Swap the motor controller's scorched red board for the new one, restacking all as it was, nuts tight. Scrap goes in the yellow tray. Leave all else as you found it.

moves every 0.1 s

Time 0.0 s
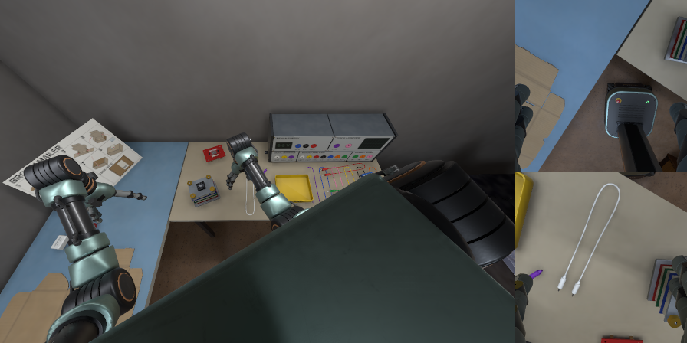C558 R487675350500600500413500450126t500425646i512574647m488574647e528626282 L382649306500600500587500550126t500575645i512426647m488426647e420618241

R501499499 L501499499
B502500504
B506501513
B512501527
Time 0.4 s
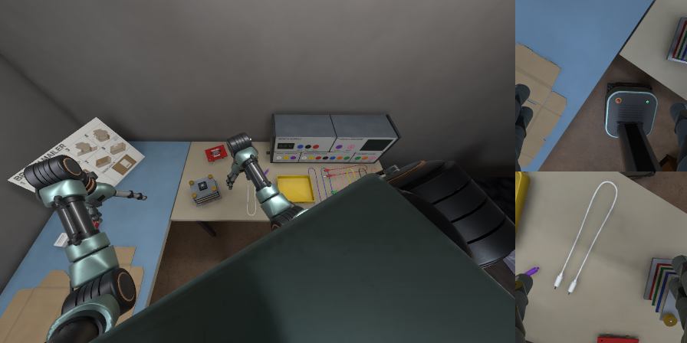C558 R486675350500600500413500450126t500425646i512574647m488574647e527626282 L381649306500600500587500550126t500575645i512426647m488426647e419618241

B517502540
B523503552
B527504562
B531505571
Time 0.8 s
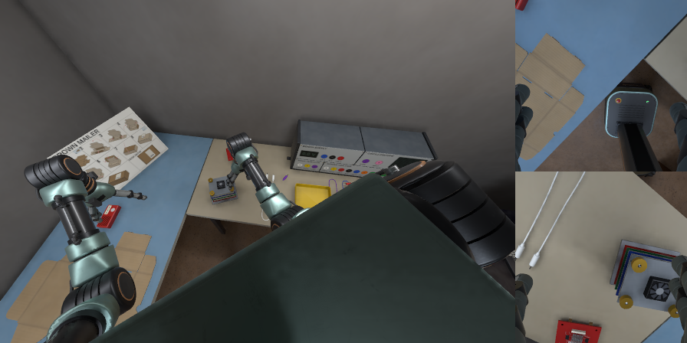C558 R486675350500600500413500450126t500425646i512574647m488574647e530626280 L381649306500600500587500550126t500575645i512426647m488426647e421618242

B533505577
B535506580
B534506579
B533506576
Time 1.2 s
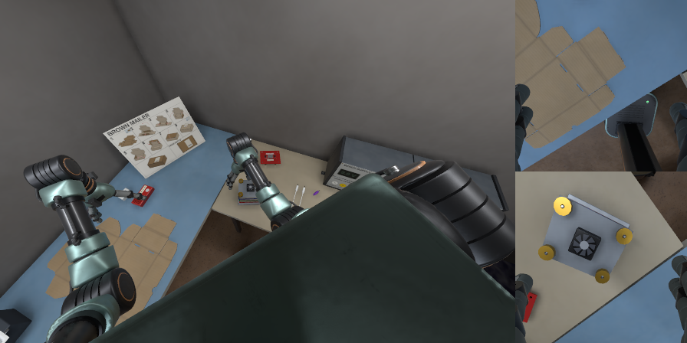C558 R487675350500600500413500450126t500425646i512574647m488574647e530626280 L382650305500600500587500550126t500575645i512426647m488426647e422618241

B531505572
B529504567
B524503557
B519502545
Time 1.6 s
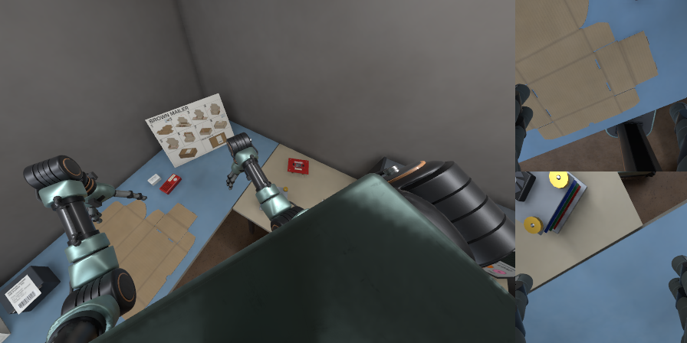C558 R487675349500600500413500450126t500425646i512574647m488574647e530626280 L382650305500600500587500550126t500575645i512426647m488426647e422618241

B514502533
B508501519
hold
hold
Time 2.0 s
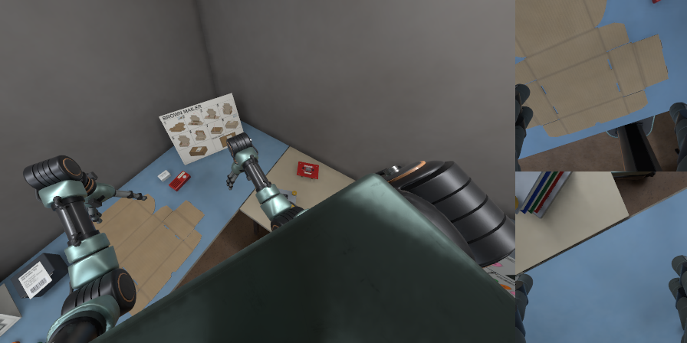C558 R487675349500600500413500450126t500425646i512574647m488574647e529626281 L382650305500600500587500550126t500575645i512426647m488426647e421618240

hold
hold
hold
hold
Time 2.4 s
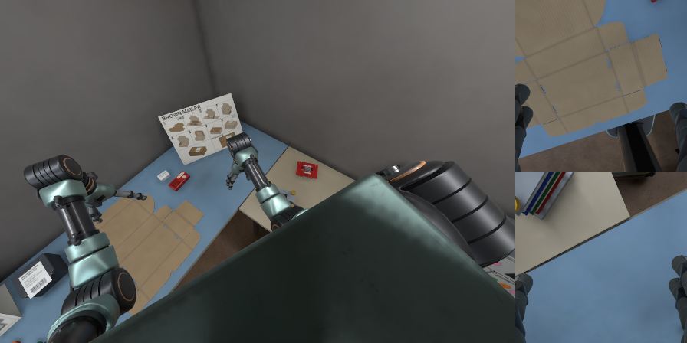C558 R487675350500600500413500450126t500425646i512574647m488574647e528626282 L381649306500600500587500550126t500575645i512426647m488426647e420618241

hold
hold
hold
hold
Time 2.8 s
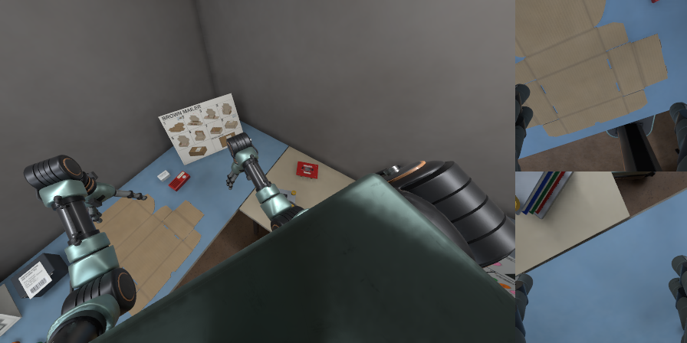C558 R487675350500600500413500450126t500425646i512574647m488574647e528626282 L382649306500600500587500550126t500575645i512426647m488426647e420618241

R501503499e499504502 L501503499e499503502
R500511500e499512502 L500511500e499511502
R500520500e500519502 L500520500e500519501
R501525500e500522502 L501525500e500522501
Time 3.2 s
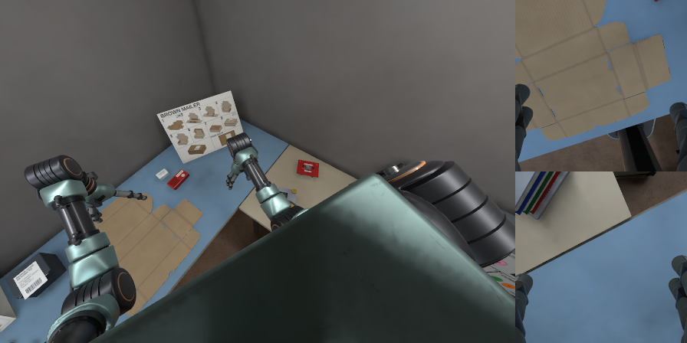C558 R487675350500600500413500450126t500425646i512574647m488574647e528626282 L381650306500600500587500550126t500575645i512426647m488426647e420618241

R501527499e501522501 L501526499e501523500
R501523499e500521501 L501523499e500522500
R501518499e499521501 L501518498e499521501
R501509499e498517502 L501509499e498516503
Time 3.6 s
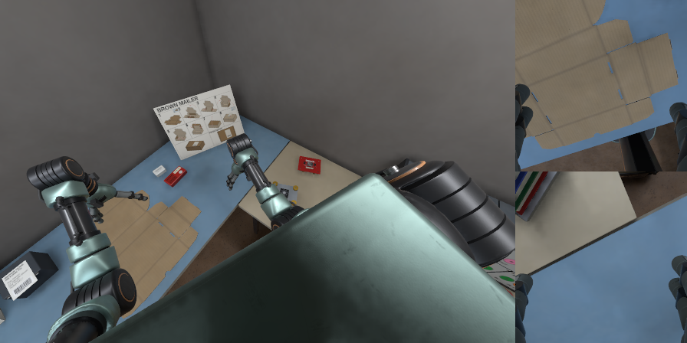C558 R487676350500600500413500450126t500425646i512574647m488574647e528625282 L381650306500600500587500550126t500575645i512426647m488426647e420617241

hold
hold
hold
hold
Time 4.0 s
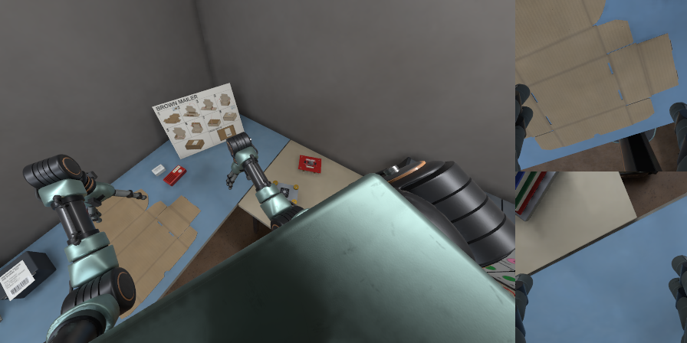C558 R487675350500600500413500450126t500425646i512574647m488574647e528626282 L381649306500600500587500550126t500575645i512426647m488426647e420618241

R504499499500507500500t500501500i500499500m500499500
R508499499500515500500t500510500i500490500m500490500
R515497498500529500500t500512500i500488500m500488500
R520496497500541500500t500511500i500489500m500489500
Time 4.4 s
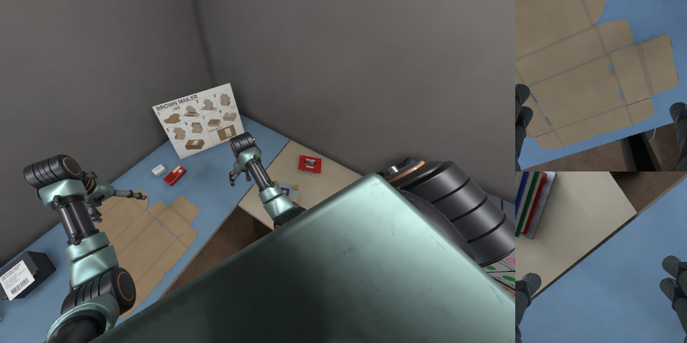C558 R491674349500600500403500477111t500435646i512563647m488563647e530627282 L381649306500600500587500550126t500575645i512426647m488426647e420618241

R524496496500549500500t500508499i500490499m500490499
R526496495500551500500t500506500i500489500m500489500
R525495496500552500500t500506500i500489500m500489500
R525496496500552500500t500506500i500488500m500488500 L501499499
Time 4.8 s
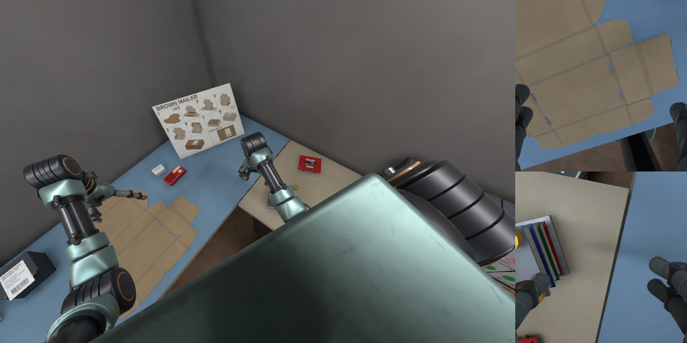C558 R500673348500600500411500547091t500443646i512551647m488551647e538629280 L381649306500600500587500550126t500575645i512426647m488426647e420618241

R525496496500553500500t500507500i500489500m500489500
R526496496500554500500t500508500i500489500m500489500
R525495496500553500500t500508500i500495500m500495500
R525495496500552500500t500509500i500495500m500495500
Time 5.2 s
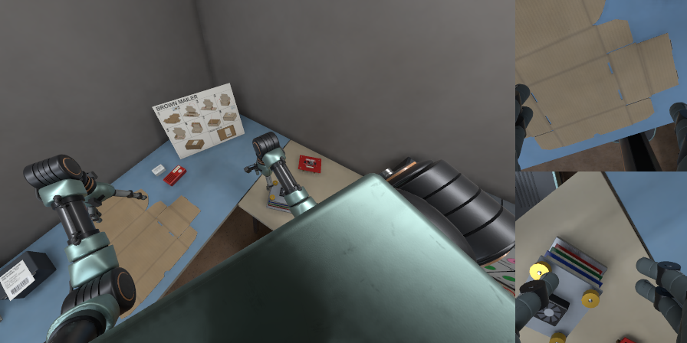C558 R510671347500600500467500594072t500452646i512541647m488541647e549630280 L381649306500600500587500550126t500575645i512426647m488426647e420618241

R525496496500553500500t500509500
R525496496500553500500t500499500
R524496496500552500500t500510499i500489499m500489499
R522496496500547500500t500501500i500499500m500499500
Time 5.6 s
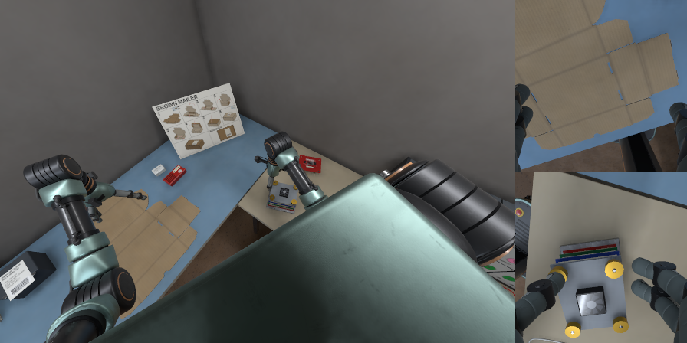C558 R520670346500600500539500592058t500459646i512534647m488534647e561630280 L381649306500600500587500550126t500575645i512426647m488426647e420618241

R517497497500536500500t500512499i500493499m500493499
R511498497500523500500t500501500i500505500m500505500
R506498498500512500500t500499500i500504500m500504500
Rt500497500
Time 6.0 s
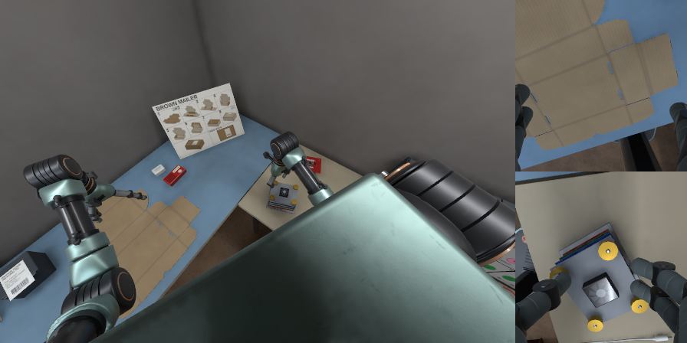C558 R524669345500600500563500577056t500463645i512536646m488536646e568628281 L381649306500600500587500550126t500575645i512426647m488426647e420618241

Rt500498500
hold
hold
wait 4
R500499496500509500500t500508500i500492500m500492500
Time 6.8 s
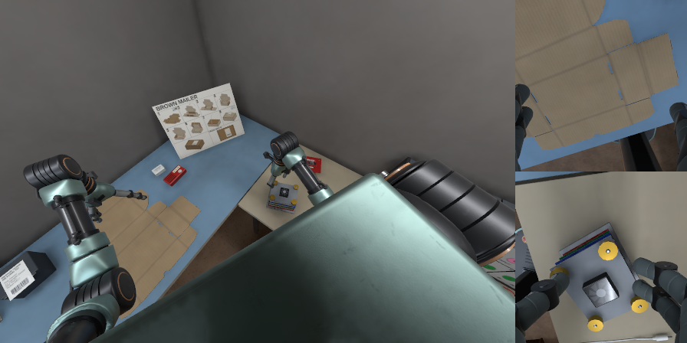C558 R524669345500600500564500577059t500461645i512538646m488538646e568628281 L381649306500600500587500550126t500575645i512426647m488426647e420618241

R499499493500520500500t500512500i500488500m500488500
R497499488500535500500t500512500i500488500m500488500
R495499485500548500500t500508500
R494499483500554500500t500508498i500494499m500494499
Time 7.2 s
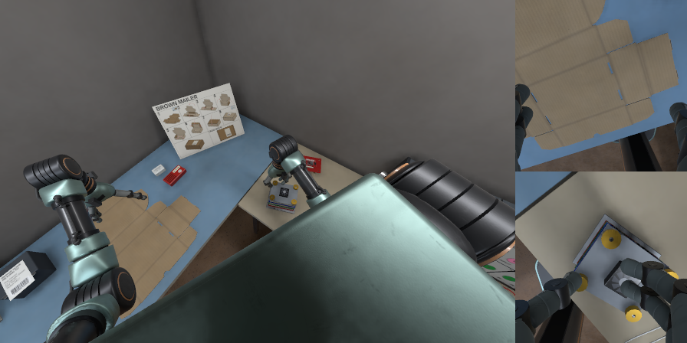C558 R523669340500600500594500533035t500474646i512526647m488526647e567629277 L381649306500600500587500550126t500575645i512426647m488426647e420618241

R494499482500558500500t500503500i500497500m500497500
R494499482500559500500t500507498i500494499m500494499
R494500483500557500500t500516495i500488497m500488497
R495505484500553500500t500502500i500498500m500498500
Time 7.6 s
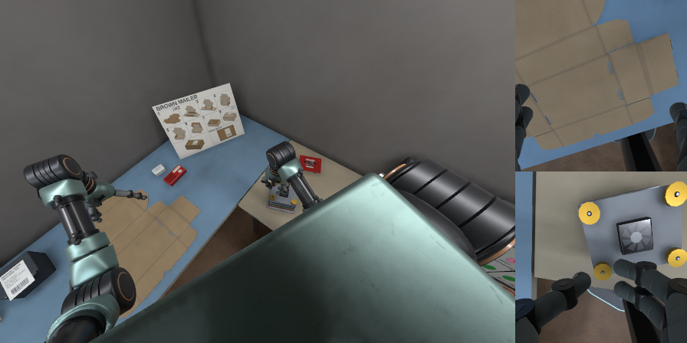C558 R521669334500600500593500463021t500482643i512520645m488520645e563630269 L381649306500600500587500550126t500575645i512426647m488426647e420618241

R495511486500547500500t500496502i500502501m500502501
R497513491500530500500
R499512495500514500500
R501507498500504500500
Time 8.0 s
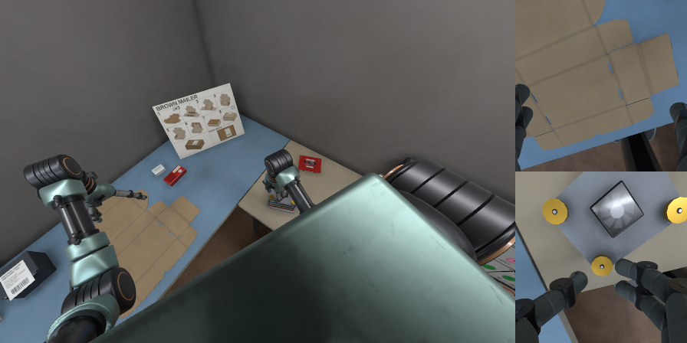C558 R519674331500600500567500425025t500478645i512521646m488521646e560631264 L381649306500600500587500550126t500575645i512426647m488426647e420618242

Rt500499500
hold
hold
R500502499
R500506500
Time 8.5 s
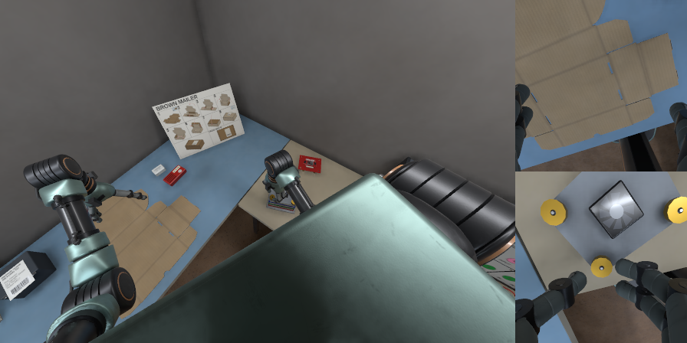C558 R519675330500600500566500425026t500478645i512521646m488521646e560631263 L381649306500600500587500550126t500575645i512426647m488426647e420618241

R500512500
R501515500
R501513499
R501509499
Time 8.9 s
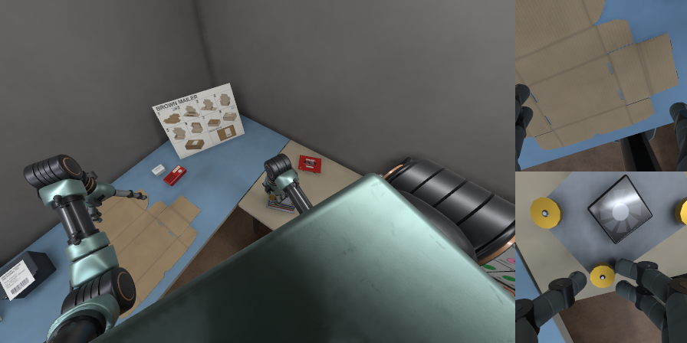C558 R519680331500600500566500425026t500478645i512521646m488521646e560631263 L381649306500600500587500550126t500575645i512426647m488426647e420618241

hold
hold
hold
R500499500500499500500t500505500i500496500m500496500
R500499500500498500500
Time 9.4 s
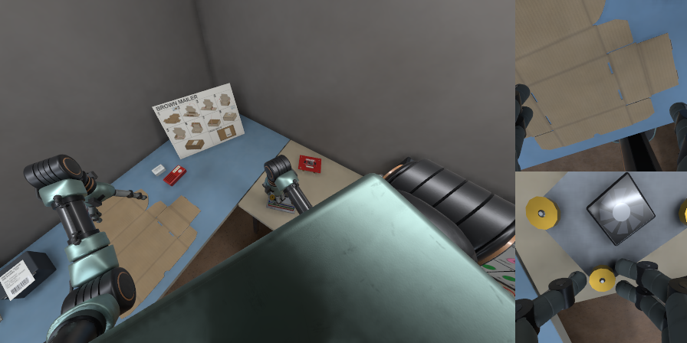C558 R519682331500600500566500425025t500478645i512521646m488521646e560631263 L381649306500600500587500550126t500575645i512426647m488426647e420618241

R500499500500497500500i500495500m500495500
R500499499500497500500t500504500i500495500m500495500
R501499499500495500500t500506498i500496499m500496499
R501499499500489500500t500514494i500490496m500490496
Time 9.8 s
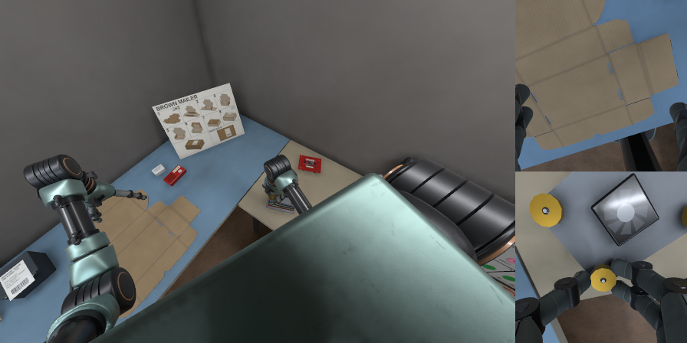C558 R519681331500600500569500428018t500482646i512517647m488517647e560631263 L381649306500600500587500550126t500575645i512426647m488426647e420618241

R500500499500471500500t500519491i500486494m500486494
R500499498500452500500t500515493i500490496m500490496
R500499498500442500500t500511496i500493498m500492497
R501499498500440500500
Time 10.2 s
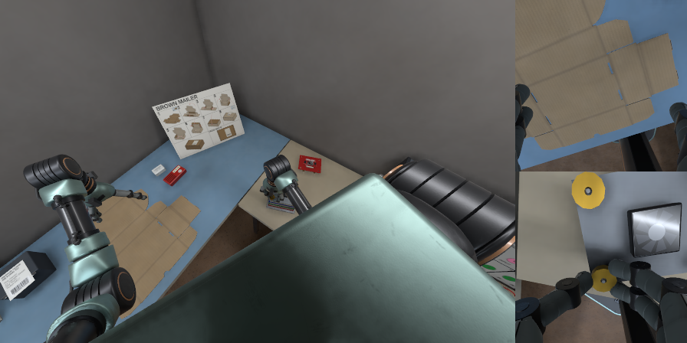C558 R519682330500600500598500478014t500484644i512515646m488515646e559631262 L381649306500600500587500550126t500575645i512426647m488426647e420618241

R501498498500439500500t500512496i500492498m500491497
R501499498500440500500t500513495
R501499498500439501500i500492497
R502499498500439501500t500512495
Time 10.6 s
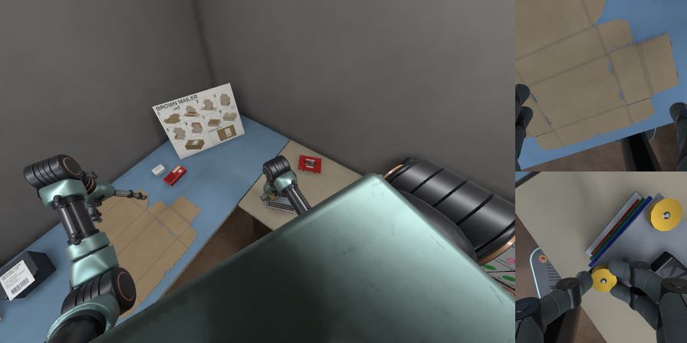C558 R519682330500600500581500559014t500484645i512515646m488516646e559631262 L381649306500600500587500550126t500575645i512426647m488426647e420618241

R502499498500440500500
R502499499500439500500
R502499499500439500500
R502499499500439500500
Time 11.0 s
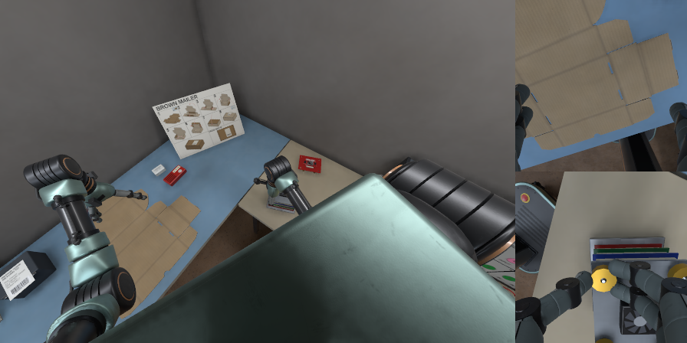C558 R519682330500600500509500600014t500484645i512515646m488515646e560631262 L381649306500600500587500550126t500575645i512426647m488426647e420618241

R502499500500439500500i500493497m500492497
R502499500500439500500
R502499500500440500500
R502499500500440500500
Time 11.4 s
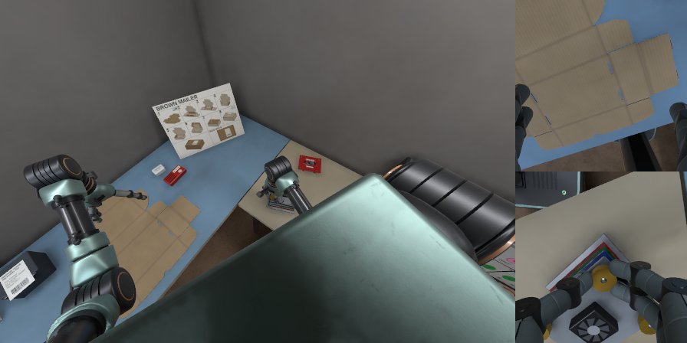C558 R520682330500600500431500572014t500484645i512515646m488516646e560630262 L381649306500600500587500550126t500575645i512426647m488426647e420618242

R501499501500438500500
R501499501500439500500t500512495i500491497m500490497
R501499501500440500500
R500499501500440500500
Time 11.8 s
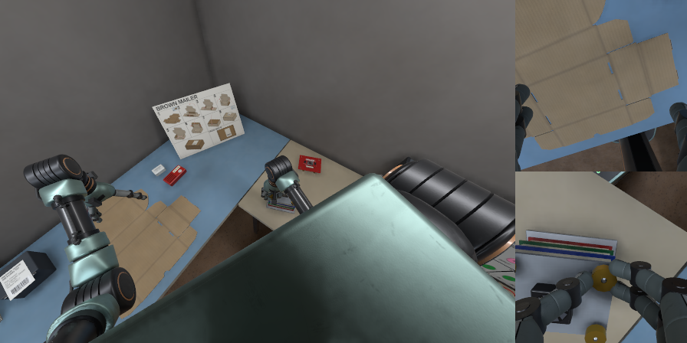C558 R520681330500600500400500495014t500484645i512515646m488516646e561630262 L381649306500600500587500550126t500575645i512426647m488426647e420618242

R500499501500439500500
R500499500500440500500
R500499500500441500500
R499499500500439500500
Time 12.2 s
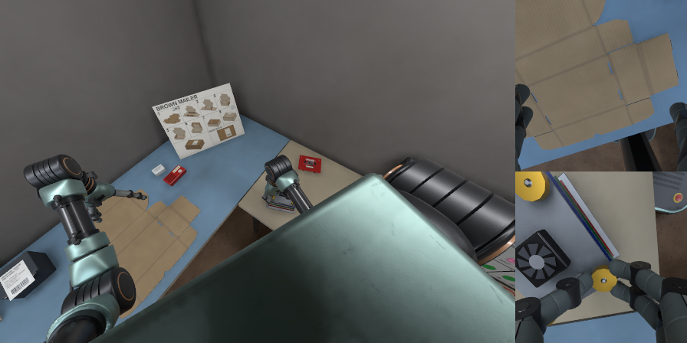C558 R520681331500600500438500422014t500484645i512515646m488516646e561631263 L381649306500600500587500550126t500575645i512426647m488426647e420618241

R499499500500439500500i500492498m500491497
R499498499500438500500
R499498499500440500500
R500499499500457500500t500511496
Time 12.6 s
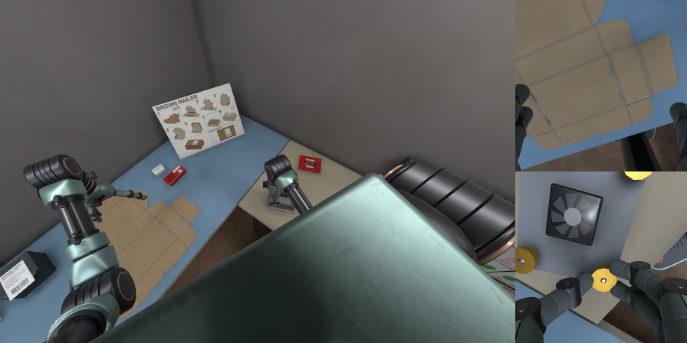C558 R519681331500600500518500402014t500484645i512515646m488516646e560631263 L381649306500600500587500550126t500575645i512426647m488426647e420618241

R500499499500479500500
R501499499500495500500t500510496i500493497m500492497
hold
Rt500509497i500495498m500493498
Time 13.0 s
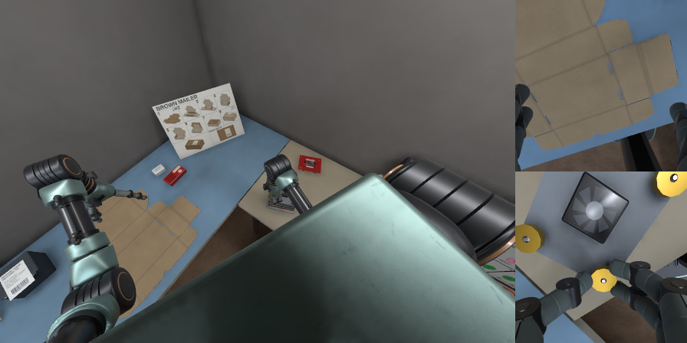C558 R519681331500600500536500407014t500484645i512515646m488516646e560631263 L381649306500600500587500550126t500575645i512426647m488426647e420618241

Rt500504498i500498499m500497499
R501499498500501500500t500499500i500500501m500501500
R501498498500505500500t500498500i500502500m500502500
R501496499500511500500t500497500i500503500m500503500
R501495499500526500500t500497500i500504500m500504500
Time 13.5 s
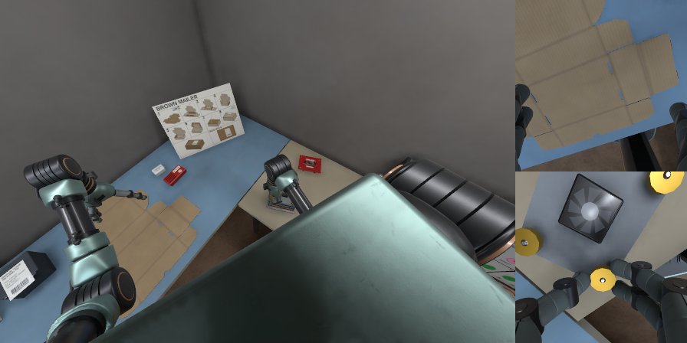C558 R519681331500600500529500404019t500481645i512517646m488518647e560631263 L381649306500600500587500550126t500575645i512426647m488426647e420618241

R501495499500544500500i500504500
R501497499500556500500t500498500
R501498499501559500500t500498500
R501499499501559500500m500501500
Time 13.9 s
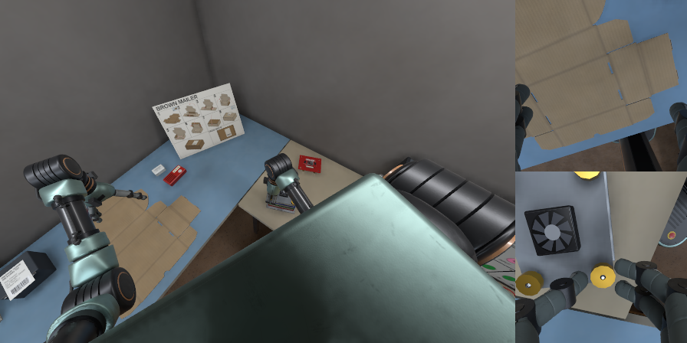C558 R520680331500600500461500408025t500479645i512521646m488521647e561631263 L381649306500600500587500550126t500575645i512426647m488426647e420618241

R501499499500561500500
R501499499500561500500
R501499499500559500500
R500499498500559500500
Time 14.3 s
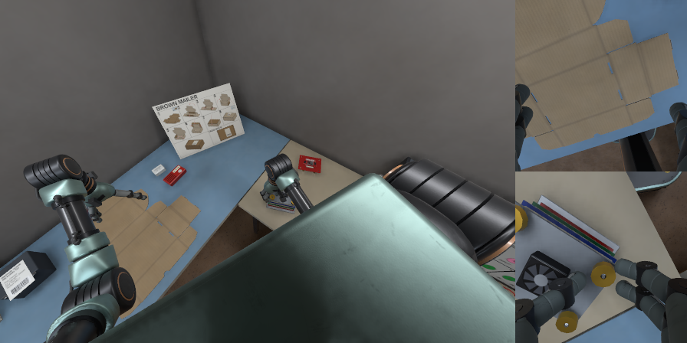C558 R520680330500600500405500469026t500478645i512521646m488521647e561631263 L381649306500600500587500550126t500575645i512426647m488426647e420618241

R501499498500560500500
R500500498500559500500
R501500499500560500500
R500499499500560500500
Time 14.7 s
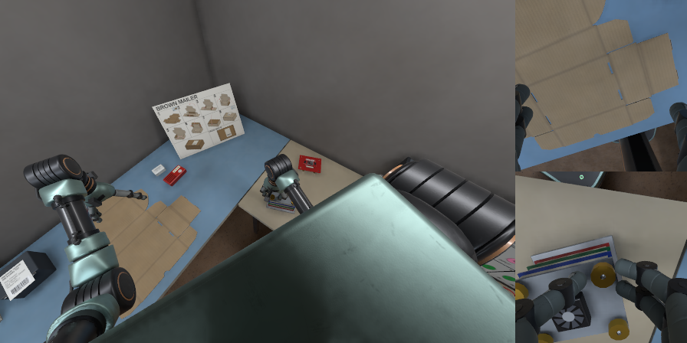C558 R520680330500600500414500551026t500478645i512521646m488521647e561631262 L381649306500600500587500550126t500575645i512426647m488426647e420618241

R500499499501560500500
R499499499501560500500
R500499498500560500500
R500499499500559500500
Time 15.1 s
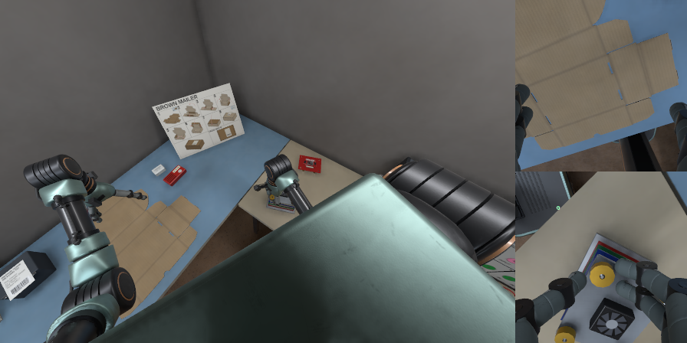C558 R519680330500600500480500598026t500478645i512521646m488521647e560631262 L381649306500600500587500550126t500575645i512426647m488426647e420618241

R500499499500561500500
R500499500500561500500
R500499500500560500500
R500500500501559500500
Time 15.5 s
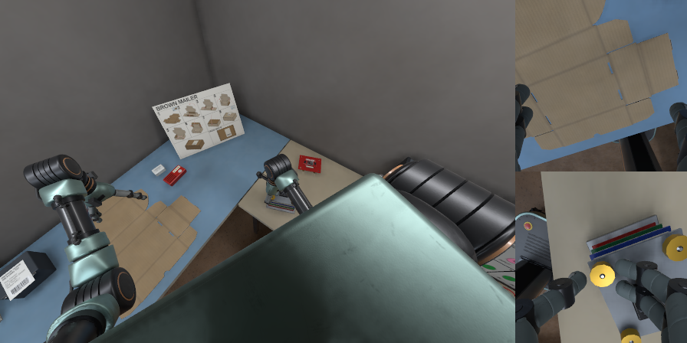C558 R519680330500600500561500580026t500478645i512521646m488521647e560631262 L381649306500600500587500550126t500575645i512426647m488426647e420618241

R500500500501560500500
R500499500500561500500
R501499500500560500500
R501499500500560500500
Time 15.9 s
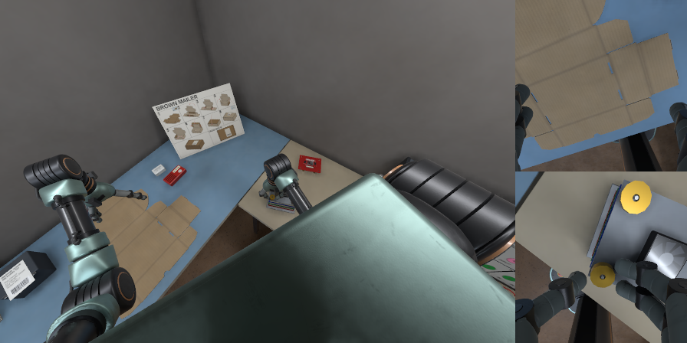C558 R519680330500600500600500508026t500478645i512521646m488521647e560631263 L381649306500600500587500550126t500575645i512426647m488426647e420618241

R501500500500560500500
R501500500500559500500
R501502500500551500500
R501504499500532500500
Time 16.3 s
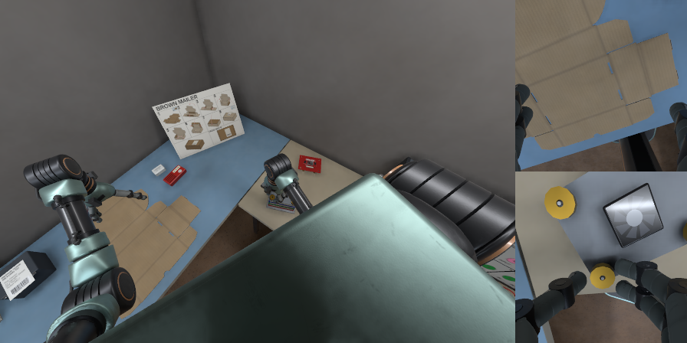C558 R519680331500600500575500434026t500478645i512521646m488521647e560631263 L381649306500600500587500550126t500575645i512426647m488426647e420618241

R500504499500514500500
hold
R500500499
hold
hold
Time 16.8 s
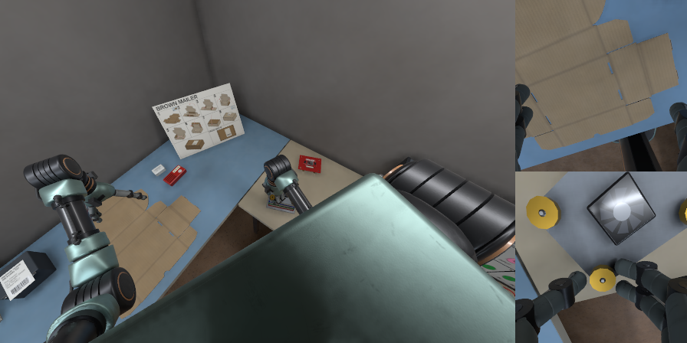C558 R519681331500600500566500425026t500478645i512521646m488521647e560631263 L381649306500600500587500550126t500575645i512426647m488426647e420618241

R501499500500499500500t500505500i500495500m500495500
R501500500500498500500
R501500500500498500500t500505500m500495500
R500499499500497500500t500502499m500498499
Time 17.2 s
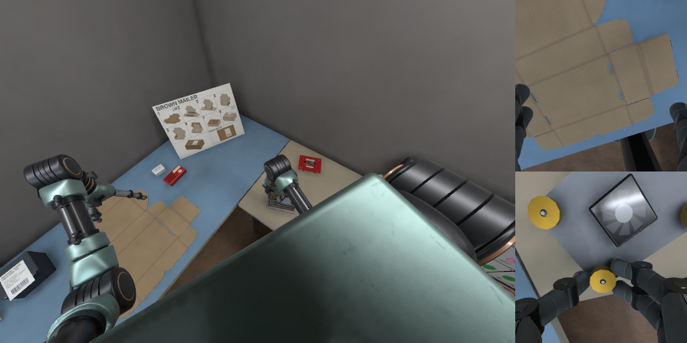C558 R519682331500600499568500427018t500482646i512517646m488518647e560631263 L381649306500600500587500550126t500575645i512426647m488426647e420618241

R500499499500495500500t500510496i500493497m500492497
R500499499500489500500t500517492i500488495m500486495
R500499499500471500500t500519491i500486494m500485494
R500499498500452500500t500517493i500488496m500486495
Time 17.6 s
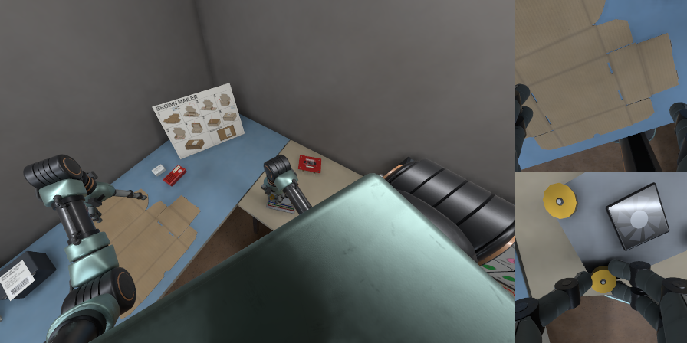C558 R519682331500600499581499442015t500484644i512515645m488516646e560631263 L381649306500600500587500550126t500575645i512426647m488426647e420618241

R500498498500442500500t500515494i500489496m500487495
R501498497500439501500
R501499497500440501500t500517493i500488496m500486495
R501499498500441500500t500518492i500488495m500485494
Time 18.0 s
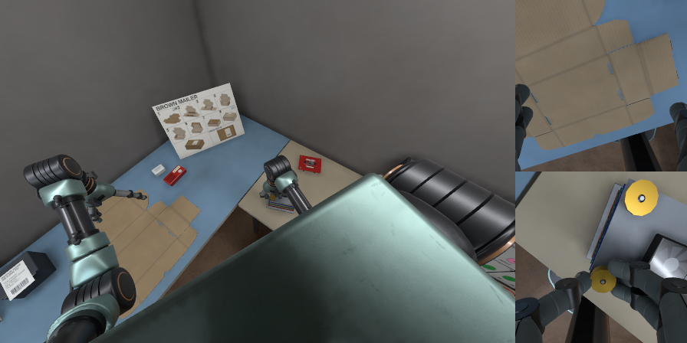C558 R519682330500600500595500532014t500484645i512514646m488516646e560631262 L381649306500600500587500550126t500575645i512426647m488426647e420618241

R501498498500440500500
R502498498500440500500t500517493i500489496m500486495
R502499498500439500500
R502499498500439500500
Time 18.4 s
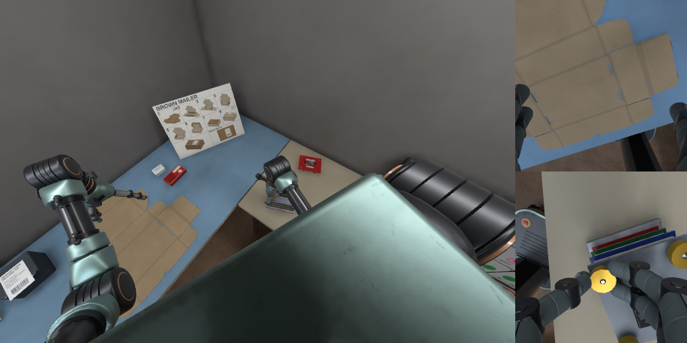C558 R519682330501600500539500592014t500484645i512514646m488516646e560631262 L381649306500600500587500550126t500575645i512426647m488426647e420618241

R503498498500440501500
R503499499500440501500
R503499499500440500500t500515494i500490496m500487495
R503499500500438499500t500514494m500488495
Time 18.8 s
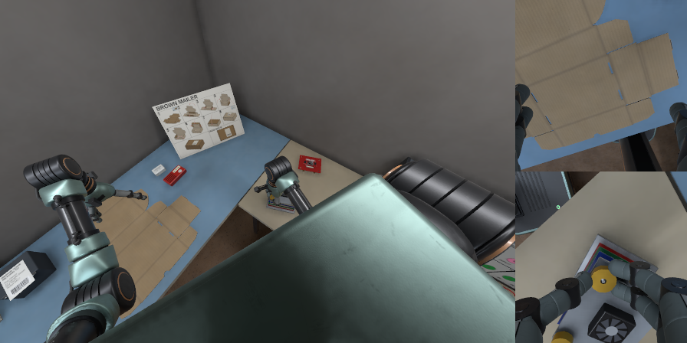C558 R520682330500600500456500590014t500484645i512515646m488516646e560630261 L381649306500600500587500550126t500575645i512426647m488426647e420618241

R503499500500439500500
R502499500500440500500
R502499501500439500500
R502498501500439500500
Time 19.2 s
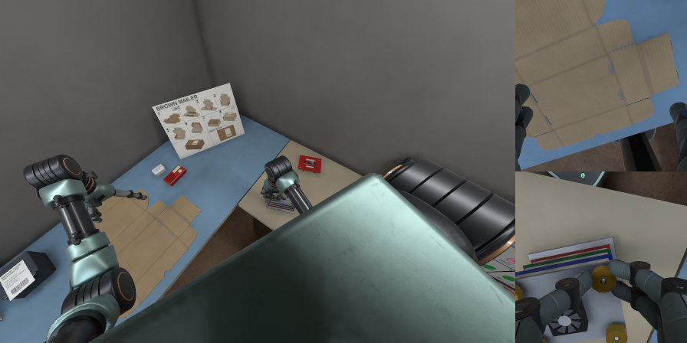C558 R520682330500600500404500527015t500484645i512515646m488517646e561630262 L381649306500600500587500550126t500575645i512426647m488426647e420618241

R502498501500439500500
R501499501500439500500
R501499501500440500500 L501499499
R500498501500440500500
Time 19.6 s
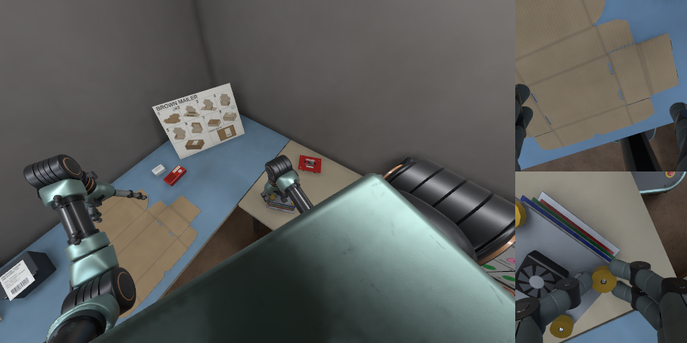C558 R520682330500600500417500445015t500484645i512515646m488517646e561630263 L381649306500600500587500550126t500575645i512426647m488426647e420618241

R500498501500439500500
R500499500500440500500
R500498500500441500500
R499498500500440500500
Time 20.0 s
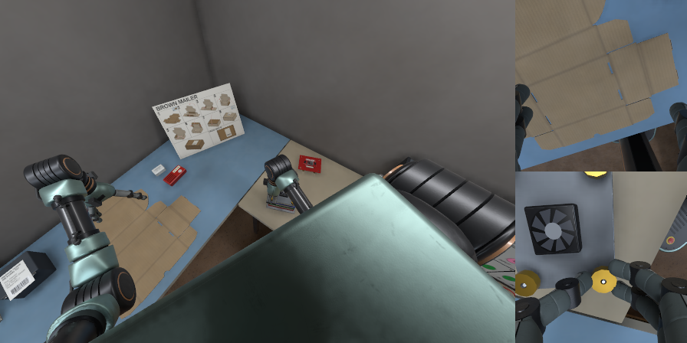C558 R520681331500600499487499401015t500484645i512515646m488517646e561631263 L381649306500600500587500550126t500575645i512426647m488426647e420618241

R499499499500441501500
R500498499500457501500
R500498499500479500500
R500499499501494500500
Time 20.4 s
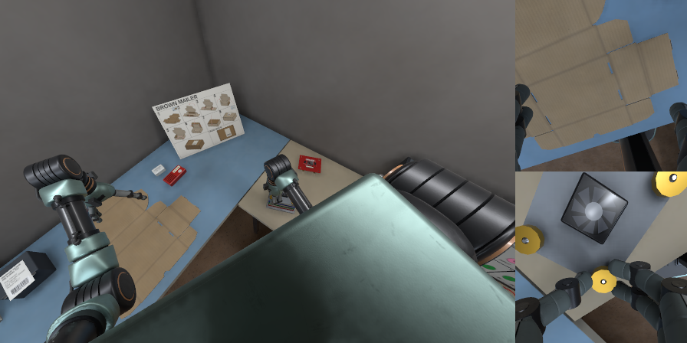C558 R519681331500600499536499407015t500484645i512515646m488517646e560631263 L381649306500600500587500550126t500575645i512426647m488426647e420618241

hold
hold
R501498499500501500500t500513495i500491497m500488496
R501498499500502500500t500506498i500496499m500495499
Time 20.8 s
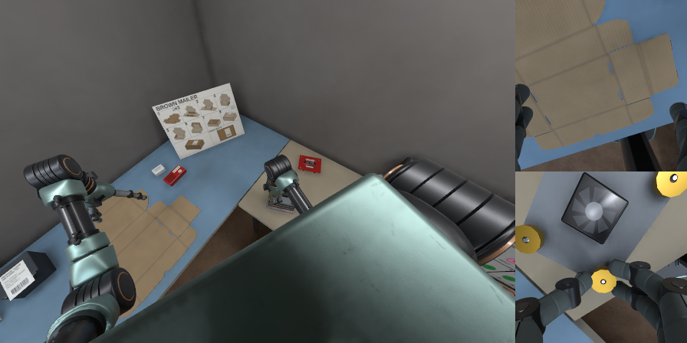C558 R519681331500600500535500406015t500484645i512515646m488517646e560631263 L381649306500600500587500550126t500575645i512426647m488426647e420618241

R501497499500507500500t500499500i500501500m500501500
R501496499500514500500t500498500i500502500m500502500
R501495499500532500500t500497500i500503500m500503500
R501495499500549500500i500503500
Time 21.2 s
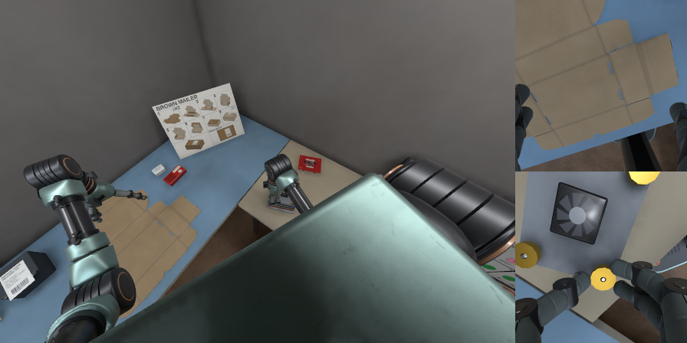C558 R519680331500600500504500400020t500481645i512517646m488520647e560631263 L381649306500600500587500550126t500575645i512426647m488426647e420618241

R501497499500558500500t500498500i500503500
R501498499500560500500t500498500i500503500
R501499499500559500500t500498500m500501500
R501499498500559500500t500498500i500502500
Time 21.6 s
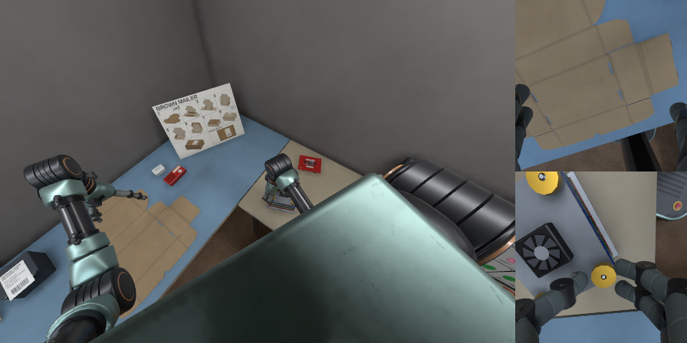C558 R520680331500600500429500430025t500479645i512520646m488521647e561631263 L381649306500600500587500550126t500575645i512426647m488426647e420618241

R501499498500561500500
R501499498500560500500
R501500498500560500500
R501500498500560500500
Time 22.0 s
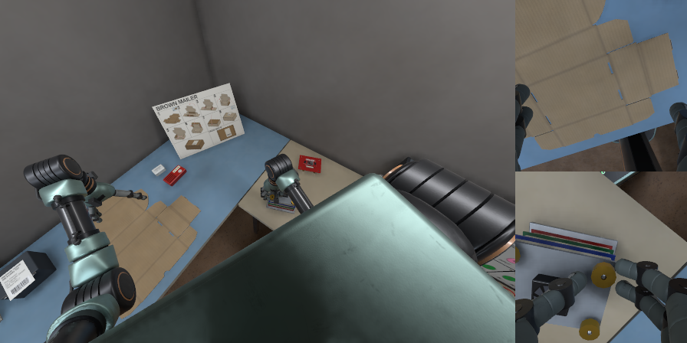C558 R520680330500600500400500496026t500478645i512521646m488521647e561631263 L381649306500600500587500550126t500575645i512426647m488426647e420618241

R500499499500560500500
R500499499500559500500
R500499499501561500500
R500499498501560500500
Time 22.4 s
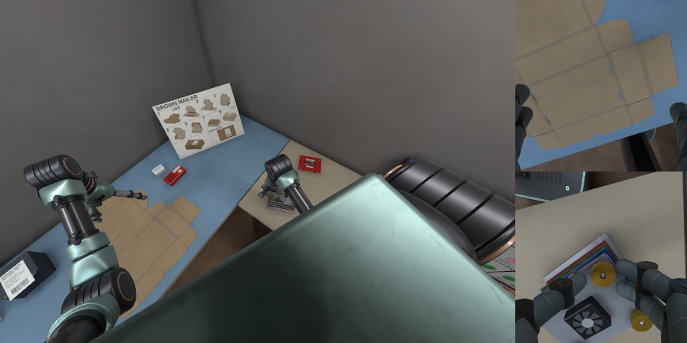C558 R520680330500600500439500579026t500478645i512521646m488521647e561631262 L381649306500600500587500550126t500575645i512426647m488426647e420618241

R500499499500560500500
R500499499500560500500
R500499500500560500500
R500499499500560500500
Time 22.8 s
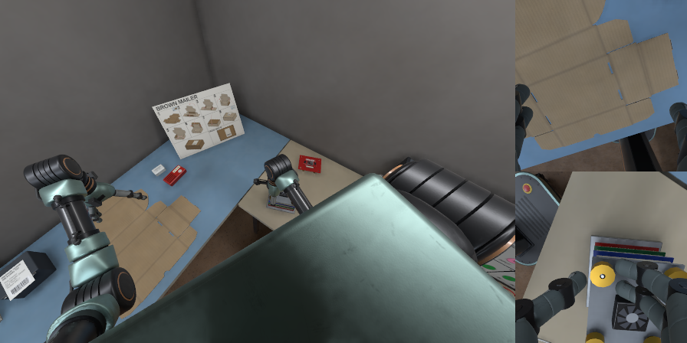C558 R519680330500600500519500598026t500478645i512521646m488521647e560631262 L381649306500600500587500550126t500575645i512426647m488426647e420618241

R500500500500560500500
R500500500501560500500
R500499500501561500500
R500499499500560500500
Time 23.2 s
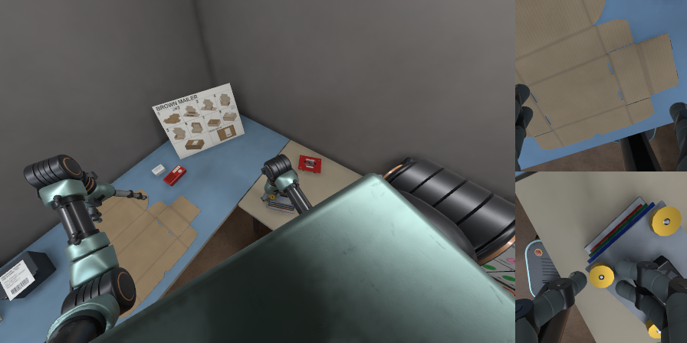C558 R519680330500600500586500552026t500478645i512521646m488521647e560631262 L381649306500600500587500550126t500575645i512426647m488426647e420618241

R500499500500560500500
R500499500500561500500
R501499500500559500500
R501500500500559500500
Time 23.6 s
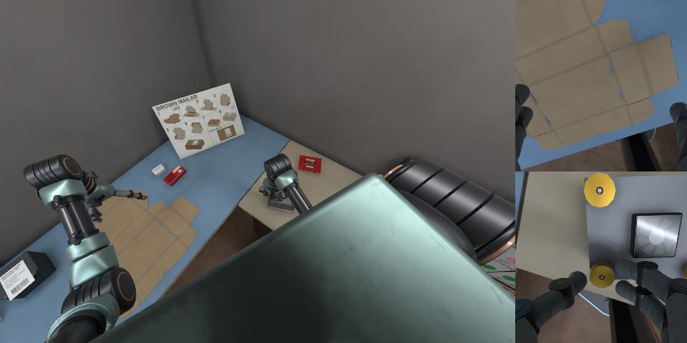C558 R519680330500600500596500471026t500478645i512521646m488521647e560631263 L381649306500600500587500550126t500575645i512426647m488426647e420618241

R501501500500559500500
R501502500500546500500
R501504499500525500500
R501503499500510500500
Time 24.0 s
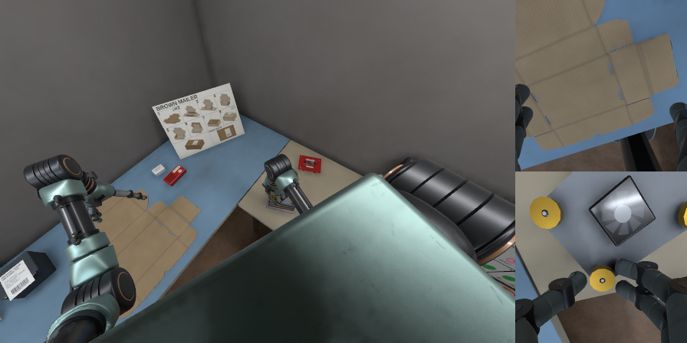C558 R519681331500600500567500426026t500478645i512521646m488521647e560631263 L381649306500600500587500550126t500575645i512426647m488426647e420618241

hold
hold
R499500500500499500500t500501500i500499500m500498500
R499500500500498500500t500504500i500496500m500495500
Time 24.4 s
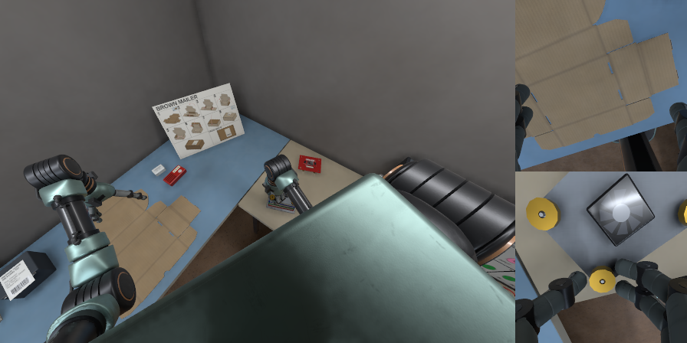C558 R519681331500600499566500425026t500478645i512521646m488521647e560631263 L381649306500600500587500550126t500575645i512426647m488426647e420618241

R499500500500497500500m500495500
R500499499501497500500t500504500i500496500m500495500
R500499499501495500500t500504500i500496500
R501499499500489500500t500502500i500499500m500497499
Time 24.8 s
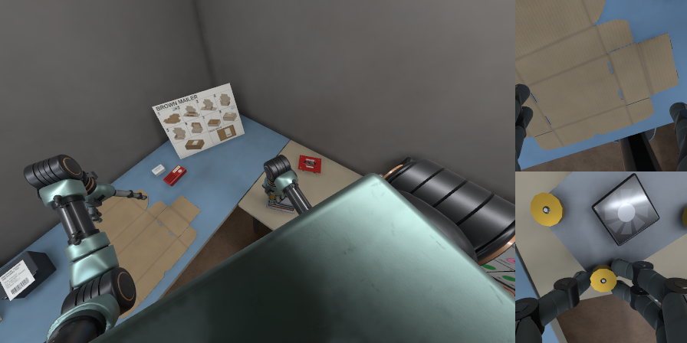C558 R519681331500600500571500430017t500482645i512517647m488517647e559631263 L381649306500600500587500550126t500575645i512426647m488426647e420618241

R500499499500471500500t500509496i500493497m500492496
R500499499500452500500t500516492i500488495m500487494
R500499499500442500500t500511495i500492497m500491497
R501499498500440500500t500509496
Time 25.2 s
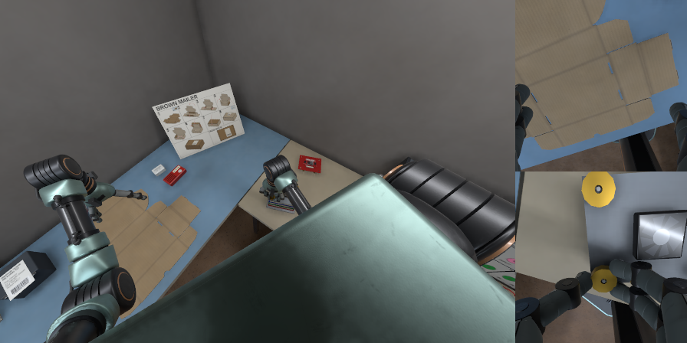C558 R519682330500600500599500489014t500484644i512516645m488515646e559631262 L381649306500600500587500550126t500575645i512426647m488426647e420618241

R501498498500439500500t500510496m500491497
R501499499500440500500t500512495i500492497m500490496
R501499499500439500500t500513495i500491497m500489496
R501498499500440501500t500515494i500490497m500488496
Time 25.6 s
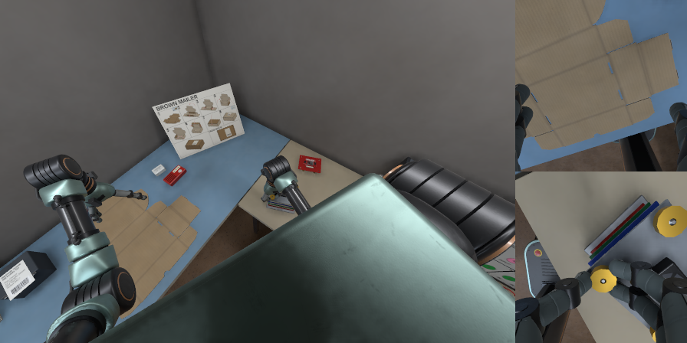C558 R519682330501600500574499567014t500484644i512515645m488515646e559631262 L381649306500600500587500550126t500575645i512426647m488426647e420618241

R501498499500440501500t500517493i500488496m500486495
R501499499500438500500
R501499499500439500500t500515493i500489496m500487495
R501499499500439500500t500515494i500490497m500489496
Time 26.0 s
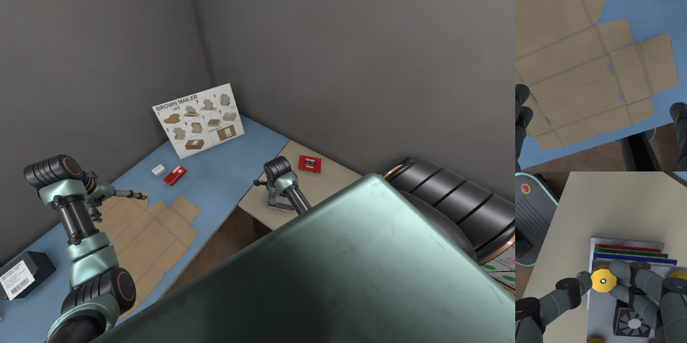C558 R519682330500600500497500600013t500484644i512515646m488514646e559631261 L381649306500600500587500550126t500575645i512426647m488426647e420618241

R501499500500440500500t500513494i500491497
R501498500500440500500m500490496
R501499500500439500500t500512495i500492497
R501499500500438500500
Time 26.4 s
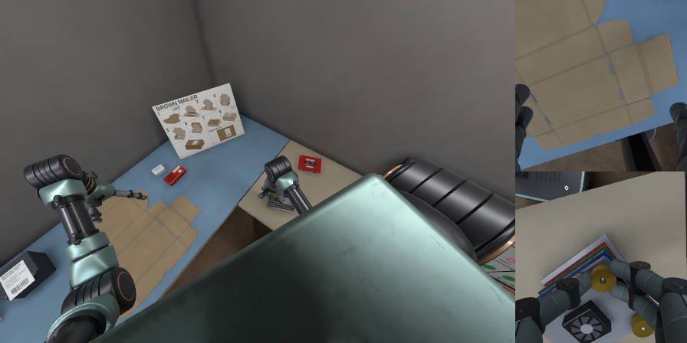C558 R519682330500600500423500564013t500484645i512515646m488514646e560631262 L381649306500600500587500550126t500575645i512426647m488426647e420618241

R501499500500439500500m500491497
R501499500500440500500
R501499500500440500500
R500498500500440500500
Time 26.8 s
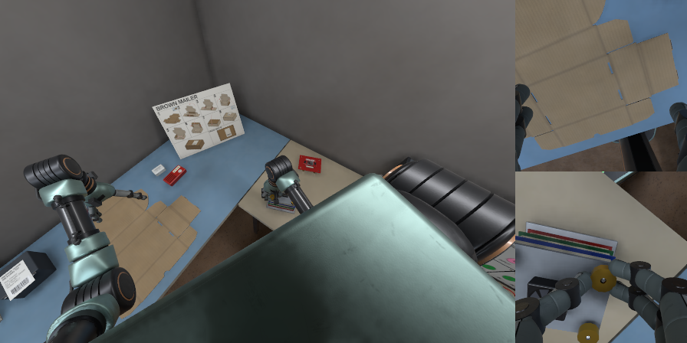C558 R520681330499600500401499484014t500484645i512515646m488515646e561630262 L381649306500600500587500550126t500575645i512426647m488426647e420618241

R500499500500439499500
R500499500500440500500
R500498500500439500500
R500499500500440500500
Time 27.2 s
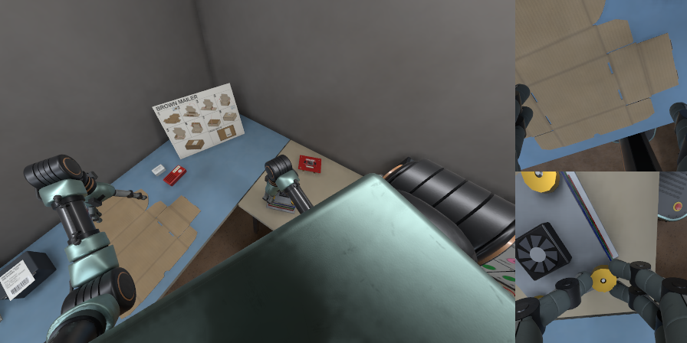C558 R520681331500600500446500416014t500484645i512515646m488515646e561630263 L381649306500600500587500550126t500575645i512426647m488426647e420618241

R499499500500439500500
R499498500500438500500
R499498500500439500500
R500499499500456500500
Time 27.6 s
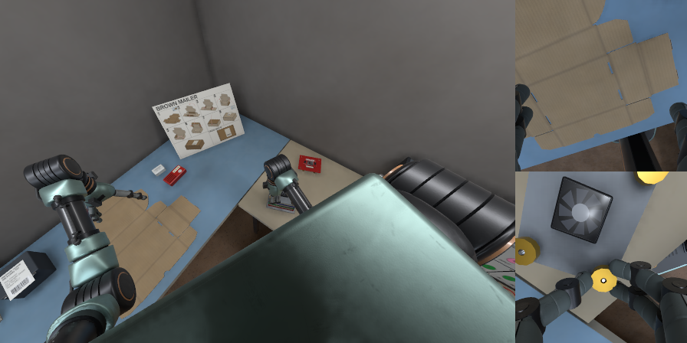C558 R519681331500600499528499404014t500484644i512515646m488515646e560631263 L381649306500600500587500550126t500575645i512426647m488426647e420618241

R500499499500479500500
hold
hold
R501498499501501500500t500510496i500493498m500492497
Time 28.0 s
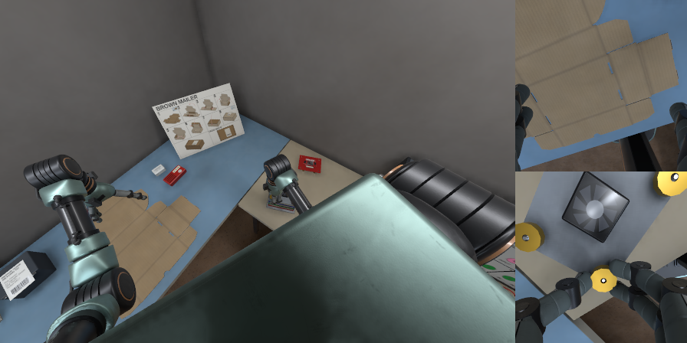C558 R519681331500600499536499407014t500484645i512515646m488515646e560631263 L381649306500600500587500550126t500575645i512426647m488426647e420618241

R501498499501502500500t500505499i500497499m500496499
R501497499500507500500t500499500i500501500m500501500
R501496499500515500500t500498500i500502500m500502500
R501495499500532500500t500498500i500503500m500503500
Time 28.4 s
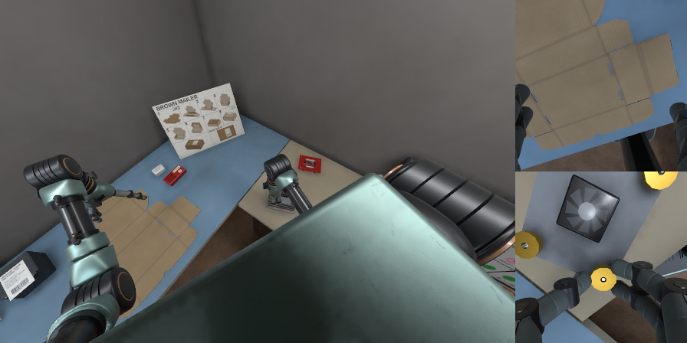C558 R519681331500600500522500402018t500482645i512517646m488517647e560631263 L381649306500600500587500550126t500575645i512426647m488426647e420618241

R501496499500548500500t500497500i500503500m500503500
R501497499500558500500
R501499499500559500500m500502500
R502499499500560500500t500499500i500501500m500502500
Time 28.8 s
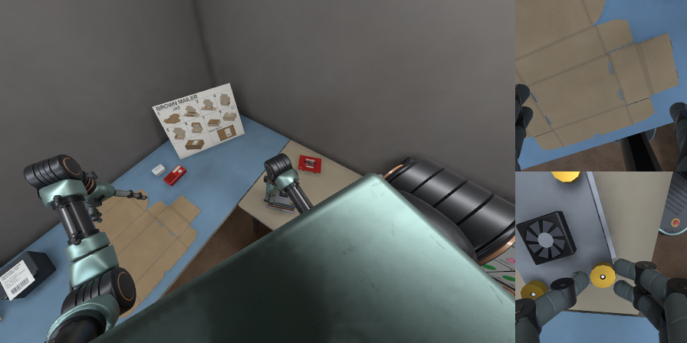C558 R519680331500600500446500416023t500479645i512520646m488520647e560631263 L381649306500600500587500550126t500575645i512426647m488426647e420618241

R502499499500561500500t500498500i500501500
R501499498500561500500i500501500
R500499498500560500500i500501500
R500499498500560500500
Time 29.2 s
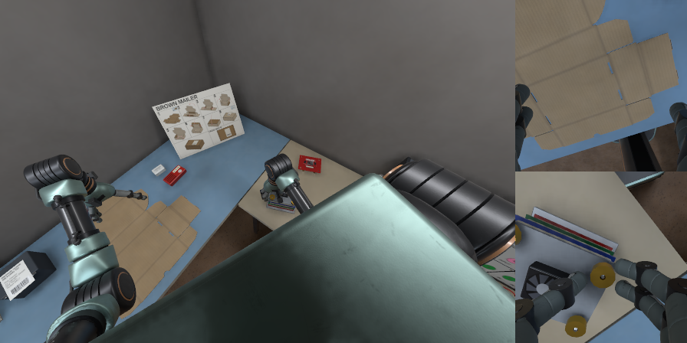C558 R520680330500600500403500475026t500478645i512521646m488521647e561631263 L381649306500600500587500550126t500575645i512426647m488426647e420618241

R500499499500560500500i500501500
R501500498500561500500
R500500499501560500500
R500499498501560500500
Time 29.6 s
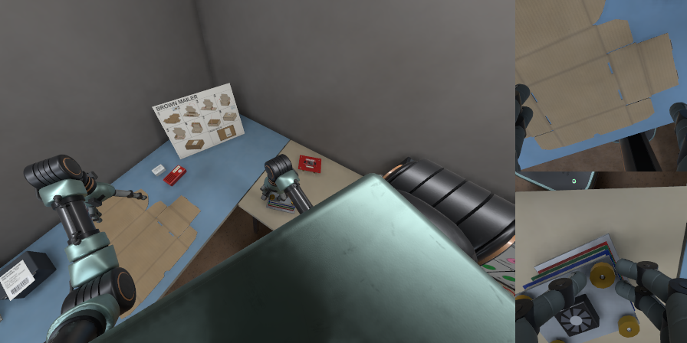C558 R519680330500600500424500565026t500478645i512521646m488521647e560631262 L381649306500600500587500550126t500575645i512426647m488426647e420618241

R500499499500560500500
R501499499500559500500
R500499499500560500500
R500499499500560500500
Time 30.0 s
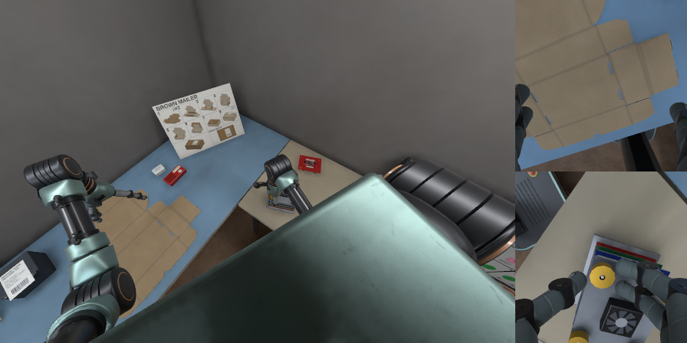C558 R519680330500600500498500600026t500478645i512521646m488521647e560631262 L381649306500600500587500550126t500575645i512426647m488426647e420618241

R500499500500560500500
R500499500500560500500
R500499500500561500500
R500500500500560500500
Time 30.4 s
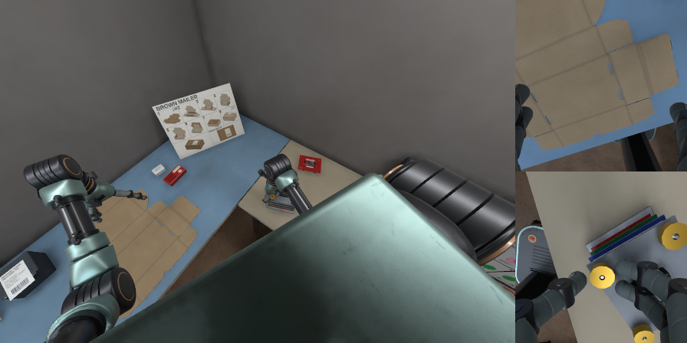C558 R519680330500600500574500568026t500478645i512521646m488521647e560631262 L381649306500600500587500550126t500575645i512426647m488426647e420618241

R500500500500559500500
R500499500501559500500
R500499500501560500500
R501499499500560500500
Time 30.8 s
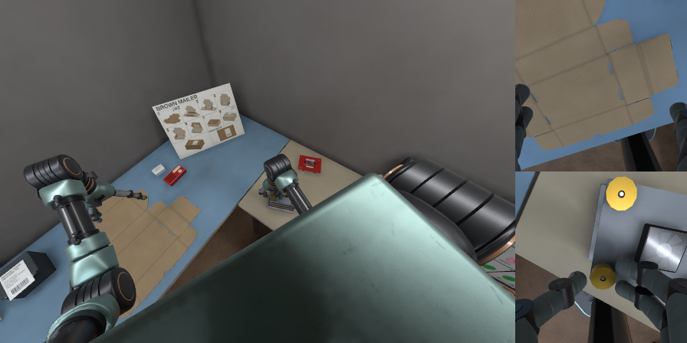C558 R519680331500600500600500491026t500478645i512521646m488521647e559631262 L381649306500600500587500550126t500575645i512426647m488426647e420618241

R501500499500561500500
R501500500500560500500
R501502500500545500500
R501503500500525500500
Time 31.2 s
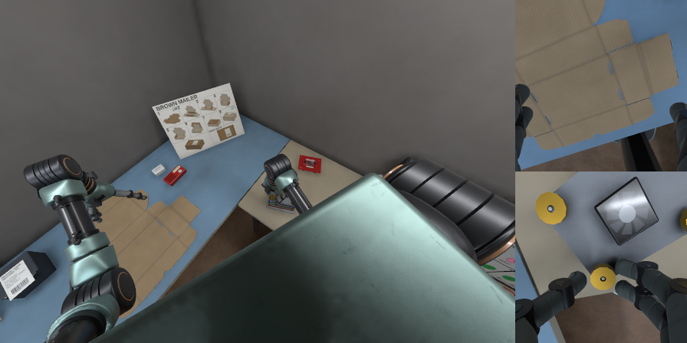C558 R519680331500600500569500428026t500478645i512521646m488521647e560631263 L381649306500600500587500550126t500575645i512426647m488426647e420618241

R501503499500510500500
hold
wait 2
R500499500500499500500t500504500i500496500m500494499
R500500500500498500500
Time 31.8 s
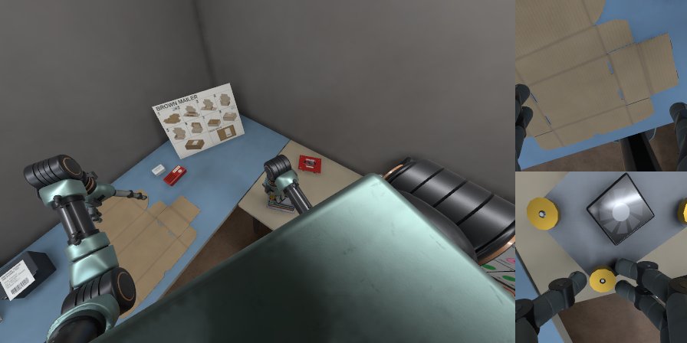C558 R519681331500600500566500425025t500478645i512521646m488520647e560631263 L381649306500600500587500550126t500575645i512426647m488426647e420618241

R500500500500497500500t500504500i500496500
R500499499500497500500t500504500i500495500m500501500
R500499499500495500500t500504499i500498499m500497499
R500499499500489500500t500510496i500493497m500491497
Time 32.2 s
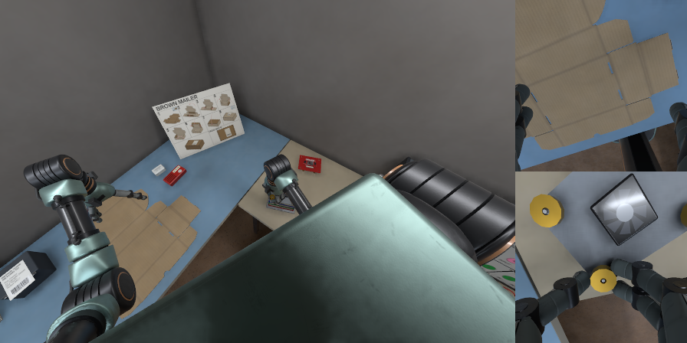C558 R519681331500600500569500428018t500482645i512517647m488518647e559631263 L381649306500600500587500550126t500575645i512426647m488426647e420618241

R500499499500470500500t500515493i500489495m500486495
R500499498500452500500t500513494i500490496m500488496
R500499498500442500500t500513495i500490497
R500498498500439500500t500513495i500489497m500489496
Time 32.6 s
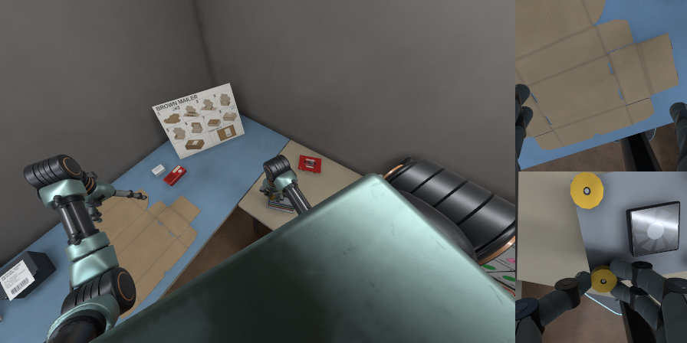C558 R519681330501600500597499477015t500484644i512516646m488515646e559631262 L381649306500600500587500550126t500575645i512426647m488426647e420618241

R501498498500438501500t500514494
R501499498500439501500t500516493i500487495m500487495
R501499499500439500500t500517493m500486495
R501498499500440500500t500517492
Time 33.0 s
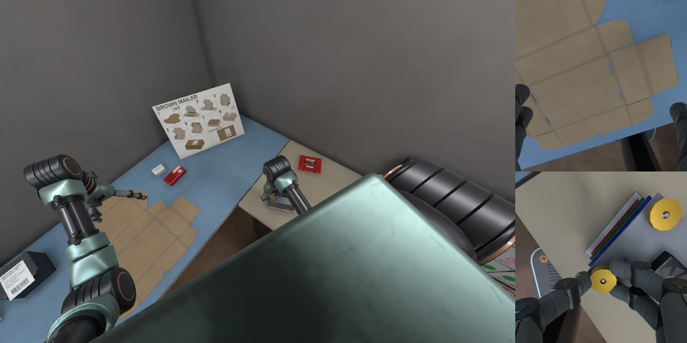C558 R519681330500600500586500550014t500484645i512515646m488515646e559631262 L381649306500600500587500550126t500575645i512426647m488426647e420618241

R501498499500440500500m500487495
R501499499500439500500t500516493
R501499499500438500500i500489496m500488495
R502498499500440501500
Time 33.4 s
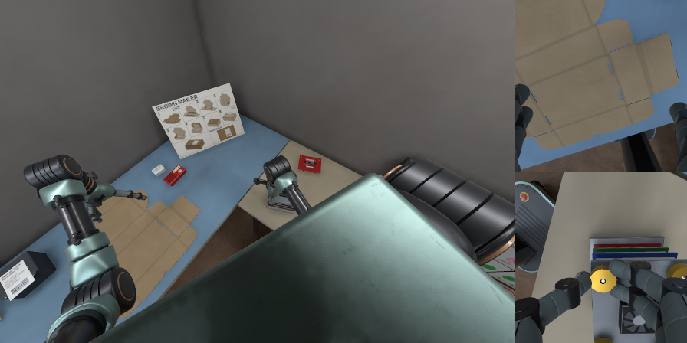C558 R519681330501600500508500600014t500484644i512515646m488515646e559631261 L381649306500600500587500550126t500575645i512426647m488426647e420618241

R502498500500440501500
R502499500500439500500
R501499500500440500500t500515494
R501498500500439500500m500489496
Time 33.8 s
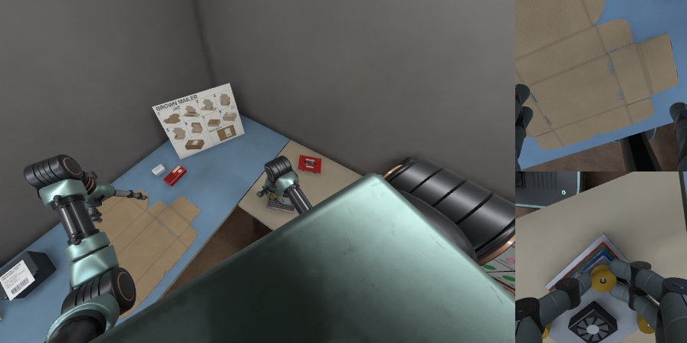C558 R520681330500600500430500572014t500484644i512515646m488514646e561630262 L381649306500600500587500550126t500575645i512426647m488426647e420618241

R501498500500440500500
R501499501500439500500
R501499501500440500500
R500498500500440500500
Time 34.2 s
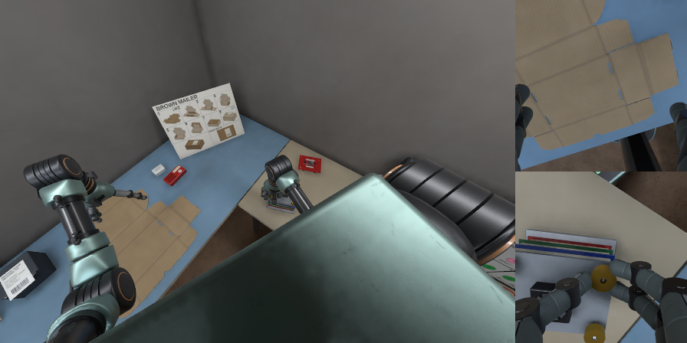C558 R520681330500600500400500494014t500484645i512516646m488515646e561630263 L381649306500600500587500550126t500575645i512426647m488426647e420618241

R500498500500440500500
R500499500500439500500t500511495i500492497m500491497
R500499500500439500500
R500498500500440500500t500512495i500491497
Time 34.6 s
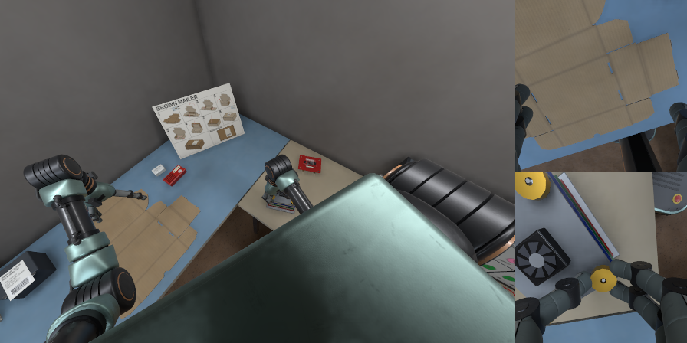C558 R520681331500600500439500421014t500484645i512516646m488515646e561631263 L381649306500600500587500550126t500575645i512426647m488426647e420618241

R499498500500440500500t500513495i500490497m500489496
R499499500500439500500
R499499499500440500500i500489496
R500498499500455500500
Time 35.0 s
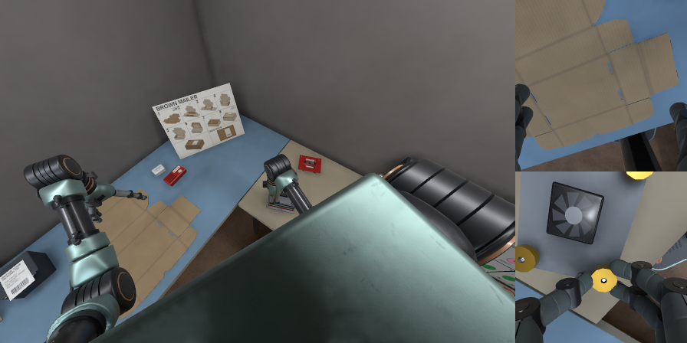C558 R519681331500600499519499402014t500484645i512516646m488515646e560631263 L381649306500600500587500550126t500575645i512426647m488426647e420618241

R500498499500480500500
hold
hold
Rt500510496i500491497m500491497
R501498499501502500500t500505499i500496499m500496499
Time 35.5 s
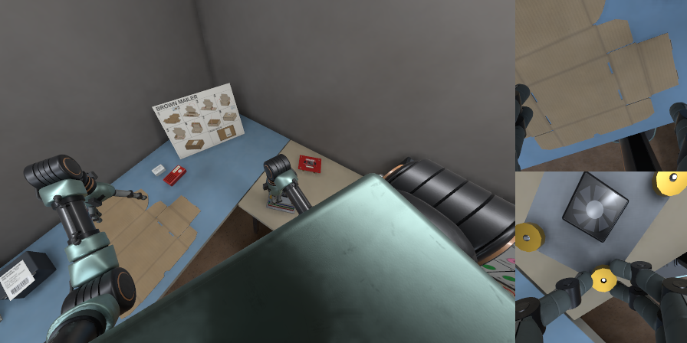C558 R519681331500600499536499407014t500484645i512516646m488515646e559631263 L381649306500600500587500550126t500575645i512426647m488426647e420618241

R501497499501507500500t500499500i500501500m500501500
R501496499500514500500t500498500i500502500m500502500
R501496499500531500500t500498500i500503500m500503500
R501496500500546500500t500497499i500503499m500503499
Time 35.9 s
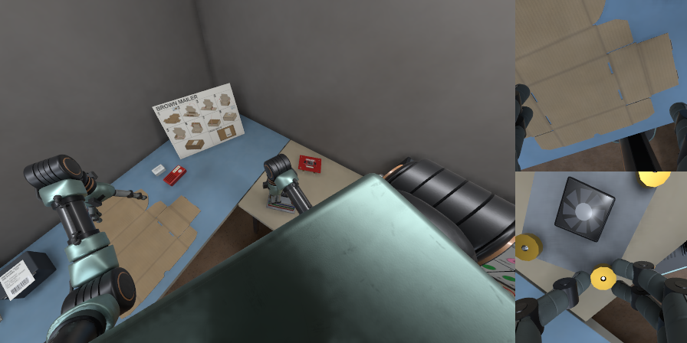C558 R519680331500600500514500401020t500481645i512519647m488518647e560631263 L381649306500600500587500550126t500575645i512426647m488426647e420618241

R502498499500554500500i500502500
R502499499500556500500m500502500
R501500498500556500500t500499500m500502500
R501499499500557500500t500499501
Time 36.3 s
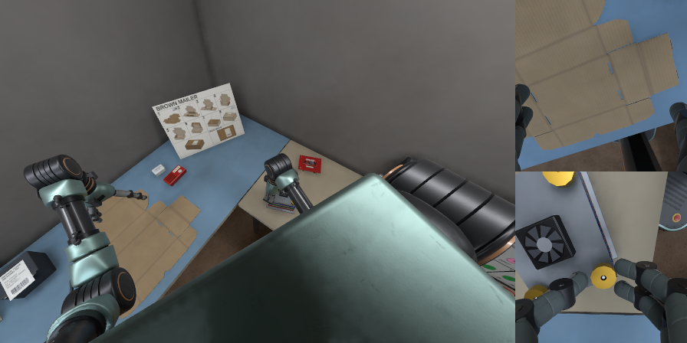C558 R520680331500600500441500420024t500479645i512521646m488520646e560631263 L381649306500600500587500550126t500575645i512426647m488426647e420618241

R501499499500557500500t500499501i500501500
R501499499501558500500
R500499498501558500500t500499500
R500499498500557500500
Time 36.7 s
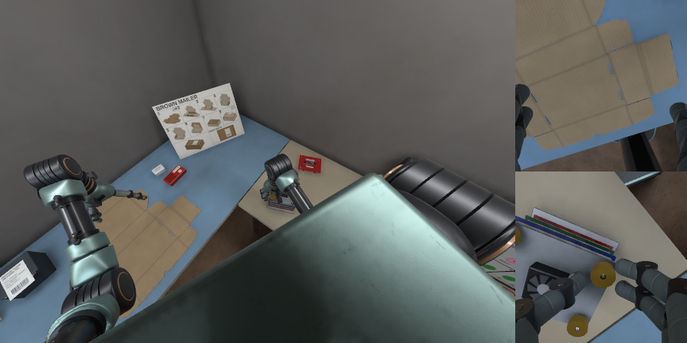C558 R520680331500600500403500477026t500478645i512521646m488521646e560631262 L381649306500600500587500550126t500575645i512426647m488426647e420618241

R500499498500556500500
R501499499500557500500
R500499499500558500500
R500499499500556500500
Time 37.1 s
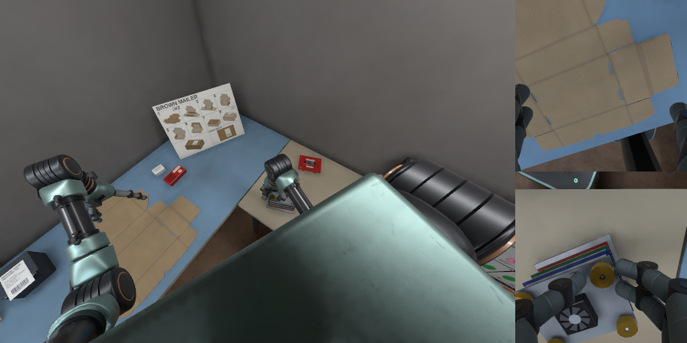C558 R520680330500600500416500554027t500477645i512521646m488521646e560631263 L381649306500600500587500550126t500575645i512426647m488426647e420618241

R500500499501557500500
R500500499501557500500
R500500499500558500500
R500500499500554500500
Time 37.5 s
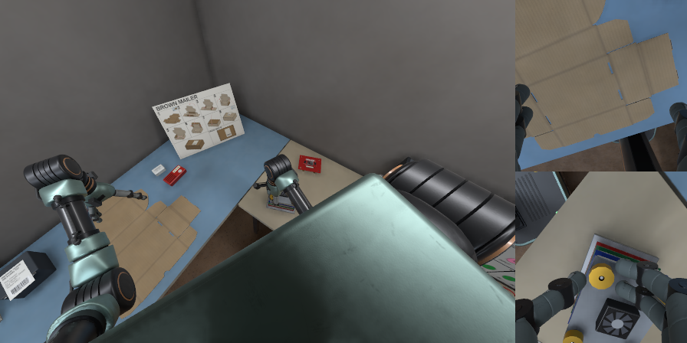C558 R519680330500600500491500600027t500477645i512521646m488521646e560631262 L381649306500600500587500550126t500575645i512426647m488426647e420618241

R500502499500536500500
R500503499500519500500
R501502499500507500500
hold
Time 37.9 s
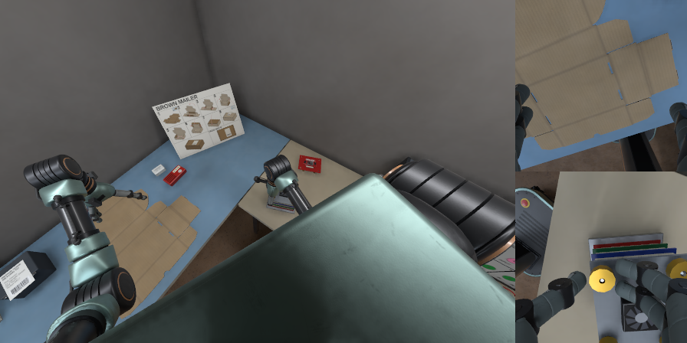C558 R519681330500600500526500597027t500477645i512521646m488521646e560631262 L381649306500600500587500550126t500575645i512426647m488426647e420618241

R501499499
hold
Rt500504500i500496500m500497500
R500499499500499500500t500505500i500495500m500496500
R500499498500498500500
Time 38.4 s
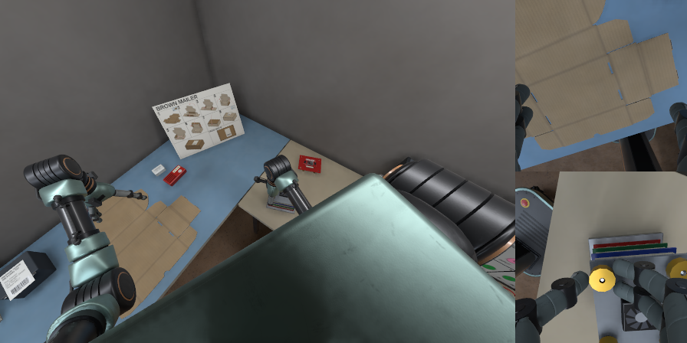C558 R519681330500600500525500597020t500481645i512518647m488518646e560631262 L381649306500600500587500550126t500575645i512426647m488426647e420618241

R500499498500498500500t500504500i500495500m500496500
R500500499500497500500t500502499i500499499m500499500
R500500499500495500500t500510496i500493497m500493498
R500499499500489500500t500517492i500487495m500487495
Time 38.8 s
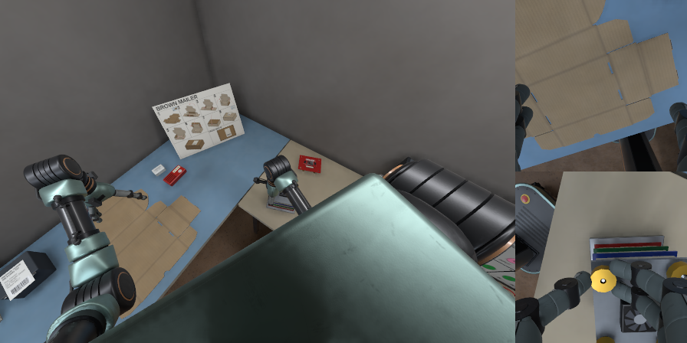C558 R519681330501600500521500598016t500483645i512516646m488517646e559631262 L381649306500600500587500550126t500575645i512426647m488426647e420618241

R501499499500471501500t500519491i500486494m500486494
R501499499500454501500t500518492i500486495m500486494
R501498500500445500500m500486495
R501498500501443500500m500487495
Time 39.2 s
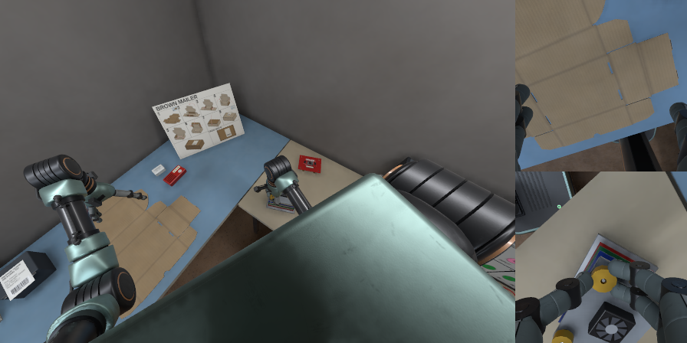C558 R519681330500600500458500591013t500485644i512514645m488515645e560631262 L381649306500600500587500550126t500575645i512426647m488426647e420618241

R501498500500442500500
R501498500500442500500
R501499501500442500500t500516493i500488496
R501498501500441500500i500489496m500488496
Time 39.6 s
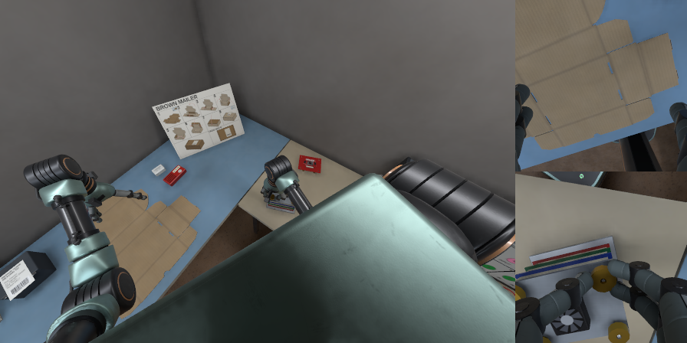C558 R520681330500600500405500531013t500484644i512514646m488515645e560631262 L381649306500600500587500550126t500575645i512426647m488426647e420618241

R500498501500442500500
R500499501500442500500t500515494
R500499501500442500500m500489496
R499498500500443500500
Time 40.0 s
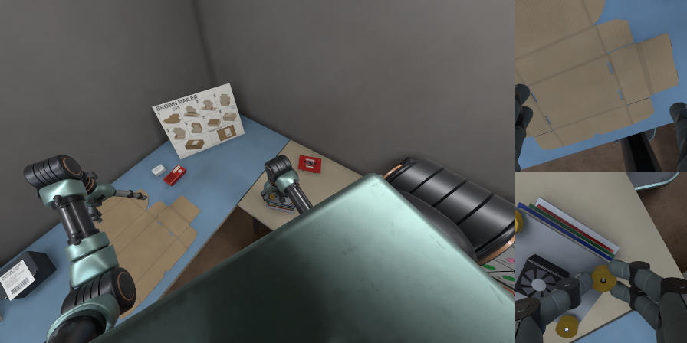C558 R520681331500600500412500452013t500484644i512514646m488515646e560631263 L381649306500600500587500550126t500575645i512426647m488426647e420618242

R499498500500442500500t500514494i500490496
R499499500500442500500m500490496
R499499500500442500500t500513494
R499499499500442500500t500513495i500491497
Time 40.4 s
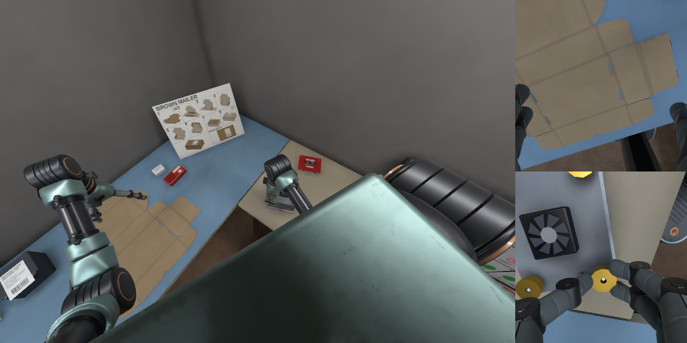C558 R519681331500600500474500403013t500484644i512515646m488515646e560631263 L381649306500600500587500550126t500575645i512426647m488426647e420618241

R499499499500443500500
R499499499500446500500
R499498499500466500500
R500497499500485500500t500512495
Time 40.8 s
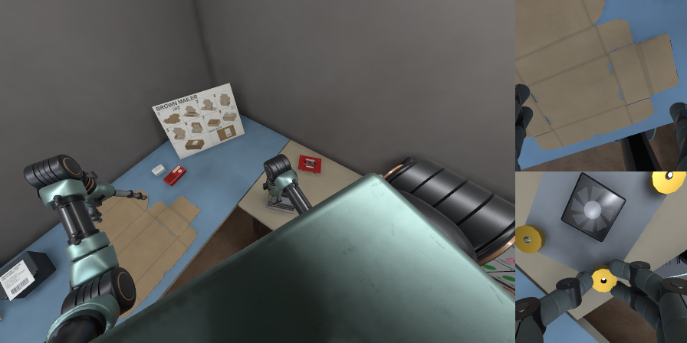C558 R519680331500600500535500406013t500485645i512515646m488516646e559631263 L381649306500600500587500550126t500575645i512426647m488426647e420618241

R500497499m500491496
hold
Ri500491497
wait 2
R500497499
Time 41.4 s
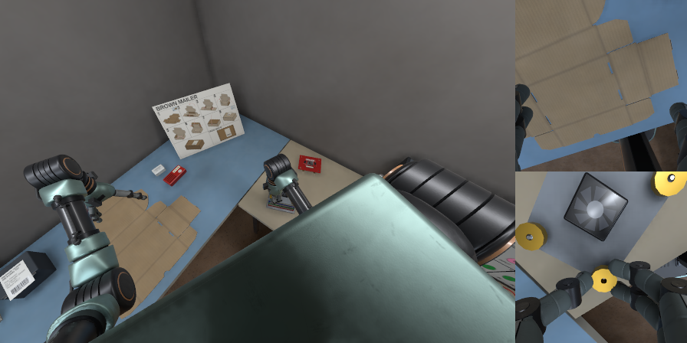C558 R519680331500600500536500407014t500485645i512515646m488516646e559631263 L381649306500600500587500550126t500575645i512426647m488426647e420618241

R500494499
R500489499
R500485500500502500500
R501483504500512500500
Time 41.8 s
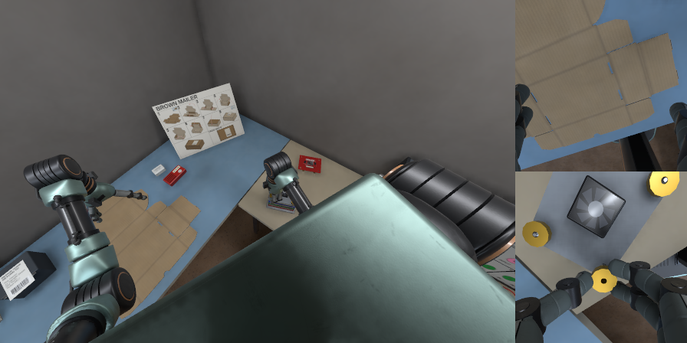C558 R519676331500600500535500406014t500485645i512515646m488516646e559631263 L381649306500600500587500550126t500575645i512426647m488426647e420618241

R503485510500523500500
R506490521500533500500
R508496532500541500500
R509499540500548500500
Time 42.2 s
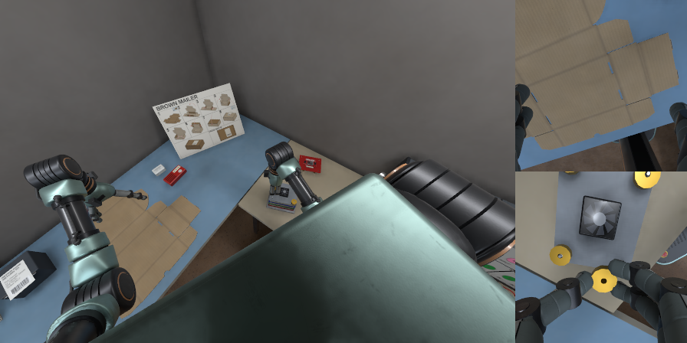C558 R521673339500600500492500400014t500485645i512515646m488516646e563630274 L381649306500600500587500550126t500575645i512426647m488426647e420618242

R510499544500553501500
R510499545500555501500
R510499545500556500500
R509499544500555500500
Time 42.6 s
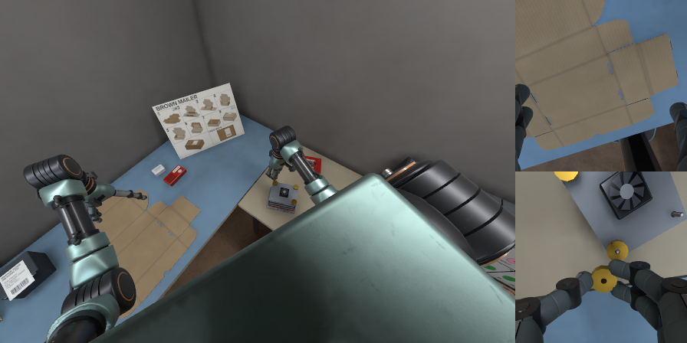C558 R524673357500600499426499432014t500485645i512515646m488516646e566627290 L381649306500600500587500550126t500575645i512426647m488426647e420618241

R509500542501554500500
R507508532501551500500
R505519522501549499500
R502533509500548500500
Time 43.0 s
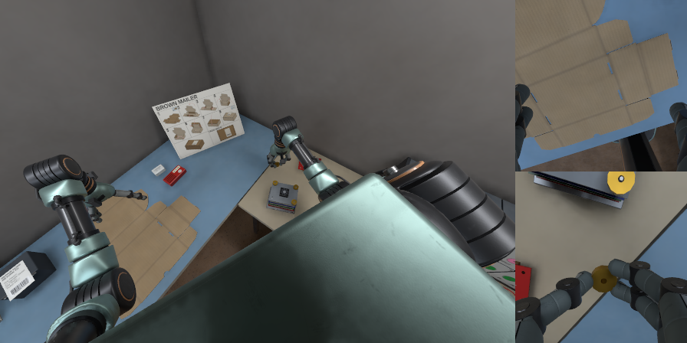C558 R527677371500600499400500498014t500485645i512515646m488516646e564623300 L381649306500600500587500550126t500575645i512426647m488426647e420618241

R501542502501551500500
R501546498501550500500
R500544498501547500500
R500535499501538500500
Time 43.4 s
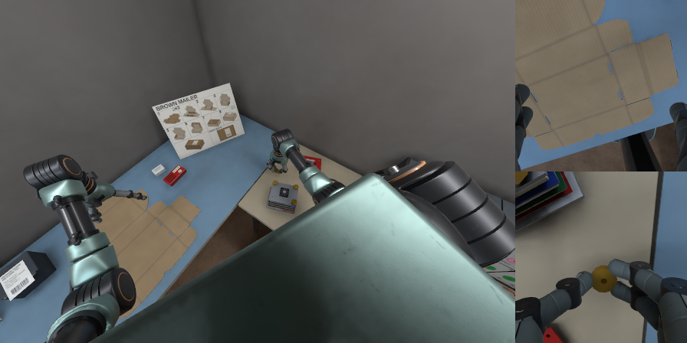C558 R527695372500600500422500563014t500485645i512515646m488516646e559624300 L381649306500600500587500550126t500575645i512426647m488426647e420618241

R500526499500528500500
R500517499500517500500
R500510499
R500504498
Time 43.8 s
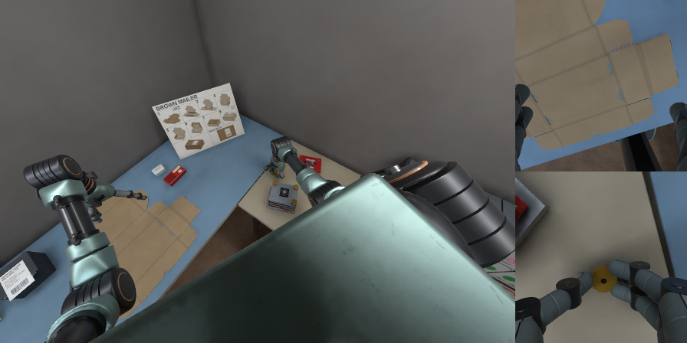C558 R527704372500600500442500581014t500485645i512515646m488516646e556624301 L381649306500600500587500550126t500575645i512426647m488426647e420618241

hold
hold
hold
Rt500506497i500495498m500495498
Rt500501500i500499500m500499500
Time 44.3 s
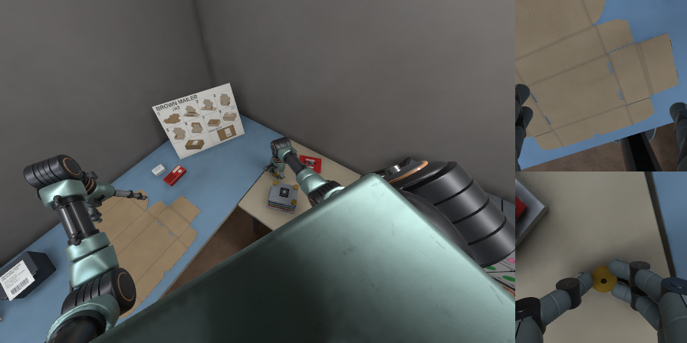C558 R527704372500600500442500581014t500484645i512515646m488516646e556624301 L381649306500600500587500550126t500575645i512426647m488426647e420618241

R501498499t500498500i500502500m500501500
Rt500498500i500503500m500503500
Rt500497500i500504500m500504500
R500498499t500493500i500508500m500507500
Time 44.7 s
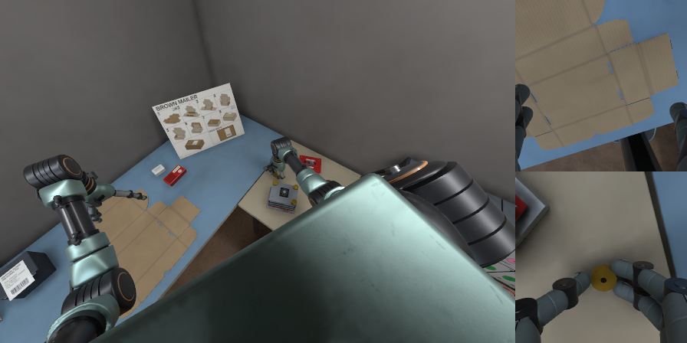C558 R527704372500600500442500581021t500481645i512518646m488520646e557624301 L381649306500600500587500550126t500575645i512426647m488426647e420618241

R500494499m500507500
R500489499500502500500m500504500
R501481499500512500500
R501473499500524500500t500499500
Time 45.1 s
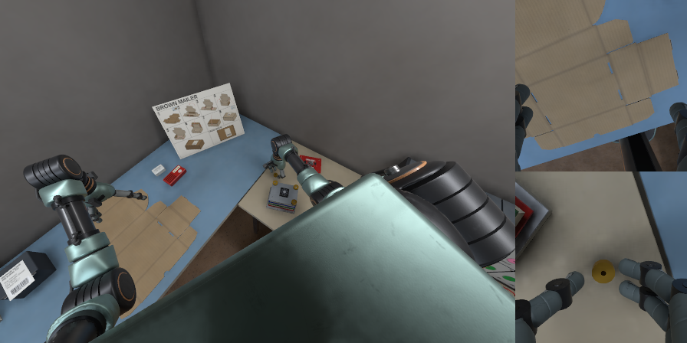C558 R527698372500600500451500587032t500475645i512524646m488525646e558624300 L381649306500600500587500550126t500575645i512426647m488426647e420618241

R501464500500538500500
R500460500500547500500
R500458499500553500500
R501458498500554499500
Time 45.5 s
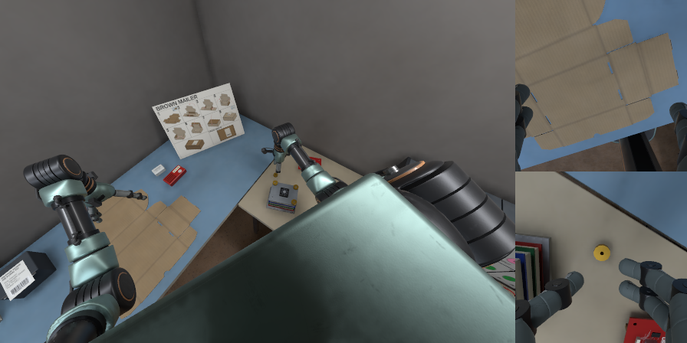C558 R527682372500600500516500599032t500475645i512525646m488525646e562623300 L381649306500600500587500550126t500575645i512426647m488426647e420618241

R504463493500555500500
R508472488500553500500
R515484478500553500500
R519494471500552500500
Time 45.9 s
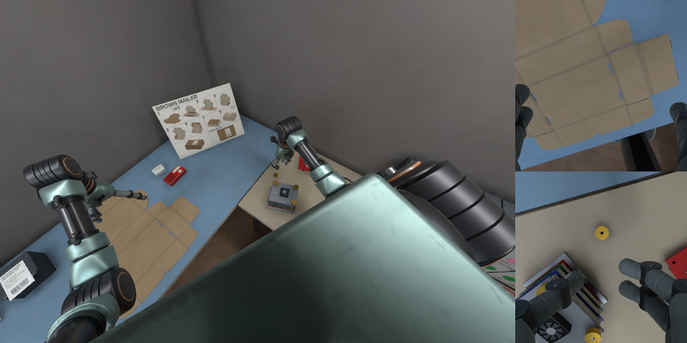C558 R532673366500600500578500562032t500475645i512525646m488525646e569623298 L381649306500600500587500550126t500575645i512426647m488426647e420618241

R522499467499552500500
R523499466499553500500
R522499468500552500500
R521500469500550500500
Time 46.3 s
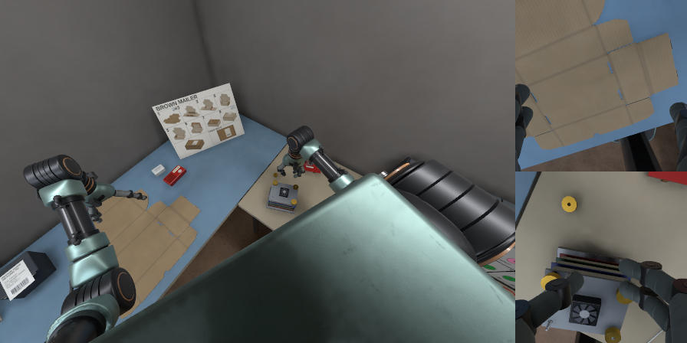C558 R540672353500600500600500494032t500475645i512525646m488525646e585621290 L381649306500600500587500550126t500575645i512426647m488426647e420618241

R520500470500547500500
R518501473500543500500
R512502481500533500500
R506504490500520500500
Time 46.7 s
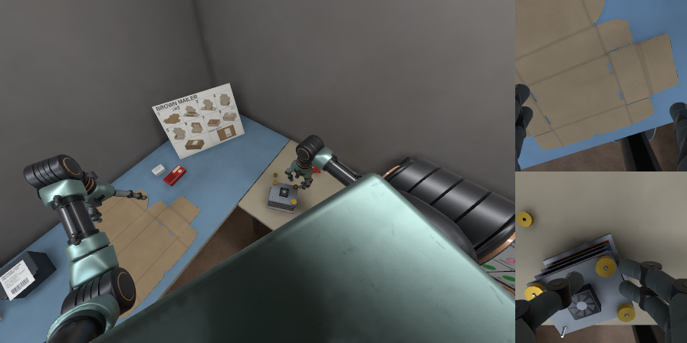C558 R546673344500600500583500444032t500475645i512525646m488525646e598615284 L381649306500600500587500550126t500575645i512426647m488426647e419618241

R502504496500510500500
hold
R500500499
hold
hold
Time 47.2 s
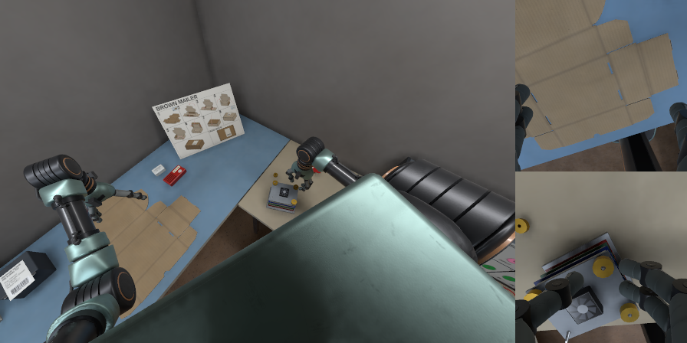C558 R547675344500600500579500439032t500475645i512525646m488525646e599615283 L381649306500600500587500550126t500575645i512426647m488426647e420618241

R501501499i500499500
R501504499t500505499i500496499m500497500
R500509498500502500500t500502500i500497500
R500514498500504500500t500504499i500497499
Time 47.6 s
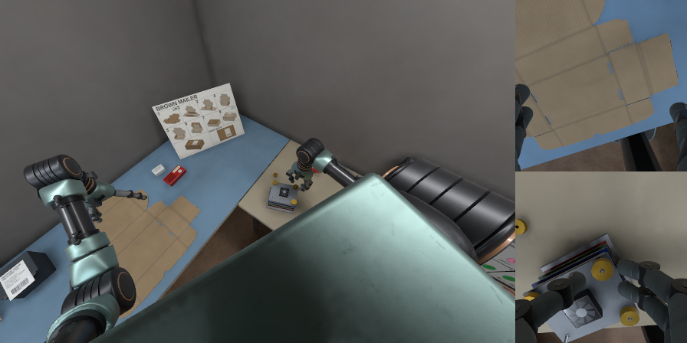C558 R547676344500600500579500439029t500477645i512523646m488523646e598615282 L381649306500600500587500550126t500575645i512426647m488426647e420618241

R500514498t500510497i500492498m500493498
R500511499500502500500t500501500i500499500m500499500
R500506499t500505499i500496499m500496499
Rt500494503i500504502m500503502
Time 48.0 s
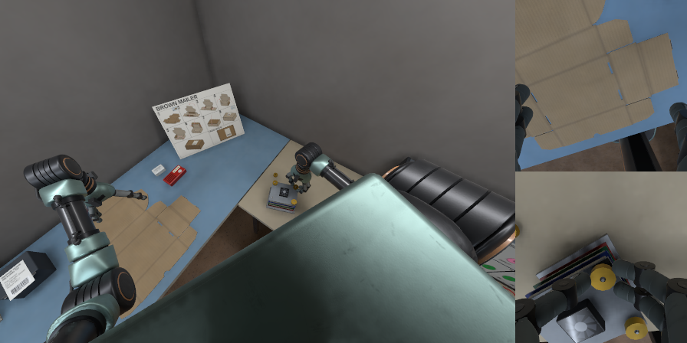C558 R547681343500600500577500436020t500482644i512518645m488519645e595618280 L381649306500600500587500550126t500575645i512426647m488426647e420618241

Rt500494502
Rt500493502
Rt500500501i500500501m500500501
R500499499500499500500t500505500i500495500m500495500
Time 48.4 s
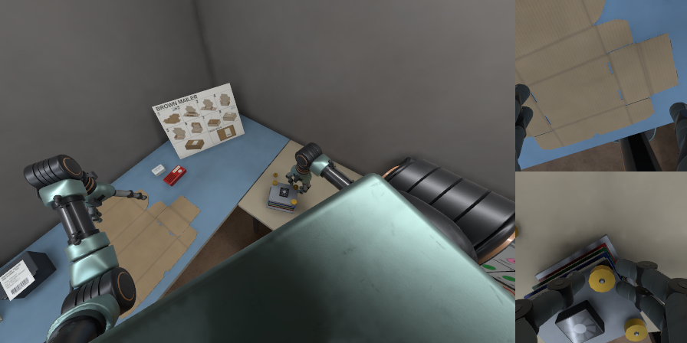C558 R547682343500600500577500436028t500476646i512521647m488522647e595618280 L381649306500600500587500550126t500575645i512426647m488426647e420618241

R500499499500498500500i500494500m500494500
R500499499500498500500t500506499i500494499m500494499
R500499499500498500500t500508497i500494498m500494498
R500499499500496500500t500514494i500490496m500490496
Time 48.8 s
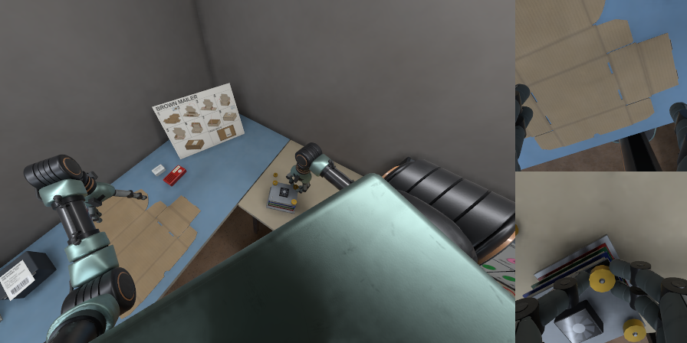C558 R547682343500600499578499438017t500482646i512516646m488516647e595618280 L381649306500600500587500550126t500575645i512426647m488426647e420618241

R500498499500492500500t500515494i500490496m500489496
R500498499501478500500
R500498498501459500500
R500498498500445500500i500491497
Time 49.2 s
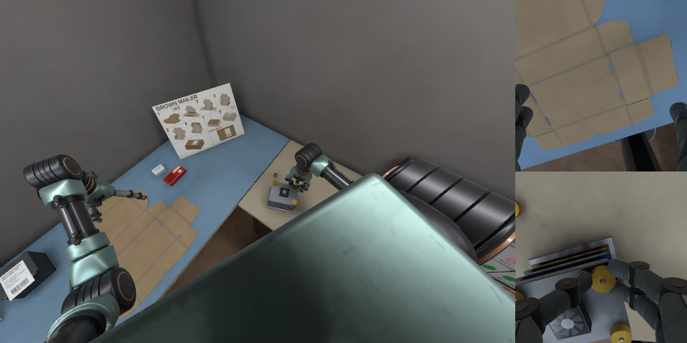C558 R547682343500600500594500465014t500484645i512514646m488515646e595618280 L381649306500600500587500550126t500575645i512426647m488426647e420618241

R500498498499440500500
R501498498500440500500
R501498498500440501500
R501498497500439500500t500512495i500492497m500491497
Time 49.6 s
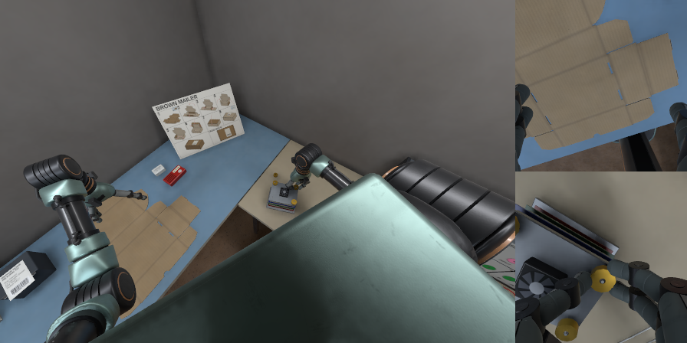C558 R547682343500600500589500546014t500483645i512514646m488515646e595618280 L381649306500600500587500550126t500575645i512426647m488426647e420618241

R501498498500438500500
R502498498500439500500i500493497m500492497
R502498498500440500500
R502498498500440500500
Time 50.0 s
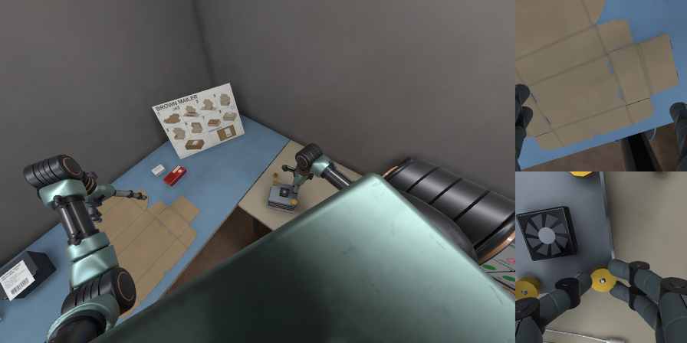C558 R547682343500600500523500597014t500484645i512514646m488515646e596617279 L381649306500600500587500550126t500575645i512426647m488426647e420618241

R502498499500439500500
R502498499500439500500
R502498499500440500500
R502498500500439500500
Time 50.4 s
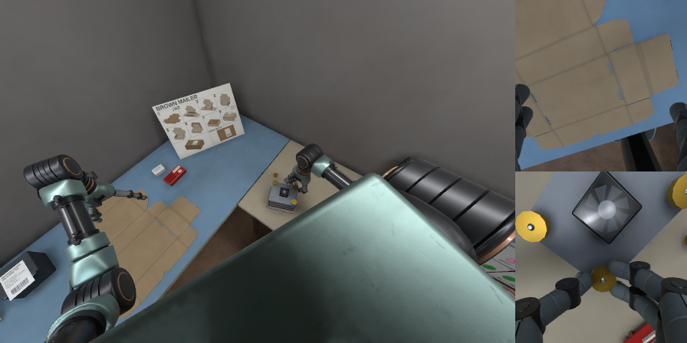C558 R547682343500600500450500586014t500484645i512515646m488515646e596617280 L381649306500600500587500550126t500575645i512426647m488426647e420618241

R502498500500440500500
R502498500500440500500
R501498500500440500500
R501498501500440500500t500511496i500491497m500490496
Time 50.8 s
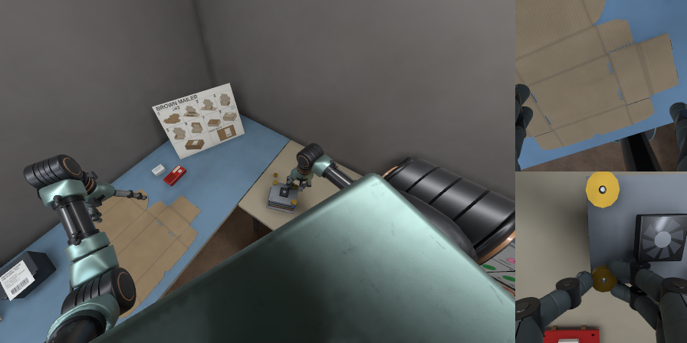C558 R548682343500600500400500509014t500484645i512515646m488516646e597616280 L381649306500600500587500550126t500575645i512426647m488426647e420618241

R501498501500440500500
R500498501500439500500
R500498500501439500500
R500498500501439500500
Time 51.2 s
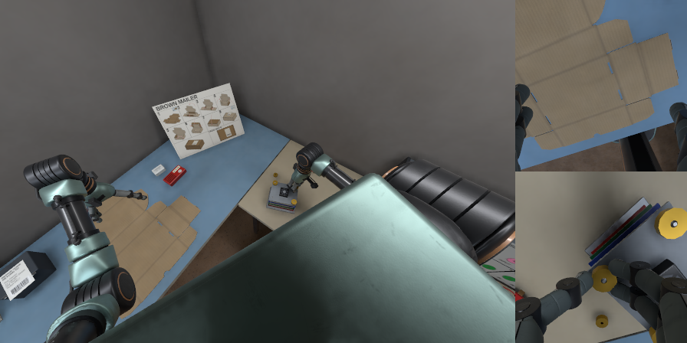C558 R548682343500600500428499431014t500484645i512515646m488516646e596617281 L381649306500600500587500550126t500575645i512426647m488426647e420618241

R500498500500439500500t500510496
R499498499500440500500t500509496i500492497m500491497
R499498499500439500500
R499498499500440500500
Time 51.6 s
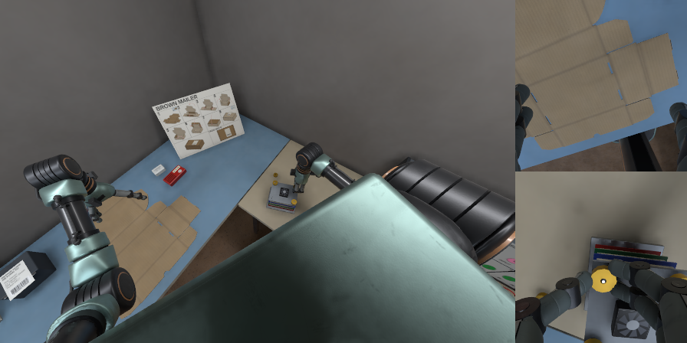C558 R547682344500600500506500400014t500484645i512515646m488516646e596617280 L381649306500600500587500550126t500575645i512426647m488426647e420618241

R500498499500449500500
R500498499501471500500
hold
R500498499500499500500
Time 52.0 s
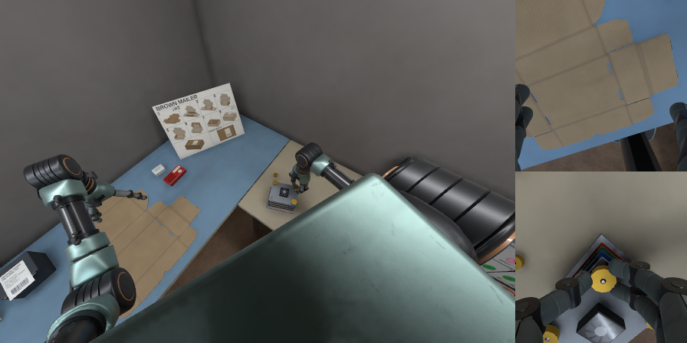C558 R547682344500600500550500413014t500484645i512515646m488515646e595617280 L381649306500600500587500550126t500575645i512426647m488426647e420618241

hold
R500498499500500500500
Rt500506498i500495499m500494498
Rt500501500i500499500m500499500
R501497499500503500500t500499500i500501500m500501500
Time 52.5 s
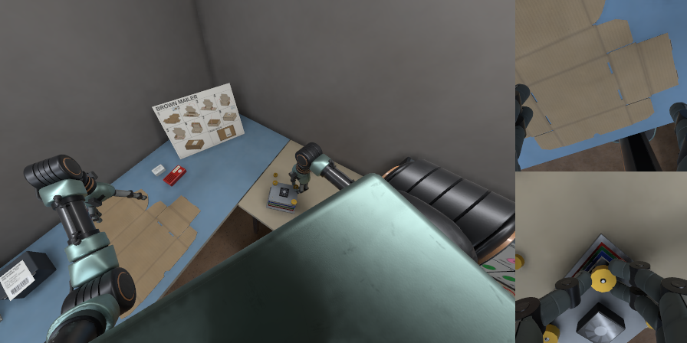C558 R547681344500600500550500413016t500483646i512515646m488516647e595617280 L381649306500600500587500550126t500575645i512426647m488426647e420618241

R501496499500508500500t500497500i500502500m500503500
R501495499500519500500t500497500i500504500m500504500
R501495499500537500500t500497500
R501496498500552500500
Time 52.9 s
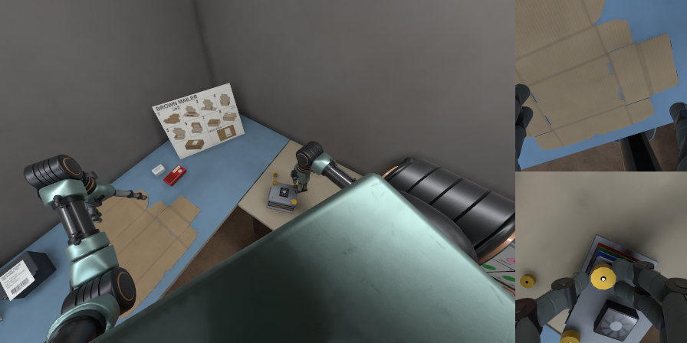C558 R547680344500600500515500401023t500479646i512519646m488520647e596616281 L381649306500600500587500550126t500575645i512426647m488426647e420618241

R501498498500559500500t500498500i500502500
R501499499500560500500i500502500m500501500
R501499499500561500500m500501500
R500499498500560500500
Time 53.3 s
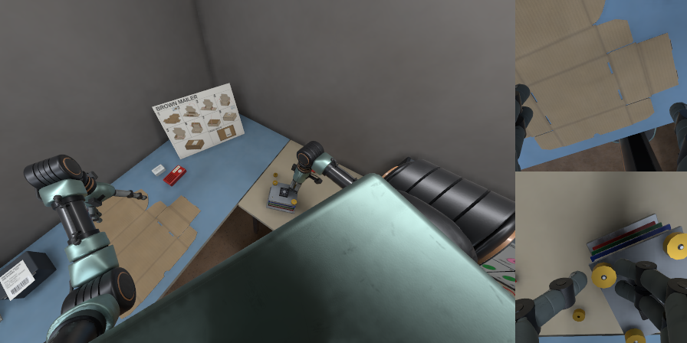C558 R548680344500600500436499423026t500478646i512521646m488521647e597616281 L381649306500600500587500550126t500575645i512426647m488426647e420618241

R500499498500560500500i500501500
R501499498500560500500
R501499498500559499500
R500499498500560500500
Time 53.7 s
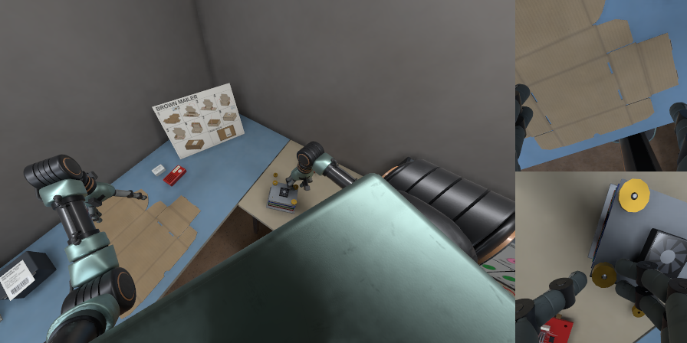C558 R548680343500600500401500486026t500478646i512521647m488521647e597616281 L381649306500600500587500550126t500575645i512426647m488426647e420618241

R499499498501560500500
R500499498500560500500
R500499498500560500500
R500499499500559500500
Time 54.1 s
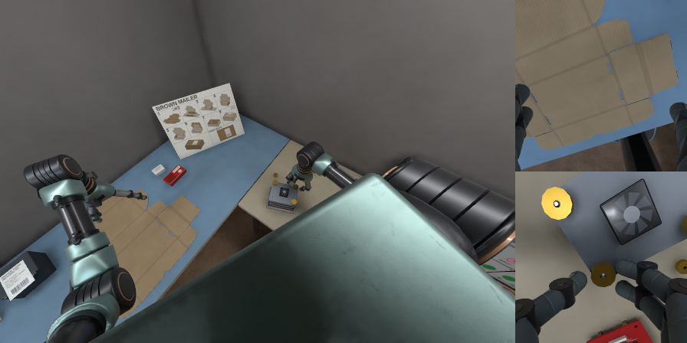C558 R548680343500600500431500573026t500478646i512521647m488521647e597616281 L381649306500600500587500550126t500575645i512426647m488426647e420618241

R500499499500561500500
R499499499500559500500
R499499499500559500500
R499499499500560500500
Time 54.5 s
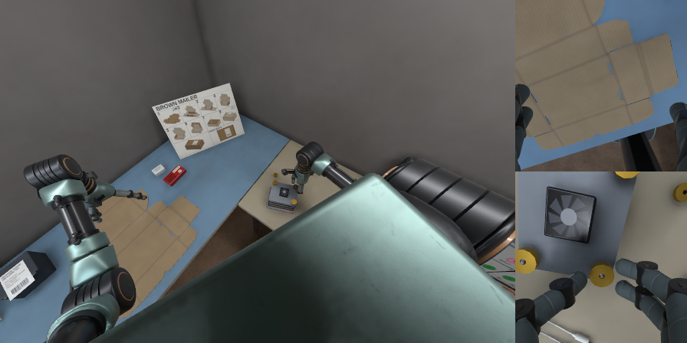C558 R547680343500600500498500600026t500478646i512521647m488521647e597616281 L381649306500600500587500550126t500575645i512426647m488426647e420618241

R500499499500560500500
R500499499500560500500
R500499499500560500500
R499499499500559499500
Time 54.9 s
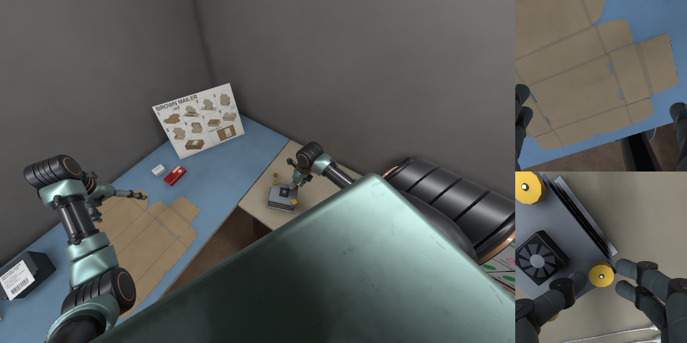C558 R547680343500600500580500560026t500478646i512521647m488521647e597616281 L381649306500600500587500550126t500575645i512426647m488426647e420618241

R499499500500560499500
R499499500501560500500
R500499500501559500500
R501499499500560500500
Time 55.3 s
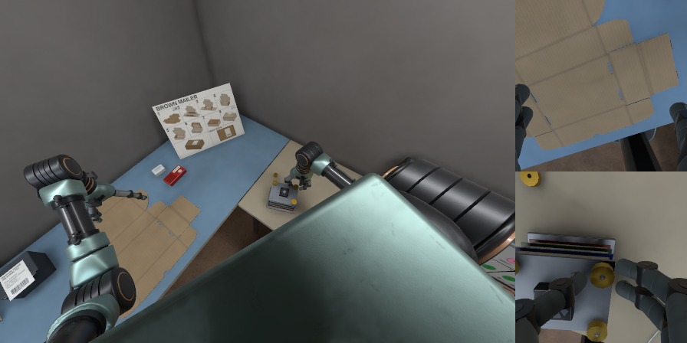C558 R547680343500600500598500480026t500478646i512521647m488521647e596617281 L381649306500600500587500550126t500575645i512426647m488426647e420618241

R501500499500557500500
R500503500500539500500
R500505499500520500500
hold
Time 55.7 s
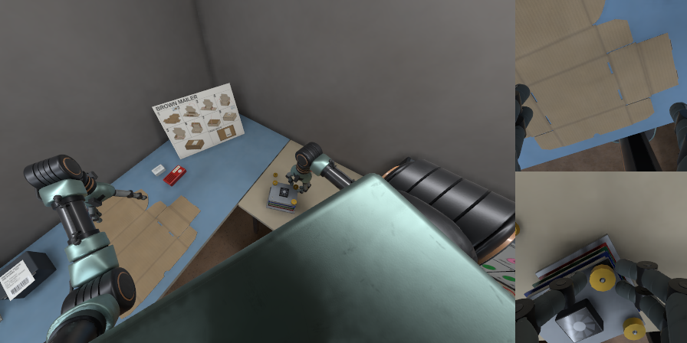C558 R547681343500600499577500437026t500478646i512521647m488521647e595617281 L381649306500600500587500550126t500575645i512426647m488426647e420618241

hold
hold
R500499500t500505500i500495500m500495500
R500500500500498500500
R499500500500497500500t500505500i500495500m500495500
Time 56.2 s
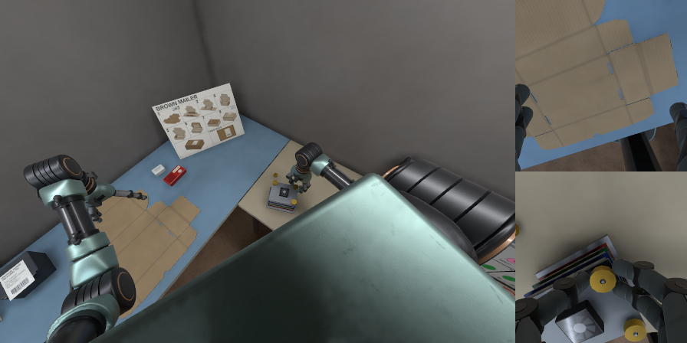C558 R547682344500600499578500438019t500481646i512518647m488518647e595617281 L381649306500600500587500550126t500575645i512426647m488426647e420618241

R500499499500497500500t500502499i500499499m500498499
R500499499501495500500t500509496i500495497m500493497
R500499499501489500500t500515493i500489496m500488495
R500499498500471500500t500517493i500488496m500486495
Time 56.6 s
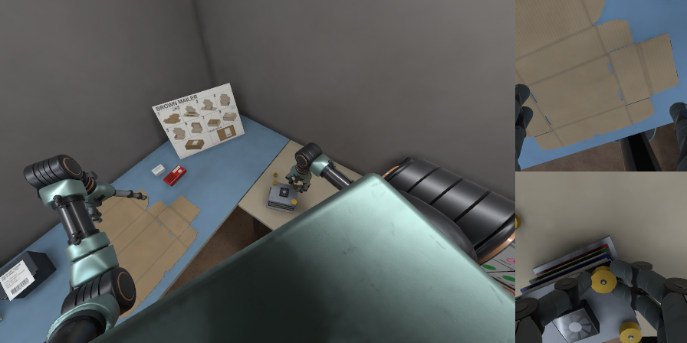C558 R547682344500600500585500448015t500483645i512516645m488517646e595618280 L381649306500600500587500550126t500575645i512426647m488426647e420618241

R500498498500452500500t500519491i500486495m500484494
R500498498500441500500t500519491
R500498497500440500500t500518492i500489496m500486495
R501498497500439500500t500513495i500493498m500490497
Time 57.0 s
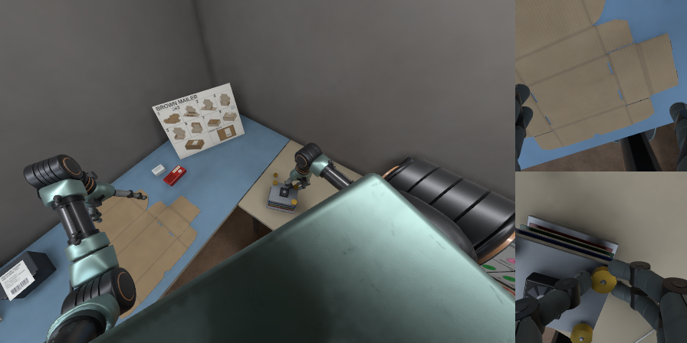C558 R547682343500600500597500526015t500483645i512515645m488516646e595618280 L381649306500600500587500550126t500575645i512426647m488426647e420618241

R501498497500439500500t500515494i500492497m500488496
R502498498500439500500t500517493i500489496m500486495
R502498498500439500500t500518492
R502498498500440500500m500487495
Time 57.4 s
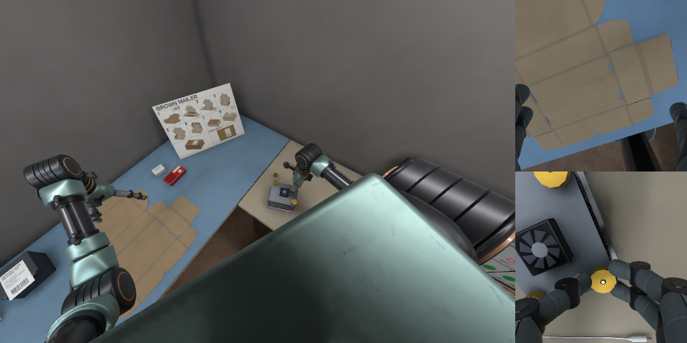C558 R547682343500600500544500590015t500483645i512515646m488516646e595617280 L381649306500600500587500550126t500575645i512426647m488426647e420618241

R502498499500439500500t500517493i500490496
R503498499500440500500t500516493m500488495
R503498500500439500500
R503498500500439500500
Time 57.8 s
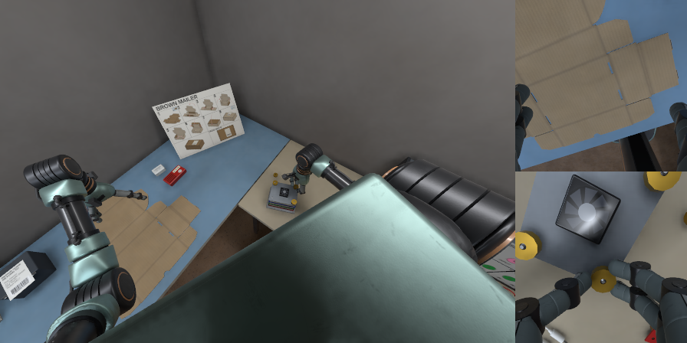C558 R547682343500600500472500596015t500483645i512515646m488516646e596617280 L381649306500600500587500550126t500575645i512426647m488426647e420618241

R503498500500438500500
R502498501500439500500
R502498501501439500500
R502498501501440500500
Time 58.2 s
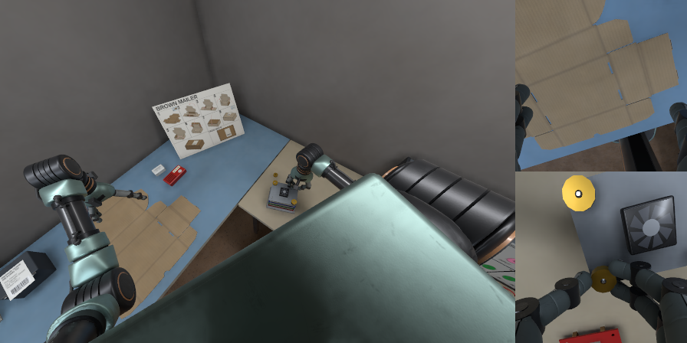C558 R548682343500600500405500532015t500484645i512515646m488516646e596617280 L381649306500600500587500550126t500575645i512426647m488426647e420618241

R501498501500440500500
R501498502500439500500
R500498502500439500500
R500498501501440500500
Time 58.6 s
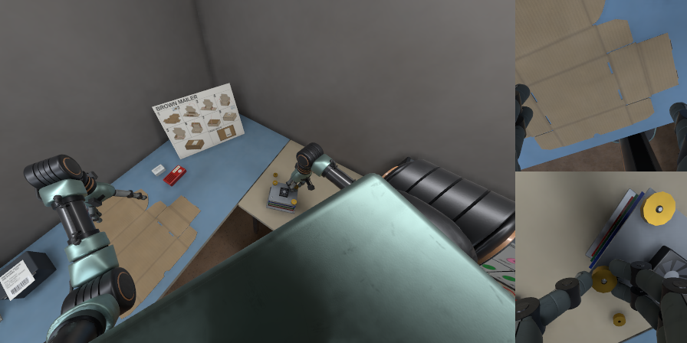C558 R548682343500600499414500450015t500484645i512515646m488516646e596617281 L381649306500600500587500550126t500575645i512426647m488426647e420618241

R499498501501439500500
R499498501500439500500
R499498501500440500500
R499498500500440500500
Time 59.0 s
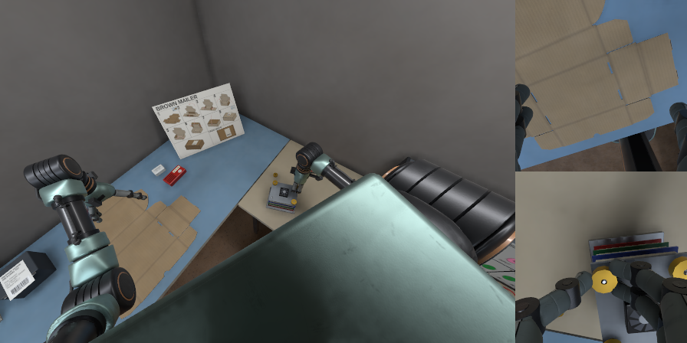C558 R548682344500600500481499402015t500484645i512515646m488516646e596617281 L381649306500600500587500550126t500575645i512426647m488426647e420618241

R498498499500440500500
R498498499500440500500
R499498499500456500500
R500498499501478500500
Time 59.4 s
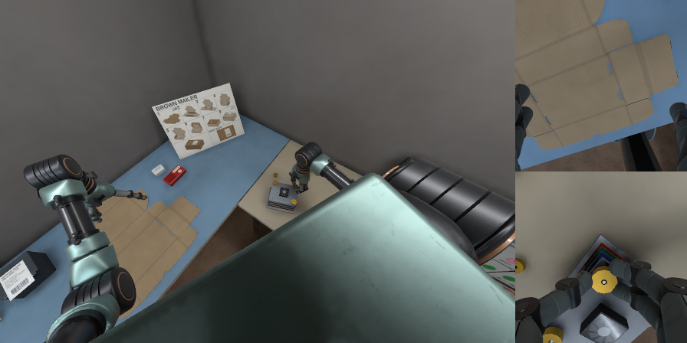C558 R547681344500600499549499413015t500484645i512515646m488516646e595618281 L381649306500600500587500550126t500575645i512426647m488426647e419618241

hold
R500498499
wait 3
R499497499
hold
hold
Rt500510496i500493498m500491497
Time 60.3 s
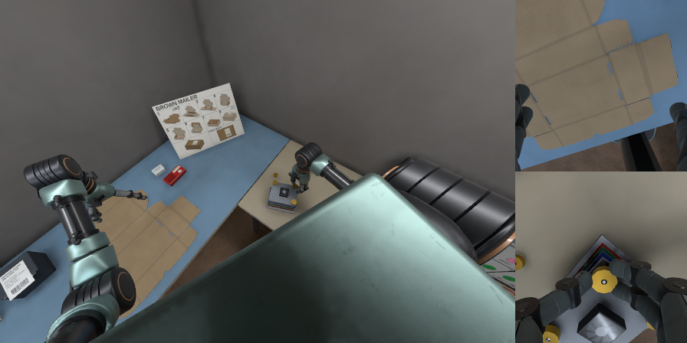C558 R547681344500600500550500413015t500484645i512515646m488517646e595618280 L381649306500600500587500550126t500575645i512426647m488426647e419618241

R500497498500502500500t500502499i500498499m500498499
R500496498500507500500t500499500i500501500m500501500
R500495498500514500500t500498500i500502500m500502500
R500494499500531500500t500497500i500503500m500503500
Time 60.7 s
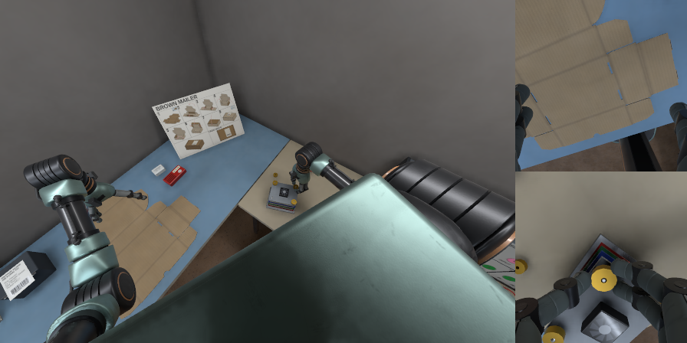C558 R547681344500600500542500409019t500482645i512518646m488519647e595617281 L381649306500600500587500550126t500575645i512426647m488426647e419618241

R501494499500549500500
R501496499500559500500
R501499498500560500500t500498500i500502500m500501500
R501500498500561500500m500501500
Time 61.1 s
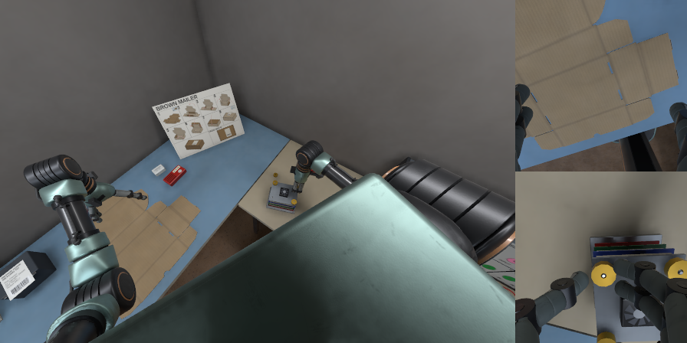C558 R547679344500600500468500405023t500479645i512520646m488520647e596616281 L381649306500600500587500550126t500575645i512426647m488426647e420618241

R501499498500559500500t500498500
R501499498500559500500i500501500
R501499498501560500500
R501499498501560500500
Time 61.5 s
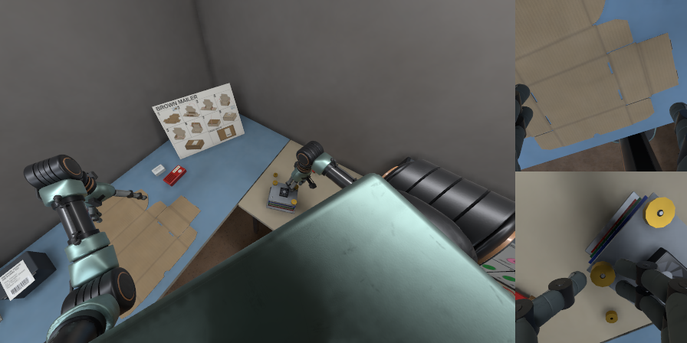C558 R548679343500600500408500460026t500478645i512521646m488521647e597616281 L381649306500600500587500550126t500575645i512426647m488426647e420618241

R500499498500560500500
R500499498500559500500
R500499499500560500500
R500499498500560500500
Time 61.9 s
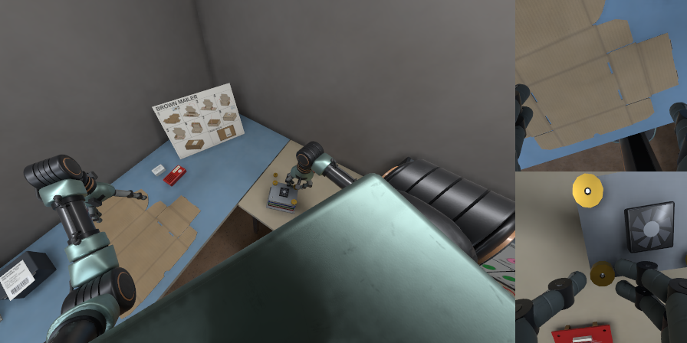C558 R548679343500600500409500542026t500477645i512521646m488521647e597616281 L381649306500600500587500550126t500575645i512426647m488426647e420618241

R500499498500559500500
R499499498500561500500
R499499499500559500500
R499499499500560500500
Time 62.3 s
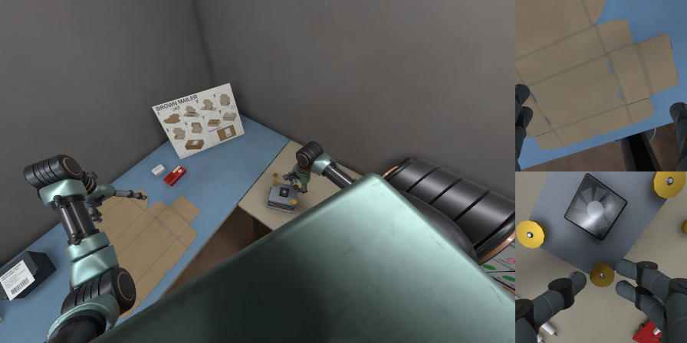C558 R547679343500600500472500596026t500477645i512521646m488521647e597616281 L381649306500600500587500550126t500575645i512426647m488426647e420618241

R499499499501559500500
R499499499501561500500
R500499499500561500500
R500499499500559500500
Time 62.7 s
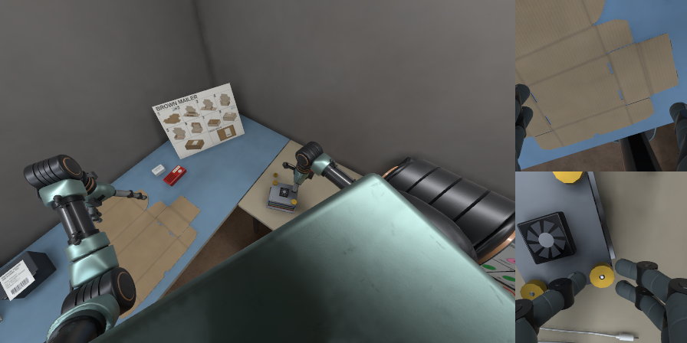C558 R547679343500600500552500585026t500477645i512521646m488521647e596617281 L381649306500600500587500550126t500575645i512426647m488426647e420618241

R500499500500560500500
R499499500501559500500
R500499500500560500500
R500499499500561500500
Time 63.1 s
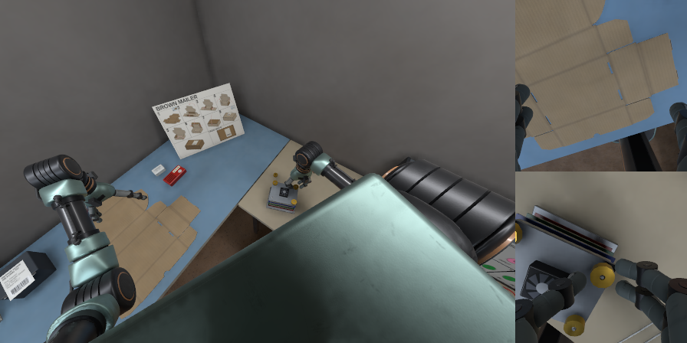C558 R547679343500600500599500517026t500477645i512521646m488521647e596617281 L381649306500600500587500550126t500575645i512426647m488426647e420618241

R500499500500559500500
R500500500501558500500
R500502500501545500500
R500504499500525500500
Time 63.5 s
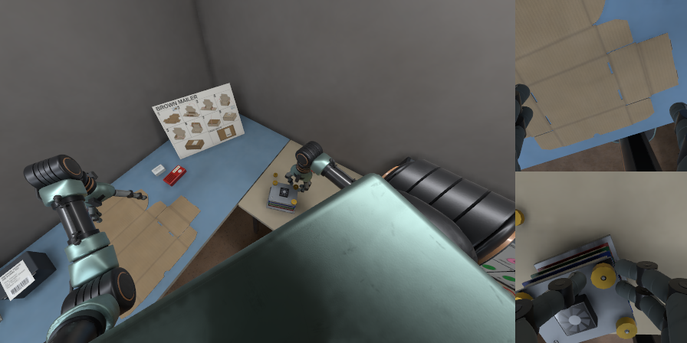C558 R547680344500600500582500443026t500477645i512521646m488521647e596617281 L381649306500600500587500550126t500575645i512426647m488426647e420618241

R500503499500509500500
R501501499500503500500
hold
hold
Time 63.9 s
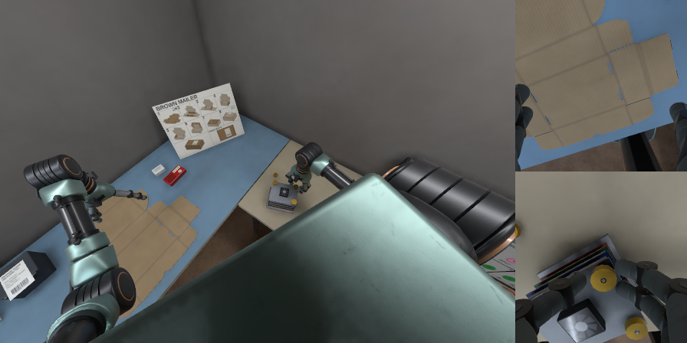C558 R547681344500600500577500436026t500477645i512521646m488521647e595617281 L381649306500600500587500550126t500575645i512426647m488426647e420618241

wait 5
R500500499500499500500t500504500i500496500m500495500
R500500499500498500500
R500500499500497500500t500504500m500495500
R500499499500497500500t500504500i500496500m500496500
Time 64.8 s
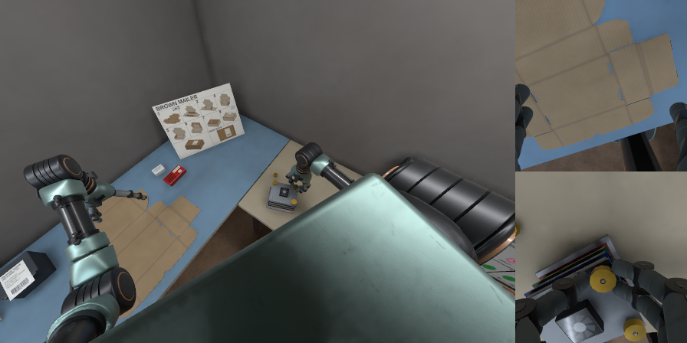C558 R547681344500600500579500438019t500481645i512518646m488518647e595617280 L381649306500600500587500550126t500575645i512426647m488426647e420618241

R500499499500495500500t500502500i500499500m500497499
R500499499500489500500t500508497i500494498m500492497
R500499499500471500500
R499499498500452500500
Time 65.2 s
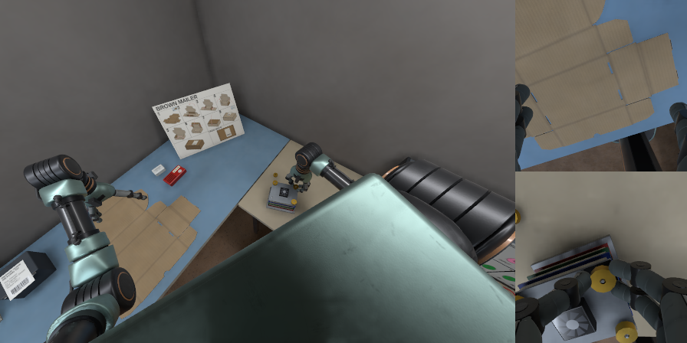C558 R547682344500600499590500456015t500483645i512515646m488516646e595617280 L381649306500600500587500550126t500575645i512426647m488426647e420618241

R500499498501442500500t500509496i500495498m500492497
R500499498501439500500t500510496i500494498m500491497
R500499498500439500500
R501499498500439500500t500510496i500494498
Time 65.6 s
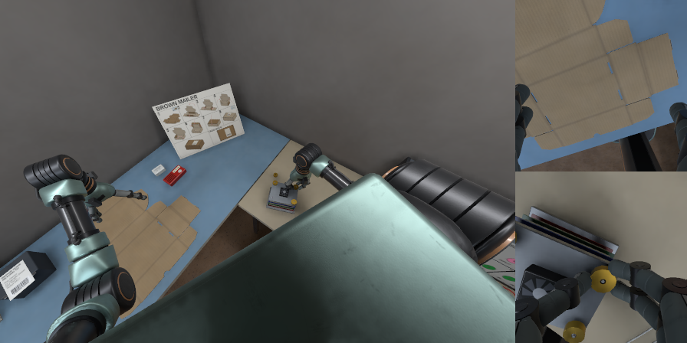C558 R547682343500600500593500536015t500483644i512515645m488516646e595618280 L381649306500600500587500550126t500575645i512426647m488426647e420618241

R501499498500439500500
R501498498500439500500t500512496i500493498m500489497
R501498498500440500500t500513495i500492497m500489496
R502499499500440500500t500512496i500493498
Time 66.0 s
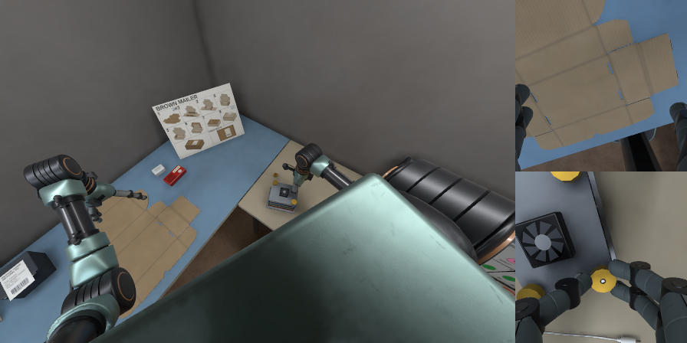C558 R547681343500600500534500594014t500484645i512515646m488516646e596617280 L381649306500600500587500550126t500575645i512426647m488426647e420618241

R502499499500440500500t500511496m500490497
R502499499500440500500t500510496i500494498m500491497
R502499500500438500500t500512495i500492497m500490496
R502499500500438500500t500513495m500489496
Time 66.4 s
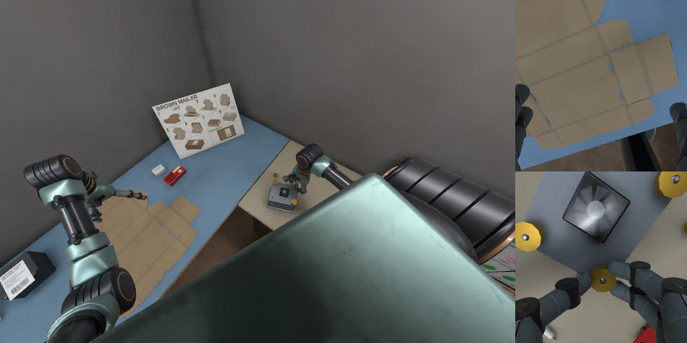C558 R548681343500600500452500588014t500484645i512515646m488515646e596617280 L381649306500600500587500550126t500575645i512426647m488426647e420618241

R502499500500439500500i500491497m500488496
R501499500500440500500
R501499501500440500500m500489496
R501499501500441500500
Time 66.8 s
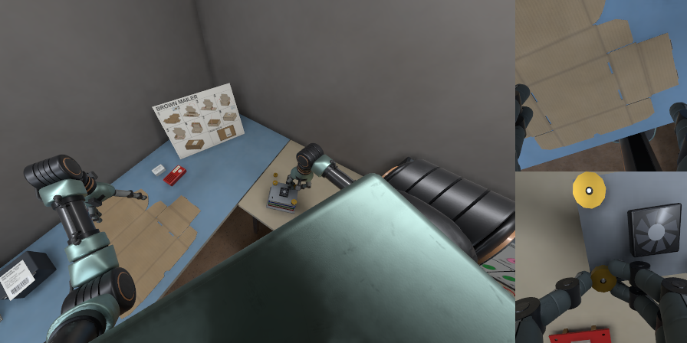C558 R548681343500600500402500521014t500484645i512515646m488515646e597617280 L381649306500600500587500550126t500575645i512426647m488426647e420618241

R500499501500440500500t500508497i500494498m500492497
R500499501500440500500
R500499501500439500500t500510496i500493498m500490497
R500499501500439500500t500511496i500492498
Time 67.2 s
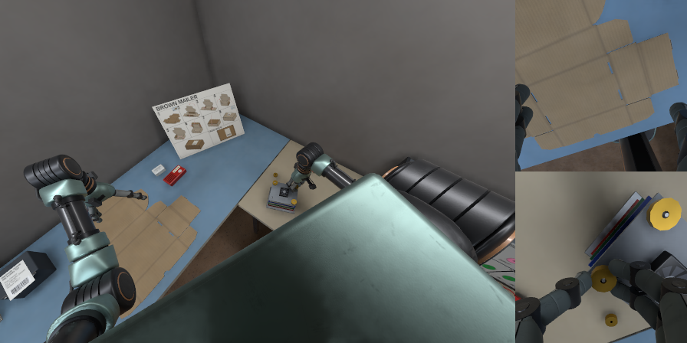C558 R548681344500600500419499441014t500484645i512515646m488516647e596617281 L381649306500600500587500550126t500575645i512426647m488426647e420618241

R499499500501439500500i500492497
R499499500501439500500t500510496m500489496
R499499500500440500500t500508497i500493498m500491497
R499499499500439500500t500506497i500495498m500492497
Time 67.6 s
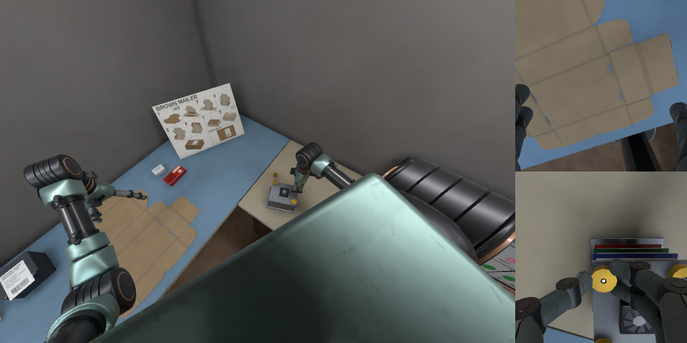C558 R547681344500600500493500400014t500484645i512515646m488516647e595617281 L381649306500600500587500550126t500575645i512426647m488426647e420618241

R499499499500441500500
R499499499500456500500t500505498i500496499m500493498
R500499499500479500500t500507498i500496499
Rt500509497i500494498m500492497
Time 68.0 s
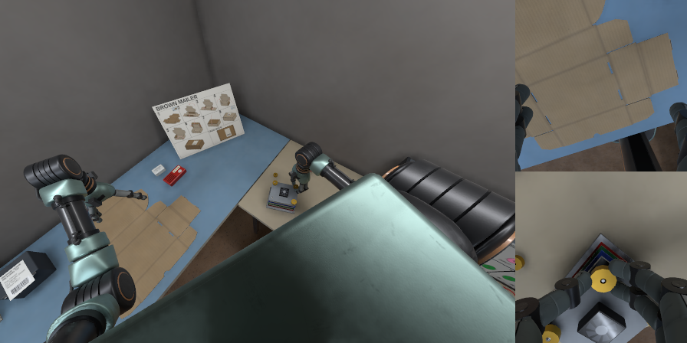C558 R547681344500600499550499413015t500483645i512515646m488516647e595617281 L381649306500600500587500550126t500575645i512426647m488426647e420618241

hold
Rt500507497i500495498m500492497
Rt500503499i500498499m500497499
R500498499500501500500t500499500i500501500m500501500
R500497499500505500500t500498500i500502500m500502500
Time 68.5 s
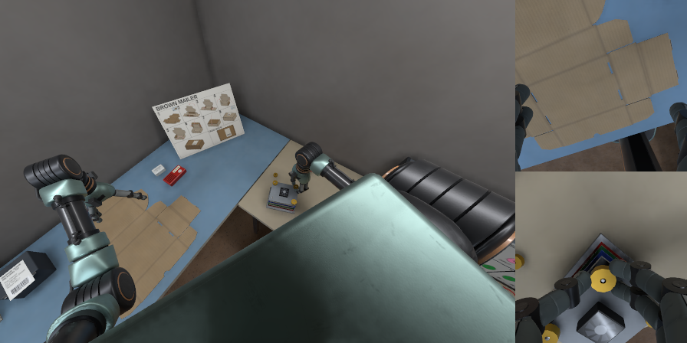C558 R547681344500600499549499413017t500482645i512516646m488517647e595617281 L381649306500600500587500550126t500575645i512426647m488426647e420618241

R500497499501511500500t500497500i500503500m500503500
R501496499501526500500t500496500i500504500m500504500
R501495499500544500500t500497500
R501496499500555500500m500503500
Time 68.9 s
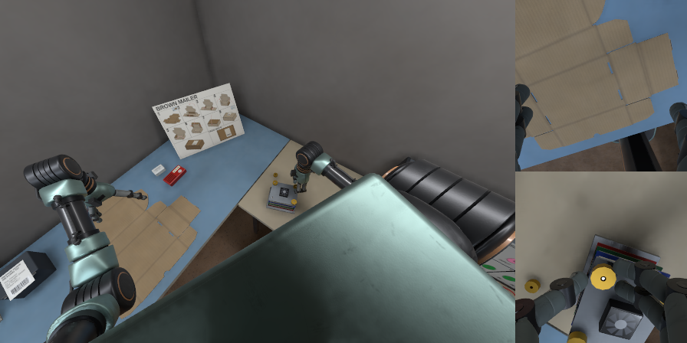C558 R547680344500600500507500400024t500479645i512520646m488521647e596617281 L381649306500600500587500550126t500575645i512426647m488426647e420618241

R501498499500559500500t500499500i500502500
R501499499500561500500
R501499498500560500500
R501499498500560500500
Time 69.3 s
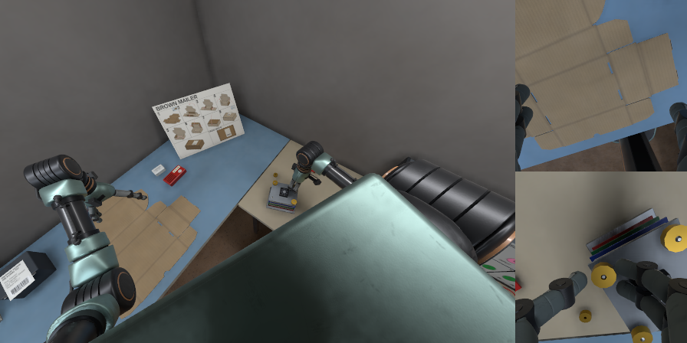C558 R548680344500600500429500429026t500478645i512521646m488522647e597616281 L381649306500600500587500550126t500575645i512426647m488426647e420618241

R501499498500559500500
R500499498500560500500t500499500
R500499498500560500500
R500499498500561500500
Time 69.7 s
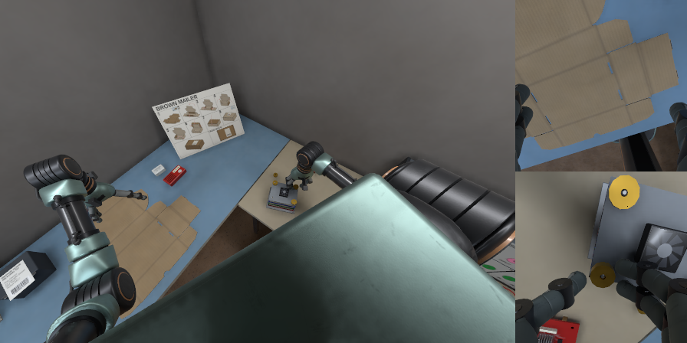C558 R548680343500600500400500506027t500477645i512521646m488522647e597616281 L381649306500600500587500550126t500575645i512426647m488426647e420618241

R500499498500560500500
R500499498500559500500
R500499498500559500500
R500499499500560500500
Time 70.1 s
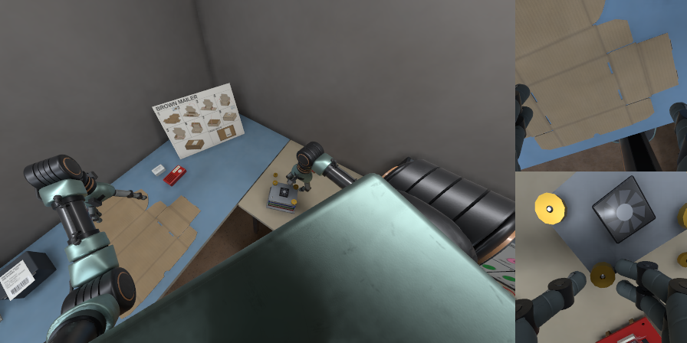C558 R547680343500600500437500578027t500477645i512521646m488522647e597616281 L381649306500600500587500550126t500575645i512426647m488426647e420618241

R499499499500560499500
R499499499500561499500
R499499499501560500500
R499499499501560500500
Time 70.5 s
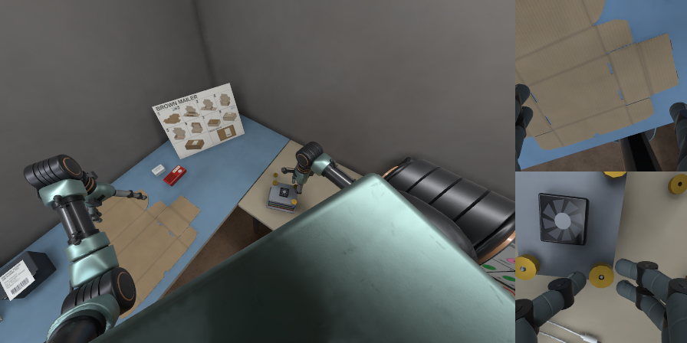C558 R547680343500600500517500599027t500477645i512521646m488522647e596617281 L381649306500600500587500550126t500575645i512426647m488426647e420618241

R500499499500560500500
R500499499500560500500
R500499499500560500500
R499499499501560500500
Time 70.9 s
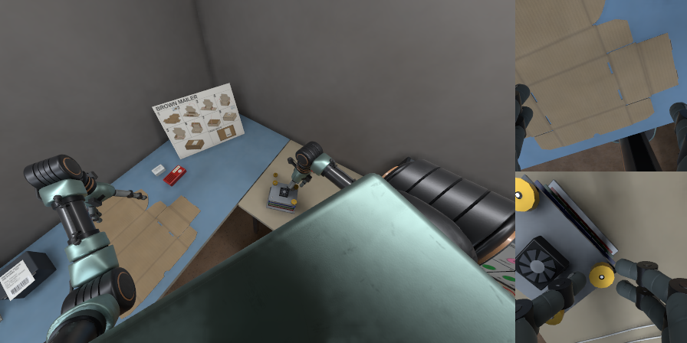C558 R547680343500600499585500552027t500477645i512521646m488522647e596617281 L381649306500600500587500550126t500575645i512426647m488426647e420618241

R499499500501560500500
R500499500500559500500
R500500500500560500500
R500500500500559500500
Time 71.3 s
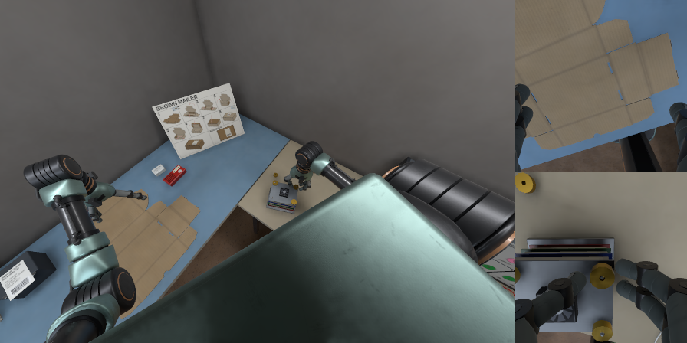C558 R547680343500600500596500472027t500477645i512521646m488522647e596617281 L381649306500600500587500550126t500575645i512426647m488426647e420618241

R500501500500552500500
R501502500500532500500
R500503499500514500500
hold
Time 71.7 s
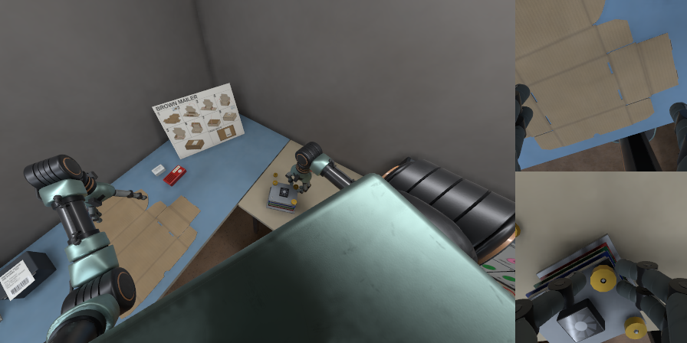C558 R547681344500600499577500436027t500477645i512521646m488522647e595617281 L381649306500600500587500550126t500575645i512426647m488426647e420618241

hold
R501499499
hold
Rt500504500i500496500m500494499
R500499499501499500500
R500500499501498500500t500504500
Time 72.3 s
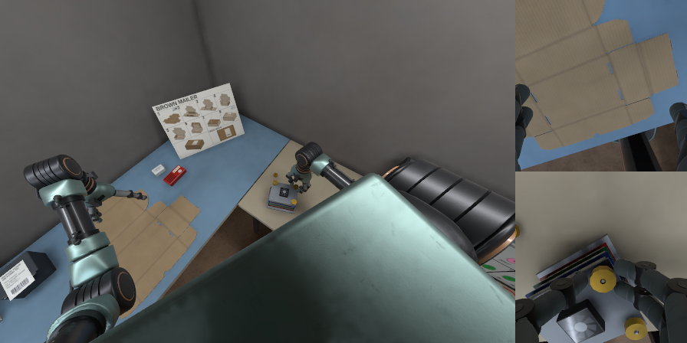C558 R547681344500600500577500437022t500480645i512519646m488519646e595617281 L381649306500600500587500550126t500575645i512426647m488426647e420618241

R500500499500497500500t500504500i500496500m500496500
R500499499500496500500t500503499i500498499m500498499
R500499499500493500500t500510496i500493497m500493497
R500499499500482500500t500514494i500490496m500489496
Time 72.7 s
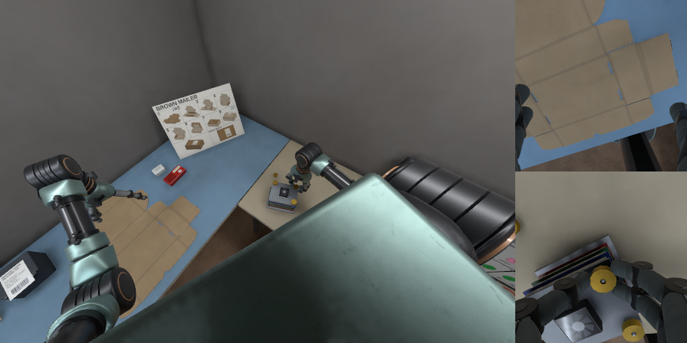C558 R547681344500600500581500442017t500482645i512517646m488516646e595617280 L381649306500600500587500550126t500575645i512426647m488426647e420618241

R500499498500463500500t500515493i500489496m500488496
R500498498500447500500
R500498498500440500500t500515494i500490497m500488496
R501498498500439500500t500516494m500488496
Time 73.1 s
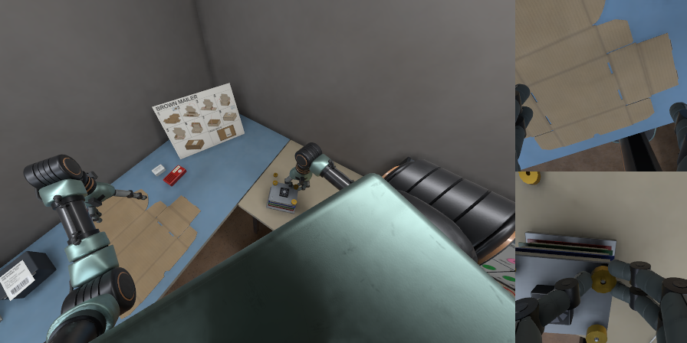C558 R547681343500600499600500503014t500484644i512514645m488515646e595618280 L381649306500600500587500550126t500575645i512426647m488426647e420618241

R501498498500440500500t500517493i500489496m500487495
R501498498500439500500
R502498498500440500500t500518492i500489496m500487495
R502498498500439500500t500517492
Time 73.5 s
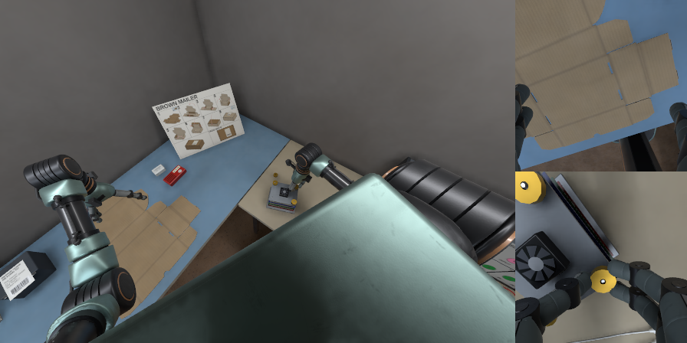C558 R547681343500600500564500577014t500484645i512514645m488515646e595617280 L381649306500600500587500550126t500575645i512426647m488426647e420618241

R502499498500439500500i500490496
R502498499500439500500t500516493m500488495
R503498499500439500500i500491497
R503498499500440500500t500515494
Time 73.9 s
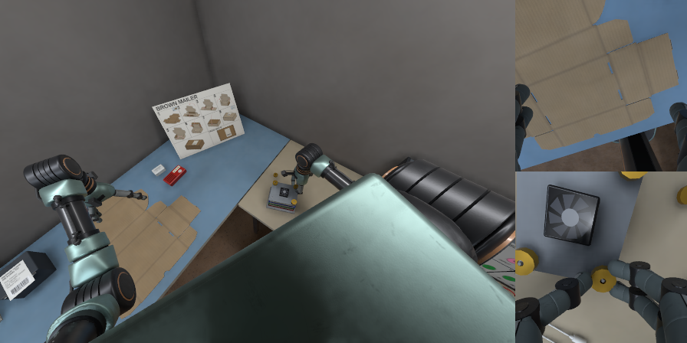C558 R547681343500600500484500599013t500484644i512514645m488515646e596617280 L381649306500600500587500550126t500575645i512426647m488426647e420618241

R502498500500439500500m500489496
R502499500500439500500t500514494
R502499500500440500500
R502498501500439500500
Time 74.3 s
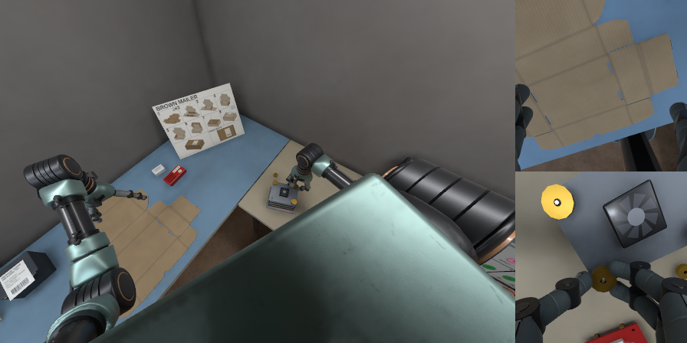C558 R548681343500600500421500561014t500484645i512515646m488515646e597617280 L381649306500600500587500550126t500575645i512426647m488426647e420618241

R501498501500440500500
R501499501500439500500t500513495m500489496
R501499501500439500500t500512495i500491497
R500498501500440500500m500490496
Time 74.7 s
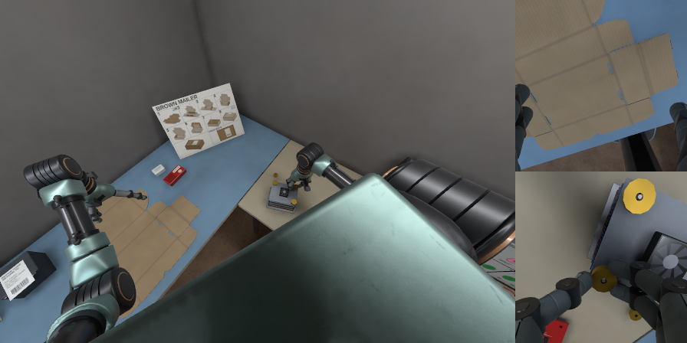C558 R548681343500600500404500471014t500484645i512515646m488515646e597616281 L381649306500600500587500550126t500575645i512426647m488426647e420618241

R500498501500439500500
R500499500500439500500
R500499500500440500500
R499498500500439500500
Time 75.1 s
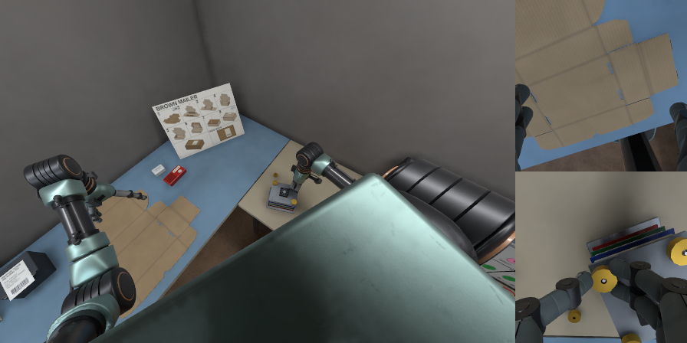C558 R548681344500600499459499409014t500484645i512515646m488515646e596617281 L381649306500600500587500550126t500575645i512426647m488426647e420618241

R499498499500439500500
R499499499501438500500
R500498499501444500500
R500498499500466500500
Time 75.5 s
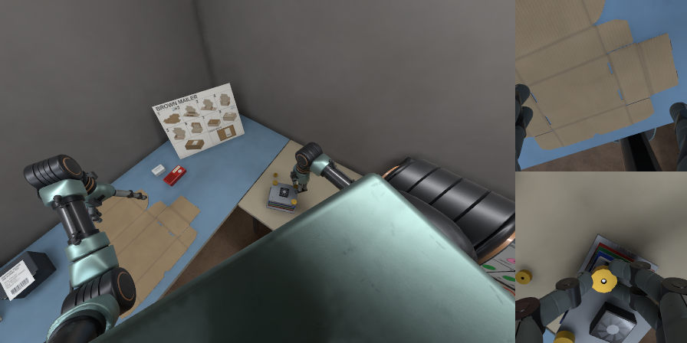C558 R547681344500600500539500408014t500484645i512515646m488515646e595617280 L381649306500600500587500550126t500575645i512426647m488426647e420618241

hold
R501499499500498500500
hold
Rt500508497i500494498m500493497
Rt500502499i500498499m500498499
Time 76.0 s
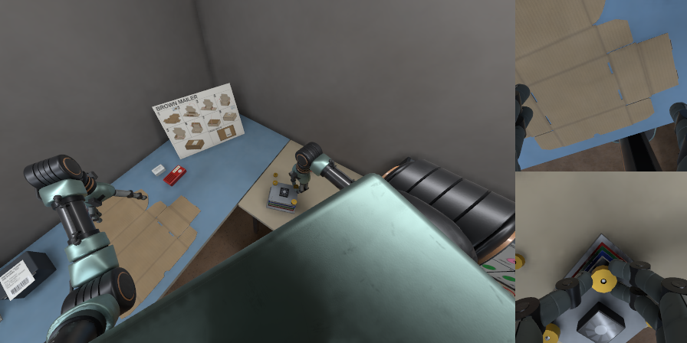C558 R547681344500600500550500414014t500484645i512515646m488515646e595617281 L381649306500600500587500550126t500575645i512426647m488426647e420618241

R501498499500502500500t500499500i500501500m500501500
R501497499500507500500t500498500i500502500m500502500
R501496499500516500500t500497500i500504500m500503500
R500496499500533500500m500503500
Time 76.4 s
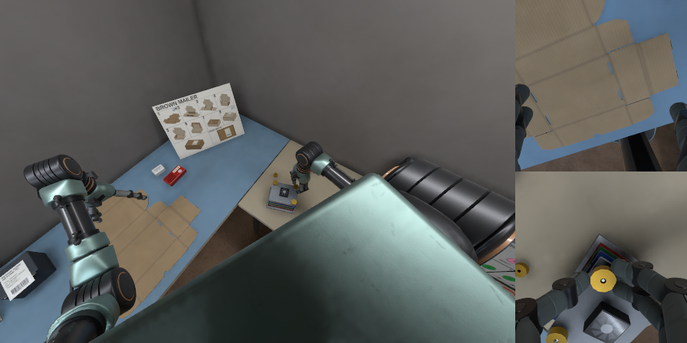C558 R547680344500600500536500407020t500481645i512518646m488519646e596617281 L381649306500600500587500550126t500575645i512426647m488426647e420618241

R500496499500547500500
R500497499500555500500t500499500i500502500
R501498498501557500500t500498500m500501500
R501499498501556500500i500502500m500501500
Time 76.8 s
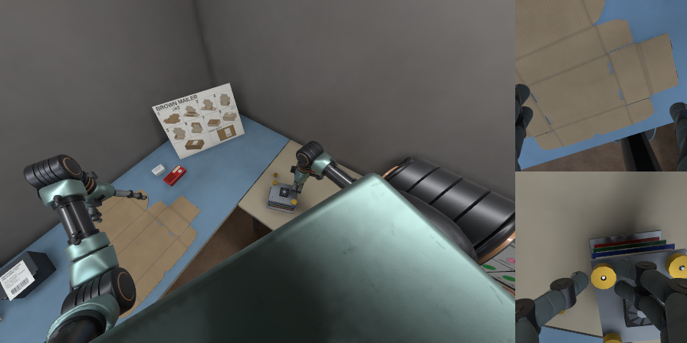C558 R548680344500600500461500408024t500479645i512520646m488520646e597616281 L381649306500600500587500550126t500575645i512426647m488426647e420618241

R501499498500557500500m500501500
R501499499500557500500
R501499499500556500500m500501500
R500499498500557500500
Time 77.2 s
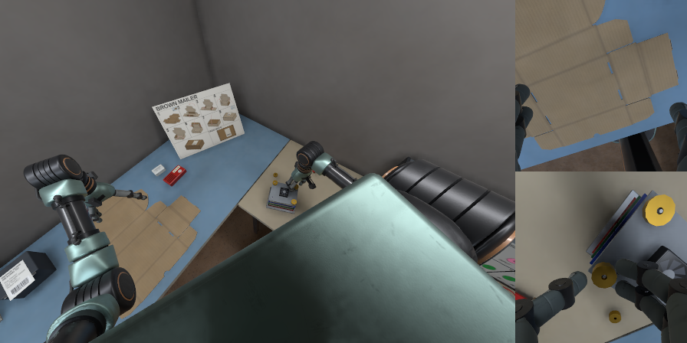C558 R548680344500600500407500463026t500478645i512521646m488521646e597616281 L381649306500600500587500550126t500575645i512426647m488426647e420618241

R500499498500558500500
R500499498500557500500
R500499498500557500500
R500499498501558500500
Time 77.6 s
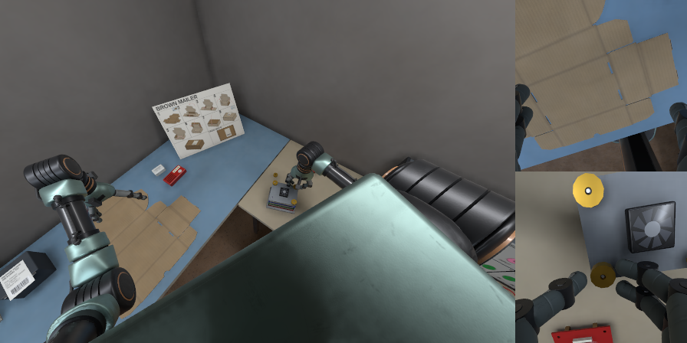C558 R548680343500600500409500542026t500478645i512522646m488521646e597616281 L381649306500600500587500550126t500575645i512426647m488426647e420618241

R500499498501557500500
R500499498500556500500
R499500498500558500500
R499500499500556500500
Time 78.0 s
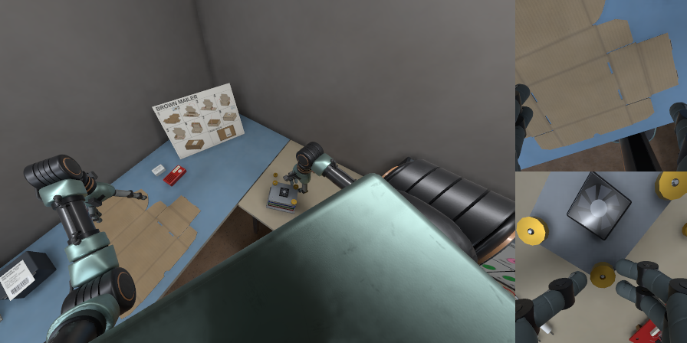C558 R547680343500600500468500595026t500478645i512522646m488521646e597616281 L381649306500600500587500550126t500575645i512426647m488426647e420618241

R499501499500552500500
R500502499500535500500
R500502499500518500500
hold
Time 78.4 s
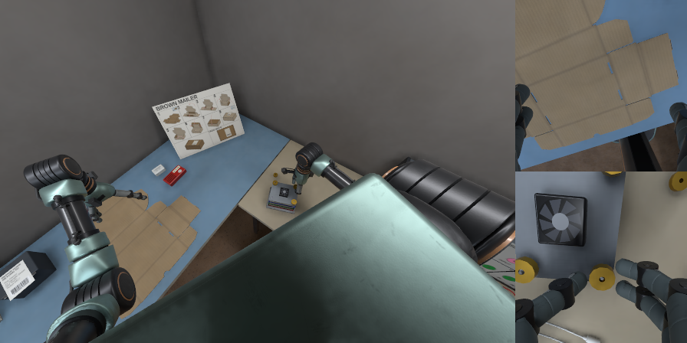C558 R547681343500600500510500599026t500478645i512522646m488521646e596617280 L381649306500600500587500550126t500575645i512426647m488426647e420618241

hold
hold
R500500498t500504500i500496500m500496500
R499500498500498500500
Rm500496500
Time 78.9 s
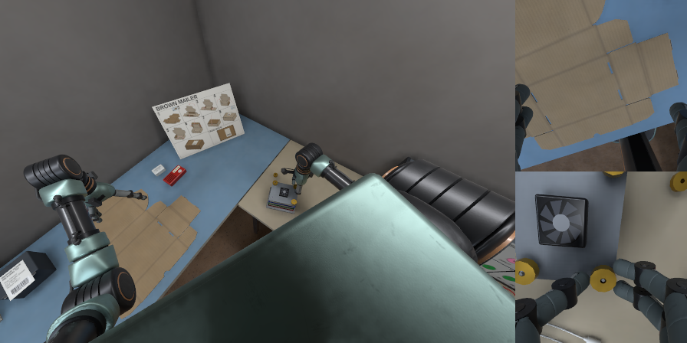C558 R547681343500600500509500600020t500481645i512519646m488519646e596617280 L381649306500600500587500550126t500575645i512426647m488426647e420618241

R500499499501497500500t500504500i500496500m500495500
R501499499501494500500t500503499m500497499
R501499498500489500500t500512495i500492497m500491496
R501499499500472500500
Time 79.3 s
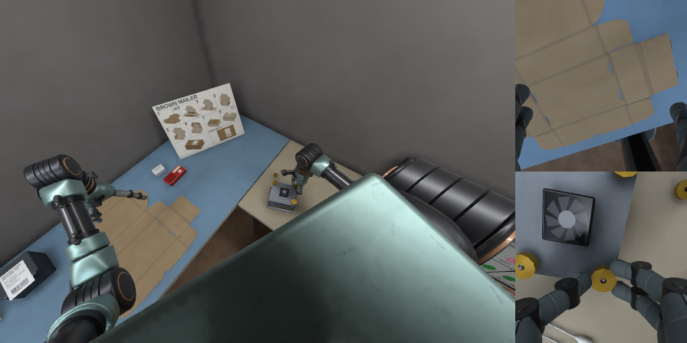C558 R547681343500600500497500600015t500484644i512516646m488516646e596617280 L381649306500600500587500550126t500575645i512426647m488426647e420618241

R501499499500454500500i500492497m500491497
R501498499500444500500t500512495i500492497m500491497
R501498500500443500500t500513495i500491497m500490497
R501498500500441500500i500490497m500489497
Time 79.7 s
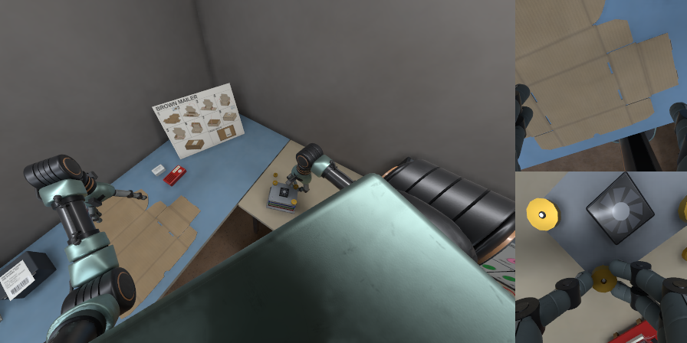C558 R548681343500600500428500570014t500484644i512515645m488516646e596617280 L381649306500600500587500550126t500575645i512426647m488426647e420618241

R500498500500442500500
R500498500500442500500i500491497
R500498500500442500500
R500499500500441500500t500511495i500493497m500491496
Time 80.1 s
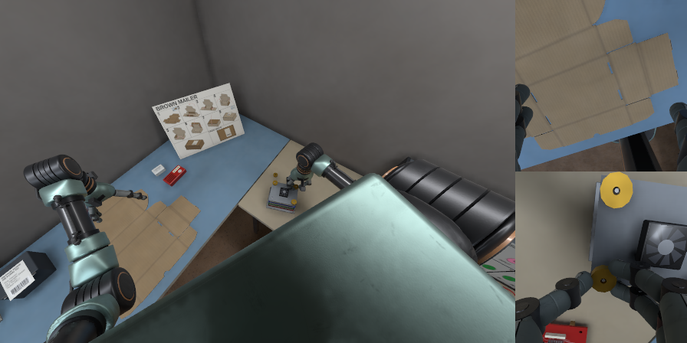C558 R548681343500600500400500495014t500484644i512515646m488516646e596617280 L381649306500600500587500550126t500575645i512426647m488426647e420618241

R500499500500443500500t500512495i500492497m500490496
R499498500500442500500t500510496i500493497m500492497
R499498500500442500500
R499499500500443500500t500511496
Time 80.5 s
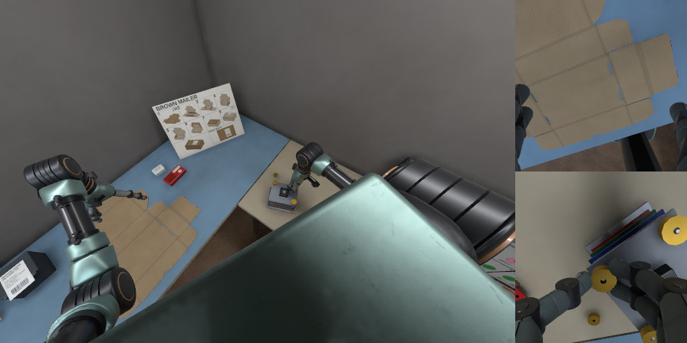C558 R547681344500600500435500424014t500484644i512515646m488516646e596617281 L381649306500600500587500550126t500575645i512426647m488426647e420618241

R499499499500443500500t500513495i500492497m500490496
R499499499500442500500t500514494i500490497m500488496
R499499499500443500500t500515493i500489496m500488495
R499499499500443500500m500487495
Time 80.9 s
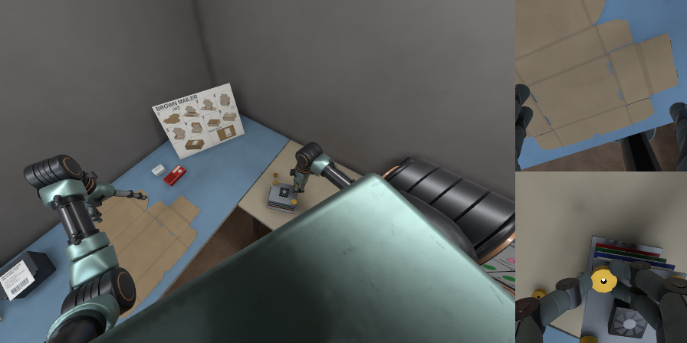C558 R547681344500600500511500401013t500485644i512515646m488516646e596617281 L381649306500600500587500550126t500575645i512426647m488426647e420618241

R499498499500446500500t500515494
R500497498500465500500
R500496498500486500500
Rt500512495i500491497m500489496
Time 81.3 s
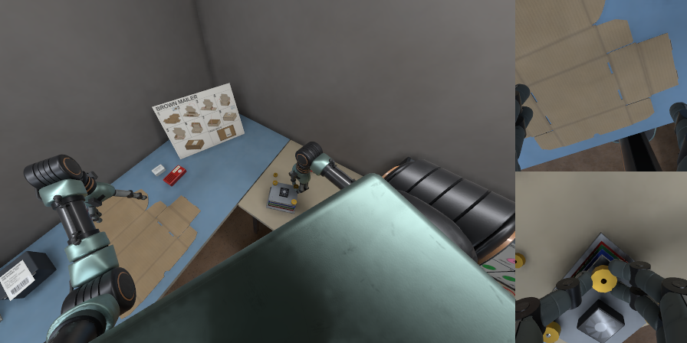C558 R547680343500600500550500413013t500485644i512515646m488516646e596617281 L381649306500600500587500550126t500575645i512426647m488426647e420618241

R500498499t500509497i500493498m500492498
hold
Ri500493498
R500498499i500494498m500492497
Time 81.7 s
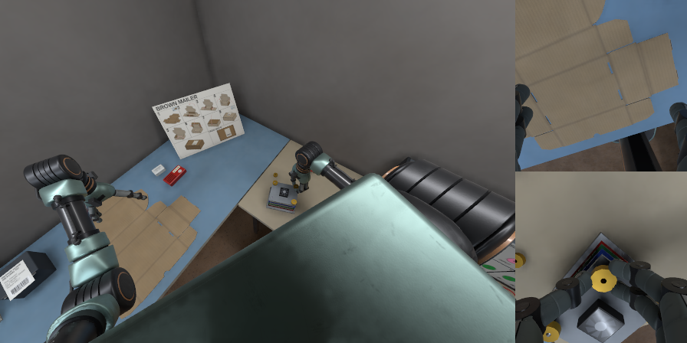C558 R547680344500600499550500413014t500484645i512515646m488516647e596617281 L381649306500600500587500550126t500575645i512426647m488426647e420618241

R500497499t500508497
R500494499i500495498m500493497
R500490499
R500486500500502500500t500507497
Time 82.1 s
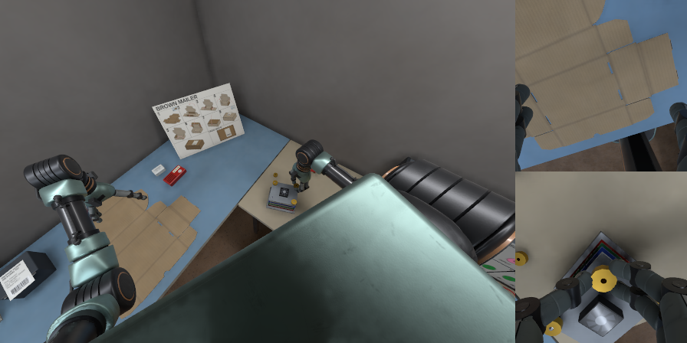C558 R547678344500600499550500413014t500484645i512515646m488516646e597616282 L381649306500600500587500550126t500575645i512426647m488426647e420618241

R499484503500514500500
R498484508500529500500
R496489517501541500500
R495495526500549500500t500510496i500494498m500492497
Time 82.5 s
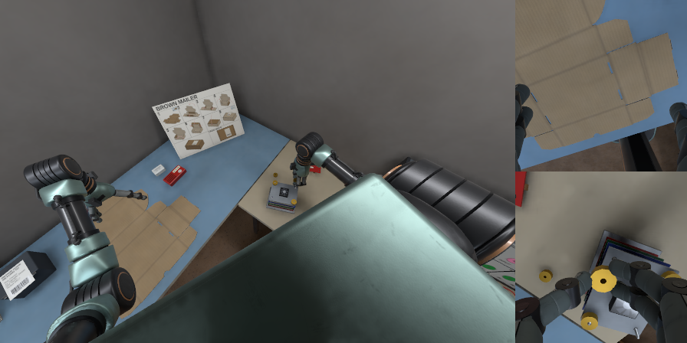C558 R546673349500600500509500400014t500484645i512515646m488516646e597615286 L381649306500600500587500550126t500575645i512426647m488426647e419618241

R493498531500554500500
R492499532500556500500t500512496i500492498m500491497
R492499531500555499500t500513495i500491497m500489496
R493500530500555500500t500514494i500490496
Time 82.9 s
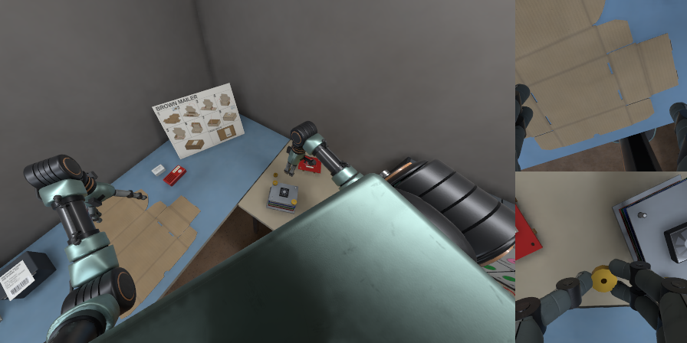C558 R542673362500600499436499423014t500485645i512515646m488516646e586618294 L381649306500600500587500550126t500575645i512426647m488426647e420618241

R494503525501552500500t500512495
R496509519501551500500i500491496m500490496
R498519510501550499500t500511495i500492497
R499529503500552499500
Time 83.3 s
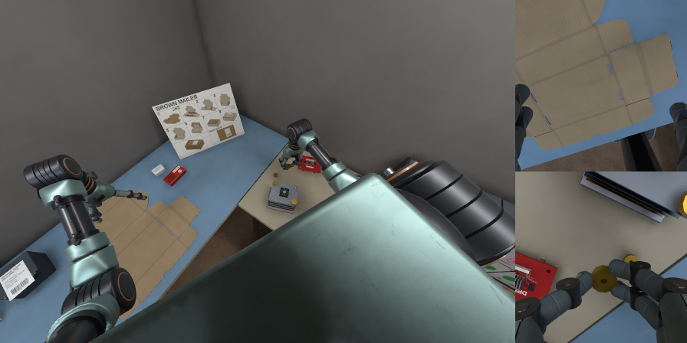C558 R541679369500600500401500486014t500485645i512515646m488516646e578620299 L381649306500600500587500550126t500575645i512426647m488426647e420618241

R500535499500554500500
R500536498501554500500t500512495
R500537498501555500500
R500534499501553500500t500513495i500491497m500489496
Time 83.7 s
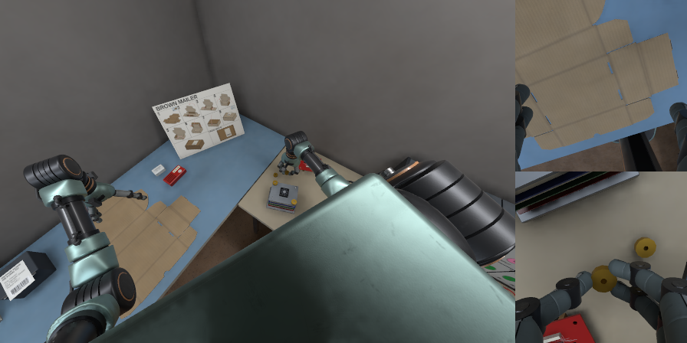C558 R541694369500600500419500558014t500485645i512515646m488516646e573623297 L381649306500600500587500550126t500575645i512426647m488426647e420618241

R501529499501545500500
R500522499501535500500
R500516499500521500500
R500509499500508500500
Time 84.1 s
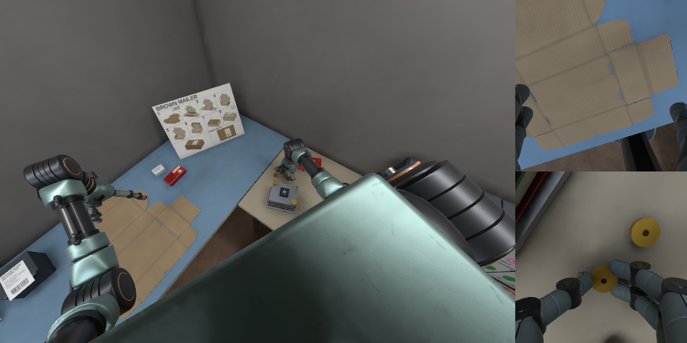C558 R541703369500600500450500587014t500485645i512515646m488516646e569623297 L381649306500600500587500550126t500575645i512426647m488426647e420618241

R500504498t500508497i500494498m500493498
hold
R500499499
Rt500508497
Rt500506498i500496499m500494498
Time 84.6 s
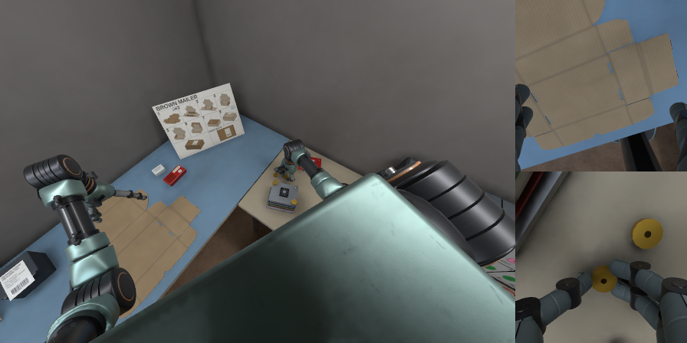C558 R541704369500600500450500587014t500484645i512515646m488516646e568624297 L381649306500600500587500550126t500575645i512426647m488426647e420618241

Rt500502499i500499499m500498499
R500498499t500499500i500501500m500501500
Rt500498500i500502500m500502500
Rt500497500i500503500m500503500
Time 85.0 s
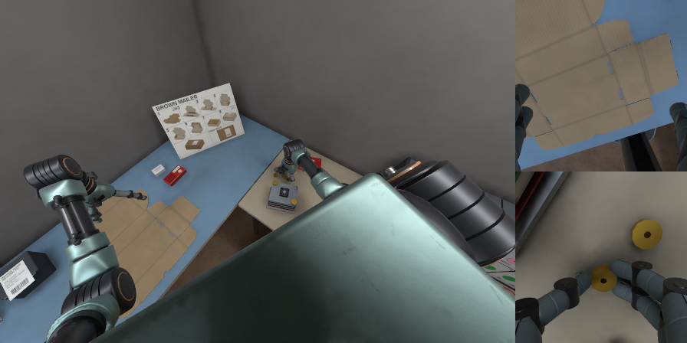C558 R541704369500600500450500587018t500482645i512517646m488518646e568624297 L381649306500600500587500550126t500575645i512426647m488426647e420618241

Rt500496500i500504500m500504500
R501498499t500494500i500507500m500507500
R501494499t500494500m500505500
R500488499500502500500
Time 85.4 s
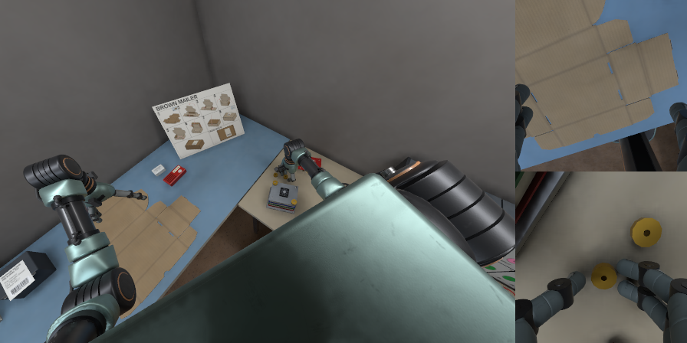C558 R541703369500600500450500587029t500477645i512523646m488523646e569624297 L381649306500600500587500550126t500575645i512426647m488426647e420618241

R500478499500512500500
R500469499500524500500
R501459499500537500500
R500451500500547500500
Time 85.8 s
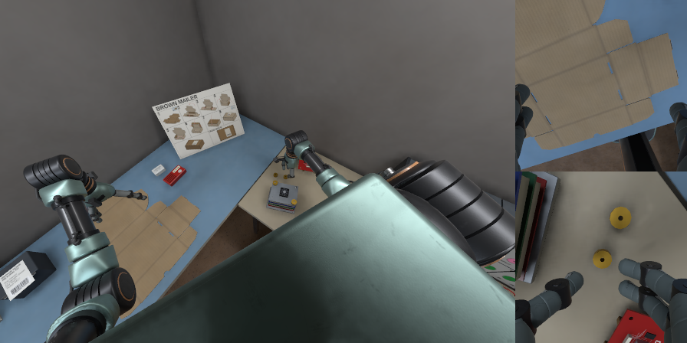C558 R541689369500600500488500599032t500475645i512524646m488524646e573622297 L381649306500600500587500550126t500575645i512426647m488426647e420618241

R500452499500548500500
R500458497500544500500
R501470489500539500500
R501482480500538500500
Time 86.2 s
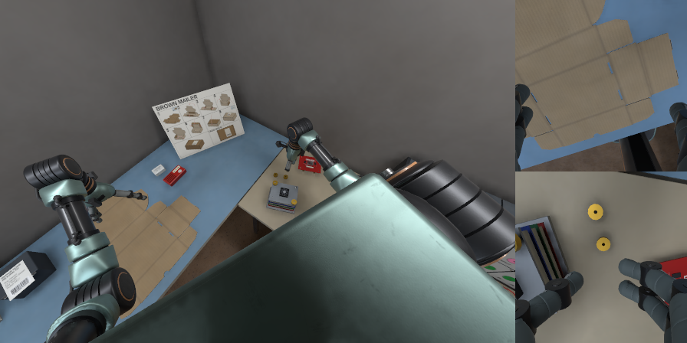C558 R541674367500600500547500589032t500475645i512524646m488524646e580620298 L381649306500600500587500550126t500575645i512426647m488426647e420618241

R501492467500541500500
R502497458500545500500
R502499452500549500500
R502499451500550501500
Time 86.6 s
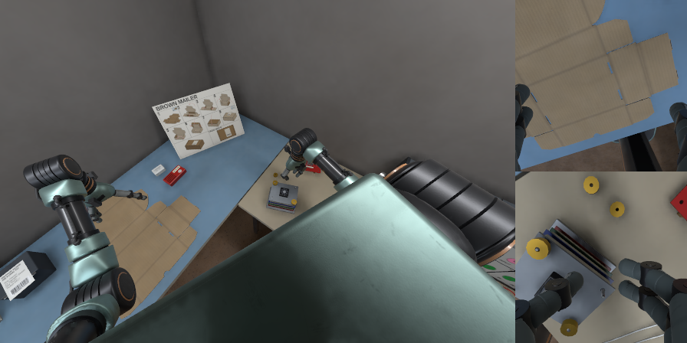C558 R542673350500600501590499543032t500475645i512524646m488524646e588619288 L381649306500600500587500550126t500575645i512426647m488426647e420618241

R502499451500551501500
R502500450499552500500
R502500455499548500500
R502500460499542500500
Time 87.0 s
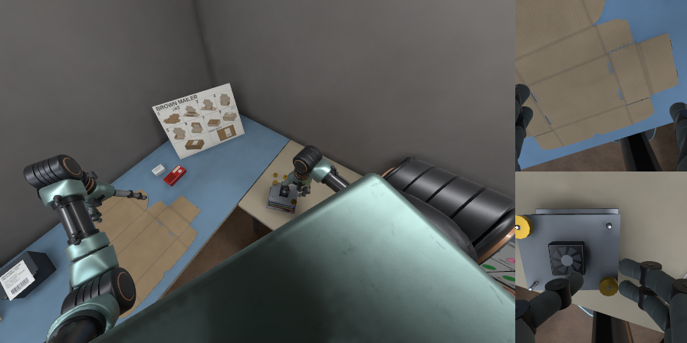C558 R542673331500600500597500475032t500475645i512524646m488524646e597617275 L381649306500600500587500550126t500575645i512426647m488426647e420618241

R501501472500533500500
R501505484500523500500
R500506493500514500500
hold
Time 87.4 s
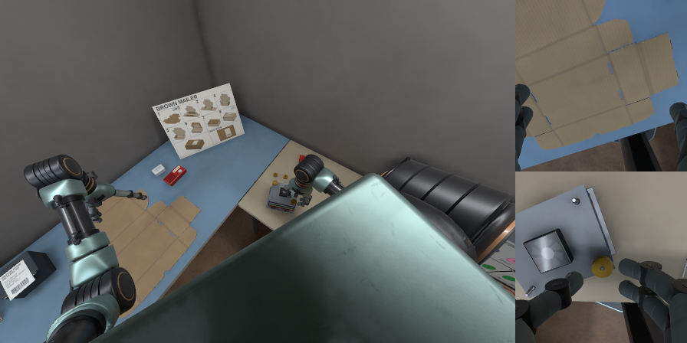C558 R543675325500600500585500448032t500475645i512524646m488524646e598617268 L381649306500600500587500550126t500575645i512426647m488426647e420618242

R500500499
hold
hold
R501502499t500501500m500499500
R501506499t500506499i500496499m500495499
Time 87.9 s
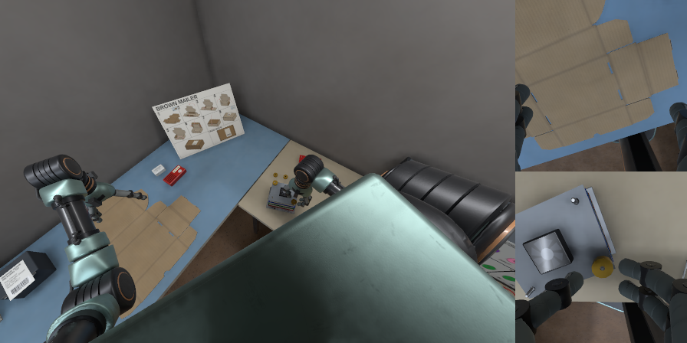C558 R543675325500600500586500448032t500475645i512524646m488524646e598617268 L381649306500600500587500550126t500575645i512426647m488426647e420618241

R500511499t500501500i500499500m500499500
R500515499t500507498i500494499m500494499
R500513499t500500501i500499501m500500501
R500508499t500503500i500498500m500497500
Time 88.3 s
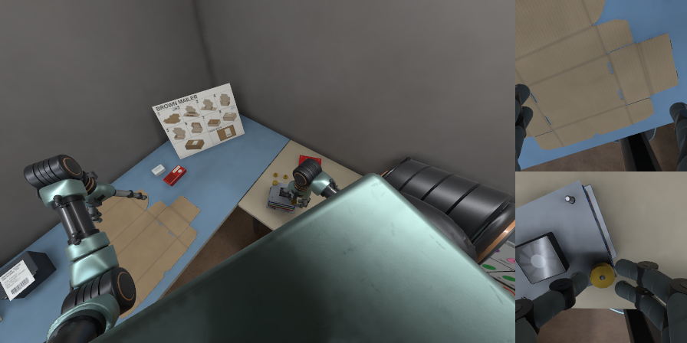C558 R543680325500600500586500448023t500480644i512520646m488520646e595619265 L381649306500600500587500550126t500575645i512426647m488426647e420618241

R500504499t500497502i500501501m500502501
Rm500501500
Rt500498500
Rt500499500
Rt500505500i500496500m500496500
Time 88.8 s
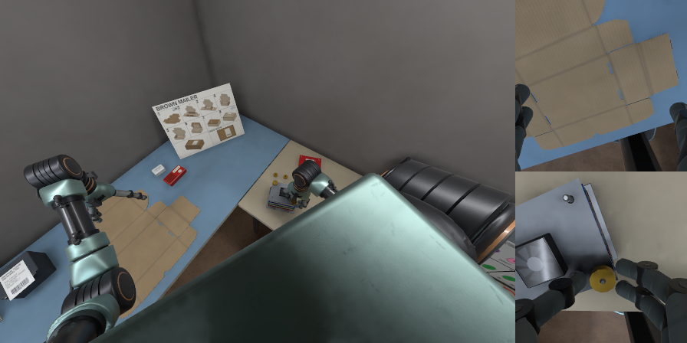C558 R543682325500600500586500448027t500477645i512522647m488521647e594619264 L381649306500600500587500550126t500575645i512426647m488426647e420618241

R500499499500499500500t500505500i500495500m500495500
R500499499500498500500t500505500i500495500m500495500
R500499499500498500500t500501500i500499500m500499500
R500499499500497500500t500508497i500495498m500494498
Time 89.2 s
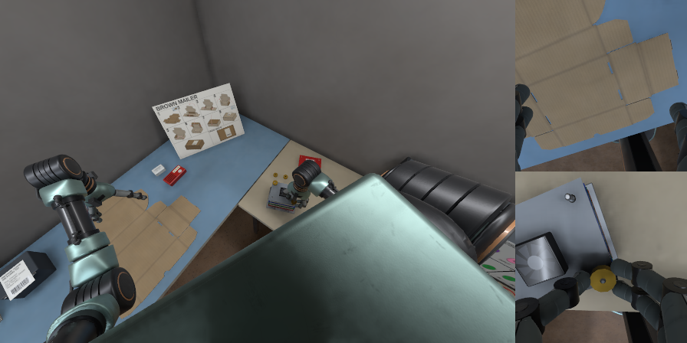C558 R543682325500600500587500450018t500482646i512517647m488518647e594619265 L381649306500600500587500550126t500575645i512426647m488426647e420618241

R500499499500495500500t500512495i500492497m500491497
R500499499500489500500t500508497i500495498m500494498
R500499498500471500500t500508497i500495499m500493498
R500499498500453500500t500510496i500493498m500492497
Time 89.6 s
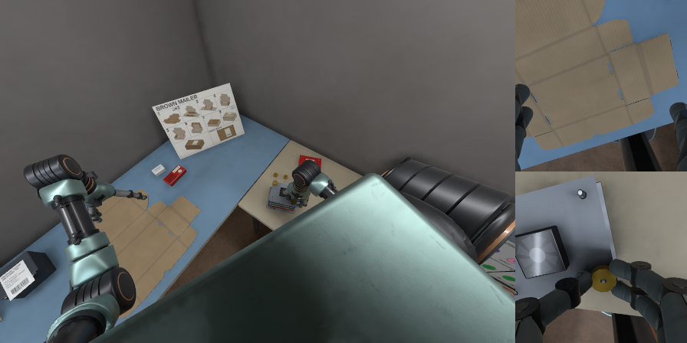C558 R543682325500600500595500468015t500484645i512516646m488517646e594620264 L381649306500600500587500550126t500575645i512426647m488426647e420618241

R501499498500443500500
R501498498500440500500t500511496m500491497
R501498498500440500500
R501499498500439500500
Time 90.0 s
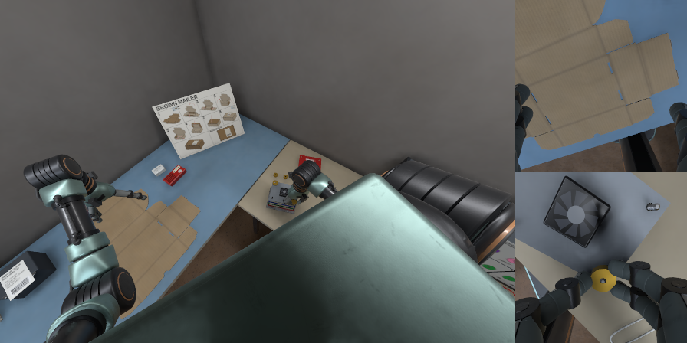C558 R543682325501600500588500548014t500484645i512515646m488516646e594619264 L381649306500600500587500550126t500575645i512426647m488426647e420618241

R501499498500438500500t500510496i500494498m500493498
R502498498500438500500t500511496i500493498m500492498
R502498499500437500500t500510496i500494498
R502499499500437500500t500511496i500493498m500491497
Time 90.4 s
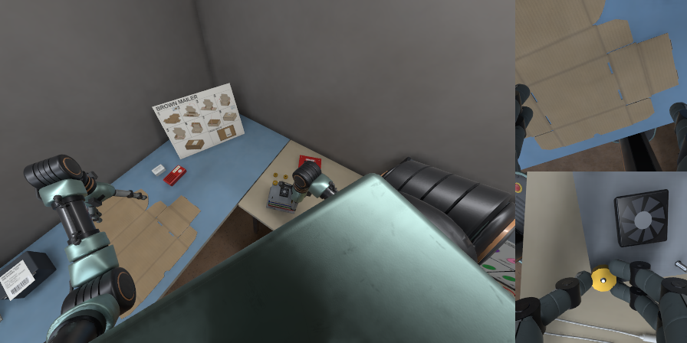C558 R543682324500600500520500598014t500484645i512515646m488516647e594619263 L381649306500600500587500550126t500575645i512426647m488426647e420618241

R502499499500437500500t500512495i500492497
R502499500499437500500
R502499500499437500500t500511496
R501498500500437500500
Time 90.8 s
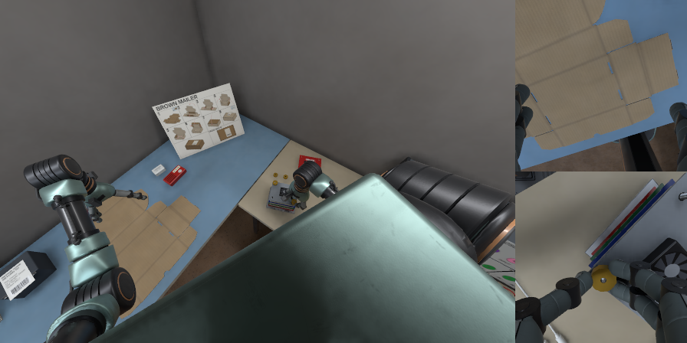C558 R543682324500600500446500584014t500484645i512515646m488516646e595619264 L381649306500600500587500550126t500575645i512426647m488426647e420618241

R501498500500438500500
R501499500500439500500
R501499501500440500500t500510496i500493497m500493497
R501498501500440500500t500509496
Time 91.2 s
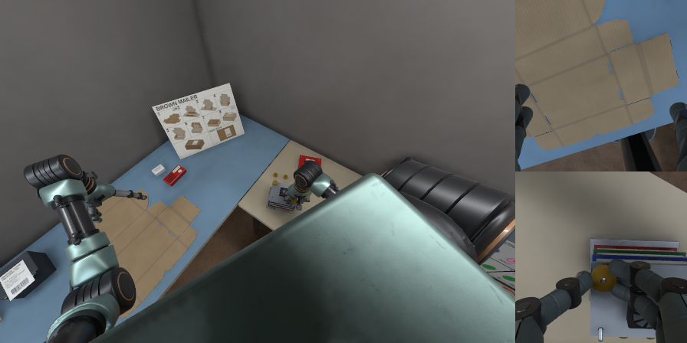C558 R544682325500600500400500503014t500484645i512515646m488516646e596618264 L381649306500600500587500550126t500575645i512426647m488426647e420618241

R500498500500441500500t500507497i500495498m500494498
R500499500500440500500t500509497i500494498m500492498
R500499500500441500500t500507498m500494498
R499498500500440500500i500495498
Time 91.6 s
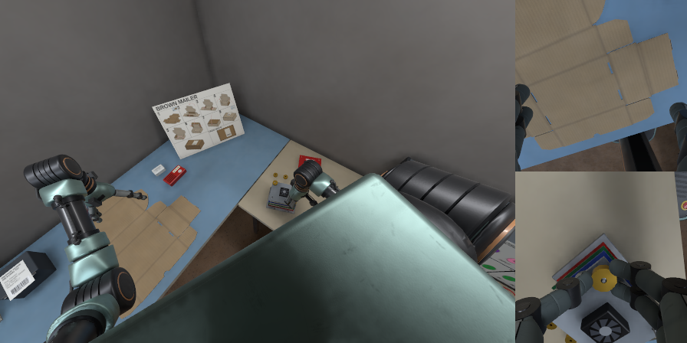C558 R543681325500600500431500428015t500484645i512515646m488516647e596618265 L381649306500600500587500550126t500575645i512426647m488426647e420618241

R499498500500440500500t500508497i500494498m500493497
R499499499500441500500
R499499499500440500500
R499498499500441500500
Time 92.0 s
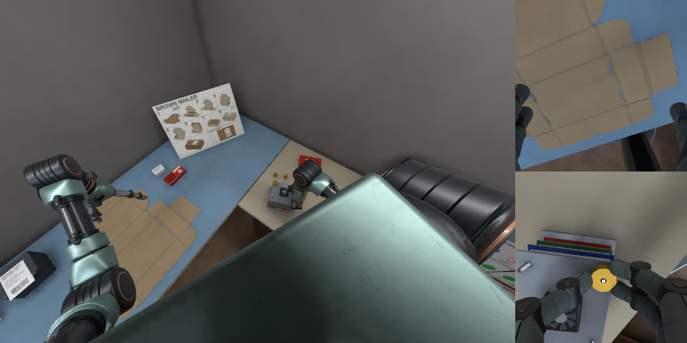C558 R543681325500600500507500400015t500484645i512515646m488516646e595619265 L381649306500600500587500550126t500575645i512426647m488426647e420618241

R500498499500447500500
R500499499500468500500
hold
hold
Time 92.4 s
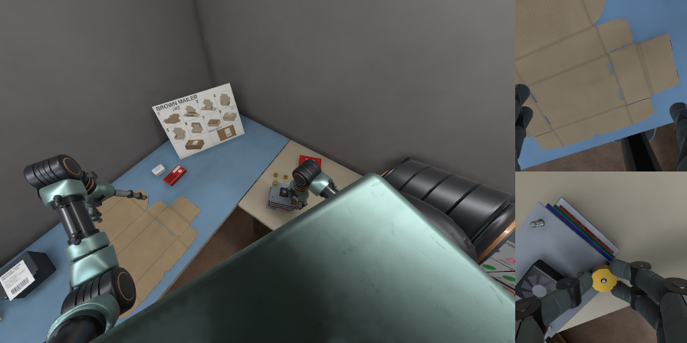C558 R543681325500600500554500416015t500484645i512515646m488516646e594619265 L381649306500600500587500550126t500575645i512426647m488426647e420618241

R501498499
R501498498500502500500t500504499i500497499m500497499
R501497498500507500500t500499500i500501500m500501500
R501496499500514500500t500498500i500502500m500502500
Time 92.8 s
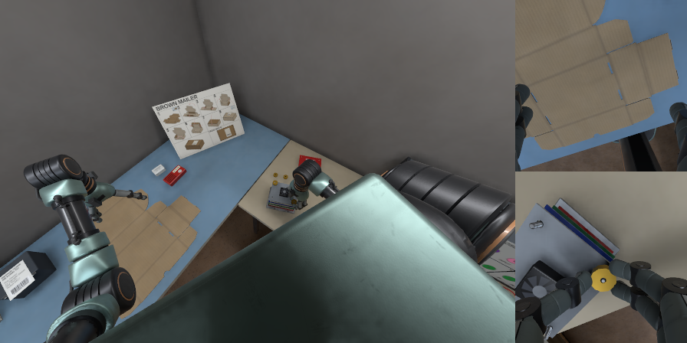C558 R543681325500600500550500413016t500483646i512516646m488517646e595619265 L381649306500600500587500550126t500575645i512426647m488426647e420618241

R501495499500531500500t500497500i500503500m500503500
R501495499500548500500t500497500i500504500m500504500
R501497499500557500500m500503500
R501498499500559500500t500497500
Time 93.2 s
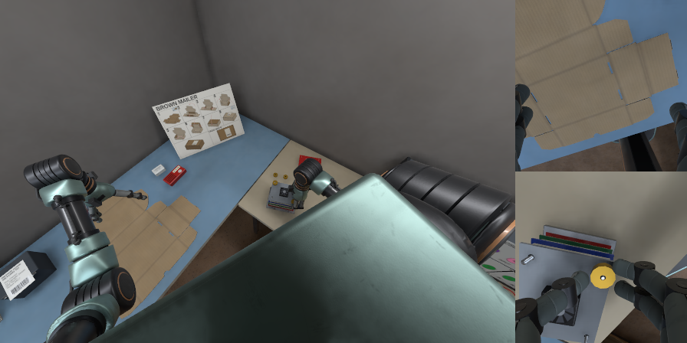C558 R543680325500600500494500400023t500480646i512519646m488521646e596618266 L381649306500600500587500550126t500575645i512426647m488426647e420618242

R501499499500562500500i500502500
R501499498500563500500
R501499498500561500500
R500499498501562500500
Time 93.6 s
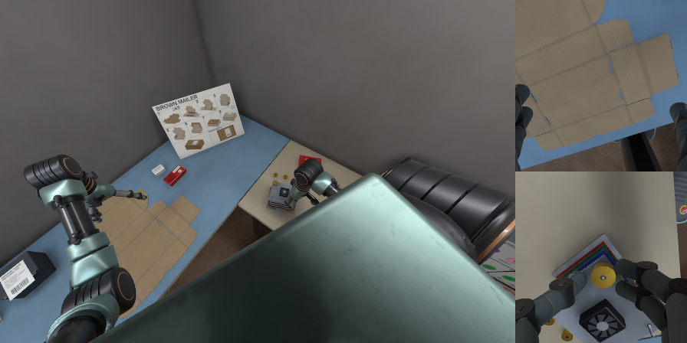C558 R543680325500600500419499441026t500478646i512521646m488521646e597618266 L381649306500600500587500550126t500575645i512426647m488426647e420618241

R500499499500561500500
R500499498500562500500
R500499499500562500500
R500499498500562500500
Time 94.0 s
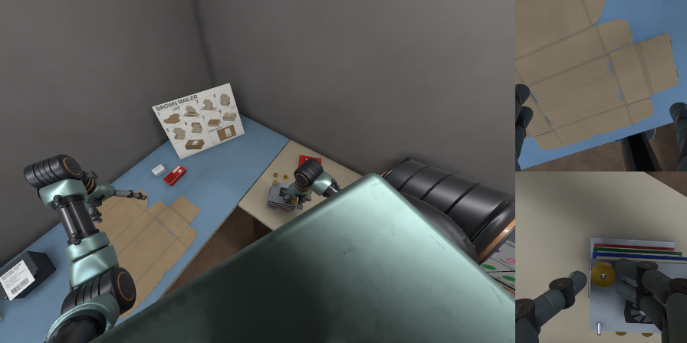C558 R543680325500600500403500522026t500478646i512521646m488521646e597618265 L381649306500600500587500550126t500575645i512426647m488426647e420618241

R500499498500562500500
R500499498500561500500
R500500499500562500500
R500499499500562500500
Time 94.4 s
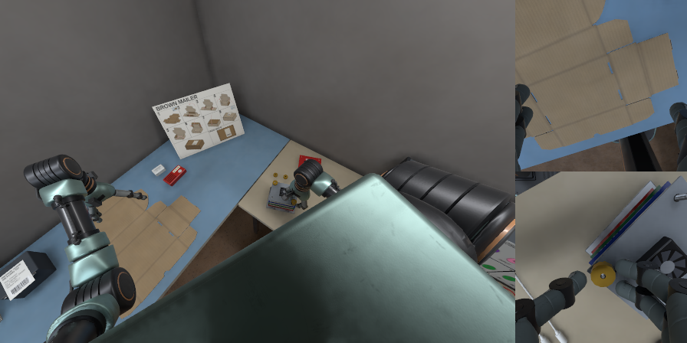C558 R543680324500600500455500589026t500478646i512521646m488521646e596618265 L381649306500600500587500550126t500575645i512426647m488426647e420618241

R499499499500561500500
R499499499500561500500
R499500499500562500500
R500499499500562500500
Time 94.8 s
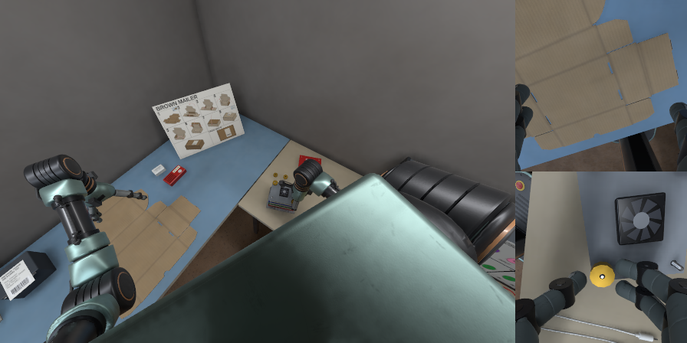C558 R543680324500600500538500593026t500478646i512521646m488521646e596618265 L381649306500600500587500550126t500575645i512426647m488426647e420618241

R500499499500563499500
R500499500500561499500
R500499500501562500500
R500499500501562500500
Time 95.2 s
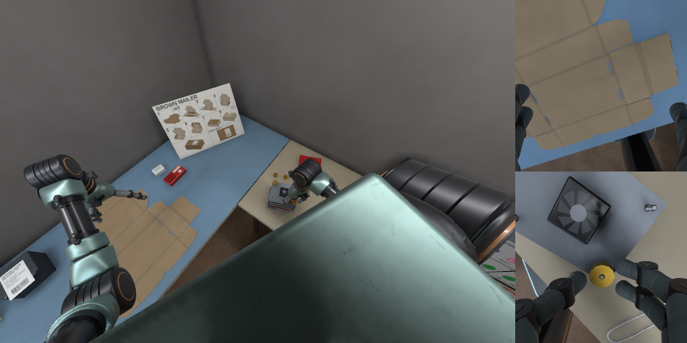C558 R543680325500600500595500530026t500478646i512521646m488521646e595619265 L381649306500600500587500550126t500575645i512426647m488426647e420618241

R500500500500562500500
R500501500500559500500
R500503499500542500500
R500504499500523500500
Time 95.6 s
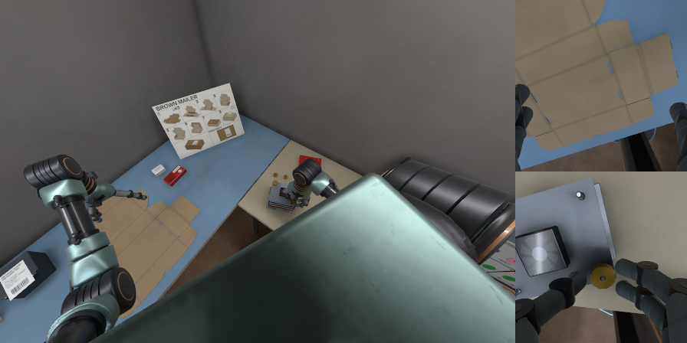C558 R543680325500600500589500455026t500478646i512521646m488521646e595619265 L381649306500600500587500550126t500575645i512426647m488426647e420618241

R501503499500508500500
hold
hold
hold
R500500499500499500500t500506499i500496500m500495500
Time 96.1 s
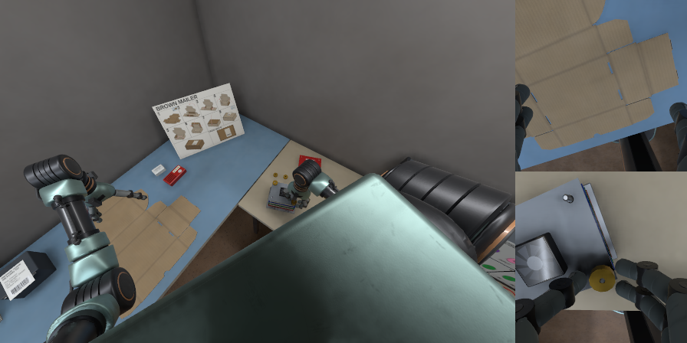C558 R543681325500600500586500448026t500478646i512521646m488521646e594619265 L381649306500600500587500550126t500575645i512426647m488426647e420618241

R499500499500498500500
R499500499500497500500t500506500
R500499499500497500500t500499500i500496500m500496500
R500499499500495500500t500503499i500498499m500497499
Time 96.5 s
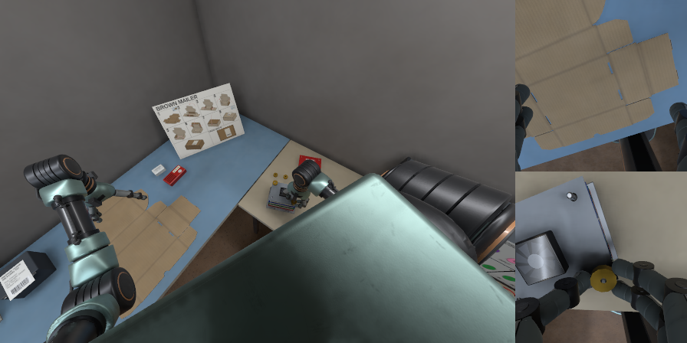C558 R543682325500600499587500451018t500482646i512518646m488517647e594619265 L381649306500600500587500550126t500575645i512426647m488426647e420618241

R500499499501489500500t500512495i500492497m500491497
R500499499501471500500t500520491i500487495m500487494
R500499498500453500500m500487495
R501499498500444500500i500488496m500487495
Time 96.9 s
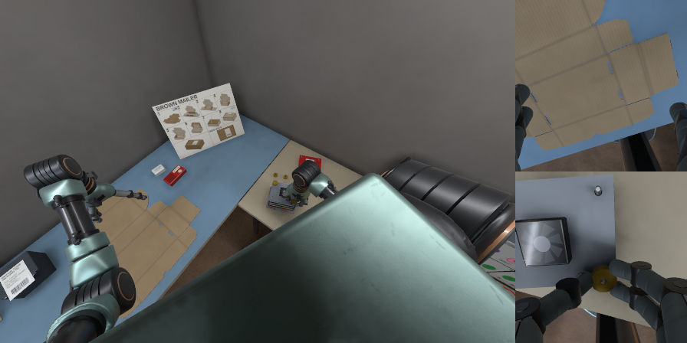C558 R542682325500600500599500486013t500485644i512515645m488515646e594620264 L381649306500600500587500550126t500575645i512426647m488426647e420618241

R501499498500440500500t500516493i500489496
R501498498500439500500
R501498498500438500500
R501499499500438500500m500488496
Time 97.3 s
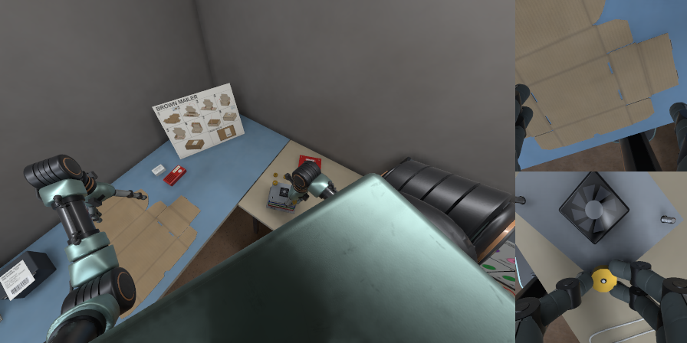C558 R543682324500600500575500566013t500485644i512515645m488515646e594619264 L381649306500600500587500550126t500575645i512426647m488426647e420618241

R502499499500438500500i500490497
R502498499500438500500
R502498499500437500500
R502499500500437500500t500515494m500489496
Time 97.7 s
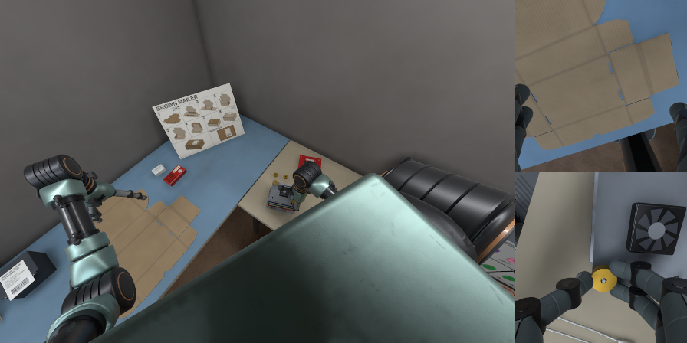C558 R543682324500600500498500600013t500485644i512515646m488515646e595619264 L381649306500600500587500550126t500575645i512426647m488426647e420618241

R501499500500437500500t500514495
R501499500500438500500i500491497
R501499500499437500500t500513494m500490496
R501499501499439500500t500512495i500492498m500491497
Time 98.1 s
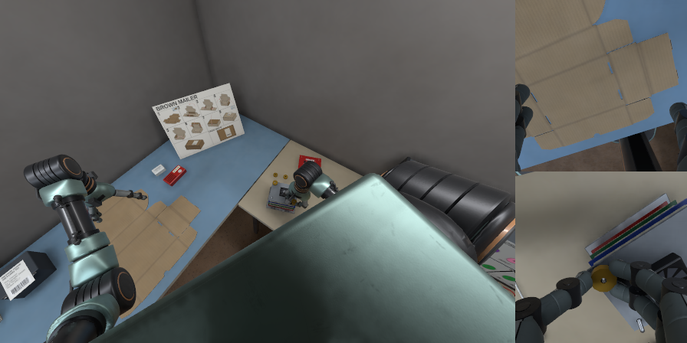C558 R543682325500600500421500562013t500484645i512515646m488515646e595618264 L381649306500600500587500550126t500575645i512426647m488426647e420618242

R501499501500439500500t500511496i500493498m500492497
R500499500500440500500
R500499500500440500500t500510496
R500499500500440500500i500494498m500492497
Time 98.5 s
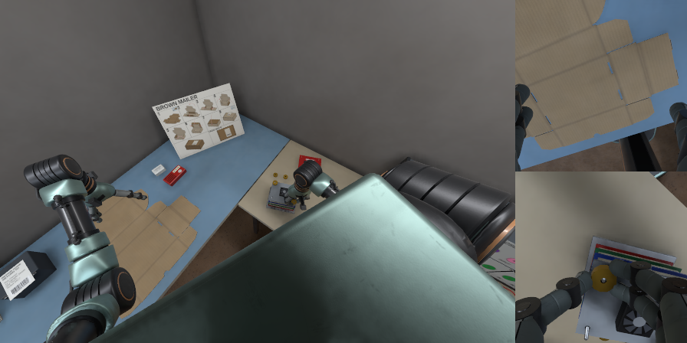C558 R543682325500600500402500482014t500484645i512516646m488515646e595618265 L381649306500600500587500550126t500575645i512426647m488426647e420618242

R500499500500440500500t500510496m500493497
R500499500500441500500t500509496
R499499500500442500500
R499499500500441500500
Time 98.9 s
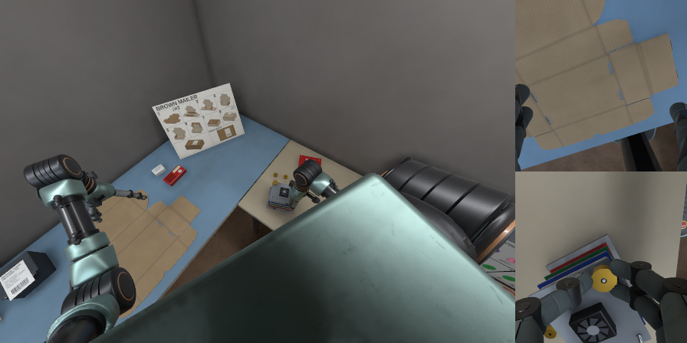C558 R543681325500600500448500415014t500484645i512516646m488515646e595619265 L381649306500600500587500550126t500575645i512426647m488426647e420618241

R499499499500440500500
R499499499500440500500t500511495i500493497m500491497
R499498499500441500500
R500498499500447500500i500492497
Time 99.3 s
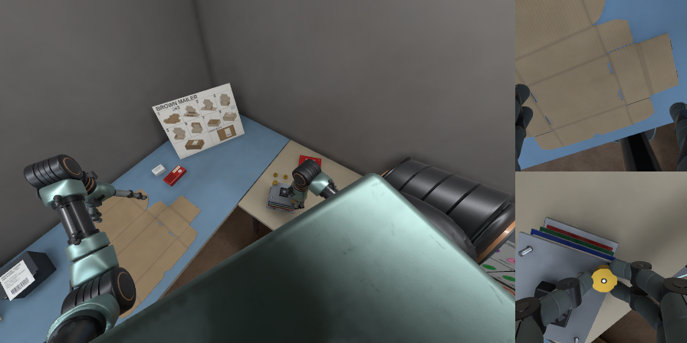C558 R543681325500600500528500404014t500485645i512516646m488515646e594619265 L381649306500600500587500550126t500575645i512426647m488426647e420618241

R500499499500468501500t500512495i500491497m500490496
R500499499500488500500
hold
hold
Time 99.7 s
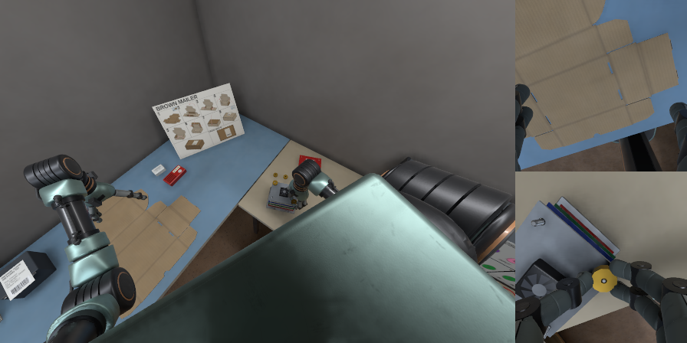C558 R543682325500600499554499416014t500485645i512516646m488515646e594619265 L381649306500600500587500550126t500575645i512426647m488426647e420618241

R501498499500501500500t500508497i500494498m500493498
R501498498500502501500t500502500i500499500m500498500
R501497498501507501500t500499500i500501500m500501500
R501496499501514500500t500498500i500503500m500502500
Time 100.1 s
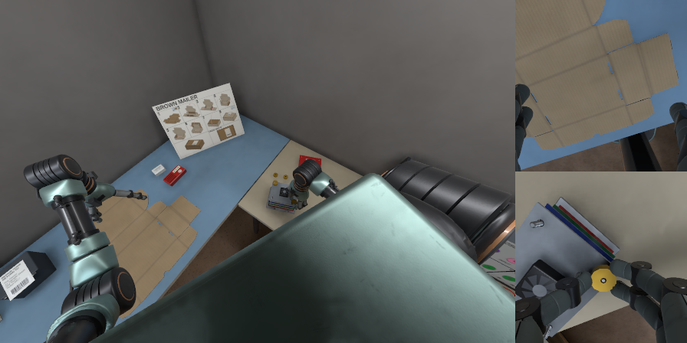C558 R543681325500600500551500414016t500483646i512516646m488516647e595619265 L381649306500600500587500550126t500575645i512426647m488426647e420618241

R501495499500531500500t500497499i500504499m500504499
R500495499500548500500i500503500
R501497499500558500500
R501498499500561500500t500498500m500502500
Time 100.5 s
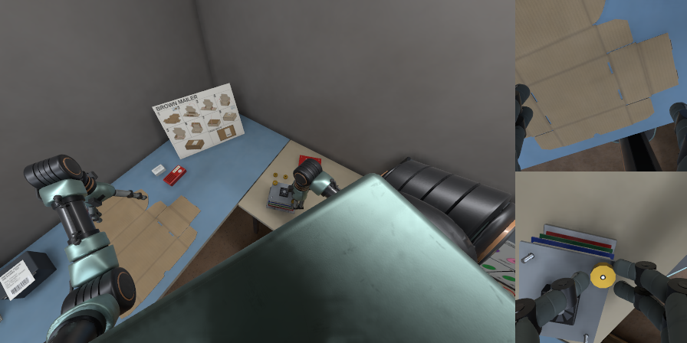C558 R543680325500600500494500400022t500480645i512520646m488520646e596618266 L381649306500600500587500550126t500575645i512426647m488426647e420618241

R501499499500561500500i500501501m500501501
R501499499500562500500t500498501m500501501
R501499498500562500500
R501499498500561500500i500501500
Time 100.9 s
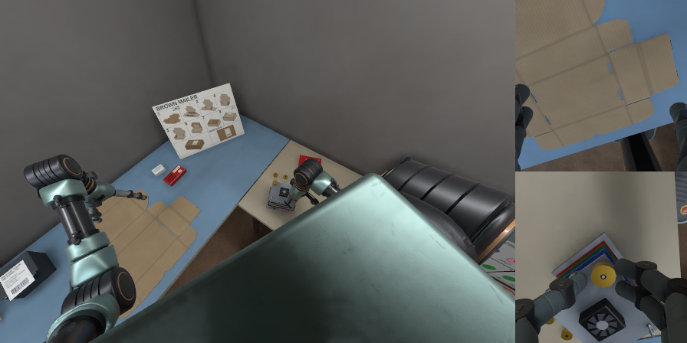C558 R543680325500600500420500440026t500478645i512521647m488521647e596618266 L381649306500600500587500550126t500575645i512426647m488426647e420618241

R501499498500561500500
R500499498500561500500
R500499498500562500500
R500500499500561500500
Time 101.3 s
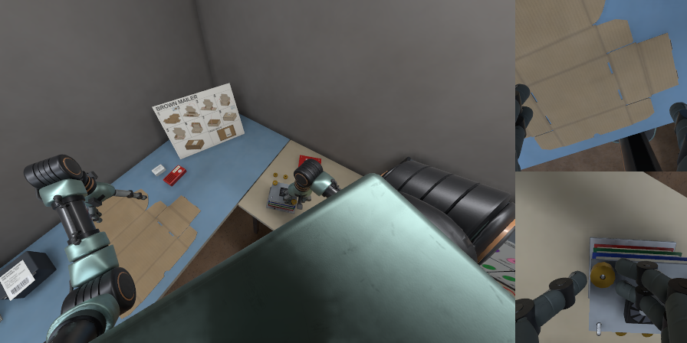C558 R543680325500600500402500522026t500478646i512522647m488521647e596618265 L381649306500600500587500550126t500575645i512426647m488426647e420618241

R500500499500561500500
R500499499500561500500
R500499498501561500500
R499499498501563500500
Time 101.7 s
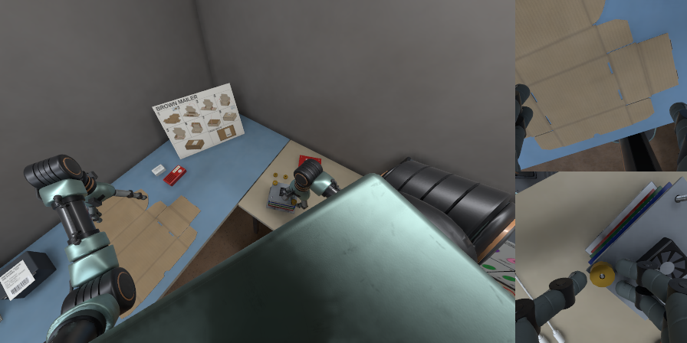C558 R543680325500600500453500588026t500478646i512522647m488521647e596618265 L381649306500600500587500550126t500575645i512426647m488426647e420618241

R499499498500563500500
R499499499500562500500
R500499500500562500500
R500499500500561500500
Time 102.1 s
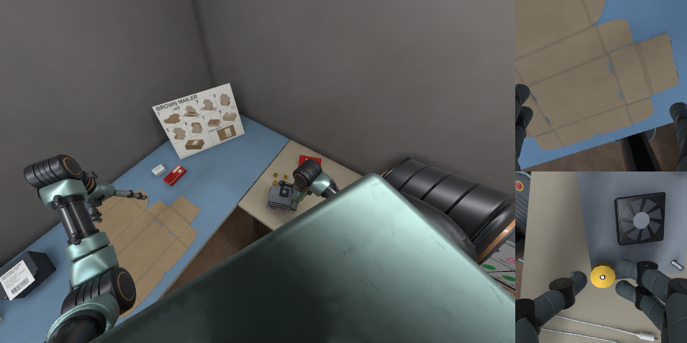C558 R543680324500600500539500592026t500478646i512522647m488521647e595619265 L381649306500600500587500550126t500575645i512426647m488426647e420618241

R500499500500560500500
R499499499500562500500
R499499499500563500500
R500499500500561500500
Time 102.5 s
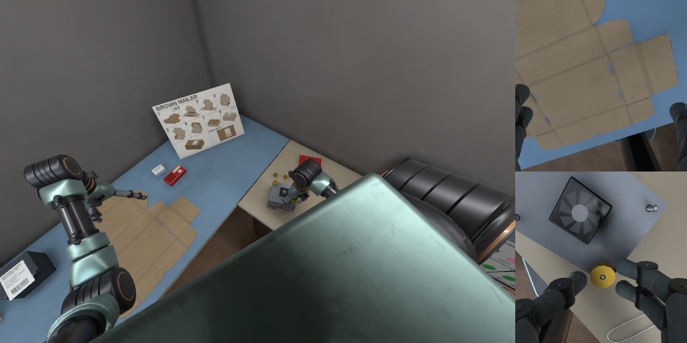C558 R542680325500600500595500531026t500478646i512522647m488521647e595619265 L381649306500600500587500550126t500575645i512426647m488426647e420618241

R501500500501562500500
R501501500501559500500
R500503499500543500500
R500504499500523500500
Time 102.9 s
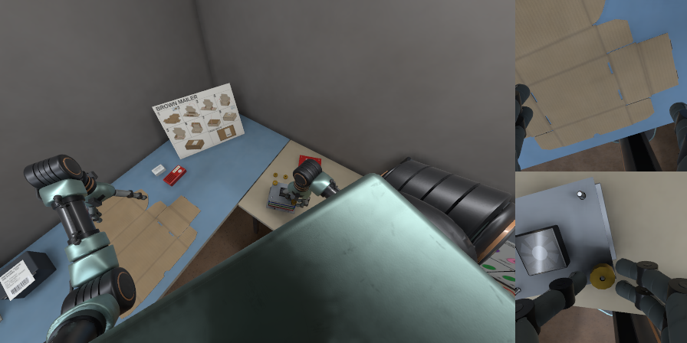C558 R543680325500600500590500456026t500478646i512522647m488521647e595619265 L381649306500600500587500550126t500575645i512426647m488426647e420618241

R500503499500508500500
hold
hold
hold
R500499500500499500500t500505500i500495500m500495500
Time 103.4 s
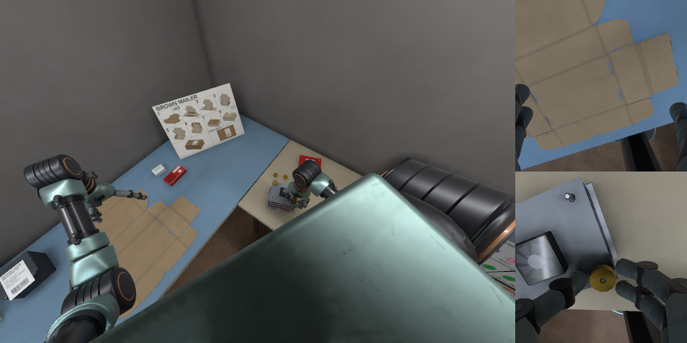C558 R543681325500600500586500449026t500478646i512522647m488521647e594619265 L381649306500600500587500550126t500575645i512426647m488426647e420618241

R500499500500498500500
R500500499500498500500t500505500i500495500m500495500
R500500499500497500500t500502499i500498499m500498499
R500499499500494500500t500509496i500494497m500493497
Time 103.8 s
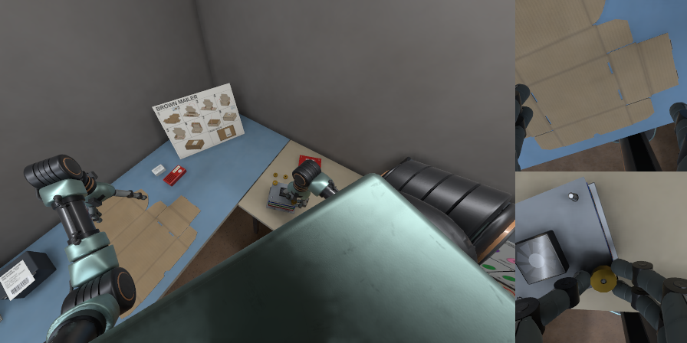C558 R542681325500600500588500453018t500482646i512518647m488518647e594619265 L381649306500600500587500550126t500575645i512426647m488426647e420618241

R500499499500489500500t500515493i500489495m500488495
R500499499500471500500t500517492i500487495m500487495
R500499498500453500500t500519491i500486495m500485494
R501498498500443500500t500519491
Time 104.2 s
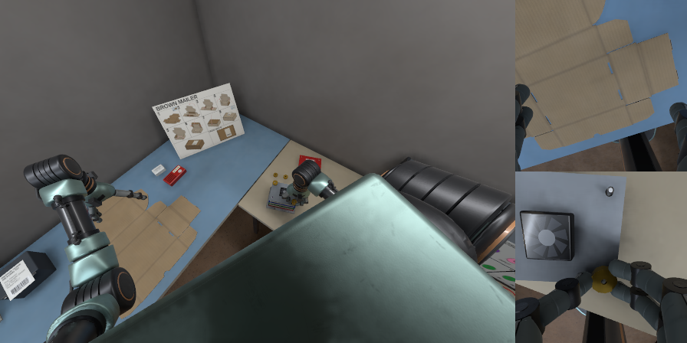C558 R542682325500600499600500498014t500484644i512515645m488516646e594620264 L381649306500600500587500550126t500575645i512426647m488426647e420618241

R501498498500441500500i500487495m500485494
R501498498500439500500
R501498498500438500500m500486495
R502498498500438500500
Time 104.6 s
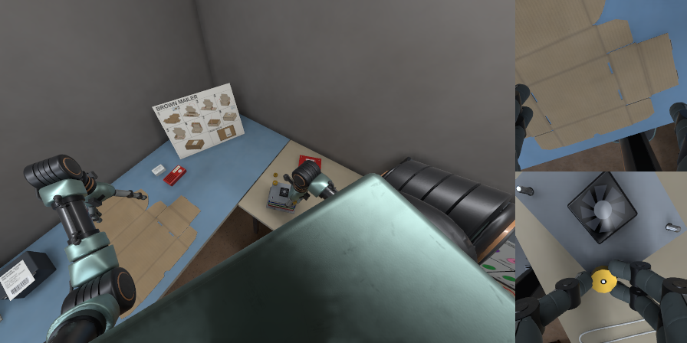C558 R543682324501600500567500574013t500484644i512515645m488515646e594620264 L381649306500600500587500550126t500575645i512426647m488426647e420618241

R502498499500437501500
R502498499500438501500
R502498499500437500500t500518492i500488496m500487495
R502498500500437500500
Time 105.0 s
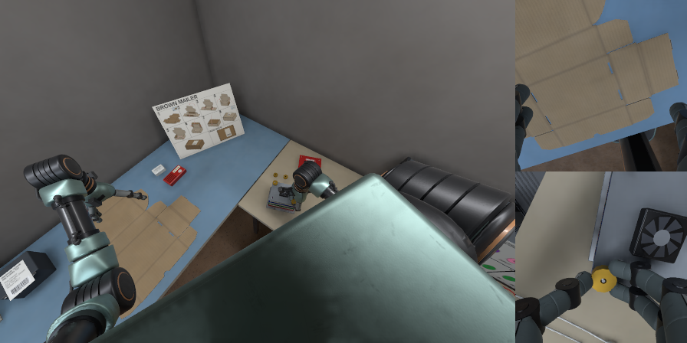C558 R543682324500600500486500599013t500484644i512515645m488515646e595619264 L381649306500600500587500550126t500575645i512426647m488426647e420618241

R502498500500438500500
R502498501500438500500t500517493i500488496m500488495
R501498501500436500500t500516493
R501499501500439500500i500488496m500489496
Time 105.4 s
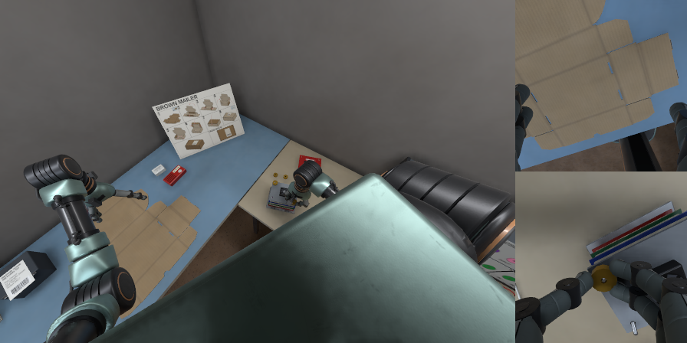C558 R544681325500600500414500552013t500485644i512516646m488515646e595619264 L381649306500600500587500550126t500575645i512426647m488426647e420618242

R501499501500439501500t500514494i500489496
R500498501500441500500m500490496
R500498501500440500500i500490496
R500499501500440500500t500513494
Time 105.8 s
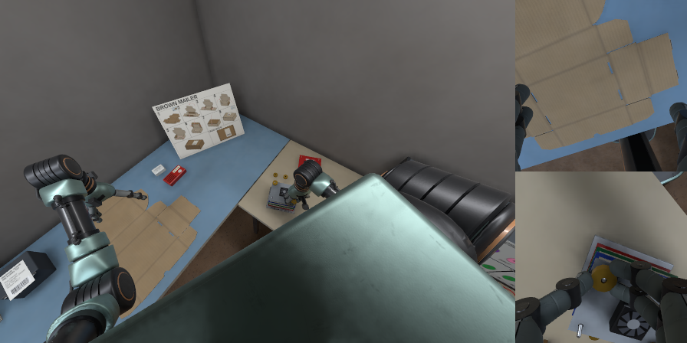C558 R543681325500600500404500471014t500485644i512516646m488515646e595618265 L381649306500600500587500550126t500575645i512426647m488426647e420618241

R500499501500441500500
R500498500500441500500
R499498500500441500500
R499499500500440500500
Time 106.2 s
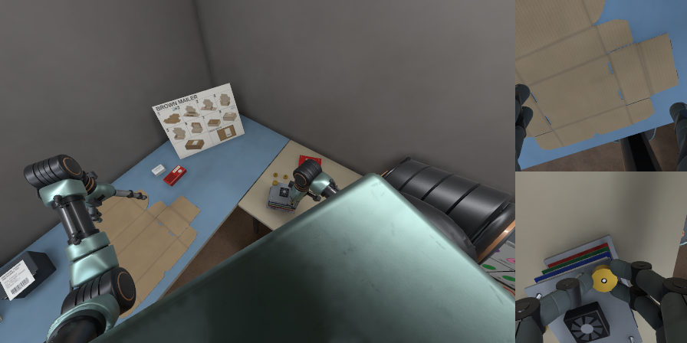C558 R543681325500600500457500410014t500485644i512516646m488515646e595619265 L381649306500600500587500550126t500575645i512426647m488426647e420618241

R499498499500441500500
R500498499500441500500
R500498499500440500500
R500498499500448500500
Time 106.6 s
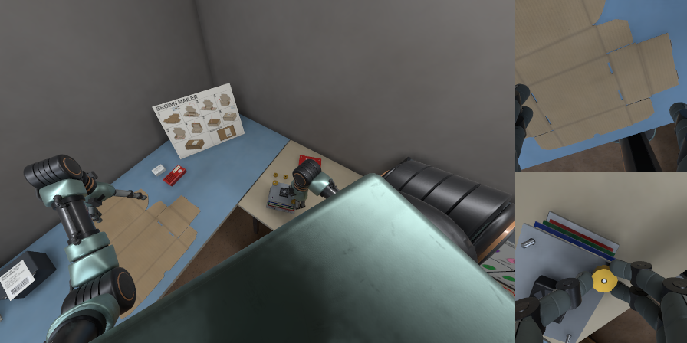C558 R543681325500600500538500408014t500485644i512516646m488515646e595619265 L381649306500600500587500550126t500575645i512426647m488426647e420618241

R500498499500468500500
R501498499500489500500
hold
hold
Rt500509496i500492497m500492497
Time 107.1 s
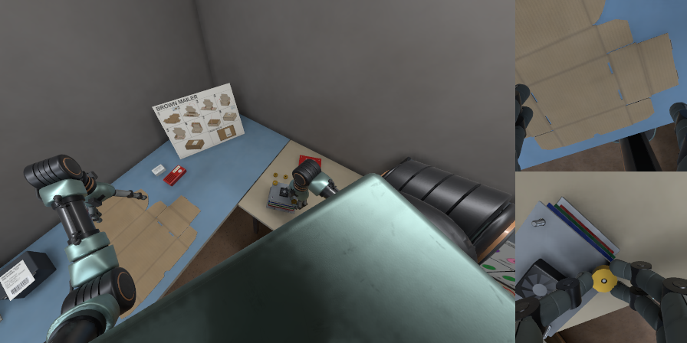C558 R543681325500600499554499416014t500485644i512516646m488515646e594619265 L381649306500600500587500550126t500575645i512426647m488426647e420618241

R501498499500502500500t500502499i500498499m500498499
R501497499500507500500t500499500i500501500m500501500
R501496499501515500500t500498500i500503500m500503500
R501495499501531500500t500497500i500503500m500503500
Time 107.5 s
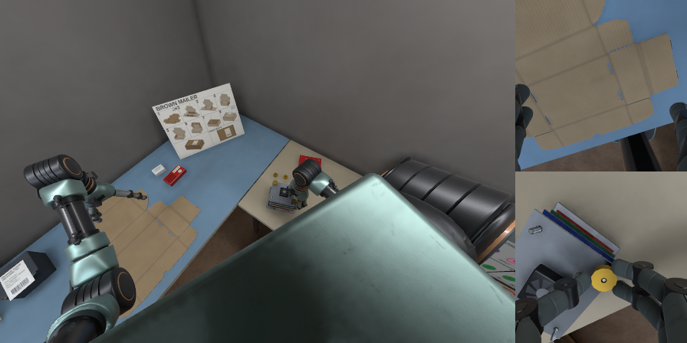C558 R543681325500600500541500409019t500482645i512518646m488518646e595619265 L381649306500600500587500550126t500575645i512426647m488426647e420618241

R501495499500548500500
R501497499500558501500
R501498499500561500500m500501500
R501499498500562500500t500499500i500501500m500502500
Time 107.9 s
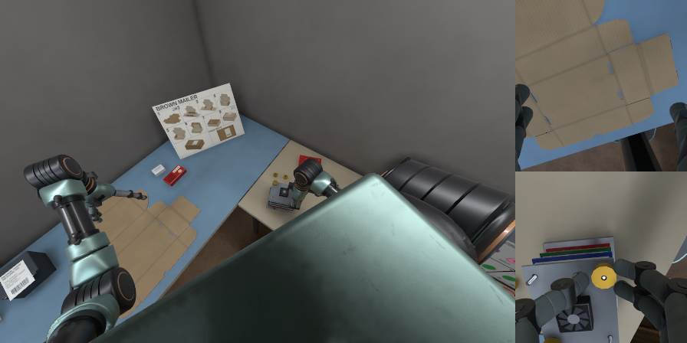C558 R543680325500600500474500404022t500480645i512519646m488519646e596618266 L381649306500600500587500550126t500575645i512426647m488426647e420618241

R501499498500563500500t500498500i500502500
R501500498500562500500
R501499498500562500500t500498501
R500499499500561500500
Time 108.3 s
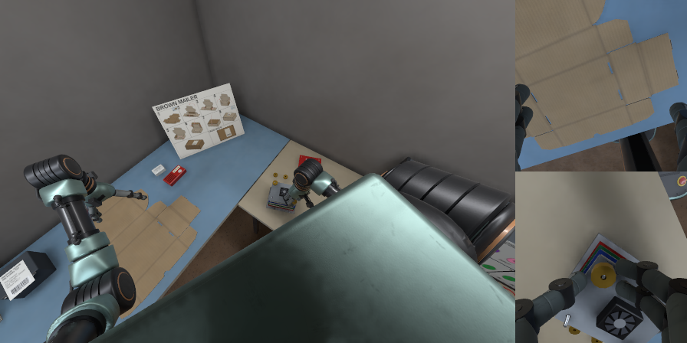C558 R543680325500600500405500468026t500478645i512521646m488521646e596618266 L381649306500600500587500550126t500575645i512426647m488426647e420618241

R500499499500562500500
R500499498500563500500
R500499498500563500500
R500499498501561500500
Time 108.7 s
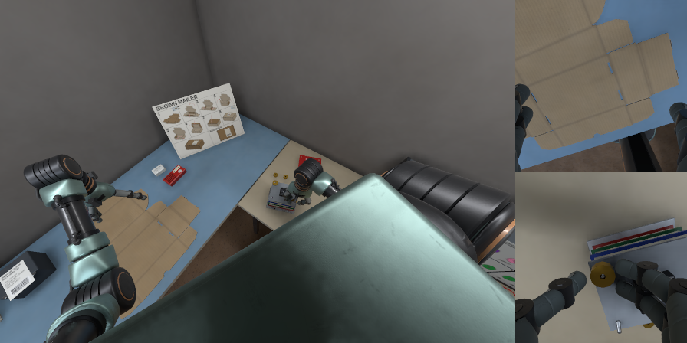C558 R543680325500600500415500553027t500477646i512521646m488521646e596618265 L381649306500600500587500550126t500575645i512426647m488426647e420618241

R500499499501562500500
R500499498500561500500
R499500499500562500500
R499500499500562500500
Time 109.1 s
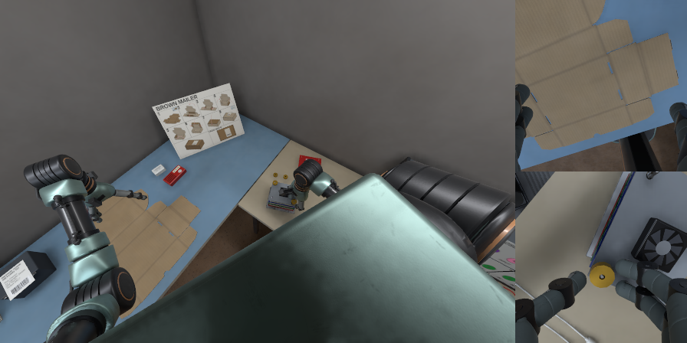C558 R543680325500600500485500599027t500477646i512521646m488521646e596618265 L381649306500600500587500550126t500575645i512426647m488426647e420618241

R499499499500562500500
R500499499500563500500
R500499499500562500500
R500499499500562500500
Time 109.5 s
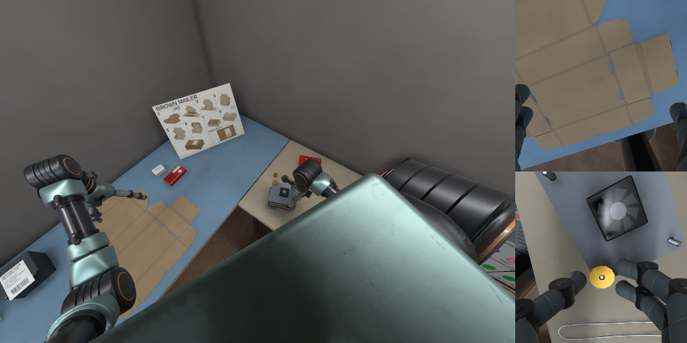C558 R543680325500600500567500574027t500477646i512521646m488521646e595618265 L381649306500600500587500550126t500575645i512426647m488426647e420618241

R500499500500561500500
R500499500501561500500
R500499500501563500500
R500500499500562500500
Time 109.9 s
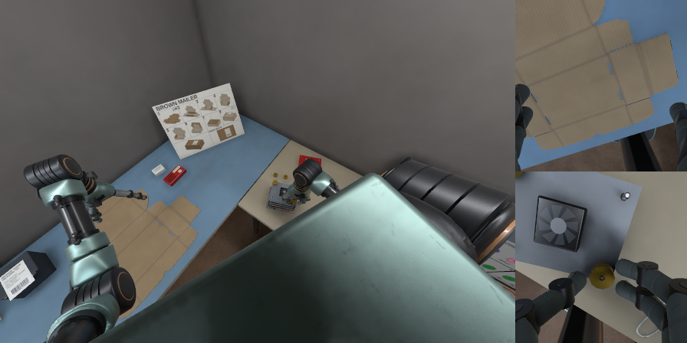C558 R543680325500600500600500498027t500477646i512521646m488521646e595618265 L381649306500600500587500550126t500575645i512426647m488426647e420618241

R500501500500560500500
R500502500500543500500
R500503499500521500500
R501502499500508500500
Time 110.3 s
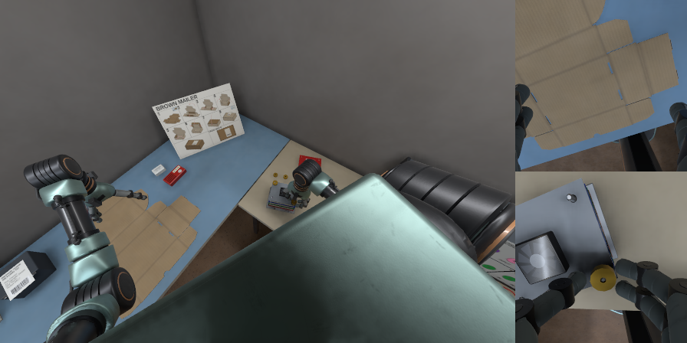C558 R543681325500600500586500449027t500477646i512521646m488521646e595619265 L381649306500600500587500550126t500575645i512426647m488426647e420618241

hold
hold
R500500499
hold
Rt500504500i500498501m500497501
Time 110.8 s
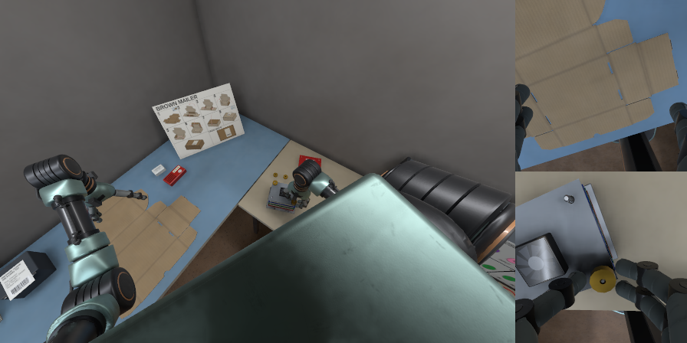C558 R543681325500600500586500448027t500477646i512521646m488521646e594619265 L381649306500600500587500550126t500575645i512426647m488426647e420618241

R500499499500499500500t500505500i500496501m500496501
R500500499500498500500t500505500m500495500
R500500499500498500500t500504500i500494500m500495500
R500499499500497500500t500505498i500496498m500495498
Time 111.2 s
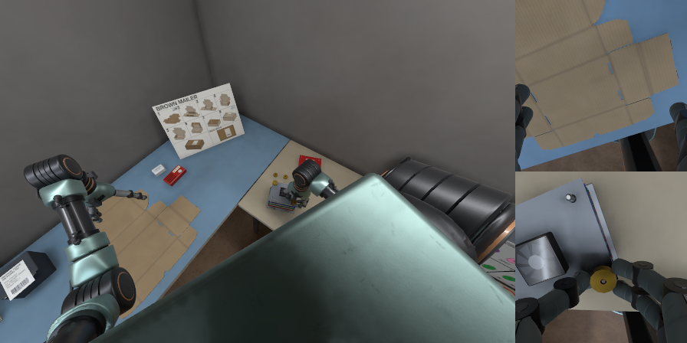C558 R543681325500600500587500450019t500482646i512518647m488518647e594619265 L381649306500600500587500550126t500575645i512426647m488426647e420618241

R500499499500495500500t500511495i500492496m500491496
R500499499500490500500t500515493i500490495m500488495
R500499498500473500500t500512495i500493497m500491496
R500499498500454500500i500493498m500490497
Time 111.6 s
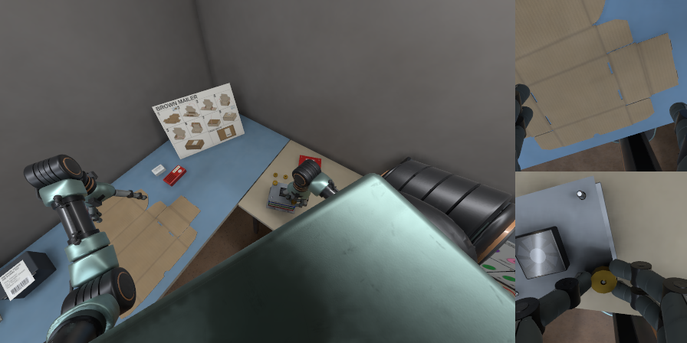C558 R542681325500600500594500467015t500484645i512516646m488517646e594619264 L381649306500600500587500550126t500575645i512426647m488426647e420618241

R500498497500444500500t500512496
R500498497500441500500i500492498
R501499497500440500500t500512495
R501499498500440500500t500513495i500491497m500489496
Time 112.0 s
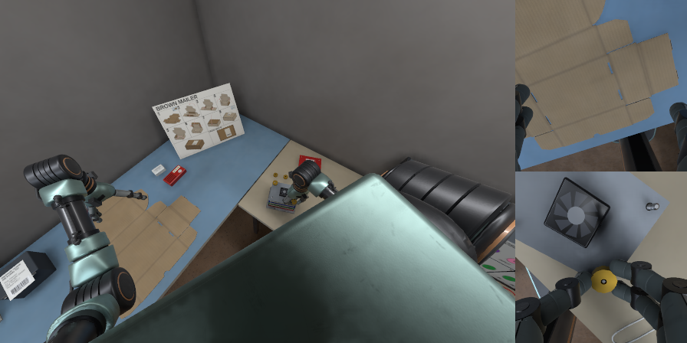C558 R542681325500600500589500546016t500484645i512516646m488517647e594619264 L381649306500600500587500550126t500575645i512426647m488426647e420618241

R502499498500440500500t500514494m500488495
R502499498500439500500i500490496m500487495
R502499499500437500500t500512495i500492497m500490496
R502499499500437500500t500513495m500489496
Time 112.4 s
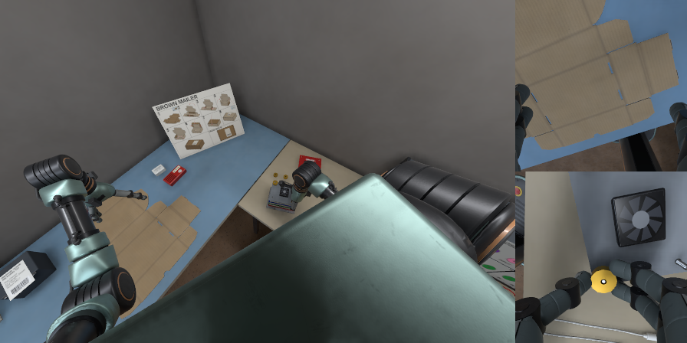C558 R543681324500600500524500597015t500484645i512516646m488516646e594619264 L381649306500600500587500550126t500575645i512426647m488426647e420618241

R502498499500437500500
R502498500500438500500
R502499501500437500500i500491497
R502499501500438500500
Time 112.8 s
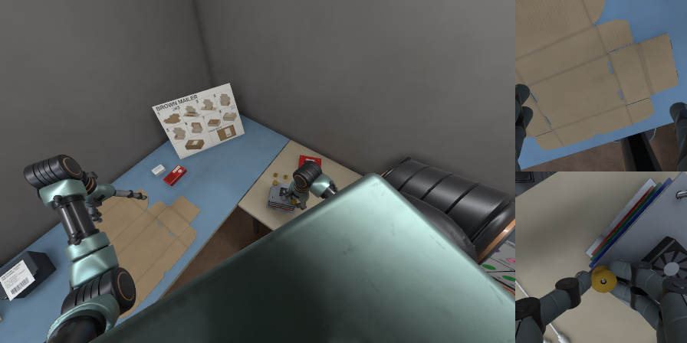C558 R543681324500600500439500579015t500484645i512516646m488516646e595619264 L381649306500600500587500550126t500575645i512426647m488426647e420618241

R501498501500439500500
R501498501500439500500
R501499501500440500500
R500499501500441500500
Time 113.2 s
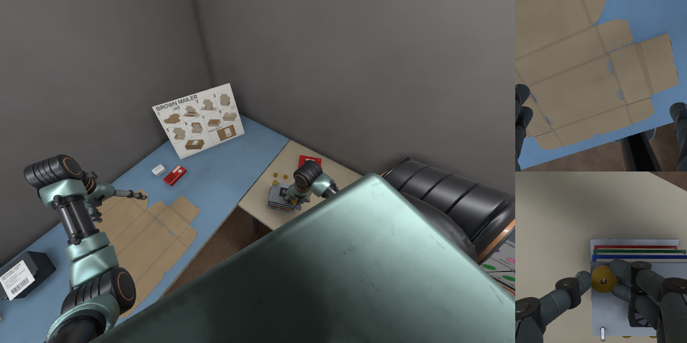C558 R544681325500600500400500507015t500484645i512516646m488516646e596618264 L381649306500600500587500550126t500575645i512426647m488426647e420618241

R500498501500441500500
R500498501500440500500
R499499501500440500500t500511496i500493498m500490497
R499499501500439500500t500509496i500494498m500492497
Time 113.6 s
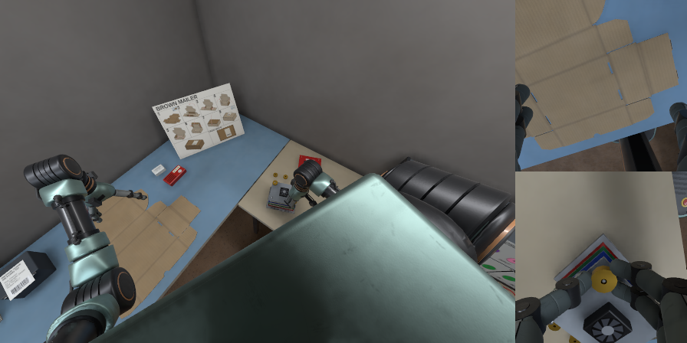C558 R543681325500600500428500431015t500484645i512516646m488517646e595618265 L381649306500600500587500550126t500575645i512426647m488426647e420618242

R499498500500440500500t500511496i500493498m500491497
R499498500500441500500t500512495i500492497m500490496
R499499499500441500500i500491497m500489496
R499499499500441500500t500510496i500493498m500490497
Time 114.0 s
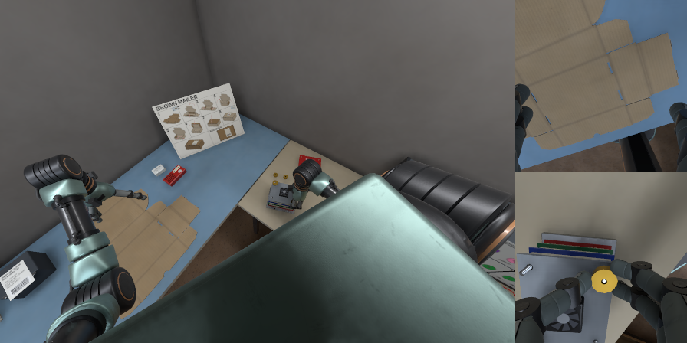C558 R543681325500600500503500400016t500484645i512516646m488517647e595619265 L381649306500600500587500550126t500575645i512426647m488426647e420618241

R499498499500443500500t500508497i500494498m500492497
R499498499500464500500
hold
hold
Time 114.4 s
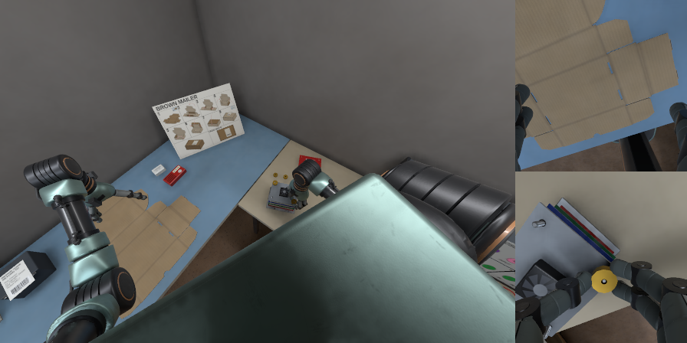C558 R543681325500600500554500416016t500484645i512516646m488517647e594619265 L381649306500600500587500550126t500575645i512426647m488426647e420618241

R500499499500500500500
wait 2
Rt500506497i500496498m500494498
R500498498500502500500t500502499i500499499m500498499
R500497498500507500500t500499500i500501500m500501500
R501496499500514500500t500498500i500502500m500502500
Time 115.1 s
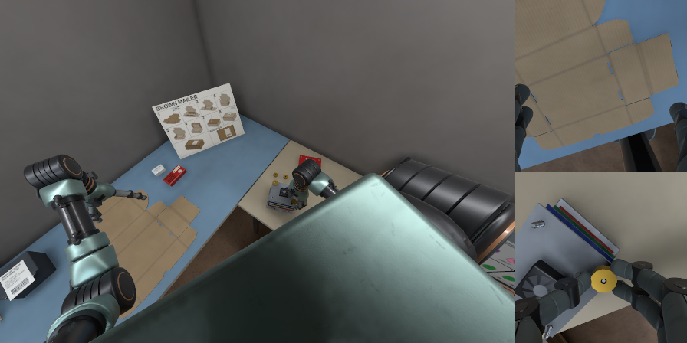C558 R543681325500600500551500414018t500482645i512517646m488518647e594619265 L381649306500600500587500550126t500575645i512426647m488426647e419618241

R501495499500532500500t500497500i500503500m500503500
R501496499500549500500t500497500i500504500m500503500
R501498499501559500500i500503500
R501499499501560500500t500498500
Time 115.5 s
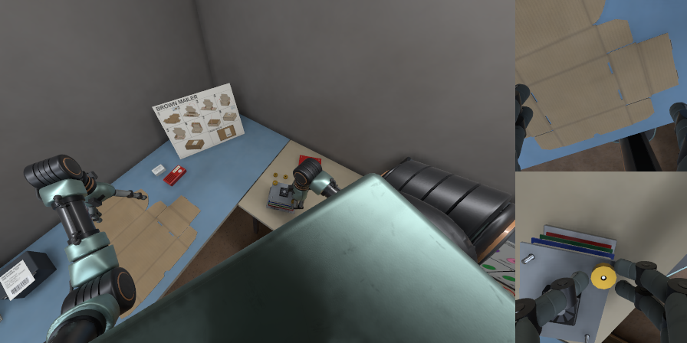C558 R543680325500600500494500400024t500479645i512521646m488521647e596618266 L381649306500600500587500550126t500575645i512426647m488426647e420618241

R501499498500561500500
R501499498500560500500
R501499498500561500500t500499500
R501499498500561500500
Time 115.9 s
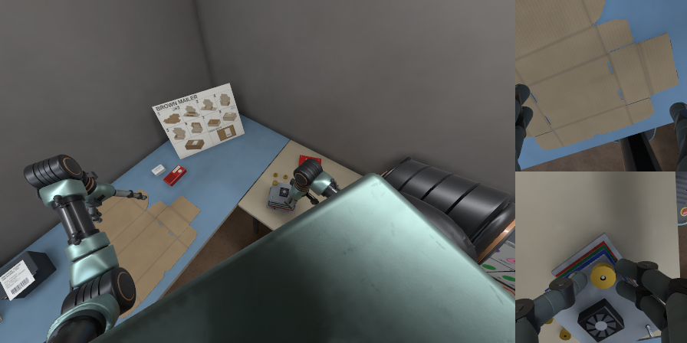C558 R543680325500600500421500439026t500478645i512521646m488522647e596618265 L381649306500600500587500550126t500575645i512426647m488426647e420618241

R501499499500562500500
R500499499500560500500
R500499499501560500500
R500499498501561500500
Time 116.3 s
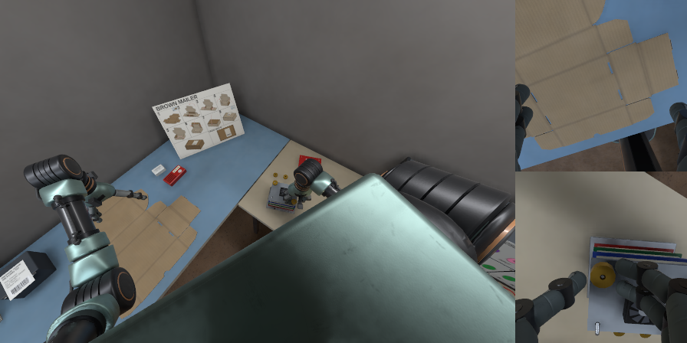C558 R543680325500600500402500520027t500478645i512521646m488522647e596618265 L381649306500600500587500550126t500575645i512426647m488426647e420618241

R500499498500561500500
R500499498500561500500
R500500499500560500500
R499500499500561500500
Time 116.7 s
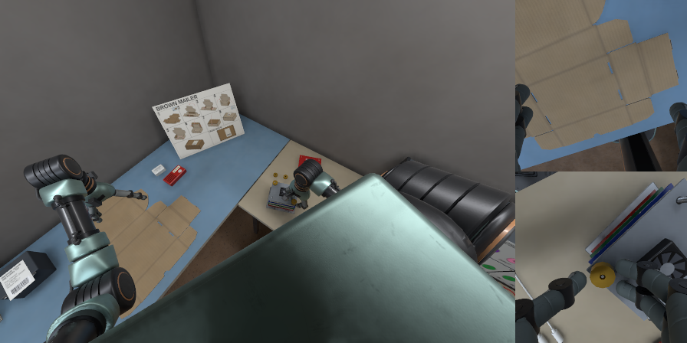C558 R543680325500600500451500587027t500478645i512521646m488522647e596618265 L381649306500600500587500550126t500575645i512426647m488426647e420618241

R499499499500560500500
R499500499501560500500
R500501499501557500500
R500502498500538500500
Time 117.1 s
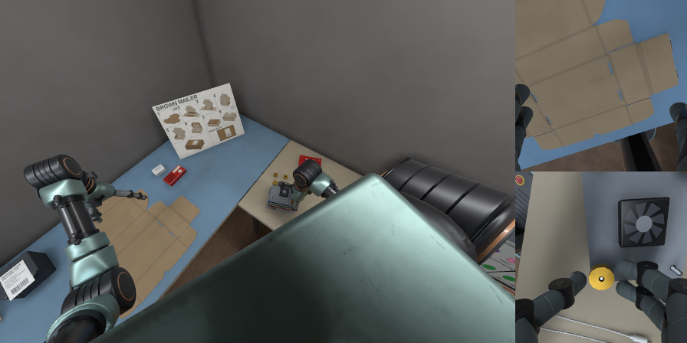C558 R543680325500600500531500595027t500478645i512521646m488522647e595619264 L381649306500600500587500550126t500575645i512426647m488426647e420618241

R500502499500519500500
R500501499500506500500
hold
hold
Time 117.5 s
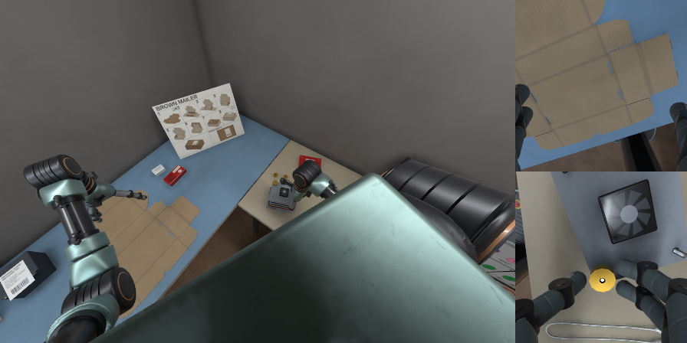C558 R543681324500600500547500588027t500478645i512521646m488522647e595619264 L381649306500600500587500550126t500575645i512426647m488426647e420618241

R500499499500499500500t500505500i500496500m500494500
R500499499500498500500
R500500499500497500500i500496500
R500500499500497500500t500504500i500496500m500496500
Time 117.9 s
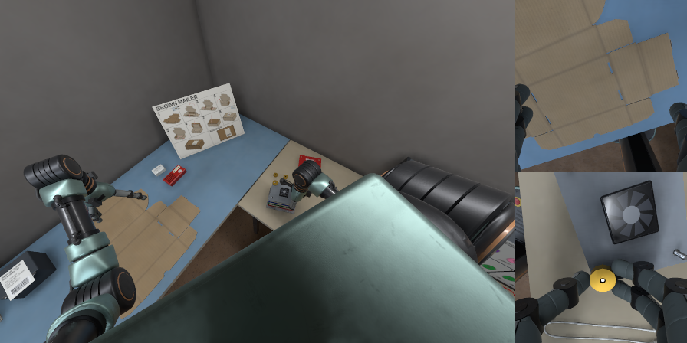C558 R543681324500600500545500590018t500482645i512518646m488517647e594619264 L381649306500600500587500550126t500575645i512426647m488426647e420618241

R500499499500495500500t500504499i500498500m500496499
R500499499500489500500t500509496i500495498m500492497
R501499499500472500500i500495498
R501499499500454500500t500511496i500493497m500490496
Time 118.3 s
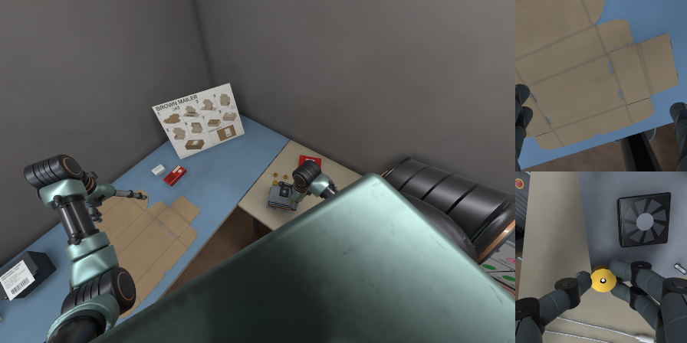C558 R543681324500600500519500598015t500483645i512516646m488516647e594619264 L381649306500600500587500550126t500575645i512426647m488426647e420618241

R501499499500444501500t500511496i500493498m500490497
R501499499500441501500
R501498500500441500500
R501498500500442500500
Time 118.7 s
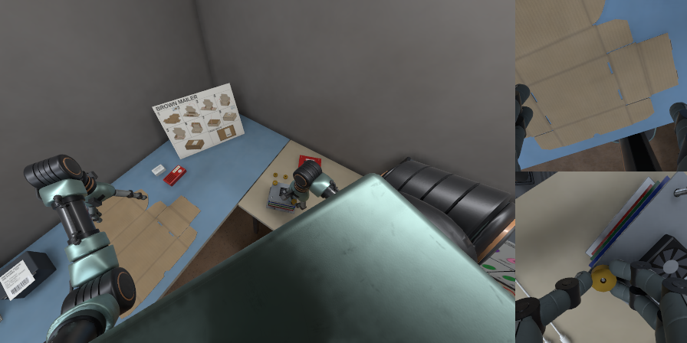C558 R543681324500600500450500587015t500484645i512515646m488516647e595619264 L381649306500600500587500550126t500575645i512426647m488426647e419618241

R501499500500441500500
R501499500500442500500t500510497i500494498m500491497
R500499500500441500500t500509497i500495498m500492497
R500499500500442500500
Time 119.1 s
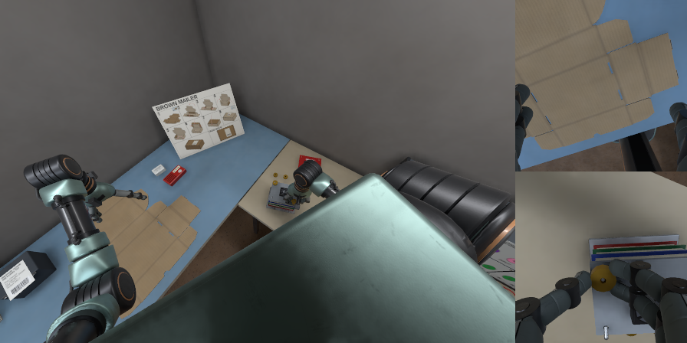C558 R543681325500600500401500512015t500483645i512515646m488515647e595618265 L381649306500600500587500550126t500575645i512426647m488426647e420618241

R500499500500442500500t500508497
R500499500500443500500i500496499m500493498
R500499500500441500500
R500499500500441500500
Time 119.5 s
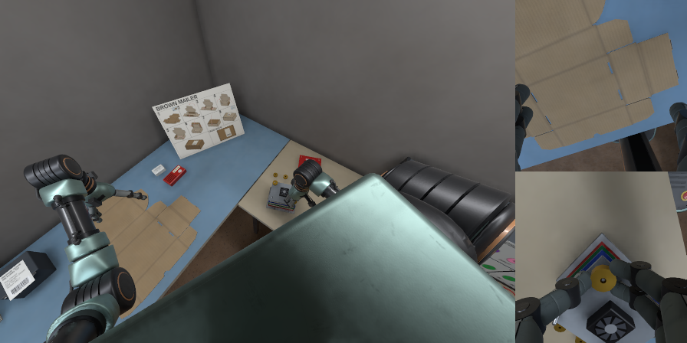C558 R543681325500600500424500435015t500484645i512516646m488516647e595618265 L381649306500600500587500550126t500575645i512426647m488426647e420618241

R499499500500442500500t500507498
R499499500500443500500
R499499499500443500500t500509497i500495498m500491497
R499499499500442500500i500494498
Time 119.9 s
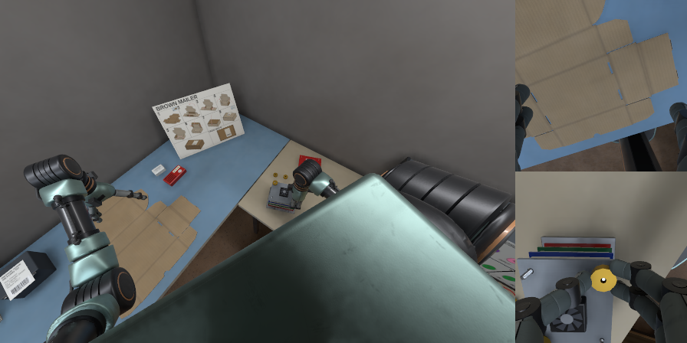C558 R543681325500600500495500400015t500484645i512516646m488516647e595619265 L381649306500600500587500550126t500575645i512426647m488426647e420618241

R499499499500442500500i500495498
R500498499500446500500t500508497m500492497
R500497499500465500500
R500496499t500507497i500496499
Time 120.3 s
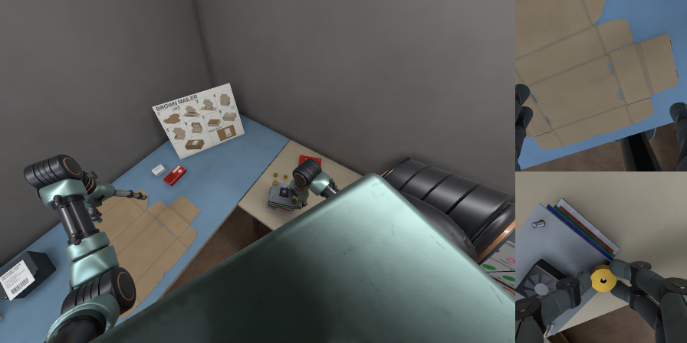C558 R543680325500600500553500415015t500484645i512516646m488516647e595619265 L381649306500600500587500550126t500575645i512426647m488426647e420618241

R500497499500497500500t500506498i500497499m500493498
Rt500505498i500498499m500494498
hold
Ri500497499
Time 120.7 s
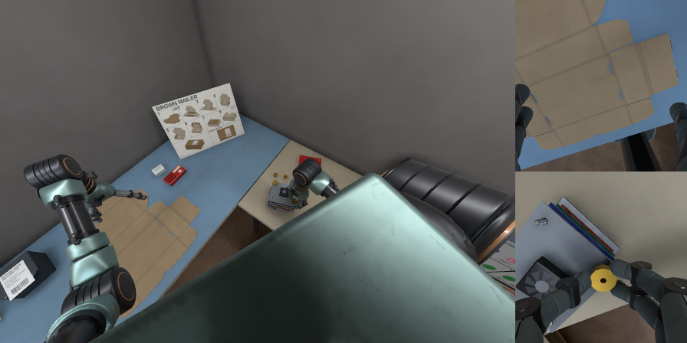C558 R543680325500600500554500416015t500483645i512516646m488516647e595619265 L381649306500600500587500550126t500575645i512426647m488426647e420618241

Rt500506498
R500497499
R500494499
R500489499
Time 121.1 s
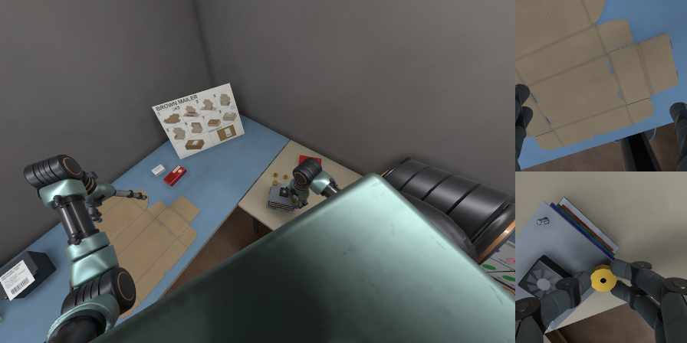C558 R542679325500600500554500416015t500483645i512516646m488516647e595619266 L381649306500600500587500550126t500575645i512426647m488426647e420618241

R501486499500503500500
R504484495500517500500
R507485490500532500500
R511490483500543500500
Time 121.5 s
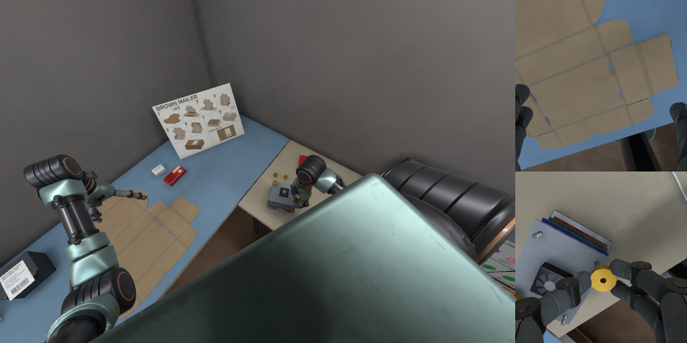C558 R544673323500600500527500404015t500483645i512516646m488516647e601615268 L381649306500600500587500550126t500575645i512426647m488426647e420618241

R515496478500547500500t500508497i500496499m500492497
R517499474500550500500i500495499
R517499475500549500500t500509497m500491497
R516500476500551500500
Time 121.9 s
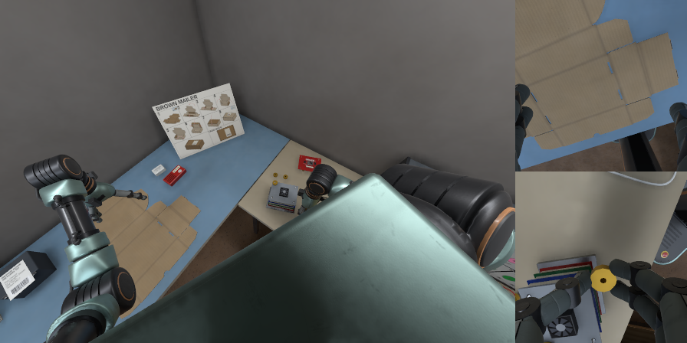C558 R551673313500600500460500408015t500484645i512516646m488516647e613603267 L381649306500600500587500550126t500575645i512426647m488426647e419618242

R515504477500554500500m500492497
R513510480500556500500t500508497
R509518486500557500500t500507497
R506526490500559500500i500496498m500493497
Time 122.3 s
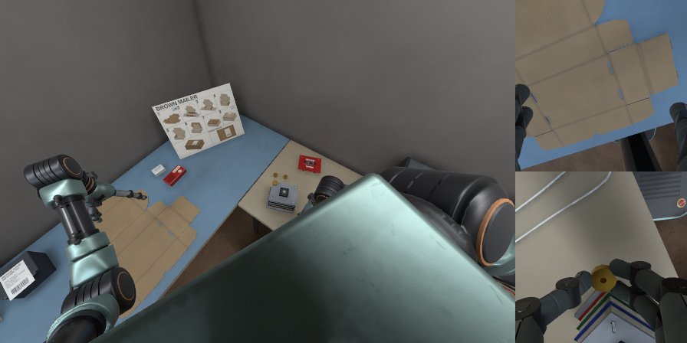C558 R555678307500600500407500464015t500484645i512516646m488516647e618596263 L381649306500600500587500550126t500575645i512426647m488426647e419618241

R502533495500559500500
R500536498500558500500
R499538499500559500500t500509497i500495499m500491497
R500536499500555500500t500511496i500494499m500490497
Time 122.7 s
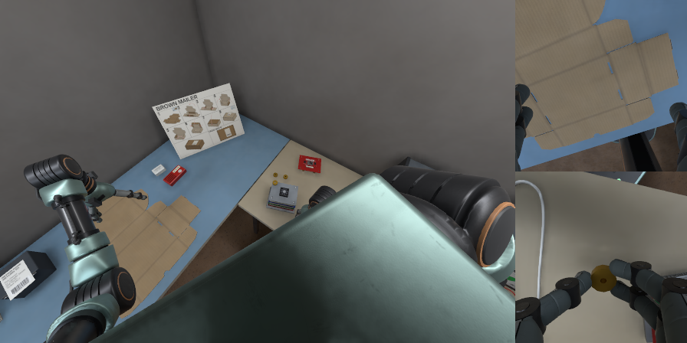C558 R556694306500600499411500545015t500484645i512516646m488516647e607607252 L381649306500600500587500550126t500575645i512426647m488426647e420618242

R500531499501548500500i500493498
R501524499501537500500
R501517499500522500500t500509497i500494498
R500510500500508500500t500507497i500496498m500492497
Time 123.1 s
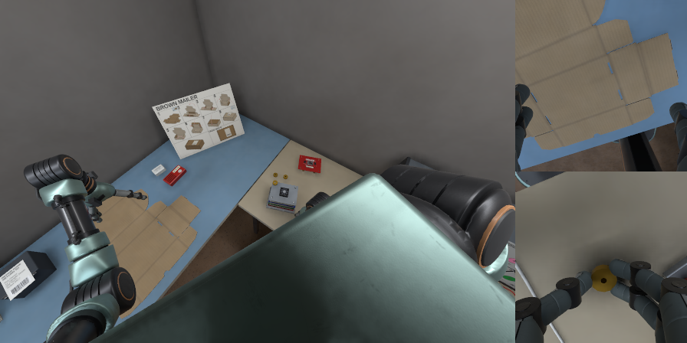C558 R556703306500600500438500578014t500484645i512516646m488516647e600612248 L381649306500600500587500550126t500575645i512426647m488426647e420618242

R500504499t500505498i500497499m500493498
Rm500494498
hold
Rt500506498
Rt500504499i500498500m500496499
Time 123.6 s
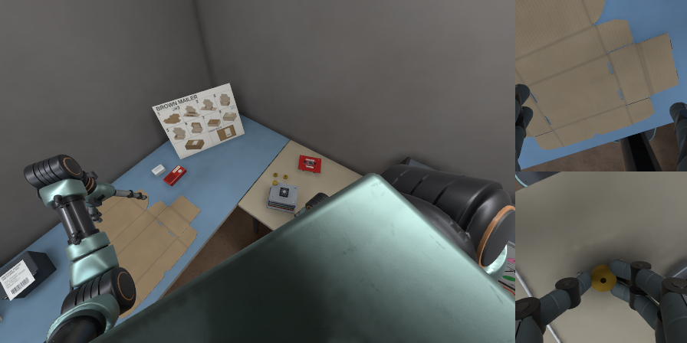C558 R556704306500600500439500579015t500483645i512516646m488516647e599613248 L381649306500600500587500550126t500575645i512426647m488426647e420618242

Rt500501500i500499500m500499500
R500498500t500499500i500501500m500501500
Rt500498500i500503500m500502500
Rt500497500i500504500m500504500
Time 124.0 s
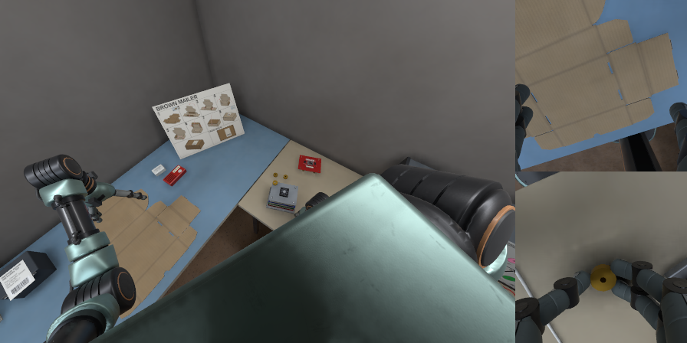C558 R556704306500600500439500579019t500481646i512518647m488518647e600613248 L381649306500600500587500550126t500575645i512426647m488426647e420618242

Rt500495500i500506500m500506500
R500498499t500494500i500506500m500507500
R500493499
R501486498500504500500t500497500m500503499
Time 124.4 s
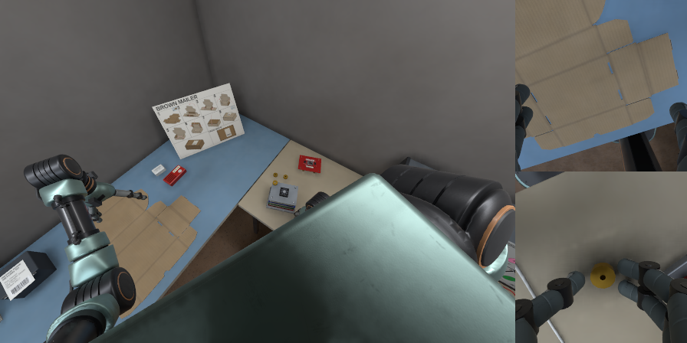C558 R556702306500600500439500579031t500476646i512524647m488524647e600612248 L381649306500600500587500550126t500575645i512426647m488426647e420618242

R501476499500515500500m500501499
R501467499500527500500
R500461499500536500500
R500460499500540500500
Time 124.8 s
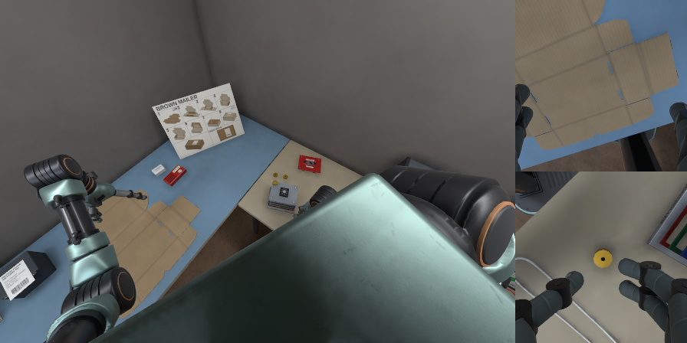C558 R556688306500600500475500597033t500475646i512524647m488525646e608606252 L381649306500600500587500550126t500575645i512426647m488426647e419618242

R499461501500543500500
R496464505500544500500
R493467509500546500500
R485477520500551500500
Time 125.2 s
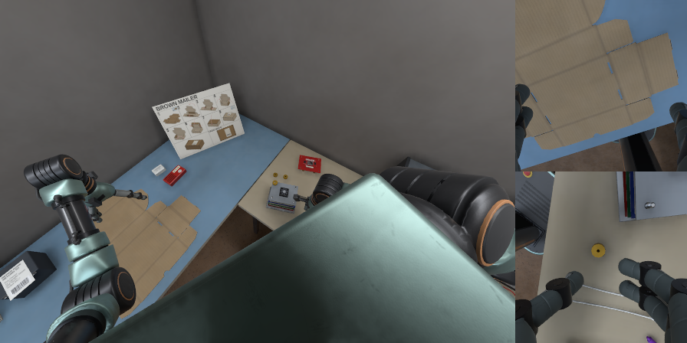C558 R554674309500600500536500593033t500475646i512524647m488525646e618597264 L381649306500600500587500550126t500575645i512426647m488426647e419618242

R476488531500555500500
R469495539500558500500
R467498542500559500500
R467499542500559500500
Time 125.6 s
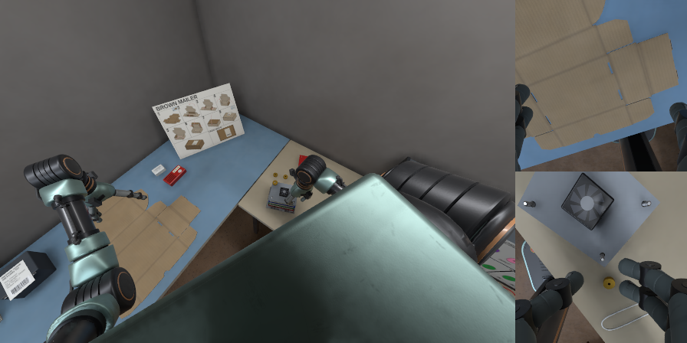C558 R542673325500600500593500537033t500475646i512524647m488525646e601615268 L381649306500600500587500550126t500575645i512426647m488426647e420618242

R466500543500560500500
R467499543500559499500
R469499541501556499500
R473499535501550500500
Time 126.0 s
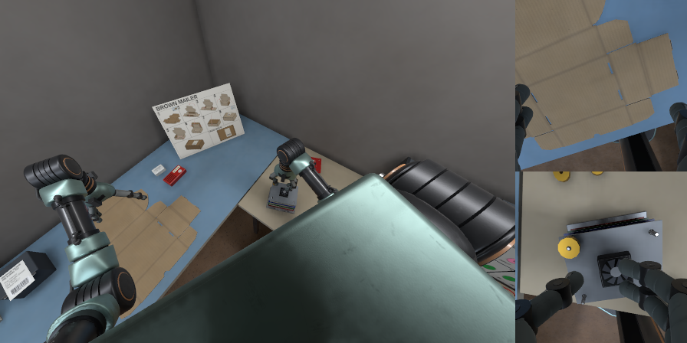C558 R528673342500600499591500458033t500475646i512524647m488525646e576627277 L381649306500600500587500550126t500575645i512426647m488426647e420618241

R478500528501541500500
R487503517501529500500
R494505507501518500500
R499504501501510500500
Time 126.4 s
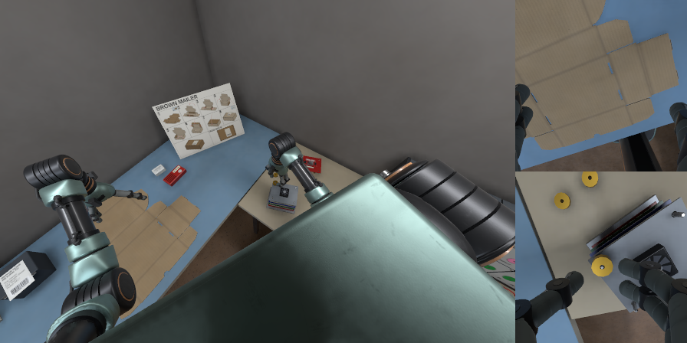C558 R523674349500600500569500428033t500475646i512524647m488525646e566628283 L381649306500600500587500550126t500575645i512426647m488426647e420618241

R500501500
hold
hold
R501502499t500503500i500497500m500497500
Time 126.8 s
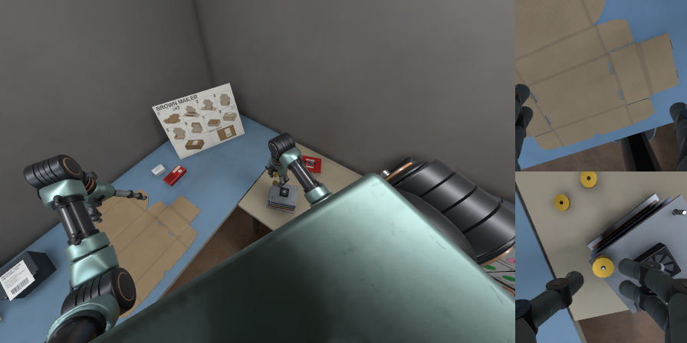C558 R523675349500600500568500427033t500475646i512524647m488525646e565629283 L381649306500600500587500550126t500575645i512426647m488426647e420618241

R501506499t500505498i500497499
R501512499t500502500i500498500
R501515499t500505498i500497499m500497499
R501513499t500499500i500499500m500499500
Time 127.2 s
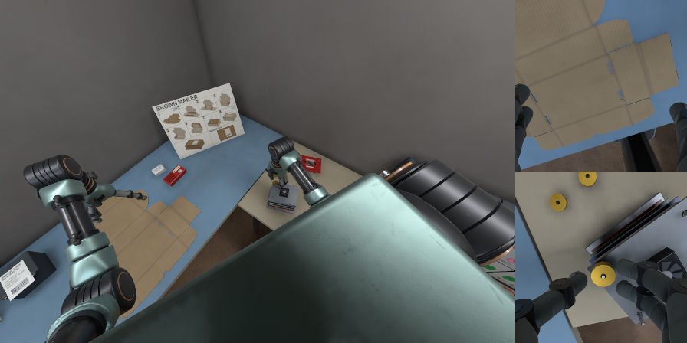C558 R523679349500600500568500427026t500478645i512522646m488522646e565629282 L381649306500600500587500550126t500575645i512426647m488426647e420618241

R500508499t500499500
R500504499t500498501
hold
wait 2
R500499499500499500500t500505500i500496500m500496500
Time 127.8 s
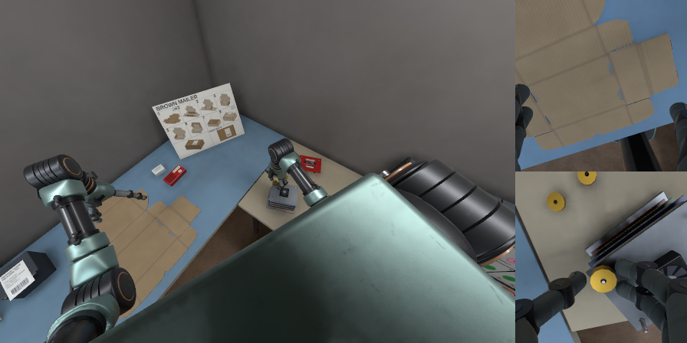C558 R523682349500600500568500427026t500477645i512521646m488521646e565629281 L381649306500600500587500550126t500575645i512426647m488426647e420618241

hold
R500499499500498500500t500505500i500496500m500496500
R501499499500497500500t500504500i500496500m500496500
R500499499500494500500t500509497i500494498m500494498
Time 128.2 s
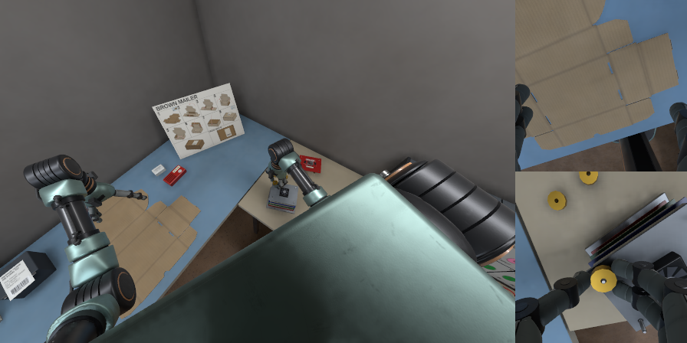C558 R523682349500600500570500429018t500482646i512518646m488518646e565629281 L381649306500600500587500550126t500575645i512426647m488426647e420618241

R500499499500489500500t500518492i500487495m500487495
R500499499500471500500t500521489i500485493m500484493
R500498498500452500500t500517492i500488495m500487495
R501498498500443500500t500516493i500488496
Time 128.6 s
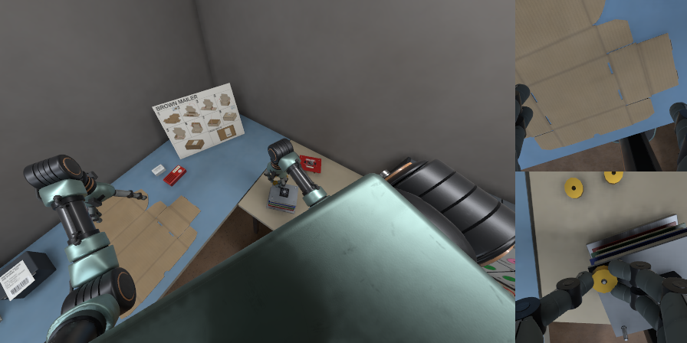C558 R523682349500600500592500461013t500485644i512515645m488516646e564629281 L381649306500600500587500550126t500575645i512426647m488426647e420618241

R501498498500440500500i500489496
R501498498500440500500
R502498498500439500500i500490497m500488496
R502498498500439500500
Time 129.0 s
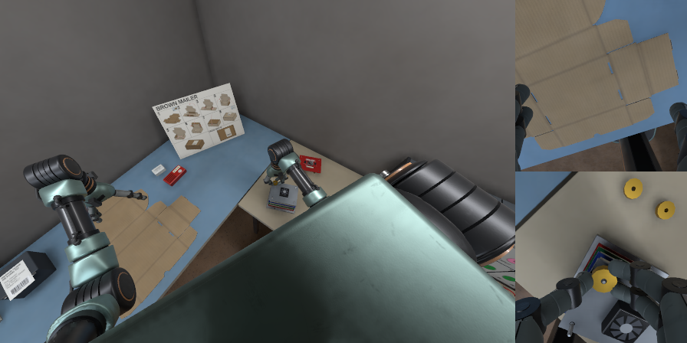C558 R523682348500600500590500543013t500485645i512515645m488516646e564629281 L381649306500600500587500550126t500575645i512426647m488426647e420618241

R502498498500440500500t500515494
R502498499500439500500m500489496
R503498499500439500500t500514494i500491496
R503498499500440500500t500513495i500492497m500491497
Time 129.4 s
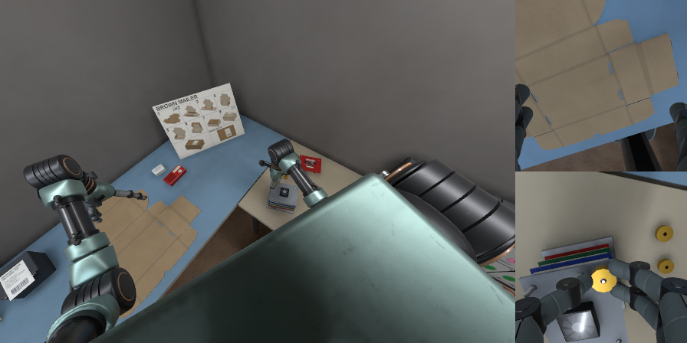C558 R523682348500600500528500596013t500484645i512515646m488515646e565629280 L381649306500600500587500550126t500575645i512426647m488426647e420618241

R502498500500439500500t500512495
R502498500500439500500i500493497m500492497
R502498500500439500500
R502498501500438500500
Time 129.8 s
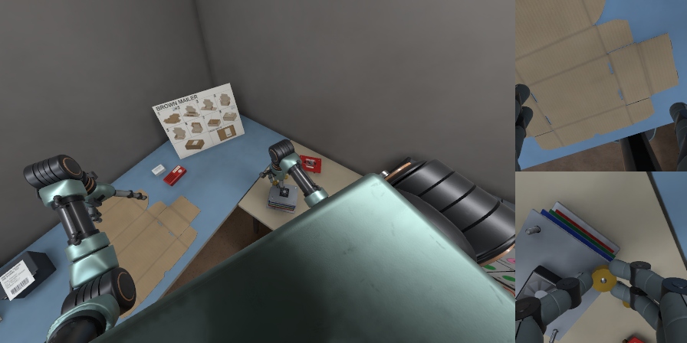C558 R524682348500600500445500584014t500484645i512515646m488516646e565629280 L381649306500600500587500550126t500575645i512426647m488426647e420618241

R502498501500439500500
R502498501500440500500
R501498501500440500500
R501498501500439500500
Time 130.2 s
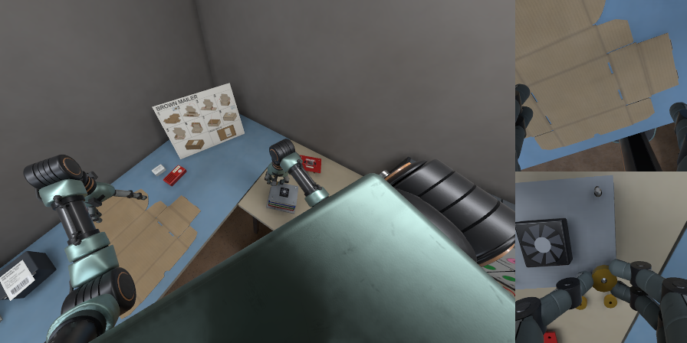C558 R524682348500600500401500513014t500485645i512515646m488516646e566629281 L381649306500600500587500550126t500575645i512426647m488426647e420618241

R500498501500440500500
R500498501500440500500
R500498501500439500500
R500498500500440500500
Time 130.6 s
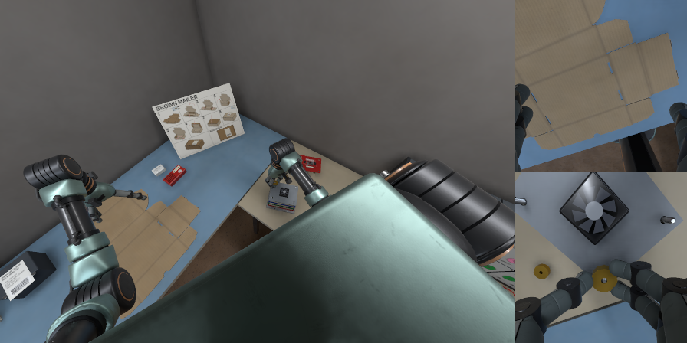C558 R524682349500600500425500434014t500485645i512516646m488516646e566629281 L381649306500600500587500550126t500575645i512426647m488426647e420618241

R499498500500440500500
R499498500500439500500i500491497m500490496
R499498499500439500500
R499498499500439500500
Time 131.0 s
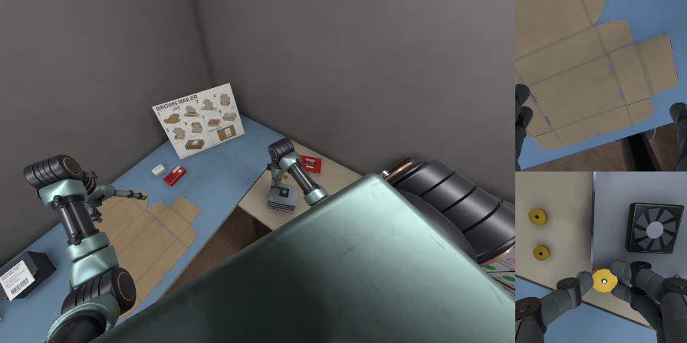C558 R524682349500600500499500400014t500485645i512515646m488516646e565629281 L381649306500600500587500550126t500575645i512426647m488426647e420618241

R500498499500456500500
R500498499500478501500
hold
hold
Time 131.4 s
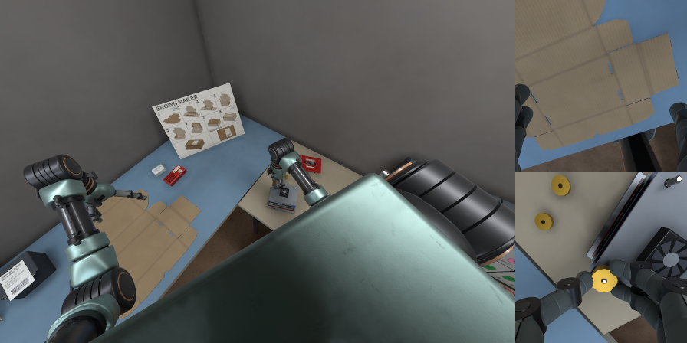C558 R523682349500600500538500408014t500485645i512515646m488516646e565629281 L381649306500600500587500550126t500575645i512426647m488426647e420618241

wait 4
R501497499
hold
hold
Rt500508497i500495498m500493498
R501497498500502500500t500502500i500499500m500498500
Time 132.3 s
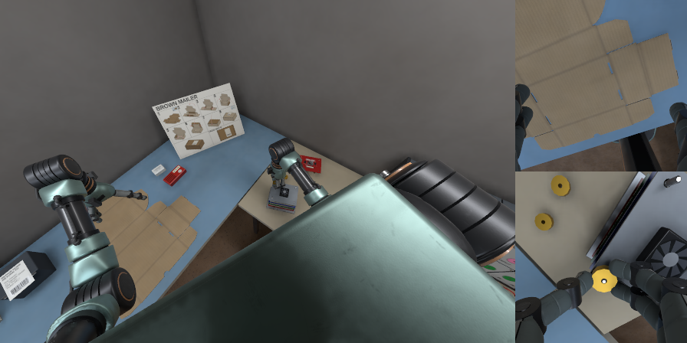C558 R524681349500600500538500407014t500484645i512515646m488516646e565629281 L381649306500600500587500550126t500575645i512426647m488426647e420618241

R501496498500507500500t500499500i500501500m500501500
R501495499500515499500t500498500i500502500m500502500
R501495499500532499500t500497499i500504499m500504499
R501495499500548500500
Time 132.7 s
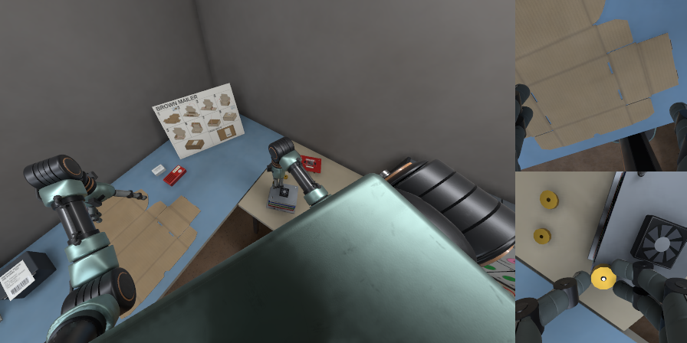C558 R524680349500600500506500400020t500481645i512518646m488519646e565629282 L381649306500600500587500550126t500575645i512426647m488426647e420618241

R501497499500557500500t500497500i500502500m500502500
R501498499500559500500t500497500i500502501
R501499499500559500500
R501499498501560500500m500501500
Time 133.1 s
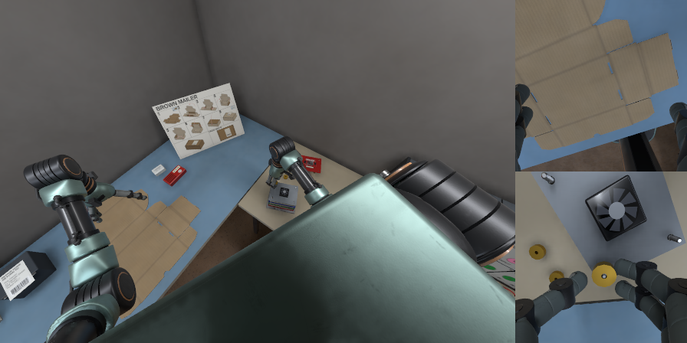C558 R524679349500600500431500428025t500478645i512521646m488521646e566629282 L381649306500600500587500550126t500575645i512426647m488426647e420618241

R501499498501560500500i500501500
R500499498500561500500
R501499498500560500500
R501500498500560500500
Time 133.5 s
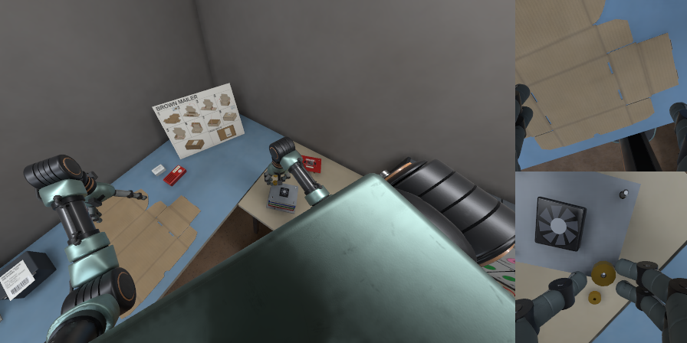C558 R524679349500600500400500505026t500478645i512521646m488522646e566629281 L381649306500600500587500550126t500575645i512426647m488426647e420618241

R500500498500559500500
R500499499500560500500
R500499499500560500500
R500499499501559500500
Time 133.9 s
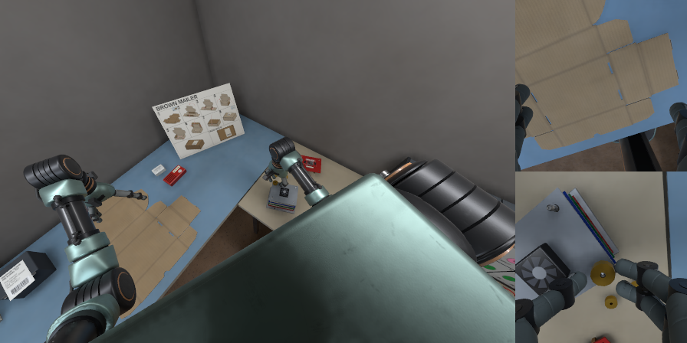C558 R524680349500600500437500578026t500478645i512521646m488522646e566629281 L381649306500600500587500550126t500575645i512426647m488426647e420618241

R500499499501559500500
R499499499500560500500
R499499499500560500500
R499499499500560500500
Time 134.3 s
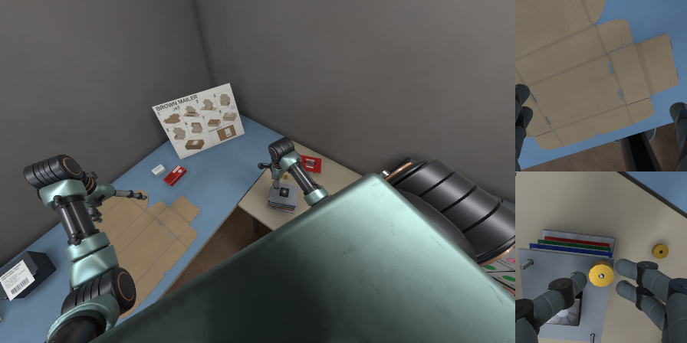C558 R524680349501600500515500599026t500478645i512521646m488522646e565629281 L381649306500600500587500550126t500575645i512426647m488426647e420618241

R500499499500560500500
R500499499500560500500
R500499499501560500500
R500499500501561500500
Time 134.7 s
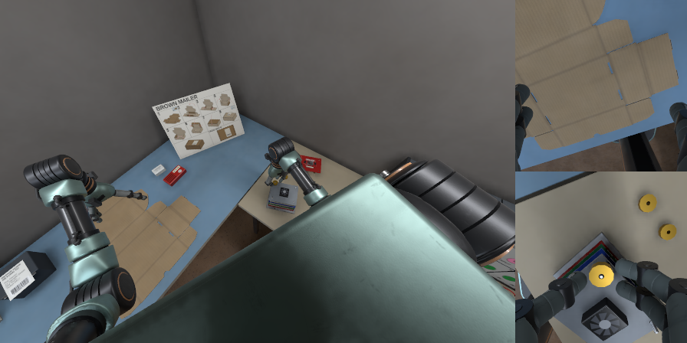C558 R523680349500600500584500554026t500478645i512521646m488522646e565629281 L381649306500600500587500550126t500575645i512426647m488426647e420618241

R500499500500560500500
R500499500500560500500
R500499500500560500500
R501500500500560500500
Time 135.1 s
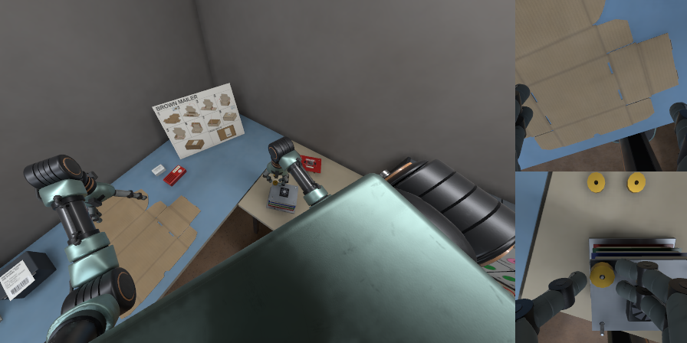C558 R523680349500600499596500473026t500478645i512521646m488522646e565629282 L381649306500600500587500550126t500575645i512426647m488426647e420618241

R501500500500559500500
R501502499501545500500
R501504499501525500500
R501504499500510500500
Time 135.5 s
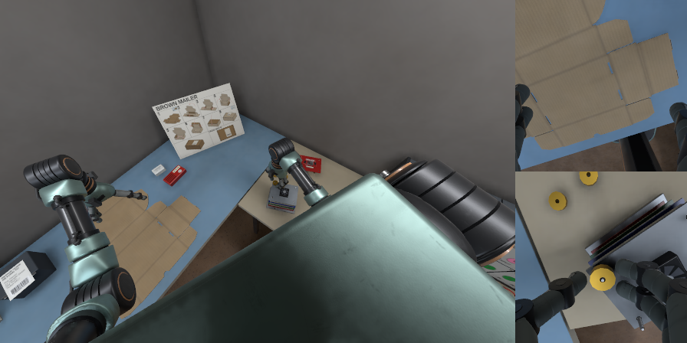C558 R523681349500600500569500427026t500478645i512521646m488522646e565629281 L381649306500600500587500550126t500575645i512426647m488426647e420618241

hold
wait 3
R500499499
R500500499
hold
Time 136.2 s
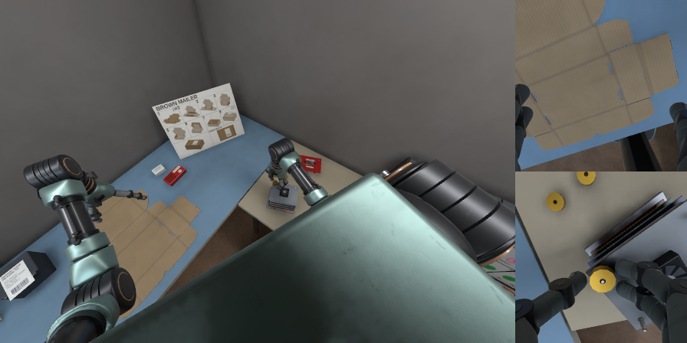C558 R523682349500600500568500427026t500478645i512521646m488522646e565629281 L381649306500600500587500550126t500575645i512426647m488426647e420618241

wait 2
R500499499500499500500t500504500i500496500m500496500
R500499499500498500500
R500499499500498500500m500496500
R500499499500497500500t500504500i500496500m500496500
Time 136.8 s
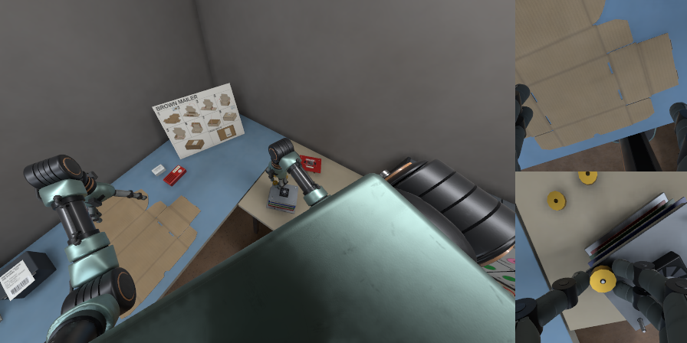C558 R523682349500600500570500428020t500481645i512518646m488518646e565629281 L381649306500600500587500550126t500575645i512426647m488426647e420618241

R500499499500495500500t500504499i500498499m500497499
R500499499500489500500t500514494i500490496m500489496
R500499499500471500500t500523489i500483493m500482493
R500499498500452500500
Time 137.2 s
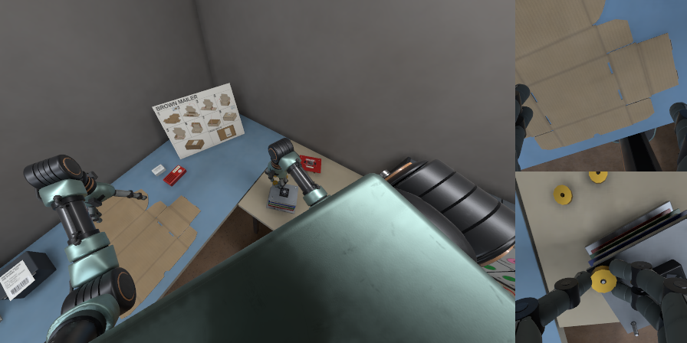C558 R523682349500600500578500437016t500483645i512516645m488517646e564629281 L381649306500600500587500550126t500575645i512426647m488426647e420618241

R500498498500442500500t500520491i500486495
R500498497500440500500t500514494i500492497m500488496
R501498497500439500500i500491497
R501499497500440501500
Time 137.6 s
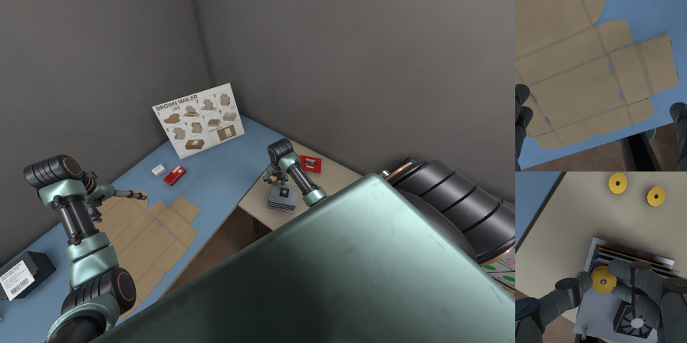C558 R523682349500600500598500522015t500484645i512515645m488517646e564629281 L381649306500600500587500550126t500575645i512426647m488426647e420618241

R502499498500438500500t500515493i500490496m500487495
R502499498500439500500t500517493i500488496m500486495
R502499498500440500500t500518492m500485495
R503499498500439500500m500485494
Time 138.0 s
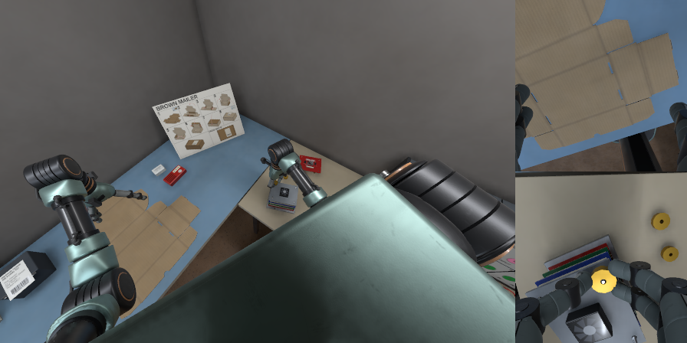C558 R523682348500600500547500588014t500484645i512515646m488517646e565629280 L381649306500600500587500550126t500575645i512426647m488426647e420618241

R503499499500439500500
R503499499500440500500
R503499500500439500500t500517493i500489496m500486495
R503498500500439500500
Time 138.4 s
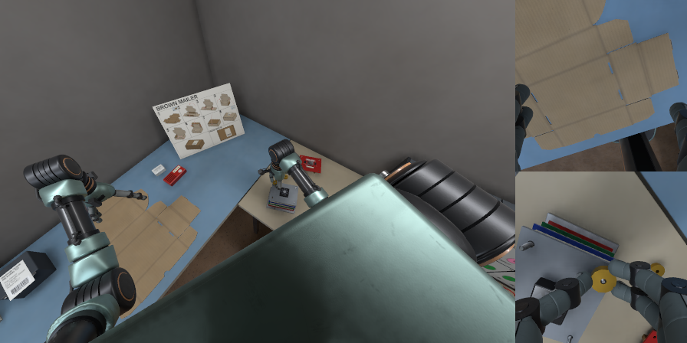C558 R524682348500600500474500597014t500484645i512515646m488516646e566629280 L381649306500600500587500550126t500575645i512426647m488426647e420618241

R503498501500440500500
R502499501500440500500
R502499501500439500500t500515493i500490496m500487495
R502499502500439500500t500514494
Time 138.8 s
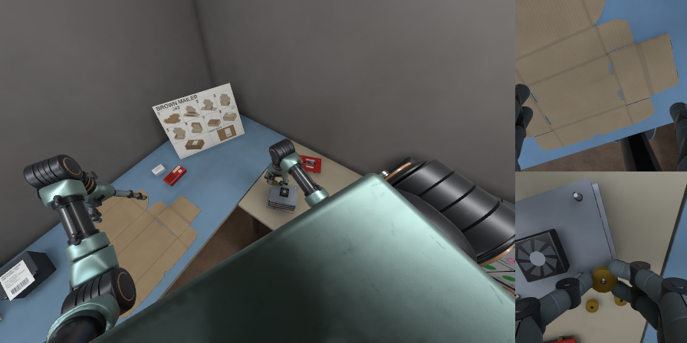C558 R524681348500600500406500534014t500484645i512515646m488517646e566629281 L381649306500600500587500550126t500575645i512426647m488426647e420618241

R501499502500440500500
R501498502500440500500m500488495
R501498501501439500500
R500499501501439500500
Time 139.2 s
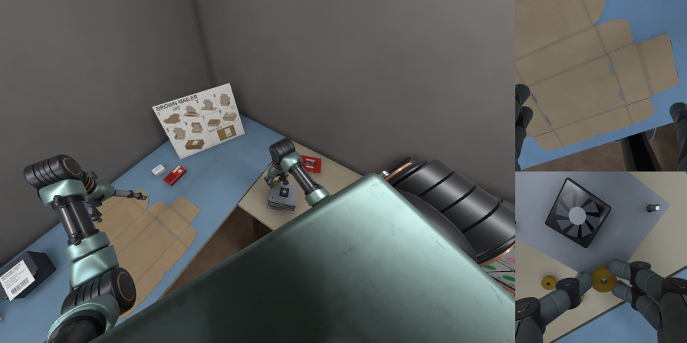C558 R524681349500600500412499452015t500484645i512515646m488517646e566629281 L381649306500600500587500550126t500575645i512426647m488426647e420618241

R500499501500439500500
R499498501500439500500
R499498500500439500500
R499498500501440500500t500515493m500486495
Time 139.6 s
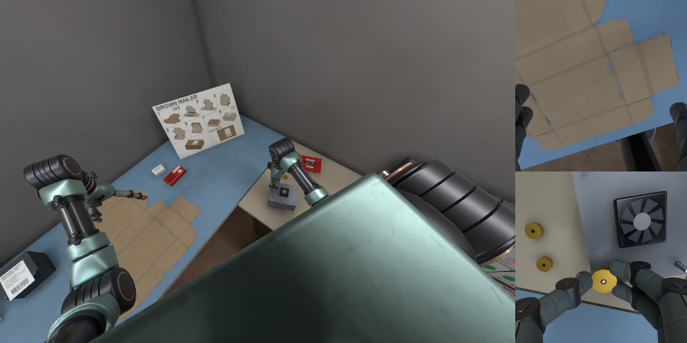C558 R524681349500600500479499402015t500484645i512515646m488517646e565629282 L381649306500600500587500550126t500575645i512426647m488426647e420618241

R499499499500440500500
R499498499500457500500
R500498499500479500500t500512495i500492497m500489496
Rt500510496i500493498m500490497
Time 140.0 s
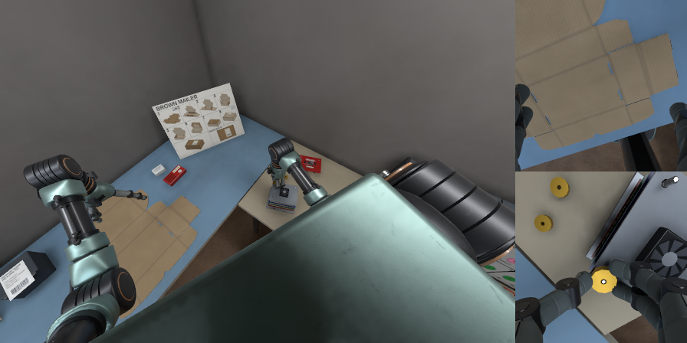C558 R524681349500600500538499407015t500484645i512515646m488517646e565629281 L381649306500600500587500550126t500575645i512426647m488426647e420618241

Rt500512495i500492497m500488496
hold
Rt500506498i500496499m500495498
R500499498500501500500t500499500i500501500m500501500
R500498498500505500500t500498500i500502500m500502500
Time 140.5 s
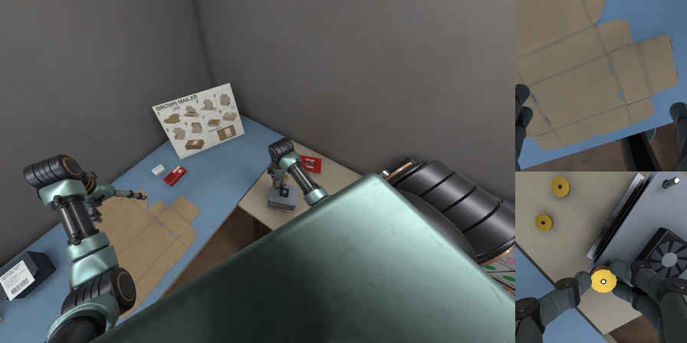C558 R524681349500600500537500407018t500482645i512516646m488518646e565629281 L381649306500600500587500550126t500575645i512426647m488426647e420618241

R500496499500511500500t500497500i500503500m500503500
R501495499500526500500i500503500m500503500
R501495499500545500500m500502500
R502497499500556500500t500498500i500502500
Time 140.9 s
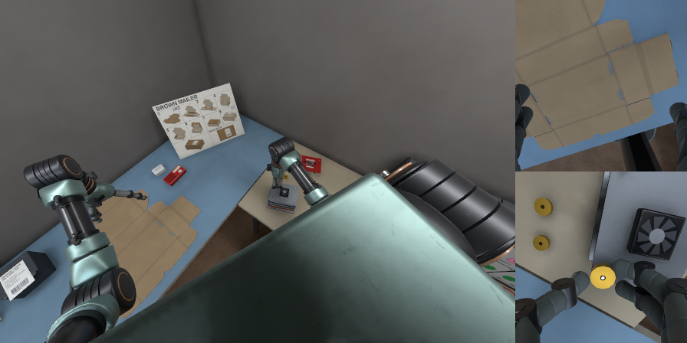C558 R524680349500600500503500400022t500480645i512519646m488521646e565629282 L381649306500600500587500550126t500575645i512426647m488426647e420618241

R502498499501559500500t500498500i500502500
R501499499501559500500t500498500
R501499498500561500500
R501499498500561500500t500499500i500501500
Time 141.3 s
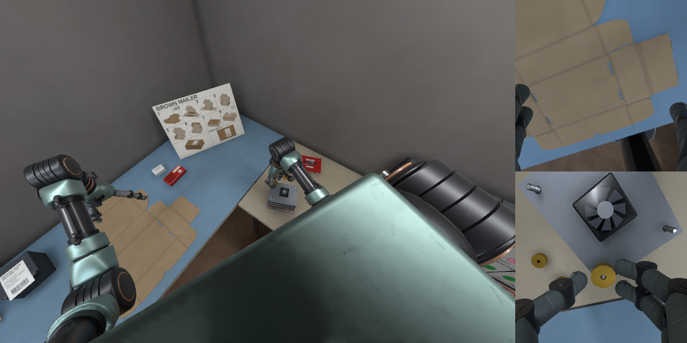C558 R524680349500600500421500439025t500478645i512521646m488521646e566629281 L381649306500600500587500550126t500575645i512426647m488426647e420618241

R501499499500560500500
R500499499500560500500
R500499499500560500500
R500499498500560500500
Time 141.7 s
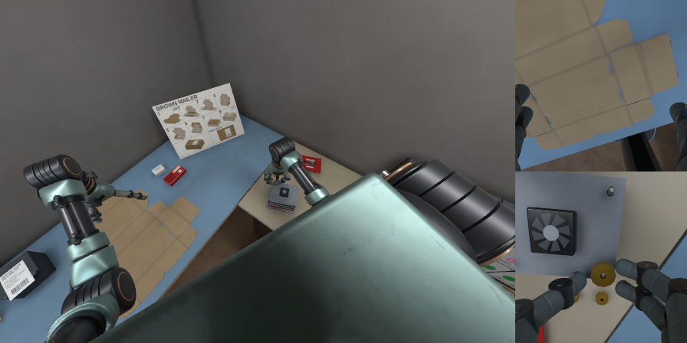C558 R524680349500600500402500518026t500478645i512521646m488521646e566629281 L381649306500600500587500550126t500575645i512426647m488426647e420618241

R500499498500559500500
R500499498500560500500
R500499498501560500500
R500499499501560500500
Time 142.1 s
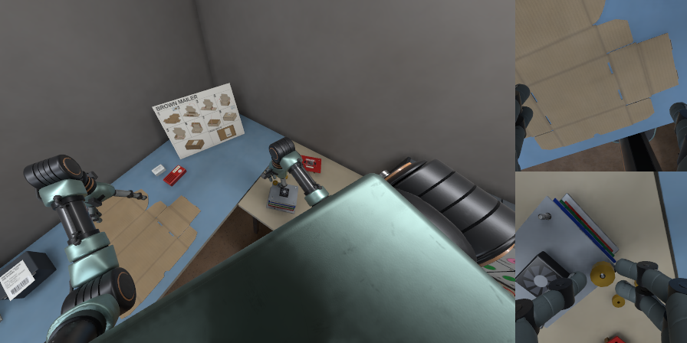C558 R524680348500600500449500586026t500478645i512521646m488521646e566629281 L381649306500600500587500550126t500575645i512426647m488426647e420618241

R500500499500560500500
R500499499500560500500
R500499499500561500500
R499499499500559500500
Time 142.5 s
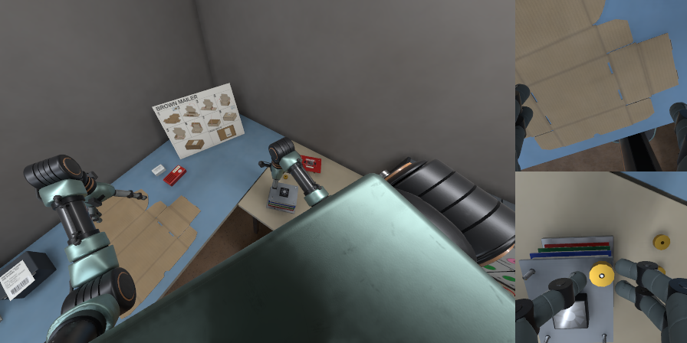C558 R524680348500600500531500595026t500478645i512521646m488521646e565629281 L381649306500600500587500550126t500575645i512426647m488426647e420618241

R499499500500559500500
R500499500500559500500
R500499500501561500500
R500499499501560500500
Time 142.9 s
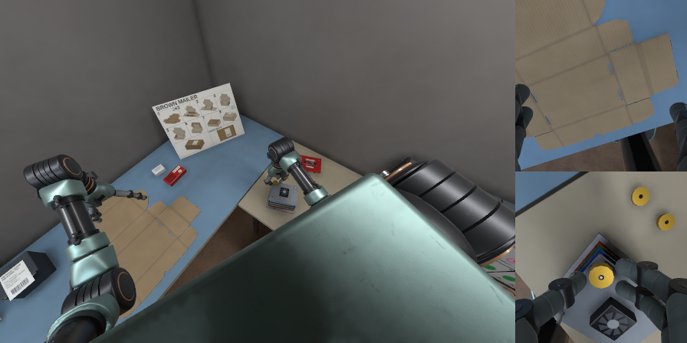C558 R523680349500600500591500540026t500478645i512521646m488521646e565629281 L381649306500600500587500550126t500575645i512426647m488426647e420618241

R500499499500560500500
R500499500500560500500
R501500500500559500500
R501500500500560500500
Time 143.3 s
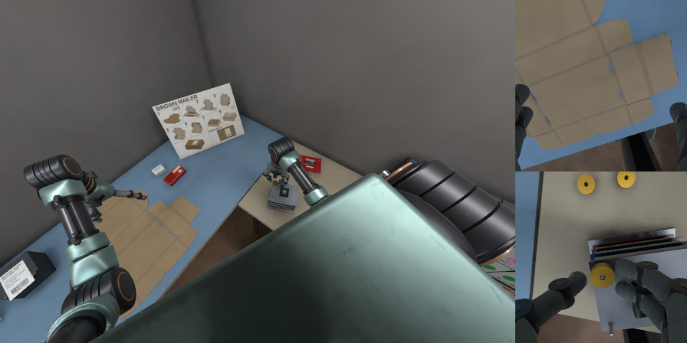C558 R523680349500600500591500459026t500478645i512521646m488521646e565629281 L381649306500600500587500550126t500575645i512426647m488426647e420618241

R501502500500551500500
R501503500500532500500
R501503499500513500500
R501502499500504500500
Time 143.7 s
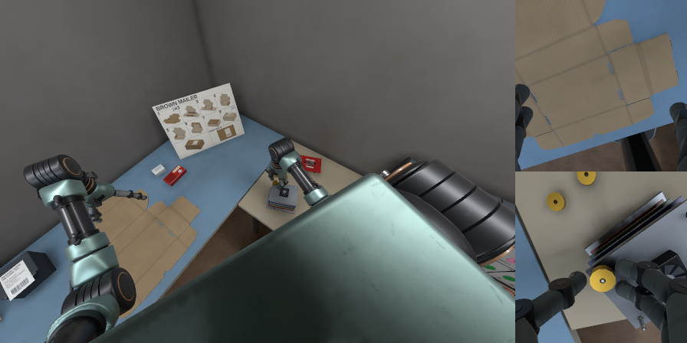C558 R524681349500600499568500427026t500478645i512521646m488521646e565629282 L381649306500600500587500550126t500575645i512426647m488426647e420618241

hold
R500499499
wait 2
R500500499500499500500t500503500i500497500m500497500
R500500499500498500500t500504500i500496500m500496500
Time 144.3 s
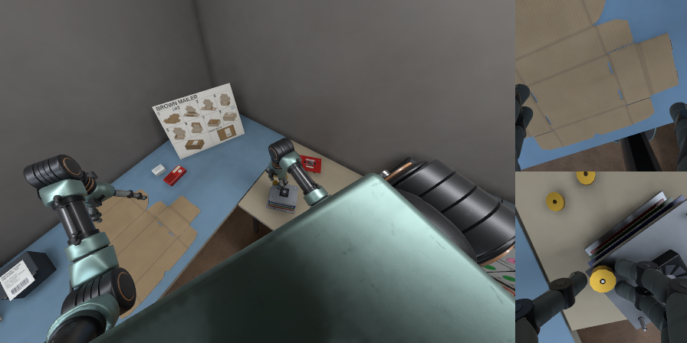C558 R523681349500600499568500427024t500479645i512520646m488520646e565629282 L381649306500600500587500550126t500575645i512426647m488426647e420618241

R500500499500497500500t500504500m500496500
R500499499501497500500t500504500i500496500m500495500
R500499499501495500500t500502500i500499500m500499500
R500499499500489500500t500510496i500492497m500492497
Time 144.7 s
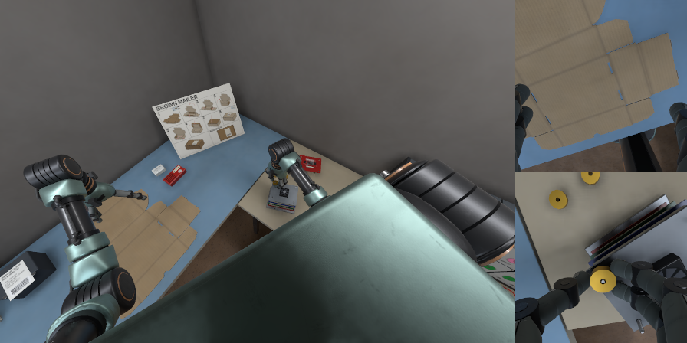C558 R523681349500600500573500431018t500482645i512517646m488517647e565629281 L381649306500600500587500550126t500575645i512426647m488426647e420618241

R500499499500470500500t500513495i500491497m500490496
R500499498500452500500t500512495
R500498498500442500500t500512495m500490496
R500498498500440500500t500511496m500491497
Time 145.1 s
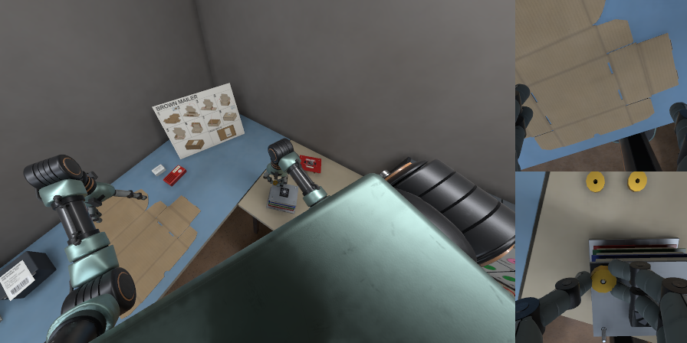C558 R523682349500600500598500481014t500484645i512515646m488516646e564629281 L381649306500600500587500550126t500575645i512426647m488426647e420618241

R501499498500440500500
R501499498500440500500t500510496i500494498m500492497
R501498498500440500500
R502498498500439500500
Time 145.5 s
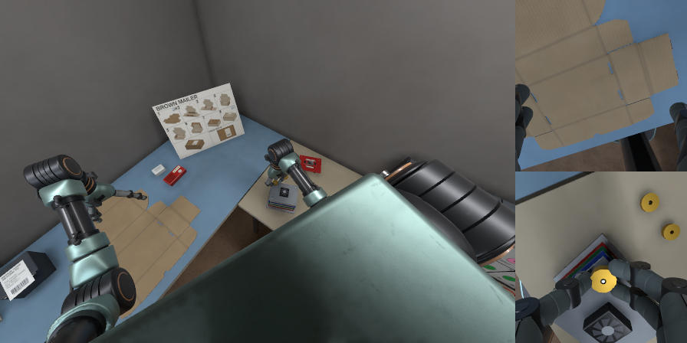C558 R523681348500600500573500569014t500484645i512515646m488516646e564629281 L381649306500600500587500550126t500575645i512426647m488426647e420618241

R502499498500439500500
R502499499500439500500
R502498499500439500500t500512495i500492497m500490497
R502498499500439500500t500511495i500494497m500492497
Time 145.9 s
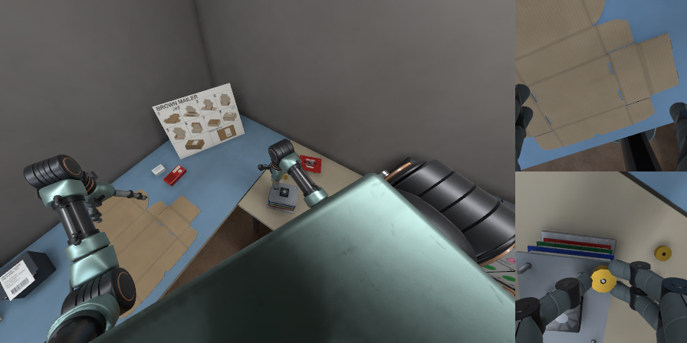C558 R524681348500600500496500600014t500484645i512515646m488515646e565629280 L381649306500600500587500550126t500575645i512426647m488426647e420618241

R502499500500440500500t500513494i500492497m500490496
R502498500500439500500i500491497m500489496
R502498500500439500500t500515494i500489497m500488496
R502498501500440500500i500489496
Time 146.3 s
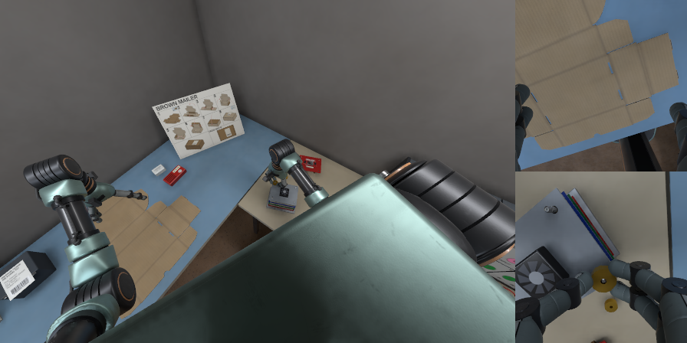C558 R524681348500600500422500562013t500484644i512515646m488515646e566629280 L381649306500600500587500550126t500575645i512426647m488426647e420618241

R502498501500439500500
R501498501500439500500
R501498501500440500500t500513495i500491497
R501498501500440500500t500512495m500489496
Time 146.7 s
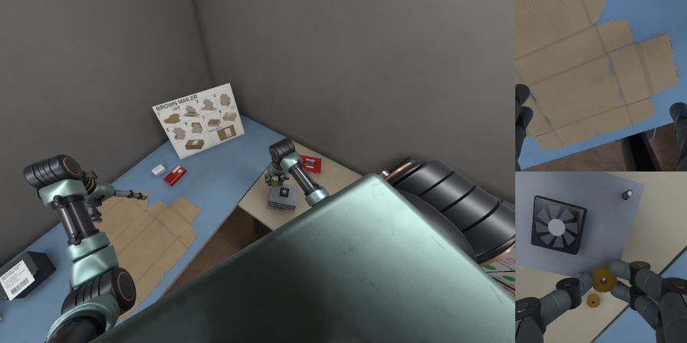C558 R524681349500600500402500482013t500485645i512515646m488515646e566629281 L381649306500600500587500550126t500575645i512426647m488426647e420618241

R500499501500439500500i500492497m500490496
R500499500500439500500t500511495
R500498500500439500500t500510496i500492497m500491497
R500498500500439500500t500508497i500494498m500492497
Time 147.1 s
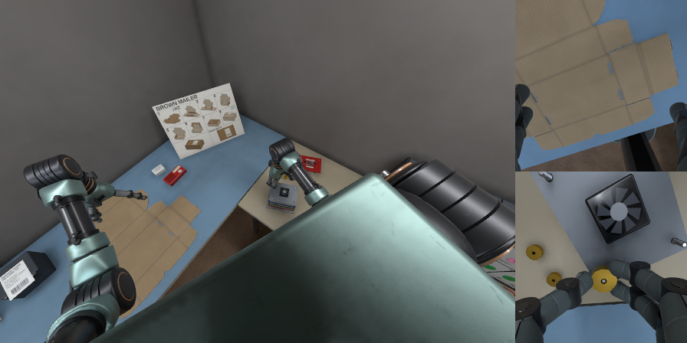C558 R524681349500600500449499414014t500484645i512515646m488516646e566629281 L381649306500600500587500550126t500575645i512426647m488426647e420618241

R499499500500439500500t500507497i500495498m500493497
R499499499500439500500
R499498499500439500500
R500498499500456500500m500493498
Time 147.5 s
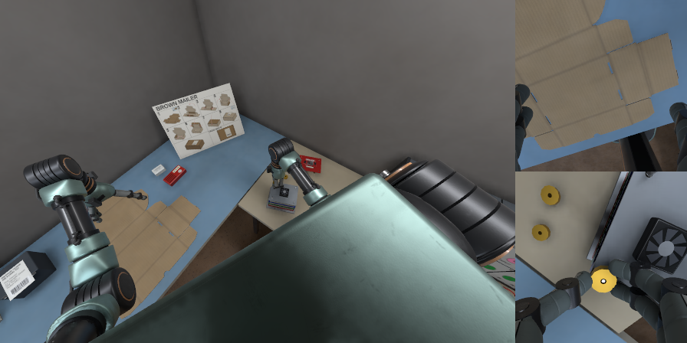C558 R523681349500600499530499405014t500484645i512515646m488516646e565629282 L381649306500600500587500550126t500575645i512426647m488426647e420618241

R500499499500480500500t500509497
hold
Rm500492497
Rt500507497m500493497
Rt500503499i500498499m500497499
R501498499500501501500t500499500i500501500m500501500
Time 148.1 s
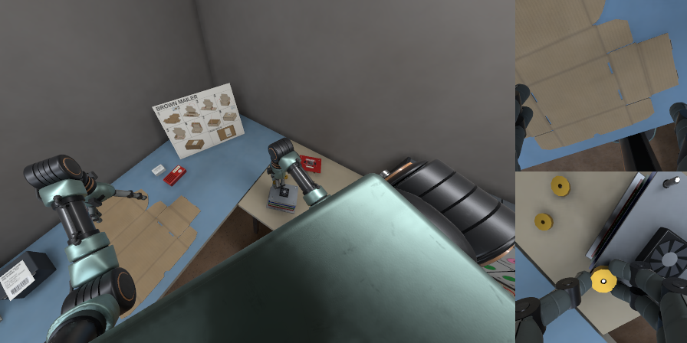C558 R523681349500600499538499408015t500484645i512515646m488516646e565629282 L381649306500600500587500550126t500575645i512426647m488426647e420618241

R501497499500505501500t500498500i500502500m500502500
R501496499500511500500t500497500i500503500m500503500
R501496499500526499500t500497500i500504500m500503500
R501496499501544500500i500503500m500503500
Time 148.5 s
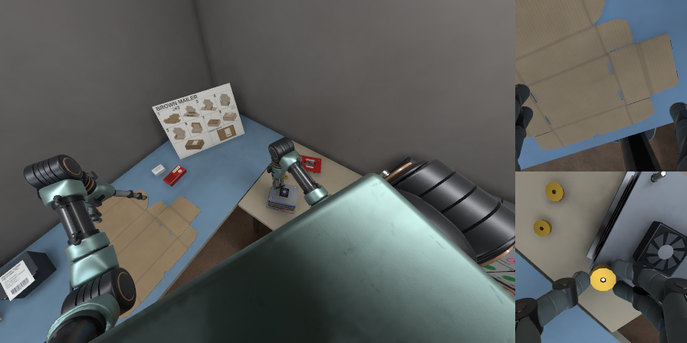C558 R524680349500600499522499402021t500481645i512518646m488519646e565629282 L381649306500600500587500550126t500575645i512426647m488426647e420618241

R501497499501557500500t500498500
R501498499500560500500t500498500i500501500
R501499499500560500500i500501500
R501499498500560500500
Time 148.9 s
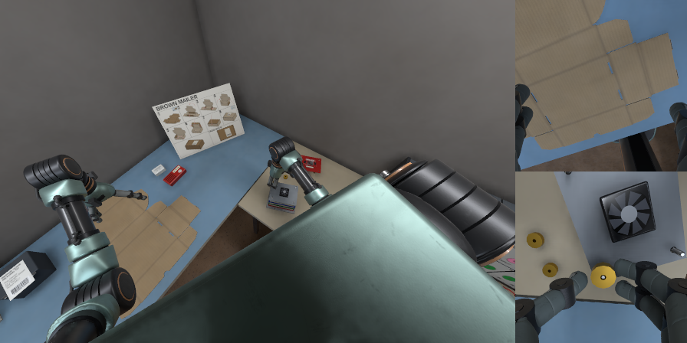C558 R524680349500600500445500417025t500478645i512520646m488521646e566629282 L381649306500600500587500550126t500575645i512426647m488426647e420618241

R501499498500561500500t500499500
R501499498500560500500
R501499498500560500500
R501499498500559500500
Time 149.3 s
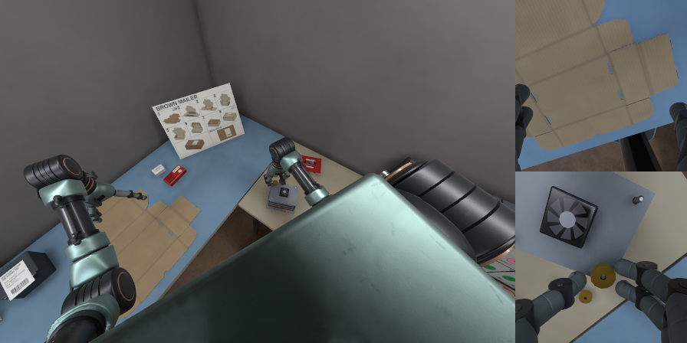C558 R524680349500600500401500487026t500477645i512521646m488521646e566629281 L381649306500600500587500550126t500575645i512426647m488426647e420618241

R501499499500560500500
R500499499500560500500
R500499499500560500500
R499499498500561500500
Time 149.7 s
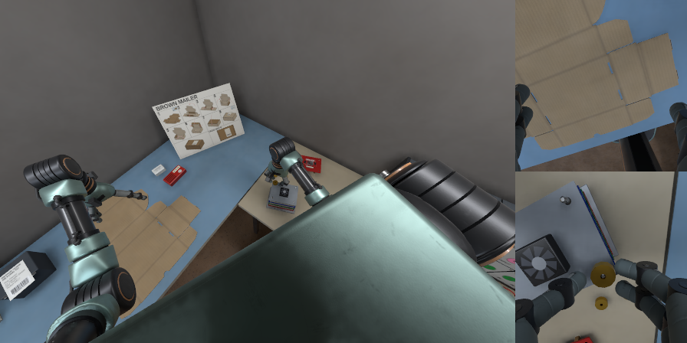C558 R524680349500600500425500566026t500477645i512521646m488521646e566629281 L381649306500600500587500550126t500575645i512426647m488426647e420618241

R500499498501559500500
R500499499501560500500
R500499499500560500500
R499499499500561500500
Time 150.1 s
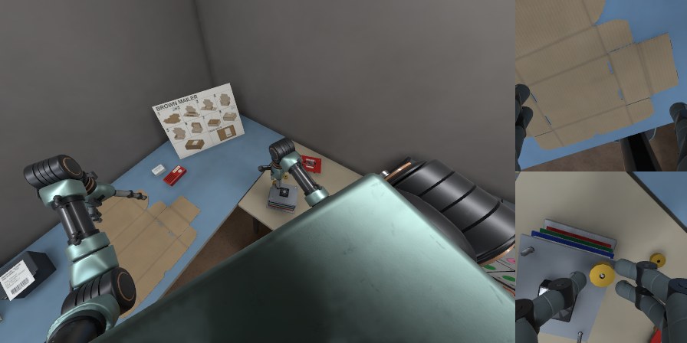C558 R524680348500600500498500600026t500477645i512521646m488521646e566629281 L381649306500600500587500550126t500575645i512426647m488426647e420618241

R499499499500561500500
R499499500500560500500
R500499500500559500500
R500499500500559500500
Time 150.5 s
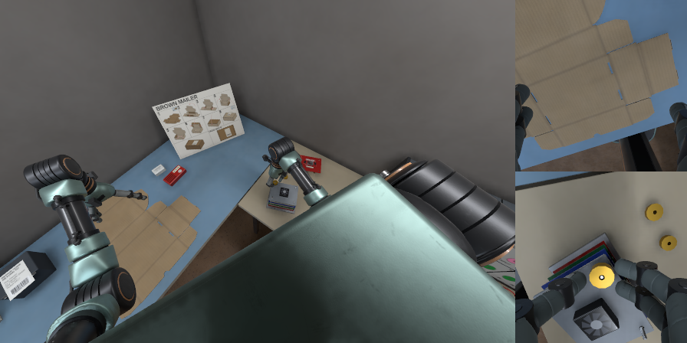C558 R523680349500600500574500567026t500477645i512521646m488521646e565629281 L381649306500600500587500550126t500575645i512426647m488426647e420618241

R500499499500560500500
R500499500500560500500
R501499500501559500500
R501500500501559500500
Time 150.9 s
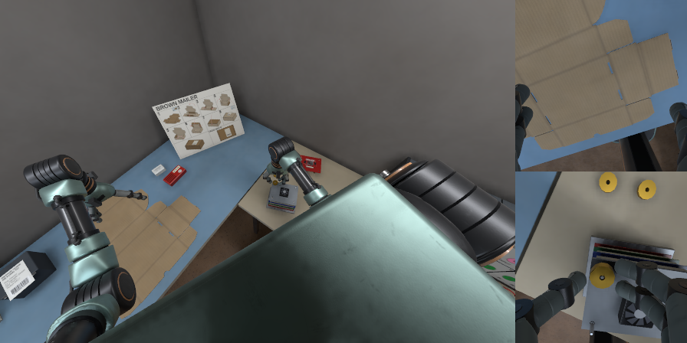C558 R523680349500600500599500489026t500477645i512521646m488521646e565629281 L381649306500600500587500550126t500575645i512426647m488426647e420618241

R501501499500560500500
R501501499500551500500
R500502500500531500500
R500503500500514500500
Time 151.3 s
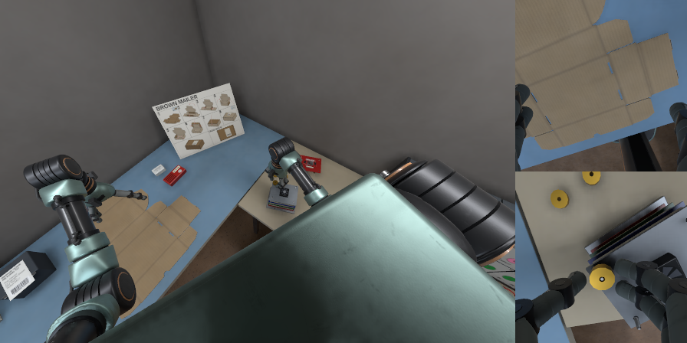C558 R523680349500600500571500429026t500477645i512521646m488521646e565629281 L381649306500600500587500550126t500575645i512426647m488426647e420618241

hold
hold
hold
R500499498500499500500t500505500i500496500m500495500
R500500498500498500500
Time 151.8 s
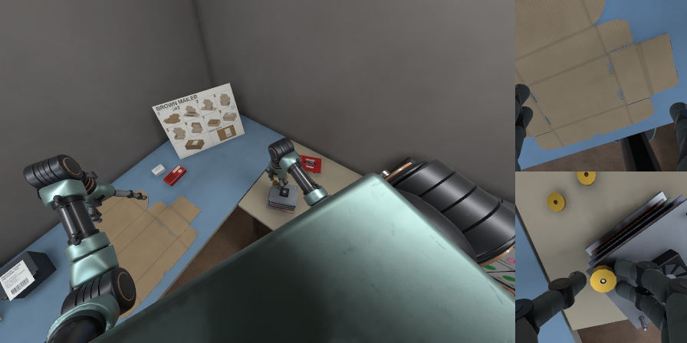C558 R523681349500600500568500427025t500478645i512520646m488520646e565629281 L381649306500600500587500550126t500575645i512426647m488426647e420618241

R500500499500497500500
R501500499500497500500t500504500i500496500m500496500
R501499499500495500500t500508497i500495499m500494498
R501499499500489500500t500517493i500488496m500487495
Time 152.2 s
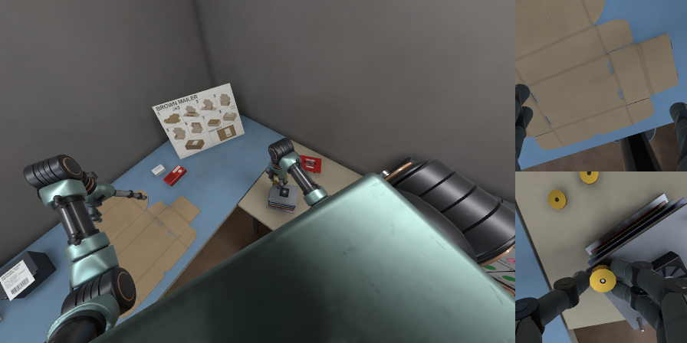C558 R523681349500600500571500430017t500482646i512517646m488516647e565629281 L381649306500600500587500550126t500575645i512426647m488426647e420618241

R500499499500470500500t500522490i500485494m500484493
R500499498500452500500t500518492i500488495m500487495
R500499498500442500500t500518492i500487495m500486495
R501499498500440500500t500516493i500488496m500488496
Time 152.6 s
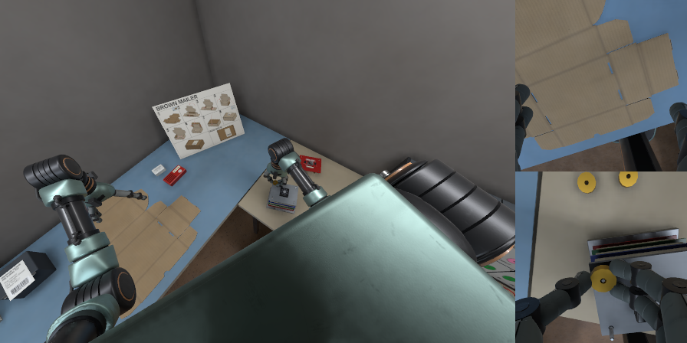C558 R523681349500600500598500480014t500484645i512516646m488515646e565629281 L381649306500600500587500550126t500575645i512426647m488426647e420618241

R501499498500439500500m500489496
R501499498500440500500t500514494i500489496m500490496
R501499498500439500500t500512495i500491497m500491497
R502499498500440500500t500510496i500492497m500493498
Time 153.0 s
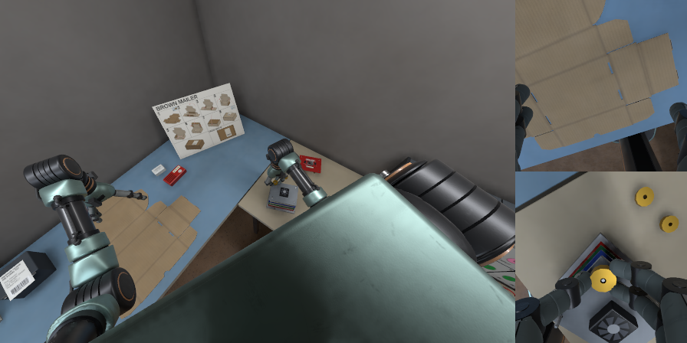C558 R523681348501600500579500561015t500484645i512516646m488515646e564629280 L381649306500600500587500550126t500575645i512426647m488426647e420618241

R502499498500439501500t500509497i500493498m500494498
R502499499500439500500t500510496i500492497
R502499499500440500500t500512496i500491497m500492497
R502499499500439500500t500512495i500490496
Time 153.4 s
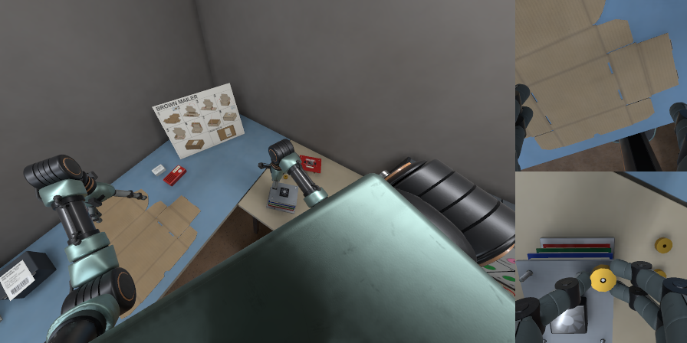C558 R524681348500600500507500600015t500483645i512516646m488515646e565629280 L381649306500600500587500550126t500575645i512426647m488426647e420618241

R502499499500438500500t500513495m500491497
R502499499500439500500i500489496
R502499500500439500500
R501499500499439500500
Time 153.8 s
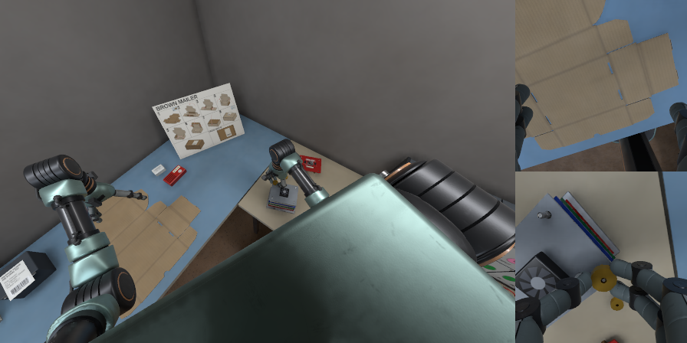C558 R524681348500600500429500571015t500484645i512516646m488515646e566629280 L381649306500600500587500550126t500575645i512426647m488426647e420618241

R501499500500439500500
R501499500500440500500
R501499500500439500500
R501499500500440500500
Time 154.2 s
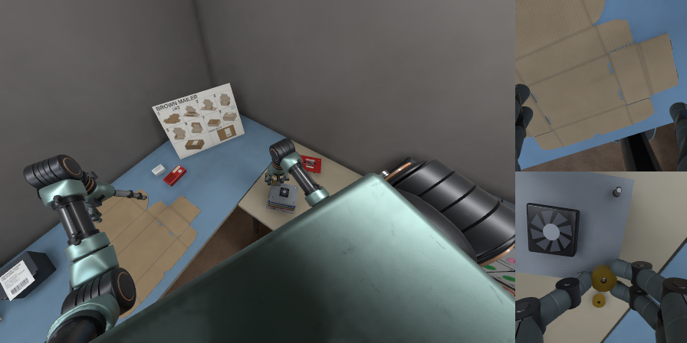C558 R524681349500600500400500492015t500484645i512516646m488515646e566629281 L381649306500600500587500550126t500575645i512426647m488426647e420618241

R501499500500439500500
R500499500500439500500
R500499499500440500500
R500498499500440500500t500511496i500490497
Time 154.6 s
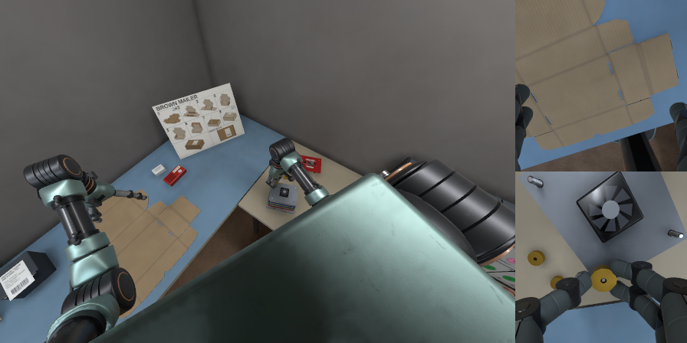C558 R524681349500600500440499420015t500484645i512516646m488515646e566629281 L381649306500600500587500550126t500575645i512426647m488426647e420618241

R500498499500439500500
R500499499500440500500
R500499499501439500500
R500499499501456500500
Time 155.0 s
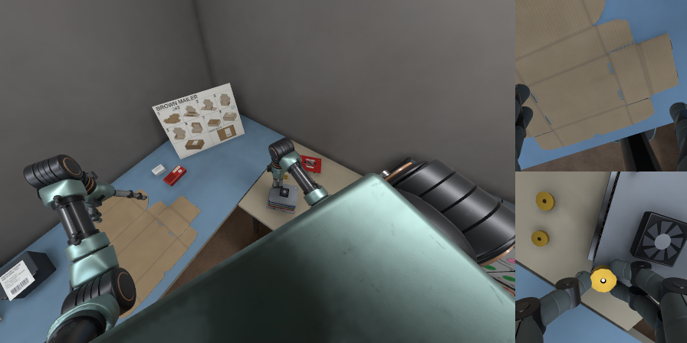C558 R524681349500600500522500402015t500484645i512516646m488515646e565629281 L381649306500600500587500550126t500575645i512426647m488426647e420618241

R501499499500480500500t500510496i500492497m500492497
R501499499
Rm500493498
Rt500509497i500493498m500494498
Rt500504499i500497499m500497499
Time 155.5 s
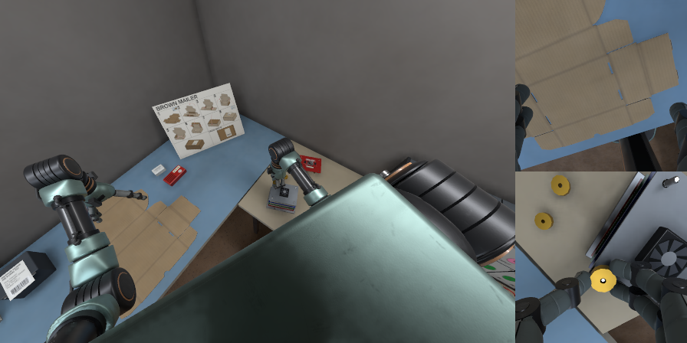C558 R524681349500600500538500408015t500483645i512516646m488515646e565629281 L381649306500600500587500550126t500575645i512426647m488426647e420618241

R501499499500501500500t500499500i500501500m500501500
R501498499500505500500t500498500i500502500m500502500
R501496499500511500500t500497500i500503500m500503500
R501496499500525500500t500497500i500504500m500504500
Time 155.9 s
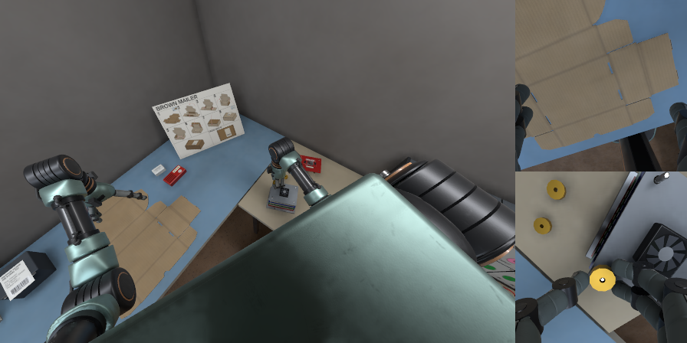C558 R524680349500600499528499404021t500480646i512518646m488518647e565629281 L381649306500600500587500550126t500575645i512426647m488426647e420618241

R501496499500542500500i500503500
R501497499501553500500m500503500
R501498499501557500500
R501499499500557500500t500499500
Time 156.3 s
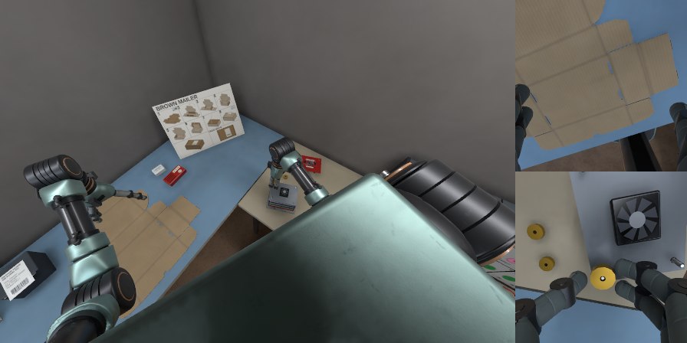C558 R524680349500600500457500410025t500478646i512521646m488521647e566629281 L381649306500600500587500550126t500575645i512426647m488426647e420618241

R501499499500558500500i500501500
R501499499500558500500
R501499498500557500500
R501499498500557500500
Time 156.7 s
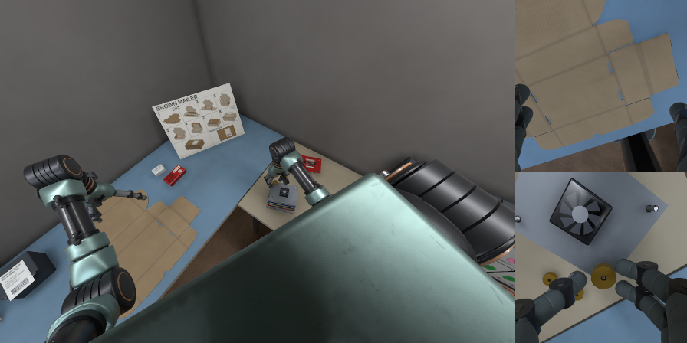C558 R524680349500600500408500460027t500477646i512521647m488521647e566629281 L381649306500600500587500550126t500575645i512426647m488426647e420618241

R500499498500557500500
R500499499500556500500
R500499499500556500500
R500499499501556500500
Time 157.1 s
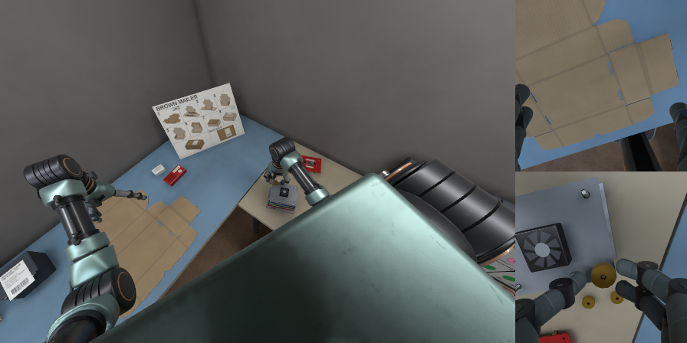C558 R524680349500600500411500547027t500477646i512522647m488521647e566629281 L381649306500600500587500550126t500575645i512426647m488426647e420618241

R500499498501557500500
R500500498500557500500
R500500499500558500500
R499500499500557500500
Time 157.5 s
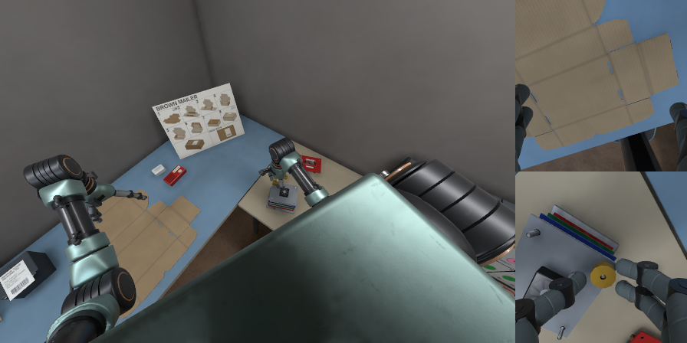C558 R524680348500600500473500596027t500477646i512522647m488521647e566629281 L381649306500600500587500550126t500575645i512426647m488426647e420618241

R499500499500556500500
R500501499500542500500
R500502499500524500500
R500502499500510500500
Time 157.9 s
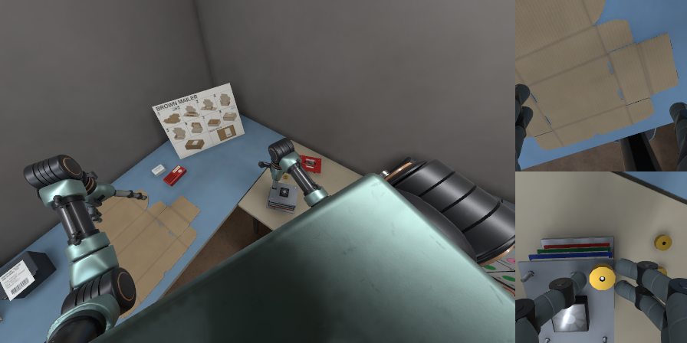C558 R524681348500600500523500597027t500477646i512522647m488521647e565629281 L381649306500600500587500550126t500575645i512426647m488426647e420618241

hold
hold
R500499498500499500500t500503500i500499500m500498500
R500499498500498500500t500506500i500495500m500495500
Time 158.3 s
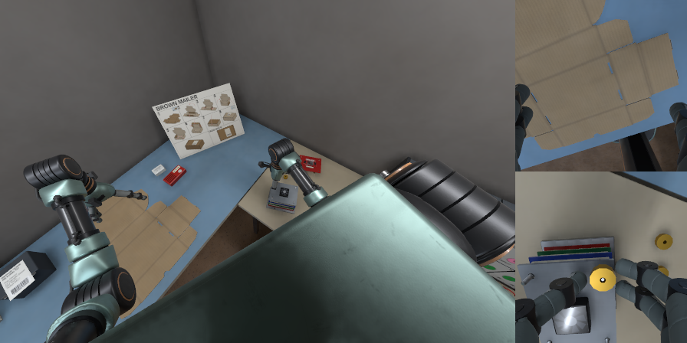C558 R523681348500600500523500597025t500479646i512521647m488520647e565629281 L381649306500600500587500550126t500575645i512426647m488426647e420618241

R500499498500497500500
R500499499501497500500t500505500i500495500m500495500
R500499499501495500500t500502499i500499500m500499500
R500499499500489500500t500507497i500496498m500495498
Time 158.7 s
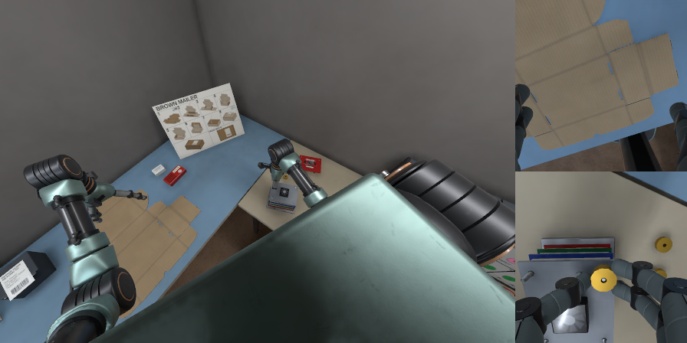C558 R523681348500600500517500599017t500483646i512518647m488517647e565629280 L381649306500600500587500550126t500575645i512426647m488426647e420618241

R501499499500471500500t500512495i500492497m500492497
R501499500500454500500m500491497
R501499500500444500500m500491497
R501499500500443500500
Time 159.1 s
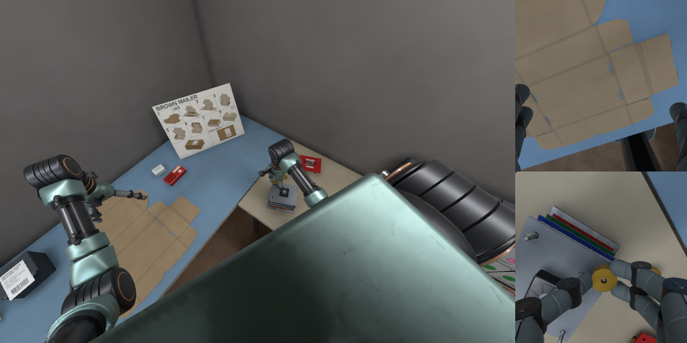C558 R524681348500600500455500589014t500485645i512516646m488516646e565629280 L381649306500600500587500550126t500575645i512426647m488426647e420618241

R501499500500443500500m500492497
R501499500500442500500
R500499500499443500500
R500498500499443500500
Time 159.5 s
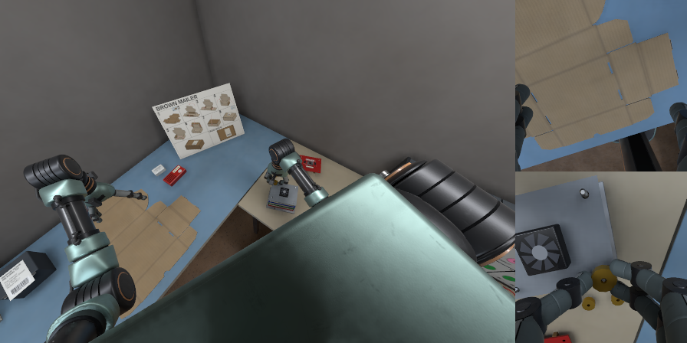C558 R524681348500600500404500528014t500484645i512516646m488516646e565629281 L381649306500600500587500550126t500575645i512426647m488426647e420618241

R500498500500443500500
R500499500500443500500
R500499500500442500500
R499498500500442500500
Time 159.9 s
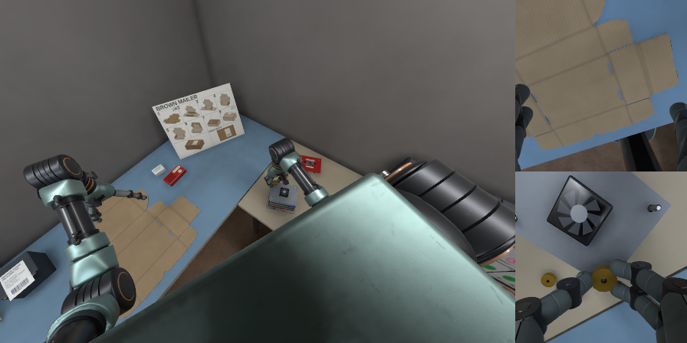C558 R524681349500600500414500450014t500485645i512516646m488516646e565629281 L381649306500600500587500550126t500575645i512426647m488426647e420618241

R499499500500442500500
R499499499500443500500
R499499499500441500500
R499499499500441500500t500510496i500494498m500493497
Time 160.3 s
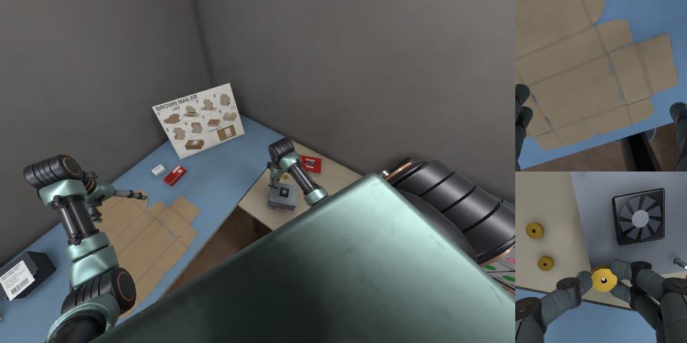C558 R523681349500600500477500403014t500485645i512516646m488516646e565629281 L381649306500600500587500550126t500575645i512426647m488426647e420618241

R499499499500442500500
R500499498500446500500
R500497498500465500500
R500496499
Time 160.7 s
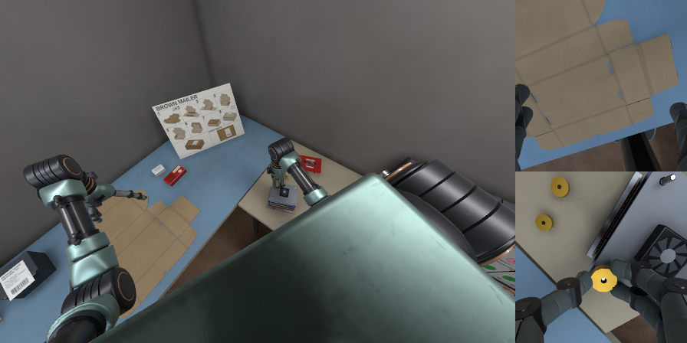C558 R523680349500600500538500407014t500485645i512516646m488516646e565629281 L381649306500600500587500550126t500575645i512426647m488426647e420618241

hold
R500498499500500500500
hold
Rt500507497i500496499m500494498
hold
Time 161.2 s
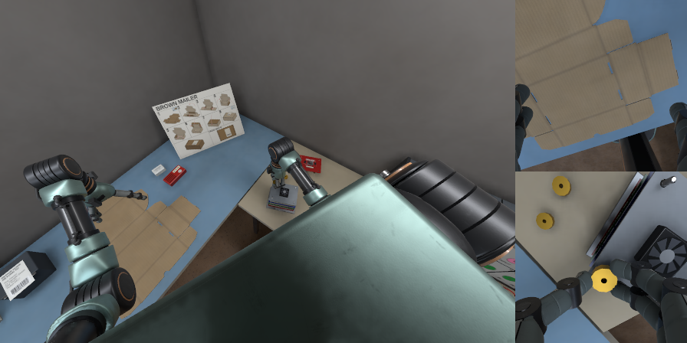C558 R523680349500600500538500408014t500484645i512516646m488516646e565629281 L381649306500600500587500550126t500575645i512426647m488426647e420618241

R501497499
R501494499
R501489499
R501486500500501500500
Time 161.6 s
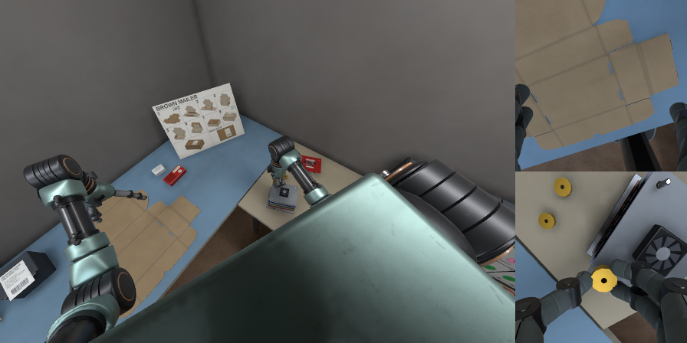C558 R523677349500600500538500407014t500484645i512516646m488516646e565629282 L381649306500600500587500550126t500575645i512426647m488426647e420618241

R502484505500505500500t500509497i500495498
R505484512500510500500m500493498
R510488524500515500500i500494498
R514496534500519500500
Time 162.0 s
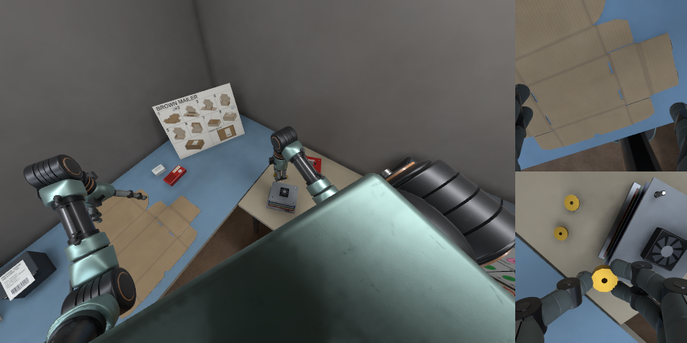C558 R526672356500600500522500403014t500485645i512516646m488516646e567627288 L381649306500600500587500550126t500575645i512426647m488426647e420618241

R517499543500522500500
R519500548500525500500
R520505549501528500500
R518513544501529500500t500509496i500493498m500492497
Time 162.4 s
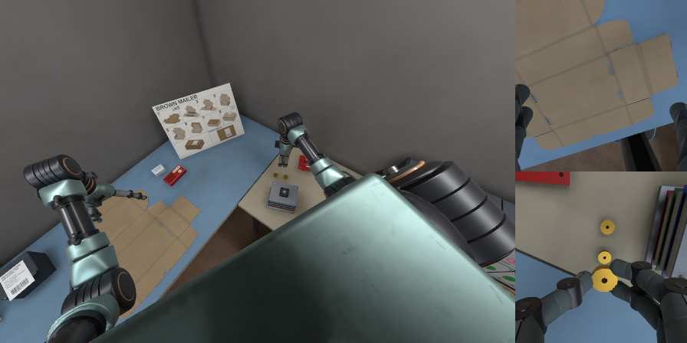C558 R533674376500600499486499401014t500485645i512516646m488516646e568621303 L381649306500600500587500550126t500575645i512426647m488426647e420618241

R513527533501529500500t500510496m500491497
R509539523501529500500i500493497
R504547509500526500500
R501547502501522500500
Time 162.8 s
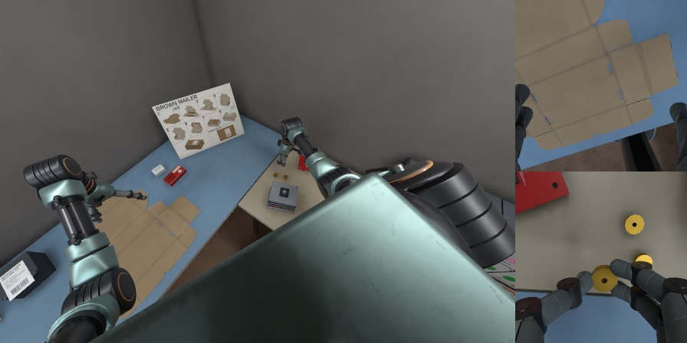C558 R537691384499600499449499414014t500485645i512516646m488516646e563618310 L381649306500600500587500550126t500575645i512426647m488426647e420618241

R500541498501518500500
R500530497501513499500
R500519498501507500500
R500513498
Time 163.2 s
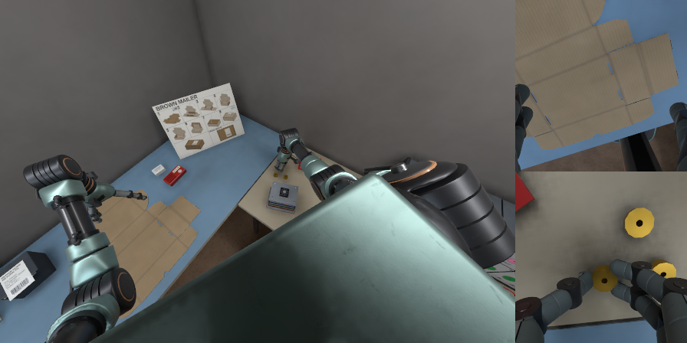C558 R537703384500600500436500423014t500485645i512516646m488516646e558618312 L381649305500600500587500550126t500575645i512426647m488426647e420618241

R500504499500500500500
hold
R500498499
hold
Rt500508497i500494498m500493497
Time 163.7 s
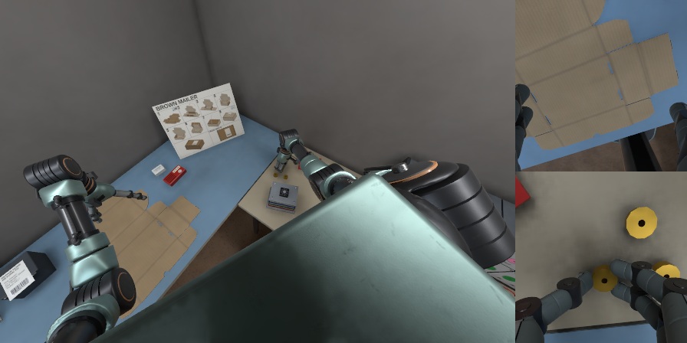C558 R537704384500600500436500423014t500485645i512516646m488516646e557617312 L381649306500600500587500550126t500575645i512426647m488426647e420618241

Rt500503499i500498499m500497499
R500498499t500499500i500501500m500501500
Rt500498500i500502500m500502500
Rt500497500i500503500m500503500
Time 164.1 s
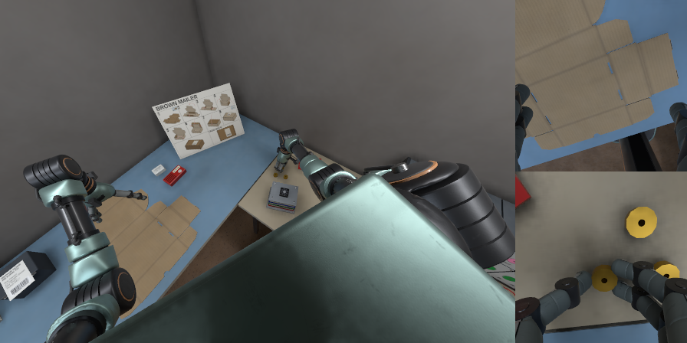C558 R537704384500600500436500423017t500483645i512518646m488518646e557617312 L381649306500600500587500550126t500575645i512426647m488426647e420618241

Rt500496500i500504500m500504500
R500498499t500487500i500513500m500513500
R501493499t500484500i500515500m500514500
R501487498i500511501
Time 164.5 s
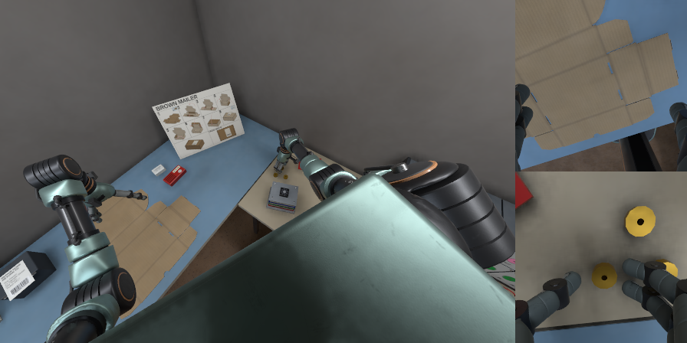C558 R537702384500600499436500423043t500470645i512530646m488530646e557617312 L381649306500600500587500550126t500575645i512426647m488426647e420618241

R501476498m500506500
R500465499
R500454499500501500500
R500448496500502500500
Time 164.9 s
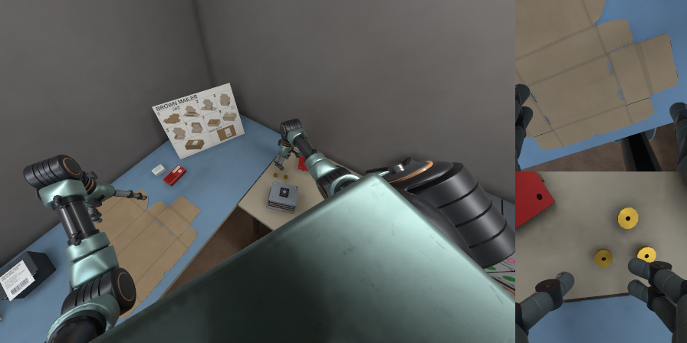C558 R537687384500600500435500424050t500465645i512533647m488533646e562618310 L381649306500600500587500550126t500575645i512426647m488426647e420618241

R499450486500508500500
R499456475500516500500
R498470460500526500500
R497484449500533500500
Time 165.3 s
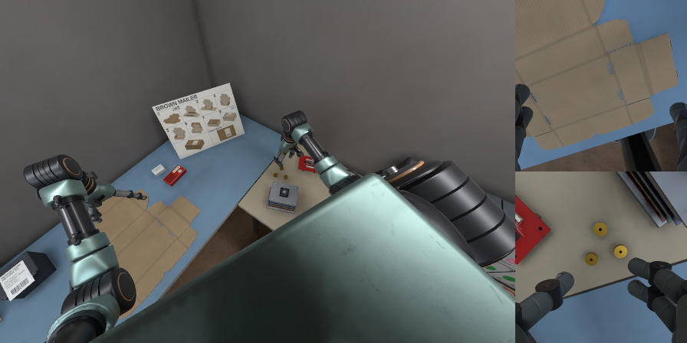C558 R536672372500600501417501444051t500465645i512533647m488533646e572620303 L381649305500600500587500550126t500575645i512426647m488426647e420618241

R496494443499536500500
R496498442499537500500
R496499443499537501500
R496500446500536501500
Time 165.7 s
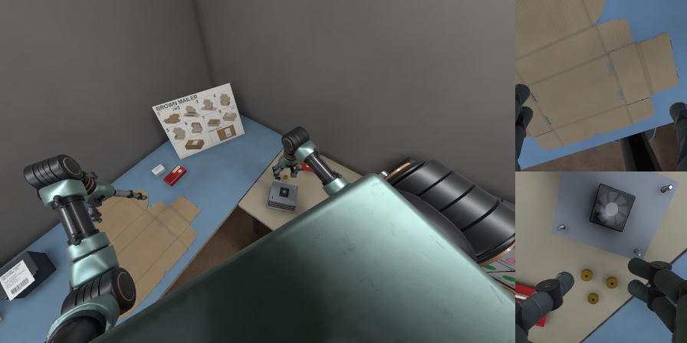C558 R534671350500600501400500492051t500465645i512533647m488533646e580623288 L381649306500600500587500550126t500575645i512426647m488426647e420618241

R496501454500531500500
R497503463499524500500
R499506477499514500500
R500509490499506500500
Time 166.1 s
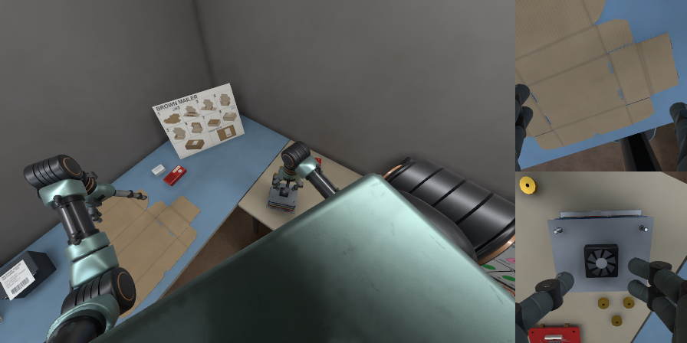C558 R533673337500600500402500520051t500465645i512533647m488533646e582625275 L381649306500600500587500550126t500575645i512426647m488426647e420618242

R500507497500502500500
hold
hold
hold
R500502499
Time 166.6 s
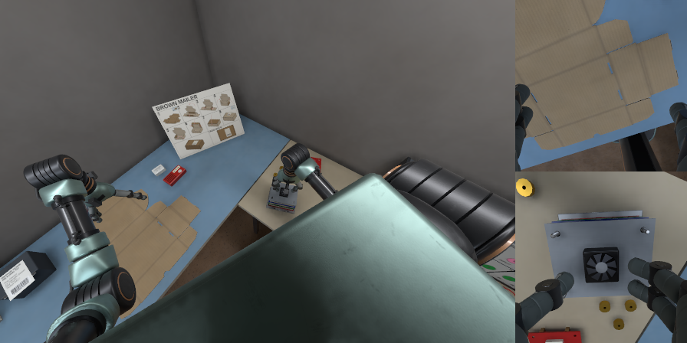C558 R533674337500600500402500522051t500465645i512533647m488533646e581625274 L381649306500600500587500550126t500575645i512426647m488426647e420618241

R500506499
R500511499
R500514499
R500513499
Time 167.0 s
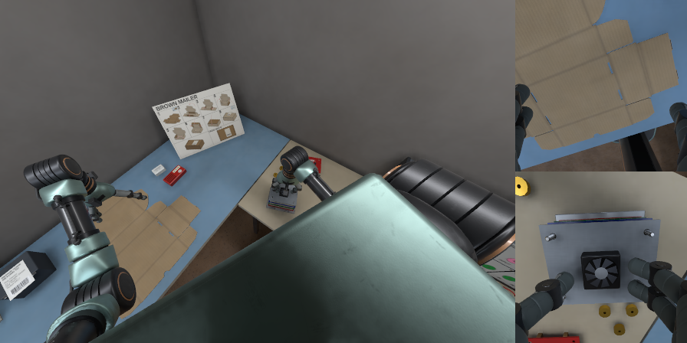C558 R533679337500600500402500522051t500465645i512533647m488533646e580626272 L381649306500600500587500550126t500575645i512426647m488426647e420618241

R500509499
R500504499
hold
hold
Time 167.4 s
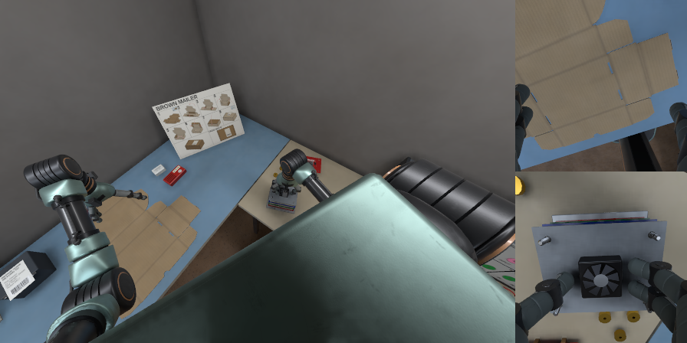C558 R533681337500600500402500521051t500465645i512533647m488533646e579626271 L381649306500600500587500550126t500575645i512426647m488426647e420618241

hold
Rt500508500i500495500m500492500
R500500499t500510500m500490500
Rt500505500i500495500m500495500
R500501499t500505500i500494500m500495500
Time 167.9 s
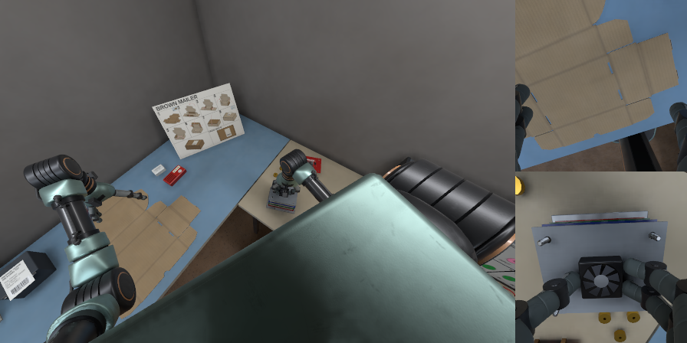C558 R533681337500600500402500521038t500472645i512528647m488527647e579627271 L381649306500600500587500550126t500575645i512426647m488426647e420618241

Rt500499500i500494500m500501500
Rt500503499i500498499m500498499
Rt500510497i500494498m500493498
R501499499t500516495i500490497m500488497
R501495499t500517495i500489497m500488497
R501490499i500488497m500487497
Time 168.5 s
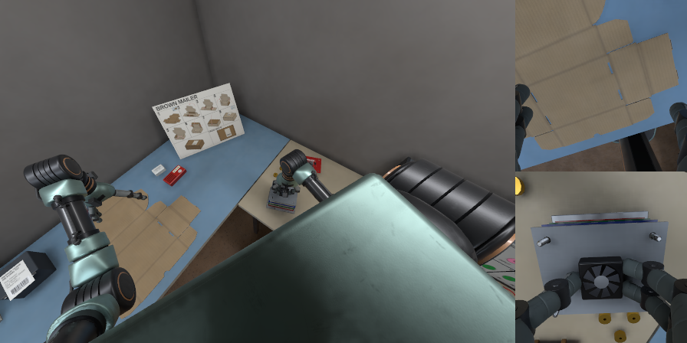C558 R533681337500600500402500521035t500474645i512526646m488526646e579626271 L381649306500600500587500550126t500575645i512426647m488426647e420618241

R500482499
R501477500
R506477502
R513481505
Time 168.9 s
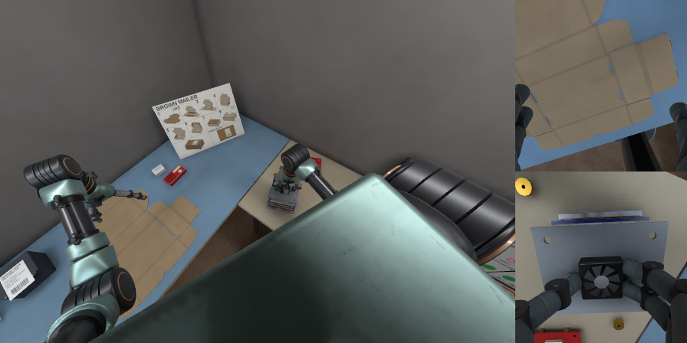C558 R534674337500600501402500521035t500474645i512526646m488526646e582625274 L381649306500600500587500550126t500575645i512426647m488426647e420618241

R525488509
R534495514
R544499518
R548499520
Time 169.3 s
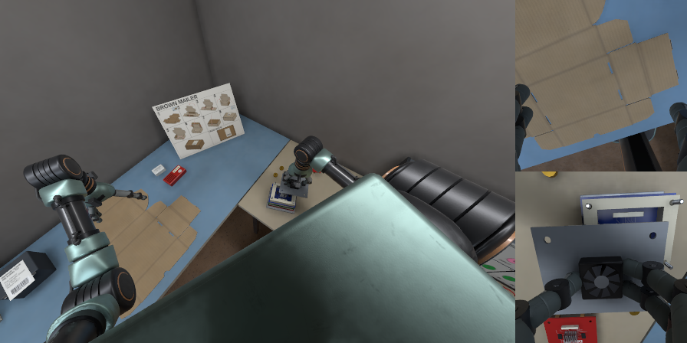C558 R544671341500600500402500521035t500474645i512526646m488526646e600613284 L381649306500600500587500550126t500575645i512426647m488426647e420618241

R550499521
R549500521
R546506519
R539514516
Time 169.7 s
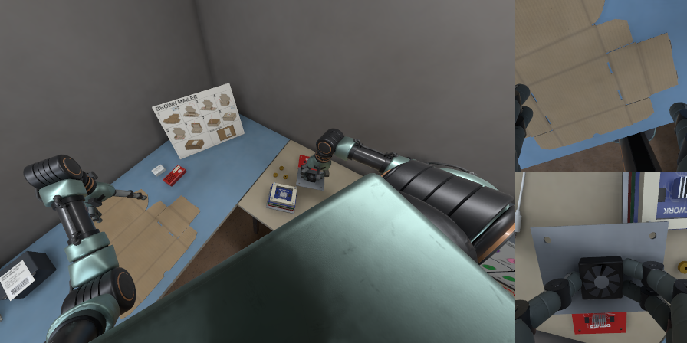C558 R566673351500600500402500521035t500474645i512526646m488526646e616591294 L381649306500600500587500550126t500575645i512426647m488426647e419618241

R528528511
R516540506
R506547501
R501546499
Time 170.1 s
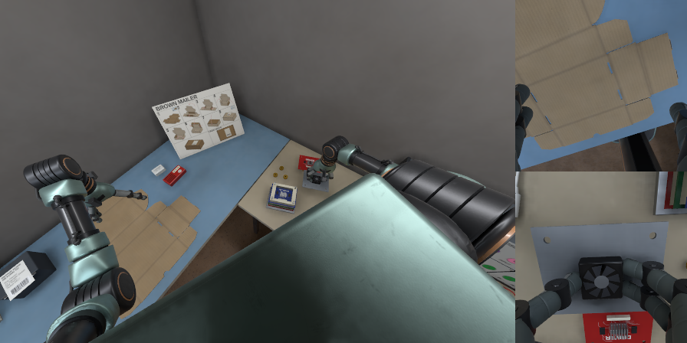C558 R574688355500600500402500522035t500474645i512526646m488526646e610601290 L381649306500600500587500550126t500575645i512426647m488426647e419618241

R498540498
R498530498
R499520498
R500512498
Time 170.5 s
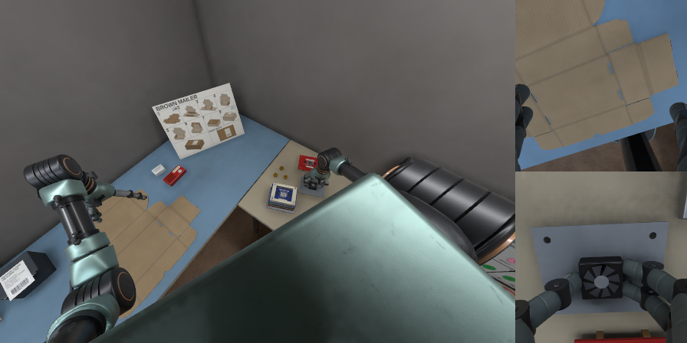C558 R574701355500600500402500521035t500474645i512526646m488526646e601611287 L381649306500600500587500550126t500575645i512426647m488426647e420618241

hold
R499500499
hold
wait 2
Rt500512497i500491498m500490498
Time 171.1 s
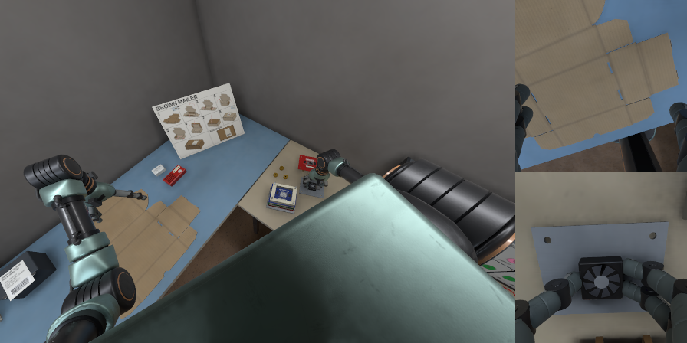C558 R574703355500600500402500521035t500474645i512526646m488526646e600612287 L381649306500600500587500550126t500575645i512426647m488426647e420618241

R500498498t500504499i500497499m500497499
Rt500499500i500501500m500501500
Rt500498500i500502500m500502500
Rt500497500i500503500m500503500
R500498499t500496500i500504500m500504500
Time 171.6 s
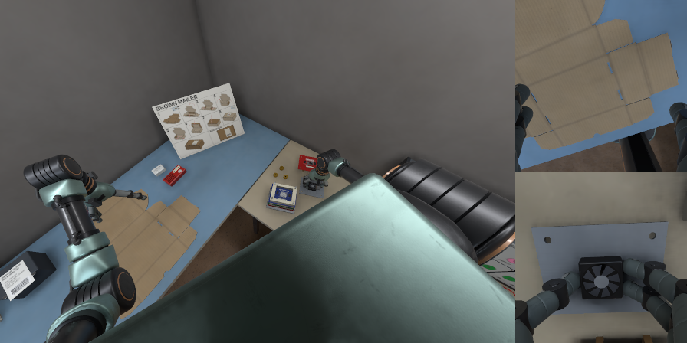C558 R574703355500600500402500521040t500471645i512528647m488528647e600612286 L381649306500600500587500550126t500575645i512426647m488426647e419618241

R500494499t500488500i500512500m500512500
R500488499t500481500i500519500m500519500
R500479499t500475500i500525500m500525500
R501469499t500471500i500526500m500526500
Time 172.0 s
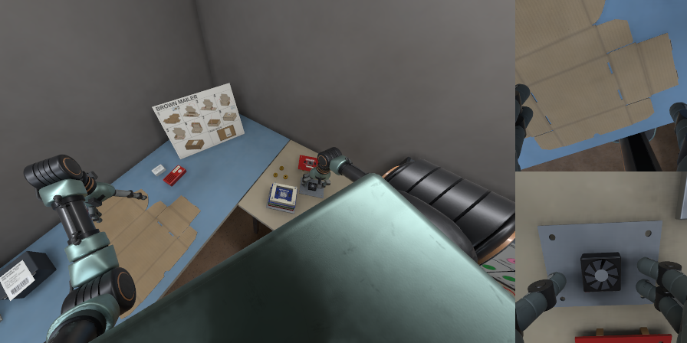C558 R574699355500600500402500522075t500454646i512546647m488545647e603610287 L381649306500600500587500550126t500575645i512426647m488426647e420618241

R501459500t500475500i500524500m500522500
R499452499m500516500
R493450496i500509499m500510499
R485454492t500497499
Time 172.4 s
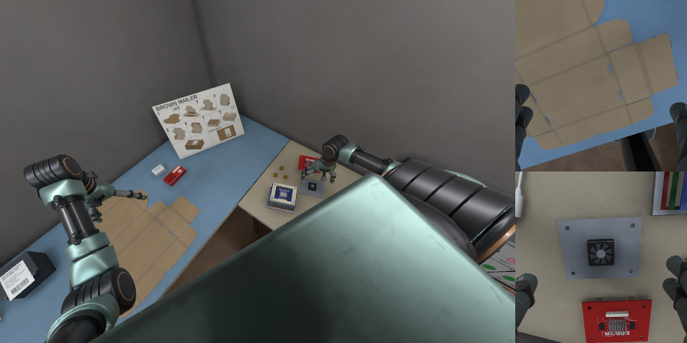C558 R573680355500600501402500521123t500429646i512569647m488569647e615594292 L381649306500600500587500550126t500575645i512426647m488426647e419618241

R473468487t500498500
R461479482t500499500m500501500
R454490479
R452496477
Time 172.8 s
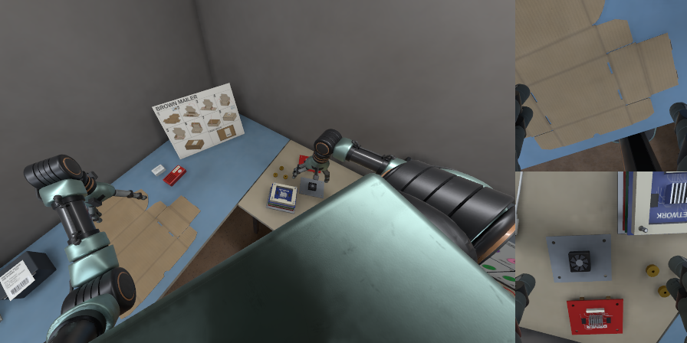C558 R559671348500600500402500521126t500428646i512571646m488571647e613598291 L381649306500600500587500550126t500575645i512426647m488426647e419618241

R451499477
R452500478
R456501480
R463504482
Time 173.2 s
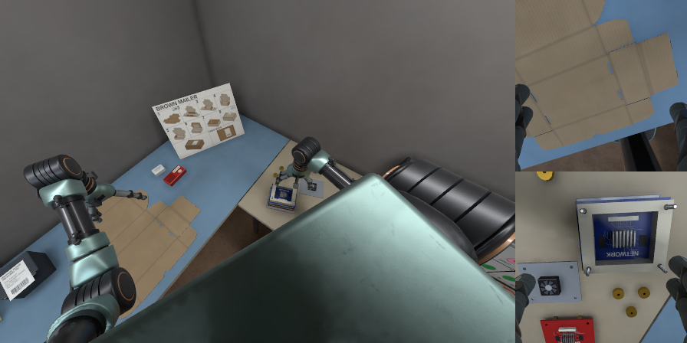C558 R540671340500600500402500522126t500428646i512571646m488571647e592620279 L381649306500600500587500550126t500575645i512426647m488426647e420618241

R477513488
R488520493
R496520497
R500514499
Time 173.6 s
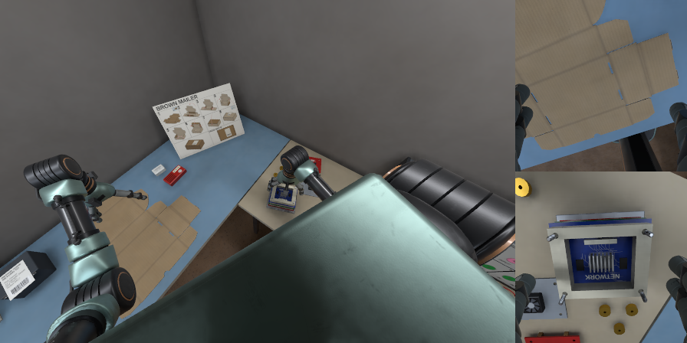C558 R533678337500600500402500521126t500428646i512571646m488571647e580626272 L381649306500600500587500550126t500575645i512426647m488426647e420618241

R501507499
hold
hold
hold
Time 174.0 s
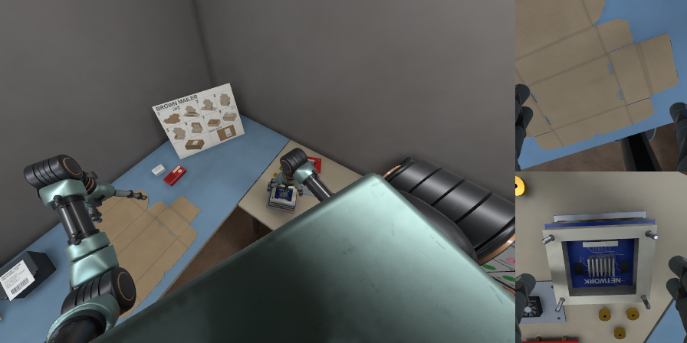C558 R533680337500600500402500521126t500428646i512571646m488571647e579626272 L381649306500600500587500550126t500575645i512426647m488426647e420618241

R501502499
R501506500
R501512499
R500515499
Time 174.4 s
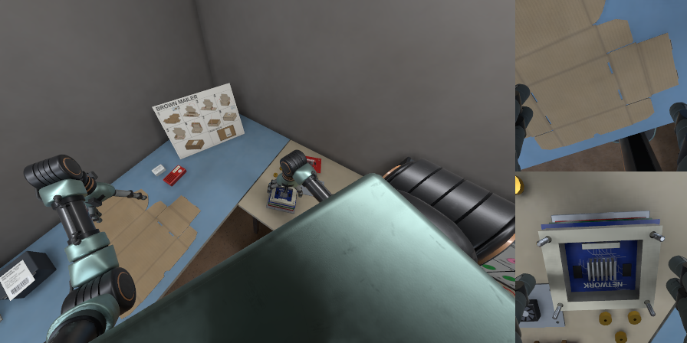C558 R533683337500600500402500522126t500428646i512571646m488571647e579627271 L381649306500600500587500550126t500575645i512426647m488426647e420618241

R500513499
R500508499
R500503499
R500501499
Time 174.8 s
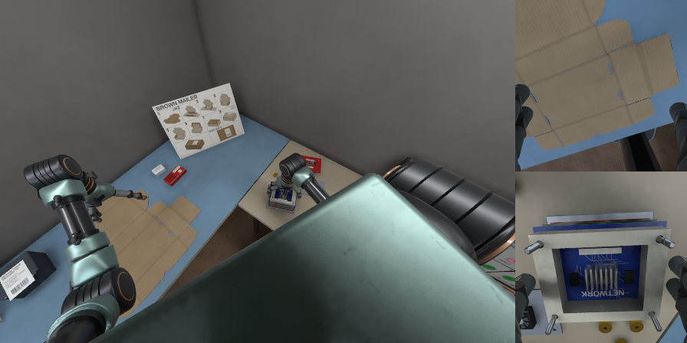C558 R533687337500600500402500521126t500428646i512571646m488571647e577627270 L381649306500600500587500550126t500575645i512426647m488426647e420618241

hold
hold
Rt500504500i500495500m500496500
R500500499t500512500i500488500m500488500
Rt500512500m500488500
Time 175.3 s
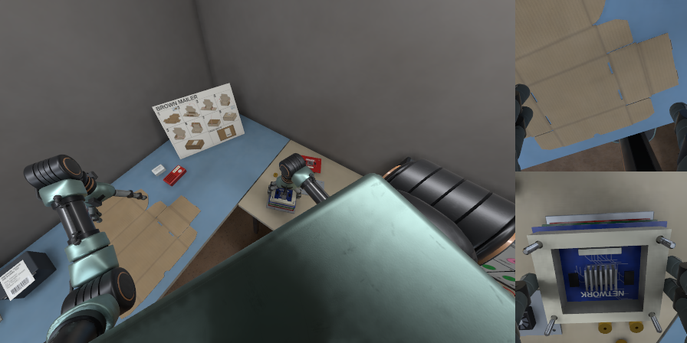C558 R533687337500600500402500521111t500435646i512563647m488564647e577627270 L381649306500600500587500550126t500575645i512426647m488426647e420618241

R501500499t500501500i500499500m500499500
R501500499t500503502i500498502m500500501
Rt500508503i500494502m500496502
Rt500510502i500492502m500493502
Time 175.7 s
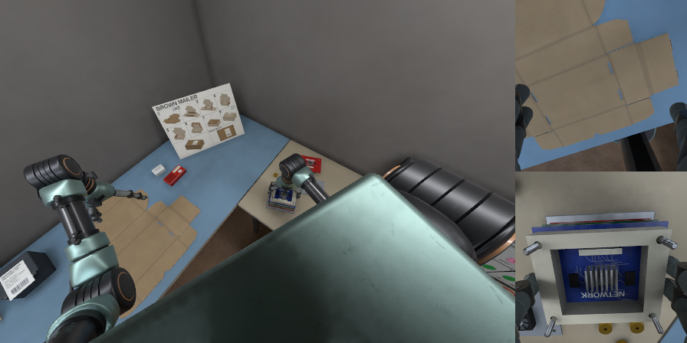C558 R533687337500600500402500521110t500436647i512563647m488563647e577627270 L381649306500600500587500550126t500575645i512426647m488426647e420618241

R500499499t500512501i500490501m500491501
R500496500
R500492500
R500484499
R501478499
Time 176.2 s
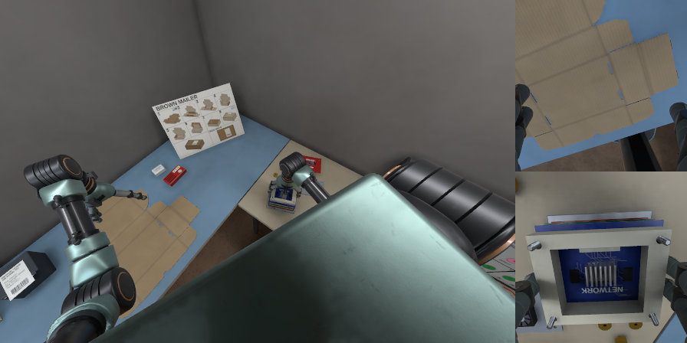C558 R533684337500600500402500522109t500436646i512563647m488563647e578627270 L381649306500600500587500550126t500575645i512426647m488426647e420618241

R501474499
R501473500
R505476501
R511479504
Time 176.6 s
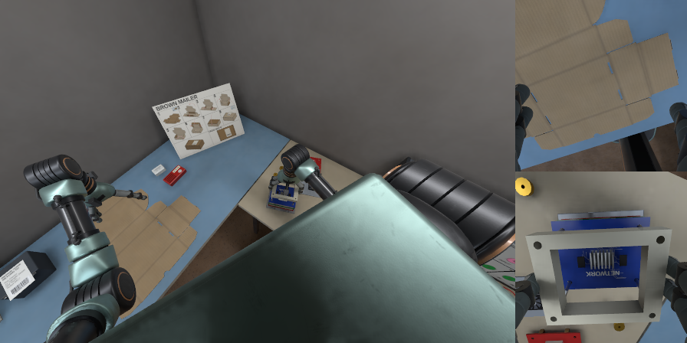C558 R534674337500600501402500521109t500436646i512563647m488563647e582625274 L381649306500600500587500550126t500575645i512426647m488426647e420618241

R523487509
R534494514
R543499518
R548499520
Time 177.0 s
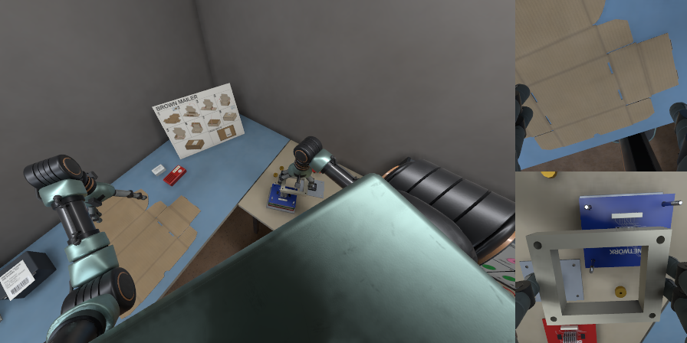C558 R546671342500600500402500521109t500436646i512563647m488563647e599614283 L381649306500600500587500550126t500575645i512426647m488426647e420618241

R550499522
R548500521
R545505519
R541513517
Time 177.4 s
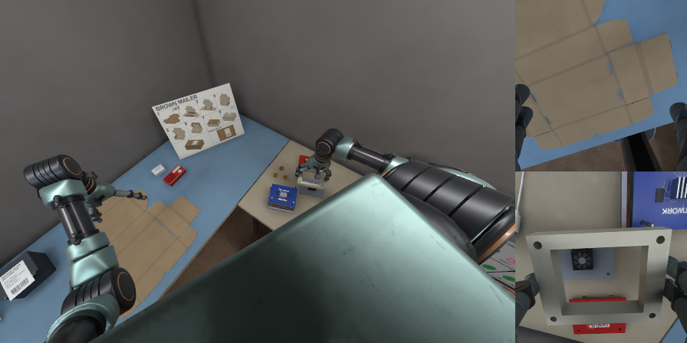C558 R565672351500600500402500521109t500436646i512563647m488563647e616592294 L381649306500600500587500550126t500575645i512426647m488426647e419618241

R529528512
R518540507
R507547501
R501547498
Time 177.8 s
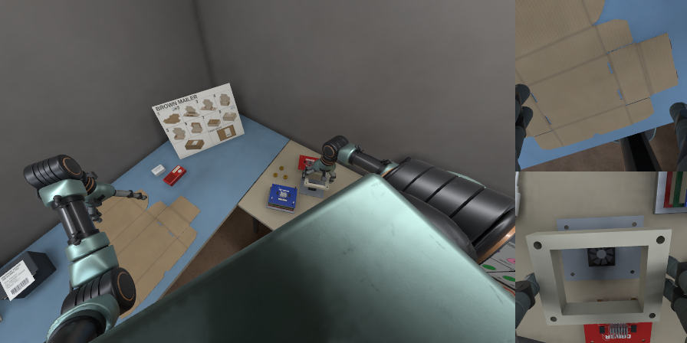C558 R574687355500600500402500522109t500436646i512563647m488563647e610601290 L381649306500600500587500550126t500575645i512426647m488426647e419618241

R498540497
R498531498
R499519499
R500512498
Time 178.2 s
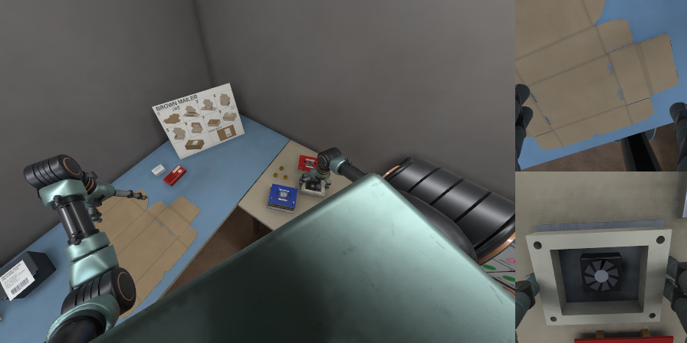C558 R574701355500600500402500522109t500436646i512563647m488563647e601611287 L381649306500600500587500550126t500575645i512426647m488426647e420618241

R500504499
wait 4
Rt500508501i500493501m500494501
Rt500503501i500498501m500498501
R500498499t500499500i500501500m500501500
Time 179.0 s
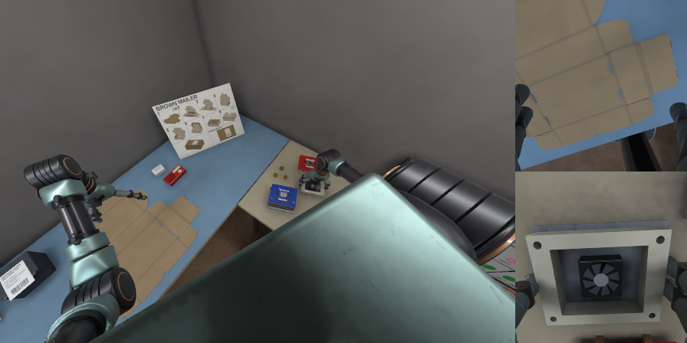C558 R574703355500600500402500521112t500435646i512564647m488564647e600612287 L381649306500600500587500550126t500575645i512426647m488426647e419618241

Rt500498500i500502500m500502500
Rt500497500i500503500m500503500
Rt500496500i500504500m500504500
R500496499t500495500i500505500m500505500
R500493499
R500489498i500502500
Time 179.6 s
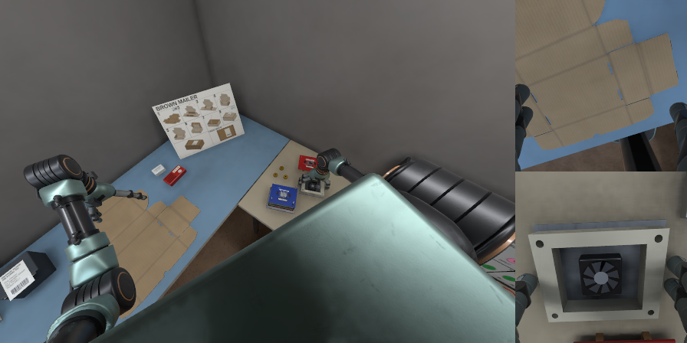C558 R574702355500600500402500522123t500429646i512570647m488570647e601612287 L381649306500600500587500550126t500575645i512426647m488426647e420618241

R500485498m500501500
R500487499
R500490499
R500495499
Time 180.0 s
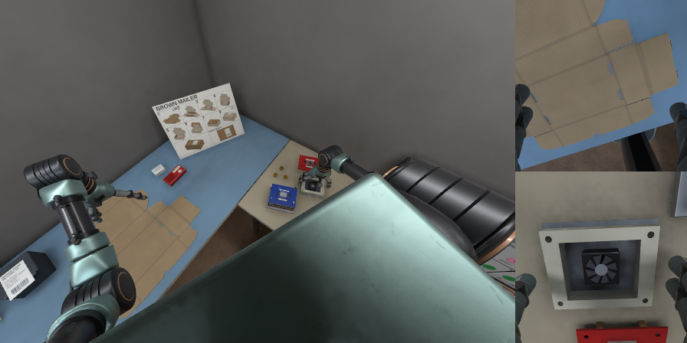C558 R574697355500600500402500521125t500428646i512570647m488571647e604609287 L381649306500600500587500550126t500575645i512426647m488426647e419618241

hold
hold
hold
R500494499t500509500i500491500m500492500
R500487499t500512500i500488500m500488500
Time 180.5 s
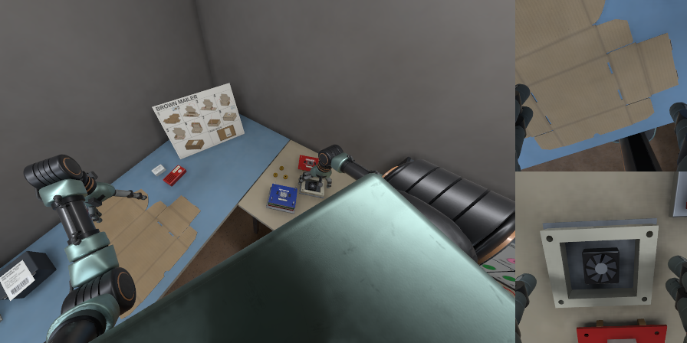C558 R574696355500600500402500522121t500430646i512569647m488569647e605608287 L381649306500600500587500550126t500575645i512426647m488426647e420618241

R500477499t500511500i500488500m500489500
R499466499t500507500i500489500m500489500
R497457498t500505500i500488500m500489500
R492452495t500505500i500488500m500489500
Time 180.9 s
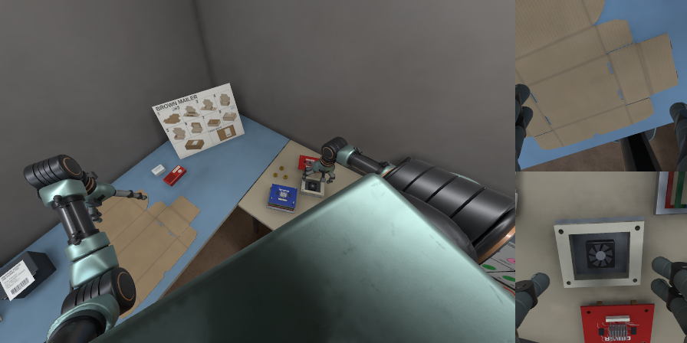C558 R574684355500600501402500521094t500442646i512553647m488554647e613598291 L381649306500600500587500550126t500575645i512426647m488426647e419618241

R479460489t500506500i500489500m500489500
R466471483t500507500i500488500m500489500
R456484479t500508500i500488500m500489500
R450493477t500509500i500488500m500488500
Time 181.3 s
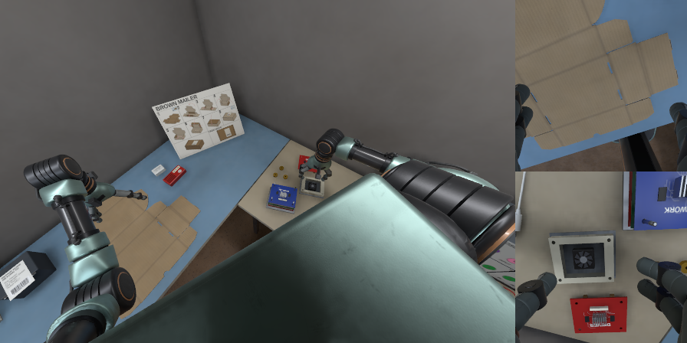C558 R562671349500600500402500521073t500450646i512539647m488541647e614595292 L381649306500600500587500550126t500575645i512426647m488426647e419618241

R449498476t500509500i500490500m500488500
R449499476t500509500i500495500m500495500
R453500477t500509500i500496500m500495500
R459503480t500511500
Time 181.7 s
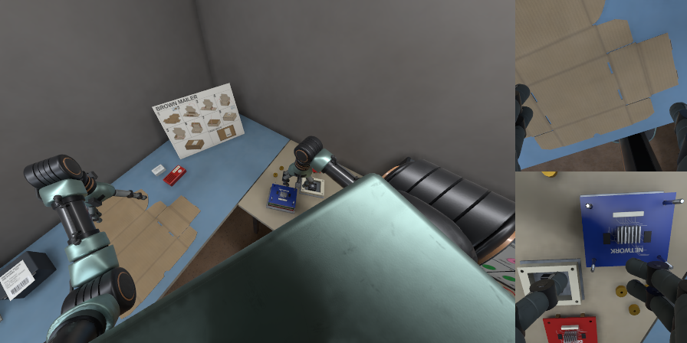C558 R544671341500600500402500522055t500459646i512531647m488532647e594618281 L381649306500600500587500550126t500575645i512426647m488426647e420618241

R471512486t500501499i500497499m500496499
R484520491t500505499i500495499m500494499
R494520496t500502500i500499500m500499500
R499514498t500507499i500497499m500497499
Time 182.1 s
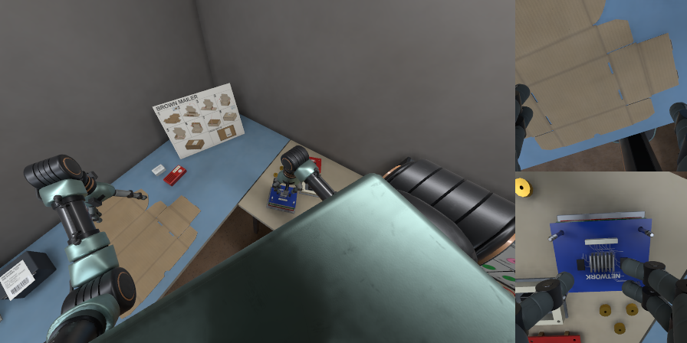C558 R534677337500600500402500522045t500465645i512527646m488527646e581626272 L381649306500600500587500550126t500575645i512426647m488426647e420618241

R501507500t500503500i500502500m500502500
Rt500502500
hold
R500499499
R500500499
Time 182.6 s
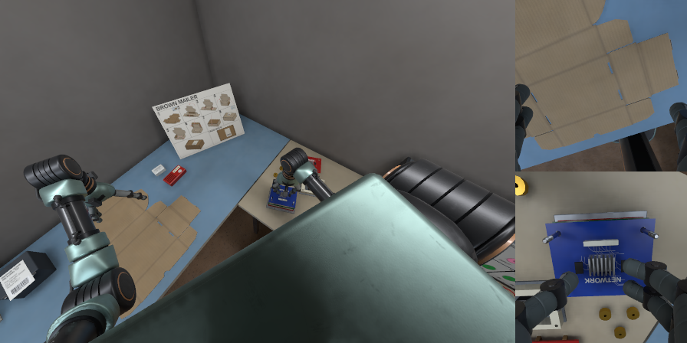C558 R533680337500600500402500521041t500470645i512528646m488529646e580626272 L381649306500600500587500550126t500575645i512426647m488426647e420618241

R500502499
R500506499
R500511499
R500515499
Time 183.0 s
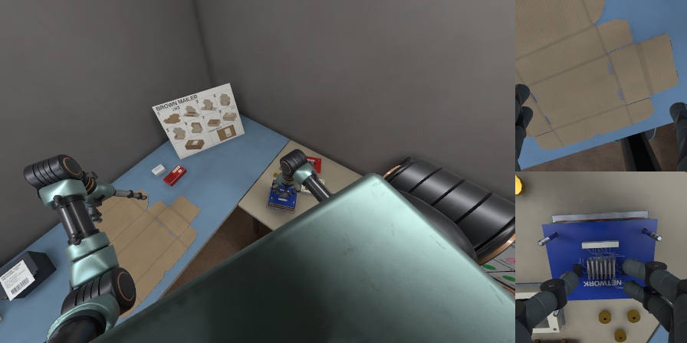C558 R533682337500600500402500522042t500470645i512528646m488529646e579627271 L381649306500600500587500550126t500575645i512426647m488426647e420618241

R500513499
R501509499
hold
hold
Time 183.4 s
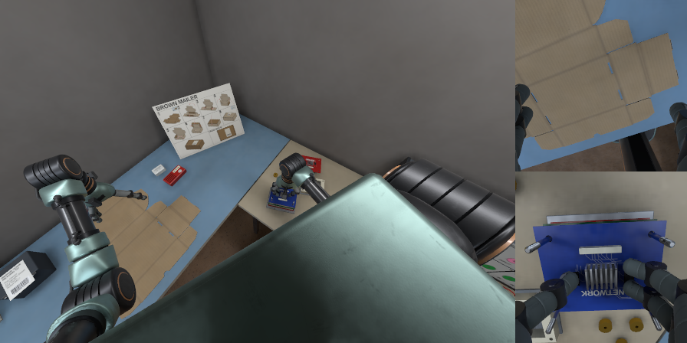C558 R533687337500600500402500521042t500470645i512528646m488529646e578627270 L381649306500600500587500550126t500575645i512426647m488426647e420618241

R500499499
hold
Rt500504500i500497500m500496500
Rt500511500i500490500m500489500
R500500499t500504499i500498500m500497500
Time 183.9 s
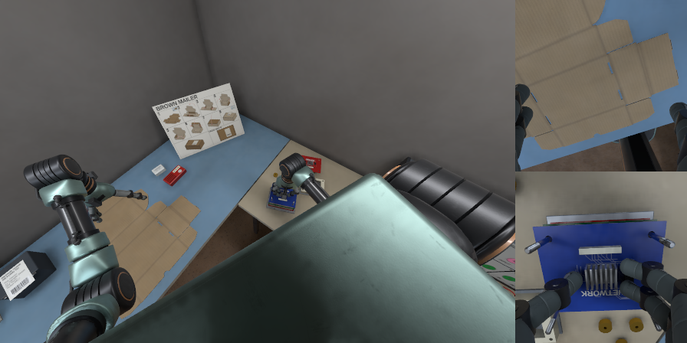C558 R533687337500600500402500521035t500474645i512526646m488525646e577627270 L381649306500600500587500550126t500575645i512426647m488426647e420618241

Rt500502500i500499500m500498500
R501501499t500500501i500496500m500496500
Rt500499500i500496500
hold
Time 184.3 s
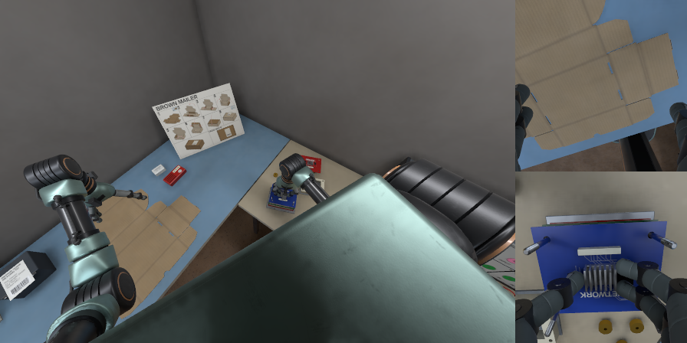C558 R533687337500600500402500521029t500475645i512521646m488521647e577627270 L381649306500600500587500550126t500575645i512426647m488426647e420618241

Rt500503499i500499500m500499500
Rt500510498i500495499m500495498
R501496499t500515495i500491497m500490496
R500491499t500516494i500488496m500487495
R500483499m500487496
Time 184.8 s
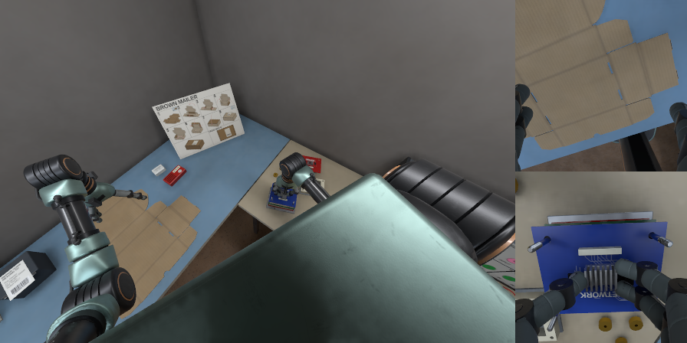C558 R533685336500600500402500521025t500479645i512521646m488520646e578627270 L381649306500600500587500550126t500575645i512426647m488426647e420618241

R500477499t500515495i500488496
R500472500
R501472500m500487496
R507476502
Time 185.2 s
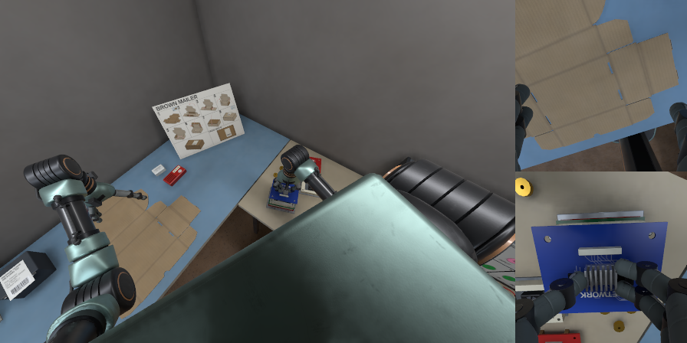C558 R533676337500600500402500521025t500479645i512521646m488520646e581626273 L381649306500600500587500550126t500575645i512426647m488426647e420618241

R514482505
R527490511
R538495516
R548499520
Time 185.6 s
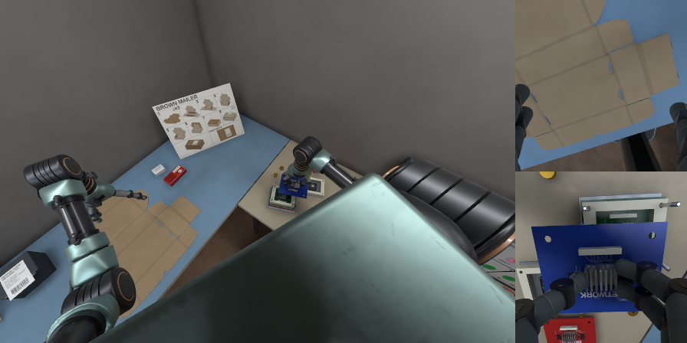C558 R545671342500600500402500521025t500479645i512521646m488520646e596617282 L381649306500600500587500550126t500575645i512426647m488426647e420618241

R551499521
R553500522
R550501521
R544510519
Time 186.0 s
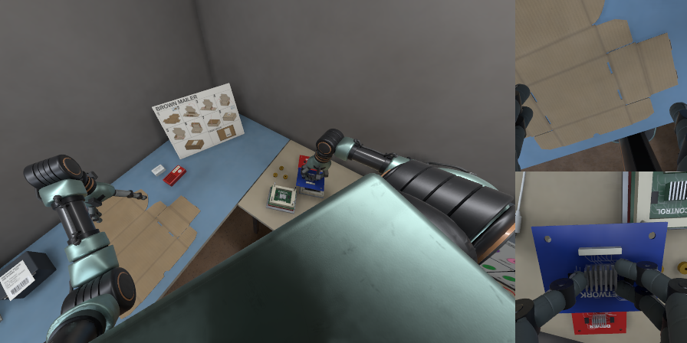C558 R566672351500600500402500521025t500479645i512521646m488520646e615593293 L381649306500600500587500550126t500575645i512426647m488426647e419618241

R536522516
R523536509
R511544503
R502542499500500500500
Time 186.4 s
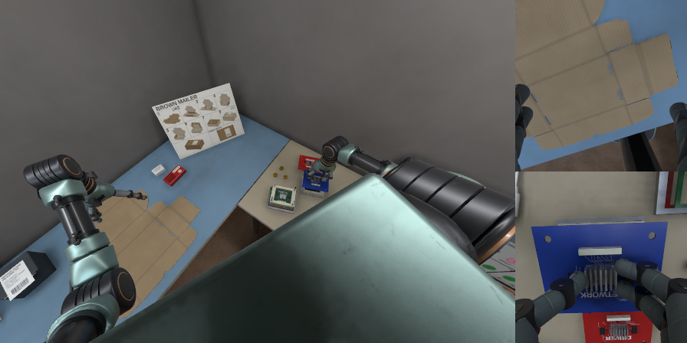C558 R574685355500600500402500522025t500479645i512521646m488520646e612599290 L381649306500600500587500550126t500575645i512426647m488426647e419618241

R499535498
R498523498
R499513498
R499505499
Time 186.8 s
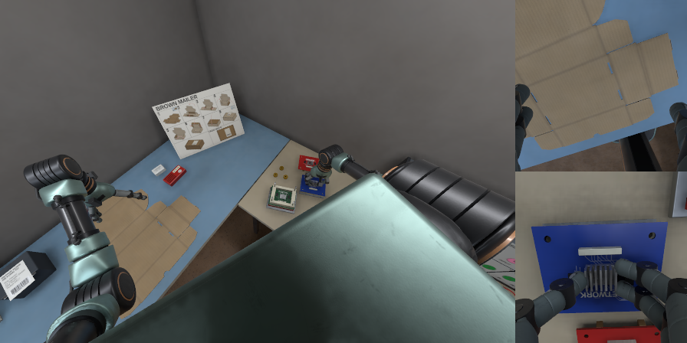C558 R574697355500600500402500522025t500479645i512521646m488520646e605608288 L381649306500600500587500550126t500575645i512426647m488426647e420618241

hold
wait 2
R500498499t500508497i500494498m500493498
R500497499t500501500i500499500m500499500
Rt500498500i500502500m500502500
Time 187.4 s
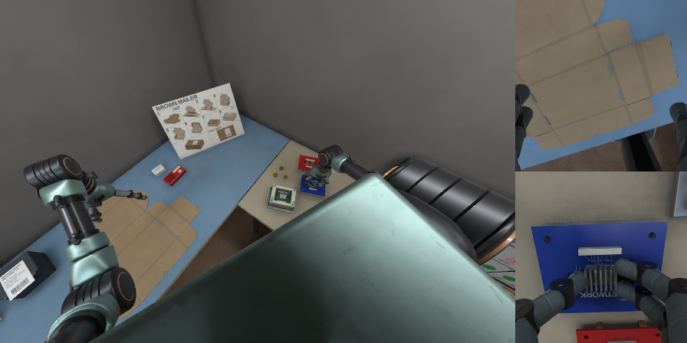C558 R574697355500600500402500522026t500478645i512521646m488521646e604609287 L381649306500600500587500550126t500575645i512426647m488426647e420618241

Rt500497500i500503500m500503500
Rt500497500i500504500m500504500
Rt500495500i500505500m500505500
R500496499
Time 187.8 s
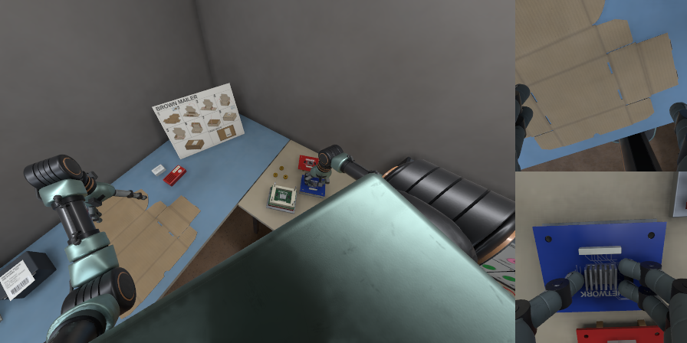C558 R574697355500600500402500522032t500475645i512524646m488524647e604609287 L381649306500600500587500550126t500575645i512426647m488426647e419618241

R500493499m500503500
R500489499
R500486499
R500487499
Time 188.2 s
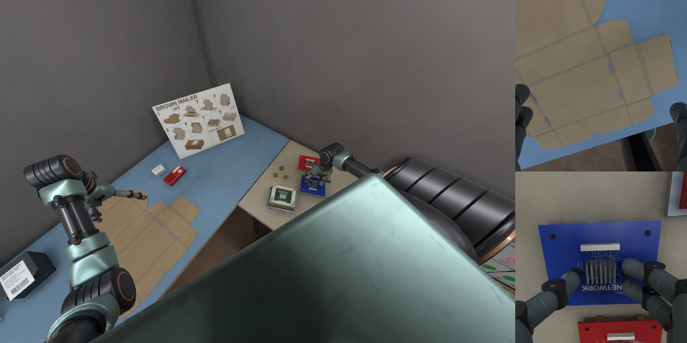C558 R574693355500600500402500522039t500471645i512527646m488527647e607606288 L381649306500600500587500550126t500575645i512426647m488426647e419618241

R500490499
R500495498
hold
hold
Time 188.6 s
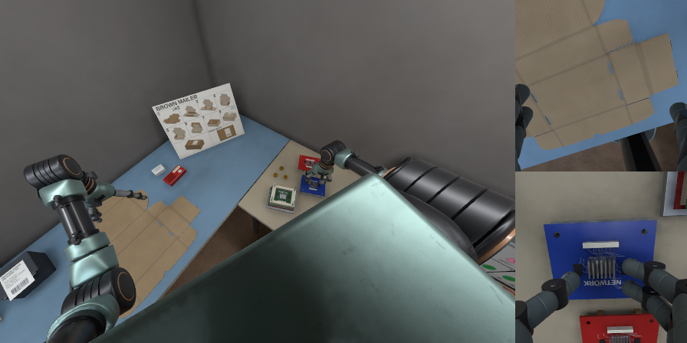C558 R574691355500600500402500522039t500471645i512527646m488528647e608604289 L381649306500600500587500550126t500575645i512426647m488426647e419618241

hold
R500494499t500491500i500509500m500509500
R500487499t500483500i500517500m500517500
R500475499t500476500i500524500m500524500
R497466498t500476500i500527500m500527500
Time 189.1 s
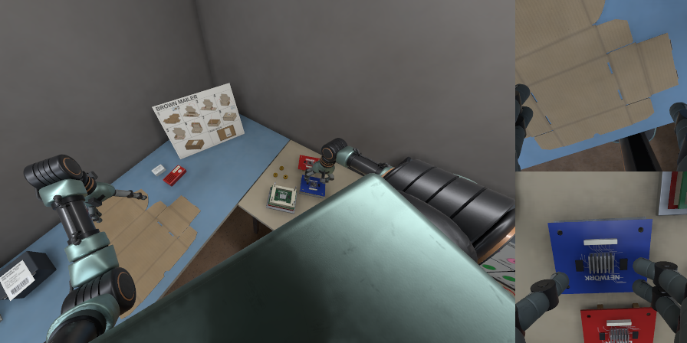C558 R574686355500600500402500522068t500457646i512542647m488542647e612600290 L381649306500600500587500550126t500575645i512426647m488426647e419618241

R489461494t500472500i500528500m500526500
R478462488t500482501i500518500
R464473482i500512499m500513499
R454487478t500494499m500506499
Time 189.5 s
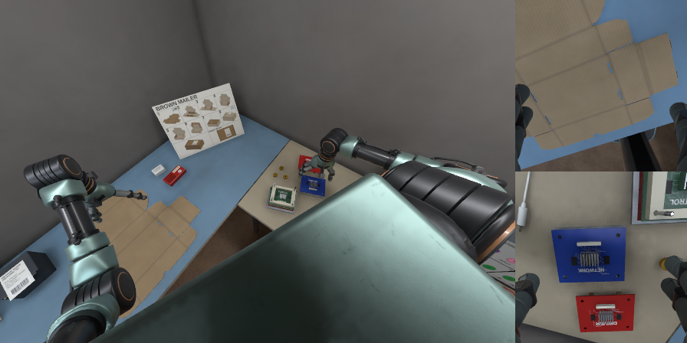C558 R566672351500600500402500521120t500431646i512568647m488567647e616591294 L381649306500600500587500550126t500575645i512426647m488426647e419618241

R448495477t500495499
R448497476t500497499
R448499476i500501500
R452500477t500501500
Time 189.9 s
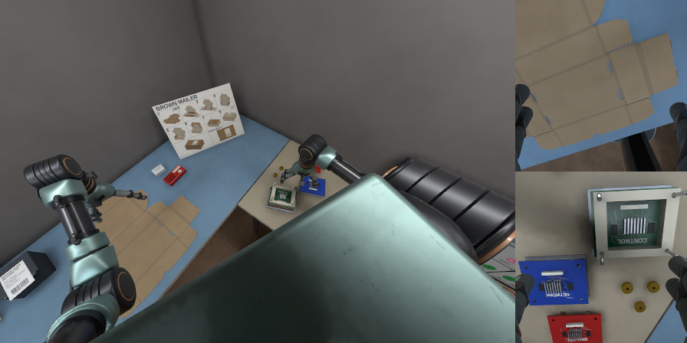C558 R547671343500600500402500522126t500427645i512570646m488571647e598615283 L381649306500600500587500550126t500575645i512426647m488426647e419618241

R463507482
R474515487
R487526493
R496531497
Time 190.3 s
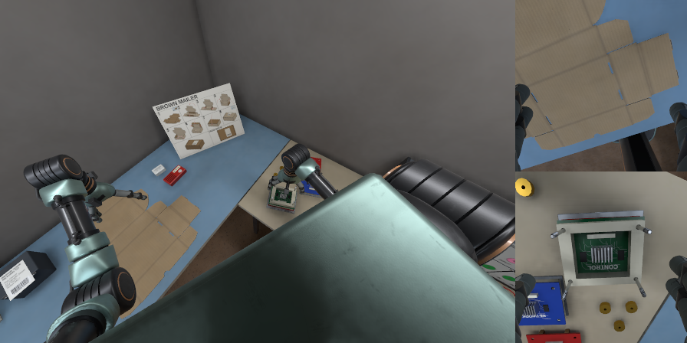C558 R533677337500600500402500522126t500428646i512571646m488571646e581626273 L381649306500600500587500550126t500575645i512426647m488426647e420618242

R501527499
R501517499
R500508499
R500502499
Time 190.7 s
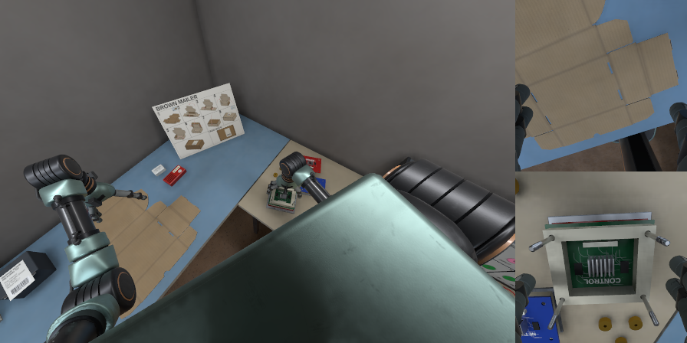C558 R533685336500600500402500522126t500428646i512571646m488571646e578627271 L381649306500600500587500550126t500575645i512426647m488426647e420618241

hold
hold
R501502499
R501505499
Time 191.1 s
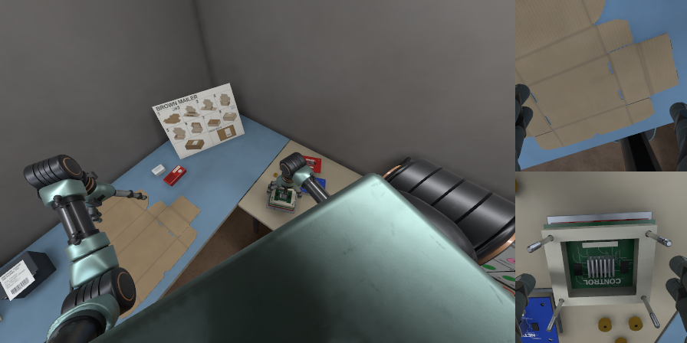C558 R533686337500600500402500522126t500428646i512571646m488571646e578627271 L381649306500600500587500550126t500575645i512426647m488426647e420618241

R501511499
R500514499
R500513500
R500509499
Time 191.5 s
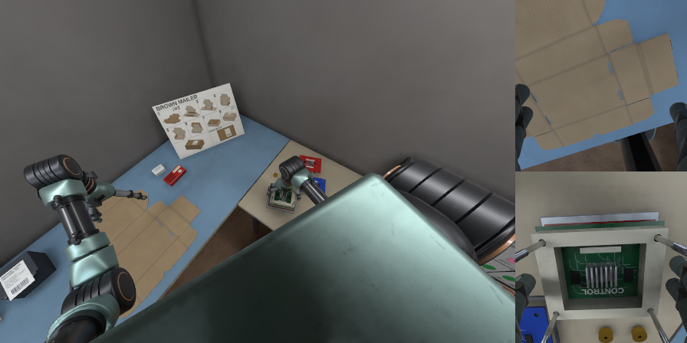C558 R533692337500600500402500522126t500428646i512571646m488571646e576627270 L381649306500600500587500550126t500575645i512426647m488426647e420618241

hold
hold
hold
R500500500t500504500i500495500m500495500
Rt500512500i500487500m500488500
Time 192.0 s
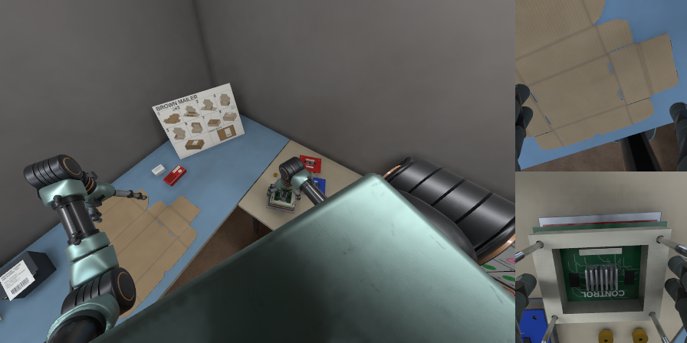C558 R533693337500600500402500522121t500430646i512568647m488568647e576628270 L381649306500600500587500550126t500575645i512426647m488426647e420618241

R500500500t500512500m500488500
R501500499t500501500i500499500m500499500
R501500499t500504502i500499502m500499502
Rt500509503i500495502m500495502
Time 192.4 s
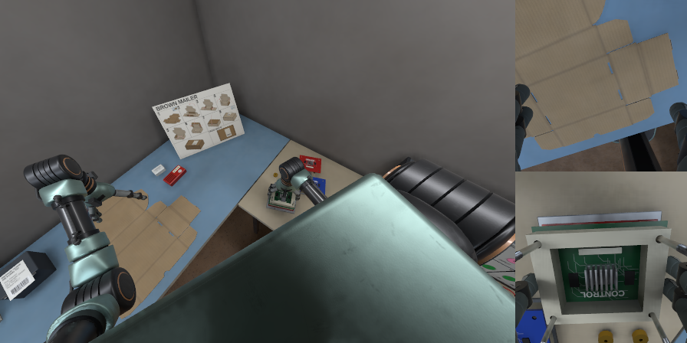C558 R533693337500600500402500522112t500435646i512564647m488564647e576628270 L381649306500600500587500550126t500575645i512426647m488426647e420618241

Rt500510502i500493502m500492502
R500499499t500511501i500491501m500490501
R500495499i500491501
R500488499
R500476499t500511502
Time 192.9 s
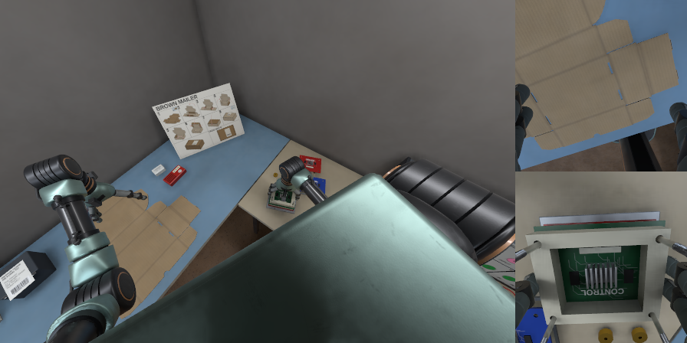C558 R533691337500600500402500522109t500436646i512562647m488562647e577627270 L381649306500600500587500550126t500575645i512426647m488426647e420618241

R500467499
R501462499
R502463500
R506469502
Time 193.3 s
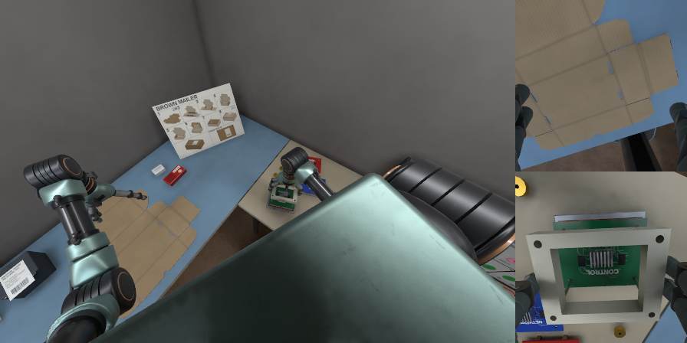C558 R533677337500600500402500522109t500436646i512563647m488562647e581626273 L381649306500600500587500550126t500575645i512426647m488426647e420618241

R513477505
R526487510
R537494516
R547499520500501500500
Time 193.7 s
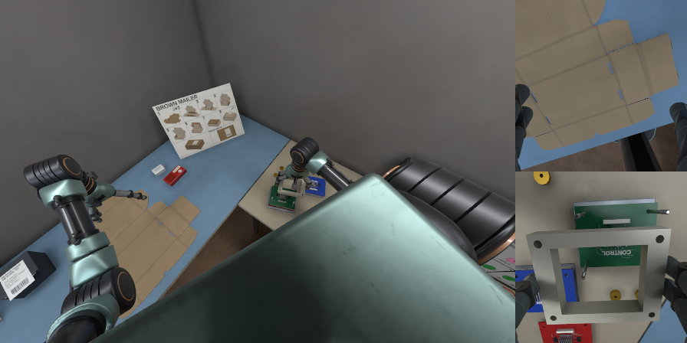C558 R543671341500600500402500521109t500436646i512563647m488562647e596617282 L381649306500600500587500550126t500575645i512426647m488426647e420618241

R551500522
R554500523
R552501523
R545510519
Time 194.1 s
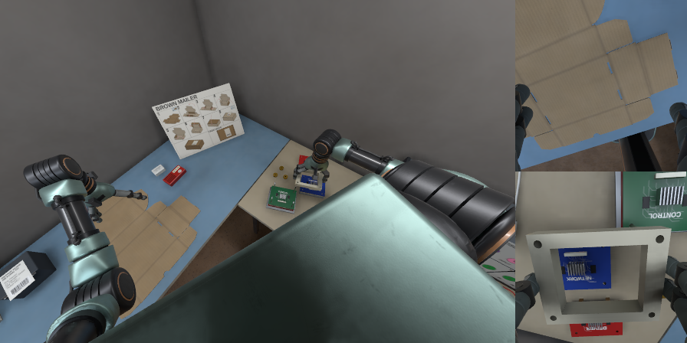C558 R563672350500600500403500522109t500436646i512563647m488562647e615594293 L381649306500600500587500550126t500575645i512426647m488426647e419618241

R537521515
R524536509
R510544504
R502543499
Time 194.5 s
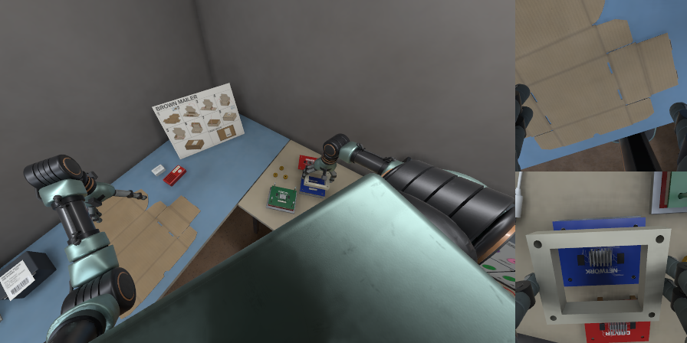C558 R574685355499600500403500522109t500436646i512563647m488562647e612599291 L381649306500600500587500550126t500575645i512426647m488426647e419618241

R499536498
R499524498
R499514498
hold
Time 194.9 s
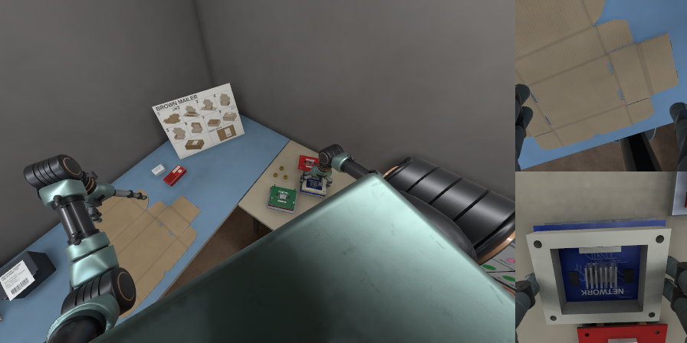C558 R574696355500600500403500522109t500436646i512563647m488562647e604608288 L381649306500600500587500550126t500575645i512426647m488426647e420618241

R500501499
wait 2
Rt500509501i500494501m500494501
R500498499t500503501i500498501m500498501
Rt500499500i500501500m500501500
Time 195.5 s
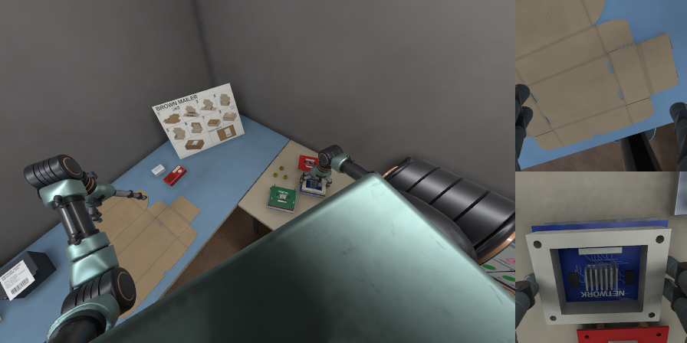C558 R574697355500600500403500522110t500436646i512563647m488563647e604609288 L381649306500600500587500550126t500575645i512426647m488426647e420618241

Rt500498500i500502500m500502500
Rt500497500i500503500m500503500
Rt500496500i500504500m500504500
R500496499t500495500i500505500m500505500
R500493499m500504500
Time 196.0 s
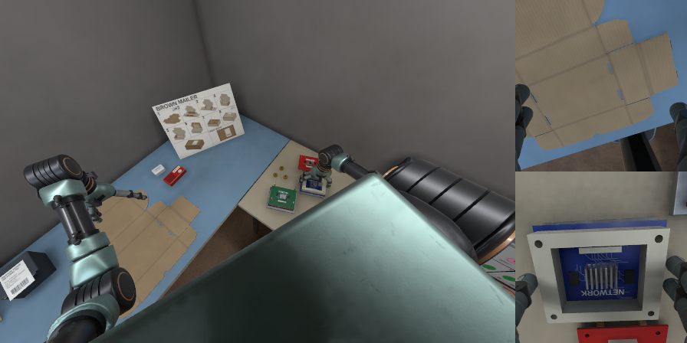C558 R574696355500600500403500522122t500429646i512569647m488569647e604609288 L381649306500600500587500550126t500575645i512426647m488426647e420618241

R500488499i500502500
R500486498
R500487499
R500491499
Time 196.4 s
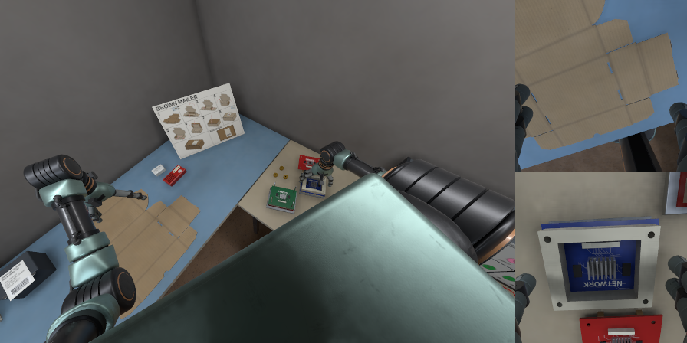C558 R574692356500600500403500522125t500428646i512570647m488570647e607605288 L381649306500600500587500550126t500575645i512426647m488426647e419618241

R500494499
hold
hold
hold
R500494499t500509500i500492500m500492500
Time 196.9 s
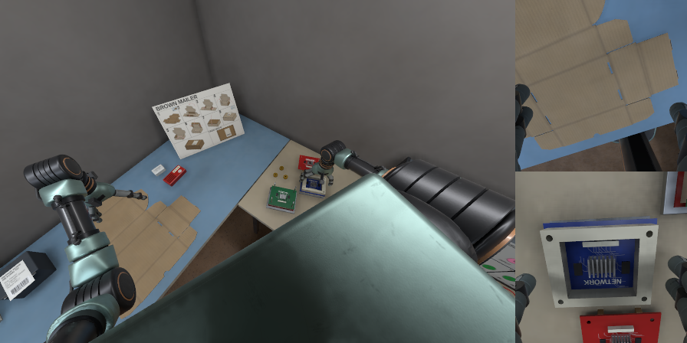C558 R574691355500600500403500522125t500428646i512570647m488570647e608604289 L381649306500600500587500550126t500575645i512426647m488426647e419618241

R500487499t500512500i500488500m500489500
R499475499t500511500i500489500m500489500
R497466497t500507499i500489499m500490499
R489461493t500505500i500489500m500489500
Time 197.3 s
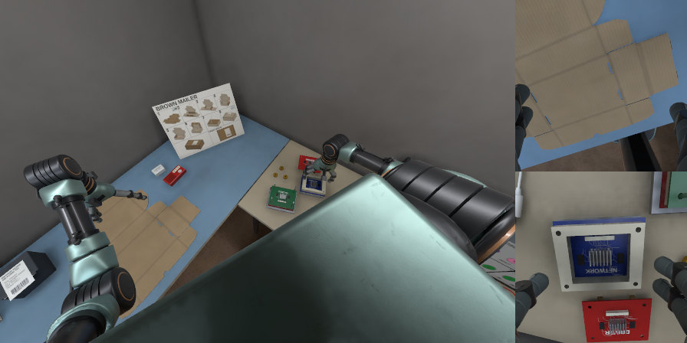C558 R573681355500600500403500522097t500441646i512555647m488556647e613597291 L381649306500600500587500550126t500575645i512426647m488426647e419618241

R478462489t500505500i500489500m500489500
R464472483t500506500i500488500m500488500
R455485478t500508500i500488500m500488500
R448494475t500508500i500488500m500488500
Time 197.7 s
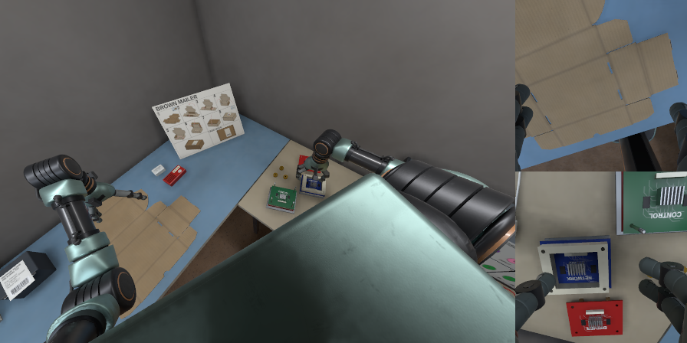C558 R558671348500600500403500522076t500449646i512542647m488542647e614596292 L381649306500600500587500550126t500575645i512426647m488426647e419618241

R448498475t500509500i500488500m500488500
R449499476t500509500i500489500m500488500
R453500478500499500500t500509500i500495500m500495500
R461506481t500509500i500496500m500495500
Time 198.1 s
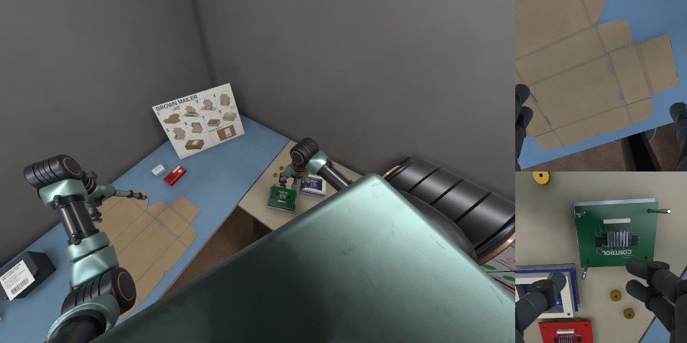C558 R538671339500600500402500522055t500459646i512531647m488531647e593619280 L381649306500600500587500550126t500575645i512426647m488426647e420618241

R474515487t500512500
R486526493t500501499i500497499m500497499
R496531497t500504499i500494499m500494499
R501526498t500501500i500499500m500499500
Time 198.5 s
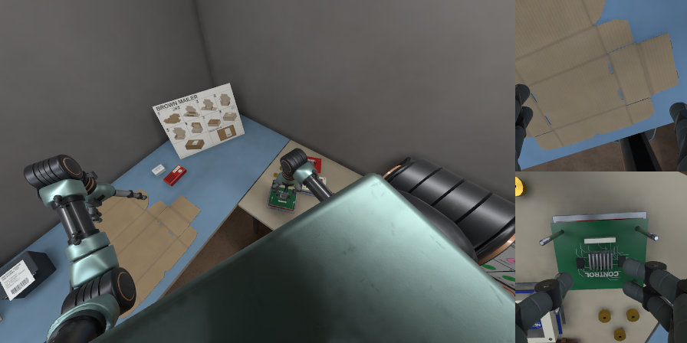C558 R533682337500600500402500522045t500465645i512527646m488527646e579626272 L381649306500600500587500550126t500575645i512426647m488426647e420618241

R501517499t500507500i500498500m500497500
R500508499t500502500i500502500m500502500
Rt500502500i500502500m500502500
hold
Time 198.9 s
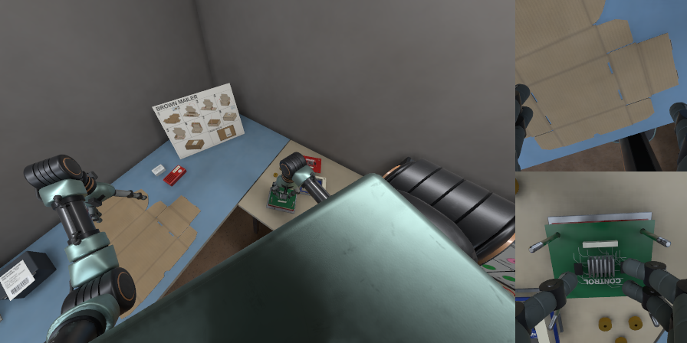C558 R533685336500600500402500522042t500469645i512528646m488528646e578627270 L381649306500600500587500550126t500575645i512426647m488426647e420618241

Rt500501500
hold
R501502500
R501505500
R500511499
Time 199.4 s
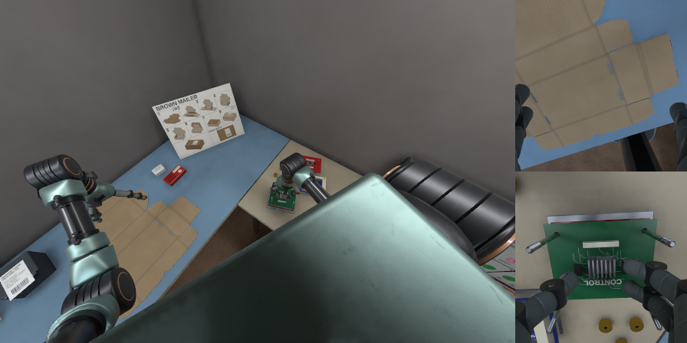C558 R533687337500600500402500522042t500470645i512529646m488529646e578627270 L381649306500600500587500550126t500575645i512426647m488426647e420618241

R500514499
R500513499
R500508499
R500504499
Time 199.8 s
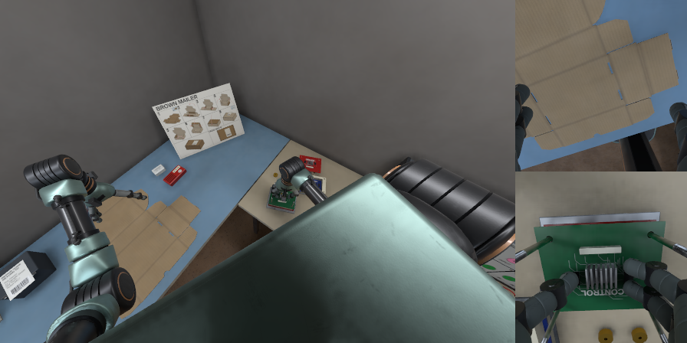C558 R533692336500600500402500522042t500470645i512529646m488529646e576627269 L381649306500600500587500550126t500575645i512426647m488426647e420618241

hold
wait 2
Rt500508500i500492500m500492500
R501500500t500502500i500499500m500499500
Rt500507498i500495499m500495499
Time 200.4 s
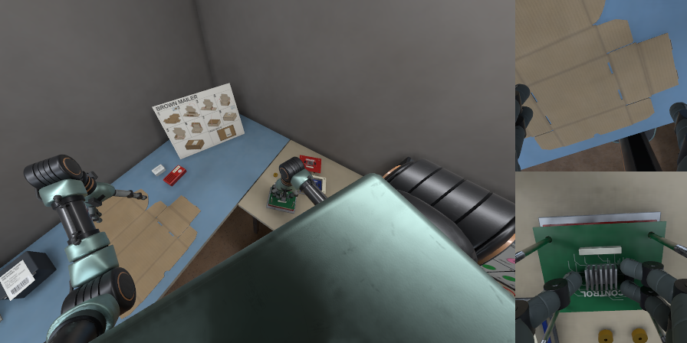C558 R533692337500600500402500522036t500473645i512526646m488526646e576627269 L381649306500600500587500550126t500575645i512426647m488426647e420618241

R500500499t500505500i500496500m500496500
R500500499t500504500
Rt500503501
Rt500500501i500501500m500500501
R501499499t500506498i500496499m500496499
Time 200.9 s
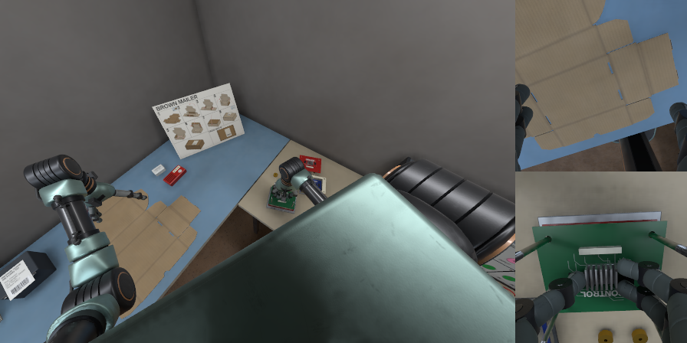C558 R533692337500600500402500522028t500477646i512523646m488523647e576628270 L381649306500600500587500550126t500575645i512426647m488426647e420618241

R501495499t500512495i500491497m500491497
R500488499t500516494i500488497m500488496
R500475499t500514495
R500465499t500514495i500488496m500487496
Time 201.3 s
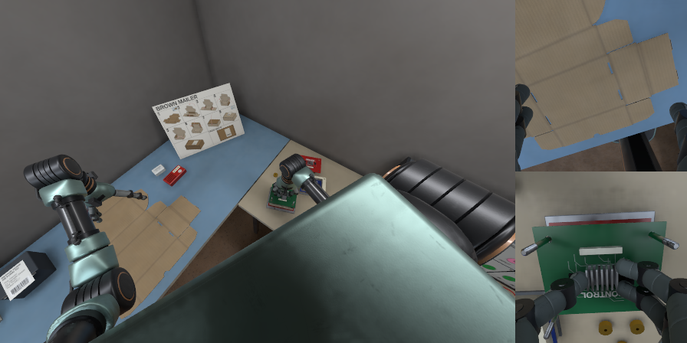C558 R533686336500600500402500522025t500480645i512522646m488522646e577627270 L381649306500600500587500550126t500575645i512426647m488426647e420618241

R500461499
R501463500
R506471502m500488496
R514479505
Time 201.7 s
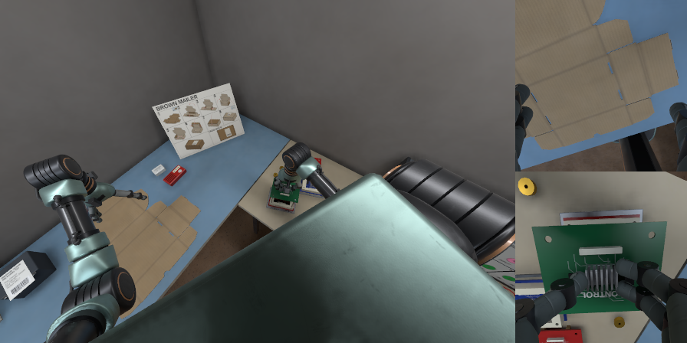C558 R535672337500600500402500522025t500480645i512521646m488521646e583625275 L381649306500600500587500550126t500575645i512426647m488426647e420618241

R526490510
R536496515
R544499519
R548499521500501500500
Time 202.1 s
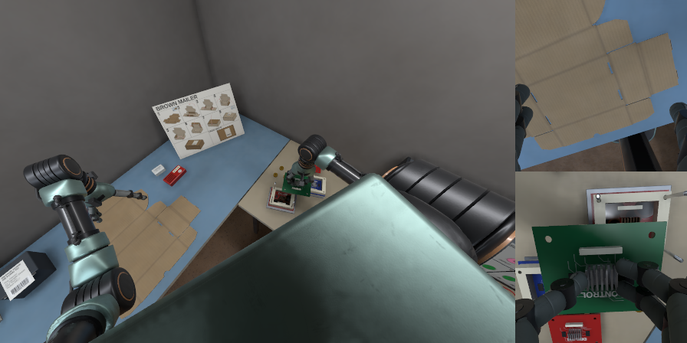C558 R549671344500600500402500522025t500480645i512521646m488521646e601612284 L381649306500600500587500550126t500575645i512426647m488426647e419618241

R551499522
R550500522
R545504519
R539511516
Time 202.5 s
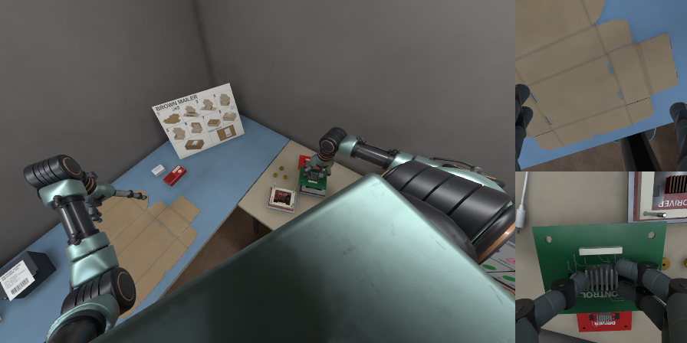C558 R569673353500600500403500522025t500480645i512521646m488521646e617590294 L381649306500600500587500550126t500575645i512426647m488426647e419618241

R527524510
R514535505
R504537500
R500532498
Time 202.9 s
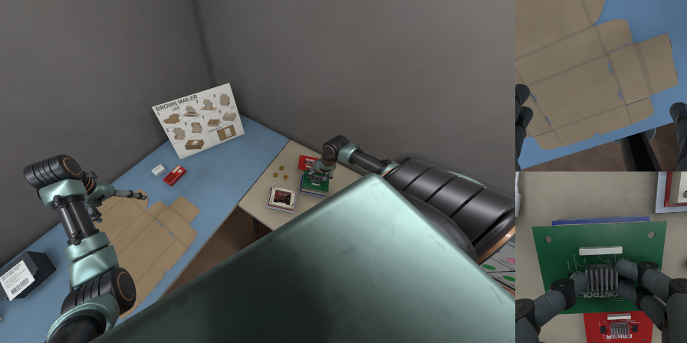C558 R574686355500600500403500522025t500480645i512521646m488521646e612598291 L381649306500600500587500550126t500575645i512426647m488426647e419618241

R499521498
R499513498
hold
hold
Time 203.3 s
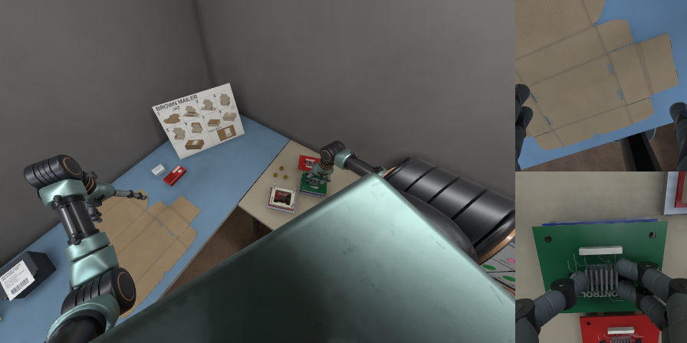C558 R574692355500600500403500522024t500479645i512521646m488521646e608605289 L381649306500600500587500550126t500575645i512426647m488426647e420618241

R500499499
hold
Rt500511496i500491497m500491497
R500498499t500504499i500497499m500497499
Rt500499500i500501500m500501500
Rt500498500i500502500m500502500
Rt500497500i500503500m500503500
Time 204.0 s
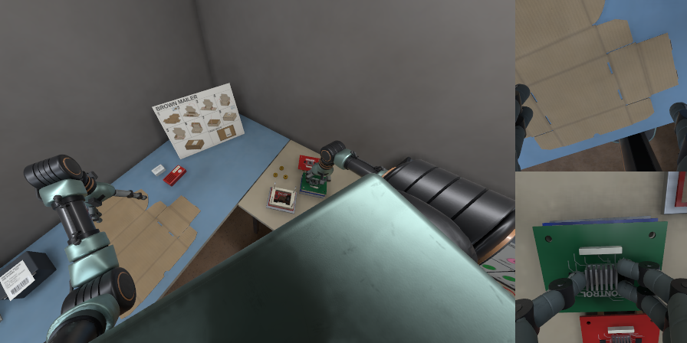C558 R574692355500600500403500522027t500478645i512522646m488522646e608605289 L381649306500600500587500550126t500575645i512426647m488426647e419618241

Rt500496500i500504500m500504500
R500498498t500495500i500504500m500504500
R500496499
R500493499m500502500
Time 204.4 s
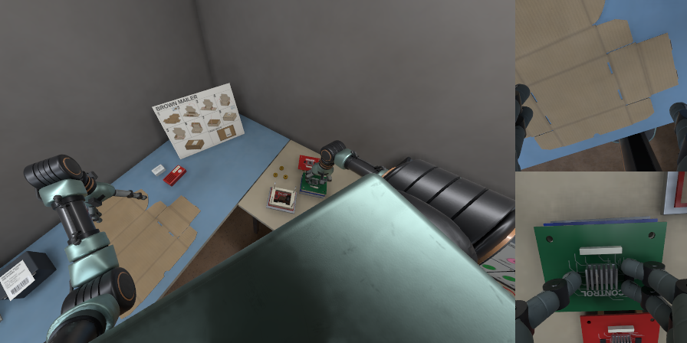C558 R574691355500600500403500522038t500472645i512527646m488527646e608604289 L381649306500600500587500550126t500575645i512426647m488426647e419618241

R500488499
R500485499t500499500
R500487499
R500491498
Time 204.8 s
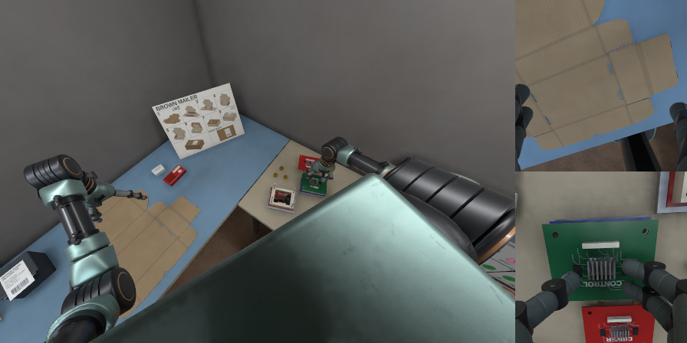C558 R574686355500600500403500522039t500471645i512527646m488528646e611600290 L381649306500600500587500550126t500575645i512426647m488426647e419618241

R500495498
R499497499
hold
hold
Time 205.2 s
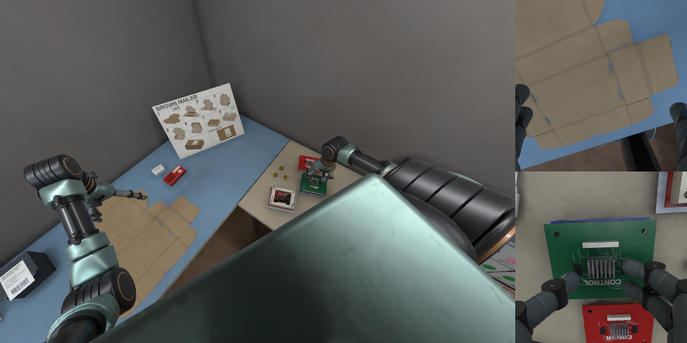C558 R574685355500600500403500522039t500471645i512527646m488528646e612599291 L381649306500600500587500550126t500575645i512426647m488426647e419618241

R500494499t500495500i500505500m500505500
R499487498t500487500i500514500m500513500
R496476497t500479500i500521500m500521500
R490469494t500474500i500526500m500526500
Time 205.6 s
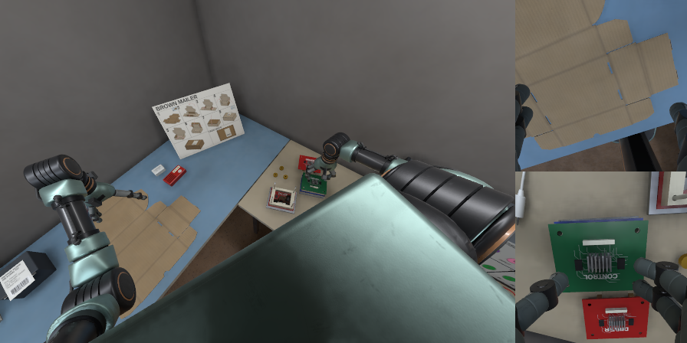C558 R573679355500600500403500522069t500456646i512542646m488542647e615595292 L381649306500600500587500550126t500575645i512426647m488426647e419618241

R477470488t500474500i500528500m500526500
R463477482t500477500i500525500m500521500
R453486478m500516500
R449494476t500492500
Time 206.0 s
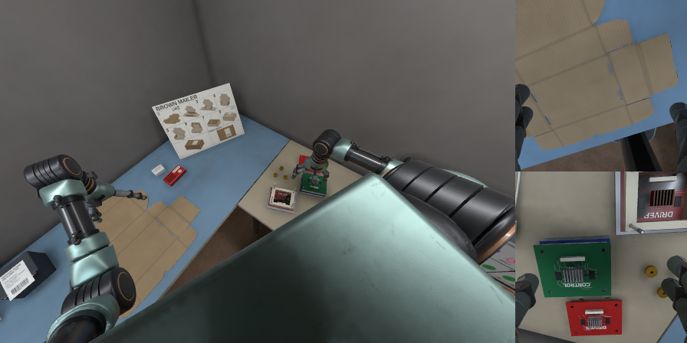C558 R558671348500600500403500522122t500430646i512571647m488568647e613596292 L381649306500600500587500550126t500575645i512426647m488426647e419618241

R447498475t500496500
R448500475t500499500
R453502477500499500500
R462506482
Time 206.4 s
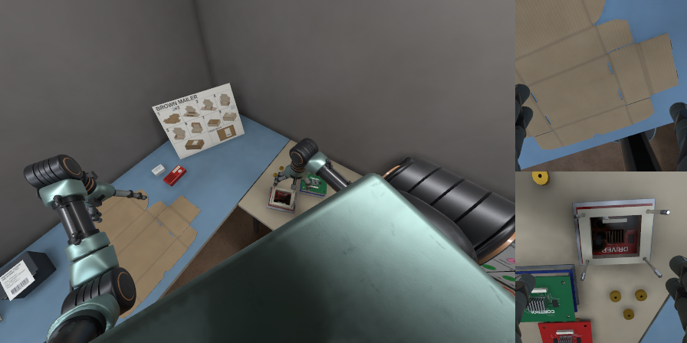C558 R538672339500600500402500522126t500428646i512571647m488571647e592620279 L381649306500600500587500550126t500575645i512426647m488426647e420618241

R476517488
R488530493
R497538497
R500538498
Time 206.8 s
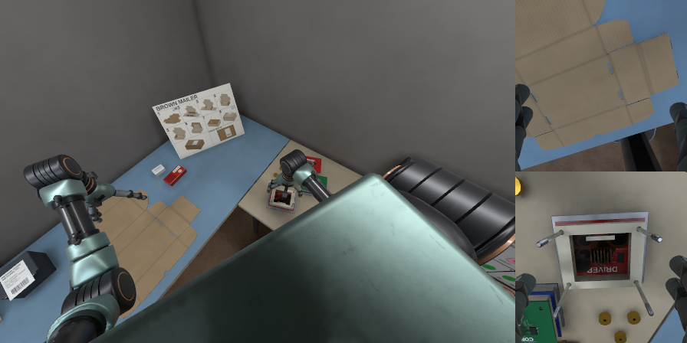C558 R533684337500600500402500522126t500428646i512571647m488571647e579627271 L381649306500600500587500550126t500575645i512426647m488426647e420618241

R501528499
R501517499
R500507500
R500502499
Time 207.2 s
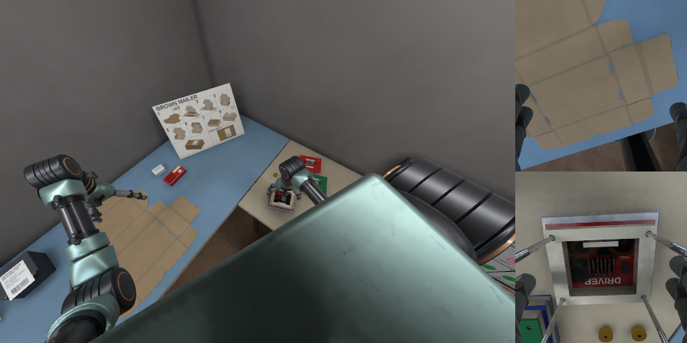C558 R533691337500600500402500521126t500428646i512571647m488571647e576627270 L381649306500600500587500550126t500575645i512426647m488426647e420618241

hold
hold
R501502500
R500506500
R500511499
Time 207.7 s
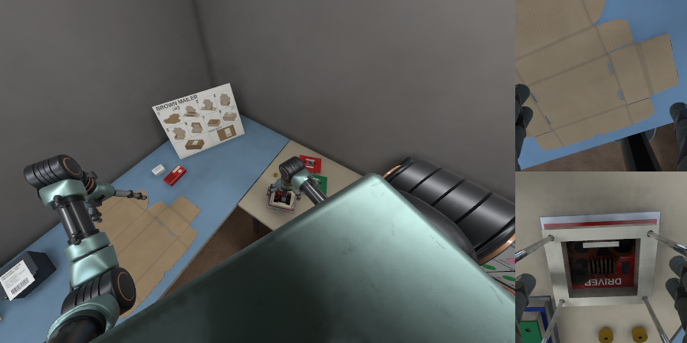C558 R533692337500600500402500522126t500428646i512571647m488571647e576628270 L381649306500600500587500550126t500575645i512426647m488426647e420618241

R500514499
R501513499
R500508499
R500504499
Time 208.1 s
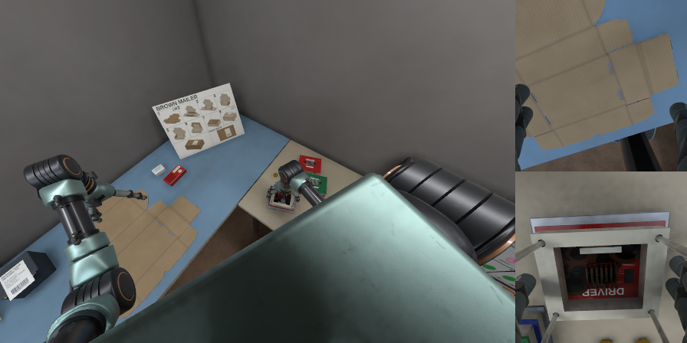C558 R533697337500600500402500522126t500428646i512571647m488571647e574628269 L381649306500600500587500550126t500575645i512426647m488426647e420618241

hold
hold
hold
Rt500509500i500491500m500493500
R501500499t500512500i500488500m500489500
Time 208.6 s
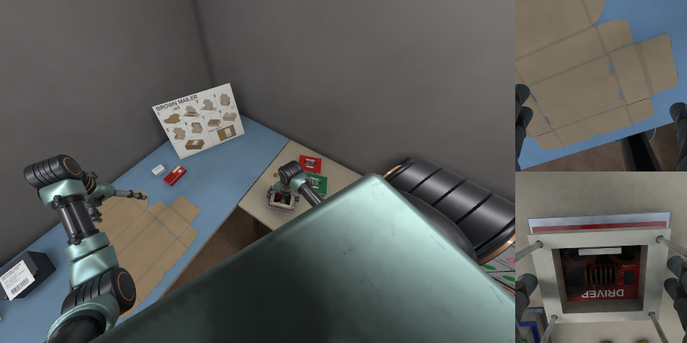C558 R533698337500600500402500522117t500433646i512567647m488567647e574628269 L381649306500600500587500550126t500575645i512426647m488426647e420618241

R501501499t500511500i500488500m500490500
Rt500499500i500501500m500502500
Rt500503502i500498502m500500501
Rt500508503i500495503m500496502
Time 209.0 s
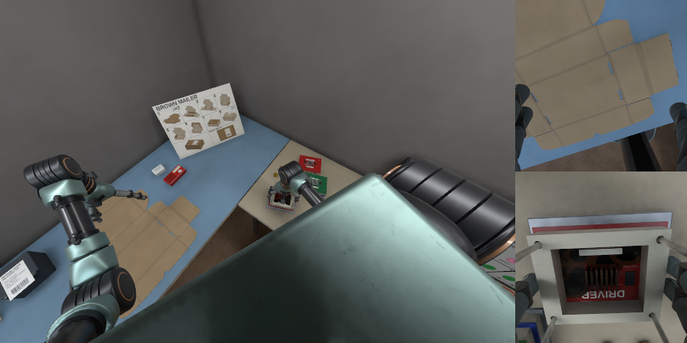C558 R533698337500600500402500522112t500435646i512564647m488565647e574628269 L381649306500600500587500550126t500575645i512426647m488426647e420618241

Rt500510503i500493502m500493502
Rt500511501i500491501m500492501
R500496500i500491501
R500491499t500510501
R500482499
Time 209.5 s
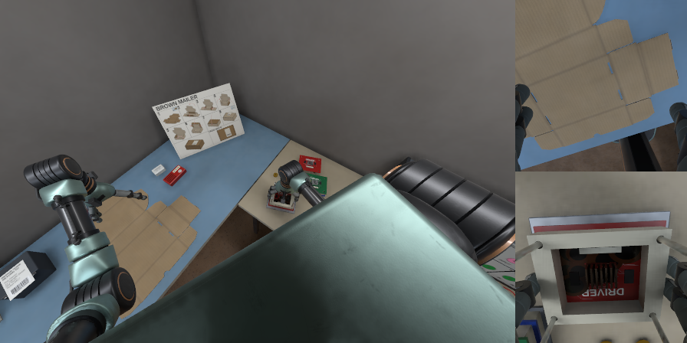C558 R533697337500600500402500522109t500437646i512563647m488563647e574628269 L381649306500600500587500550126t500575645i512426647m488426647e420618241

R500473499
R500464500
R501459500
R501461499
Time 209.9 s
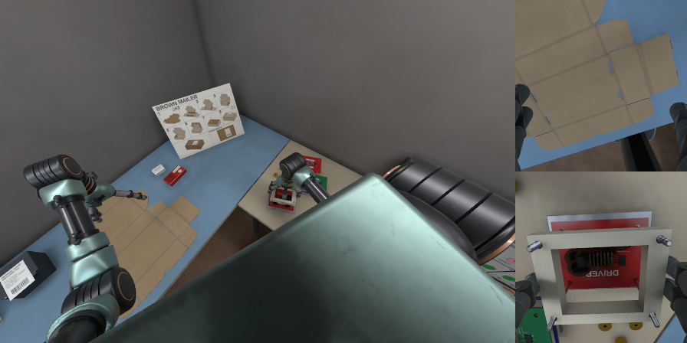C558 R533684337500600500402500522109t500436646i512563647m488563647e578627271 L381649306500600500587500550126t500575645i512426647m488426647e420618241

R501466499
R505472501
R512479505
R524487511500501500500
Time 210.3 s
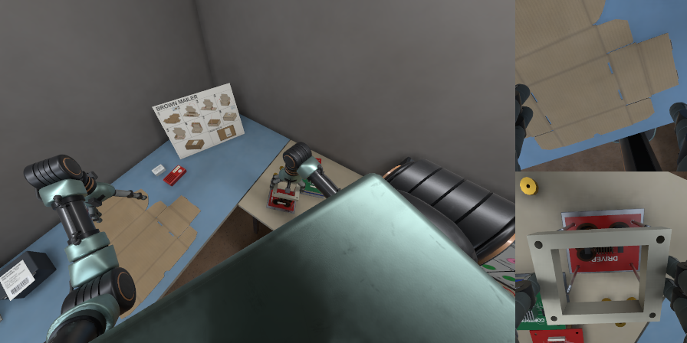C558 R535673337500600500402500522109t500436646i512563647m488563647e585624276 L381649306500600500587500550126t500575645i512426647m488426647e420618241

R536494516
R545499519
R549500521
R551499522
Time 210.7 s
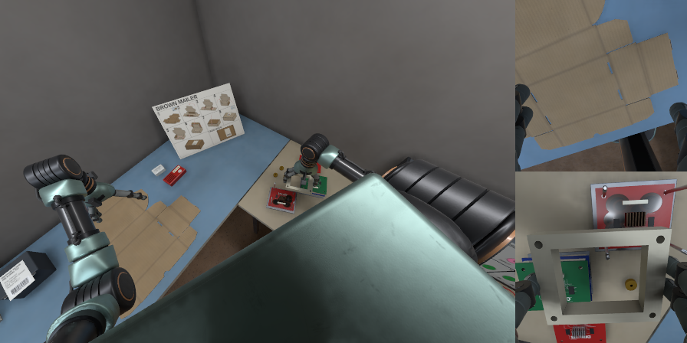C558 R552671345500600500403500522109t500436646i512563647m488563647e606607287 L381649306500600500587500550126t500575645i512426647m488426647e419618241

R549499522
R546504520500501500500
R539511517
R527524511
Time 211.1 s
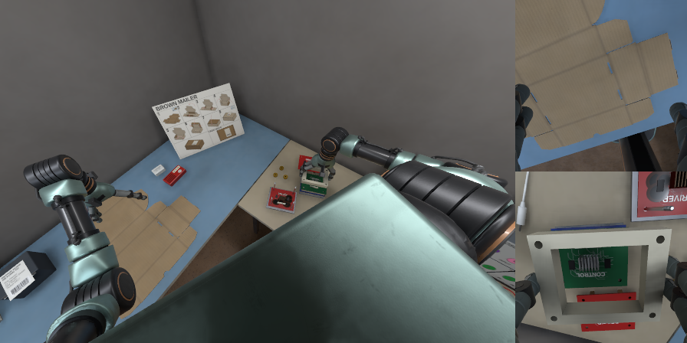C558 R570674354500600500403500523109t500436646i512563647m488563647e617588295 L381649306500600500587500550126t500575645i512426647m488426647e419618241

R514535505
R504537500
R500532498
R499522498
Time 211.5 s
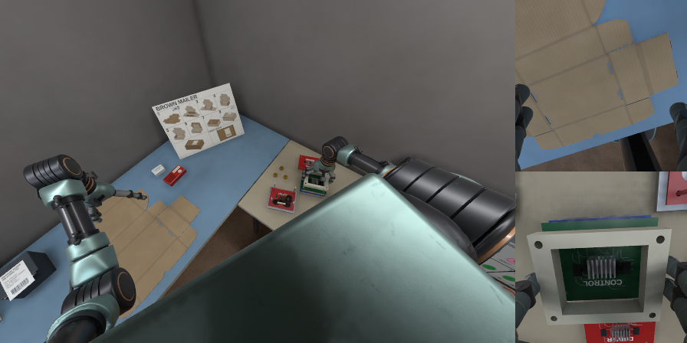C558 R574688356499600500403500523109t500436646i512563647m488563647e610602290 L381649306500600500587500550126t500575645i512426647m488426647e419618241

R499513498
hold
R500501498
hold
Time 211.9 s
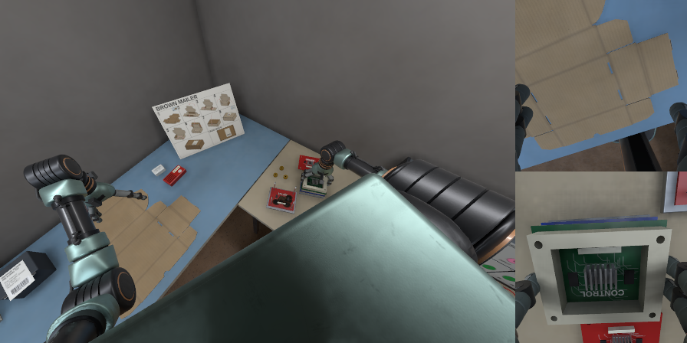C558 R574692356500600500403500523109t500436646i512563647m488563647e607605289 L381649306500600500587500550126t500575645i512426647m488426647e419618241

hold
R500498499t500508501i500494501m500494501
Rt500503500i500498500m500498500
Rt500499500i500501500m500501500
Rt500498500i500502500m500502500
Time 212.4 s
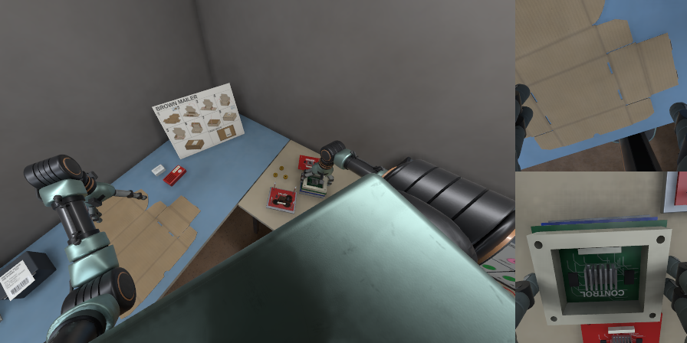C558 R574692356500600500403500523112t500435646i512564647m488564647e607605289 L381649306500600500587500550126t500575645i512426647m488426647e419618241

Rt500497500i500503500m500503500
R500498499t500496500i500504500m500504500
R500496499t500495500i500504500m500504500
R500493499t500496500i500503500m500503500
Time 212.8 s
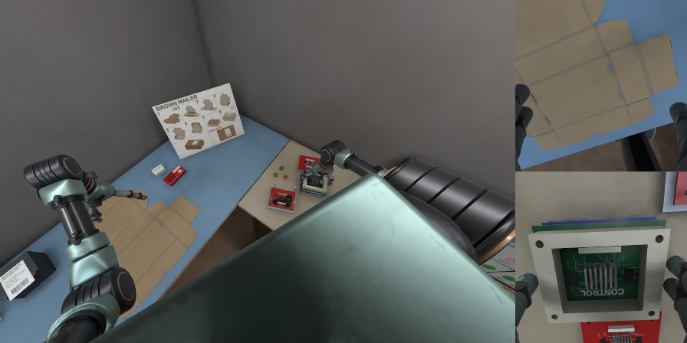C558 R574691356500600500403500523122t500430646i512569647m488569647e608605289 L381649306500600500587500550126t500575645i512426647m488426647e419618241

R500489499
R500486499
R500486499
R500490499
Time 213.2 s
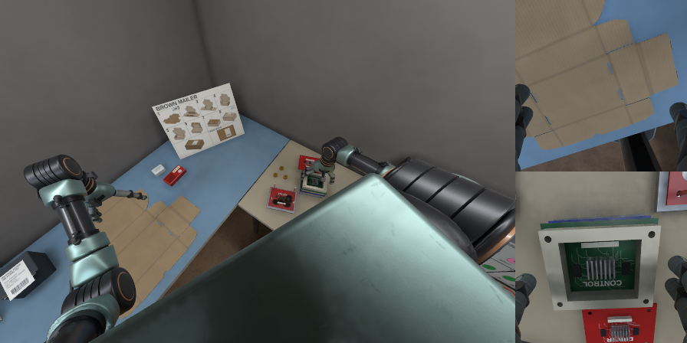C558 R574686356500600500403500523124t500428646i512570647m488570647e611601290 L381649306500600500587500550126t500575645i512426647m488426647e419618241

hold
R500498498
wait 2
R500493499t500504500i500496500m500497500
R499486499t500512500i500488500m500489500
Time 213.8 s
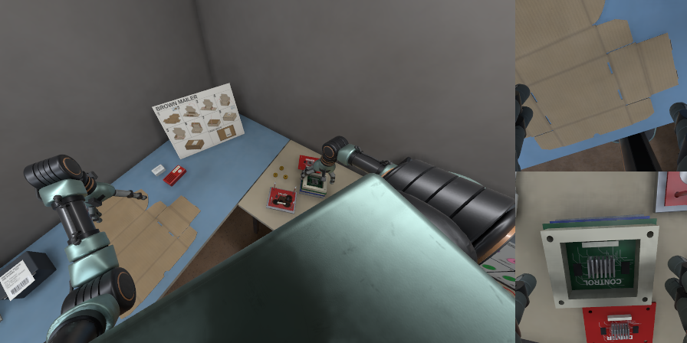C558 R574686356500600500403500523124t500429646i512570647m488570647e612599291 L381649306500600500587500550126t500575645i512426647m488426647e419618241

R496476498t500512500
R490469494t500509499i500489499m500490499
R477469488t500506500i500489500m500490500
R463475481t500505500i500488500m500489500
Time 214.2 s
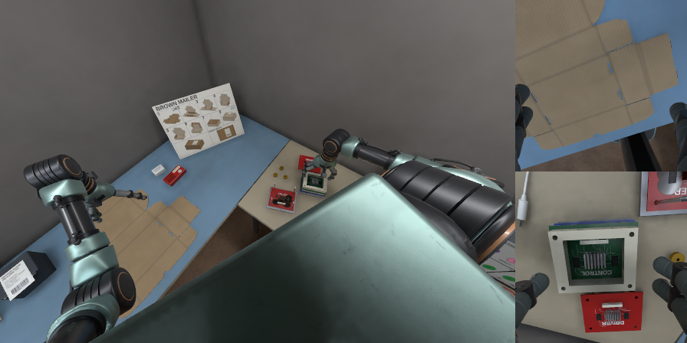C558 R570675354500600500403500523096t500442646i512555646m488556647e617590294 L381649306500600500587500550126t500575645i512426647m488426647e419618241

R453486477500499500500t500505500i500488500m500488500
R450494476t500507500i500488500m500489500
R448498475t500508500i500488500m500489500
R448499475t500509500i500488500m500488500
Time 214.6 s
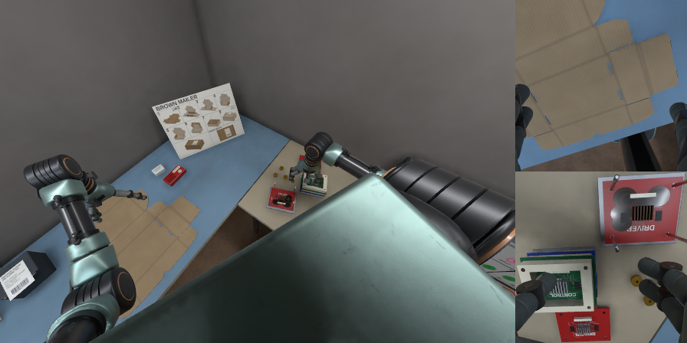C558 R550671344500600500403500522075t500449646i512541647m488543647e604609286 L381649306500600500587500550126t500575645i512426647m488426647e419618241

R454501478t500509500i500488500m500488500
R461505481t500509500i500495500m500490500
R475518487t500509500i500495500m500495500
R487530493t500511500m500496500
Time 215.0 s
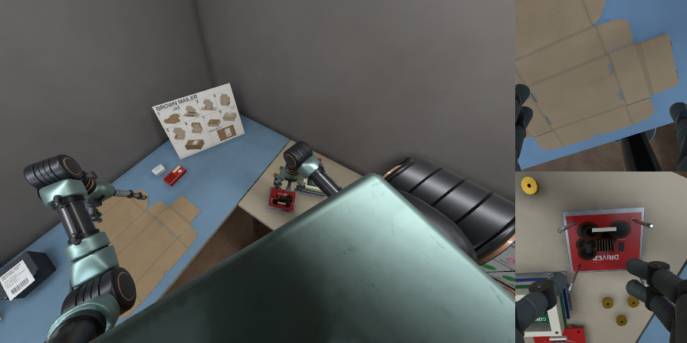C558 R534674337500600500403500522054t500460646i512531647m488531647e583625275 L381649306500600500587500550126t500575645i512426647m488426647e420618241

R497538497t500501500
R500537498t500504499i500495499m500494499
R501528499t500502500i500499500m500499500
R500518499t500506499i500497499m500497499
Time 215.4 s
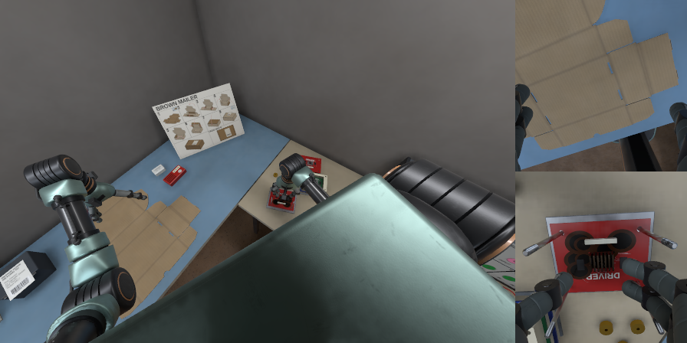C558 R533689336500600500403500522045t500465645i512527646m488527647e577627270 L381649306500600500587500550126t500575645i512426647m488426647e420618241

R500507499t500503500i500502500m500502500
Rt500502500i500499500m500499500
Rt500502500i500502500m500502500
hold
R501500500
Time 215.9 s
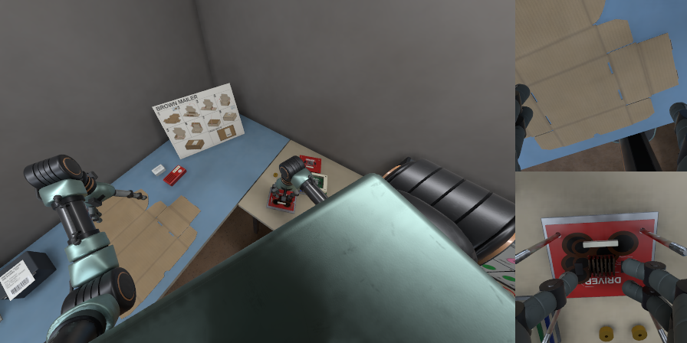C558 R533691336500600500403500522041t500469645i512528646m488528646e576627270 L381649306500600500587500550126t500575645i512426647m488426647e420618241

R500502500
R500506500500499500500
R500511499
R501514499
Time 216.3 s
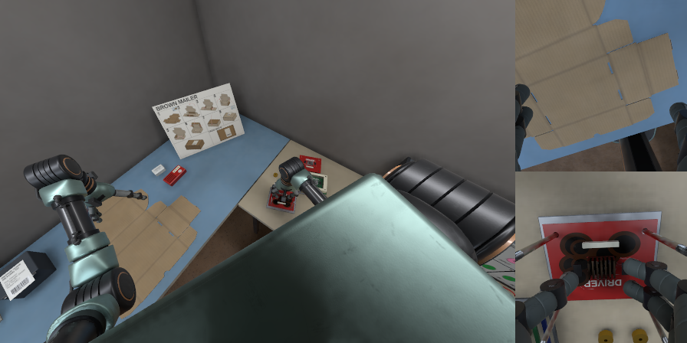C558 R533693337500600500402500521042t500470645i512529646m488529646e576628269 L381649306500600500587500550126t500575645i512426647m488426647e420618241

R501513499
R500509499
R500504499
R500501499
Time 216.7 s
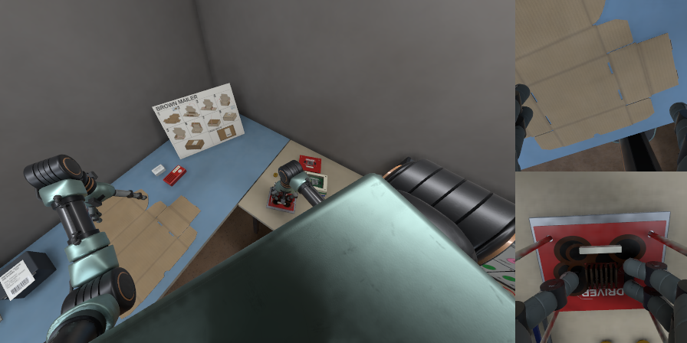C558 R533698337500600500402500521042t500470645i512529646m488529646e574628269 L381649306500600500587500550126t500575645i512426647m488426647e420618241

hold
hold
Rt500504500i500497500m500496500
R500500499t500511500i500489500m500489500
Rt500504500i500497500m500497500
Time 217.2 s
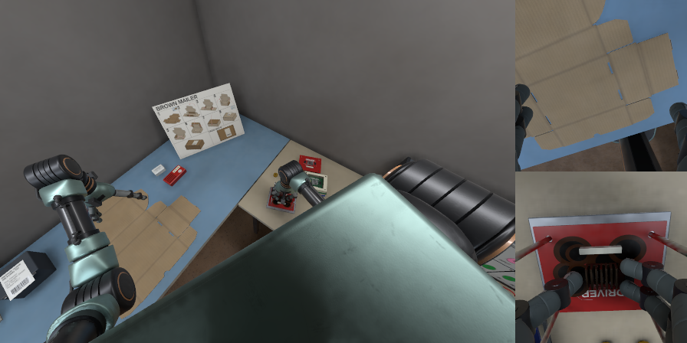C558 R533698337500600500402500521030t500476645i512524646m488523647e574628269 L381649306500600500587500550126t500575645i512426647m488426647e420618241

R501501499i500499500m500498500
R501500500t500499500i500496500m500499500
Ri500496500m500500501
Rt500500501m500500501
Rt500502500i500499500m500498500
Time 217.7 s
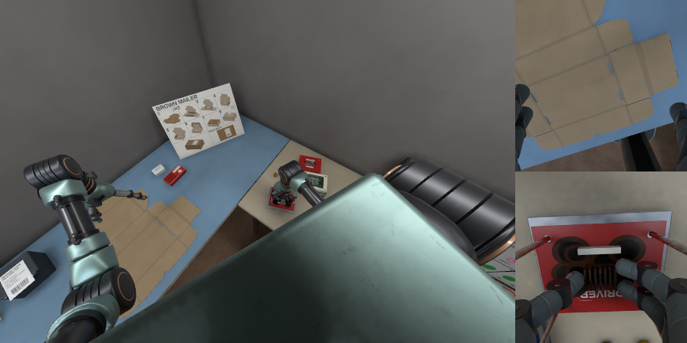C558 R533698337500600500402500521030t500475645i512521647m488523647e574628269 L381649306500600500587500550126t500575645i512426647m488426647e420618241

R500495499t500508497i500495498m500493497
R500490499t500514495i500490497m500488496
R501480499t500515494i500488496m500489496
R501471499t500515495i500488496m500489497
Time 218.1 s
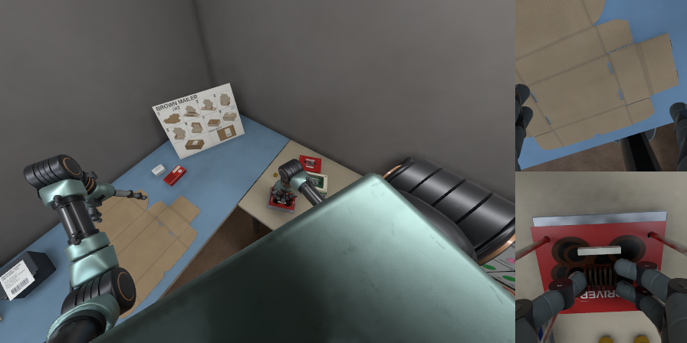C558 R533694337500600500402500521025t500478645i512520646m488520646e575628269 L381649306500600500587500550126t500575645i512426647m488426647e420618241

R500461499i500488496
R500456499
R500458499m500488496
R501465499
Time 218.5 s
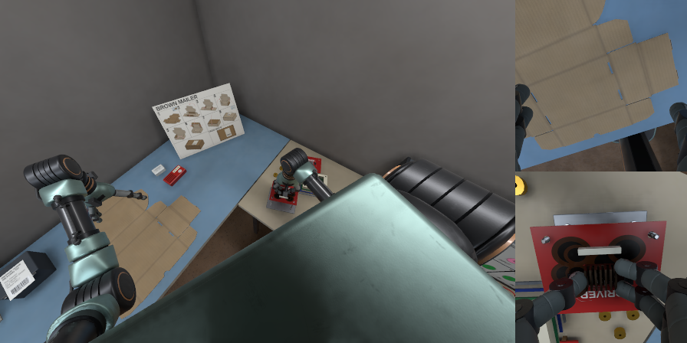C558 R533678337500600500402500521025t500479645i512520646m488520646e580626272 L381649306500600500587500550126t500575645i512426647m488426647e420618241

R500476500
R500485500
R500492499
hold
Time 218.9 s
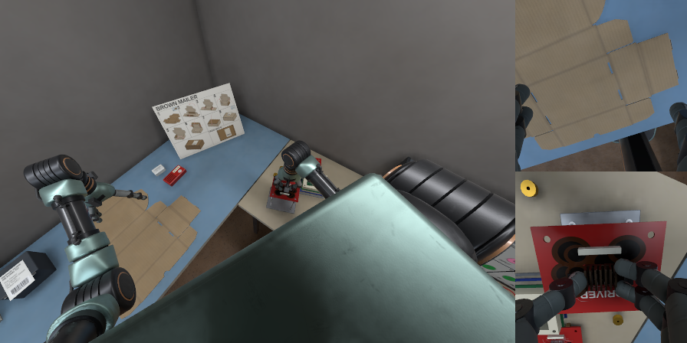C558 R533671337500600500402500521025t500479645i512520646m488520646e582625275 L381649306500600500587500550126t500575645i512426647m488426647e420618241

hold
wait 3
R500500499
hold
hold
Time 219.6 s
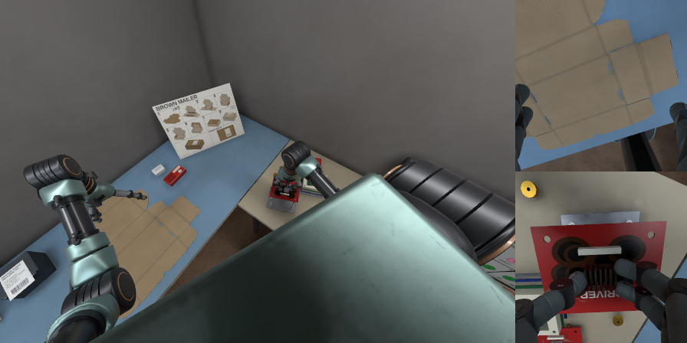C558 R533671337500600500402500521025t500479645i512520646m488520646e582625275 L381649306500600500587500550126t500575645i512426647m488426647e420618241

hold
B500500497
B499500490
B499499478
B498499465
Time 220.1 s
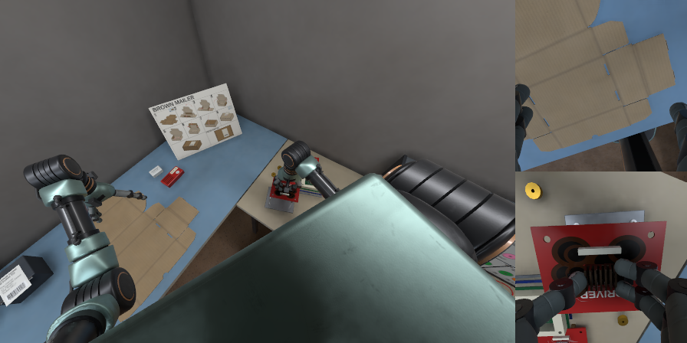C558 R533671337500600500402500521025t500479645i512520646m488520646e583625275 L382649306500600500587500550126t500575645i512426647m488426647e420618241

B498499454
B497499445
B497498436
B496498428
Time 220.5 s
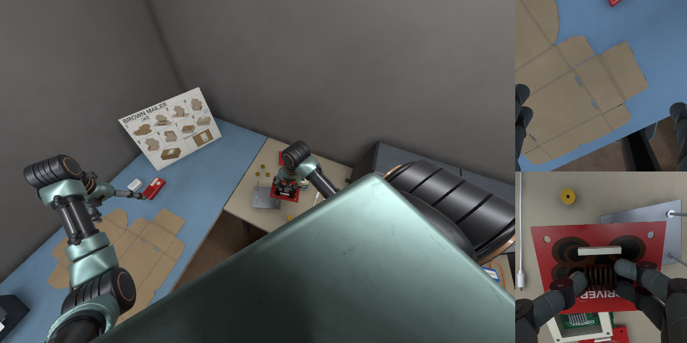C558 R533671337500600500402500521025t500479645i512520646m488520646e582625275 L381649306500600500587500550126t500575645i512426647m488426647e420618241

B496498422
B496498420
B496498418
B496498418
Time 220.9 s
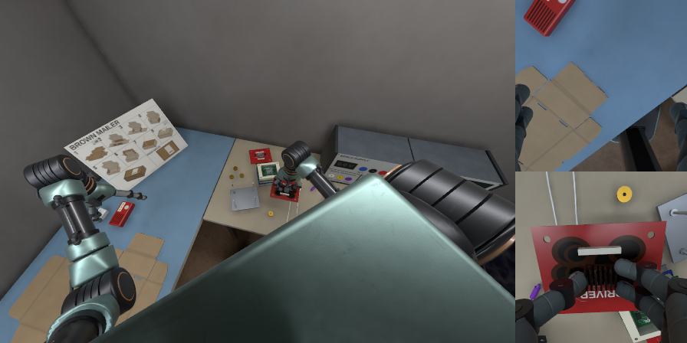C558 R533671337500600500402500521025t500479645i512520646m488520646e582625275 L381649306500600500587500550126t500575645i512426647m488426647e420618241

B496498420
B496498424
B496498430
B497499437
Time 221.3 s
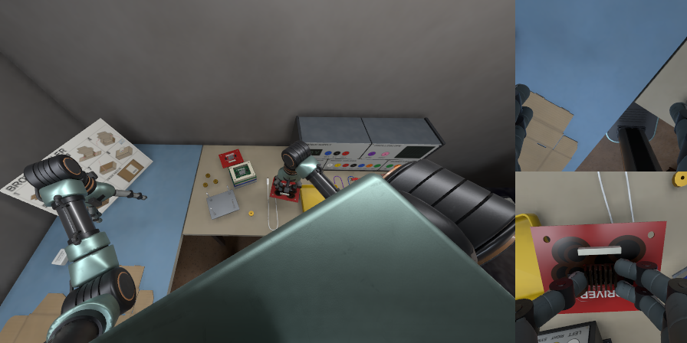C558 R533671336500600500402500521025t500479645i512520646m488520646e582625275 L381649306500600500587500550126t500575645i512426647m488426647e420618241

B498499446
B498499456
B498499468
B499499480
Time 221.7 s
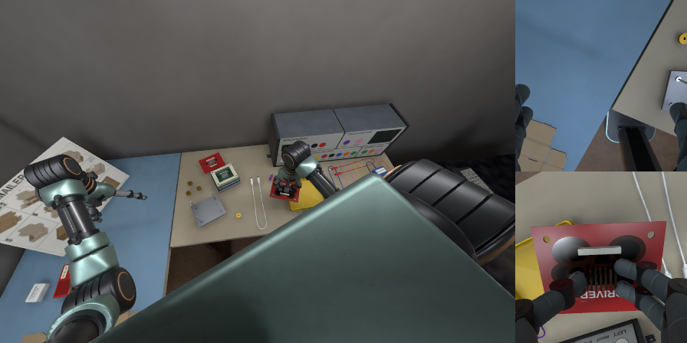C558 R533671337500600500402500521025t500479645i512520646m488520646e582625275 L381649306500600500587500550126t500575645i512426647m488426647e420618241

hold
hold
hold
Rt500513496i500487496
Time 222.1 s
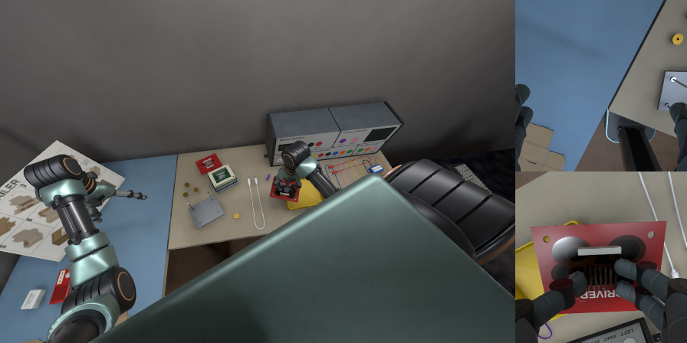C558 R533671337500600500402500521025t500479645i512520646m488520646e582625275 L381649306500600500587500550126t500575645i512426647m488426647e420618241

hold
hold
R504499500500498500500
R509499503500496500500
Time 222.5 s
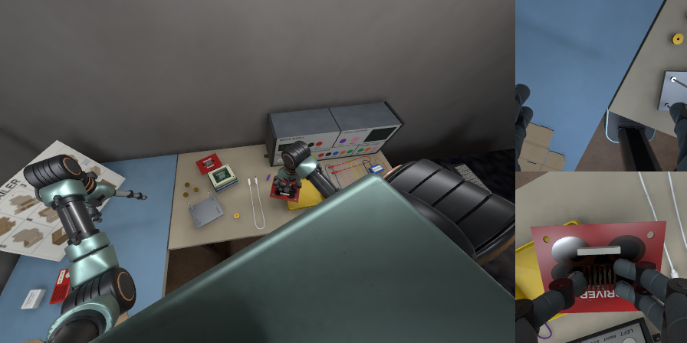C558 R534671337500600500402500521025t500478645i512520646m488520646e583625275 L381649306500600500587500550126t500575645i512426647m488426647e420618241

R517499506500493500500
R525499510500489500500
R535499514500485500500t500515495m500490497
R541501516500482500500
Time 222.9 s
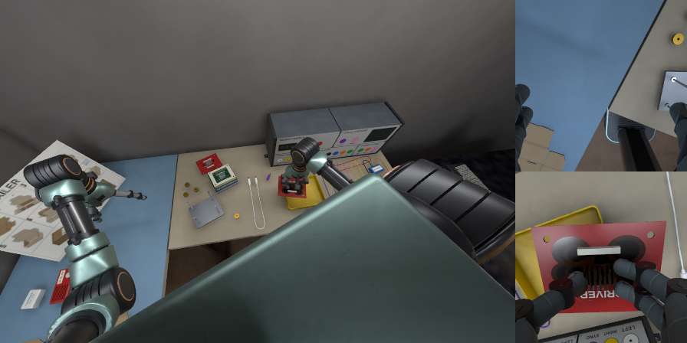C558 R543671341500600500400500506025t500478645i512520646m488520646e596617282 L381649306500600500587500550126t500575645i512426647m488426647e420618241

R542509516500482500500
R537519514500484500500
R527531510500488500500
R515540505501493500500
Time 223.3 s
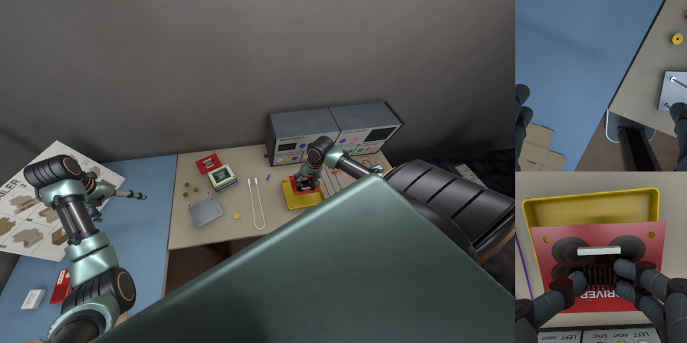C558 R558679347500600499401500483025t500478645i512520646m488520646e606607286 L381649306500600500587500550126t500575645i512426647m488426647e419618241

R506545502501497500500
R501542499
R499534498
R499525498
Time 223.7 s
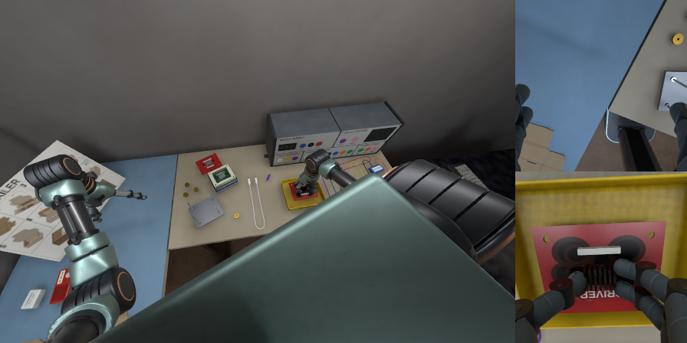C558 R560697348500600500402500481025t500478645i512520646m488520646e598616281 L381649306500600500587500550126t500575645i512426647m488426647e420618241

R500516499
R500510499
R500504499
hold
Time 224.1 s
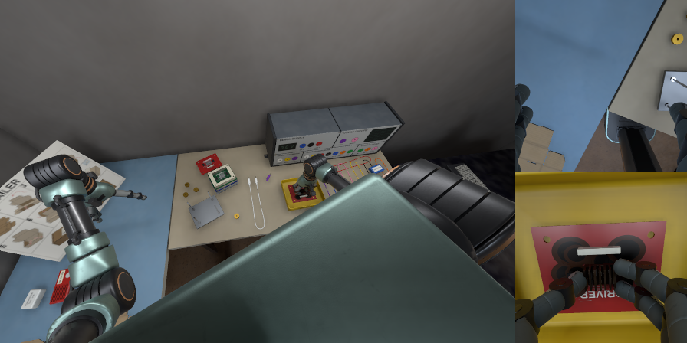C558 R559702348500600500402500481025t500478645i512520646m488520646e594618280 L381649306500600500587500550126t500575645i512426647m488426647e420618241

hold
Rt500507498i500494498m500495499
R500498499t500501500i500499500m500499500
Rt500499500i500502500m500501500
Rt500497500i500503500m500503500
Rt500497500i500504500m500504500
Rt500494500i500506500m500507500
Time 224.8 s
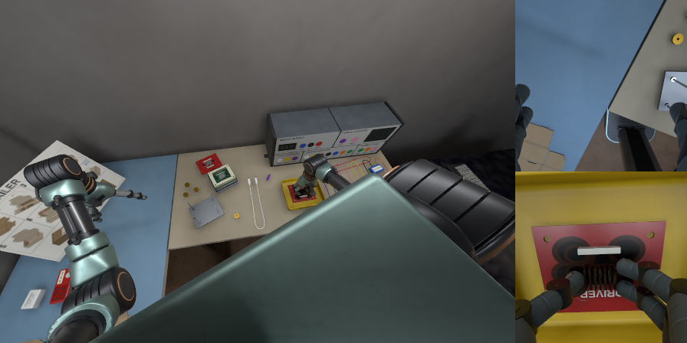C558 R559702348500600500402500481031t500475645i512523646m488523646e594618280 L381649306500600500587500550126t500575645i512426647m488426647e420618241

R500495499i500506500
R500489499
R500479499
R500470499m500501500
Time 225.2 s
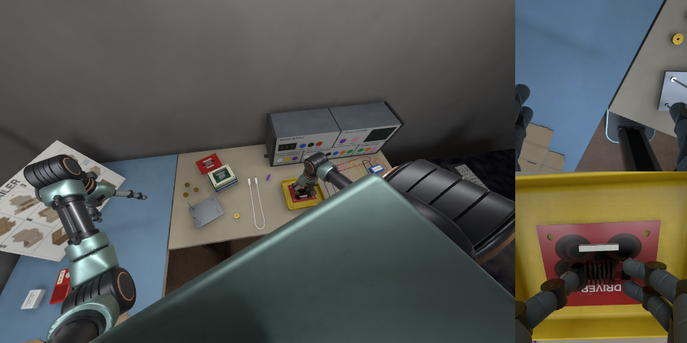C558 R559698348500600500402500481041t500470646i512528646m488528647e597616281 L381649306500600500587500550126t500575645i512426647m488426647e420618241

R501460499
R502454498
R505452493
R508457486
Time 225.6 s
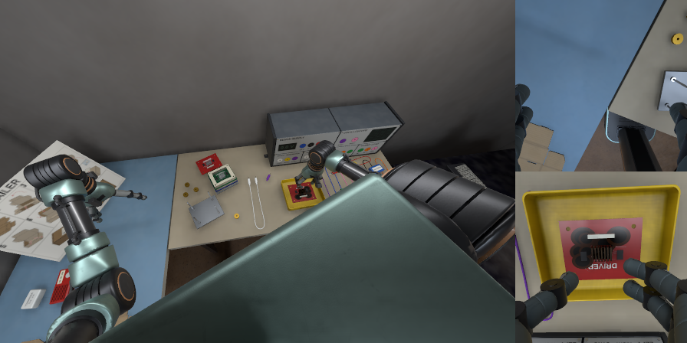C558 R560680347500600501402501481042t500470646i512529646m488529647e609604286 L381649306500600500587500550126t500575645i512426647m488426647e420618241

R512469479
R513482476
R511491479
R506496486
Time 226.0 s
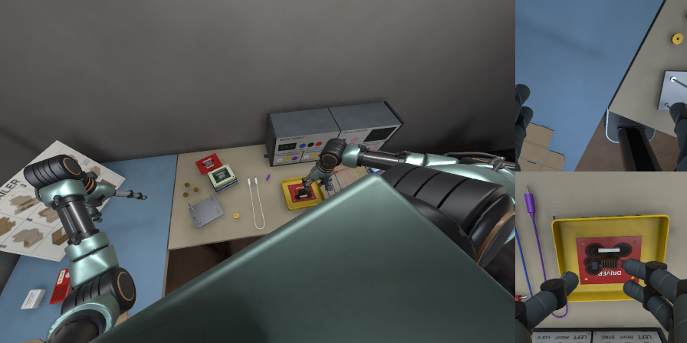C558 R565672339500600500402501481042t500470646i512529646m488529647e622579295 L381649306500600500587500550126t500575645i512426647m488426647e419618241

R503498493
hold
hold
hold
hold
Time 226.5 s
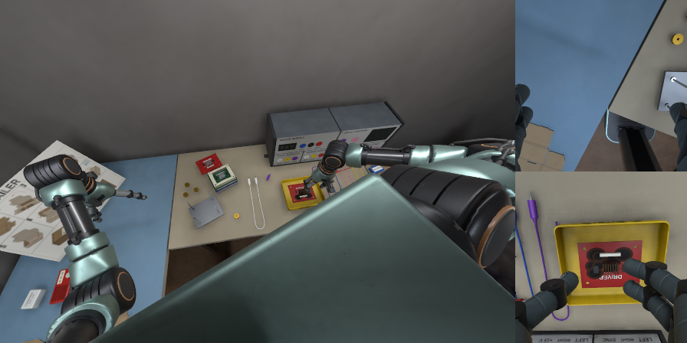C558 R566671337500600500402500481042t500470646i512529646m488529647e623574298 L381649306500600500587500550126t500575645i512426647m488426647e419618241

hold
hold
R500498498
hold
hold
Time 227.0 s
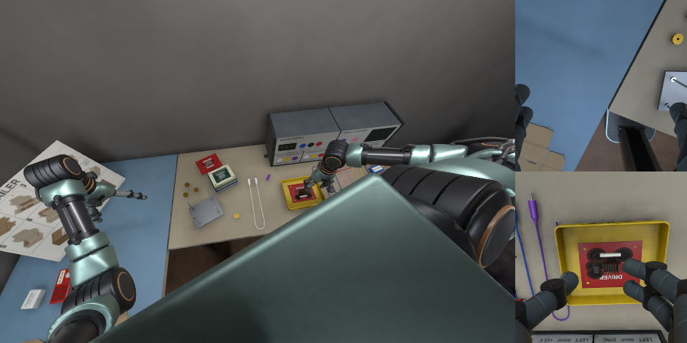C558 R566671337500600500402500481042t500470646i512529646m488529647e623573298 L381649306500600500587500550126t500575645i512426647m488426647e419618241

hold
B500500503
B500500510
B501499522
B501499534
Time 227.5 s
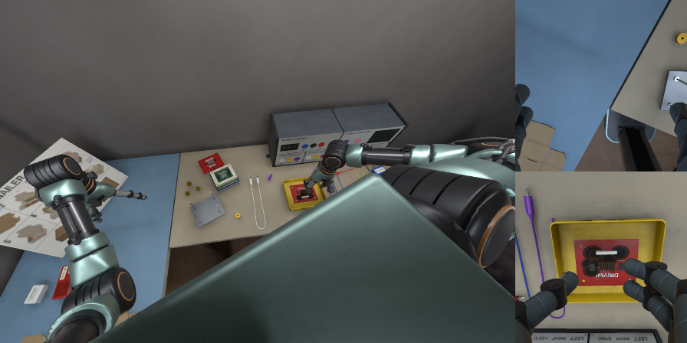C558 R566671337500600500402500481042t500470646i512529646m488529647e623573298 L381649306500600500587500550126t500575645i512426647m488426647e419618241

B502498546
B502498554
B502498564
B502498572
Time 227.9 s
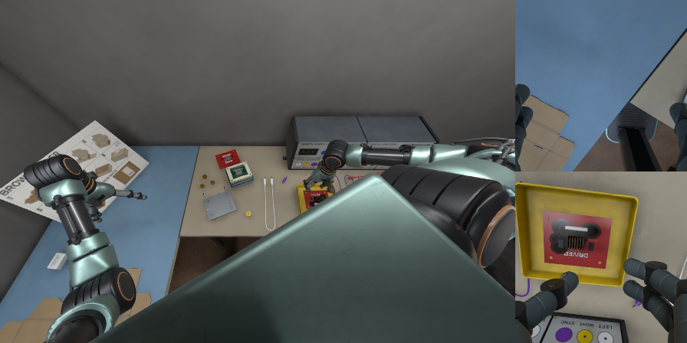C558 R566671337500600500402500481042t500470646i512529646m488529647e623573298 L381649306500600500587500550126t500575645i512426647m488426647e419618241

B503498576
B503498580
B503498583
B503497584
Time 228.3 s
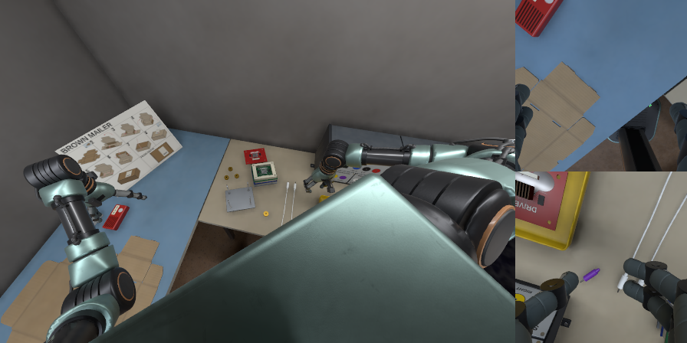C558 R566671337500600500402500481042t500470646i512529646m488529647e623573298 L381649306500600500587500550126t500575645i512426647m488426647e419618241

B503497582
B503498580
B502498574
B502498567
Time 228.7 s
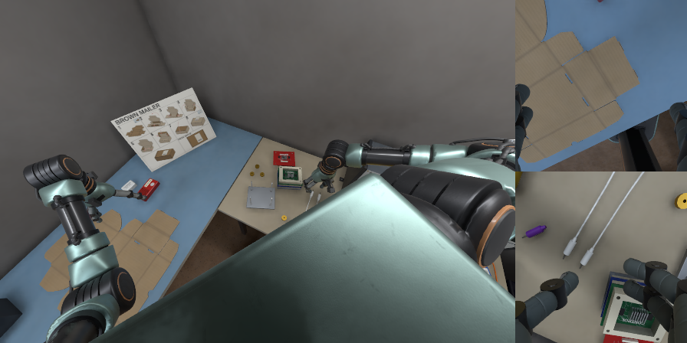C558 R566671337500600500402500481042t500470646i512529646m488529647e623573298 L381649306500600500587500550126t500575645i512426647m488426647e419618241

B502498557
B502499549
B501499539
B501499526
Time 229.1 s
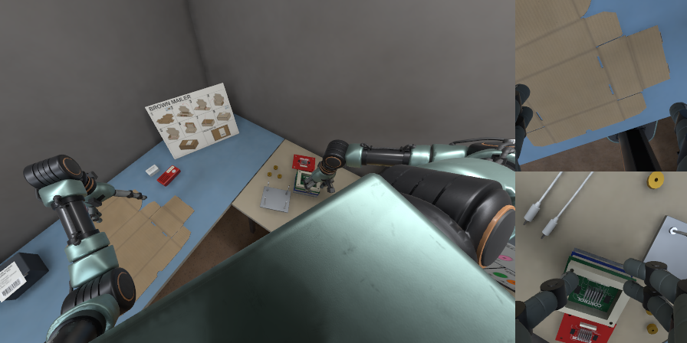C558 R566671337500600500402500481042t500470646i512529646m488529647e623573298 L381649306500600500587500550126t500575645i512426647m488426647e420618241

B500499514
hold
hold
hold
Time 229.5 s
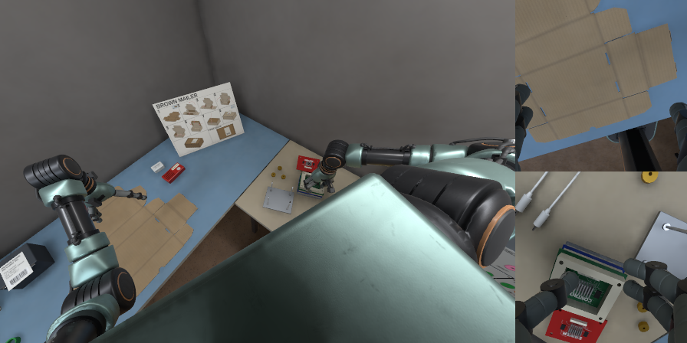C558 R566671337500600500402500481042t500470646i512529646m488529647e623573298 L381649306500600500587500550126t500575645i512426647m488426647e419618241

hold
hold
R501499504500501500500
R502499510500503500500
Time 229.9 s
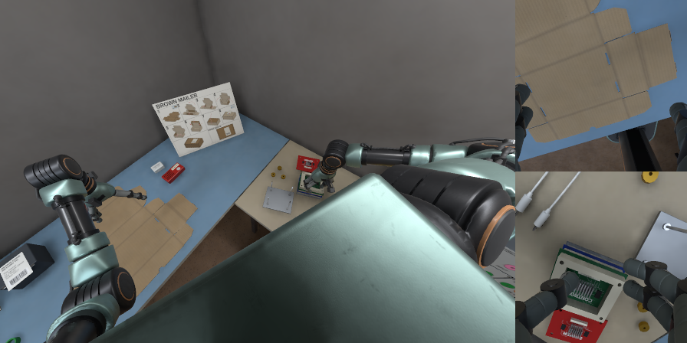C558 R566671338500600500402500481042t500470646i512529646m488529647e623574298 L381649306500600500587500550126t500575645i512426647m488426647e420618241

R504498521500506500500
R505498531500508500500
R507499542501510500500
R507499549501512500500
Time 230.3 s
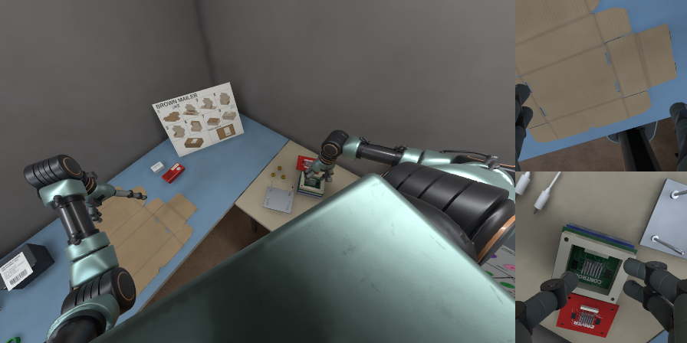C558 R568671350500600500400500492042t500470646i512529646m488529647e619585296 L381649306500600500587500550126t500575645i512426647m488426647e419618241

R508499554500514500500
R508499555500514499500
R508501554501513499500
R508504553501513499500
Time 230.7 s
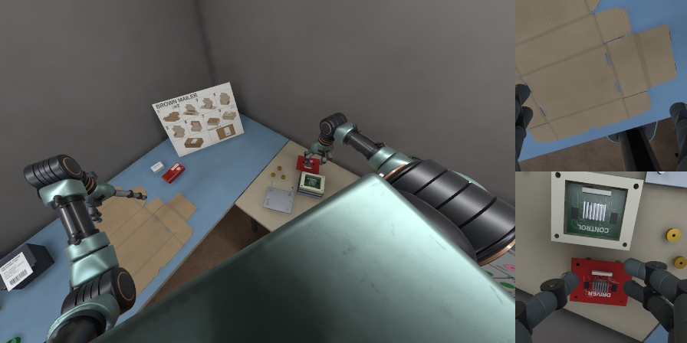C558 R571671373500600499401500511042t500470646i512529646m488529647e605601302 L381649306500600500587500550126t500575645i512426647m488426647e419618241

R508515546501512499500
R506526537501510499500
R504534522501506499500
R502534511
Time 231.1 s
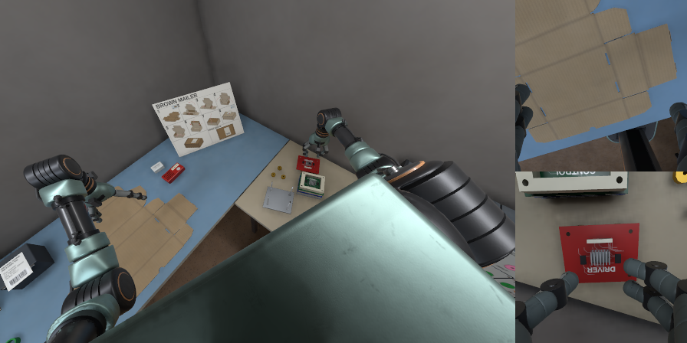C558 R573681388499600499403500524042t500470646i512529646m488529647e587608312 L381649306500600500587500550126t500575645i512426647m488426647e420618241

R502527502502501499500
R502517500
R502507498
hold
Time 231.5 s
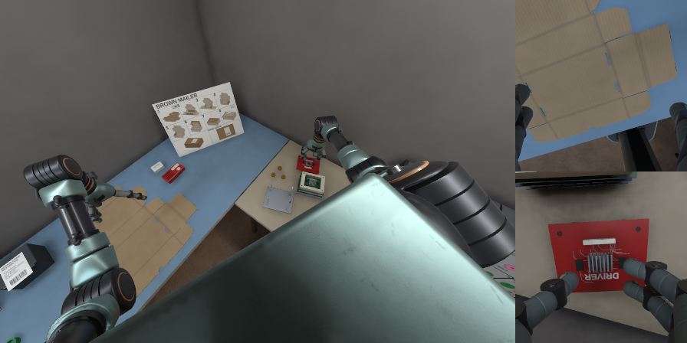C558 R574689390500600500403500525042t500470646i512529646m488529647e582609313 L381649306500600500587500550126t500575645i512426647m488426647e420618241

hold
hold
R500503499
R500508500
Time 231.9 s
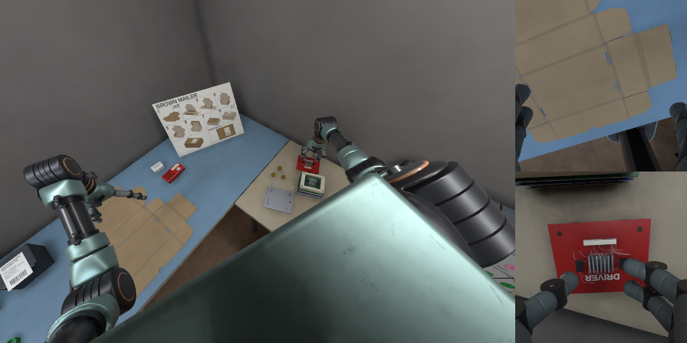C558 R574691389500600500403500525042t500470646i512529646m488529647e582610313 L381649306500600500587500550126t500575645i512426647m488426647e420618241

R500516500500499500500
R501521500
R501519499
R500512498
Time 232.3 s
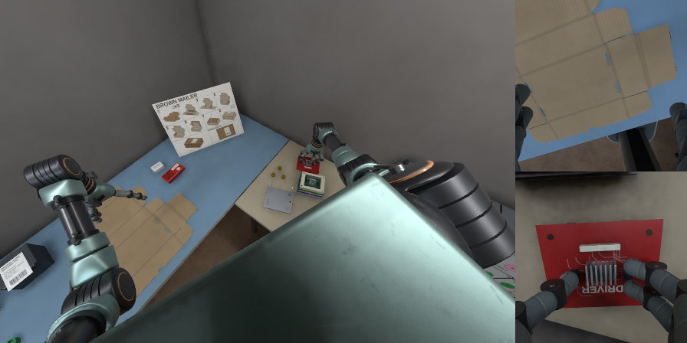C558 R574699390500600500403500524042t500470646i512529646m488529647e577610316 L381649306500600500587500550126t500575645i512426647m488426647e420618241

R500505498
hold
hold
hold
Rt500504500i500496500m500496500
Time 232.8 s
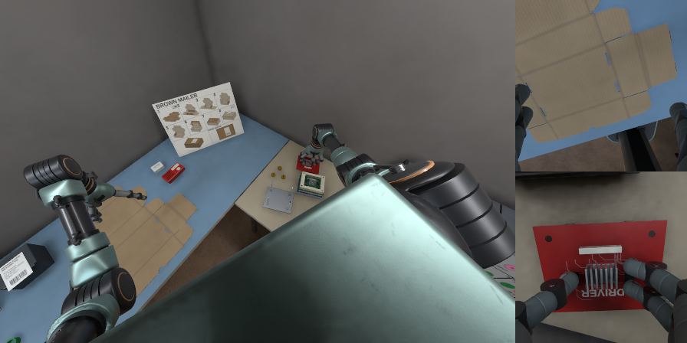C558 R574700390500600500403500524042t500470646i512529646m488529647e576610316 L381649306500600500587500550126t500575645i512426647m488426647e420618241

R500499499t500511500i500489500m500489500
R500500499t500504499i500497500m500497500
Rt500502500i500498500m500498500
Rt500501500i500499500m500499500
Rt500508498i500494498m500493498
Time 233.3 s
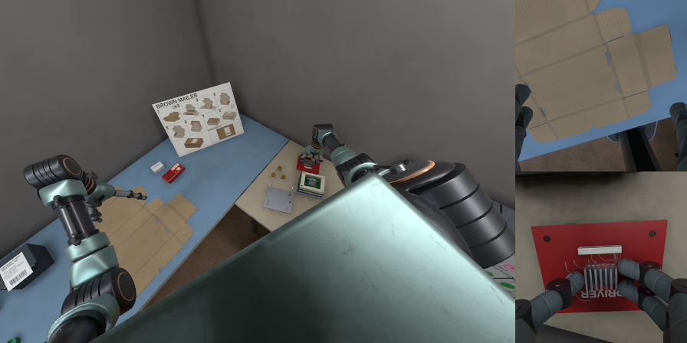C558 R574700390500600500403500524030t500476645i512523646m488523647e576610316 L381649306500600500587500550126t500575645i512426647m488426647e420618241

Rt500514496i500489497m500489497
Rt500501500i500499500m500499500
R500494499t500506498i500496499m500495499
R500487499t500512496i500491498m500491497
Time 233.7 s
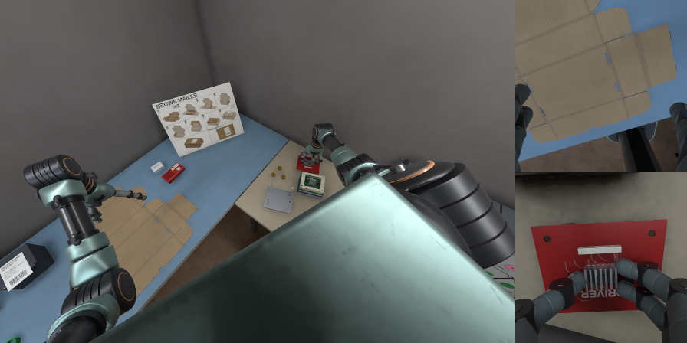C558 R574699390500600500403500524026t500478645i512522646m488521646e576610316 L381649306500600500587500550126t500575645i512426647m488426647e420618241

R500477498t500516494i500488496m500488496
R500467498m500488496
R499456497m500487496
R496449495
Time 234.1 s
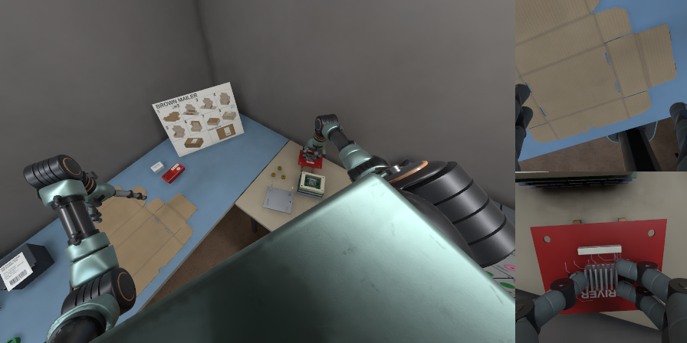C558 R574685389501600500403500524025t500479645i512521646m488521646e584609312 L381649306500600500587500550126t500575645i512426647m488426647e420618241

R489453486
R481461476m500488496
R472475465
R467487460
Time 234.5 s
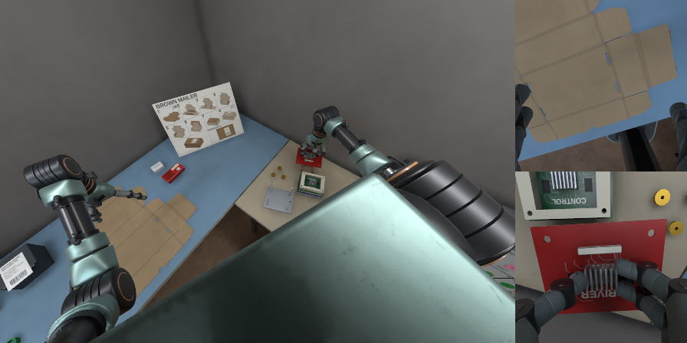C558 R565671379501600500403501524025t500479645i512521646m488521646e594607306 L381649306500600500587500550126t500575645i512426647m488426647e419618241

R464495457
R464498458
R464499457
R464499457
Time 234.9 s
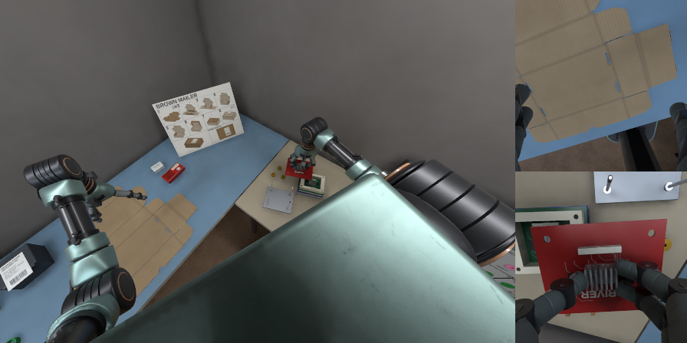C558 R550671362501600500403500524025t500479645i512521646m488521646e595612297 L381649306500600500587500550126t500575645i512426647m488426647e420618241

R464499457
R464499457
R465499458
R468500461
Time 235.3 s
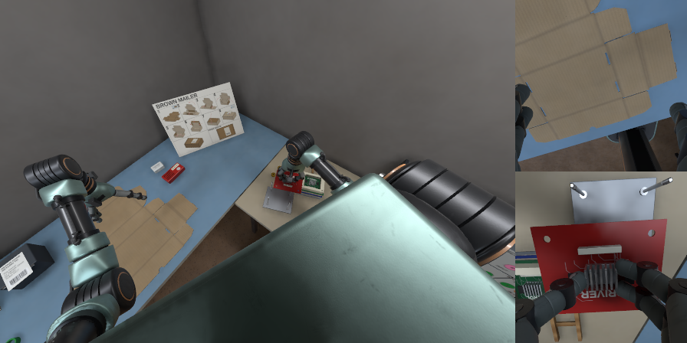C558 R538671347500600500403500525025t500479645i512521646m488521646e586622284 L381649306500600500587500550126t500575645i512426647m488426647e420618241

R473502468
R480505476
R489507487
R497509494
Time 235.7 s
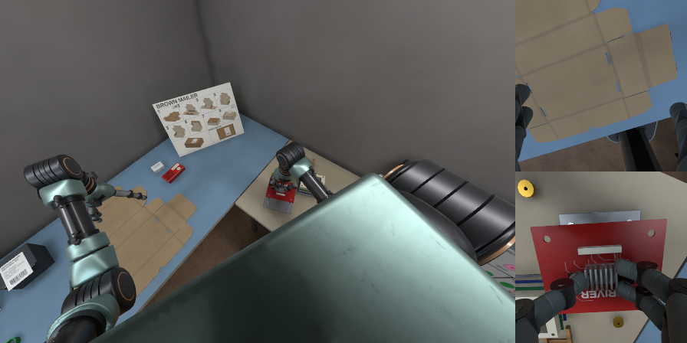C558 R529673337501600500403500524025t500479645i512521646m488521646e575628274 L381649306500600500587500550126t500575645i512426647m488426647e420618242

R501507498
hold
hold
hold
R500502500500501500500
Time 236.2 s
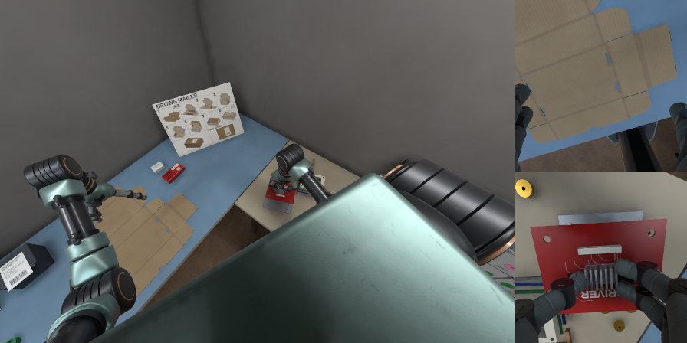C558 R529675337500600500403500524025t500479645i512521646m488521646e575628272 L381649306500600500587500550126t500575645i512426647m488426647e420618241

R500506500
R500508500
R500507499
hold
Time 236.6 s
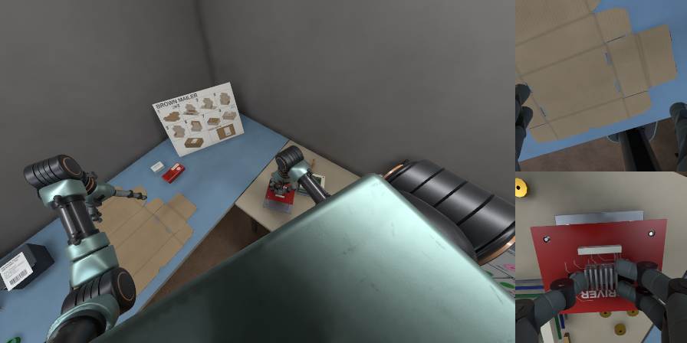C558 R529678337500600500403500525025t500479645i512521646m488521646e574628272 L381649306500600500587500550126t500575645i512426647m488426647e420618241

R501501499
hold
hold
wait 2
R500504499
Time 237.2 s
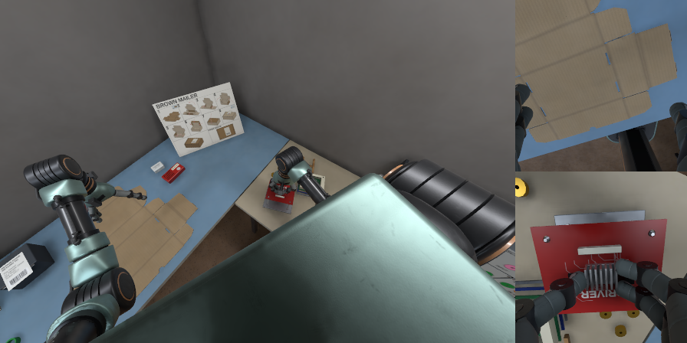C558 R529679337500600500403500525025t500479645i512521646m488521646e574628272 L381649306500600500587500550126t500575645i512426647m488426647e420618241

R500510499
R500521499
R500529499
R500534499
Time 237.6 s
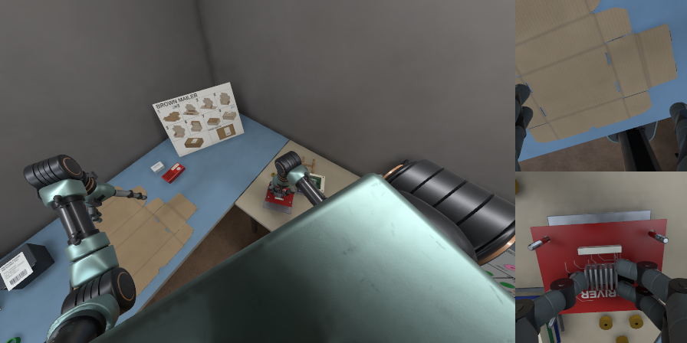C558 R529687337500600500403500525025t500479645i512521646m488521646e572629270 L381649306500600500587500550126t500575645i512426647m488426647e420618241

R500532499
R500524499
R501515499
R501506499
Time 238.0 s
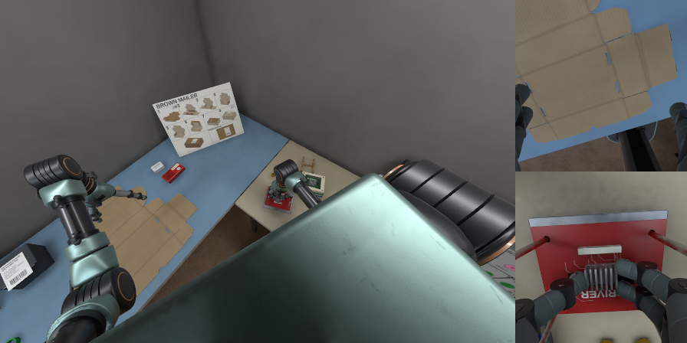C558 R529698337501600500403501525025t500479645i512521646m488521646e569629269 L381649306500600500587500550126t500575645i512426647m488426647e420618241

R500501499
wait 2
Rt500511496i500491497m500491497
R501498499t500504499i500497499m500497499
Rt500499500i500501500m500501500
Rt500498500i500502500m500502500
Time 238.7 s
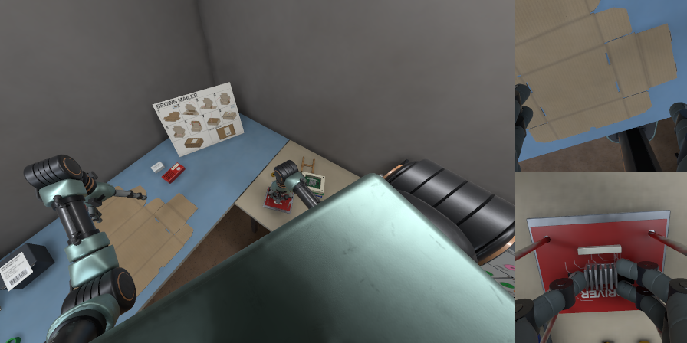C558 R529698337500600500403500525027t500478645i512522646m488522646e570629269 L381649306500600500587500550126t500575645i512426647m488426647e420618241

Rt500497500i500503500m500503500
R500498499t500496500i500504500m500504500
R500494499t500488500i500512500m500512500
R500488499t500480500i500520500m500519500
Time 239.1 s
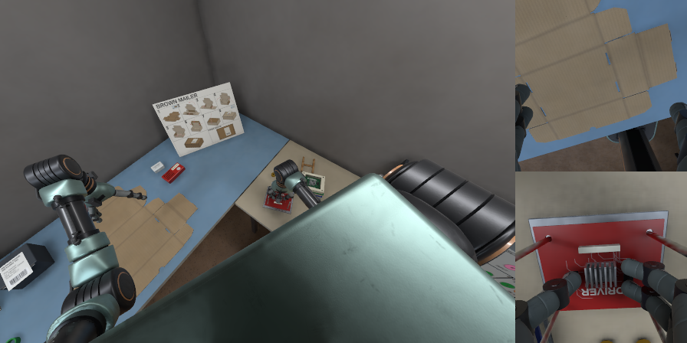C558 R529697337500600500403500525043t500470645i512529646m488529646e570629269 L381649306500600500587500550126t500575645i512426647m488426647e420618241

R501478500t500475500i500526500m500525500
R501467499t500472500i500528500m500528500
R501458499t500472500i500528500m500527500
R500452499t500481500i500518500m500522499
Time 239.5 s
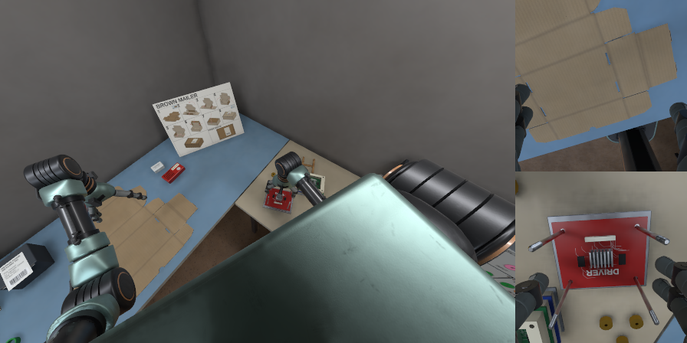C558 R529682337500600500403500525108t500436646i512563647m488562647e573628270 L381649306500600500587500550126t500575645i512426647m488426647e420618241

R503457501i500513499
R508468503t500493500i500506500
R520482508m500502500
R532492513i500501500
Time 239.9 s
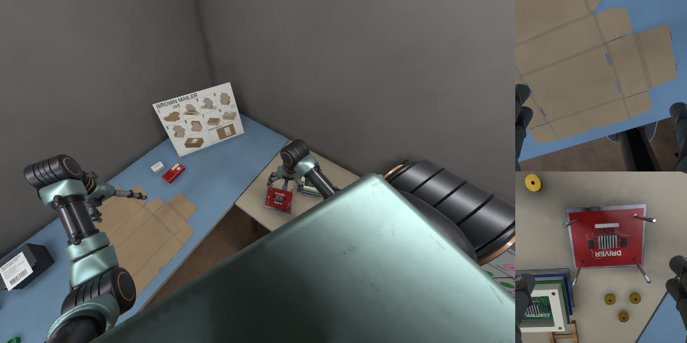C558 R535671339500600500403500525126t500427646i512571647m488571646e581625276 L381649306500600500587500550126t500575645i512426647m488426647e420618241

R544498517t500500499
R550499520t500501500
R551499520
R552500521
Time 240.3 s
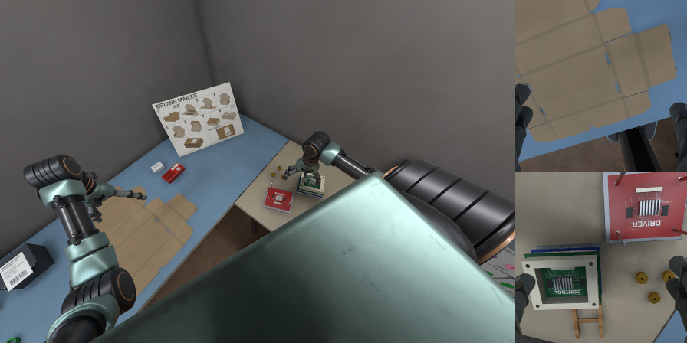C558 R554671348500600500403500525126t500428646i512571647m488571646e604608288 L381649306500600500587500550126t500575645i512426647m488426647e419618241

R548506520
R543513517
R531523512
R518527506
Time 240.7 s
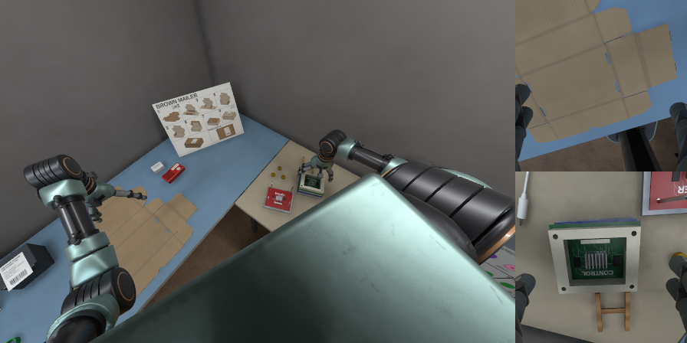C558 R569679354500600499403500525126t500428646i512571647m488571646e614595293 L381649306500600500587500550126t500575645i512426647m488426647e419618241

R508524502
R502515500
hold
hold
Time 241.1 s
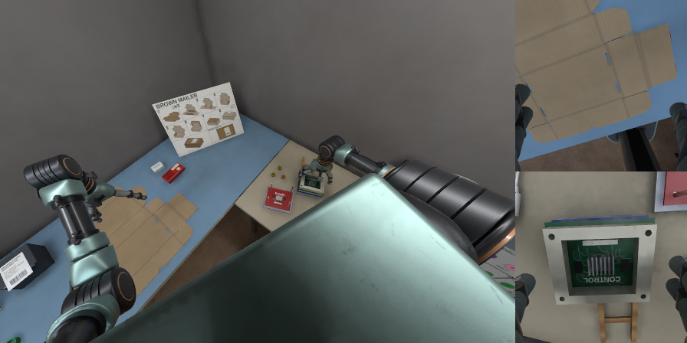C558 R571684355500600500403500525126t500428646i512571647m488571646e610601290 L381649306500600500587500550126t500575645i512426647m488426647e420618241

R500499499
R500499498500501500500
hold
hold
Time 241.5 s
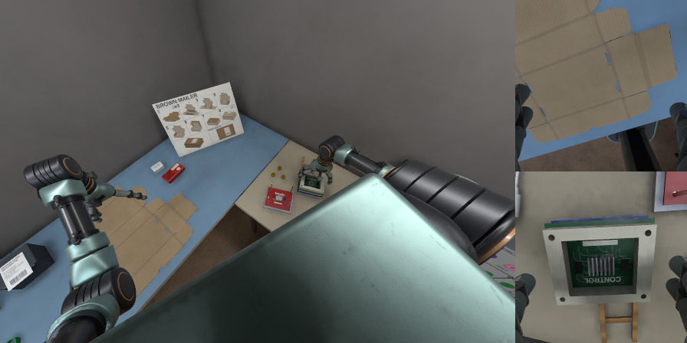C558 R571684355500600500403500526126t500428646i512571647m488571646e610601290 L381649306500600500587500550126t500575645i512426647m488426647e419618241

R500502499
R500506499
R499511499
R500514499
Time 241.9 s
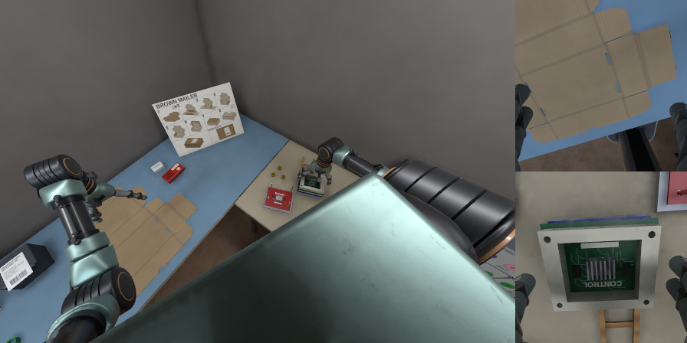C558 R571688355500600500403500526126t500428646i512571647m488571646e608604289 L381649306500600500587500550126t500575645i512426647m488426647e419618241

R500513498
R500508498
R500503499
hold
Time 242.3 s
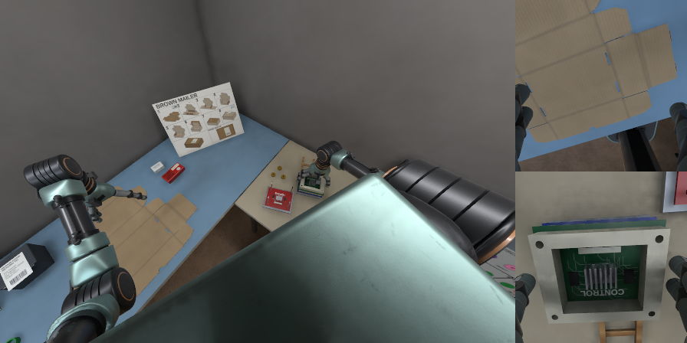C558 R571691355500600500403500526126t500428646i512571647m488571646e606607288 L381649306500600500587500550126t500575645i512426647m488426647e420618241

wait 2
Rt500508500i500492500m500491500
R500500499t500512500i500488500m500488500
Ri500489500m500489500
R500500499i500496500m500501500
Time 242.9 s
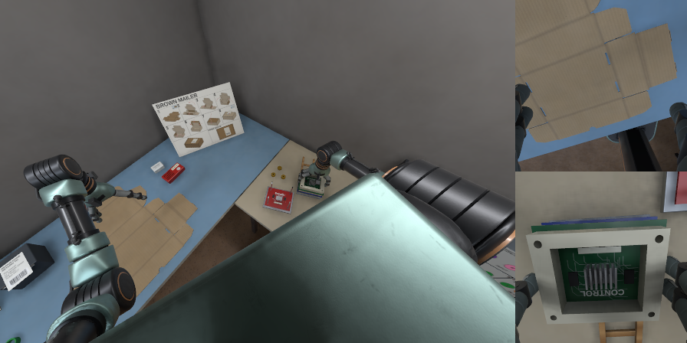C558 R571692355500600500403500526110t500435645i512563646m488562646e605607288 L381649306500600500587500550126t500575645i512426647m488426647e420618241

Rt500500501i500499501m500498501
Rt500505503i500495502m500494502
Rt500509503i500491502m500489502
Rm500491502
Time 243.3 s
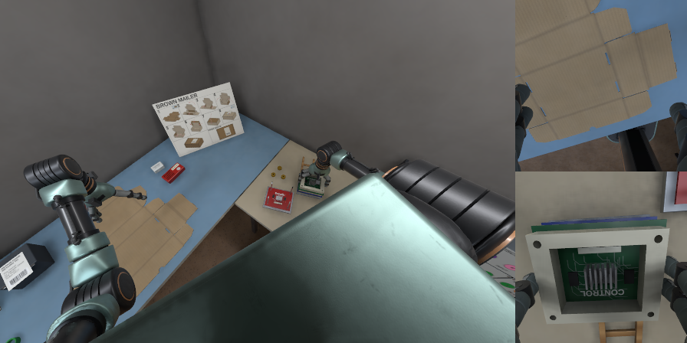C558 R571692355500600500403500526110t500435646i512562647m488562647e605607288 L381649306500600500587500550126t500575645i512426647m488426647e420618241

R500495499t500512502i500491501m500490501
R500488499
R500475499
R498464498
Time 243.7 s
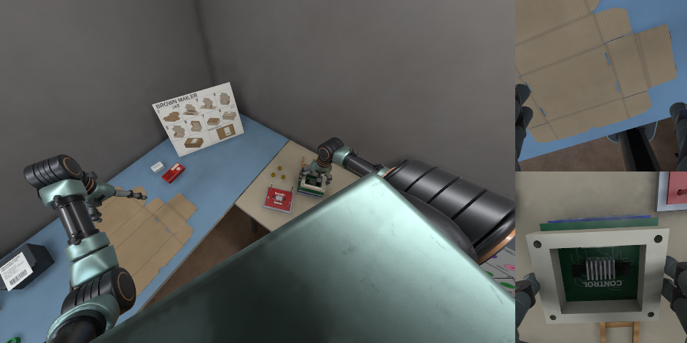C558 R571685355500600500403500526109t500435646i512562647m488561647e608604289 L381649306500600500587500550126t500575645i512426647m488426647e419618241

R489458494
R477459489
R463471483
R454485478
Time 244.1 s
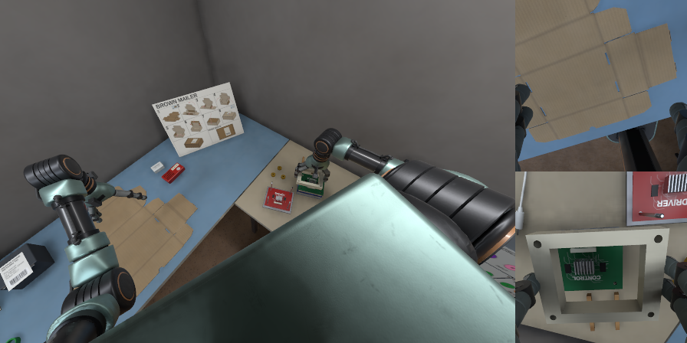C558 R560672350500600500403500526109t500435646i512562647m488561647e613597292 L381649306500600500587500550126t500575645i512426647m488426647e419618241

R447494476500499500500
R446497476
R447499477
R451499478
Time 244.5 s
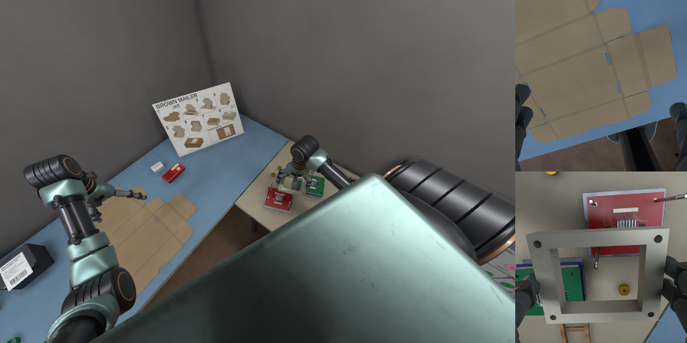C558 R539671341500600500403500525109t500435646i512562647m488561647e593619282 L381649306500600500587500550126t500575645i512426647m488426647e420618241

R461503482
R473507486
R487511493
R496511497
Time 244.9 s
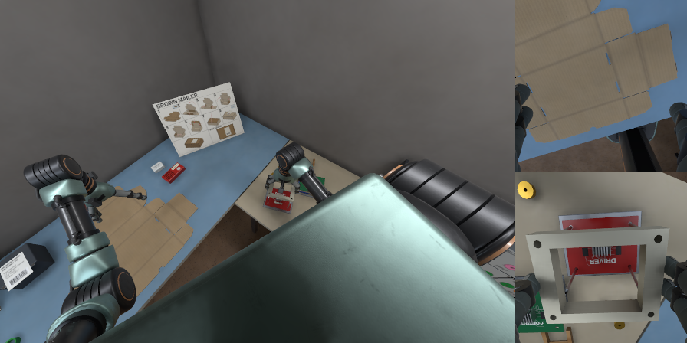C558 R529674337501600500403501525109t500435646i512562647m488561647e575628273 L381649306500600500587500550126t500575645i512426647m488426647e420618241

R501508499
hold
hold
R500499499
hold
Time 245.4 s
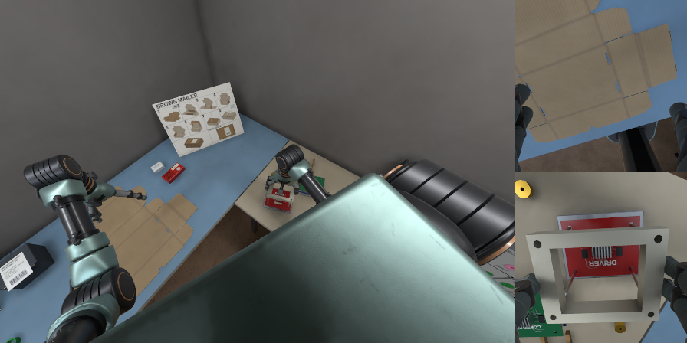C558 R529676337501600500403501525109t500435646i512562647m488561647e574628272 L381649306500600500587500550126t500575645i512426647m488426647e420618241

R499502499500499500500
R499505500
R499506500
R500505499
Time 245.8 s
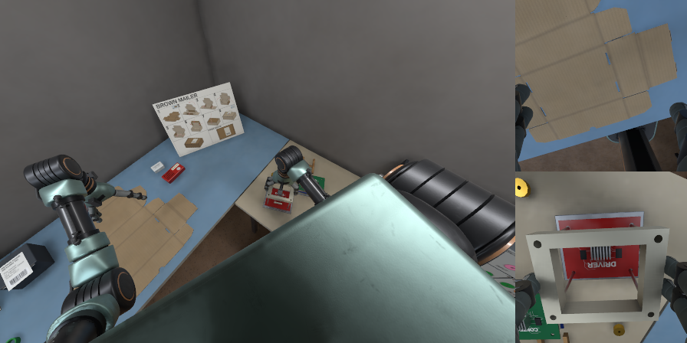C558 R529678337501600500403501524109t500435646i512562647m488561647e573628272 L381649306500600500587500550126t500575645i512426647m488426647e420618241

R500503498
hold
hold
hold
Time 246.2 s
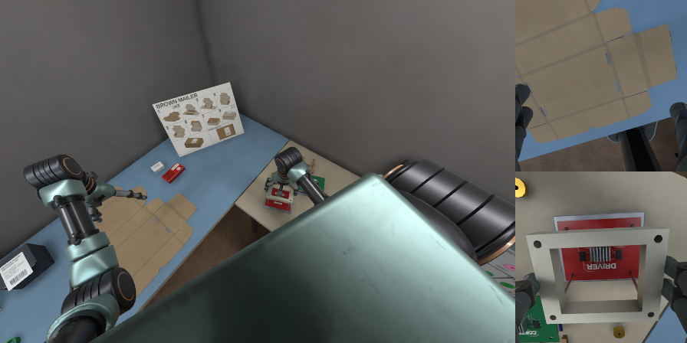C558 R529679337501600500403501524109t500435646i512562647m488561647e573628271 L381649306500600500587500550126t500575645i512426647m488426647e420618241

R501504499
R501510499
R500520499
R500528500
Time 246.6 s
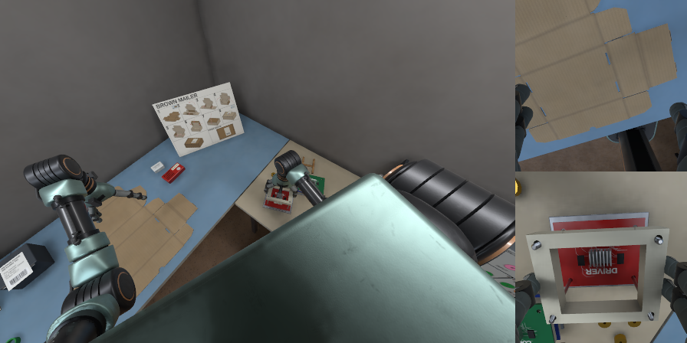C558 R529685337501600500403501524109t500435646i512562647m488561647e572629270 L381649306500600500587500550126t500575645i512426647m488426647e420618241

R500533499
R500532499
R501523499
R501514499
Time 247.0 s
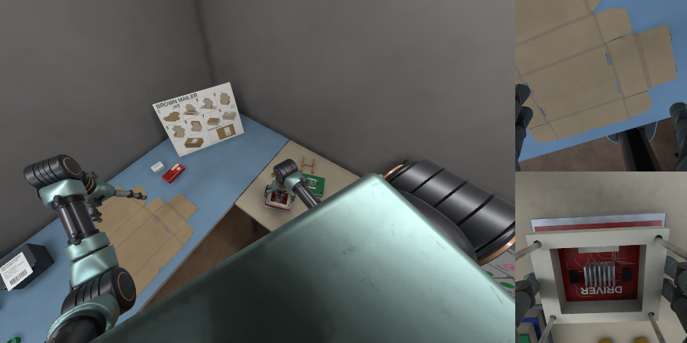C558 R529697337501600500403501524109t500435646i512562647m488561647e569629269 L381649306500600500587500550126t500575645i512426647m488426647e420618241

R500506499
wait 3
Rt500506501i500495501m500495501
R501498499t500499500i500500501m500500501
Rt500499500i500502500m500502500
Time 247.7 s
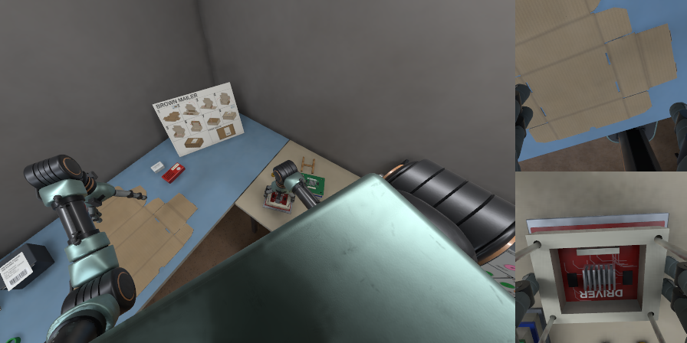C558 R529698337501600500403501524112t500434646i512563647m488563647e569629269 L381649306500600500587500550126t500575645i512426647m488426647e420618241

Rt500497500i500503500m500503500
Rt500497500i500504500m500504500
Rt500495500i500506500m500507500
R500497500t500497500i500505500
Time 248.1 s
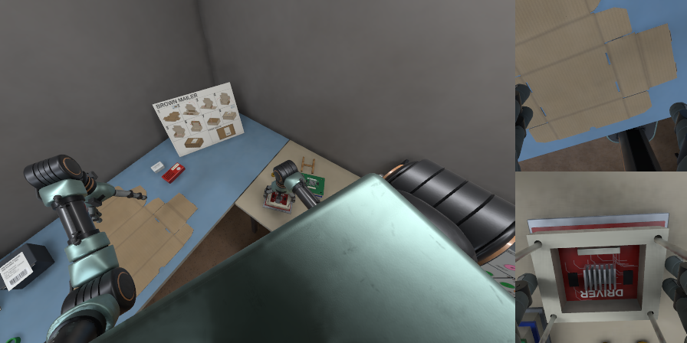C558 R529698337501600500403501524122t500429646i512568647m488569647e569629269 L381649306500600500587500550126t500575645i512426647m488426647e420618241

R500493500
R500488499
R501486498
R501488499
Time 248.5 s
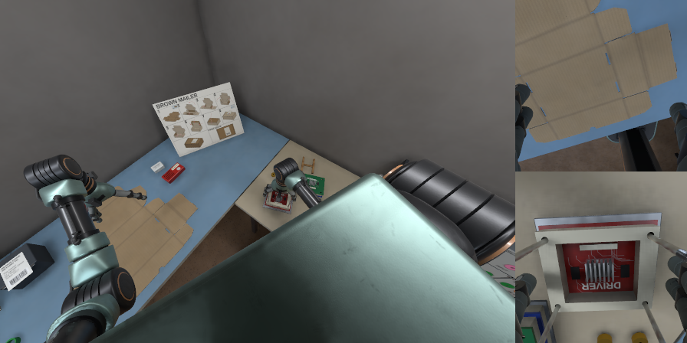C558 R529693337501600500403501524125t500428646i512570647m488571647e570629269 L381649306500600500587500550126t500575645i512426647m488426647e420618241

R501491499
R500495500
hold
hold
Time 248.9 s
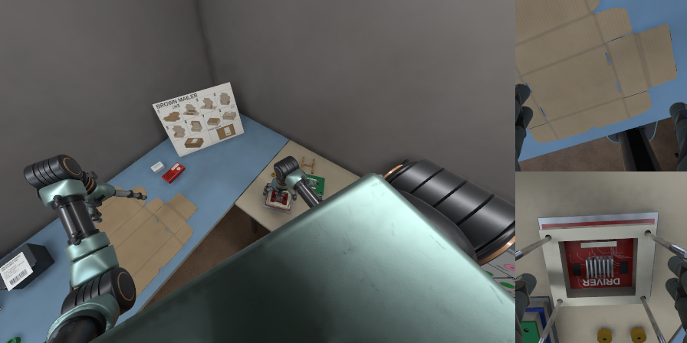C558 R529692337501600500403501524125t500428646i512570647m488571647e570629269 L381649306500600500587500550126t500575645i512426647m488426647e420618241

hold
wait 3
R500495499t500508500i500492500m500492500
R500490499t500511500i500489500m500489500
R501480499t500510499i500489499m500489499
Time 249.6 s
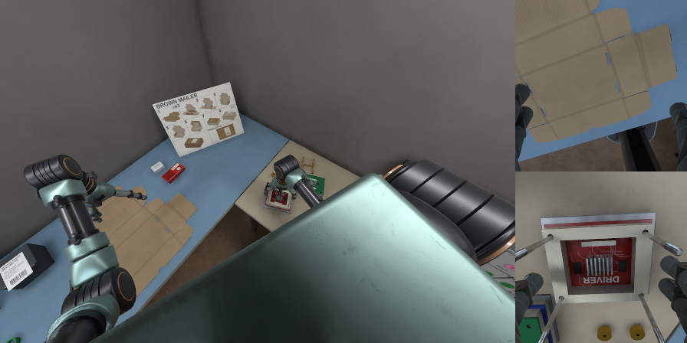C558 R529689337501600500403501524107t500437646i512561647m488562647e571629269 L381649306500600500587500550126t500575645i512426647m488426647e420618241

R501470500t500508499i500490499m500490499
R501463500t500505500i500489500m500489500
R501461500t500505500i500488500m500488500
R507469502t500506500i500488500m500488500
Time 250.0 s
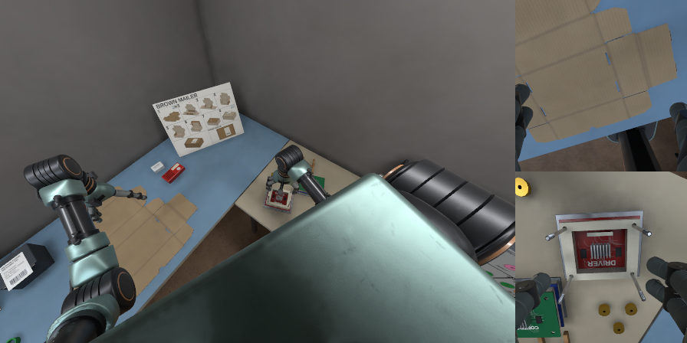C558 R529675337500600500403500524088t500444646i512548647m488549647e574628272 L381649306500600500587500550126t500575645i512426647m488426647e420618241

R515479505t500508500i500488500m500488500
R528489511t500508500i500488500m500488500
R538496515500501500500t500509500i500488500m500488500
R546499518t500509500i500489500m500489500
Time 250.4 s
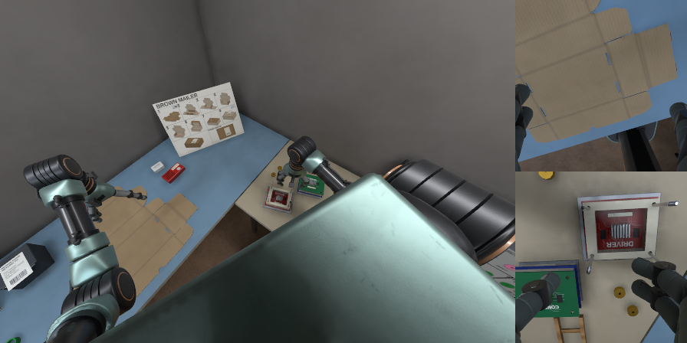C558 R541671342501600500403501525064t500454646i512535647m488535647e589621280 L381649306500600500587500550126t500575645i512426647m488426647e420618241

R548500519t500509500i500495500m500495500
R550500520t500509500i500496500m500495500
R549501519t500512500
R545507518t500501500i500497500
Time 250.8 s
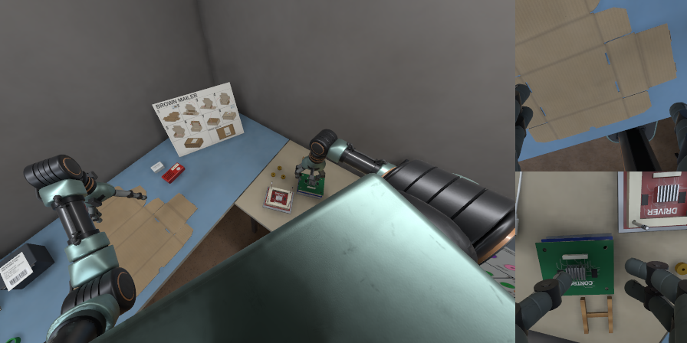C558 R561672350501600500403501525047t500465646i512530647m488530647e610601291 L381649306500600500587500550126t500575645i512426647m488426647e419618241

R539515515500501500500t500505499i500494499m500494499
R527523510t500502500i500499500m500499500
R515526505t500507498i500497499m500497499
R506522501t500503500i500502500m500502500
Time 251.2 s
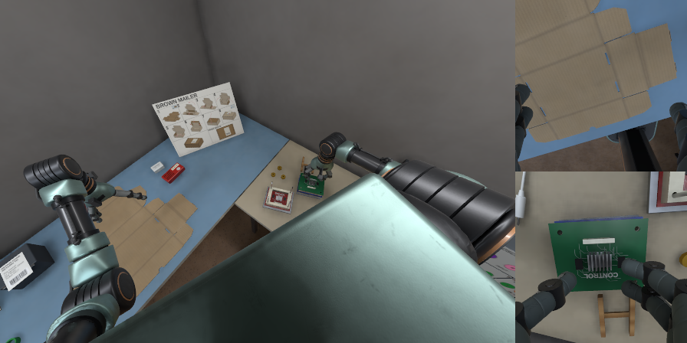C558 R571682355500600499403500526040t500469645i512527646m488527646e612598292 L381649306500600500587500550126t500575645i512426647m488426647e419618241

R502514499t500502500
R500506498
hold
hold
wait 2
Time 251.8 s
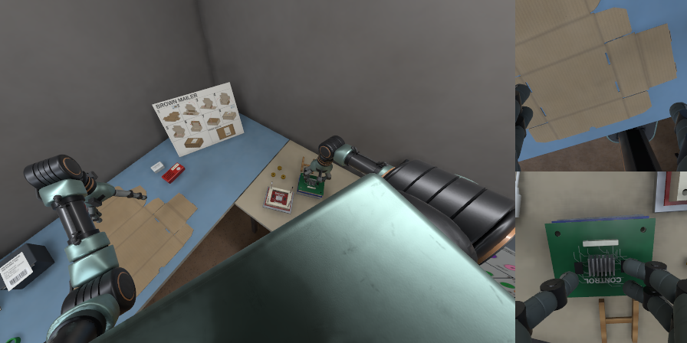C558 R571684355501600500403501526041t500470645i512528646m488528646e610602290 L381649306500600500587500550126t500575645i512426647m488426647e419618241

R499498499
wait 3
R500501499
R500505498
R500511498
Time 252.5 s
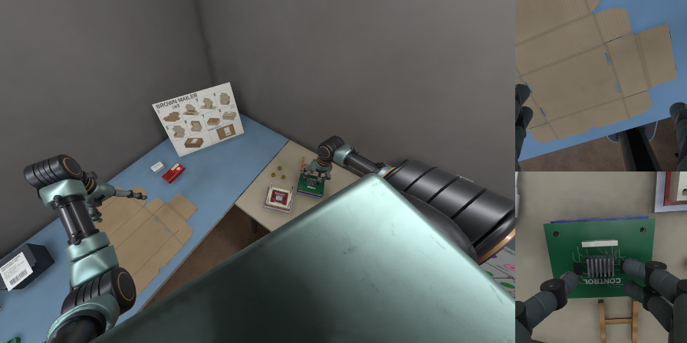C558 R571685355501600500403501526041t500470645i512528646m488528646e609603290 L381649306500600500587500550126t500575645i512426647m488426647e419618241

R500514498
R500513499
R500509499
hold
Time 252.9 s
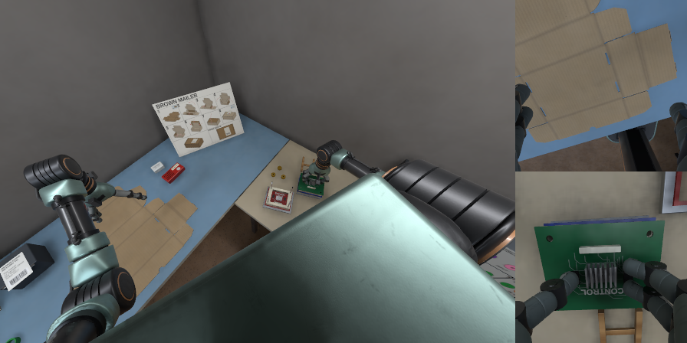C558 R571691355501600500403501526041t500470645i512528646m488528646e606607288 L381649306500600500587500550126t500575645i512426647m488426647e420618241

hold
hold
Rt500508500i500492500m500492500
R500500499t500502500i500499500m500499500
R500501499t500507498i500495499m500495499
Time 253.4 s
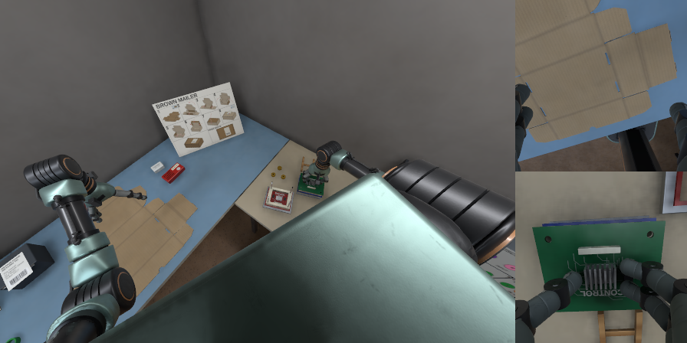C558 R571691355501600500403501526033t500474645i512525646m488525646e606607288 L381649306500600500587500550126t500575645i512426647m488426647e419618241

Rt500505500i500496500m500496500
Rt500504500
Rt500503501m500497501
Rt500502500i500499500m500499500
Rt500508497i500495498m500495498
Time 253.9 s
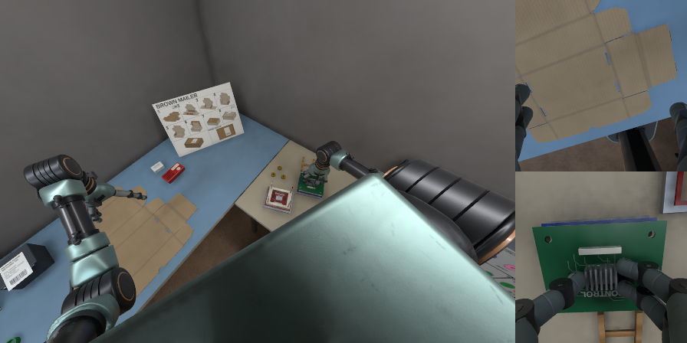C558 R571692355501600500403501526028t500477646i512522646m488522647e605607288 L381649306500600500587500550126t500575645i512426647m488426647e420618241

R501494499t500514495i500490497m500490497
R500488499t500515494i500489496m500489496
R500476499t500515494i500488496m500488496
R498466498
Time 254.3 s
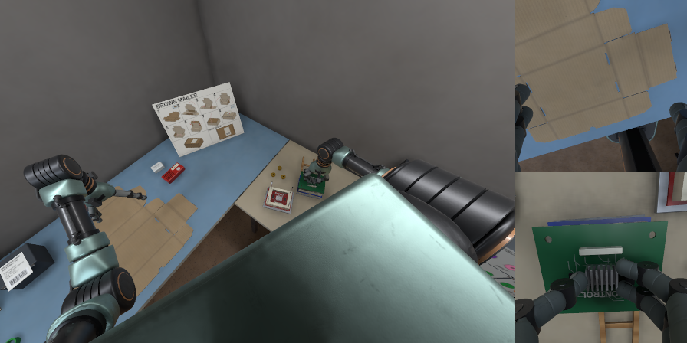C558 R571685355501600500403501526025t500480645i512521646m488521646e608604289 L381649306500600500587500550126t500575645i512426647m488426647e419618241

R491459494t500514495
R480460490
R466470484
R455483480
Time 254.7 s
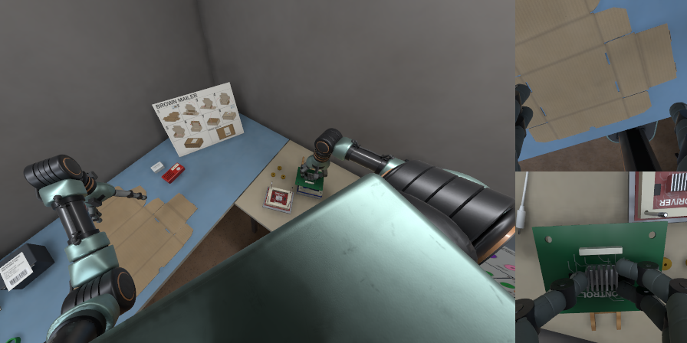C558 R561672350501600500403501526025t500479645i512521646m488521646e613596292 L381649306500600500587500550126t500575645i512426647m488426647e419618241

R448493477500499501500
R446497477
R449499477
R452499478
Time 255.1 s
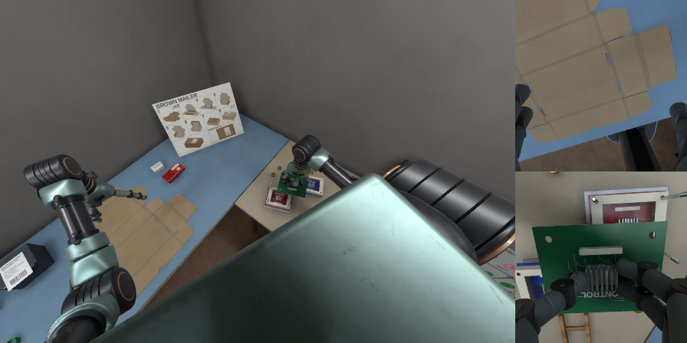C558 R540671341500600500403500525025t500480645i512521646m488521646e594617282 L381649306500600500587500550126t500575645i512426647m488426647e420618241

R460501482
R471504486
R484508492
R494510496
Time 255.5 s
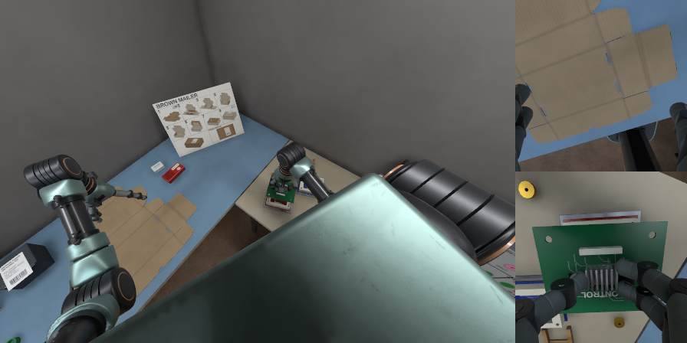C558 R530673337500600500403500525025t500480645i512521646m488521646e576627274 L381649306500600500587500550126t500575645i512426647m488426647e420618241

R500508498
R501503499
hold
hold
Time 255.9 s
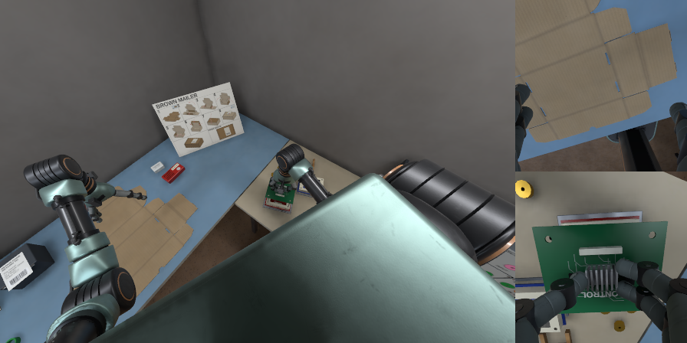C558 R529675337500600500403500525025t500480645i512521646m488521646e575628272 L381649306500600500587500550126t500575645i512426647m488426647e420618241

R500501499500499500500
R500505499
R501507499
R501507499
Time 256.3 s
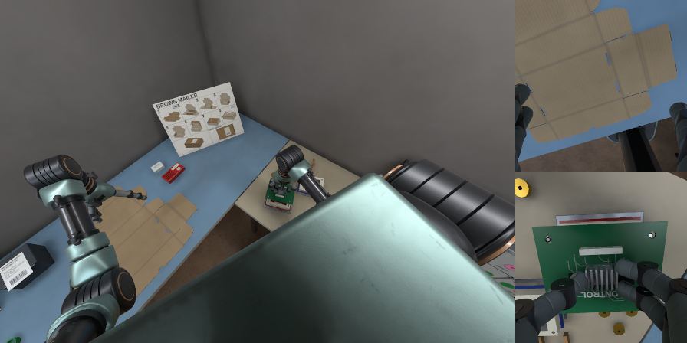C558 R529677337500600500403500524025t500480645i512521646m488521646e575628272 L381649306500600500587500550126t500575645i512426647m488426647e420618241

hold
hold
R500499499
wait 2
R501499499
R501501499
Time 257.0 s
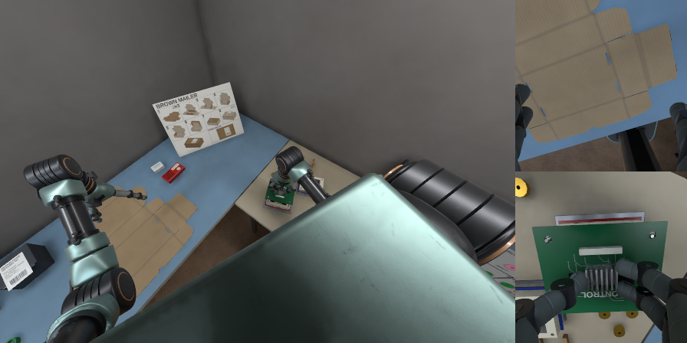C558 R529678337500600500403500524025t500480645i512521646m488521646e574628272 L381649306500600500587500550126t500575645i512426647m488426647e420618241

R501504499
R500511499
R500519499
R500524499
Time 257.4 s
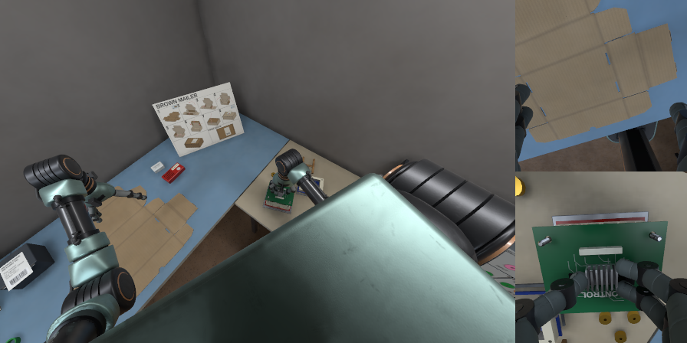C558 R529683337500600500403500524025t500480645i512521646m488521646e573628271 L381649306500600500587500550126t500575645i512426647m488426647e420618241

R500524499
R500521499
R500514499
R500507499
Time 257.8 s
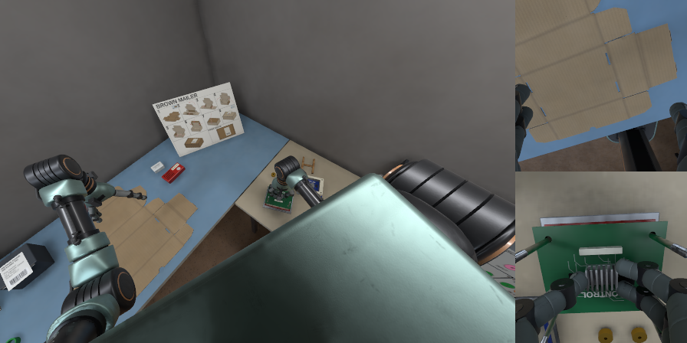C558 R529692337500600500403500524025t500480645i512521646m488521646e571629269 L381649306500600500587500550126t500575645i512426647m488426647e420618241

hold
R501500499
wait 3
Rt500511497i500491498m500491498
R500498499t500504499i500497499m500497499
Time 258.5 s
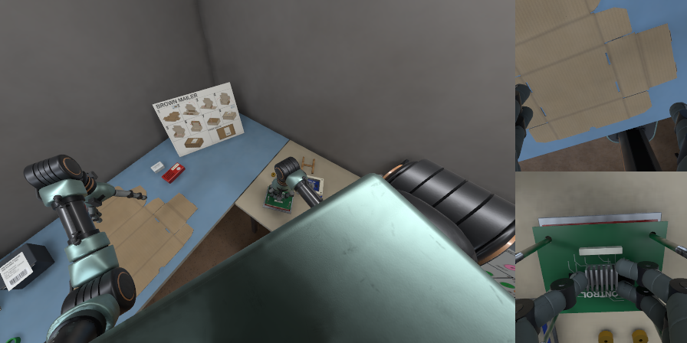C558 R529693337500600500403500524025t500479645i512521646m488521646e571629269 L381649306500600500587500550126t500575645i512426647m488426647e420618241

Rt500499500i500501500m500501500
Rt500498500i500502500m500502500
Rt500497500i500503500m500503500
R500498500t500496500i500504500m500504500
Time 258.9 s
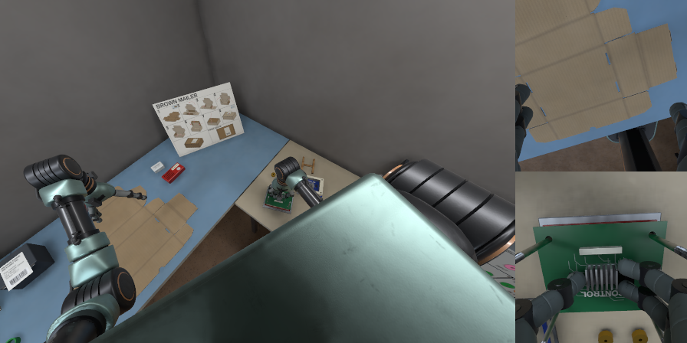C558 R529692337500600500403500524031t500476645i512524646m488524646e571629269 L381649306500600500587500550126t500575645i512426647m488426647e420618241

R500494500t500487500i500512500m500512500
R501488499t500480500i500520500m500520500
R501477499t500474500i500526500m500526500
R501467499t500475500i500528500m500528500
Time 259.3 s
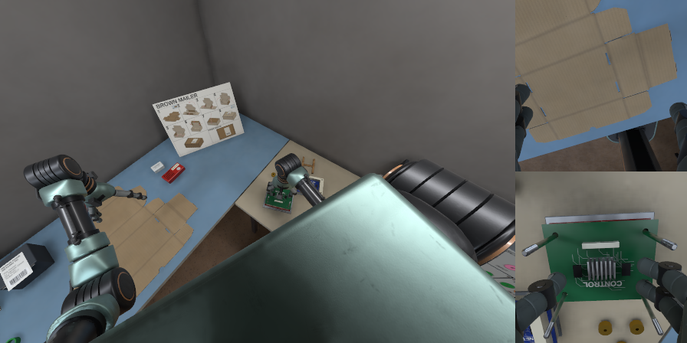C558 R529686337500600500403500524075t500454646i512546647m488546647e572629270 L381649306500600500587500550126t500575645i512426647m488426647e420618241

R501461499t500472500i500524500m500528500
R502460500t500479500i500521500m500518500
R510470503m500512500
R520482508t500494500
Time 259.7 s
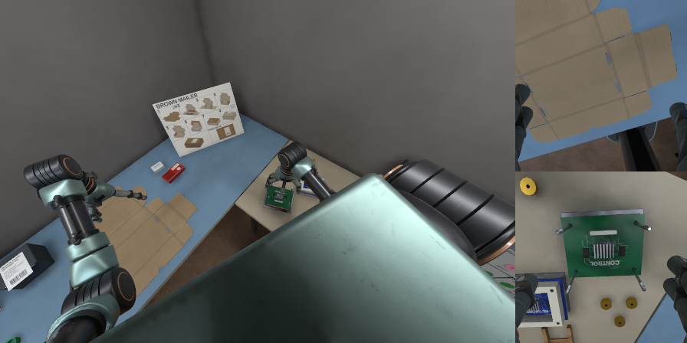C558 R532672338500600500403500524123t500429646i512571647m488570647e578627274 L381649306500600500587500550126t500575645i512426647m488426647e420618241

R534492513t500497500m500503500
R543497518t500499500
R550499520
R552500520500501500500
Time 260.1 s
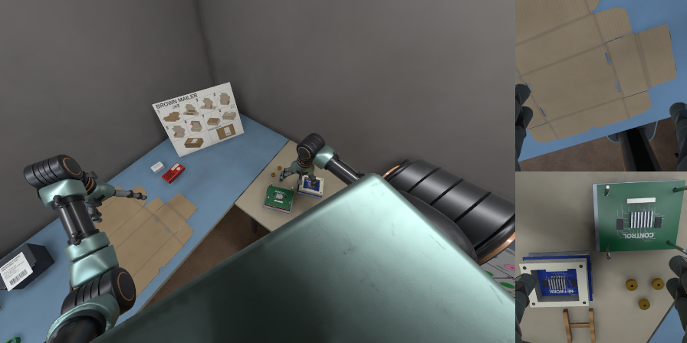C558 R549671345500600500403500524126t500428646i512571647m488571647e599614285 L381649306500600500587500550126t500575645i512426647m488426647e419618241

R552501520
R550505520
R542516517
R531528512
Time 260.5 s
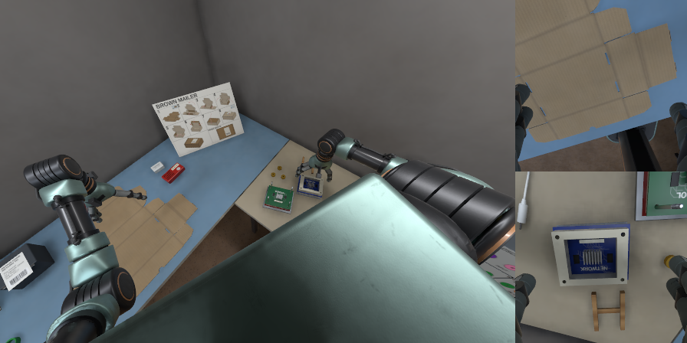C558 R568676353500600499403500525126t500428646i512571647m488571647e614595293 L381649306500600500587500550126t500575645i512426647m488426647e419618241

R517534505
R507534501
R501525499
R500516498
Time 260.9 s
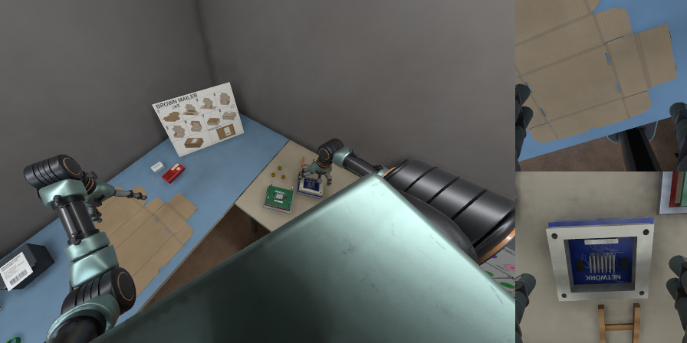C558 R571689354500600500403500525126t500428646i512571647m488571647e608604289 L381649306500600500587500550126t500575645i512426647m488426647e419618241

R500507499
hold
hold
hold
R500501498
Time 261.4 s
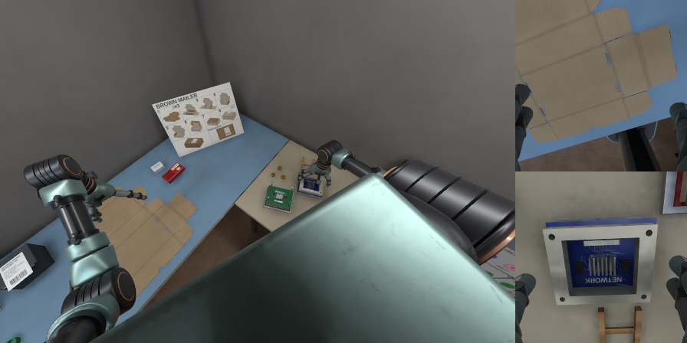C558 R571690355500600500403500525126t500428646i512571647m488571647e607606288 L381649306500600500587500550126t500575645i512426647m488426647e419618241

R499505498
R499511499
R500514499
R500512499
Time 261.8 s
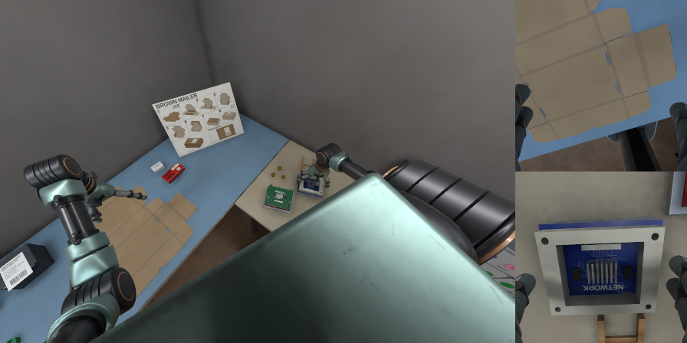C558 R571695354500600500403500525126t500428646i512571647m488571647e604609287 L381649306500600500587500550126t500575645i512426647m488426647e420618241

R500508499
R500503499
hold
hold
R499500499t500504500i500497500m500497500
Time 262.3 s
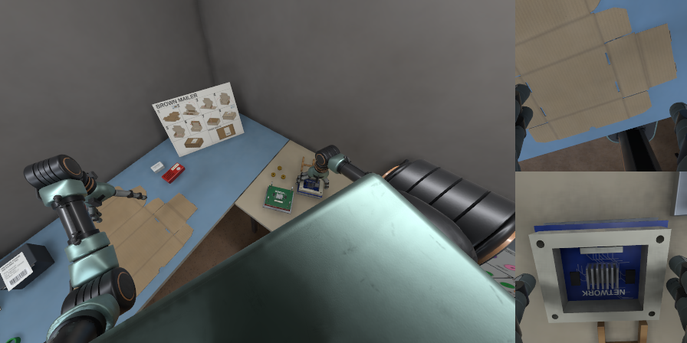C558 R571697354500600500403500525126t500428646i512571647m488571647e603610287 L381649306500600500587500550126t500575645i512426647m488426647e419618241

Rt500512500i500489500m500489500
R500500499i500489500
R500500499i500494500m500494500
Rt500500501i500501500m500502500
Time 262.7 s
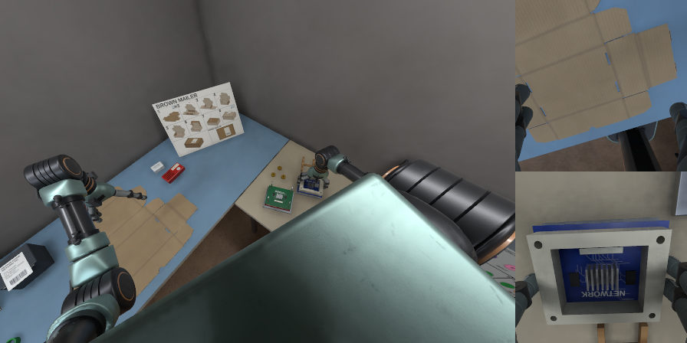C558 R571697354500600500403500525111t500436645i512564647m488563647e602611287 L381649306500600500587500550126t500575645i512426647m488426647e420618241

Rt500504503i500498502m500498502
Rt500509503i500494502m500495502
R500498499i500493502m500494502
R500495499t500511501i500491501m500492501
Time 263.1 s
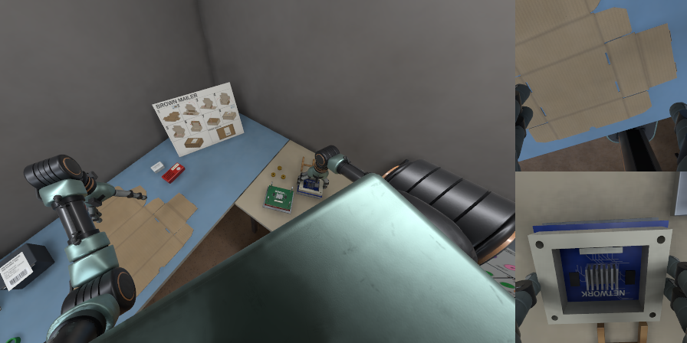C558 R571697354500600500403500525110t500437647i512564647m488564648e602611287 L381649306500600500587500550126t500575645i512426647m488426647e420618241

R500489499t500510501
R500477499m500492501
R500467499
R498457498
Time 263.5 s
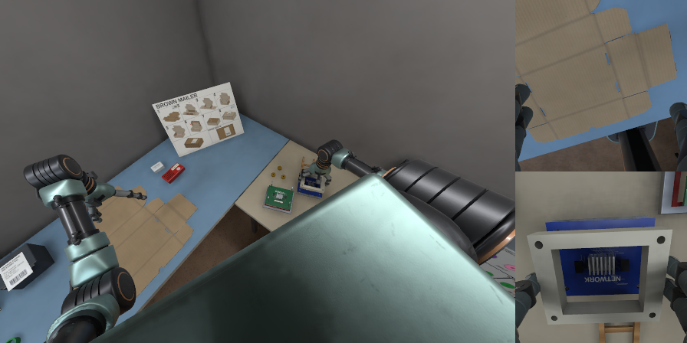C558 R571687354500600500403500525109t500437646i512563647m488563647e607605288 L381649306500600500587500550126t500575645i512426647m488426647e419618241

R494451496
R482456491
R470468486
R458481481
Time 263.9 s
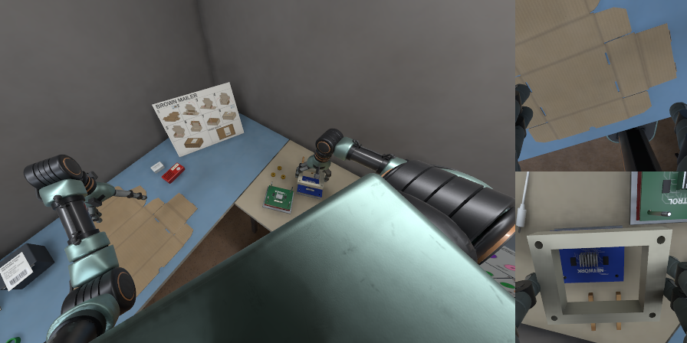C558 R562672351500600500403500525109t500437646i512563647m488563647e614595293 L381649306500600500587500550126t500575645i512426647m488426647e419618241

R453492479
R448497477
R449498478
R452499479
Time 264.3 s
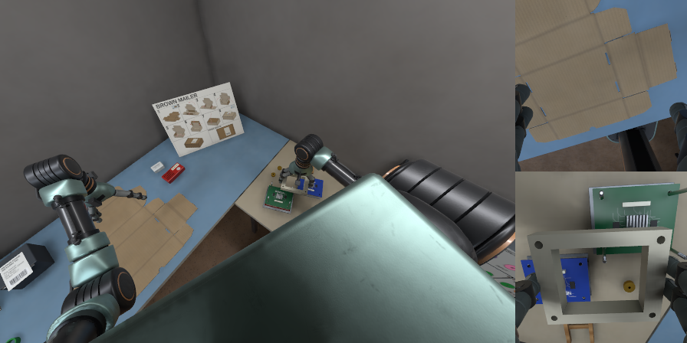C558 R542671342500600500403500525109t500437646i512563647m488563647e597615284 L381649306500600500587500550126t500575645i512426647m488426647e420618241

R456500481
R467504485
R478508489
R489511494
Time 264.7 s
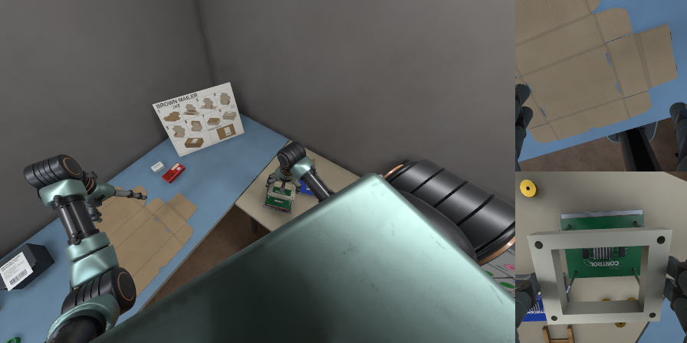C558 R530673337500600500403500525109t500437646i512563647m488563647e577627274 L381649306500600500587500550126t500575645i512426647m488426647e420618241

R497510498
R501507499
hold
hold
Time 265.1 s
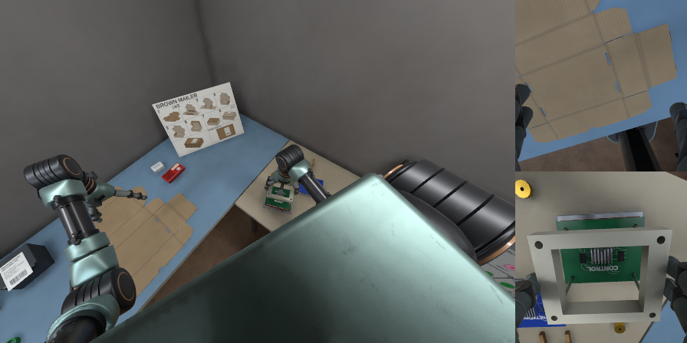C558 R529676337500600500403500525109t500437646i512563647m488563647e574628272 L381649306500600500587500550126t500575645i512426647m488426647e420618241

hold
R500502499
R500505499500499500500
R500507499
R501506499
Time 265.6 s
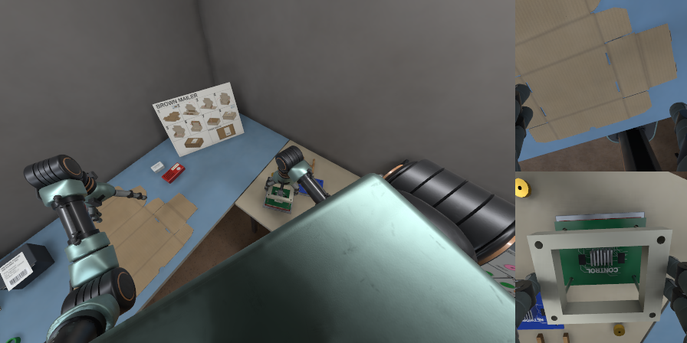C558 R529678337500600500403500524109t500437646i512563647m488563647e574628272 L381649306500600500587500550126t500575645i512426647m488426647e420618241

R501503499
hold
hold
R500503499
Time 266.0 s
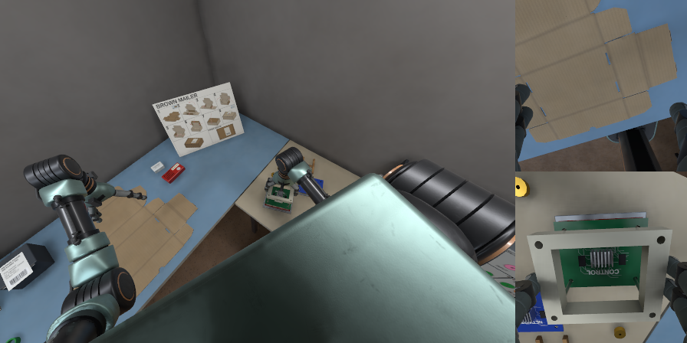C558 R529679337500600500403500524109t500437646i512563647m488563647e574628271 L381649306500600500587500550126t500575645i512426647m488426647e420618241

R500507499
R500515499
R500520499
R500524499
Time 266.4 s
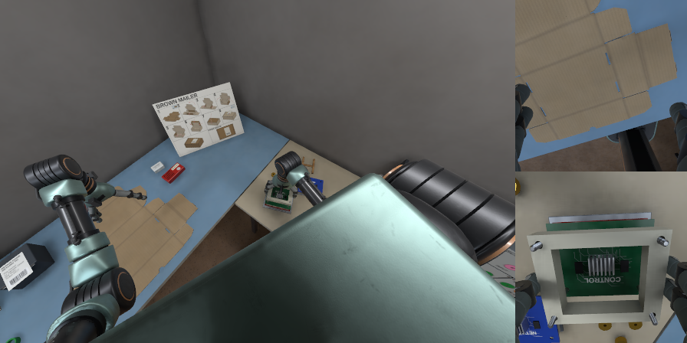C558 R529686337500600500403501524109t500437646i512563647m488563647e572628270 L381649306500600500587500550126t500575645i512426647m488426647e420618241

R501522499
R501516499
R500510499
R500504499
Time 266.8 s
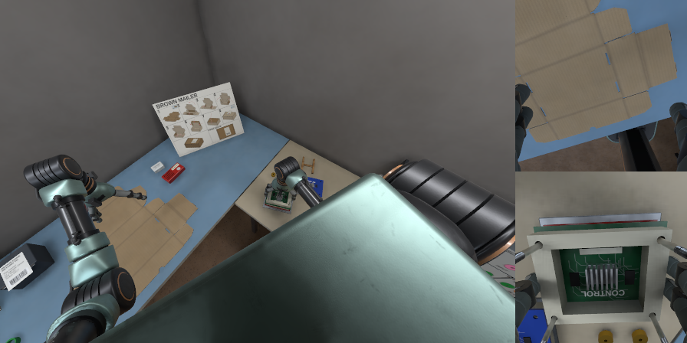C558 R529693337500600500403501524109t500437646i512563647m488563647e571629269 L381649306500600500587500550126t500575645i512426647m488426647e420618241

Ri500491502
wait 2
Rt500505501i500495501m500496501
Rt500501500i500500499m500500501
R500498500t500499500i500502500m500502500
Rt500497500i500503500m500503500
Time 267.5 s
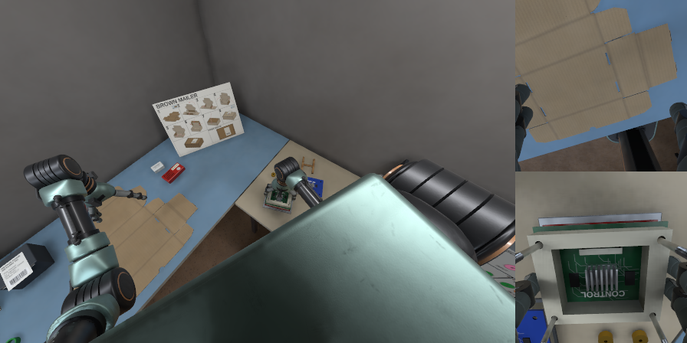C558 R529693337500600500403500524112t500436646i512565647m488565648e571629269 L381649306500600500587500550126t500575645i512426647m488426647e420618241

Rt500496500i500504501m500503500
Rt500494500i500504500m500505500
R501497499m500503500
R501494499
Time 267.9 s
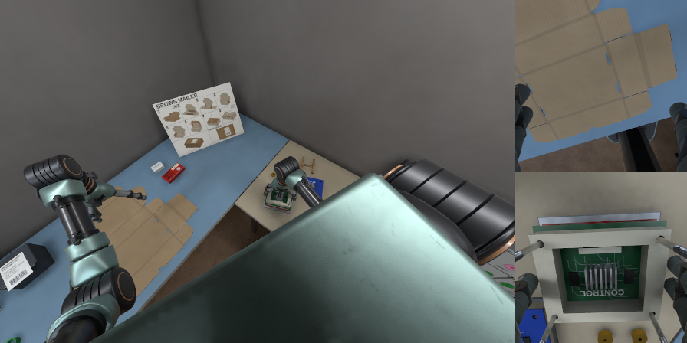C558 R529692337500600500403500524123t500429646i512569647m488570647e571629269 L381649306500600500587500550126t500575645i512426647m488426647e420618241

R501489499m500501499
R500486499
R500487499
R500491499i500501500
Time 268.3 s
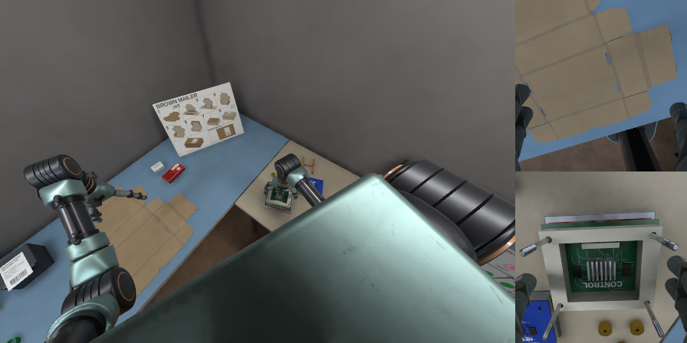C558 R529688337500600500403500524124t500429646i512569647m488570647e572629270 L381649306500600500587500550126t500575645i512426647m488426647e420618241

R500495499
hold
Rt500500499
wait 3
R501499499
hold
hold
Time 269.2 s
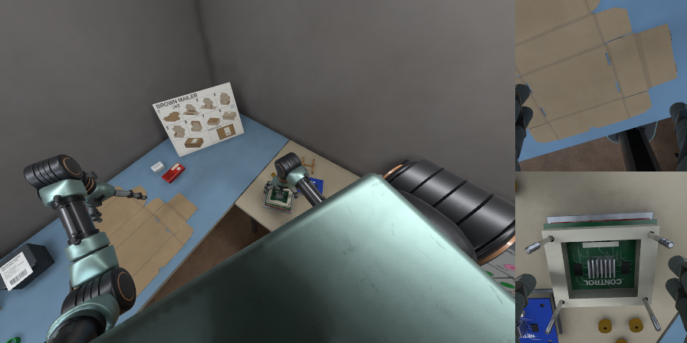C558 R529686337500600500403500524125t500429645i512571647m488571647e572629270 L381649306500600500587500550126t500575645i512426647m488426647e420618241

R501495499t500509500i500492500m500491500
R501490499t500513500i500489500m500488500
R500480499i500489500m500488500
R501472500t500508500i500490500m500489500
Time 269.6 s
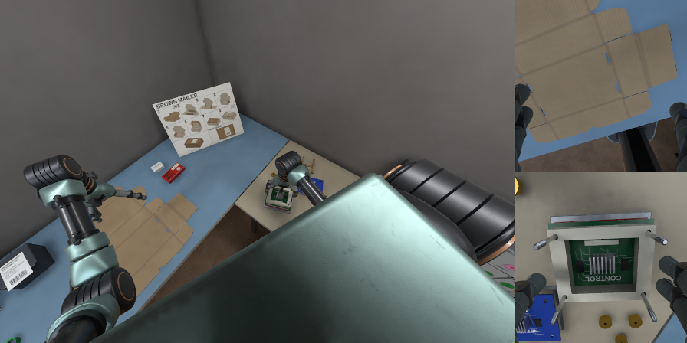C558 R529683337500600500403500524103t500440645i512560647m488560647e573628270 L381649306500600500587500550126t500575645i512426647m488426647e420618241

R503468501t500505500i500489500m500489500
R507472502t500505500i500489500m500488500
R516482506t500505500i500489500m500489500
R528491510t500507500i500489500m500488500
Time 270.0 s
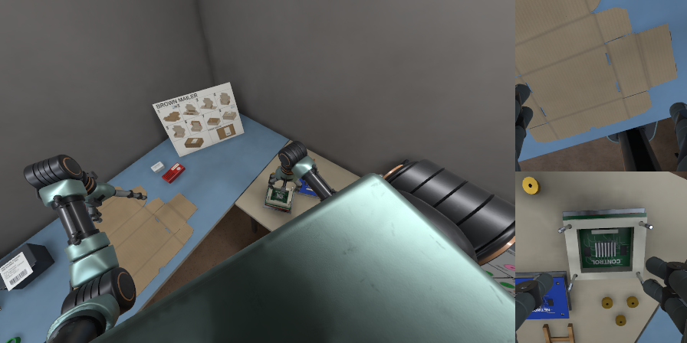C558 R532672338500600500403500524084t500446645i512548647m488547647e580626276 L381649306500600500587500550126t500575645i512426647m488426647e420618241

R539497515t500508500i500489500m500488500
R546499518500501500500t500509500i500489500m500488500
R550499520t500509500i500488500m500489500
R548499519t500509500i500495500m500495500
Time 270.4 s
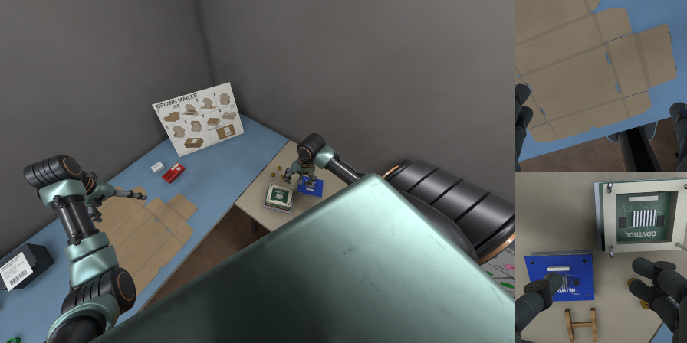C558 R549671345501600500403501525061t500456646i512535647m488533647e602611286 L381649306500600500587500550126t500575645i512426647m488426647e419618241

R547502519t500510500i500494500m500496500
R545507518t500512500
R536519514t500502500i500495499m500495499
R526529510t500502500i500498500m500499500
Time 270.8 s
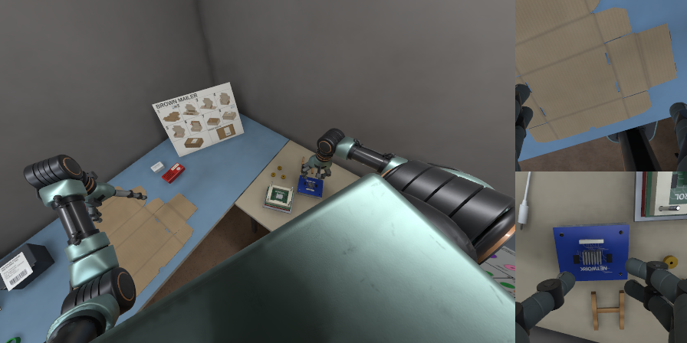C558 R567675353501600500403501525045t500467646i512530647m488529647e614595293 L381649306500600500587500550126t500575645i512426647m488426647e419618241

R513534504t500502500i500498500m500498500
R505531500t500508499i500495499m500496499
R500523498t500501500i500499500m500499500
R499515498t500501500i500501500m500502500
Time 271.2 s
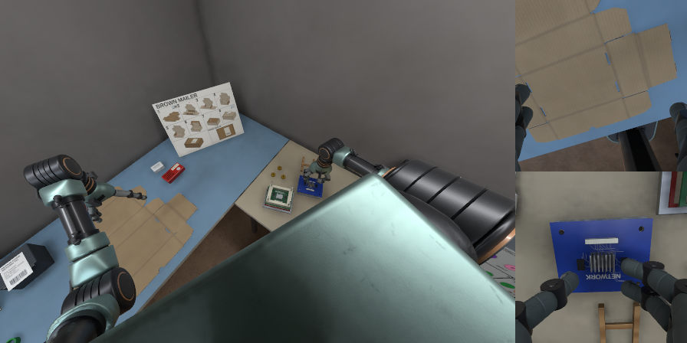C558 R571688354500600499403500525038t500471645i512526646m488526646e608604289 L381649306500600500587500550126t500575645i512426647m488426647e419618241

hold
R500501499500501500500
R500499499m500501500
hold
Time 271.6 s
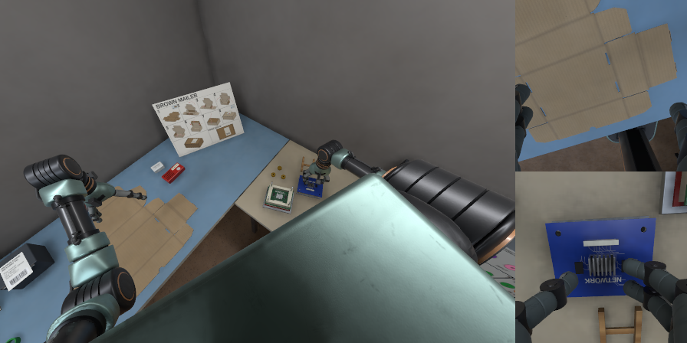C558 R571690354500600499403500526042t500470645i512528647m488529646e607606288 L381649306500600500587500550126t500575645i512426647m488426647e419618241

hold
hold
hold
R500498499
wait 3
R500501498
R500505498
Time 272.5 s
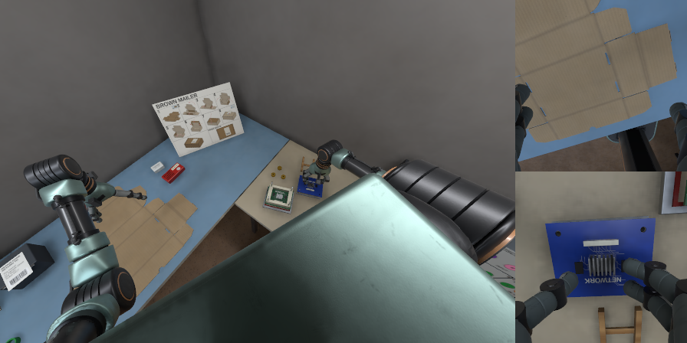C558 R571690354500600499403501526042t500470645i512528647m488529646e607606288 L381649306500600500587500550126t500575645i512426647m488426647e419618241

R499511499
R499514499
R499513499
R500509498
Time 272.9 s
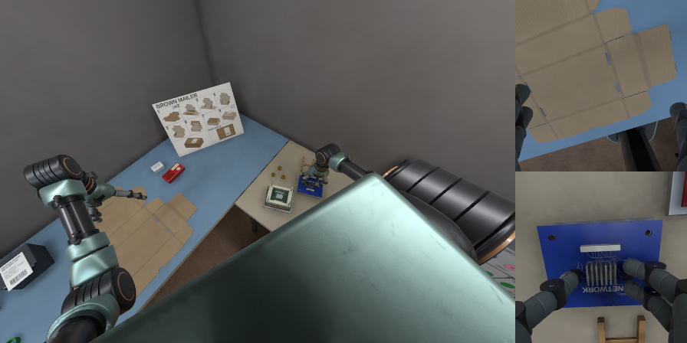C558 R571695354500600499403500526042t500470645i512528647m488529646e603610287 L381649306500600500587500550126t500575645i512426647m488426647e420618241

hold
hold
hold
R500499499t500508500i500491500m500492500
R500500499t500502500i500498500m500499500
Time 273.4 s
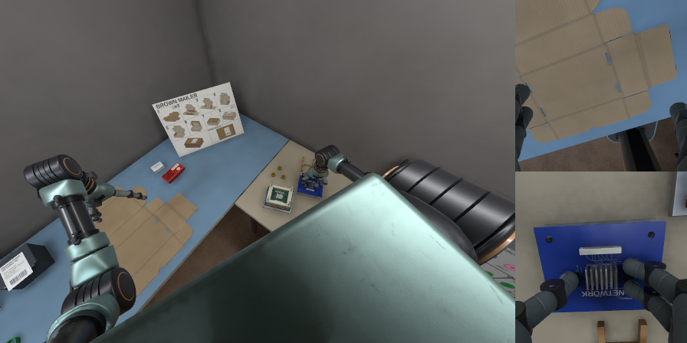C558 R571697354500600499403500526042t500470645i512528647m488529646e602610287 L381649306500600500587500550126t500575645i512426647m488426647e419618241

R500501499t500507498i500494498m500495499
Rt500505500i500495500m500495500
Rt500504500m500496500
Rt500503501m500496501
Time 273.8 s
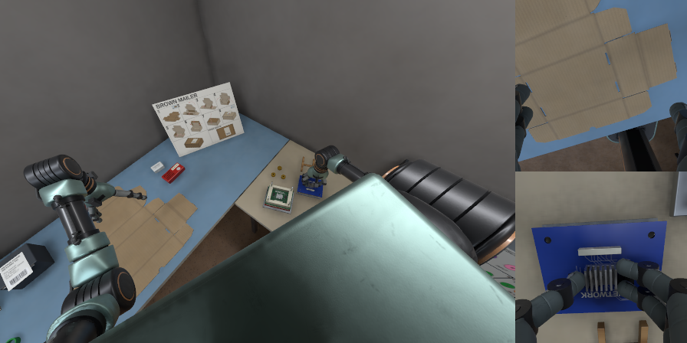C558 R571697354500600500403500526028t500477645i512521647m488522646e602611287 L381649306500600500587500550126t500575645i512426647m488426647e420618241

R500499499t500500501i500499500m500499500
R500499499t500506498i500495498m500496499
R500495499t500513495i500490496m500491497
R500489499t500517493i500488495m500489496
R500478499i500488496
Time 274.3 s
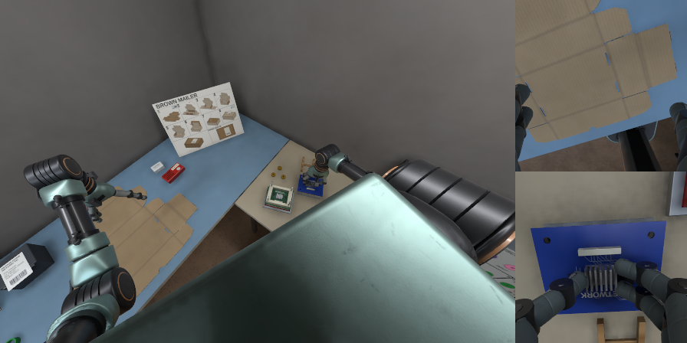C558 R571694354500600500403500526025t500479645i512520646m488521646e603610287 L381649306500600500587500550126t500575645i512426647m488426647e420618241

R501469499i500487496m500488496
R499459498
R495453497
R484457492
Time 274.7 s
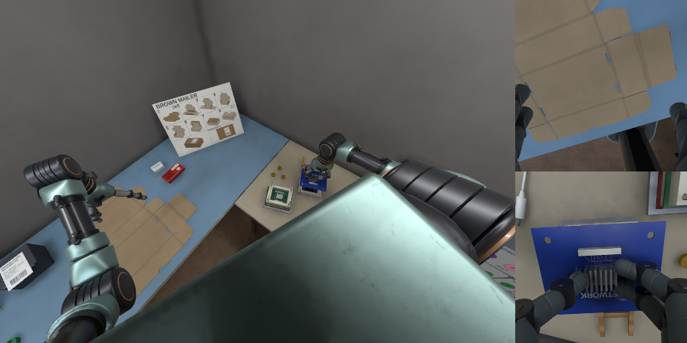C558 R570680354501600500403501526024t500479645i512520646m488521646e613598291 L381649306500600500587500550126t500575645i512426647m488426647e419618241

R472467487
R461480482
R454490480
R451497479
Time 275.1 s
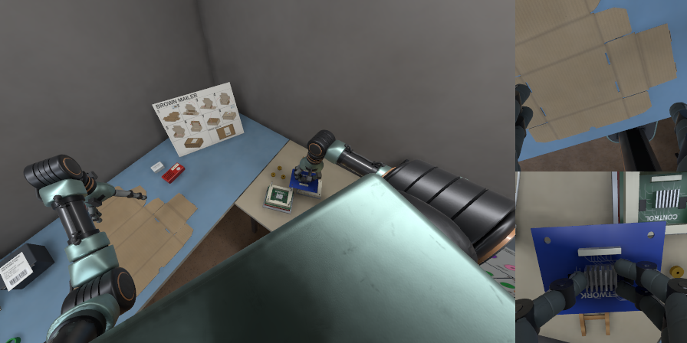C558 R553671347500600500403500526024t500479645i512520646m488521646e609603290 L381649306500600500587500550126t500575645i512426647m488426647e419618241

R450498478500499500500
R453499479
R455500480
R464502484
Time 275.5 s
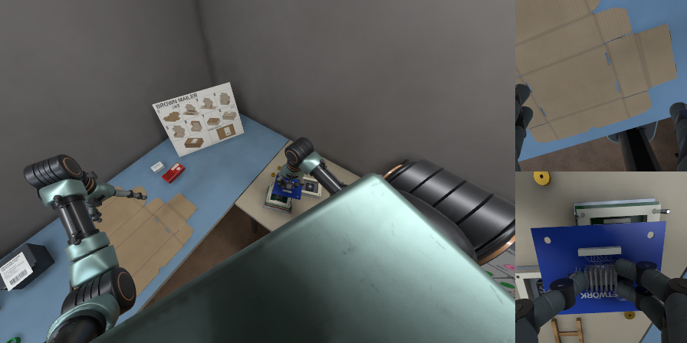C558 R535671339500600500403501525024t500479645i512520646m488521646e586623279 L381649306500600500587500550126t500575645i512426647m488426647e420618241

R474505488
R486508493
R496509496
R501506499
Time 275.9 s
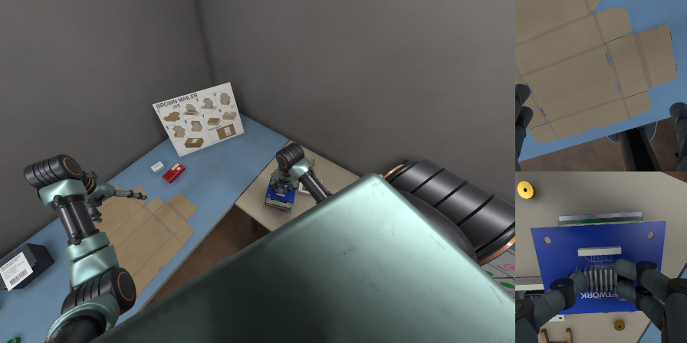C558 R529675337501600499403501525024t500479645i512520646m488521646e575628273 L381649306500600500587500550126t500575645i512426647m488426647e420618241

R501502499
hold
hold
R500502499
R500505499
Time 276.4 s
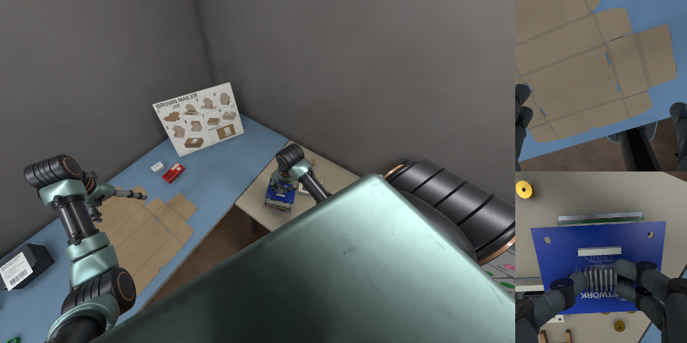C558 R529675337501600500403501525024t500479645i512520646m488521646e575628273 L381649306500600500587500550126t500575645i512426647m488426647e420618241

R500507499
R500507499
R500504499
hold
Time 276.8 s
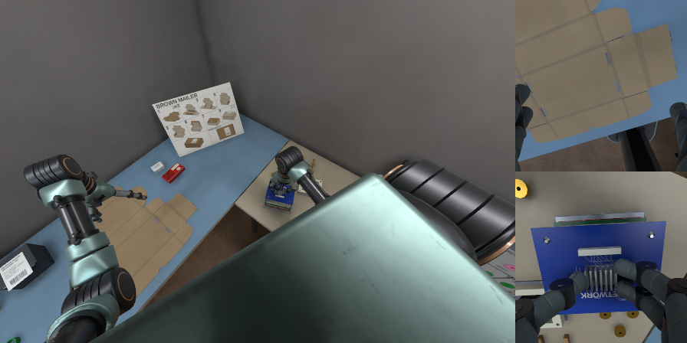C558 R529678337501600499403501525024t500479645i512520646m488521646e574628272 L381649306500600500587500550126t500575645i512426647m488426647e420618241

hold
R501503499
R501508499
R500515499
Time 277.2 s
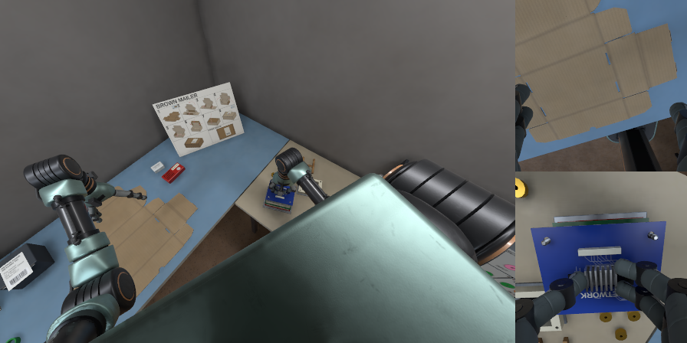C558 R529681337501600499403501525024t500479645i512520646m488521646e573628271 L381649306500600500587500550126t500575645i512426647m488426647e420618241

R500518499
R500516499
R501510499
R500505499
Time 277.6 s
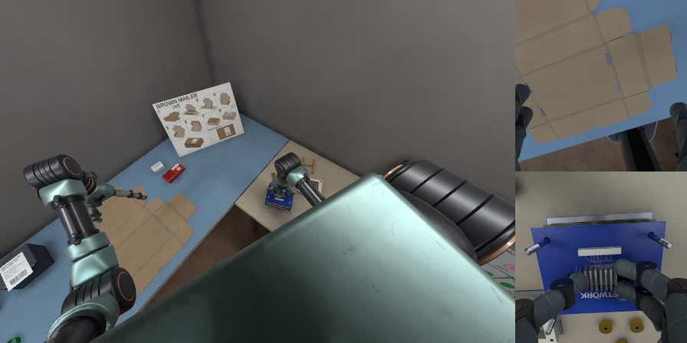C558 R529687337501600499403501525024t500479645i512520646m488521646e572629270 L381649306500600500587500550126t500575645i512426647m488426647e420618241

hold
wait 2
Rt500508498i500494499m500494499
Rt500499500i500499500m500499500
Rt500498500i500501500m500501500
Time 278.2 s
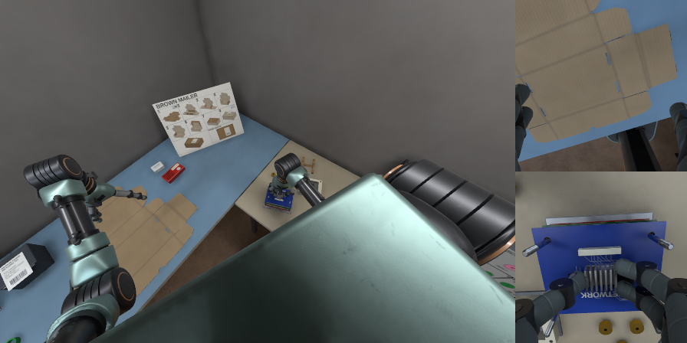C558 R529687337500600500403501525026t500478645i512521647m488521646e572629270 L381649306500600500587500550126t500575645i512426647m488426647e420618241

Rt500498500i500503500m500503500
Rt500497500i500504500m500504500
R501498500t500493500i500509500m500508500
R500494500t500484500i500516500m500516500
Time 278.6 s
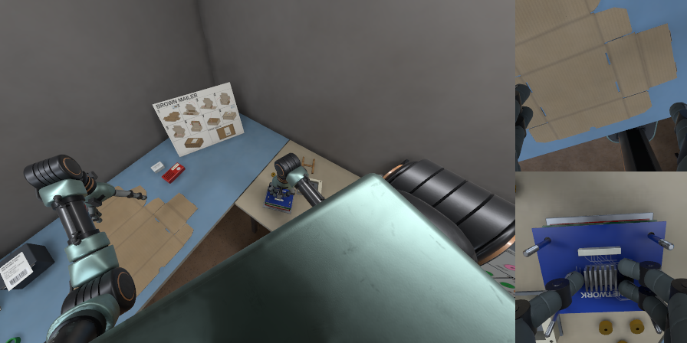C558 R529687337501600500403501525034t500474645i512525647m488525646e572629270 L381649306500600500587500550126t500575645i512426647m488426647e420618241

R500488499t500477500i500523500m500523500
R501477499t500473500i500527500m500527500
R502468499t500471500i500528500m500527500
R504467501t500475500i500522500m500523500
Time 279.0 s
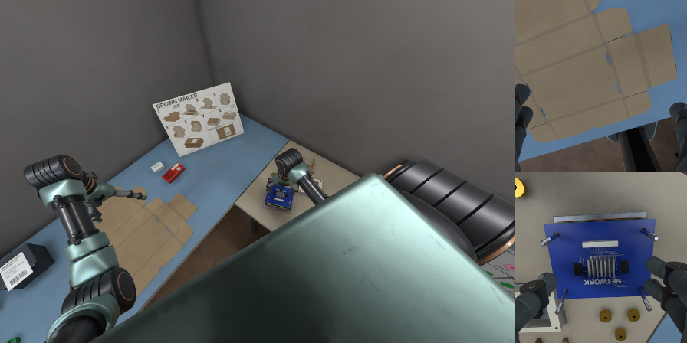C558 R529679337501600500403501525092t500445646i512554647m488553647e574628271 L381649306500600500587500550126t500575645i512426647m488426647e420618241

R509473503t500484500i500517500m500516500
R521483508i500510499m500510499
R533492513t500497499
R544498517t500499500
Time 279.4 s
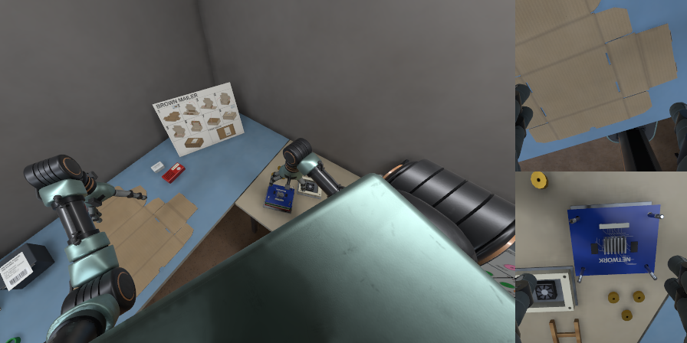C558 R537671340501600500403501525124t500429646i512571647m488570647e587622279 L381649306500600500587500550126t500575645i512426647m488426647e420618241

R549500520
R552500521
R551500521
R547506518501499500500
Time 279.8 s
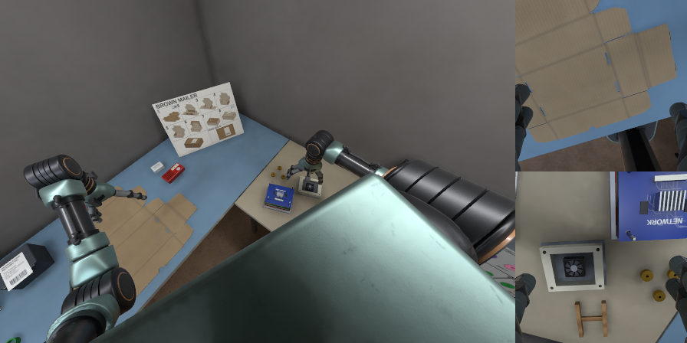C558 R557672349500600499403501525126t500428646i512571647m488570646e609602290 L381649306500600500587500550126t500575645i512426647m488426647e419618241

R543515517
R531529512
R519540507
R507544501500500500500
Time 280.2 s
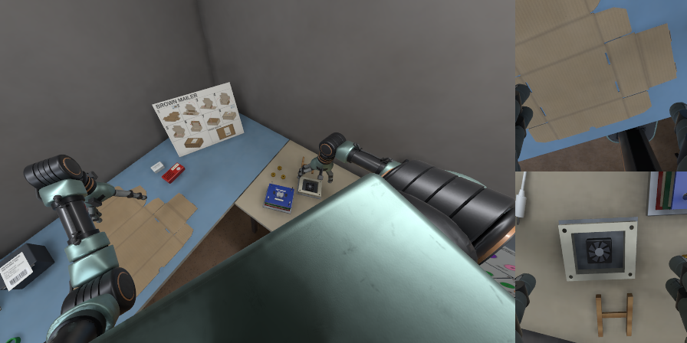C558 R570680354500600500403500524126t500428646i512571647m488570646e611600291 L381649306500600500587500550126t500575645i512426647m488426647e419618241

R501537499
R499526498
R499515498
R500507498
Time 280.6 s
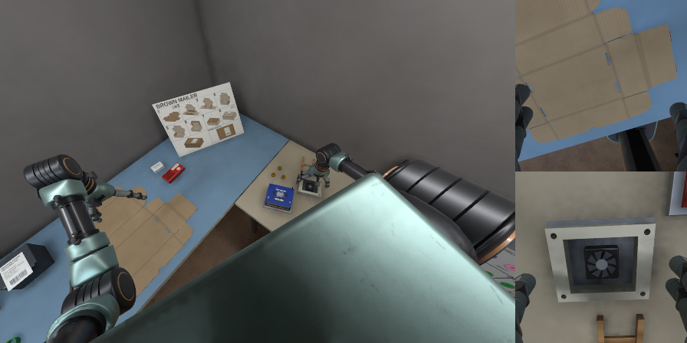C558 R571695354500600500403500524126t500428646i512571647m488570646e604609287 L381649306500600500587500550126t500575645i512426647m488426647e420618241

hold
hold
hold
R500502499
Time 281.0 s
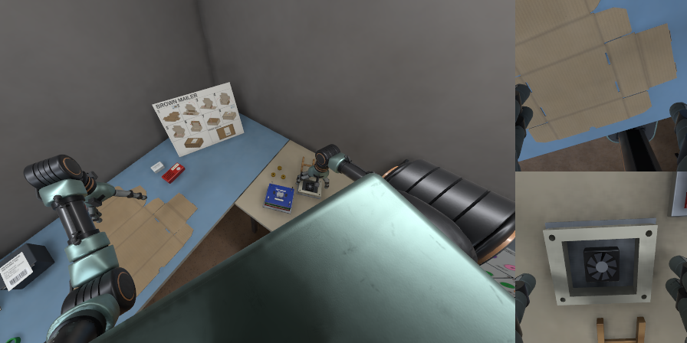C558 R571696354500600500403500524126t500428646i512571647m488570646e603610287 L381649306500600500587500550126t500575645i512426647m488426647e419618241

R500505499
R499510499
R499514499
R499513499
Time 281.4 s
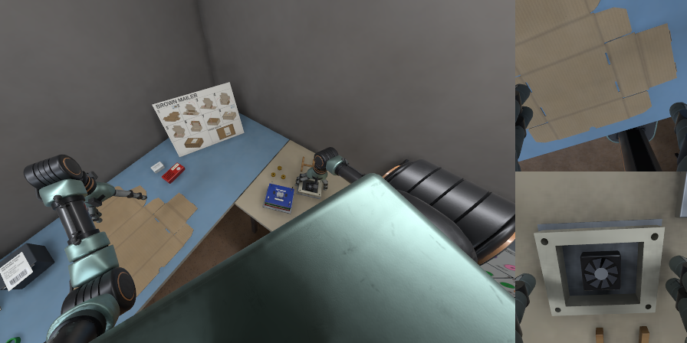C558 R571701354500600500403500524126t500428646i512571647m488570646e600612286 L381649306500600500587500550126t500575645i512426647m488426647e419618241

R500508499
R500504499
hold
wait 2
Rt500508500i500491500m500491500
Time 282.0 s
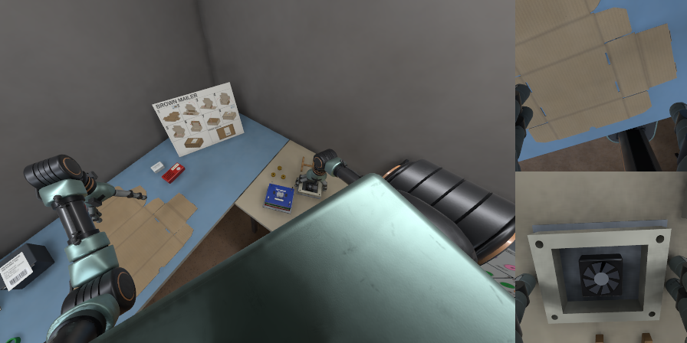C558 R571702354500600500403500524126t500428646i512571647m488570646e599614286 L381649306500600500587500550126t500575645i512426647m488426647e419618241

R500499499t500512500i500488500m500488500
R500500499i500489500
Rt500504500i500499500m500501500
R500500499t500501501i500498501m500498501
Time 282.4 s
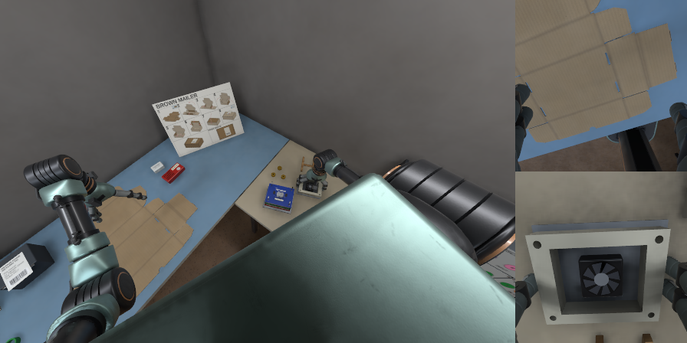C558 R571703354500600500403500524111t500435645i512563646m488563646e598614286 L381649306500600500587500550126t500575645i512426647m488426647e420618241

Rt500506503i500495502m500493502
Rt500509503i500490502m500489502
R500499499
R500494499t500512501i500490501m500489501
R500488499m500490501
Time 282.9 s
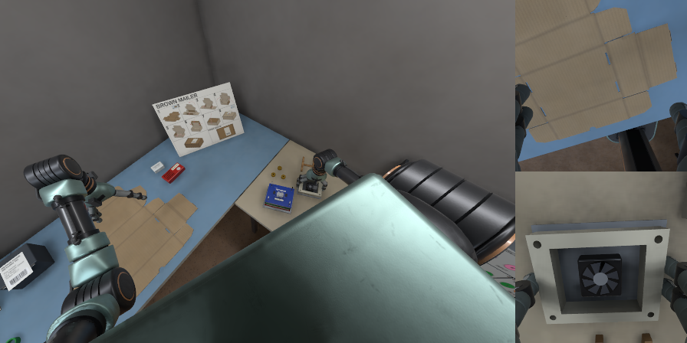C558 R571702354500600500403501524109t500435646i512562647m488561647e599614286 L381649306500600500587500550126t500575645i512426647m488426647e420618241

R501476499
R500464499t500512502
R500452499
R497446498
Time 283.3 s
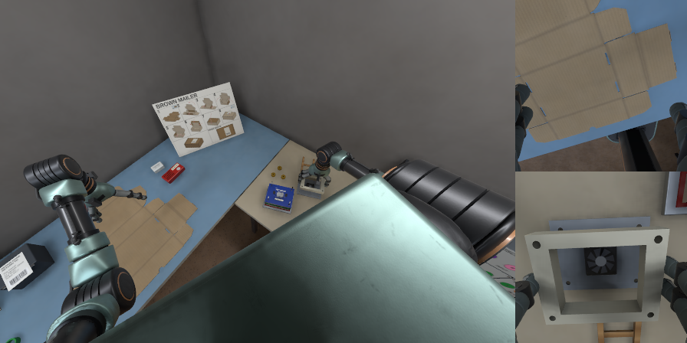C558 R571689355501600500403500524109t500435646i512561647m488561647e607605288 L381649306500600500587500550126t500575645i512426647m488426647e419618241

R488449494
R477458489
R464473483
R453485479
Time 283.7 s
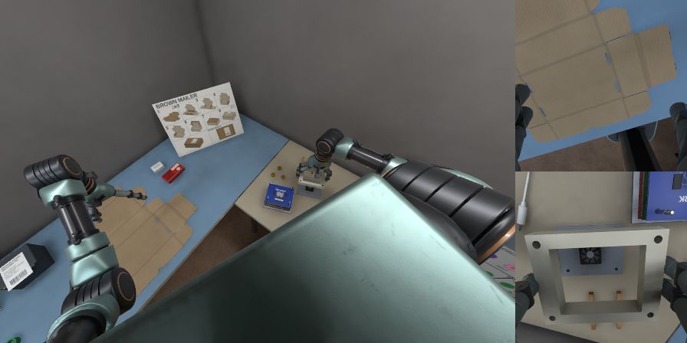C558 R562672351501600500403501524109t500435646i512561647m488561647e613596292 L381649306500600500587500550126t500575645i512426647m488426647e419618241

R447494477
R446498477
R448499477
R453500479
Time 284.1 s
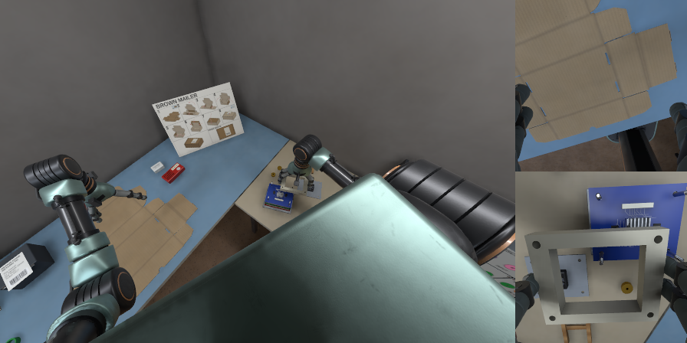C558 R541671342500600500403500524109t500435646i512561647m488561647e592619281 L381649306500600500587500550126t500575645i512426647m488426647e420618241

R463503483
R473507487
R487510493
R496511497
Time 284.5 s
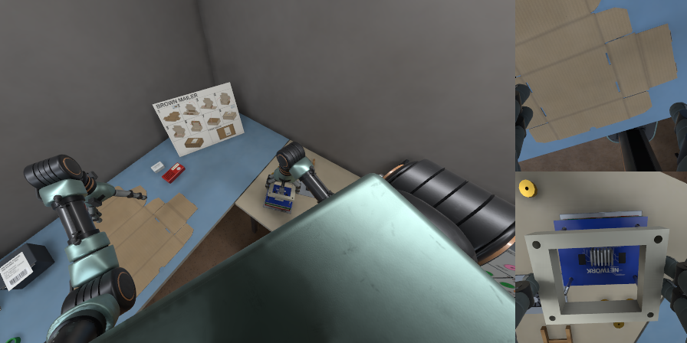C558 R529674337501600500403501524109t500435646i512561647m488561647e575628273 L381649306500600500587500550126t500575645i512426647m488426647e420618241

R501508499
hold
hold
hold
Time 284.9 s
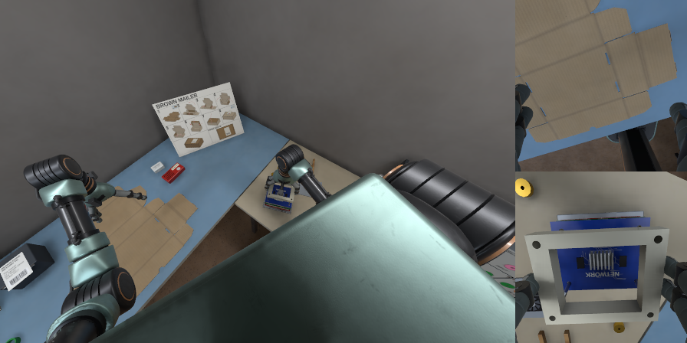C558 R529676337500600500403500524109t500435646i512561647m488561647e574628272 L381649306500600500587500550126t500575645i512426647m488426647e420618241

R499502499
R499505499
R499507499
R500507500
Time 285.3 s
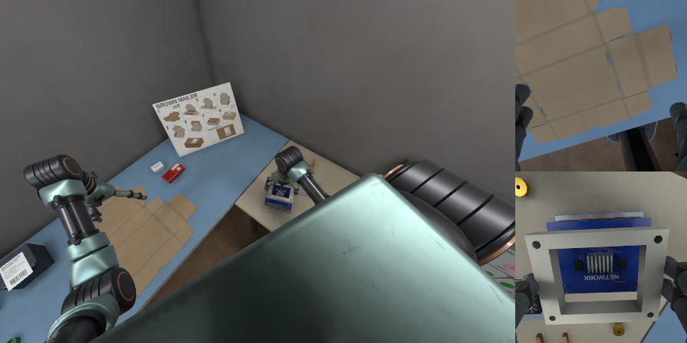C558 R529678337501600500403501524109t500435646i512561647m488561647e573628272 L381649306500600500587500550126t500575645i512426647m488426647e420618241

R500504499
hold
hold
hold
R500503499
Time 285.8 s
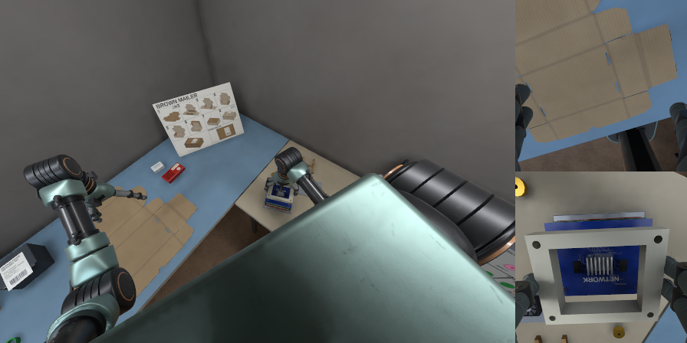C558 R529679337500600500403500524109t500435646i512561647m488561647e573628271 L381649306500600500587500550126t500575645i512426647m488426647e420618241

R501507499
R501513499
R501516499
R500515499
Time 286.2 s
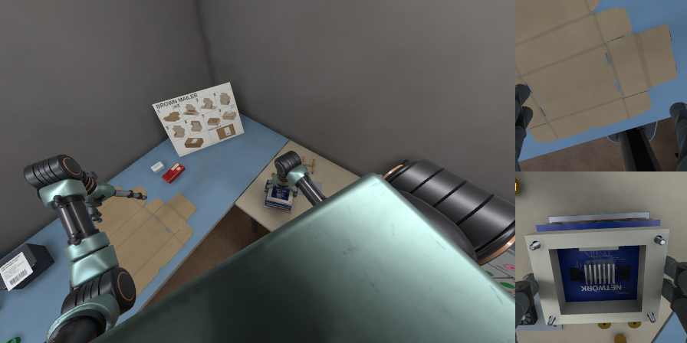C558 R529685337501600500403501524109t500435646i512561647m488561647e572629270 L381649306500600500587500550126t500575645i512426647m488426647e420618241

R500510499
R500504499
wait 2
Rt500510502i500494501m500493501
Rt500503501i500498501m500498501
Rt500499500i500501500m500501500
Rt500498500i500502500m500502500
Rt500497500i500503500m500503500
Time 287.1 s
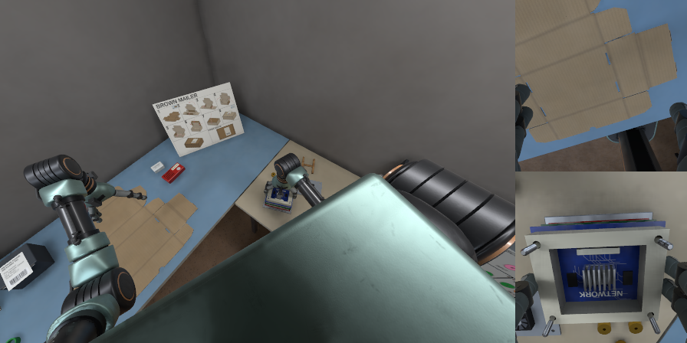C558 R529687337500600500403500524113t500433646i512563647m488563647e572629270 L381649306500600500587500550126t500575645i512426647m488426647e420618241

R500498500t500496500i500504500m500504500
R500496500t500495500i500506500m500507500
R500493499t500497500i500505500
R501489499t500499500
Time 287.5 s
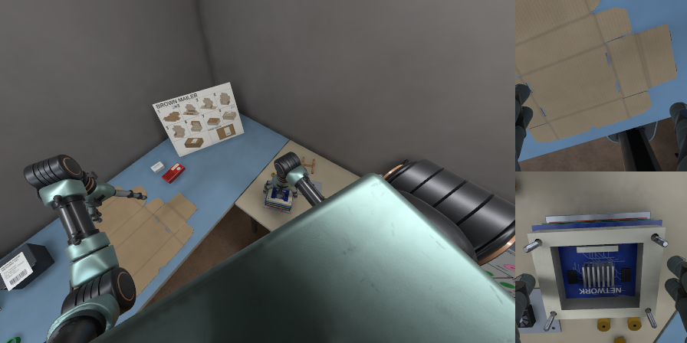C558 R529686337500600500403500524125t500428645i512569647m488570647e572629270 L381649306500600500587500550126t500575645i512426647m488426647e420618241

R501486499
R501487499
R501491499
hold
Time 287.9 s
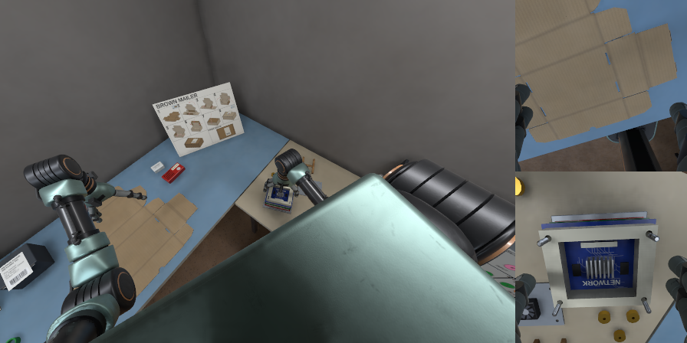C558 R529681337500600500403500524125t500428645i512570647m488571647e573628271 L381649306500600500587500550126t500575645i512426647m488426647e420618241

R500498499
hold
hold
R500494499t500505500i500496500m500496500
R501488500t500513500i500488500m500488500
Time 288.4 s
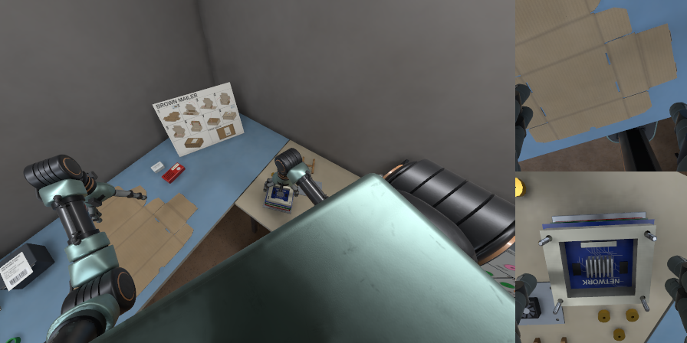C558 R529680337500600500403500524123t500429646i512570647m488570647e573628271 L381649306500600500587500550126t500575645i512426647m488426647e420618241

R502479500i500488500m500488500
R506475501t500509500i500489500m500489500
R517479506t500505500i500489500m500489500
R529489511t500504500i500489500m500488500
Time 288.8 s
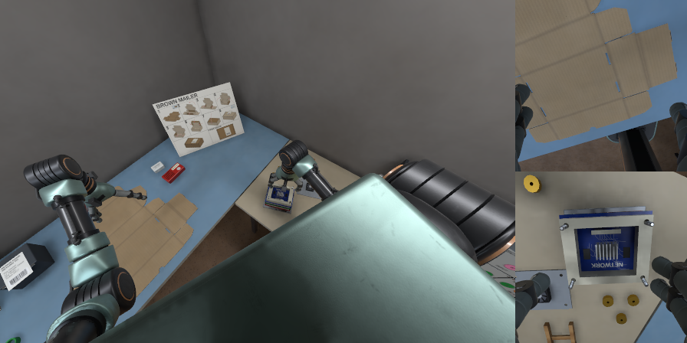C558 R532672338500600500403500524096t500442646i512555647m488555647e579626275 L381649306500600500587500550126t500575645i512426647m488426647e420618241

R541497516t500505500i500489500m500489500
R550499520t500507500i500489500m500488500
R554499521t500508500i500488500m500488500
R554500521t500509500i500488500m500488500
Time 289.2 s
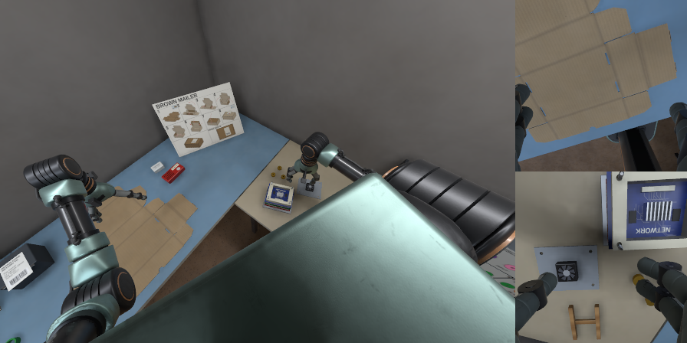C558 R553671347500600500403501524072t500450646i512540647m488540647e603610287 L381649306500600500587500550126t500575645i512426647m488426647e419618241

R550505519t500509500i500495500m500495500
R546512518t500509500i500495500m500496500
R533527513t500508500
R521540508t500500499i500499500
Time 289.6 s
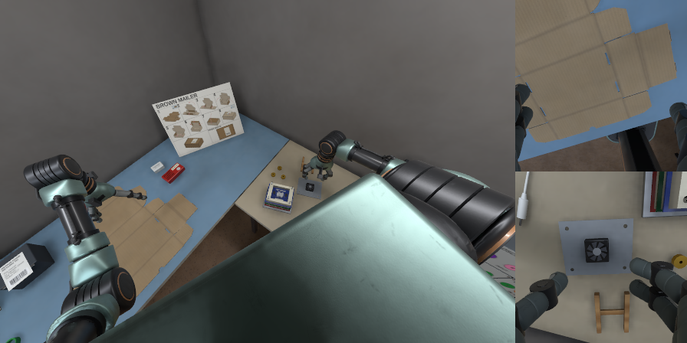C558 R569680354500600500403500524057t500460646i512534647m488535647e614596292 L381649306500600500587500550126t500575645i512426647m488426647e419618241

R508544501t500503499i500495499m500495499
R502539499t500503500i500499500m500499500
R499529498t500505500
R499517498t500501500m500501500
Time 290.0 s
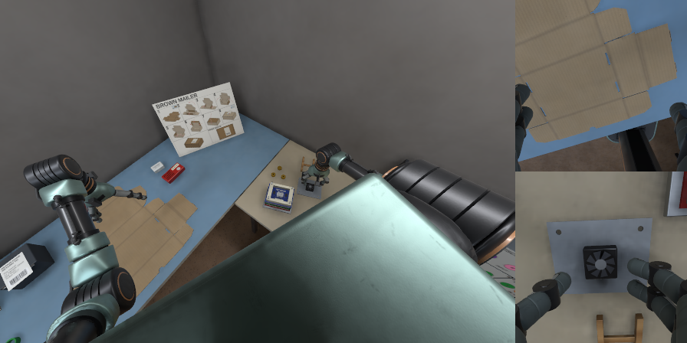C558 R571694354500600500403500524052t500463645i512533647m488533647e604608287 L381649306500600500587500550126t500575645i512426647m488426647e420618241

R500507499t500504499i500497499m500497499
Rt500502500i500501500m500501500
R500499499i500501500m500501500
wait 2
R500501499
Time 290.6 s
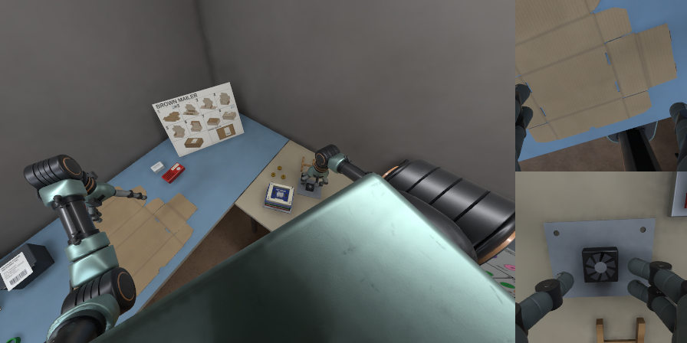C558 R571696354500600500403500524051t500465645i512533647m488533646e603610287 L381649306500600500587500550126t500575645i512426647m488426647e419618241

R500505498
R500511498
R499514498
R500513499500501500500
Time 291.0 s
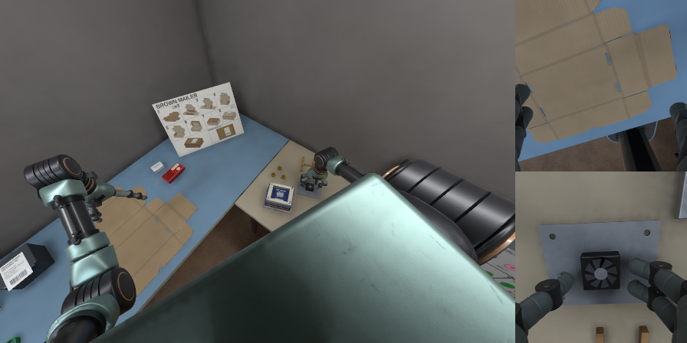C558 R571700354500600500403500524051t500465645i512533647m488533646e600612286 L381649306500600500587500550126t500575645i512426647m488426647e419618241

R500508499
R500504499
hold
hold
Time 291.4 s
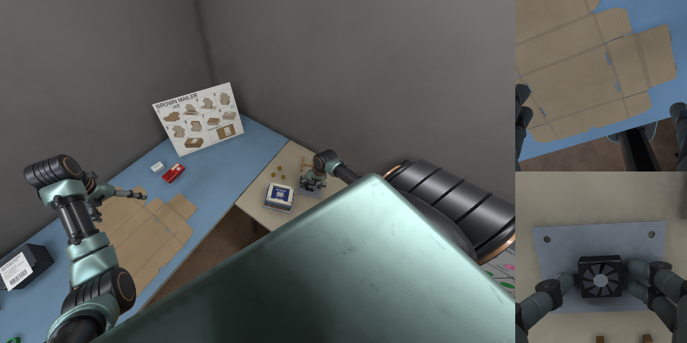C558 R571703354500600500403500525051t500465645i512533647m488533646e598614286 L381649306500600500587500550126t500575645i512426647m488426647e420618241

hold
Rt500508500i500492500m500492500
R500500499t500502500i500498500m500499500
Rt500507499i500494499m500494499
R500500499t500505500i500495500m500495500
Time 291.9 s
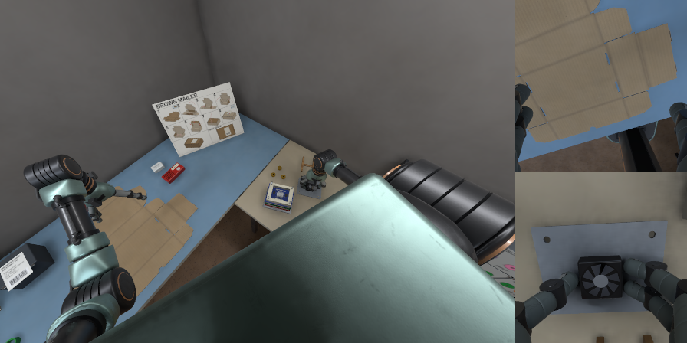C558 R571703354500600500403500525041t500471645i512528646m488529646e598614286 L381649306500600500587500550126t500575645i512426647m488426647e420618241

Rm500496500
Rt500499501i500496501m500496501
Rt500504499i500497499m500498499
R500499499t500511497i500493498m500493498
R500495499t500517494i500489496m500489497
R500488499
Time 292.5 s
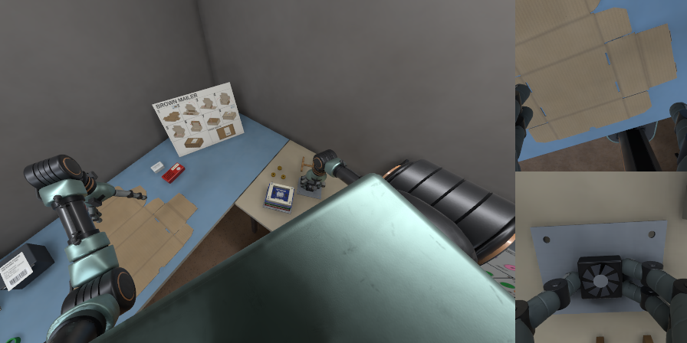C558 R571703354500600500403500525035t500473645i512526646m488526646e599614286 L381649306500600500587500550126t500575645i512426647m488426647e420618241

R500476499t500517495i500487497m500488497
R500464499
R500453499
R498447498t500515495i500487496m500487497
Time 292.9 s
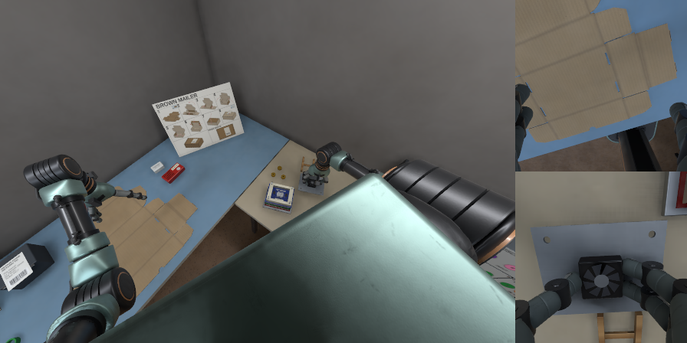C558 R571689354500600500403500525035t500474645i512526647m488526646e607605288 L381649306500600500587500550126t500575645i512426647m488426647e419618241

R490449495
R480455490
R466471484
R454484480
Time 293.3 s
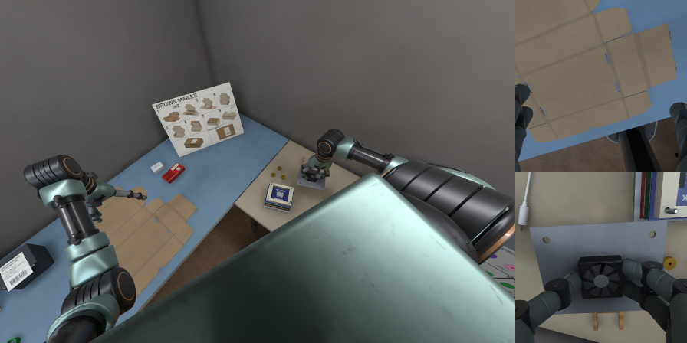C558 R563672351501600500403501525034t500474645i512526647m488526646e614595292 L381649306500600500587500550126t500575645i512426647m488426647e419618241

R447493478
R448497477
R449499477
R452500479
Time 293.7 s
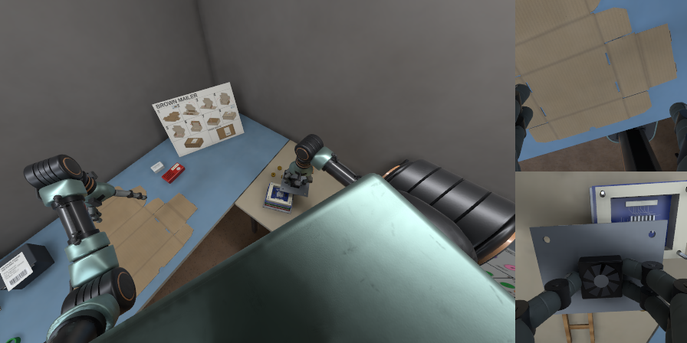C558 R542671342500600500403500525034t500474645i512526646m488526646e594618282 L381649306500600500587500550126t500575645i512426647m488426647e420618241

R460501483
R470504486
R484508492
R494510496
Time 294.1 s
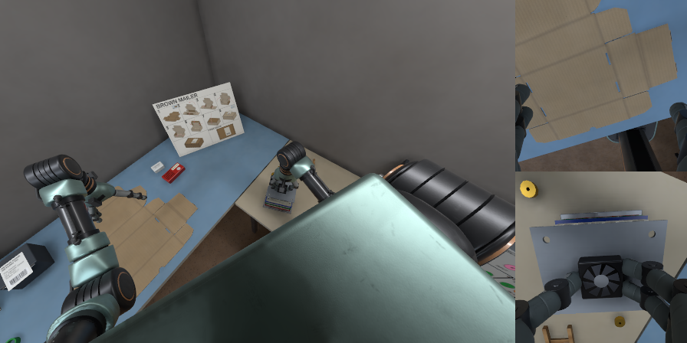C558 R530673337501600500403501525034t500474645i512526646m488526646e576627273 L381649306500600500587500550126t500575645i512426647m488426647e420618241

R500507499
R501502499
hold
hold
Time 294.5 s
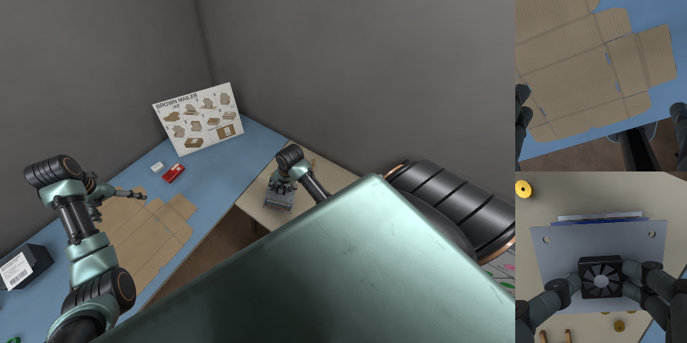C558 R529675337500600500403500525034t500474645i512526646m488526646e574628272 L381649306500600500587500550126t500575645i512426647m488426647e420618241

R500502499
R501505500
R501507500
R501506500
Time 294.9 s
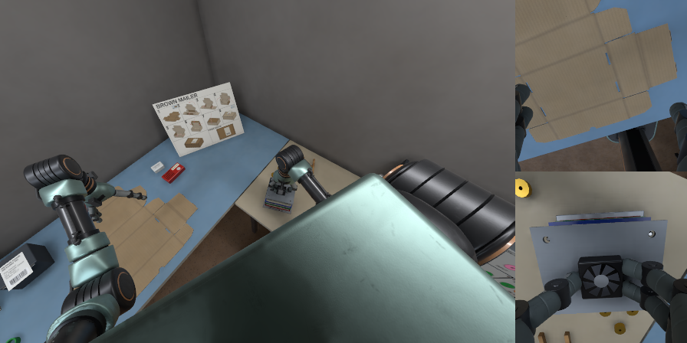C558 R529677337500600500403501525034t500474645i512526646m488526646e574628272 L381649306500600500587500550126t500575645i512426647m488426647e420618241

R500504499
hold
hold
hold
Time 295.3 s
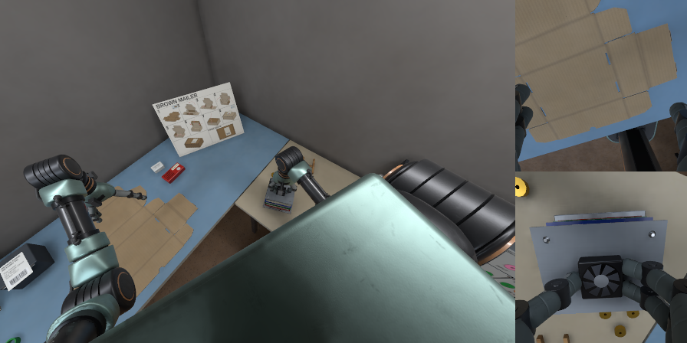C558 R529679337500600500403501525034t500474645i512526646m488526646e574628272 L381649306500600500587500550126t500575645i512426647m488426647e420618241

R500502499
R500505499
R501507499
R500506499
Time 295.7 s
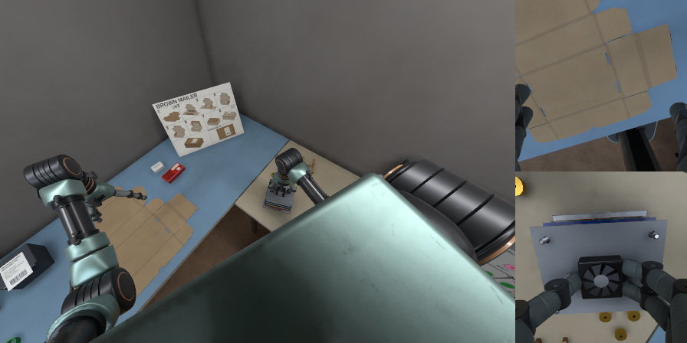C558 R529681337500600500403501525034t500474645i512526646m488526646e573628271 L381649306500600500587500550126t500575645i512426647m488426647e420618241

hold
R500500499
hold
hold
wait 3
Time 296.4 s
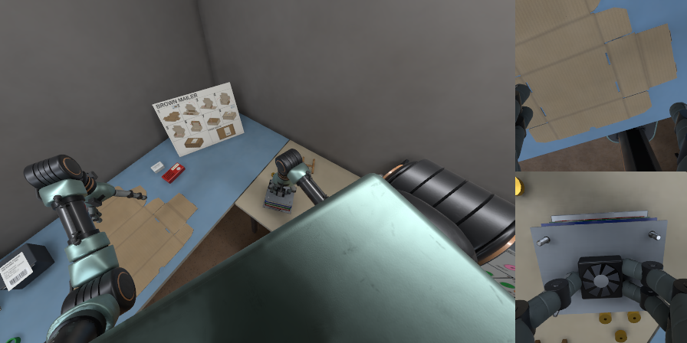C558 R529682337500600500403500525034t500474645i512526646m488526646e573628271 L381649306500600500587500550126t500575645i512426647m488426647e420618241

R501500499
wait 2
Rt500512497i500490498m500490498
R500499499t500504499i500497499m500497499
Rt500499500i500501500m500501500
Rt500498500i500502500m500502500
Rt500497500i500503500m500503500
R501498499t500496500i500504500m500504500
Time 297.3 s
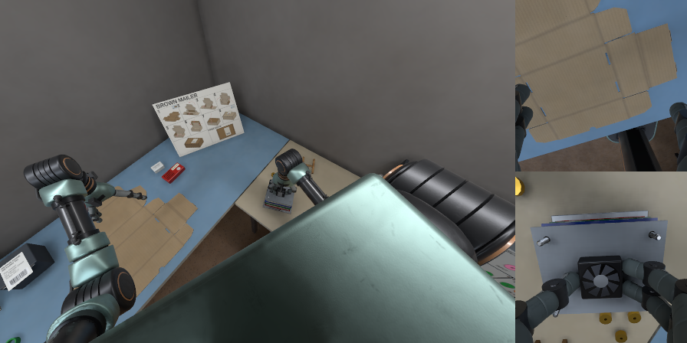C558 R529682337500600500403500525039t500471645i512528647m488528646e573628271 L381649306500600500587500550126t500575645i512426647m488426647e420618241

R501494499t500496500i500504500m500504500
R501490499
R500488499
R500488499
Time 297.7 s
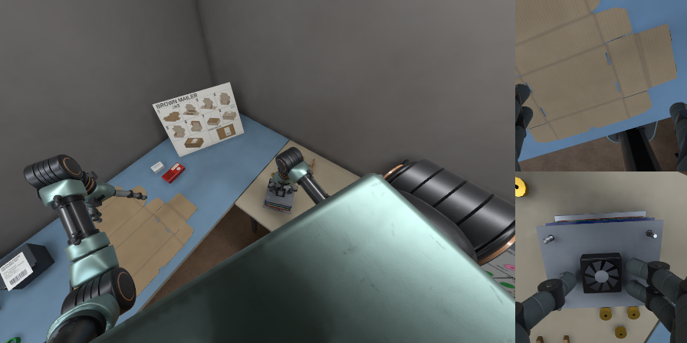C558 R529679337500600500403500525047t500468645i512531647m488531647e574628272 L381649306500600500587500550126t500575645i512426647m488426647e420618241

hold
R501497500
hold
hold
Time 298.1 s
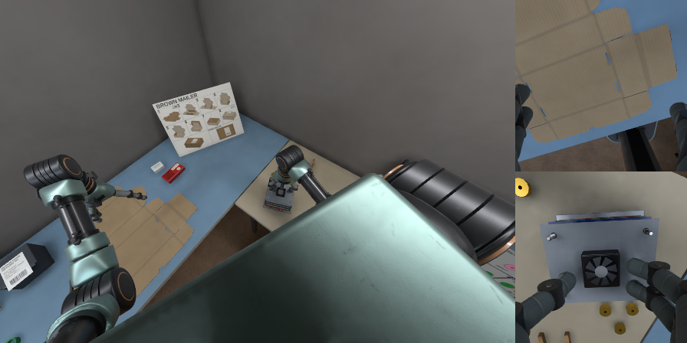C558 R529677337500600500403500525047t500467645i512532647m488532647e574628272 L381649306500600500587500550126t500575645i512426647m488426647e420618241

R500495499t500504500i500496500m500496500
R500490499t500505500i500495500m500495500
R500487500i500495500
R501487502500499500500t500505500i500495500m500495500
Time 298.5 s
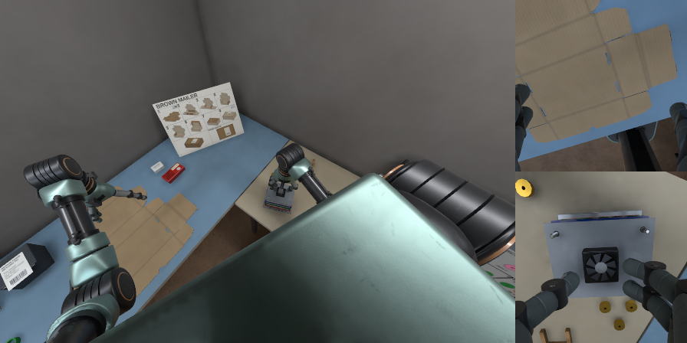C558 R529674337501600500403501525039t500471645i512528647m488528646e575628273 L381649306500600500587500550126t500575645i512426647m488426647e420618241

R501491509500495500500t500505500i500495500m500495500
R502496518500492500500t500502500i500498500m500499500
R504500529500487500500t500507499i500494499m500495499
R504500538500483500500t500502500i500498500m500498500
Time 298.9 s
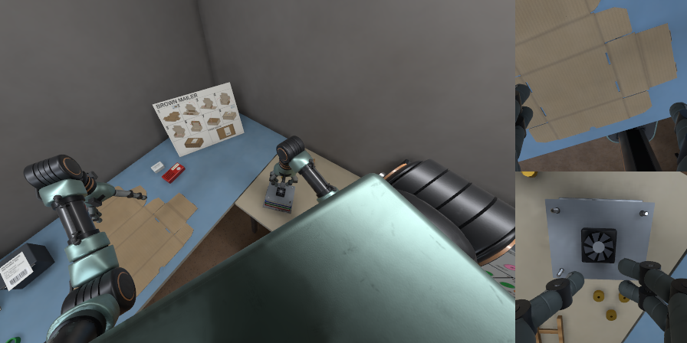C558 R530672345500600500401501514031t500476645i512523646m488524646e575627281 L381649306500600500587500550126t500575645i512426647m488426647e420618242

R505500545500480500500t500507498i500494499m500494499
R505500550500478500500t500498501i500501501m500500501
R505501551500476500500
R505502551501475500500
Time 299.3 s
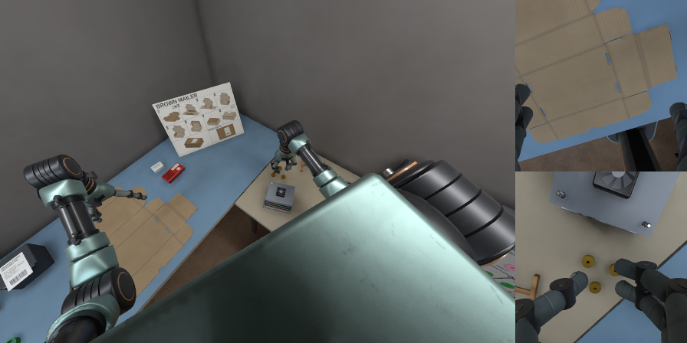C558 R532673362501600499401501488024t500479645i512521646m488521646e571623296 L381649306500600500587500550126t500575645i512426647m488426647e420618241

R505510547501473501500i500501500m500501500
R505521543501471501500
R503533530501471500500
R502540518501473500500
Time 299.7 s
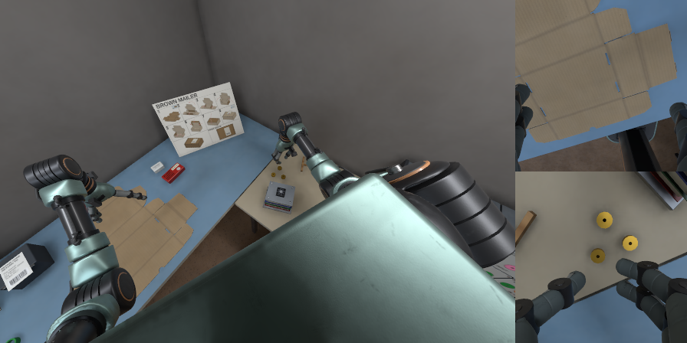C558 R534681382500600499415500447028t500477646i512522647m488522647e564619308 L381649306500600500587500550126t500575645i512426647m488426647e420618241

R500539507501478500500
R500533501501483500500
R500524498501488500500
R500513498501493500500
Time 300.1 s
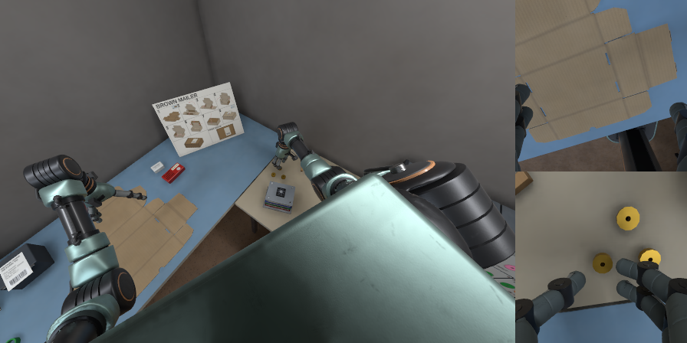C558 R534694384500600499431499428028t500476646i512522647m488522647e558618310 L381649305500600500587500550126t500575645i512426647m488426647e420618241

R500506498
hold
hold
hold
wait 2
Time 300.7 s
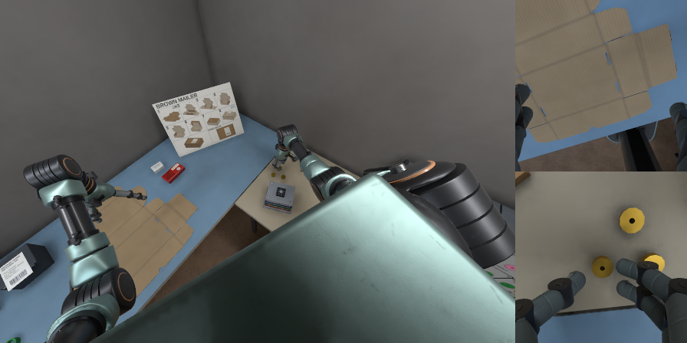C558 R534697384500600500434500425028t500476646i512522647m488522647e558618310 L381649306500600500587500550126t500575645i512426647m488426647e420618241

R500501499
R500505499
R500510499
R500514499
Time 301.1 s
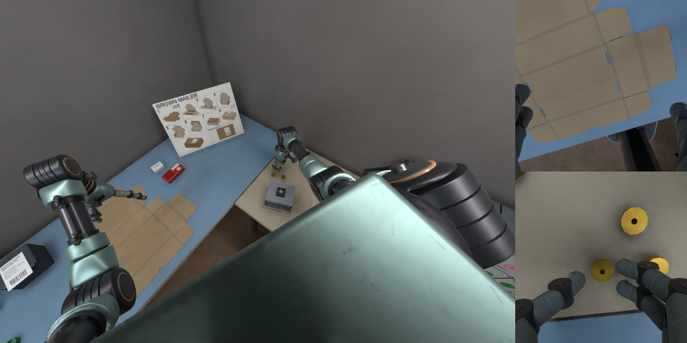C558 R534700384500600500434500425028t500476646i512522647m488522647e557618311 L381649306500600500587500550126t500575645i512426647m488426647e420618241

R500512499
R500507499
R501503499
hold
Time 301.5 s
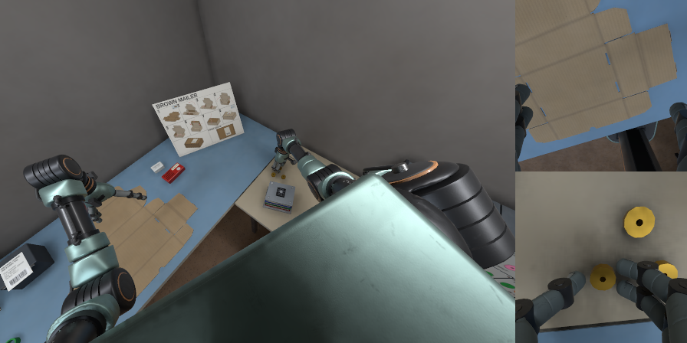C558 R534704384500600500434500425028t500476646i512522647m488522647e555617312 L381649306500600500587500550126t500575645i512426647m488426647e420618241

hold
hold
Rt500506500i500495500m500495500
R500500499
Rt500506500i500495500m500495500
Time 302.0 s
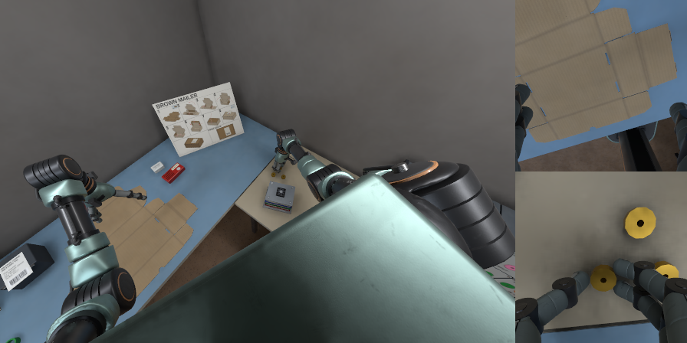C558 R534704384500600500434500425020t500481646i512518647m488519647e555617312 L381649306500600500587500550126t500575645i512426647m488426647e420618241

Rt500502500i500499500m500499500
Rt500507497i500495498m500495498
R500498498t500513495i500490497m500490497
R500494498t500516493i500487495m500488495
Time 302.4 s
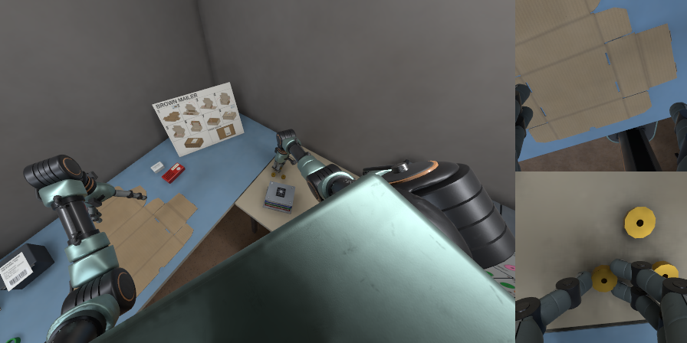C558 R534704384500600500434500425014t500485645i512516646m488516646e555617312 L381649306500600500587500550126t500575645i512426647m488426647e420618241

R500488498500499500500t500514494
R501477499500495500500i500489496m500489496
R500466500500489500500t500513495m500490497
R500456499500482500500
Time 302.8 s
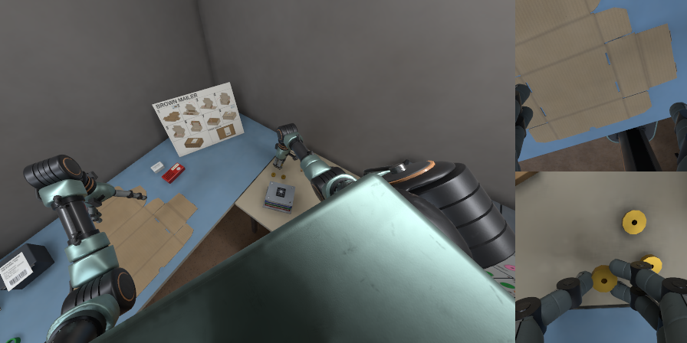C558 R534694384500600500442500419013t500485645i512516646m488516646e558618310 L381649306500600500587500550126t500575645i512426647m488426647e420618241

R499450497500477500500t500512495
R497449489500472500500i500490497
R492455478500469500500
R486469464500468500500t500511496i500491497m500491497
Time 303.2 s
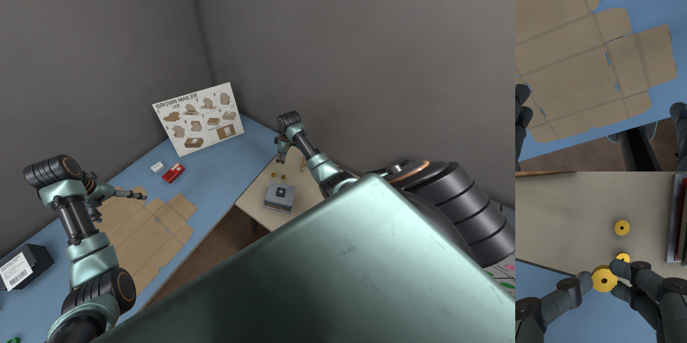C558 R531675378500600501478501402014t500485645i512516646m488516646e565620307 L381649305500600500587500550126t500575645i512426647m488426647e420618241

R482481454500469500500
R480491449499471500500t500510496
R479495450499473500500m500492497
R481497457499477500500t500510496i500492497
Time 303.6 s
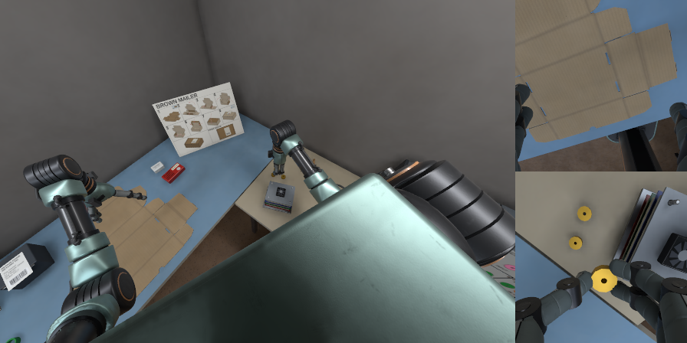C558 R523671359500600501519501402014t500485645i512516646m488516646e565626293 L381649306500600500587500550126t500575645i512426647m488426647e420618241

R485497465500482500500t500509496
R490498474500487500500
R494499484499492500500
R498499492499496500500
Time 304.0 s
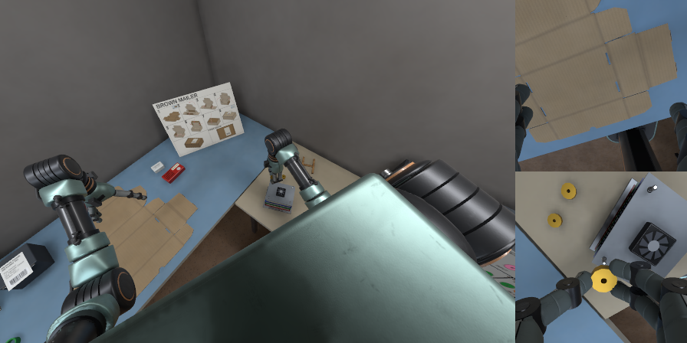C558 R520671350500600500535500406014t500484645i512516646m488516646e562629284 L381649306500600500587500550126t500575645i512426647m488426647e420618241

hold
Rt500511496i500491497
hold
hold
R500503499500499500500
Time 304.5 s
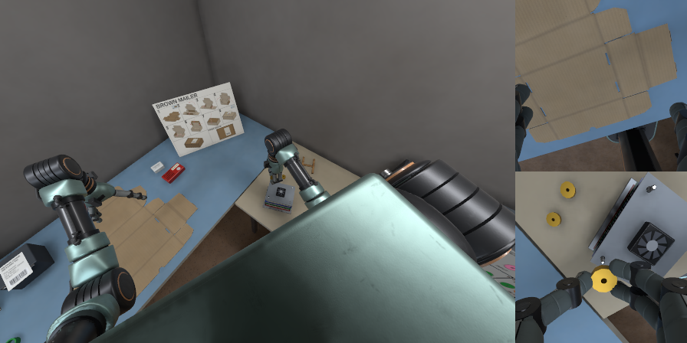C558 R520671350500600500535500406014t500485645i512515646m488516646e561629284 L381649306500600500587500550126t500575645i512426647m488426647e420618241

R501508499
R501515499500499500500
R501518500500499500500
R501516499
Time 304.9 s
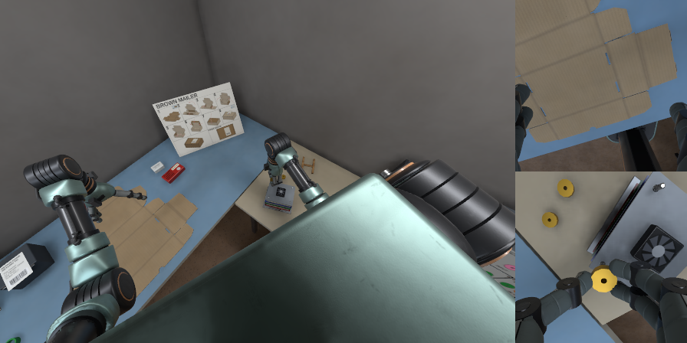C558 R520676350500600500537500407014t500485645i512515646m488516646e561629283 L381649306500600500587500550126t500575645i512426647m488426647e420618241

R500512499
R500509499
R500508499501501500500
R501504499501508500500
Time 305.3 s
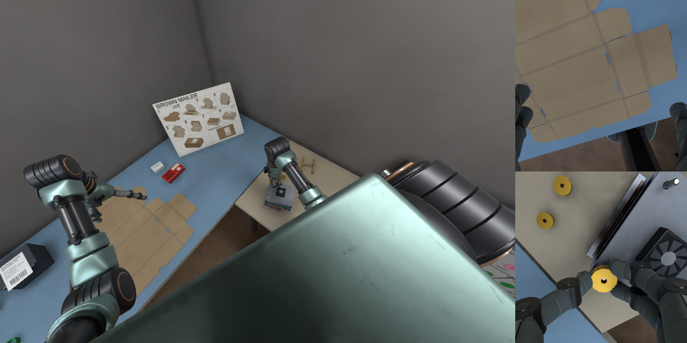C558 R520681350500600500537500407014t500485645i512515646m488516646e561629282 L381649306500600500587500550126t500575645i512426647m488426647e420618241

R501501499500517500500
R501499499500534500500
R502500499500550500500
R502500499500559500500t500510496i500492497
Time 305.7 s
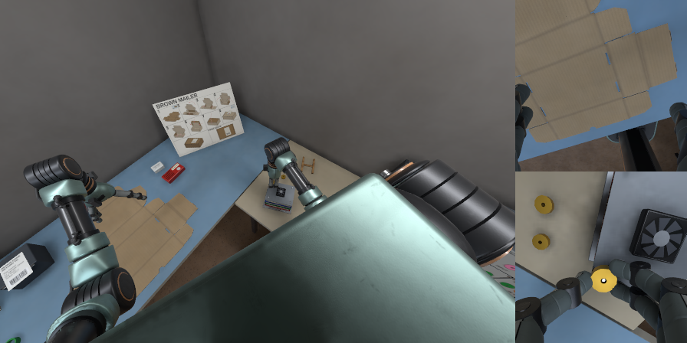C558 R520681350500600500493500400014t500484645i512515646m488516646e561629281 L381649306500600500587500550126t500575645i512426647m488426647e420618241

R502499499500560500500
R502500498500561500500
R501500498501560500500
R501500498501561500500
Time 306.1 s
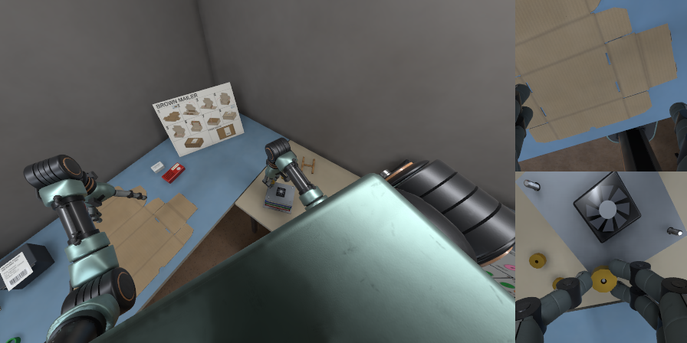C558 R520681350500600500420500440014t500484645i512515646m488516646e561629281 L381649306500600500587500550126t500575645i512426647m488426647e420618241

R501499498500559500500
R501499498500560500500
R501500498500560500500
R500500498500561500500
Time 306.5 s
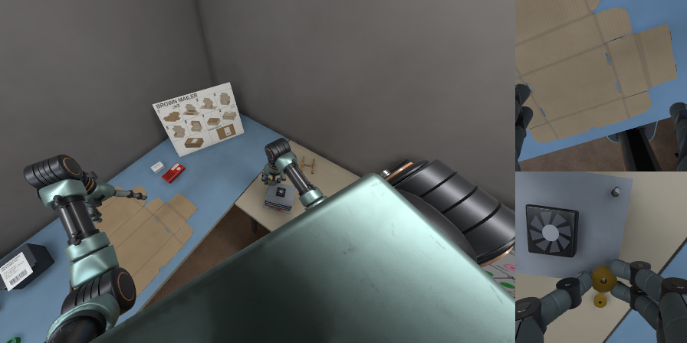C558 R521681349500600500402500518014t500484645i512515646m488516646e561629281 L381649306500600500587500550126t500575645i512426647m488426647e420618241

R500500498500562500500
R500500498500561500500
R500500498500560500500
R499500499500560500500
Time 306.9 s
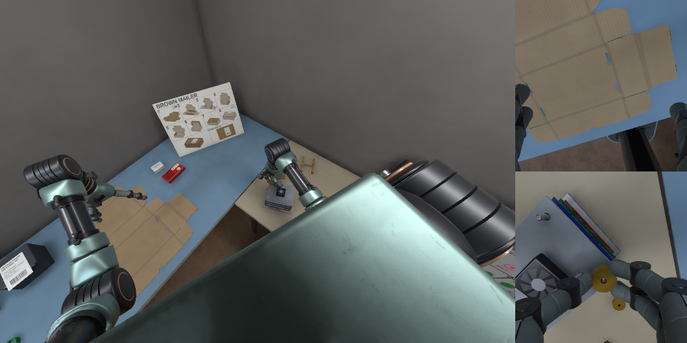C558 R520681349500600500450500587014t500484645i512515646m488516646e561630281 L381649306500600500587500550126t500575645i512426647m488426647e420618241

R499500499500559500500
R499500499500560500500
R500500499500560500500
R500500500500560500500
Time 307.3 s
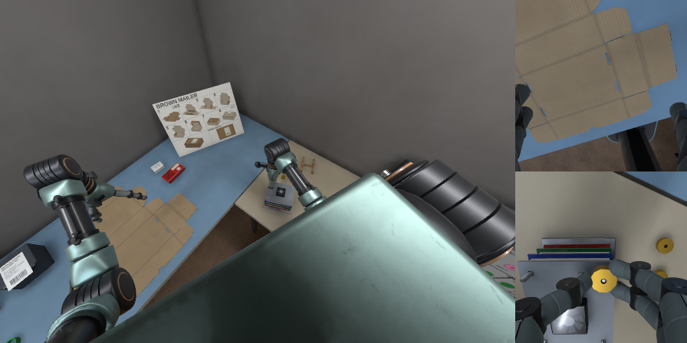C558 R520681349500600499531501595014t500484645i512515646m488516646e561630281 L381649306500600500587500550126t500575645i512426647m488426647e420618241

R500500500500560500500
R500500500501561500500
R500500500501561500500
R500500500500560500500
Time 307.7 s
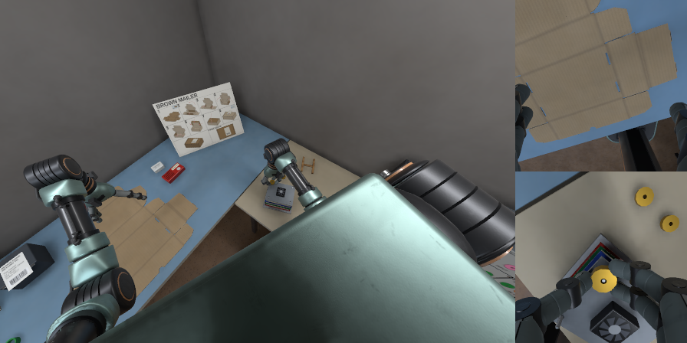C558 R519681349500600500592500539014t500484645i512515646m488515646e561630281 L381649306500600500587500550126t500575645i512426647m488426647e420618241

R500500500500560500500
R501500500500560500500
R501500500500560500500
R501500500500560500500
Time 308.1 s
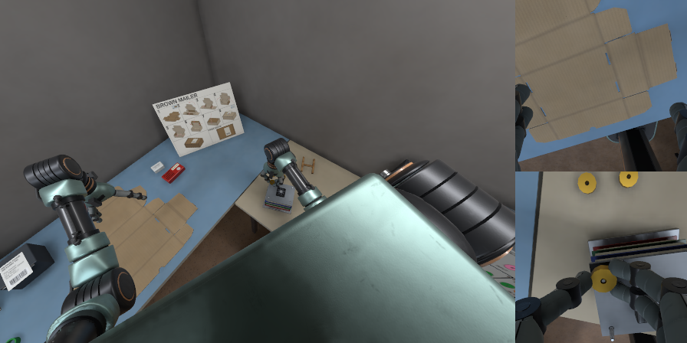C558 R519681349500600500590500457014t500484645i512515646m488515646e560630281 L381649306500600500587500550126t500575645i512426647m488426647e420618241

R501500500500543500500
R501500500500522500500
hold
hold
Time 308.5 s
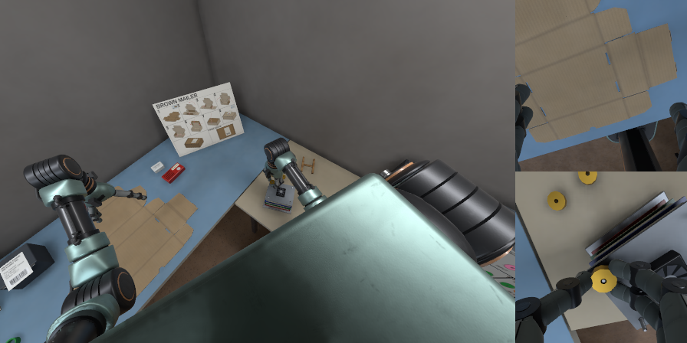C558 R520681350500600500567500425014t500484645i512515646m488515646e560629282 L381649306500600500587500550126t500575645i512426647m488426647e420618241

R501500499m500493498
R501499498500498500500t500504498i500497499m500497499
R501498498500493500500t500499500i500501500m500501500
R501497499500485500500t500498500i500502500m500502500
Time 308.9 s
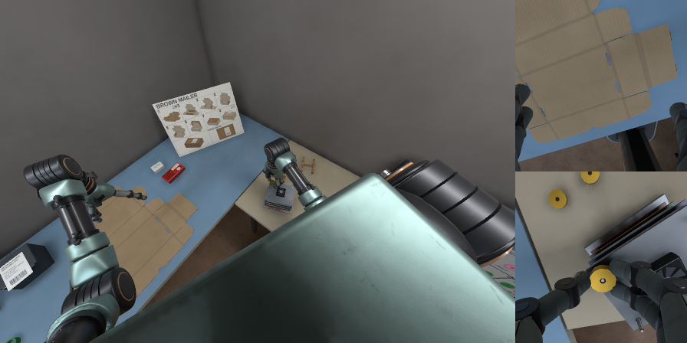C558 R520681349500600500569500428016t500483645i512516646m488516646e561629281 L381649306500600500587500550126t500575645i512426647m488426647e420618241

R500496499500468500500t500498500i500503500m500503500
R500495499500452500500t500497500i500504500m500504500
R500496498500442501500i500503500
R500498498500441501500m500501500
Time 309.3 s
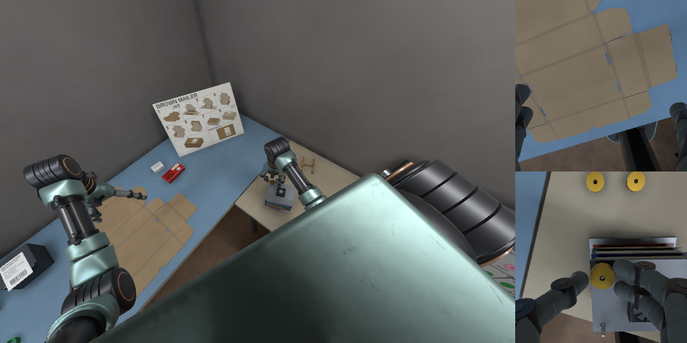C558 R520680349500600500599500489023t500479645i512520646m488520646e561629281 L381649306500600500587500550126t500575645i512426647m488426647e420618241

R500499498500440500500t500499500i500501500m500501500
R500499499500440500500t500499500i500501500
R501499499500441500500t500499500i500501500m500501500
R501499499500442500500t500499500
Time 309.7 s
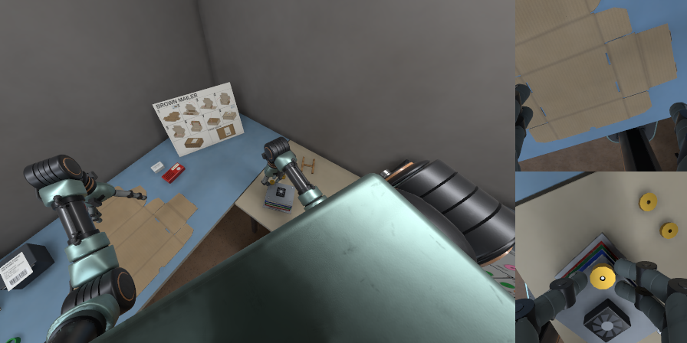C558 R520680349500600500574500567025t500478645i512520646m488521646e561629281 L381649306500600500587500550126t500575645i512426647m488426647e420618241

R501499498500440500500i500501500
R501499498500441501500
R502499499500440500500
R502499500500441500500
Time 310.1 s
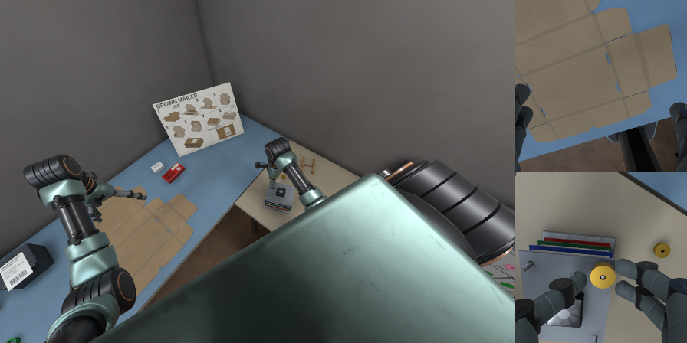C558 R520680349500600500510500599026t500478645i512521646m488521646e561629281 L381649306500600500587500550126t500575645i512426647m488426647e420618241

R501499499500441500500
R501500499500441500500
R501500499500441500500
R501499500500441500500
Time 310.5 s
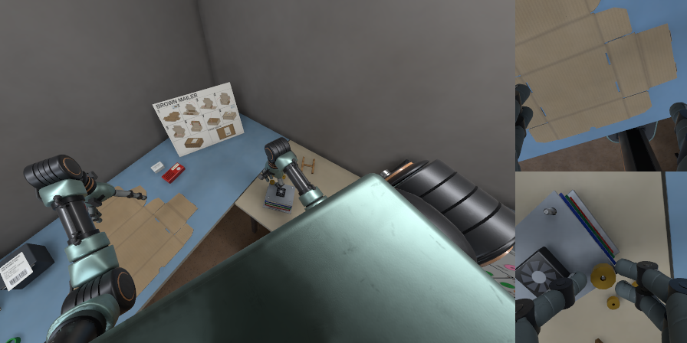C558 R520680349500600500434500575026t500478645i512521646m488521646e561629281 L381649306500600500587500550126t500575645i512426647m488426647e420618241

R501499500500440500500
R501499500500441500500
R500499500500441500500
R500499500500440500500
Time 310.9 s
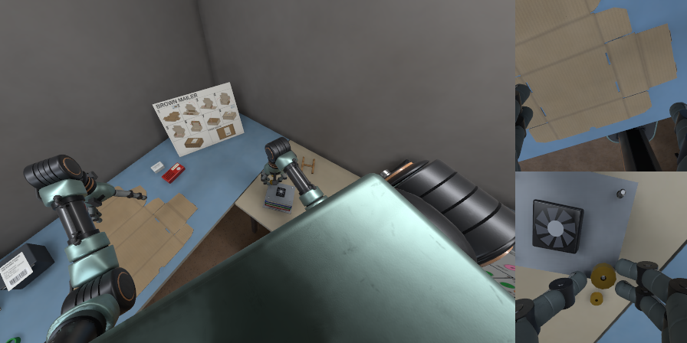C558 R520680349500600500400500491026t500478645i512521646m488521646e561629281 L381649306500600500587500550126t500575645i512426647m488426647e420618241

R500499500500441500500
R500499500500440500500
R500499500500441500500
R500499500500440500500
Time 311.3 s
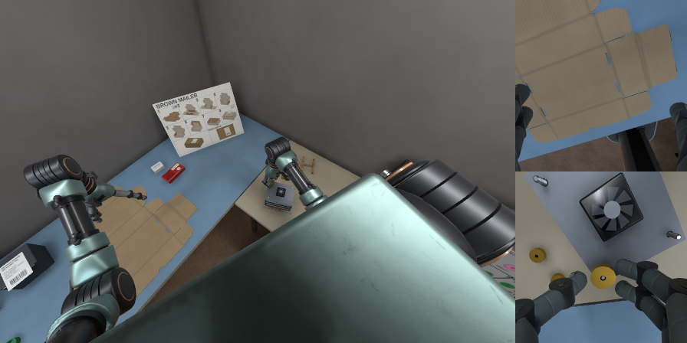C558 R520680350500600500432500427026t500478645i512521646m488521646e561629281 L381649306500600500587500550126t500575645i512426647m488426647e420618241

R500500499500440500500
R499501499500443500500
R499502499500462500500
R500503499500480500500
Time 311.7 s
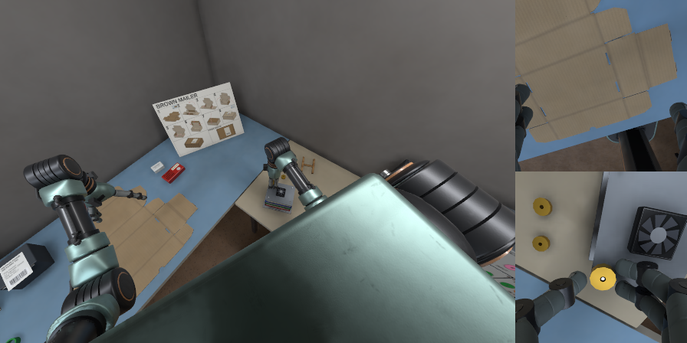C558 R520681350500600500502500400026t500478645i512521646m488521646e561629281 L381649306500600500587500550126t500575645i512426647m488426647e420618241

R501502499500493500500
hold
hold
R501499499500501500500t500504500i500497500m500497500
R501499499500502500500t500505500i500496500m500496500
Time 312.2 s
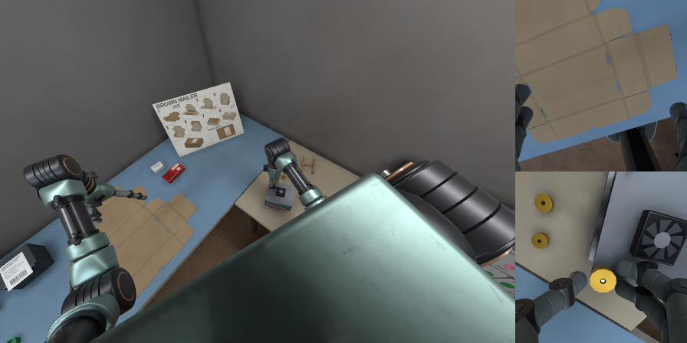C558 R520681350500600500505500400025t500478645i512521646m488520646e561629281 L381649306500600500587500550126t500575645i512426647m488426647e420618241

R501499499500503500500t500505500
R501499499500503500500t500504500i500496500m500496500
R501499499500505500500t500504499i500498500m500498500
R501499499500511500500t500511496i500493498m500493498
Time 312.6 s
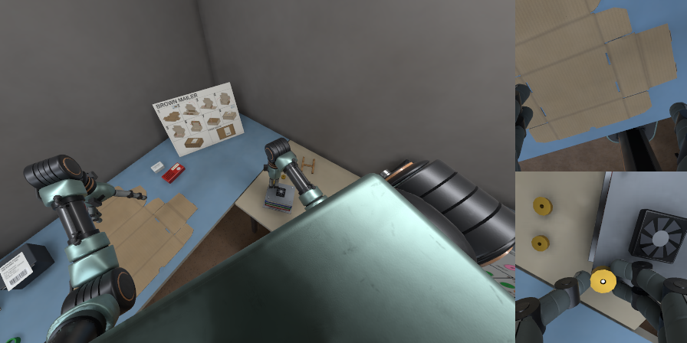C558 R520681350500600500501500400018t500482646i512517646m488518646e561629281 L381649306500600500587500550126t500575645i512426647m488426647e420618241

R501499499500530500500t500510496i500495498
R501499499500548500500t500509496
R501499498500558500500i500495498
R501499498501560500500t500509496i500494498m500493497
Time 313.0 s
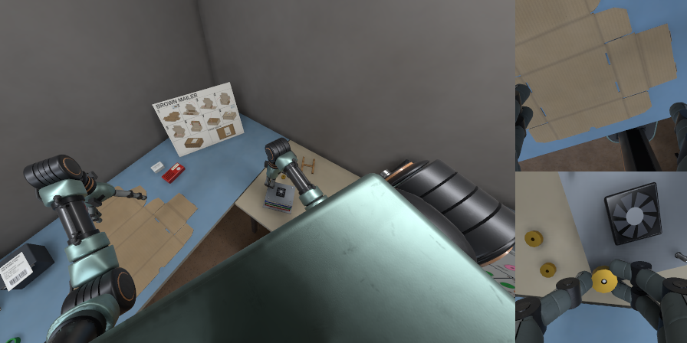C558 R520681349500600500446500416015t500484645i512516646m488517646e561629281 L381649306500600500587500550126t500575645i512426647m488426647e420618241

R501499498500560500500
R501499498500561500500t500510496i500493498m500492497
R501499498500559500500t500512495i500492497m500491497
R500499498500560500500t500510497i500493498
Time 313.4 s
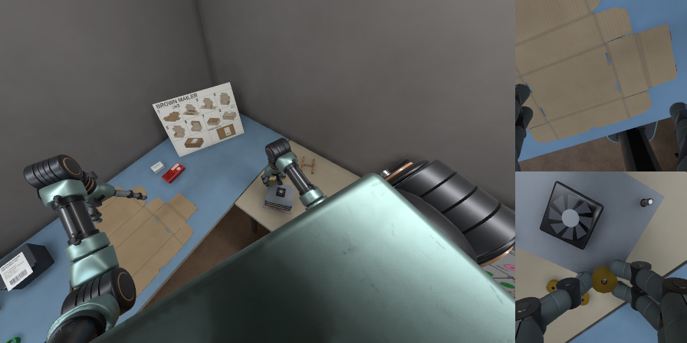C558 R521682349500600500401500484014t500485645i512515646m488517646e562629281 L381649306500600500587500550126t500575645i512426647m488426647e420618241

R500499498500561500500
R500499499500561500500
R500499499500560500500t500510496m500492498
R500499499500560500500
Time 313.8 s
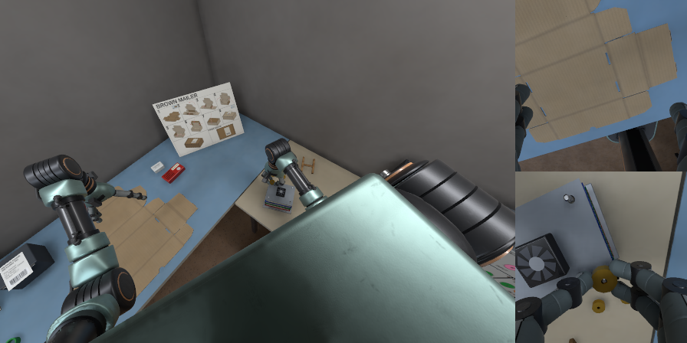C558 R520682349500600500423500564014t500485645i512516646m488516646e561629281 L381649306500600500587500550126t500575645i512426647m488426647e420618241

R500499499500561500500
R500499499500560499500t500508497i500495498m500494498
R500499500500559499500
R500499500500559500500i500494498m500493497
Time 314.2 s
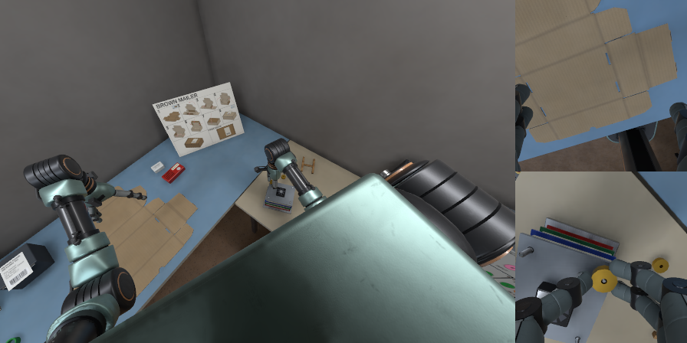C558 R520681349500600499486501599014t500485645i512516646m488516646e561630281 L381649306500600500587500550126t500575645i512426647m488426647e420618241

R500499500501560500500t500507497i500496499m500495498
R501499500501560500500
R501499500500561500500t500508497m500495498
R501499500500560500500
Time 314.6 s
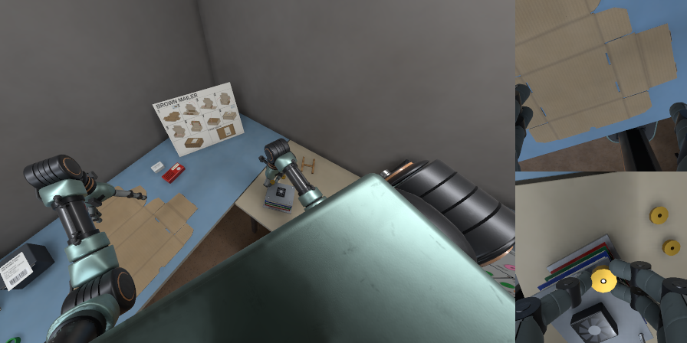C558 R520681349500600500573501569015t500484645i512516646m488516646e561630281 L381649306500600500587500550126t500575645i512426647m488426647e420618241

R501499500500560500500t500509496i500495498m500494498
R501499500500561500500t500511496i500494498m500493498
R501499500500561500500t500509496i500495498
R501499500500559500500t500511496i500494498m500492498
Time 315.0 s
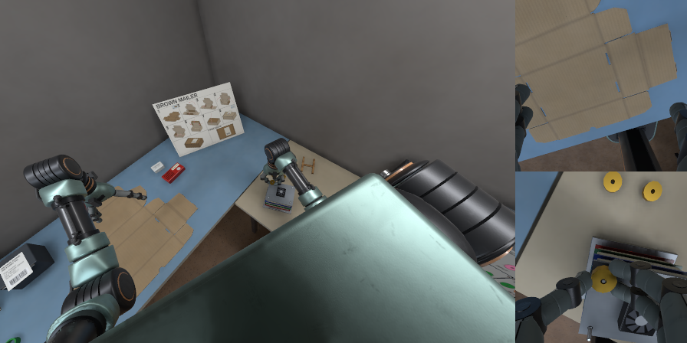C558 R520682349499600500600501490014t500484645i512515646m488516646e561629281 L381649306500600500587500550126t500575645i512426647m488426647e420618241

R502499500500559500500t500512495i500493498m500491497
R502499499500556500500t500508497i500496499m500494498
R501500499500536499500m500495498
R501499499500515500500t500509497i500495499m500494498
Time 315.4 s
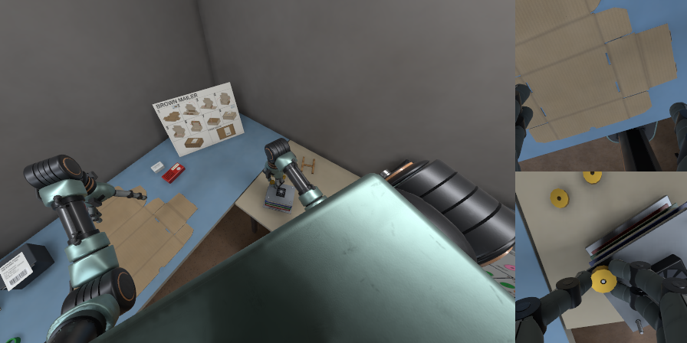C558 R520682350500600500569500427014t500484645i512515646m488516646e561629281 L381649306500600500587500550126t500575645i512426647m488426647e420618241

R501499499500503500500t500508497i500496499m500495498
hold
hold
R501499499500499500500t500506498i500498499m500496499
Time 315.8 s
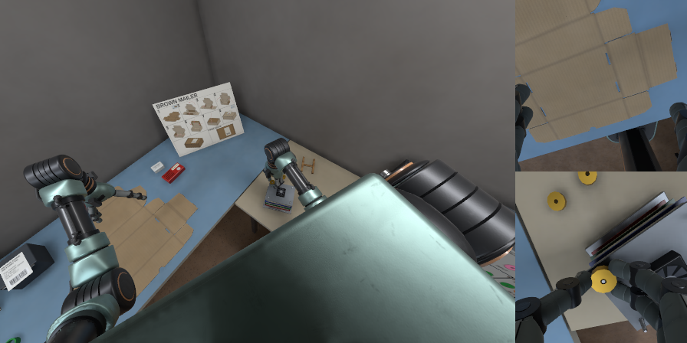C558 R520682350500600500567500425014t500484645i512515646m488516646e561629281 L381649306500600500587500550126t500575645i512426647m488426647e420618241

R501499498500498500500t500502500i500499500m500499500
R501498498500493500500t500499500i500501500m500501500
R501497498500486500500t500498500i500502500m500502500
R501496499500469500500t500497499i500504500m500504500
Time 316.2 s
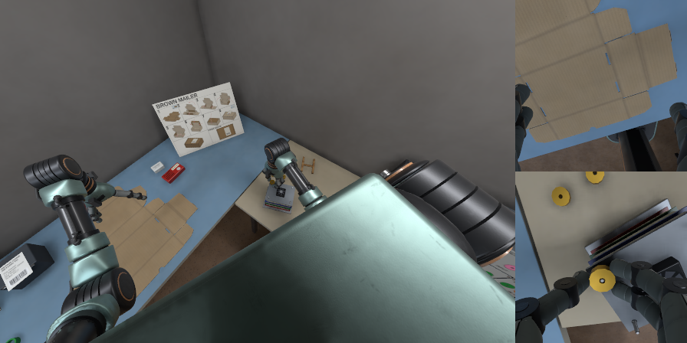C558 R520681349500600500577500436019t500481646i512517646m488518646e561629281 L381649306500600500587500550126t500575645i512426647m488426647e420618241

R500495499500452500500t500497499i500504500m500504500
R500496498500443500500
R500498498500440500500t500498500m500501500
R500499498500441500500i500501500
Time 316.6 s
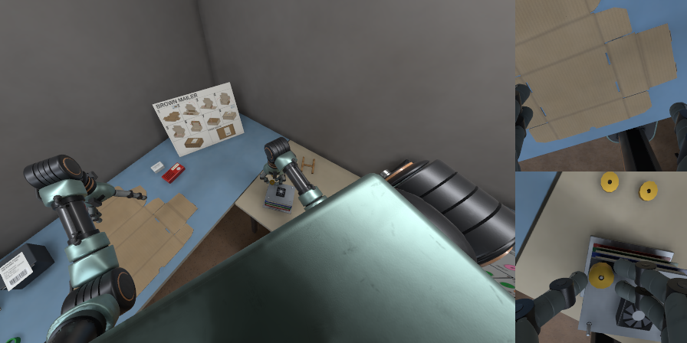C558 R520680349500600500599500511025t500478645i512520646m488521646e561629281 L381649306500600500587500550126t500575645i512426647m488426647e420618241

R500499499500441501500i500501500
R501499499500441501500i500501500m500501500
R502499499500441500500
R501499499500440500500
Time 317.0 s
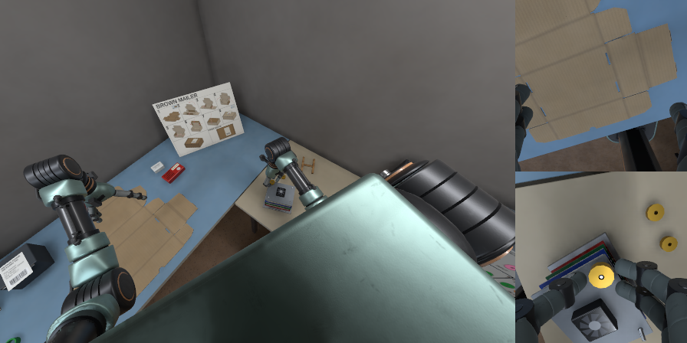C558 R520680349500600500559500580026t500478645i512521646m488521646e561629281 L381649306500600500587500550126t500575645i512426647m488426647e420618241

R500499499500440500500
R501499499500440500500
R501499499500442500500
R502499499500441500500
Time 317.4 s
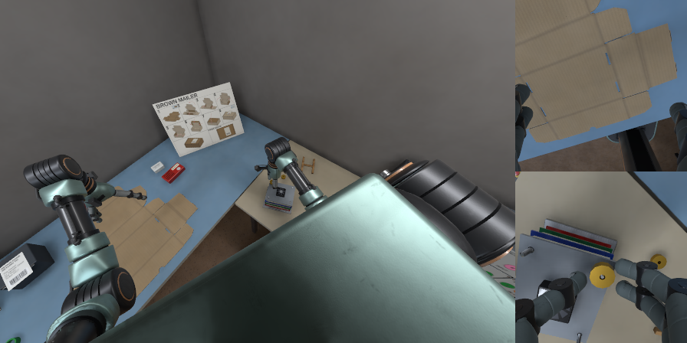C558 R520680349500600500480500598026t500478645i512521646m488522646e561629281 L381649306500600500587500550126t500575645i512426647m488426647e420618241

R501499499500441500500
R501499499500440500500
R501499499500441500500
R501499500500441500500
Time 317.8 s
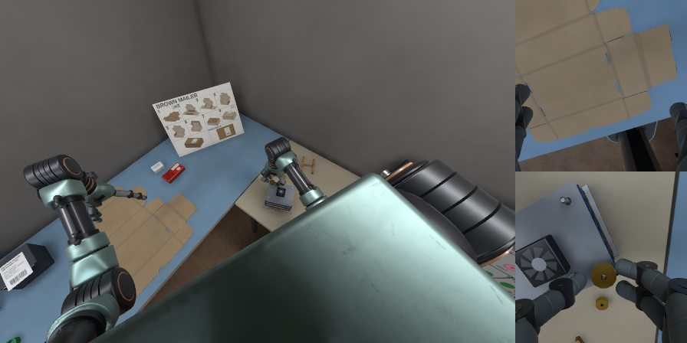C558 R521680349500600500414500551026t500478645i512521646m488522646e561629281 L381649306500600500587500550126t500575645i512426647m488426647e420618241

R501499500500440500500
R500499500500440500500
R500499500500440500500
R500499500500440500500
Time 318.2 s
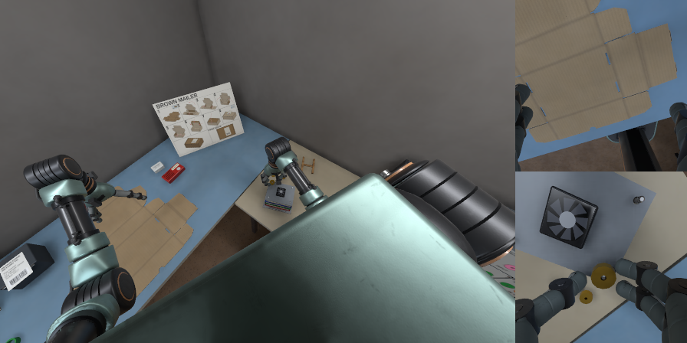C558 R520680349500600500404500471026t500478645i512521646m488522646e562629281 L381649306500600500587500550126t500575645i512426647m488426647e420618241

R500499500500440500500
R500500500500440500500
R500500500500441500500
R500500499500440500500
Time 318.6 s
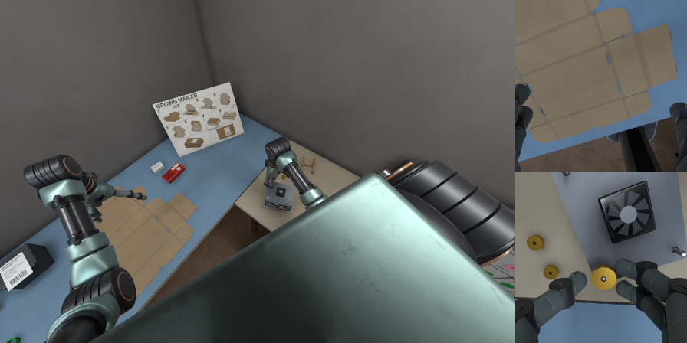C558 R520680350500600500459500409026t500478645i512521646m488522646e561629281 L381649306500600500587500550126t500575645i512426647m488426647e420618241

R499500499500444500500
R500502499500462500500
R500503499500481500500
R501503499500493500500
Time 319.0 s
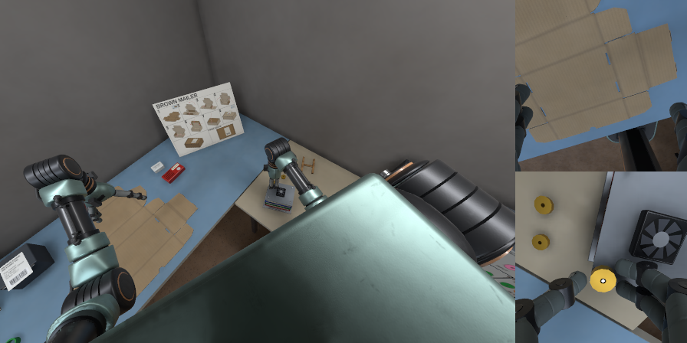C558 R520681350500600500504500400026t500478645i512521646m488522646e561629281 L381649306500600500587500550126t500575645i512426647m488426647e420618241

hold
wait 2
R500498499500501500500t500505500i500495500m500496500
R500498499500502500500
R500498500500503500500t500505500m500496500
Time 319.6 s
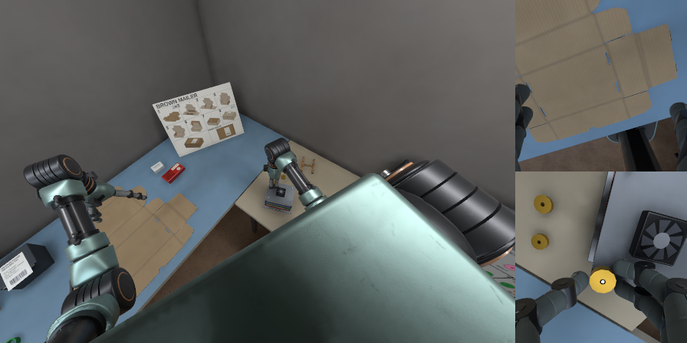C558 R520681350500600500504500400020t500481645i512518646m488519646e561629281 L381649306500600500587500550126t500575645i512426647m488426647e420618241

R500499499500503500500t500503500i500496500m500496500
R500499499500505500500t500504498i500498499m500498499
R501499499500511500500t500511495i500492497m500492497
R501499499501529500500t500518492i500487495m500488495
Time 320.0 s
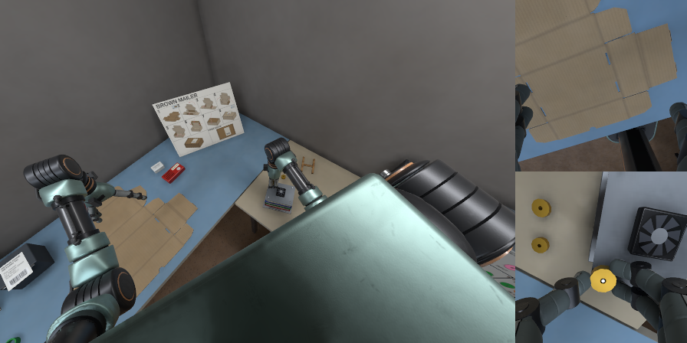C558 R520681350500600500498500400016t500483645i512516646m488517646e561629281 L381649306500600500587500550126t500575645i512426647m488426647e420618241

R501499499501548500500t500516493i500488495
R501499498500557500500t500516493i500487495m500488496
R501499498500560500500
R501499498500560500500i500488496
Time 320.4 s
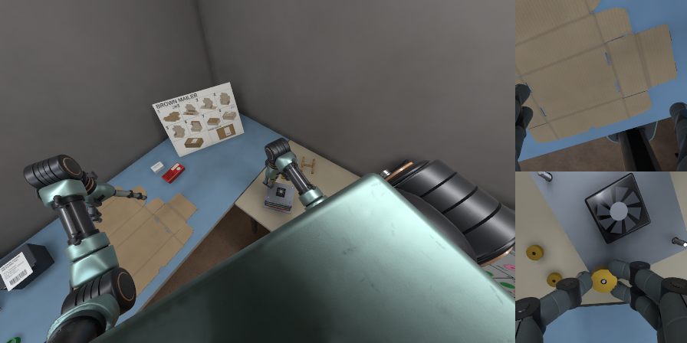C558 R520682349500600500429500429013t500485644i512515646m488516645e561629281 L381649306500600500587500550126t500575645i512426647m488426647e420618241

R501499498500560500500t500515494i500489496
R501499498500560500500
R501499498500560500500
R500499498500560500500t500514494m500490497
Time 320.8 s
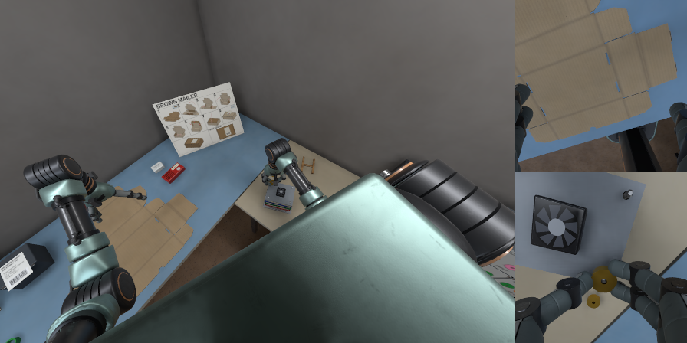C558 R521682349500600500400500505013t500485645i512515646m488516646e561629281 L381649306500600500587500550126t500575645i512426647m488426647e420618241

R500499498500561500500t500513494i500490496
R500499498500560500500t500513495m500491497
R500499499500560500500
R500499499500560500500t500512495
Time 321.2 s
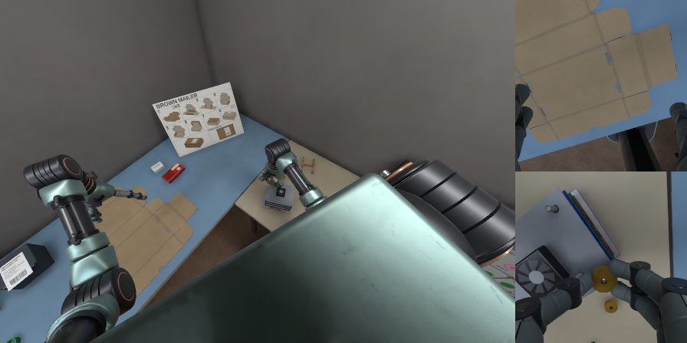C558 R520682349500600499438500579013t500485645i512515646m488516646e561629281 L381649306500600500587500550126t500575645i512426647m488426647e420618241

R500499499500560499500i500490497
R500499499500561499500i500491497
R500499499500560500500
R500499500501559500500
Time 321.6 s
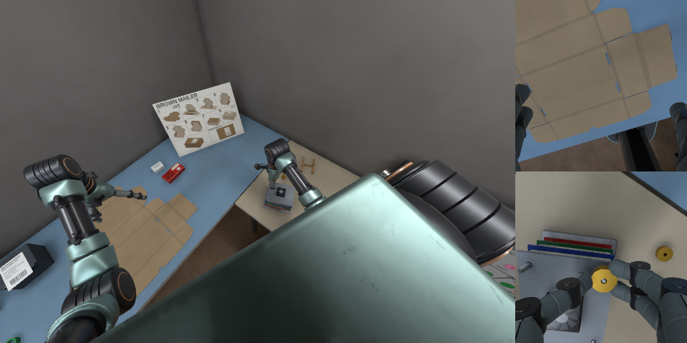C558 R520682348500600499518501598014t500485645i512515646m488516646e561630281 L381649306500600500587500550126t500575645i512426647m488426647e420618241

R500499500501560500500t500511495m500492497
R500499500500560500500
R501499500500561500500t500511496
R501499500500560500500
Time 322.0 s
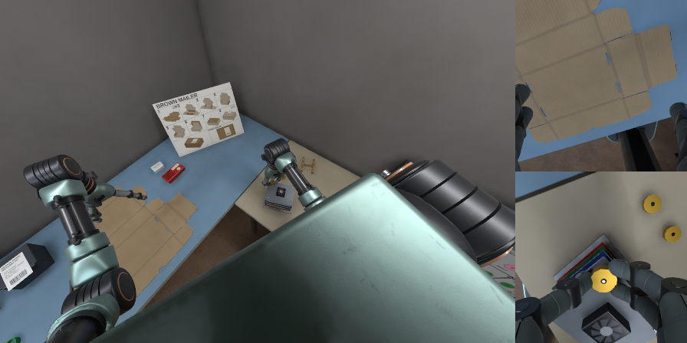C558 R520682349500600500585500552014t500484645i512515646m488516646e561630281 L381649306500600500587500550126t500575645i512426647m488426647e420618241

R501499500500561500500
R501499500500559500500
R501500500500561500500
R501500499500559500500
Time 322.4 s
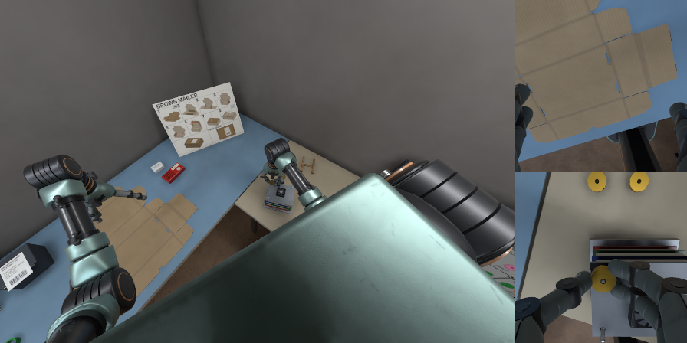C558 R520682349500600500595500470014t500484645i512515646m488516646e561629281 L381649306500600500587500550126t500575645i512426647m488426647e420618241

R501499499500556500500
R501499499500537500500
hold
hold
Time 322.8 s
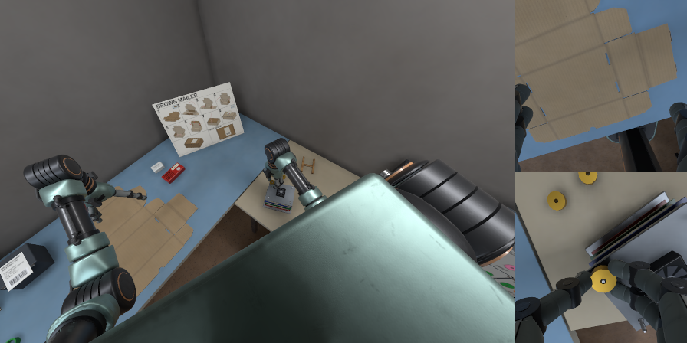C558 R520682349500600500567500426014t500484645i512515646m488516646e561629281 L381649306500600500587500550126t500575645i512426647m488426647e420618241

Ri500493497m500493498
Rt500508497i500494498m500495499
Rt500503499i500498499m500498499
R501499498500498500500t500499500i500501500m500501500
R501498498500494500500t500498500i500502500m500502500
R501497499500486500500t500497500i500503500m500503500
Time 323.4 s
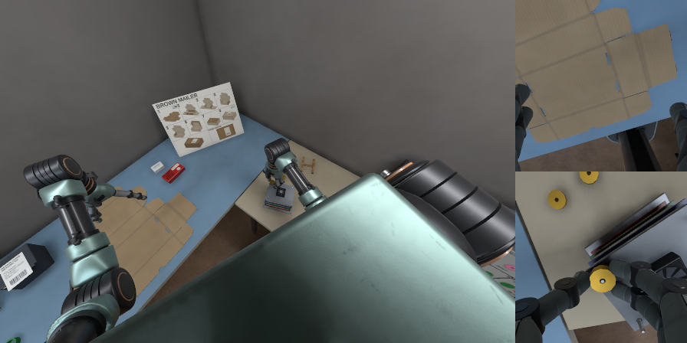C558 R520681349500600500570500428017t500482646i512516646m488517646e561629281 L381649306500600500587500550126t500575645i512426647m488426647e420618241

R500495499500468500500t500497500i500504500m500504500
R500494499500452500500m500503500
R500496498500442500500m500501500
R500498499500440500500t500499500
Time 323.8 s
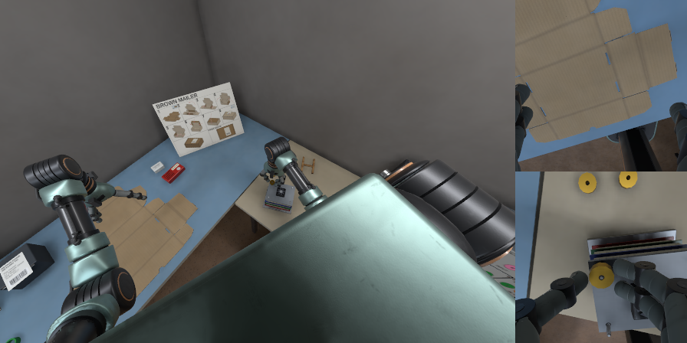C558 R520680349500600500598500479024t500479646i512519646m488520646e561629281 L381649306500600500587500550126t500575645i512426647m488426647e420618241

R500499498500441500500t500499500i500501500m500501500
R500499499500441500500t500499500i500502500
R501499498500440500500
R501499499500441501500
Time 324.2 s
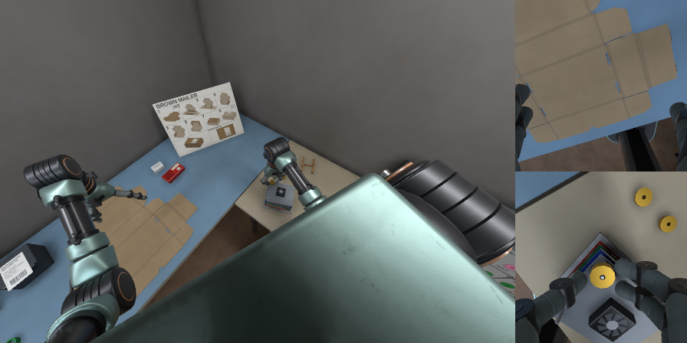C558 R520680349500600500581500559026t500478646i512521646m488521646e561630281 L381649306500600500587500550126t500575645i512426647m488426647e420618241

R501499499500441501500
R501499499500441500500
R501499498500441500500
R501499499500440500500
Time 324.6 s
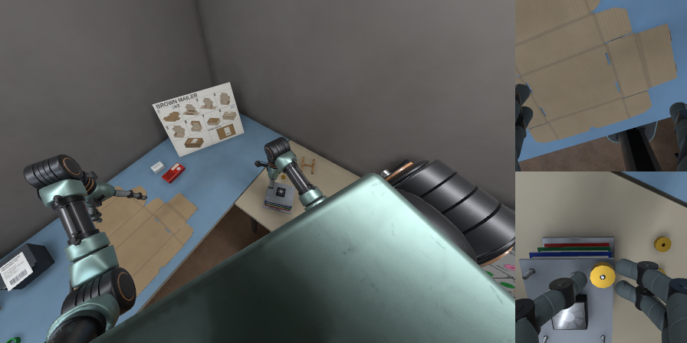C558 R520680349500600500510500599026t500478646i512522646m488521646e561629281 L381649306500600500587500550126t500575645i512426647m488426647e420618241

R502499499500441500500
R502499500500441500500
R501499500500440500500
R501500500500440500500
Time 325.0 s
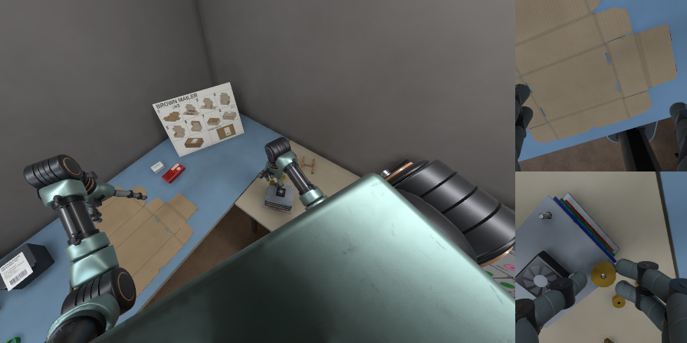C558 R520680349500600500433500575026t500478646i512522646m488521646e561629281 L381649306500600500587500550126t500575645i512426647m488426647e420618241

R500500500500440500500
R501499499500441500500
R500498500500440500500
R501499500500440500500
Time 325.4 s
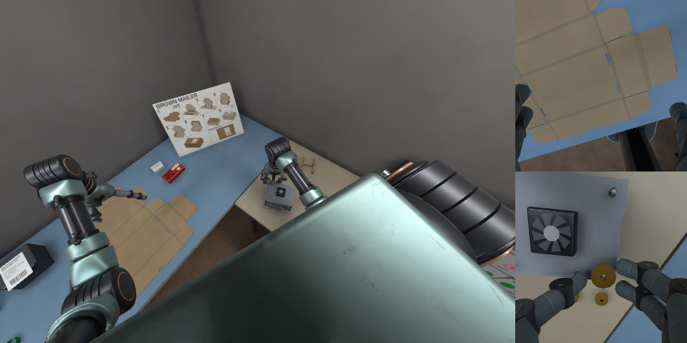C558 R521680349500600500400500500026t500478646i512522646m488521646e561629281 L381649306500600500587500550126t500575645i512426647m488426647e420618241

R500499500500441500500
R500499500500441500500
R500499499500440500500
R500500499500441500500
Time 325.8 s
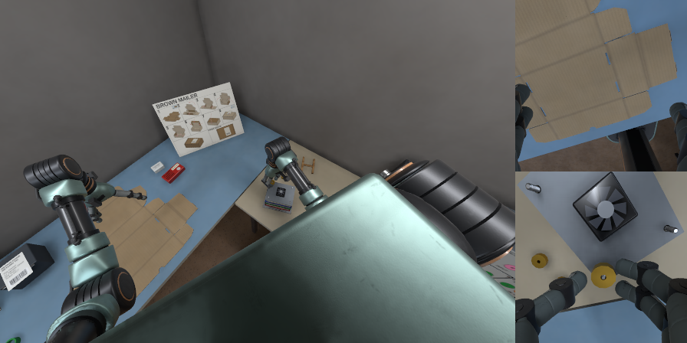C558 R520680349500600500433500425026t500478646i512522646m488521646e561629281 L381649306500600500587500550126t500575645i512426647m488426647e420618241

R500500499500441500500
R499501500500444500500
R499502500500460500500
R500504499500481500500
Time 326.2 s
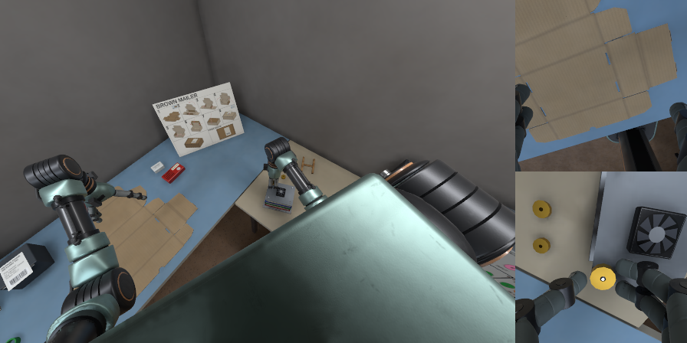C558 R520681350500600500501500400026t500478646i512522646m488521646e561629281 L381649306500600500587500550126t500575645i512426647m488426647e420618241

R501503499500493500500
hold
hold
hold
R500499499500502500500t500505500i500496501m500496501
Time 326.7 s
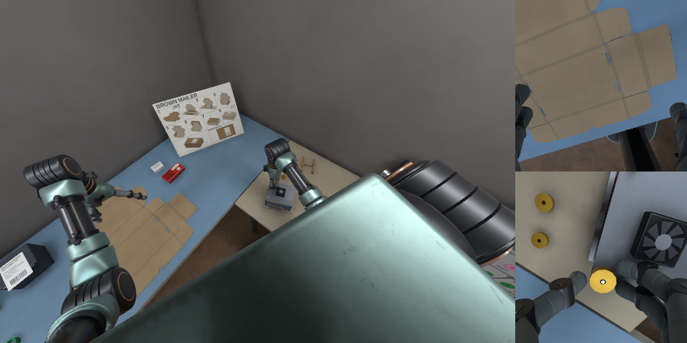C558 R520682350500600500507500400026t500478646i512522646m488521646e561629281 L381649306500600500587500550126t500575645i512426647m488426647e420618241

hold
R500499499500503500500t500505500i500496500m500496500
R501499499500503500500t500501500m500499500
R501499499500505500500t500506498i500495498m500495498
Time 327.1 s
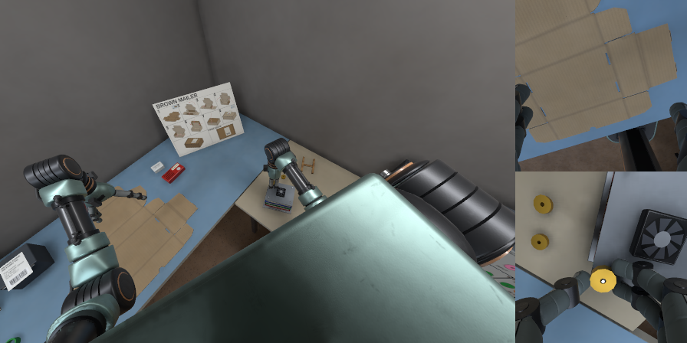C558 R520682350500600500504500400019t500482646i512518647m488518647e561629281 L381649306500600500587500550126t500575645i512426647m488426647e420618241

R501499499500511500500t500511496i500492497m500492497
R501499499500529500500t500507497i500495498m500495498
R501499499500547500500t500507497m500495499
R502499498501557500500t500508496i500495498m500494498
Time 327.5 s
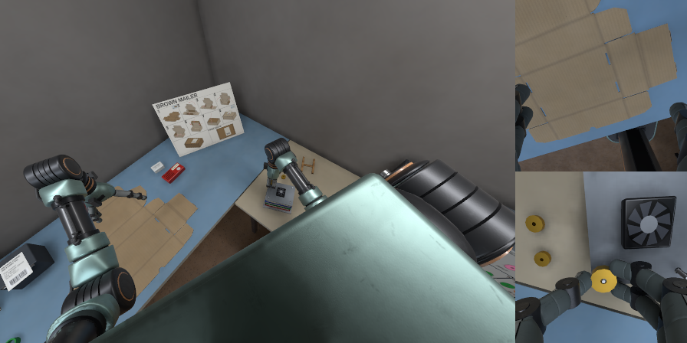C558 R520682350500600500466500406015t500484645i512516646m488516646e561629281 L381649306500600500587500550126t500575645i512426647m488426647e420618241

R502498498501560500500t500509496i500494498m500493498
R501498498500561500500t500510496i500493498m500492497
R501498498500560500500t500512496i500491498m500490497
R501498498500559500500t500514494i500490496m500489496
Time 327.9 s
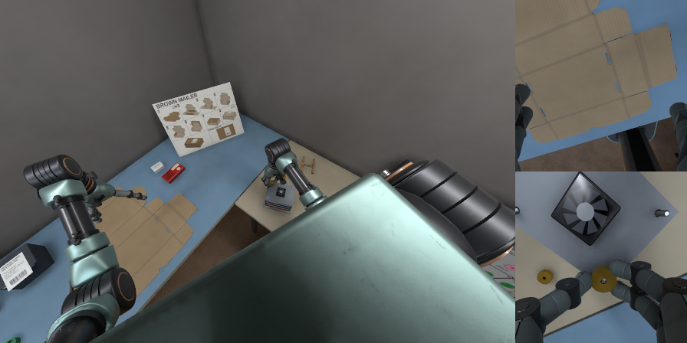C558 R521682349500600500407500464014t500484645i512515646m488516646e561629281 L381649306500600500587500550126t500575645i512426647m488426647e420618241

R500498498500560500500i500490496
R500499498500561500500t500512495
R500498498500560500500i500491497
R500498498500560500500m500491497
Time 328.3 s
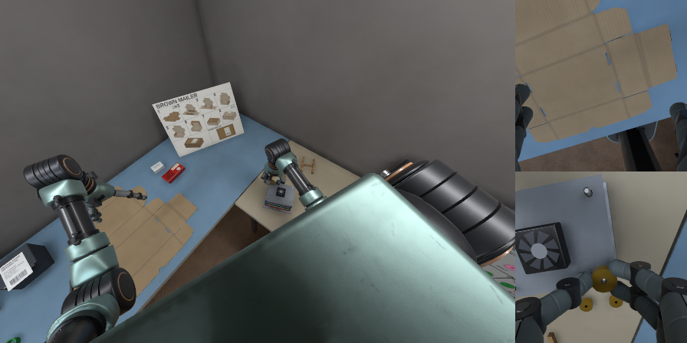C558 R520682349500600500411500546014t500485645i512515646m488516646e561629281 L381649306500600500587500550126t500575645i512426647m488426647e420618241

R500498498500560500500
R500498498500561500500
R500498499501560500500
R500498499500560500500t500509496i500493497m500492497
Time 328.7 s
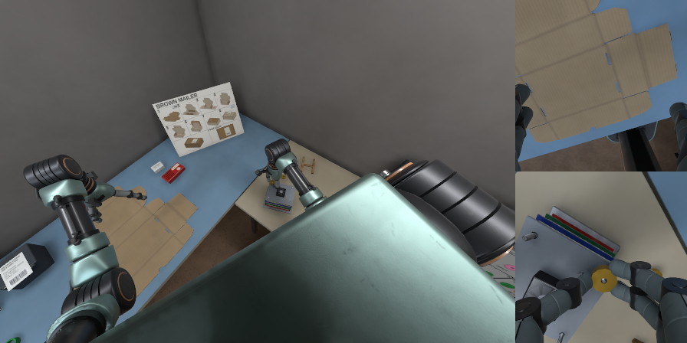C558 R520682348500600500476500597014t500485645i512515646m488516646e561630280 L381649306500600500587500550126t500575645i512426647m488426647e420618241

R500498499500559500500t500508497i500494498m500494498
R500499500500559500500t500507497i500495498
R500499500500561499500t500509497i500493498m500493498
R500498500500560500500t500508497i500494498m500494498
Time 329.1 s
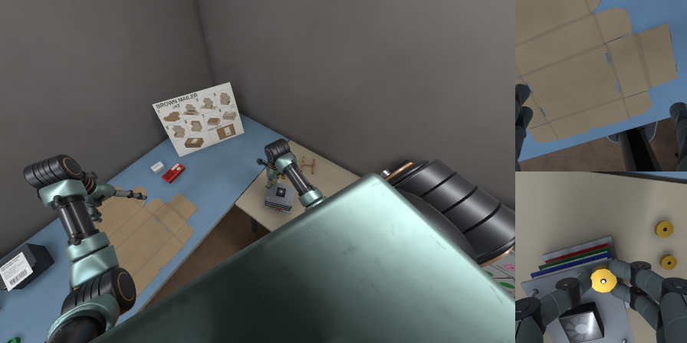C558 R520682349500600500547500589014t500484645i512515646m488516646e561630281 L381649306500600500587500550126t500575645i512426647m488426647e420618241

R500498500500561500500
R501499500500561500500
R501499500500560500500i500495498
R501498500500560500500
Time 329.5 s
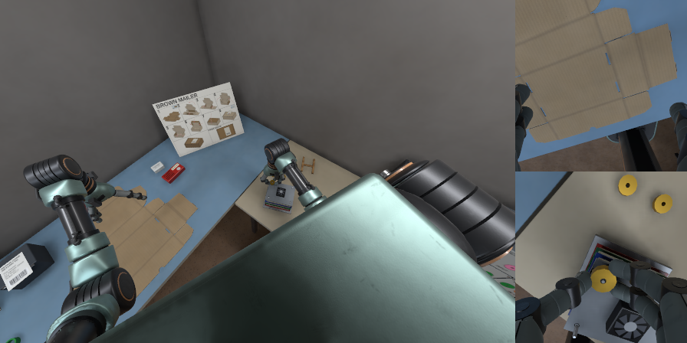C558 R520682349499600500599501512014t500484645i512515646m488516646e561630281 L381649306500600500587500550126t500575645i512426647m488426647e420618241

R501498500500559500500t500509497i500494498
R501498500500560500500
R501498499500557499500
R501498499500537499500
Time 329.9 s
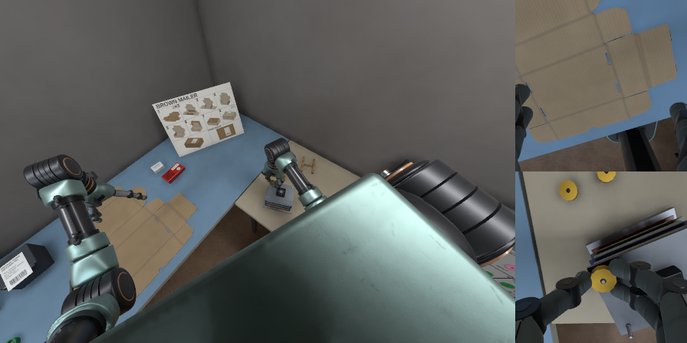C558 R520682349500600500576500435014t500484645i512515646m488516646e561629281 L381649306500600500587500550126t500575645i512426647m488426647e420618241

R501499499500515500500
Rt500507497i500496498m500495498
hold
Rt500505498i500497499m500497499
Rt500502500i500499500m500499500
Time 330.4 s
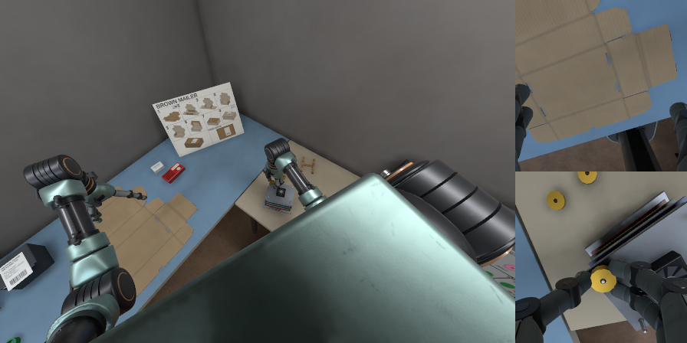C558 R520682349500600500567500426015t500483645i512515646m488516646e561629281 L381649306500600500587500550126t500575645i512426647m488426647e420618241

R501498498500498500500t500499500i500501500m500501500
R501497498500494500500t500498500i500502500m500502500
R501496499500486500500t500497500i500503500m500504500
R500495499500468500500t500497499i500504500m500504500
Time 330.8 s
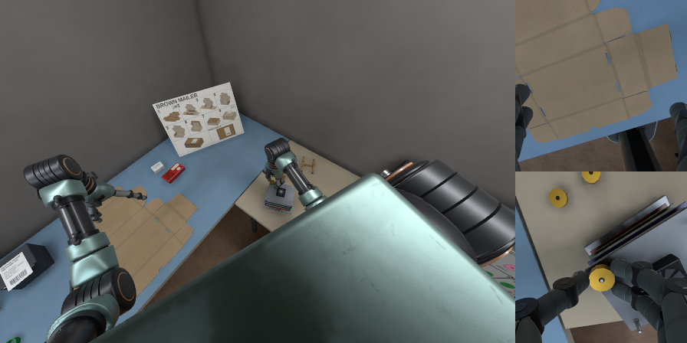C558 R520681349500600500573500432020t500480646i512517646m488518646e561629281 L381649306500600500587500550126t500575645i512426647m488426647e420618241

R500494499500451500500i500503500
R499496498500444500500
R500498498500442500500t500499500i500501500
R500499498500440501500i500501500m500501500
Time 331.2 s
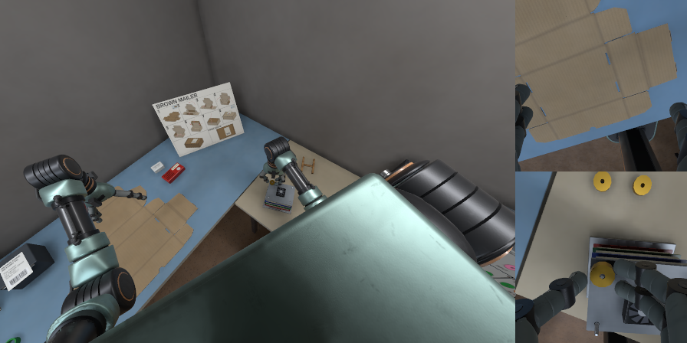C558 R520680349500600500600500499025t500478645i512520646m488521646e561629281 L381649306500600500587500550126t500575645i512426647m488426647e420618241

R501499499500440501500
R501499499500440500500
R501499498500440500500t500499500
R501499498500440500500
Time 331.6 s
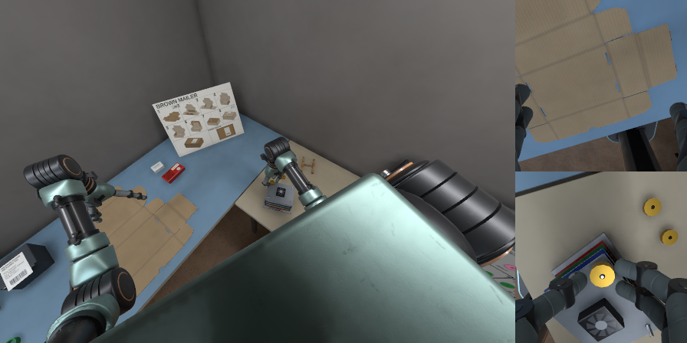C558 R520680349500600500567500574026t500478645i512521646m488521646e561629281 L381649306500600500587500550126t500575645i512426647m488426647e420618241

R501499499500440500500
R501499499500441500500i500501500
R501499499500441500500
R502499499500441500500
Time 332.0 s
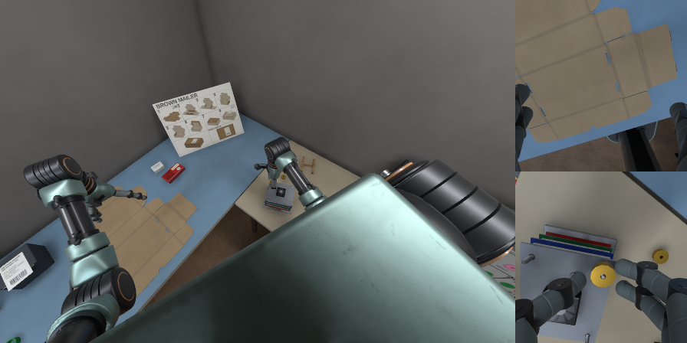C558 R520680349500600500500500600027t500477645i512521646m488521646e561630281 L381649306500600500587500550126t500575645i512426647m488426647e420618241

R502499500500441500500
R501499500500441500500
R501499500500441500500
R500499500500441500500
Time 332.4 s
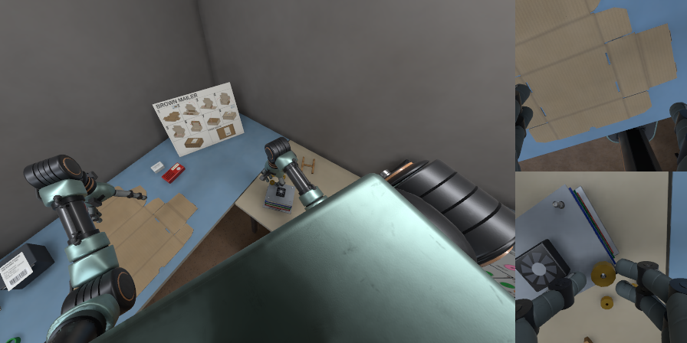C558 R520680349500600500419500559027t500477645i512522646m488521646e561629281 L381649306500600500587500550126t500575645i512426647m488426647e420618241

R501499500500440500500
R500499500499441500500
R501499500500439500500
R500499500500440500500
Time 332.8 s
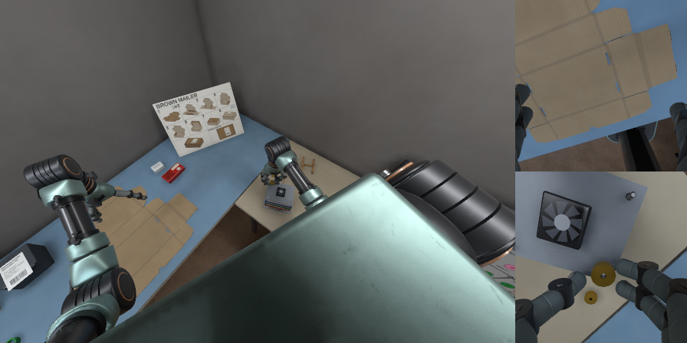C558 R520680349500600500402500479027t500477645i512522646m488521646e561629281 L381649306500600500587500550126t500575645i512426647m488426647e420618241

R500500499500441500500
R499499499500441500500
R500499499500441500500
R500500499500441500500
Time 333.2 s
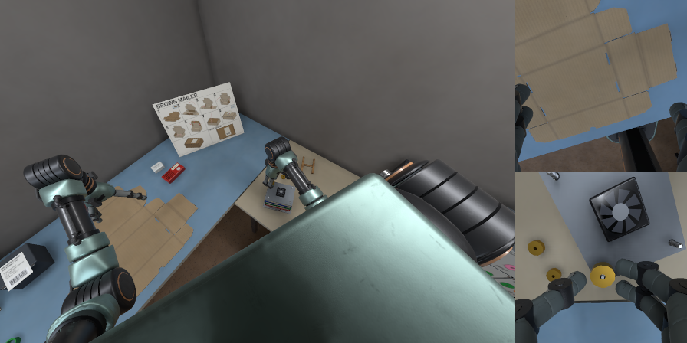C558 R520680349500600500450500413027t500477645i512522646m488521646e561629281 L381649306500600500587500550126t500575645i512426647m488426647e420618241

R500501499500444500500
R500503499500461500500
R500504500500480500500
R500503499
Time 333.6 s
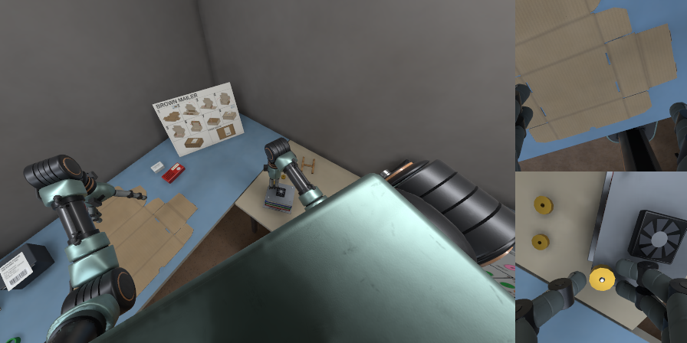C558 R520681349500600500505500400027t500477645i512522646m488521646e561629281 L381649306500600500587500550126t500575645i512426647m488426647e420618241

hold
hold
hold
R501499500500501500500t500504500i500496500m500495500
R501499501500502500500
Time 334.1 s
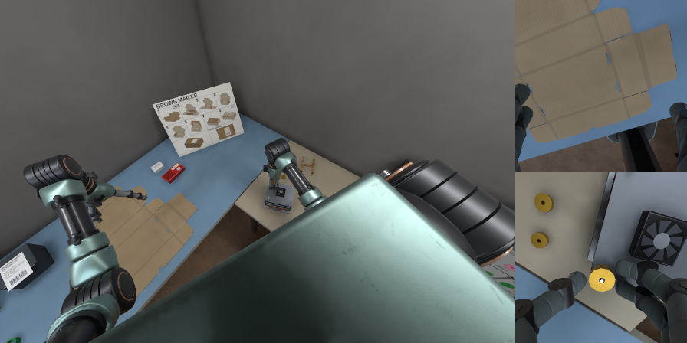C558 R520682349500600500506500400026t500478645i512521646m488521646e561629281 L381649306500600500587500550126t500575645i512426647m488426647e420618241

R501499500500502500500t500504500
R501499499500503500500t500504500i500496500m500499500
R501499499500505500500t500501501i500499501
R501500499500511500500t500505498i500497499m500495498
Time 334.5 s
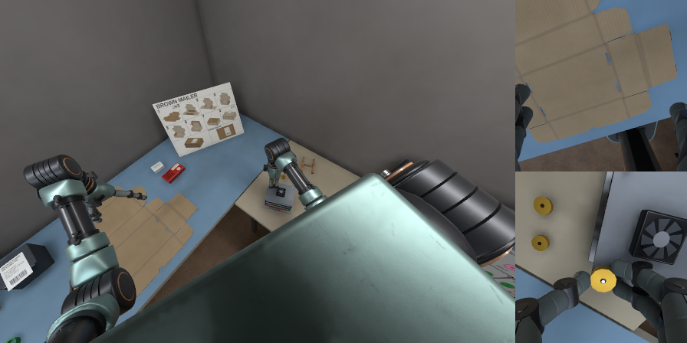C558 R520681350500600500501500400018t500482645i512517646m488518647e561629281 L381649306500600500587500550126t500575645i512426647m488426647e420618241

R501500499500529500500t500511495i500493497m500490496
R501499499500548500500t500508496i500495497m500492497
R501499499500558500500t500508497i500495498m500492498
R501499499501559500500t500510496i500493498m500490497
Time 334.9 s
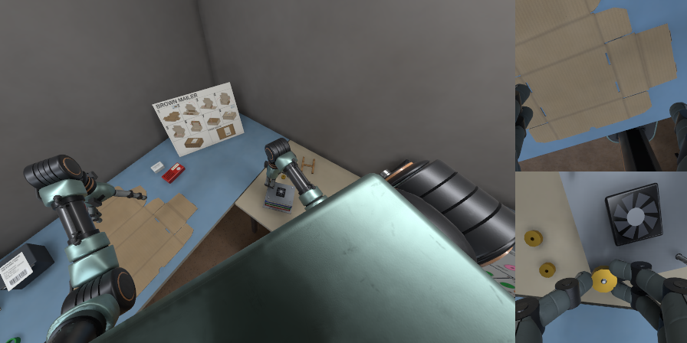C558 R520682349500600500447500415015t500484644i512516645m488517646e561629281 L381649306500600500587500550126t500575645i512426647m488426647e420618241

R501498498501560500500t500512495i500492497m500489496
R501498498500561500500t500512495i500490497m500488496
R501499499500561500500i500491497
R501498499500560500500t500514495i500490497m500487496
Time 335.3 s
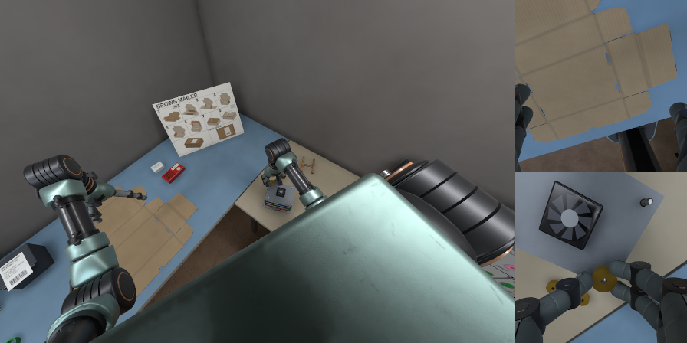C558 R521682349500600500401500485014t500485644i512515645m488516646e561629281 L381649306500600500587500550126t500575645i512426647m488426647e420618241

R500498498500559500500t500512495i500491497m500488496
R500499499500560500500t500514494i500490496m500487495
R500499499500560500500t500512495i500491497m500489496
R500498499500560500500t500509496i500493498m500491497
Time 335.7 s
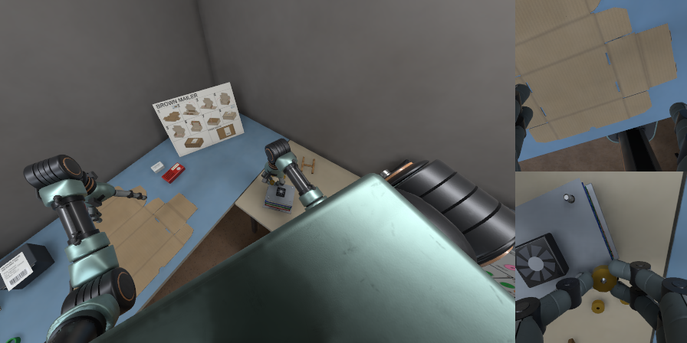C558 R520682349500600499422500563013t500485645i512515645m488516646e561629281 L381649306500600500587500550126t500575645i512426647m488426647e420618241

R500498499500560500500t500510496m500490497
R500499499500560500500t500512495i500492497m500489496
R500499499500560499500t500513495i500491497m500488496
R500499499500560499500m500489496
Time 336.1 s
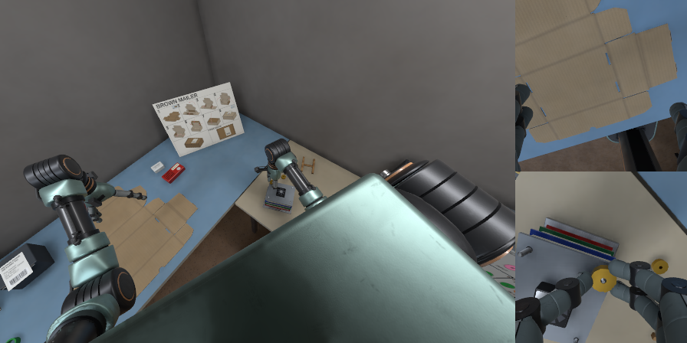C558 R520682349500600499496501600014t500484645i512515646m488515646e561630281 L381649306500600500587500550126t500575645i512426647m488426647e420618241

R500499500500561500500t500511496i500493498m500490497
R501499500501560500500t500507497i500496498m500493497
R501499500501560500500
R501499500500560500500m500493498
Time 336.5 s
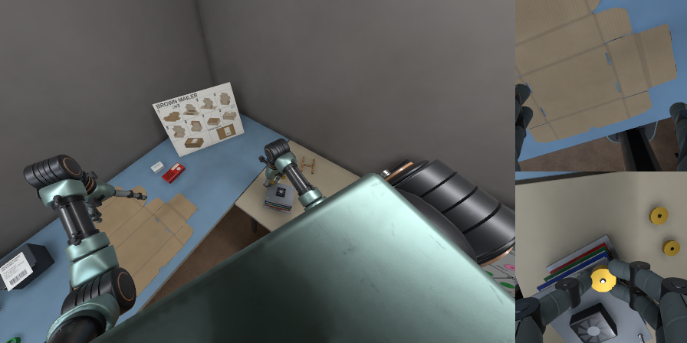C558 R520682349500600500572500569014t500483645i512515646m488515646e561630281 L381649306500600500587500550126t500575645i512426647m488426647e420618241

R501499500500560500500m500494498
R501498500500560500500t500509497m500493498
R501498500500560500500t500512495i500494498m500491497
R501499500500560500500t500510496i500496499m500492497
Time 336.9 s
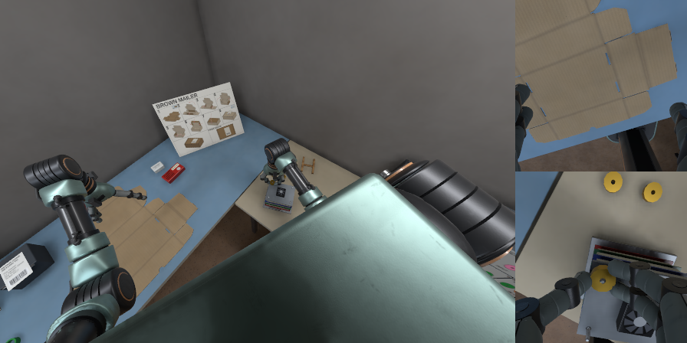C558 R520682349500600500600500502014t500483645i512514645m488515646e561629281 L381649306500600500587500550126t500575645i512426647m488426647e420618241

R501499500500561500500t500511496i500495499
R501498499500556500500t500509496
R501498499500537500500t500510496i500495498
Rt500511496i500494498m500490497
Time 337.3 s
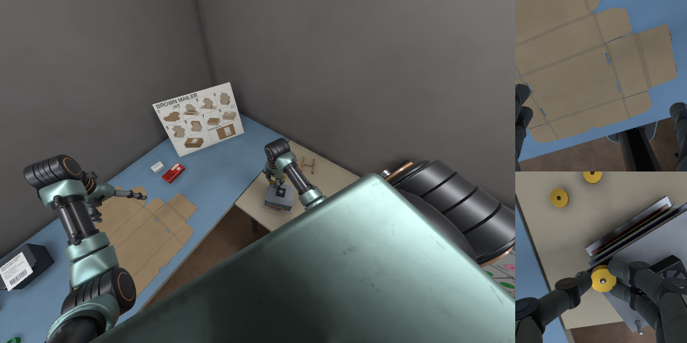C558 R520682350499600500571500430014t500484645i512514646m488516646e561629281 L381649306500600500587500550126t500575645i512426647m488426647e420618241

Rt500513495i500493497m500490496
Rm500489496
hold
R501499499500501500500t500512495m500490496
Rt500506498i500497499m500495498
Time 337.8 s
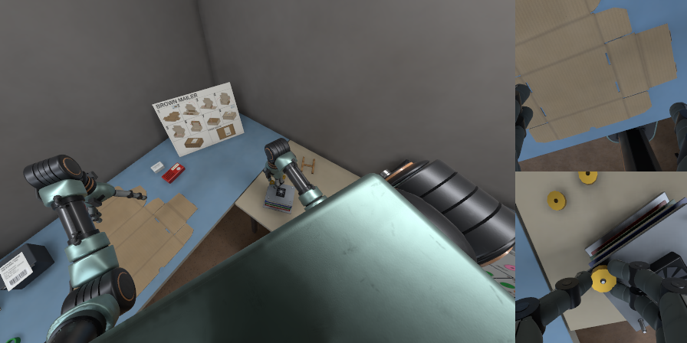C558 R520682349500600500567500426014t500484645i512514646m488515646e561629281 L381649306500600500587500550126t500575645i512426647m488426647e420618241

R501498499500500500500t500501500i500500501m500500501
R501498499500496500500t500499500i500502500m500502500
R501497499500491500500t500497500i500503500m500503500
R500495498500478500500t500496499i500504499m500504499
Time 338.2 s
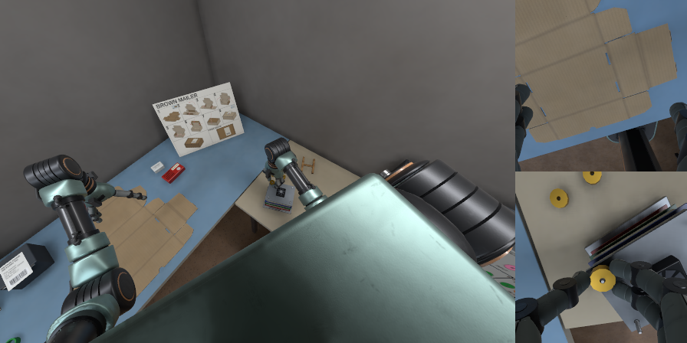C558 R520681350500600500573500432019t500481645i512516646m488518647e561629281 L381649306500600500587500550126t500575645i512426647m488426647e420618241

R500494498500459500500
R500495498500445500500i500503500
R500497499500440500500t500499501
R500498499500439500500t500499501i500502501
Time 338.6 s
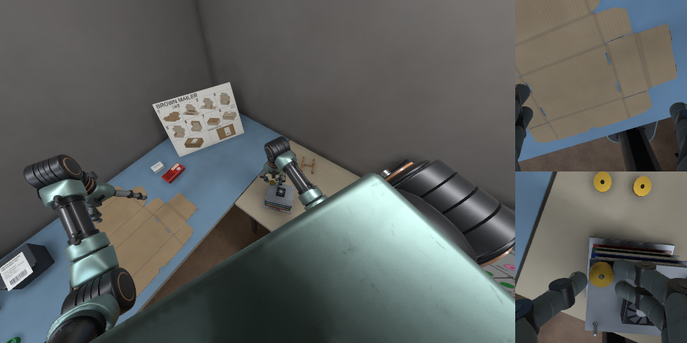C558 R520680349500600500599500490024t500478645i512519646m488521646e561629282 L381649306500600500587500550126t500575645i512426647m488426647e420618241

R500499498500439501500i500502501
R501500498500439501500m500501501
R501501498500440500500
R501502499500451500500
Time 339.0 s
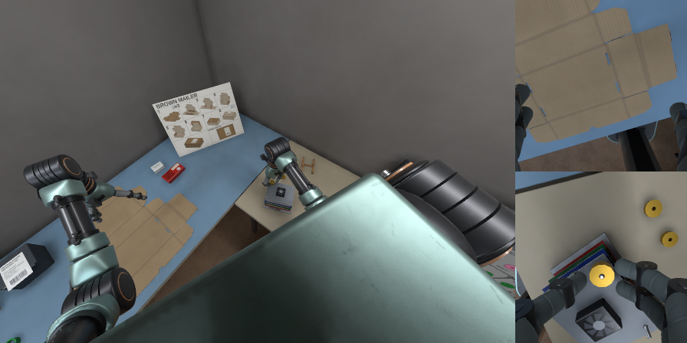C558 R520680349500600499566500575026t500478645i512521646m488522647e561629281 L381649306500600500587500550126t500575645i512426647m488426647e420618241

R501503499500471500500
R501503499500488500500
R500502499500497500500
hold
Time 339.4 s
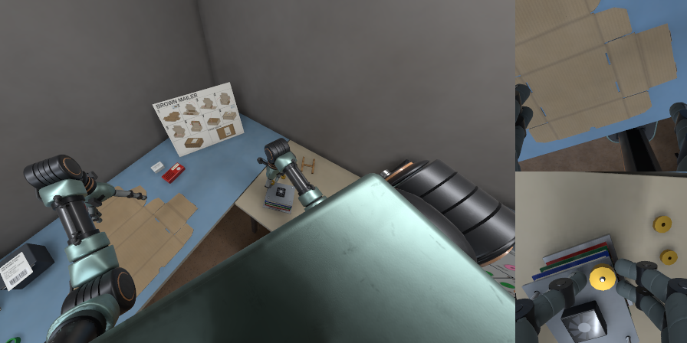C558 R520682349500600499552501586026t500478645i512521646m488522647e561630281 L381649306500600500587500550126t500575645i512426647m488426647e420618241

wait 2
R500499499500501500500t500505500i500495500m500494500
R500499499500502500500
R500499499500502500500t500505500i500495500m500494500
R500499499500503500500t500502499i500499499m500498499
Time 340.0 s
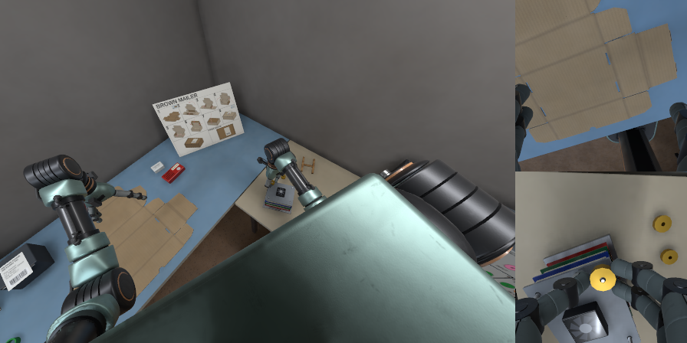C558 R520681349500600499553501585018t500482646i512517647m488517647e560630281 L381649306500600500587500550126t500575645i512426647m488426647e420618241

R500499499501506500500t500507497i500495498m500494497
R500499499501511500500t500511495i500492497m500491496
R500499500500524500500
R500499500500538500500
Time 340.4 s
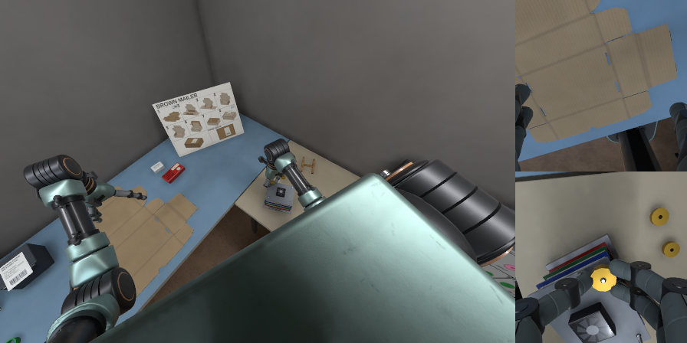C558 R520682349500600500568500574014t500484644i512515646m488516646e560630281 L381649306500600500587500550126t500575645i512426647m488426647e420618241

R500499500500547500500t500509497
R500499500500545500500t500511496i500493498m500491497
R500499500500530500500t500512495i500492497m500490496
Rt500514494i500491497m500488496
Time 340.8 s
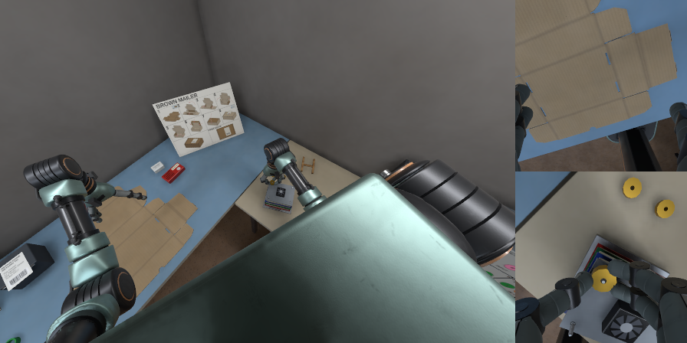C558 R519682349500600499597500526014t500484644i512514646m488516646e560630281 L381649306500600500587500550126t500575645i512426647m488426647e420618241

hold
hold
R501499499500522500500
R501499500500544500500
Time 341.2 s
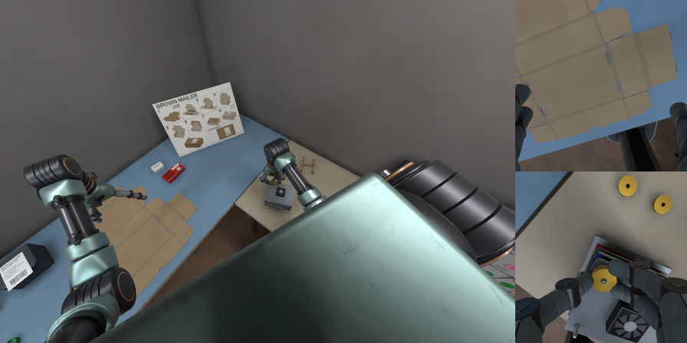C558 R519682349500600500599500514014t500484644i512514646m488516646e560630281 L381649306500600500587500550126t500575645i512426647m488426647e420618241

R501499500501555500500
R501499500501553500500
R501499499500535500500
R500499499500514500500
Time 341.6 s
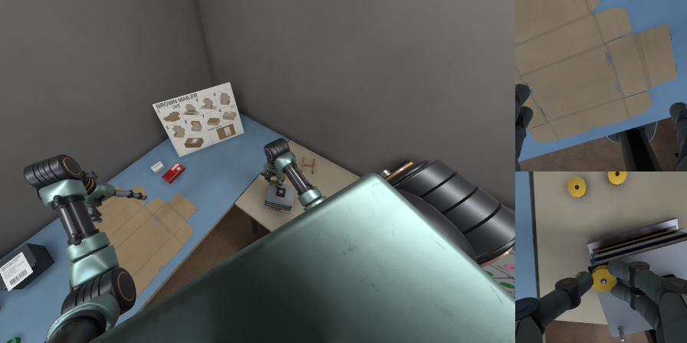C558 R520682350500600500587500451014t500484644i512514646m488516646e560630281 L381649306500600500587500550126t500575645i512426647m488426647e420618241

hold
hold
R501499499500515500500
R501499499500528500500
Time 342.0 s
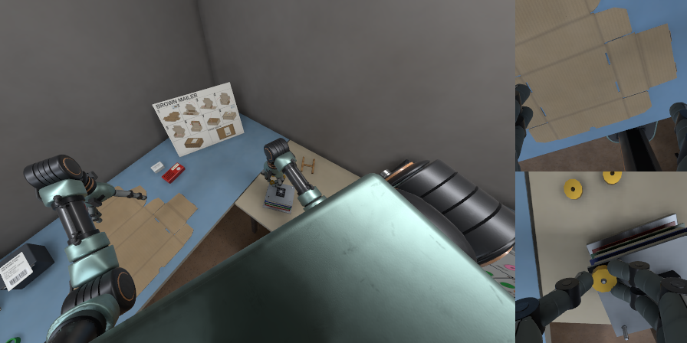C558 R519682350500600500583500444014t500484644i512514646m488516646e560630281 L381649306500600500587500550126t500575645i512426647m488426647e420618241

R501499499500524500500
hold
hold
hold
R500498499t500507498i500496499m500494498
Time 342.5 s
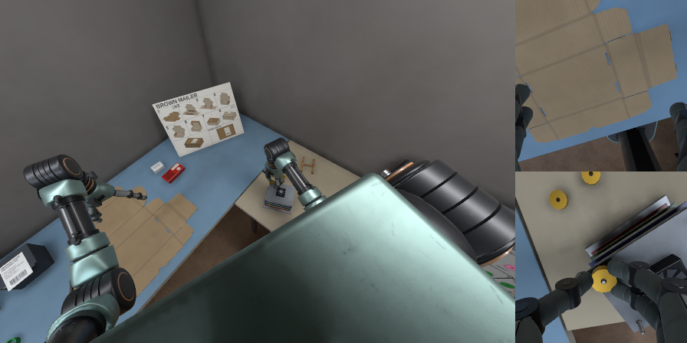C558 R520682350500600500570500428014t500484644i512514646m488516646e560629281 L381649306500600500587500550126t500575645i512426647m488426647e420618241

Rt500501500i500500501m500499500
Rt500499500i500502500m500501500
R500498498t500497500i500503500m500502500
Rt500496499i500504499m500503499
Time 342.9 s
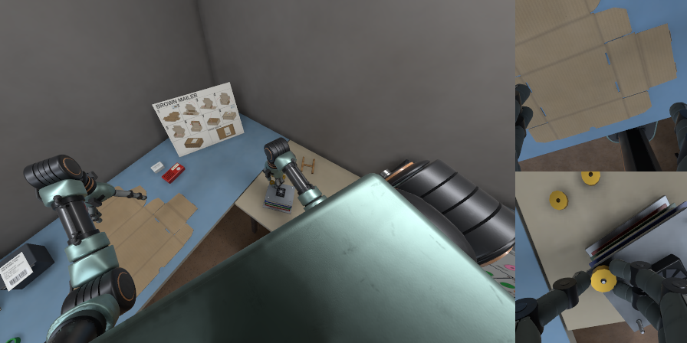C558 R520681350500600500570500428019t500481645i512516646m488519647e560629281 L381649306500600500587500550126t500575645i512426647m488426647e420618241

R500498498i500504500m500503500
R500494499m500503500
R500489499500499500500
R501481499500492500500t500499501i500503500
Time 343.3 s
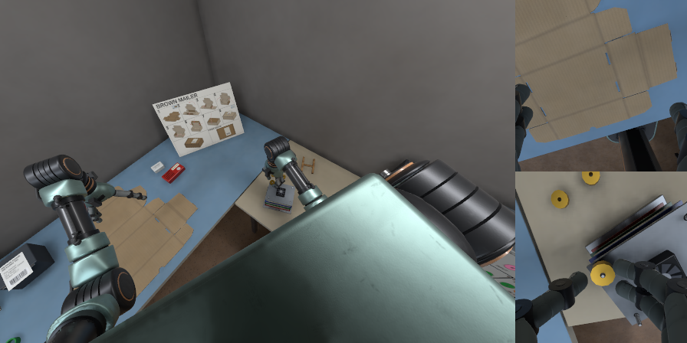C558 R520679350500600500570500428024t500479644i512519646m488521646e561629282 L381649306500600500587500550126t500575645i512426647m488426647e420618241

R503477497500484501500t500498501m500501500
R508482490500476501500
R514491480500469500500
R521497469500460500500
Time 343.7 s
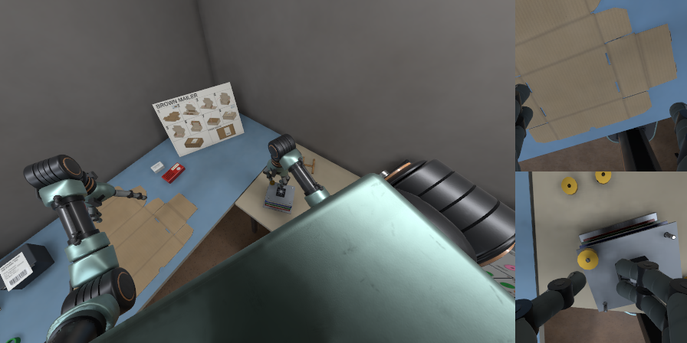C558 R523673344500600500591500459028t500477645i512522646m488522647e566629280 L381649306500600500587500550126t500575645i512426647m488426647e420618241

R527499462500452500500
R531499457500447500500
R532500456500444500500
R531500456500443500500
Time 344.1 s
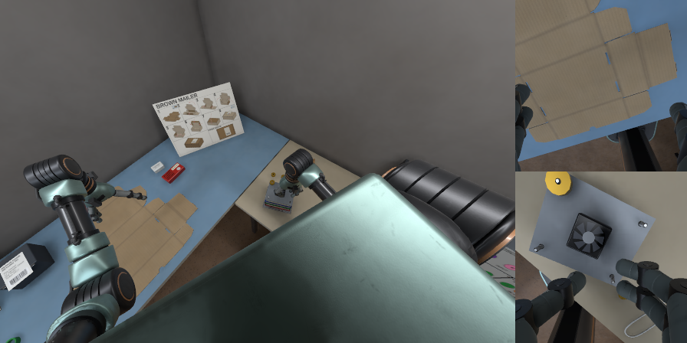C558 R536673328500600500594500533028t500477645i512522646m488522647e584625268 L381649306500600500587500550126t500575645i512426647m488426647e420618241

R531500457499444500500
R531499456499443500500
R529501459500445500500
R524510465500444500500
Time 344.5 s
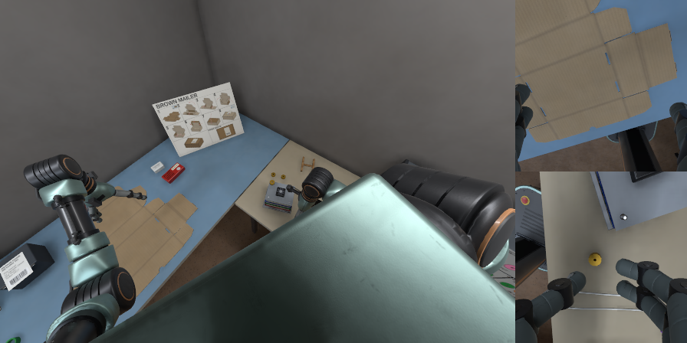C558 R548673310500600500542500591028t500477645i512522646m488522647e607609260 L381649306500600500587500550126t500575645i512426647m488426647e419618242

R517520476499448500500
R509529487499452500500
R503536494500454500500
R500537498500458500500
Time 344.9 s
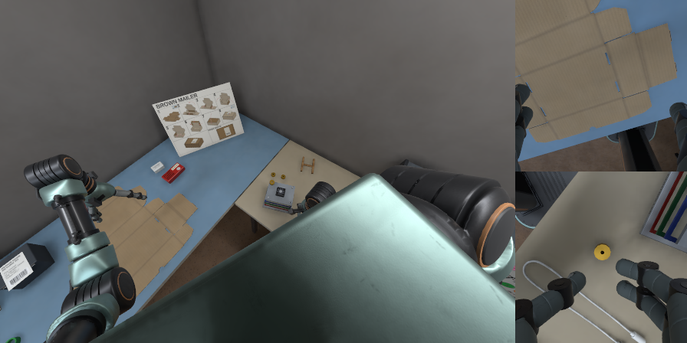C558 R551686306500600500476500597028t500477645i512522646m488522647e606608251 L381649306500600500587500550126t500575645i512426647m488426647e419618242

R500533499500463500500
R500528499500470500500
R500519499501479500500
R500510499501488500500
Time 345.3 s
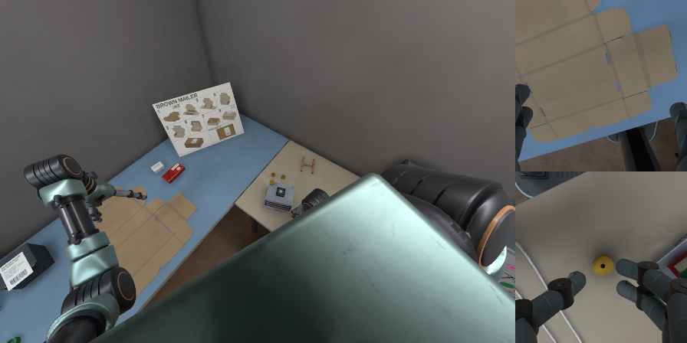C558 R551696306500600500442500582028t500477645i512522646m488522647e598613247 L381649306500600500587500550126t500575645i512426647m488426647e420618242

hold
hold
R500499499500500500500
R501499499
R501501499
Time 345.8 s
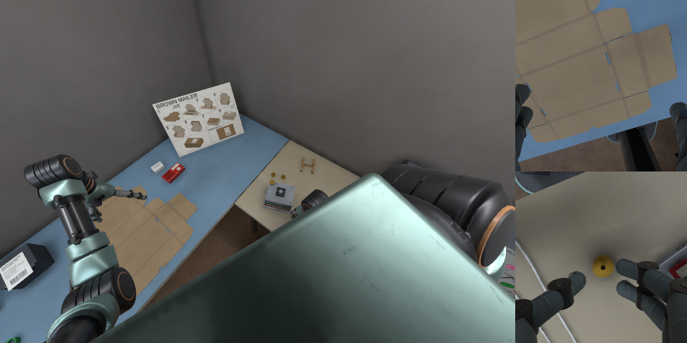C558 R551697306500600500440500580028t500477645i512522646m488522647e598613246 L381649306500600500587500550126t500575645i512426647m488426647e420618242

R500503499
R500508500
R500513500
R500514499
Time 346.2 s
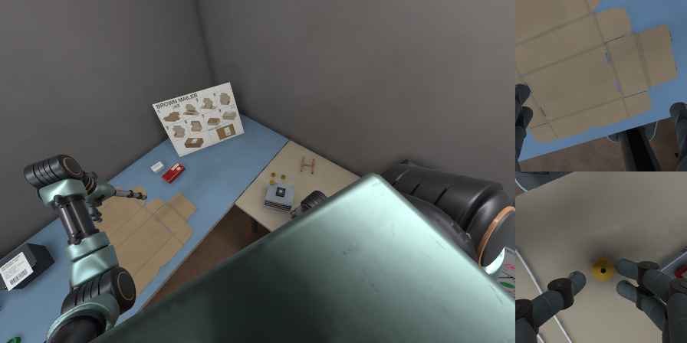C558 R551699306500600500440500580028t500477645i512522646m488522647e596615246 L381649306500600500587500550126t500575645i512426647m488426647e420618242

R499510499
R500506499
hold
hold
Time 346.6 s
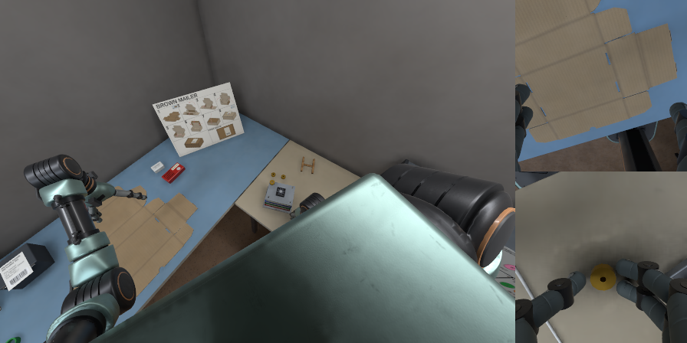C558 R551703306500600500440500580028t500477645i512522646m488522647e594616245 L381649306500600500587500550126t500575645i512426647m488426647e420618242

hold
R500500499t500504500i500496500m500495500
hold
Rt500504500m500495500
Rt500504500i500496500m500495500
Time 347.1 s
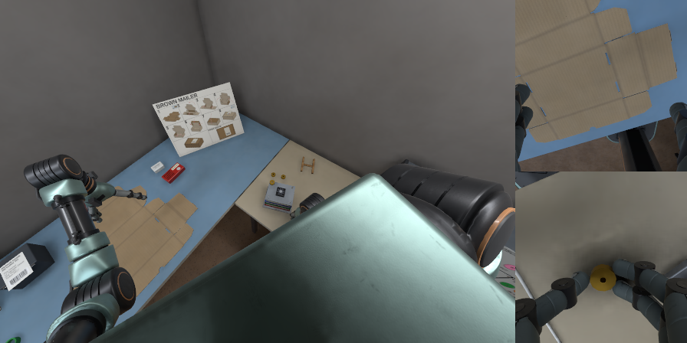C558 R551704306500600500440500580020t500480645i512518646m488518647e594616245 L381649306500600500587500550126t500575645i512426647m488426647e420618242

R501500500t500504500
R501499500t500502499i500499500m500498499
R500495499t500508497i500495498m500494497
R500489499500498500500t500512495i500492497m500490496
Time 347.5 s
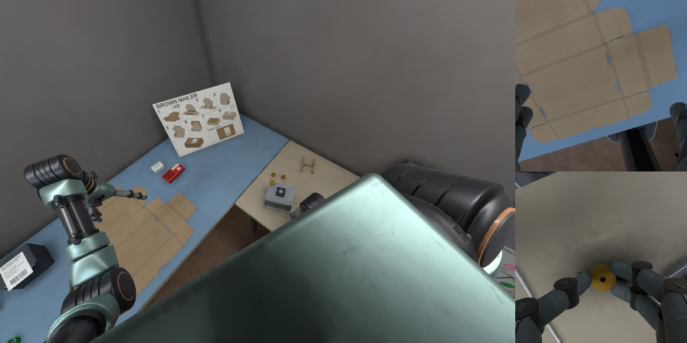C558 R551703306500600500440500580016t500483645i512516646m488516646e594616246 L381649306500600500587500550126t500575645i512426647m488426647e420618242

R500481499500487500500
R501475499500474500500t500512495i500491497m500490496
R501470499500460500500m500489496
R501468499500451500500i500491497
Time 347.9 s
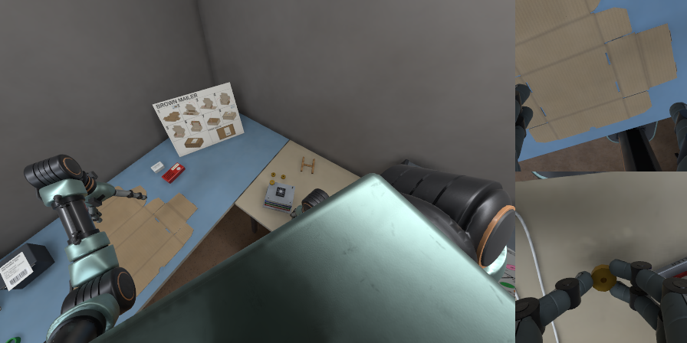C558 R551694306500600500418500557014t500484644i512515646m488515646e599612247 L381649306500600500587500550126t500575645i512426647m488426647e420618242

R500467499500446500500t500513495i500490497m500488496
R500467500500444500500t500515494i500489496m500487496
R500468500500445500500t500516493i500488495m500486495
R499469501500444500500
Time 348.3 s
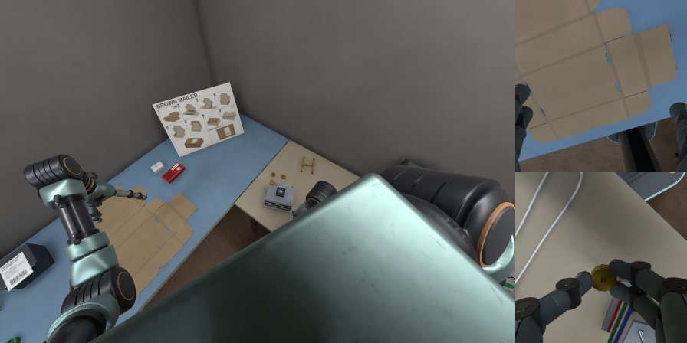C558 R551680306500600501402500482013t500485644i512515646m488515646e608606253 L381649306500600500587500550126t500575645i512426647m488426647e420618242

R496475506499445500500t500515494i500489496m500487495
R493480511499445499500
R489488517500446500500t500514494m500488495
R486493520500447500500
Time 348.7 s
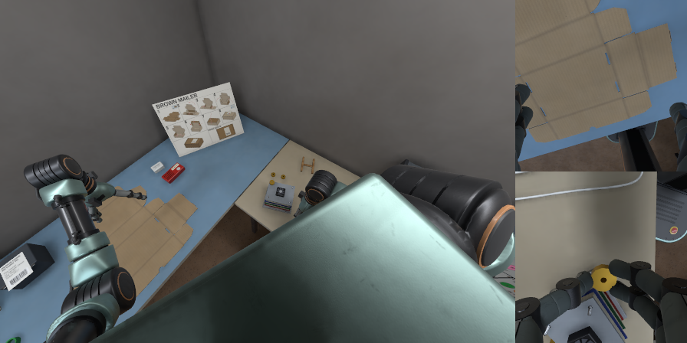C558 R549673309500600500435500424013t500485644i512515646m488515646e610606261 L381649306500600500587500550126t500575645i512426647m488426647e419618242

R485496523500448500500t500513495i500490497m500489496
R484496524500448500500t500512495i500491497
R485497522500450500500
R486497521501453500500
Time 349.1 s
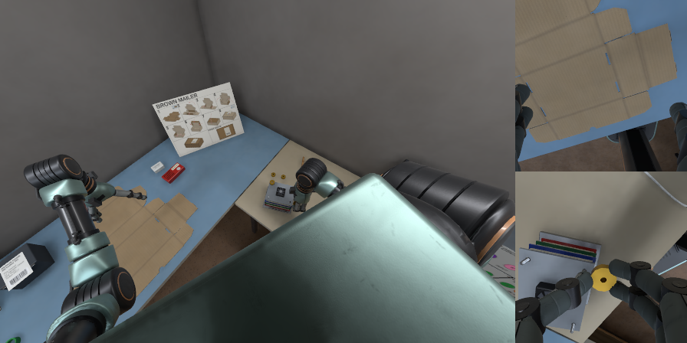C558 R542671320500600500511500401013t500484645i512515646m488515646e599616265 L381649306500600500587500550126t500575645i512426647m488426647e420618241

R489497516501463500500
R493498510500476500500
R497499504500488500500
R500499501t500511496m500490497
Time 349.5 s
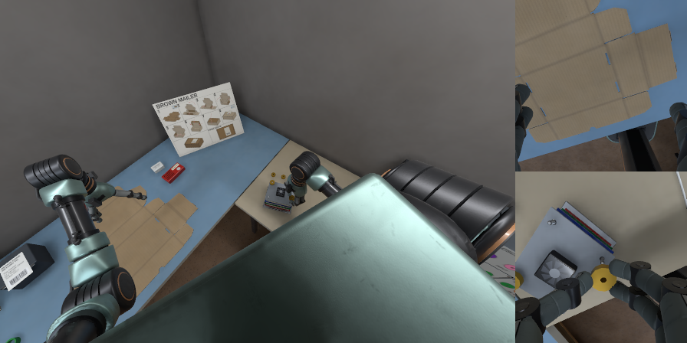C558 R539671325500600500547500412013t500484645i512515646m488515646e593620267 L381649306500600500587500550126t500575645i512426647m488426647e420618241

R501499500501499500500
Rm500490496
R500499499i500492497
hold
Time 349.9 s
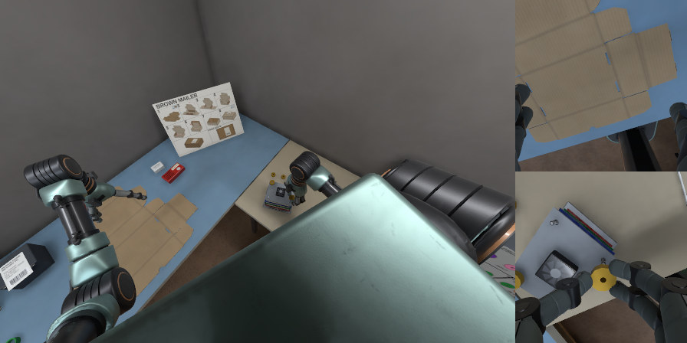C558 R539671325500600500548500412014t500484645i512515646m488515646e592620267 L381649306500600500587500550126t500575645i512426647m488426647e420618241

R500502498500499500500t500510496i500493497m500491497
R500507498500498500500
R500513498500498500500
R500517498500498500500
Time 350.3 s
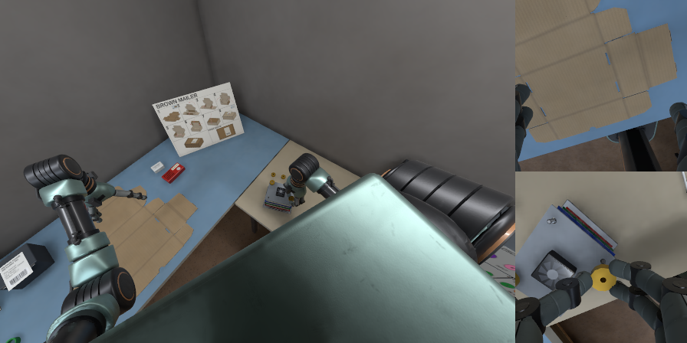C558 R538674325500600500550500413014t500484645i512515646m488515646e591621265 L381649306500600500587500550126t500575645i512426647m488426647e420618241

R500516498
R500514498
R501510499
R501508499
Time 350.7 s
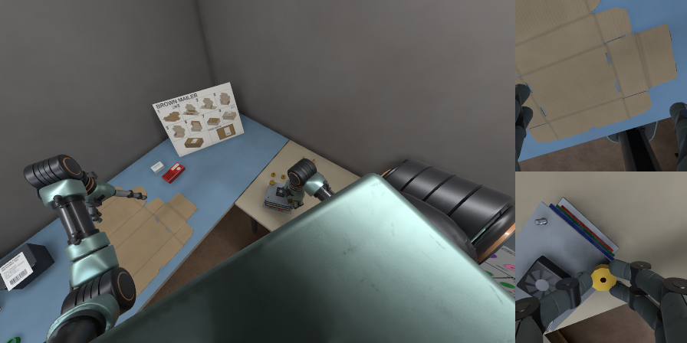C558 R538680325500600500551500414014t500484645i512515646m488515646e588622263 L381649306500600500587500550126t500575645i512426647m488426647e420618241

R500504500500506500500
R500501500500515500500
R501500499500532500500
R501500499500548500500t500511495i500492497m500491496
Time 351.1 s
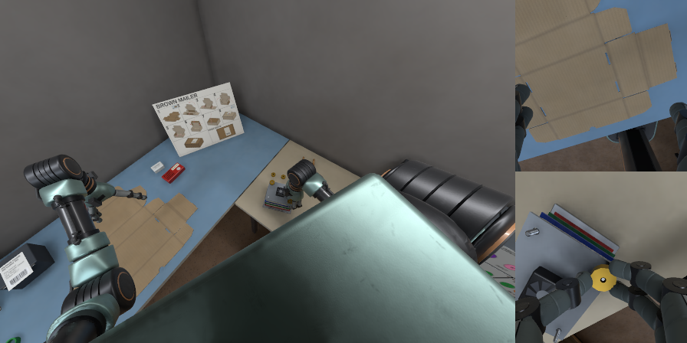C558 R538681325500600500531500405014t500484645i512515645m488515646e588623263 L381649306500600500587500550126t500575645i512426647m488426647e420618242

R501500499500557500500
R502500499501561500500t500512495m500490496
R502500499501561500500t500513495i500491497
R502500499500560500500t500514494i500490497m500488496
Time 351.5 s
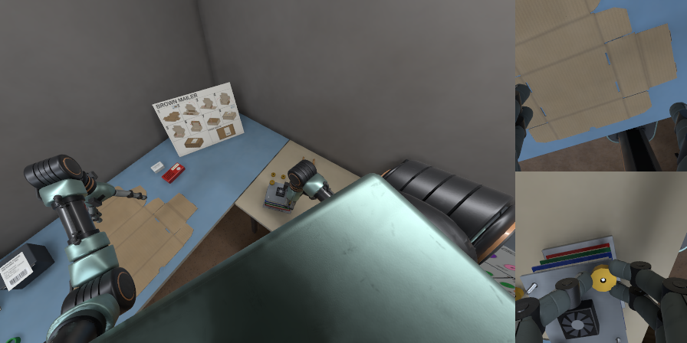C558 R539681325500600501451501413013t500484644i512515645m488515646e589622263 L381649306500600500587500550126t500575645i512426647m488426647e420618242

R502500499500560500500
R501500499500560500500
R501500498500561500500
R501500498500561500500
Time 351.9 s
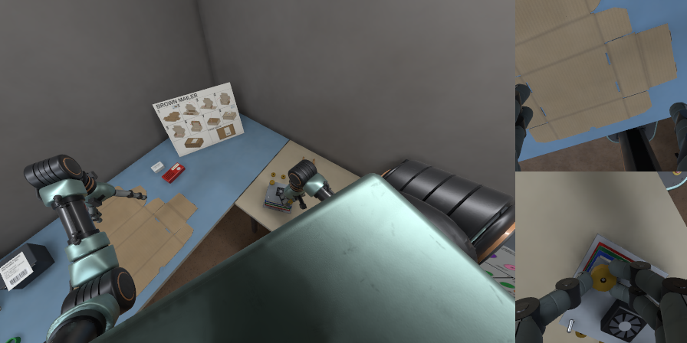C558 R539681325500600500402500479013t500484644i512515646m488515646e589622263 L381649306500600500587500550126t500575645i512426647m488426647e420618242

R501500498500560500500
R501500498500560500500
R501500498500560500500t500513495i500491497m500489496
R500500498500560500500
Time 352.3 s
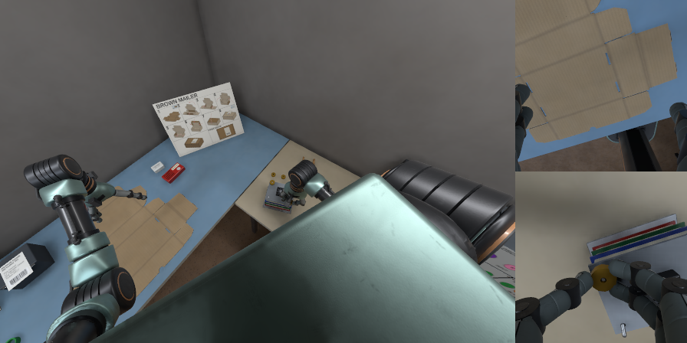C558 R539681325500600500413500550013t500484644i512515646m488515646e589622263 L381649306500600500587500550126t500575645i512426647m488426647e420618242

R500500498500561500500
R500500498500560500500
R500501499500560500500
R500501499500559500500t500512495
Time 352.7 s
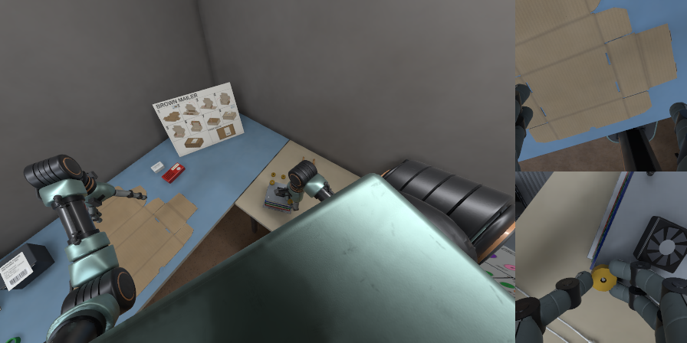C558 R539681324500600500491500600013t500484645i512515646m488515646e589622262 L381649306500600500587500550126t500575645i512426647m488426647e420618241

R500500499500561500500
R500500499500560500500
R500501499500559500500
R500501499500561500500
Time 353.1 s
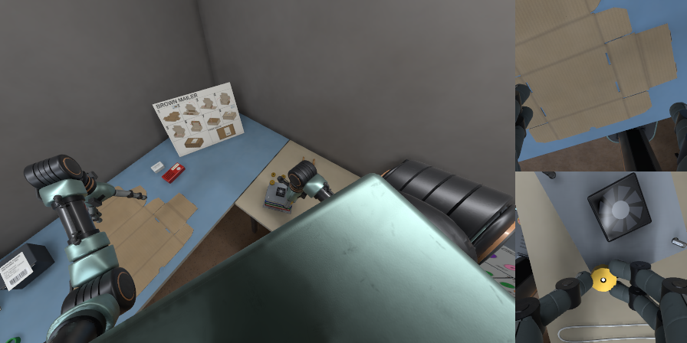C558 R539681324500600500568500573013t500484645i512515646m488515646e589622262 L381649306500600500587500550126t500575645i512426647m488426647e420618241

R500500500500561500500
R500500500500559500500
R500501500500560500500
R501501500500561500500
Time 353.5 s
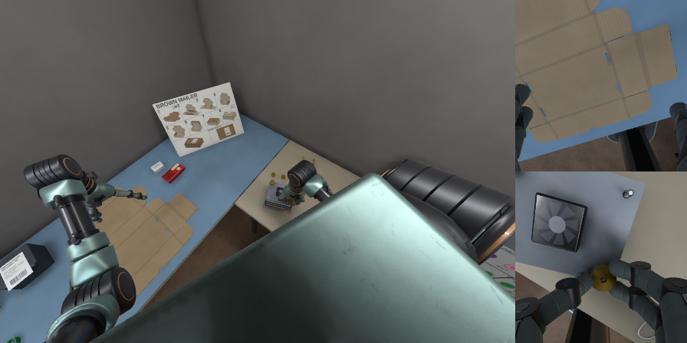C558 R538681325500600500600500496013t500484645i512515646m488515646e588623262 L381649306500600500587500550126t500575645i512426647m488426647e420618241

R501500500500560500500
R501500500500547500500
R501501499500526500500
hold
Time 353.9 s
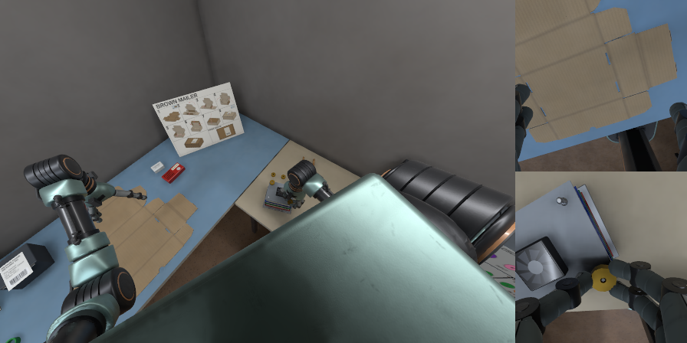C558 R538681325500600500578500437013t500484645i512515646m488515646e588623262 L381649306500600500587500550126t500575645i512426647m488426647e420618241

hold
hold
Rt500506498i500496499m500495499
R501500499500498500500t500501500i500499500m500499500
R501499499500493500500t500499500i500502500m500501500
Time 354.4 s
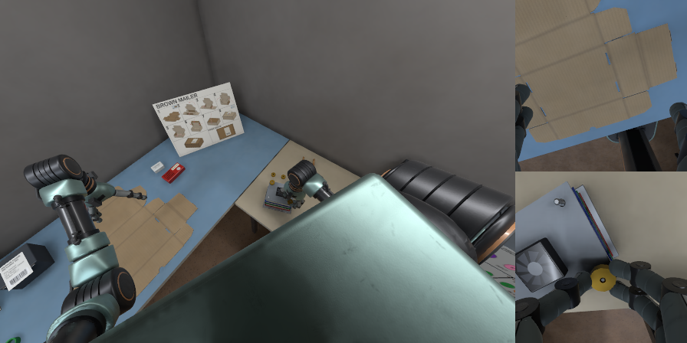C558 R538681325500600500578500438015t500483645i512515646m488515646e588622263 L381649306500600500587500550126t500575645i512426647m488426647e420618242

R501498499500485500500t500498500i500503500m500503500
R501497499500467500500t500497500i500504500m500504500
R500496499500450500500
R500496498500442500500
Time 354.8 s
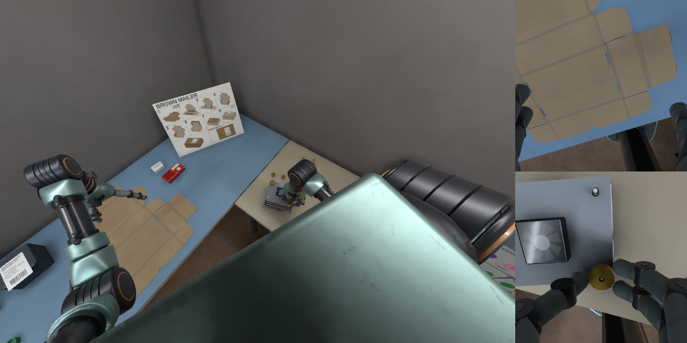C558 R539680325500600500599500485022t500479645i512519646m488519647e589622263 L381649306500600500587500550126t500575645i512426647m488426647e420618241

R500497498500440500500t500499499
R500499498500441500500t500499500i500501500m500502500
R500499499500440501500m500502500
R501499499500440501500t500499501i500501501m500502500
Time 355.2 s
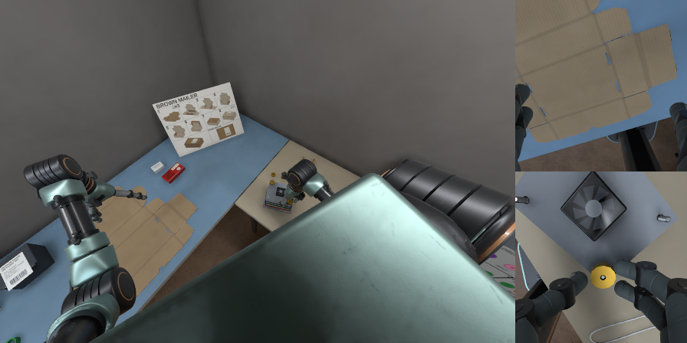C558 R539680325500600500577500563025t500478645i512520646m488520647e589622263 L381649306500600500587500550126t500575645i512426647m488426647e420618242

R501499499500440500500
R501500499500440500500t500499500i500501500
R501500499500441500500i500501500
R501499499500440500500
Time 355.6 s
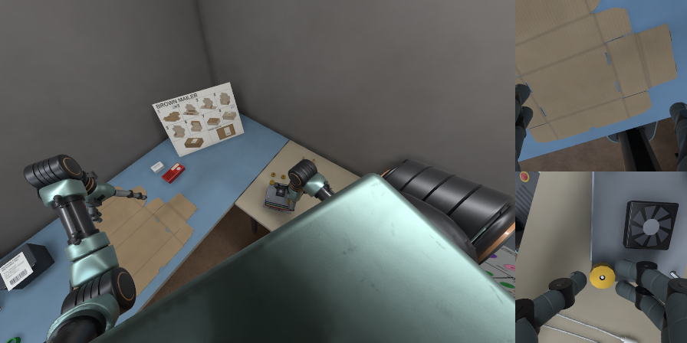C558 R539680324500600500504500600026t500478645i512521646m488521647e589622263 L381649306500600500587500550126t500575645i512426647m488426647e420618241

R501499499500440500500
R501499499500440500500
R501499499500440500500
R501499500500441500500
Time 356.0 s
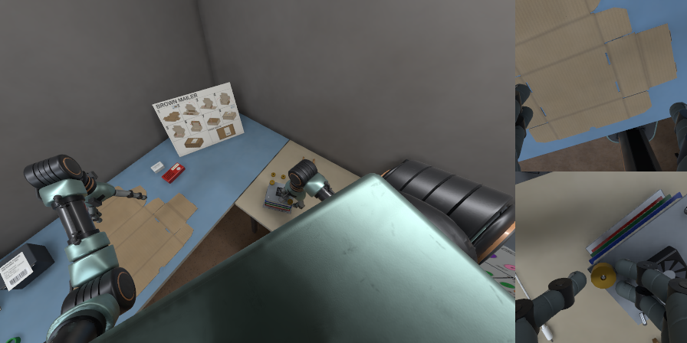C558 R539680324500600500428500570027t500477645i512521647m488521647e589622263 L381649306500600500587500550126t500575645i512426647m488426647e420618241

R501499500500440500500
R500499500500440500500
R500499500500440500500
R500500500500440500500
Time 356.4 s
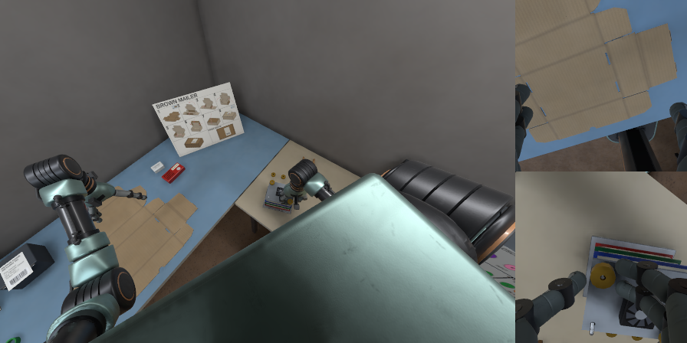C558 R539680325500600500400500493027t500477645i512521647m488521647e589622263 L381649306500600500587500550126t500575645i512426647m488426647e420618241

R500500500500440500500
R500499500500440500500
R500499499500439500500
R500499499500439500500
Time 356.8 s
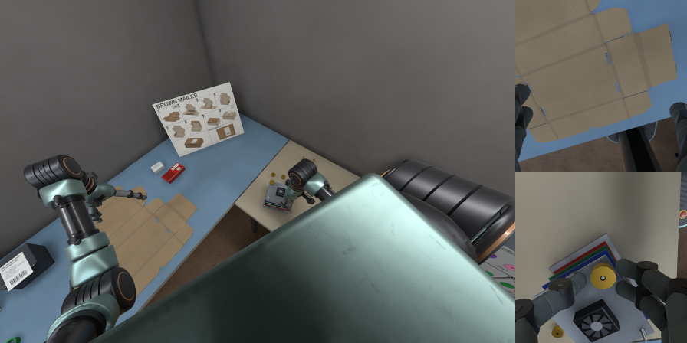C558 R539680325500600500440500420027t500477645i512521647m488521647e589622263 L381649306500600500587500550126t500575645i512426647m488426647e420618241

R500499499500441500500
R500499500500440500500
R499500499500440500500
R499501499500441500500
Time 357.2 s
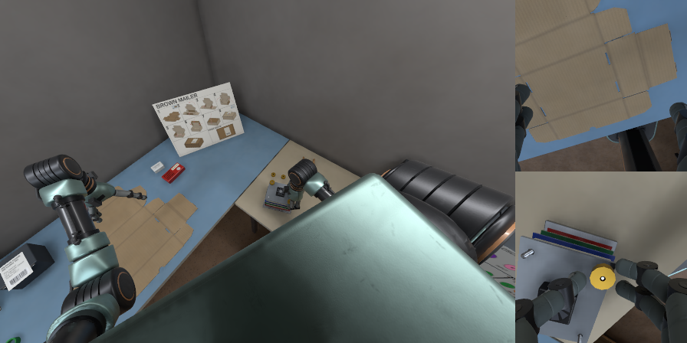C558 R539680325500600500520500402027t500477645i512521647m488521647e589622263 L381649306500600500587500550126t500575645i512426647m488426647e420618241

R500502499500456500500
R500503499500475500500
R500502499500490500500
hold
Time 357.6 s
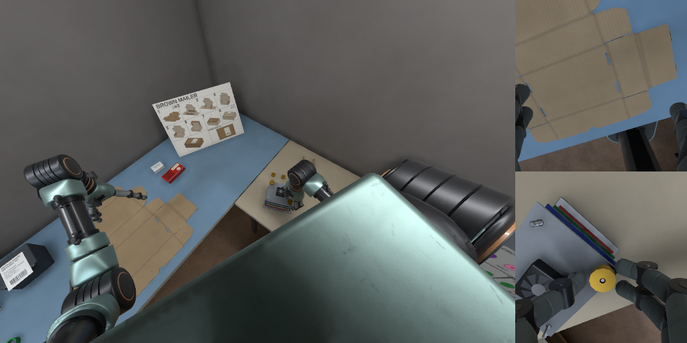C558 R539681325500600500551500414027t500477645i512521647m488521647e588622263 L381649306500600500587500550126t500575645i512426647m488426647e420618241

hold
R501500499500501500500t500501500i500499500m500498500
R501500499500502500500t500505500i500495500m500495500
R501499499500503500500
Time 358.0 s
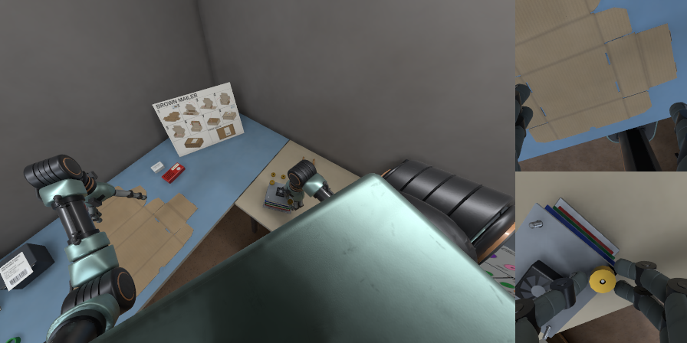C558 R539681325500600500550500413022t500480645i512519647m488519647e588622263 L381649306500600500587500550126t500575645i512426647m488426647e420618241

R500499499500504500500t500505500i500495500m500495500
R500499499500506500500t500502499i500499499m500499499
R500499499500511500500t500510496i500493497m500493497
R501499499501529500500t500517492i500488495m500487494
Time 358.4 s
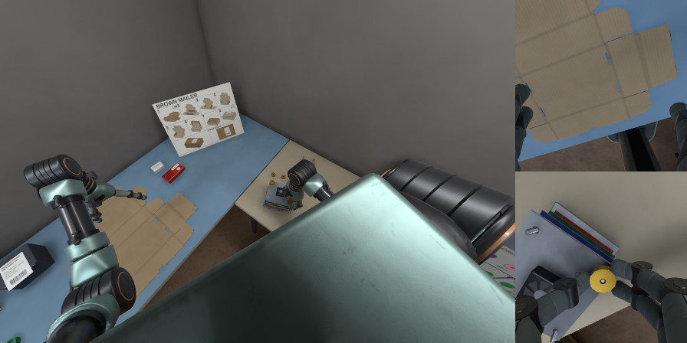C558 R539681325500600500538500407017t500482645i512516646m488517646e588622263 L381649306500600500587500550126t500575645i512426647m488426647e420618241

R501499499501548500500t500520491i500486495m500484494
R501499499500557500500t500520491i500486495m500483494
R501499499500560500500
R501499499500561500500
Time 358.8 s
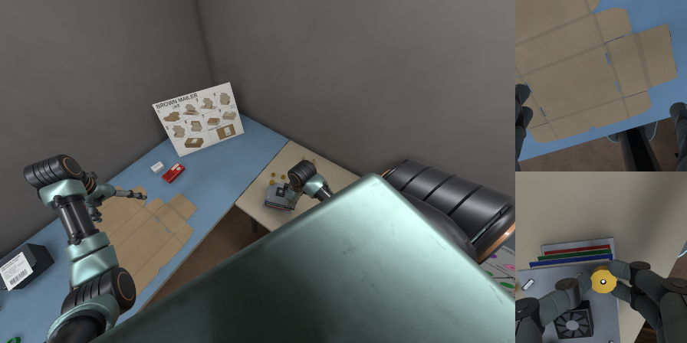C558 R539682325500600500460500408014t500484644i512514645m488516646e588622263 L381649306500600500587500550126t500575645i512426647m488426647e420618241

R501499499500560500500t500518492
R501499499500561500500i500488495m500484494
R501499498501562500500t500517492m500485494
R501499498501562500500t500517493i500488496
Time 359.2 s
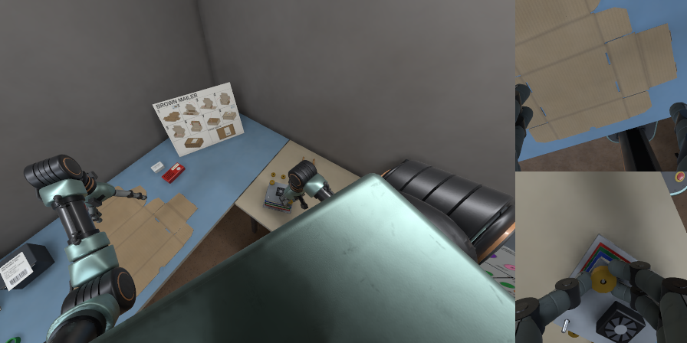C558 R539682325500600500408500461014t500484644i512515645m488516646e589622263 L381649306500600500587500550126t500575645i512426647m488426647e420618242

R501499498500560500500t500516493
R501499499500561500500i500489496
R501499499500560500500
R500499498500561500500
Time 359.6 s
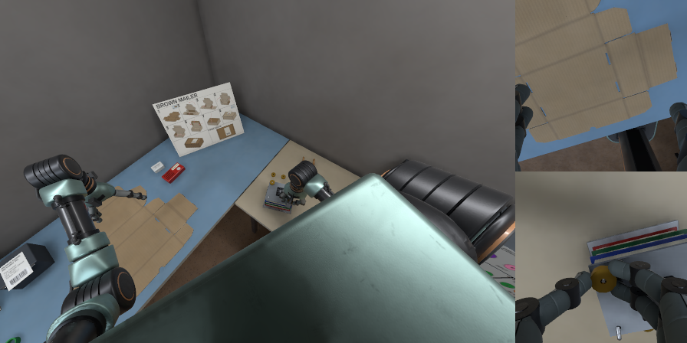C558 R539682325500600500415500552014t500484644i512515646m488516646e589622262 L381649306500600500587500550126t500575645i512426647m488426647e420618242

R500499498500561500500
R500499499500561500500t500515494m500486495
R500499499500560500500
R500499499500561500500
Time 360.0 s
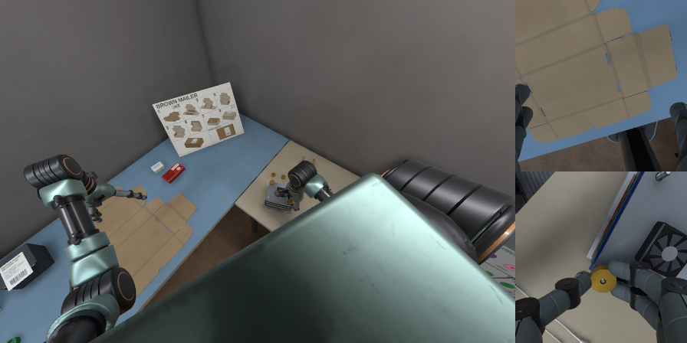C558 R539682324500600500484500599014t500484645i512515646m488516646e589622262 L381649306500600500587500550126t500575645i512426647m488426647e420618241

R500499499500562500500i500490496
R500499499500560500500
R500499499500561500500
R500499499500562500500
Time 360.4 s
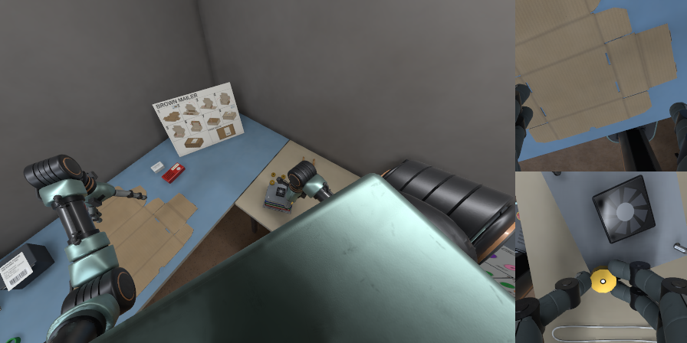C558 R538682324500600500564500577014t500484645i512515646m488516646e588622262 L381649306500600500587500550126t500575645i512426647m488426647e420618241

R500499500500561500500
R500499500500560500500
R500499500500561500500
R501499500500561500500
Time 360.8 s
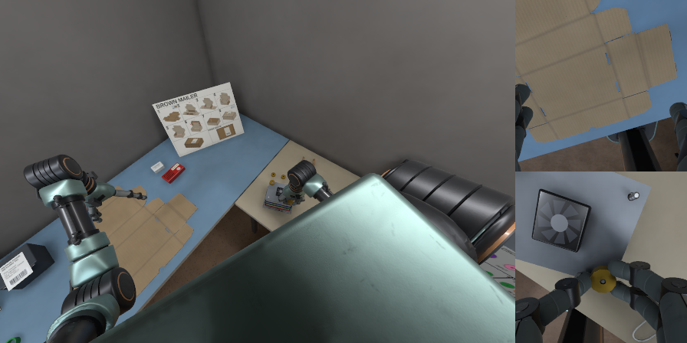C558 R538682325500600500600500503014t500484645i512514646m488516646e588623262 L381649306500600500587500550126t500575645i512426647m488426647e420618241

R501499500500560500500
R501499500500561500500
R501499499500544500500t500514494i500491497m500488495
R500499499500521500500
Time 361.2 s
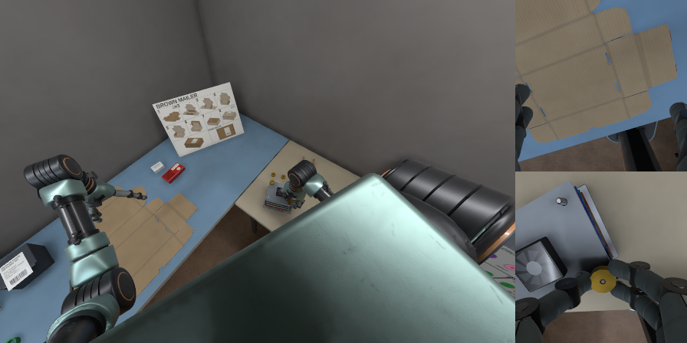C558 R539682325500600500578500437014t500483645i512514645m488516646e588622263 L381649306500600500587500550126t500575645i512426647m488426647e420618241

hold
hold
Rt500513494i500492497m500489496
R501499499500498500500t500506498i500496499m500495499
R501498499500493500500t500499500i500501500m500501500
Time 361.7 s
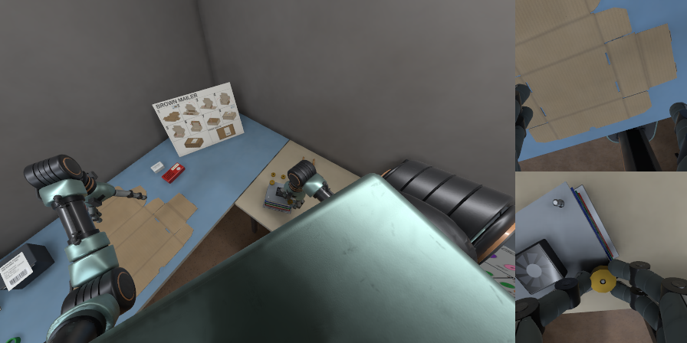C558 R538682325500600500578500437015t500483645i512515646m488516646e588622263 L381649306500600500587500550126t500575645i512426647m488426647e420618241

R500496498500485500500t500498500i500502500m500502500
R500495498500467500500t500498500i500503500m500503500
R500495498500450500500t500498500i500503500m500503500
R500497499500440500500
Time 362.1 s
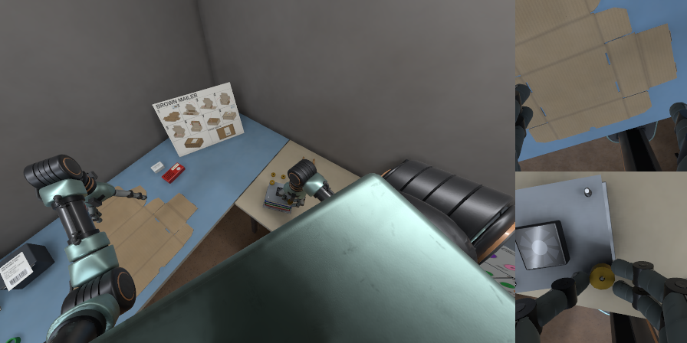C558 R538680325500600500597500476021t500480645i512518646m488519646e588622263 L381649306500600500587500550126t500575645i512426647m488426647e420618241

R500499499500440500500i500502500
R500499498500440501500t500499500i500502500m500501500
R501499498500440501500t500499500m500501500
R501499498500439500500t500499500i500502500m500501500
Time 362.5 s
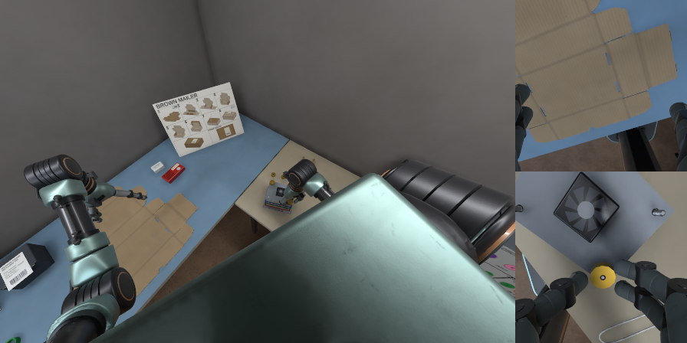C558 R539680324500600499583501556024t500479645i512520646m488520646e589622263 L381649306500600500587500550126t500575645i512426647m488426647e420618241

R501499499500440500500t500499500
R500499499500441500500
R501499499500440500500
R501499499500441500500
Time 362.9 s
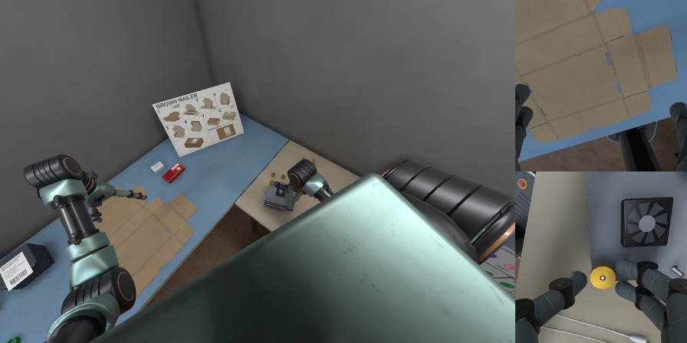C558 R539680324500600500513500599026t500478645i512521646m488521647e588622263 L381649306500600500587500550126t500575645i512426647m488426647e420618241

R502499499500441500500
R501499499500439500500
R501500499500440500500
R501500500500441500500
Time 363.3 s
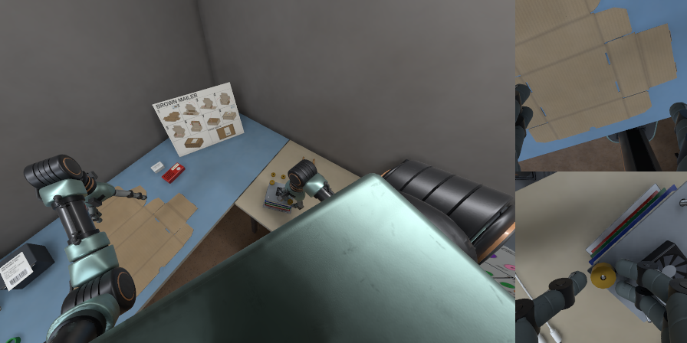C558 R539680324501600500434500576026t500478645i512521646m488521647e589622262 L381649306500600500587500550126t500575645i512426647m488426647e420618241

R501499500500440500500
R500499500500440500500
R500499500499441500500
R500499500499439500500
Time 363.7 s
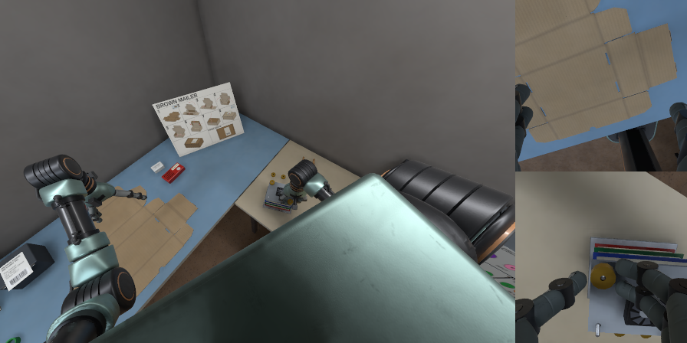C558 R539680325500600500400500502026t500478645i512521646m488521647e589622263 L381649306500600500587500550126t500575645i512426647m488426647e420618241

R500499500500440500500
R500499500500441500500
R500499499500441500500
R500499499500440500500
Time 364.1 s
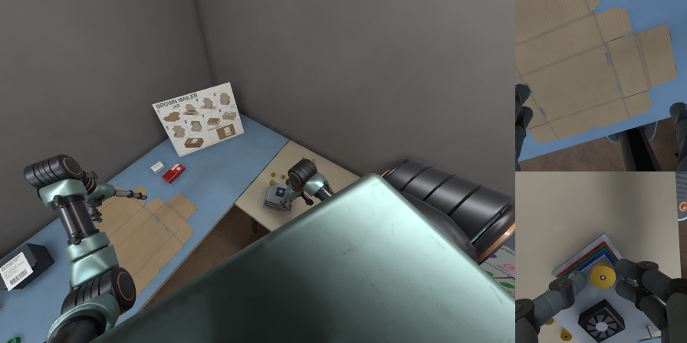C558 R539680325500600500433500426026t500478645i512521646m488521647e589622263 L381649306500600500587500550126t500575645i512426647m488426647e420618241

R500500499500440500500
R500500500500440500500
R499500500500440500500
R499500499500441500500
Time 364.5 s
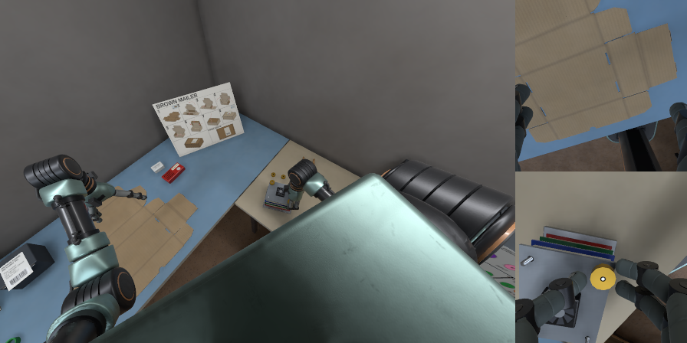C558 R539680325500600500511500401026t500478645i512521646m488521647e589622263 L381649306500600500587500550126t500575645i512426647m488426647e420618241

R500502498500457500500
R500504499500476500500
R500503499
R500500499500498500500
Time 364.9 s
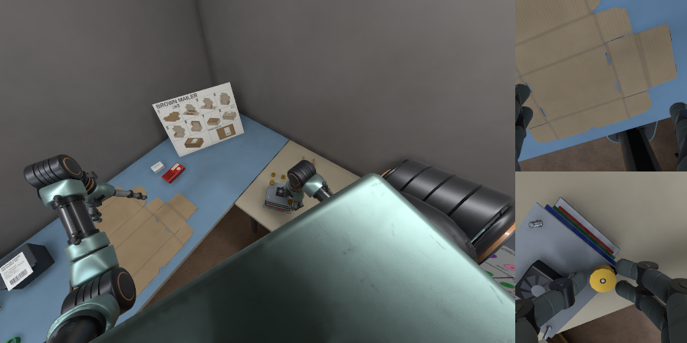C558 R538682325500600500550500413026t500478645i512521646m488521647e588623262 L381649306500600500587500550126t500575645i512426647m488426647e420618241

R501499499
hold
Rt500502500i500499500m500498500
R501499499500501500500t500505500i500496500m500495500
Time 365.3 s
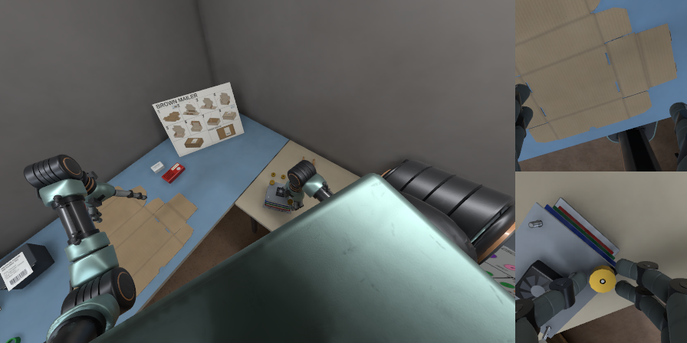C558 R539682325500600500550500414025t500479645i512521646m488520647e588623262 L381649306500600500587500550126t500575645i512426647m488426647e420618241

R501499500500502500500
R501499500500502500500t500505500i500496500m500495500
R500499499500503500500t500499500i500496500
R500499499500505500500t500502499i500499500m500498499
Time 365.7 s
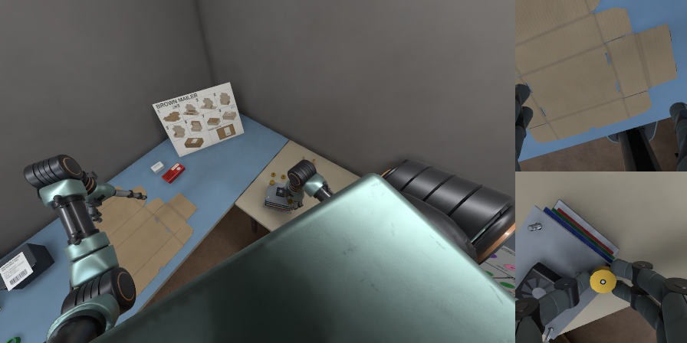C558 R539681325500600500548500412018t500482646i512517646m488517647e588622263 L381649306500600500587500550126t500575645i512426647m488426647e420618241

R500499499500509500500t500509496i500495498m500493497
R501500500500525500500t500515494i500492497m500490496
R501499500501544500500
R502499499501557500500
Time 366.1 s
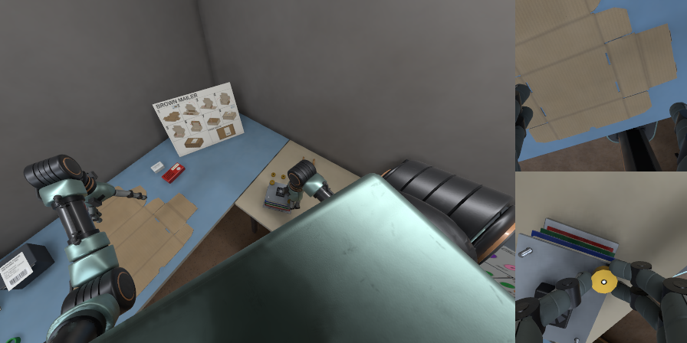C558 R539682325500600500504500400014t500484644i512516646m488516646e588622263 L381649306500600500587500550126t500575645i512426647m488426647e420618241

R502499499500560500500t500511496m500490497
R502499499500560500500
R501499498500561500500t500513495i500491497m500488496
R501499498501561500500t500515494i500489496m500486495
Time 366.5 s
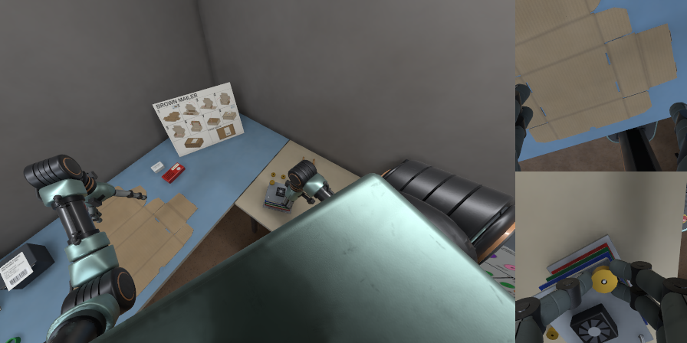C558 R539682325500600500428500431014t500484645i512516646m488516646e589622263 L381649306500600500587500550126t500575645i512426647m488426647e420618241

R501499498500561500500
R501499498500561500500t500509497i500494498m500491497
R501499498500561500500
R500499498500561500500
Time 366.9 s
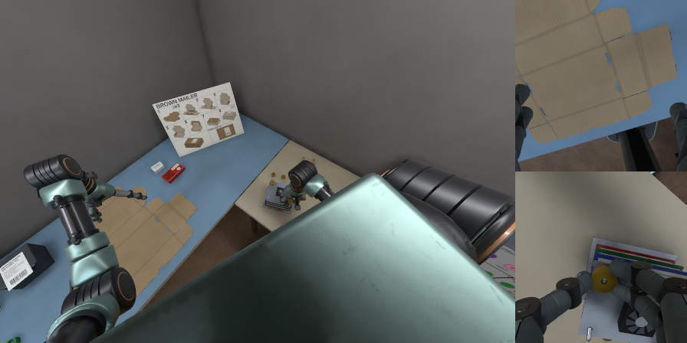C558 R540682325500600500400500508014t500484645i512516646m488516646e589622263 L381649306500600500587500550126t500575645i512426647m488426647e420618242

R500499499500561500500t500510496
R500500499500561500500i500493498
R500500499501561500500t500508497i500495498m500492497
R500499499500561500500t500509496i500494498m500491497
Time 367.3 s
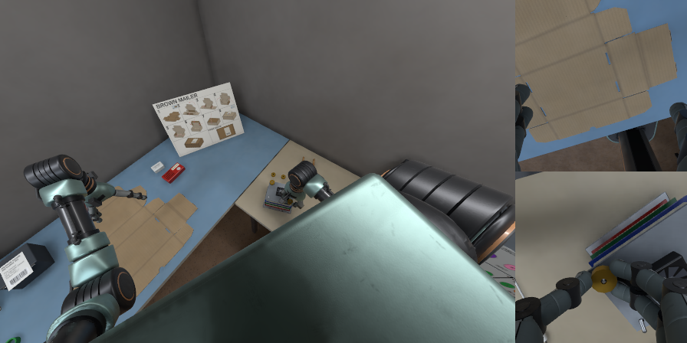C558 R539682324500600500441500581014t500484645i512516646m488516646e589622262 L381649306500600500587500550126t500575645i512426647m488426647e420618242

R500499499500562500500t500510496i500493498
R500500500500560500500t500508497i500495498m500493497
R500500499500561500500m500492497
R500499500500560500500t500511496i500494498m500491497
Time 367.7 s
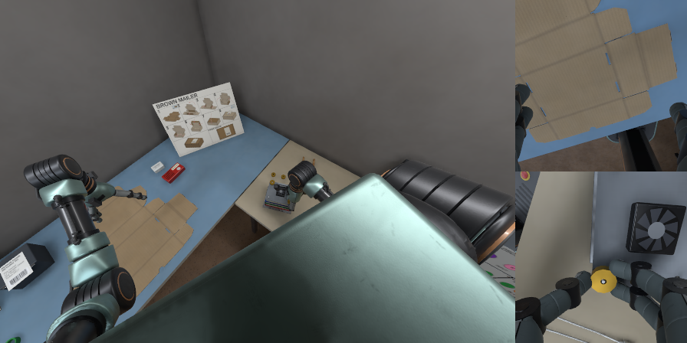C558 R539682324500600500522501598015t500484645i512516646m488516646e589622262 L381649306500600500587500550126t500575645i512426647m488426647e420618242

R501499500500560500500t500510496m500492497
R500500500500562499500i500495498
R501500500500561499500t500511495i500494498m500491497
R501499500500561500500t500512495i500493498
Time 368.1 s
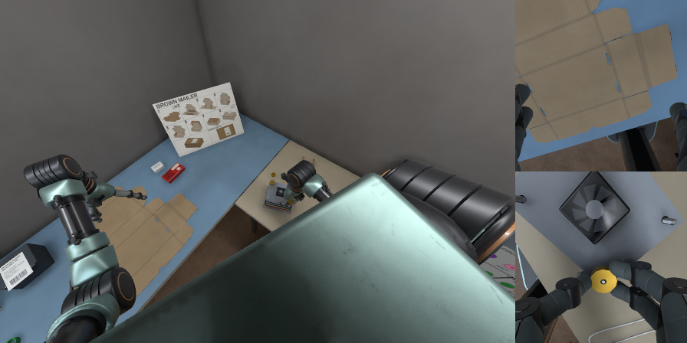C558 R538682325500600499588500547014t500484645i512515645m488515646e588623262 L381649306500600500587500550126t500575645i512426647m488426647e420618242

R501499500501561500500t500509497i500495499m500493498
R501499500500561500500t500511496i500494498m500491497
R501500500500561500500t500513495i500493497m500490496
R501500500500561500500t500511496i500494498m500491497
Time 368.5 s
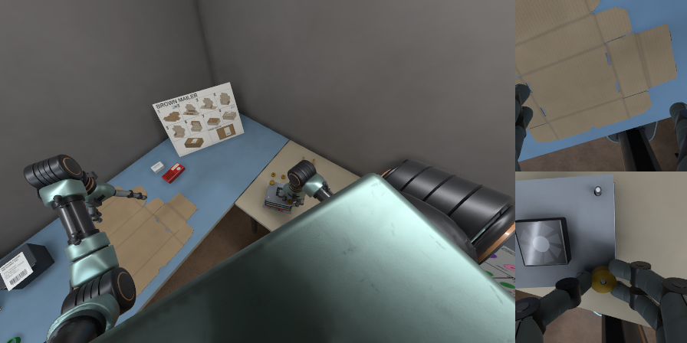C558 R538682325499600500594500465014t500484645i512515645m488515646e588623263 L381649306500600500587500550126t500575645i512426647m488426647e420618241

R501499499500548500500t500510496i500495498m500492497
R501499499500526500500t500508497i500496499m500493498
hold
hold
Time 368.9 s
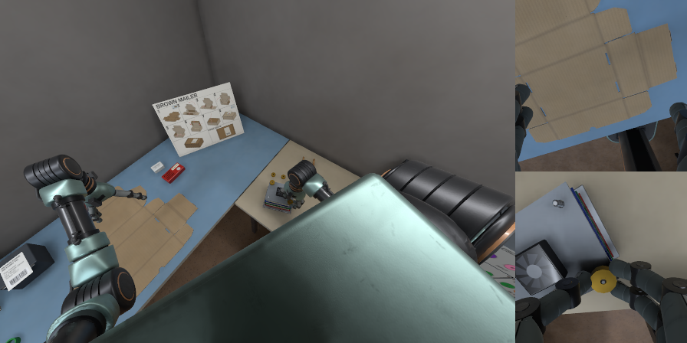C558 R539682325500600500577500436015t500484645i512515646m488516646e588622263 L381649306500600500587500550126t500575645i512426647m488426647e420618241

hold
Rt500504499i500498500m500497499
R501499499500498500500t500499500i500499500m500499500
R501498499500493500500t500498500i500501500m500502500
R501497499500485500500t500498500i500503500m500503500
R500495498500467500500t500497500i500504500m500504500
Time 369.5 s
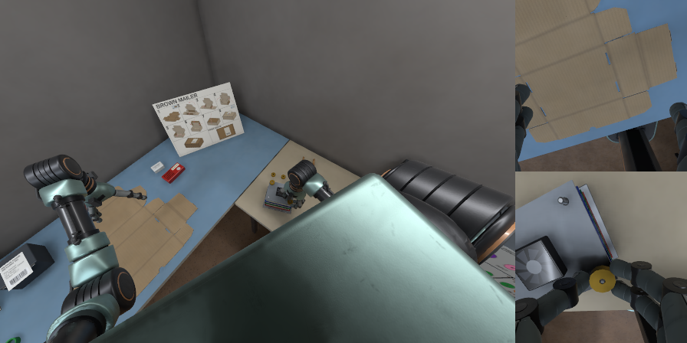C558 R539681325500600500583500444019t500481646i512517646m488517647e589622263 L381649306500600500587500550126t500575645i512426647m488426647e420618241

R500495498500450500500
R500496498500441500500
R500498499500439500500t500499500m500502500
R500499499500440500500t500499500i500501500
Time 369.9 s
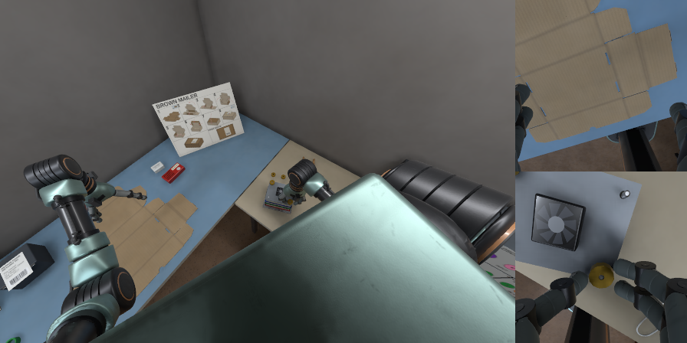C558 R539680325500600500599500517024t500479646i512520646m488520647e589622263 L381649306500600500587500550126t500575645i512426647m488426647e420618241

R500499498500440501500i500501500
R501499498500439501500t500499500
R501499499500439500500i500501500
R501500499500440500500
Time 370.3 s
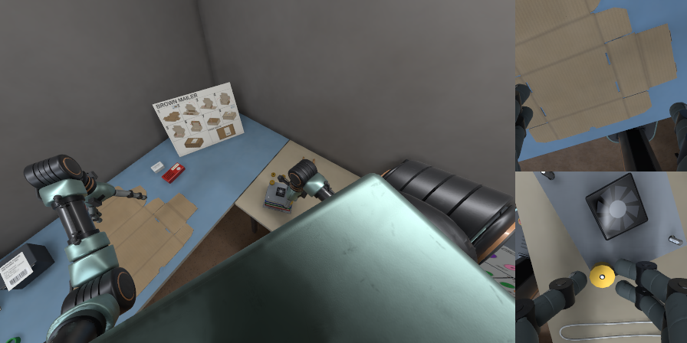C558 R539680324500600500553500585026t500478646i512521646m488521647e589622263 L381649306500600500587500550126t500575645i512426647m488426647e420618241

R501500499500440500500
R501499499500440500500
R501499499500440500500
R501499499500440500500
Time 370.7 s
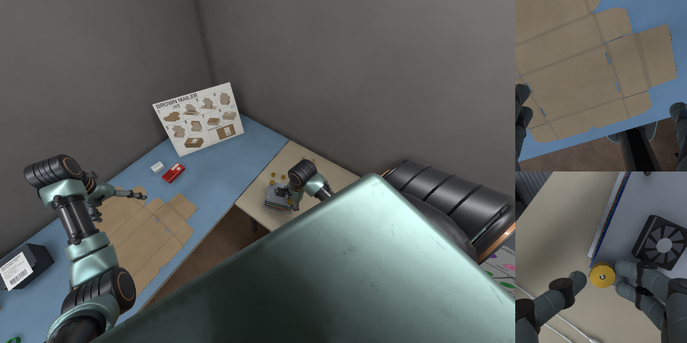C558 R539680324500600500481500598026t500478646i512521646m488521647e589622263 L381649306500600500587500550126t500575645i512426647m488426647e420618241

R501499499500440500500
R501499500500440500500
R501499500500440500500
R501499500500441500500
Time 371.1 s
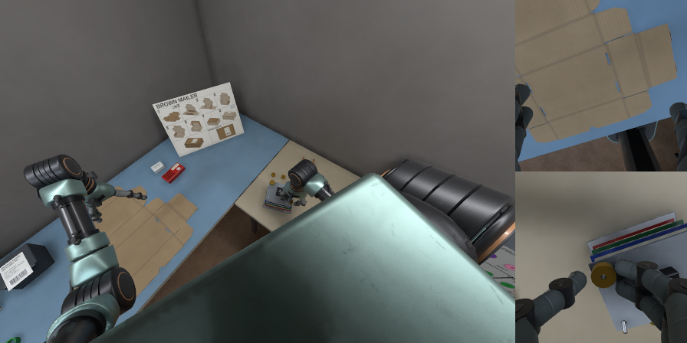C558 R539680325501600500410500543026t500478646i512521646m488521647e589622263 L381649306500600500587500550126t500575645i512426647m488426647e420618241

R500499500500439500500
R500499500500440500500
R500499500500440500500
R500499500500440500500
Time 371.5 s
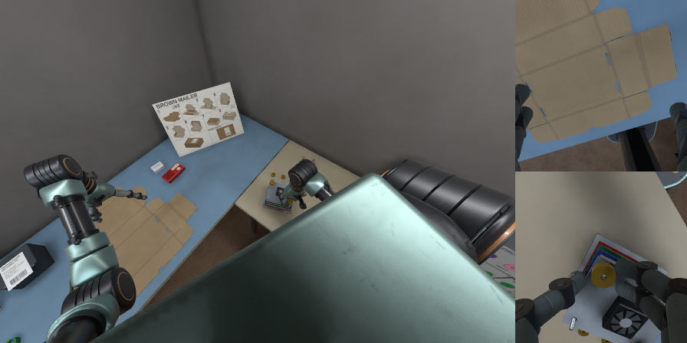C558 R539680325500600500408500461026t500478646i512521646m488521647e589622263 L381649306500600500587500550126t500575645i512426647m488426647e420618241

R500500500500439500500
R500500499500440500500
R500499499500441500500
R499499499500440500500
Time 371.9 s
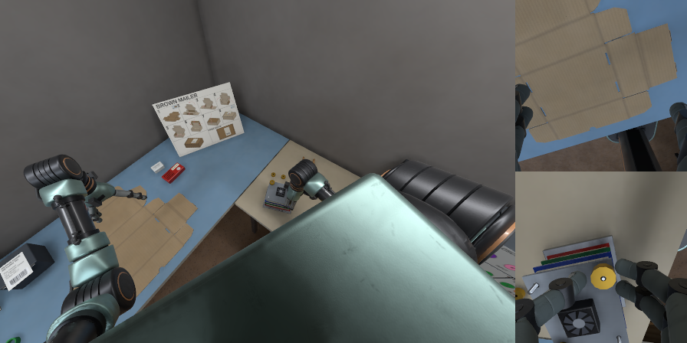C558 R539680325500600500469500405026t500478646i512521646m488521647e590622263 L381649306500600500587500550126t500575645i512426647m488426647e420618241

R499500499500440500500
R500501499500441500500
R500502499500457500500
R500504499500476500500
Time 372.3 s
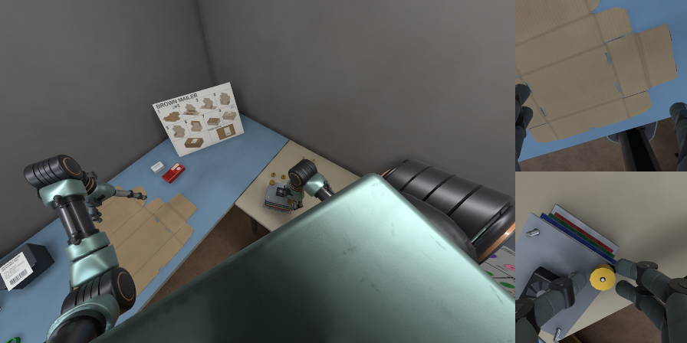C558 R539681325500600500544500410026t500478646i512521646m488521647e589622263 L381649306500600500587500550126t500575645i512426647m488426647e420618241

hold
R500501499500498500500
hold
hold
R501499499500501500500t500503500i500498500m500497500
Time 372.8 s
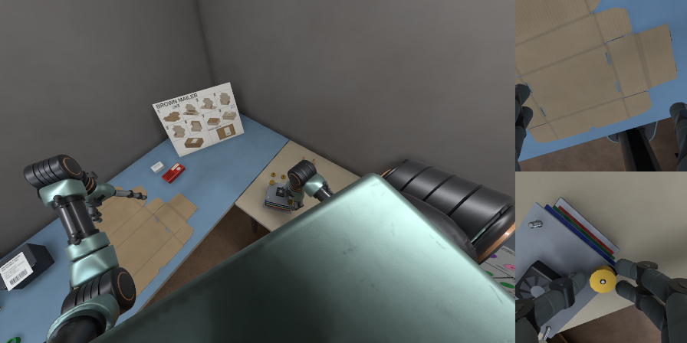C558 R539682325500600500550500414026t500478646i512521646m488521647e588622263 L381649306500600500587500550126t500575645i512426647m488426647e420618241

R500499499500502500500t500505500i500496500m500495500
R500499499500502500500t500505500m500495500
R500499499501503500500t500505500i500496500m500495500
R501499499501506500500t500504499i500498500m500497499
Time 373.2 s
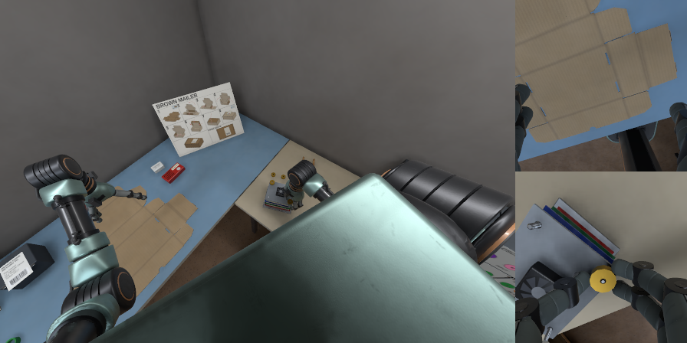C558 R539682325500600500548500412019t500482646i512517646m488518647e588622263 L381649306500600500587500550126t500575645i512426647m488426647e420618241

R501499499500512500500t500512495i500493497m500491496
R501499500500529500500t500518491i500488495m500485494
R501499500500548500500t500516493i500490496m500488495
R502499499500557500500m500488496
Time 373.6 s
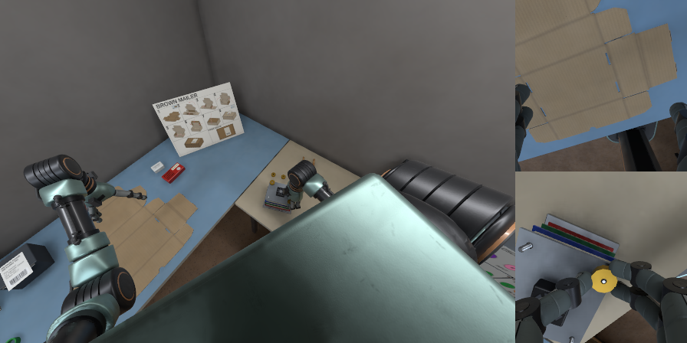C558 R539682325500600500511500401014t500485645i512515645m488516646e588622263 L381649306500600500587500550126t500575645i512426647m488426647e420618241

R502499499500560500500t500515494i500490497m500487496
R502499498500560500500
R501499498500560500500
R501499498500560500500
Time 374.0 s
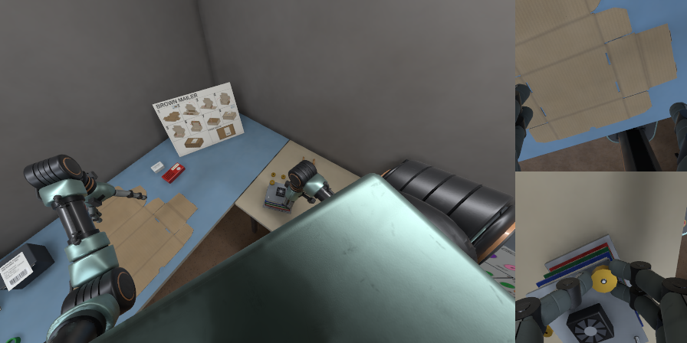C558 R539682325500600500432500427014t500484645i512515646m488515646e589622263 L381649306500600500587500550126t500575645i512426647m488426647e420618241

R501499498500560500500t500513495i500491497m500489496
R501499498500561500500i500492497m500490496
R501499498500561500500t500512495
R500499498500559500500t500511496i500493498m500491497
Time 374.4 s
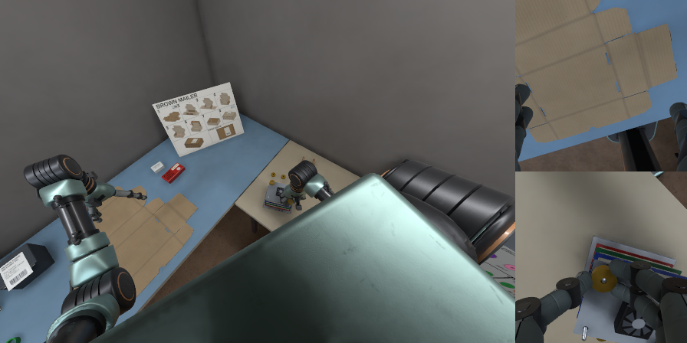C558 R539682325500600500400500502014t500484645i512515646m488516646e589622263 L381649306500600500587500550126t500575645i512426647m488426647e420618241

R500499498500561499500
R500499498500560500500t500509496i500495498m500492497
R500499498500561500500m500493497
R500499499500561500500t500509497
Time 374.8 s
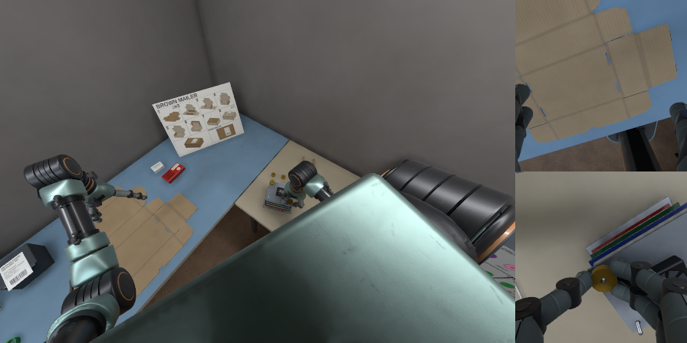C558 R539682324500600500435500576014t500484645i512516646m488516646e589622262 L381649306500600500587500550126t500575645i512426647m488426647e420618241

R499499499500561500500i500494498
R499499499500561500500t500508497m500493498
R500499499500561500500i500495499
R500499500500561500500
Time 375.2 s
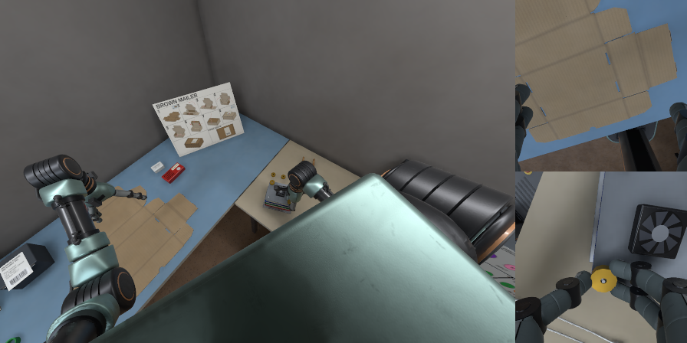C558 R539682324500600499517501599015t500484645i512516646m488516646e588622262 L381649306500600500587500550126t500575645i512426647m488426647e420618241

R500499500500560499500
R500499500500560499500
R500499500501561500500t500508497i500496499m500494498
R500499500501560500500m500495498
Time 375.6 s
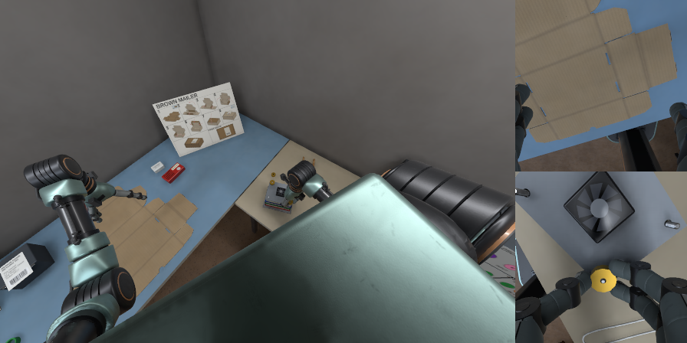C558 R538682325500600500585500553015t500484645i512515646m488516646e588623262 L381649306500600500587500550126t500575645i512426647m488426647e420618241

R500499500500560500500t500507497i500497499
R501499500500560500500t500508497
R501499500500561500500
R501499500500560500500
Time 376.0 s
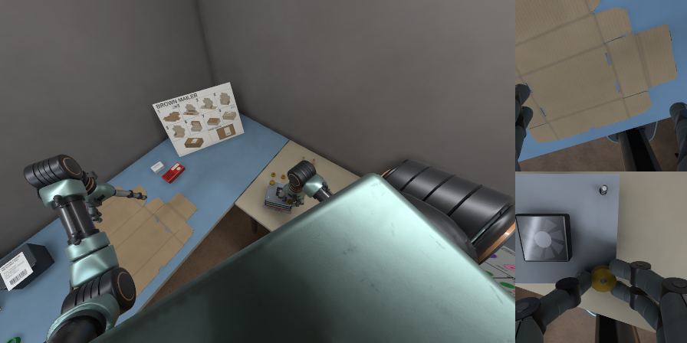C558 R538682325500600500595500470015t500484645i512515646m488516646e588623262 L381649306500600500587500550126t500575645i512426647m488426647e420618241

R501499500500543500500
R501499500500521500500
Rm500494498
Ri500496498
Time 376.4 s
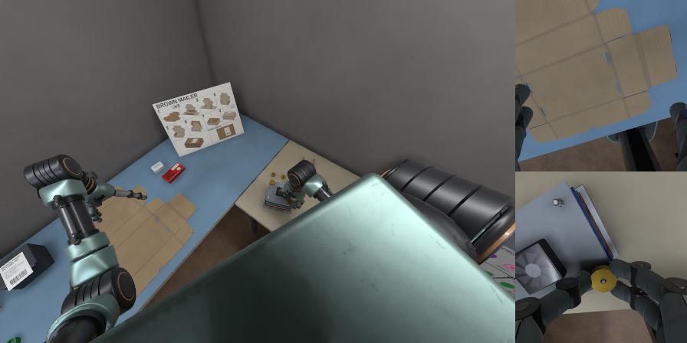C558 R538682325500600500577500437015t500484645i512515646m488516646e588623263 L381649306500600500587500550126t500575645i512426647m488426647e420618241

Rt500507497
R501498499t500503499i500498499m500498499
Rt500499500i500500501m500501500
R501498499500495500500t500498500i500502500m500502500
R501496499500489500500t500497500i500503500m500503500
R500495499500473500500t500497500i500504500m500504500
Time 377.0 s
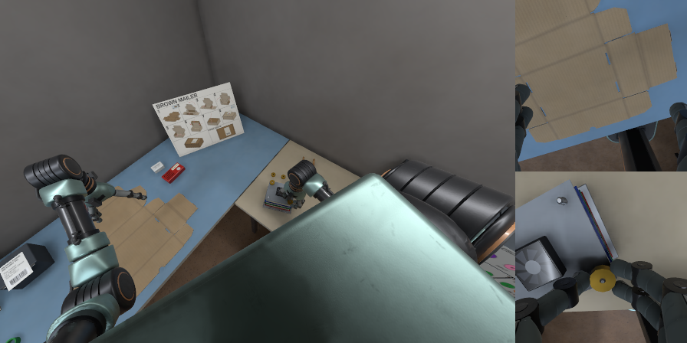C558 R539681325500600500582500442019t500481646i512517646m488518646e588622263 L381649306500600500587500550126t500575645i512426647m488426647e420618241

R500495498500455500500
R500496498500443500500m500501500
R500497498500439500500t500498500i500502500m500501500
R500499498500439500500
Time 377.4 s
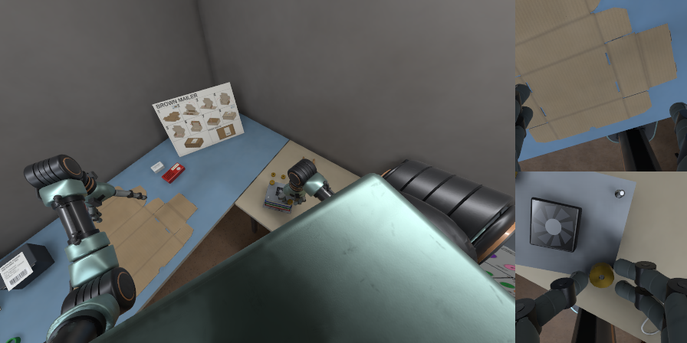C558 R539680325500600500599500511024t500479646i512520646m488521646e589622263 L381649306500600500587500550126t500575645i512426647m488426647e420618241

R500500498500439501500
R501499498500439501500
R501499499500439500500
R501499499500438500500
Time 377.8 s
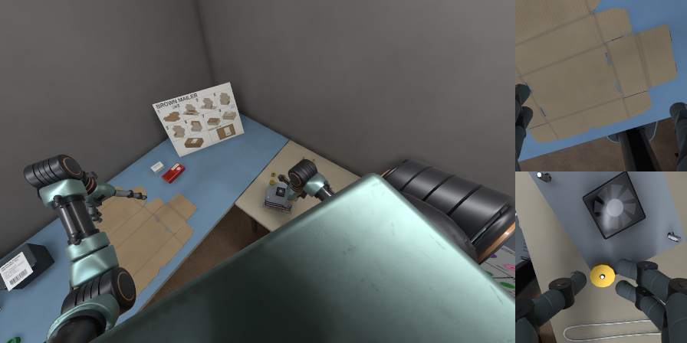C558 R539680324500600500556500583027t500477646i512521646m488521646e589622263 L381649306500600500587500550126t500575645i512426647m488426647e420618241

R501499499500439500500
R501499499500438500500
R501499499500438500500
R501500499500439500500
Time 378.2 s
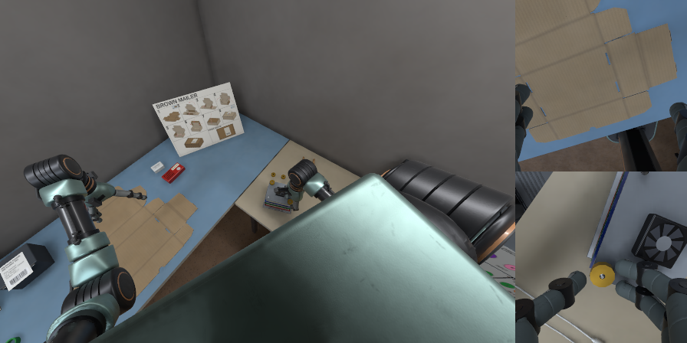C558 R539680324500600500474500596027t500477646i512521646m488521646e589622263 L381649306500600500587500550126t500575645i512426647m488426647e420618241

R501499499500438500500
R501499499500439500500
R501499500500439500500
R501500500500438500500
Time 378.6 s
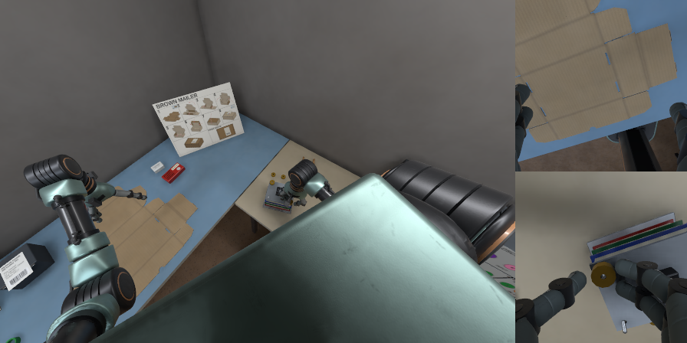C558 R539680324500600500414500552027t500477646i512521646m488521646e589622263 L381649306500600500587500550126t500575645i512426647m488426647e420618241

R500499500500439500500
R500499500500438500500
R500499500500439500500
R500499500500439500500
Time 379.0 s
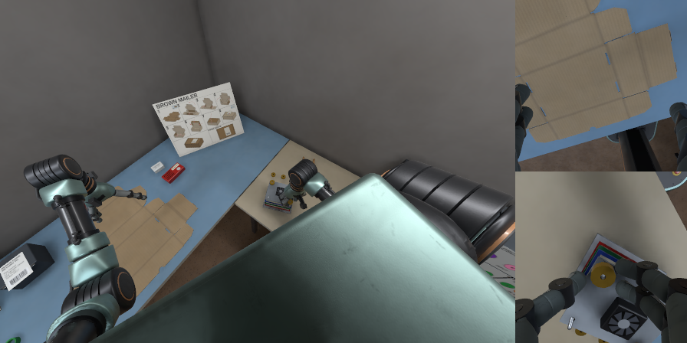C558 R539680325500600500409500458027t500477646i512521646m488521646e590622263 L381649306500600500587500550126t500575645i512426647m488426647e420618241

R500499500500439500500
R500499500500438500500
R500499499500440500500
R499500499500439500500
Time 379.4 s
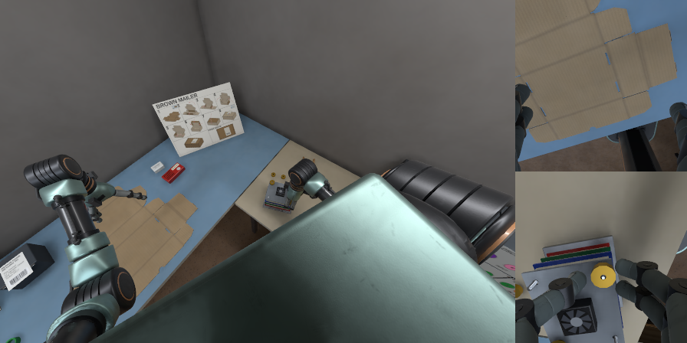C558 R539680325500600500473500404027t500477646i512521646m488521646e589622263 L381649306500600500587500550126t500575645i512426647m488426647e420618241

R499501499500440500500
R499502499500453500500
R500504499500474500500
R500504499500490500500
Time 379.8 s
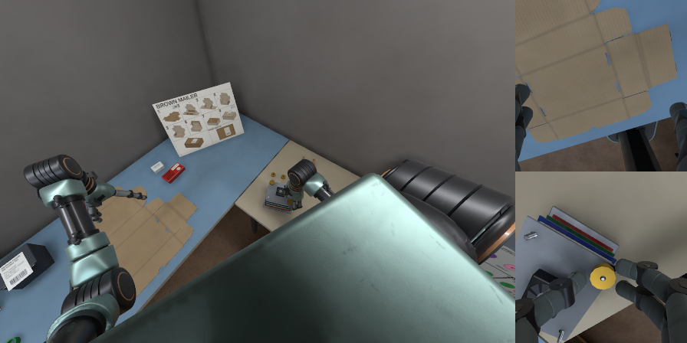C558 R539681325500600500536500407027t500477646i512521646m488521646e588622263 L381649306500600500587500550126t500575645i512426647m488426647e420618241

hold
hold
R501499499501502500500t500502500i500499500m500499500
Rt500505500i500496500m500495500
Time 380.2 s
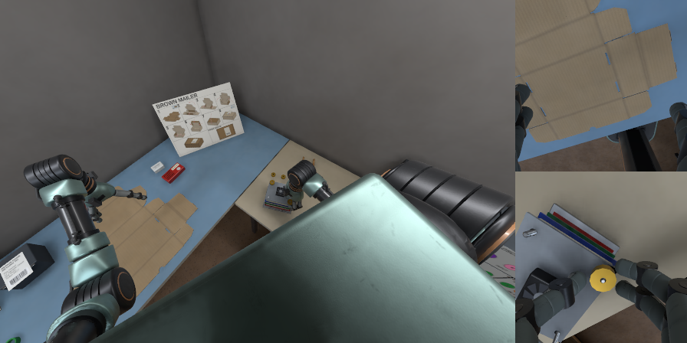C558 R539682325500600500538500407026t500478646i512521646m488521646e588623263 L381649306500600500587500550126t500575645i512426647m488426647e420618241

R501499499500503500500t500505500
R501499500500503500500t500505500i500496500m500495500
R501499500500506500500t500501500i500496500m500496500
R501499499500511500500t500506497i500497499m500496498
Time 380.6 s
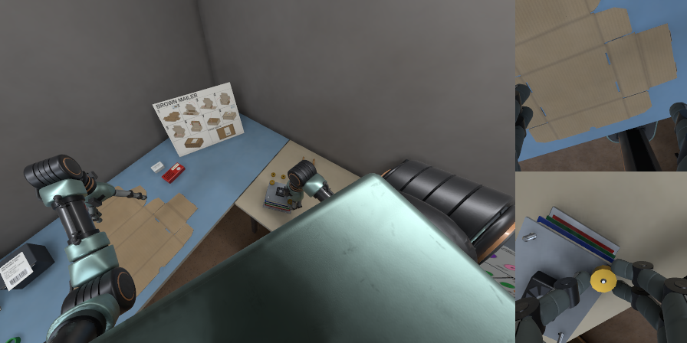C558 R539682325500600500533500406018t500482646i512517646m488518647e588622263 L381649306500600500587500550126t500575645i512426647m488426647e420618241

R501499499500529500500t500512495i500493497m500491496
R501499499500548500500t500515493i500491496m500488495
R501499499500560500500
R501499499500562500500t500509497i500496499m500491497
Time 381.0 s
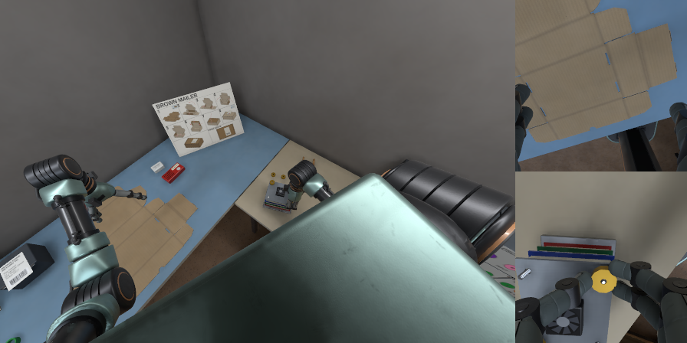C558 R539682325500600500475500403015t500484644i512515645m488517646e589622263 L381649306500600500587500550126t500575645i512426647m488426647e420618241

R501498499500561500500
R501498499501562500500
R501499499501561500500
R500499498500561500500t500509496i500494498m500489496
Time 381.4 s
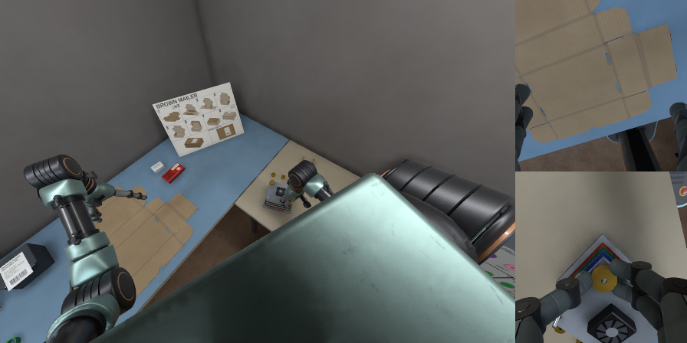C558 R539682325500600500410500456015t500484645i512516646m488517646e589622263 L381649306500600500587500550126t500575645i512426647m488426647e420618242

R500499499500561500500t500511496i500493498m500488496
R500499499500562500500t500509496i500494498m500490496
R500498499500561500500i500495498m500491497
R500498498500561500500t500510496i500494498m500491497
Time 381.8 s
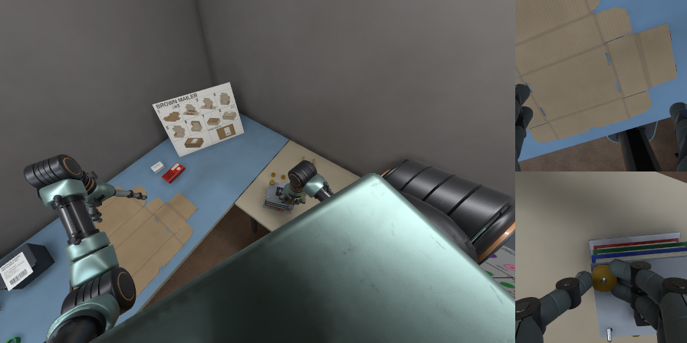C558 R539682325500600500408500539014t500484645i512515646m488516646e589622263 L381649306500600500587500550126t500575645i512426647m488426647e420618242

R500499499500563500500t500509496i500496498m500492497
R500499499500558500500t500510496i500494498m500491497
R500498499500537500500t500509496i500496498m500492497
R500498499501516500500
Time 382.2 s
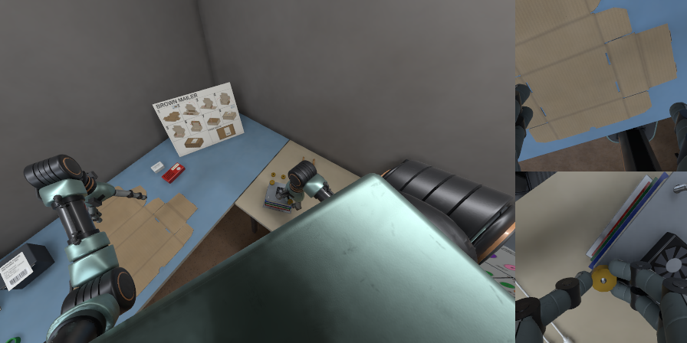C558 R539682324500600499459501591014t500484645i512515645m488516646e589622262 L381649306500600500587500550126t500575645i512426647m488426647e420618241

hold
Rt500511496i500494498m500491497
R501498499500500500500t500512495i500493498m500489496
Rt500513495
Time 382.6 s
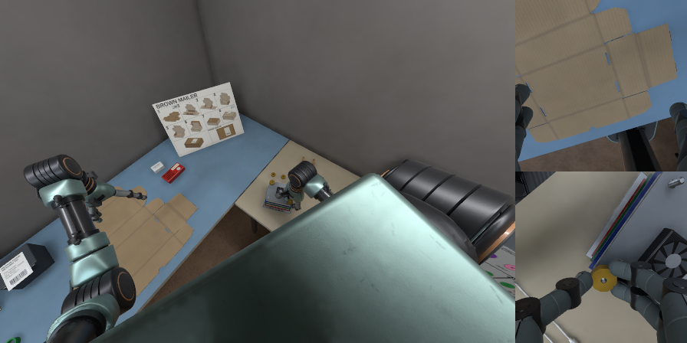C558 R539682324500600500462500592014t500484645i512515646m488516646e589622262 L381649306500600500587500550126t500575645i512426647m488426647e420618241

R500499499500512500500i500492497
R500499499500533500500t500511496i500493498m500490497
R500498499500549500500t500508497i500495498m500492497
R500498499500554500500
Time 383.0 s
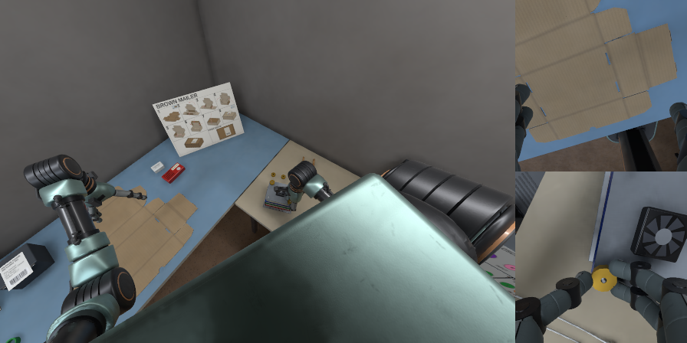C558 R539682324500600500509500600014t500484645i512515646m488516646e589622262 L381649306500600500587500550126t500575645i512426647m488426647e420618241

R500499499500556500500t500509496m500491497
R500499500500555500500t500508496i500496498m500492497
R500498500500557500500t500508497
R500498500500556500500i500496499
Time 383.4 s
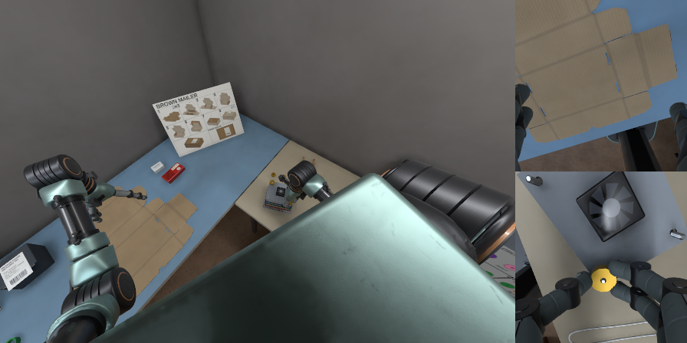C558 R539682325500600500576500565014t500484645i512515645m488516646e588622262 L381649306500600500587500550126t500575645i512426647m488426647e420618241

R500498500500557500500t500509497
R500499500500556500500
R500499500500556500500
R501499499500556500500
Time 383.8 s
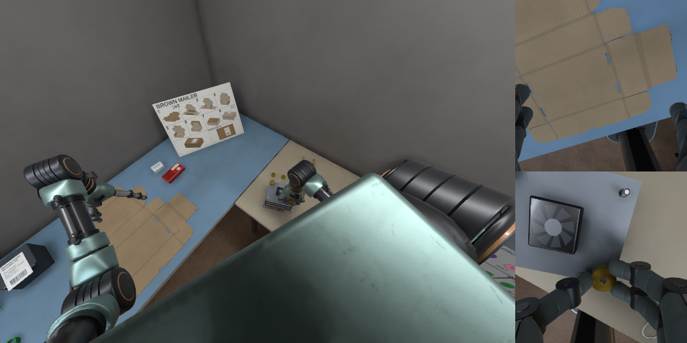C558 R538682325499600500600501492014t500484645i512515646m488516646e588623263 L381649306500600500587500550126t500575645i512426647m488426647e420618241

R501499499500545500500t500510496i500495498m500491497
R501499499500524500500t500512495i500494497m500490496
Rt500513494i500493497m500489496
hold
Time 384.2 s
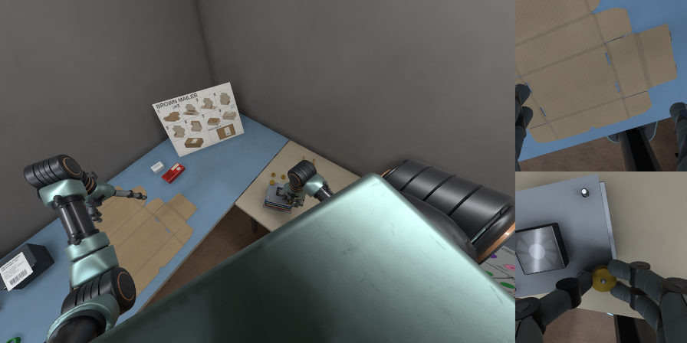C558 R538682325499600500593501462013t500484645i512514645m488515646e588622263 L381649306500600500587500550126t500575645i512426647m488426647e420618241

hold
R500498498t500511496i500494498m500491497
R500497498t500504499i500498500m500497499
Rt500499500i500501500m500501500
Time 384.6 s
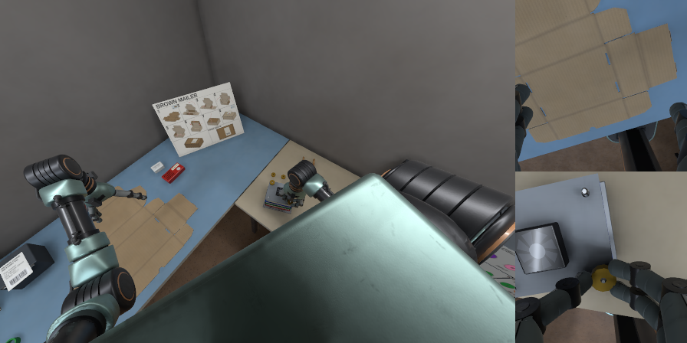C558 R538682325499600500593501462015t500484645i512515646m488516646e588622262 L381649306500600500587500550126t500575645i512426647m488426647e420618241

Rt500498500i500502500m500502500
Rt500497500i500503500m500503500
R500498499t500497500i500504500m500504500
R500494499m500503500
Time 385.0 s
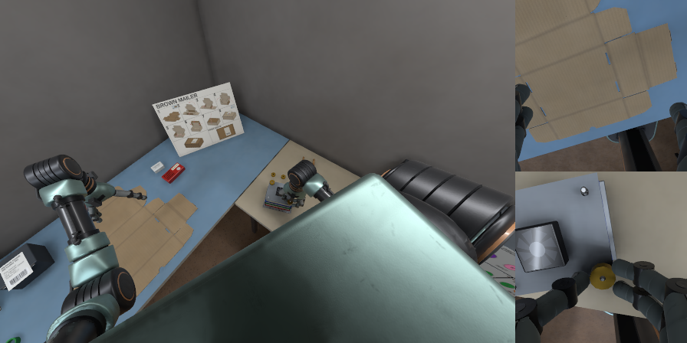C558 R538681325499600500593501462022t500480645i512519646m488519646e588622263 L381649306500600500587500550126t500575645i512426647m488426647e420618241

R500489500500499500500
R501481501500491500500t500498500m500501500
R501477504500480500500t500498500i500502500m500502500
R500483513500470500500t500498500i500502501
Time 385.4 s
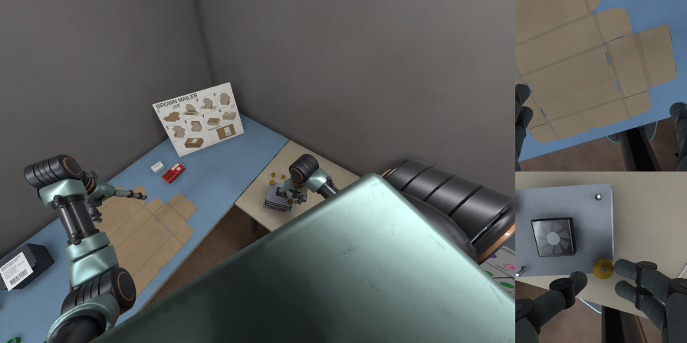C558 R539674326500600500598500480026t500478645i512521646m488521646e591621266 L381649306500600500587500550126t500575645i512426647m488426647e420618241

R500491524500462500500
R500497535500454500500t500499500
R500498541500448500500i500501500
R500499542500447500500
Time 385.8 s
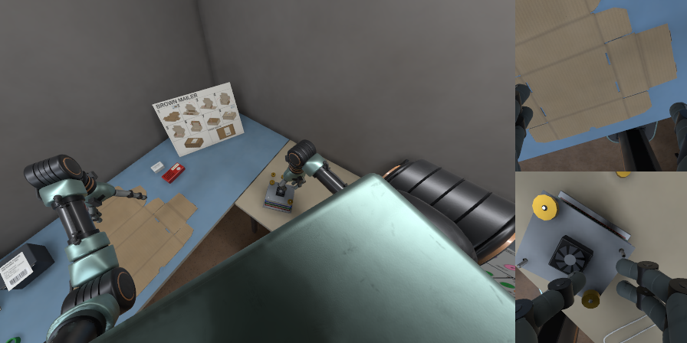C558 R538673341500600499590501544028t500477645i512522647m488522646e589621278 L381649306500600500587500550126t500575645i512426647m488426647e420618241

R500499542501446500500
R500499541501446500500
R500499540500447500500
R500499539500448500500
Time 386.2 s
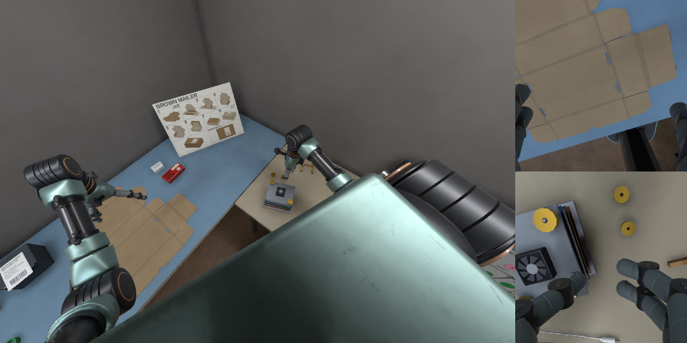C558 R538673358500600499536501593028t500477645i512523646m488522646e583621291 L381649306500600500587500550126t500575645i512426647m488426647e420618241

R500500539500448500500
R500505532501450501500
R500515520501452501500
R500527507501452500500
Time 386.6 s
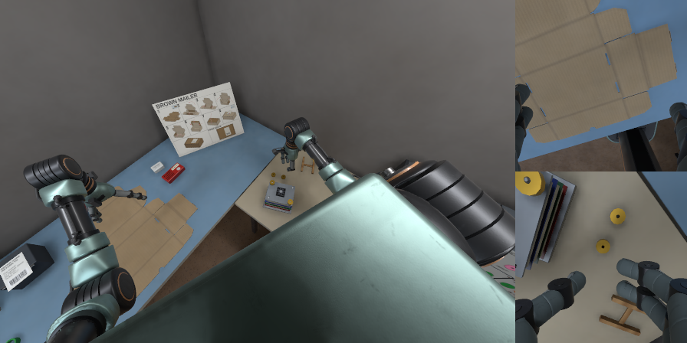C558 R538677369500600499469501595028t500477645i512523646m488522646e576621299 L381649306500600500587500550126t500575645i512426647m488426647e420618241

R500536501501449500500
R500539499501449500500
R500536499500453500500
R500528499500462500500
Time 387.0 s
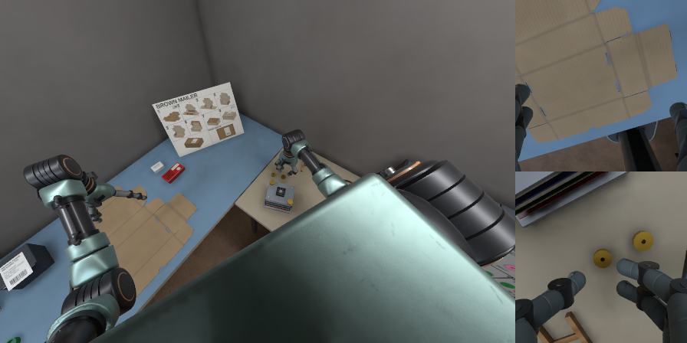C558 R538693370500600499416501554028t500477645i512523646m488522646e570623298 L381649306500600500587500550126t500575645i512426647m488426647e420618241

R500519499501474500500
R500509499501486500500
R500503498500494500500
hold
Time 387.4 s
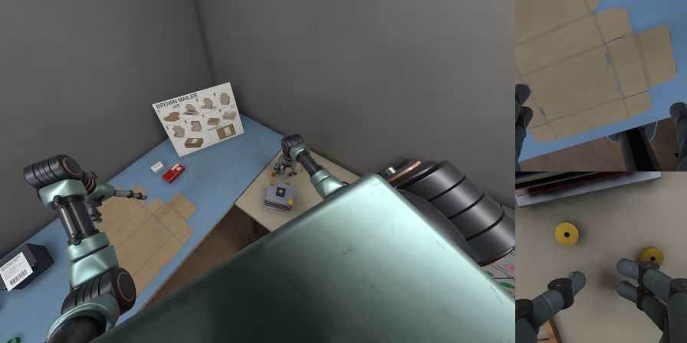C558 R538697370500600499407500537028t500477645i512523646m488522646e568623298 L381649306500600500587500550126t500575645i512426647m488426647e420618241

hold
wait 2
R501494499
R501487499
R501478499
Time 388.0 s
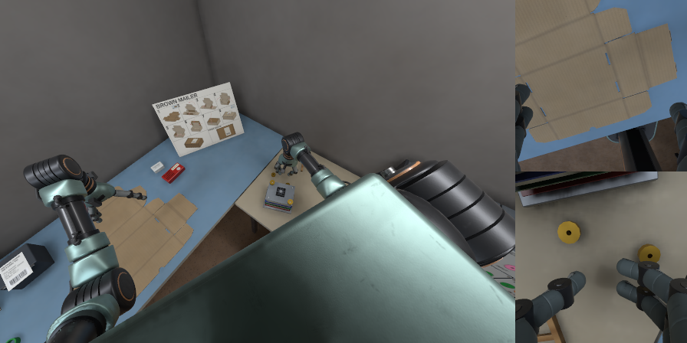C558 R538694370500600500407500537028t500477645i512523646m488522646e569623297 L381649306500600500587500550126t500575645i512426647m488426647e420618241

R500473498500505500500
R501479495500521500500
R502489492500538500500
R503496491500549500500
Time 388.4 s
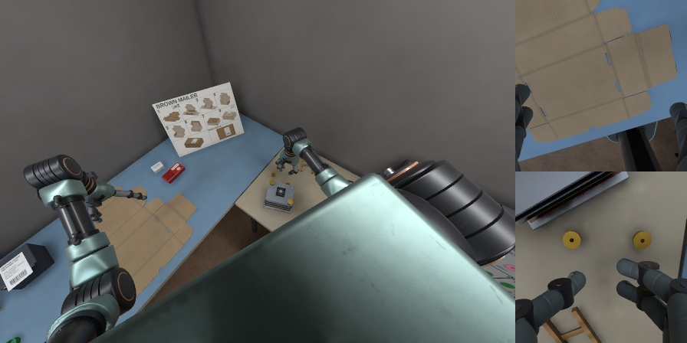C558 R538687368500600500427500568028t500477645i512523646m488522646e573623297 L381649306500600500587500550126t500575645i512426647m488426647e420618241

R503498491500553500500
R503499490500555500500
R503499490500556500500
R503500490500557500500
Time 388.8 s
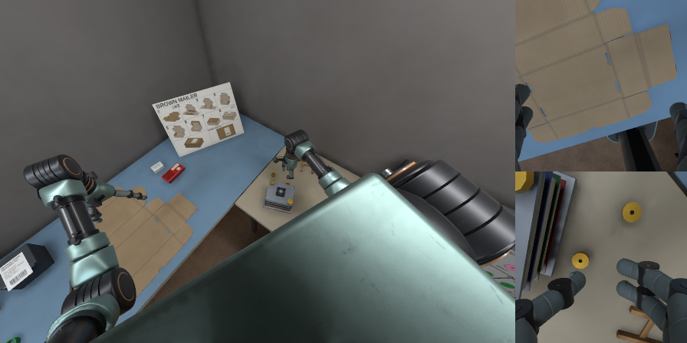C558 R540687364500600500496500600028t500477645i512523646m488522646e576623294 L381649306500600500587500550126t500575645i512426647m488426647e420618241

R503499491500556500500
R502499490500556500500
R503499490500556500500
R503499490500556500500
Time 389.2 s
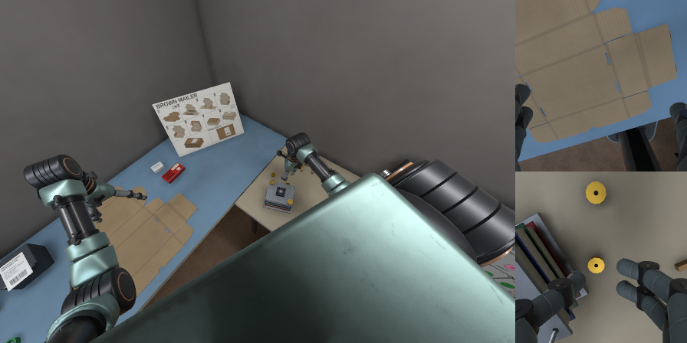C558 R541687361500600500568500573028t500477645i512523646m488522646e578623291 L381649306500600500587500550126t500575645i512426647m488426647e420618241

R503499490500556500500
R502501491500553500500
R502504492500548500500
R502514494500532500500
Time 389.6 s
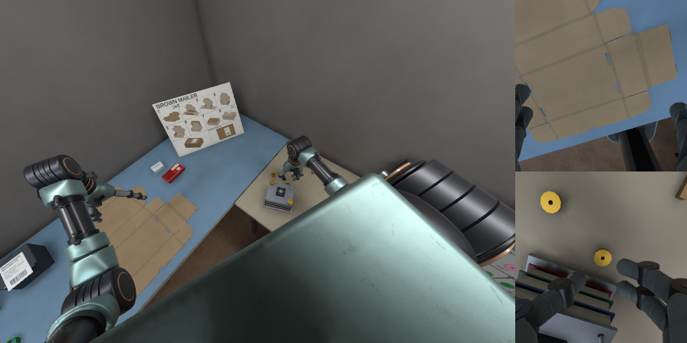C558 R542688358499600500599501512028t500477645i512523646m488522646e581623289 L381649306500600500587500550126t500575645i512426647m488426647e420618241

R501523497500514500500
R500523498
R499515499
R500507500
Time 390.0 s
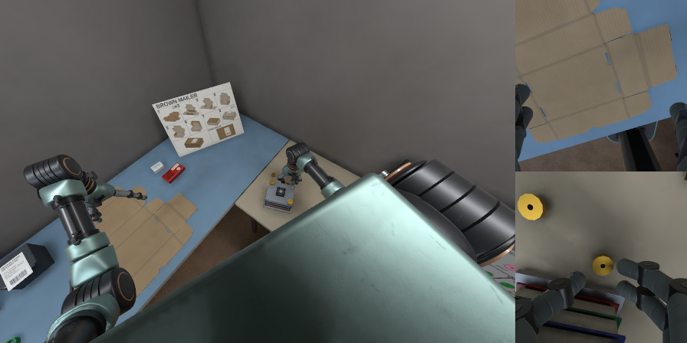C558 R542697357500600499600500506028t500477645i512523646m488522646e578624287 L381649306500600500587500550126t500575645i512426647m488426647e420618241

hold
hold
hold
R500502499
R500506499
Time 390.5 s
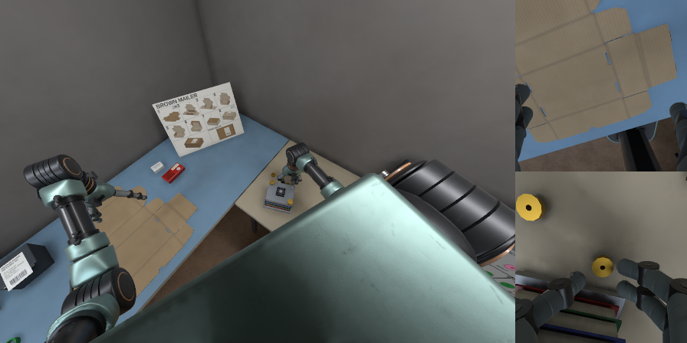C558 R542697357500600500600500506028t500477645i512523646m488522646e577625287 L381649306500600500587500550126t500575645i512426647m488426647e420618241

R500511499
R501514499
R501512499
R501508499
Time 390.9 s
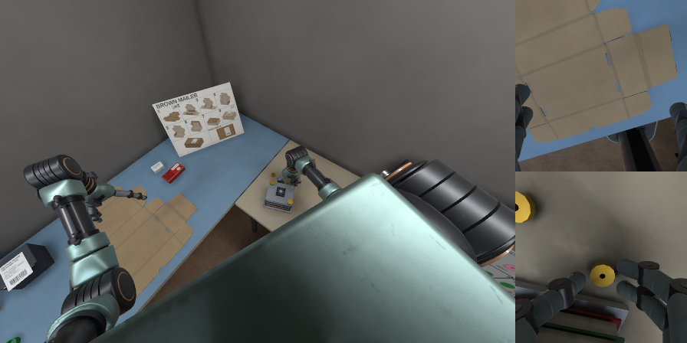C558 R542702357499600499600501506028t500477645i512523646m488522646e575625287 L381649306500600500587500550126t500575645i512426647m488426647e420618241

R500503499
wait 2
R500499499
Rt500504500i500496500m500497500
R500500499t500505500i500495500m500496500
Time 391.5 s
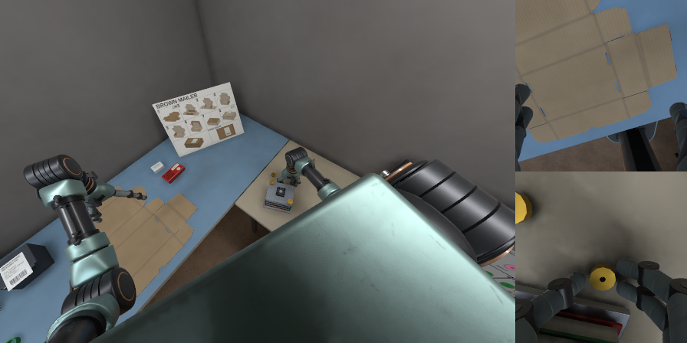C558 R542703357500600500600501506027t500477645i512522646m488522646e575625287 L381649306500600500587500550126t500575645i512426647m488426647e420618241

Rt500505500
Rt500505500i500495500m500496500
Ri500496500m500496500
Rt500499500i500499500
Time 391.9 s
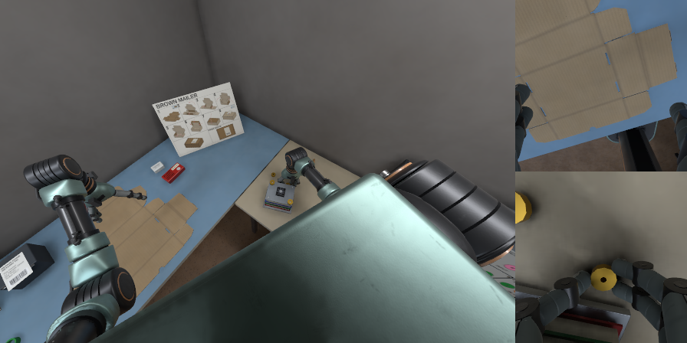C558 R542704357500600500600501506019t500482646i512518647m488518646e574625287 L381649306500600500587500550126t500575645i512426647m488426647e420618241

Rt500507497i500494498m500496499
R500494499t500515494i500489496m500492497
R500488499t500519492i500487495m500490496
R501476499t500516493m500490496
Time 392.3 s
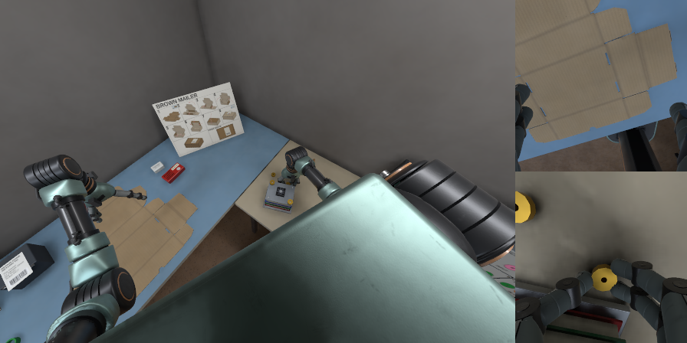C558 R542702357499600500600501506015t500485645i512517647m488516646e575625287 L381649306500600500587500550126t500575645i512426647m488426647e420618241

R501466499t500515494i500486495m500489496
R501455499t500514494
R500450499t500513495i500487495m500490496
R500452499500499500500
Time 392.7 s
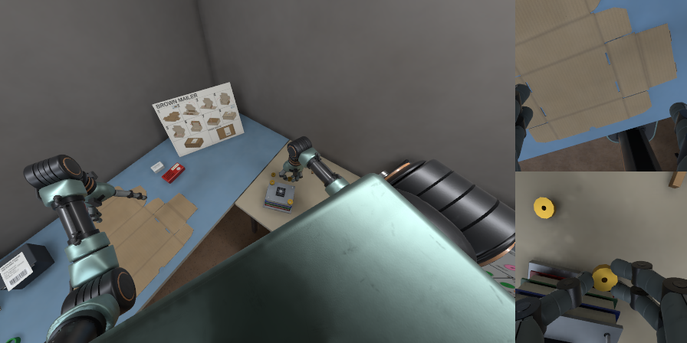C558 R542685357499600500600501506014t500485645i512517647m488516646e582622288 L381649306500600500587500550126t500575645i512426647m488426647e420618241

R500456499500495500500t500512495
R500470497500478500500i500488496m500491497
R501484495500459500500
R501494494499446500500
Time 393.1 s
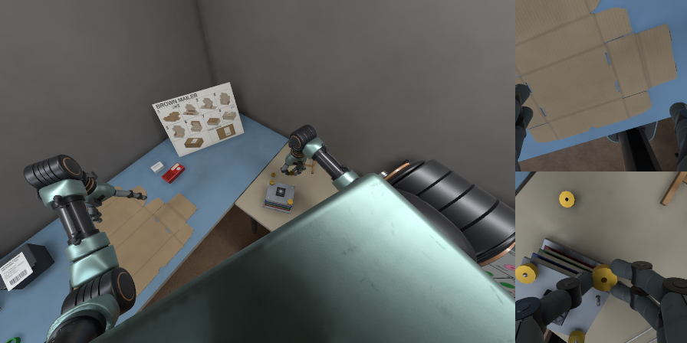C558 R542673357500600500594500534014t500485645i512517646m488516646e587619291 L381649306500600500587500550126t500575645i512426647m488426647e420618241

R501497494499442500500
R500498494500441500500
R501499493500442500500
R501498493500441500500
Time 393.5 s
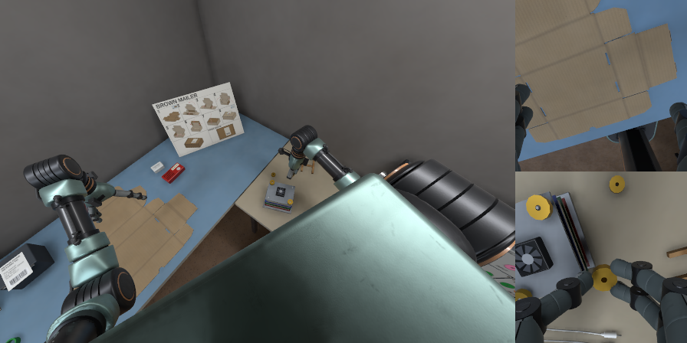C558 R542672354500600500539500592014t500485645i512517646m488516646e589619290 L381649306500600500587500550126t500575645i512426647m488426647e420618241

R501498493500441500500
R501498494500441500500
R501499494500442500500
R500498494500441500500
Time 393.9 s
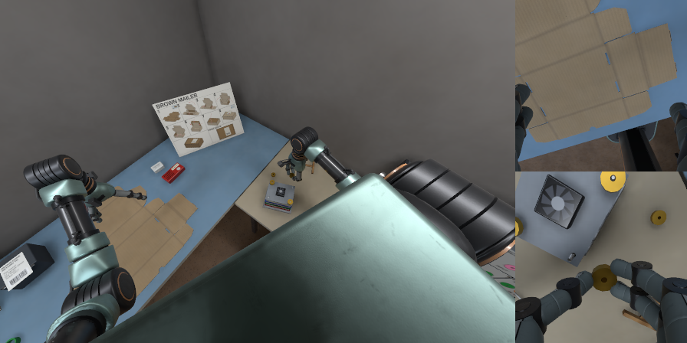C558 R542672352500600500458500591014t500485645i512517646m488516646e590619289 L381649306500600500587500550126t500575645i512426647m488426647e420618241

R500498493500441500500
R501498493500442500500
R501499494500442500500
R501498494500441500500
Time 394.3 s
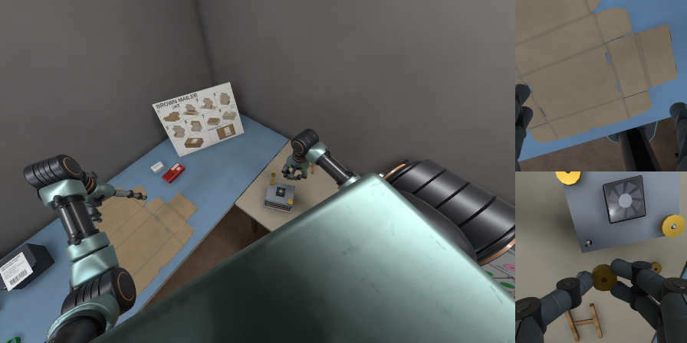C558 R543672350500600500405500530014t500485645i512517646m488516646e591618287 L381649306500600500587500550126t500575645i512426647m488426647e420618241

R501498494499442500500
R501498493499441500500
R501498494500441500500
R501498494500441500500
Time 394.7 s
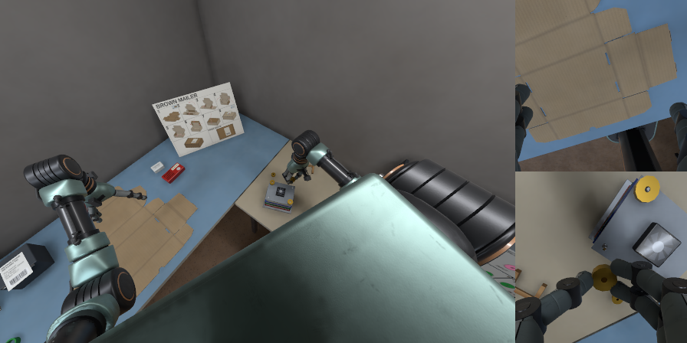C558 R543671348500600500413500451014t500485645i512517646m488516646e593618286 L381649306500600500587500550126t500575645i512426647m488426647e420618241

R501498493500441500500
R501499493500442500500
R501499493500440500500
R500498494500440500500
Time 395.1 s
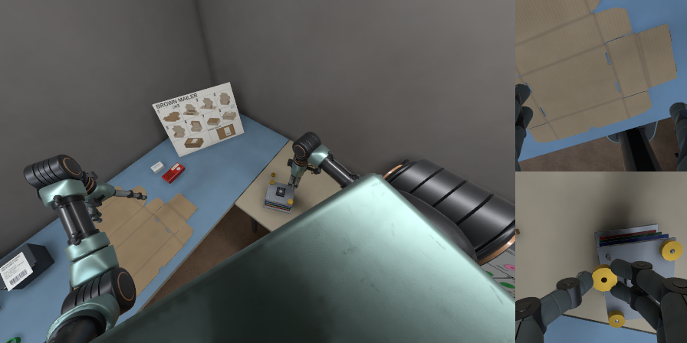C558 R543671346500600500467500405014t500485645i512517646m488516646e594617285 L381649306500600500587500550126t500575645i512426647m488426647e420618241

R500498494500443500500
R501498495500455500500
R501499496500468500500
R500499497500484501500
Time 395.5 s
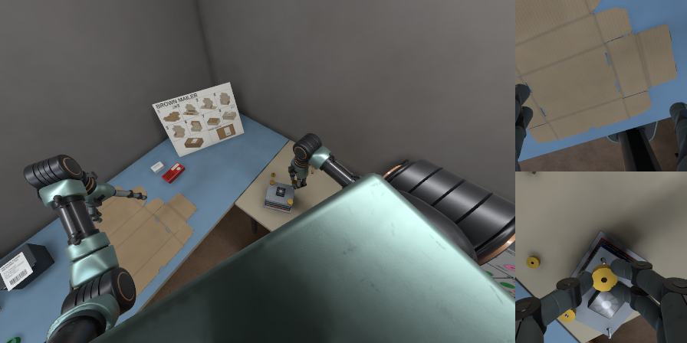C558 R543671344500600500541500409014t500485645i512517646m488516646e595617284 L381649306500600500587500550126t500575645i512426647m488426647e420618241

R500499498500494501500
hold
hold
R500503499500499500500t500511496
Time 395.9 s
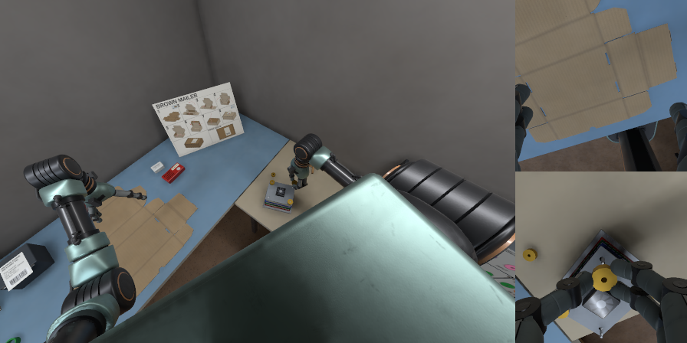C558 R543671344499600500546500411014t500485645i512517646m488516646e596616284 L381649306500600500587500550126t500575645i512426647m488426647e420618241

R500508499500498500500
R499514499500497500500
R499517499
R500515499501498500500i500489496m500492498
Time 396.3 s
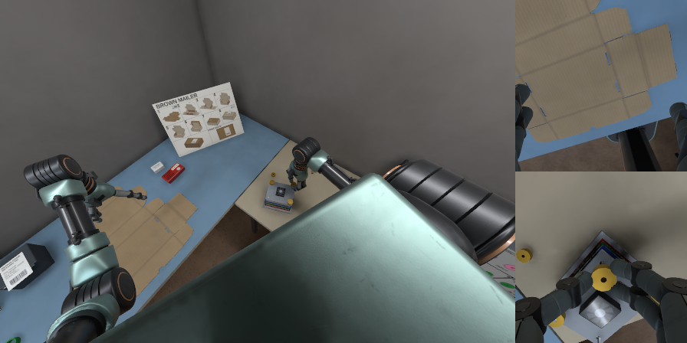C558 R543676344499600500549500413015t500484645i512516646m488515646e593618282 L381649306500600500587500550126t500575645i512426647m488426647e420618241

R500512499m500493498
R501509498t500511496
R500507499500502500500i500490496
R500504499500508500500t500510496
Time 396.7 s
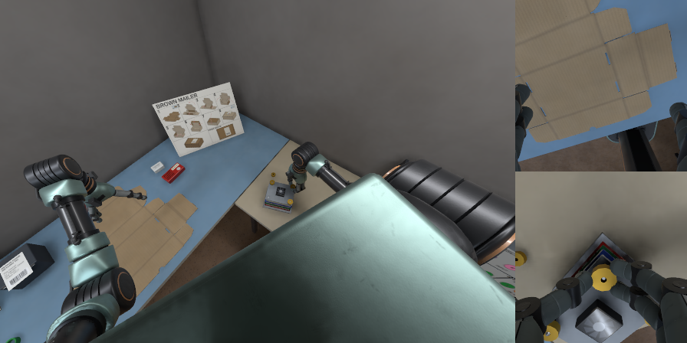C558 R543681344500600500549501413015t500484645i512516646m488516646e591620280 L381649306500600500587500550126t500575645i512426647m488426647e420618241

R500501500500518500500
R501500500500535500500i500490497m500494498
R501500500500550500500m500493497
R502500500500559500500
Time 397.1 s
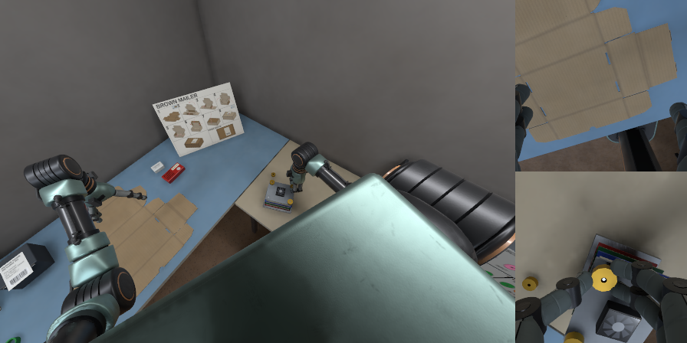C558 R543681344500600500508500400015t500484645i512517646m488516646e591620280 L381649306500600500587500550126t500575645i512426647m488426647e420618242

R502500499500561500500
R502500499500561500500
R502500499500562500500t500512496i500488496m500492498
R502500499500561500500t500512495m500492497
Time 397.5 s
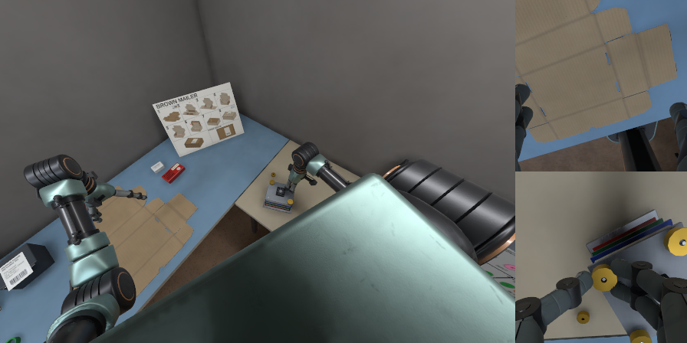C558 R544681344500600500430500429015t500484645i512517646m488516646e592620280 L381649306500600500587500550126t500575645i512426647m488426647e420618242

R501500498500560500500
R501500498500561500500
R501500498500562500500
R501500498500561500500
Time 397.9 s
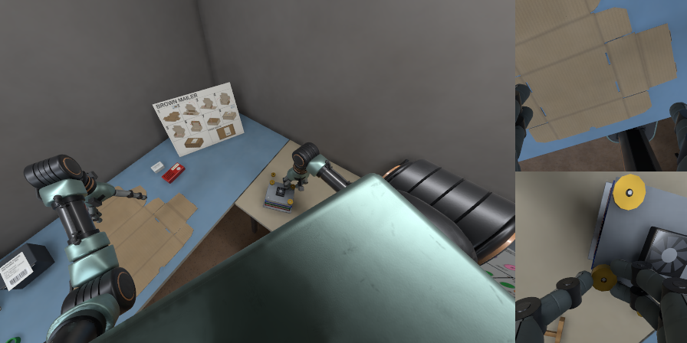C558 R544681343500600500400500505014t500484645i512517646m488516645e592619280 L381649306500600500587500550126t500575645i512426647m488426647e420618242

R501500498500561499500
R500500498500561499500
R500501498500561500500
R500500498501561500500
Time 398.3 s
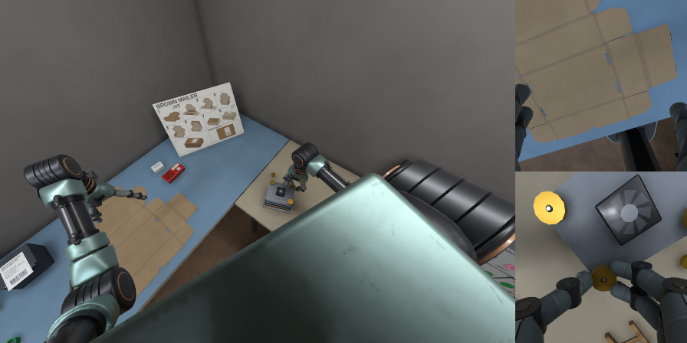C558 R544681343500600500439500579014t500484645i512516646m488515645e592620280 L381649306500600500587500550126t500575645i512426647m488426647e420618242

R500500498500560500500
R500501498500560500500
R500500499500560500500
R500500499500560500500
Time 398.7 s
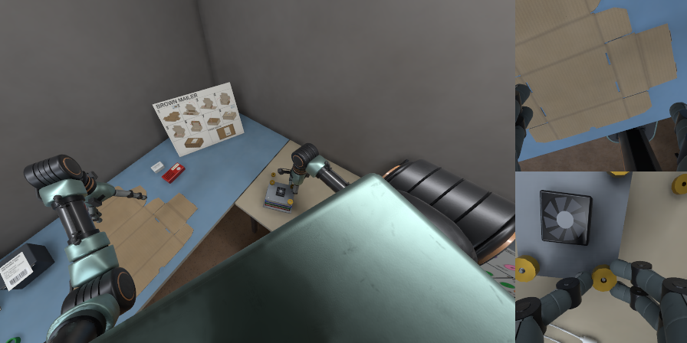C558 R544681343500600500519500598014t500484645i512516646m488515645e592620279 L381649306500600500587500550126t500575645i512426647m488426647e420618241

R500501499500559500500
R499501499500561500500
R500500499500560500500
R500500500500560500500
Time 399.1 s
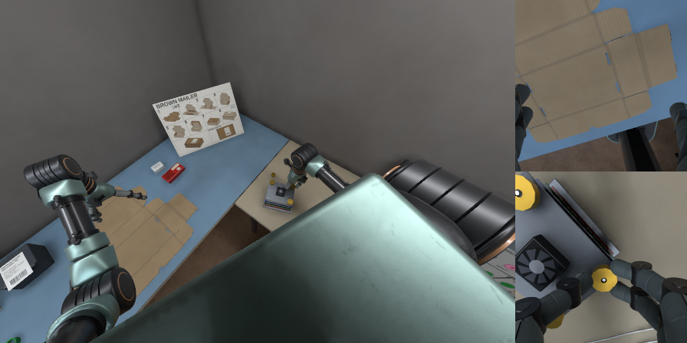C558 R543681343500600500586500552014t500484645i512516646m488515645e591620279 L381649306500600500587500550126t500575645i512426647m488426647e420618241

R500501500500561500500
R500501500500560500500
R500500500500561500500
R501500500500560500500
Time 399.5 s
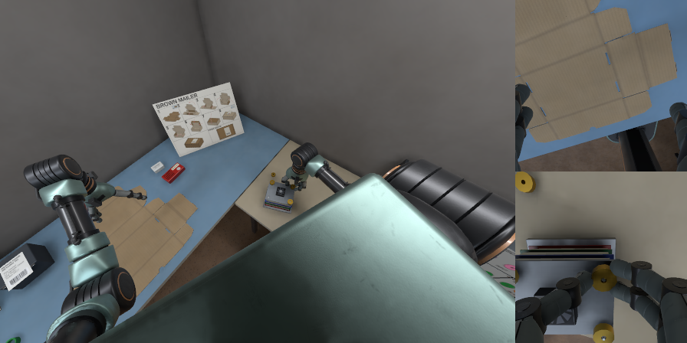C558 R543681343500600500595500470014t500484645i512516646m488515645e591620280 L381649306500600500587500550126t500575645i512426647m488426647e420618241

R501501500500544500500
R500501499500520500500
R500500499
hold
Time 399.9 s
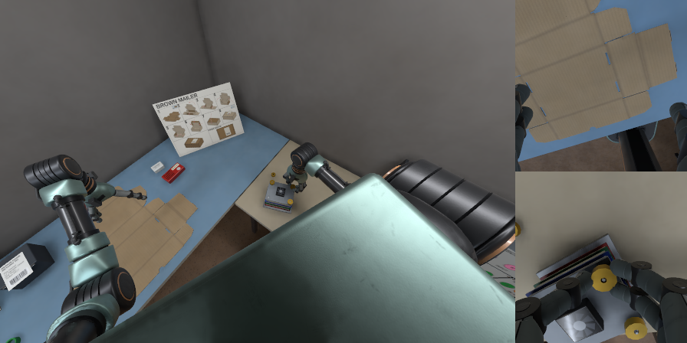C558 R543681344500600500576500435014t500484645i512516646m488515645e590620280 L381649306500600500587500550126t500575645i512426647m488426647e420618241

Rt500511496i500489496m500493498
Rt500505498i500495498m500497499
R501500499t500499500i500501500m500501500
R501499499500495500500t500498500i500502500m500502500
R501498499500488500500t500497500i500503500m500503500
R501497499500472500500t500497500i500503500m500504500
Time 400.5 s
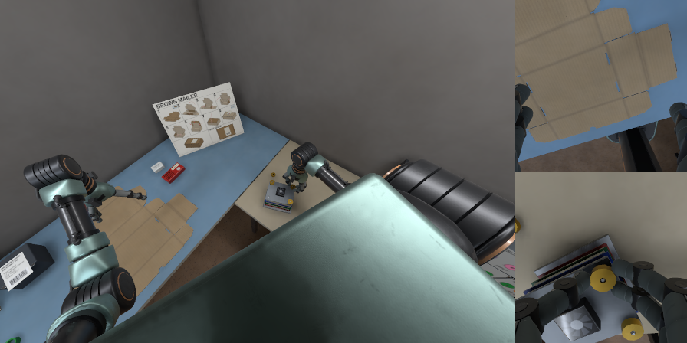C558 R543681344500600500581500441019t500481645i512518646m488517646e591620280 L381649306500600500587500550126t500575645i512426647m488426647e420618241

R500496498500454501500m500503500
R500496498500442501500t500498500m500501500
R500497498500439500500t500498500i500501500m500501501
R500498498500439500500i500501500
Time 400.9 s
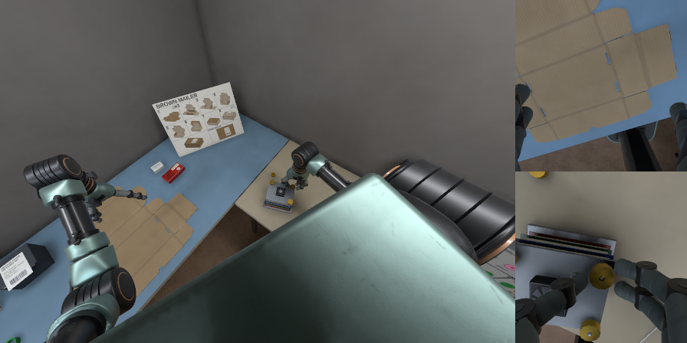C558 R543680343500600500600500509024t500479645i512521646m488520646e591620280 L381649306500600500587500550126t500575645i512426647m488426647e420618241

R500499498500440500500m500501501
R500499499500440500500
R501499499500440500500
R501499499500439501500
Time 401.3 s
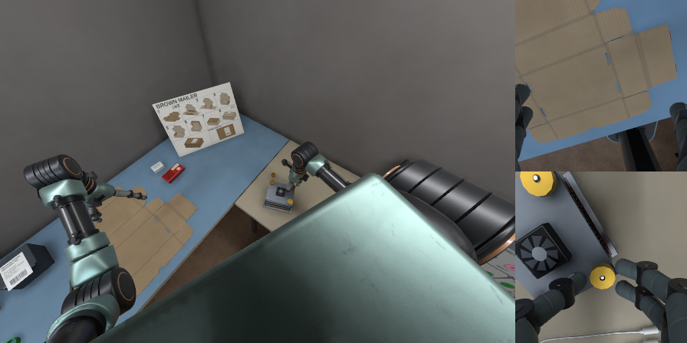C558 R543680343500600500558500581026t500478645i512521646m488521647e591620280 L381649306500600500587500550126t500575645i512426647m488426647e420618241

R501499498500441501500
R501499499500440500500
R501499499500441500500
R501499499500440500500
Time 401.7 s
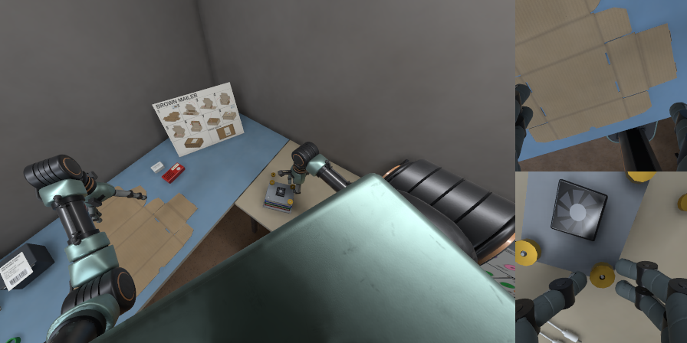C558 R544680343500600500479500598026t500478645i512521646m488521647e592620280 L381649306500600500587500550126t500575645i512426647m488426647e420618241

R501499499500440500500
R501499499500440500500
R500499500500441500500
R500500500500441500500
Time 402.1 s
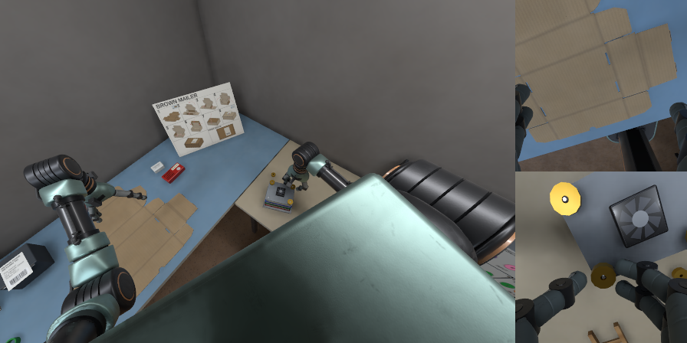C558 R544680343500600500413500549026t500478645i512521646m488521647e592619280 L381649306500600500587500550126t500575645i512426647m488426647e420618241

R500500500500440500500
R500499500500439500500
R500499500500440500500
R500499499500441500500
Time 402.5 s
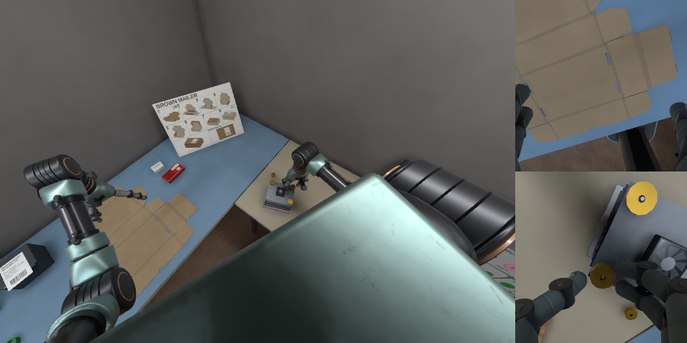C558 R544680343500600500405500468026t500478645i512521646m488521647e592620280 L381649306500600500587500550126t500575645i512426647m488426647e420618241

R500499499500440500500
R500499499500440500500
R500499500500440500500
R499499500500441500500
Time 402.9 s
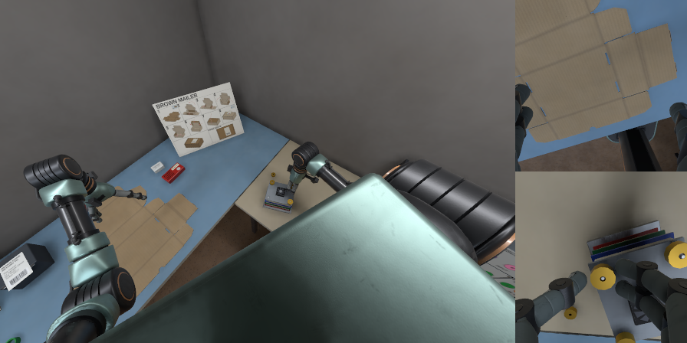C558 R544680344500600500462500408026t500478645i512521646m488521647e592620280 L381649306500600500587500550126t500575645i512426647m488426647e420618241

R499499499500441500500
R499500499500441500500
R500501499500452500500
R500503499500471500500
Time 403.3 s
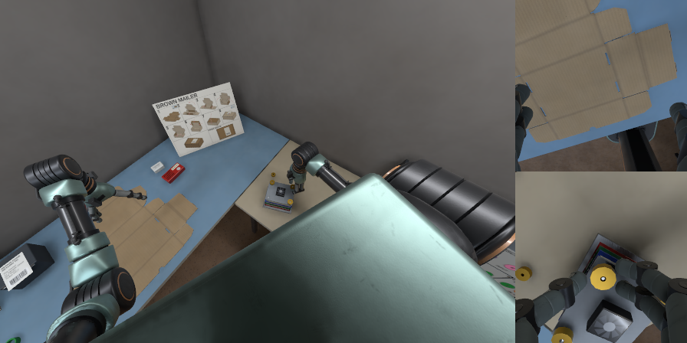C558 R543680344500600500538500408026t500478645i512521646m488521647e591620280 L381649306500600500587500550126t500575645i512426647m488426647e420618241

R500503499500487500500
hold
hold
hold
R501498499500501500500t500505500i500495500m500495500
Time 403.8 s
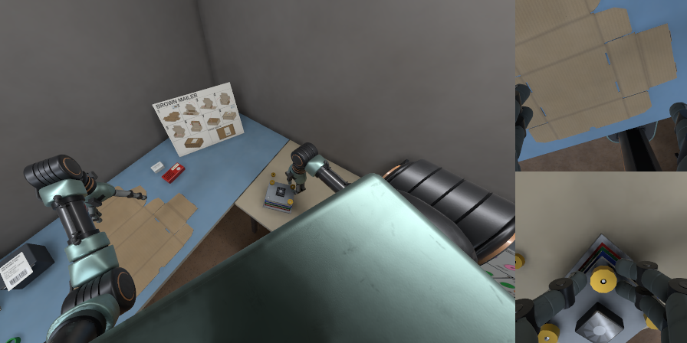C558 R543681344500600500549500413026t500478645i512521646m488521647e591620280 L381649306500600500587500550126t500575645i512426647m488426647e420618241

R501498499500502500500
R500499499500503500500t500505500m500495500
R500499499500503500500t500501500i500499500m500499500
R500499499500505500500t500506498i500496499m500495498
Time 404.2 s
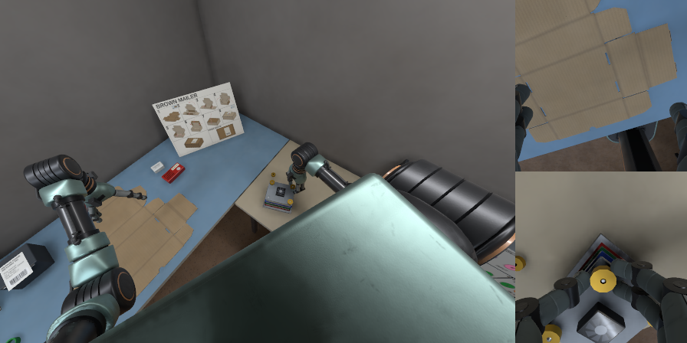C558 R543681344500600500546500411018t500482646i512517646m488518647e591620280 L381649306500600500587500550126t500575645i512426647m488426647e420618241

R500499499501511500500t500510496i500493498m500491497
R501499499501529500500t500509496m500492497
R501499499500548500500t500509496i500493497m500491497
R502499499500559500500i500494497m500493497
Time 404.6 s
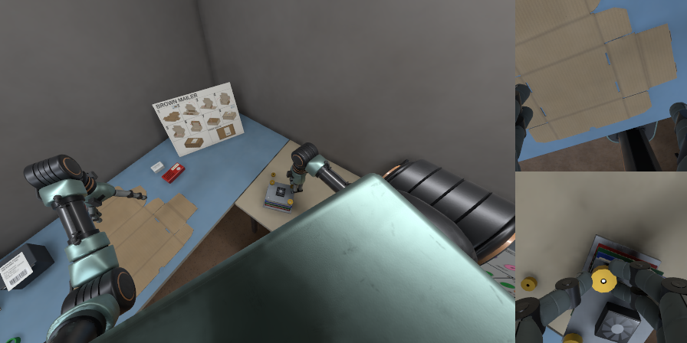C558 R544681344500600500508500400014t500484645i512515646m488516646e591620280 L381649306500600500587500550126t500575645i512426647m488426647e420618241

R501499499500560500500t500510496i500493497m500491497
R501499499500561500500i500493498
R501499498500561500500
R501499498501560500500
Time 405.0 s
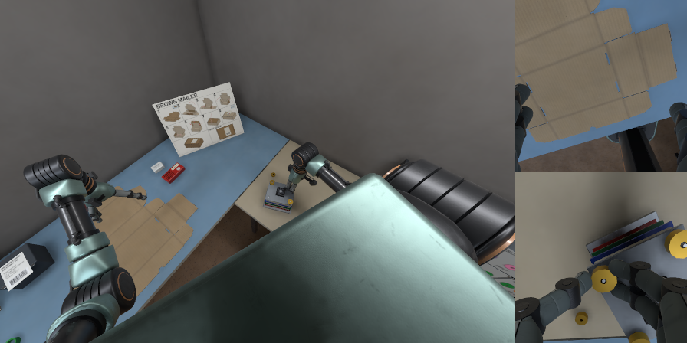C558 R544681344500600500439500421014t500484645i512515646m488516646e591620280 L381649306500600500587500550126t500575645i512426647m488426647e420618241

R501499498501561500500
R501499498500560500500
R501499498500560500500
R500499498500562500500
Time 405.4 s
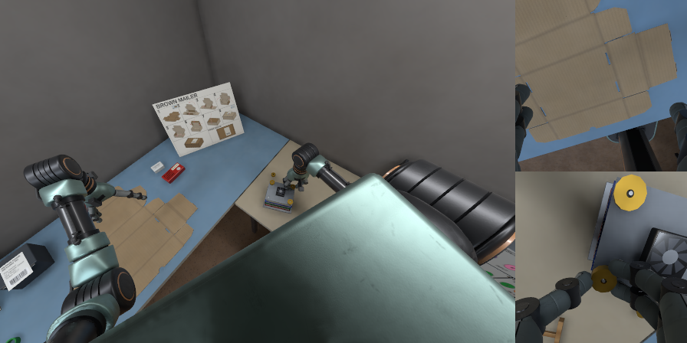C558 R544681343500600500400500505014t500484645i512515646m488516646e592620279 L381649306500600500587500550126t500575645i512426647m488426647e420618241

R500499498500560500500t500511496i500491497m500490497
R500499498500561500500i500492497m500491497
R500499499500561500500t500509497i500493498m500492498
R500499499500560500500
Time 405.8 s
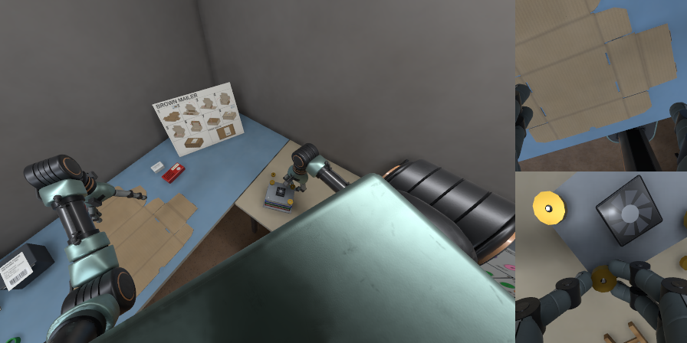C558 R544681343500600500438500578014t500484645i512515646m488516646e592620279 L381649306500600500587500550126t500575645i512426647m488426647e420618241

R500499499500561500500
R500499499500561500500t500508497i500494498m500493498
R500499499500560500500t500509497
R500499499500560500500t500508497i500495498m500494498
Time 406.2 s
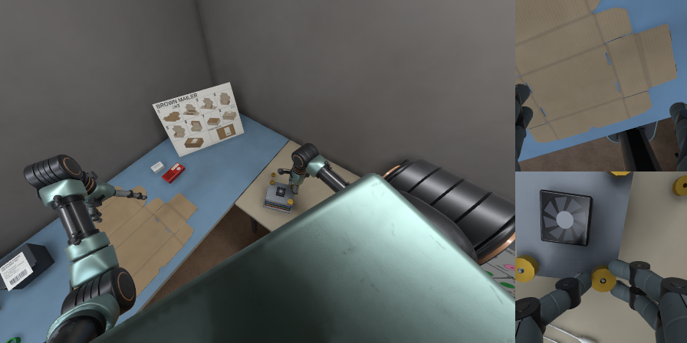C558 R544681343500600500518501598014t500484645i512515646m488516647e592620279 L381649306500600500587500550126t500575645i512426647m488426647e420618241

R500499499500561500500t500509497i500494498m500493498
R500499500500560500500t500508497i500495498m500494498
R500499500500561500500t500507497
R500499500500561499500i500496498m500495498
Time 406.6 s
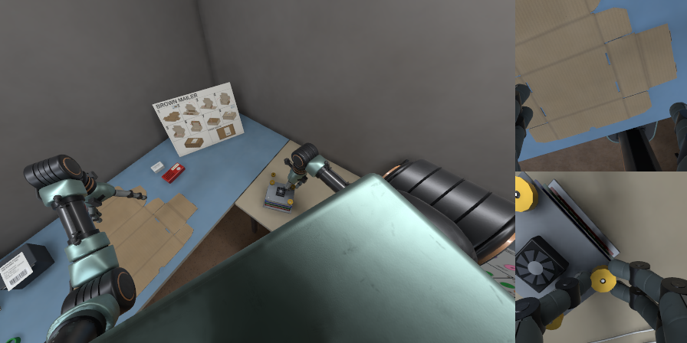C558 R543681343499600500586501551014t500483645i512515646m488516647e591620279 L381649306500600500587500550126t500575645i512426647m488426647e420618241

R500500500500560499500t500507498
R500499500500560500500t500508497
R501499500501561500500m500494498
R501499500501559500500t500510496i500494498m500492497
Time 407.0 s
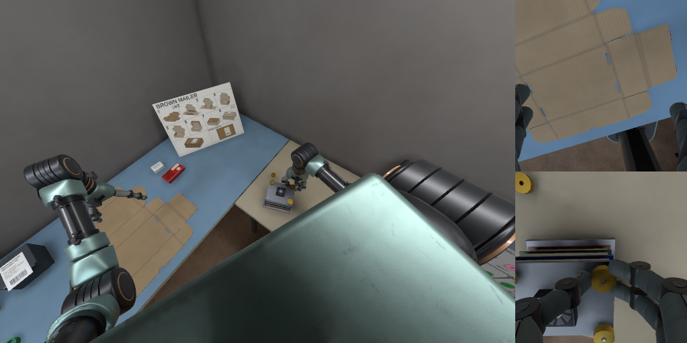C558 R543681343500600500595500469015t500483645i512515646m488516646e591620279 L381649306500600500587500550126t500575645i512426647m488426647e420618241

R501499499500543500500t500509497i500495499m500493498
R501499499500522500500
hold
Ri500495498
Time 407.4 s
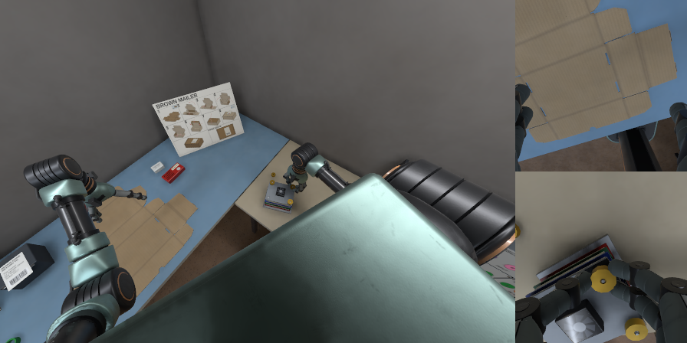C558 R543681343500600500575500434014t500484645i512515646m488516646e591620279 L381649306500600500587500550126t500575645i512426647m488426647e420618241

Rt500507497i500496498m500494498
Rt500503499i500498499m500497499
R501499499500499500500t500499500i500501500m500501500
R501498499500495500500t500498500i500502500m500502500
R500497499500489500500t500497500i500503500m500503500
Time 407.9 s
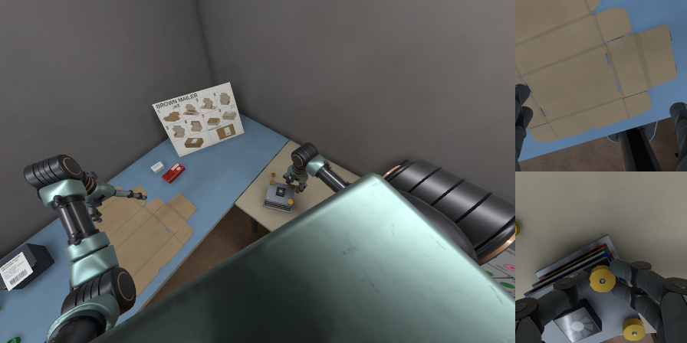C558 R543681343500600500579500438018t500481645i512516646m488517647e591620280 L381649306500600500587500550126t500575645i512426647m488426647e420618241

R500496499500473500500t500497500i500504500m500504500
R500495499500454500500
R500496498500441500500t500498500i500503500m500503500
R500497498500439500500
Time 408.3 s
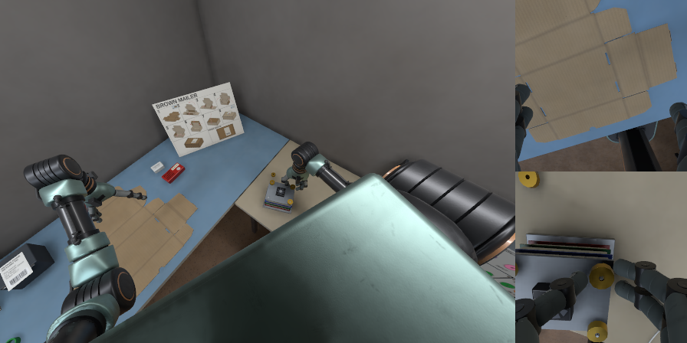C558 R543680343500600500600500498025t500478645i512520646m488521647e591620280 L381649306500600500587500550126t500575645i512426647m488426647e420618241

R500499498500439501500t500499500i500502501
R500499498500440501500
R500499498500441500500
R501499498500440500500
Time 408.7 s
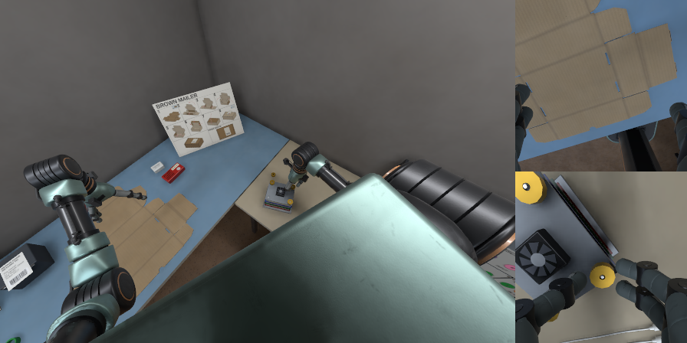C558 R543680343500600500568500574027t500478645i512522647m488522647e592620280 L381649306500600500587500550126t500575645i512426647m488426647e420618241

R501499499500440500500
R501499499500440500500
R501499499500440500500
R501499499500439500500
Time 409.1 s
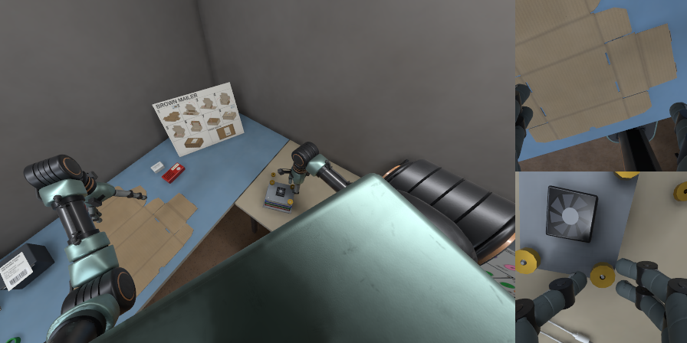C558 R544680343500600500489500599027t500478645i512522647m488522647e592620280 L381649306500600500587500550126t500575645i512426647m488426647e420618241

R501499499500440500500
R501499499500441500500
R501499500500441500500
R500499500500439500500
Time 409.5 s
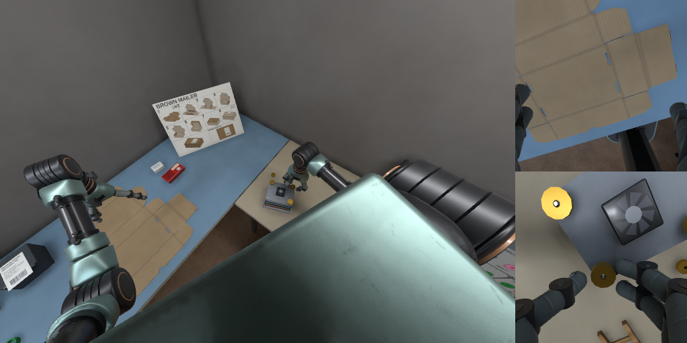C558 R544680343500600500419500559027t500478645i512522647m488522647e592619280 L381649306500600500587500550126t500575645i512426647m488426647e420618241

R500499500500440500500
R500499499500439500500
R500499500500440500500
R500499500500440500500
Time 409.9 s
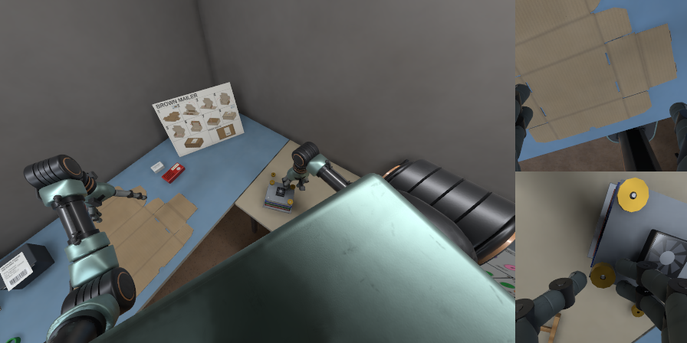C558 R544680343500600500401500488027t500478645i512522647m488522647e592619280 L381649306500600500587500550126t500575645i512426647m488426647e420618241

R500499500500440500500
R500499499500441500500
R500499499500440500500
R500499499500441500500
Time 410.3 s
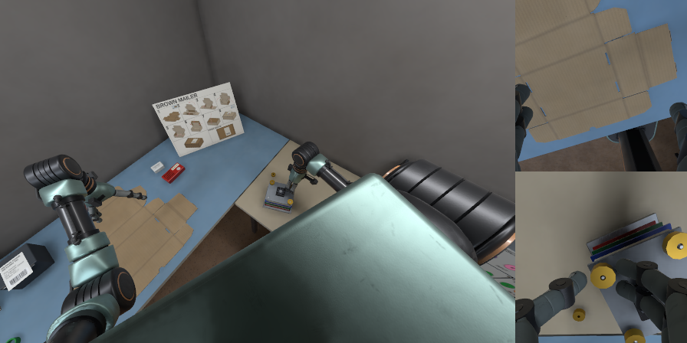C558 R544680344500600500452500412027t500478645i512522647m488522647e592619280 L381649306500600500587500550126t500575645i512426647m488426647e420618241

R500499500500439500500
R499500499500441500500
R499500499500440500500
R499502499500450500500
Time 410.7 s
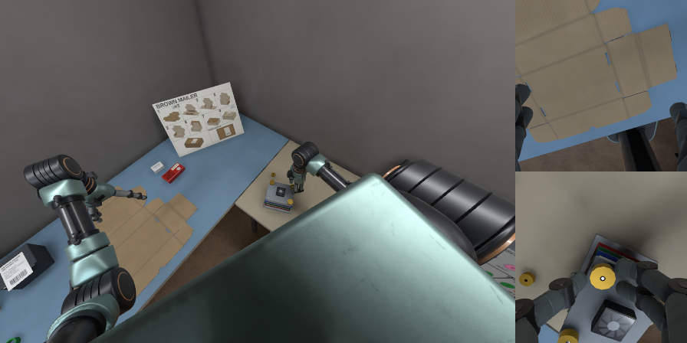C558 R543680344500600500533500406027t500478645i512522647m488522647e592620280 L381649306500600500587500550126t500575645i512426647m488426647e420618241

R500503499500471500500
R500503499500488500500
hold
hold
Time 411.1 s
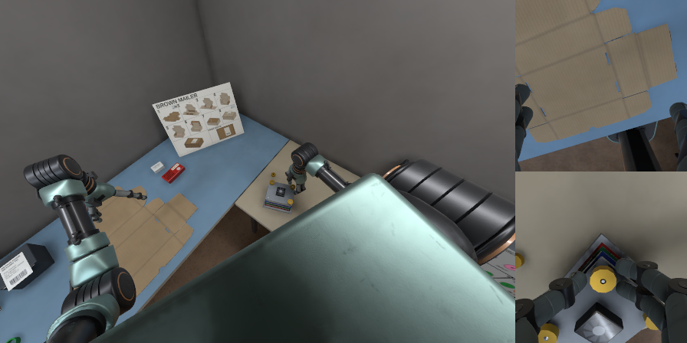C558 R543682344500600500549500413027t500478645i512522647m488522647e591620280 L381649306500600500587500550126t500575645i512426647m488426647e420618241

hold
R500499499500501500500t500505500i500494500m500495500
R500499499500502500500
R500499499501503500500t500505500i500494500m500495500
R500499499501503500500t500502499i500497499m500498499
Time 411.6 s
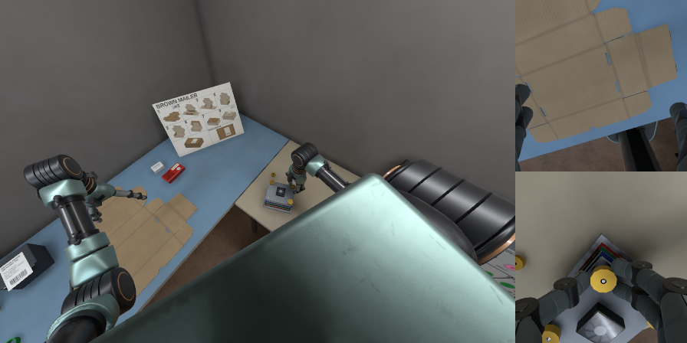C558 R543681344500600500547500411018t500482646i512517647m488518647e591620280 L381649306500600500587500550126t500575645i512426647m488426647e420618241

R501499499500505500500t500507497i500493497m500495498
R501499499500511500500t500512495i500490496m500491497
R501499499500530500500
R501499499500548500500t500513495i500490497m500491497
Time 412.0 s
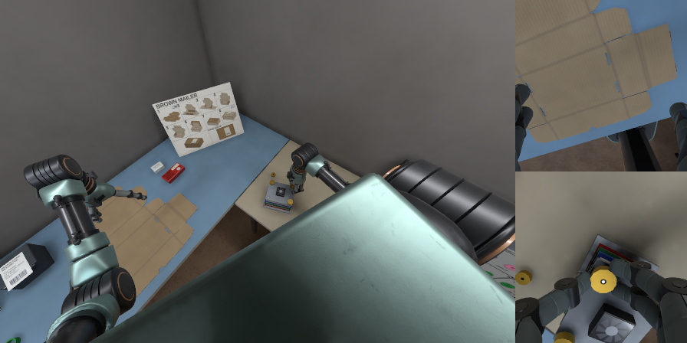C558 R544682344500600500519500402016t500483645i512516646m488516646e591620279 L381649306500600500587500550126t500575645i512426647m488426647e420618241

R501498499500559500500m500491497
R501498499500560500500t500514494i500489496m500490496
R501499499500561500500
R501499499500560500500m500489496
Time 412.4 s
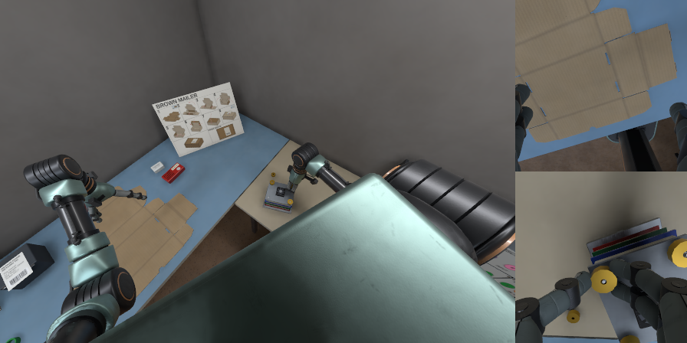C558 R544682344500600500440500420015t500484645i512516647m488516646e591620280 L381649306500600500587500550126t500575645i512426647m488426647e420618241

R501498498501561500500i500488495
R501498498501561500500t500514494
R501499498500561500500
R500499499500561500500
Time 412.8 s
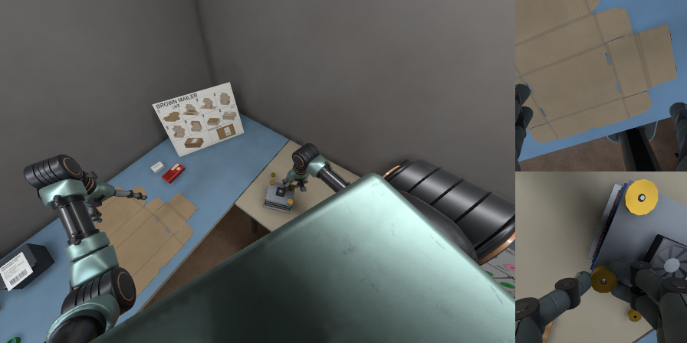C558 R544682343500600500402500482015t500484645i512516646m488516646e592620279 L381649306500600500587500550126t500575645i512426647m488426647e420618241

R500499499500562500500
R500499499500562500500t500515494i500487495m500488496
R500499499500560500500m500489496
R500499499500560500500
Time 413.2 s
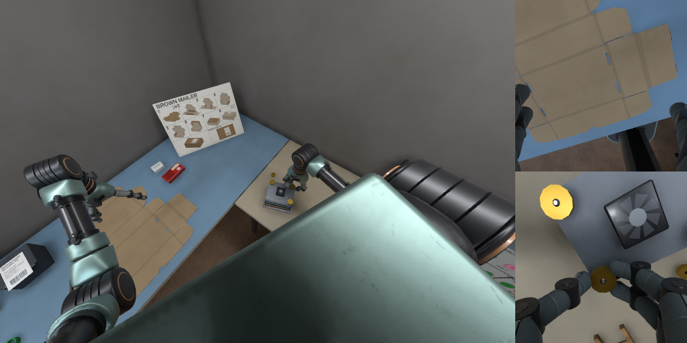C558 R544682343500600500429500571015t500483645i512516646m488515646e592620279 L381649306500600500587500550126t500575645i512426647m488426647e420618241

R500499499500560500500
R500499499500562500500
R500499499500561500500
R500499499500560500500
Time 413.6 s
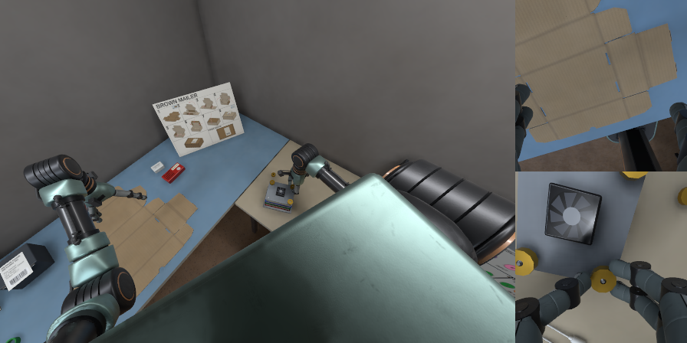C558 R544682343500600500507500600015t500483645i512516646m488515646e591620279 L381649306500600500587500550126t500575645i512426647m488426647e420618241

R500499499500561500500
R500499500500561500500
R500499500500560500500t500510496i500492497m500494498
R500499500500560500500t500512496i500491497m500493498
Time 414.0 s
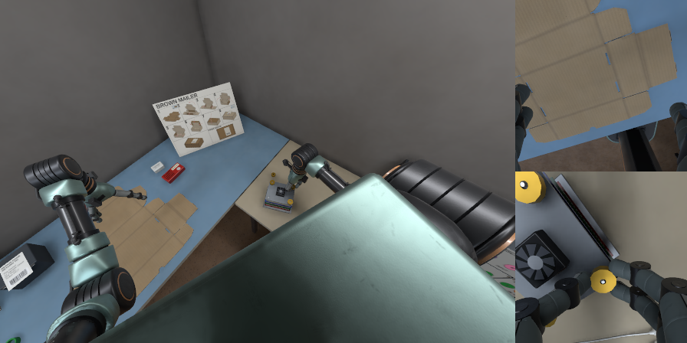C558 R543682343499600500580501560015t500483645i512515646m488516646e591620279 L381649306500600500587500550126t500575645i512426647m488426647e420618241

R500499500500560500500t500513495m500492497
R500499500500562500500
R501499500500561500500i500490497m500491497
R501499500500561500500t500514494i500490496
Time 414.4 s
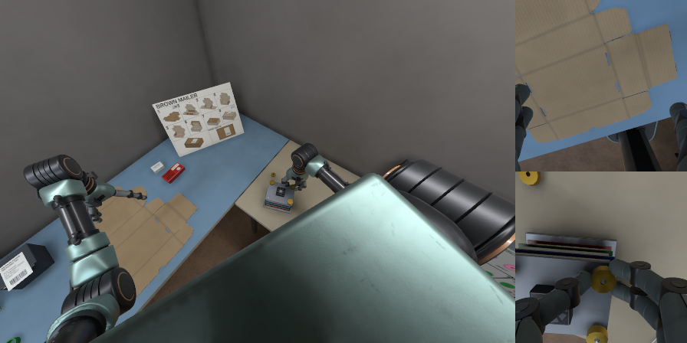C558 R543682343499600500598501478015t500483645i512515646m488516646e591620279 L381649306500600500587500550126t500575645i512426647m488426647e420618241

R501499500500559500500i500489496m500490497
R501499499500543500500
R500499499500521500500i500490496
R500499499
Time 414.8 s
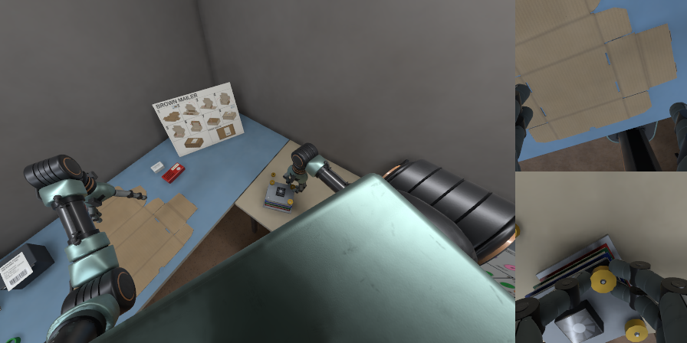C558 R543682344500600500576500435015t500483645i512515646m488516646e591620279 L381649306500600500587500550126t500575645i512426647m488426647e420618241

hold
Rt500512495i500491497m500492497
Rt500505498i500496499m500496499
R501499499500499500500t500499500i500501500m500501500
R501498499500495500500t500498500i500502500m500502500
R500497499500489500500t500497500i500503500m500503500
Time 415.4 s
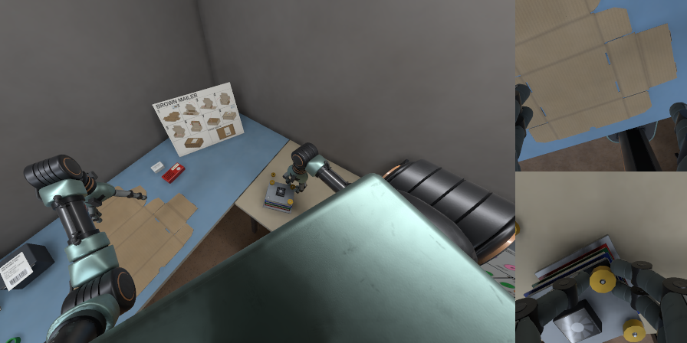C558 R543682344500600500579500438019t500481645i512517647m488517646e591620280 L381649306500600500587500550126t500575645i512426647m488426647e420618241

R500495498500473500500t500497500i500503500m500504500
R500494498500454500500m500503500
R500495498500442500500i500503500
R500498498500440500500t500499500m500501500
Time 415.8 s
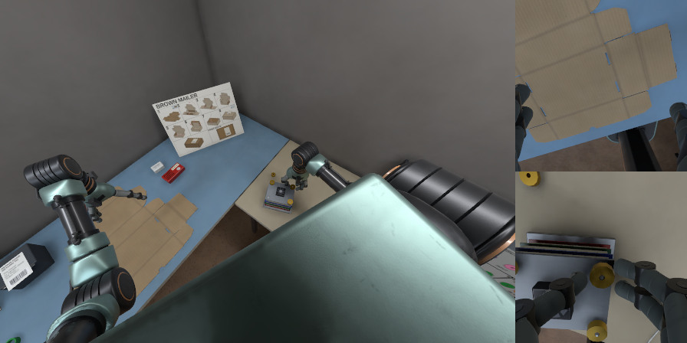C558 R543680343500600499600500498025t500478645i512520647m488520647e591620280 L381649306500600500587500550126t500575645i512426647m488426647e420618241

R500499498500440500500m500501500
R500499498500440500500
R500499499500439501500
R501499499500440501500
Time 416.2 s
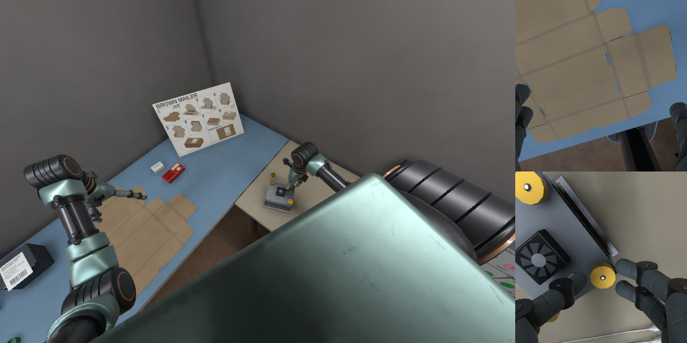C558 R543680343500600499567501574026t500478645i512521647m488521647e591620280 L381649306500600500587500550126t500575645i512426647m488426647e420618241

R502499499500441500500
R501499498500441500500
R500499498500440500500
R500499499500440500500
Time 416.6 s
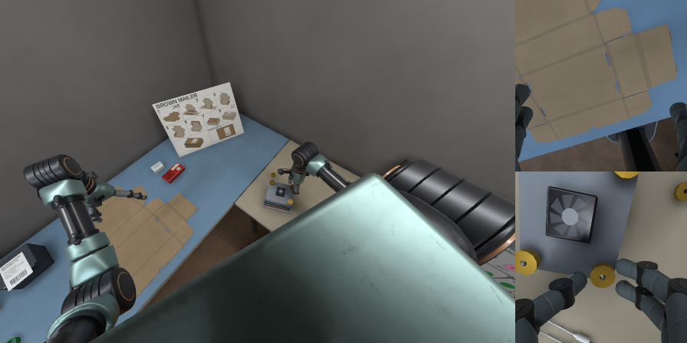C558 R544680343500600500489501599026t500478645i512521647m488521647e592620280 L381649306500600500587500550126t500575645i512426647m488426647e420618241

R501499499500439500500
R501499500500441500500
R501499500500441500500
R501499500500440500500
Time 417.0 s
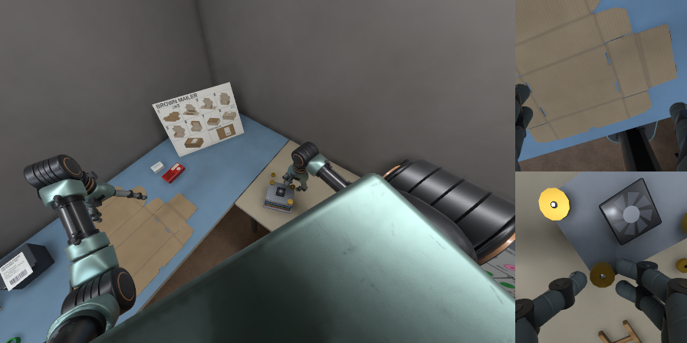C558 R544680343501600500419501559026t500478645i512521647m488521647e592620280 L381649306500600500587500550126t500575645i512426647m488426647e420618241

R501499499500439500500
R501499499500439500500
R500499500500440500500
R500499500500441500500
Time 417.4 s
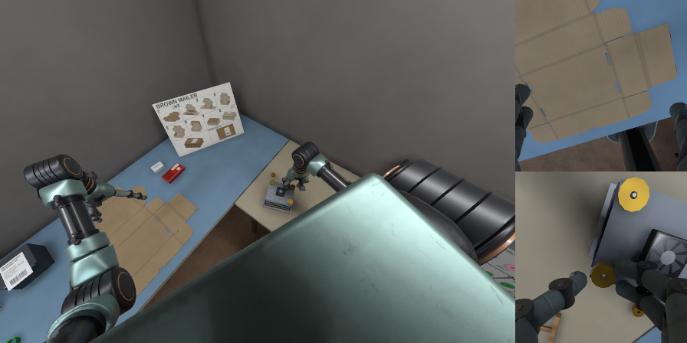C558 R544680343500600500402500479026t500478645i512521647m488521647e592619280 L381649306500600500587500550126t500575645i512426647m488426647e420618241

R500499500500440500500
R500499499500439500500
R499499499500441500500
R499499499500440500500
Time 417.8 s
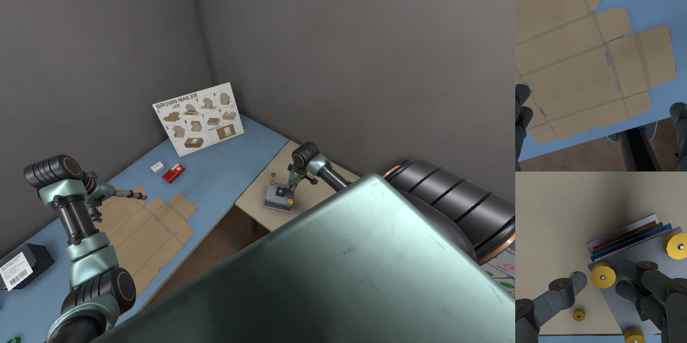C558 R544680344500600500451500413026t500478645i512521647m488521647e592619280 L381649306500600500587500550126t500575645i512426647m488426647e420618241

R499499500500440500500
R500500499500440500500
R500500499500440500500
R500502499500451500500
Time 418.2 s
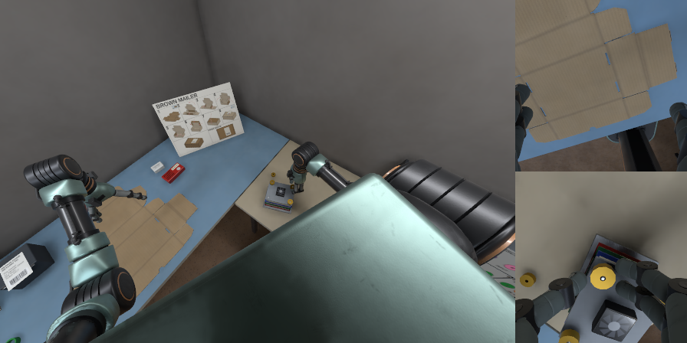C558 R544680344500600500523500403026t500478645i512522647m488521647e592620280 L381649306500600500587500550126t500575645i512426647m488426647e420618241

R499504499500471500500
R500504499500488500500
hold
hold
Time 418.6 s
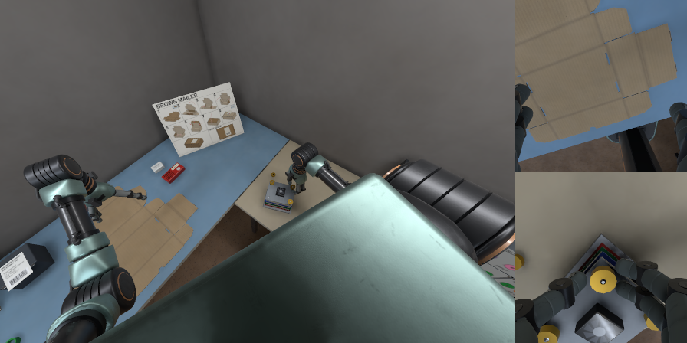C558 R543682344500600500548500412026t500478645i512522647m488521647e591620280 L381649306500600500587500550126t500575645i512426647m488426647e420618241

hold
Rt500504500i500495500m500495500
R500498499500502500500
Rt500504500i500495500m500495500
R500499499501503500500t500499500i500499500m500499500
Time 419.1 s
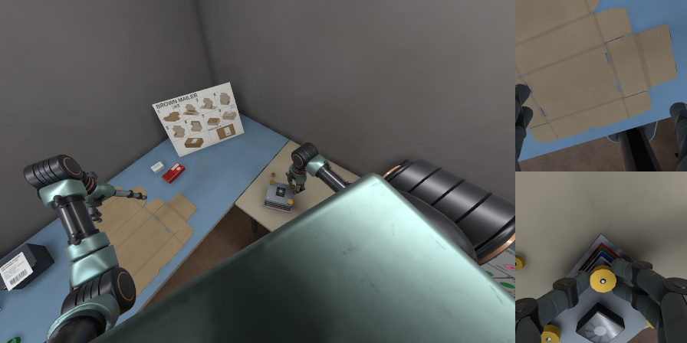C558 R543682344500600500547500411019t500482645i512517647m488518647e591620280 L381649306500600500587500550126t500575645i512426647m488426647e420618241

R500499499501505500500t500505498i500496498m500496498
R500499499500512500500t500510496i500492497m500492497
R500499500500530500500t500508497i500494498m500493498
R501499499500548500500t500510496i500493497m500492497
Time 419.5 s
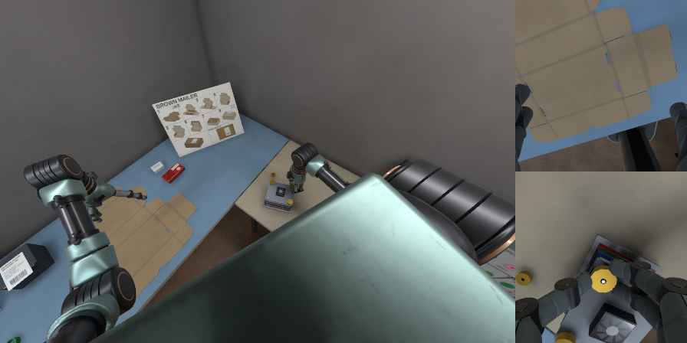C558 R543682344500600500519500402015t500484644i512515646m488516646e591620279 L381649306500600500587500550126t500575645i512426647m488426647e420618241

R501499499500558500500t500512495i500491496m500490496
R501499499500560500500t500511496
R501498499500561500500i500492497m500491497
R501498499500561500500
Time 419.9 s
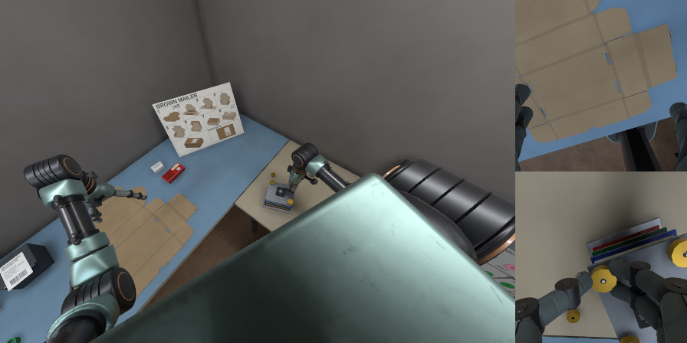C558 R544682344500600500439500420014t500484644i512515645m488516646e591620280 L381649306500600500587500550126t500575645i512426647m488426647e420618241

R501499499500561500500
R501499498500561500500
R501498498500561500500t500513494i500490496m500489496
R500498498500561500500t500514494i500488496m500488496
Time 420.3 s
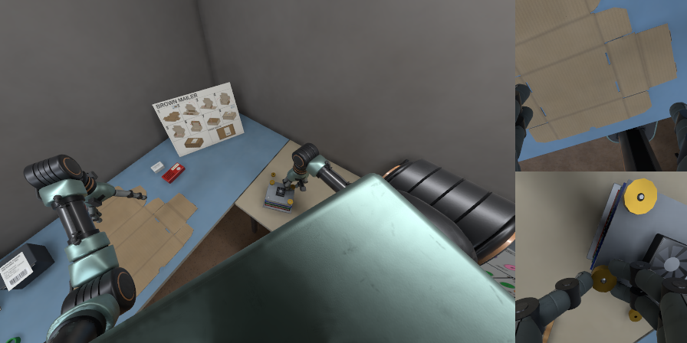C558 R544682343500600500400500493014t500484644i512515645m488516646e592620279 L381649306500600500587500550126t500575645i512426647m488426647e420618241

R500499498500561499500t500510496i500492497m500491497
R500499498500562499500t500511496i500491497
R500498498500561500500t500510496i500492497m500492497
R500498499501560500500
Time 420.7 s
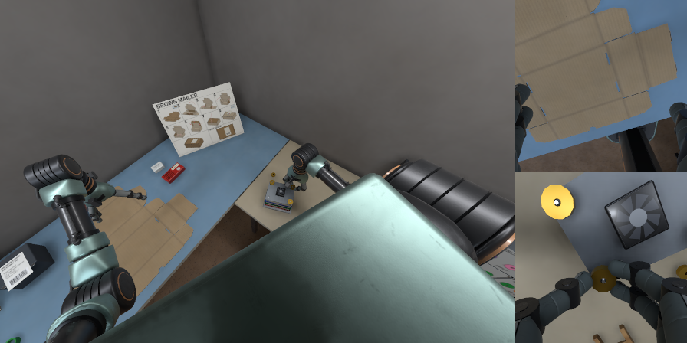C558 R544682343500600500430500571014t500484644i512515646m488515646e591620279 L381649306500600500587500550126t500575645i512426647m488426647e420618241

R500499499500561500500t500510496i500493497
R500499499500560500500t500511495i500492497
R500499499500561500500t500512495i500491497m500491497
R499498499500561500500t500511495
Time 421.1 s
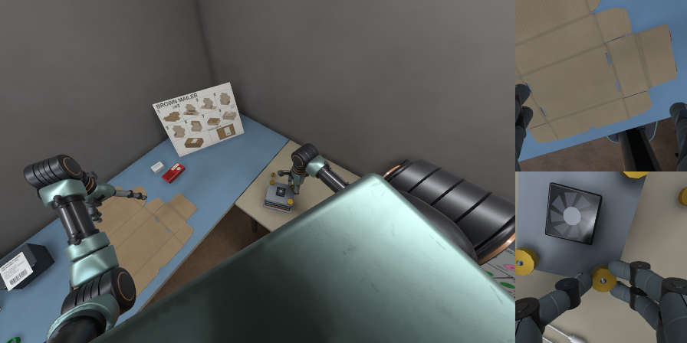C558 R544682343500600499507501600014t500484644i512515646m488515646e591620279 L381649306500600500587500550126t500575645i512426647m488426647e420618241

R500498499500561500500t500513494i500490496m500490496
R500499500500560500500t500512495i500491497m500491497
R500499500500559499500t500509496i500493497m500493497
R500498500500561499500t500511495i500492497m500491497
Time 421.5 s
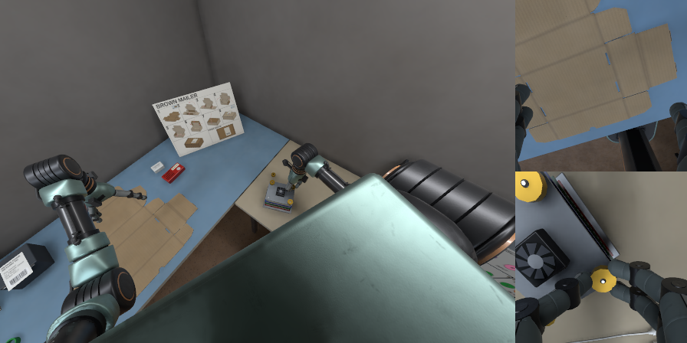C558 R543682343500600499580500561014t500484644i512514646m488515646e591620279 L381649306500600500587500550126t500575645i512426647m488426647e420618241

R500498500501561500500m500492497
R500498500501561500500t500510496i500493498
R500498500500560500500m500493497
R500498500500561500500
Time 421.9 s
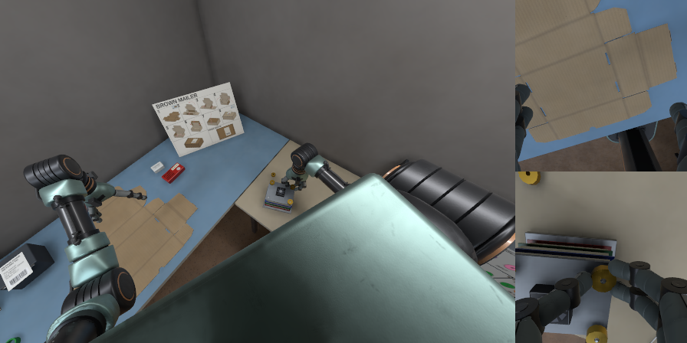C558 R543682343500600500598500479014t500484644i512515646m488515646e590620279 L381649306500600500587500550126t500575645i512426647m488426647e420618241

R501498500500559500500i500493497
R501498500500543500500
R500498499500521500500
R500498499
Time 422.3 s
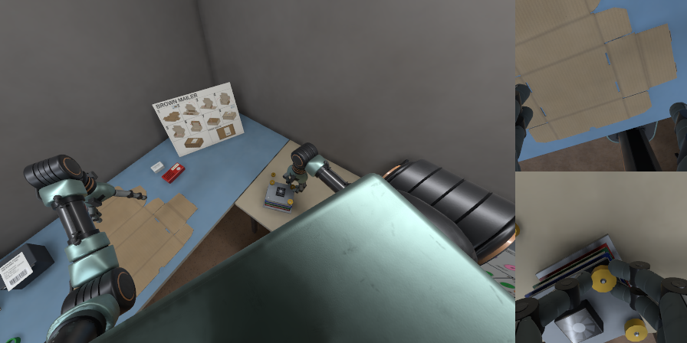C558 R543682344500600500576500435014t500484644i512515646m488516646e591620279 L381649306500600500587500550126t500575645i512426647m488426647e420618241

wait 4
R500497499
hold
hold
R500497499501499500500t500507497i500495498m500495498
R500497498501498500500t500502500i500499500m500499500
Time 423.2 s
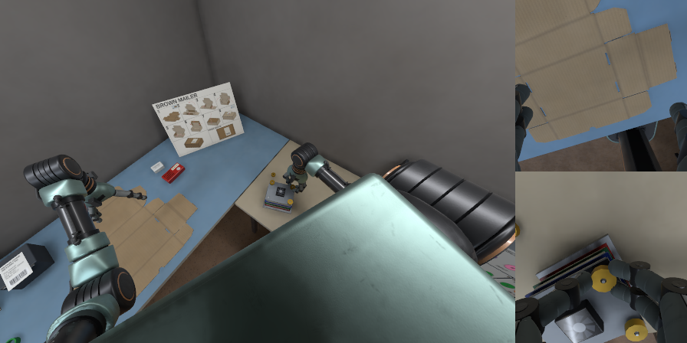C558 R543682343500600500576500435014t500484644i512515646m488516646e591620279 L381649306500600500587500550126t500575645i512426647m488426647e420618241

R500496498500493500500t500499500i500501500m500501500
R500495498500486500500t500498500i500502500m500502500
R500494498500468500500t500497500i500503500m500503500
R500494498500451500500t500498500
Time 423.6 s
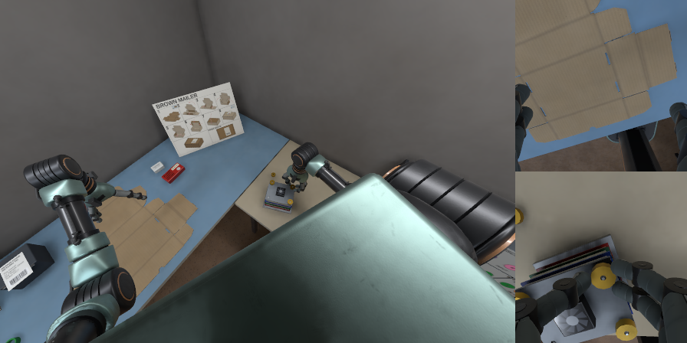C558 R543680343500600500589501454019t500482645i512517646m488518646e591620280 L381649306500600500587500550126t500575645i512426647m488426647e420618241

R500496498500440500500i500502500
R500498499500438500500t500498500i500502500m500502500
R501499498500439500500i500502500
R501499498500438500500t500498500i500502500
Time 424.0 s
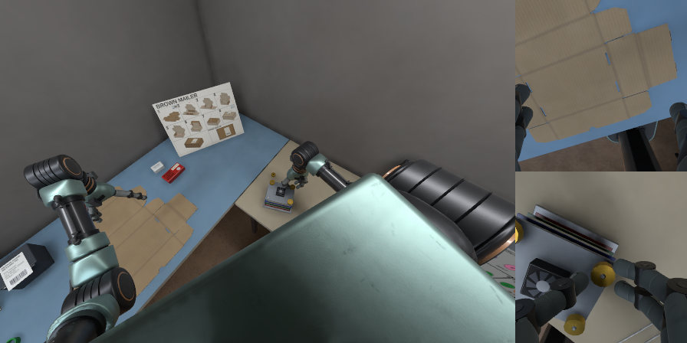C558 R543679343500600500593500536023t500479645i512520646m488520646e592620280 L381649306500600500587500550126t500575645i512426647m488426647e420618241

R501499498500437500500
R500499498500438500500m500501500
R500499499500439500500
R501499499500438500500
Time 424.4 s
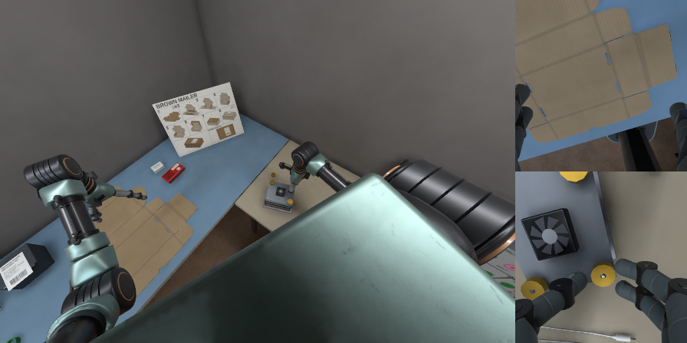C558 R543679343500600500532500595026t500478645i512521646m488521646e592620280 L381649306500600500587500550126t500575645i512426647m488426647e420618241

R501500499500438500500
R501500499500438500500
R501499499500439500500
R501499499500439500500
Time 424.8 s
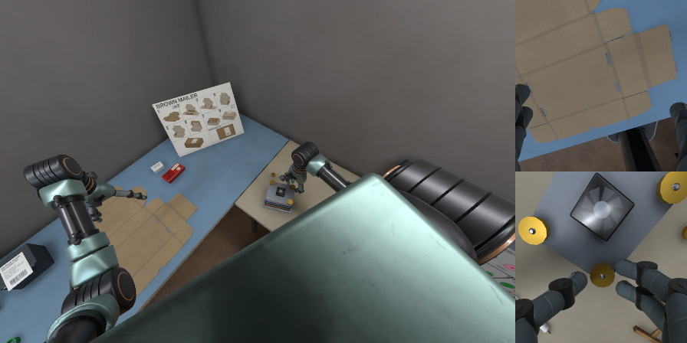C558 R544680343500600500448500586026t500478645i512521646m488521646e592620280 L381649306500600500587500550126t500575645i512426647m488426647e420618241

R501499499500438500500
R501499500500439500500
R501499500500438500500
R500499500500439500500
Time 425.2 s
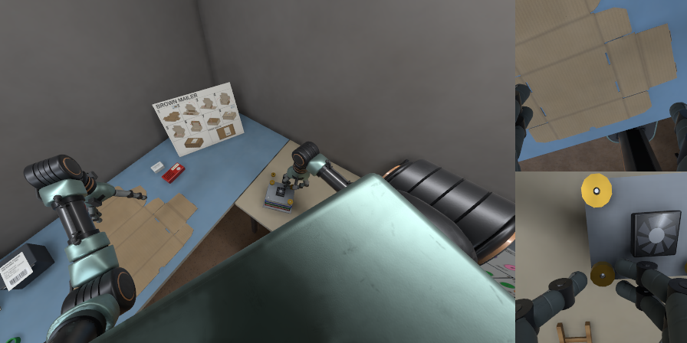C558 R544680343500600500401500516026t500478645i512521646m488521646e592619280 L381649306500600500587500550126t500575645i512426647m488426647e420618241

R500499500500439500500
R500499500500439500500
R500499500500438500500
R499499499500438500500
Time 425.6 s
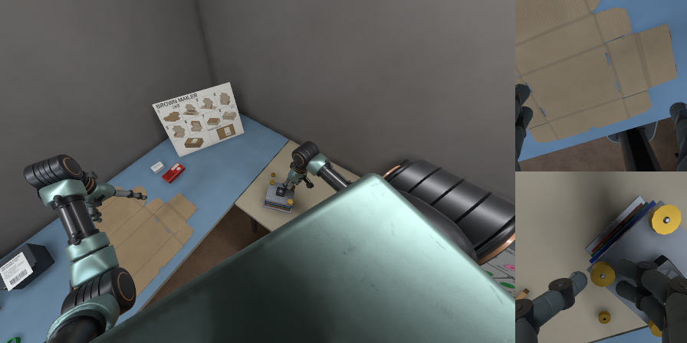C558 R544680344500600500424500435026t500478645i512521646m488521646e592619280 L381649306500600500587500550126t500575645i512426647m488426647e420618241

R499499499500438500500
R499499499500439500500
R500499499500438500500
R500500499500441500500
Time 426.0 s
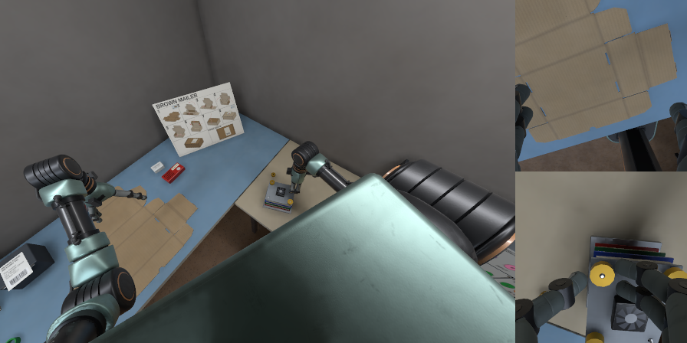C558 R543680343500600500501500400026t500478645i512521646m488521646e592620280 L381649306500600500587500550126t500575645i512426647m488426647e420618241

R500503499500459500500
R499504499500479500500
R500503499
hold
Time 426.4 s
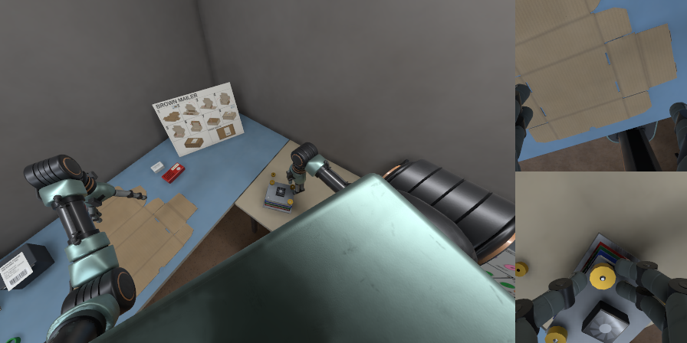C558 R543681344500600500538500408026t500478645i512521646m488521646e591620280 L381649306500600500587500550126t500575645i512426647m488426647e420618241

hold
R500499499
Rt500503500i500497500m500497500
Ri500496500m500496500
R501500500500502500500t500503501
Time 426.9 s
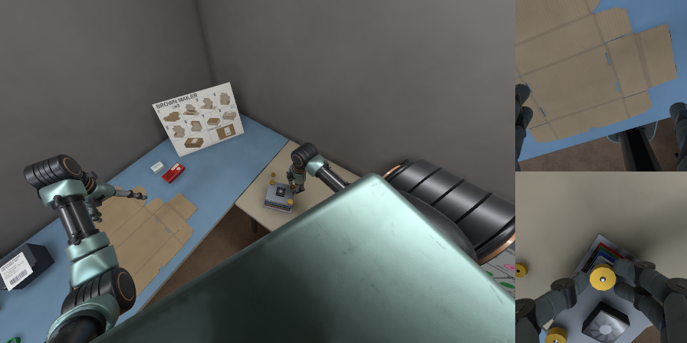C558 R543681344500600500538500408022t500480645i512519646m488520646e591620280 L381649306500600500587500550126t500575645i512426647m488426647e420618241

Rt500503500i500496500m500496500
R500500499501503500500t500504500i500496500m500496500
R500499499501506500500t500504498i500497499m500497499
R500499499500512500500t500508497i500494498m500493498
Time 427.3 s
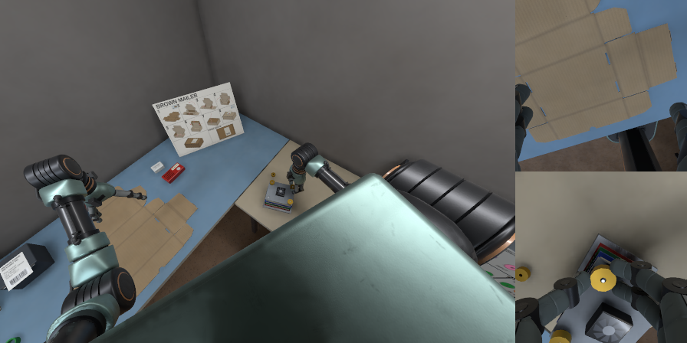C558 R543681344500600500531500405017t500482645i512516646m488517646e591620279 L381649306500600500587500550126t500575645i512426647m488426647e420618241

R501499499500530500500t500512495i500491496m500491496
R501499499500548500500i500492497
R501499499500558500500t500512495i500491497m500489496
R501498499500561500500m500490497
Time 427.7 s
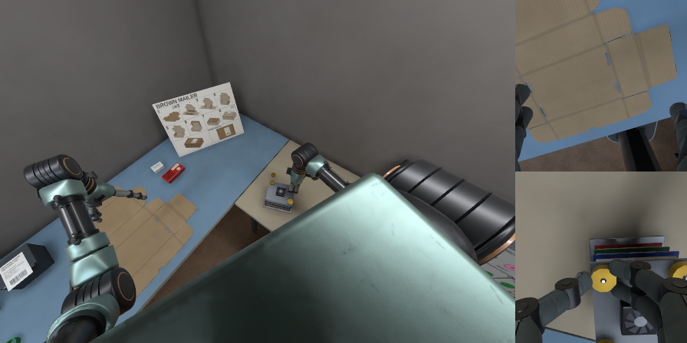C558 R544682344500600500465500406014t500484644i512515646m488516646e591620279 L381649306500600500587500550126t500575645i512426647m488426647e420618241

R501498499501563500500
R501498498501562500500t500513495i500490496m500489496
R501498498500561500500i500489496m500488496
R501499498500563500500
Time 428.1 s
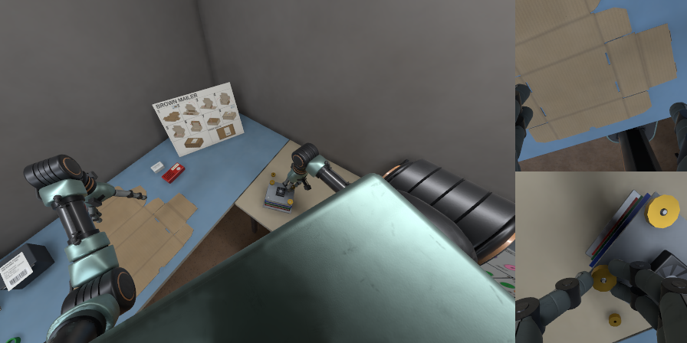C558 R544682343500600500406500466014t500484644i512515646m488516646e591620279 L381649306500600500587500550126t500575645i512426647m488426647e420618241

R500499498500563500500
R500498498500562500500
R500498498500562500500
R500499498500562500500
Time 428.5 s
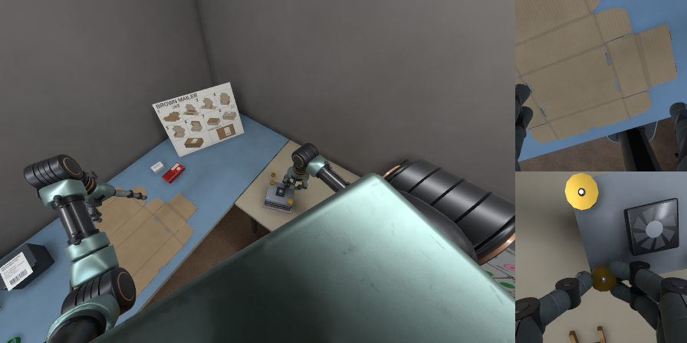C558 R544682343500600500414500550014t500484645i512515646m488516646e591620279 L381649306500600500587500550126t500575645i512426647m488426647e420618241

R500499498500563500500
R500498499500558500500
R500498499500538500500
hold
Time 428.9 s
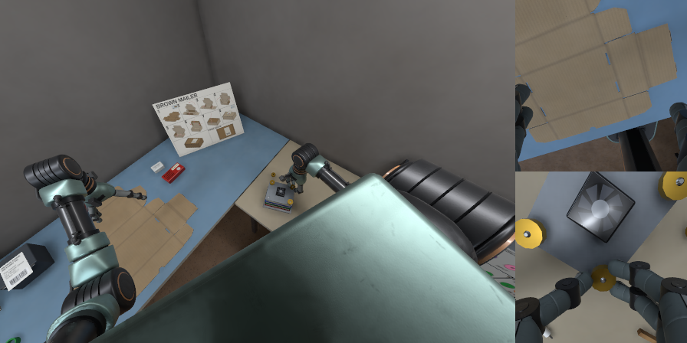C558 R544682343500600499463501593014t500484645i512514646m488515646e592620279 L381649306500600500587500550126t500575645i512426647m488426647e420618241

hold
hold
R500498499500522499500
R499499499500544499500
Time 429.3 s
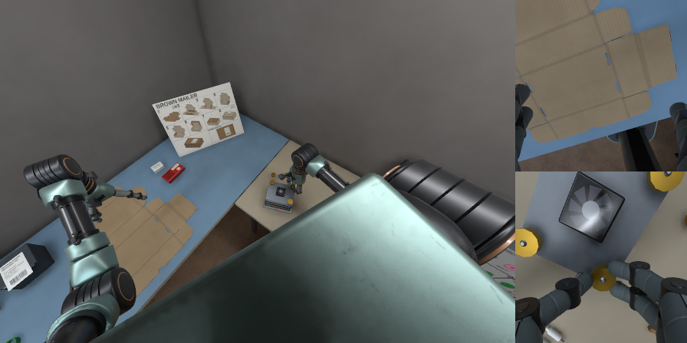C558 R544682343500600499472501596014t500484645i512514646m488515646e591620279 L381649306500600500587500550126t500575645i512426647m488426647e420618241

R499499499500555500500
R499498499501555500500i500491497m500490496
R500498499501556500500
R500498500500556500500
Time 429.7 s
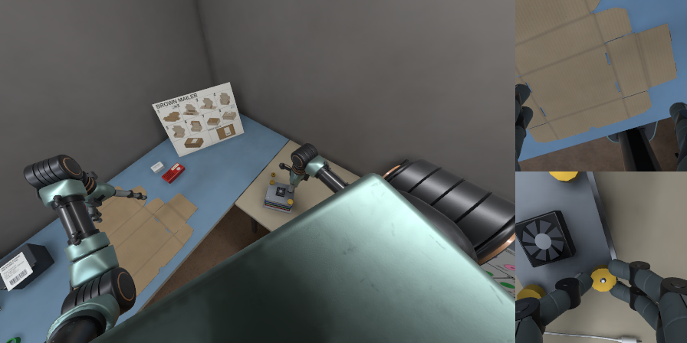C558 R543682343500600500556500583014t500484645i512515646m488515646e591620279 L381649306500600500587500550126t500575645i512426647m488426647e420618241

R500498500500557500500
R500498500500555500500
R500498500501556500500
R500498500500556500500
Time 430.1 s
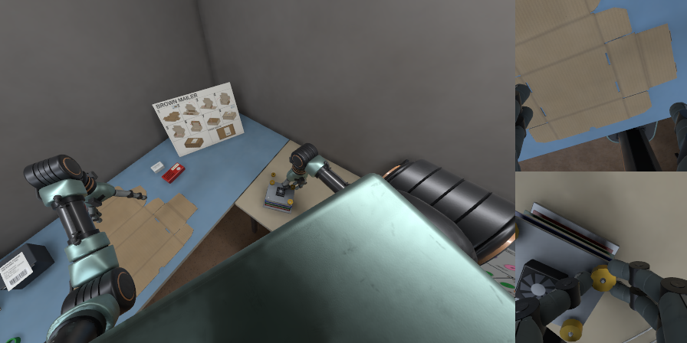C558 R543682343500600500598500519014t500484645i512514646m488515646e591620279 L381649306500600500587500550126t500575645i512426647m488426647e420618241

R500498500500556500500
R500498500500553500500
R500498500500534500500
R500498499500514500500
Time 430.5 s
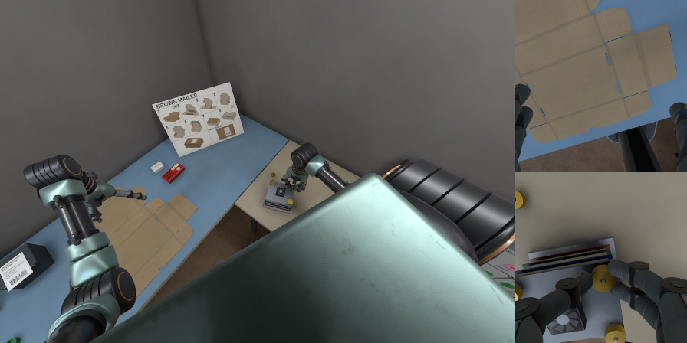C558 R543682343499600500592500461014t500484645i512514646m488516646e591620279 L381649306500600500587500550126t500575645i512426647m488426647e420618241

Rt500512495
hold
R500498499500503500500
R500498499500515500500t500511495i500492497
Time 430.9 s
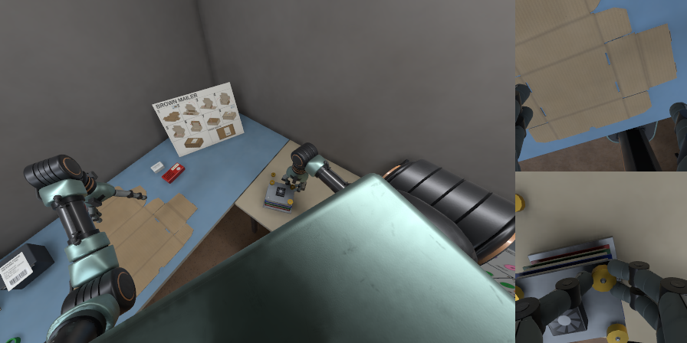C558 R543682343500600500591500458014t500484645i512514646m488516646e591620279 L381649306500600500587500550126t500575645i512426647m488426647e420618241

R500498499501526500500
R500498499501521500500
R500498499500509500500
hold
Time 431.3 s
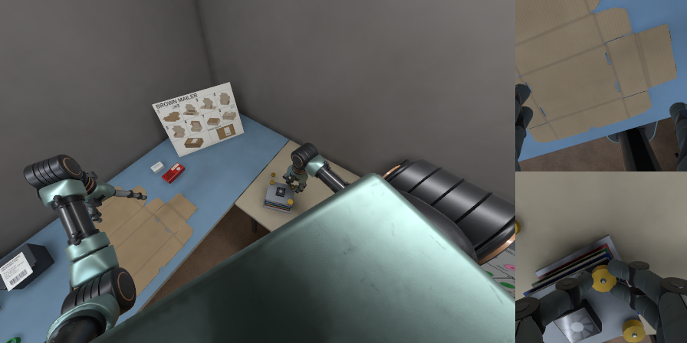C558 R543682344500600500578500438013t500484644i512514646m488516646e591620279 L381649306500600500587500550126t500575645i512426647m488426647e420618241

hold
Rt500509497i500494498m500492497
Rt500503499i500498499m500497499
R500497499t500499500i500501500m500501500
Rt500498500i500502500m500502500
Rt500497500i500503500m500503500
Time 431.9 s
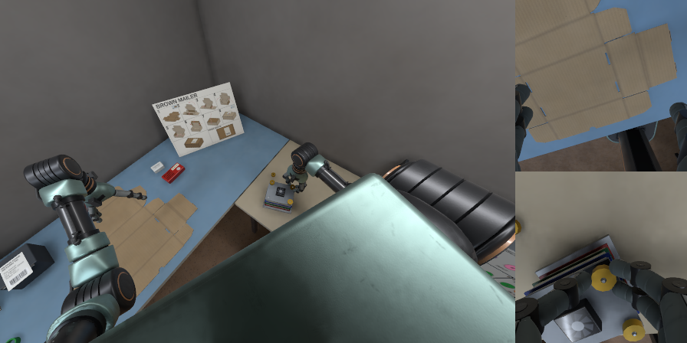C558 R543681344500600500578500438018t500482645i512516646m488518646e591620280 L381649306500600500587500550126t500575645i512426647m488426647e420618241

Rt500496500i500504500m500503500
R500494498t500497500m500503500
R500489499500498500500
R500482500500490500500t500499500i500503500
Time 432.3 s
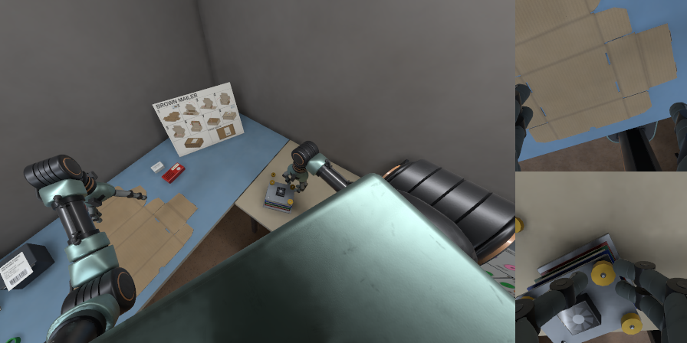C558 R543678344500600500580500440024t500479645i512519646m488521646e592620280 L381649306500600500587500550126t500575645i512426647m488426647e420618241

R498477502500480500500t500498500m500501500
R494482510500470500500
R488490519500462500500i500502500m500501500
R482497526500455500500
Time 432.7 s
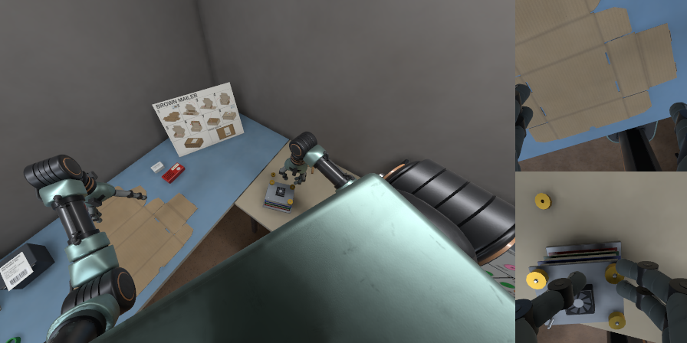C558 R540673349500600500598500481028t500477645i512522646m488522646e589620285 L381649306500600500587500550126t500575645i512426647m488426647e419618241

R479498530500451500500
R479499531500449500500
R479499531501449500500
R479499532501446500500
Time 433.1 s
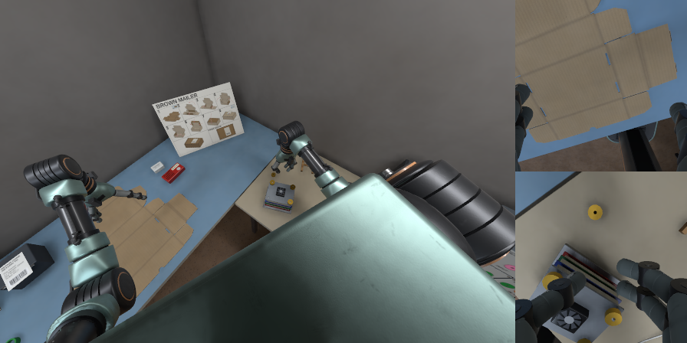C558 R531673362500600500587501550028t500477645i512523646m488522646e574624294 L381649306500600500587500550126t500575645i512426647m488426647e420618241

R480500532501446500500
R483507527500445500500
R487518518500444500500
R493529509501444500500
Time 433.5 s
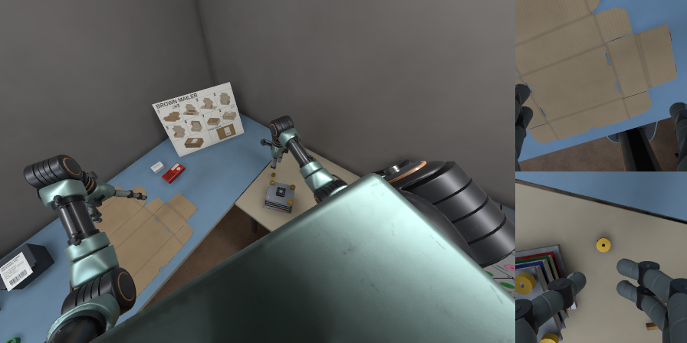C558 R524678372500600499527501596028t500477645i512523646m488522646e561623301 L381649306500600500587500550126t500575645i512426647m488426647e420618241

R498537503501442501500
R501539499501445500500
R501536498500451500500
R500527499500463500500
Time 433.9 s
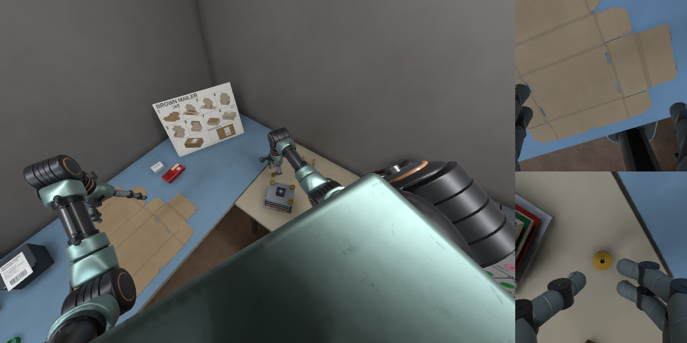C558 R524693373500600499456501590028t500477645i512523646m488522646e557624301 L381649306500600500587500550126t500575645i512426647m488426647e420618241

R500516500500476500500
R500509499501486500500
hold
hold
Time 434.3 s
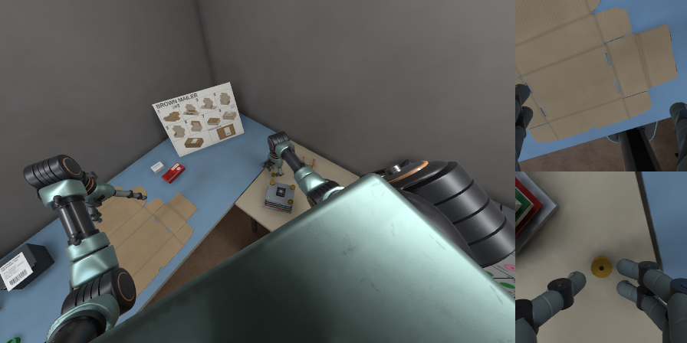C558 R524697373501600500441500581028t500477645i512523646m488522646e555624301 L381649306500600500587500550126t500575645i512426647m488426647e420618241

hold
R501502499500500500500
R501506499
R500510499
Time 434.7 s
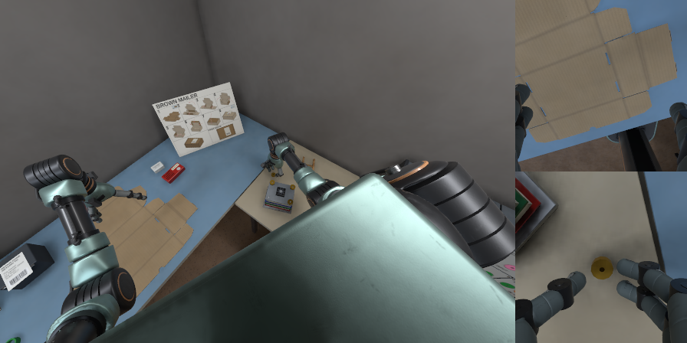C558 R524699373501600500441500581028t500477645i512523646m488522646e555624301 L381649306500600500587500550126t500575645i512426647m488426647e420618241

R500513499
R501512499
R501508498
hold
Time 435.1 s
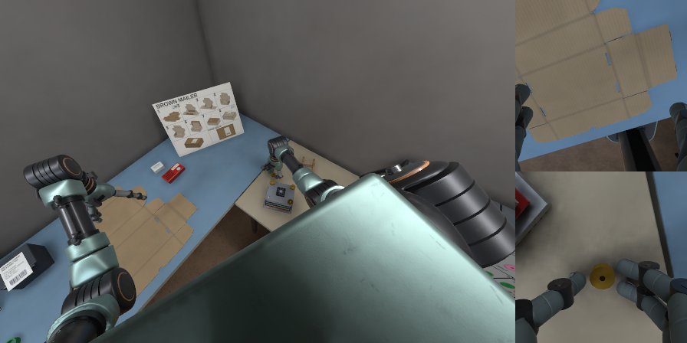C558 R524703373501600500441500581028t500477645i512523646m488522646e554623302 L381649306500600500587500550126t500575645i512426647m488426647e420618241

R500500499
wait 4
R501500499
hold
hold
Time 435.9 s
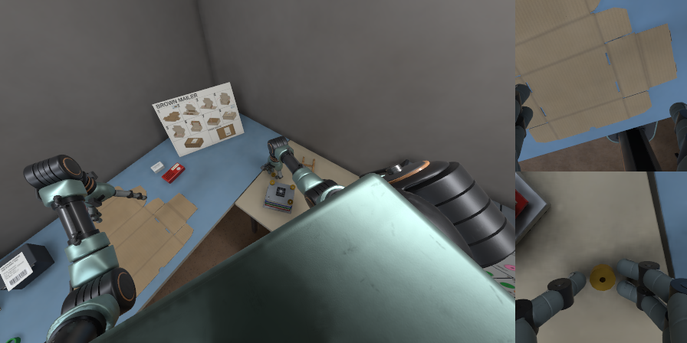C558 R524704373501600500441500581028t500477645i512523646m488522646e554623302 L381649306500600500587500550126t500575645i512426647m488426647e420618241

hold
Rt500504500i500496500m500495500
R500500499
Ri500496500
Rt500504500i500496500m500495500
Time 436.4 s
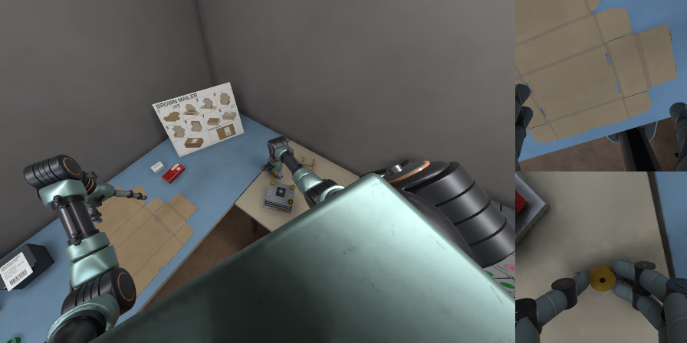C558 R524704373501600500441500581020t500481645i512519646m488518646e553623302 L381649306500600500587500550126t500575645i512426647m488426647e420618241

Ri500496500
R500498499t500499500i500500501m500499500
R501494499t500506498i500496499m500495498
R501489499500498500500t500513495i500491496m500490496
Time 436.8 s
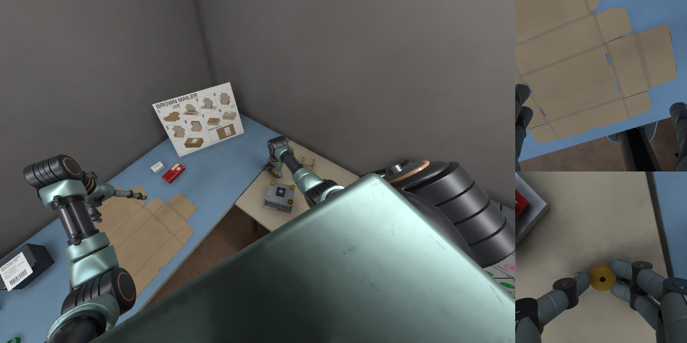C558 R524703373501600500441500581016t500483645i512517647m488515646e554623302 L381649306500600500587500550126t500575645i512426647m488426647e420618241

R501480499500490500500t500516493i500488495m500488495
R500470499500478500500t500514494
R500461499500464500500t500512496i500491497m500490497
R500455499500452500500t500510496
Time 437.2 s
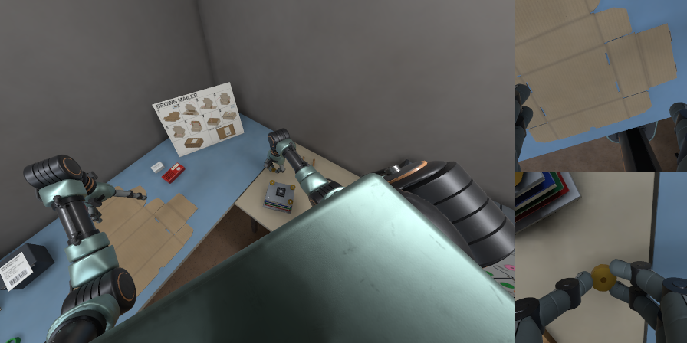C558 R524692373500600500421500561014t500484644i512516646m488515646e557624300 L381649306500600500587500550126t500575645i512426647m488426647e420618241

R500454498499447500500t500512495i500490496m500489496
R500456497499447500500t500514494i500489496m500488495
R498464488500446500500t500515494i500488496m500487495
R495476477500447500500
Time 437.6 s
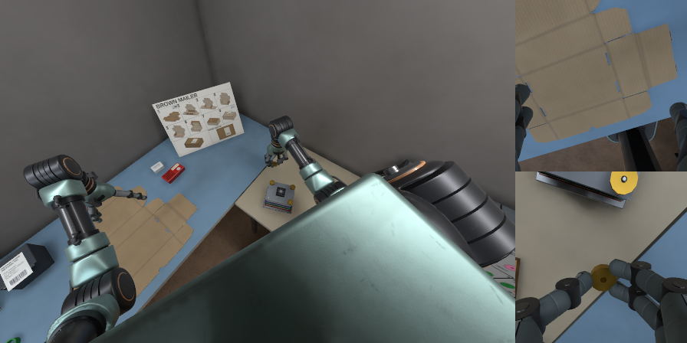C558 R524674370500600501402500481013t500484644i512515646m488514646e561624300 L381649305500600500587500550126t500575645i512426647m488426647e420618241

R493488465499447500500i500489496m500488495
R491493458499445500500t500514494m500488496
R490497454500444500500t500513494m500489496
R490498454500445500500t500513495i500490497
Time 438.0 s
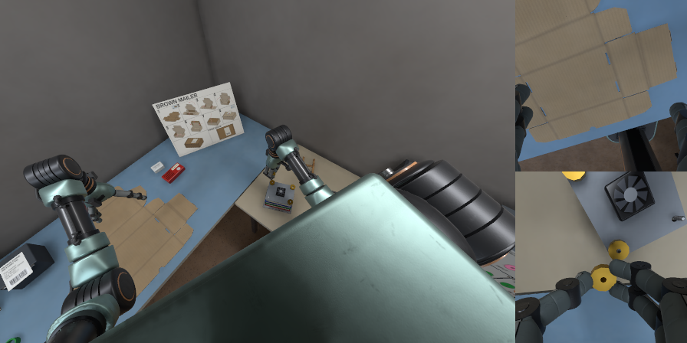C558 R520672353500600501443501418013t500484644i512515646m488514646e562628288 L381649306500600500587500550126t500575645i512426647m488426647e420618241

R490498454500445500500
R490497455500446500500t500512495
R491497460499451500500
R493498468499460500500i500491496m500490496
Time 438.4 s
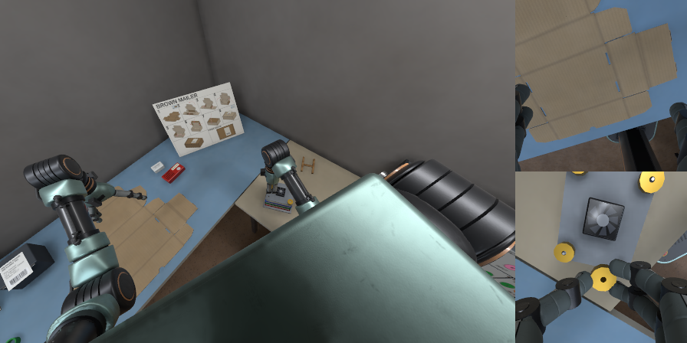C558 R516671337500600500511500401013t500484645i512515646m488514646e557631272 L381649306500600500587500550126t500575645i512426647m488426647e420618241

R495499478500472500500t500511496i500491497
R498499486500483500500t500509496i500493497m500492497
R499499493500492500500t500507497i500495498m500494498
hold
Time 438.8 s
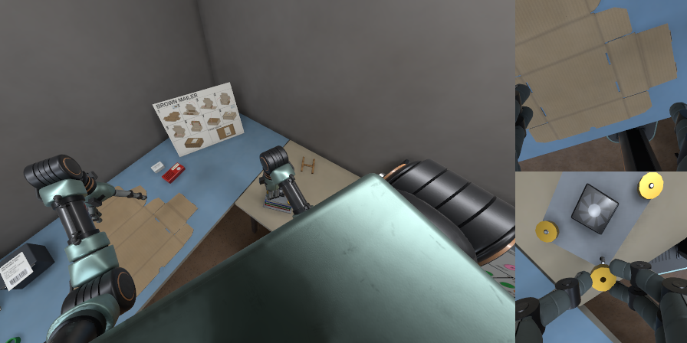C558 R515671331500600500532501405014t500484645i512516646m488514646e554631264 L381649306500600500587500550126t500575645i512426647m488426647e420618241

hold
Rt500509497i500494498m500493498
Ri500493498
R501503499500499500500
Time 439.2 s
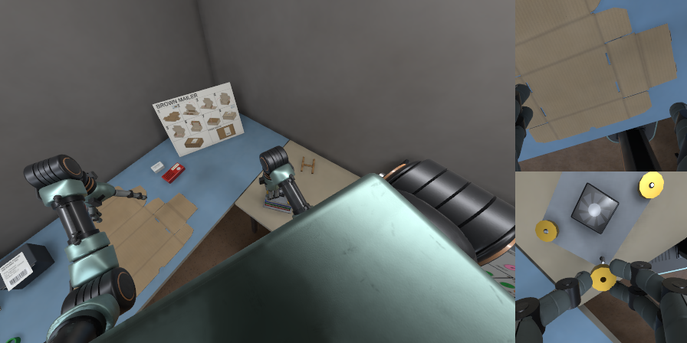C558 R515671331500600500532500405014t500484645i512516646m488515646e554631264 L381649306500600500587500550126t500575645i512426647m488426647e420618241

R501508499
R500515499500499500500
R500518499
R500516498t500507497i500494498
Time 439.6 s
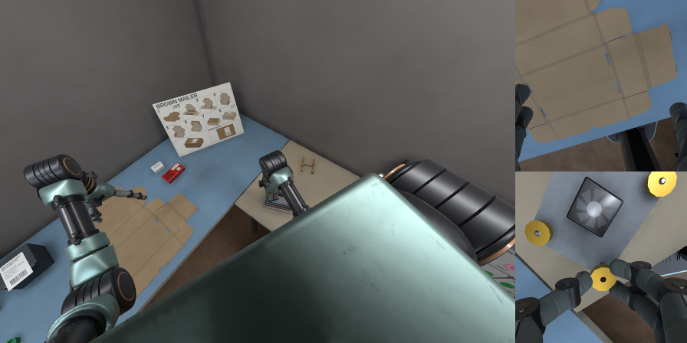C558 R515677331500600500534500406014t500484645i512516646m488515646e554631263 L381649306500600500587500550126t500575645i512426647m488426647e420618241

R501512499i500495498m500493497
R501509499
R501507500500501500500
R500504499500507500500t500508497m500494498
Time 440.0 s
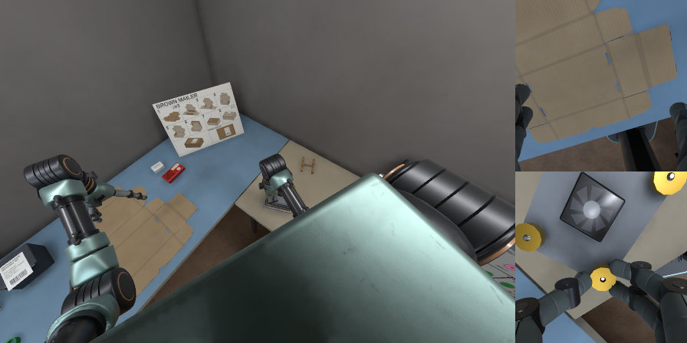C558 R515681331500600500532500405014t500484645i512516646m488514646e555631263 L381649306500600500587500550126t500575645i512426647m488426647e420618241

R501501500500517500500t500509497i500494498m500493498
R501500500500535500500t500510496i500493498m500492497
R501500500500550500500t500513495i500491497m500490496
R502500499501558500500t500514494i500490497m500488496
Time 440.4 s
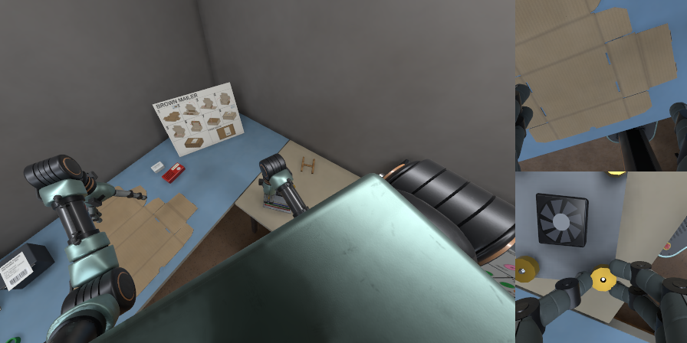C558 R515681332500600500479500402014t500484645i512516646m488514646e555631263 L381649306500600500587500550126t500575645i512426647m488426647e420618242

R502500499501560500500m500489496
R502500499500560500500
R502500499500560500500
R502500499500560500500
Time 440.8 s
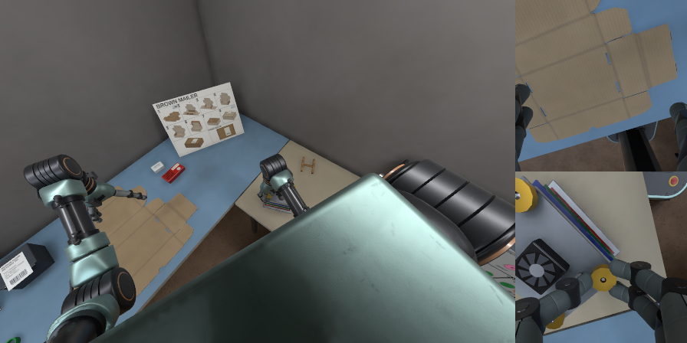C558 R516681331500600500413500450013t500484645i512515646m488514646e555631263 L381649306500600500587500550126t500575645i512426647m488426647e420618242

R501500499500560500500t500513495i500491497m500490496
R501500499500561500500
R501500498500560500500
R501500498500561500500
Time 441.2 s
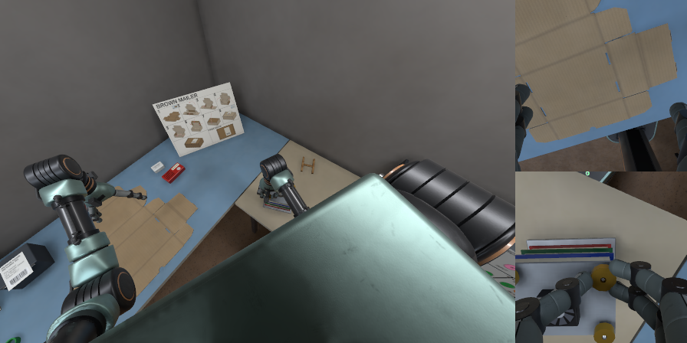C558 R516681331500600500402500522013t500484645i512515646m488514646e555631263 L381649306500600500587500550126t500575645i512426647m488426647e420618242

R501501498500561500500
R501500498500559500500
R501500498500561500500
R500501498500560500500
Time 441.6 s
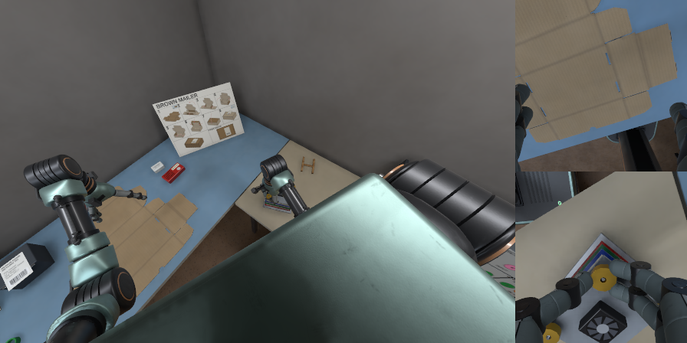C558 R516681331500600500462500592013t500484645i512515646m488514646e556631262 L381649306500600500587500550126t500575645i512426647m488426647e420618241

R500501499500560499500
R500500499500561500500
R500500499500560500500
R500501499500561500500
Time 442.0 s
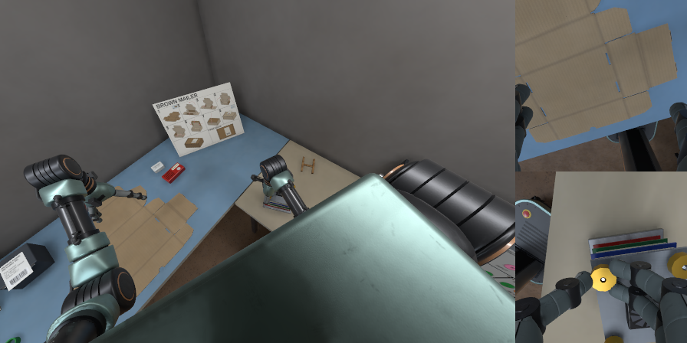C558 R515681331500600500543500590013t500484645i512515646m488514646e555631262 L381649306500600500587500550126t500575645i512426647m488426647e420618241

R500501499500561500500
R500500499500561500500
R500500500500560500500
R500501500500560500500
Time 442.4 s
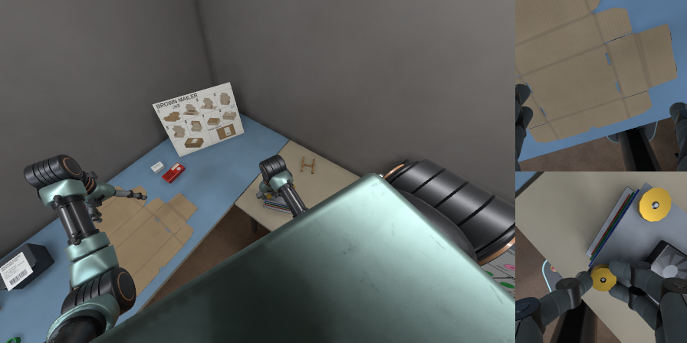C558 R515681331500600500594500535013t500484645i512515646m488514646e555631262 L381649306500600500587500550126t500575645i512426647m488426647e420618241

R500501500500559500500
R500501500500561500500
R501501500500561500500
R501501500500560500500t500512495i500492498m500491497
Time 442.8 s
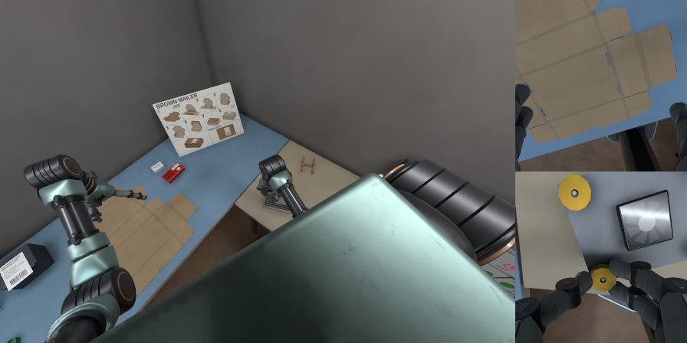C558 R515681331500600500583500445013t500484645i512515646m488514646e554631262 L381649306500600500587500550126t500575645i512426647m488426647e420618241

R501500500500542500500
R501500499500520500500
hold
hold
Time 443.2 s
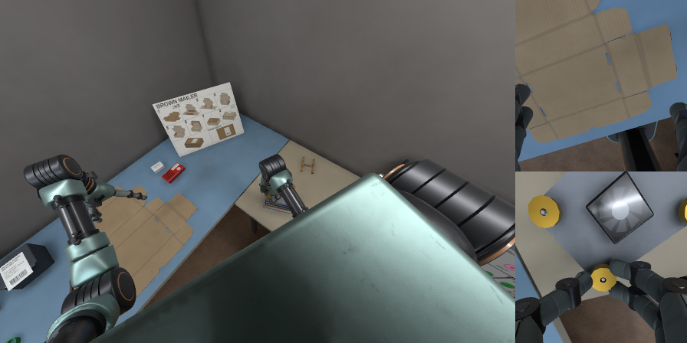C558 R515681331500600500564500423013t500484645i512515646m488514646e554631262 L381649306500600500587500550126t500575645i512426647m488426647e420618241

R501501499t500511496i500493498
R501500499500498500500t500505498i500497499m500496499
R502499499500493500500t500499500i500501500m500501500
R501498499500485500500t500498500i500502500m500502500
R501497499500468500500t500498500i500503500m500503500
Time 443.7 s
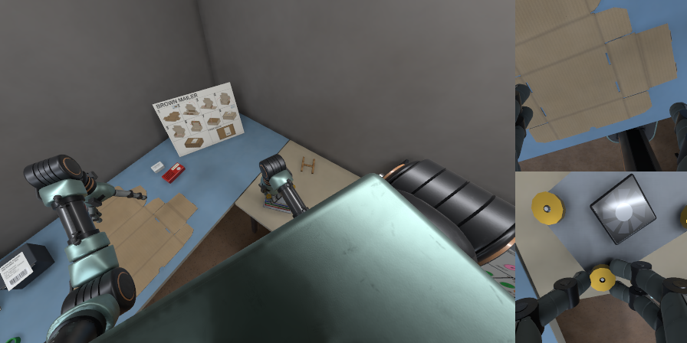C558 R515681331500600500572500430017t500482645i512516646m488515646e555631262 L381649306500600500587500550126t500575645i512426647m488426647e420618241

R500496499500451501500t500497500i500504500m500504500
R501496499500442501500
R501498499500440500500
R500499499500439500500t500499500m500502500
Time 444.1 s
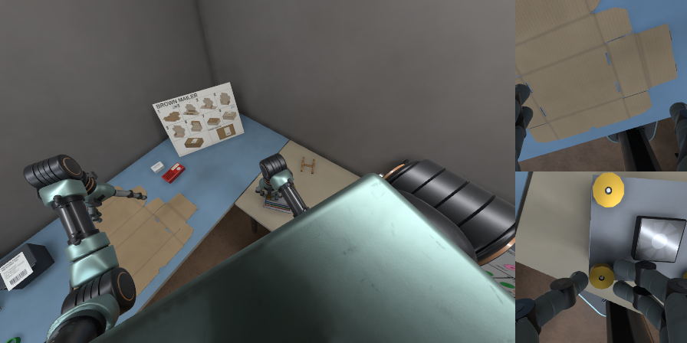C558 R515680331500600500600500498023t500479645i512520646m488519646e555631262 L381649306500600500587500550126t500575645i512426647m488426647e420618241

R500499499500441500500t500499500i500501500m500502500
R501499498500439500500
R501499498500439500500t500499500
R501499499500441500500
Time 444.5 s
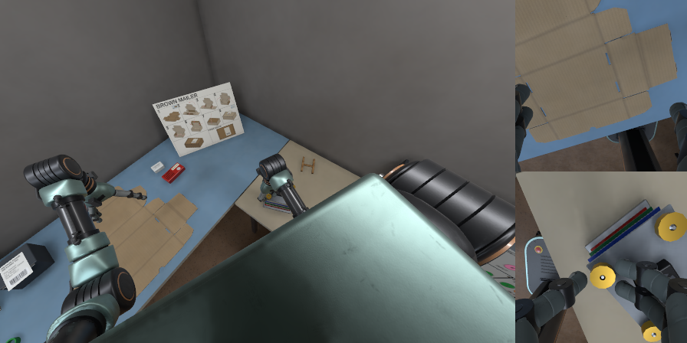C558 R515680330500600500569500573025t500478645i512521646m488521646e555631262 L381649306500600500587500550126t500575645i512426647m488426647e420618241

R501499499500440501500m500501500
R501499499500439501500i500501500
R502500499500441500500
R502500500500440500500
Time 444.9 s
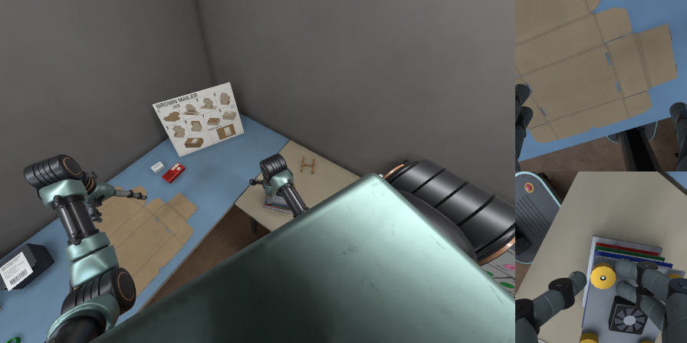C558 R515680331500600500492500600027t500478645i512521646m488521646e555631262 L381649306500600500587500550126t500575645i512426647m488426647e420618241

R501499500500439500500
R501499500500440500500
R501499499500441500500
R501499500500441500500
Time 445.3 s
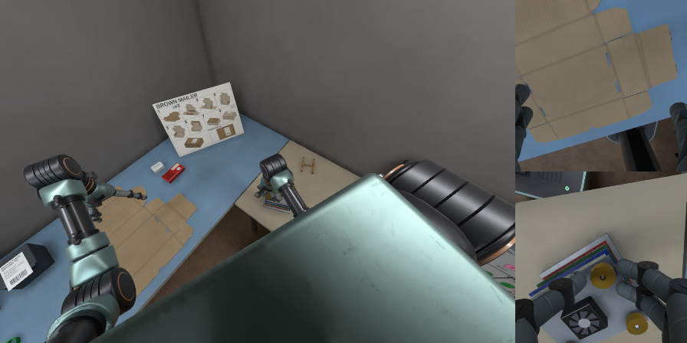C558 R516680331500600500427500568027t500478645i512522646m488522646e555631262 L381649306500600500587500550126t500575645i512426647m488426647e420618241

R501499500500439500500
R501499500500439500500
R500500500500440500500
R500500500500440500500
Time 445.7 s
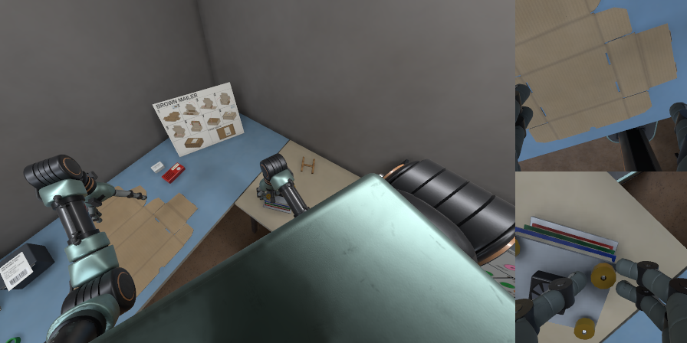C558 R516680331500600500402500480027t500478645i512522646m488522646e555631262 L381649306500600500587500550126t500575645i512426647m488426647e420618241

R500499500500439500500
R500499500500440500500
R500499500500441500500
R500499499500441500500
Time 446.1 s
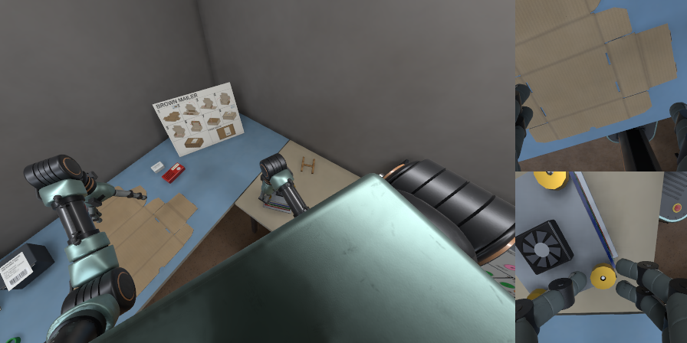C558 R516680331500600500442500419027t500478645i512522646m488522646e555631263 L381649306500600500587500550126t500575645i512426647m488426647e420618241

R500500499500440500500
R500501499500440500500
R500502499500455500500
R500503499500475500500
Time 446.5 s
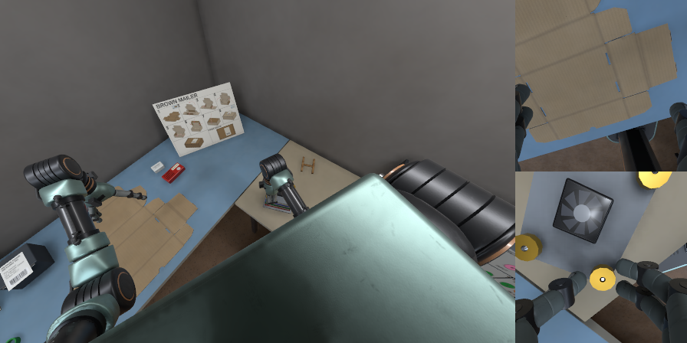C558 R515681331500600500526500403027t500478645i512522646m488522646e555631263 L381649306500600500587500550126t500575645i512426647m488426647e420618241

R500502499500491500500
hold
hold
R501499500t500501500i500499500m500499500
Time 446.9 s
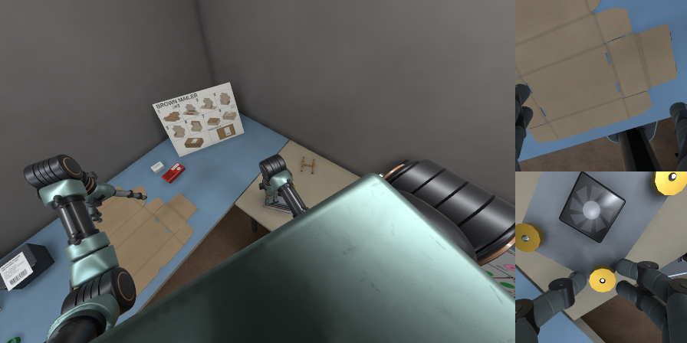C558 R515681331500600500534500406027t500478645i512522646m488522646e555631262 L381649306500600500587500550126t500575645i512426647m488426647e420618241

R501500500500502500500t500504500i500496500m500496500
R501500500500503500500
R501499500500503500500t500504500i500496500m500496500
R501499500500505500500t500504500i500496500m500496500
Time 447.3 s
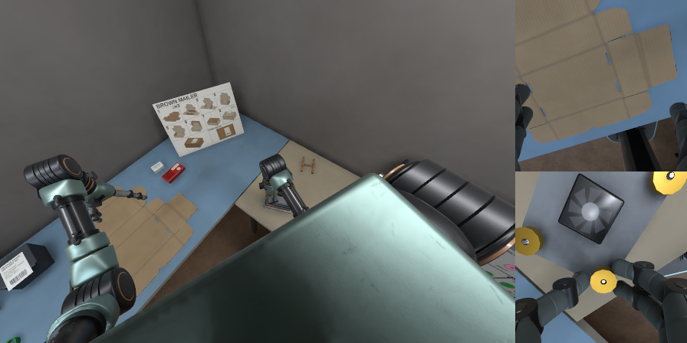C558 R515681332500600500530500405019t500482645i512518646m488518646e555631263 L381649306500600500587500550126t500575645i512426647m488426647e420618241

R501499499500511500500t500505498i500497499m500497499
R501499499500529500500t500514494i500490496m500489496
R501499499501548500500t500522489i500484493m500482492
R501499499501559500500t500520490i500486494m500483493
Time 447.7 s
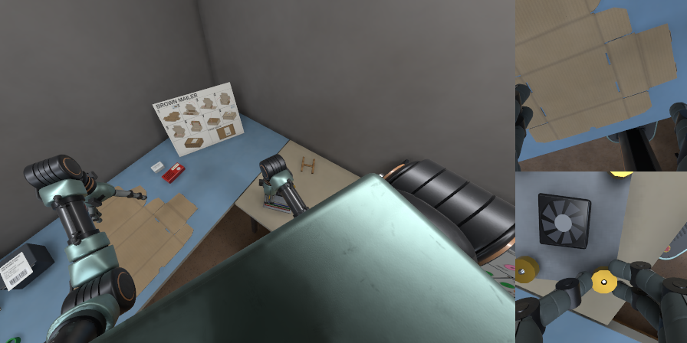C558 R516682331500600500482500402014t500485644i512515645m488517646e555631263 L381649306500600500587500550126t500575645i512426647m488426647e420618241

R501499499500560500500t500519491m500483493
R501499499500560500500t500518492i500487495m500484494
R501499499500560500500
R501499498501561500500
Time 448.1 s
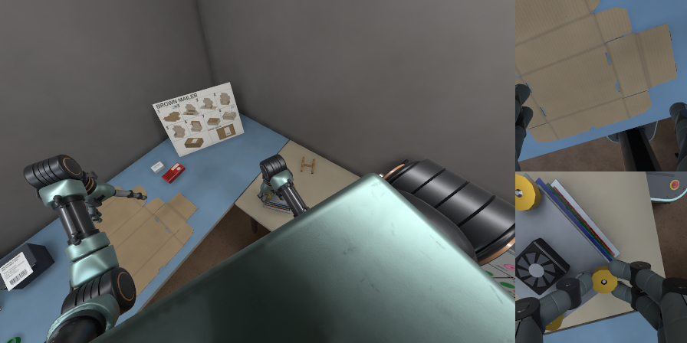C558 R516682331501600500421500439013t500485644i512515645m488516646e555631263 L381649306500600500587500550126t500575645i512426647m488426647e420618241

R501499499501562500500
R500499499500561500500
R500499499500561500500
R500499499500560500500
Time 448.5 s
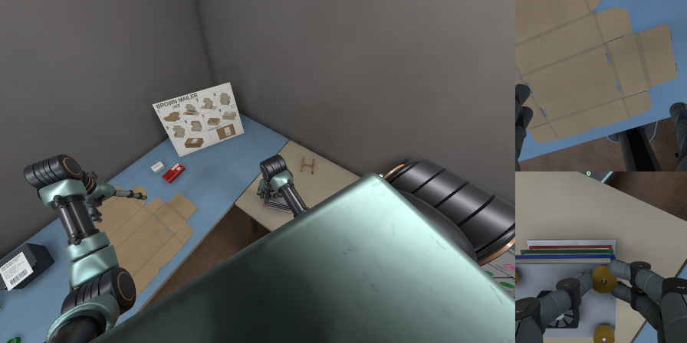C558 R516682331500600500402501521013t500485644i512515645m488516646e555631263 L381649306500600500587500550126t500575645i512426647m488426647e420618242

R500499499501561500500i500488496m500485495
R500499499501560500500t500517492
R500499500500561500500
R500499500500561500500
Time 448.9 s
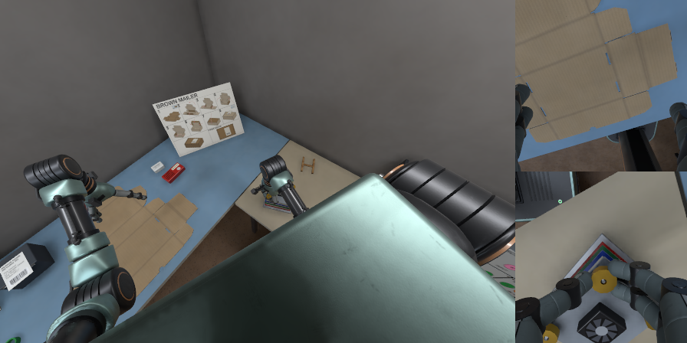C558 R516682331500600499461501592013t500485644i512514645m488516646e555631262 L381649306500600500587500550126t500575645i512426647m488426647e420618242

R500499500500561500500t500516493i500489496m500486495
R500499500500560500500i500490496m500487495
R500499500500562500500t500515494
R501499500500562500500i500491497
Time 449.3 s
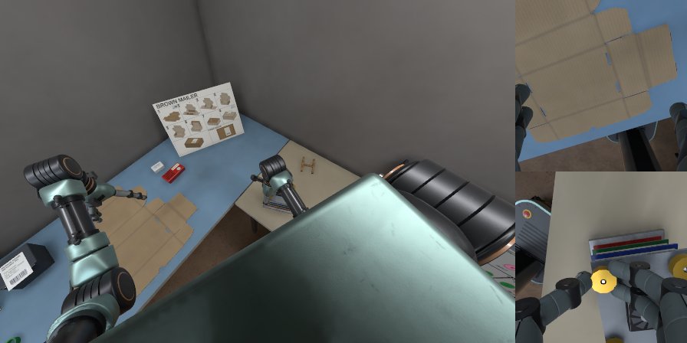C558 R515682331500600499534501594014t500484644i512514645m488516646e555631262 L381649306500600500587500550126t500575645i512426647m488426647e420618241

R501499500500560500500m500488495
R501499500500561500500
R501499500500560500500t500515494i500492497
R501499500500560500500t500514494m500489496
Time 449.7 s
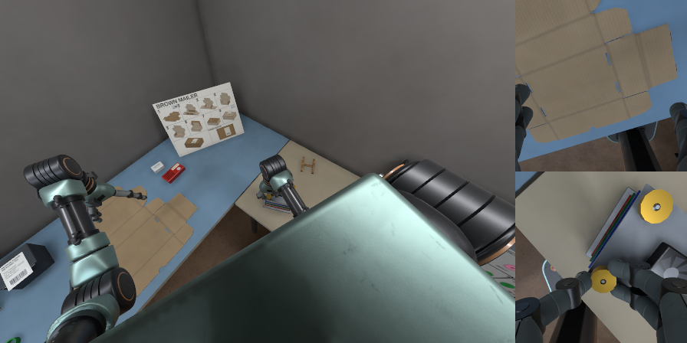C558 R515682331499600500596501527014t500484645i512514645m488516646e555631262 L381649306500600500587500550126t500575645i512426647m488426647e420618241

R501499500500560499500
R501500500500562499500
R501500500500560500500
R502499500501559500500
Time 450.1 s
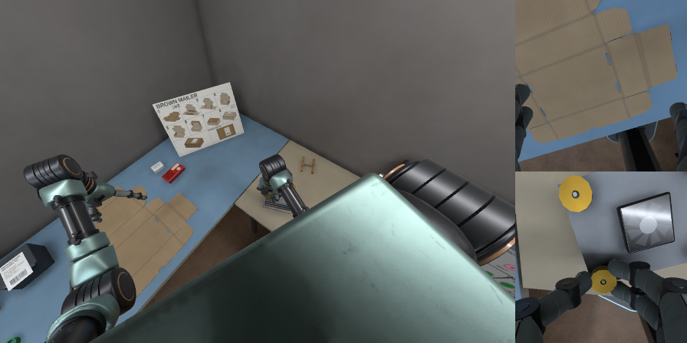C558 R515682331500600500584500445014t500484645i512514645m488516646e555631263 L381649306500600500587500550126t500575645i512426647m488426647e420618241

R501499500500544500500
R501499500500522500500
hold
hold
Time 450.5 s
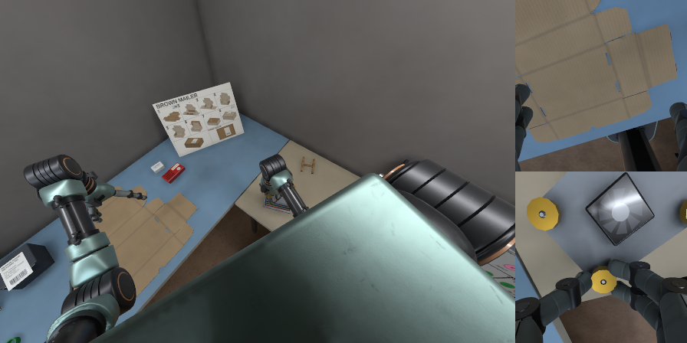C558 R515682331500600500564500423014t500484645i512514645m488516646e555631263 L381649306500600500587500550126t500575645i512426647m488426647e420618241

R501499499500499500500t500512495i500493498m500490496
R501499499500498500500t500506498i500497499m500495498
R501498499500493500500t500499500i500501500m500501500
R501497499500485500500t500498500i500502500m500502500
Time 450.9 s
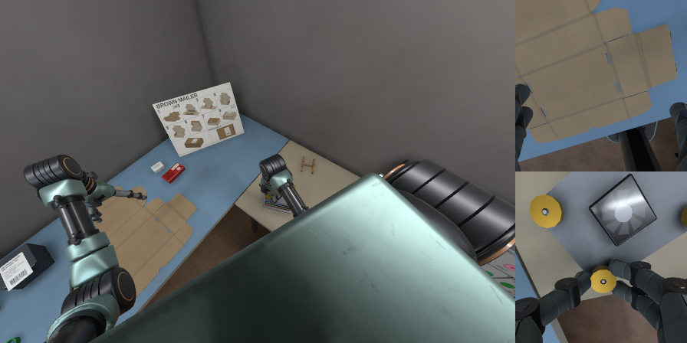C558 R515681331500600500569500428017t500483645i512516646m488518646e555631263 L381649306500600500587500550126t500575645i512426647m488426647e420618241

R501495499500468500500t500497500i500503500m500503500
R500495498500452500500t500498500i500503500
R500496498500442500500
R500498498500441500500t500499500m500501500
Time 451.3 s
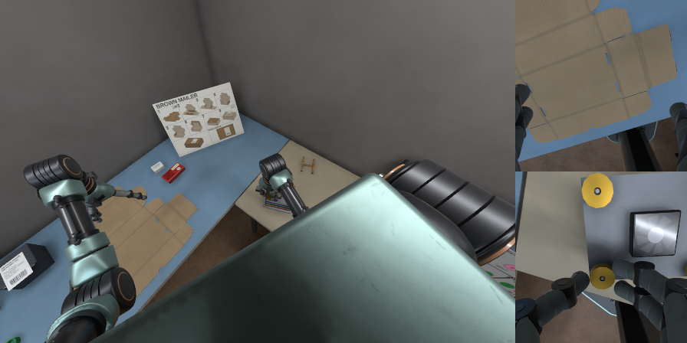C558 R515680331500600500599500486022t500480645i512519646m488520646e555631263 L381649306500600500587500550126t500575645i512426647m488426647e420618241

R501499499500439500500t500498500i500502500m500501500
R501500499500439500500m500501500
R501500499500439501500t500498500i500502500m500501500
R501499498500439501500
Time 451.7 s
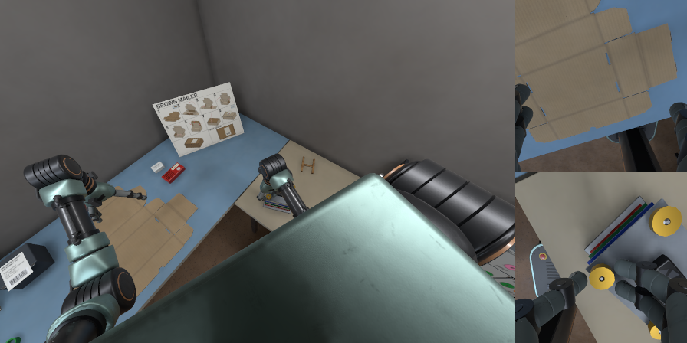C558 R515680331500600500582500557025t500478645i512520646m488521646e555631262 L381649306500600500587500550126t500575645i512426647m488426647e420618241

R501499498500440500500
R501499499500440500500
R501499499500440500500
R502499500500440500500
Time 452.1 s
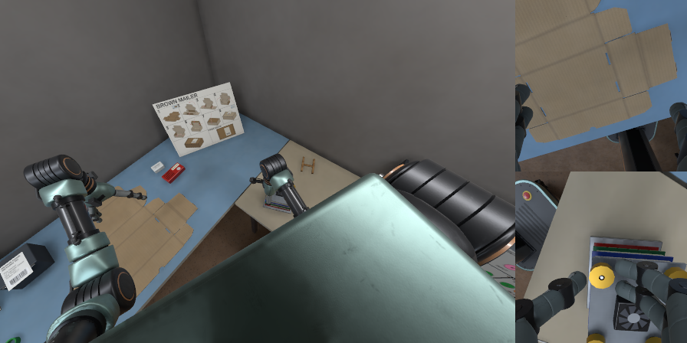C558 R515680331500600500502500600026t500478645i512521646m488521646e555631262 L381649306500600500587500550126t500575645i512426647m488426647e420618241

R501499499500440500500
R501499500500439500500
R501499499500440500500
R502500500500441500500
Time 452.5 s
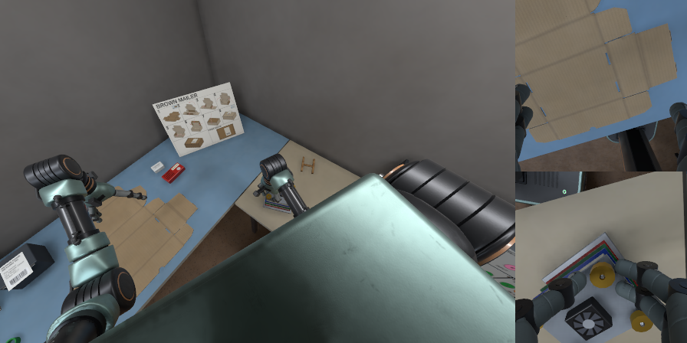C558 R516680331500600500426500567026t500478645i512521646m488521646e555631262 L381649306500600500587500550126t500575645i512426647m488426647e420618241

R501500500500441500500
R501499500500441500500
R500499500500439500500
R501499500500440500500
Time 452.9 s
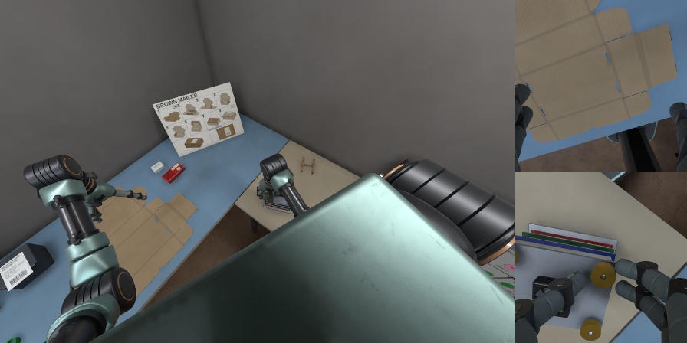C558 R516680331500600500401500490026t500478645i512521646m488521646e555631263 L381649306500600500587500550126t500575645i512426647m488426647e420618241

R500499500500440500500
R500499500500440500500
R500499500500439500500
R500499500500439500500
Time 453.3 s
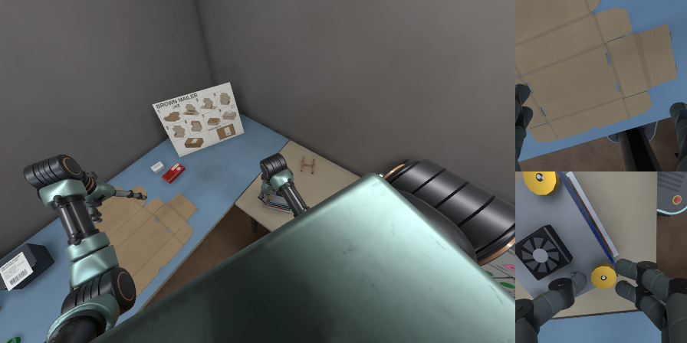C558 R516680331500600500443500418026t500478645i512521646m488521646e555631263 L381649306500600500587500550126t500575645i512426647m488426647e420618241

R500499499500440500500
R500500499500441500500
R500501499500441500500
R500502499500456500500
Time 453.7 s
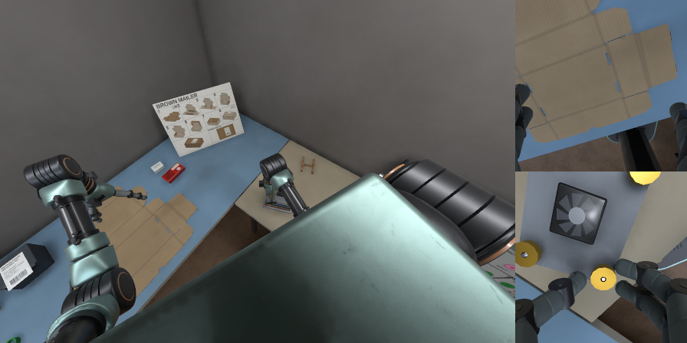C558 R515680332500600500521500402026t500478645i512521646m488521646e555631263 L381649306500600500587500550126t500575645i512426647m488426647e420618241

R500503499500475500500
R500503499500490500500
hold
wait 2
R501499499500501500500t500504500i500496500m500496500
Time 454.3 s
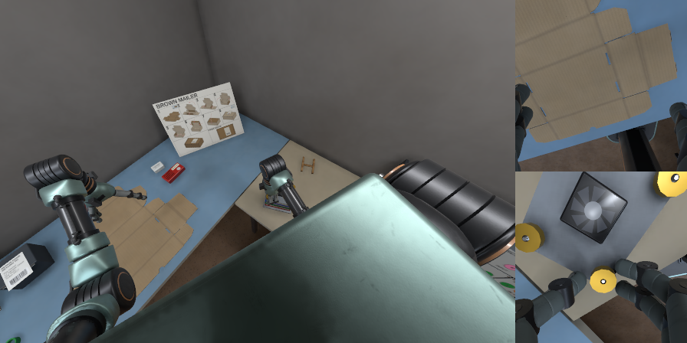C558 R515682331500600500534500406026t500478645i512521646m488521646e555631263 L381649306500600500587500550126t500575645i512426647m488426647e420618241

R501499500500502500500
R501499500500503500500t500504500m500496500
R501499500500503500500t500504500i500496500m500496500
R500499499500505500500t500502500i500499500m500498500
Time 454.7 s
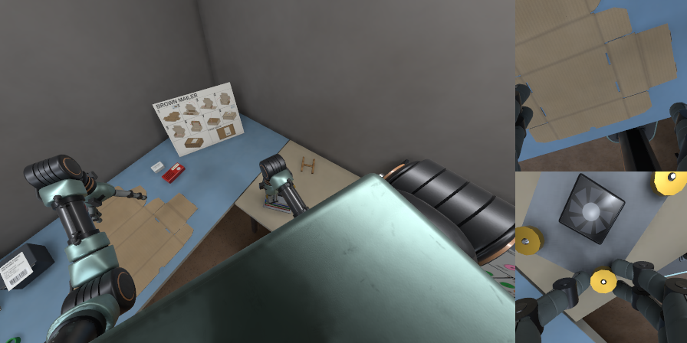C558 R515681332500600500531500405019t500482645i512518646m488518647e555631263 L381649306500600500587500550126t500575645i512426647m488426647e420618241

R500499499500511500500t500511496i500493498m500491497
R501500499501529500500t500519491i500486495m500485494
R502500499501548500500t500515493i500489496m500488495
R502499499500559500500t500512495m500489496
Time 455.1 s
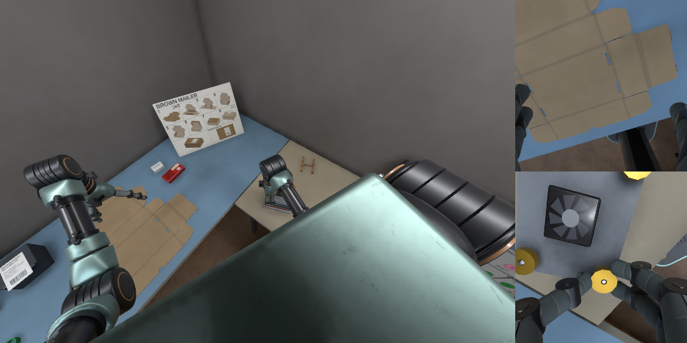C558 R516682331500600500494501400014t500484644i512516646m488516646e555631262 L381649306500600500587500550126t500575645i512426647m488426647e420618241

R502499499500561500500
R501499499500561500500t500514494i500489496m500488496
R501499499501560500500t500515494
R501499499501560500500
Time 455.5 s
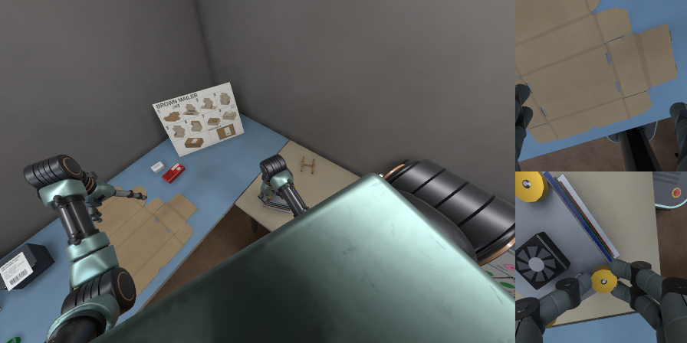C558 R516682331500600500421500439014t500484644i512516646m488516646e555631263 L381649306500600500587500550126t500575645i512426647m488426647e420618241

R501499499500561500500
R501499499500560500500
R500499499500560500500
R500499499501561500500
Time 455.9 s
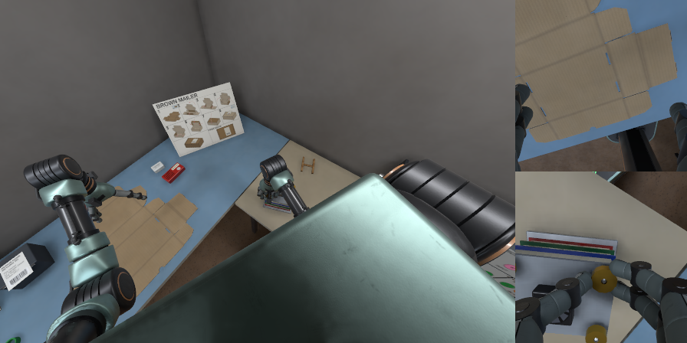C558 R516682331500600500402501519014t500484645i512516646m488516646e556631263 L381649306500600500587500550126t500575645i512426647m488426647e420618242

R500499499501561500500
R500499499500561500500
R500499499500562500500t500514494
R500499500500560500500
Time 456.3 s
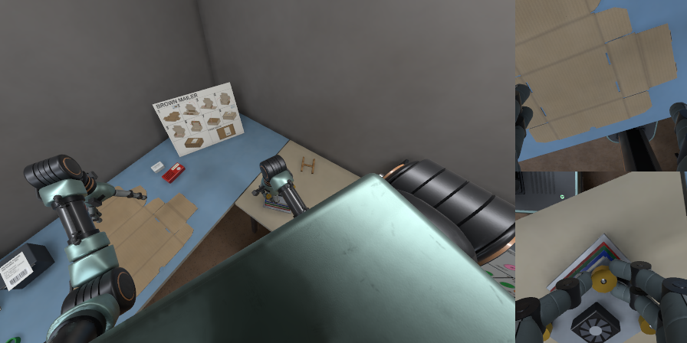C558 R516682331500600499442501581014t500484645i512516646m488516646e555631262 L381649306500600500587500550126t500575645i512426647m488426647e420618242

R500499500500561500500
R500499500500561500500
R500499500500562500500
R500500500501561500500
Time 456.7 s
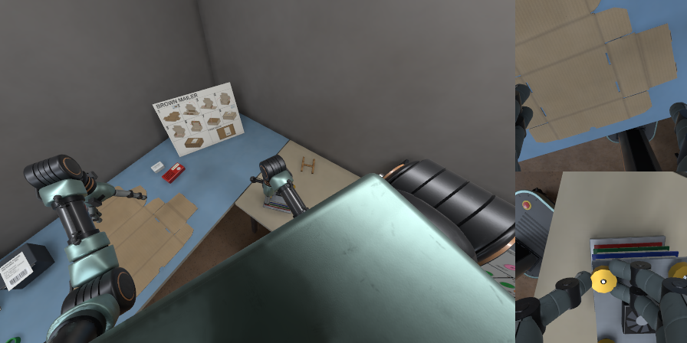C558 R515682331500600499534501594014t500484645i512515646m488515646e555631262 L381649306500600500587500550126t500575645i512426647m488426647e420618242

R501500500501560500500
R501499500500560500500
R501499501500561500500
R501500501500560500500t500513495i500490497m500490497
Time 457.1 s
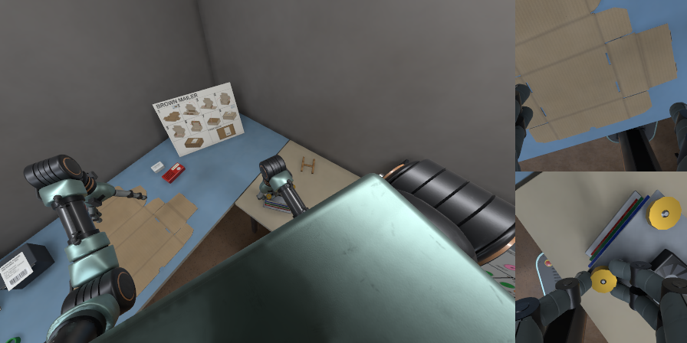C558 R515682331500600500593500537014t500484645i512515646m488515646e555631262 L381649306500600500587500550126t500575645i512426647m488426647e420618241

R501499500500561500500
R501499500500560500500
R501500500500560500500
R501500500500561500500t500512495i500492496m500491496
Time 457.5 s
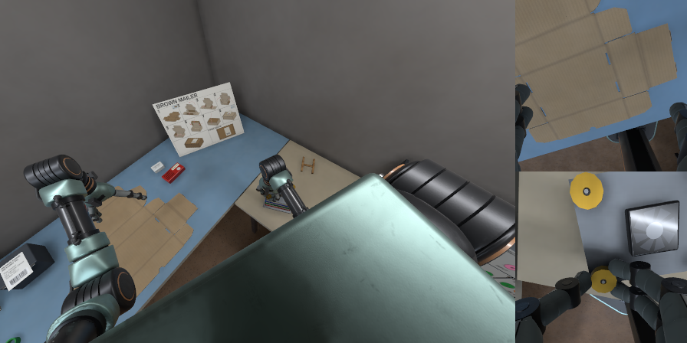C558 R515682331500600500589500455014t500484645i512515646m488515646e555631262 L381649306500600500587500550126t500575645i512426647m488426647e420618241

R501500500500544500500i500492497m500491497
R501500500500520500500t500511496
Rt500512495i500491497
Rm500490496
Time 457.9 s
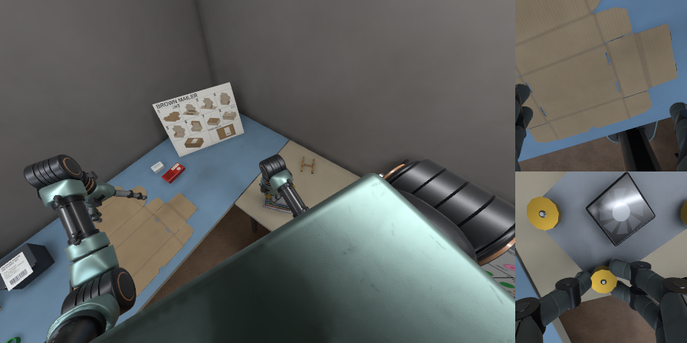C558 R515682332500600500564500423014t500484645i512515646m488516646e555631263 L381649306500600500587500550126t500575645i512426647m488426647e420618242

Rt500511496i500492498m500491497
R501499499t500505498i500496499m500496499
R501499499500499500500t500499500i500501500m500501500
R501499499500495500500t500498500i500502500m500502500
R501497499500489500500t500497500i500503500m500503500
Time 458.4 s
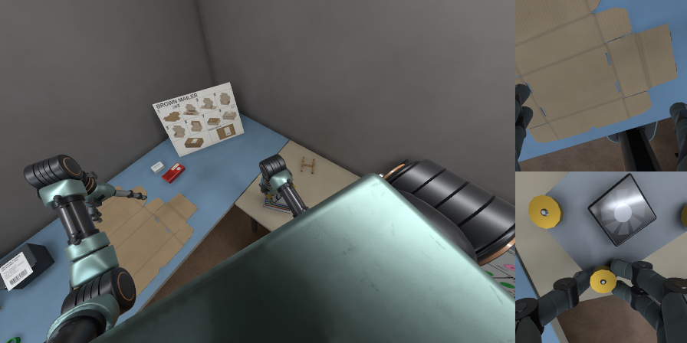C558 R515682331500600500568500427019t500482645i512517646m488517647e555631263 L381649306500600500587500550126t500575645i512426647m488426647e420618241

R501496499500474500500t500497500i500503500m500504500
R500495498500456500500
R500496498500445500500
R500497498500441501500t500499500i500502500
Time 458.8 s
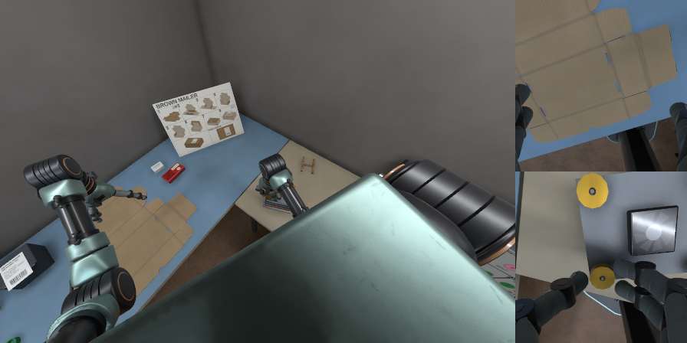C558 R515680331500600500598500480024t500479645i512520646m488521647e554631263 L381649306500600500587500550126t500575645i512426647m488426647e420618241

R501499499500440501500t500499500m500501500
R501499499500439500500t500499500
R501499499500440500500t500499500
R501499498500441500500
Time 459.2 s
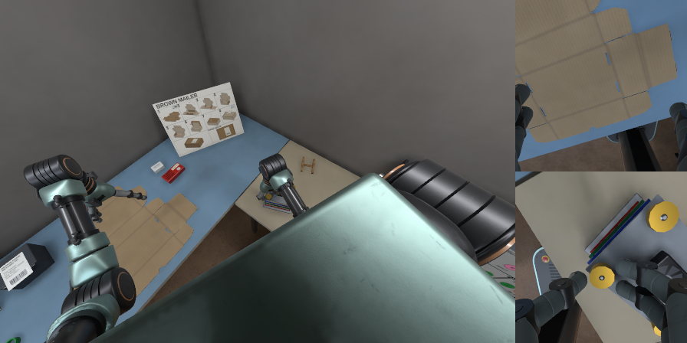C558 R515680331500600500585500552026t500478645i512521646m488521647e555631262 L381649306500600500587500550126t500575645i512426647m488426647e420618241

R501499499500441500500
R501499499500440500500
R501499499500439500500
R502500499500440500500
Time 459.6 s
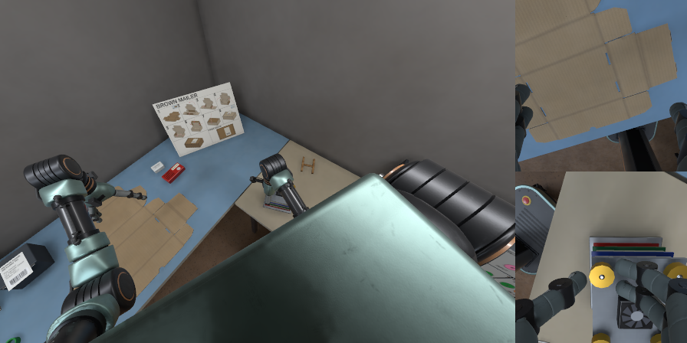C558 R515680331500600500508500600026t500478645i512521646m488521647e555631262 L381649306500600500587500550126t500575645i512426647m488426647e420618241

R501500499500440500500
R501499500500440500500
R501499500500440500500
R501499500500441500500
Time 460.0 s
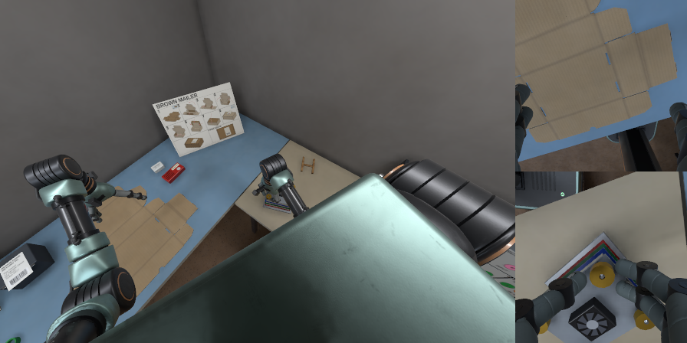C558 R516680331500600500431500572026t500478645i512521646m488521647e555631262 L381649306500600500587500550126t500575645i512426647m488426647e420618241

R501499500499440500500
R501499500499440500500
R501499500500441500500
R501500500500440500500
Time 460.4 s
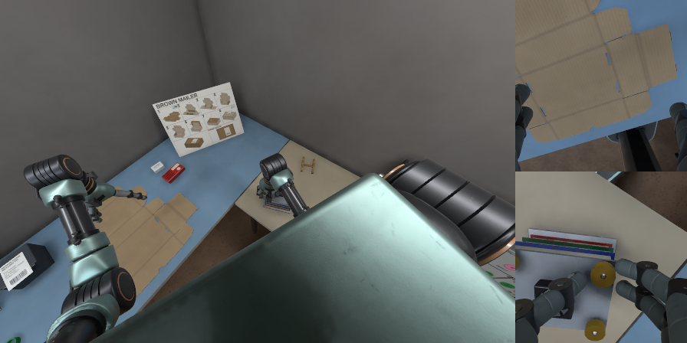C558 R516680331501600500400501496026t500478645i512521646m488521647e555631263 L381649306500600500587500550126t500575645i512426647m488426647e420618241

R500499499500439500500
R500499500500440500500
R500499500500440501500
R500500500500440500500
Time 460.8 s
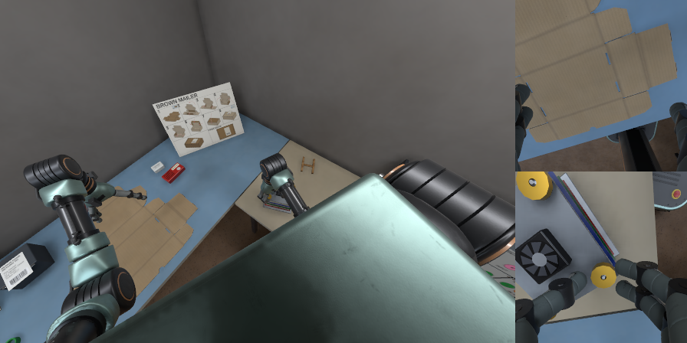C558 R516680332500600500437500422026t500478645i512521646m488521647e555631263 L381649306500600500587500550126t500575645i512426647m488426647e420618241

R500499499500440500500
R500500499500441500500
R500500499500440500500
R500502499500450500500
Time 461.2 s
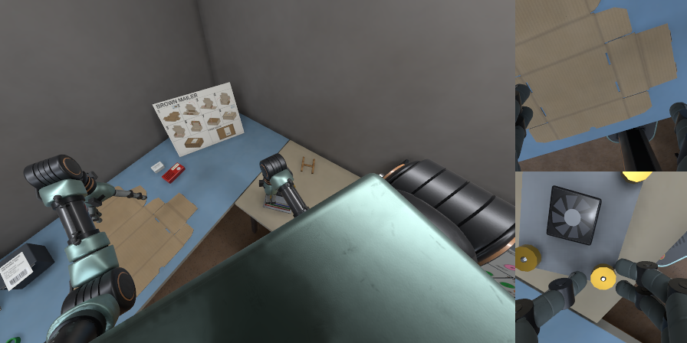C558 R515680331500600500515500401026t500478645i512521646m488521647e555631263 L381649306500600500587500550126t500575645i512426647m488426647e420618241

R500503499500469500500
R501504499500486500500
R501502499500496500500
hold
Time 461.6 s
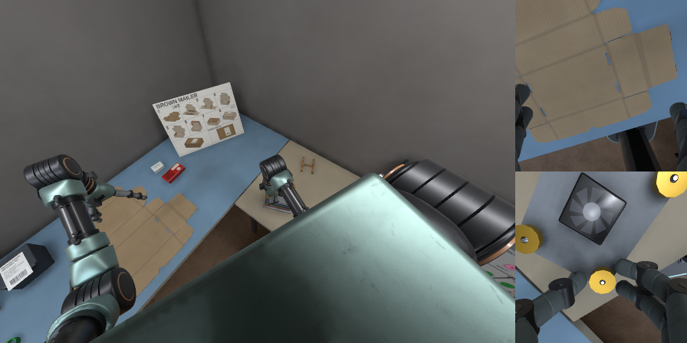C558 R515682331500600500534500406026t500478645i512521646m488521647e555631263 L381649306500600500587500550126t500575645i512426647m488426647e420618241

R500499500
hold
Rt500504500i500496500m500495500
R500499499500501500500
R500499500500502500500t500504500i500496500m500495500
R500499500500503500500t500504500i500496500m500496500
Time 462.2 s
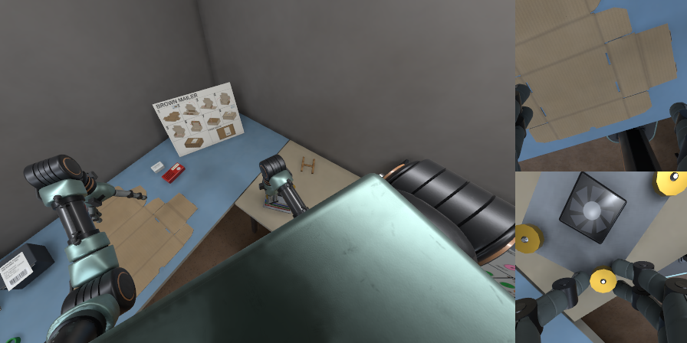C558 R515682331500600500533500406020t500481645i512518646m488518647e555631263 L381649306500600500587500550126t500575645i512426647m488426647e420618241

R501499500500504500500t500504498i500497499m500495498
R501499500500507500500t500510496i500493497m500491496
R501499500500518500500t500511495i500491497m500489496
R501499500501537500500t500511495i500492497m500489496
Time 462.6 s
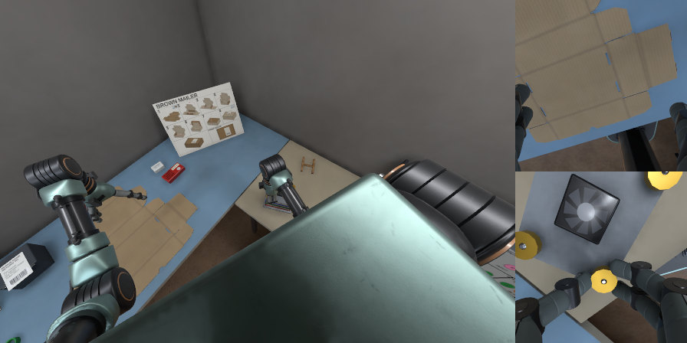C558 R515682332500600500521500402015t500484644i512516646m488517646e555631263 L381649306500600500587500550126t500575645i512426647m488426647e420618241

R501499499501553500500t500512495i500491497m500488496
R501498499501559500500i500490497
R501498499500561500500t500511496i500491497m500489496
R501498499500562500500
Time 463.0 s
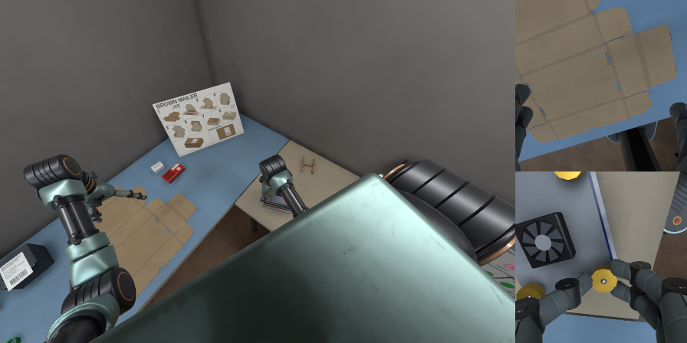C558 R515682331501600500446500416014t500484644i512515646m488516646e555631263 L381649306500600500587500550126t500575645i512426647m488426647e420618241

R501499499500561500500m500490497
R501499499501560500500
R501498499501560500500t500514494i500490496m500489496
R500498499501561500500t500515493i500489495m500488495
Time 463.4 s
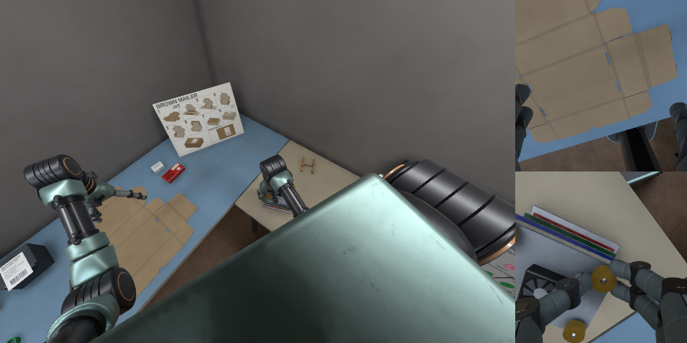C558 R516682331501600500401501486014t500484644i512515646m488515646e555631263 L381649306500600500587500550126t500575645i512426647m488426647e420618242

R500499499500561500500t500514494i500489496
R500499499500562500500i500490496m500489496
R500498499500560500500
R500498499501561500500
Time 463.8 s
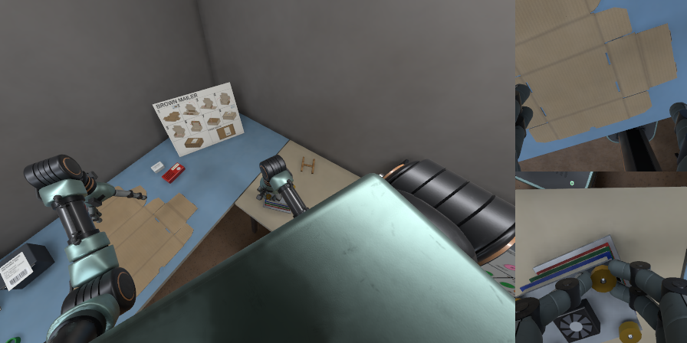C558 R516682331501600499424501565013t500484644i512515645m488515646e555631262 L381649306500600500587500550126t500575645i512426647m488426647e420618242

R500498499501561500500
R499498500500561500500
R499498500500560500500
R500498500501560500500t500509496i500494498m500493497
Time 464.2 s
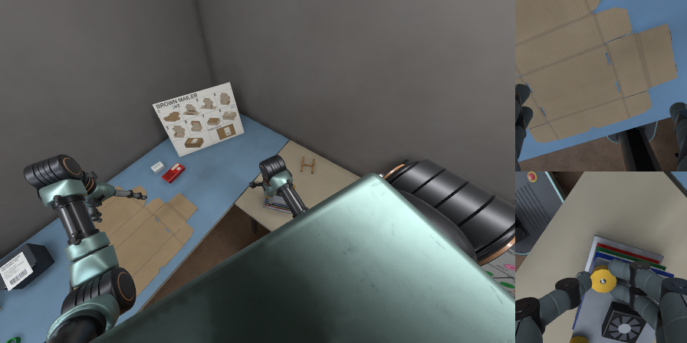C558 R515682331500600499500501600014t500484644i512514645m488515646e555631262 L381649306500600500587500550126t500575645i512426647m488426647e420618241

R500498500501560500500t500511496i500493498m500492497
R500498500500561500500t500514494i500491497m500490496
R500499501500561500500t500513495i500492497m500491497
R500499501500560500500t500515494i500490496m500489496
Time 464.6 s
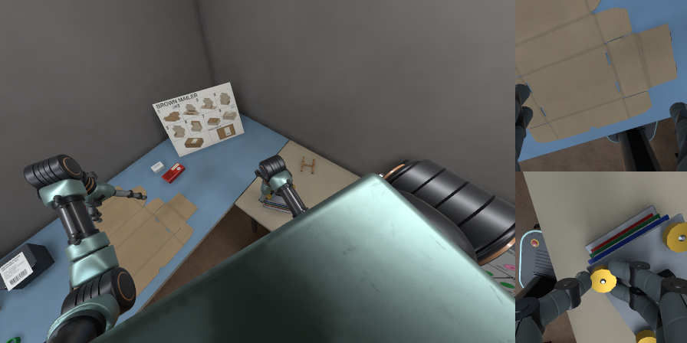C558 R515682331500600499568500573014t500484645i512515646m488515646e555631262 L381649306500600500587500550126t500575645i512426647m488426647e420618241

R500498501501560500500t500514494i500491496
R500498501501560500500
R500498501501560500500m500490496
R501498501500561500500
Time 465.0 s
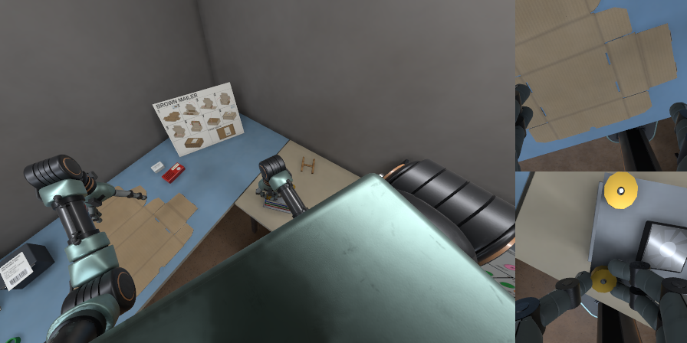C558 R515682331500600500599500486014t500484644i512515646m488515646e554631262 L381649306500600500587500550126t500575645i512426647m488426647e420618241

R501498501500560500500
R501498500500556500500
R501498500501535500500
hold
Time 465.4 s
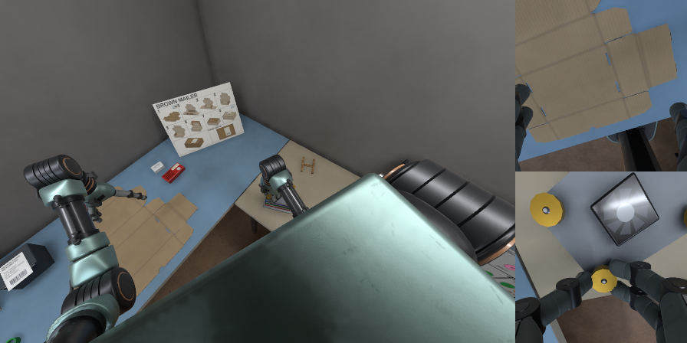C558 R515682331500600500566500425014t500485644i512515646m488516646e555631263 L381649306500600500587500550126t500575645i512426647m488426647e420618241

R501498500500502500500t500508497i500494498m500493498
Rt500509496i500493497m500491497
Rt500508497i500494498m500492498
Rt500506498i500495499m500494498
R501498499t500502499i500498499m500498499
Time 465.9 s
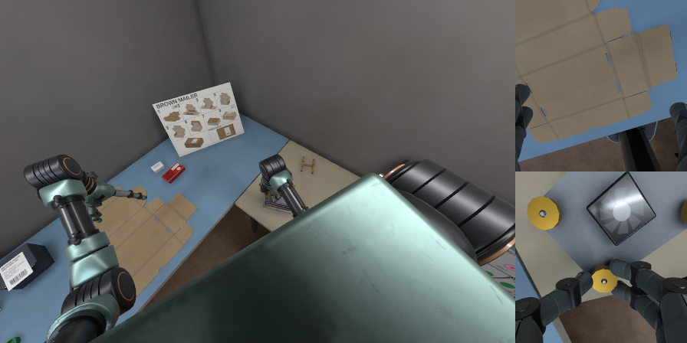C558 R515682332500600500564500423014t500484645i512516646m488516647e555631263 L381649306500600500587500550126t500575645i512426647m488426647e420618241

R501498499500498500500t500499500i500501500m500501500
R501497499500492500500t500498500i500502500m500502500
R501496499500483500500t500497500i500503500m500503500
R501495499500465500500t500497500i500503500m500503500
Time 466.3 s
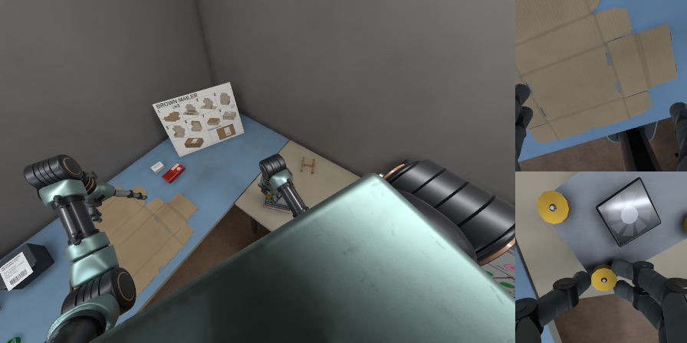C558 R515681332500600500576500435020t500481645i512518646m488520647e555631263 L381649306500600500587500550126t500575645i512426647m488426647e420618241

R500495498500449500500
R500496498500440500500
R500498498500439500500t500498500i500501500
R501500498500439500500i500501500
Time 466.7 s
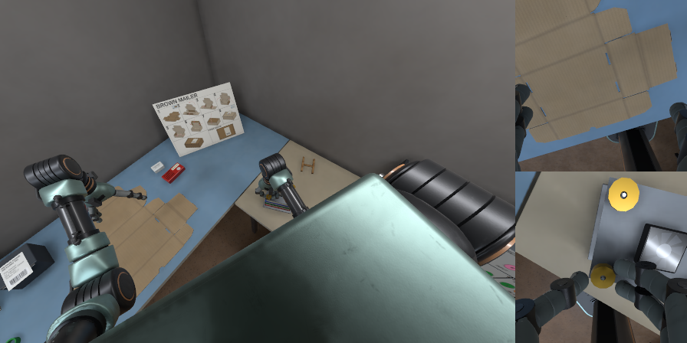C558 R515680331500600500599500513024t500479645i512520646m488521647e554631263 L381649306500600500587500550126t500575645i512426647m488426647e420618241

R501500498500440500500i500501500
R501499498500439500500i500501500
R501499499500439500500
R501499499499438500500t500499500
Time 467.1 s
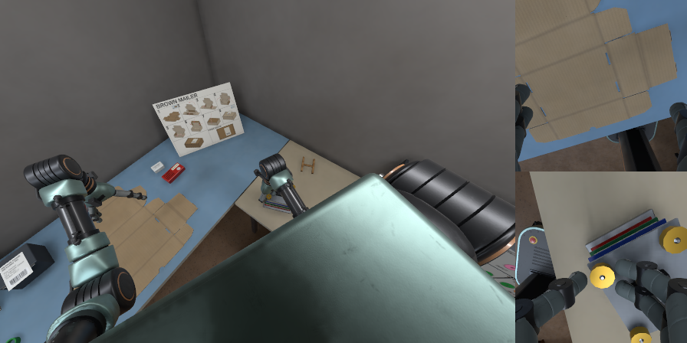C558 R515680331500600500555500584026t500478645i512521646m488521647e554631262 L381649306500600500587500550126t500575645i512426647m488426647e420618241

R502499499499438500500
R502499499500440500500
R502500499500438500500
R501499499500439501500
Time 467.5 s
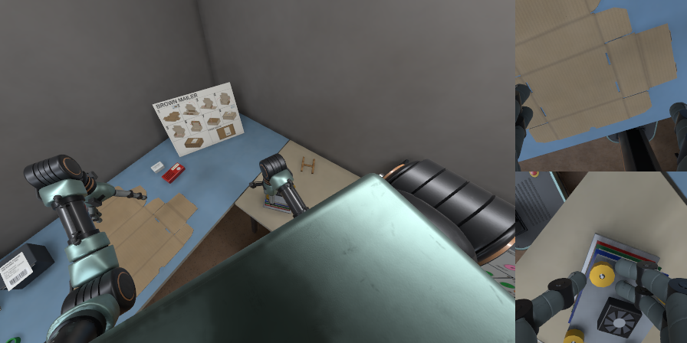C558 R516680331501600500472501596026t500477645i512521646m488521647e555631262 L381649306500600500587500550126t500575645i512426647m488426647e420618241

R501499500500438501500
R501499500500439500500
R501500500500438500500
R500499500500439500500
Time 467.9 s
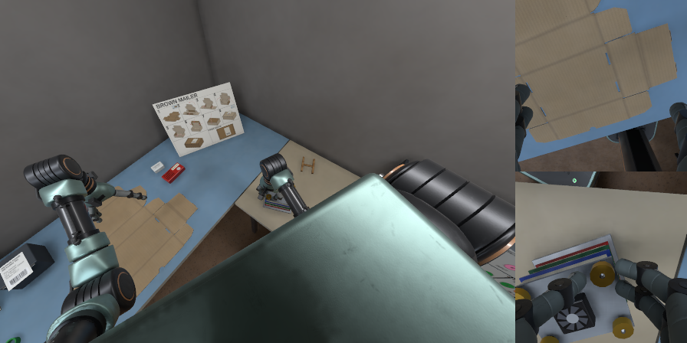C558 R516680331500600500409500541026t500477645i512521646m488521647e555631263 L381649306500600500587500550126t500575645i512426647m488426647e420618241

R501499500500439500500
R500499500500438500500
R501499500500439500500
R500499500500439500500
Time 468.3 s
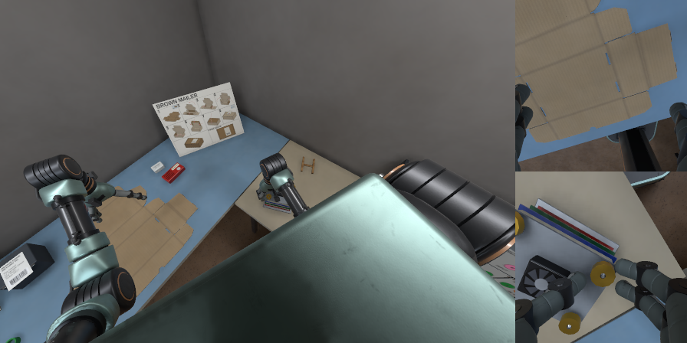C558 R516680331500600500410500457026t500477645i512521646m488521647e555631263 L381649306500600500587500550126t500575645i512426647m488426647e420618241

R500499500500439500500
R500499500500439500500
R500500499500438500500
R500500499500439500500
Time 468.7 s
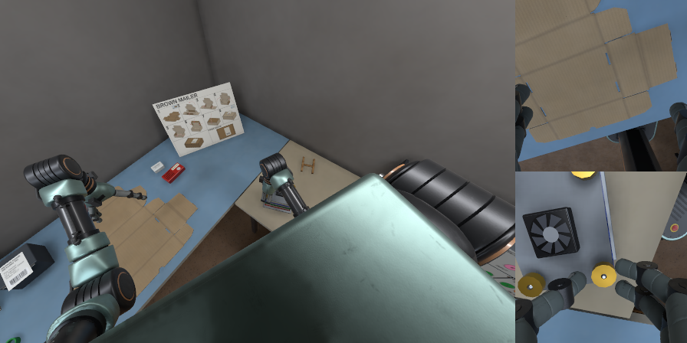C558 R515680332500600500474500403026t500477645i512521646m488521647e555631263 L381649306500600500587500550126t500575645i512426647m488426647e420618241

R500501499500444500500
R500503499500462500500
R500504499500482500500
R501503499
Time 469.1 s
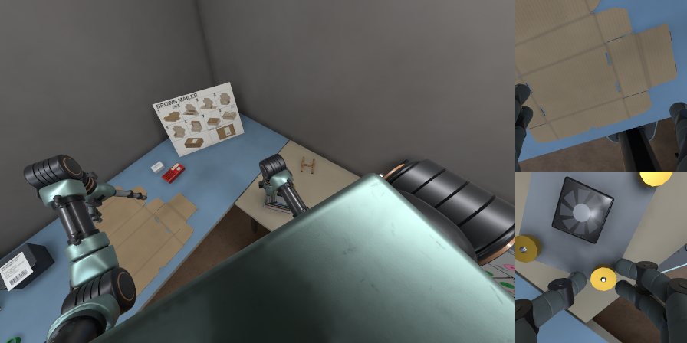C558 R515681331500600500520500402026t500477645i512521646m488521647e555631263 L381649306500600500587500550126t500575645i512426647m488426647e420618241

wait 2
Rm500498499
Rt500504500i500496500m500494499
R500499500500502500500t500504501m500494500
R500499500500503500500i500496500
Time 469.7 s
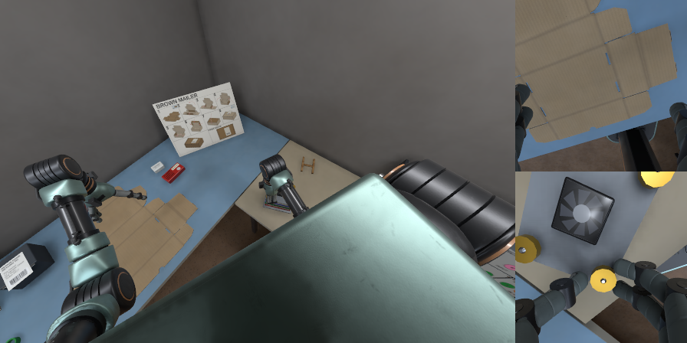C558 R515682332500600500520500402021t500480645i512519646m488518647e555631263 L381649306500600500587500550126t500575645i512426647m488426647e420618241

R500499500500503500500t500504500i500496500m500501500
R501500499500505500500t500502499i500499500m500497499
R501500499500511500500t500506497i500496498m500494497
R501500499500530500500t500509496i500493497m500490496
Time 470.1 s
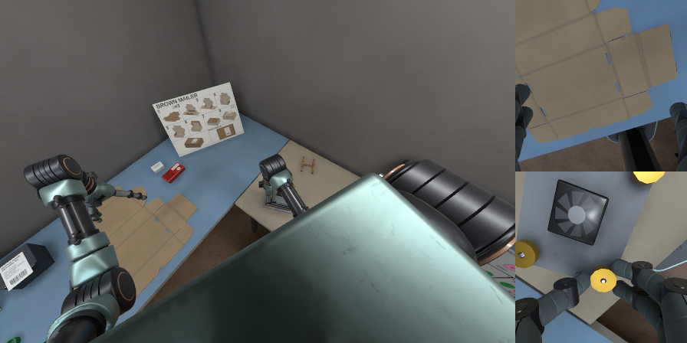C558 R515682332500600500511500401018t500482645i512517646m488518647e555631263 L381649306500600500587500550126t500575645i512426647m488426647e420618241

R501499499501549500500t500510496i500493497
R501499499501560500500i500493498m500490497
R501499499500562500500
R502499499500561500500t500510496i500493498m500490497
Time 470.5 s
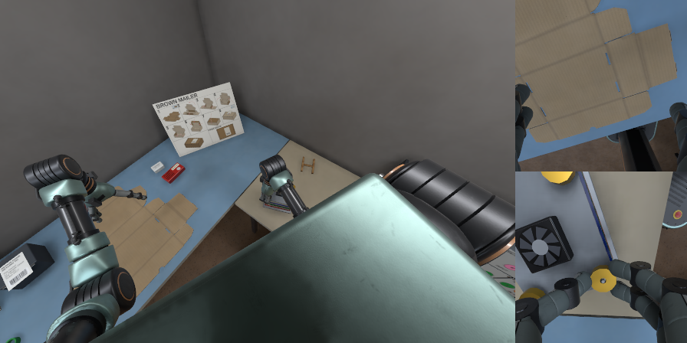C558 R516682331500600500439500420015t500483644i512515646m488516646e555631263 L381649306500600500587500550126t500575645i512426647m488426647e420618241

R501498499500561500500t500511496
R501498499501561500500t500512495i500492497m500489496
R501499499501561500500
R501499498500562500500i500491497
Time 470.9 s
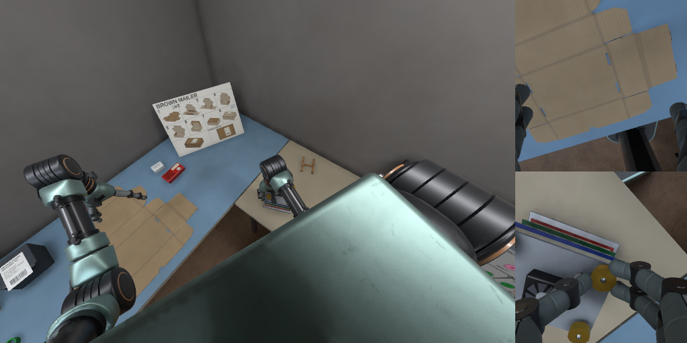C558 R516682331501600500400501494014t500484644i512515646m488515646e555631262 L381649306500600500587500550126t500575645i512426647m488426647e420618241

R501499498500561500500t500512495
R500499498500562500500t500513495m500489496
R500498498500561500500
R500498499500562500500
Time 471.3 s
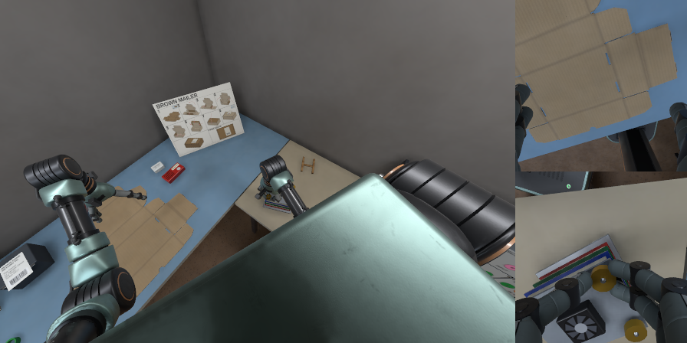C558 R516682331500600500431501572014t500484644i512515646m488515646e555631262 L381649306500600500587500550126t500575645i512426647m488426647e420618241

R500499499500557500500
R500499499501538500500
hold
hold
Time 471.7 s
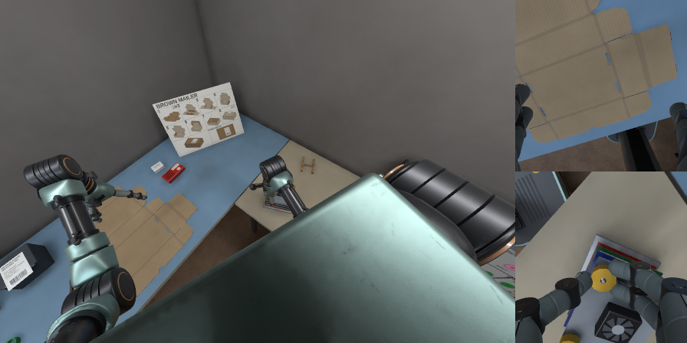C558 R515682331500600500479500598014t500484645i512515646m488515646e555631262 L381649306500600500587500550126t500575645i512426647m488426647e420618241

hold
R500498499500522500500
R500498499500544500500
R500499500500555500500
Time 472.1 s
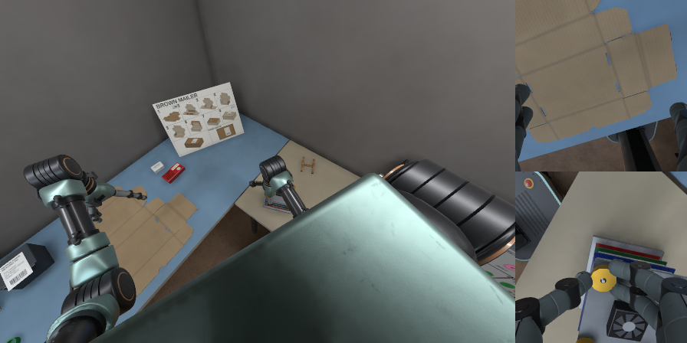C558 R515682330500600500507500600014t500484645i512515646m488515646e555631262 L381649306500600500587500550126t500575645i512426647m488426647e420618241

R500499500500555500500
R500498500500556500500
R500498500500556500500
R500499500500557500500
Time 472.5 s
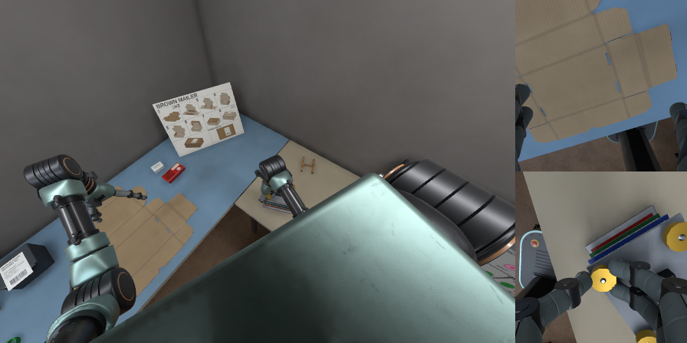C558 R515682331500600499576500565014t500484645i512515646m488515646e555631262 L381649306500600500587500550126t500575645i512426647m488426647e420618241

R500499500500555500500
R500498500501555500500
R501498500501555500500
R501498500500556500500
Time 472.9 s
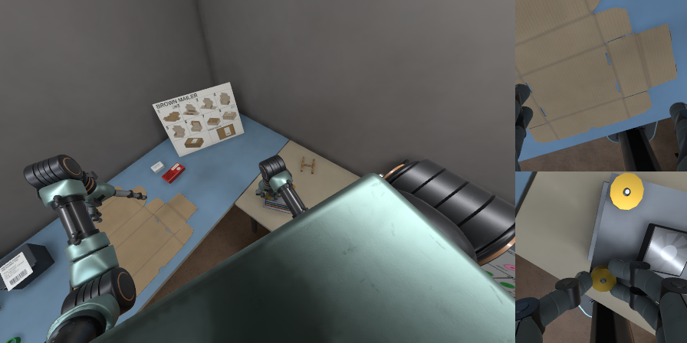C558 R515682331500600500600500493014t500484645i512515646m488515646e555631262 L381649306500600500587500550126t500575645i512426647m488426647e420618241

R501498500500552500500
R501499500500534500500
hold
R500498499500503500500
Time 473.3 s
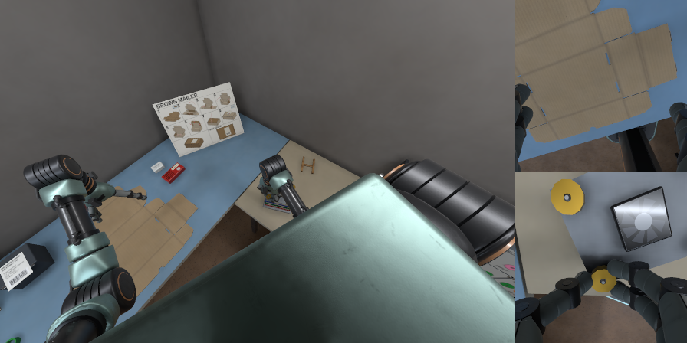C558 R515682331500600500585500447013t500484645i512514646m488515646e555631262 L381649306500600500587500550126t500575645i512426647m488426647e420618241

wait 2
Rt500509497i500494498m500492498
Rt500503499i500498499m500497499
Rt500499500i500501500m500501500
R500498499t500498500i500502500m500502500
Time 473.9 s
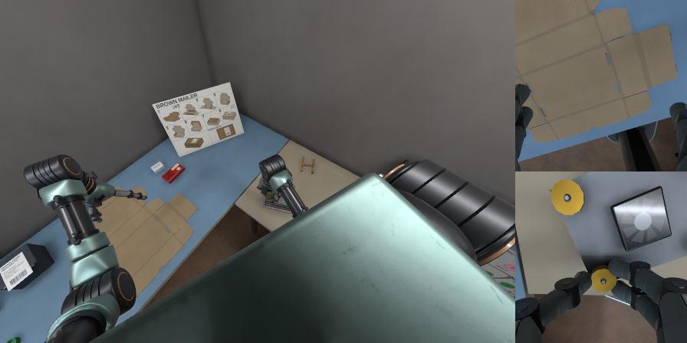C558 R515682331500600500584500446016t500483645i512515646m488517647e554631262 L381649306500600500587500550126t500575645i512426647m488426647e420618241

Rt500497500i500503500m500503500
R501498499t500496500i500504500m500504500
R501495499t500494500i500508500m500506499
R501491499500498500500t500495500i500508500m500505500
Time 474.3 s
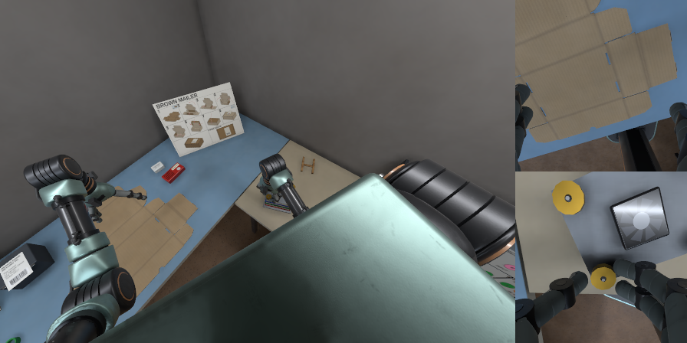C558 R515680331500600500584500446027t500478645i512521646m488522646e555631263 L381649306500600500587500550126t500575645i512426647m488426647e420618241

R500483499500489500500t500496500i500505500
R501479500500477500500
R503482506500465500500
R505489513500457500500
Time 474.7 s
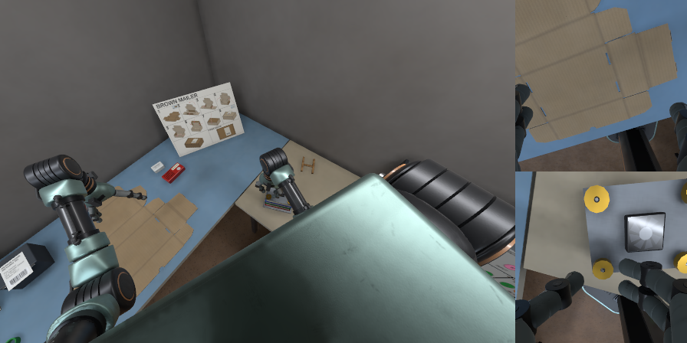C558 R515673333500600500598500480032t500475645i512524646m488524647e555631265 L381649306500600500587500550126t500575645i512426647m488426647e420618242

R506494520500451500500
R507498523500448500500
R508499525500447500500
R508499524500448500500
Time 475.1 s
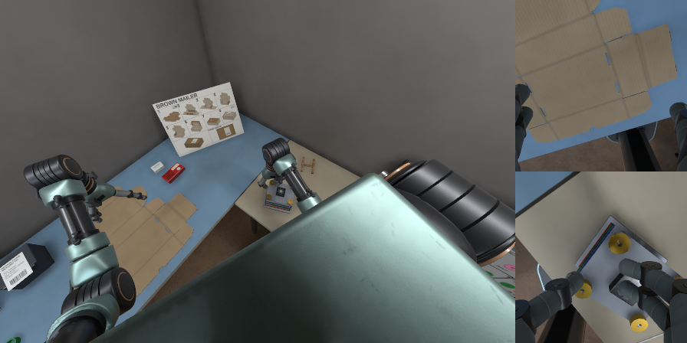C558 R518673342500600500587500550032t500475645i512524646m488524647e559630275 L381649306500600500587500550126t500575645i512426647m488426647e420618241

R507500521500451500500
R505502518500454500500
R503504510500466500500
R502504504500478500500
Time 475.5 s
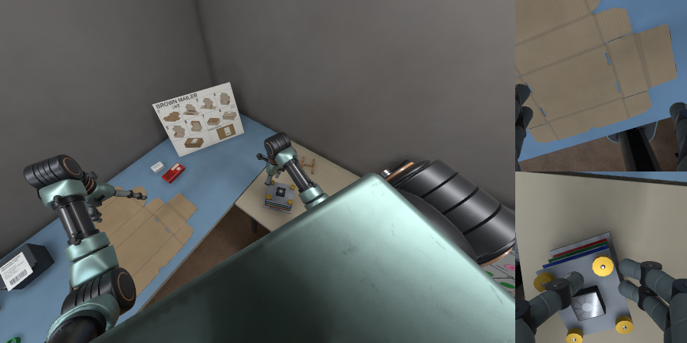C558 R520674349500600499546500589032t500475645i512524646m488524647e561629282 L381649306500600500587500550126t500575645i512426647m488426647e420618241

R501502500500490500500
hold
hold
R500502499t500502501i500497501m500497500
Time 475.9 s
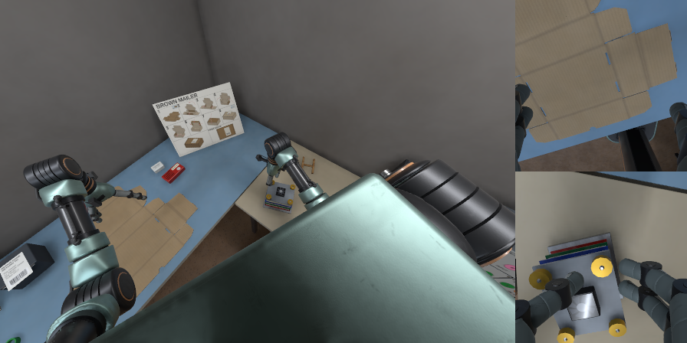C558 R520675349500600499541500591032t500475645i512524646m488524647e561629283 L381649306500600500587500550126t500575645i512426647m488426647e420618241

R500506498t500503500i500498500
R500512498t500502500i500498500m500498500
R500515498t500505499i500496499m500496499
R500513499t500501500i500499500m500499500
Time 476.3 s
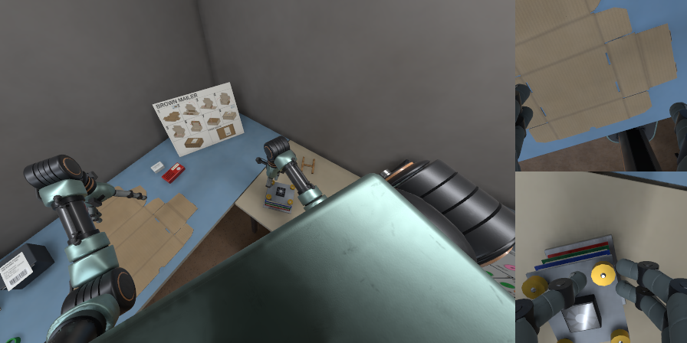C558 R519680349500600499541501591025t500479645i512521646m488521646e560629281 L381649306500600500587500550126t500575645i512426647m488426647e420618241

R501509499m500501500
R501504499m500501500
Rt500499500
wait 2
Rt500504500i500496500m500496500
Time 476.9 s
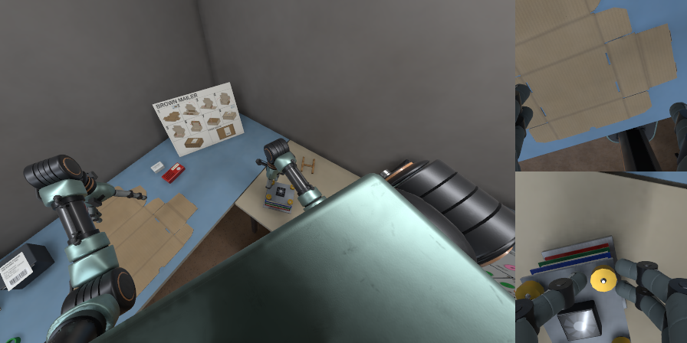C558 R520682349500600499542500591026t500478645i512521646m488521646e560630281 L381649306500600500587500550126t500575645i512426647m488426647e420618241

R500499499500501500500
R500499499500502500500t500504500i500495500m500496500
R500499499500503500500t500504500i500495500m500496500
R500499499500506501500t500502499i500499499m500498499
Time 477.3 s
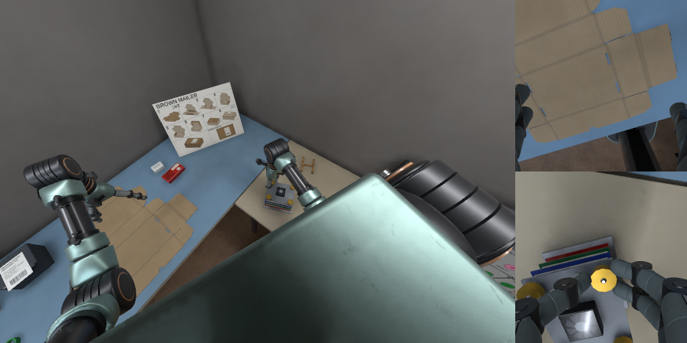C558 R519682349500600499545500590017t500483645i512516647m488518647e560630281 L381649306500600500587500550126t500575645i512426647m488426647e420618241

R500499499500511501500t500507497i500495498m500494498
R500499499501528500500t500509496i500494497m500492497
R500499500501545499500
R500499500500555500500t500509497i500494498m500492498
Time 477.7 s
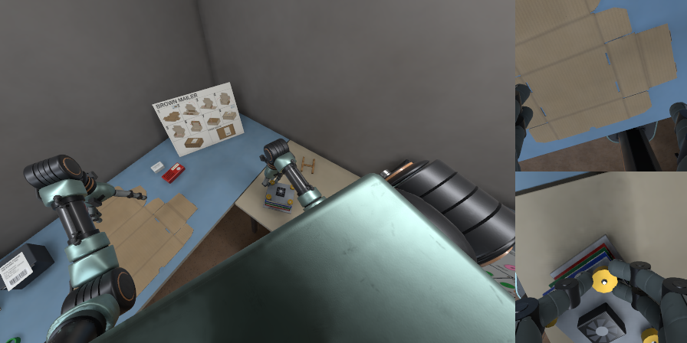C558 R519682349500600500579500561015t500484644i512514645m488518646e560630281 L381649306500600500587500550126t500575645i512426647m488426647e420618241

R501499500500553500500t500510496i500494498m500490497
R502499498500536500500t500511496i500495498m500486495
Rt500512495i500495498m500483494
R501499496500503500500
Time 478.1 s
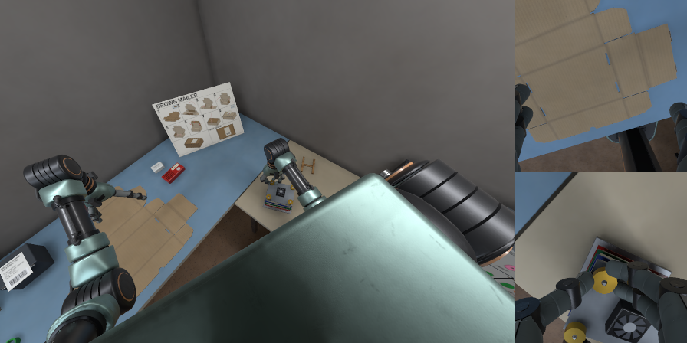C558 R519682349500600501597500524013t500485644i512512645m488518647e560630281 L381649305500600500587500550126t500575645i512426647m488426647e420618241

R501499497m500485494
R501499497499504500500
R501499497499522500500
R501499498500542500500
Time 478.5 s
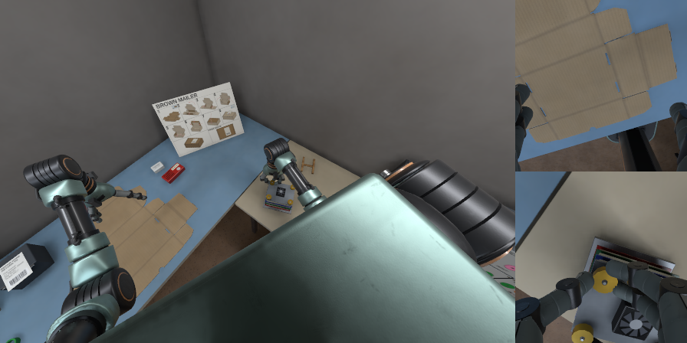C558 R519682349499600500600501505013t500485644i512512645m488518646e560630281 L381649305500600500587500550126t500575645i512426647m488426647e420618241

R501499498500553500500
R501499497499553500500t500513495i500496499m500484494
R500499496499535500500i500500501m500482493
R499499495499515500500
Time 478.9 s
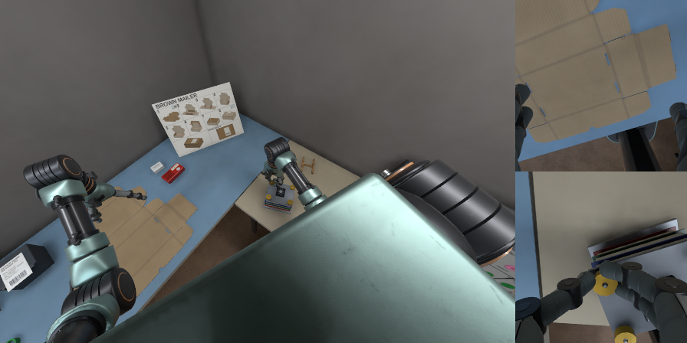C558 R519682350500600500586500449010t500486644i512507643m488520647e560629281 L381649305500600500587500550126t500575645i512426647m488426647e419618240

Ri500504502m500480493
R498500494500501500500t500511495i500505502m500483494
Rt500510496i500506502m500485495
hold
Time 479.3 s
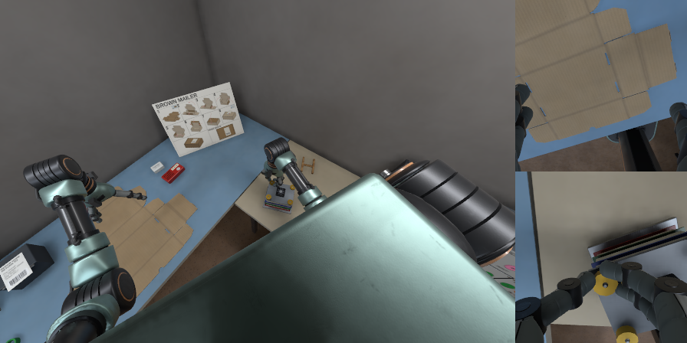C558 R520681350500600501586501449010t500486644i512507644m488520647e560629281 L381649305500600500587500550126t500575645i512426647m488426647e420618240

Rt500507498i500505502m500488497
R498499494t500502499i500501501m500496499
Rt500499500i500501500m500501500
Rt500498500i500502500m500502500
Rt500497500i500504500m500503500
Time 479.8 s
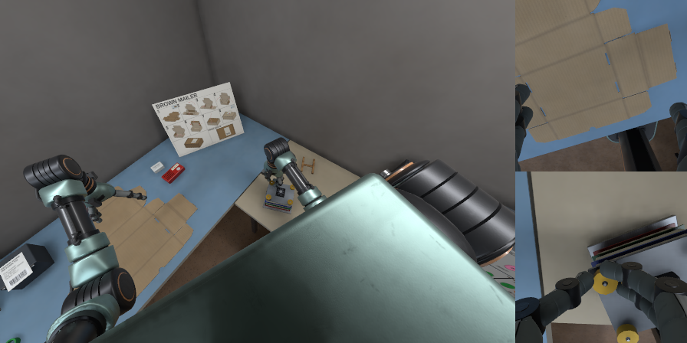C558 R519681350500600501585500448014t500484644i512508644m488522647e560629281 L381649305500600500587500550126t500575645i512426647m488426647e420618241

Rt500492500i500513501m500507499
R500499496t500484500i500523502m500514499
R499496496t500476501i500529503m500522500
R500490498t500479501i500525502m500518501
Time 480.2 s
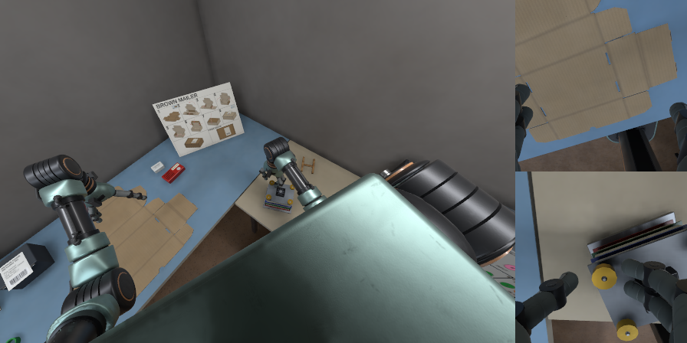C558 R519680350500600500585500448048t500465645i512531646m488531646e560630281 L381649306500600500587500550126t500575645i512426647m488426647e420618241

R502479498m500514501
R506468496
R515462491
R523463486
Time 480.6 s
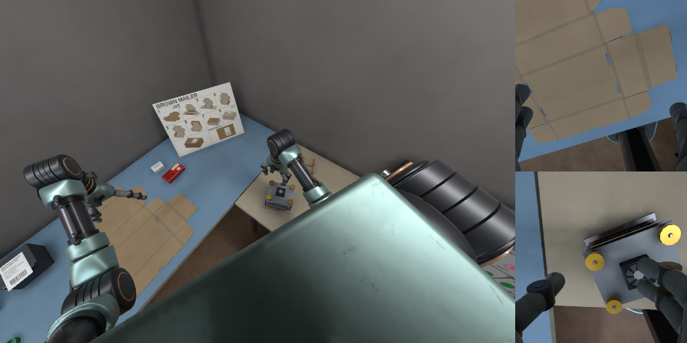C558 R523667347500600501586500448069t500457646i512542647m488543647e564629283 L381649306500600500587500550126t500575645i512426647m488426647e420618241

R527468484i500501500
R525473485
R518481489
R511488493
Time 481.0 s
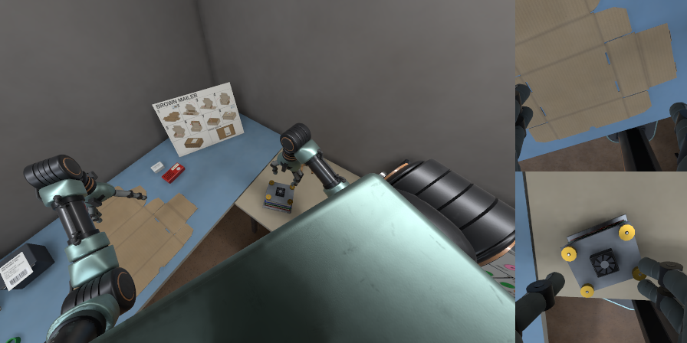C558 R531658342500600501586501448069t500456646i512542647m488543647e580624285 L381649306500600500587500550126t500575645i512426647m488426647e419618241

R505494496
hold
hold
hold
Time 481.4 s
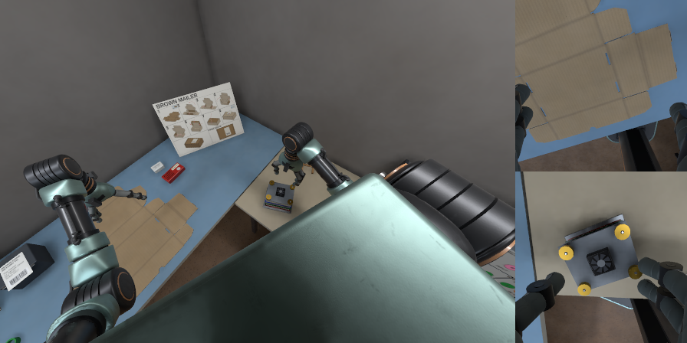C558 R532657342500600500586500448069t500456646i512542647m488543647e584623285 L381649306500600500587500550126t500575645i512426647m488426647e420618241

hold
hold
hold
hold
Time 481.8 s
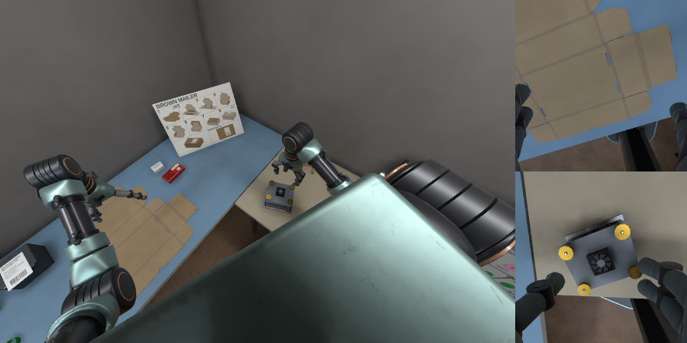C558 R532657342500600500586500448069t500456646i512542647m488543647e583623285 L381649306500600500587500550126t500575645i512426647m488426647e420618241

hold
hold
hold
hold
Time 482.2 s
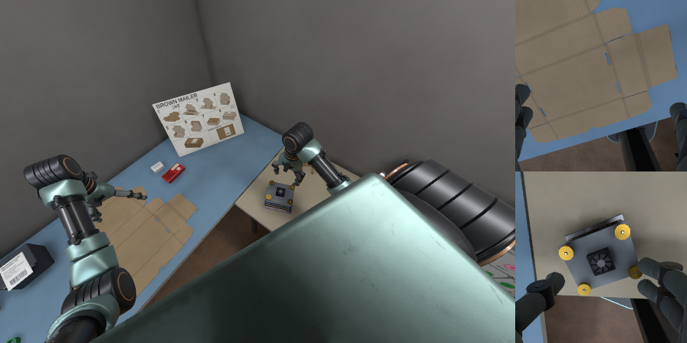C558 R532657342500600500586500448069t500456646i512542647m488543647e583623285 L381649306500600500587500550126t500575645i512426647m488426647e420618241

done
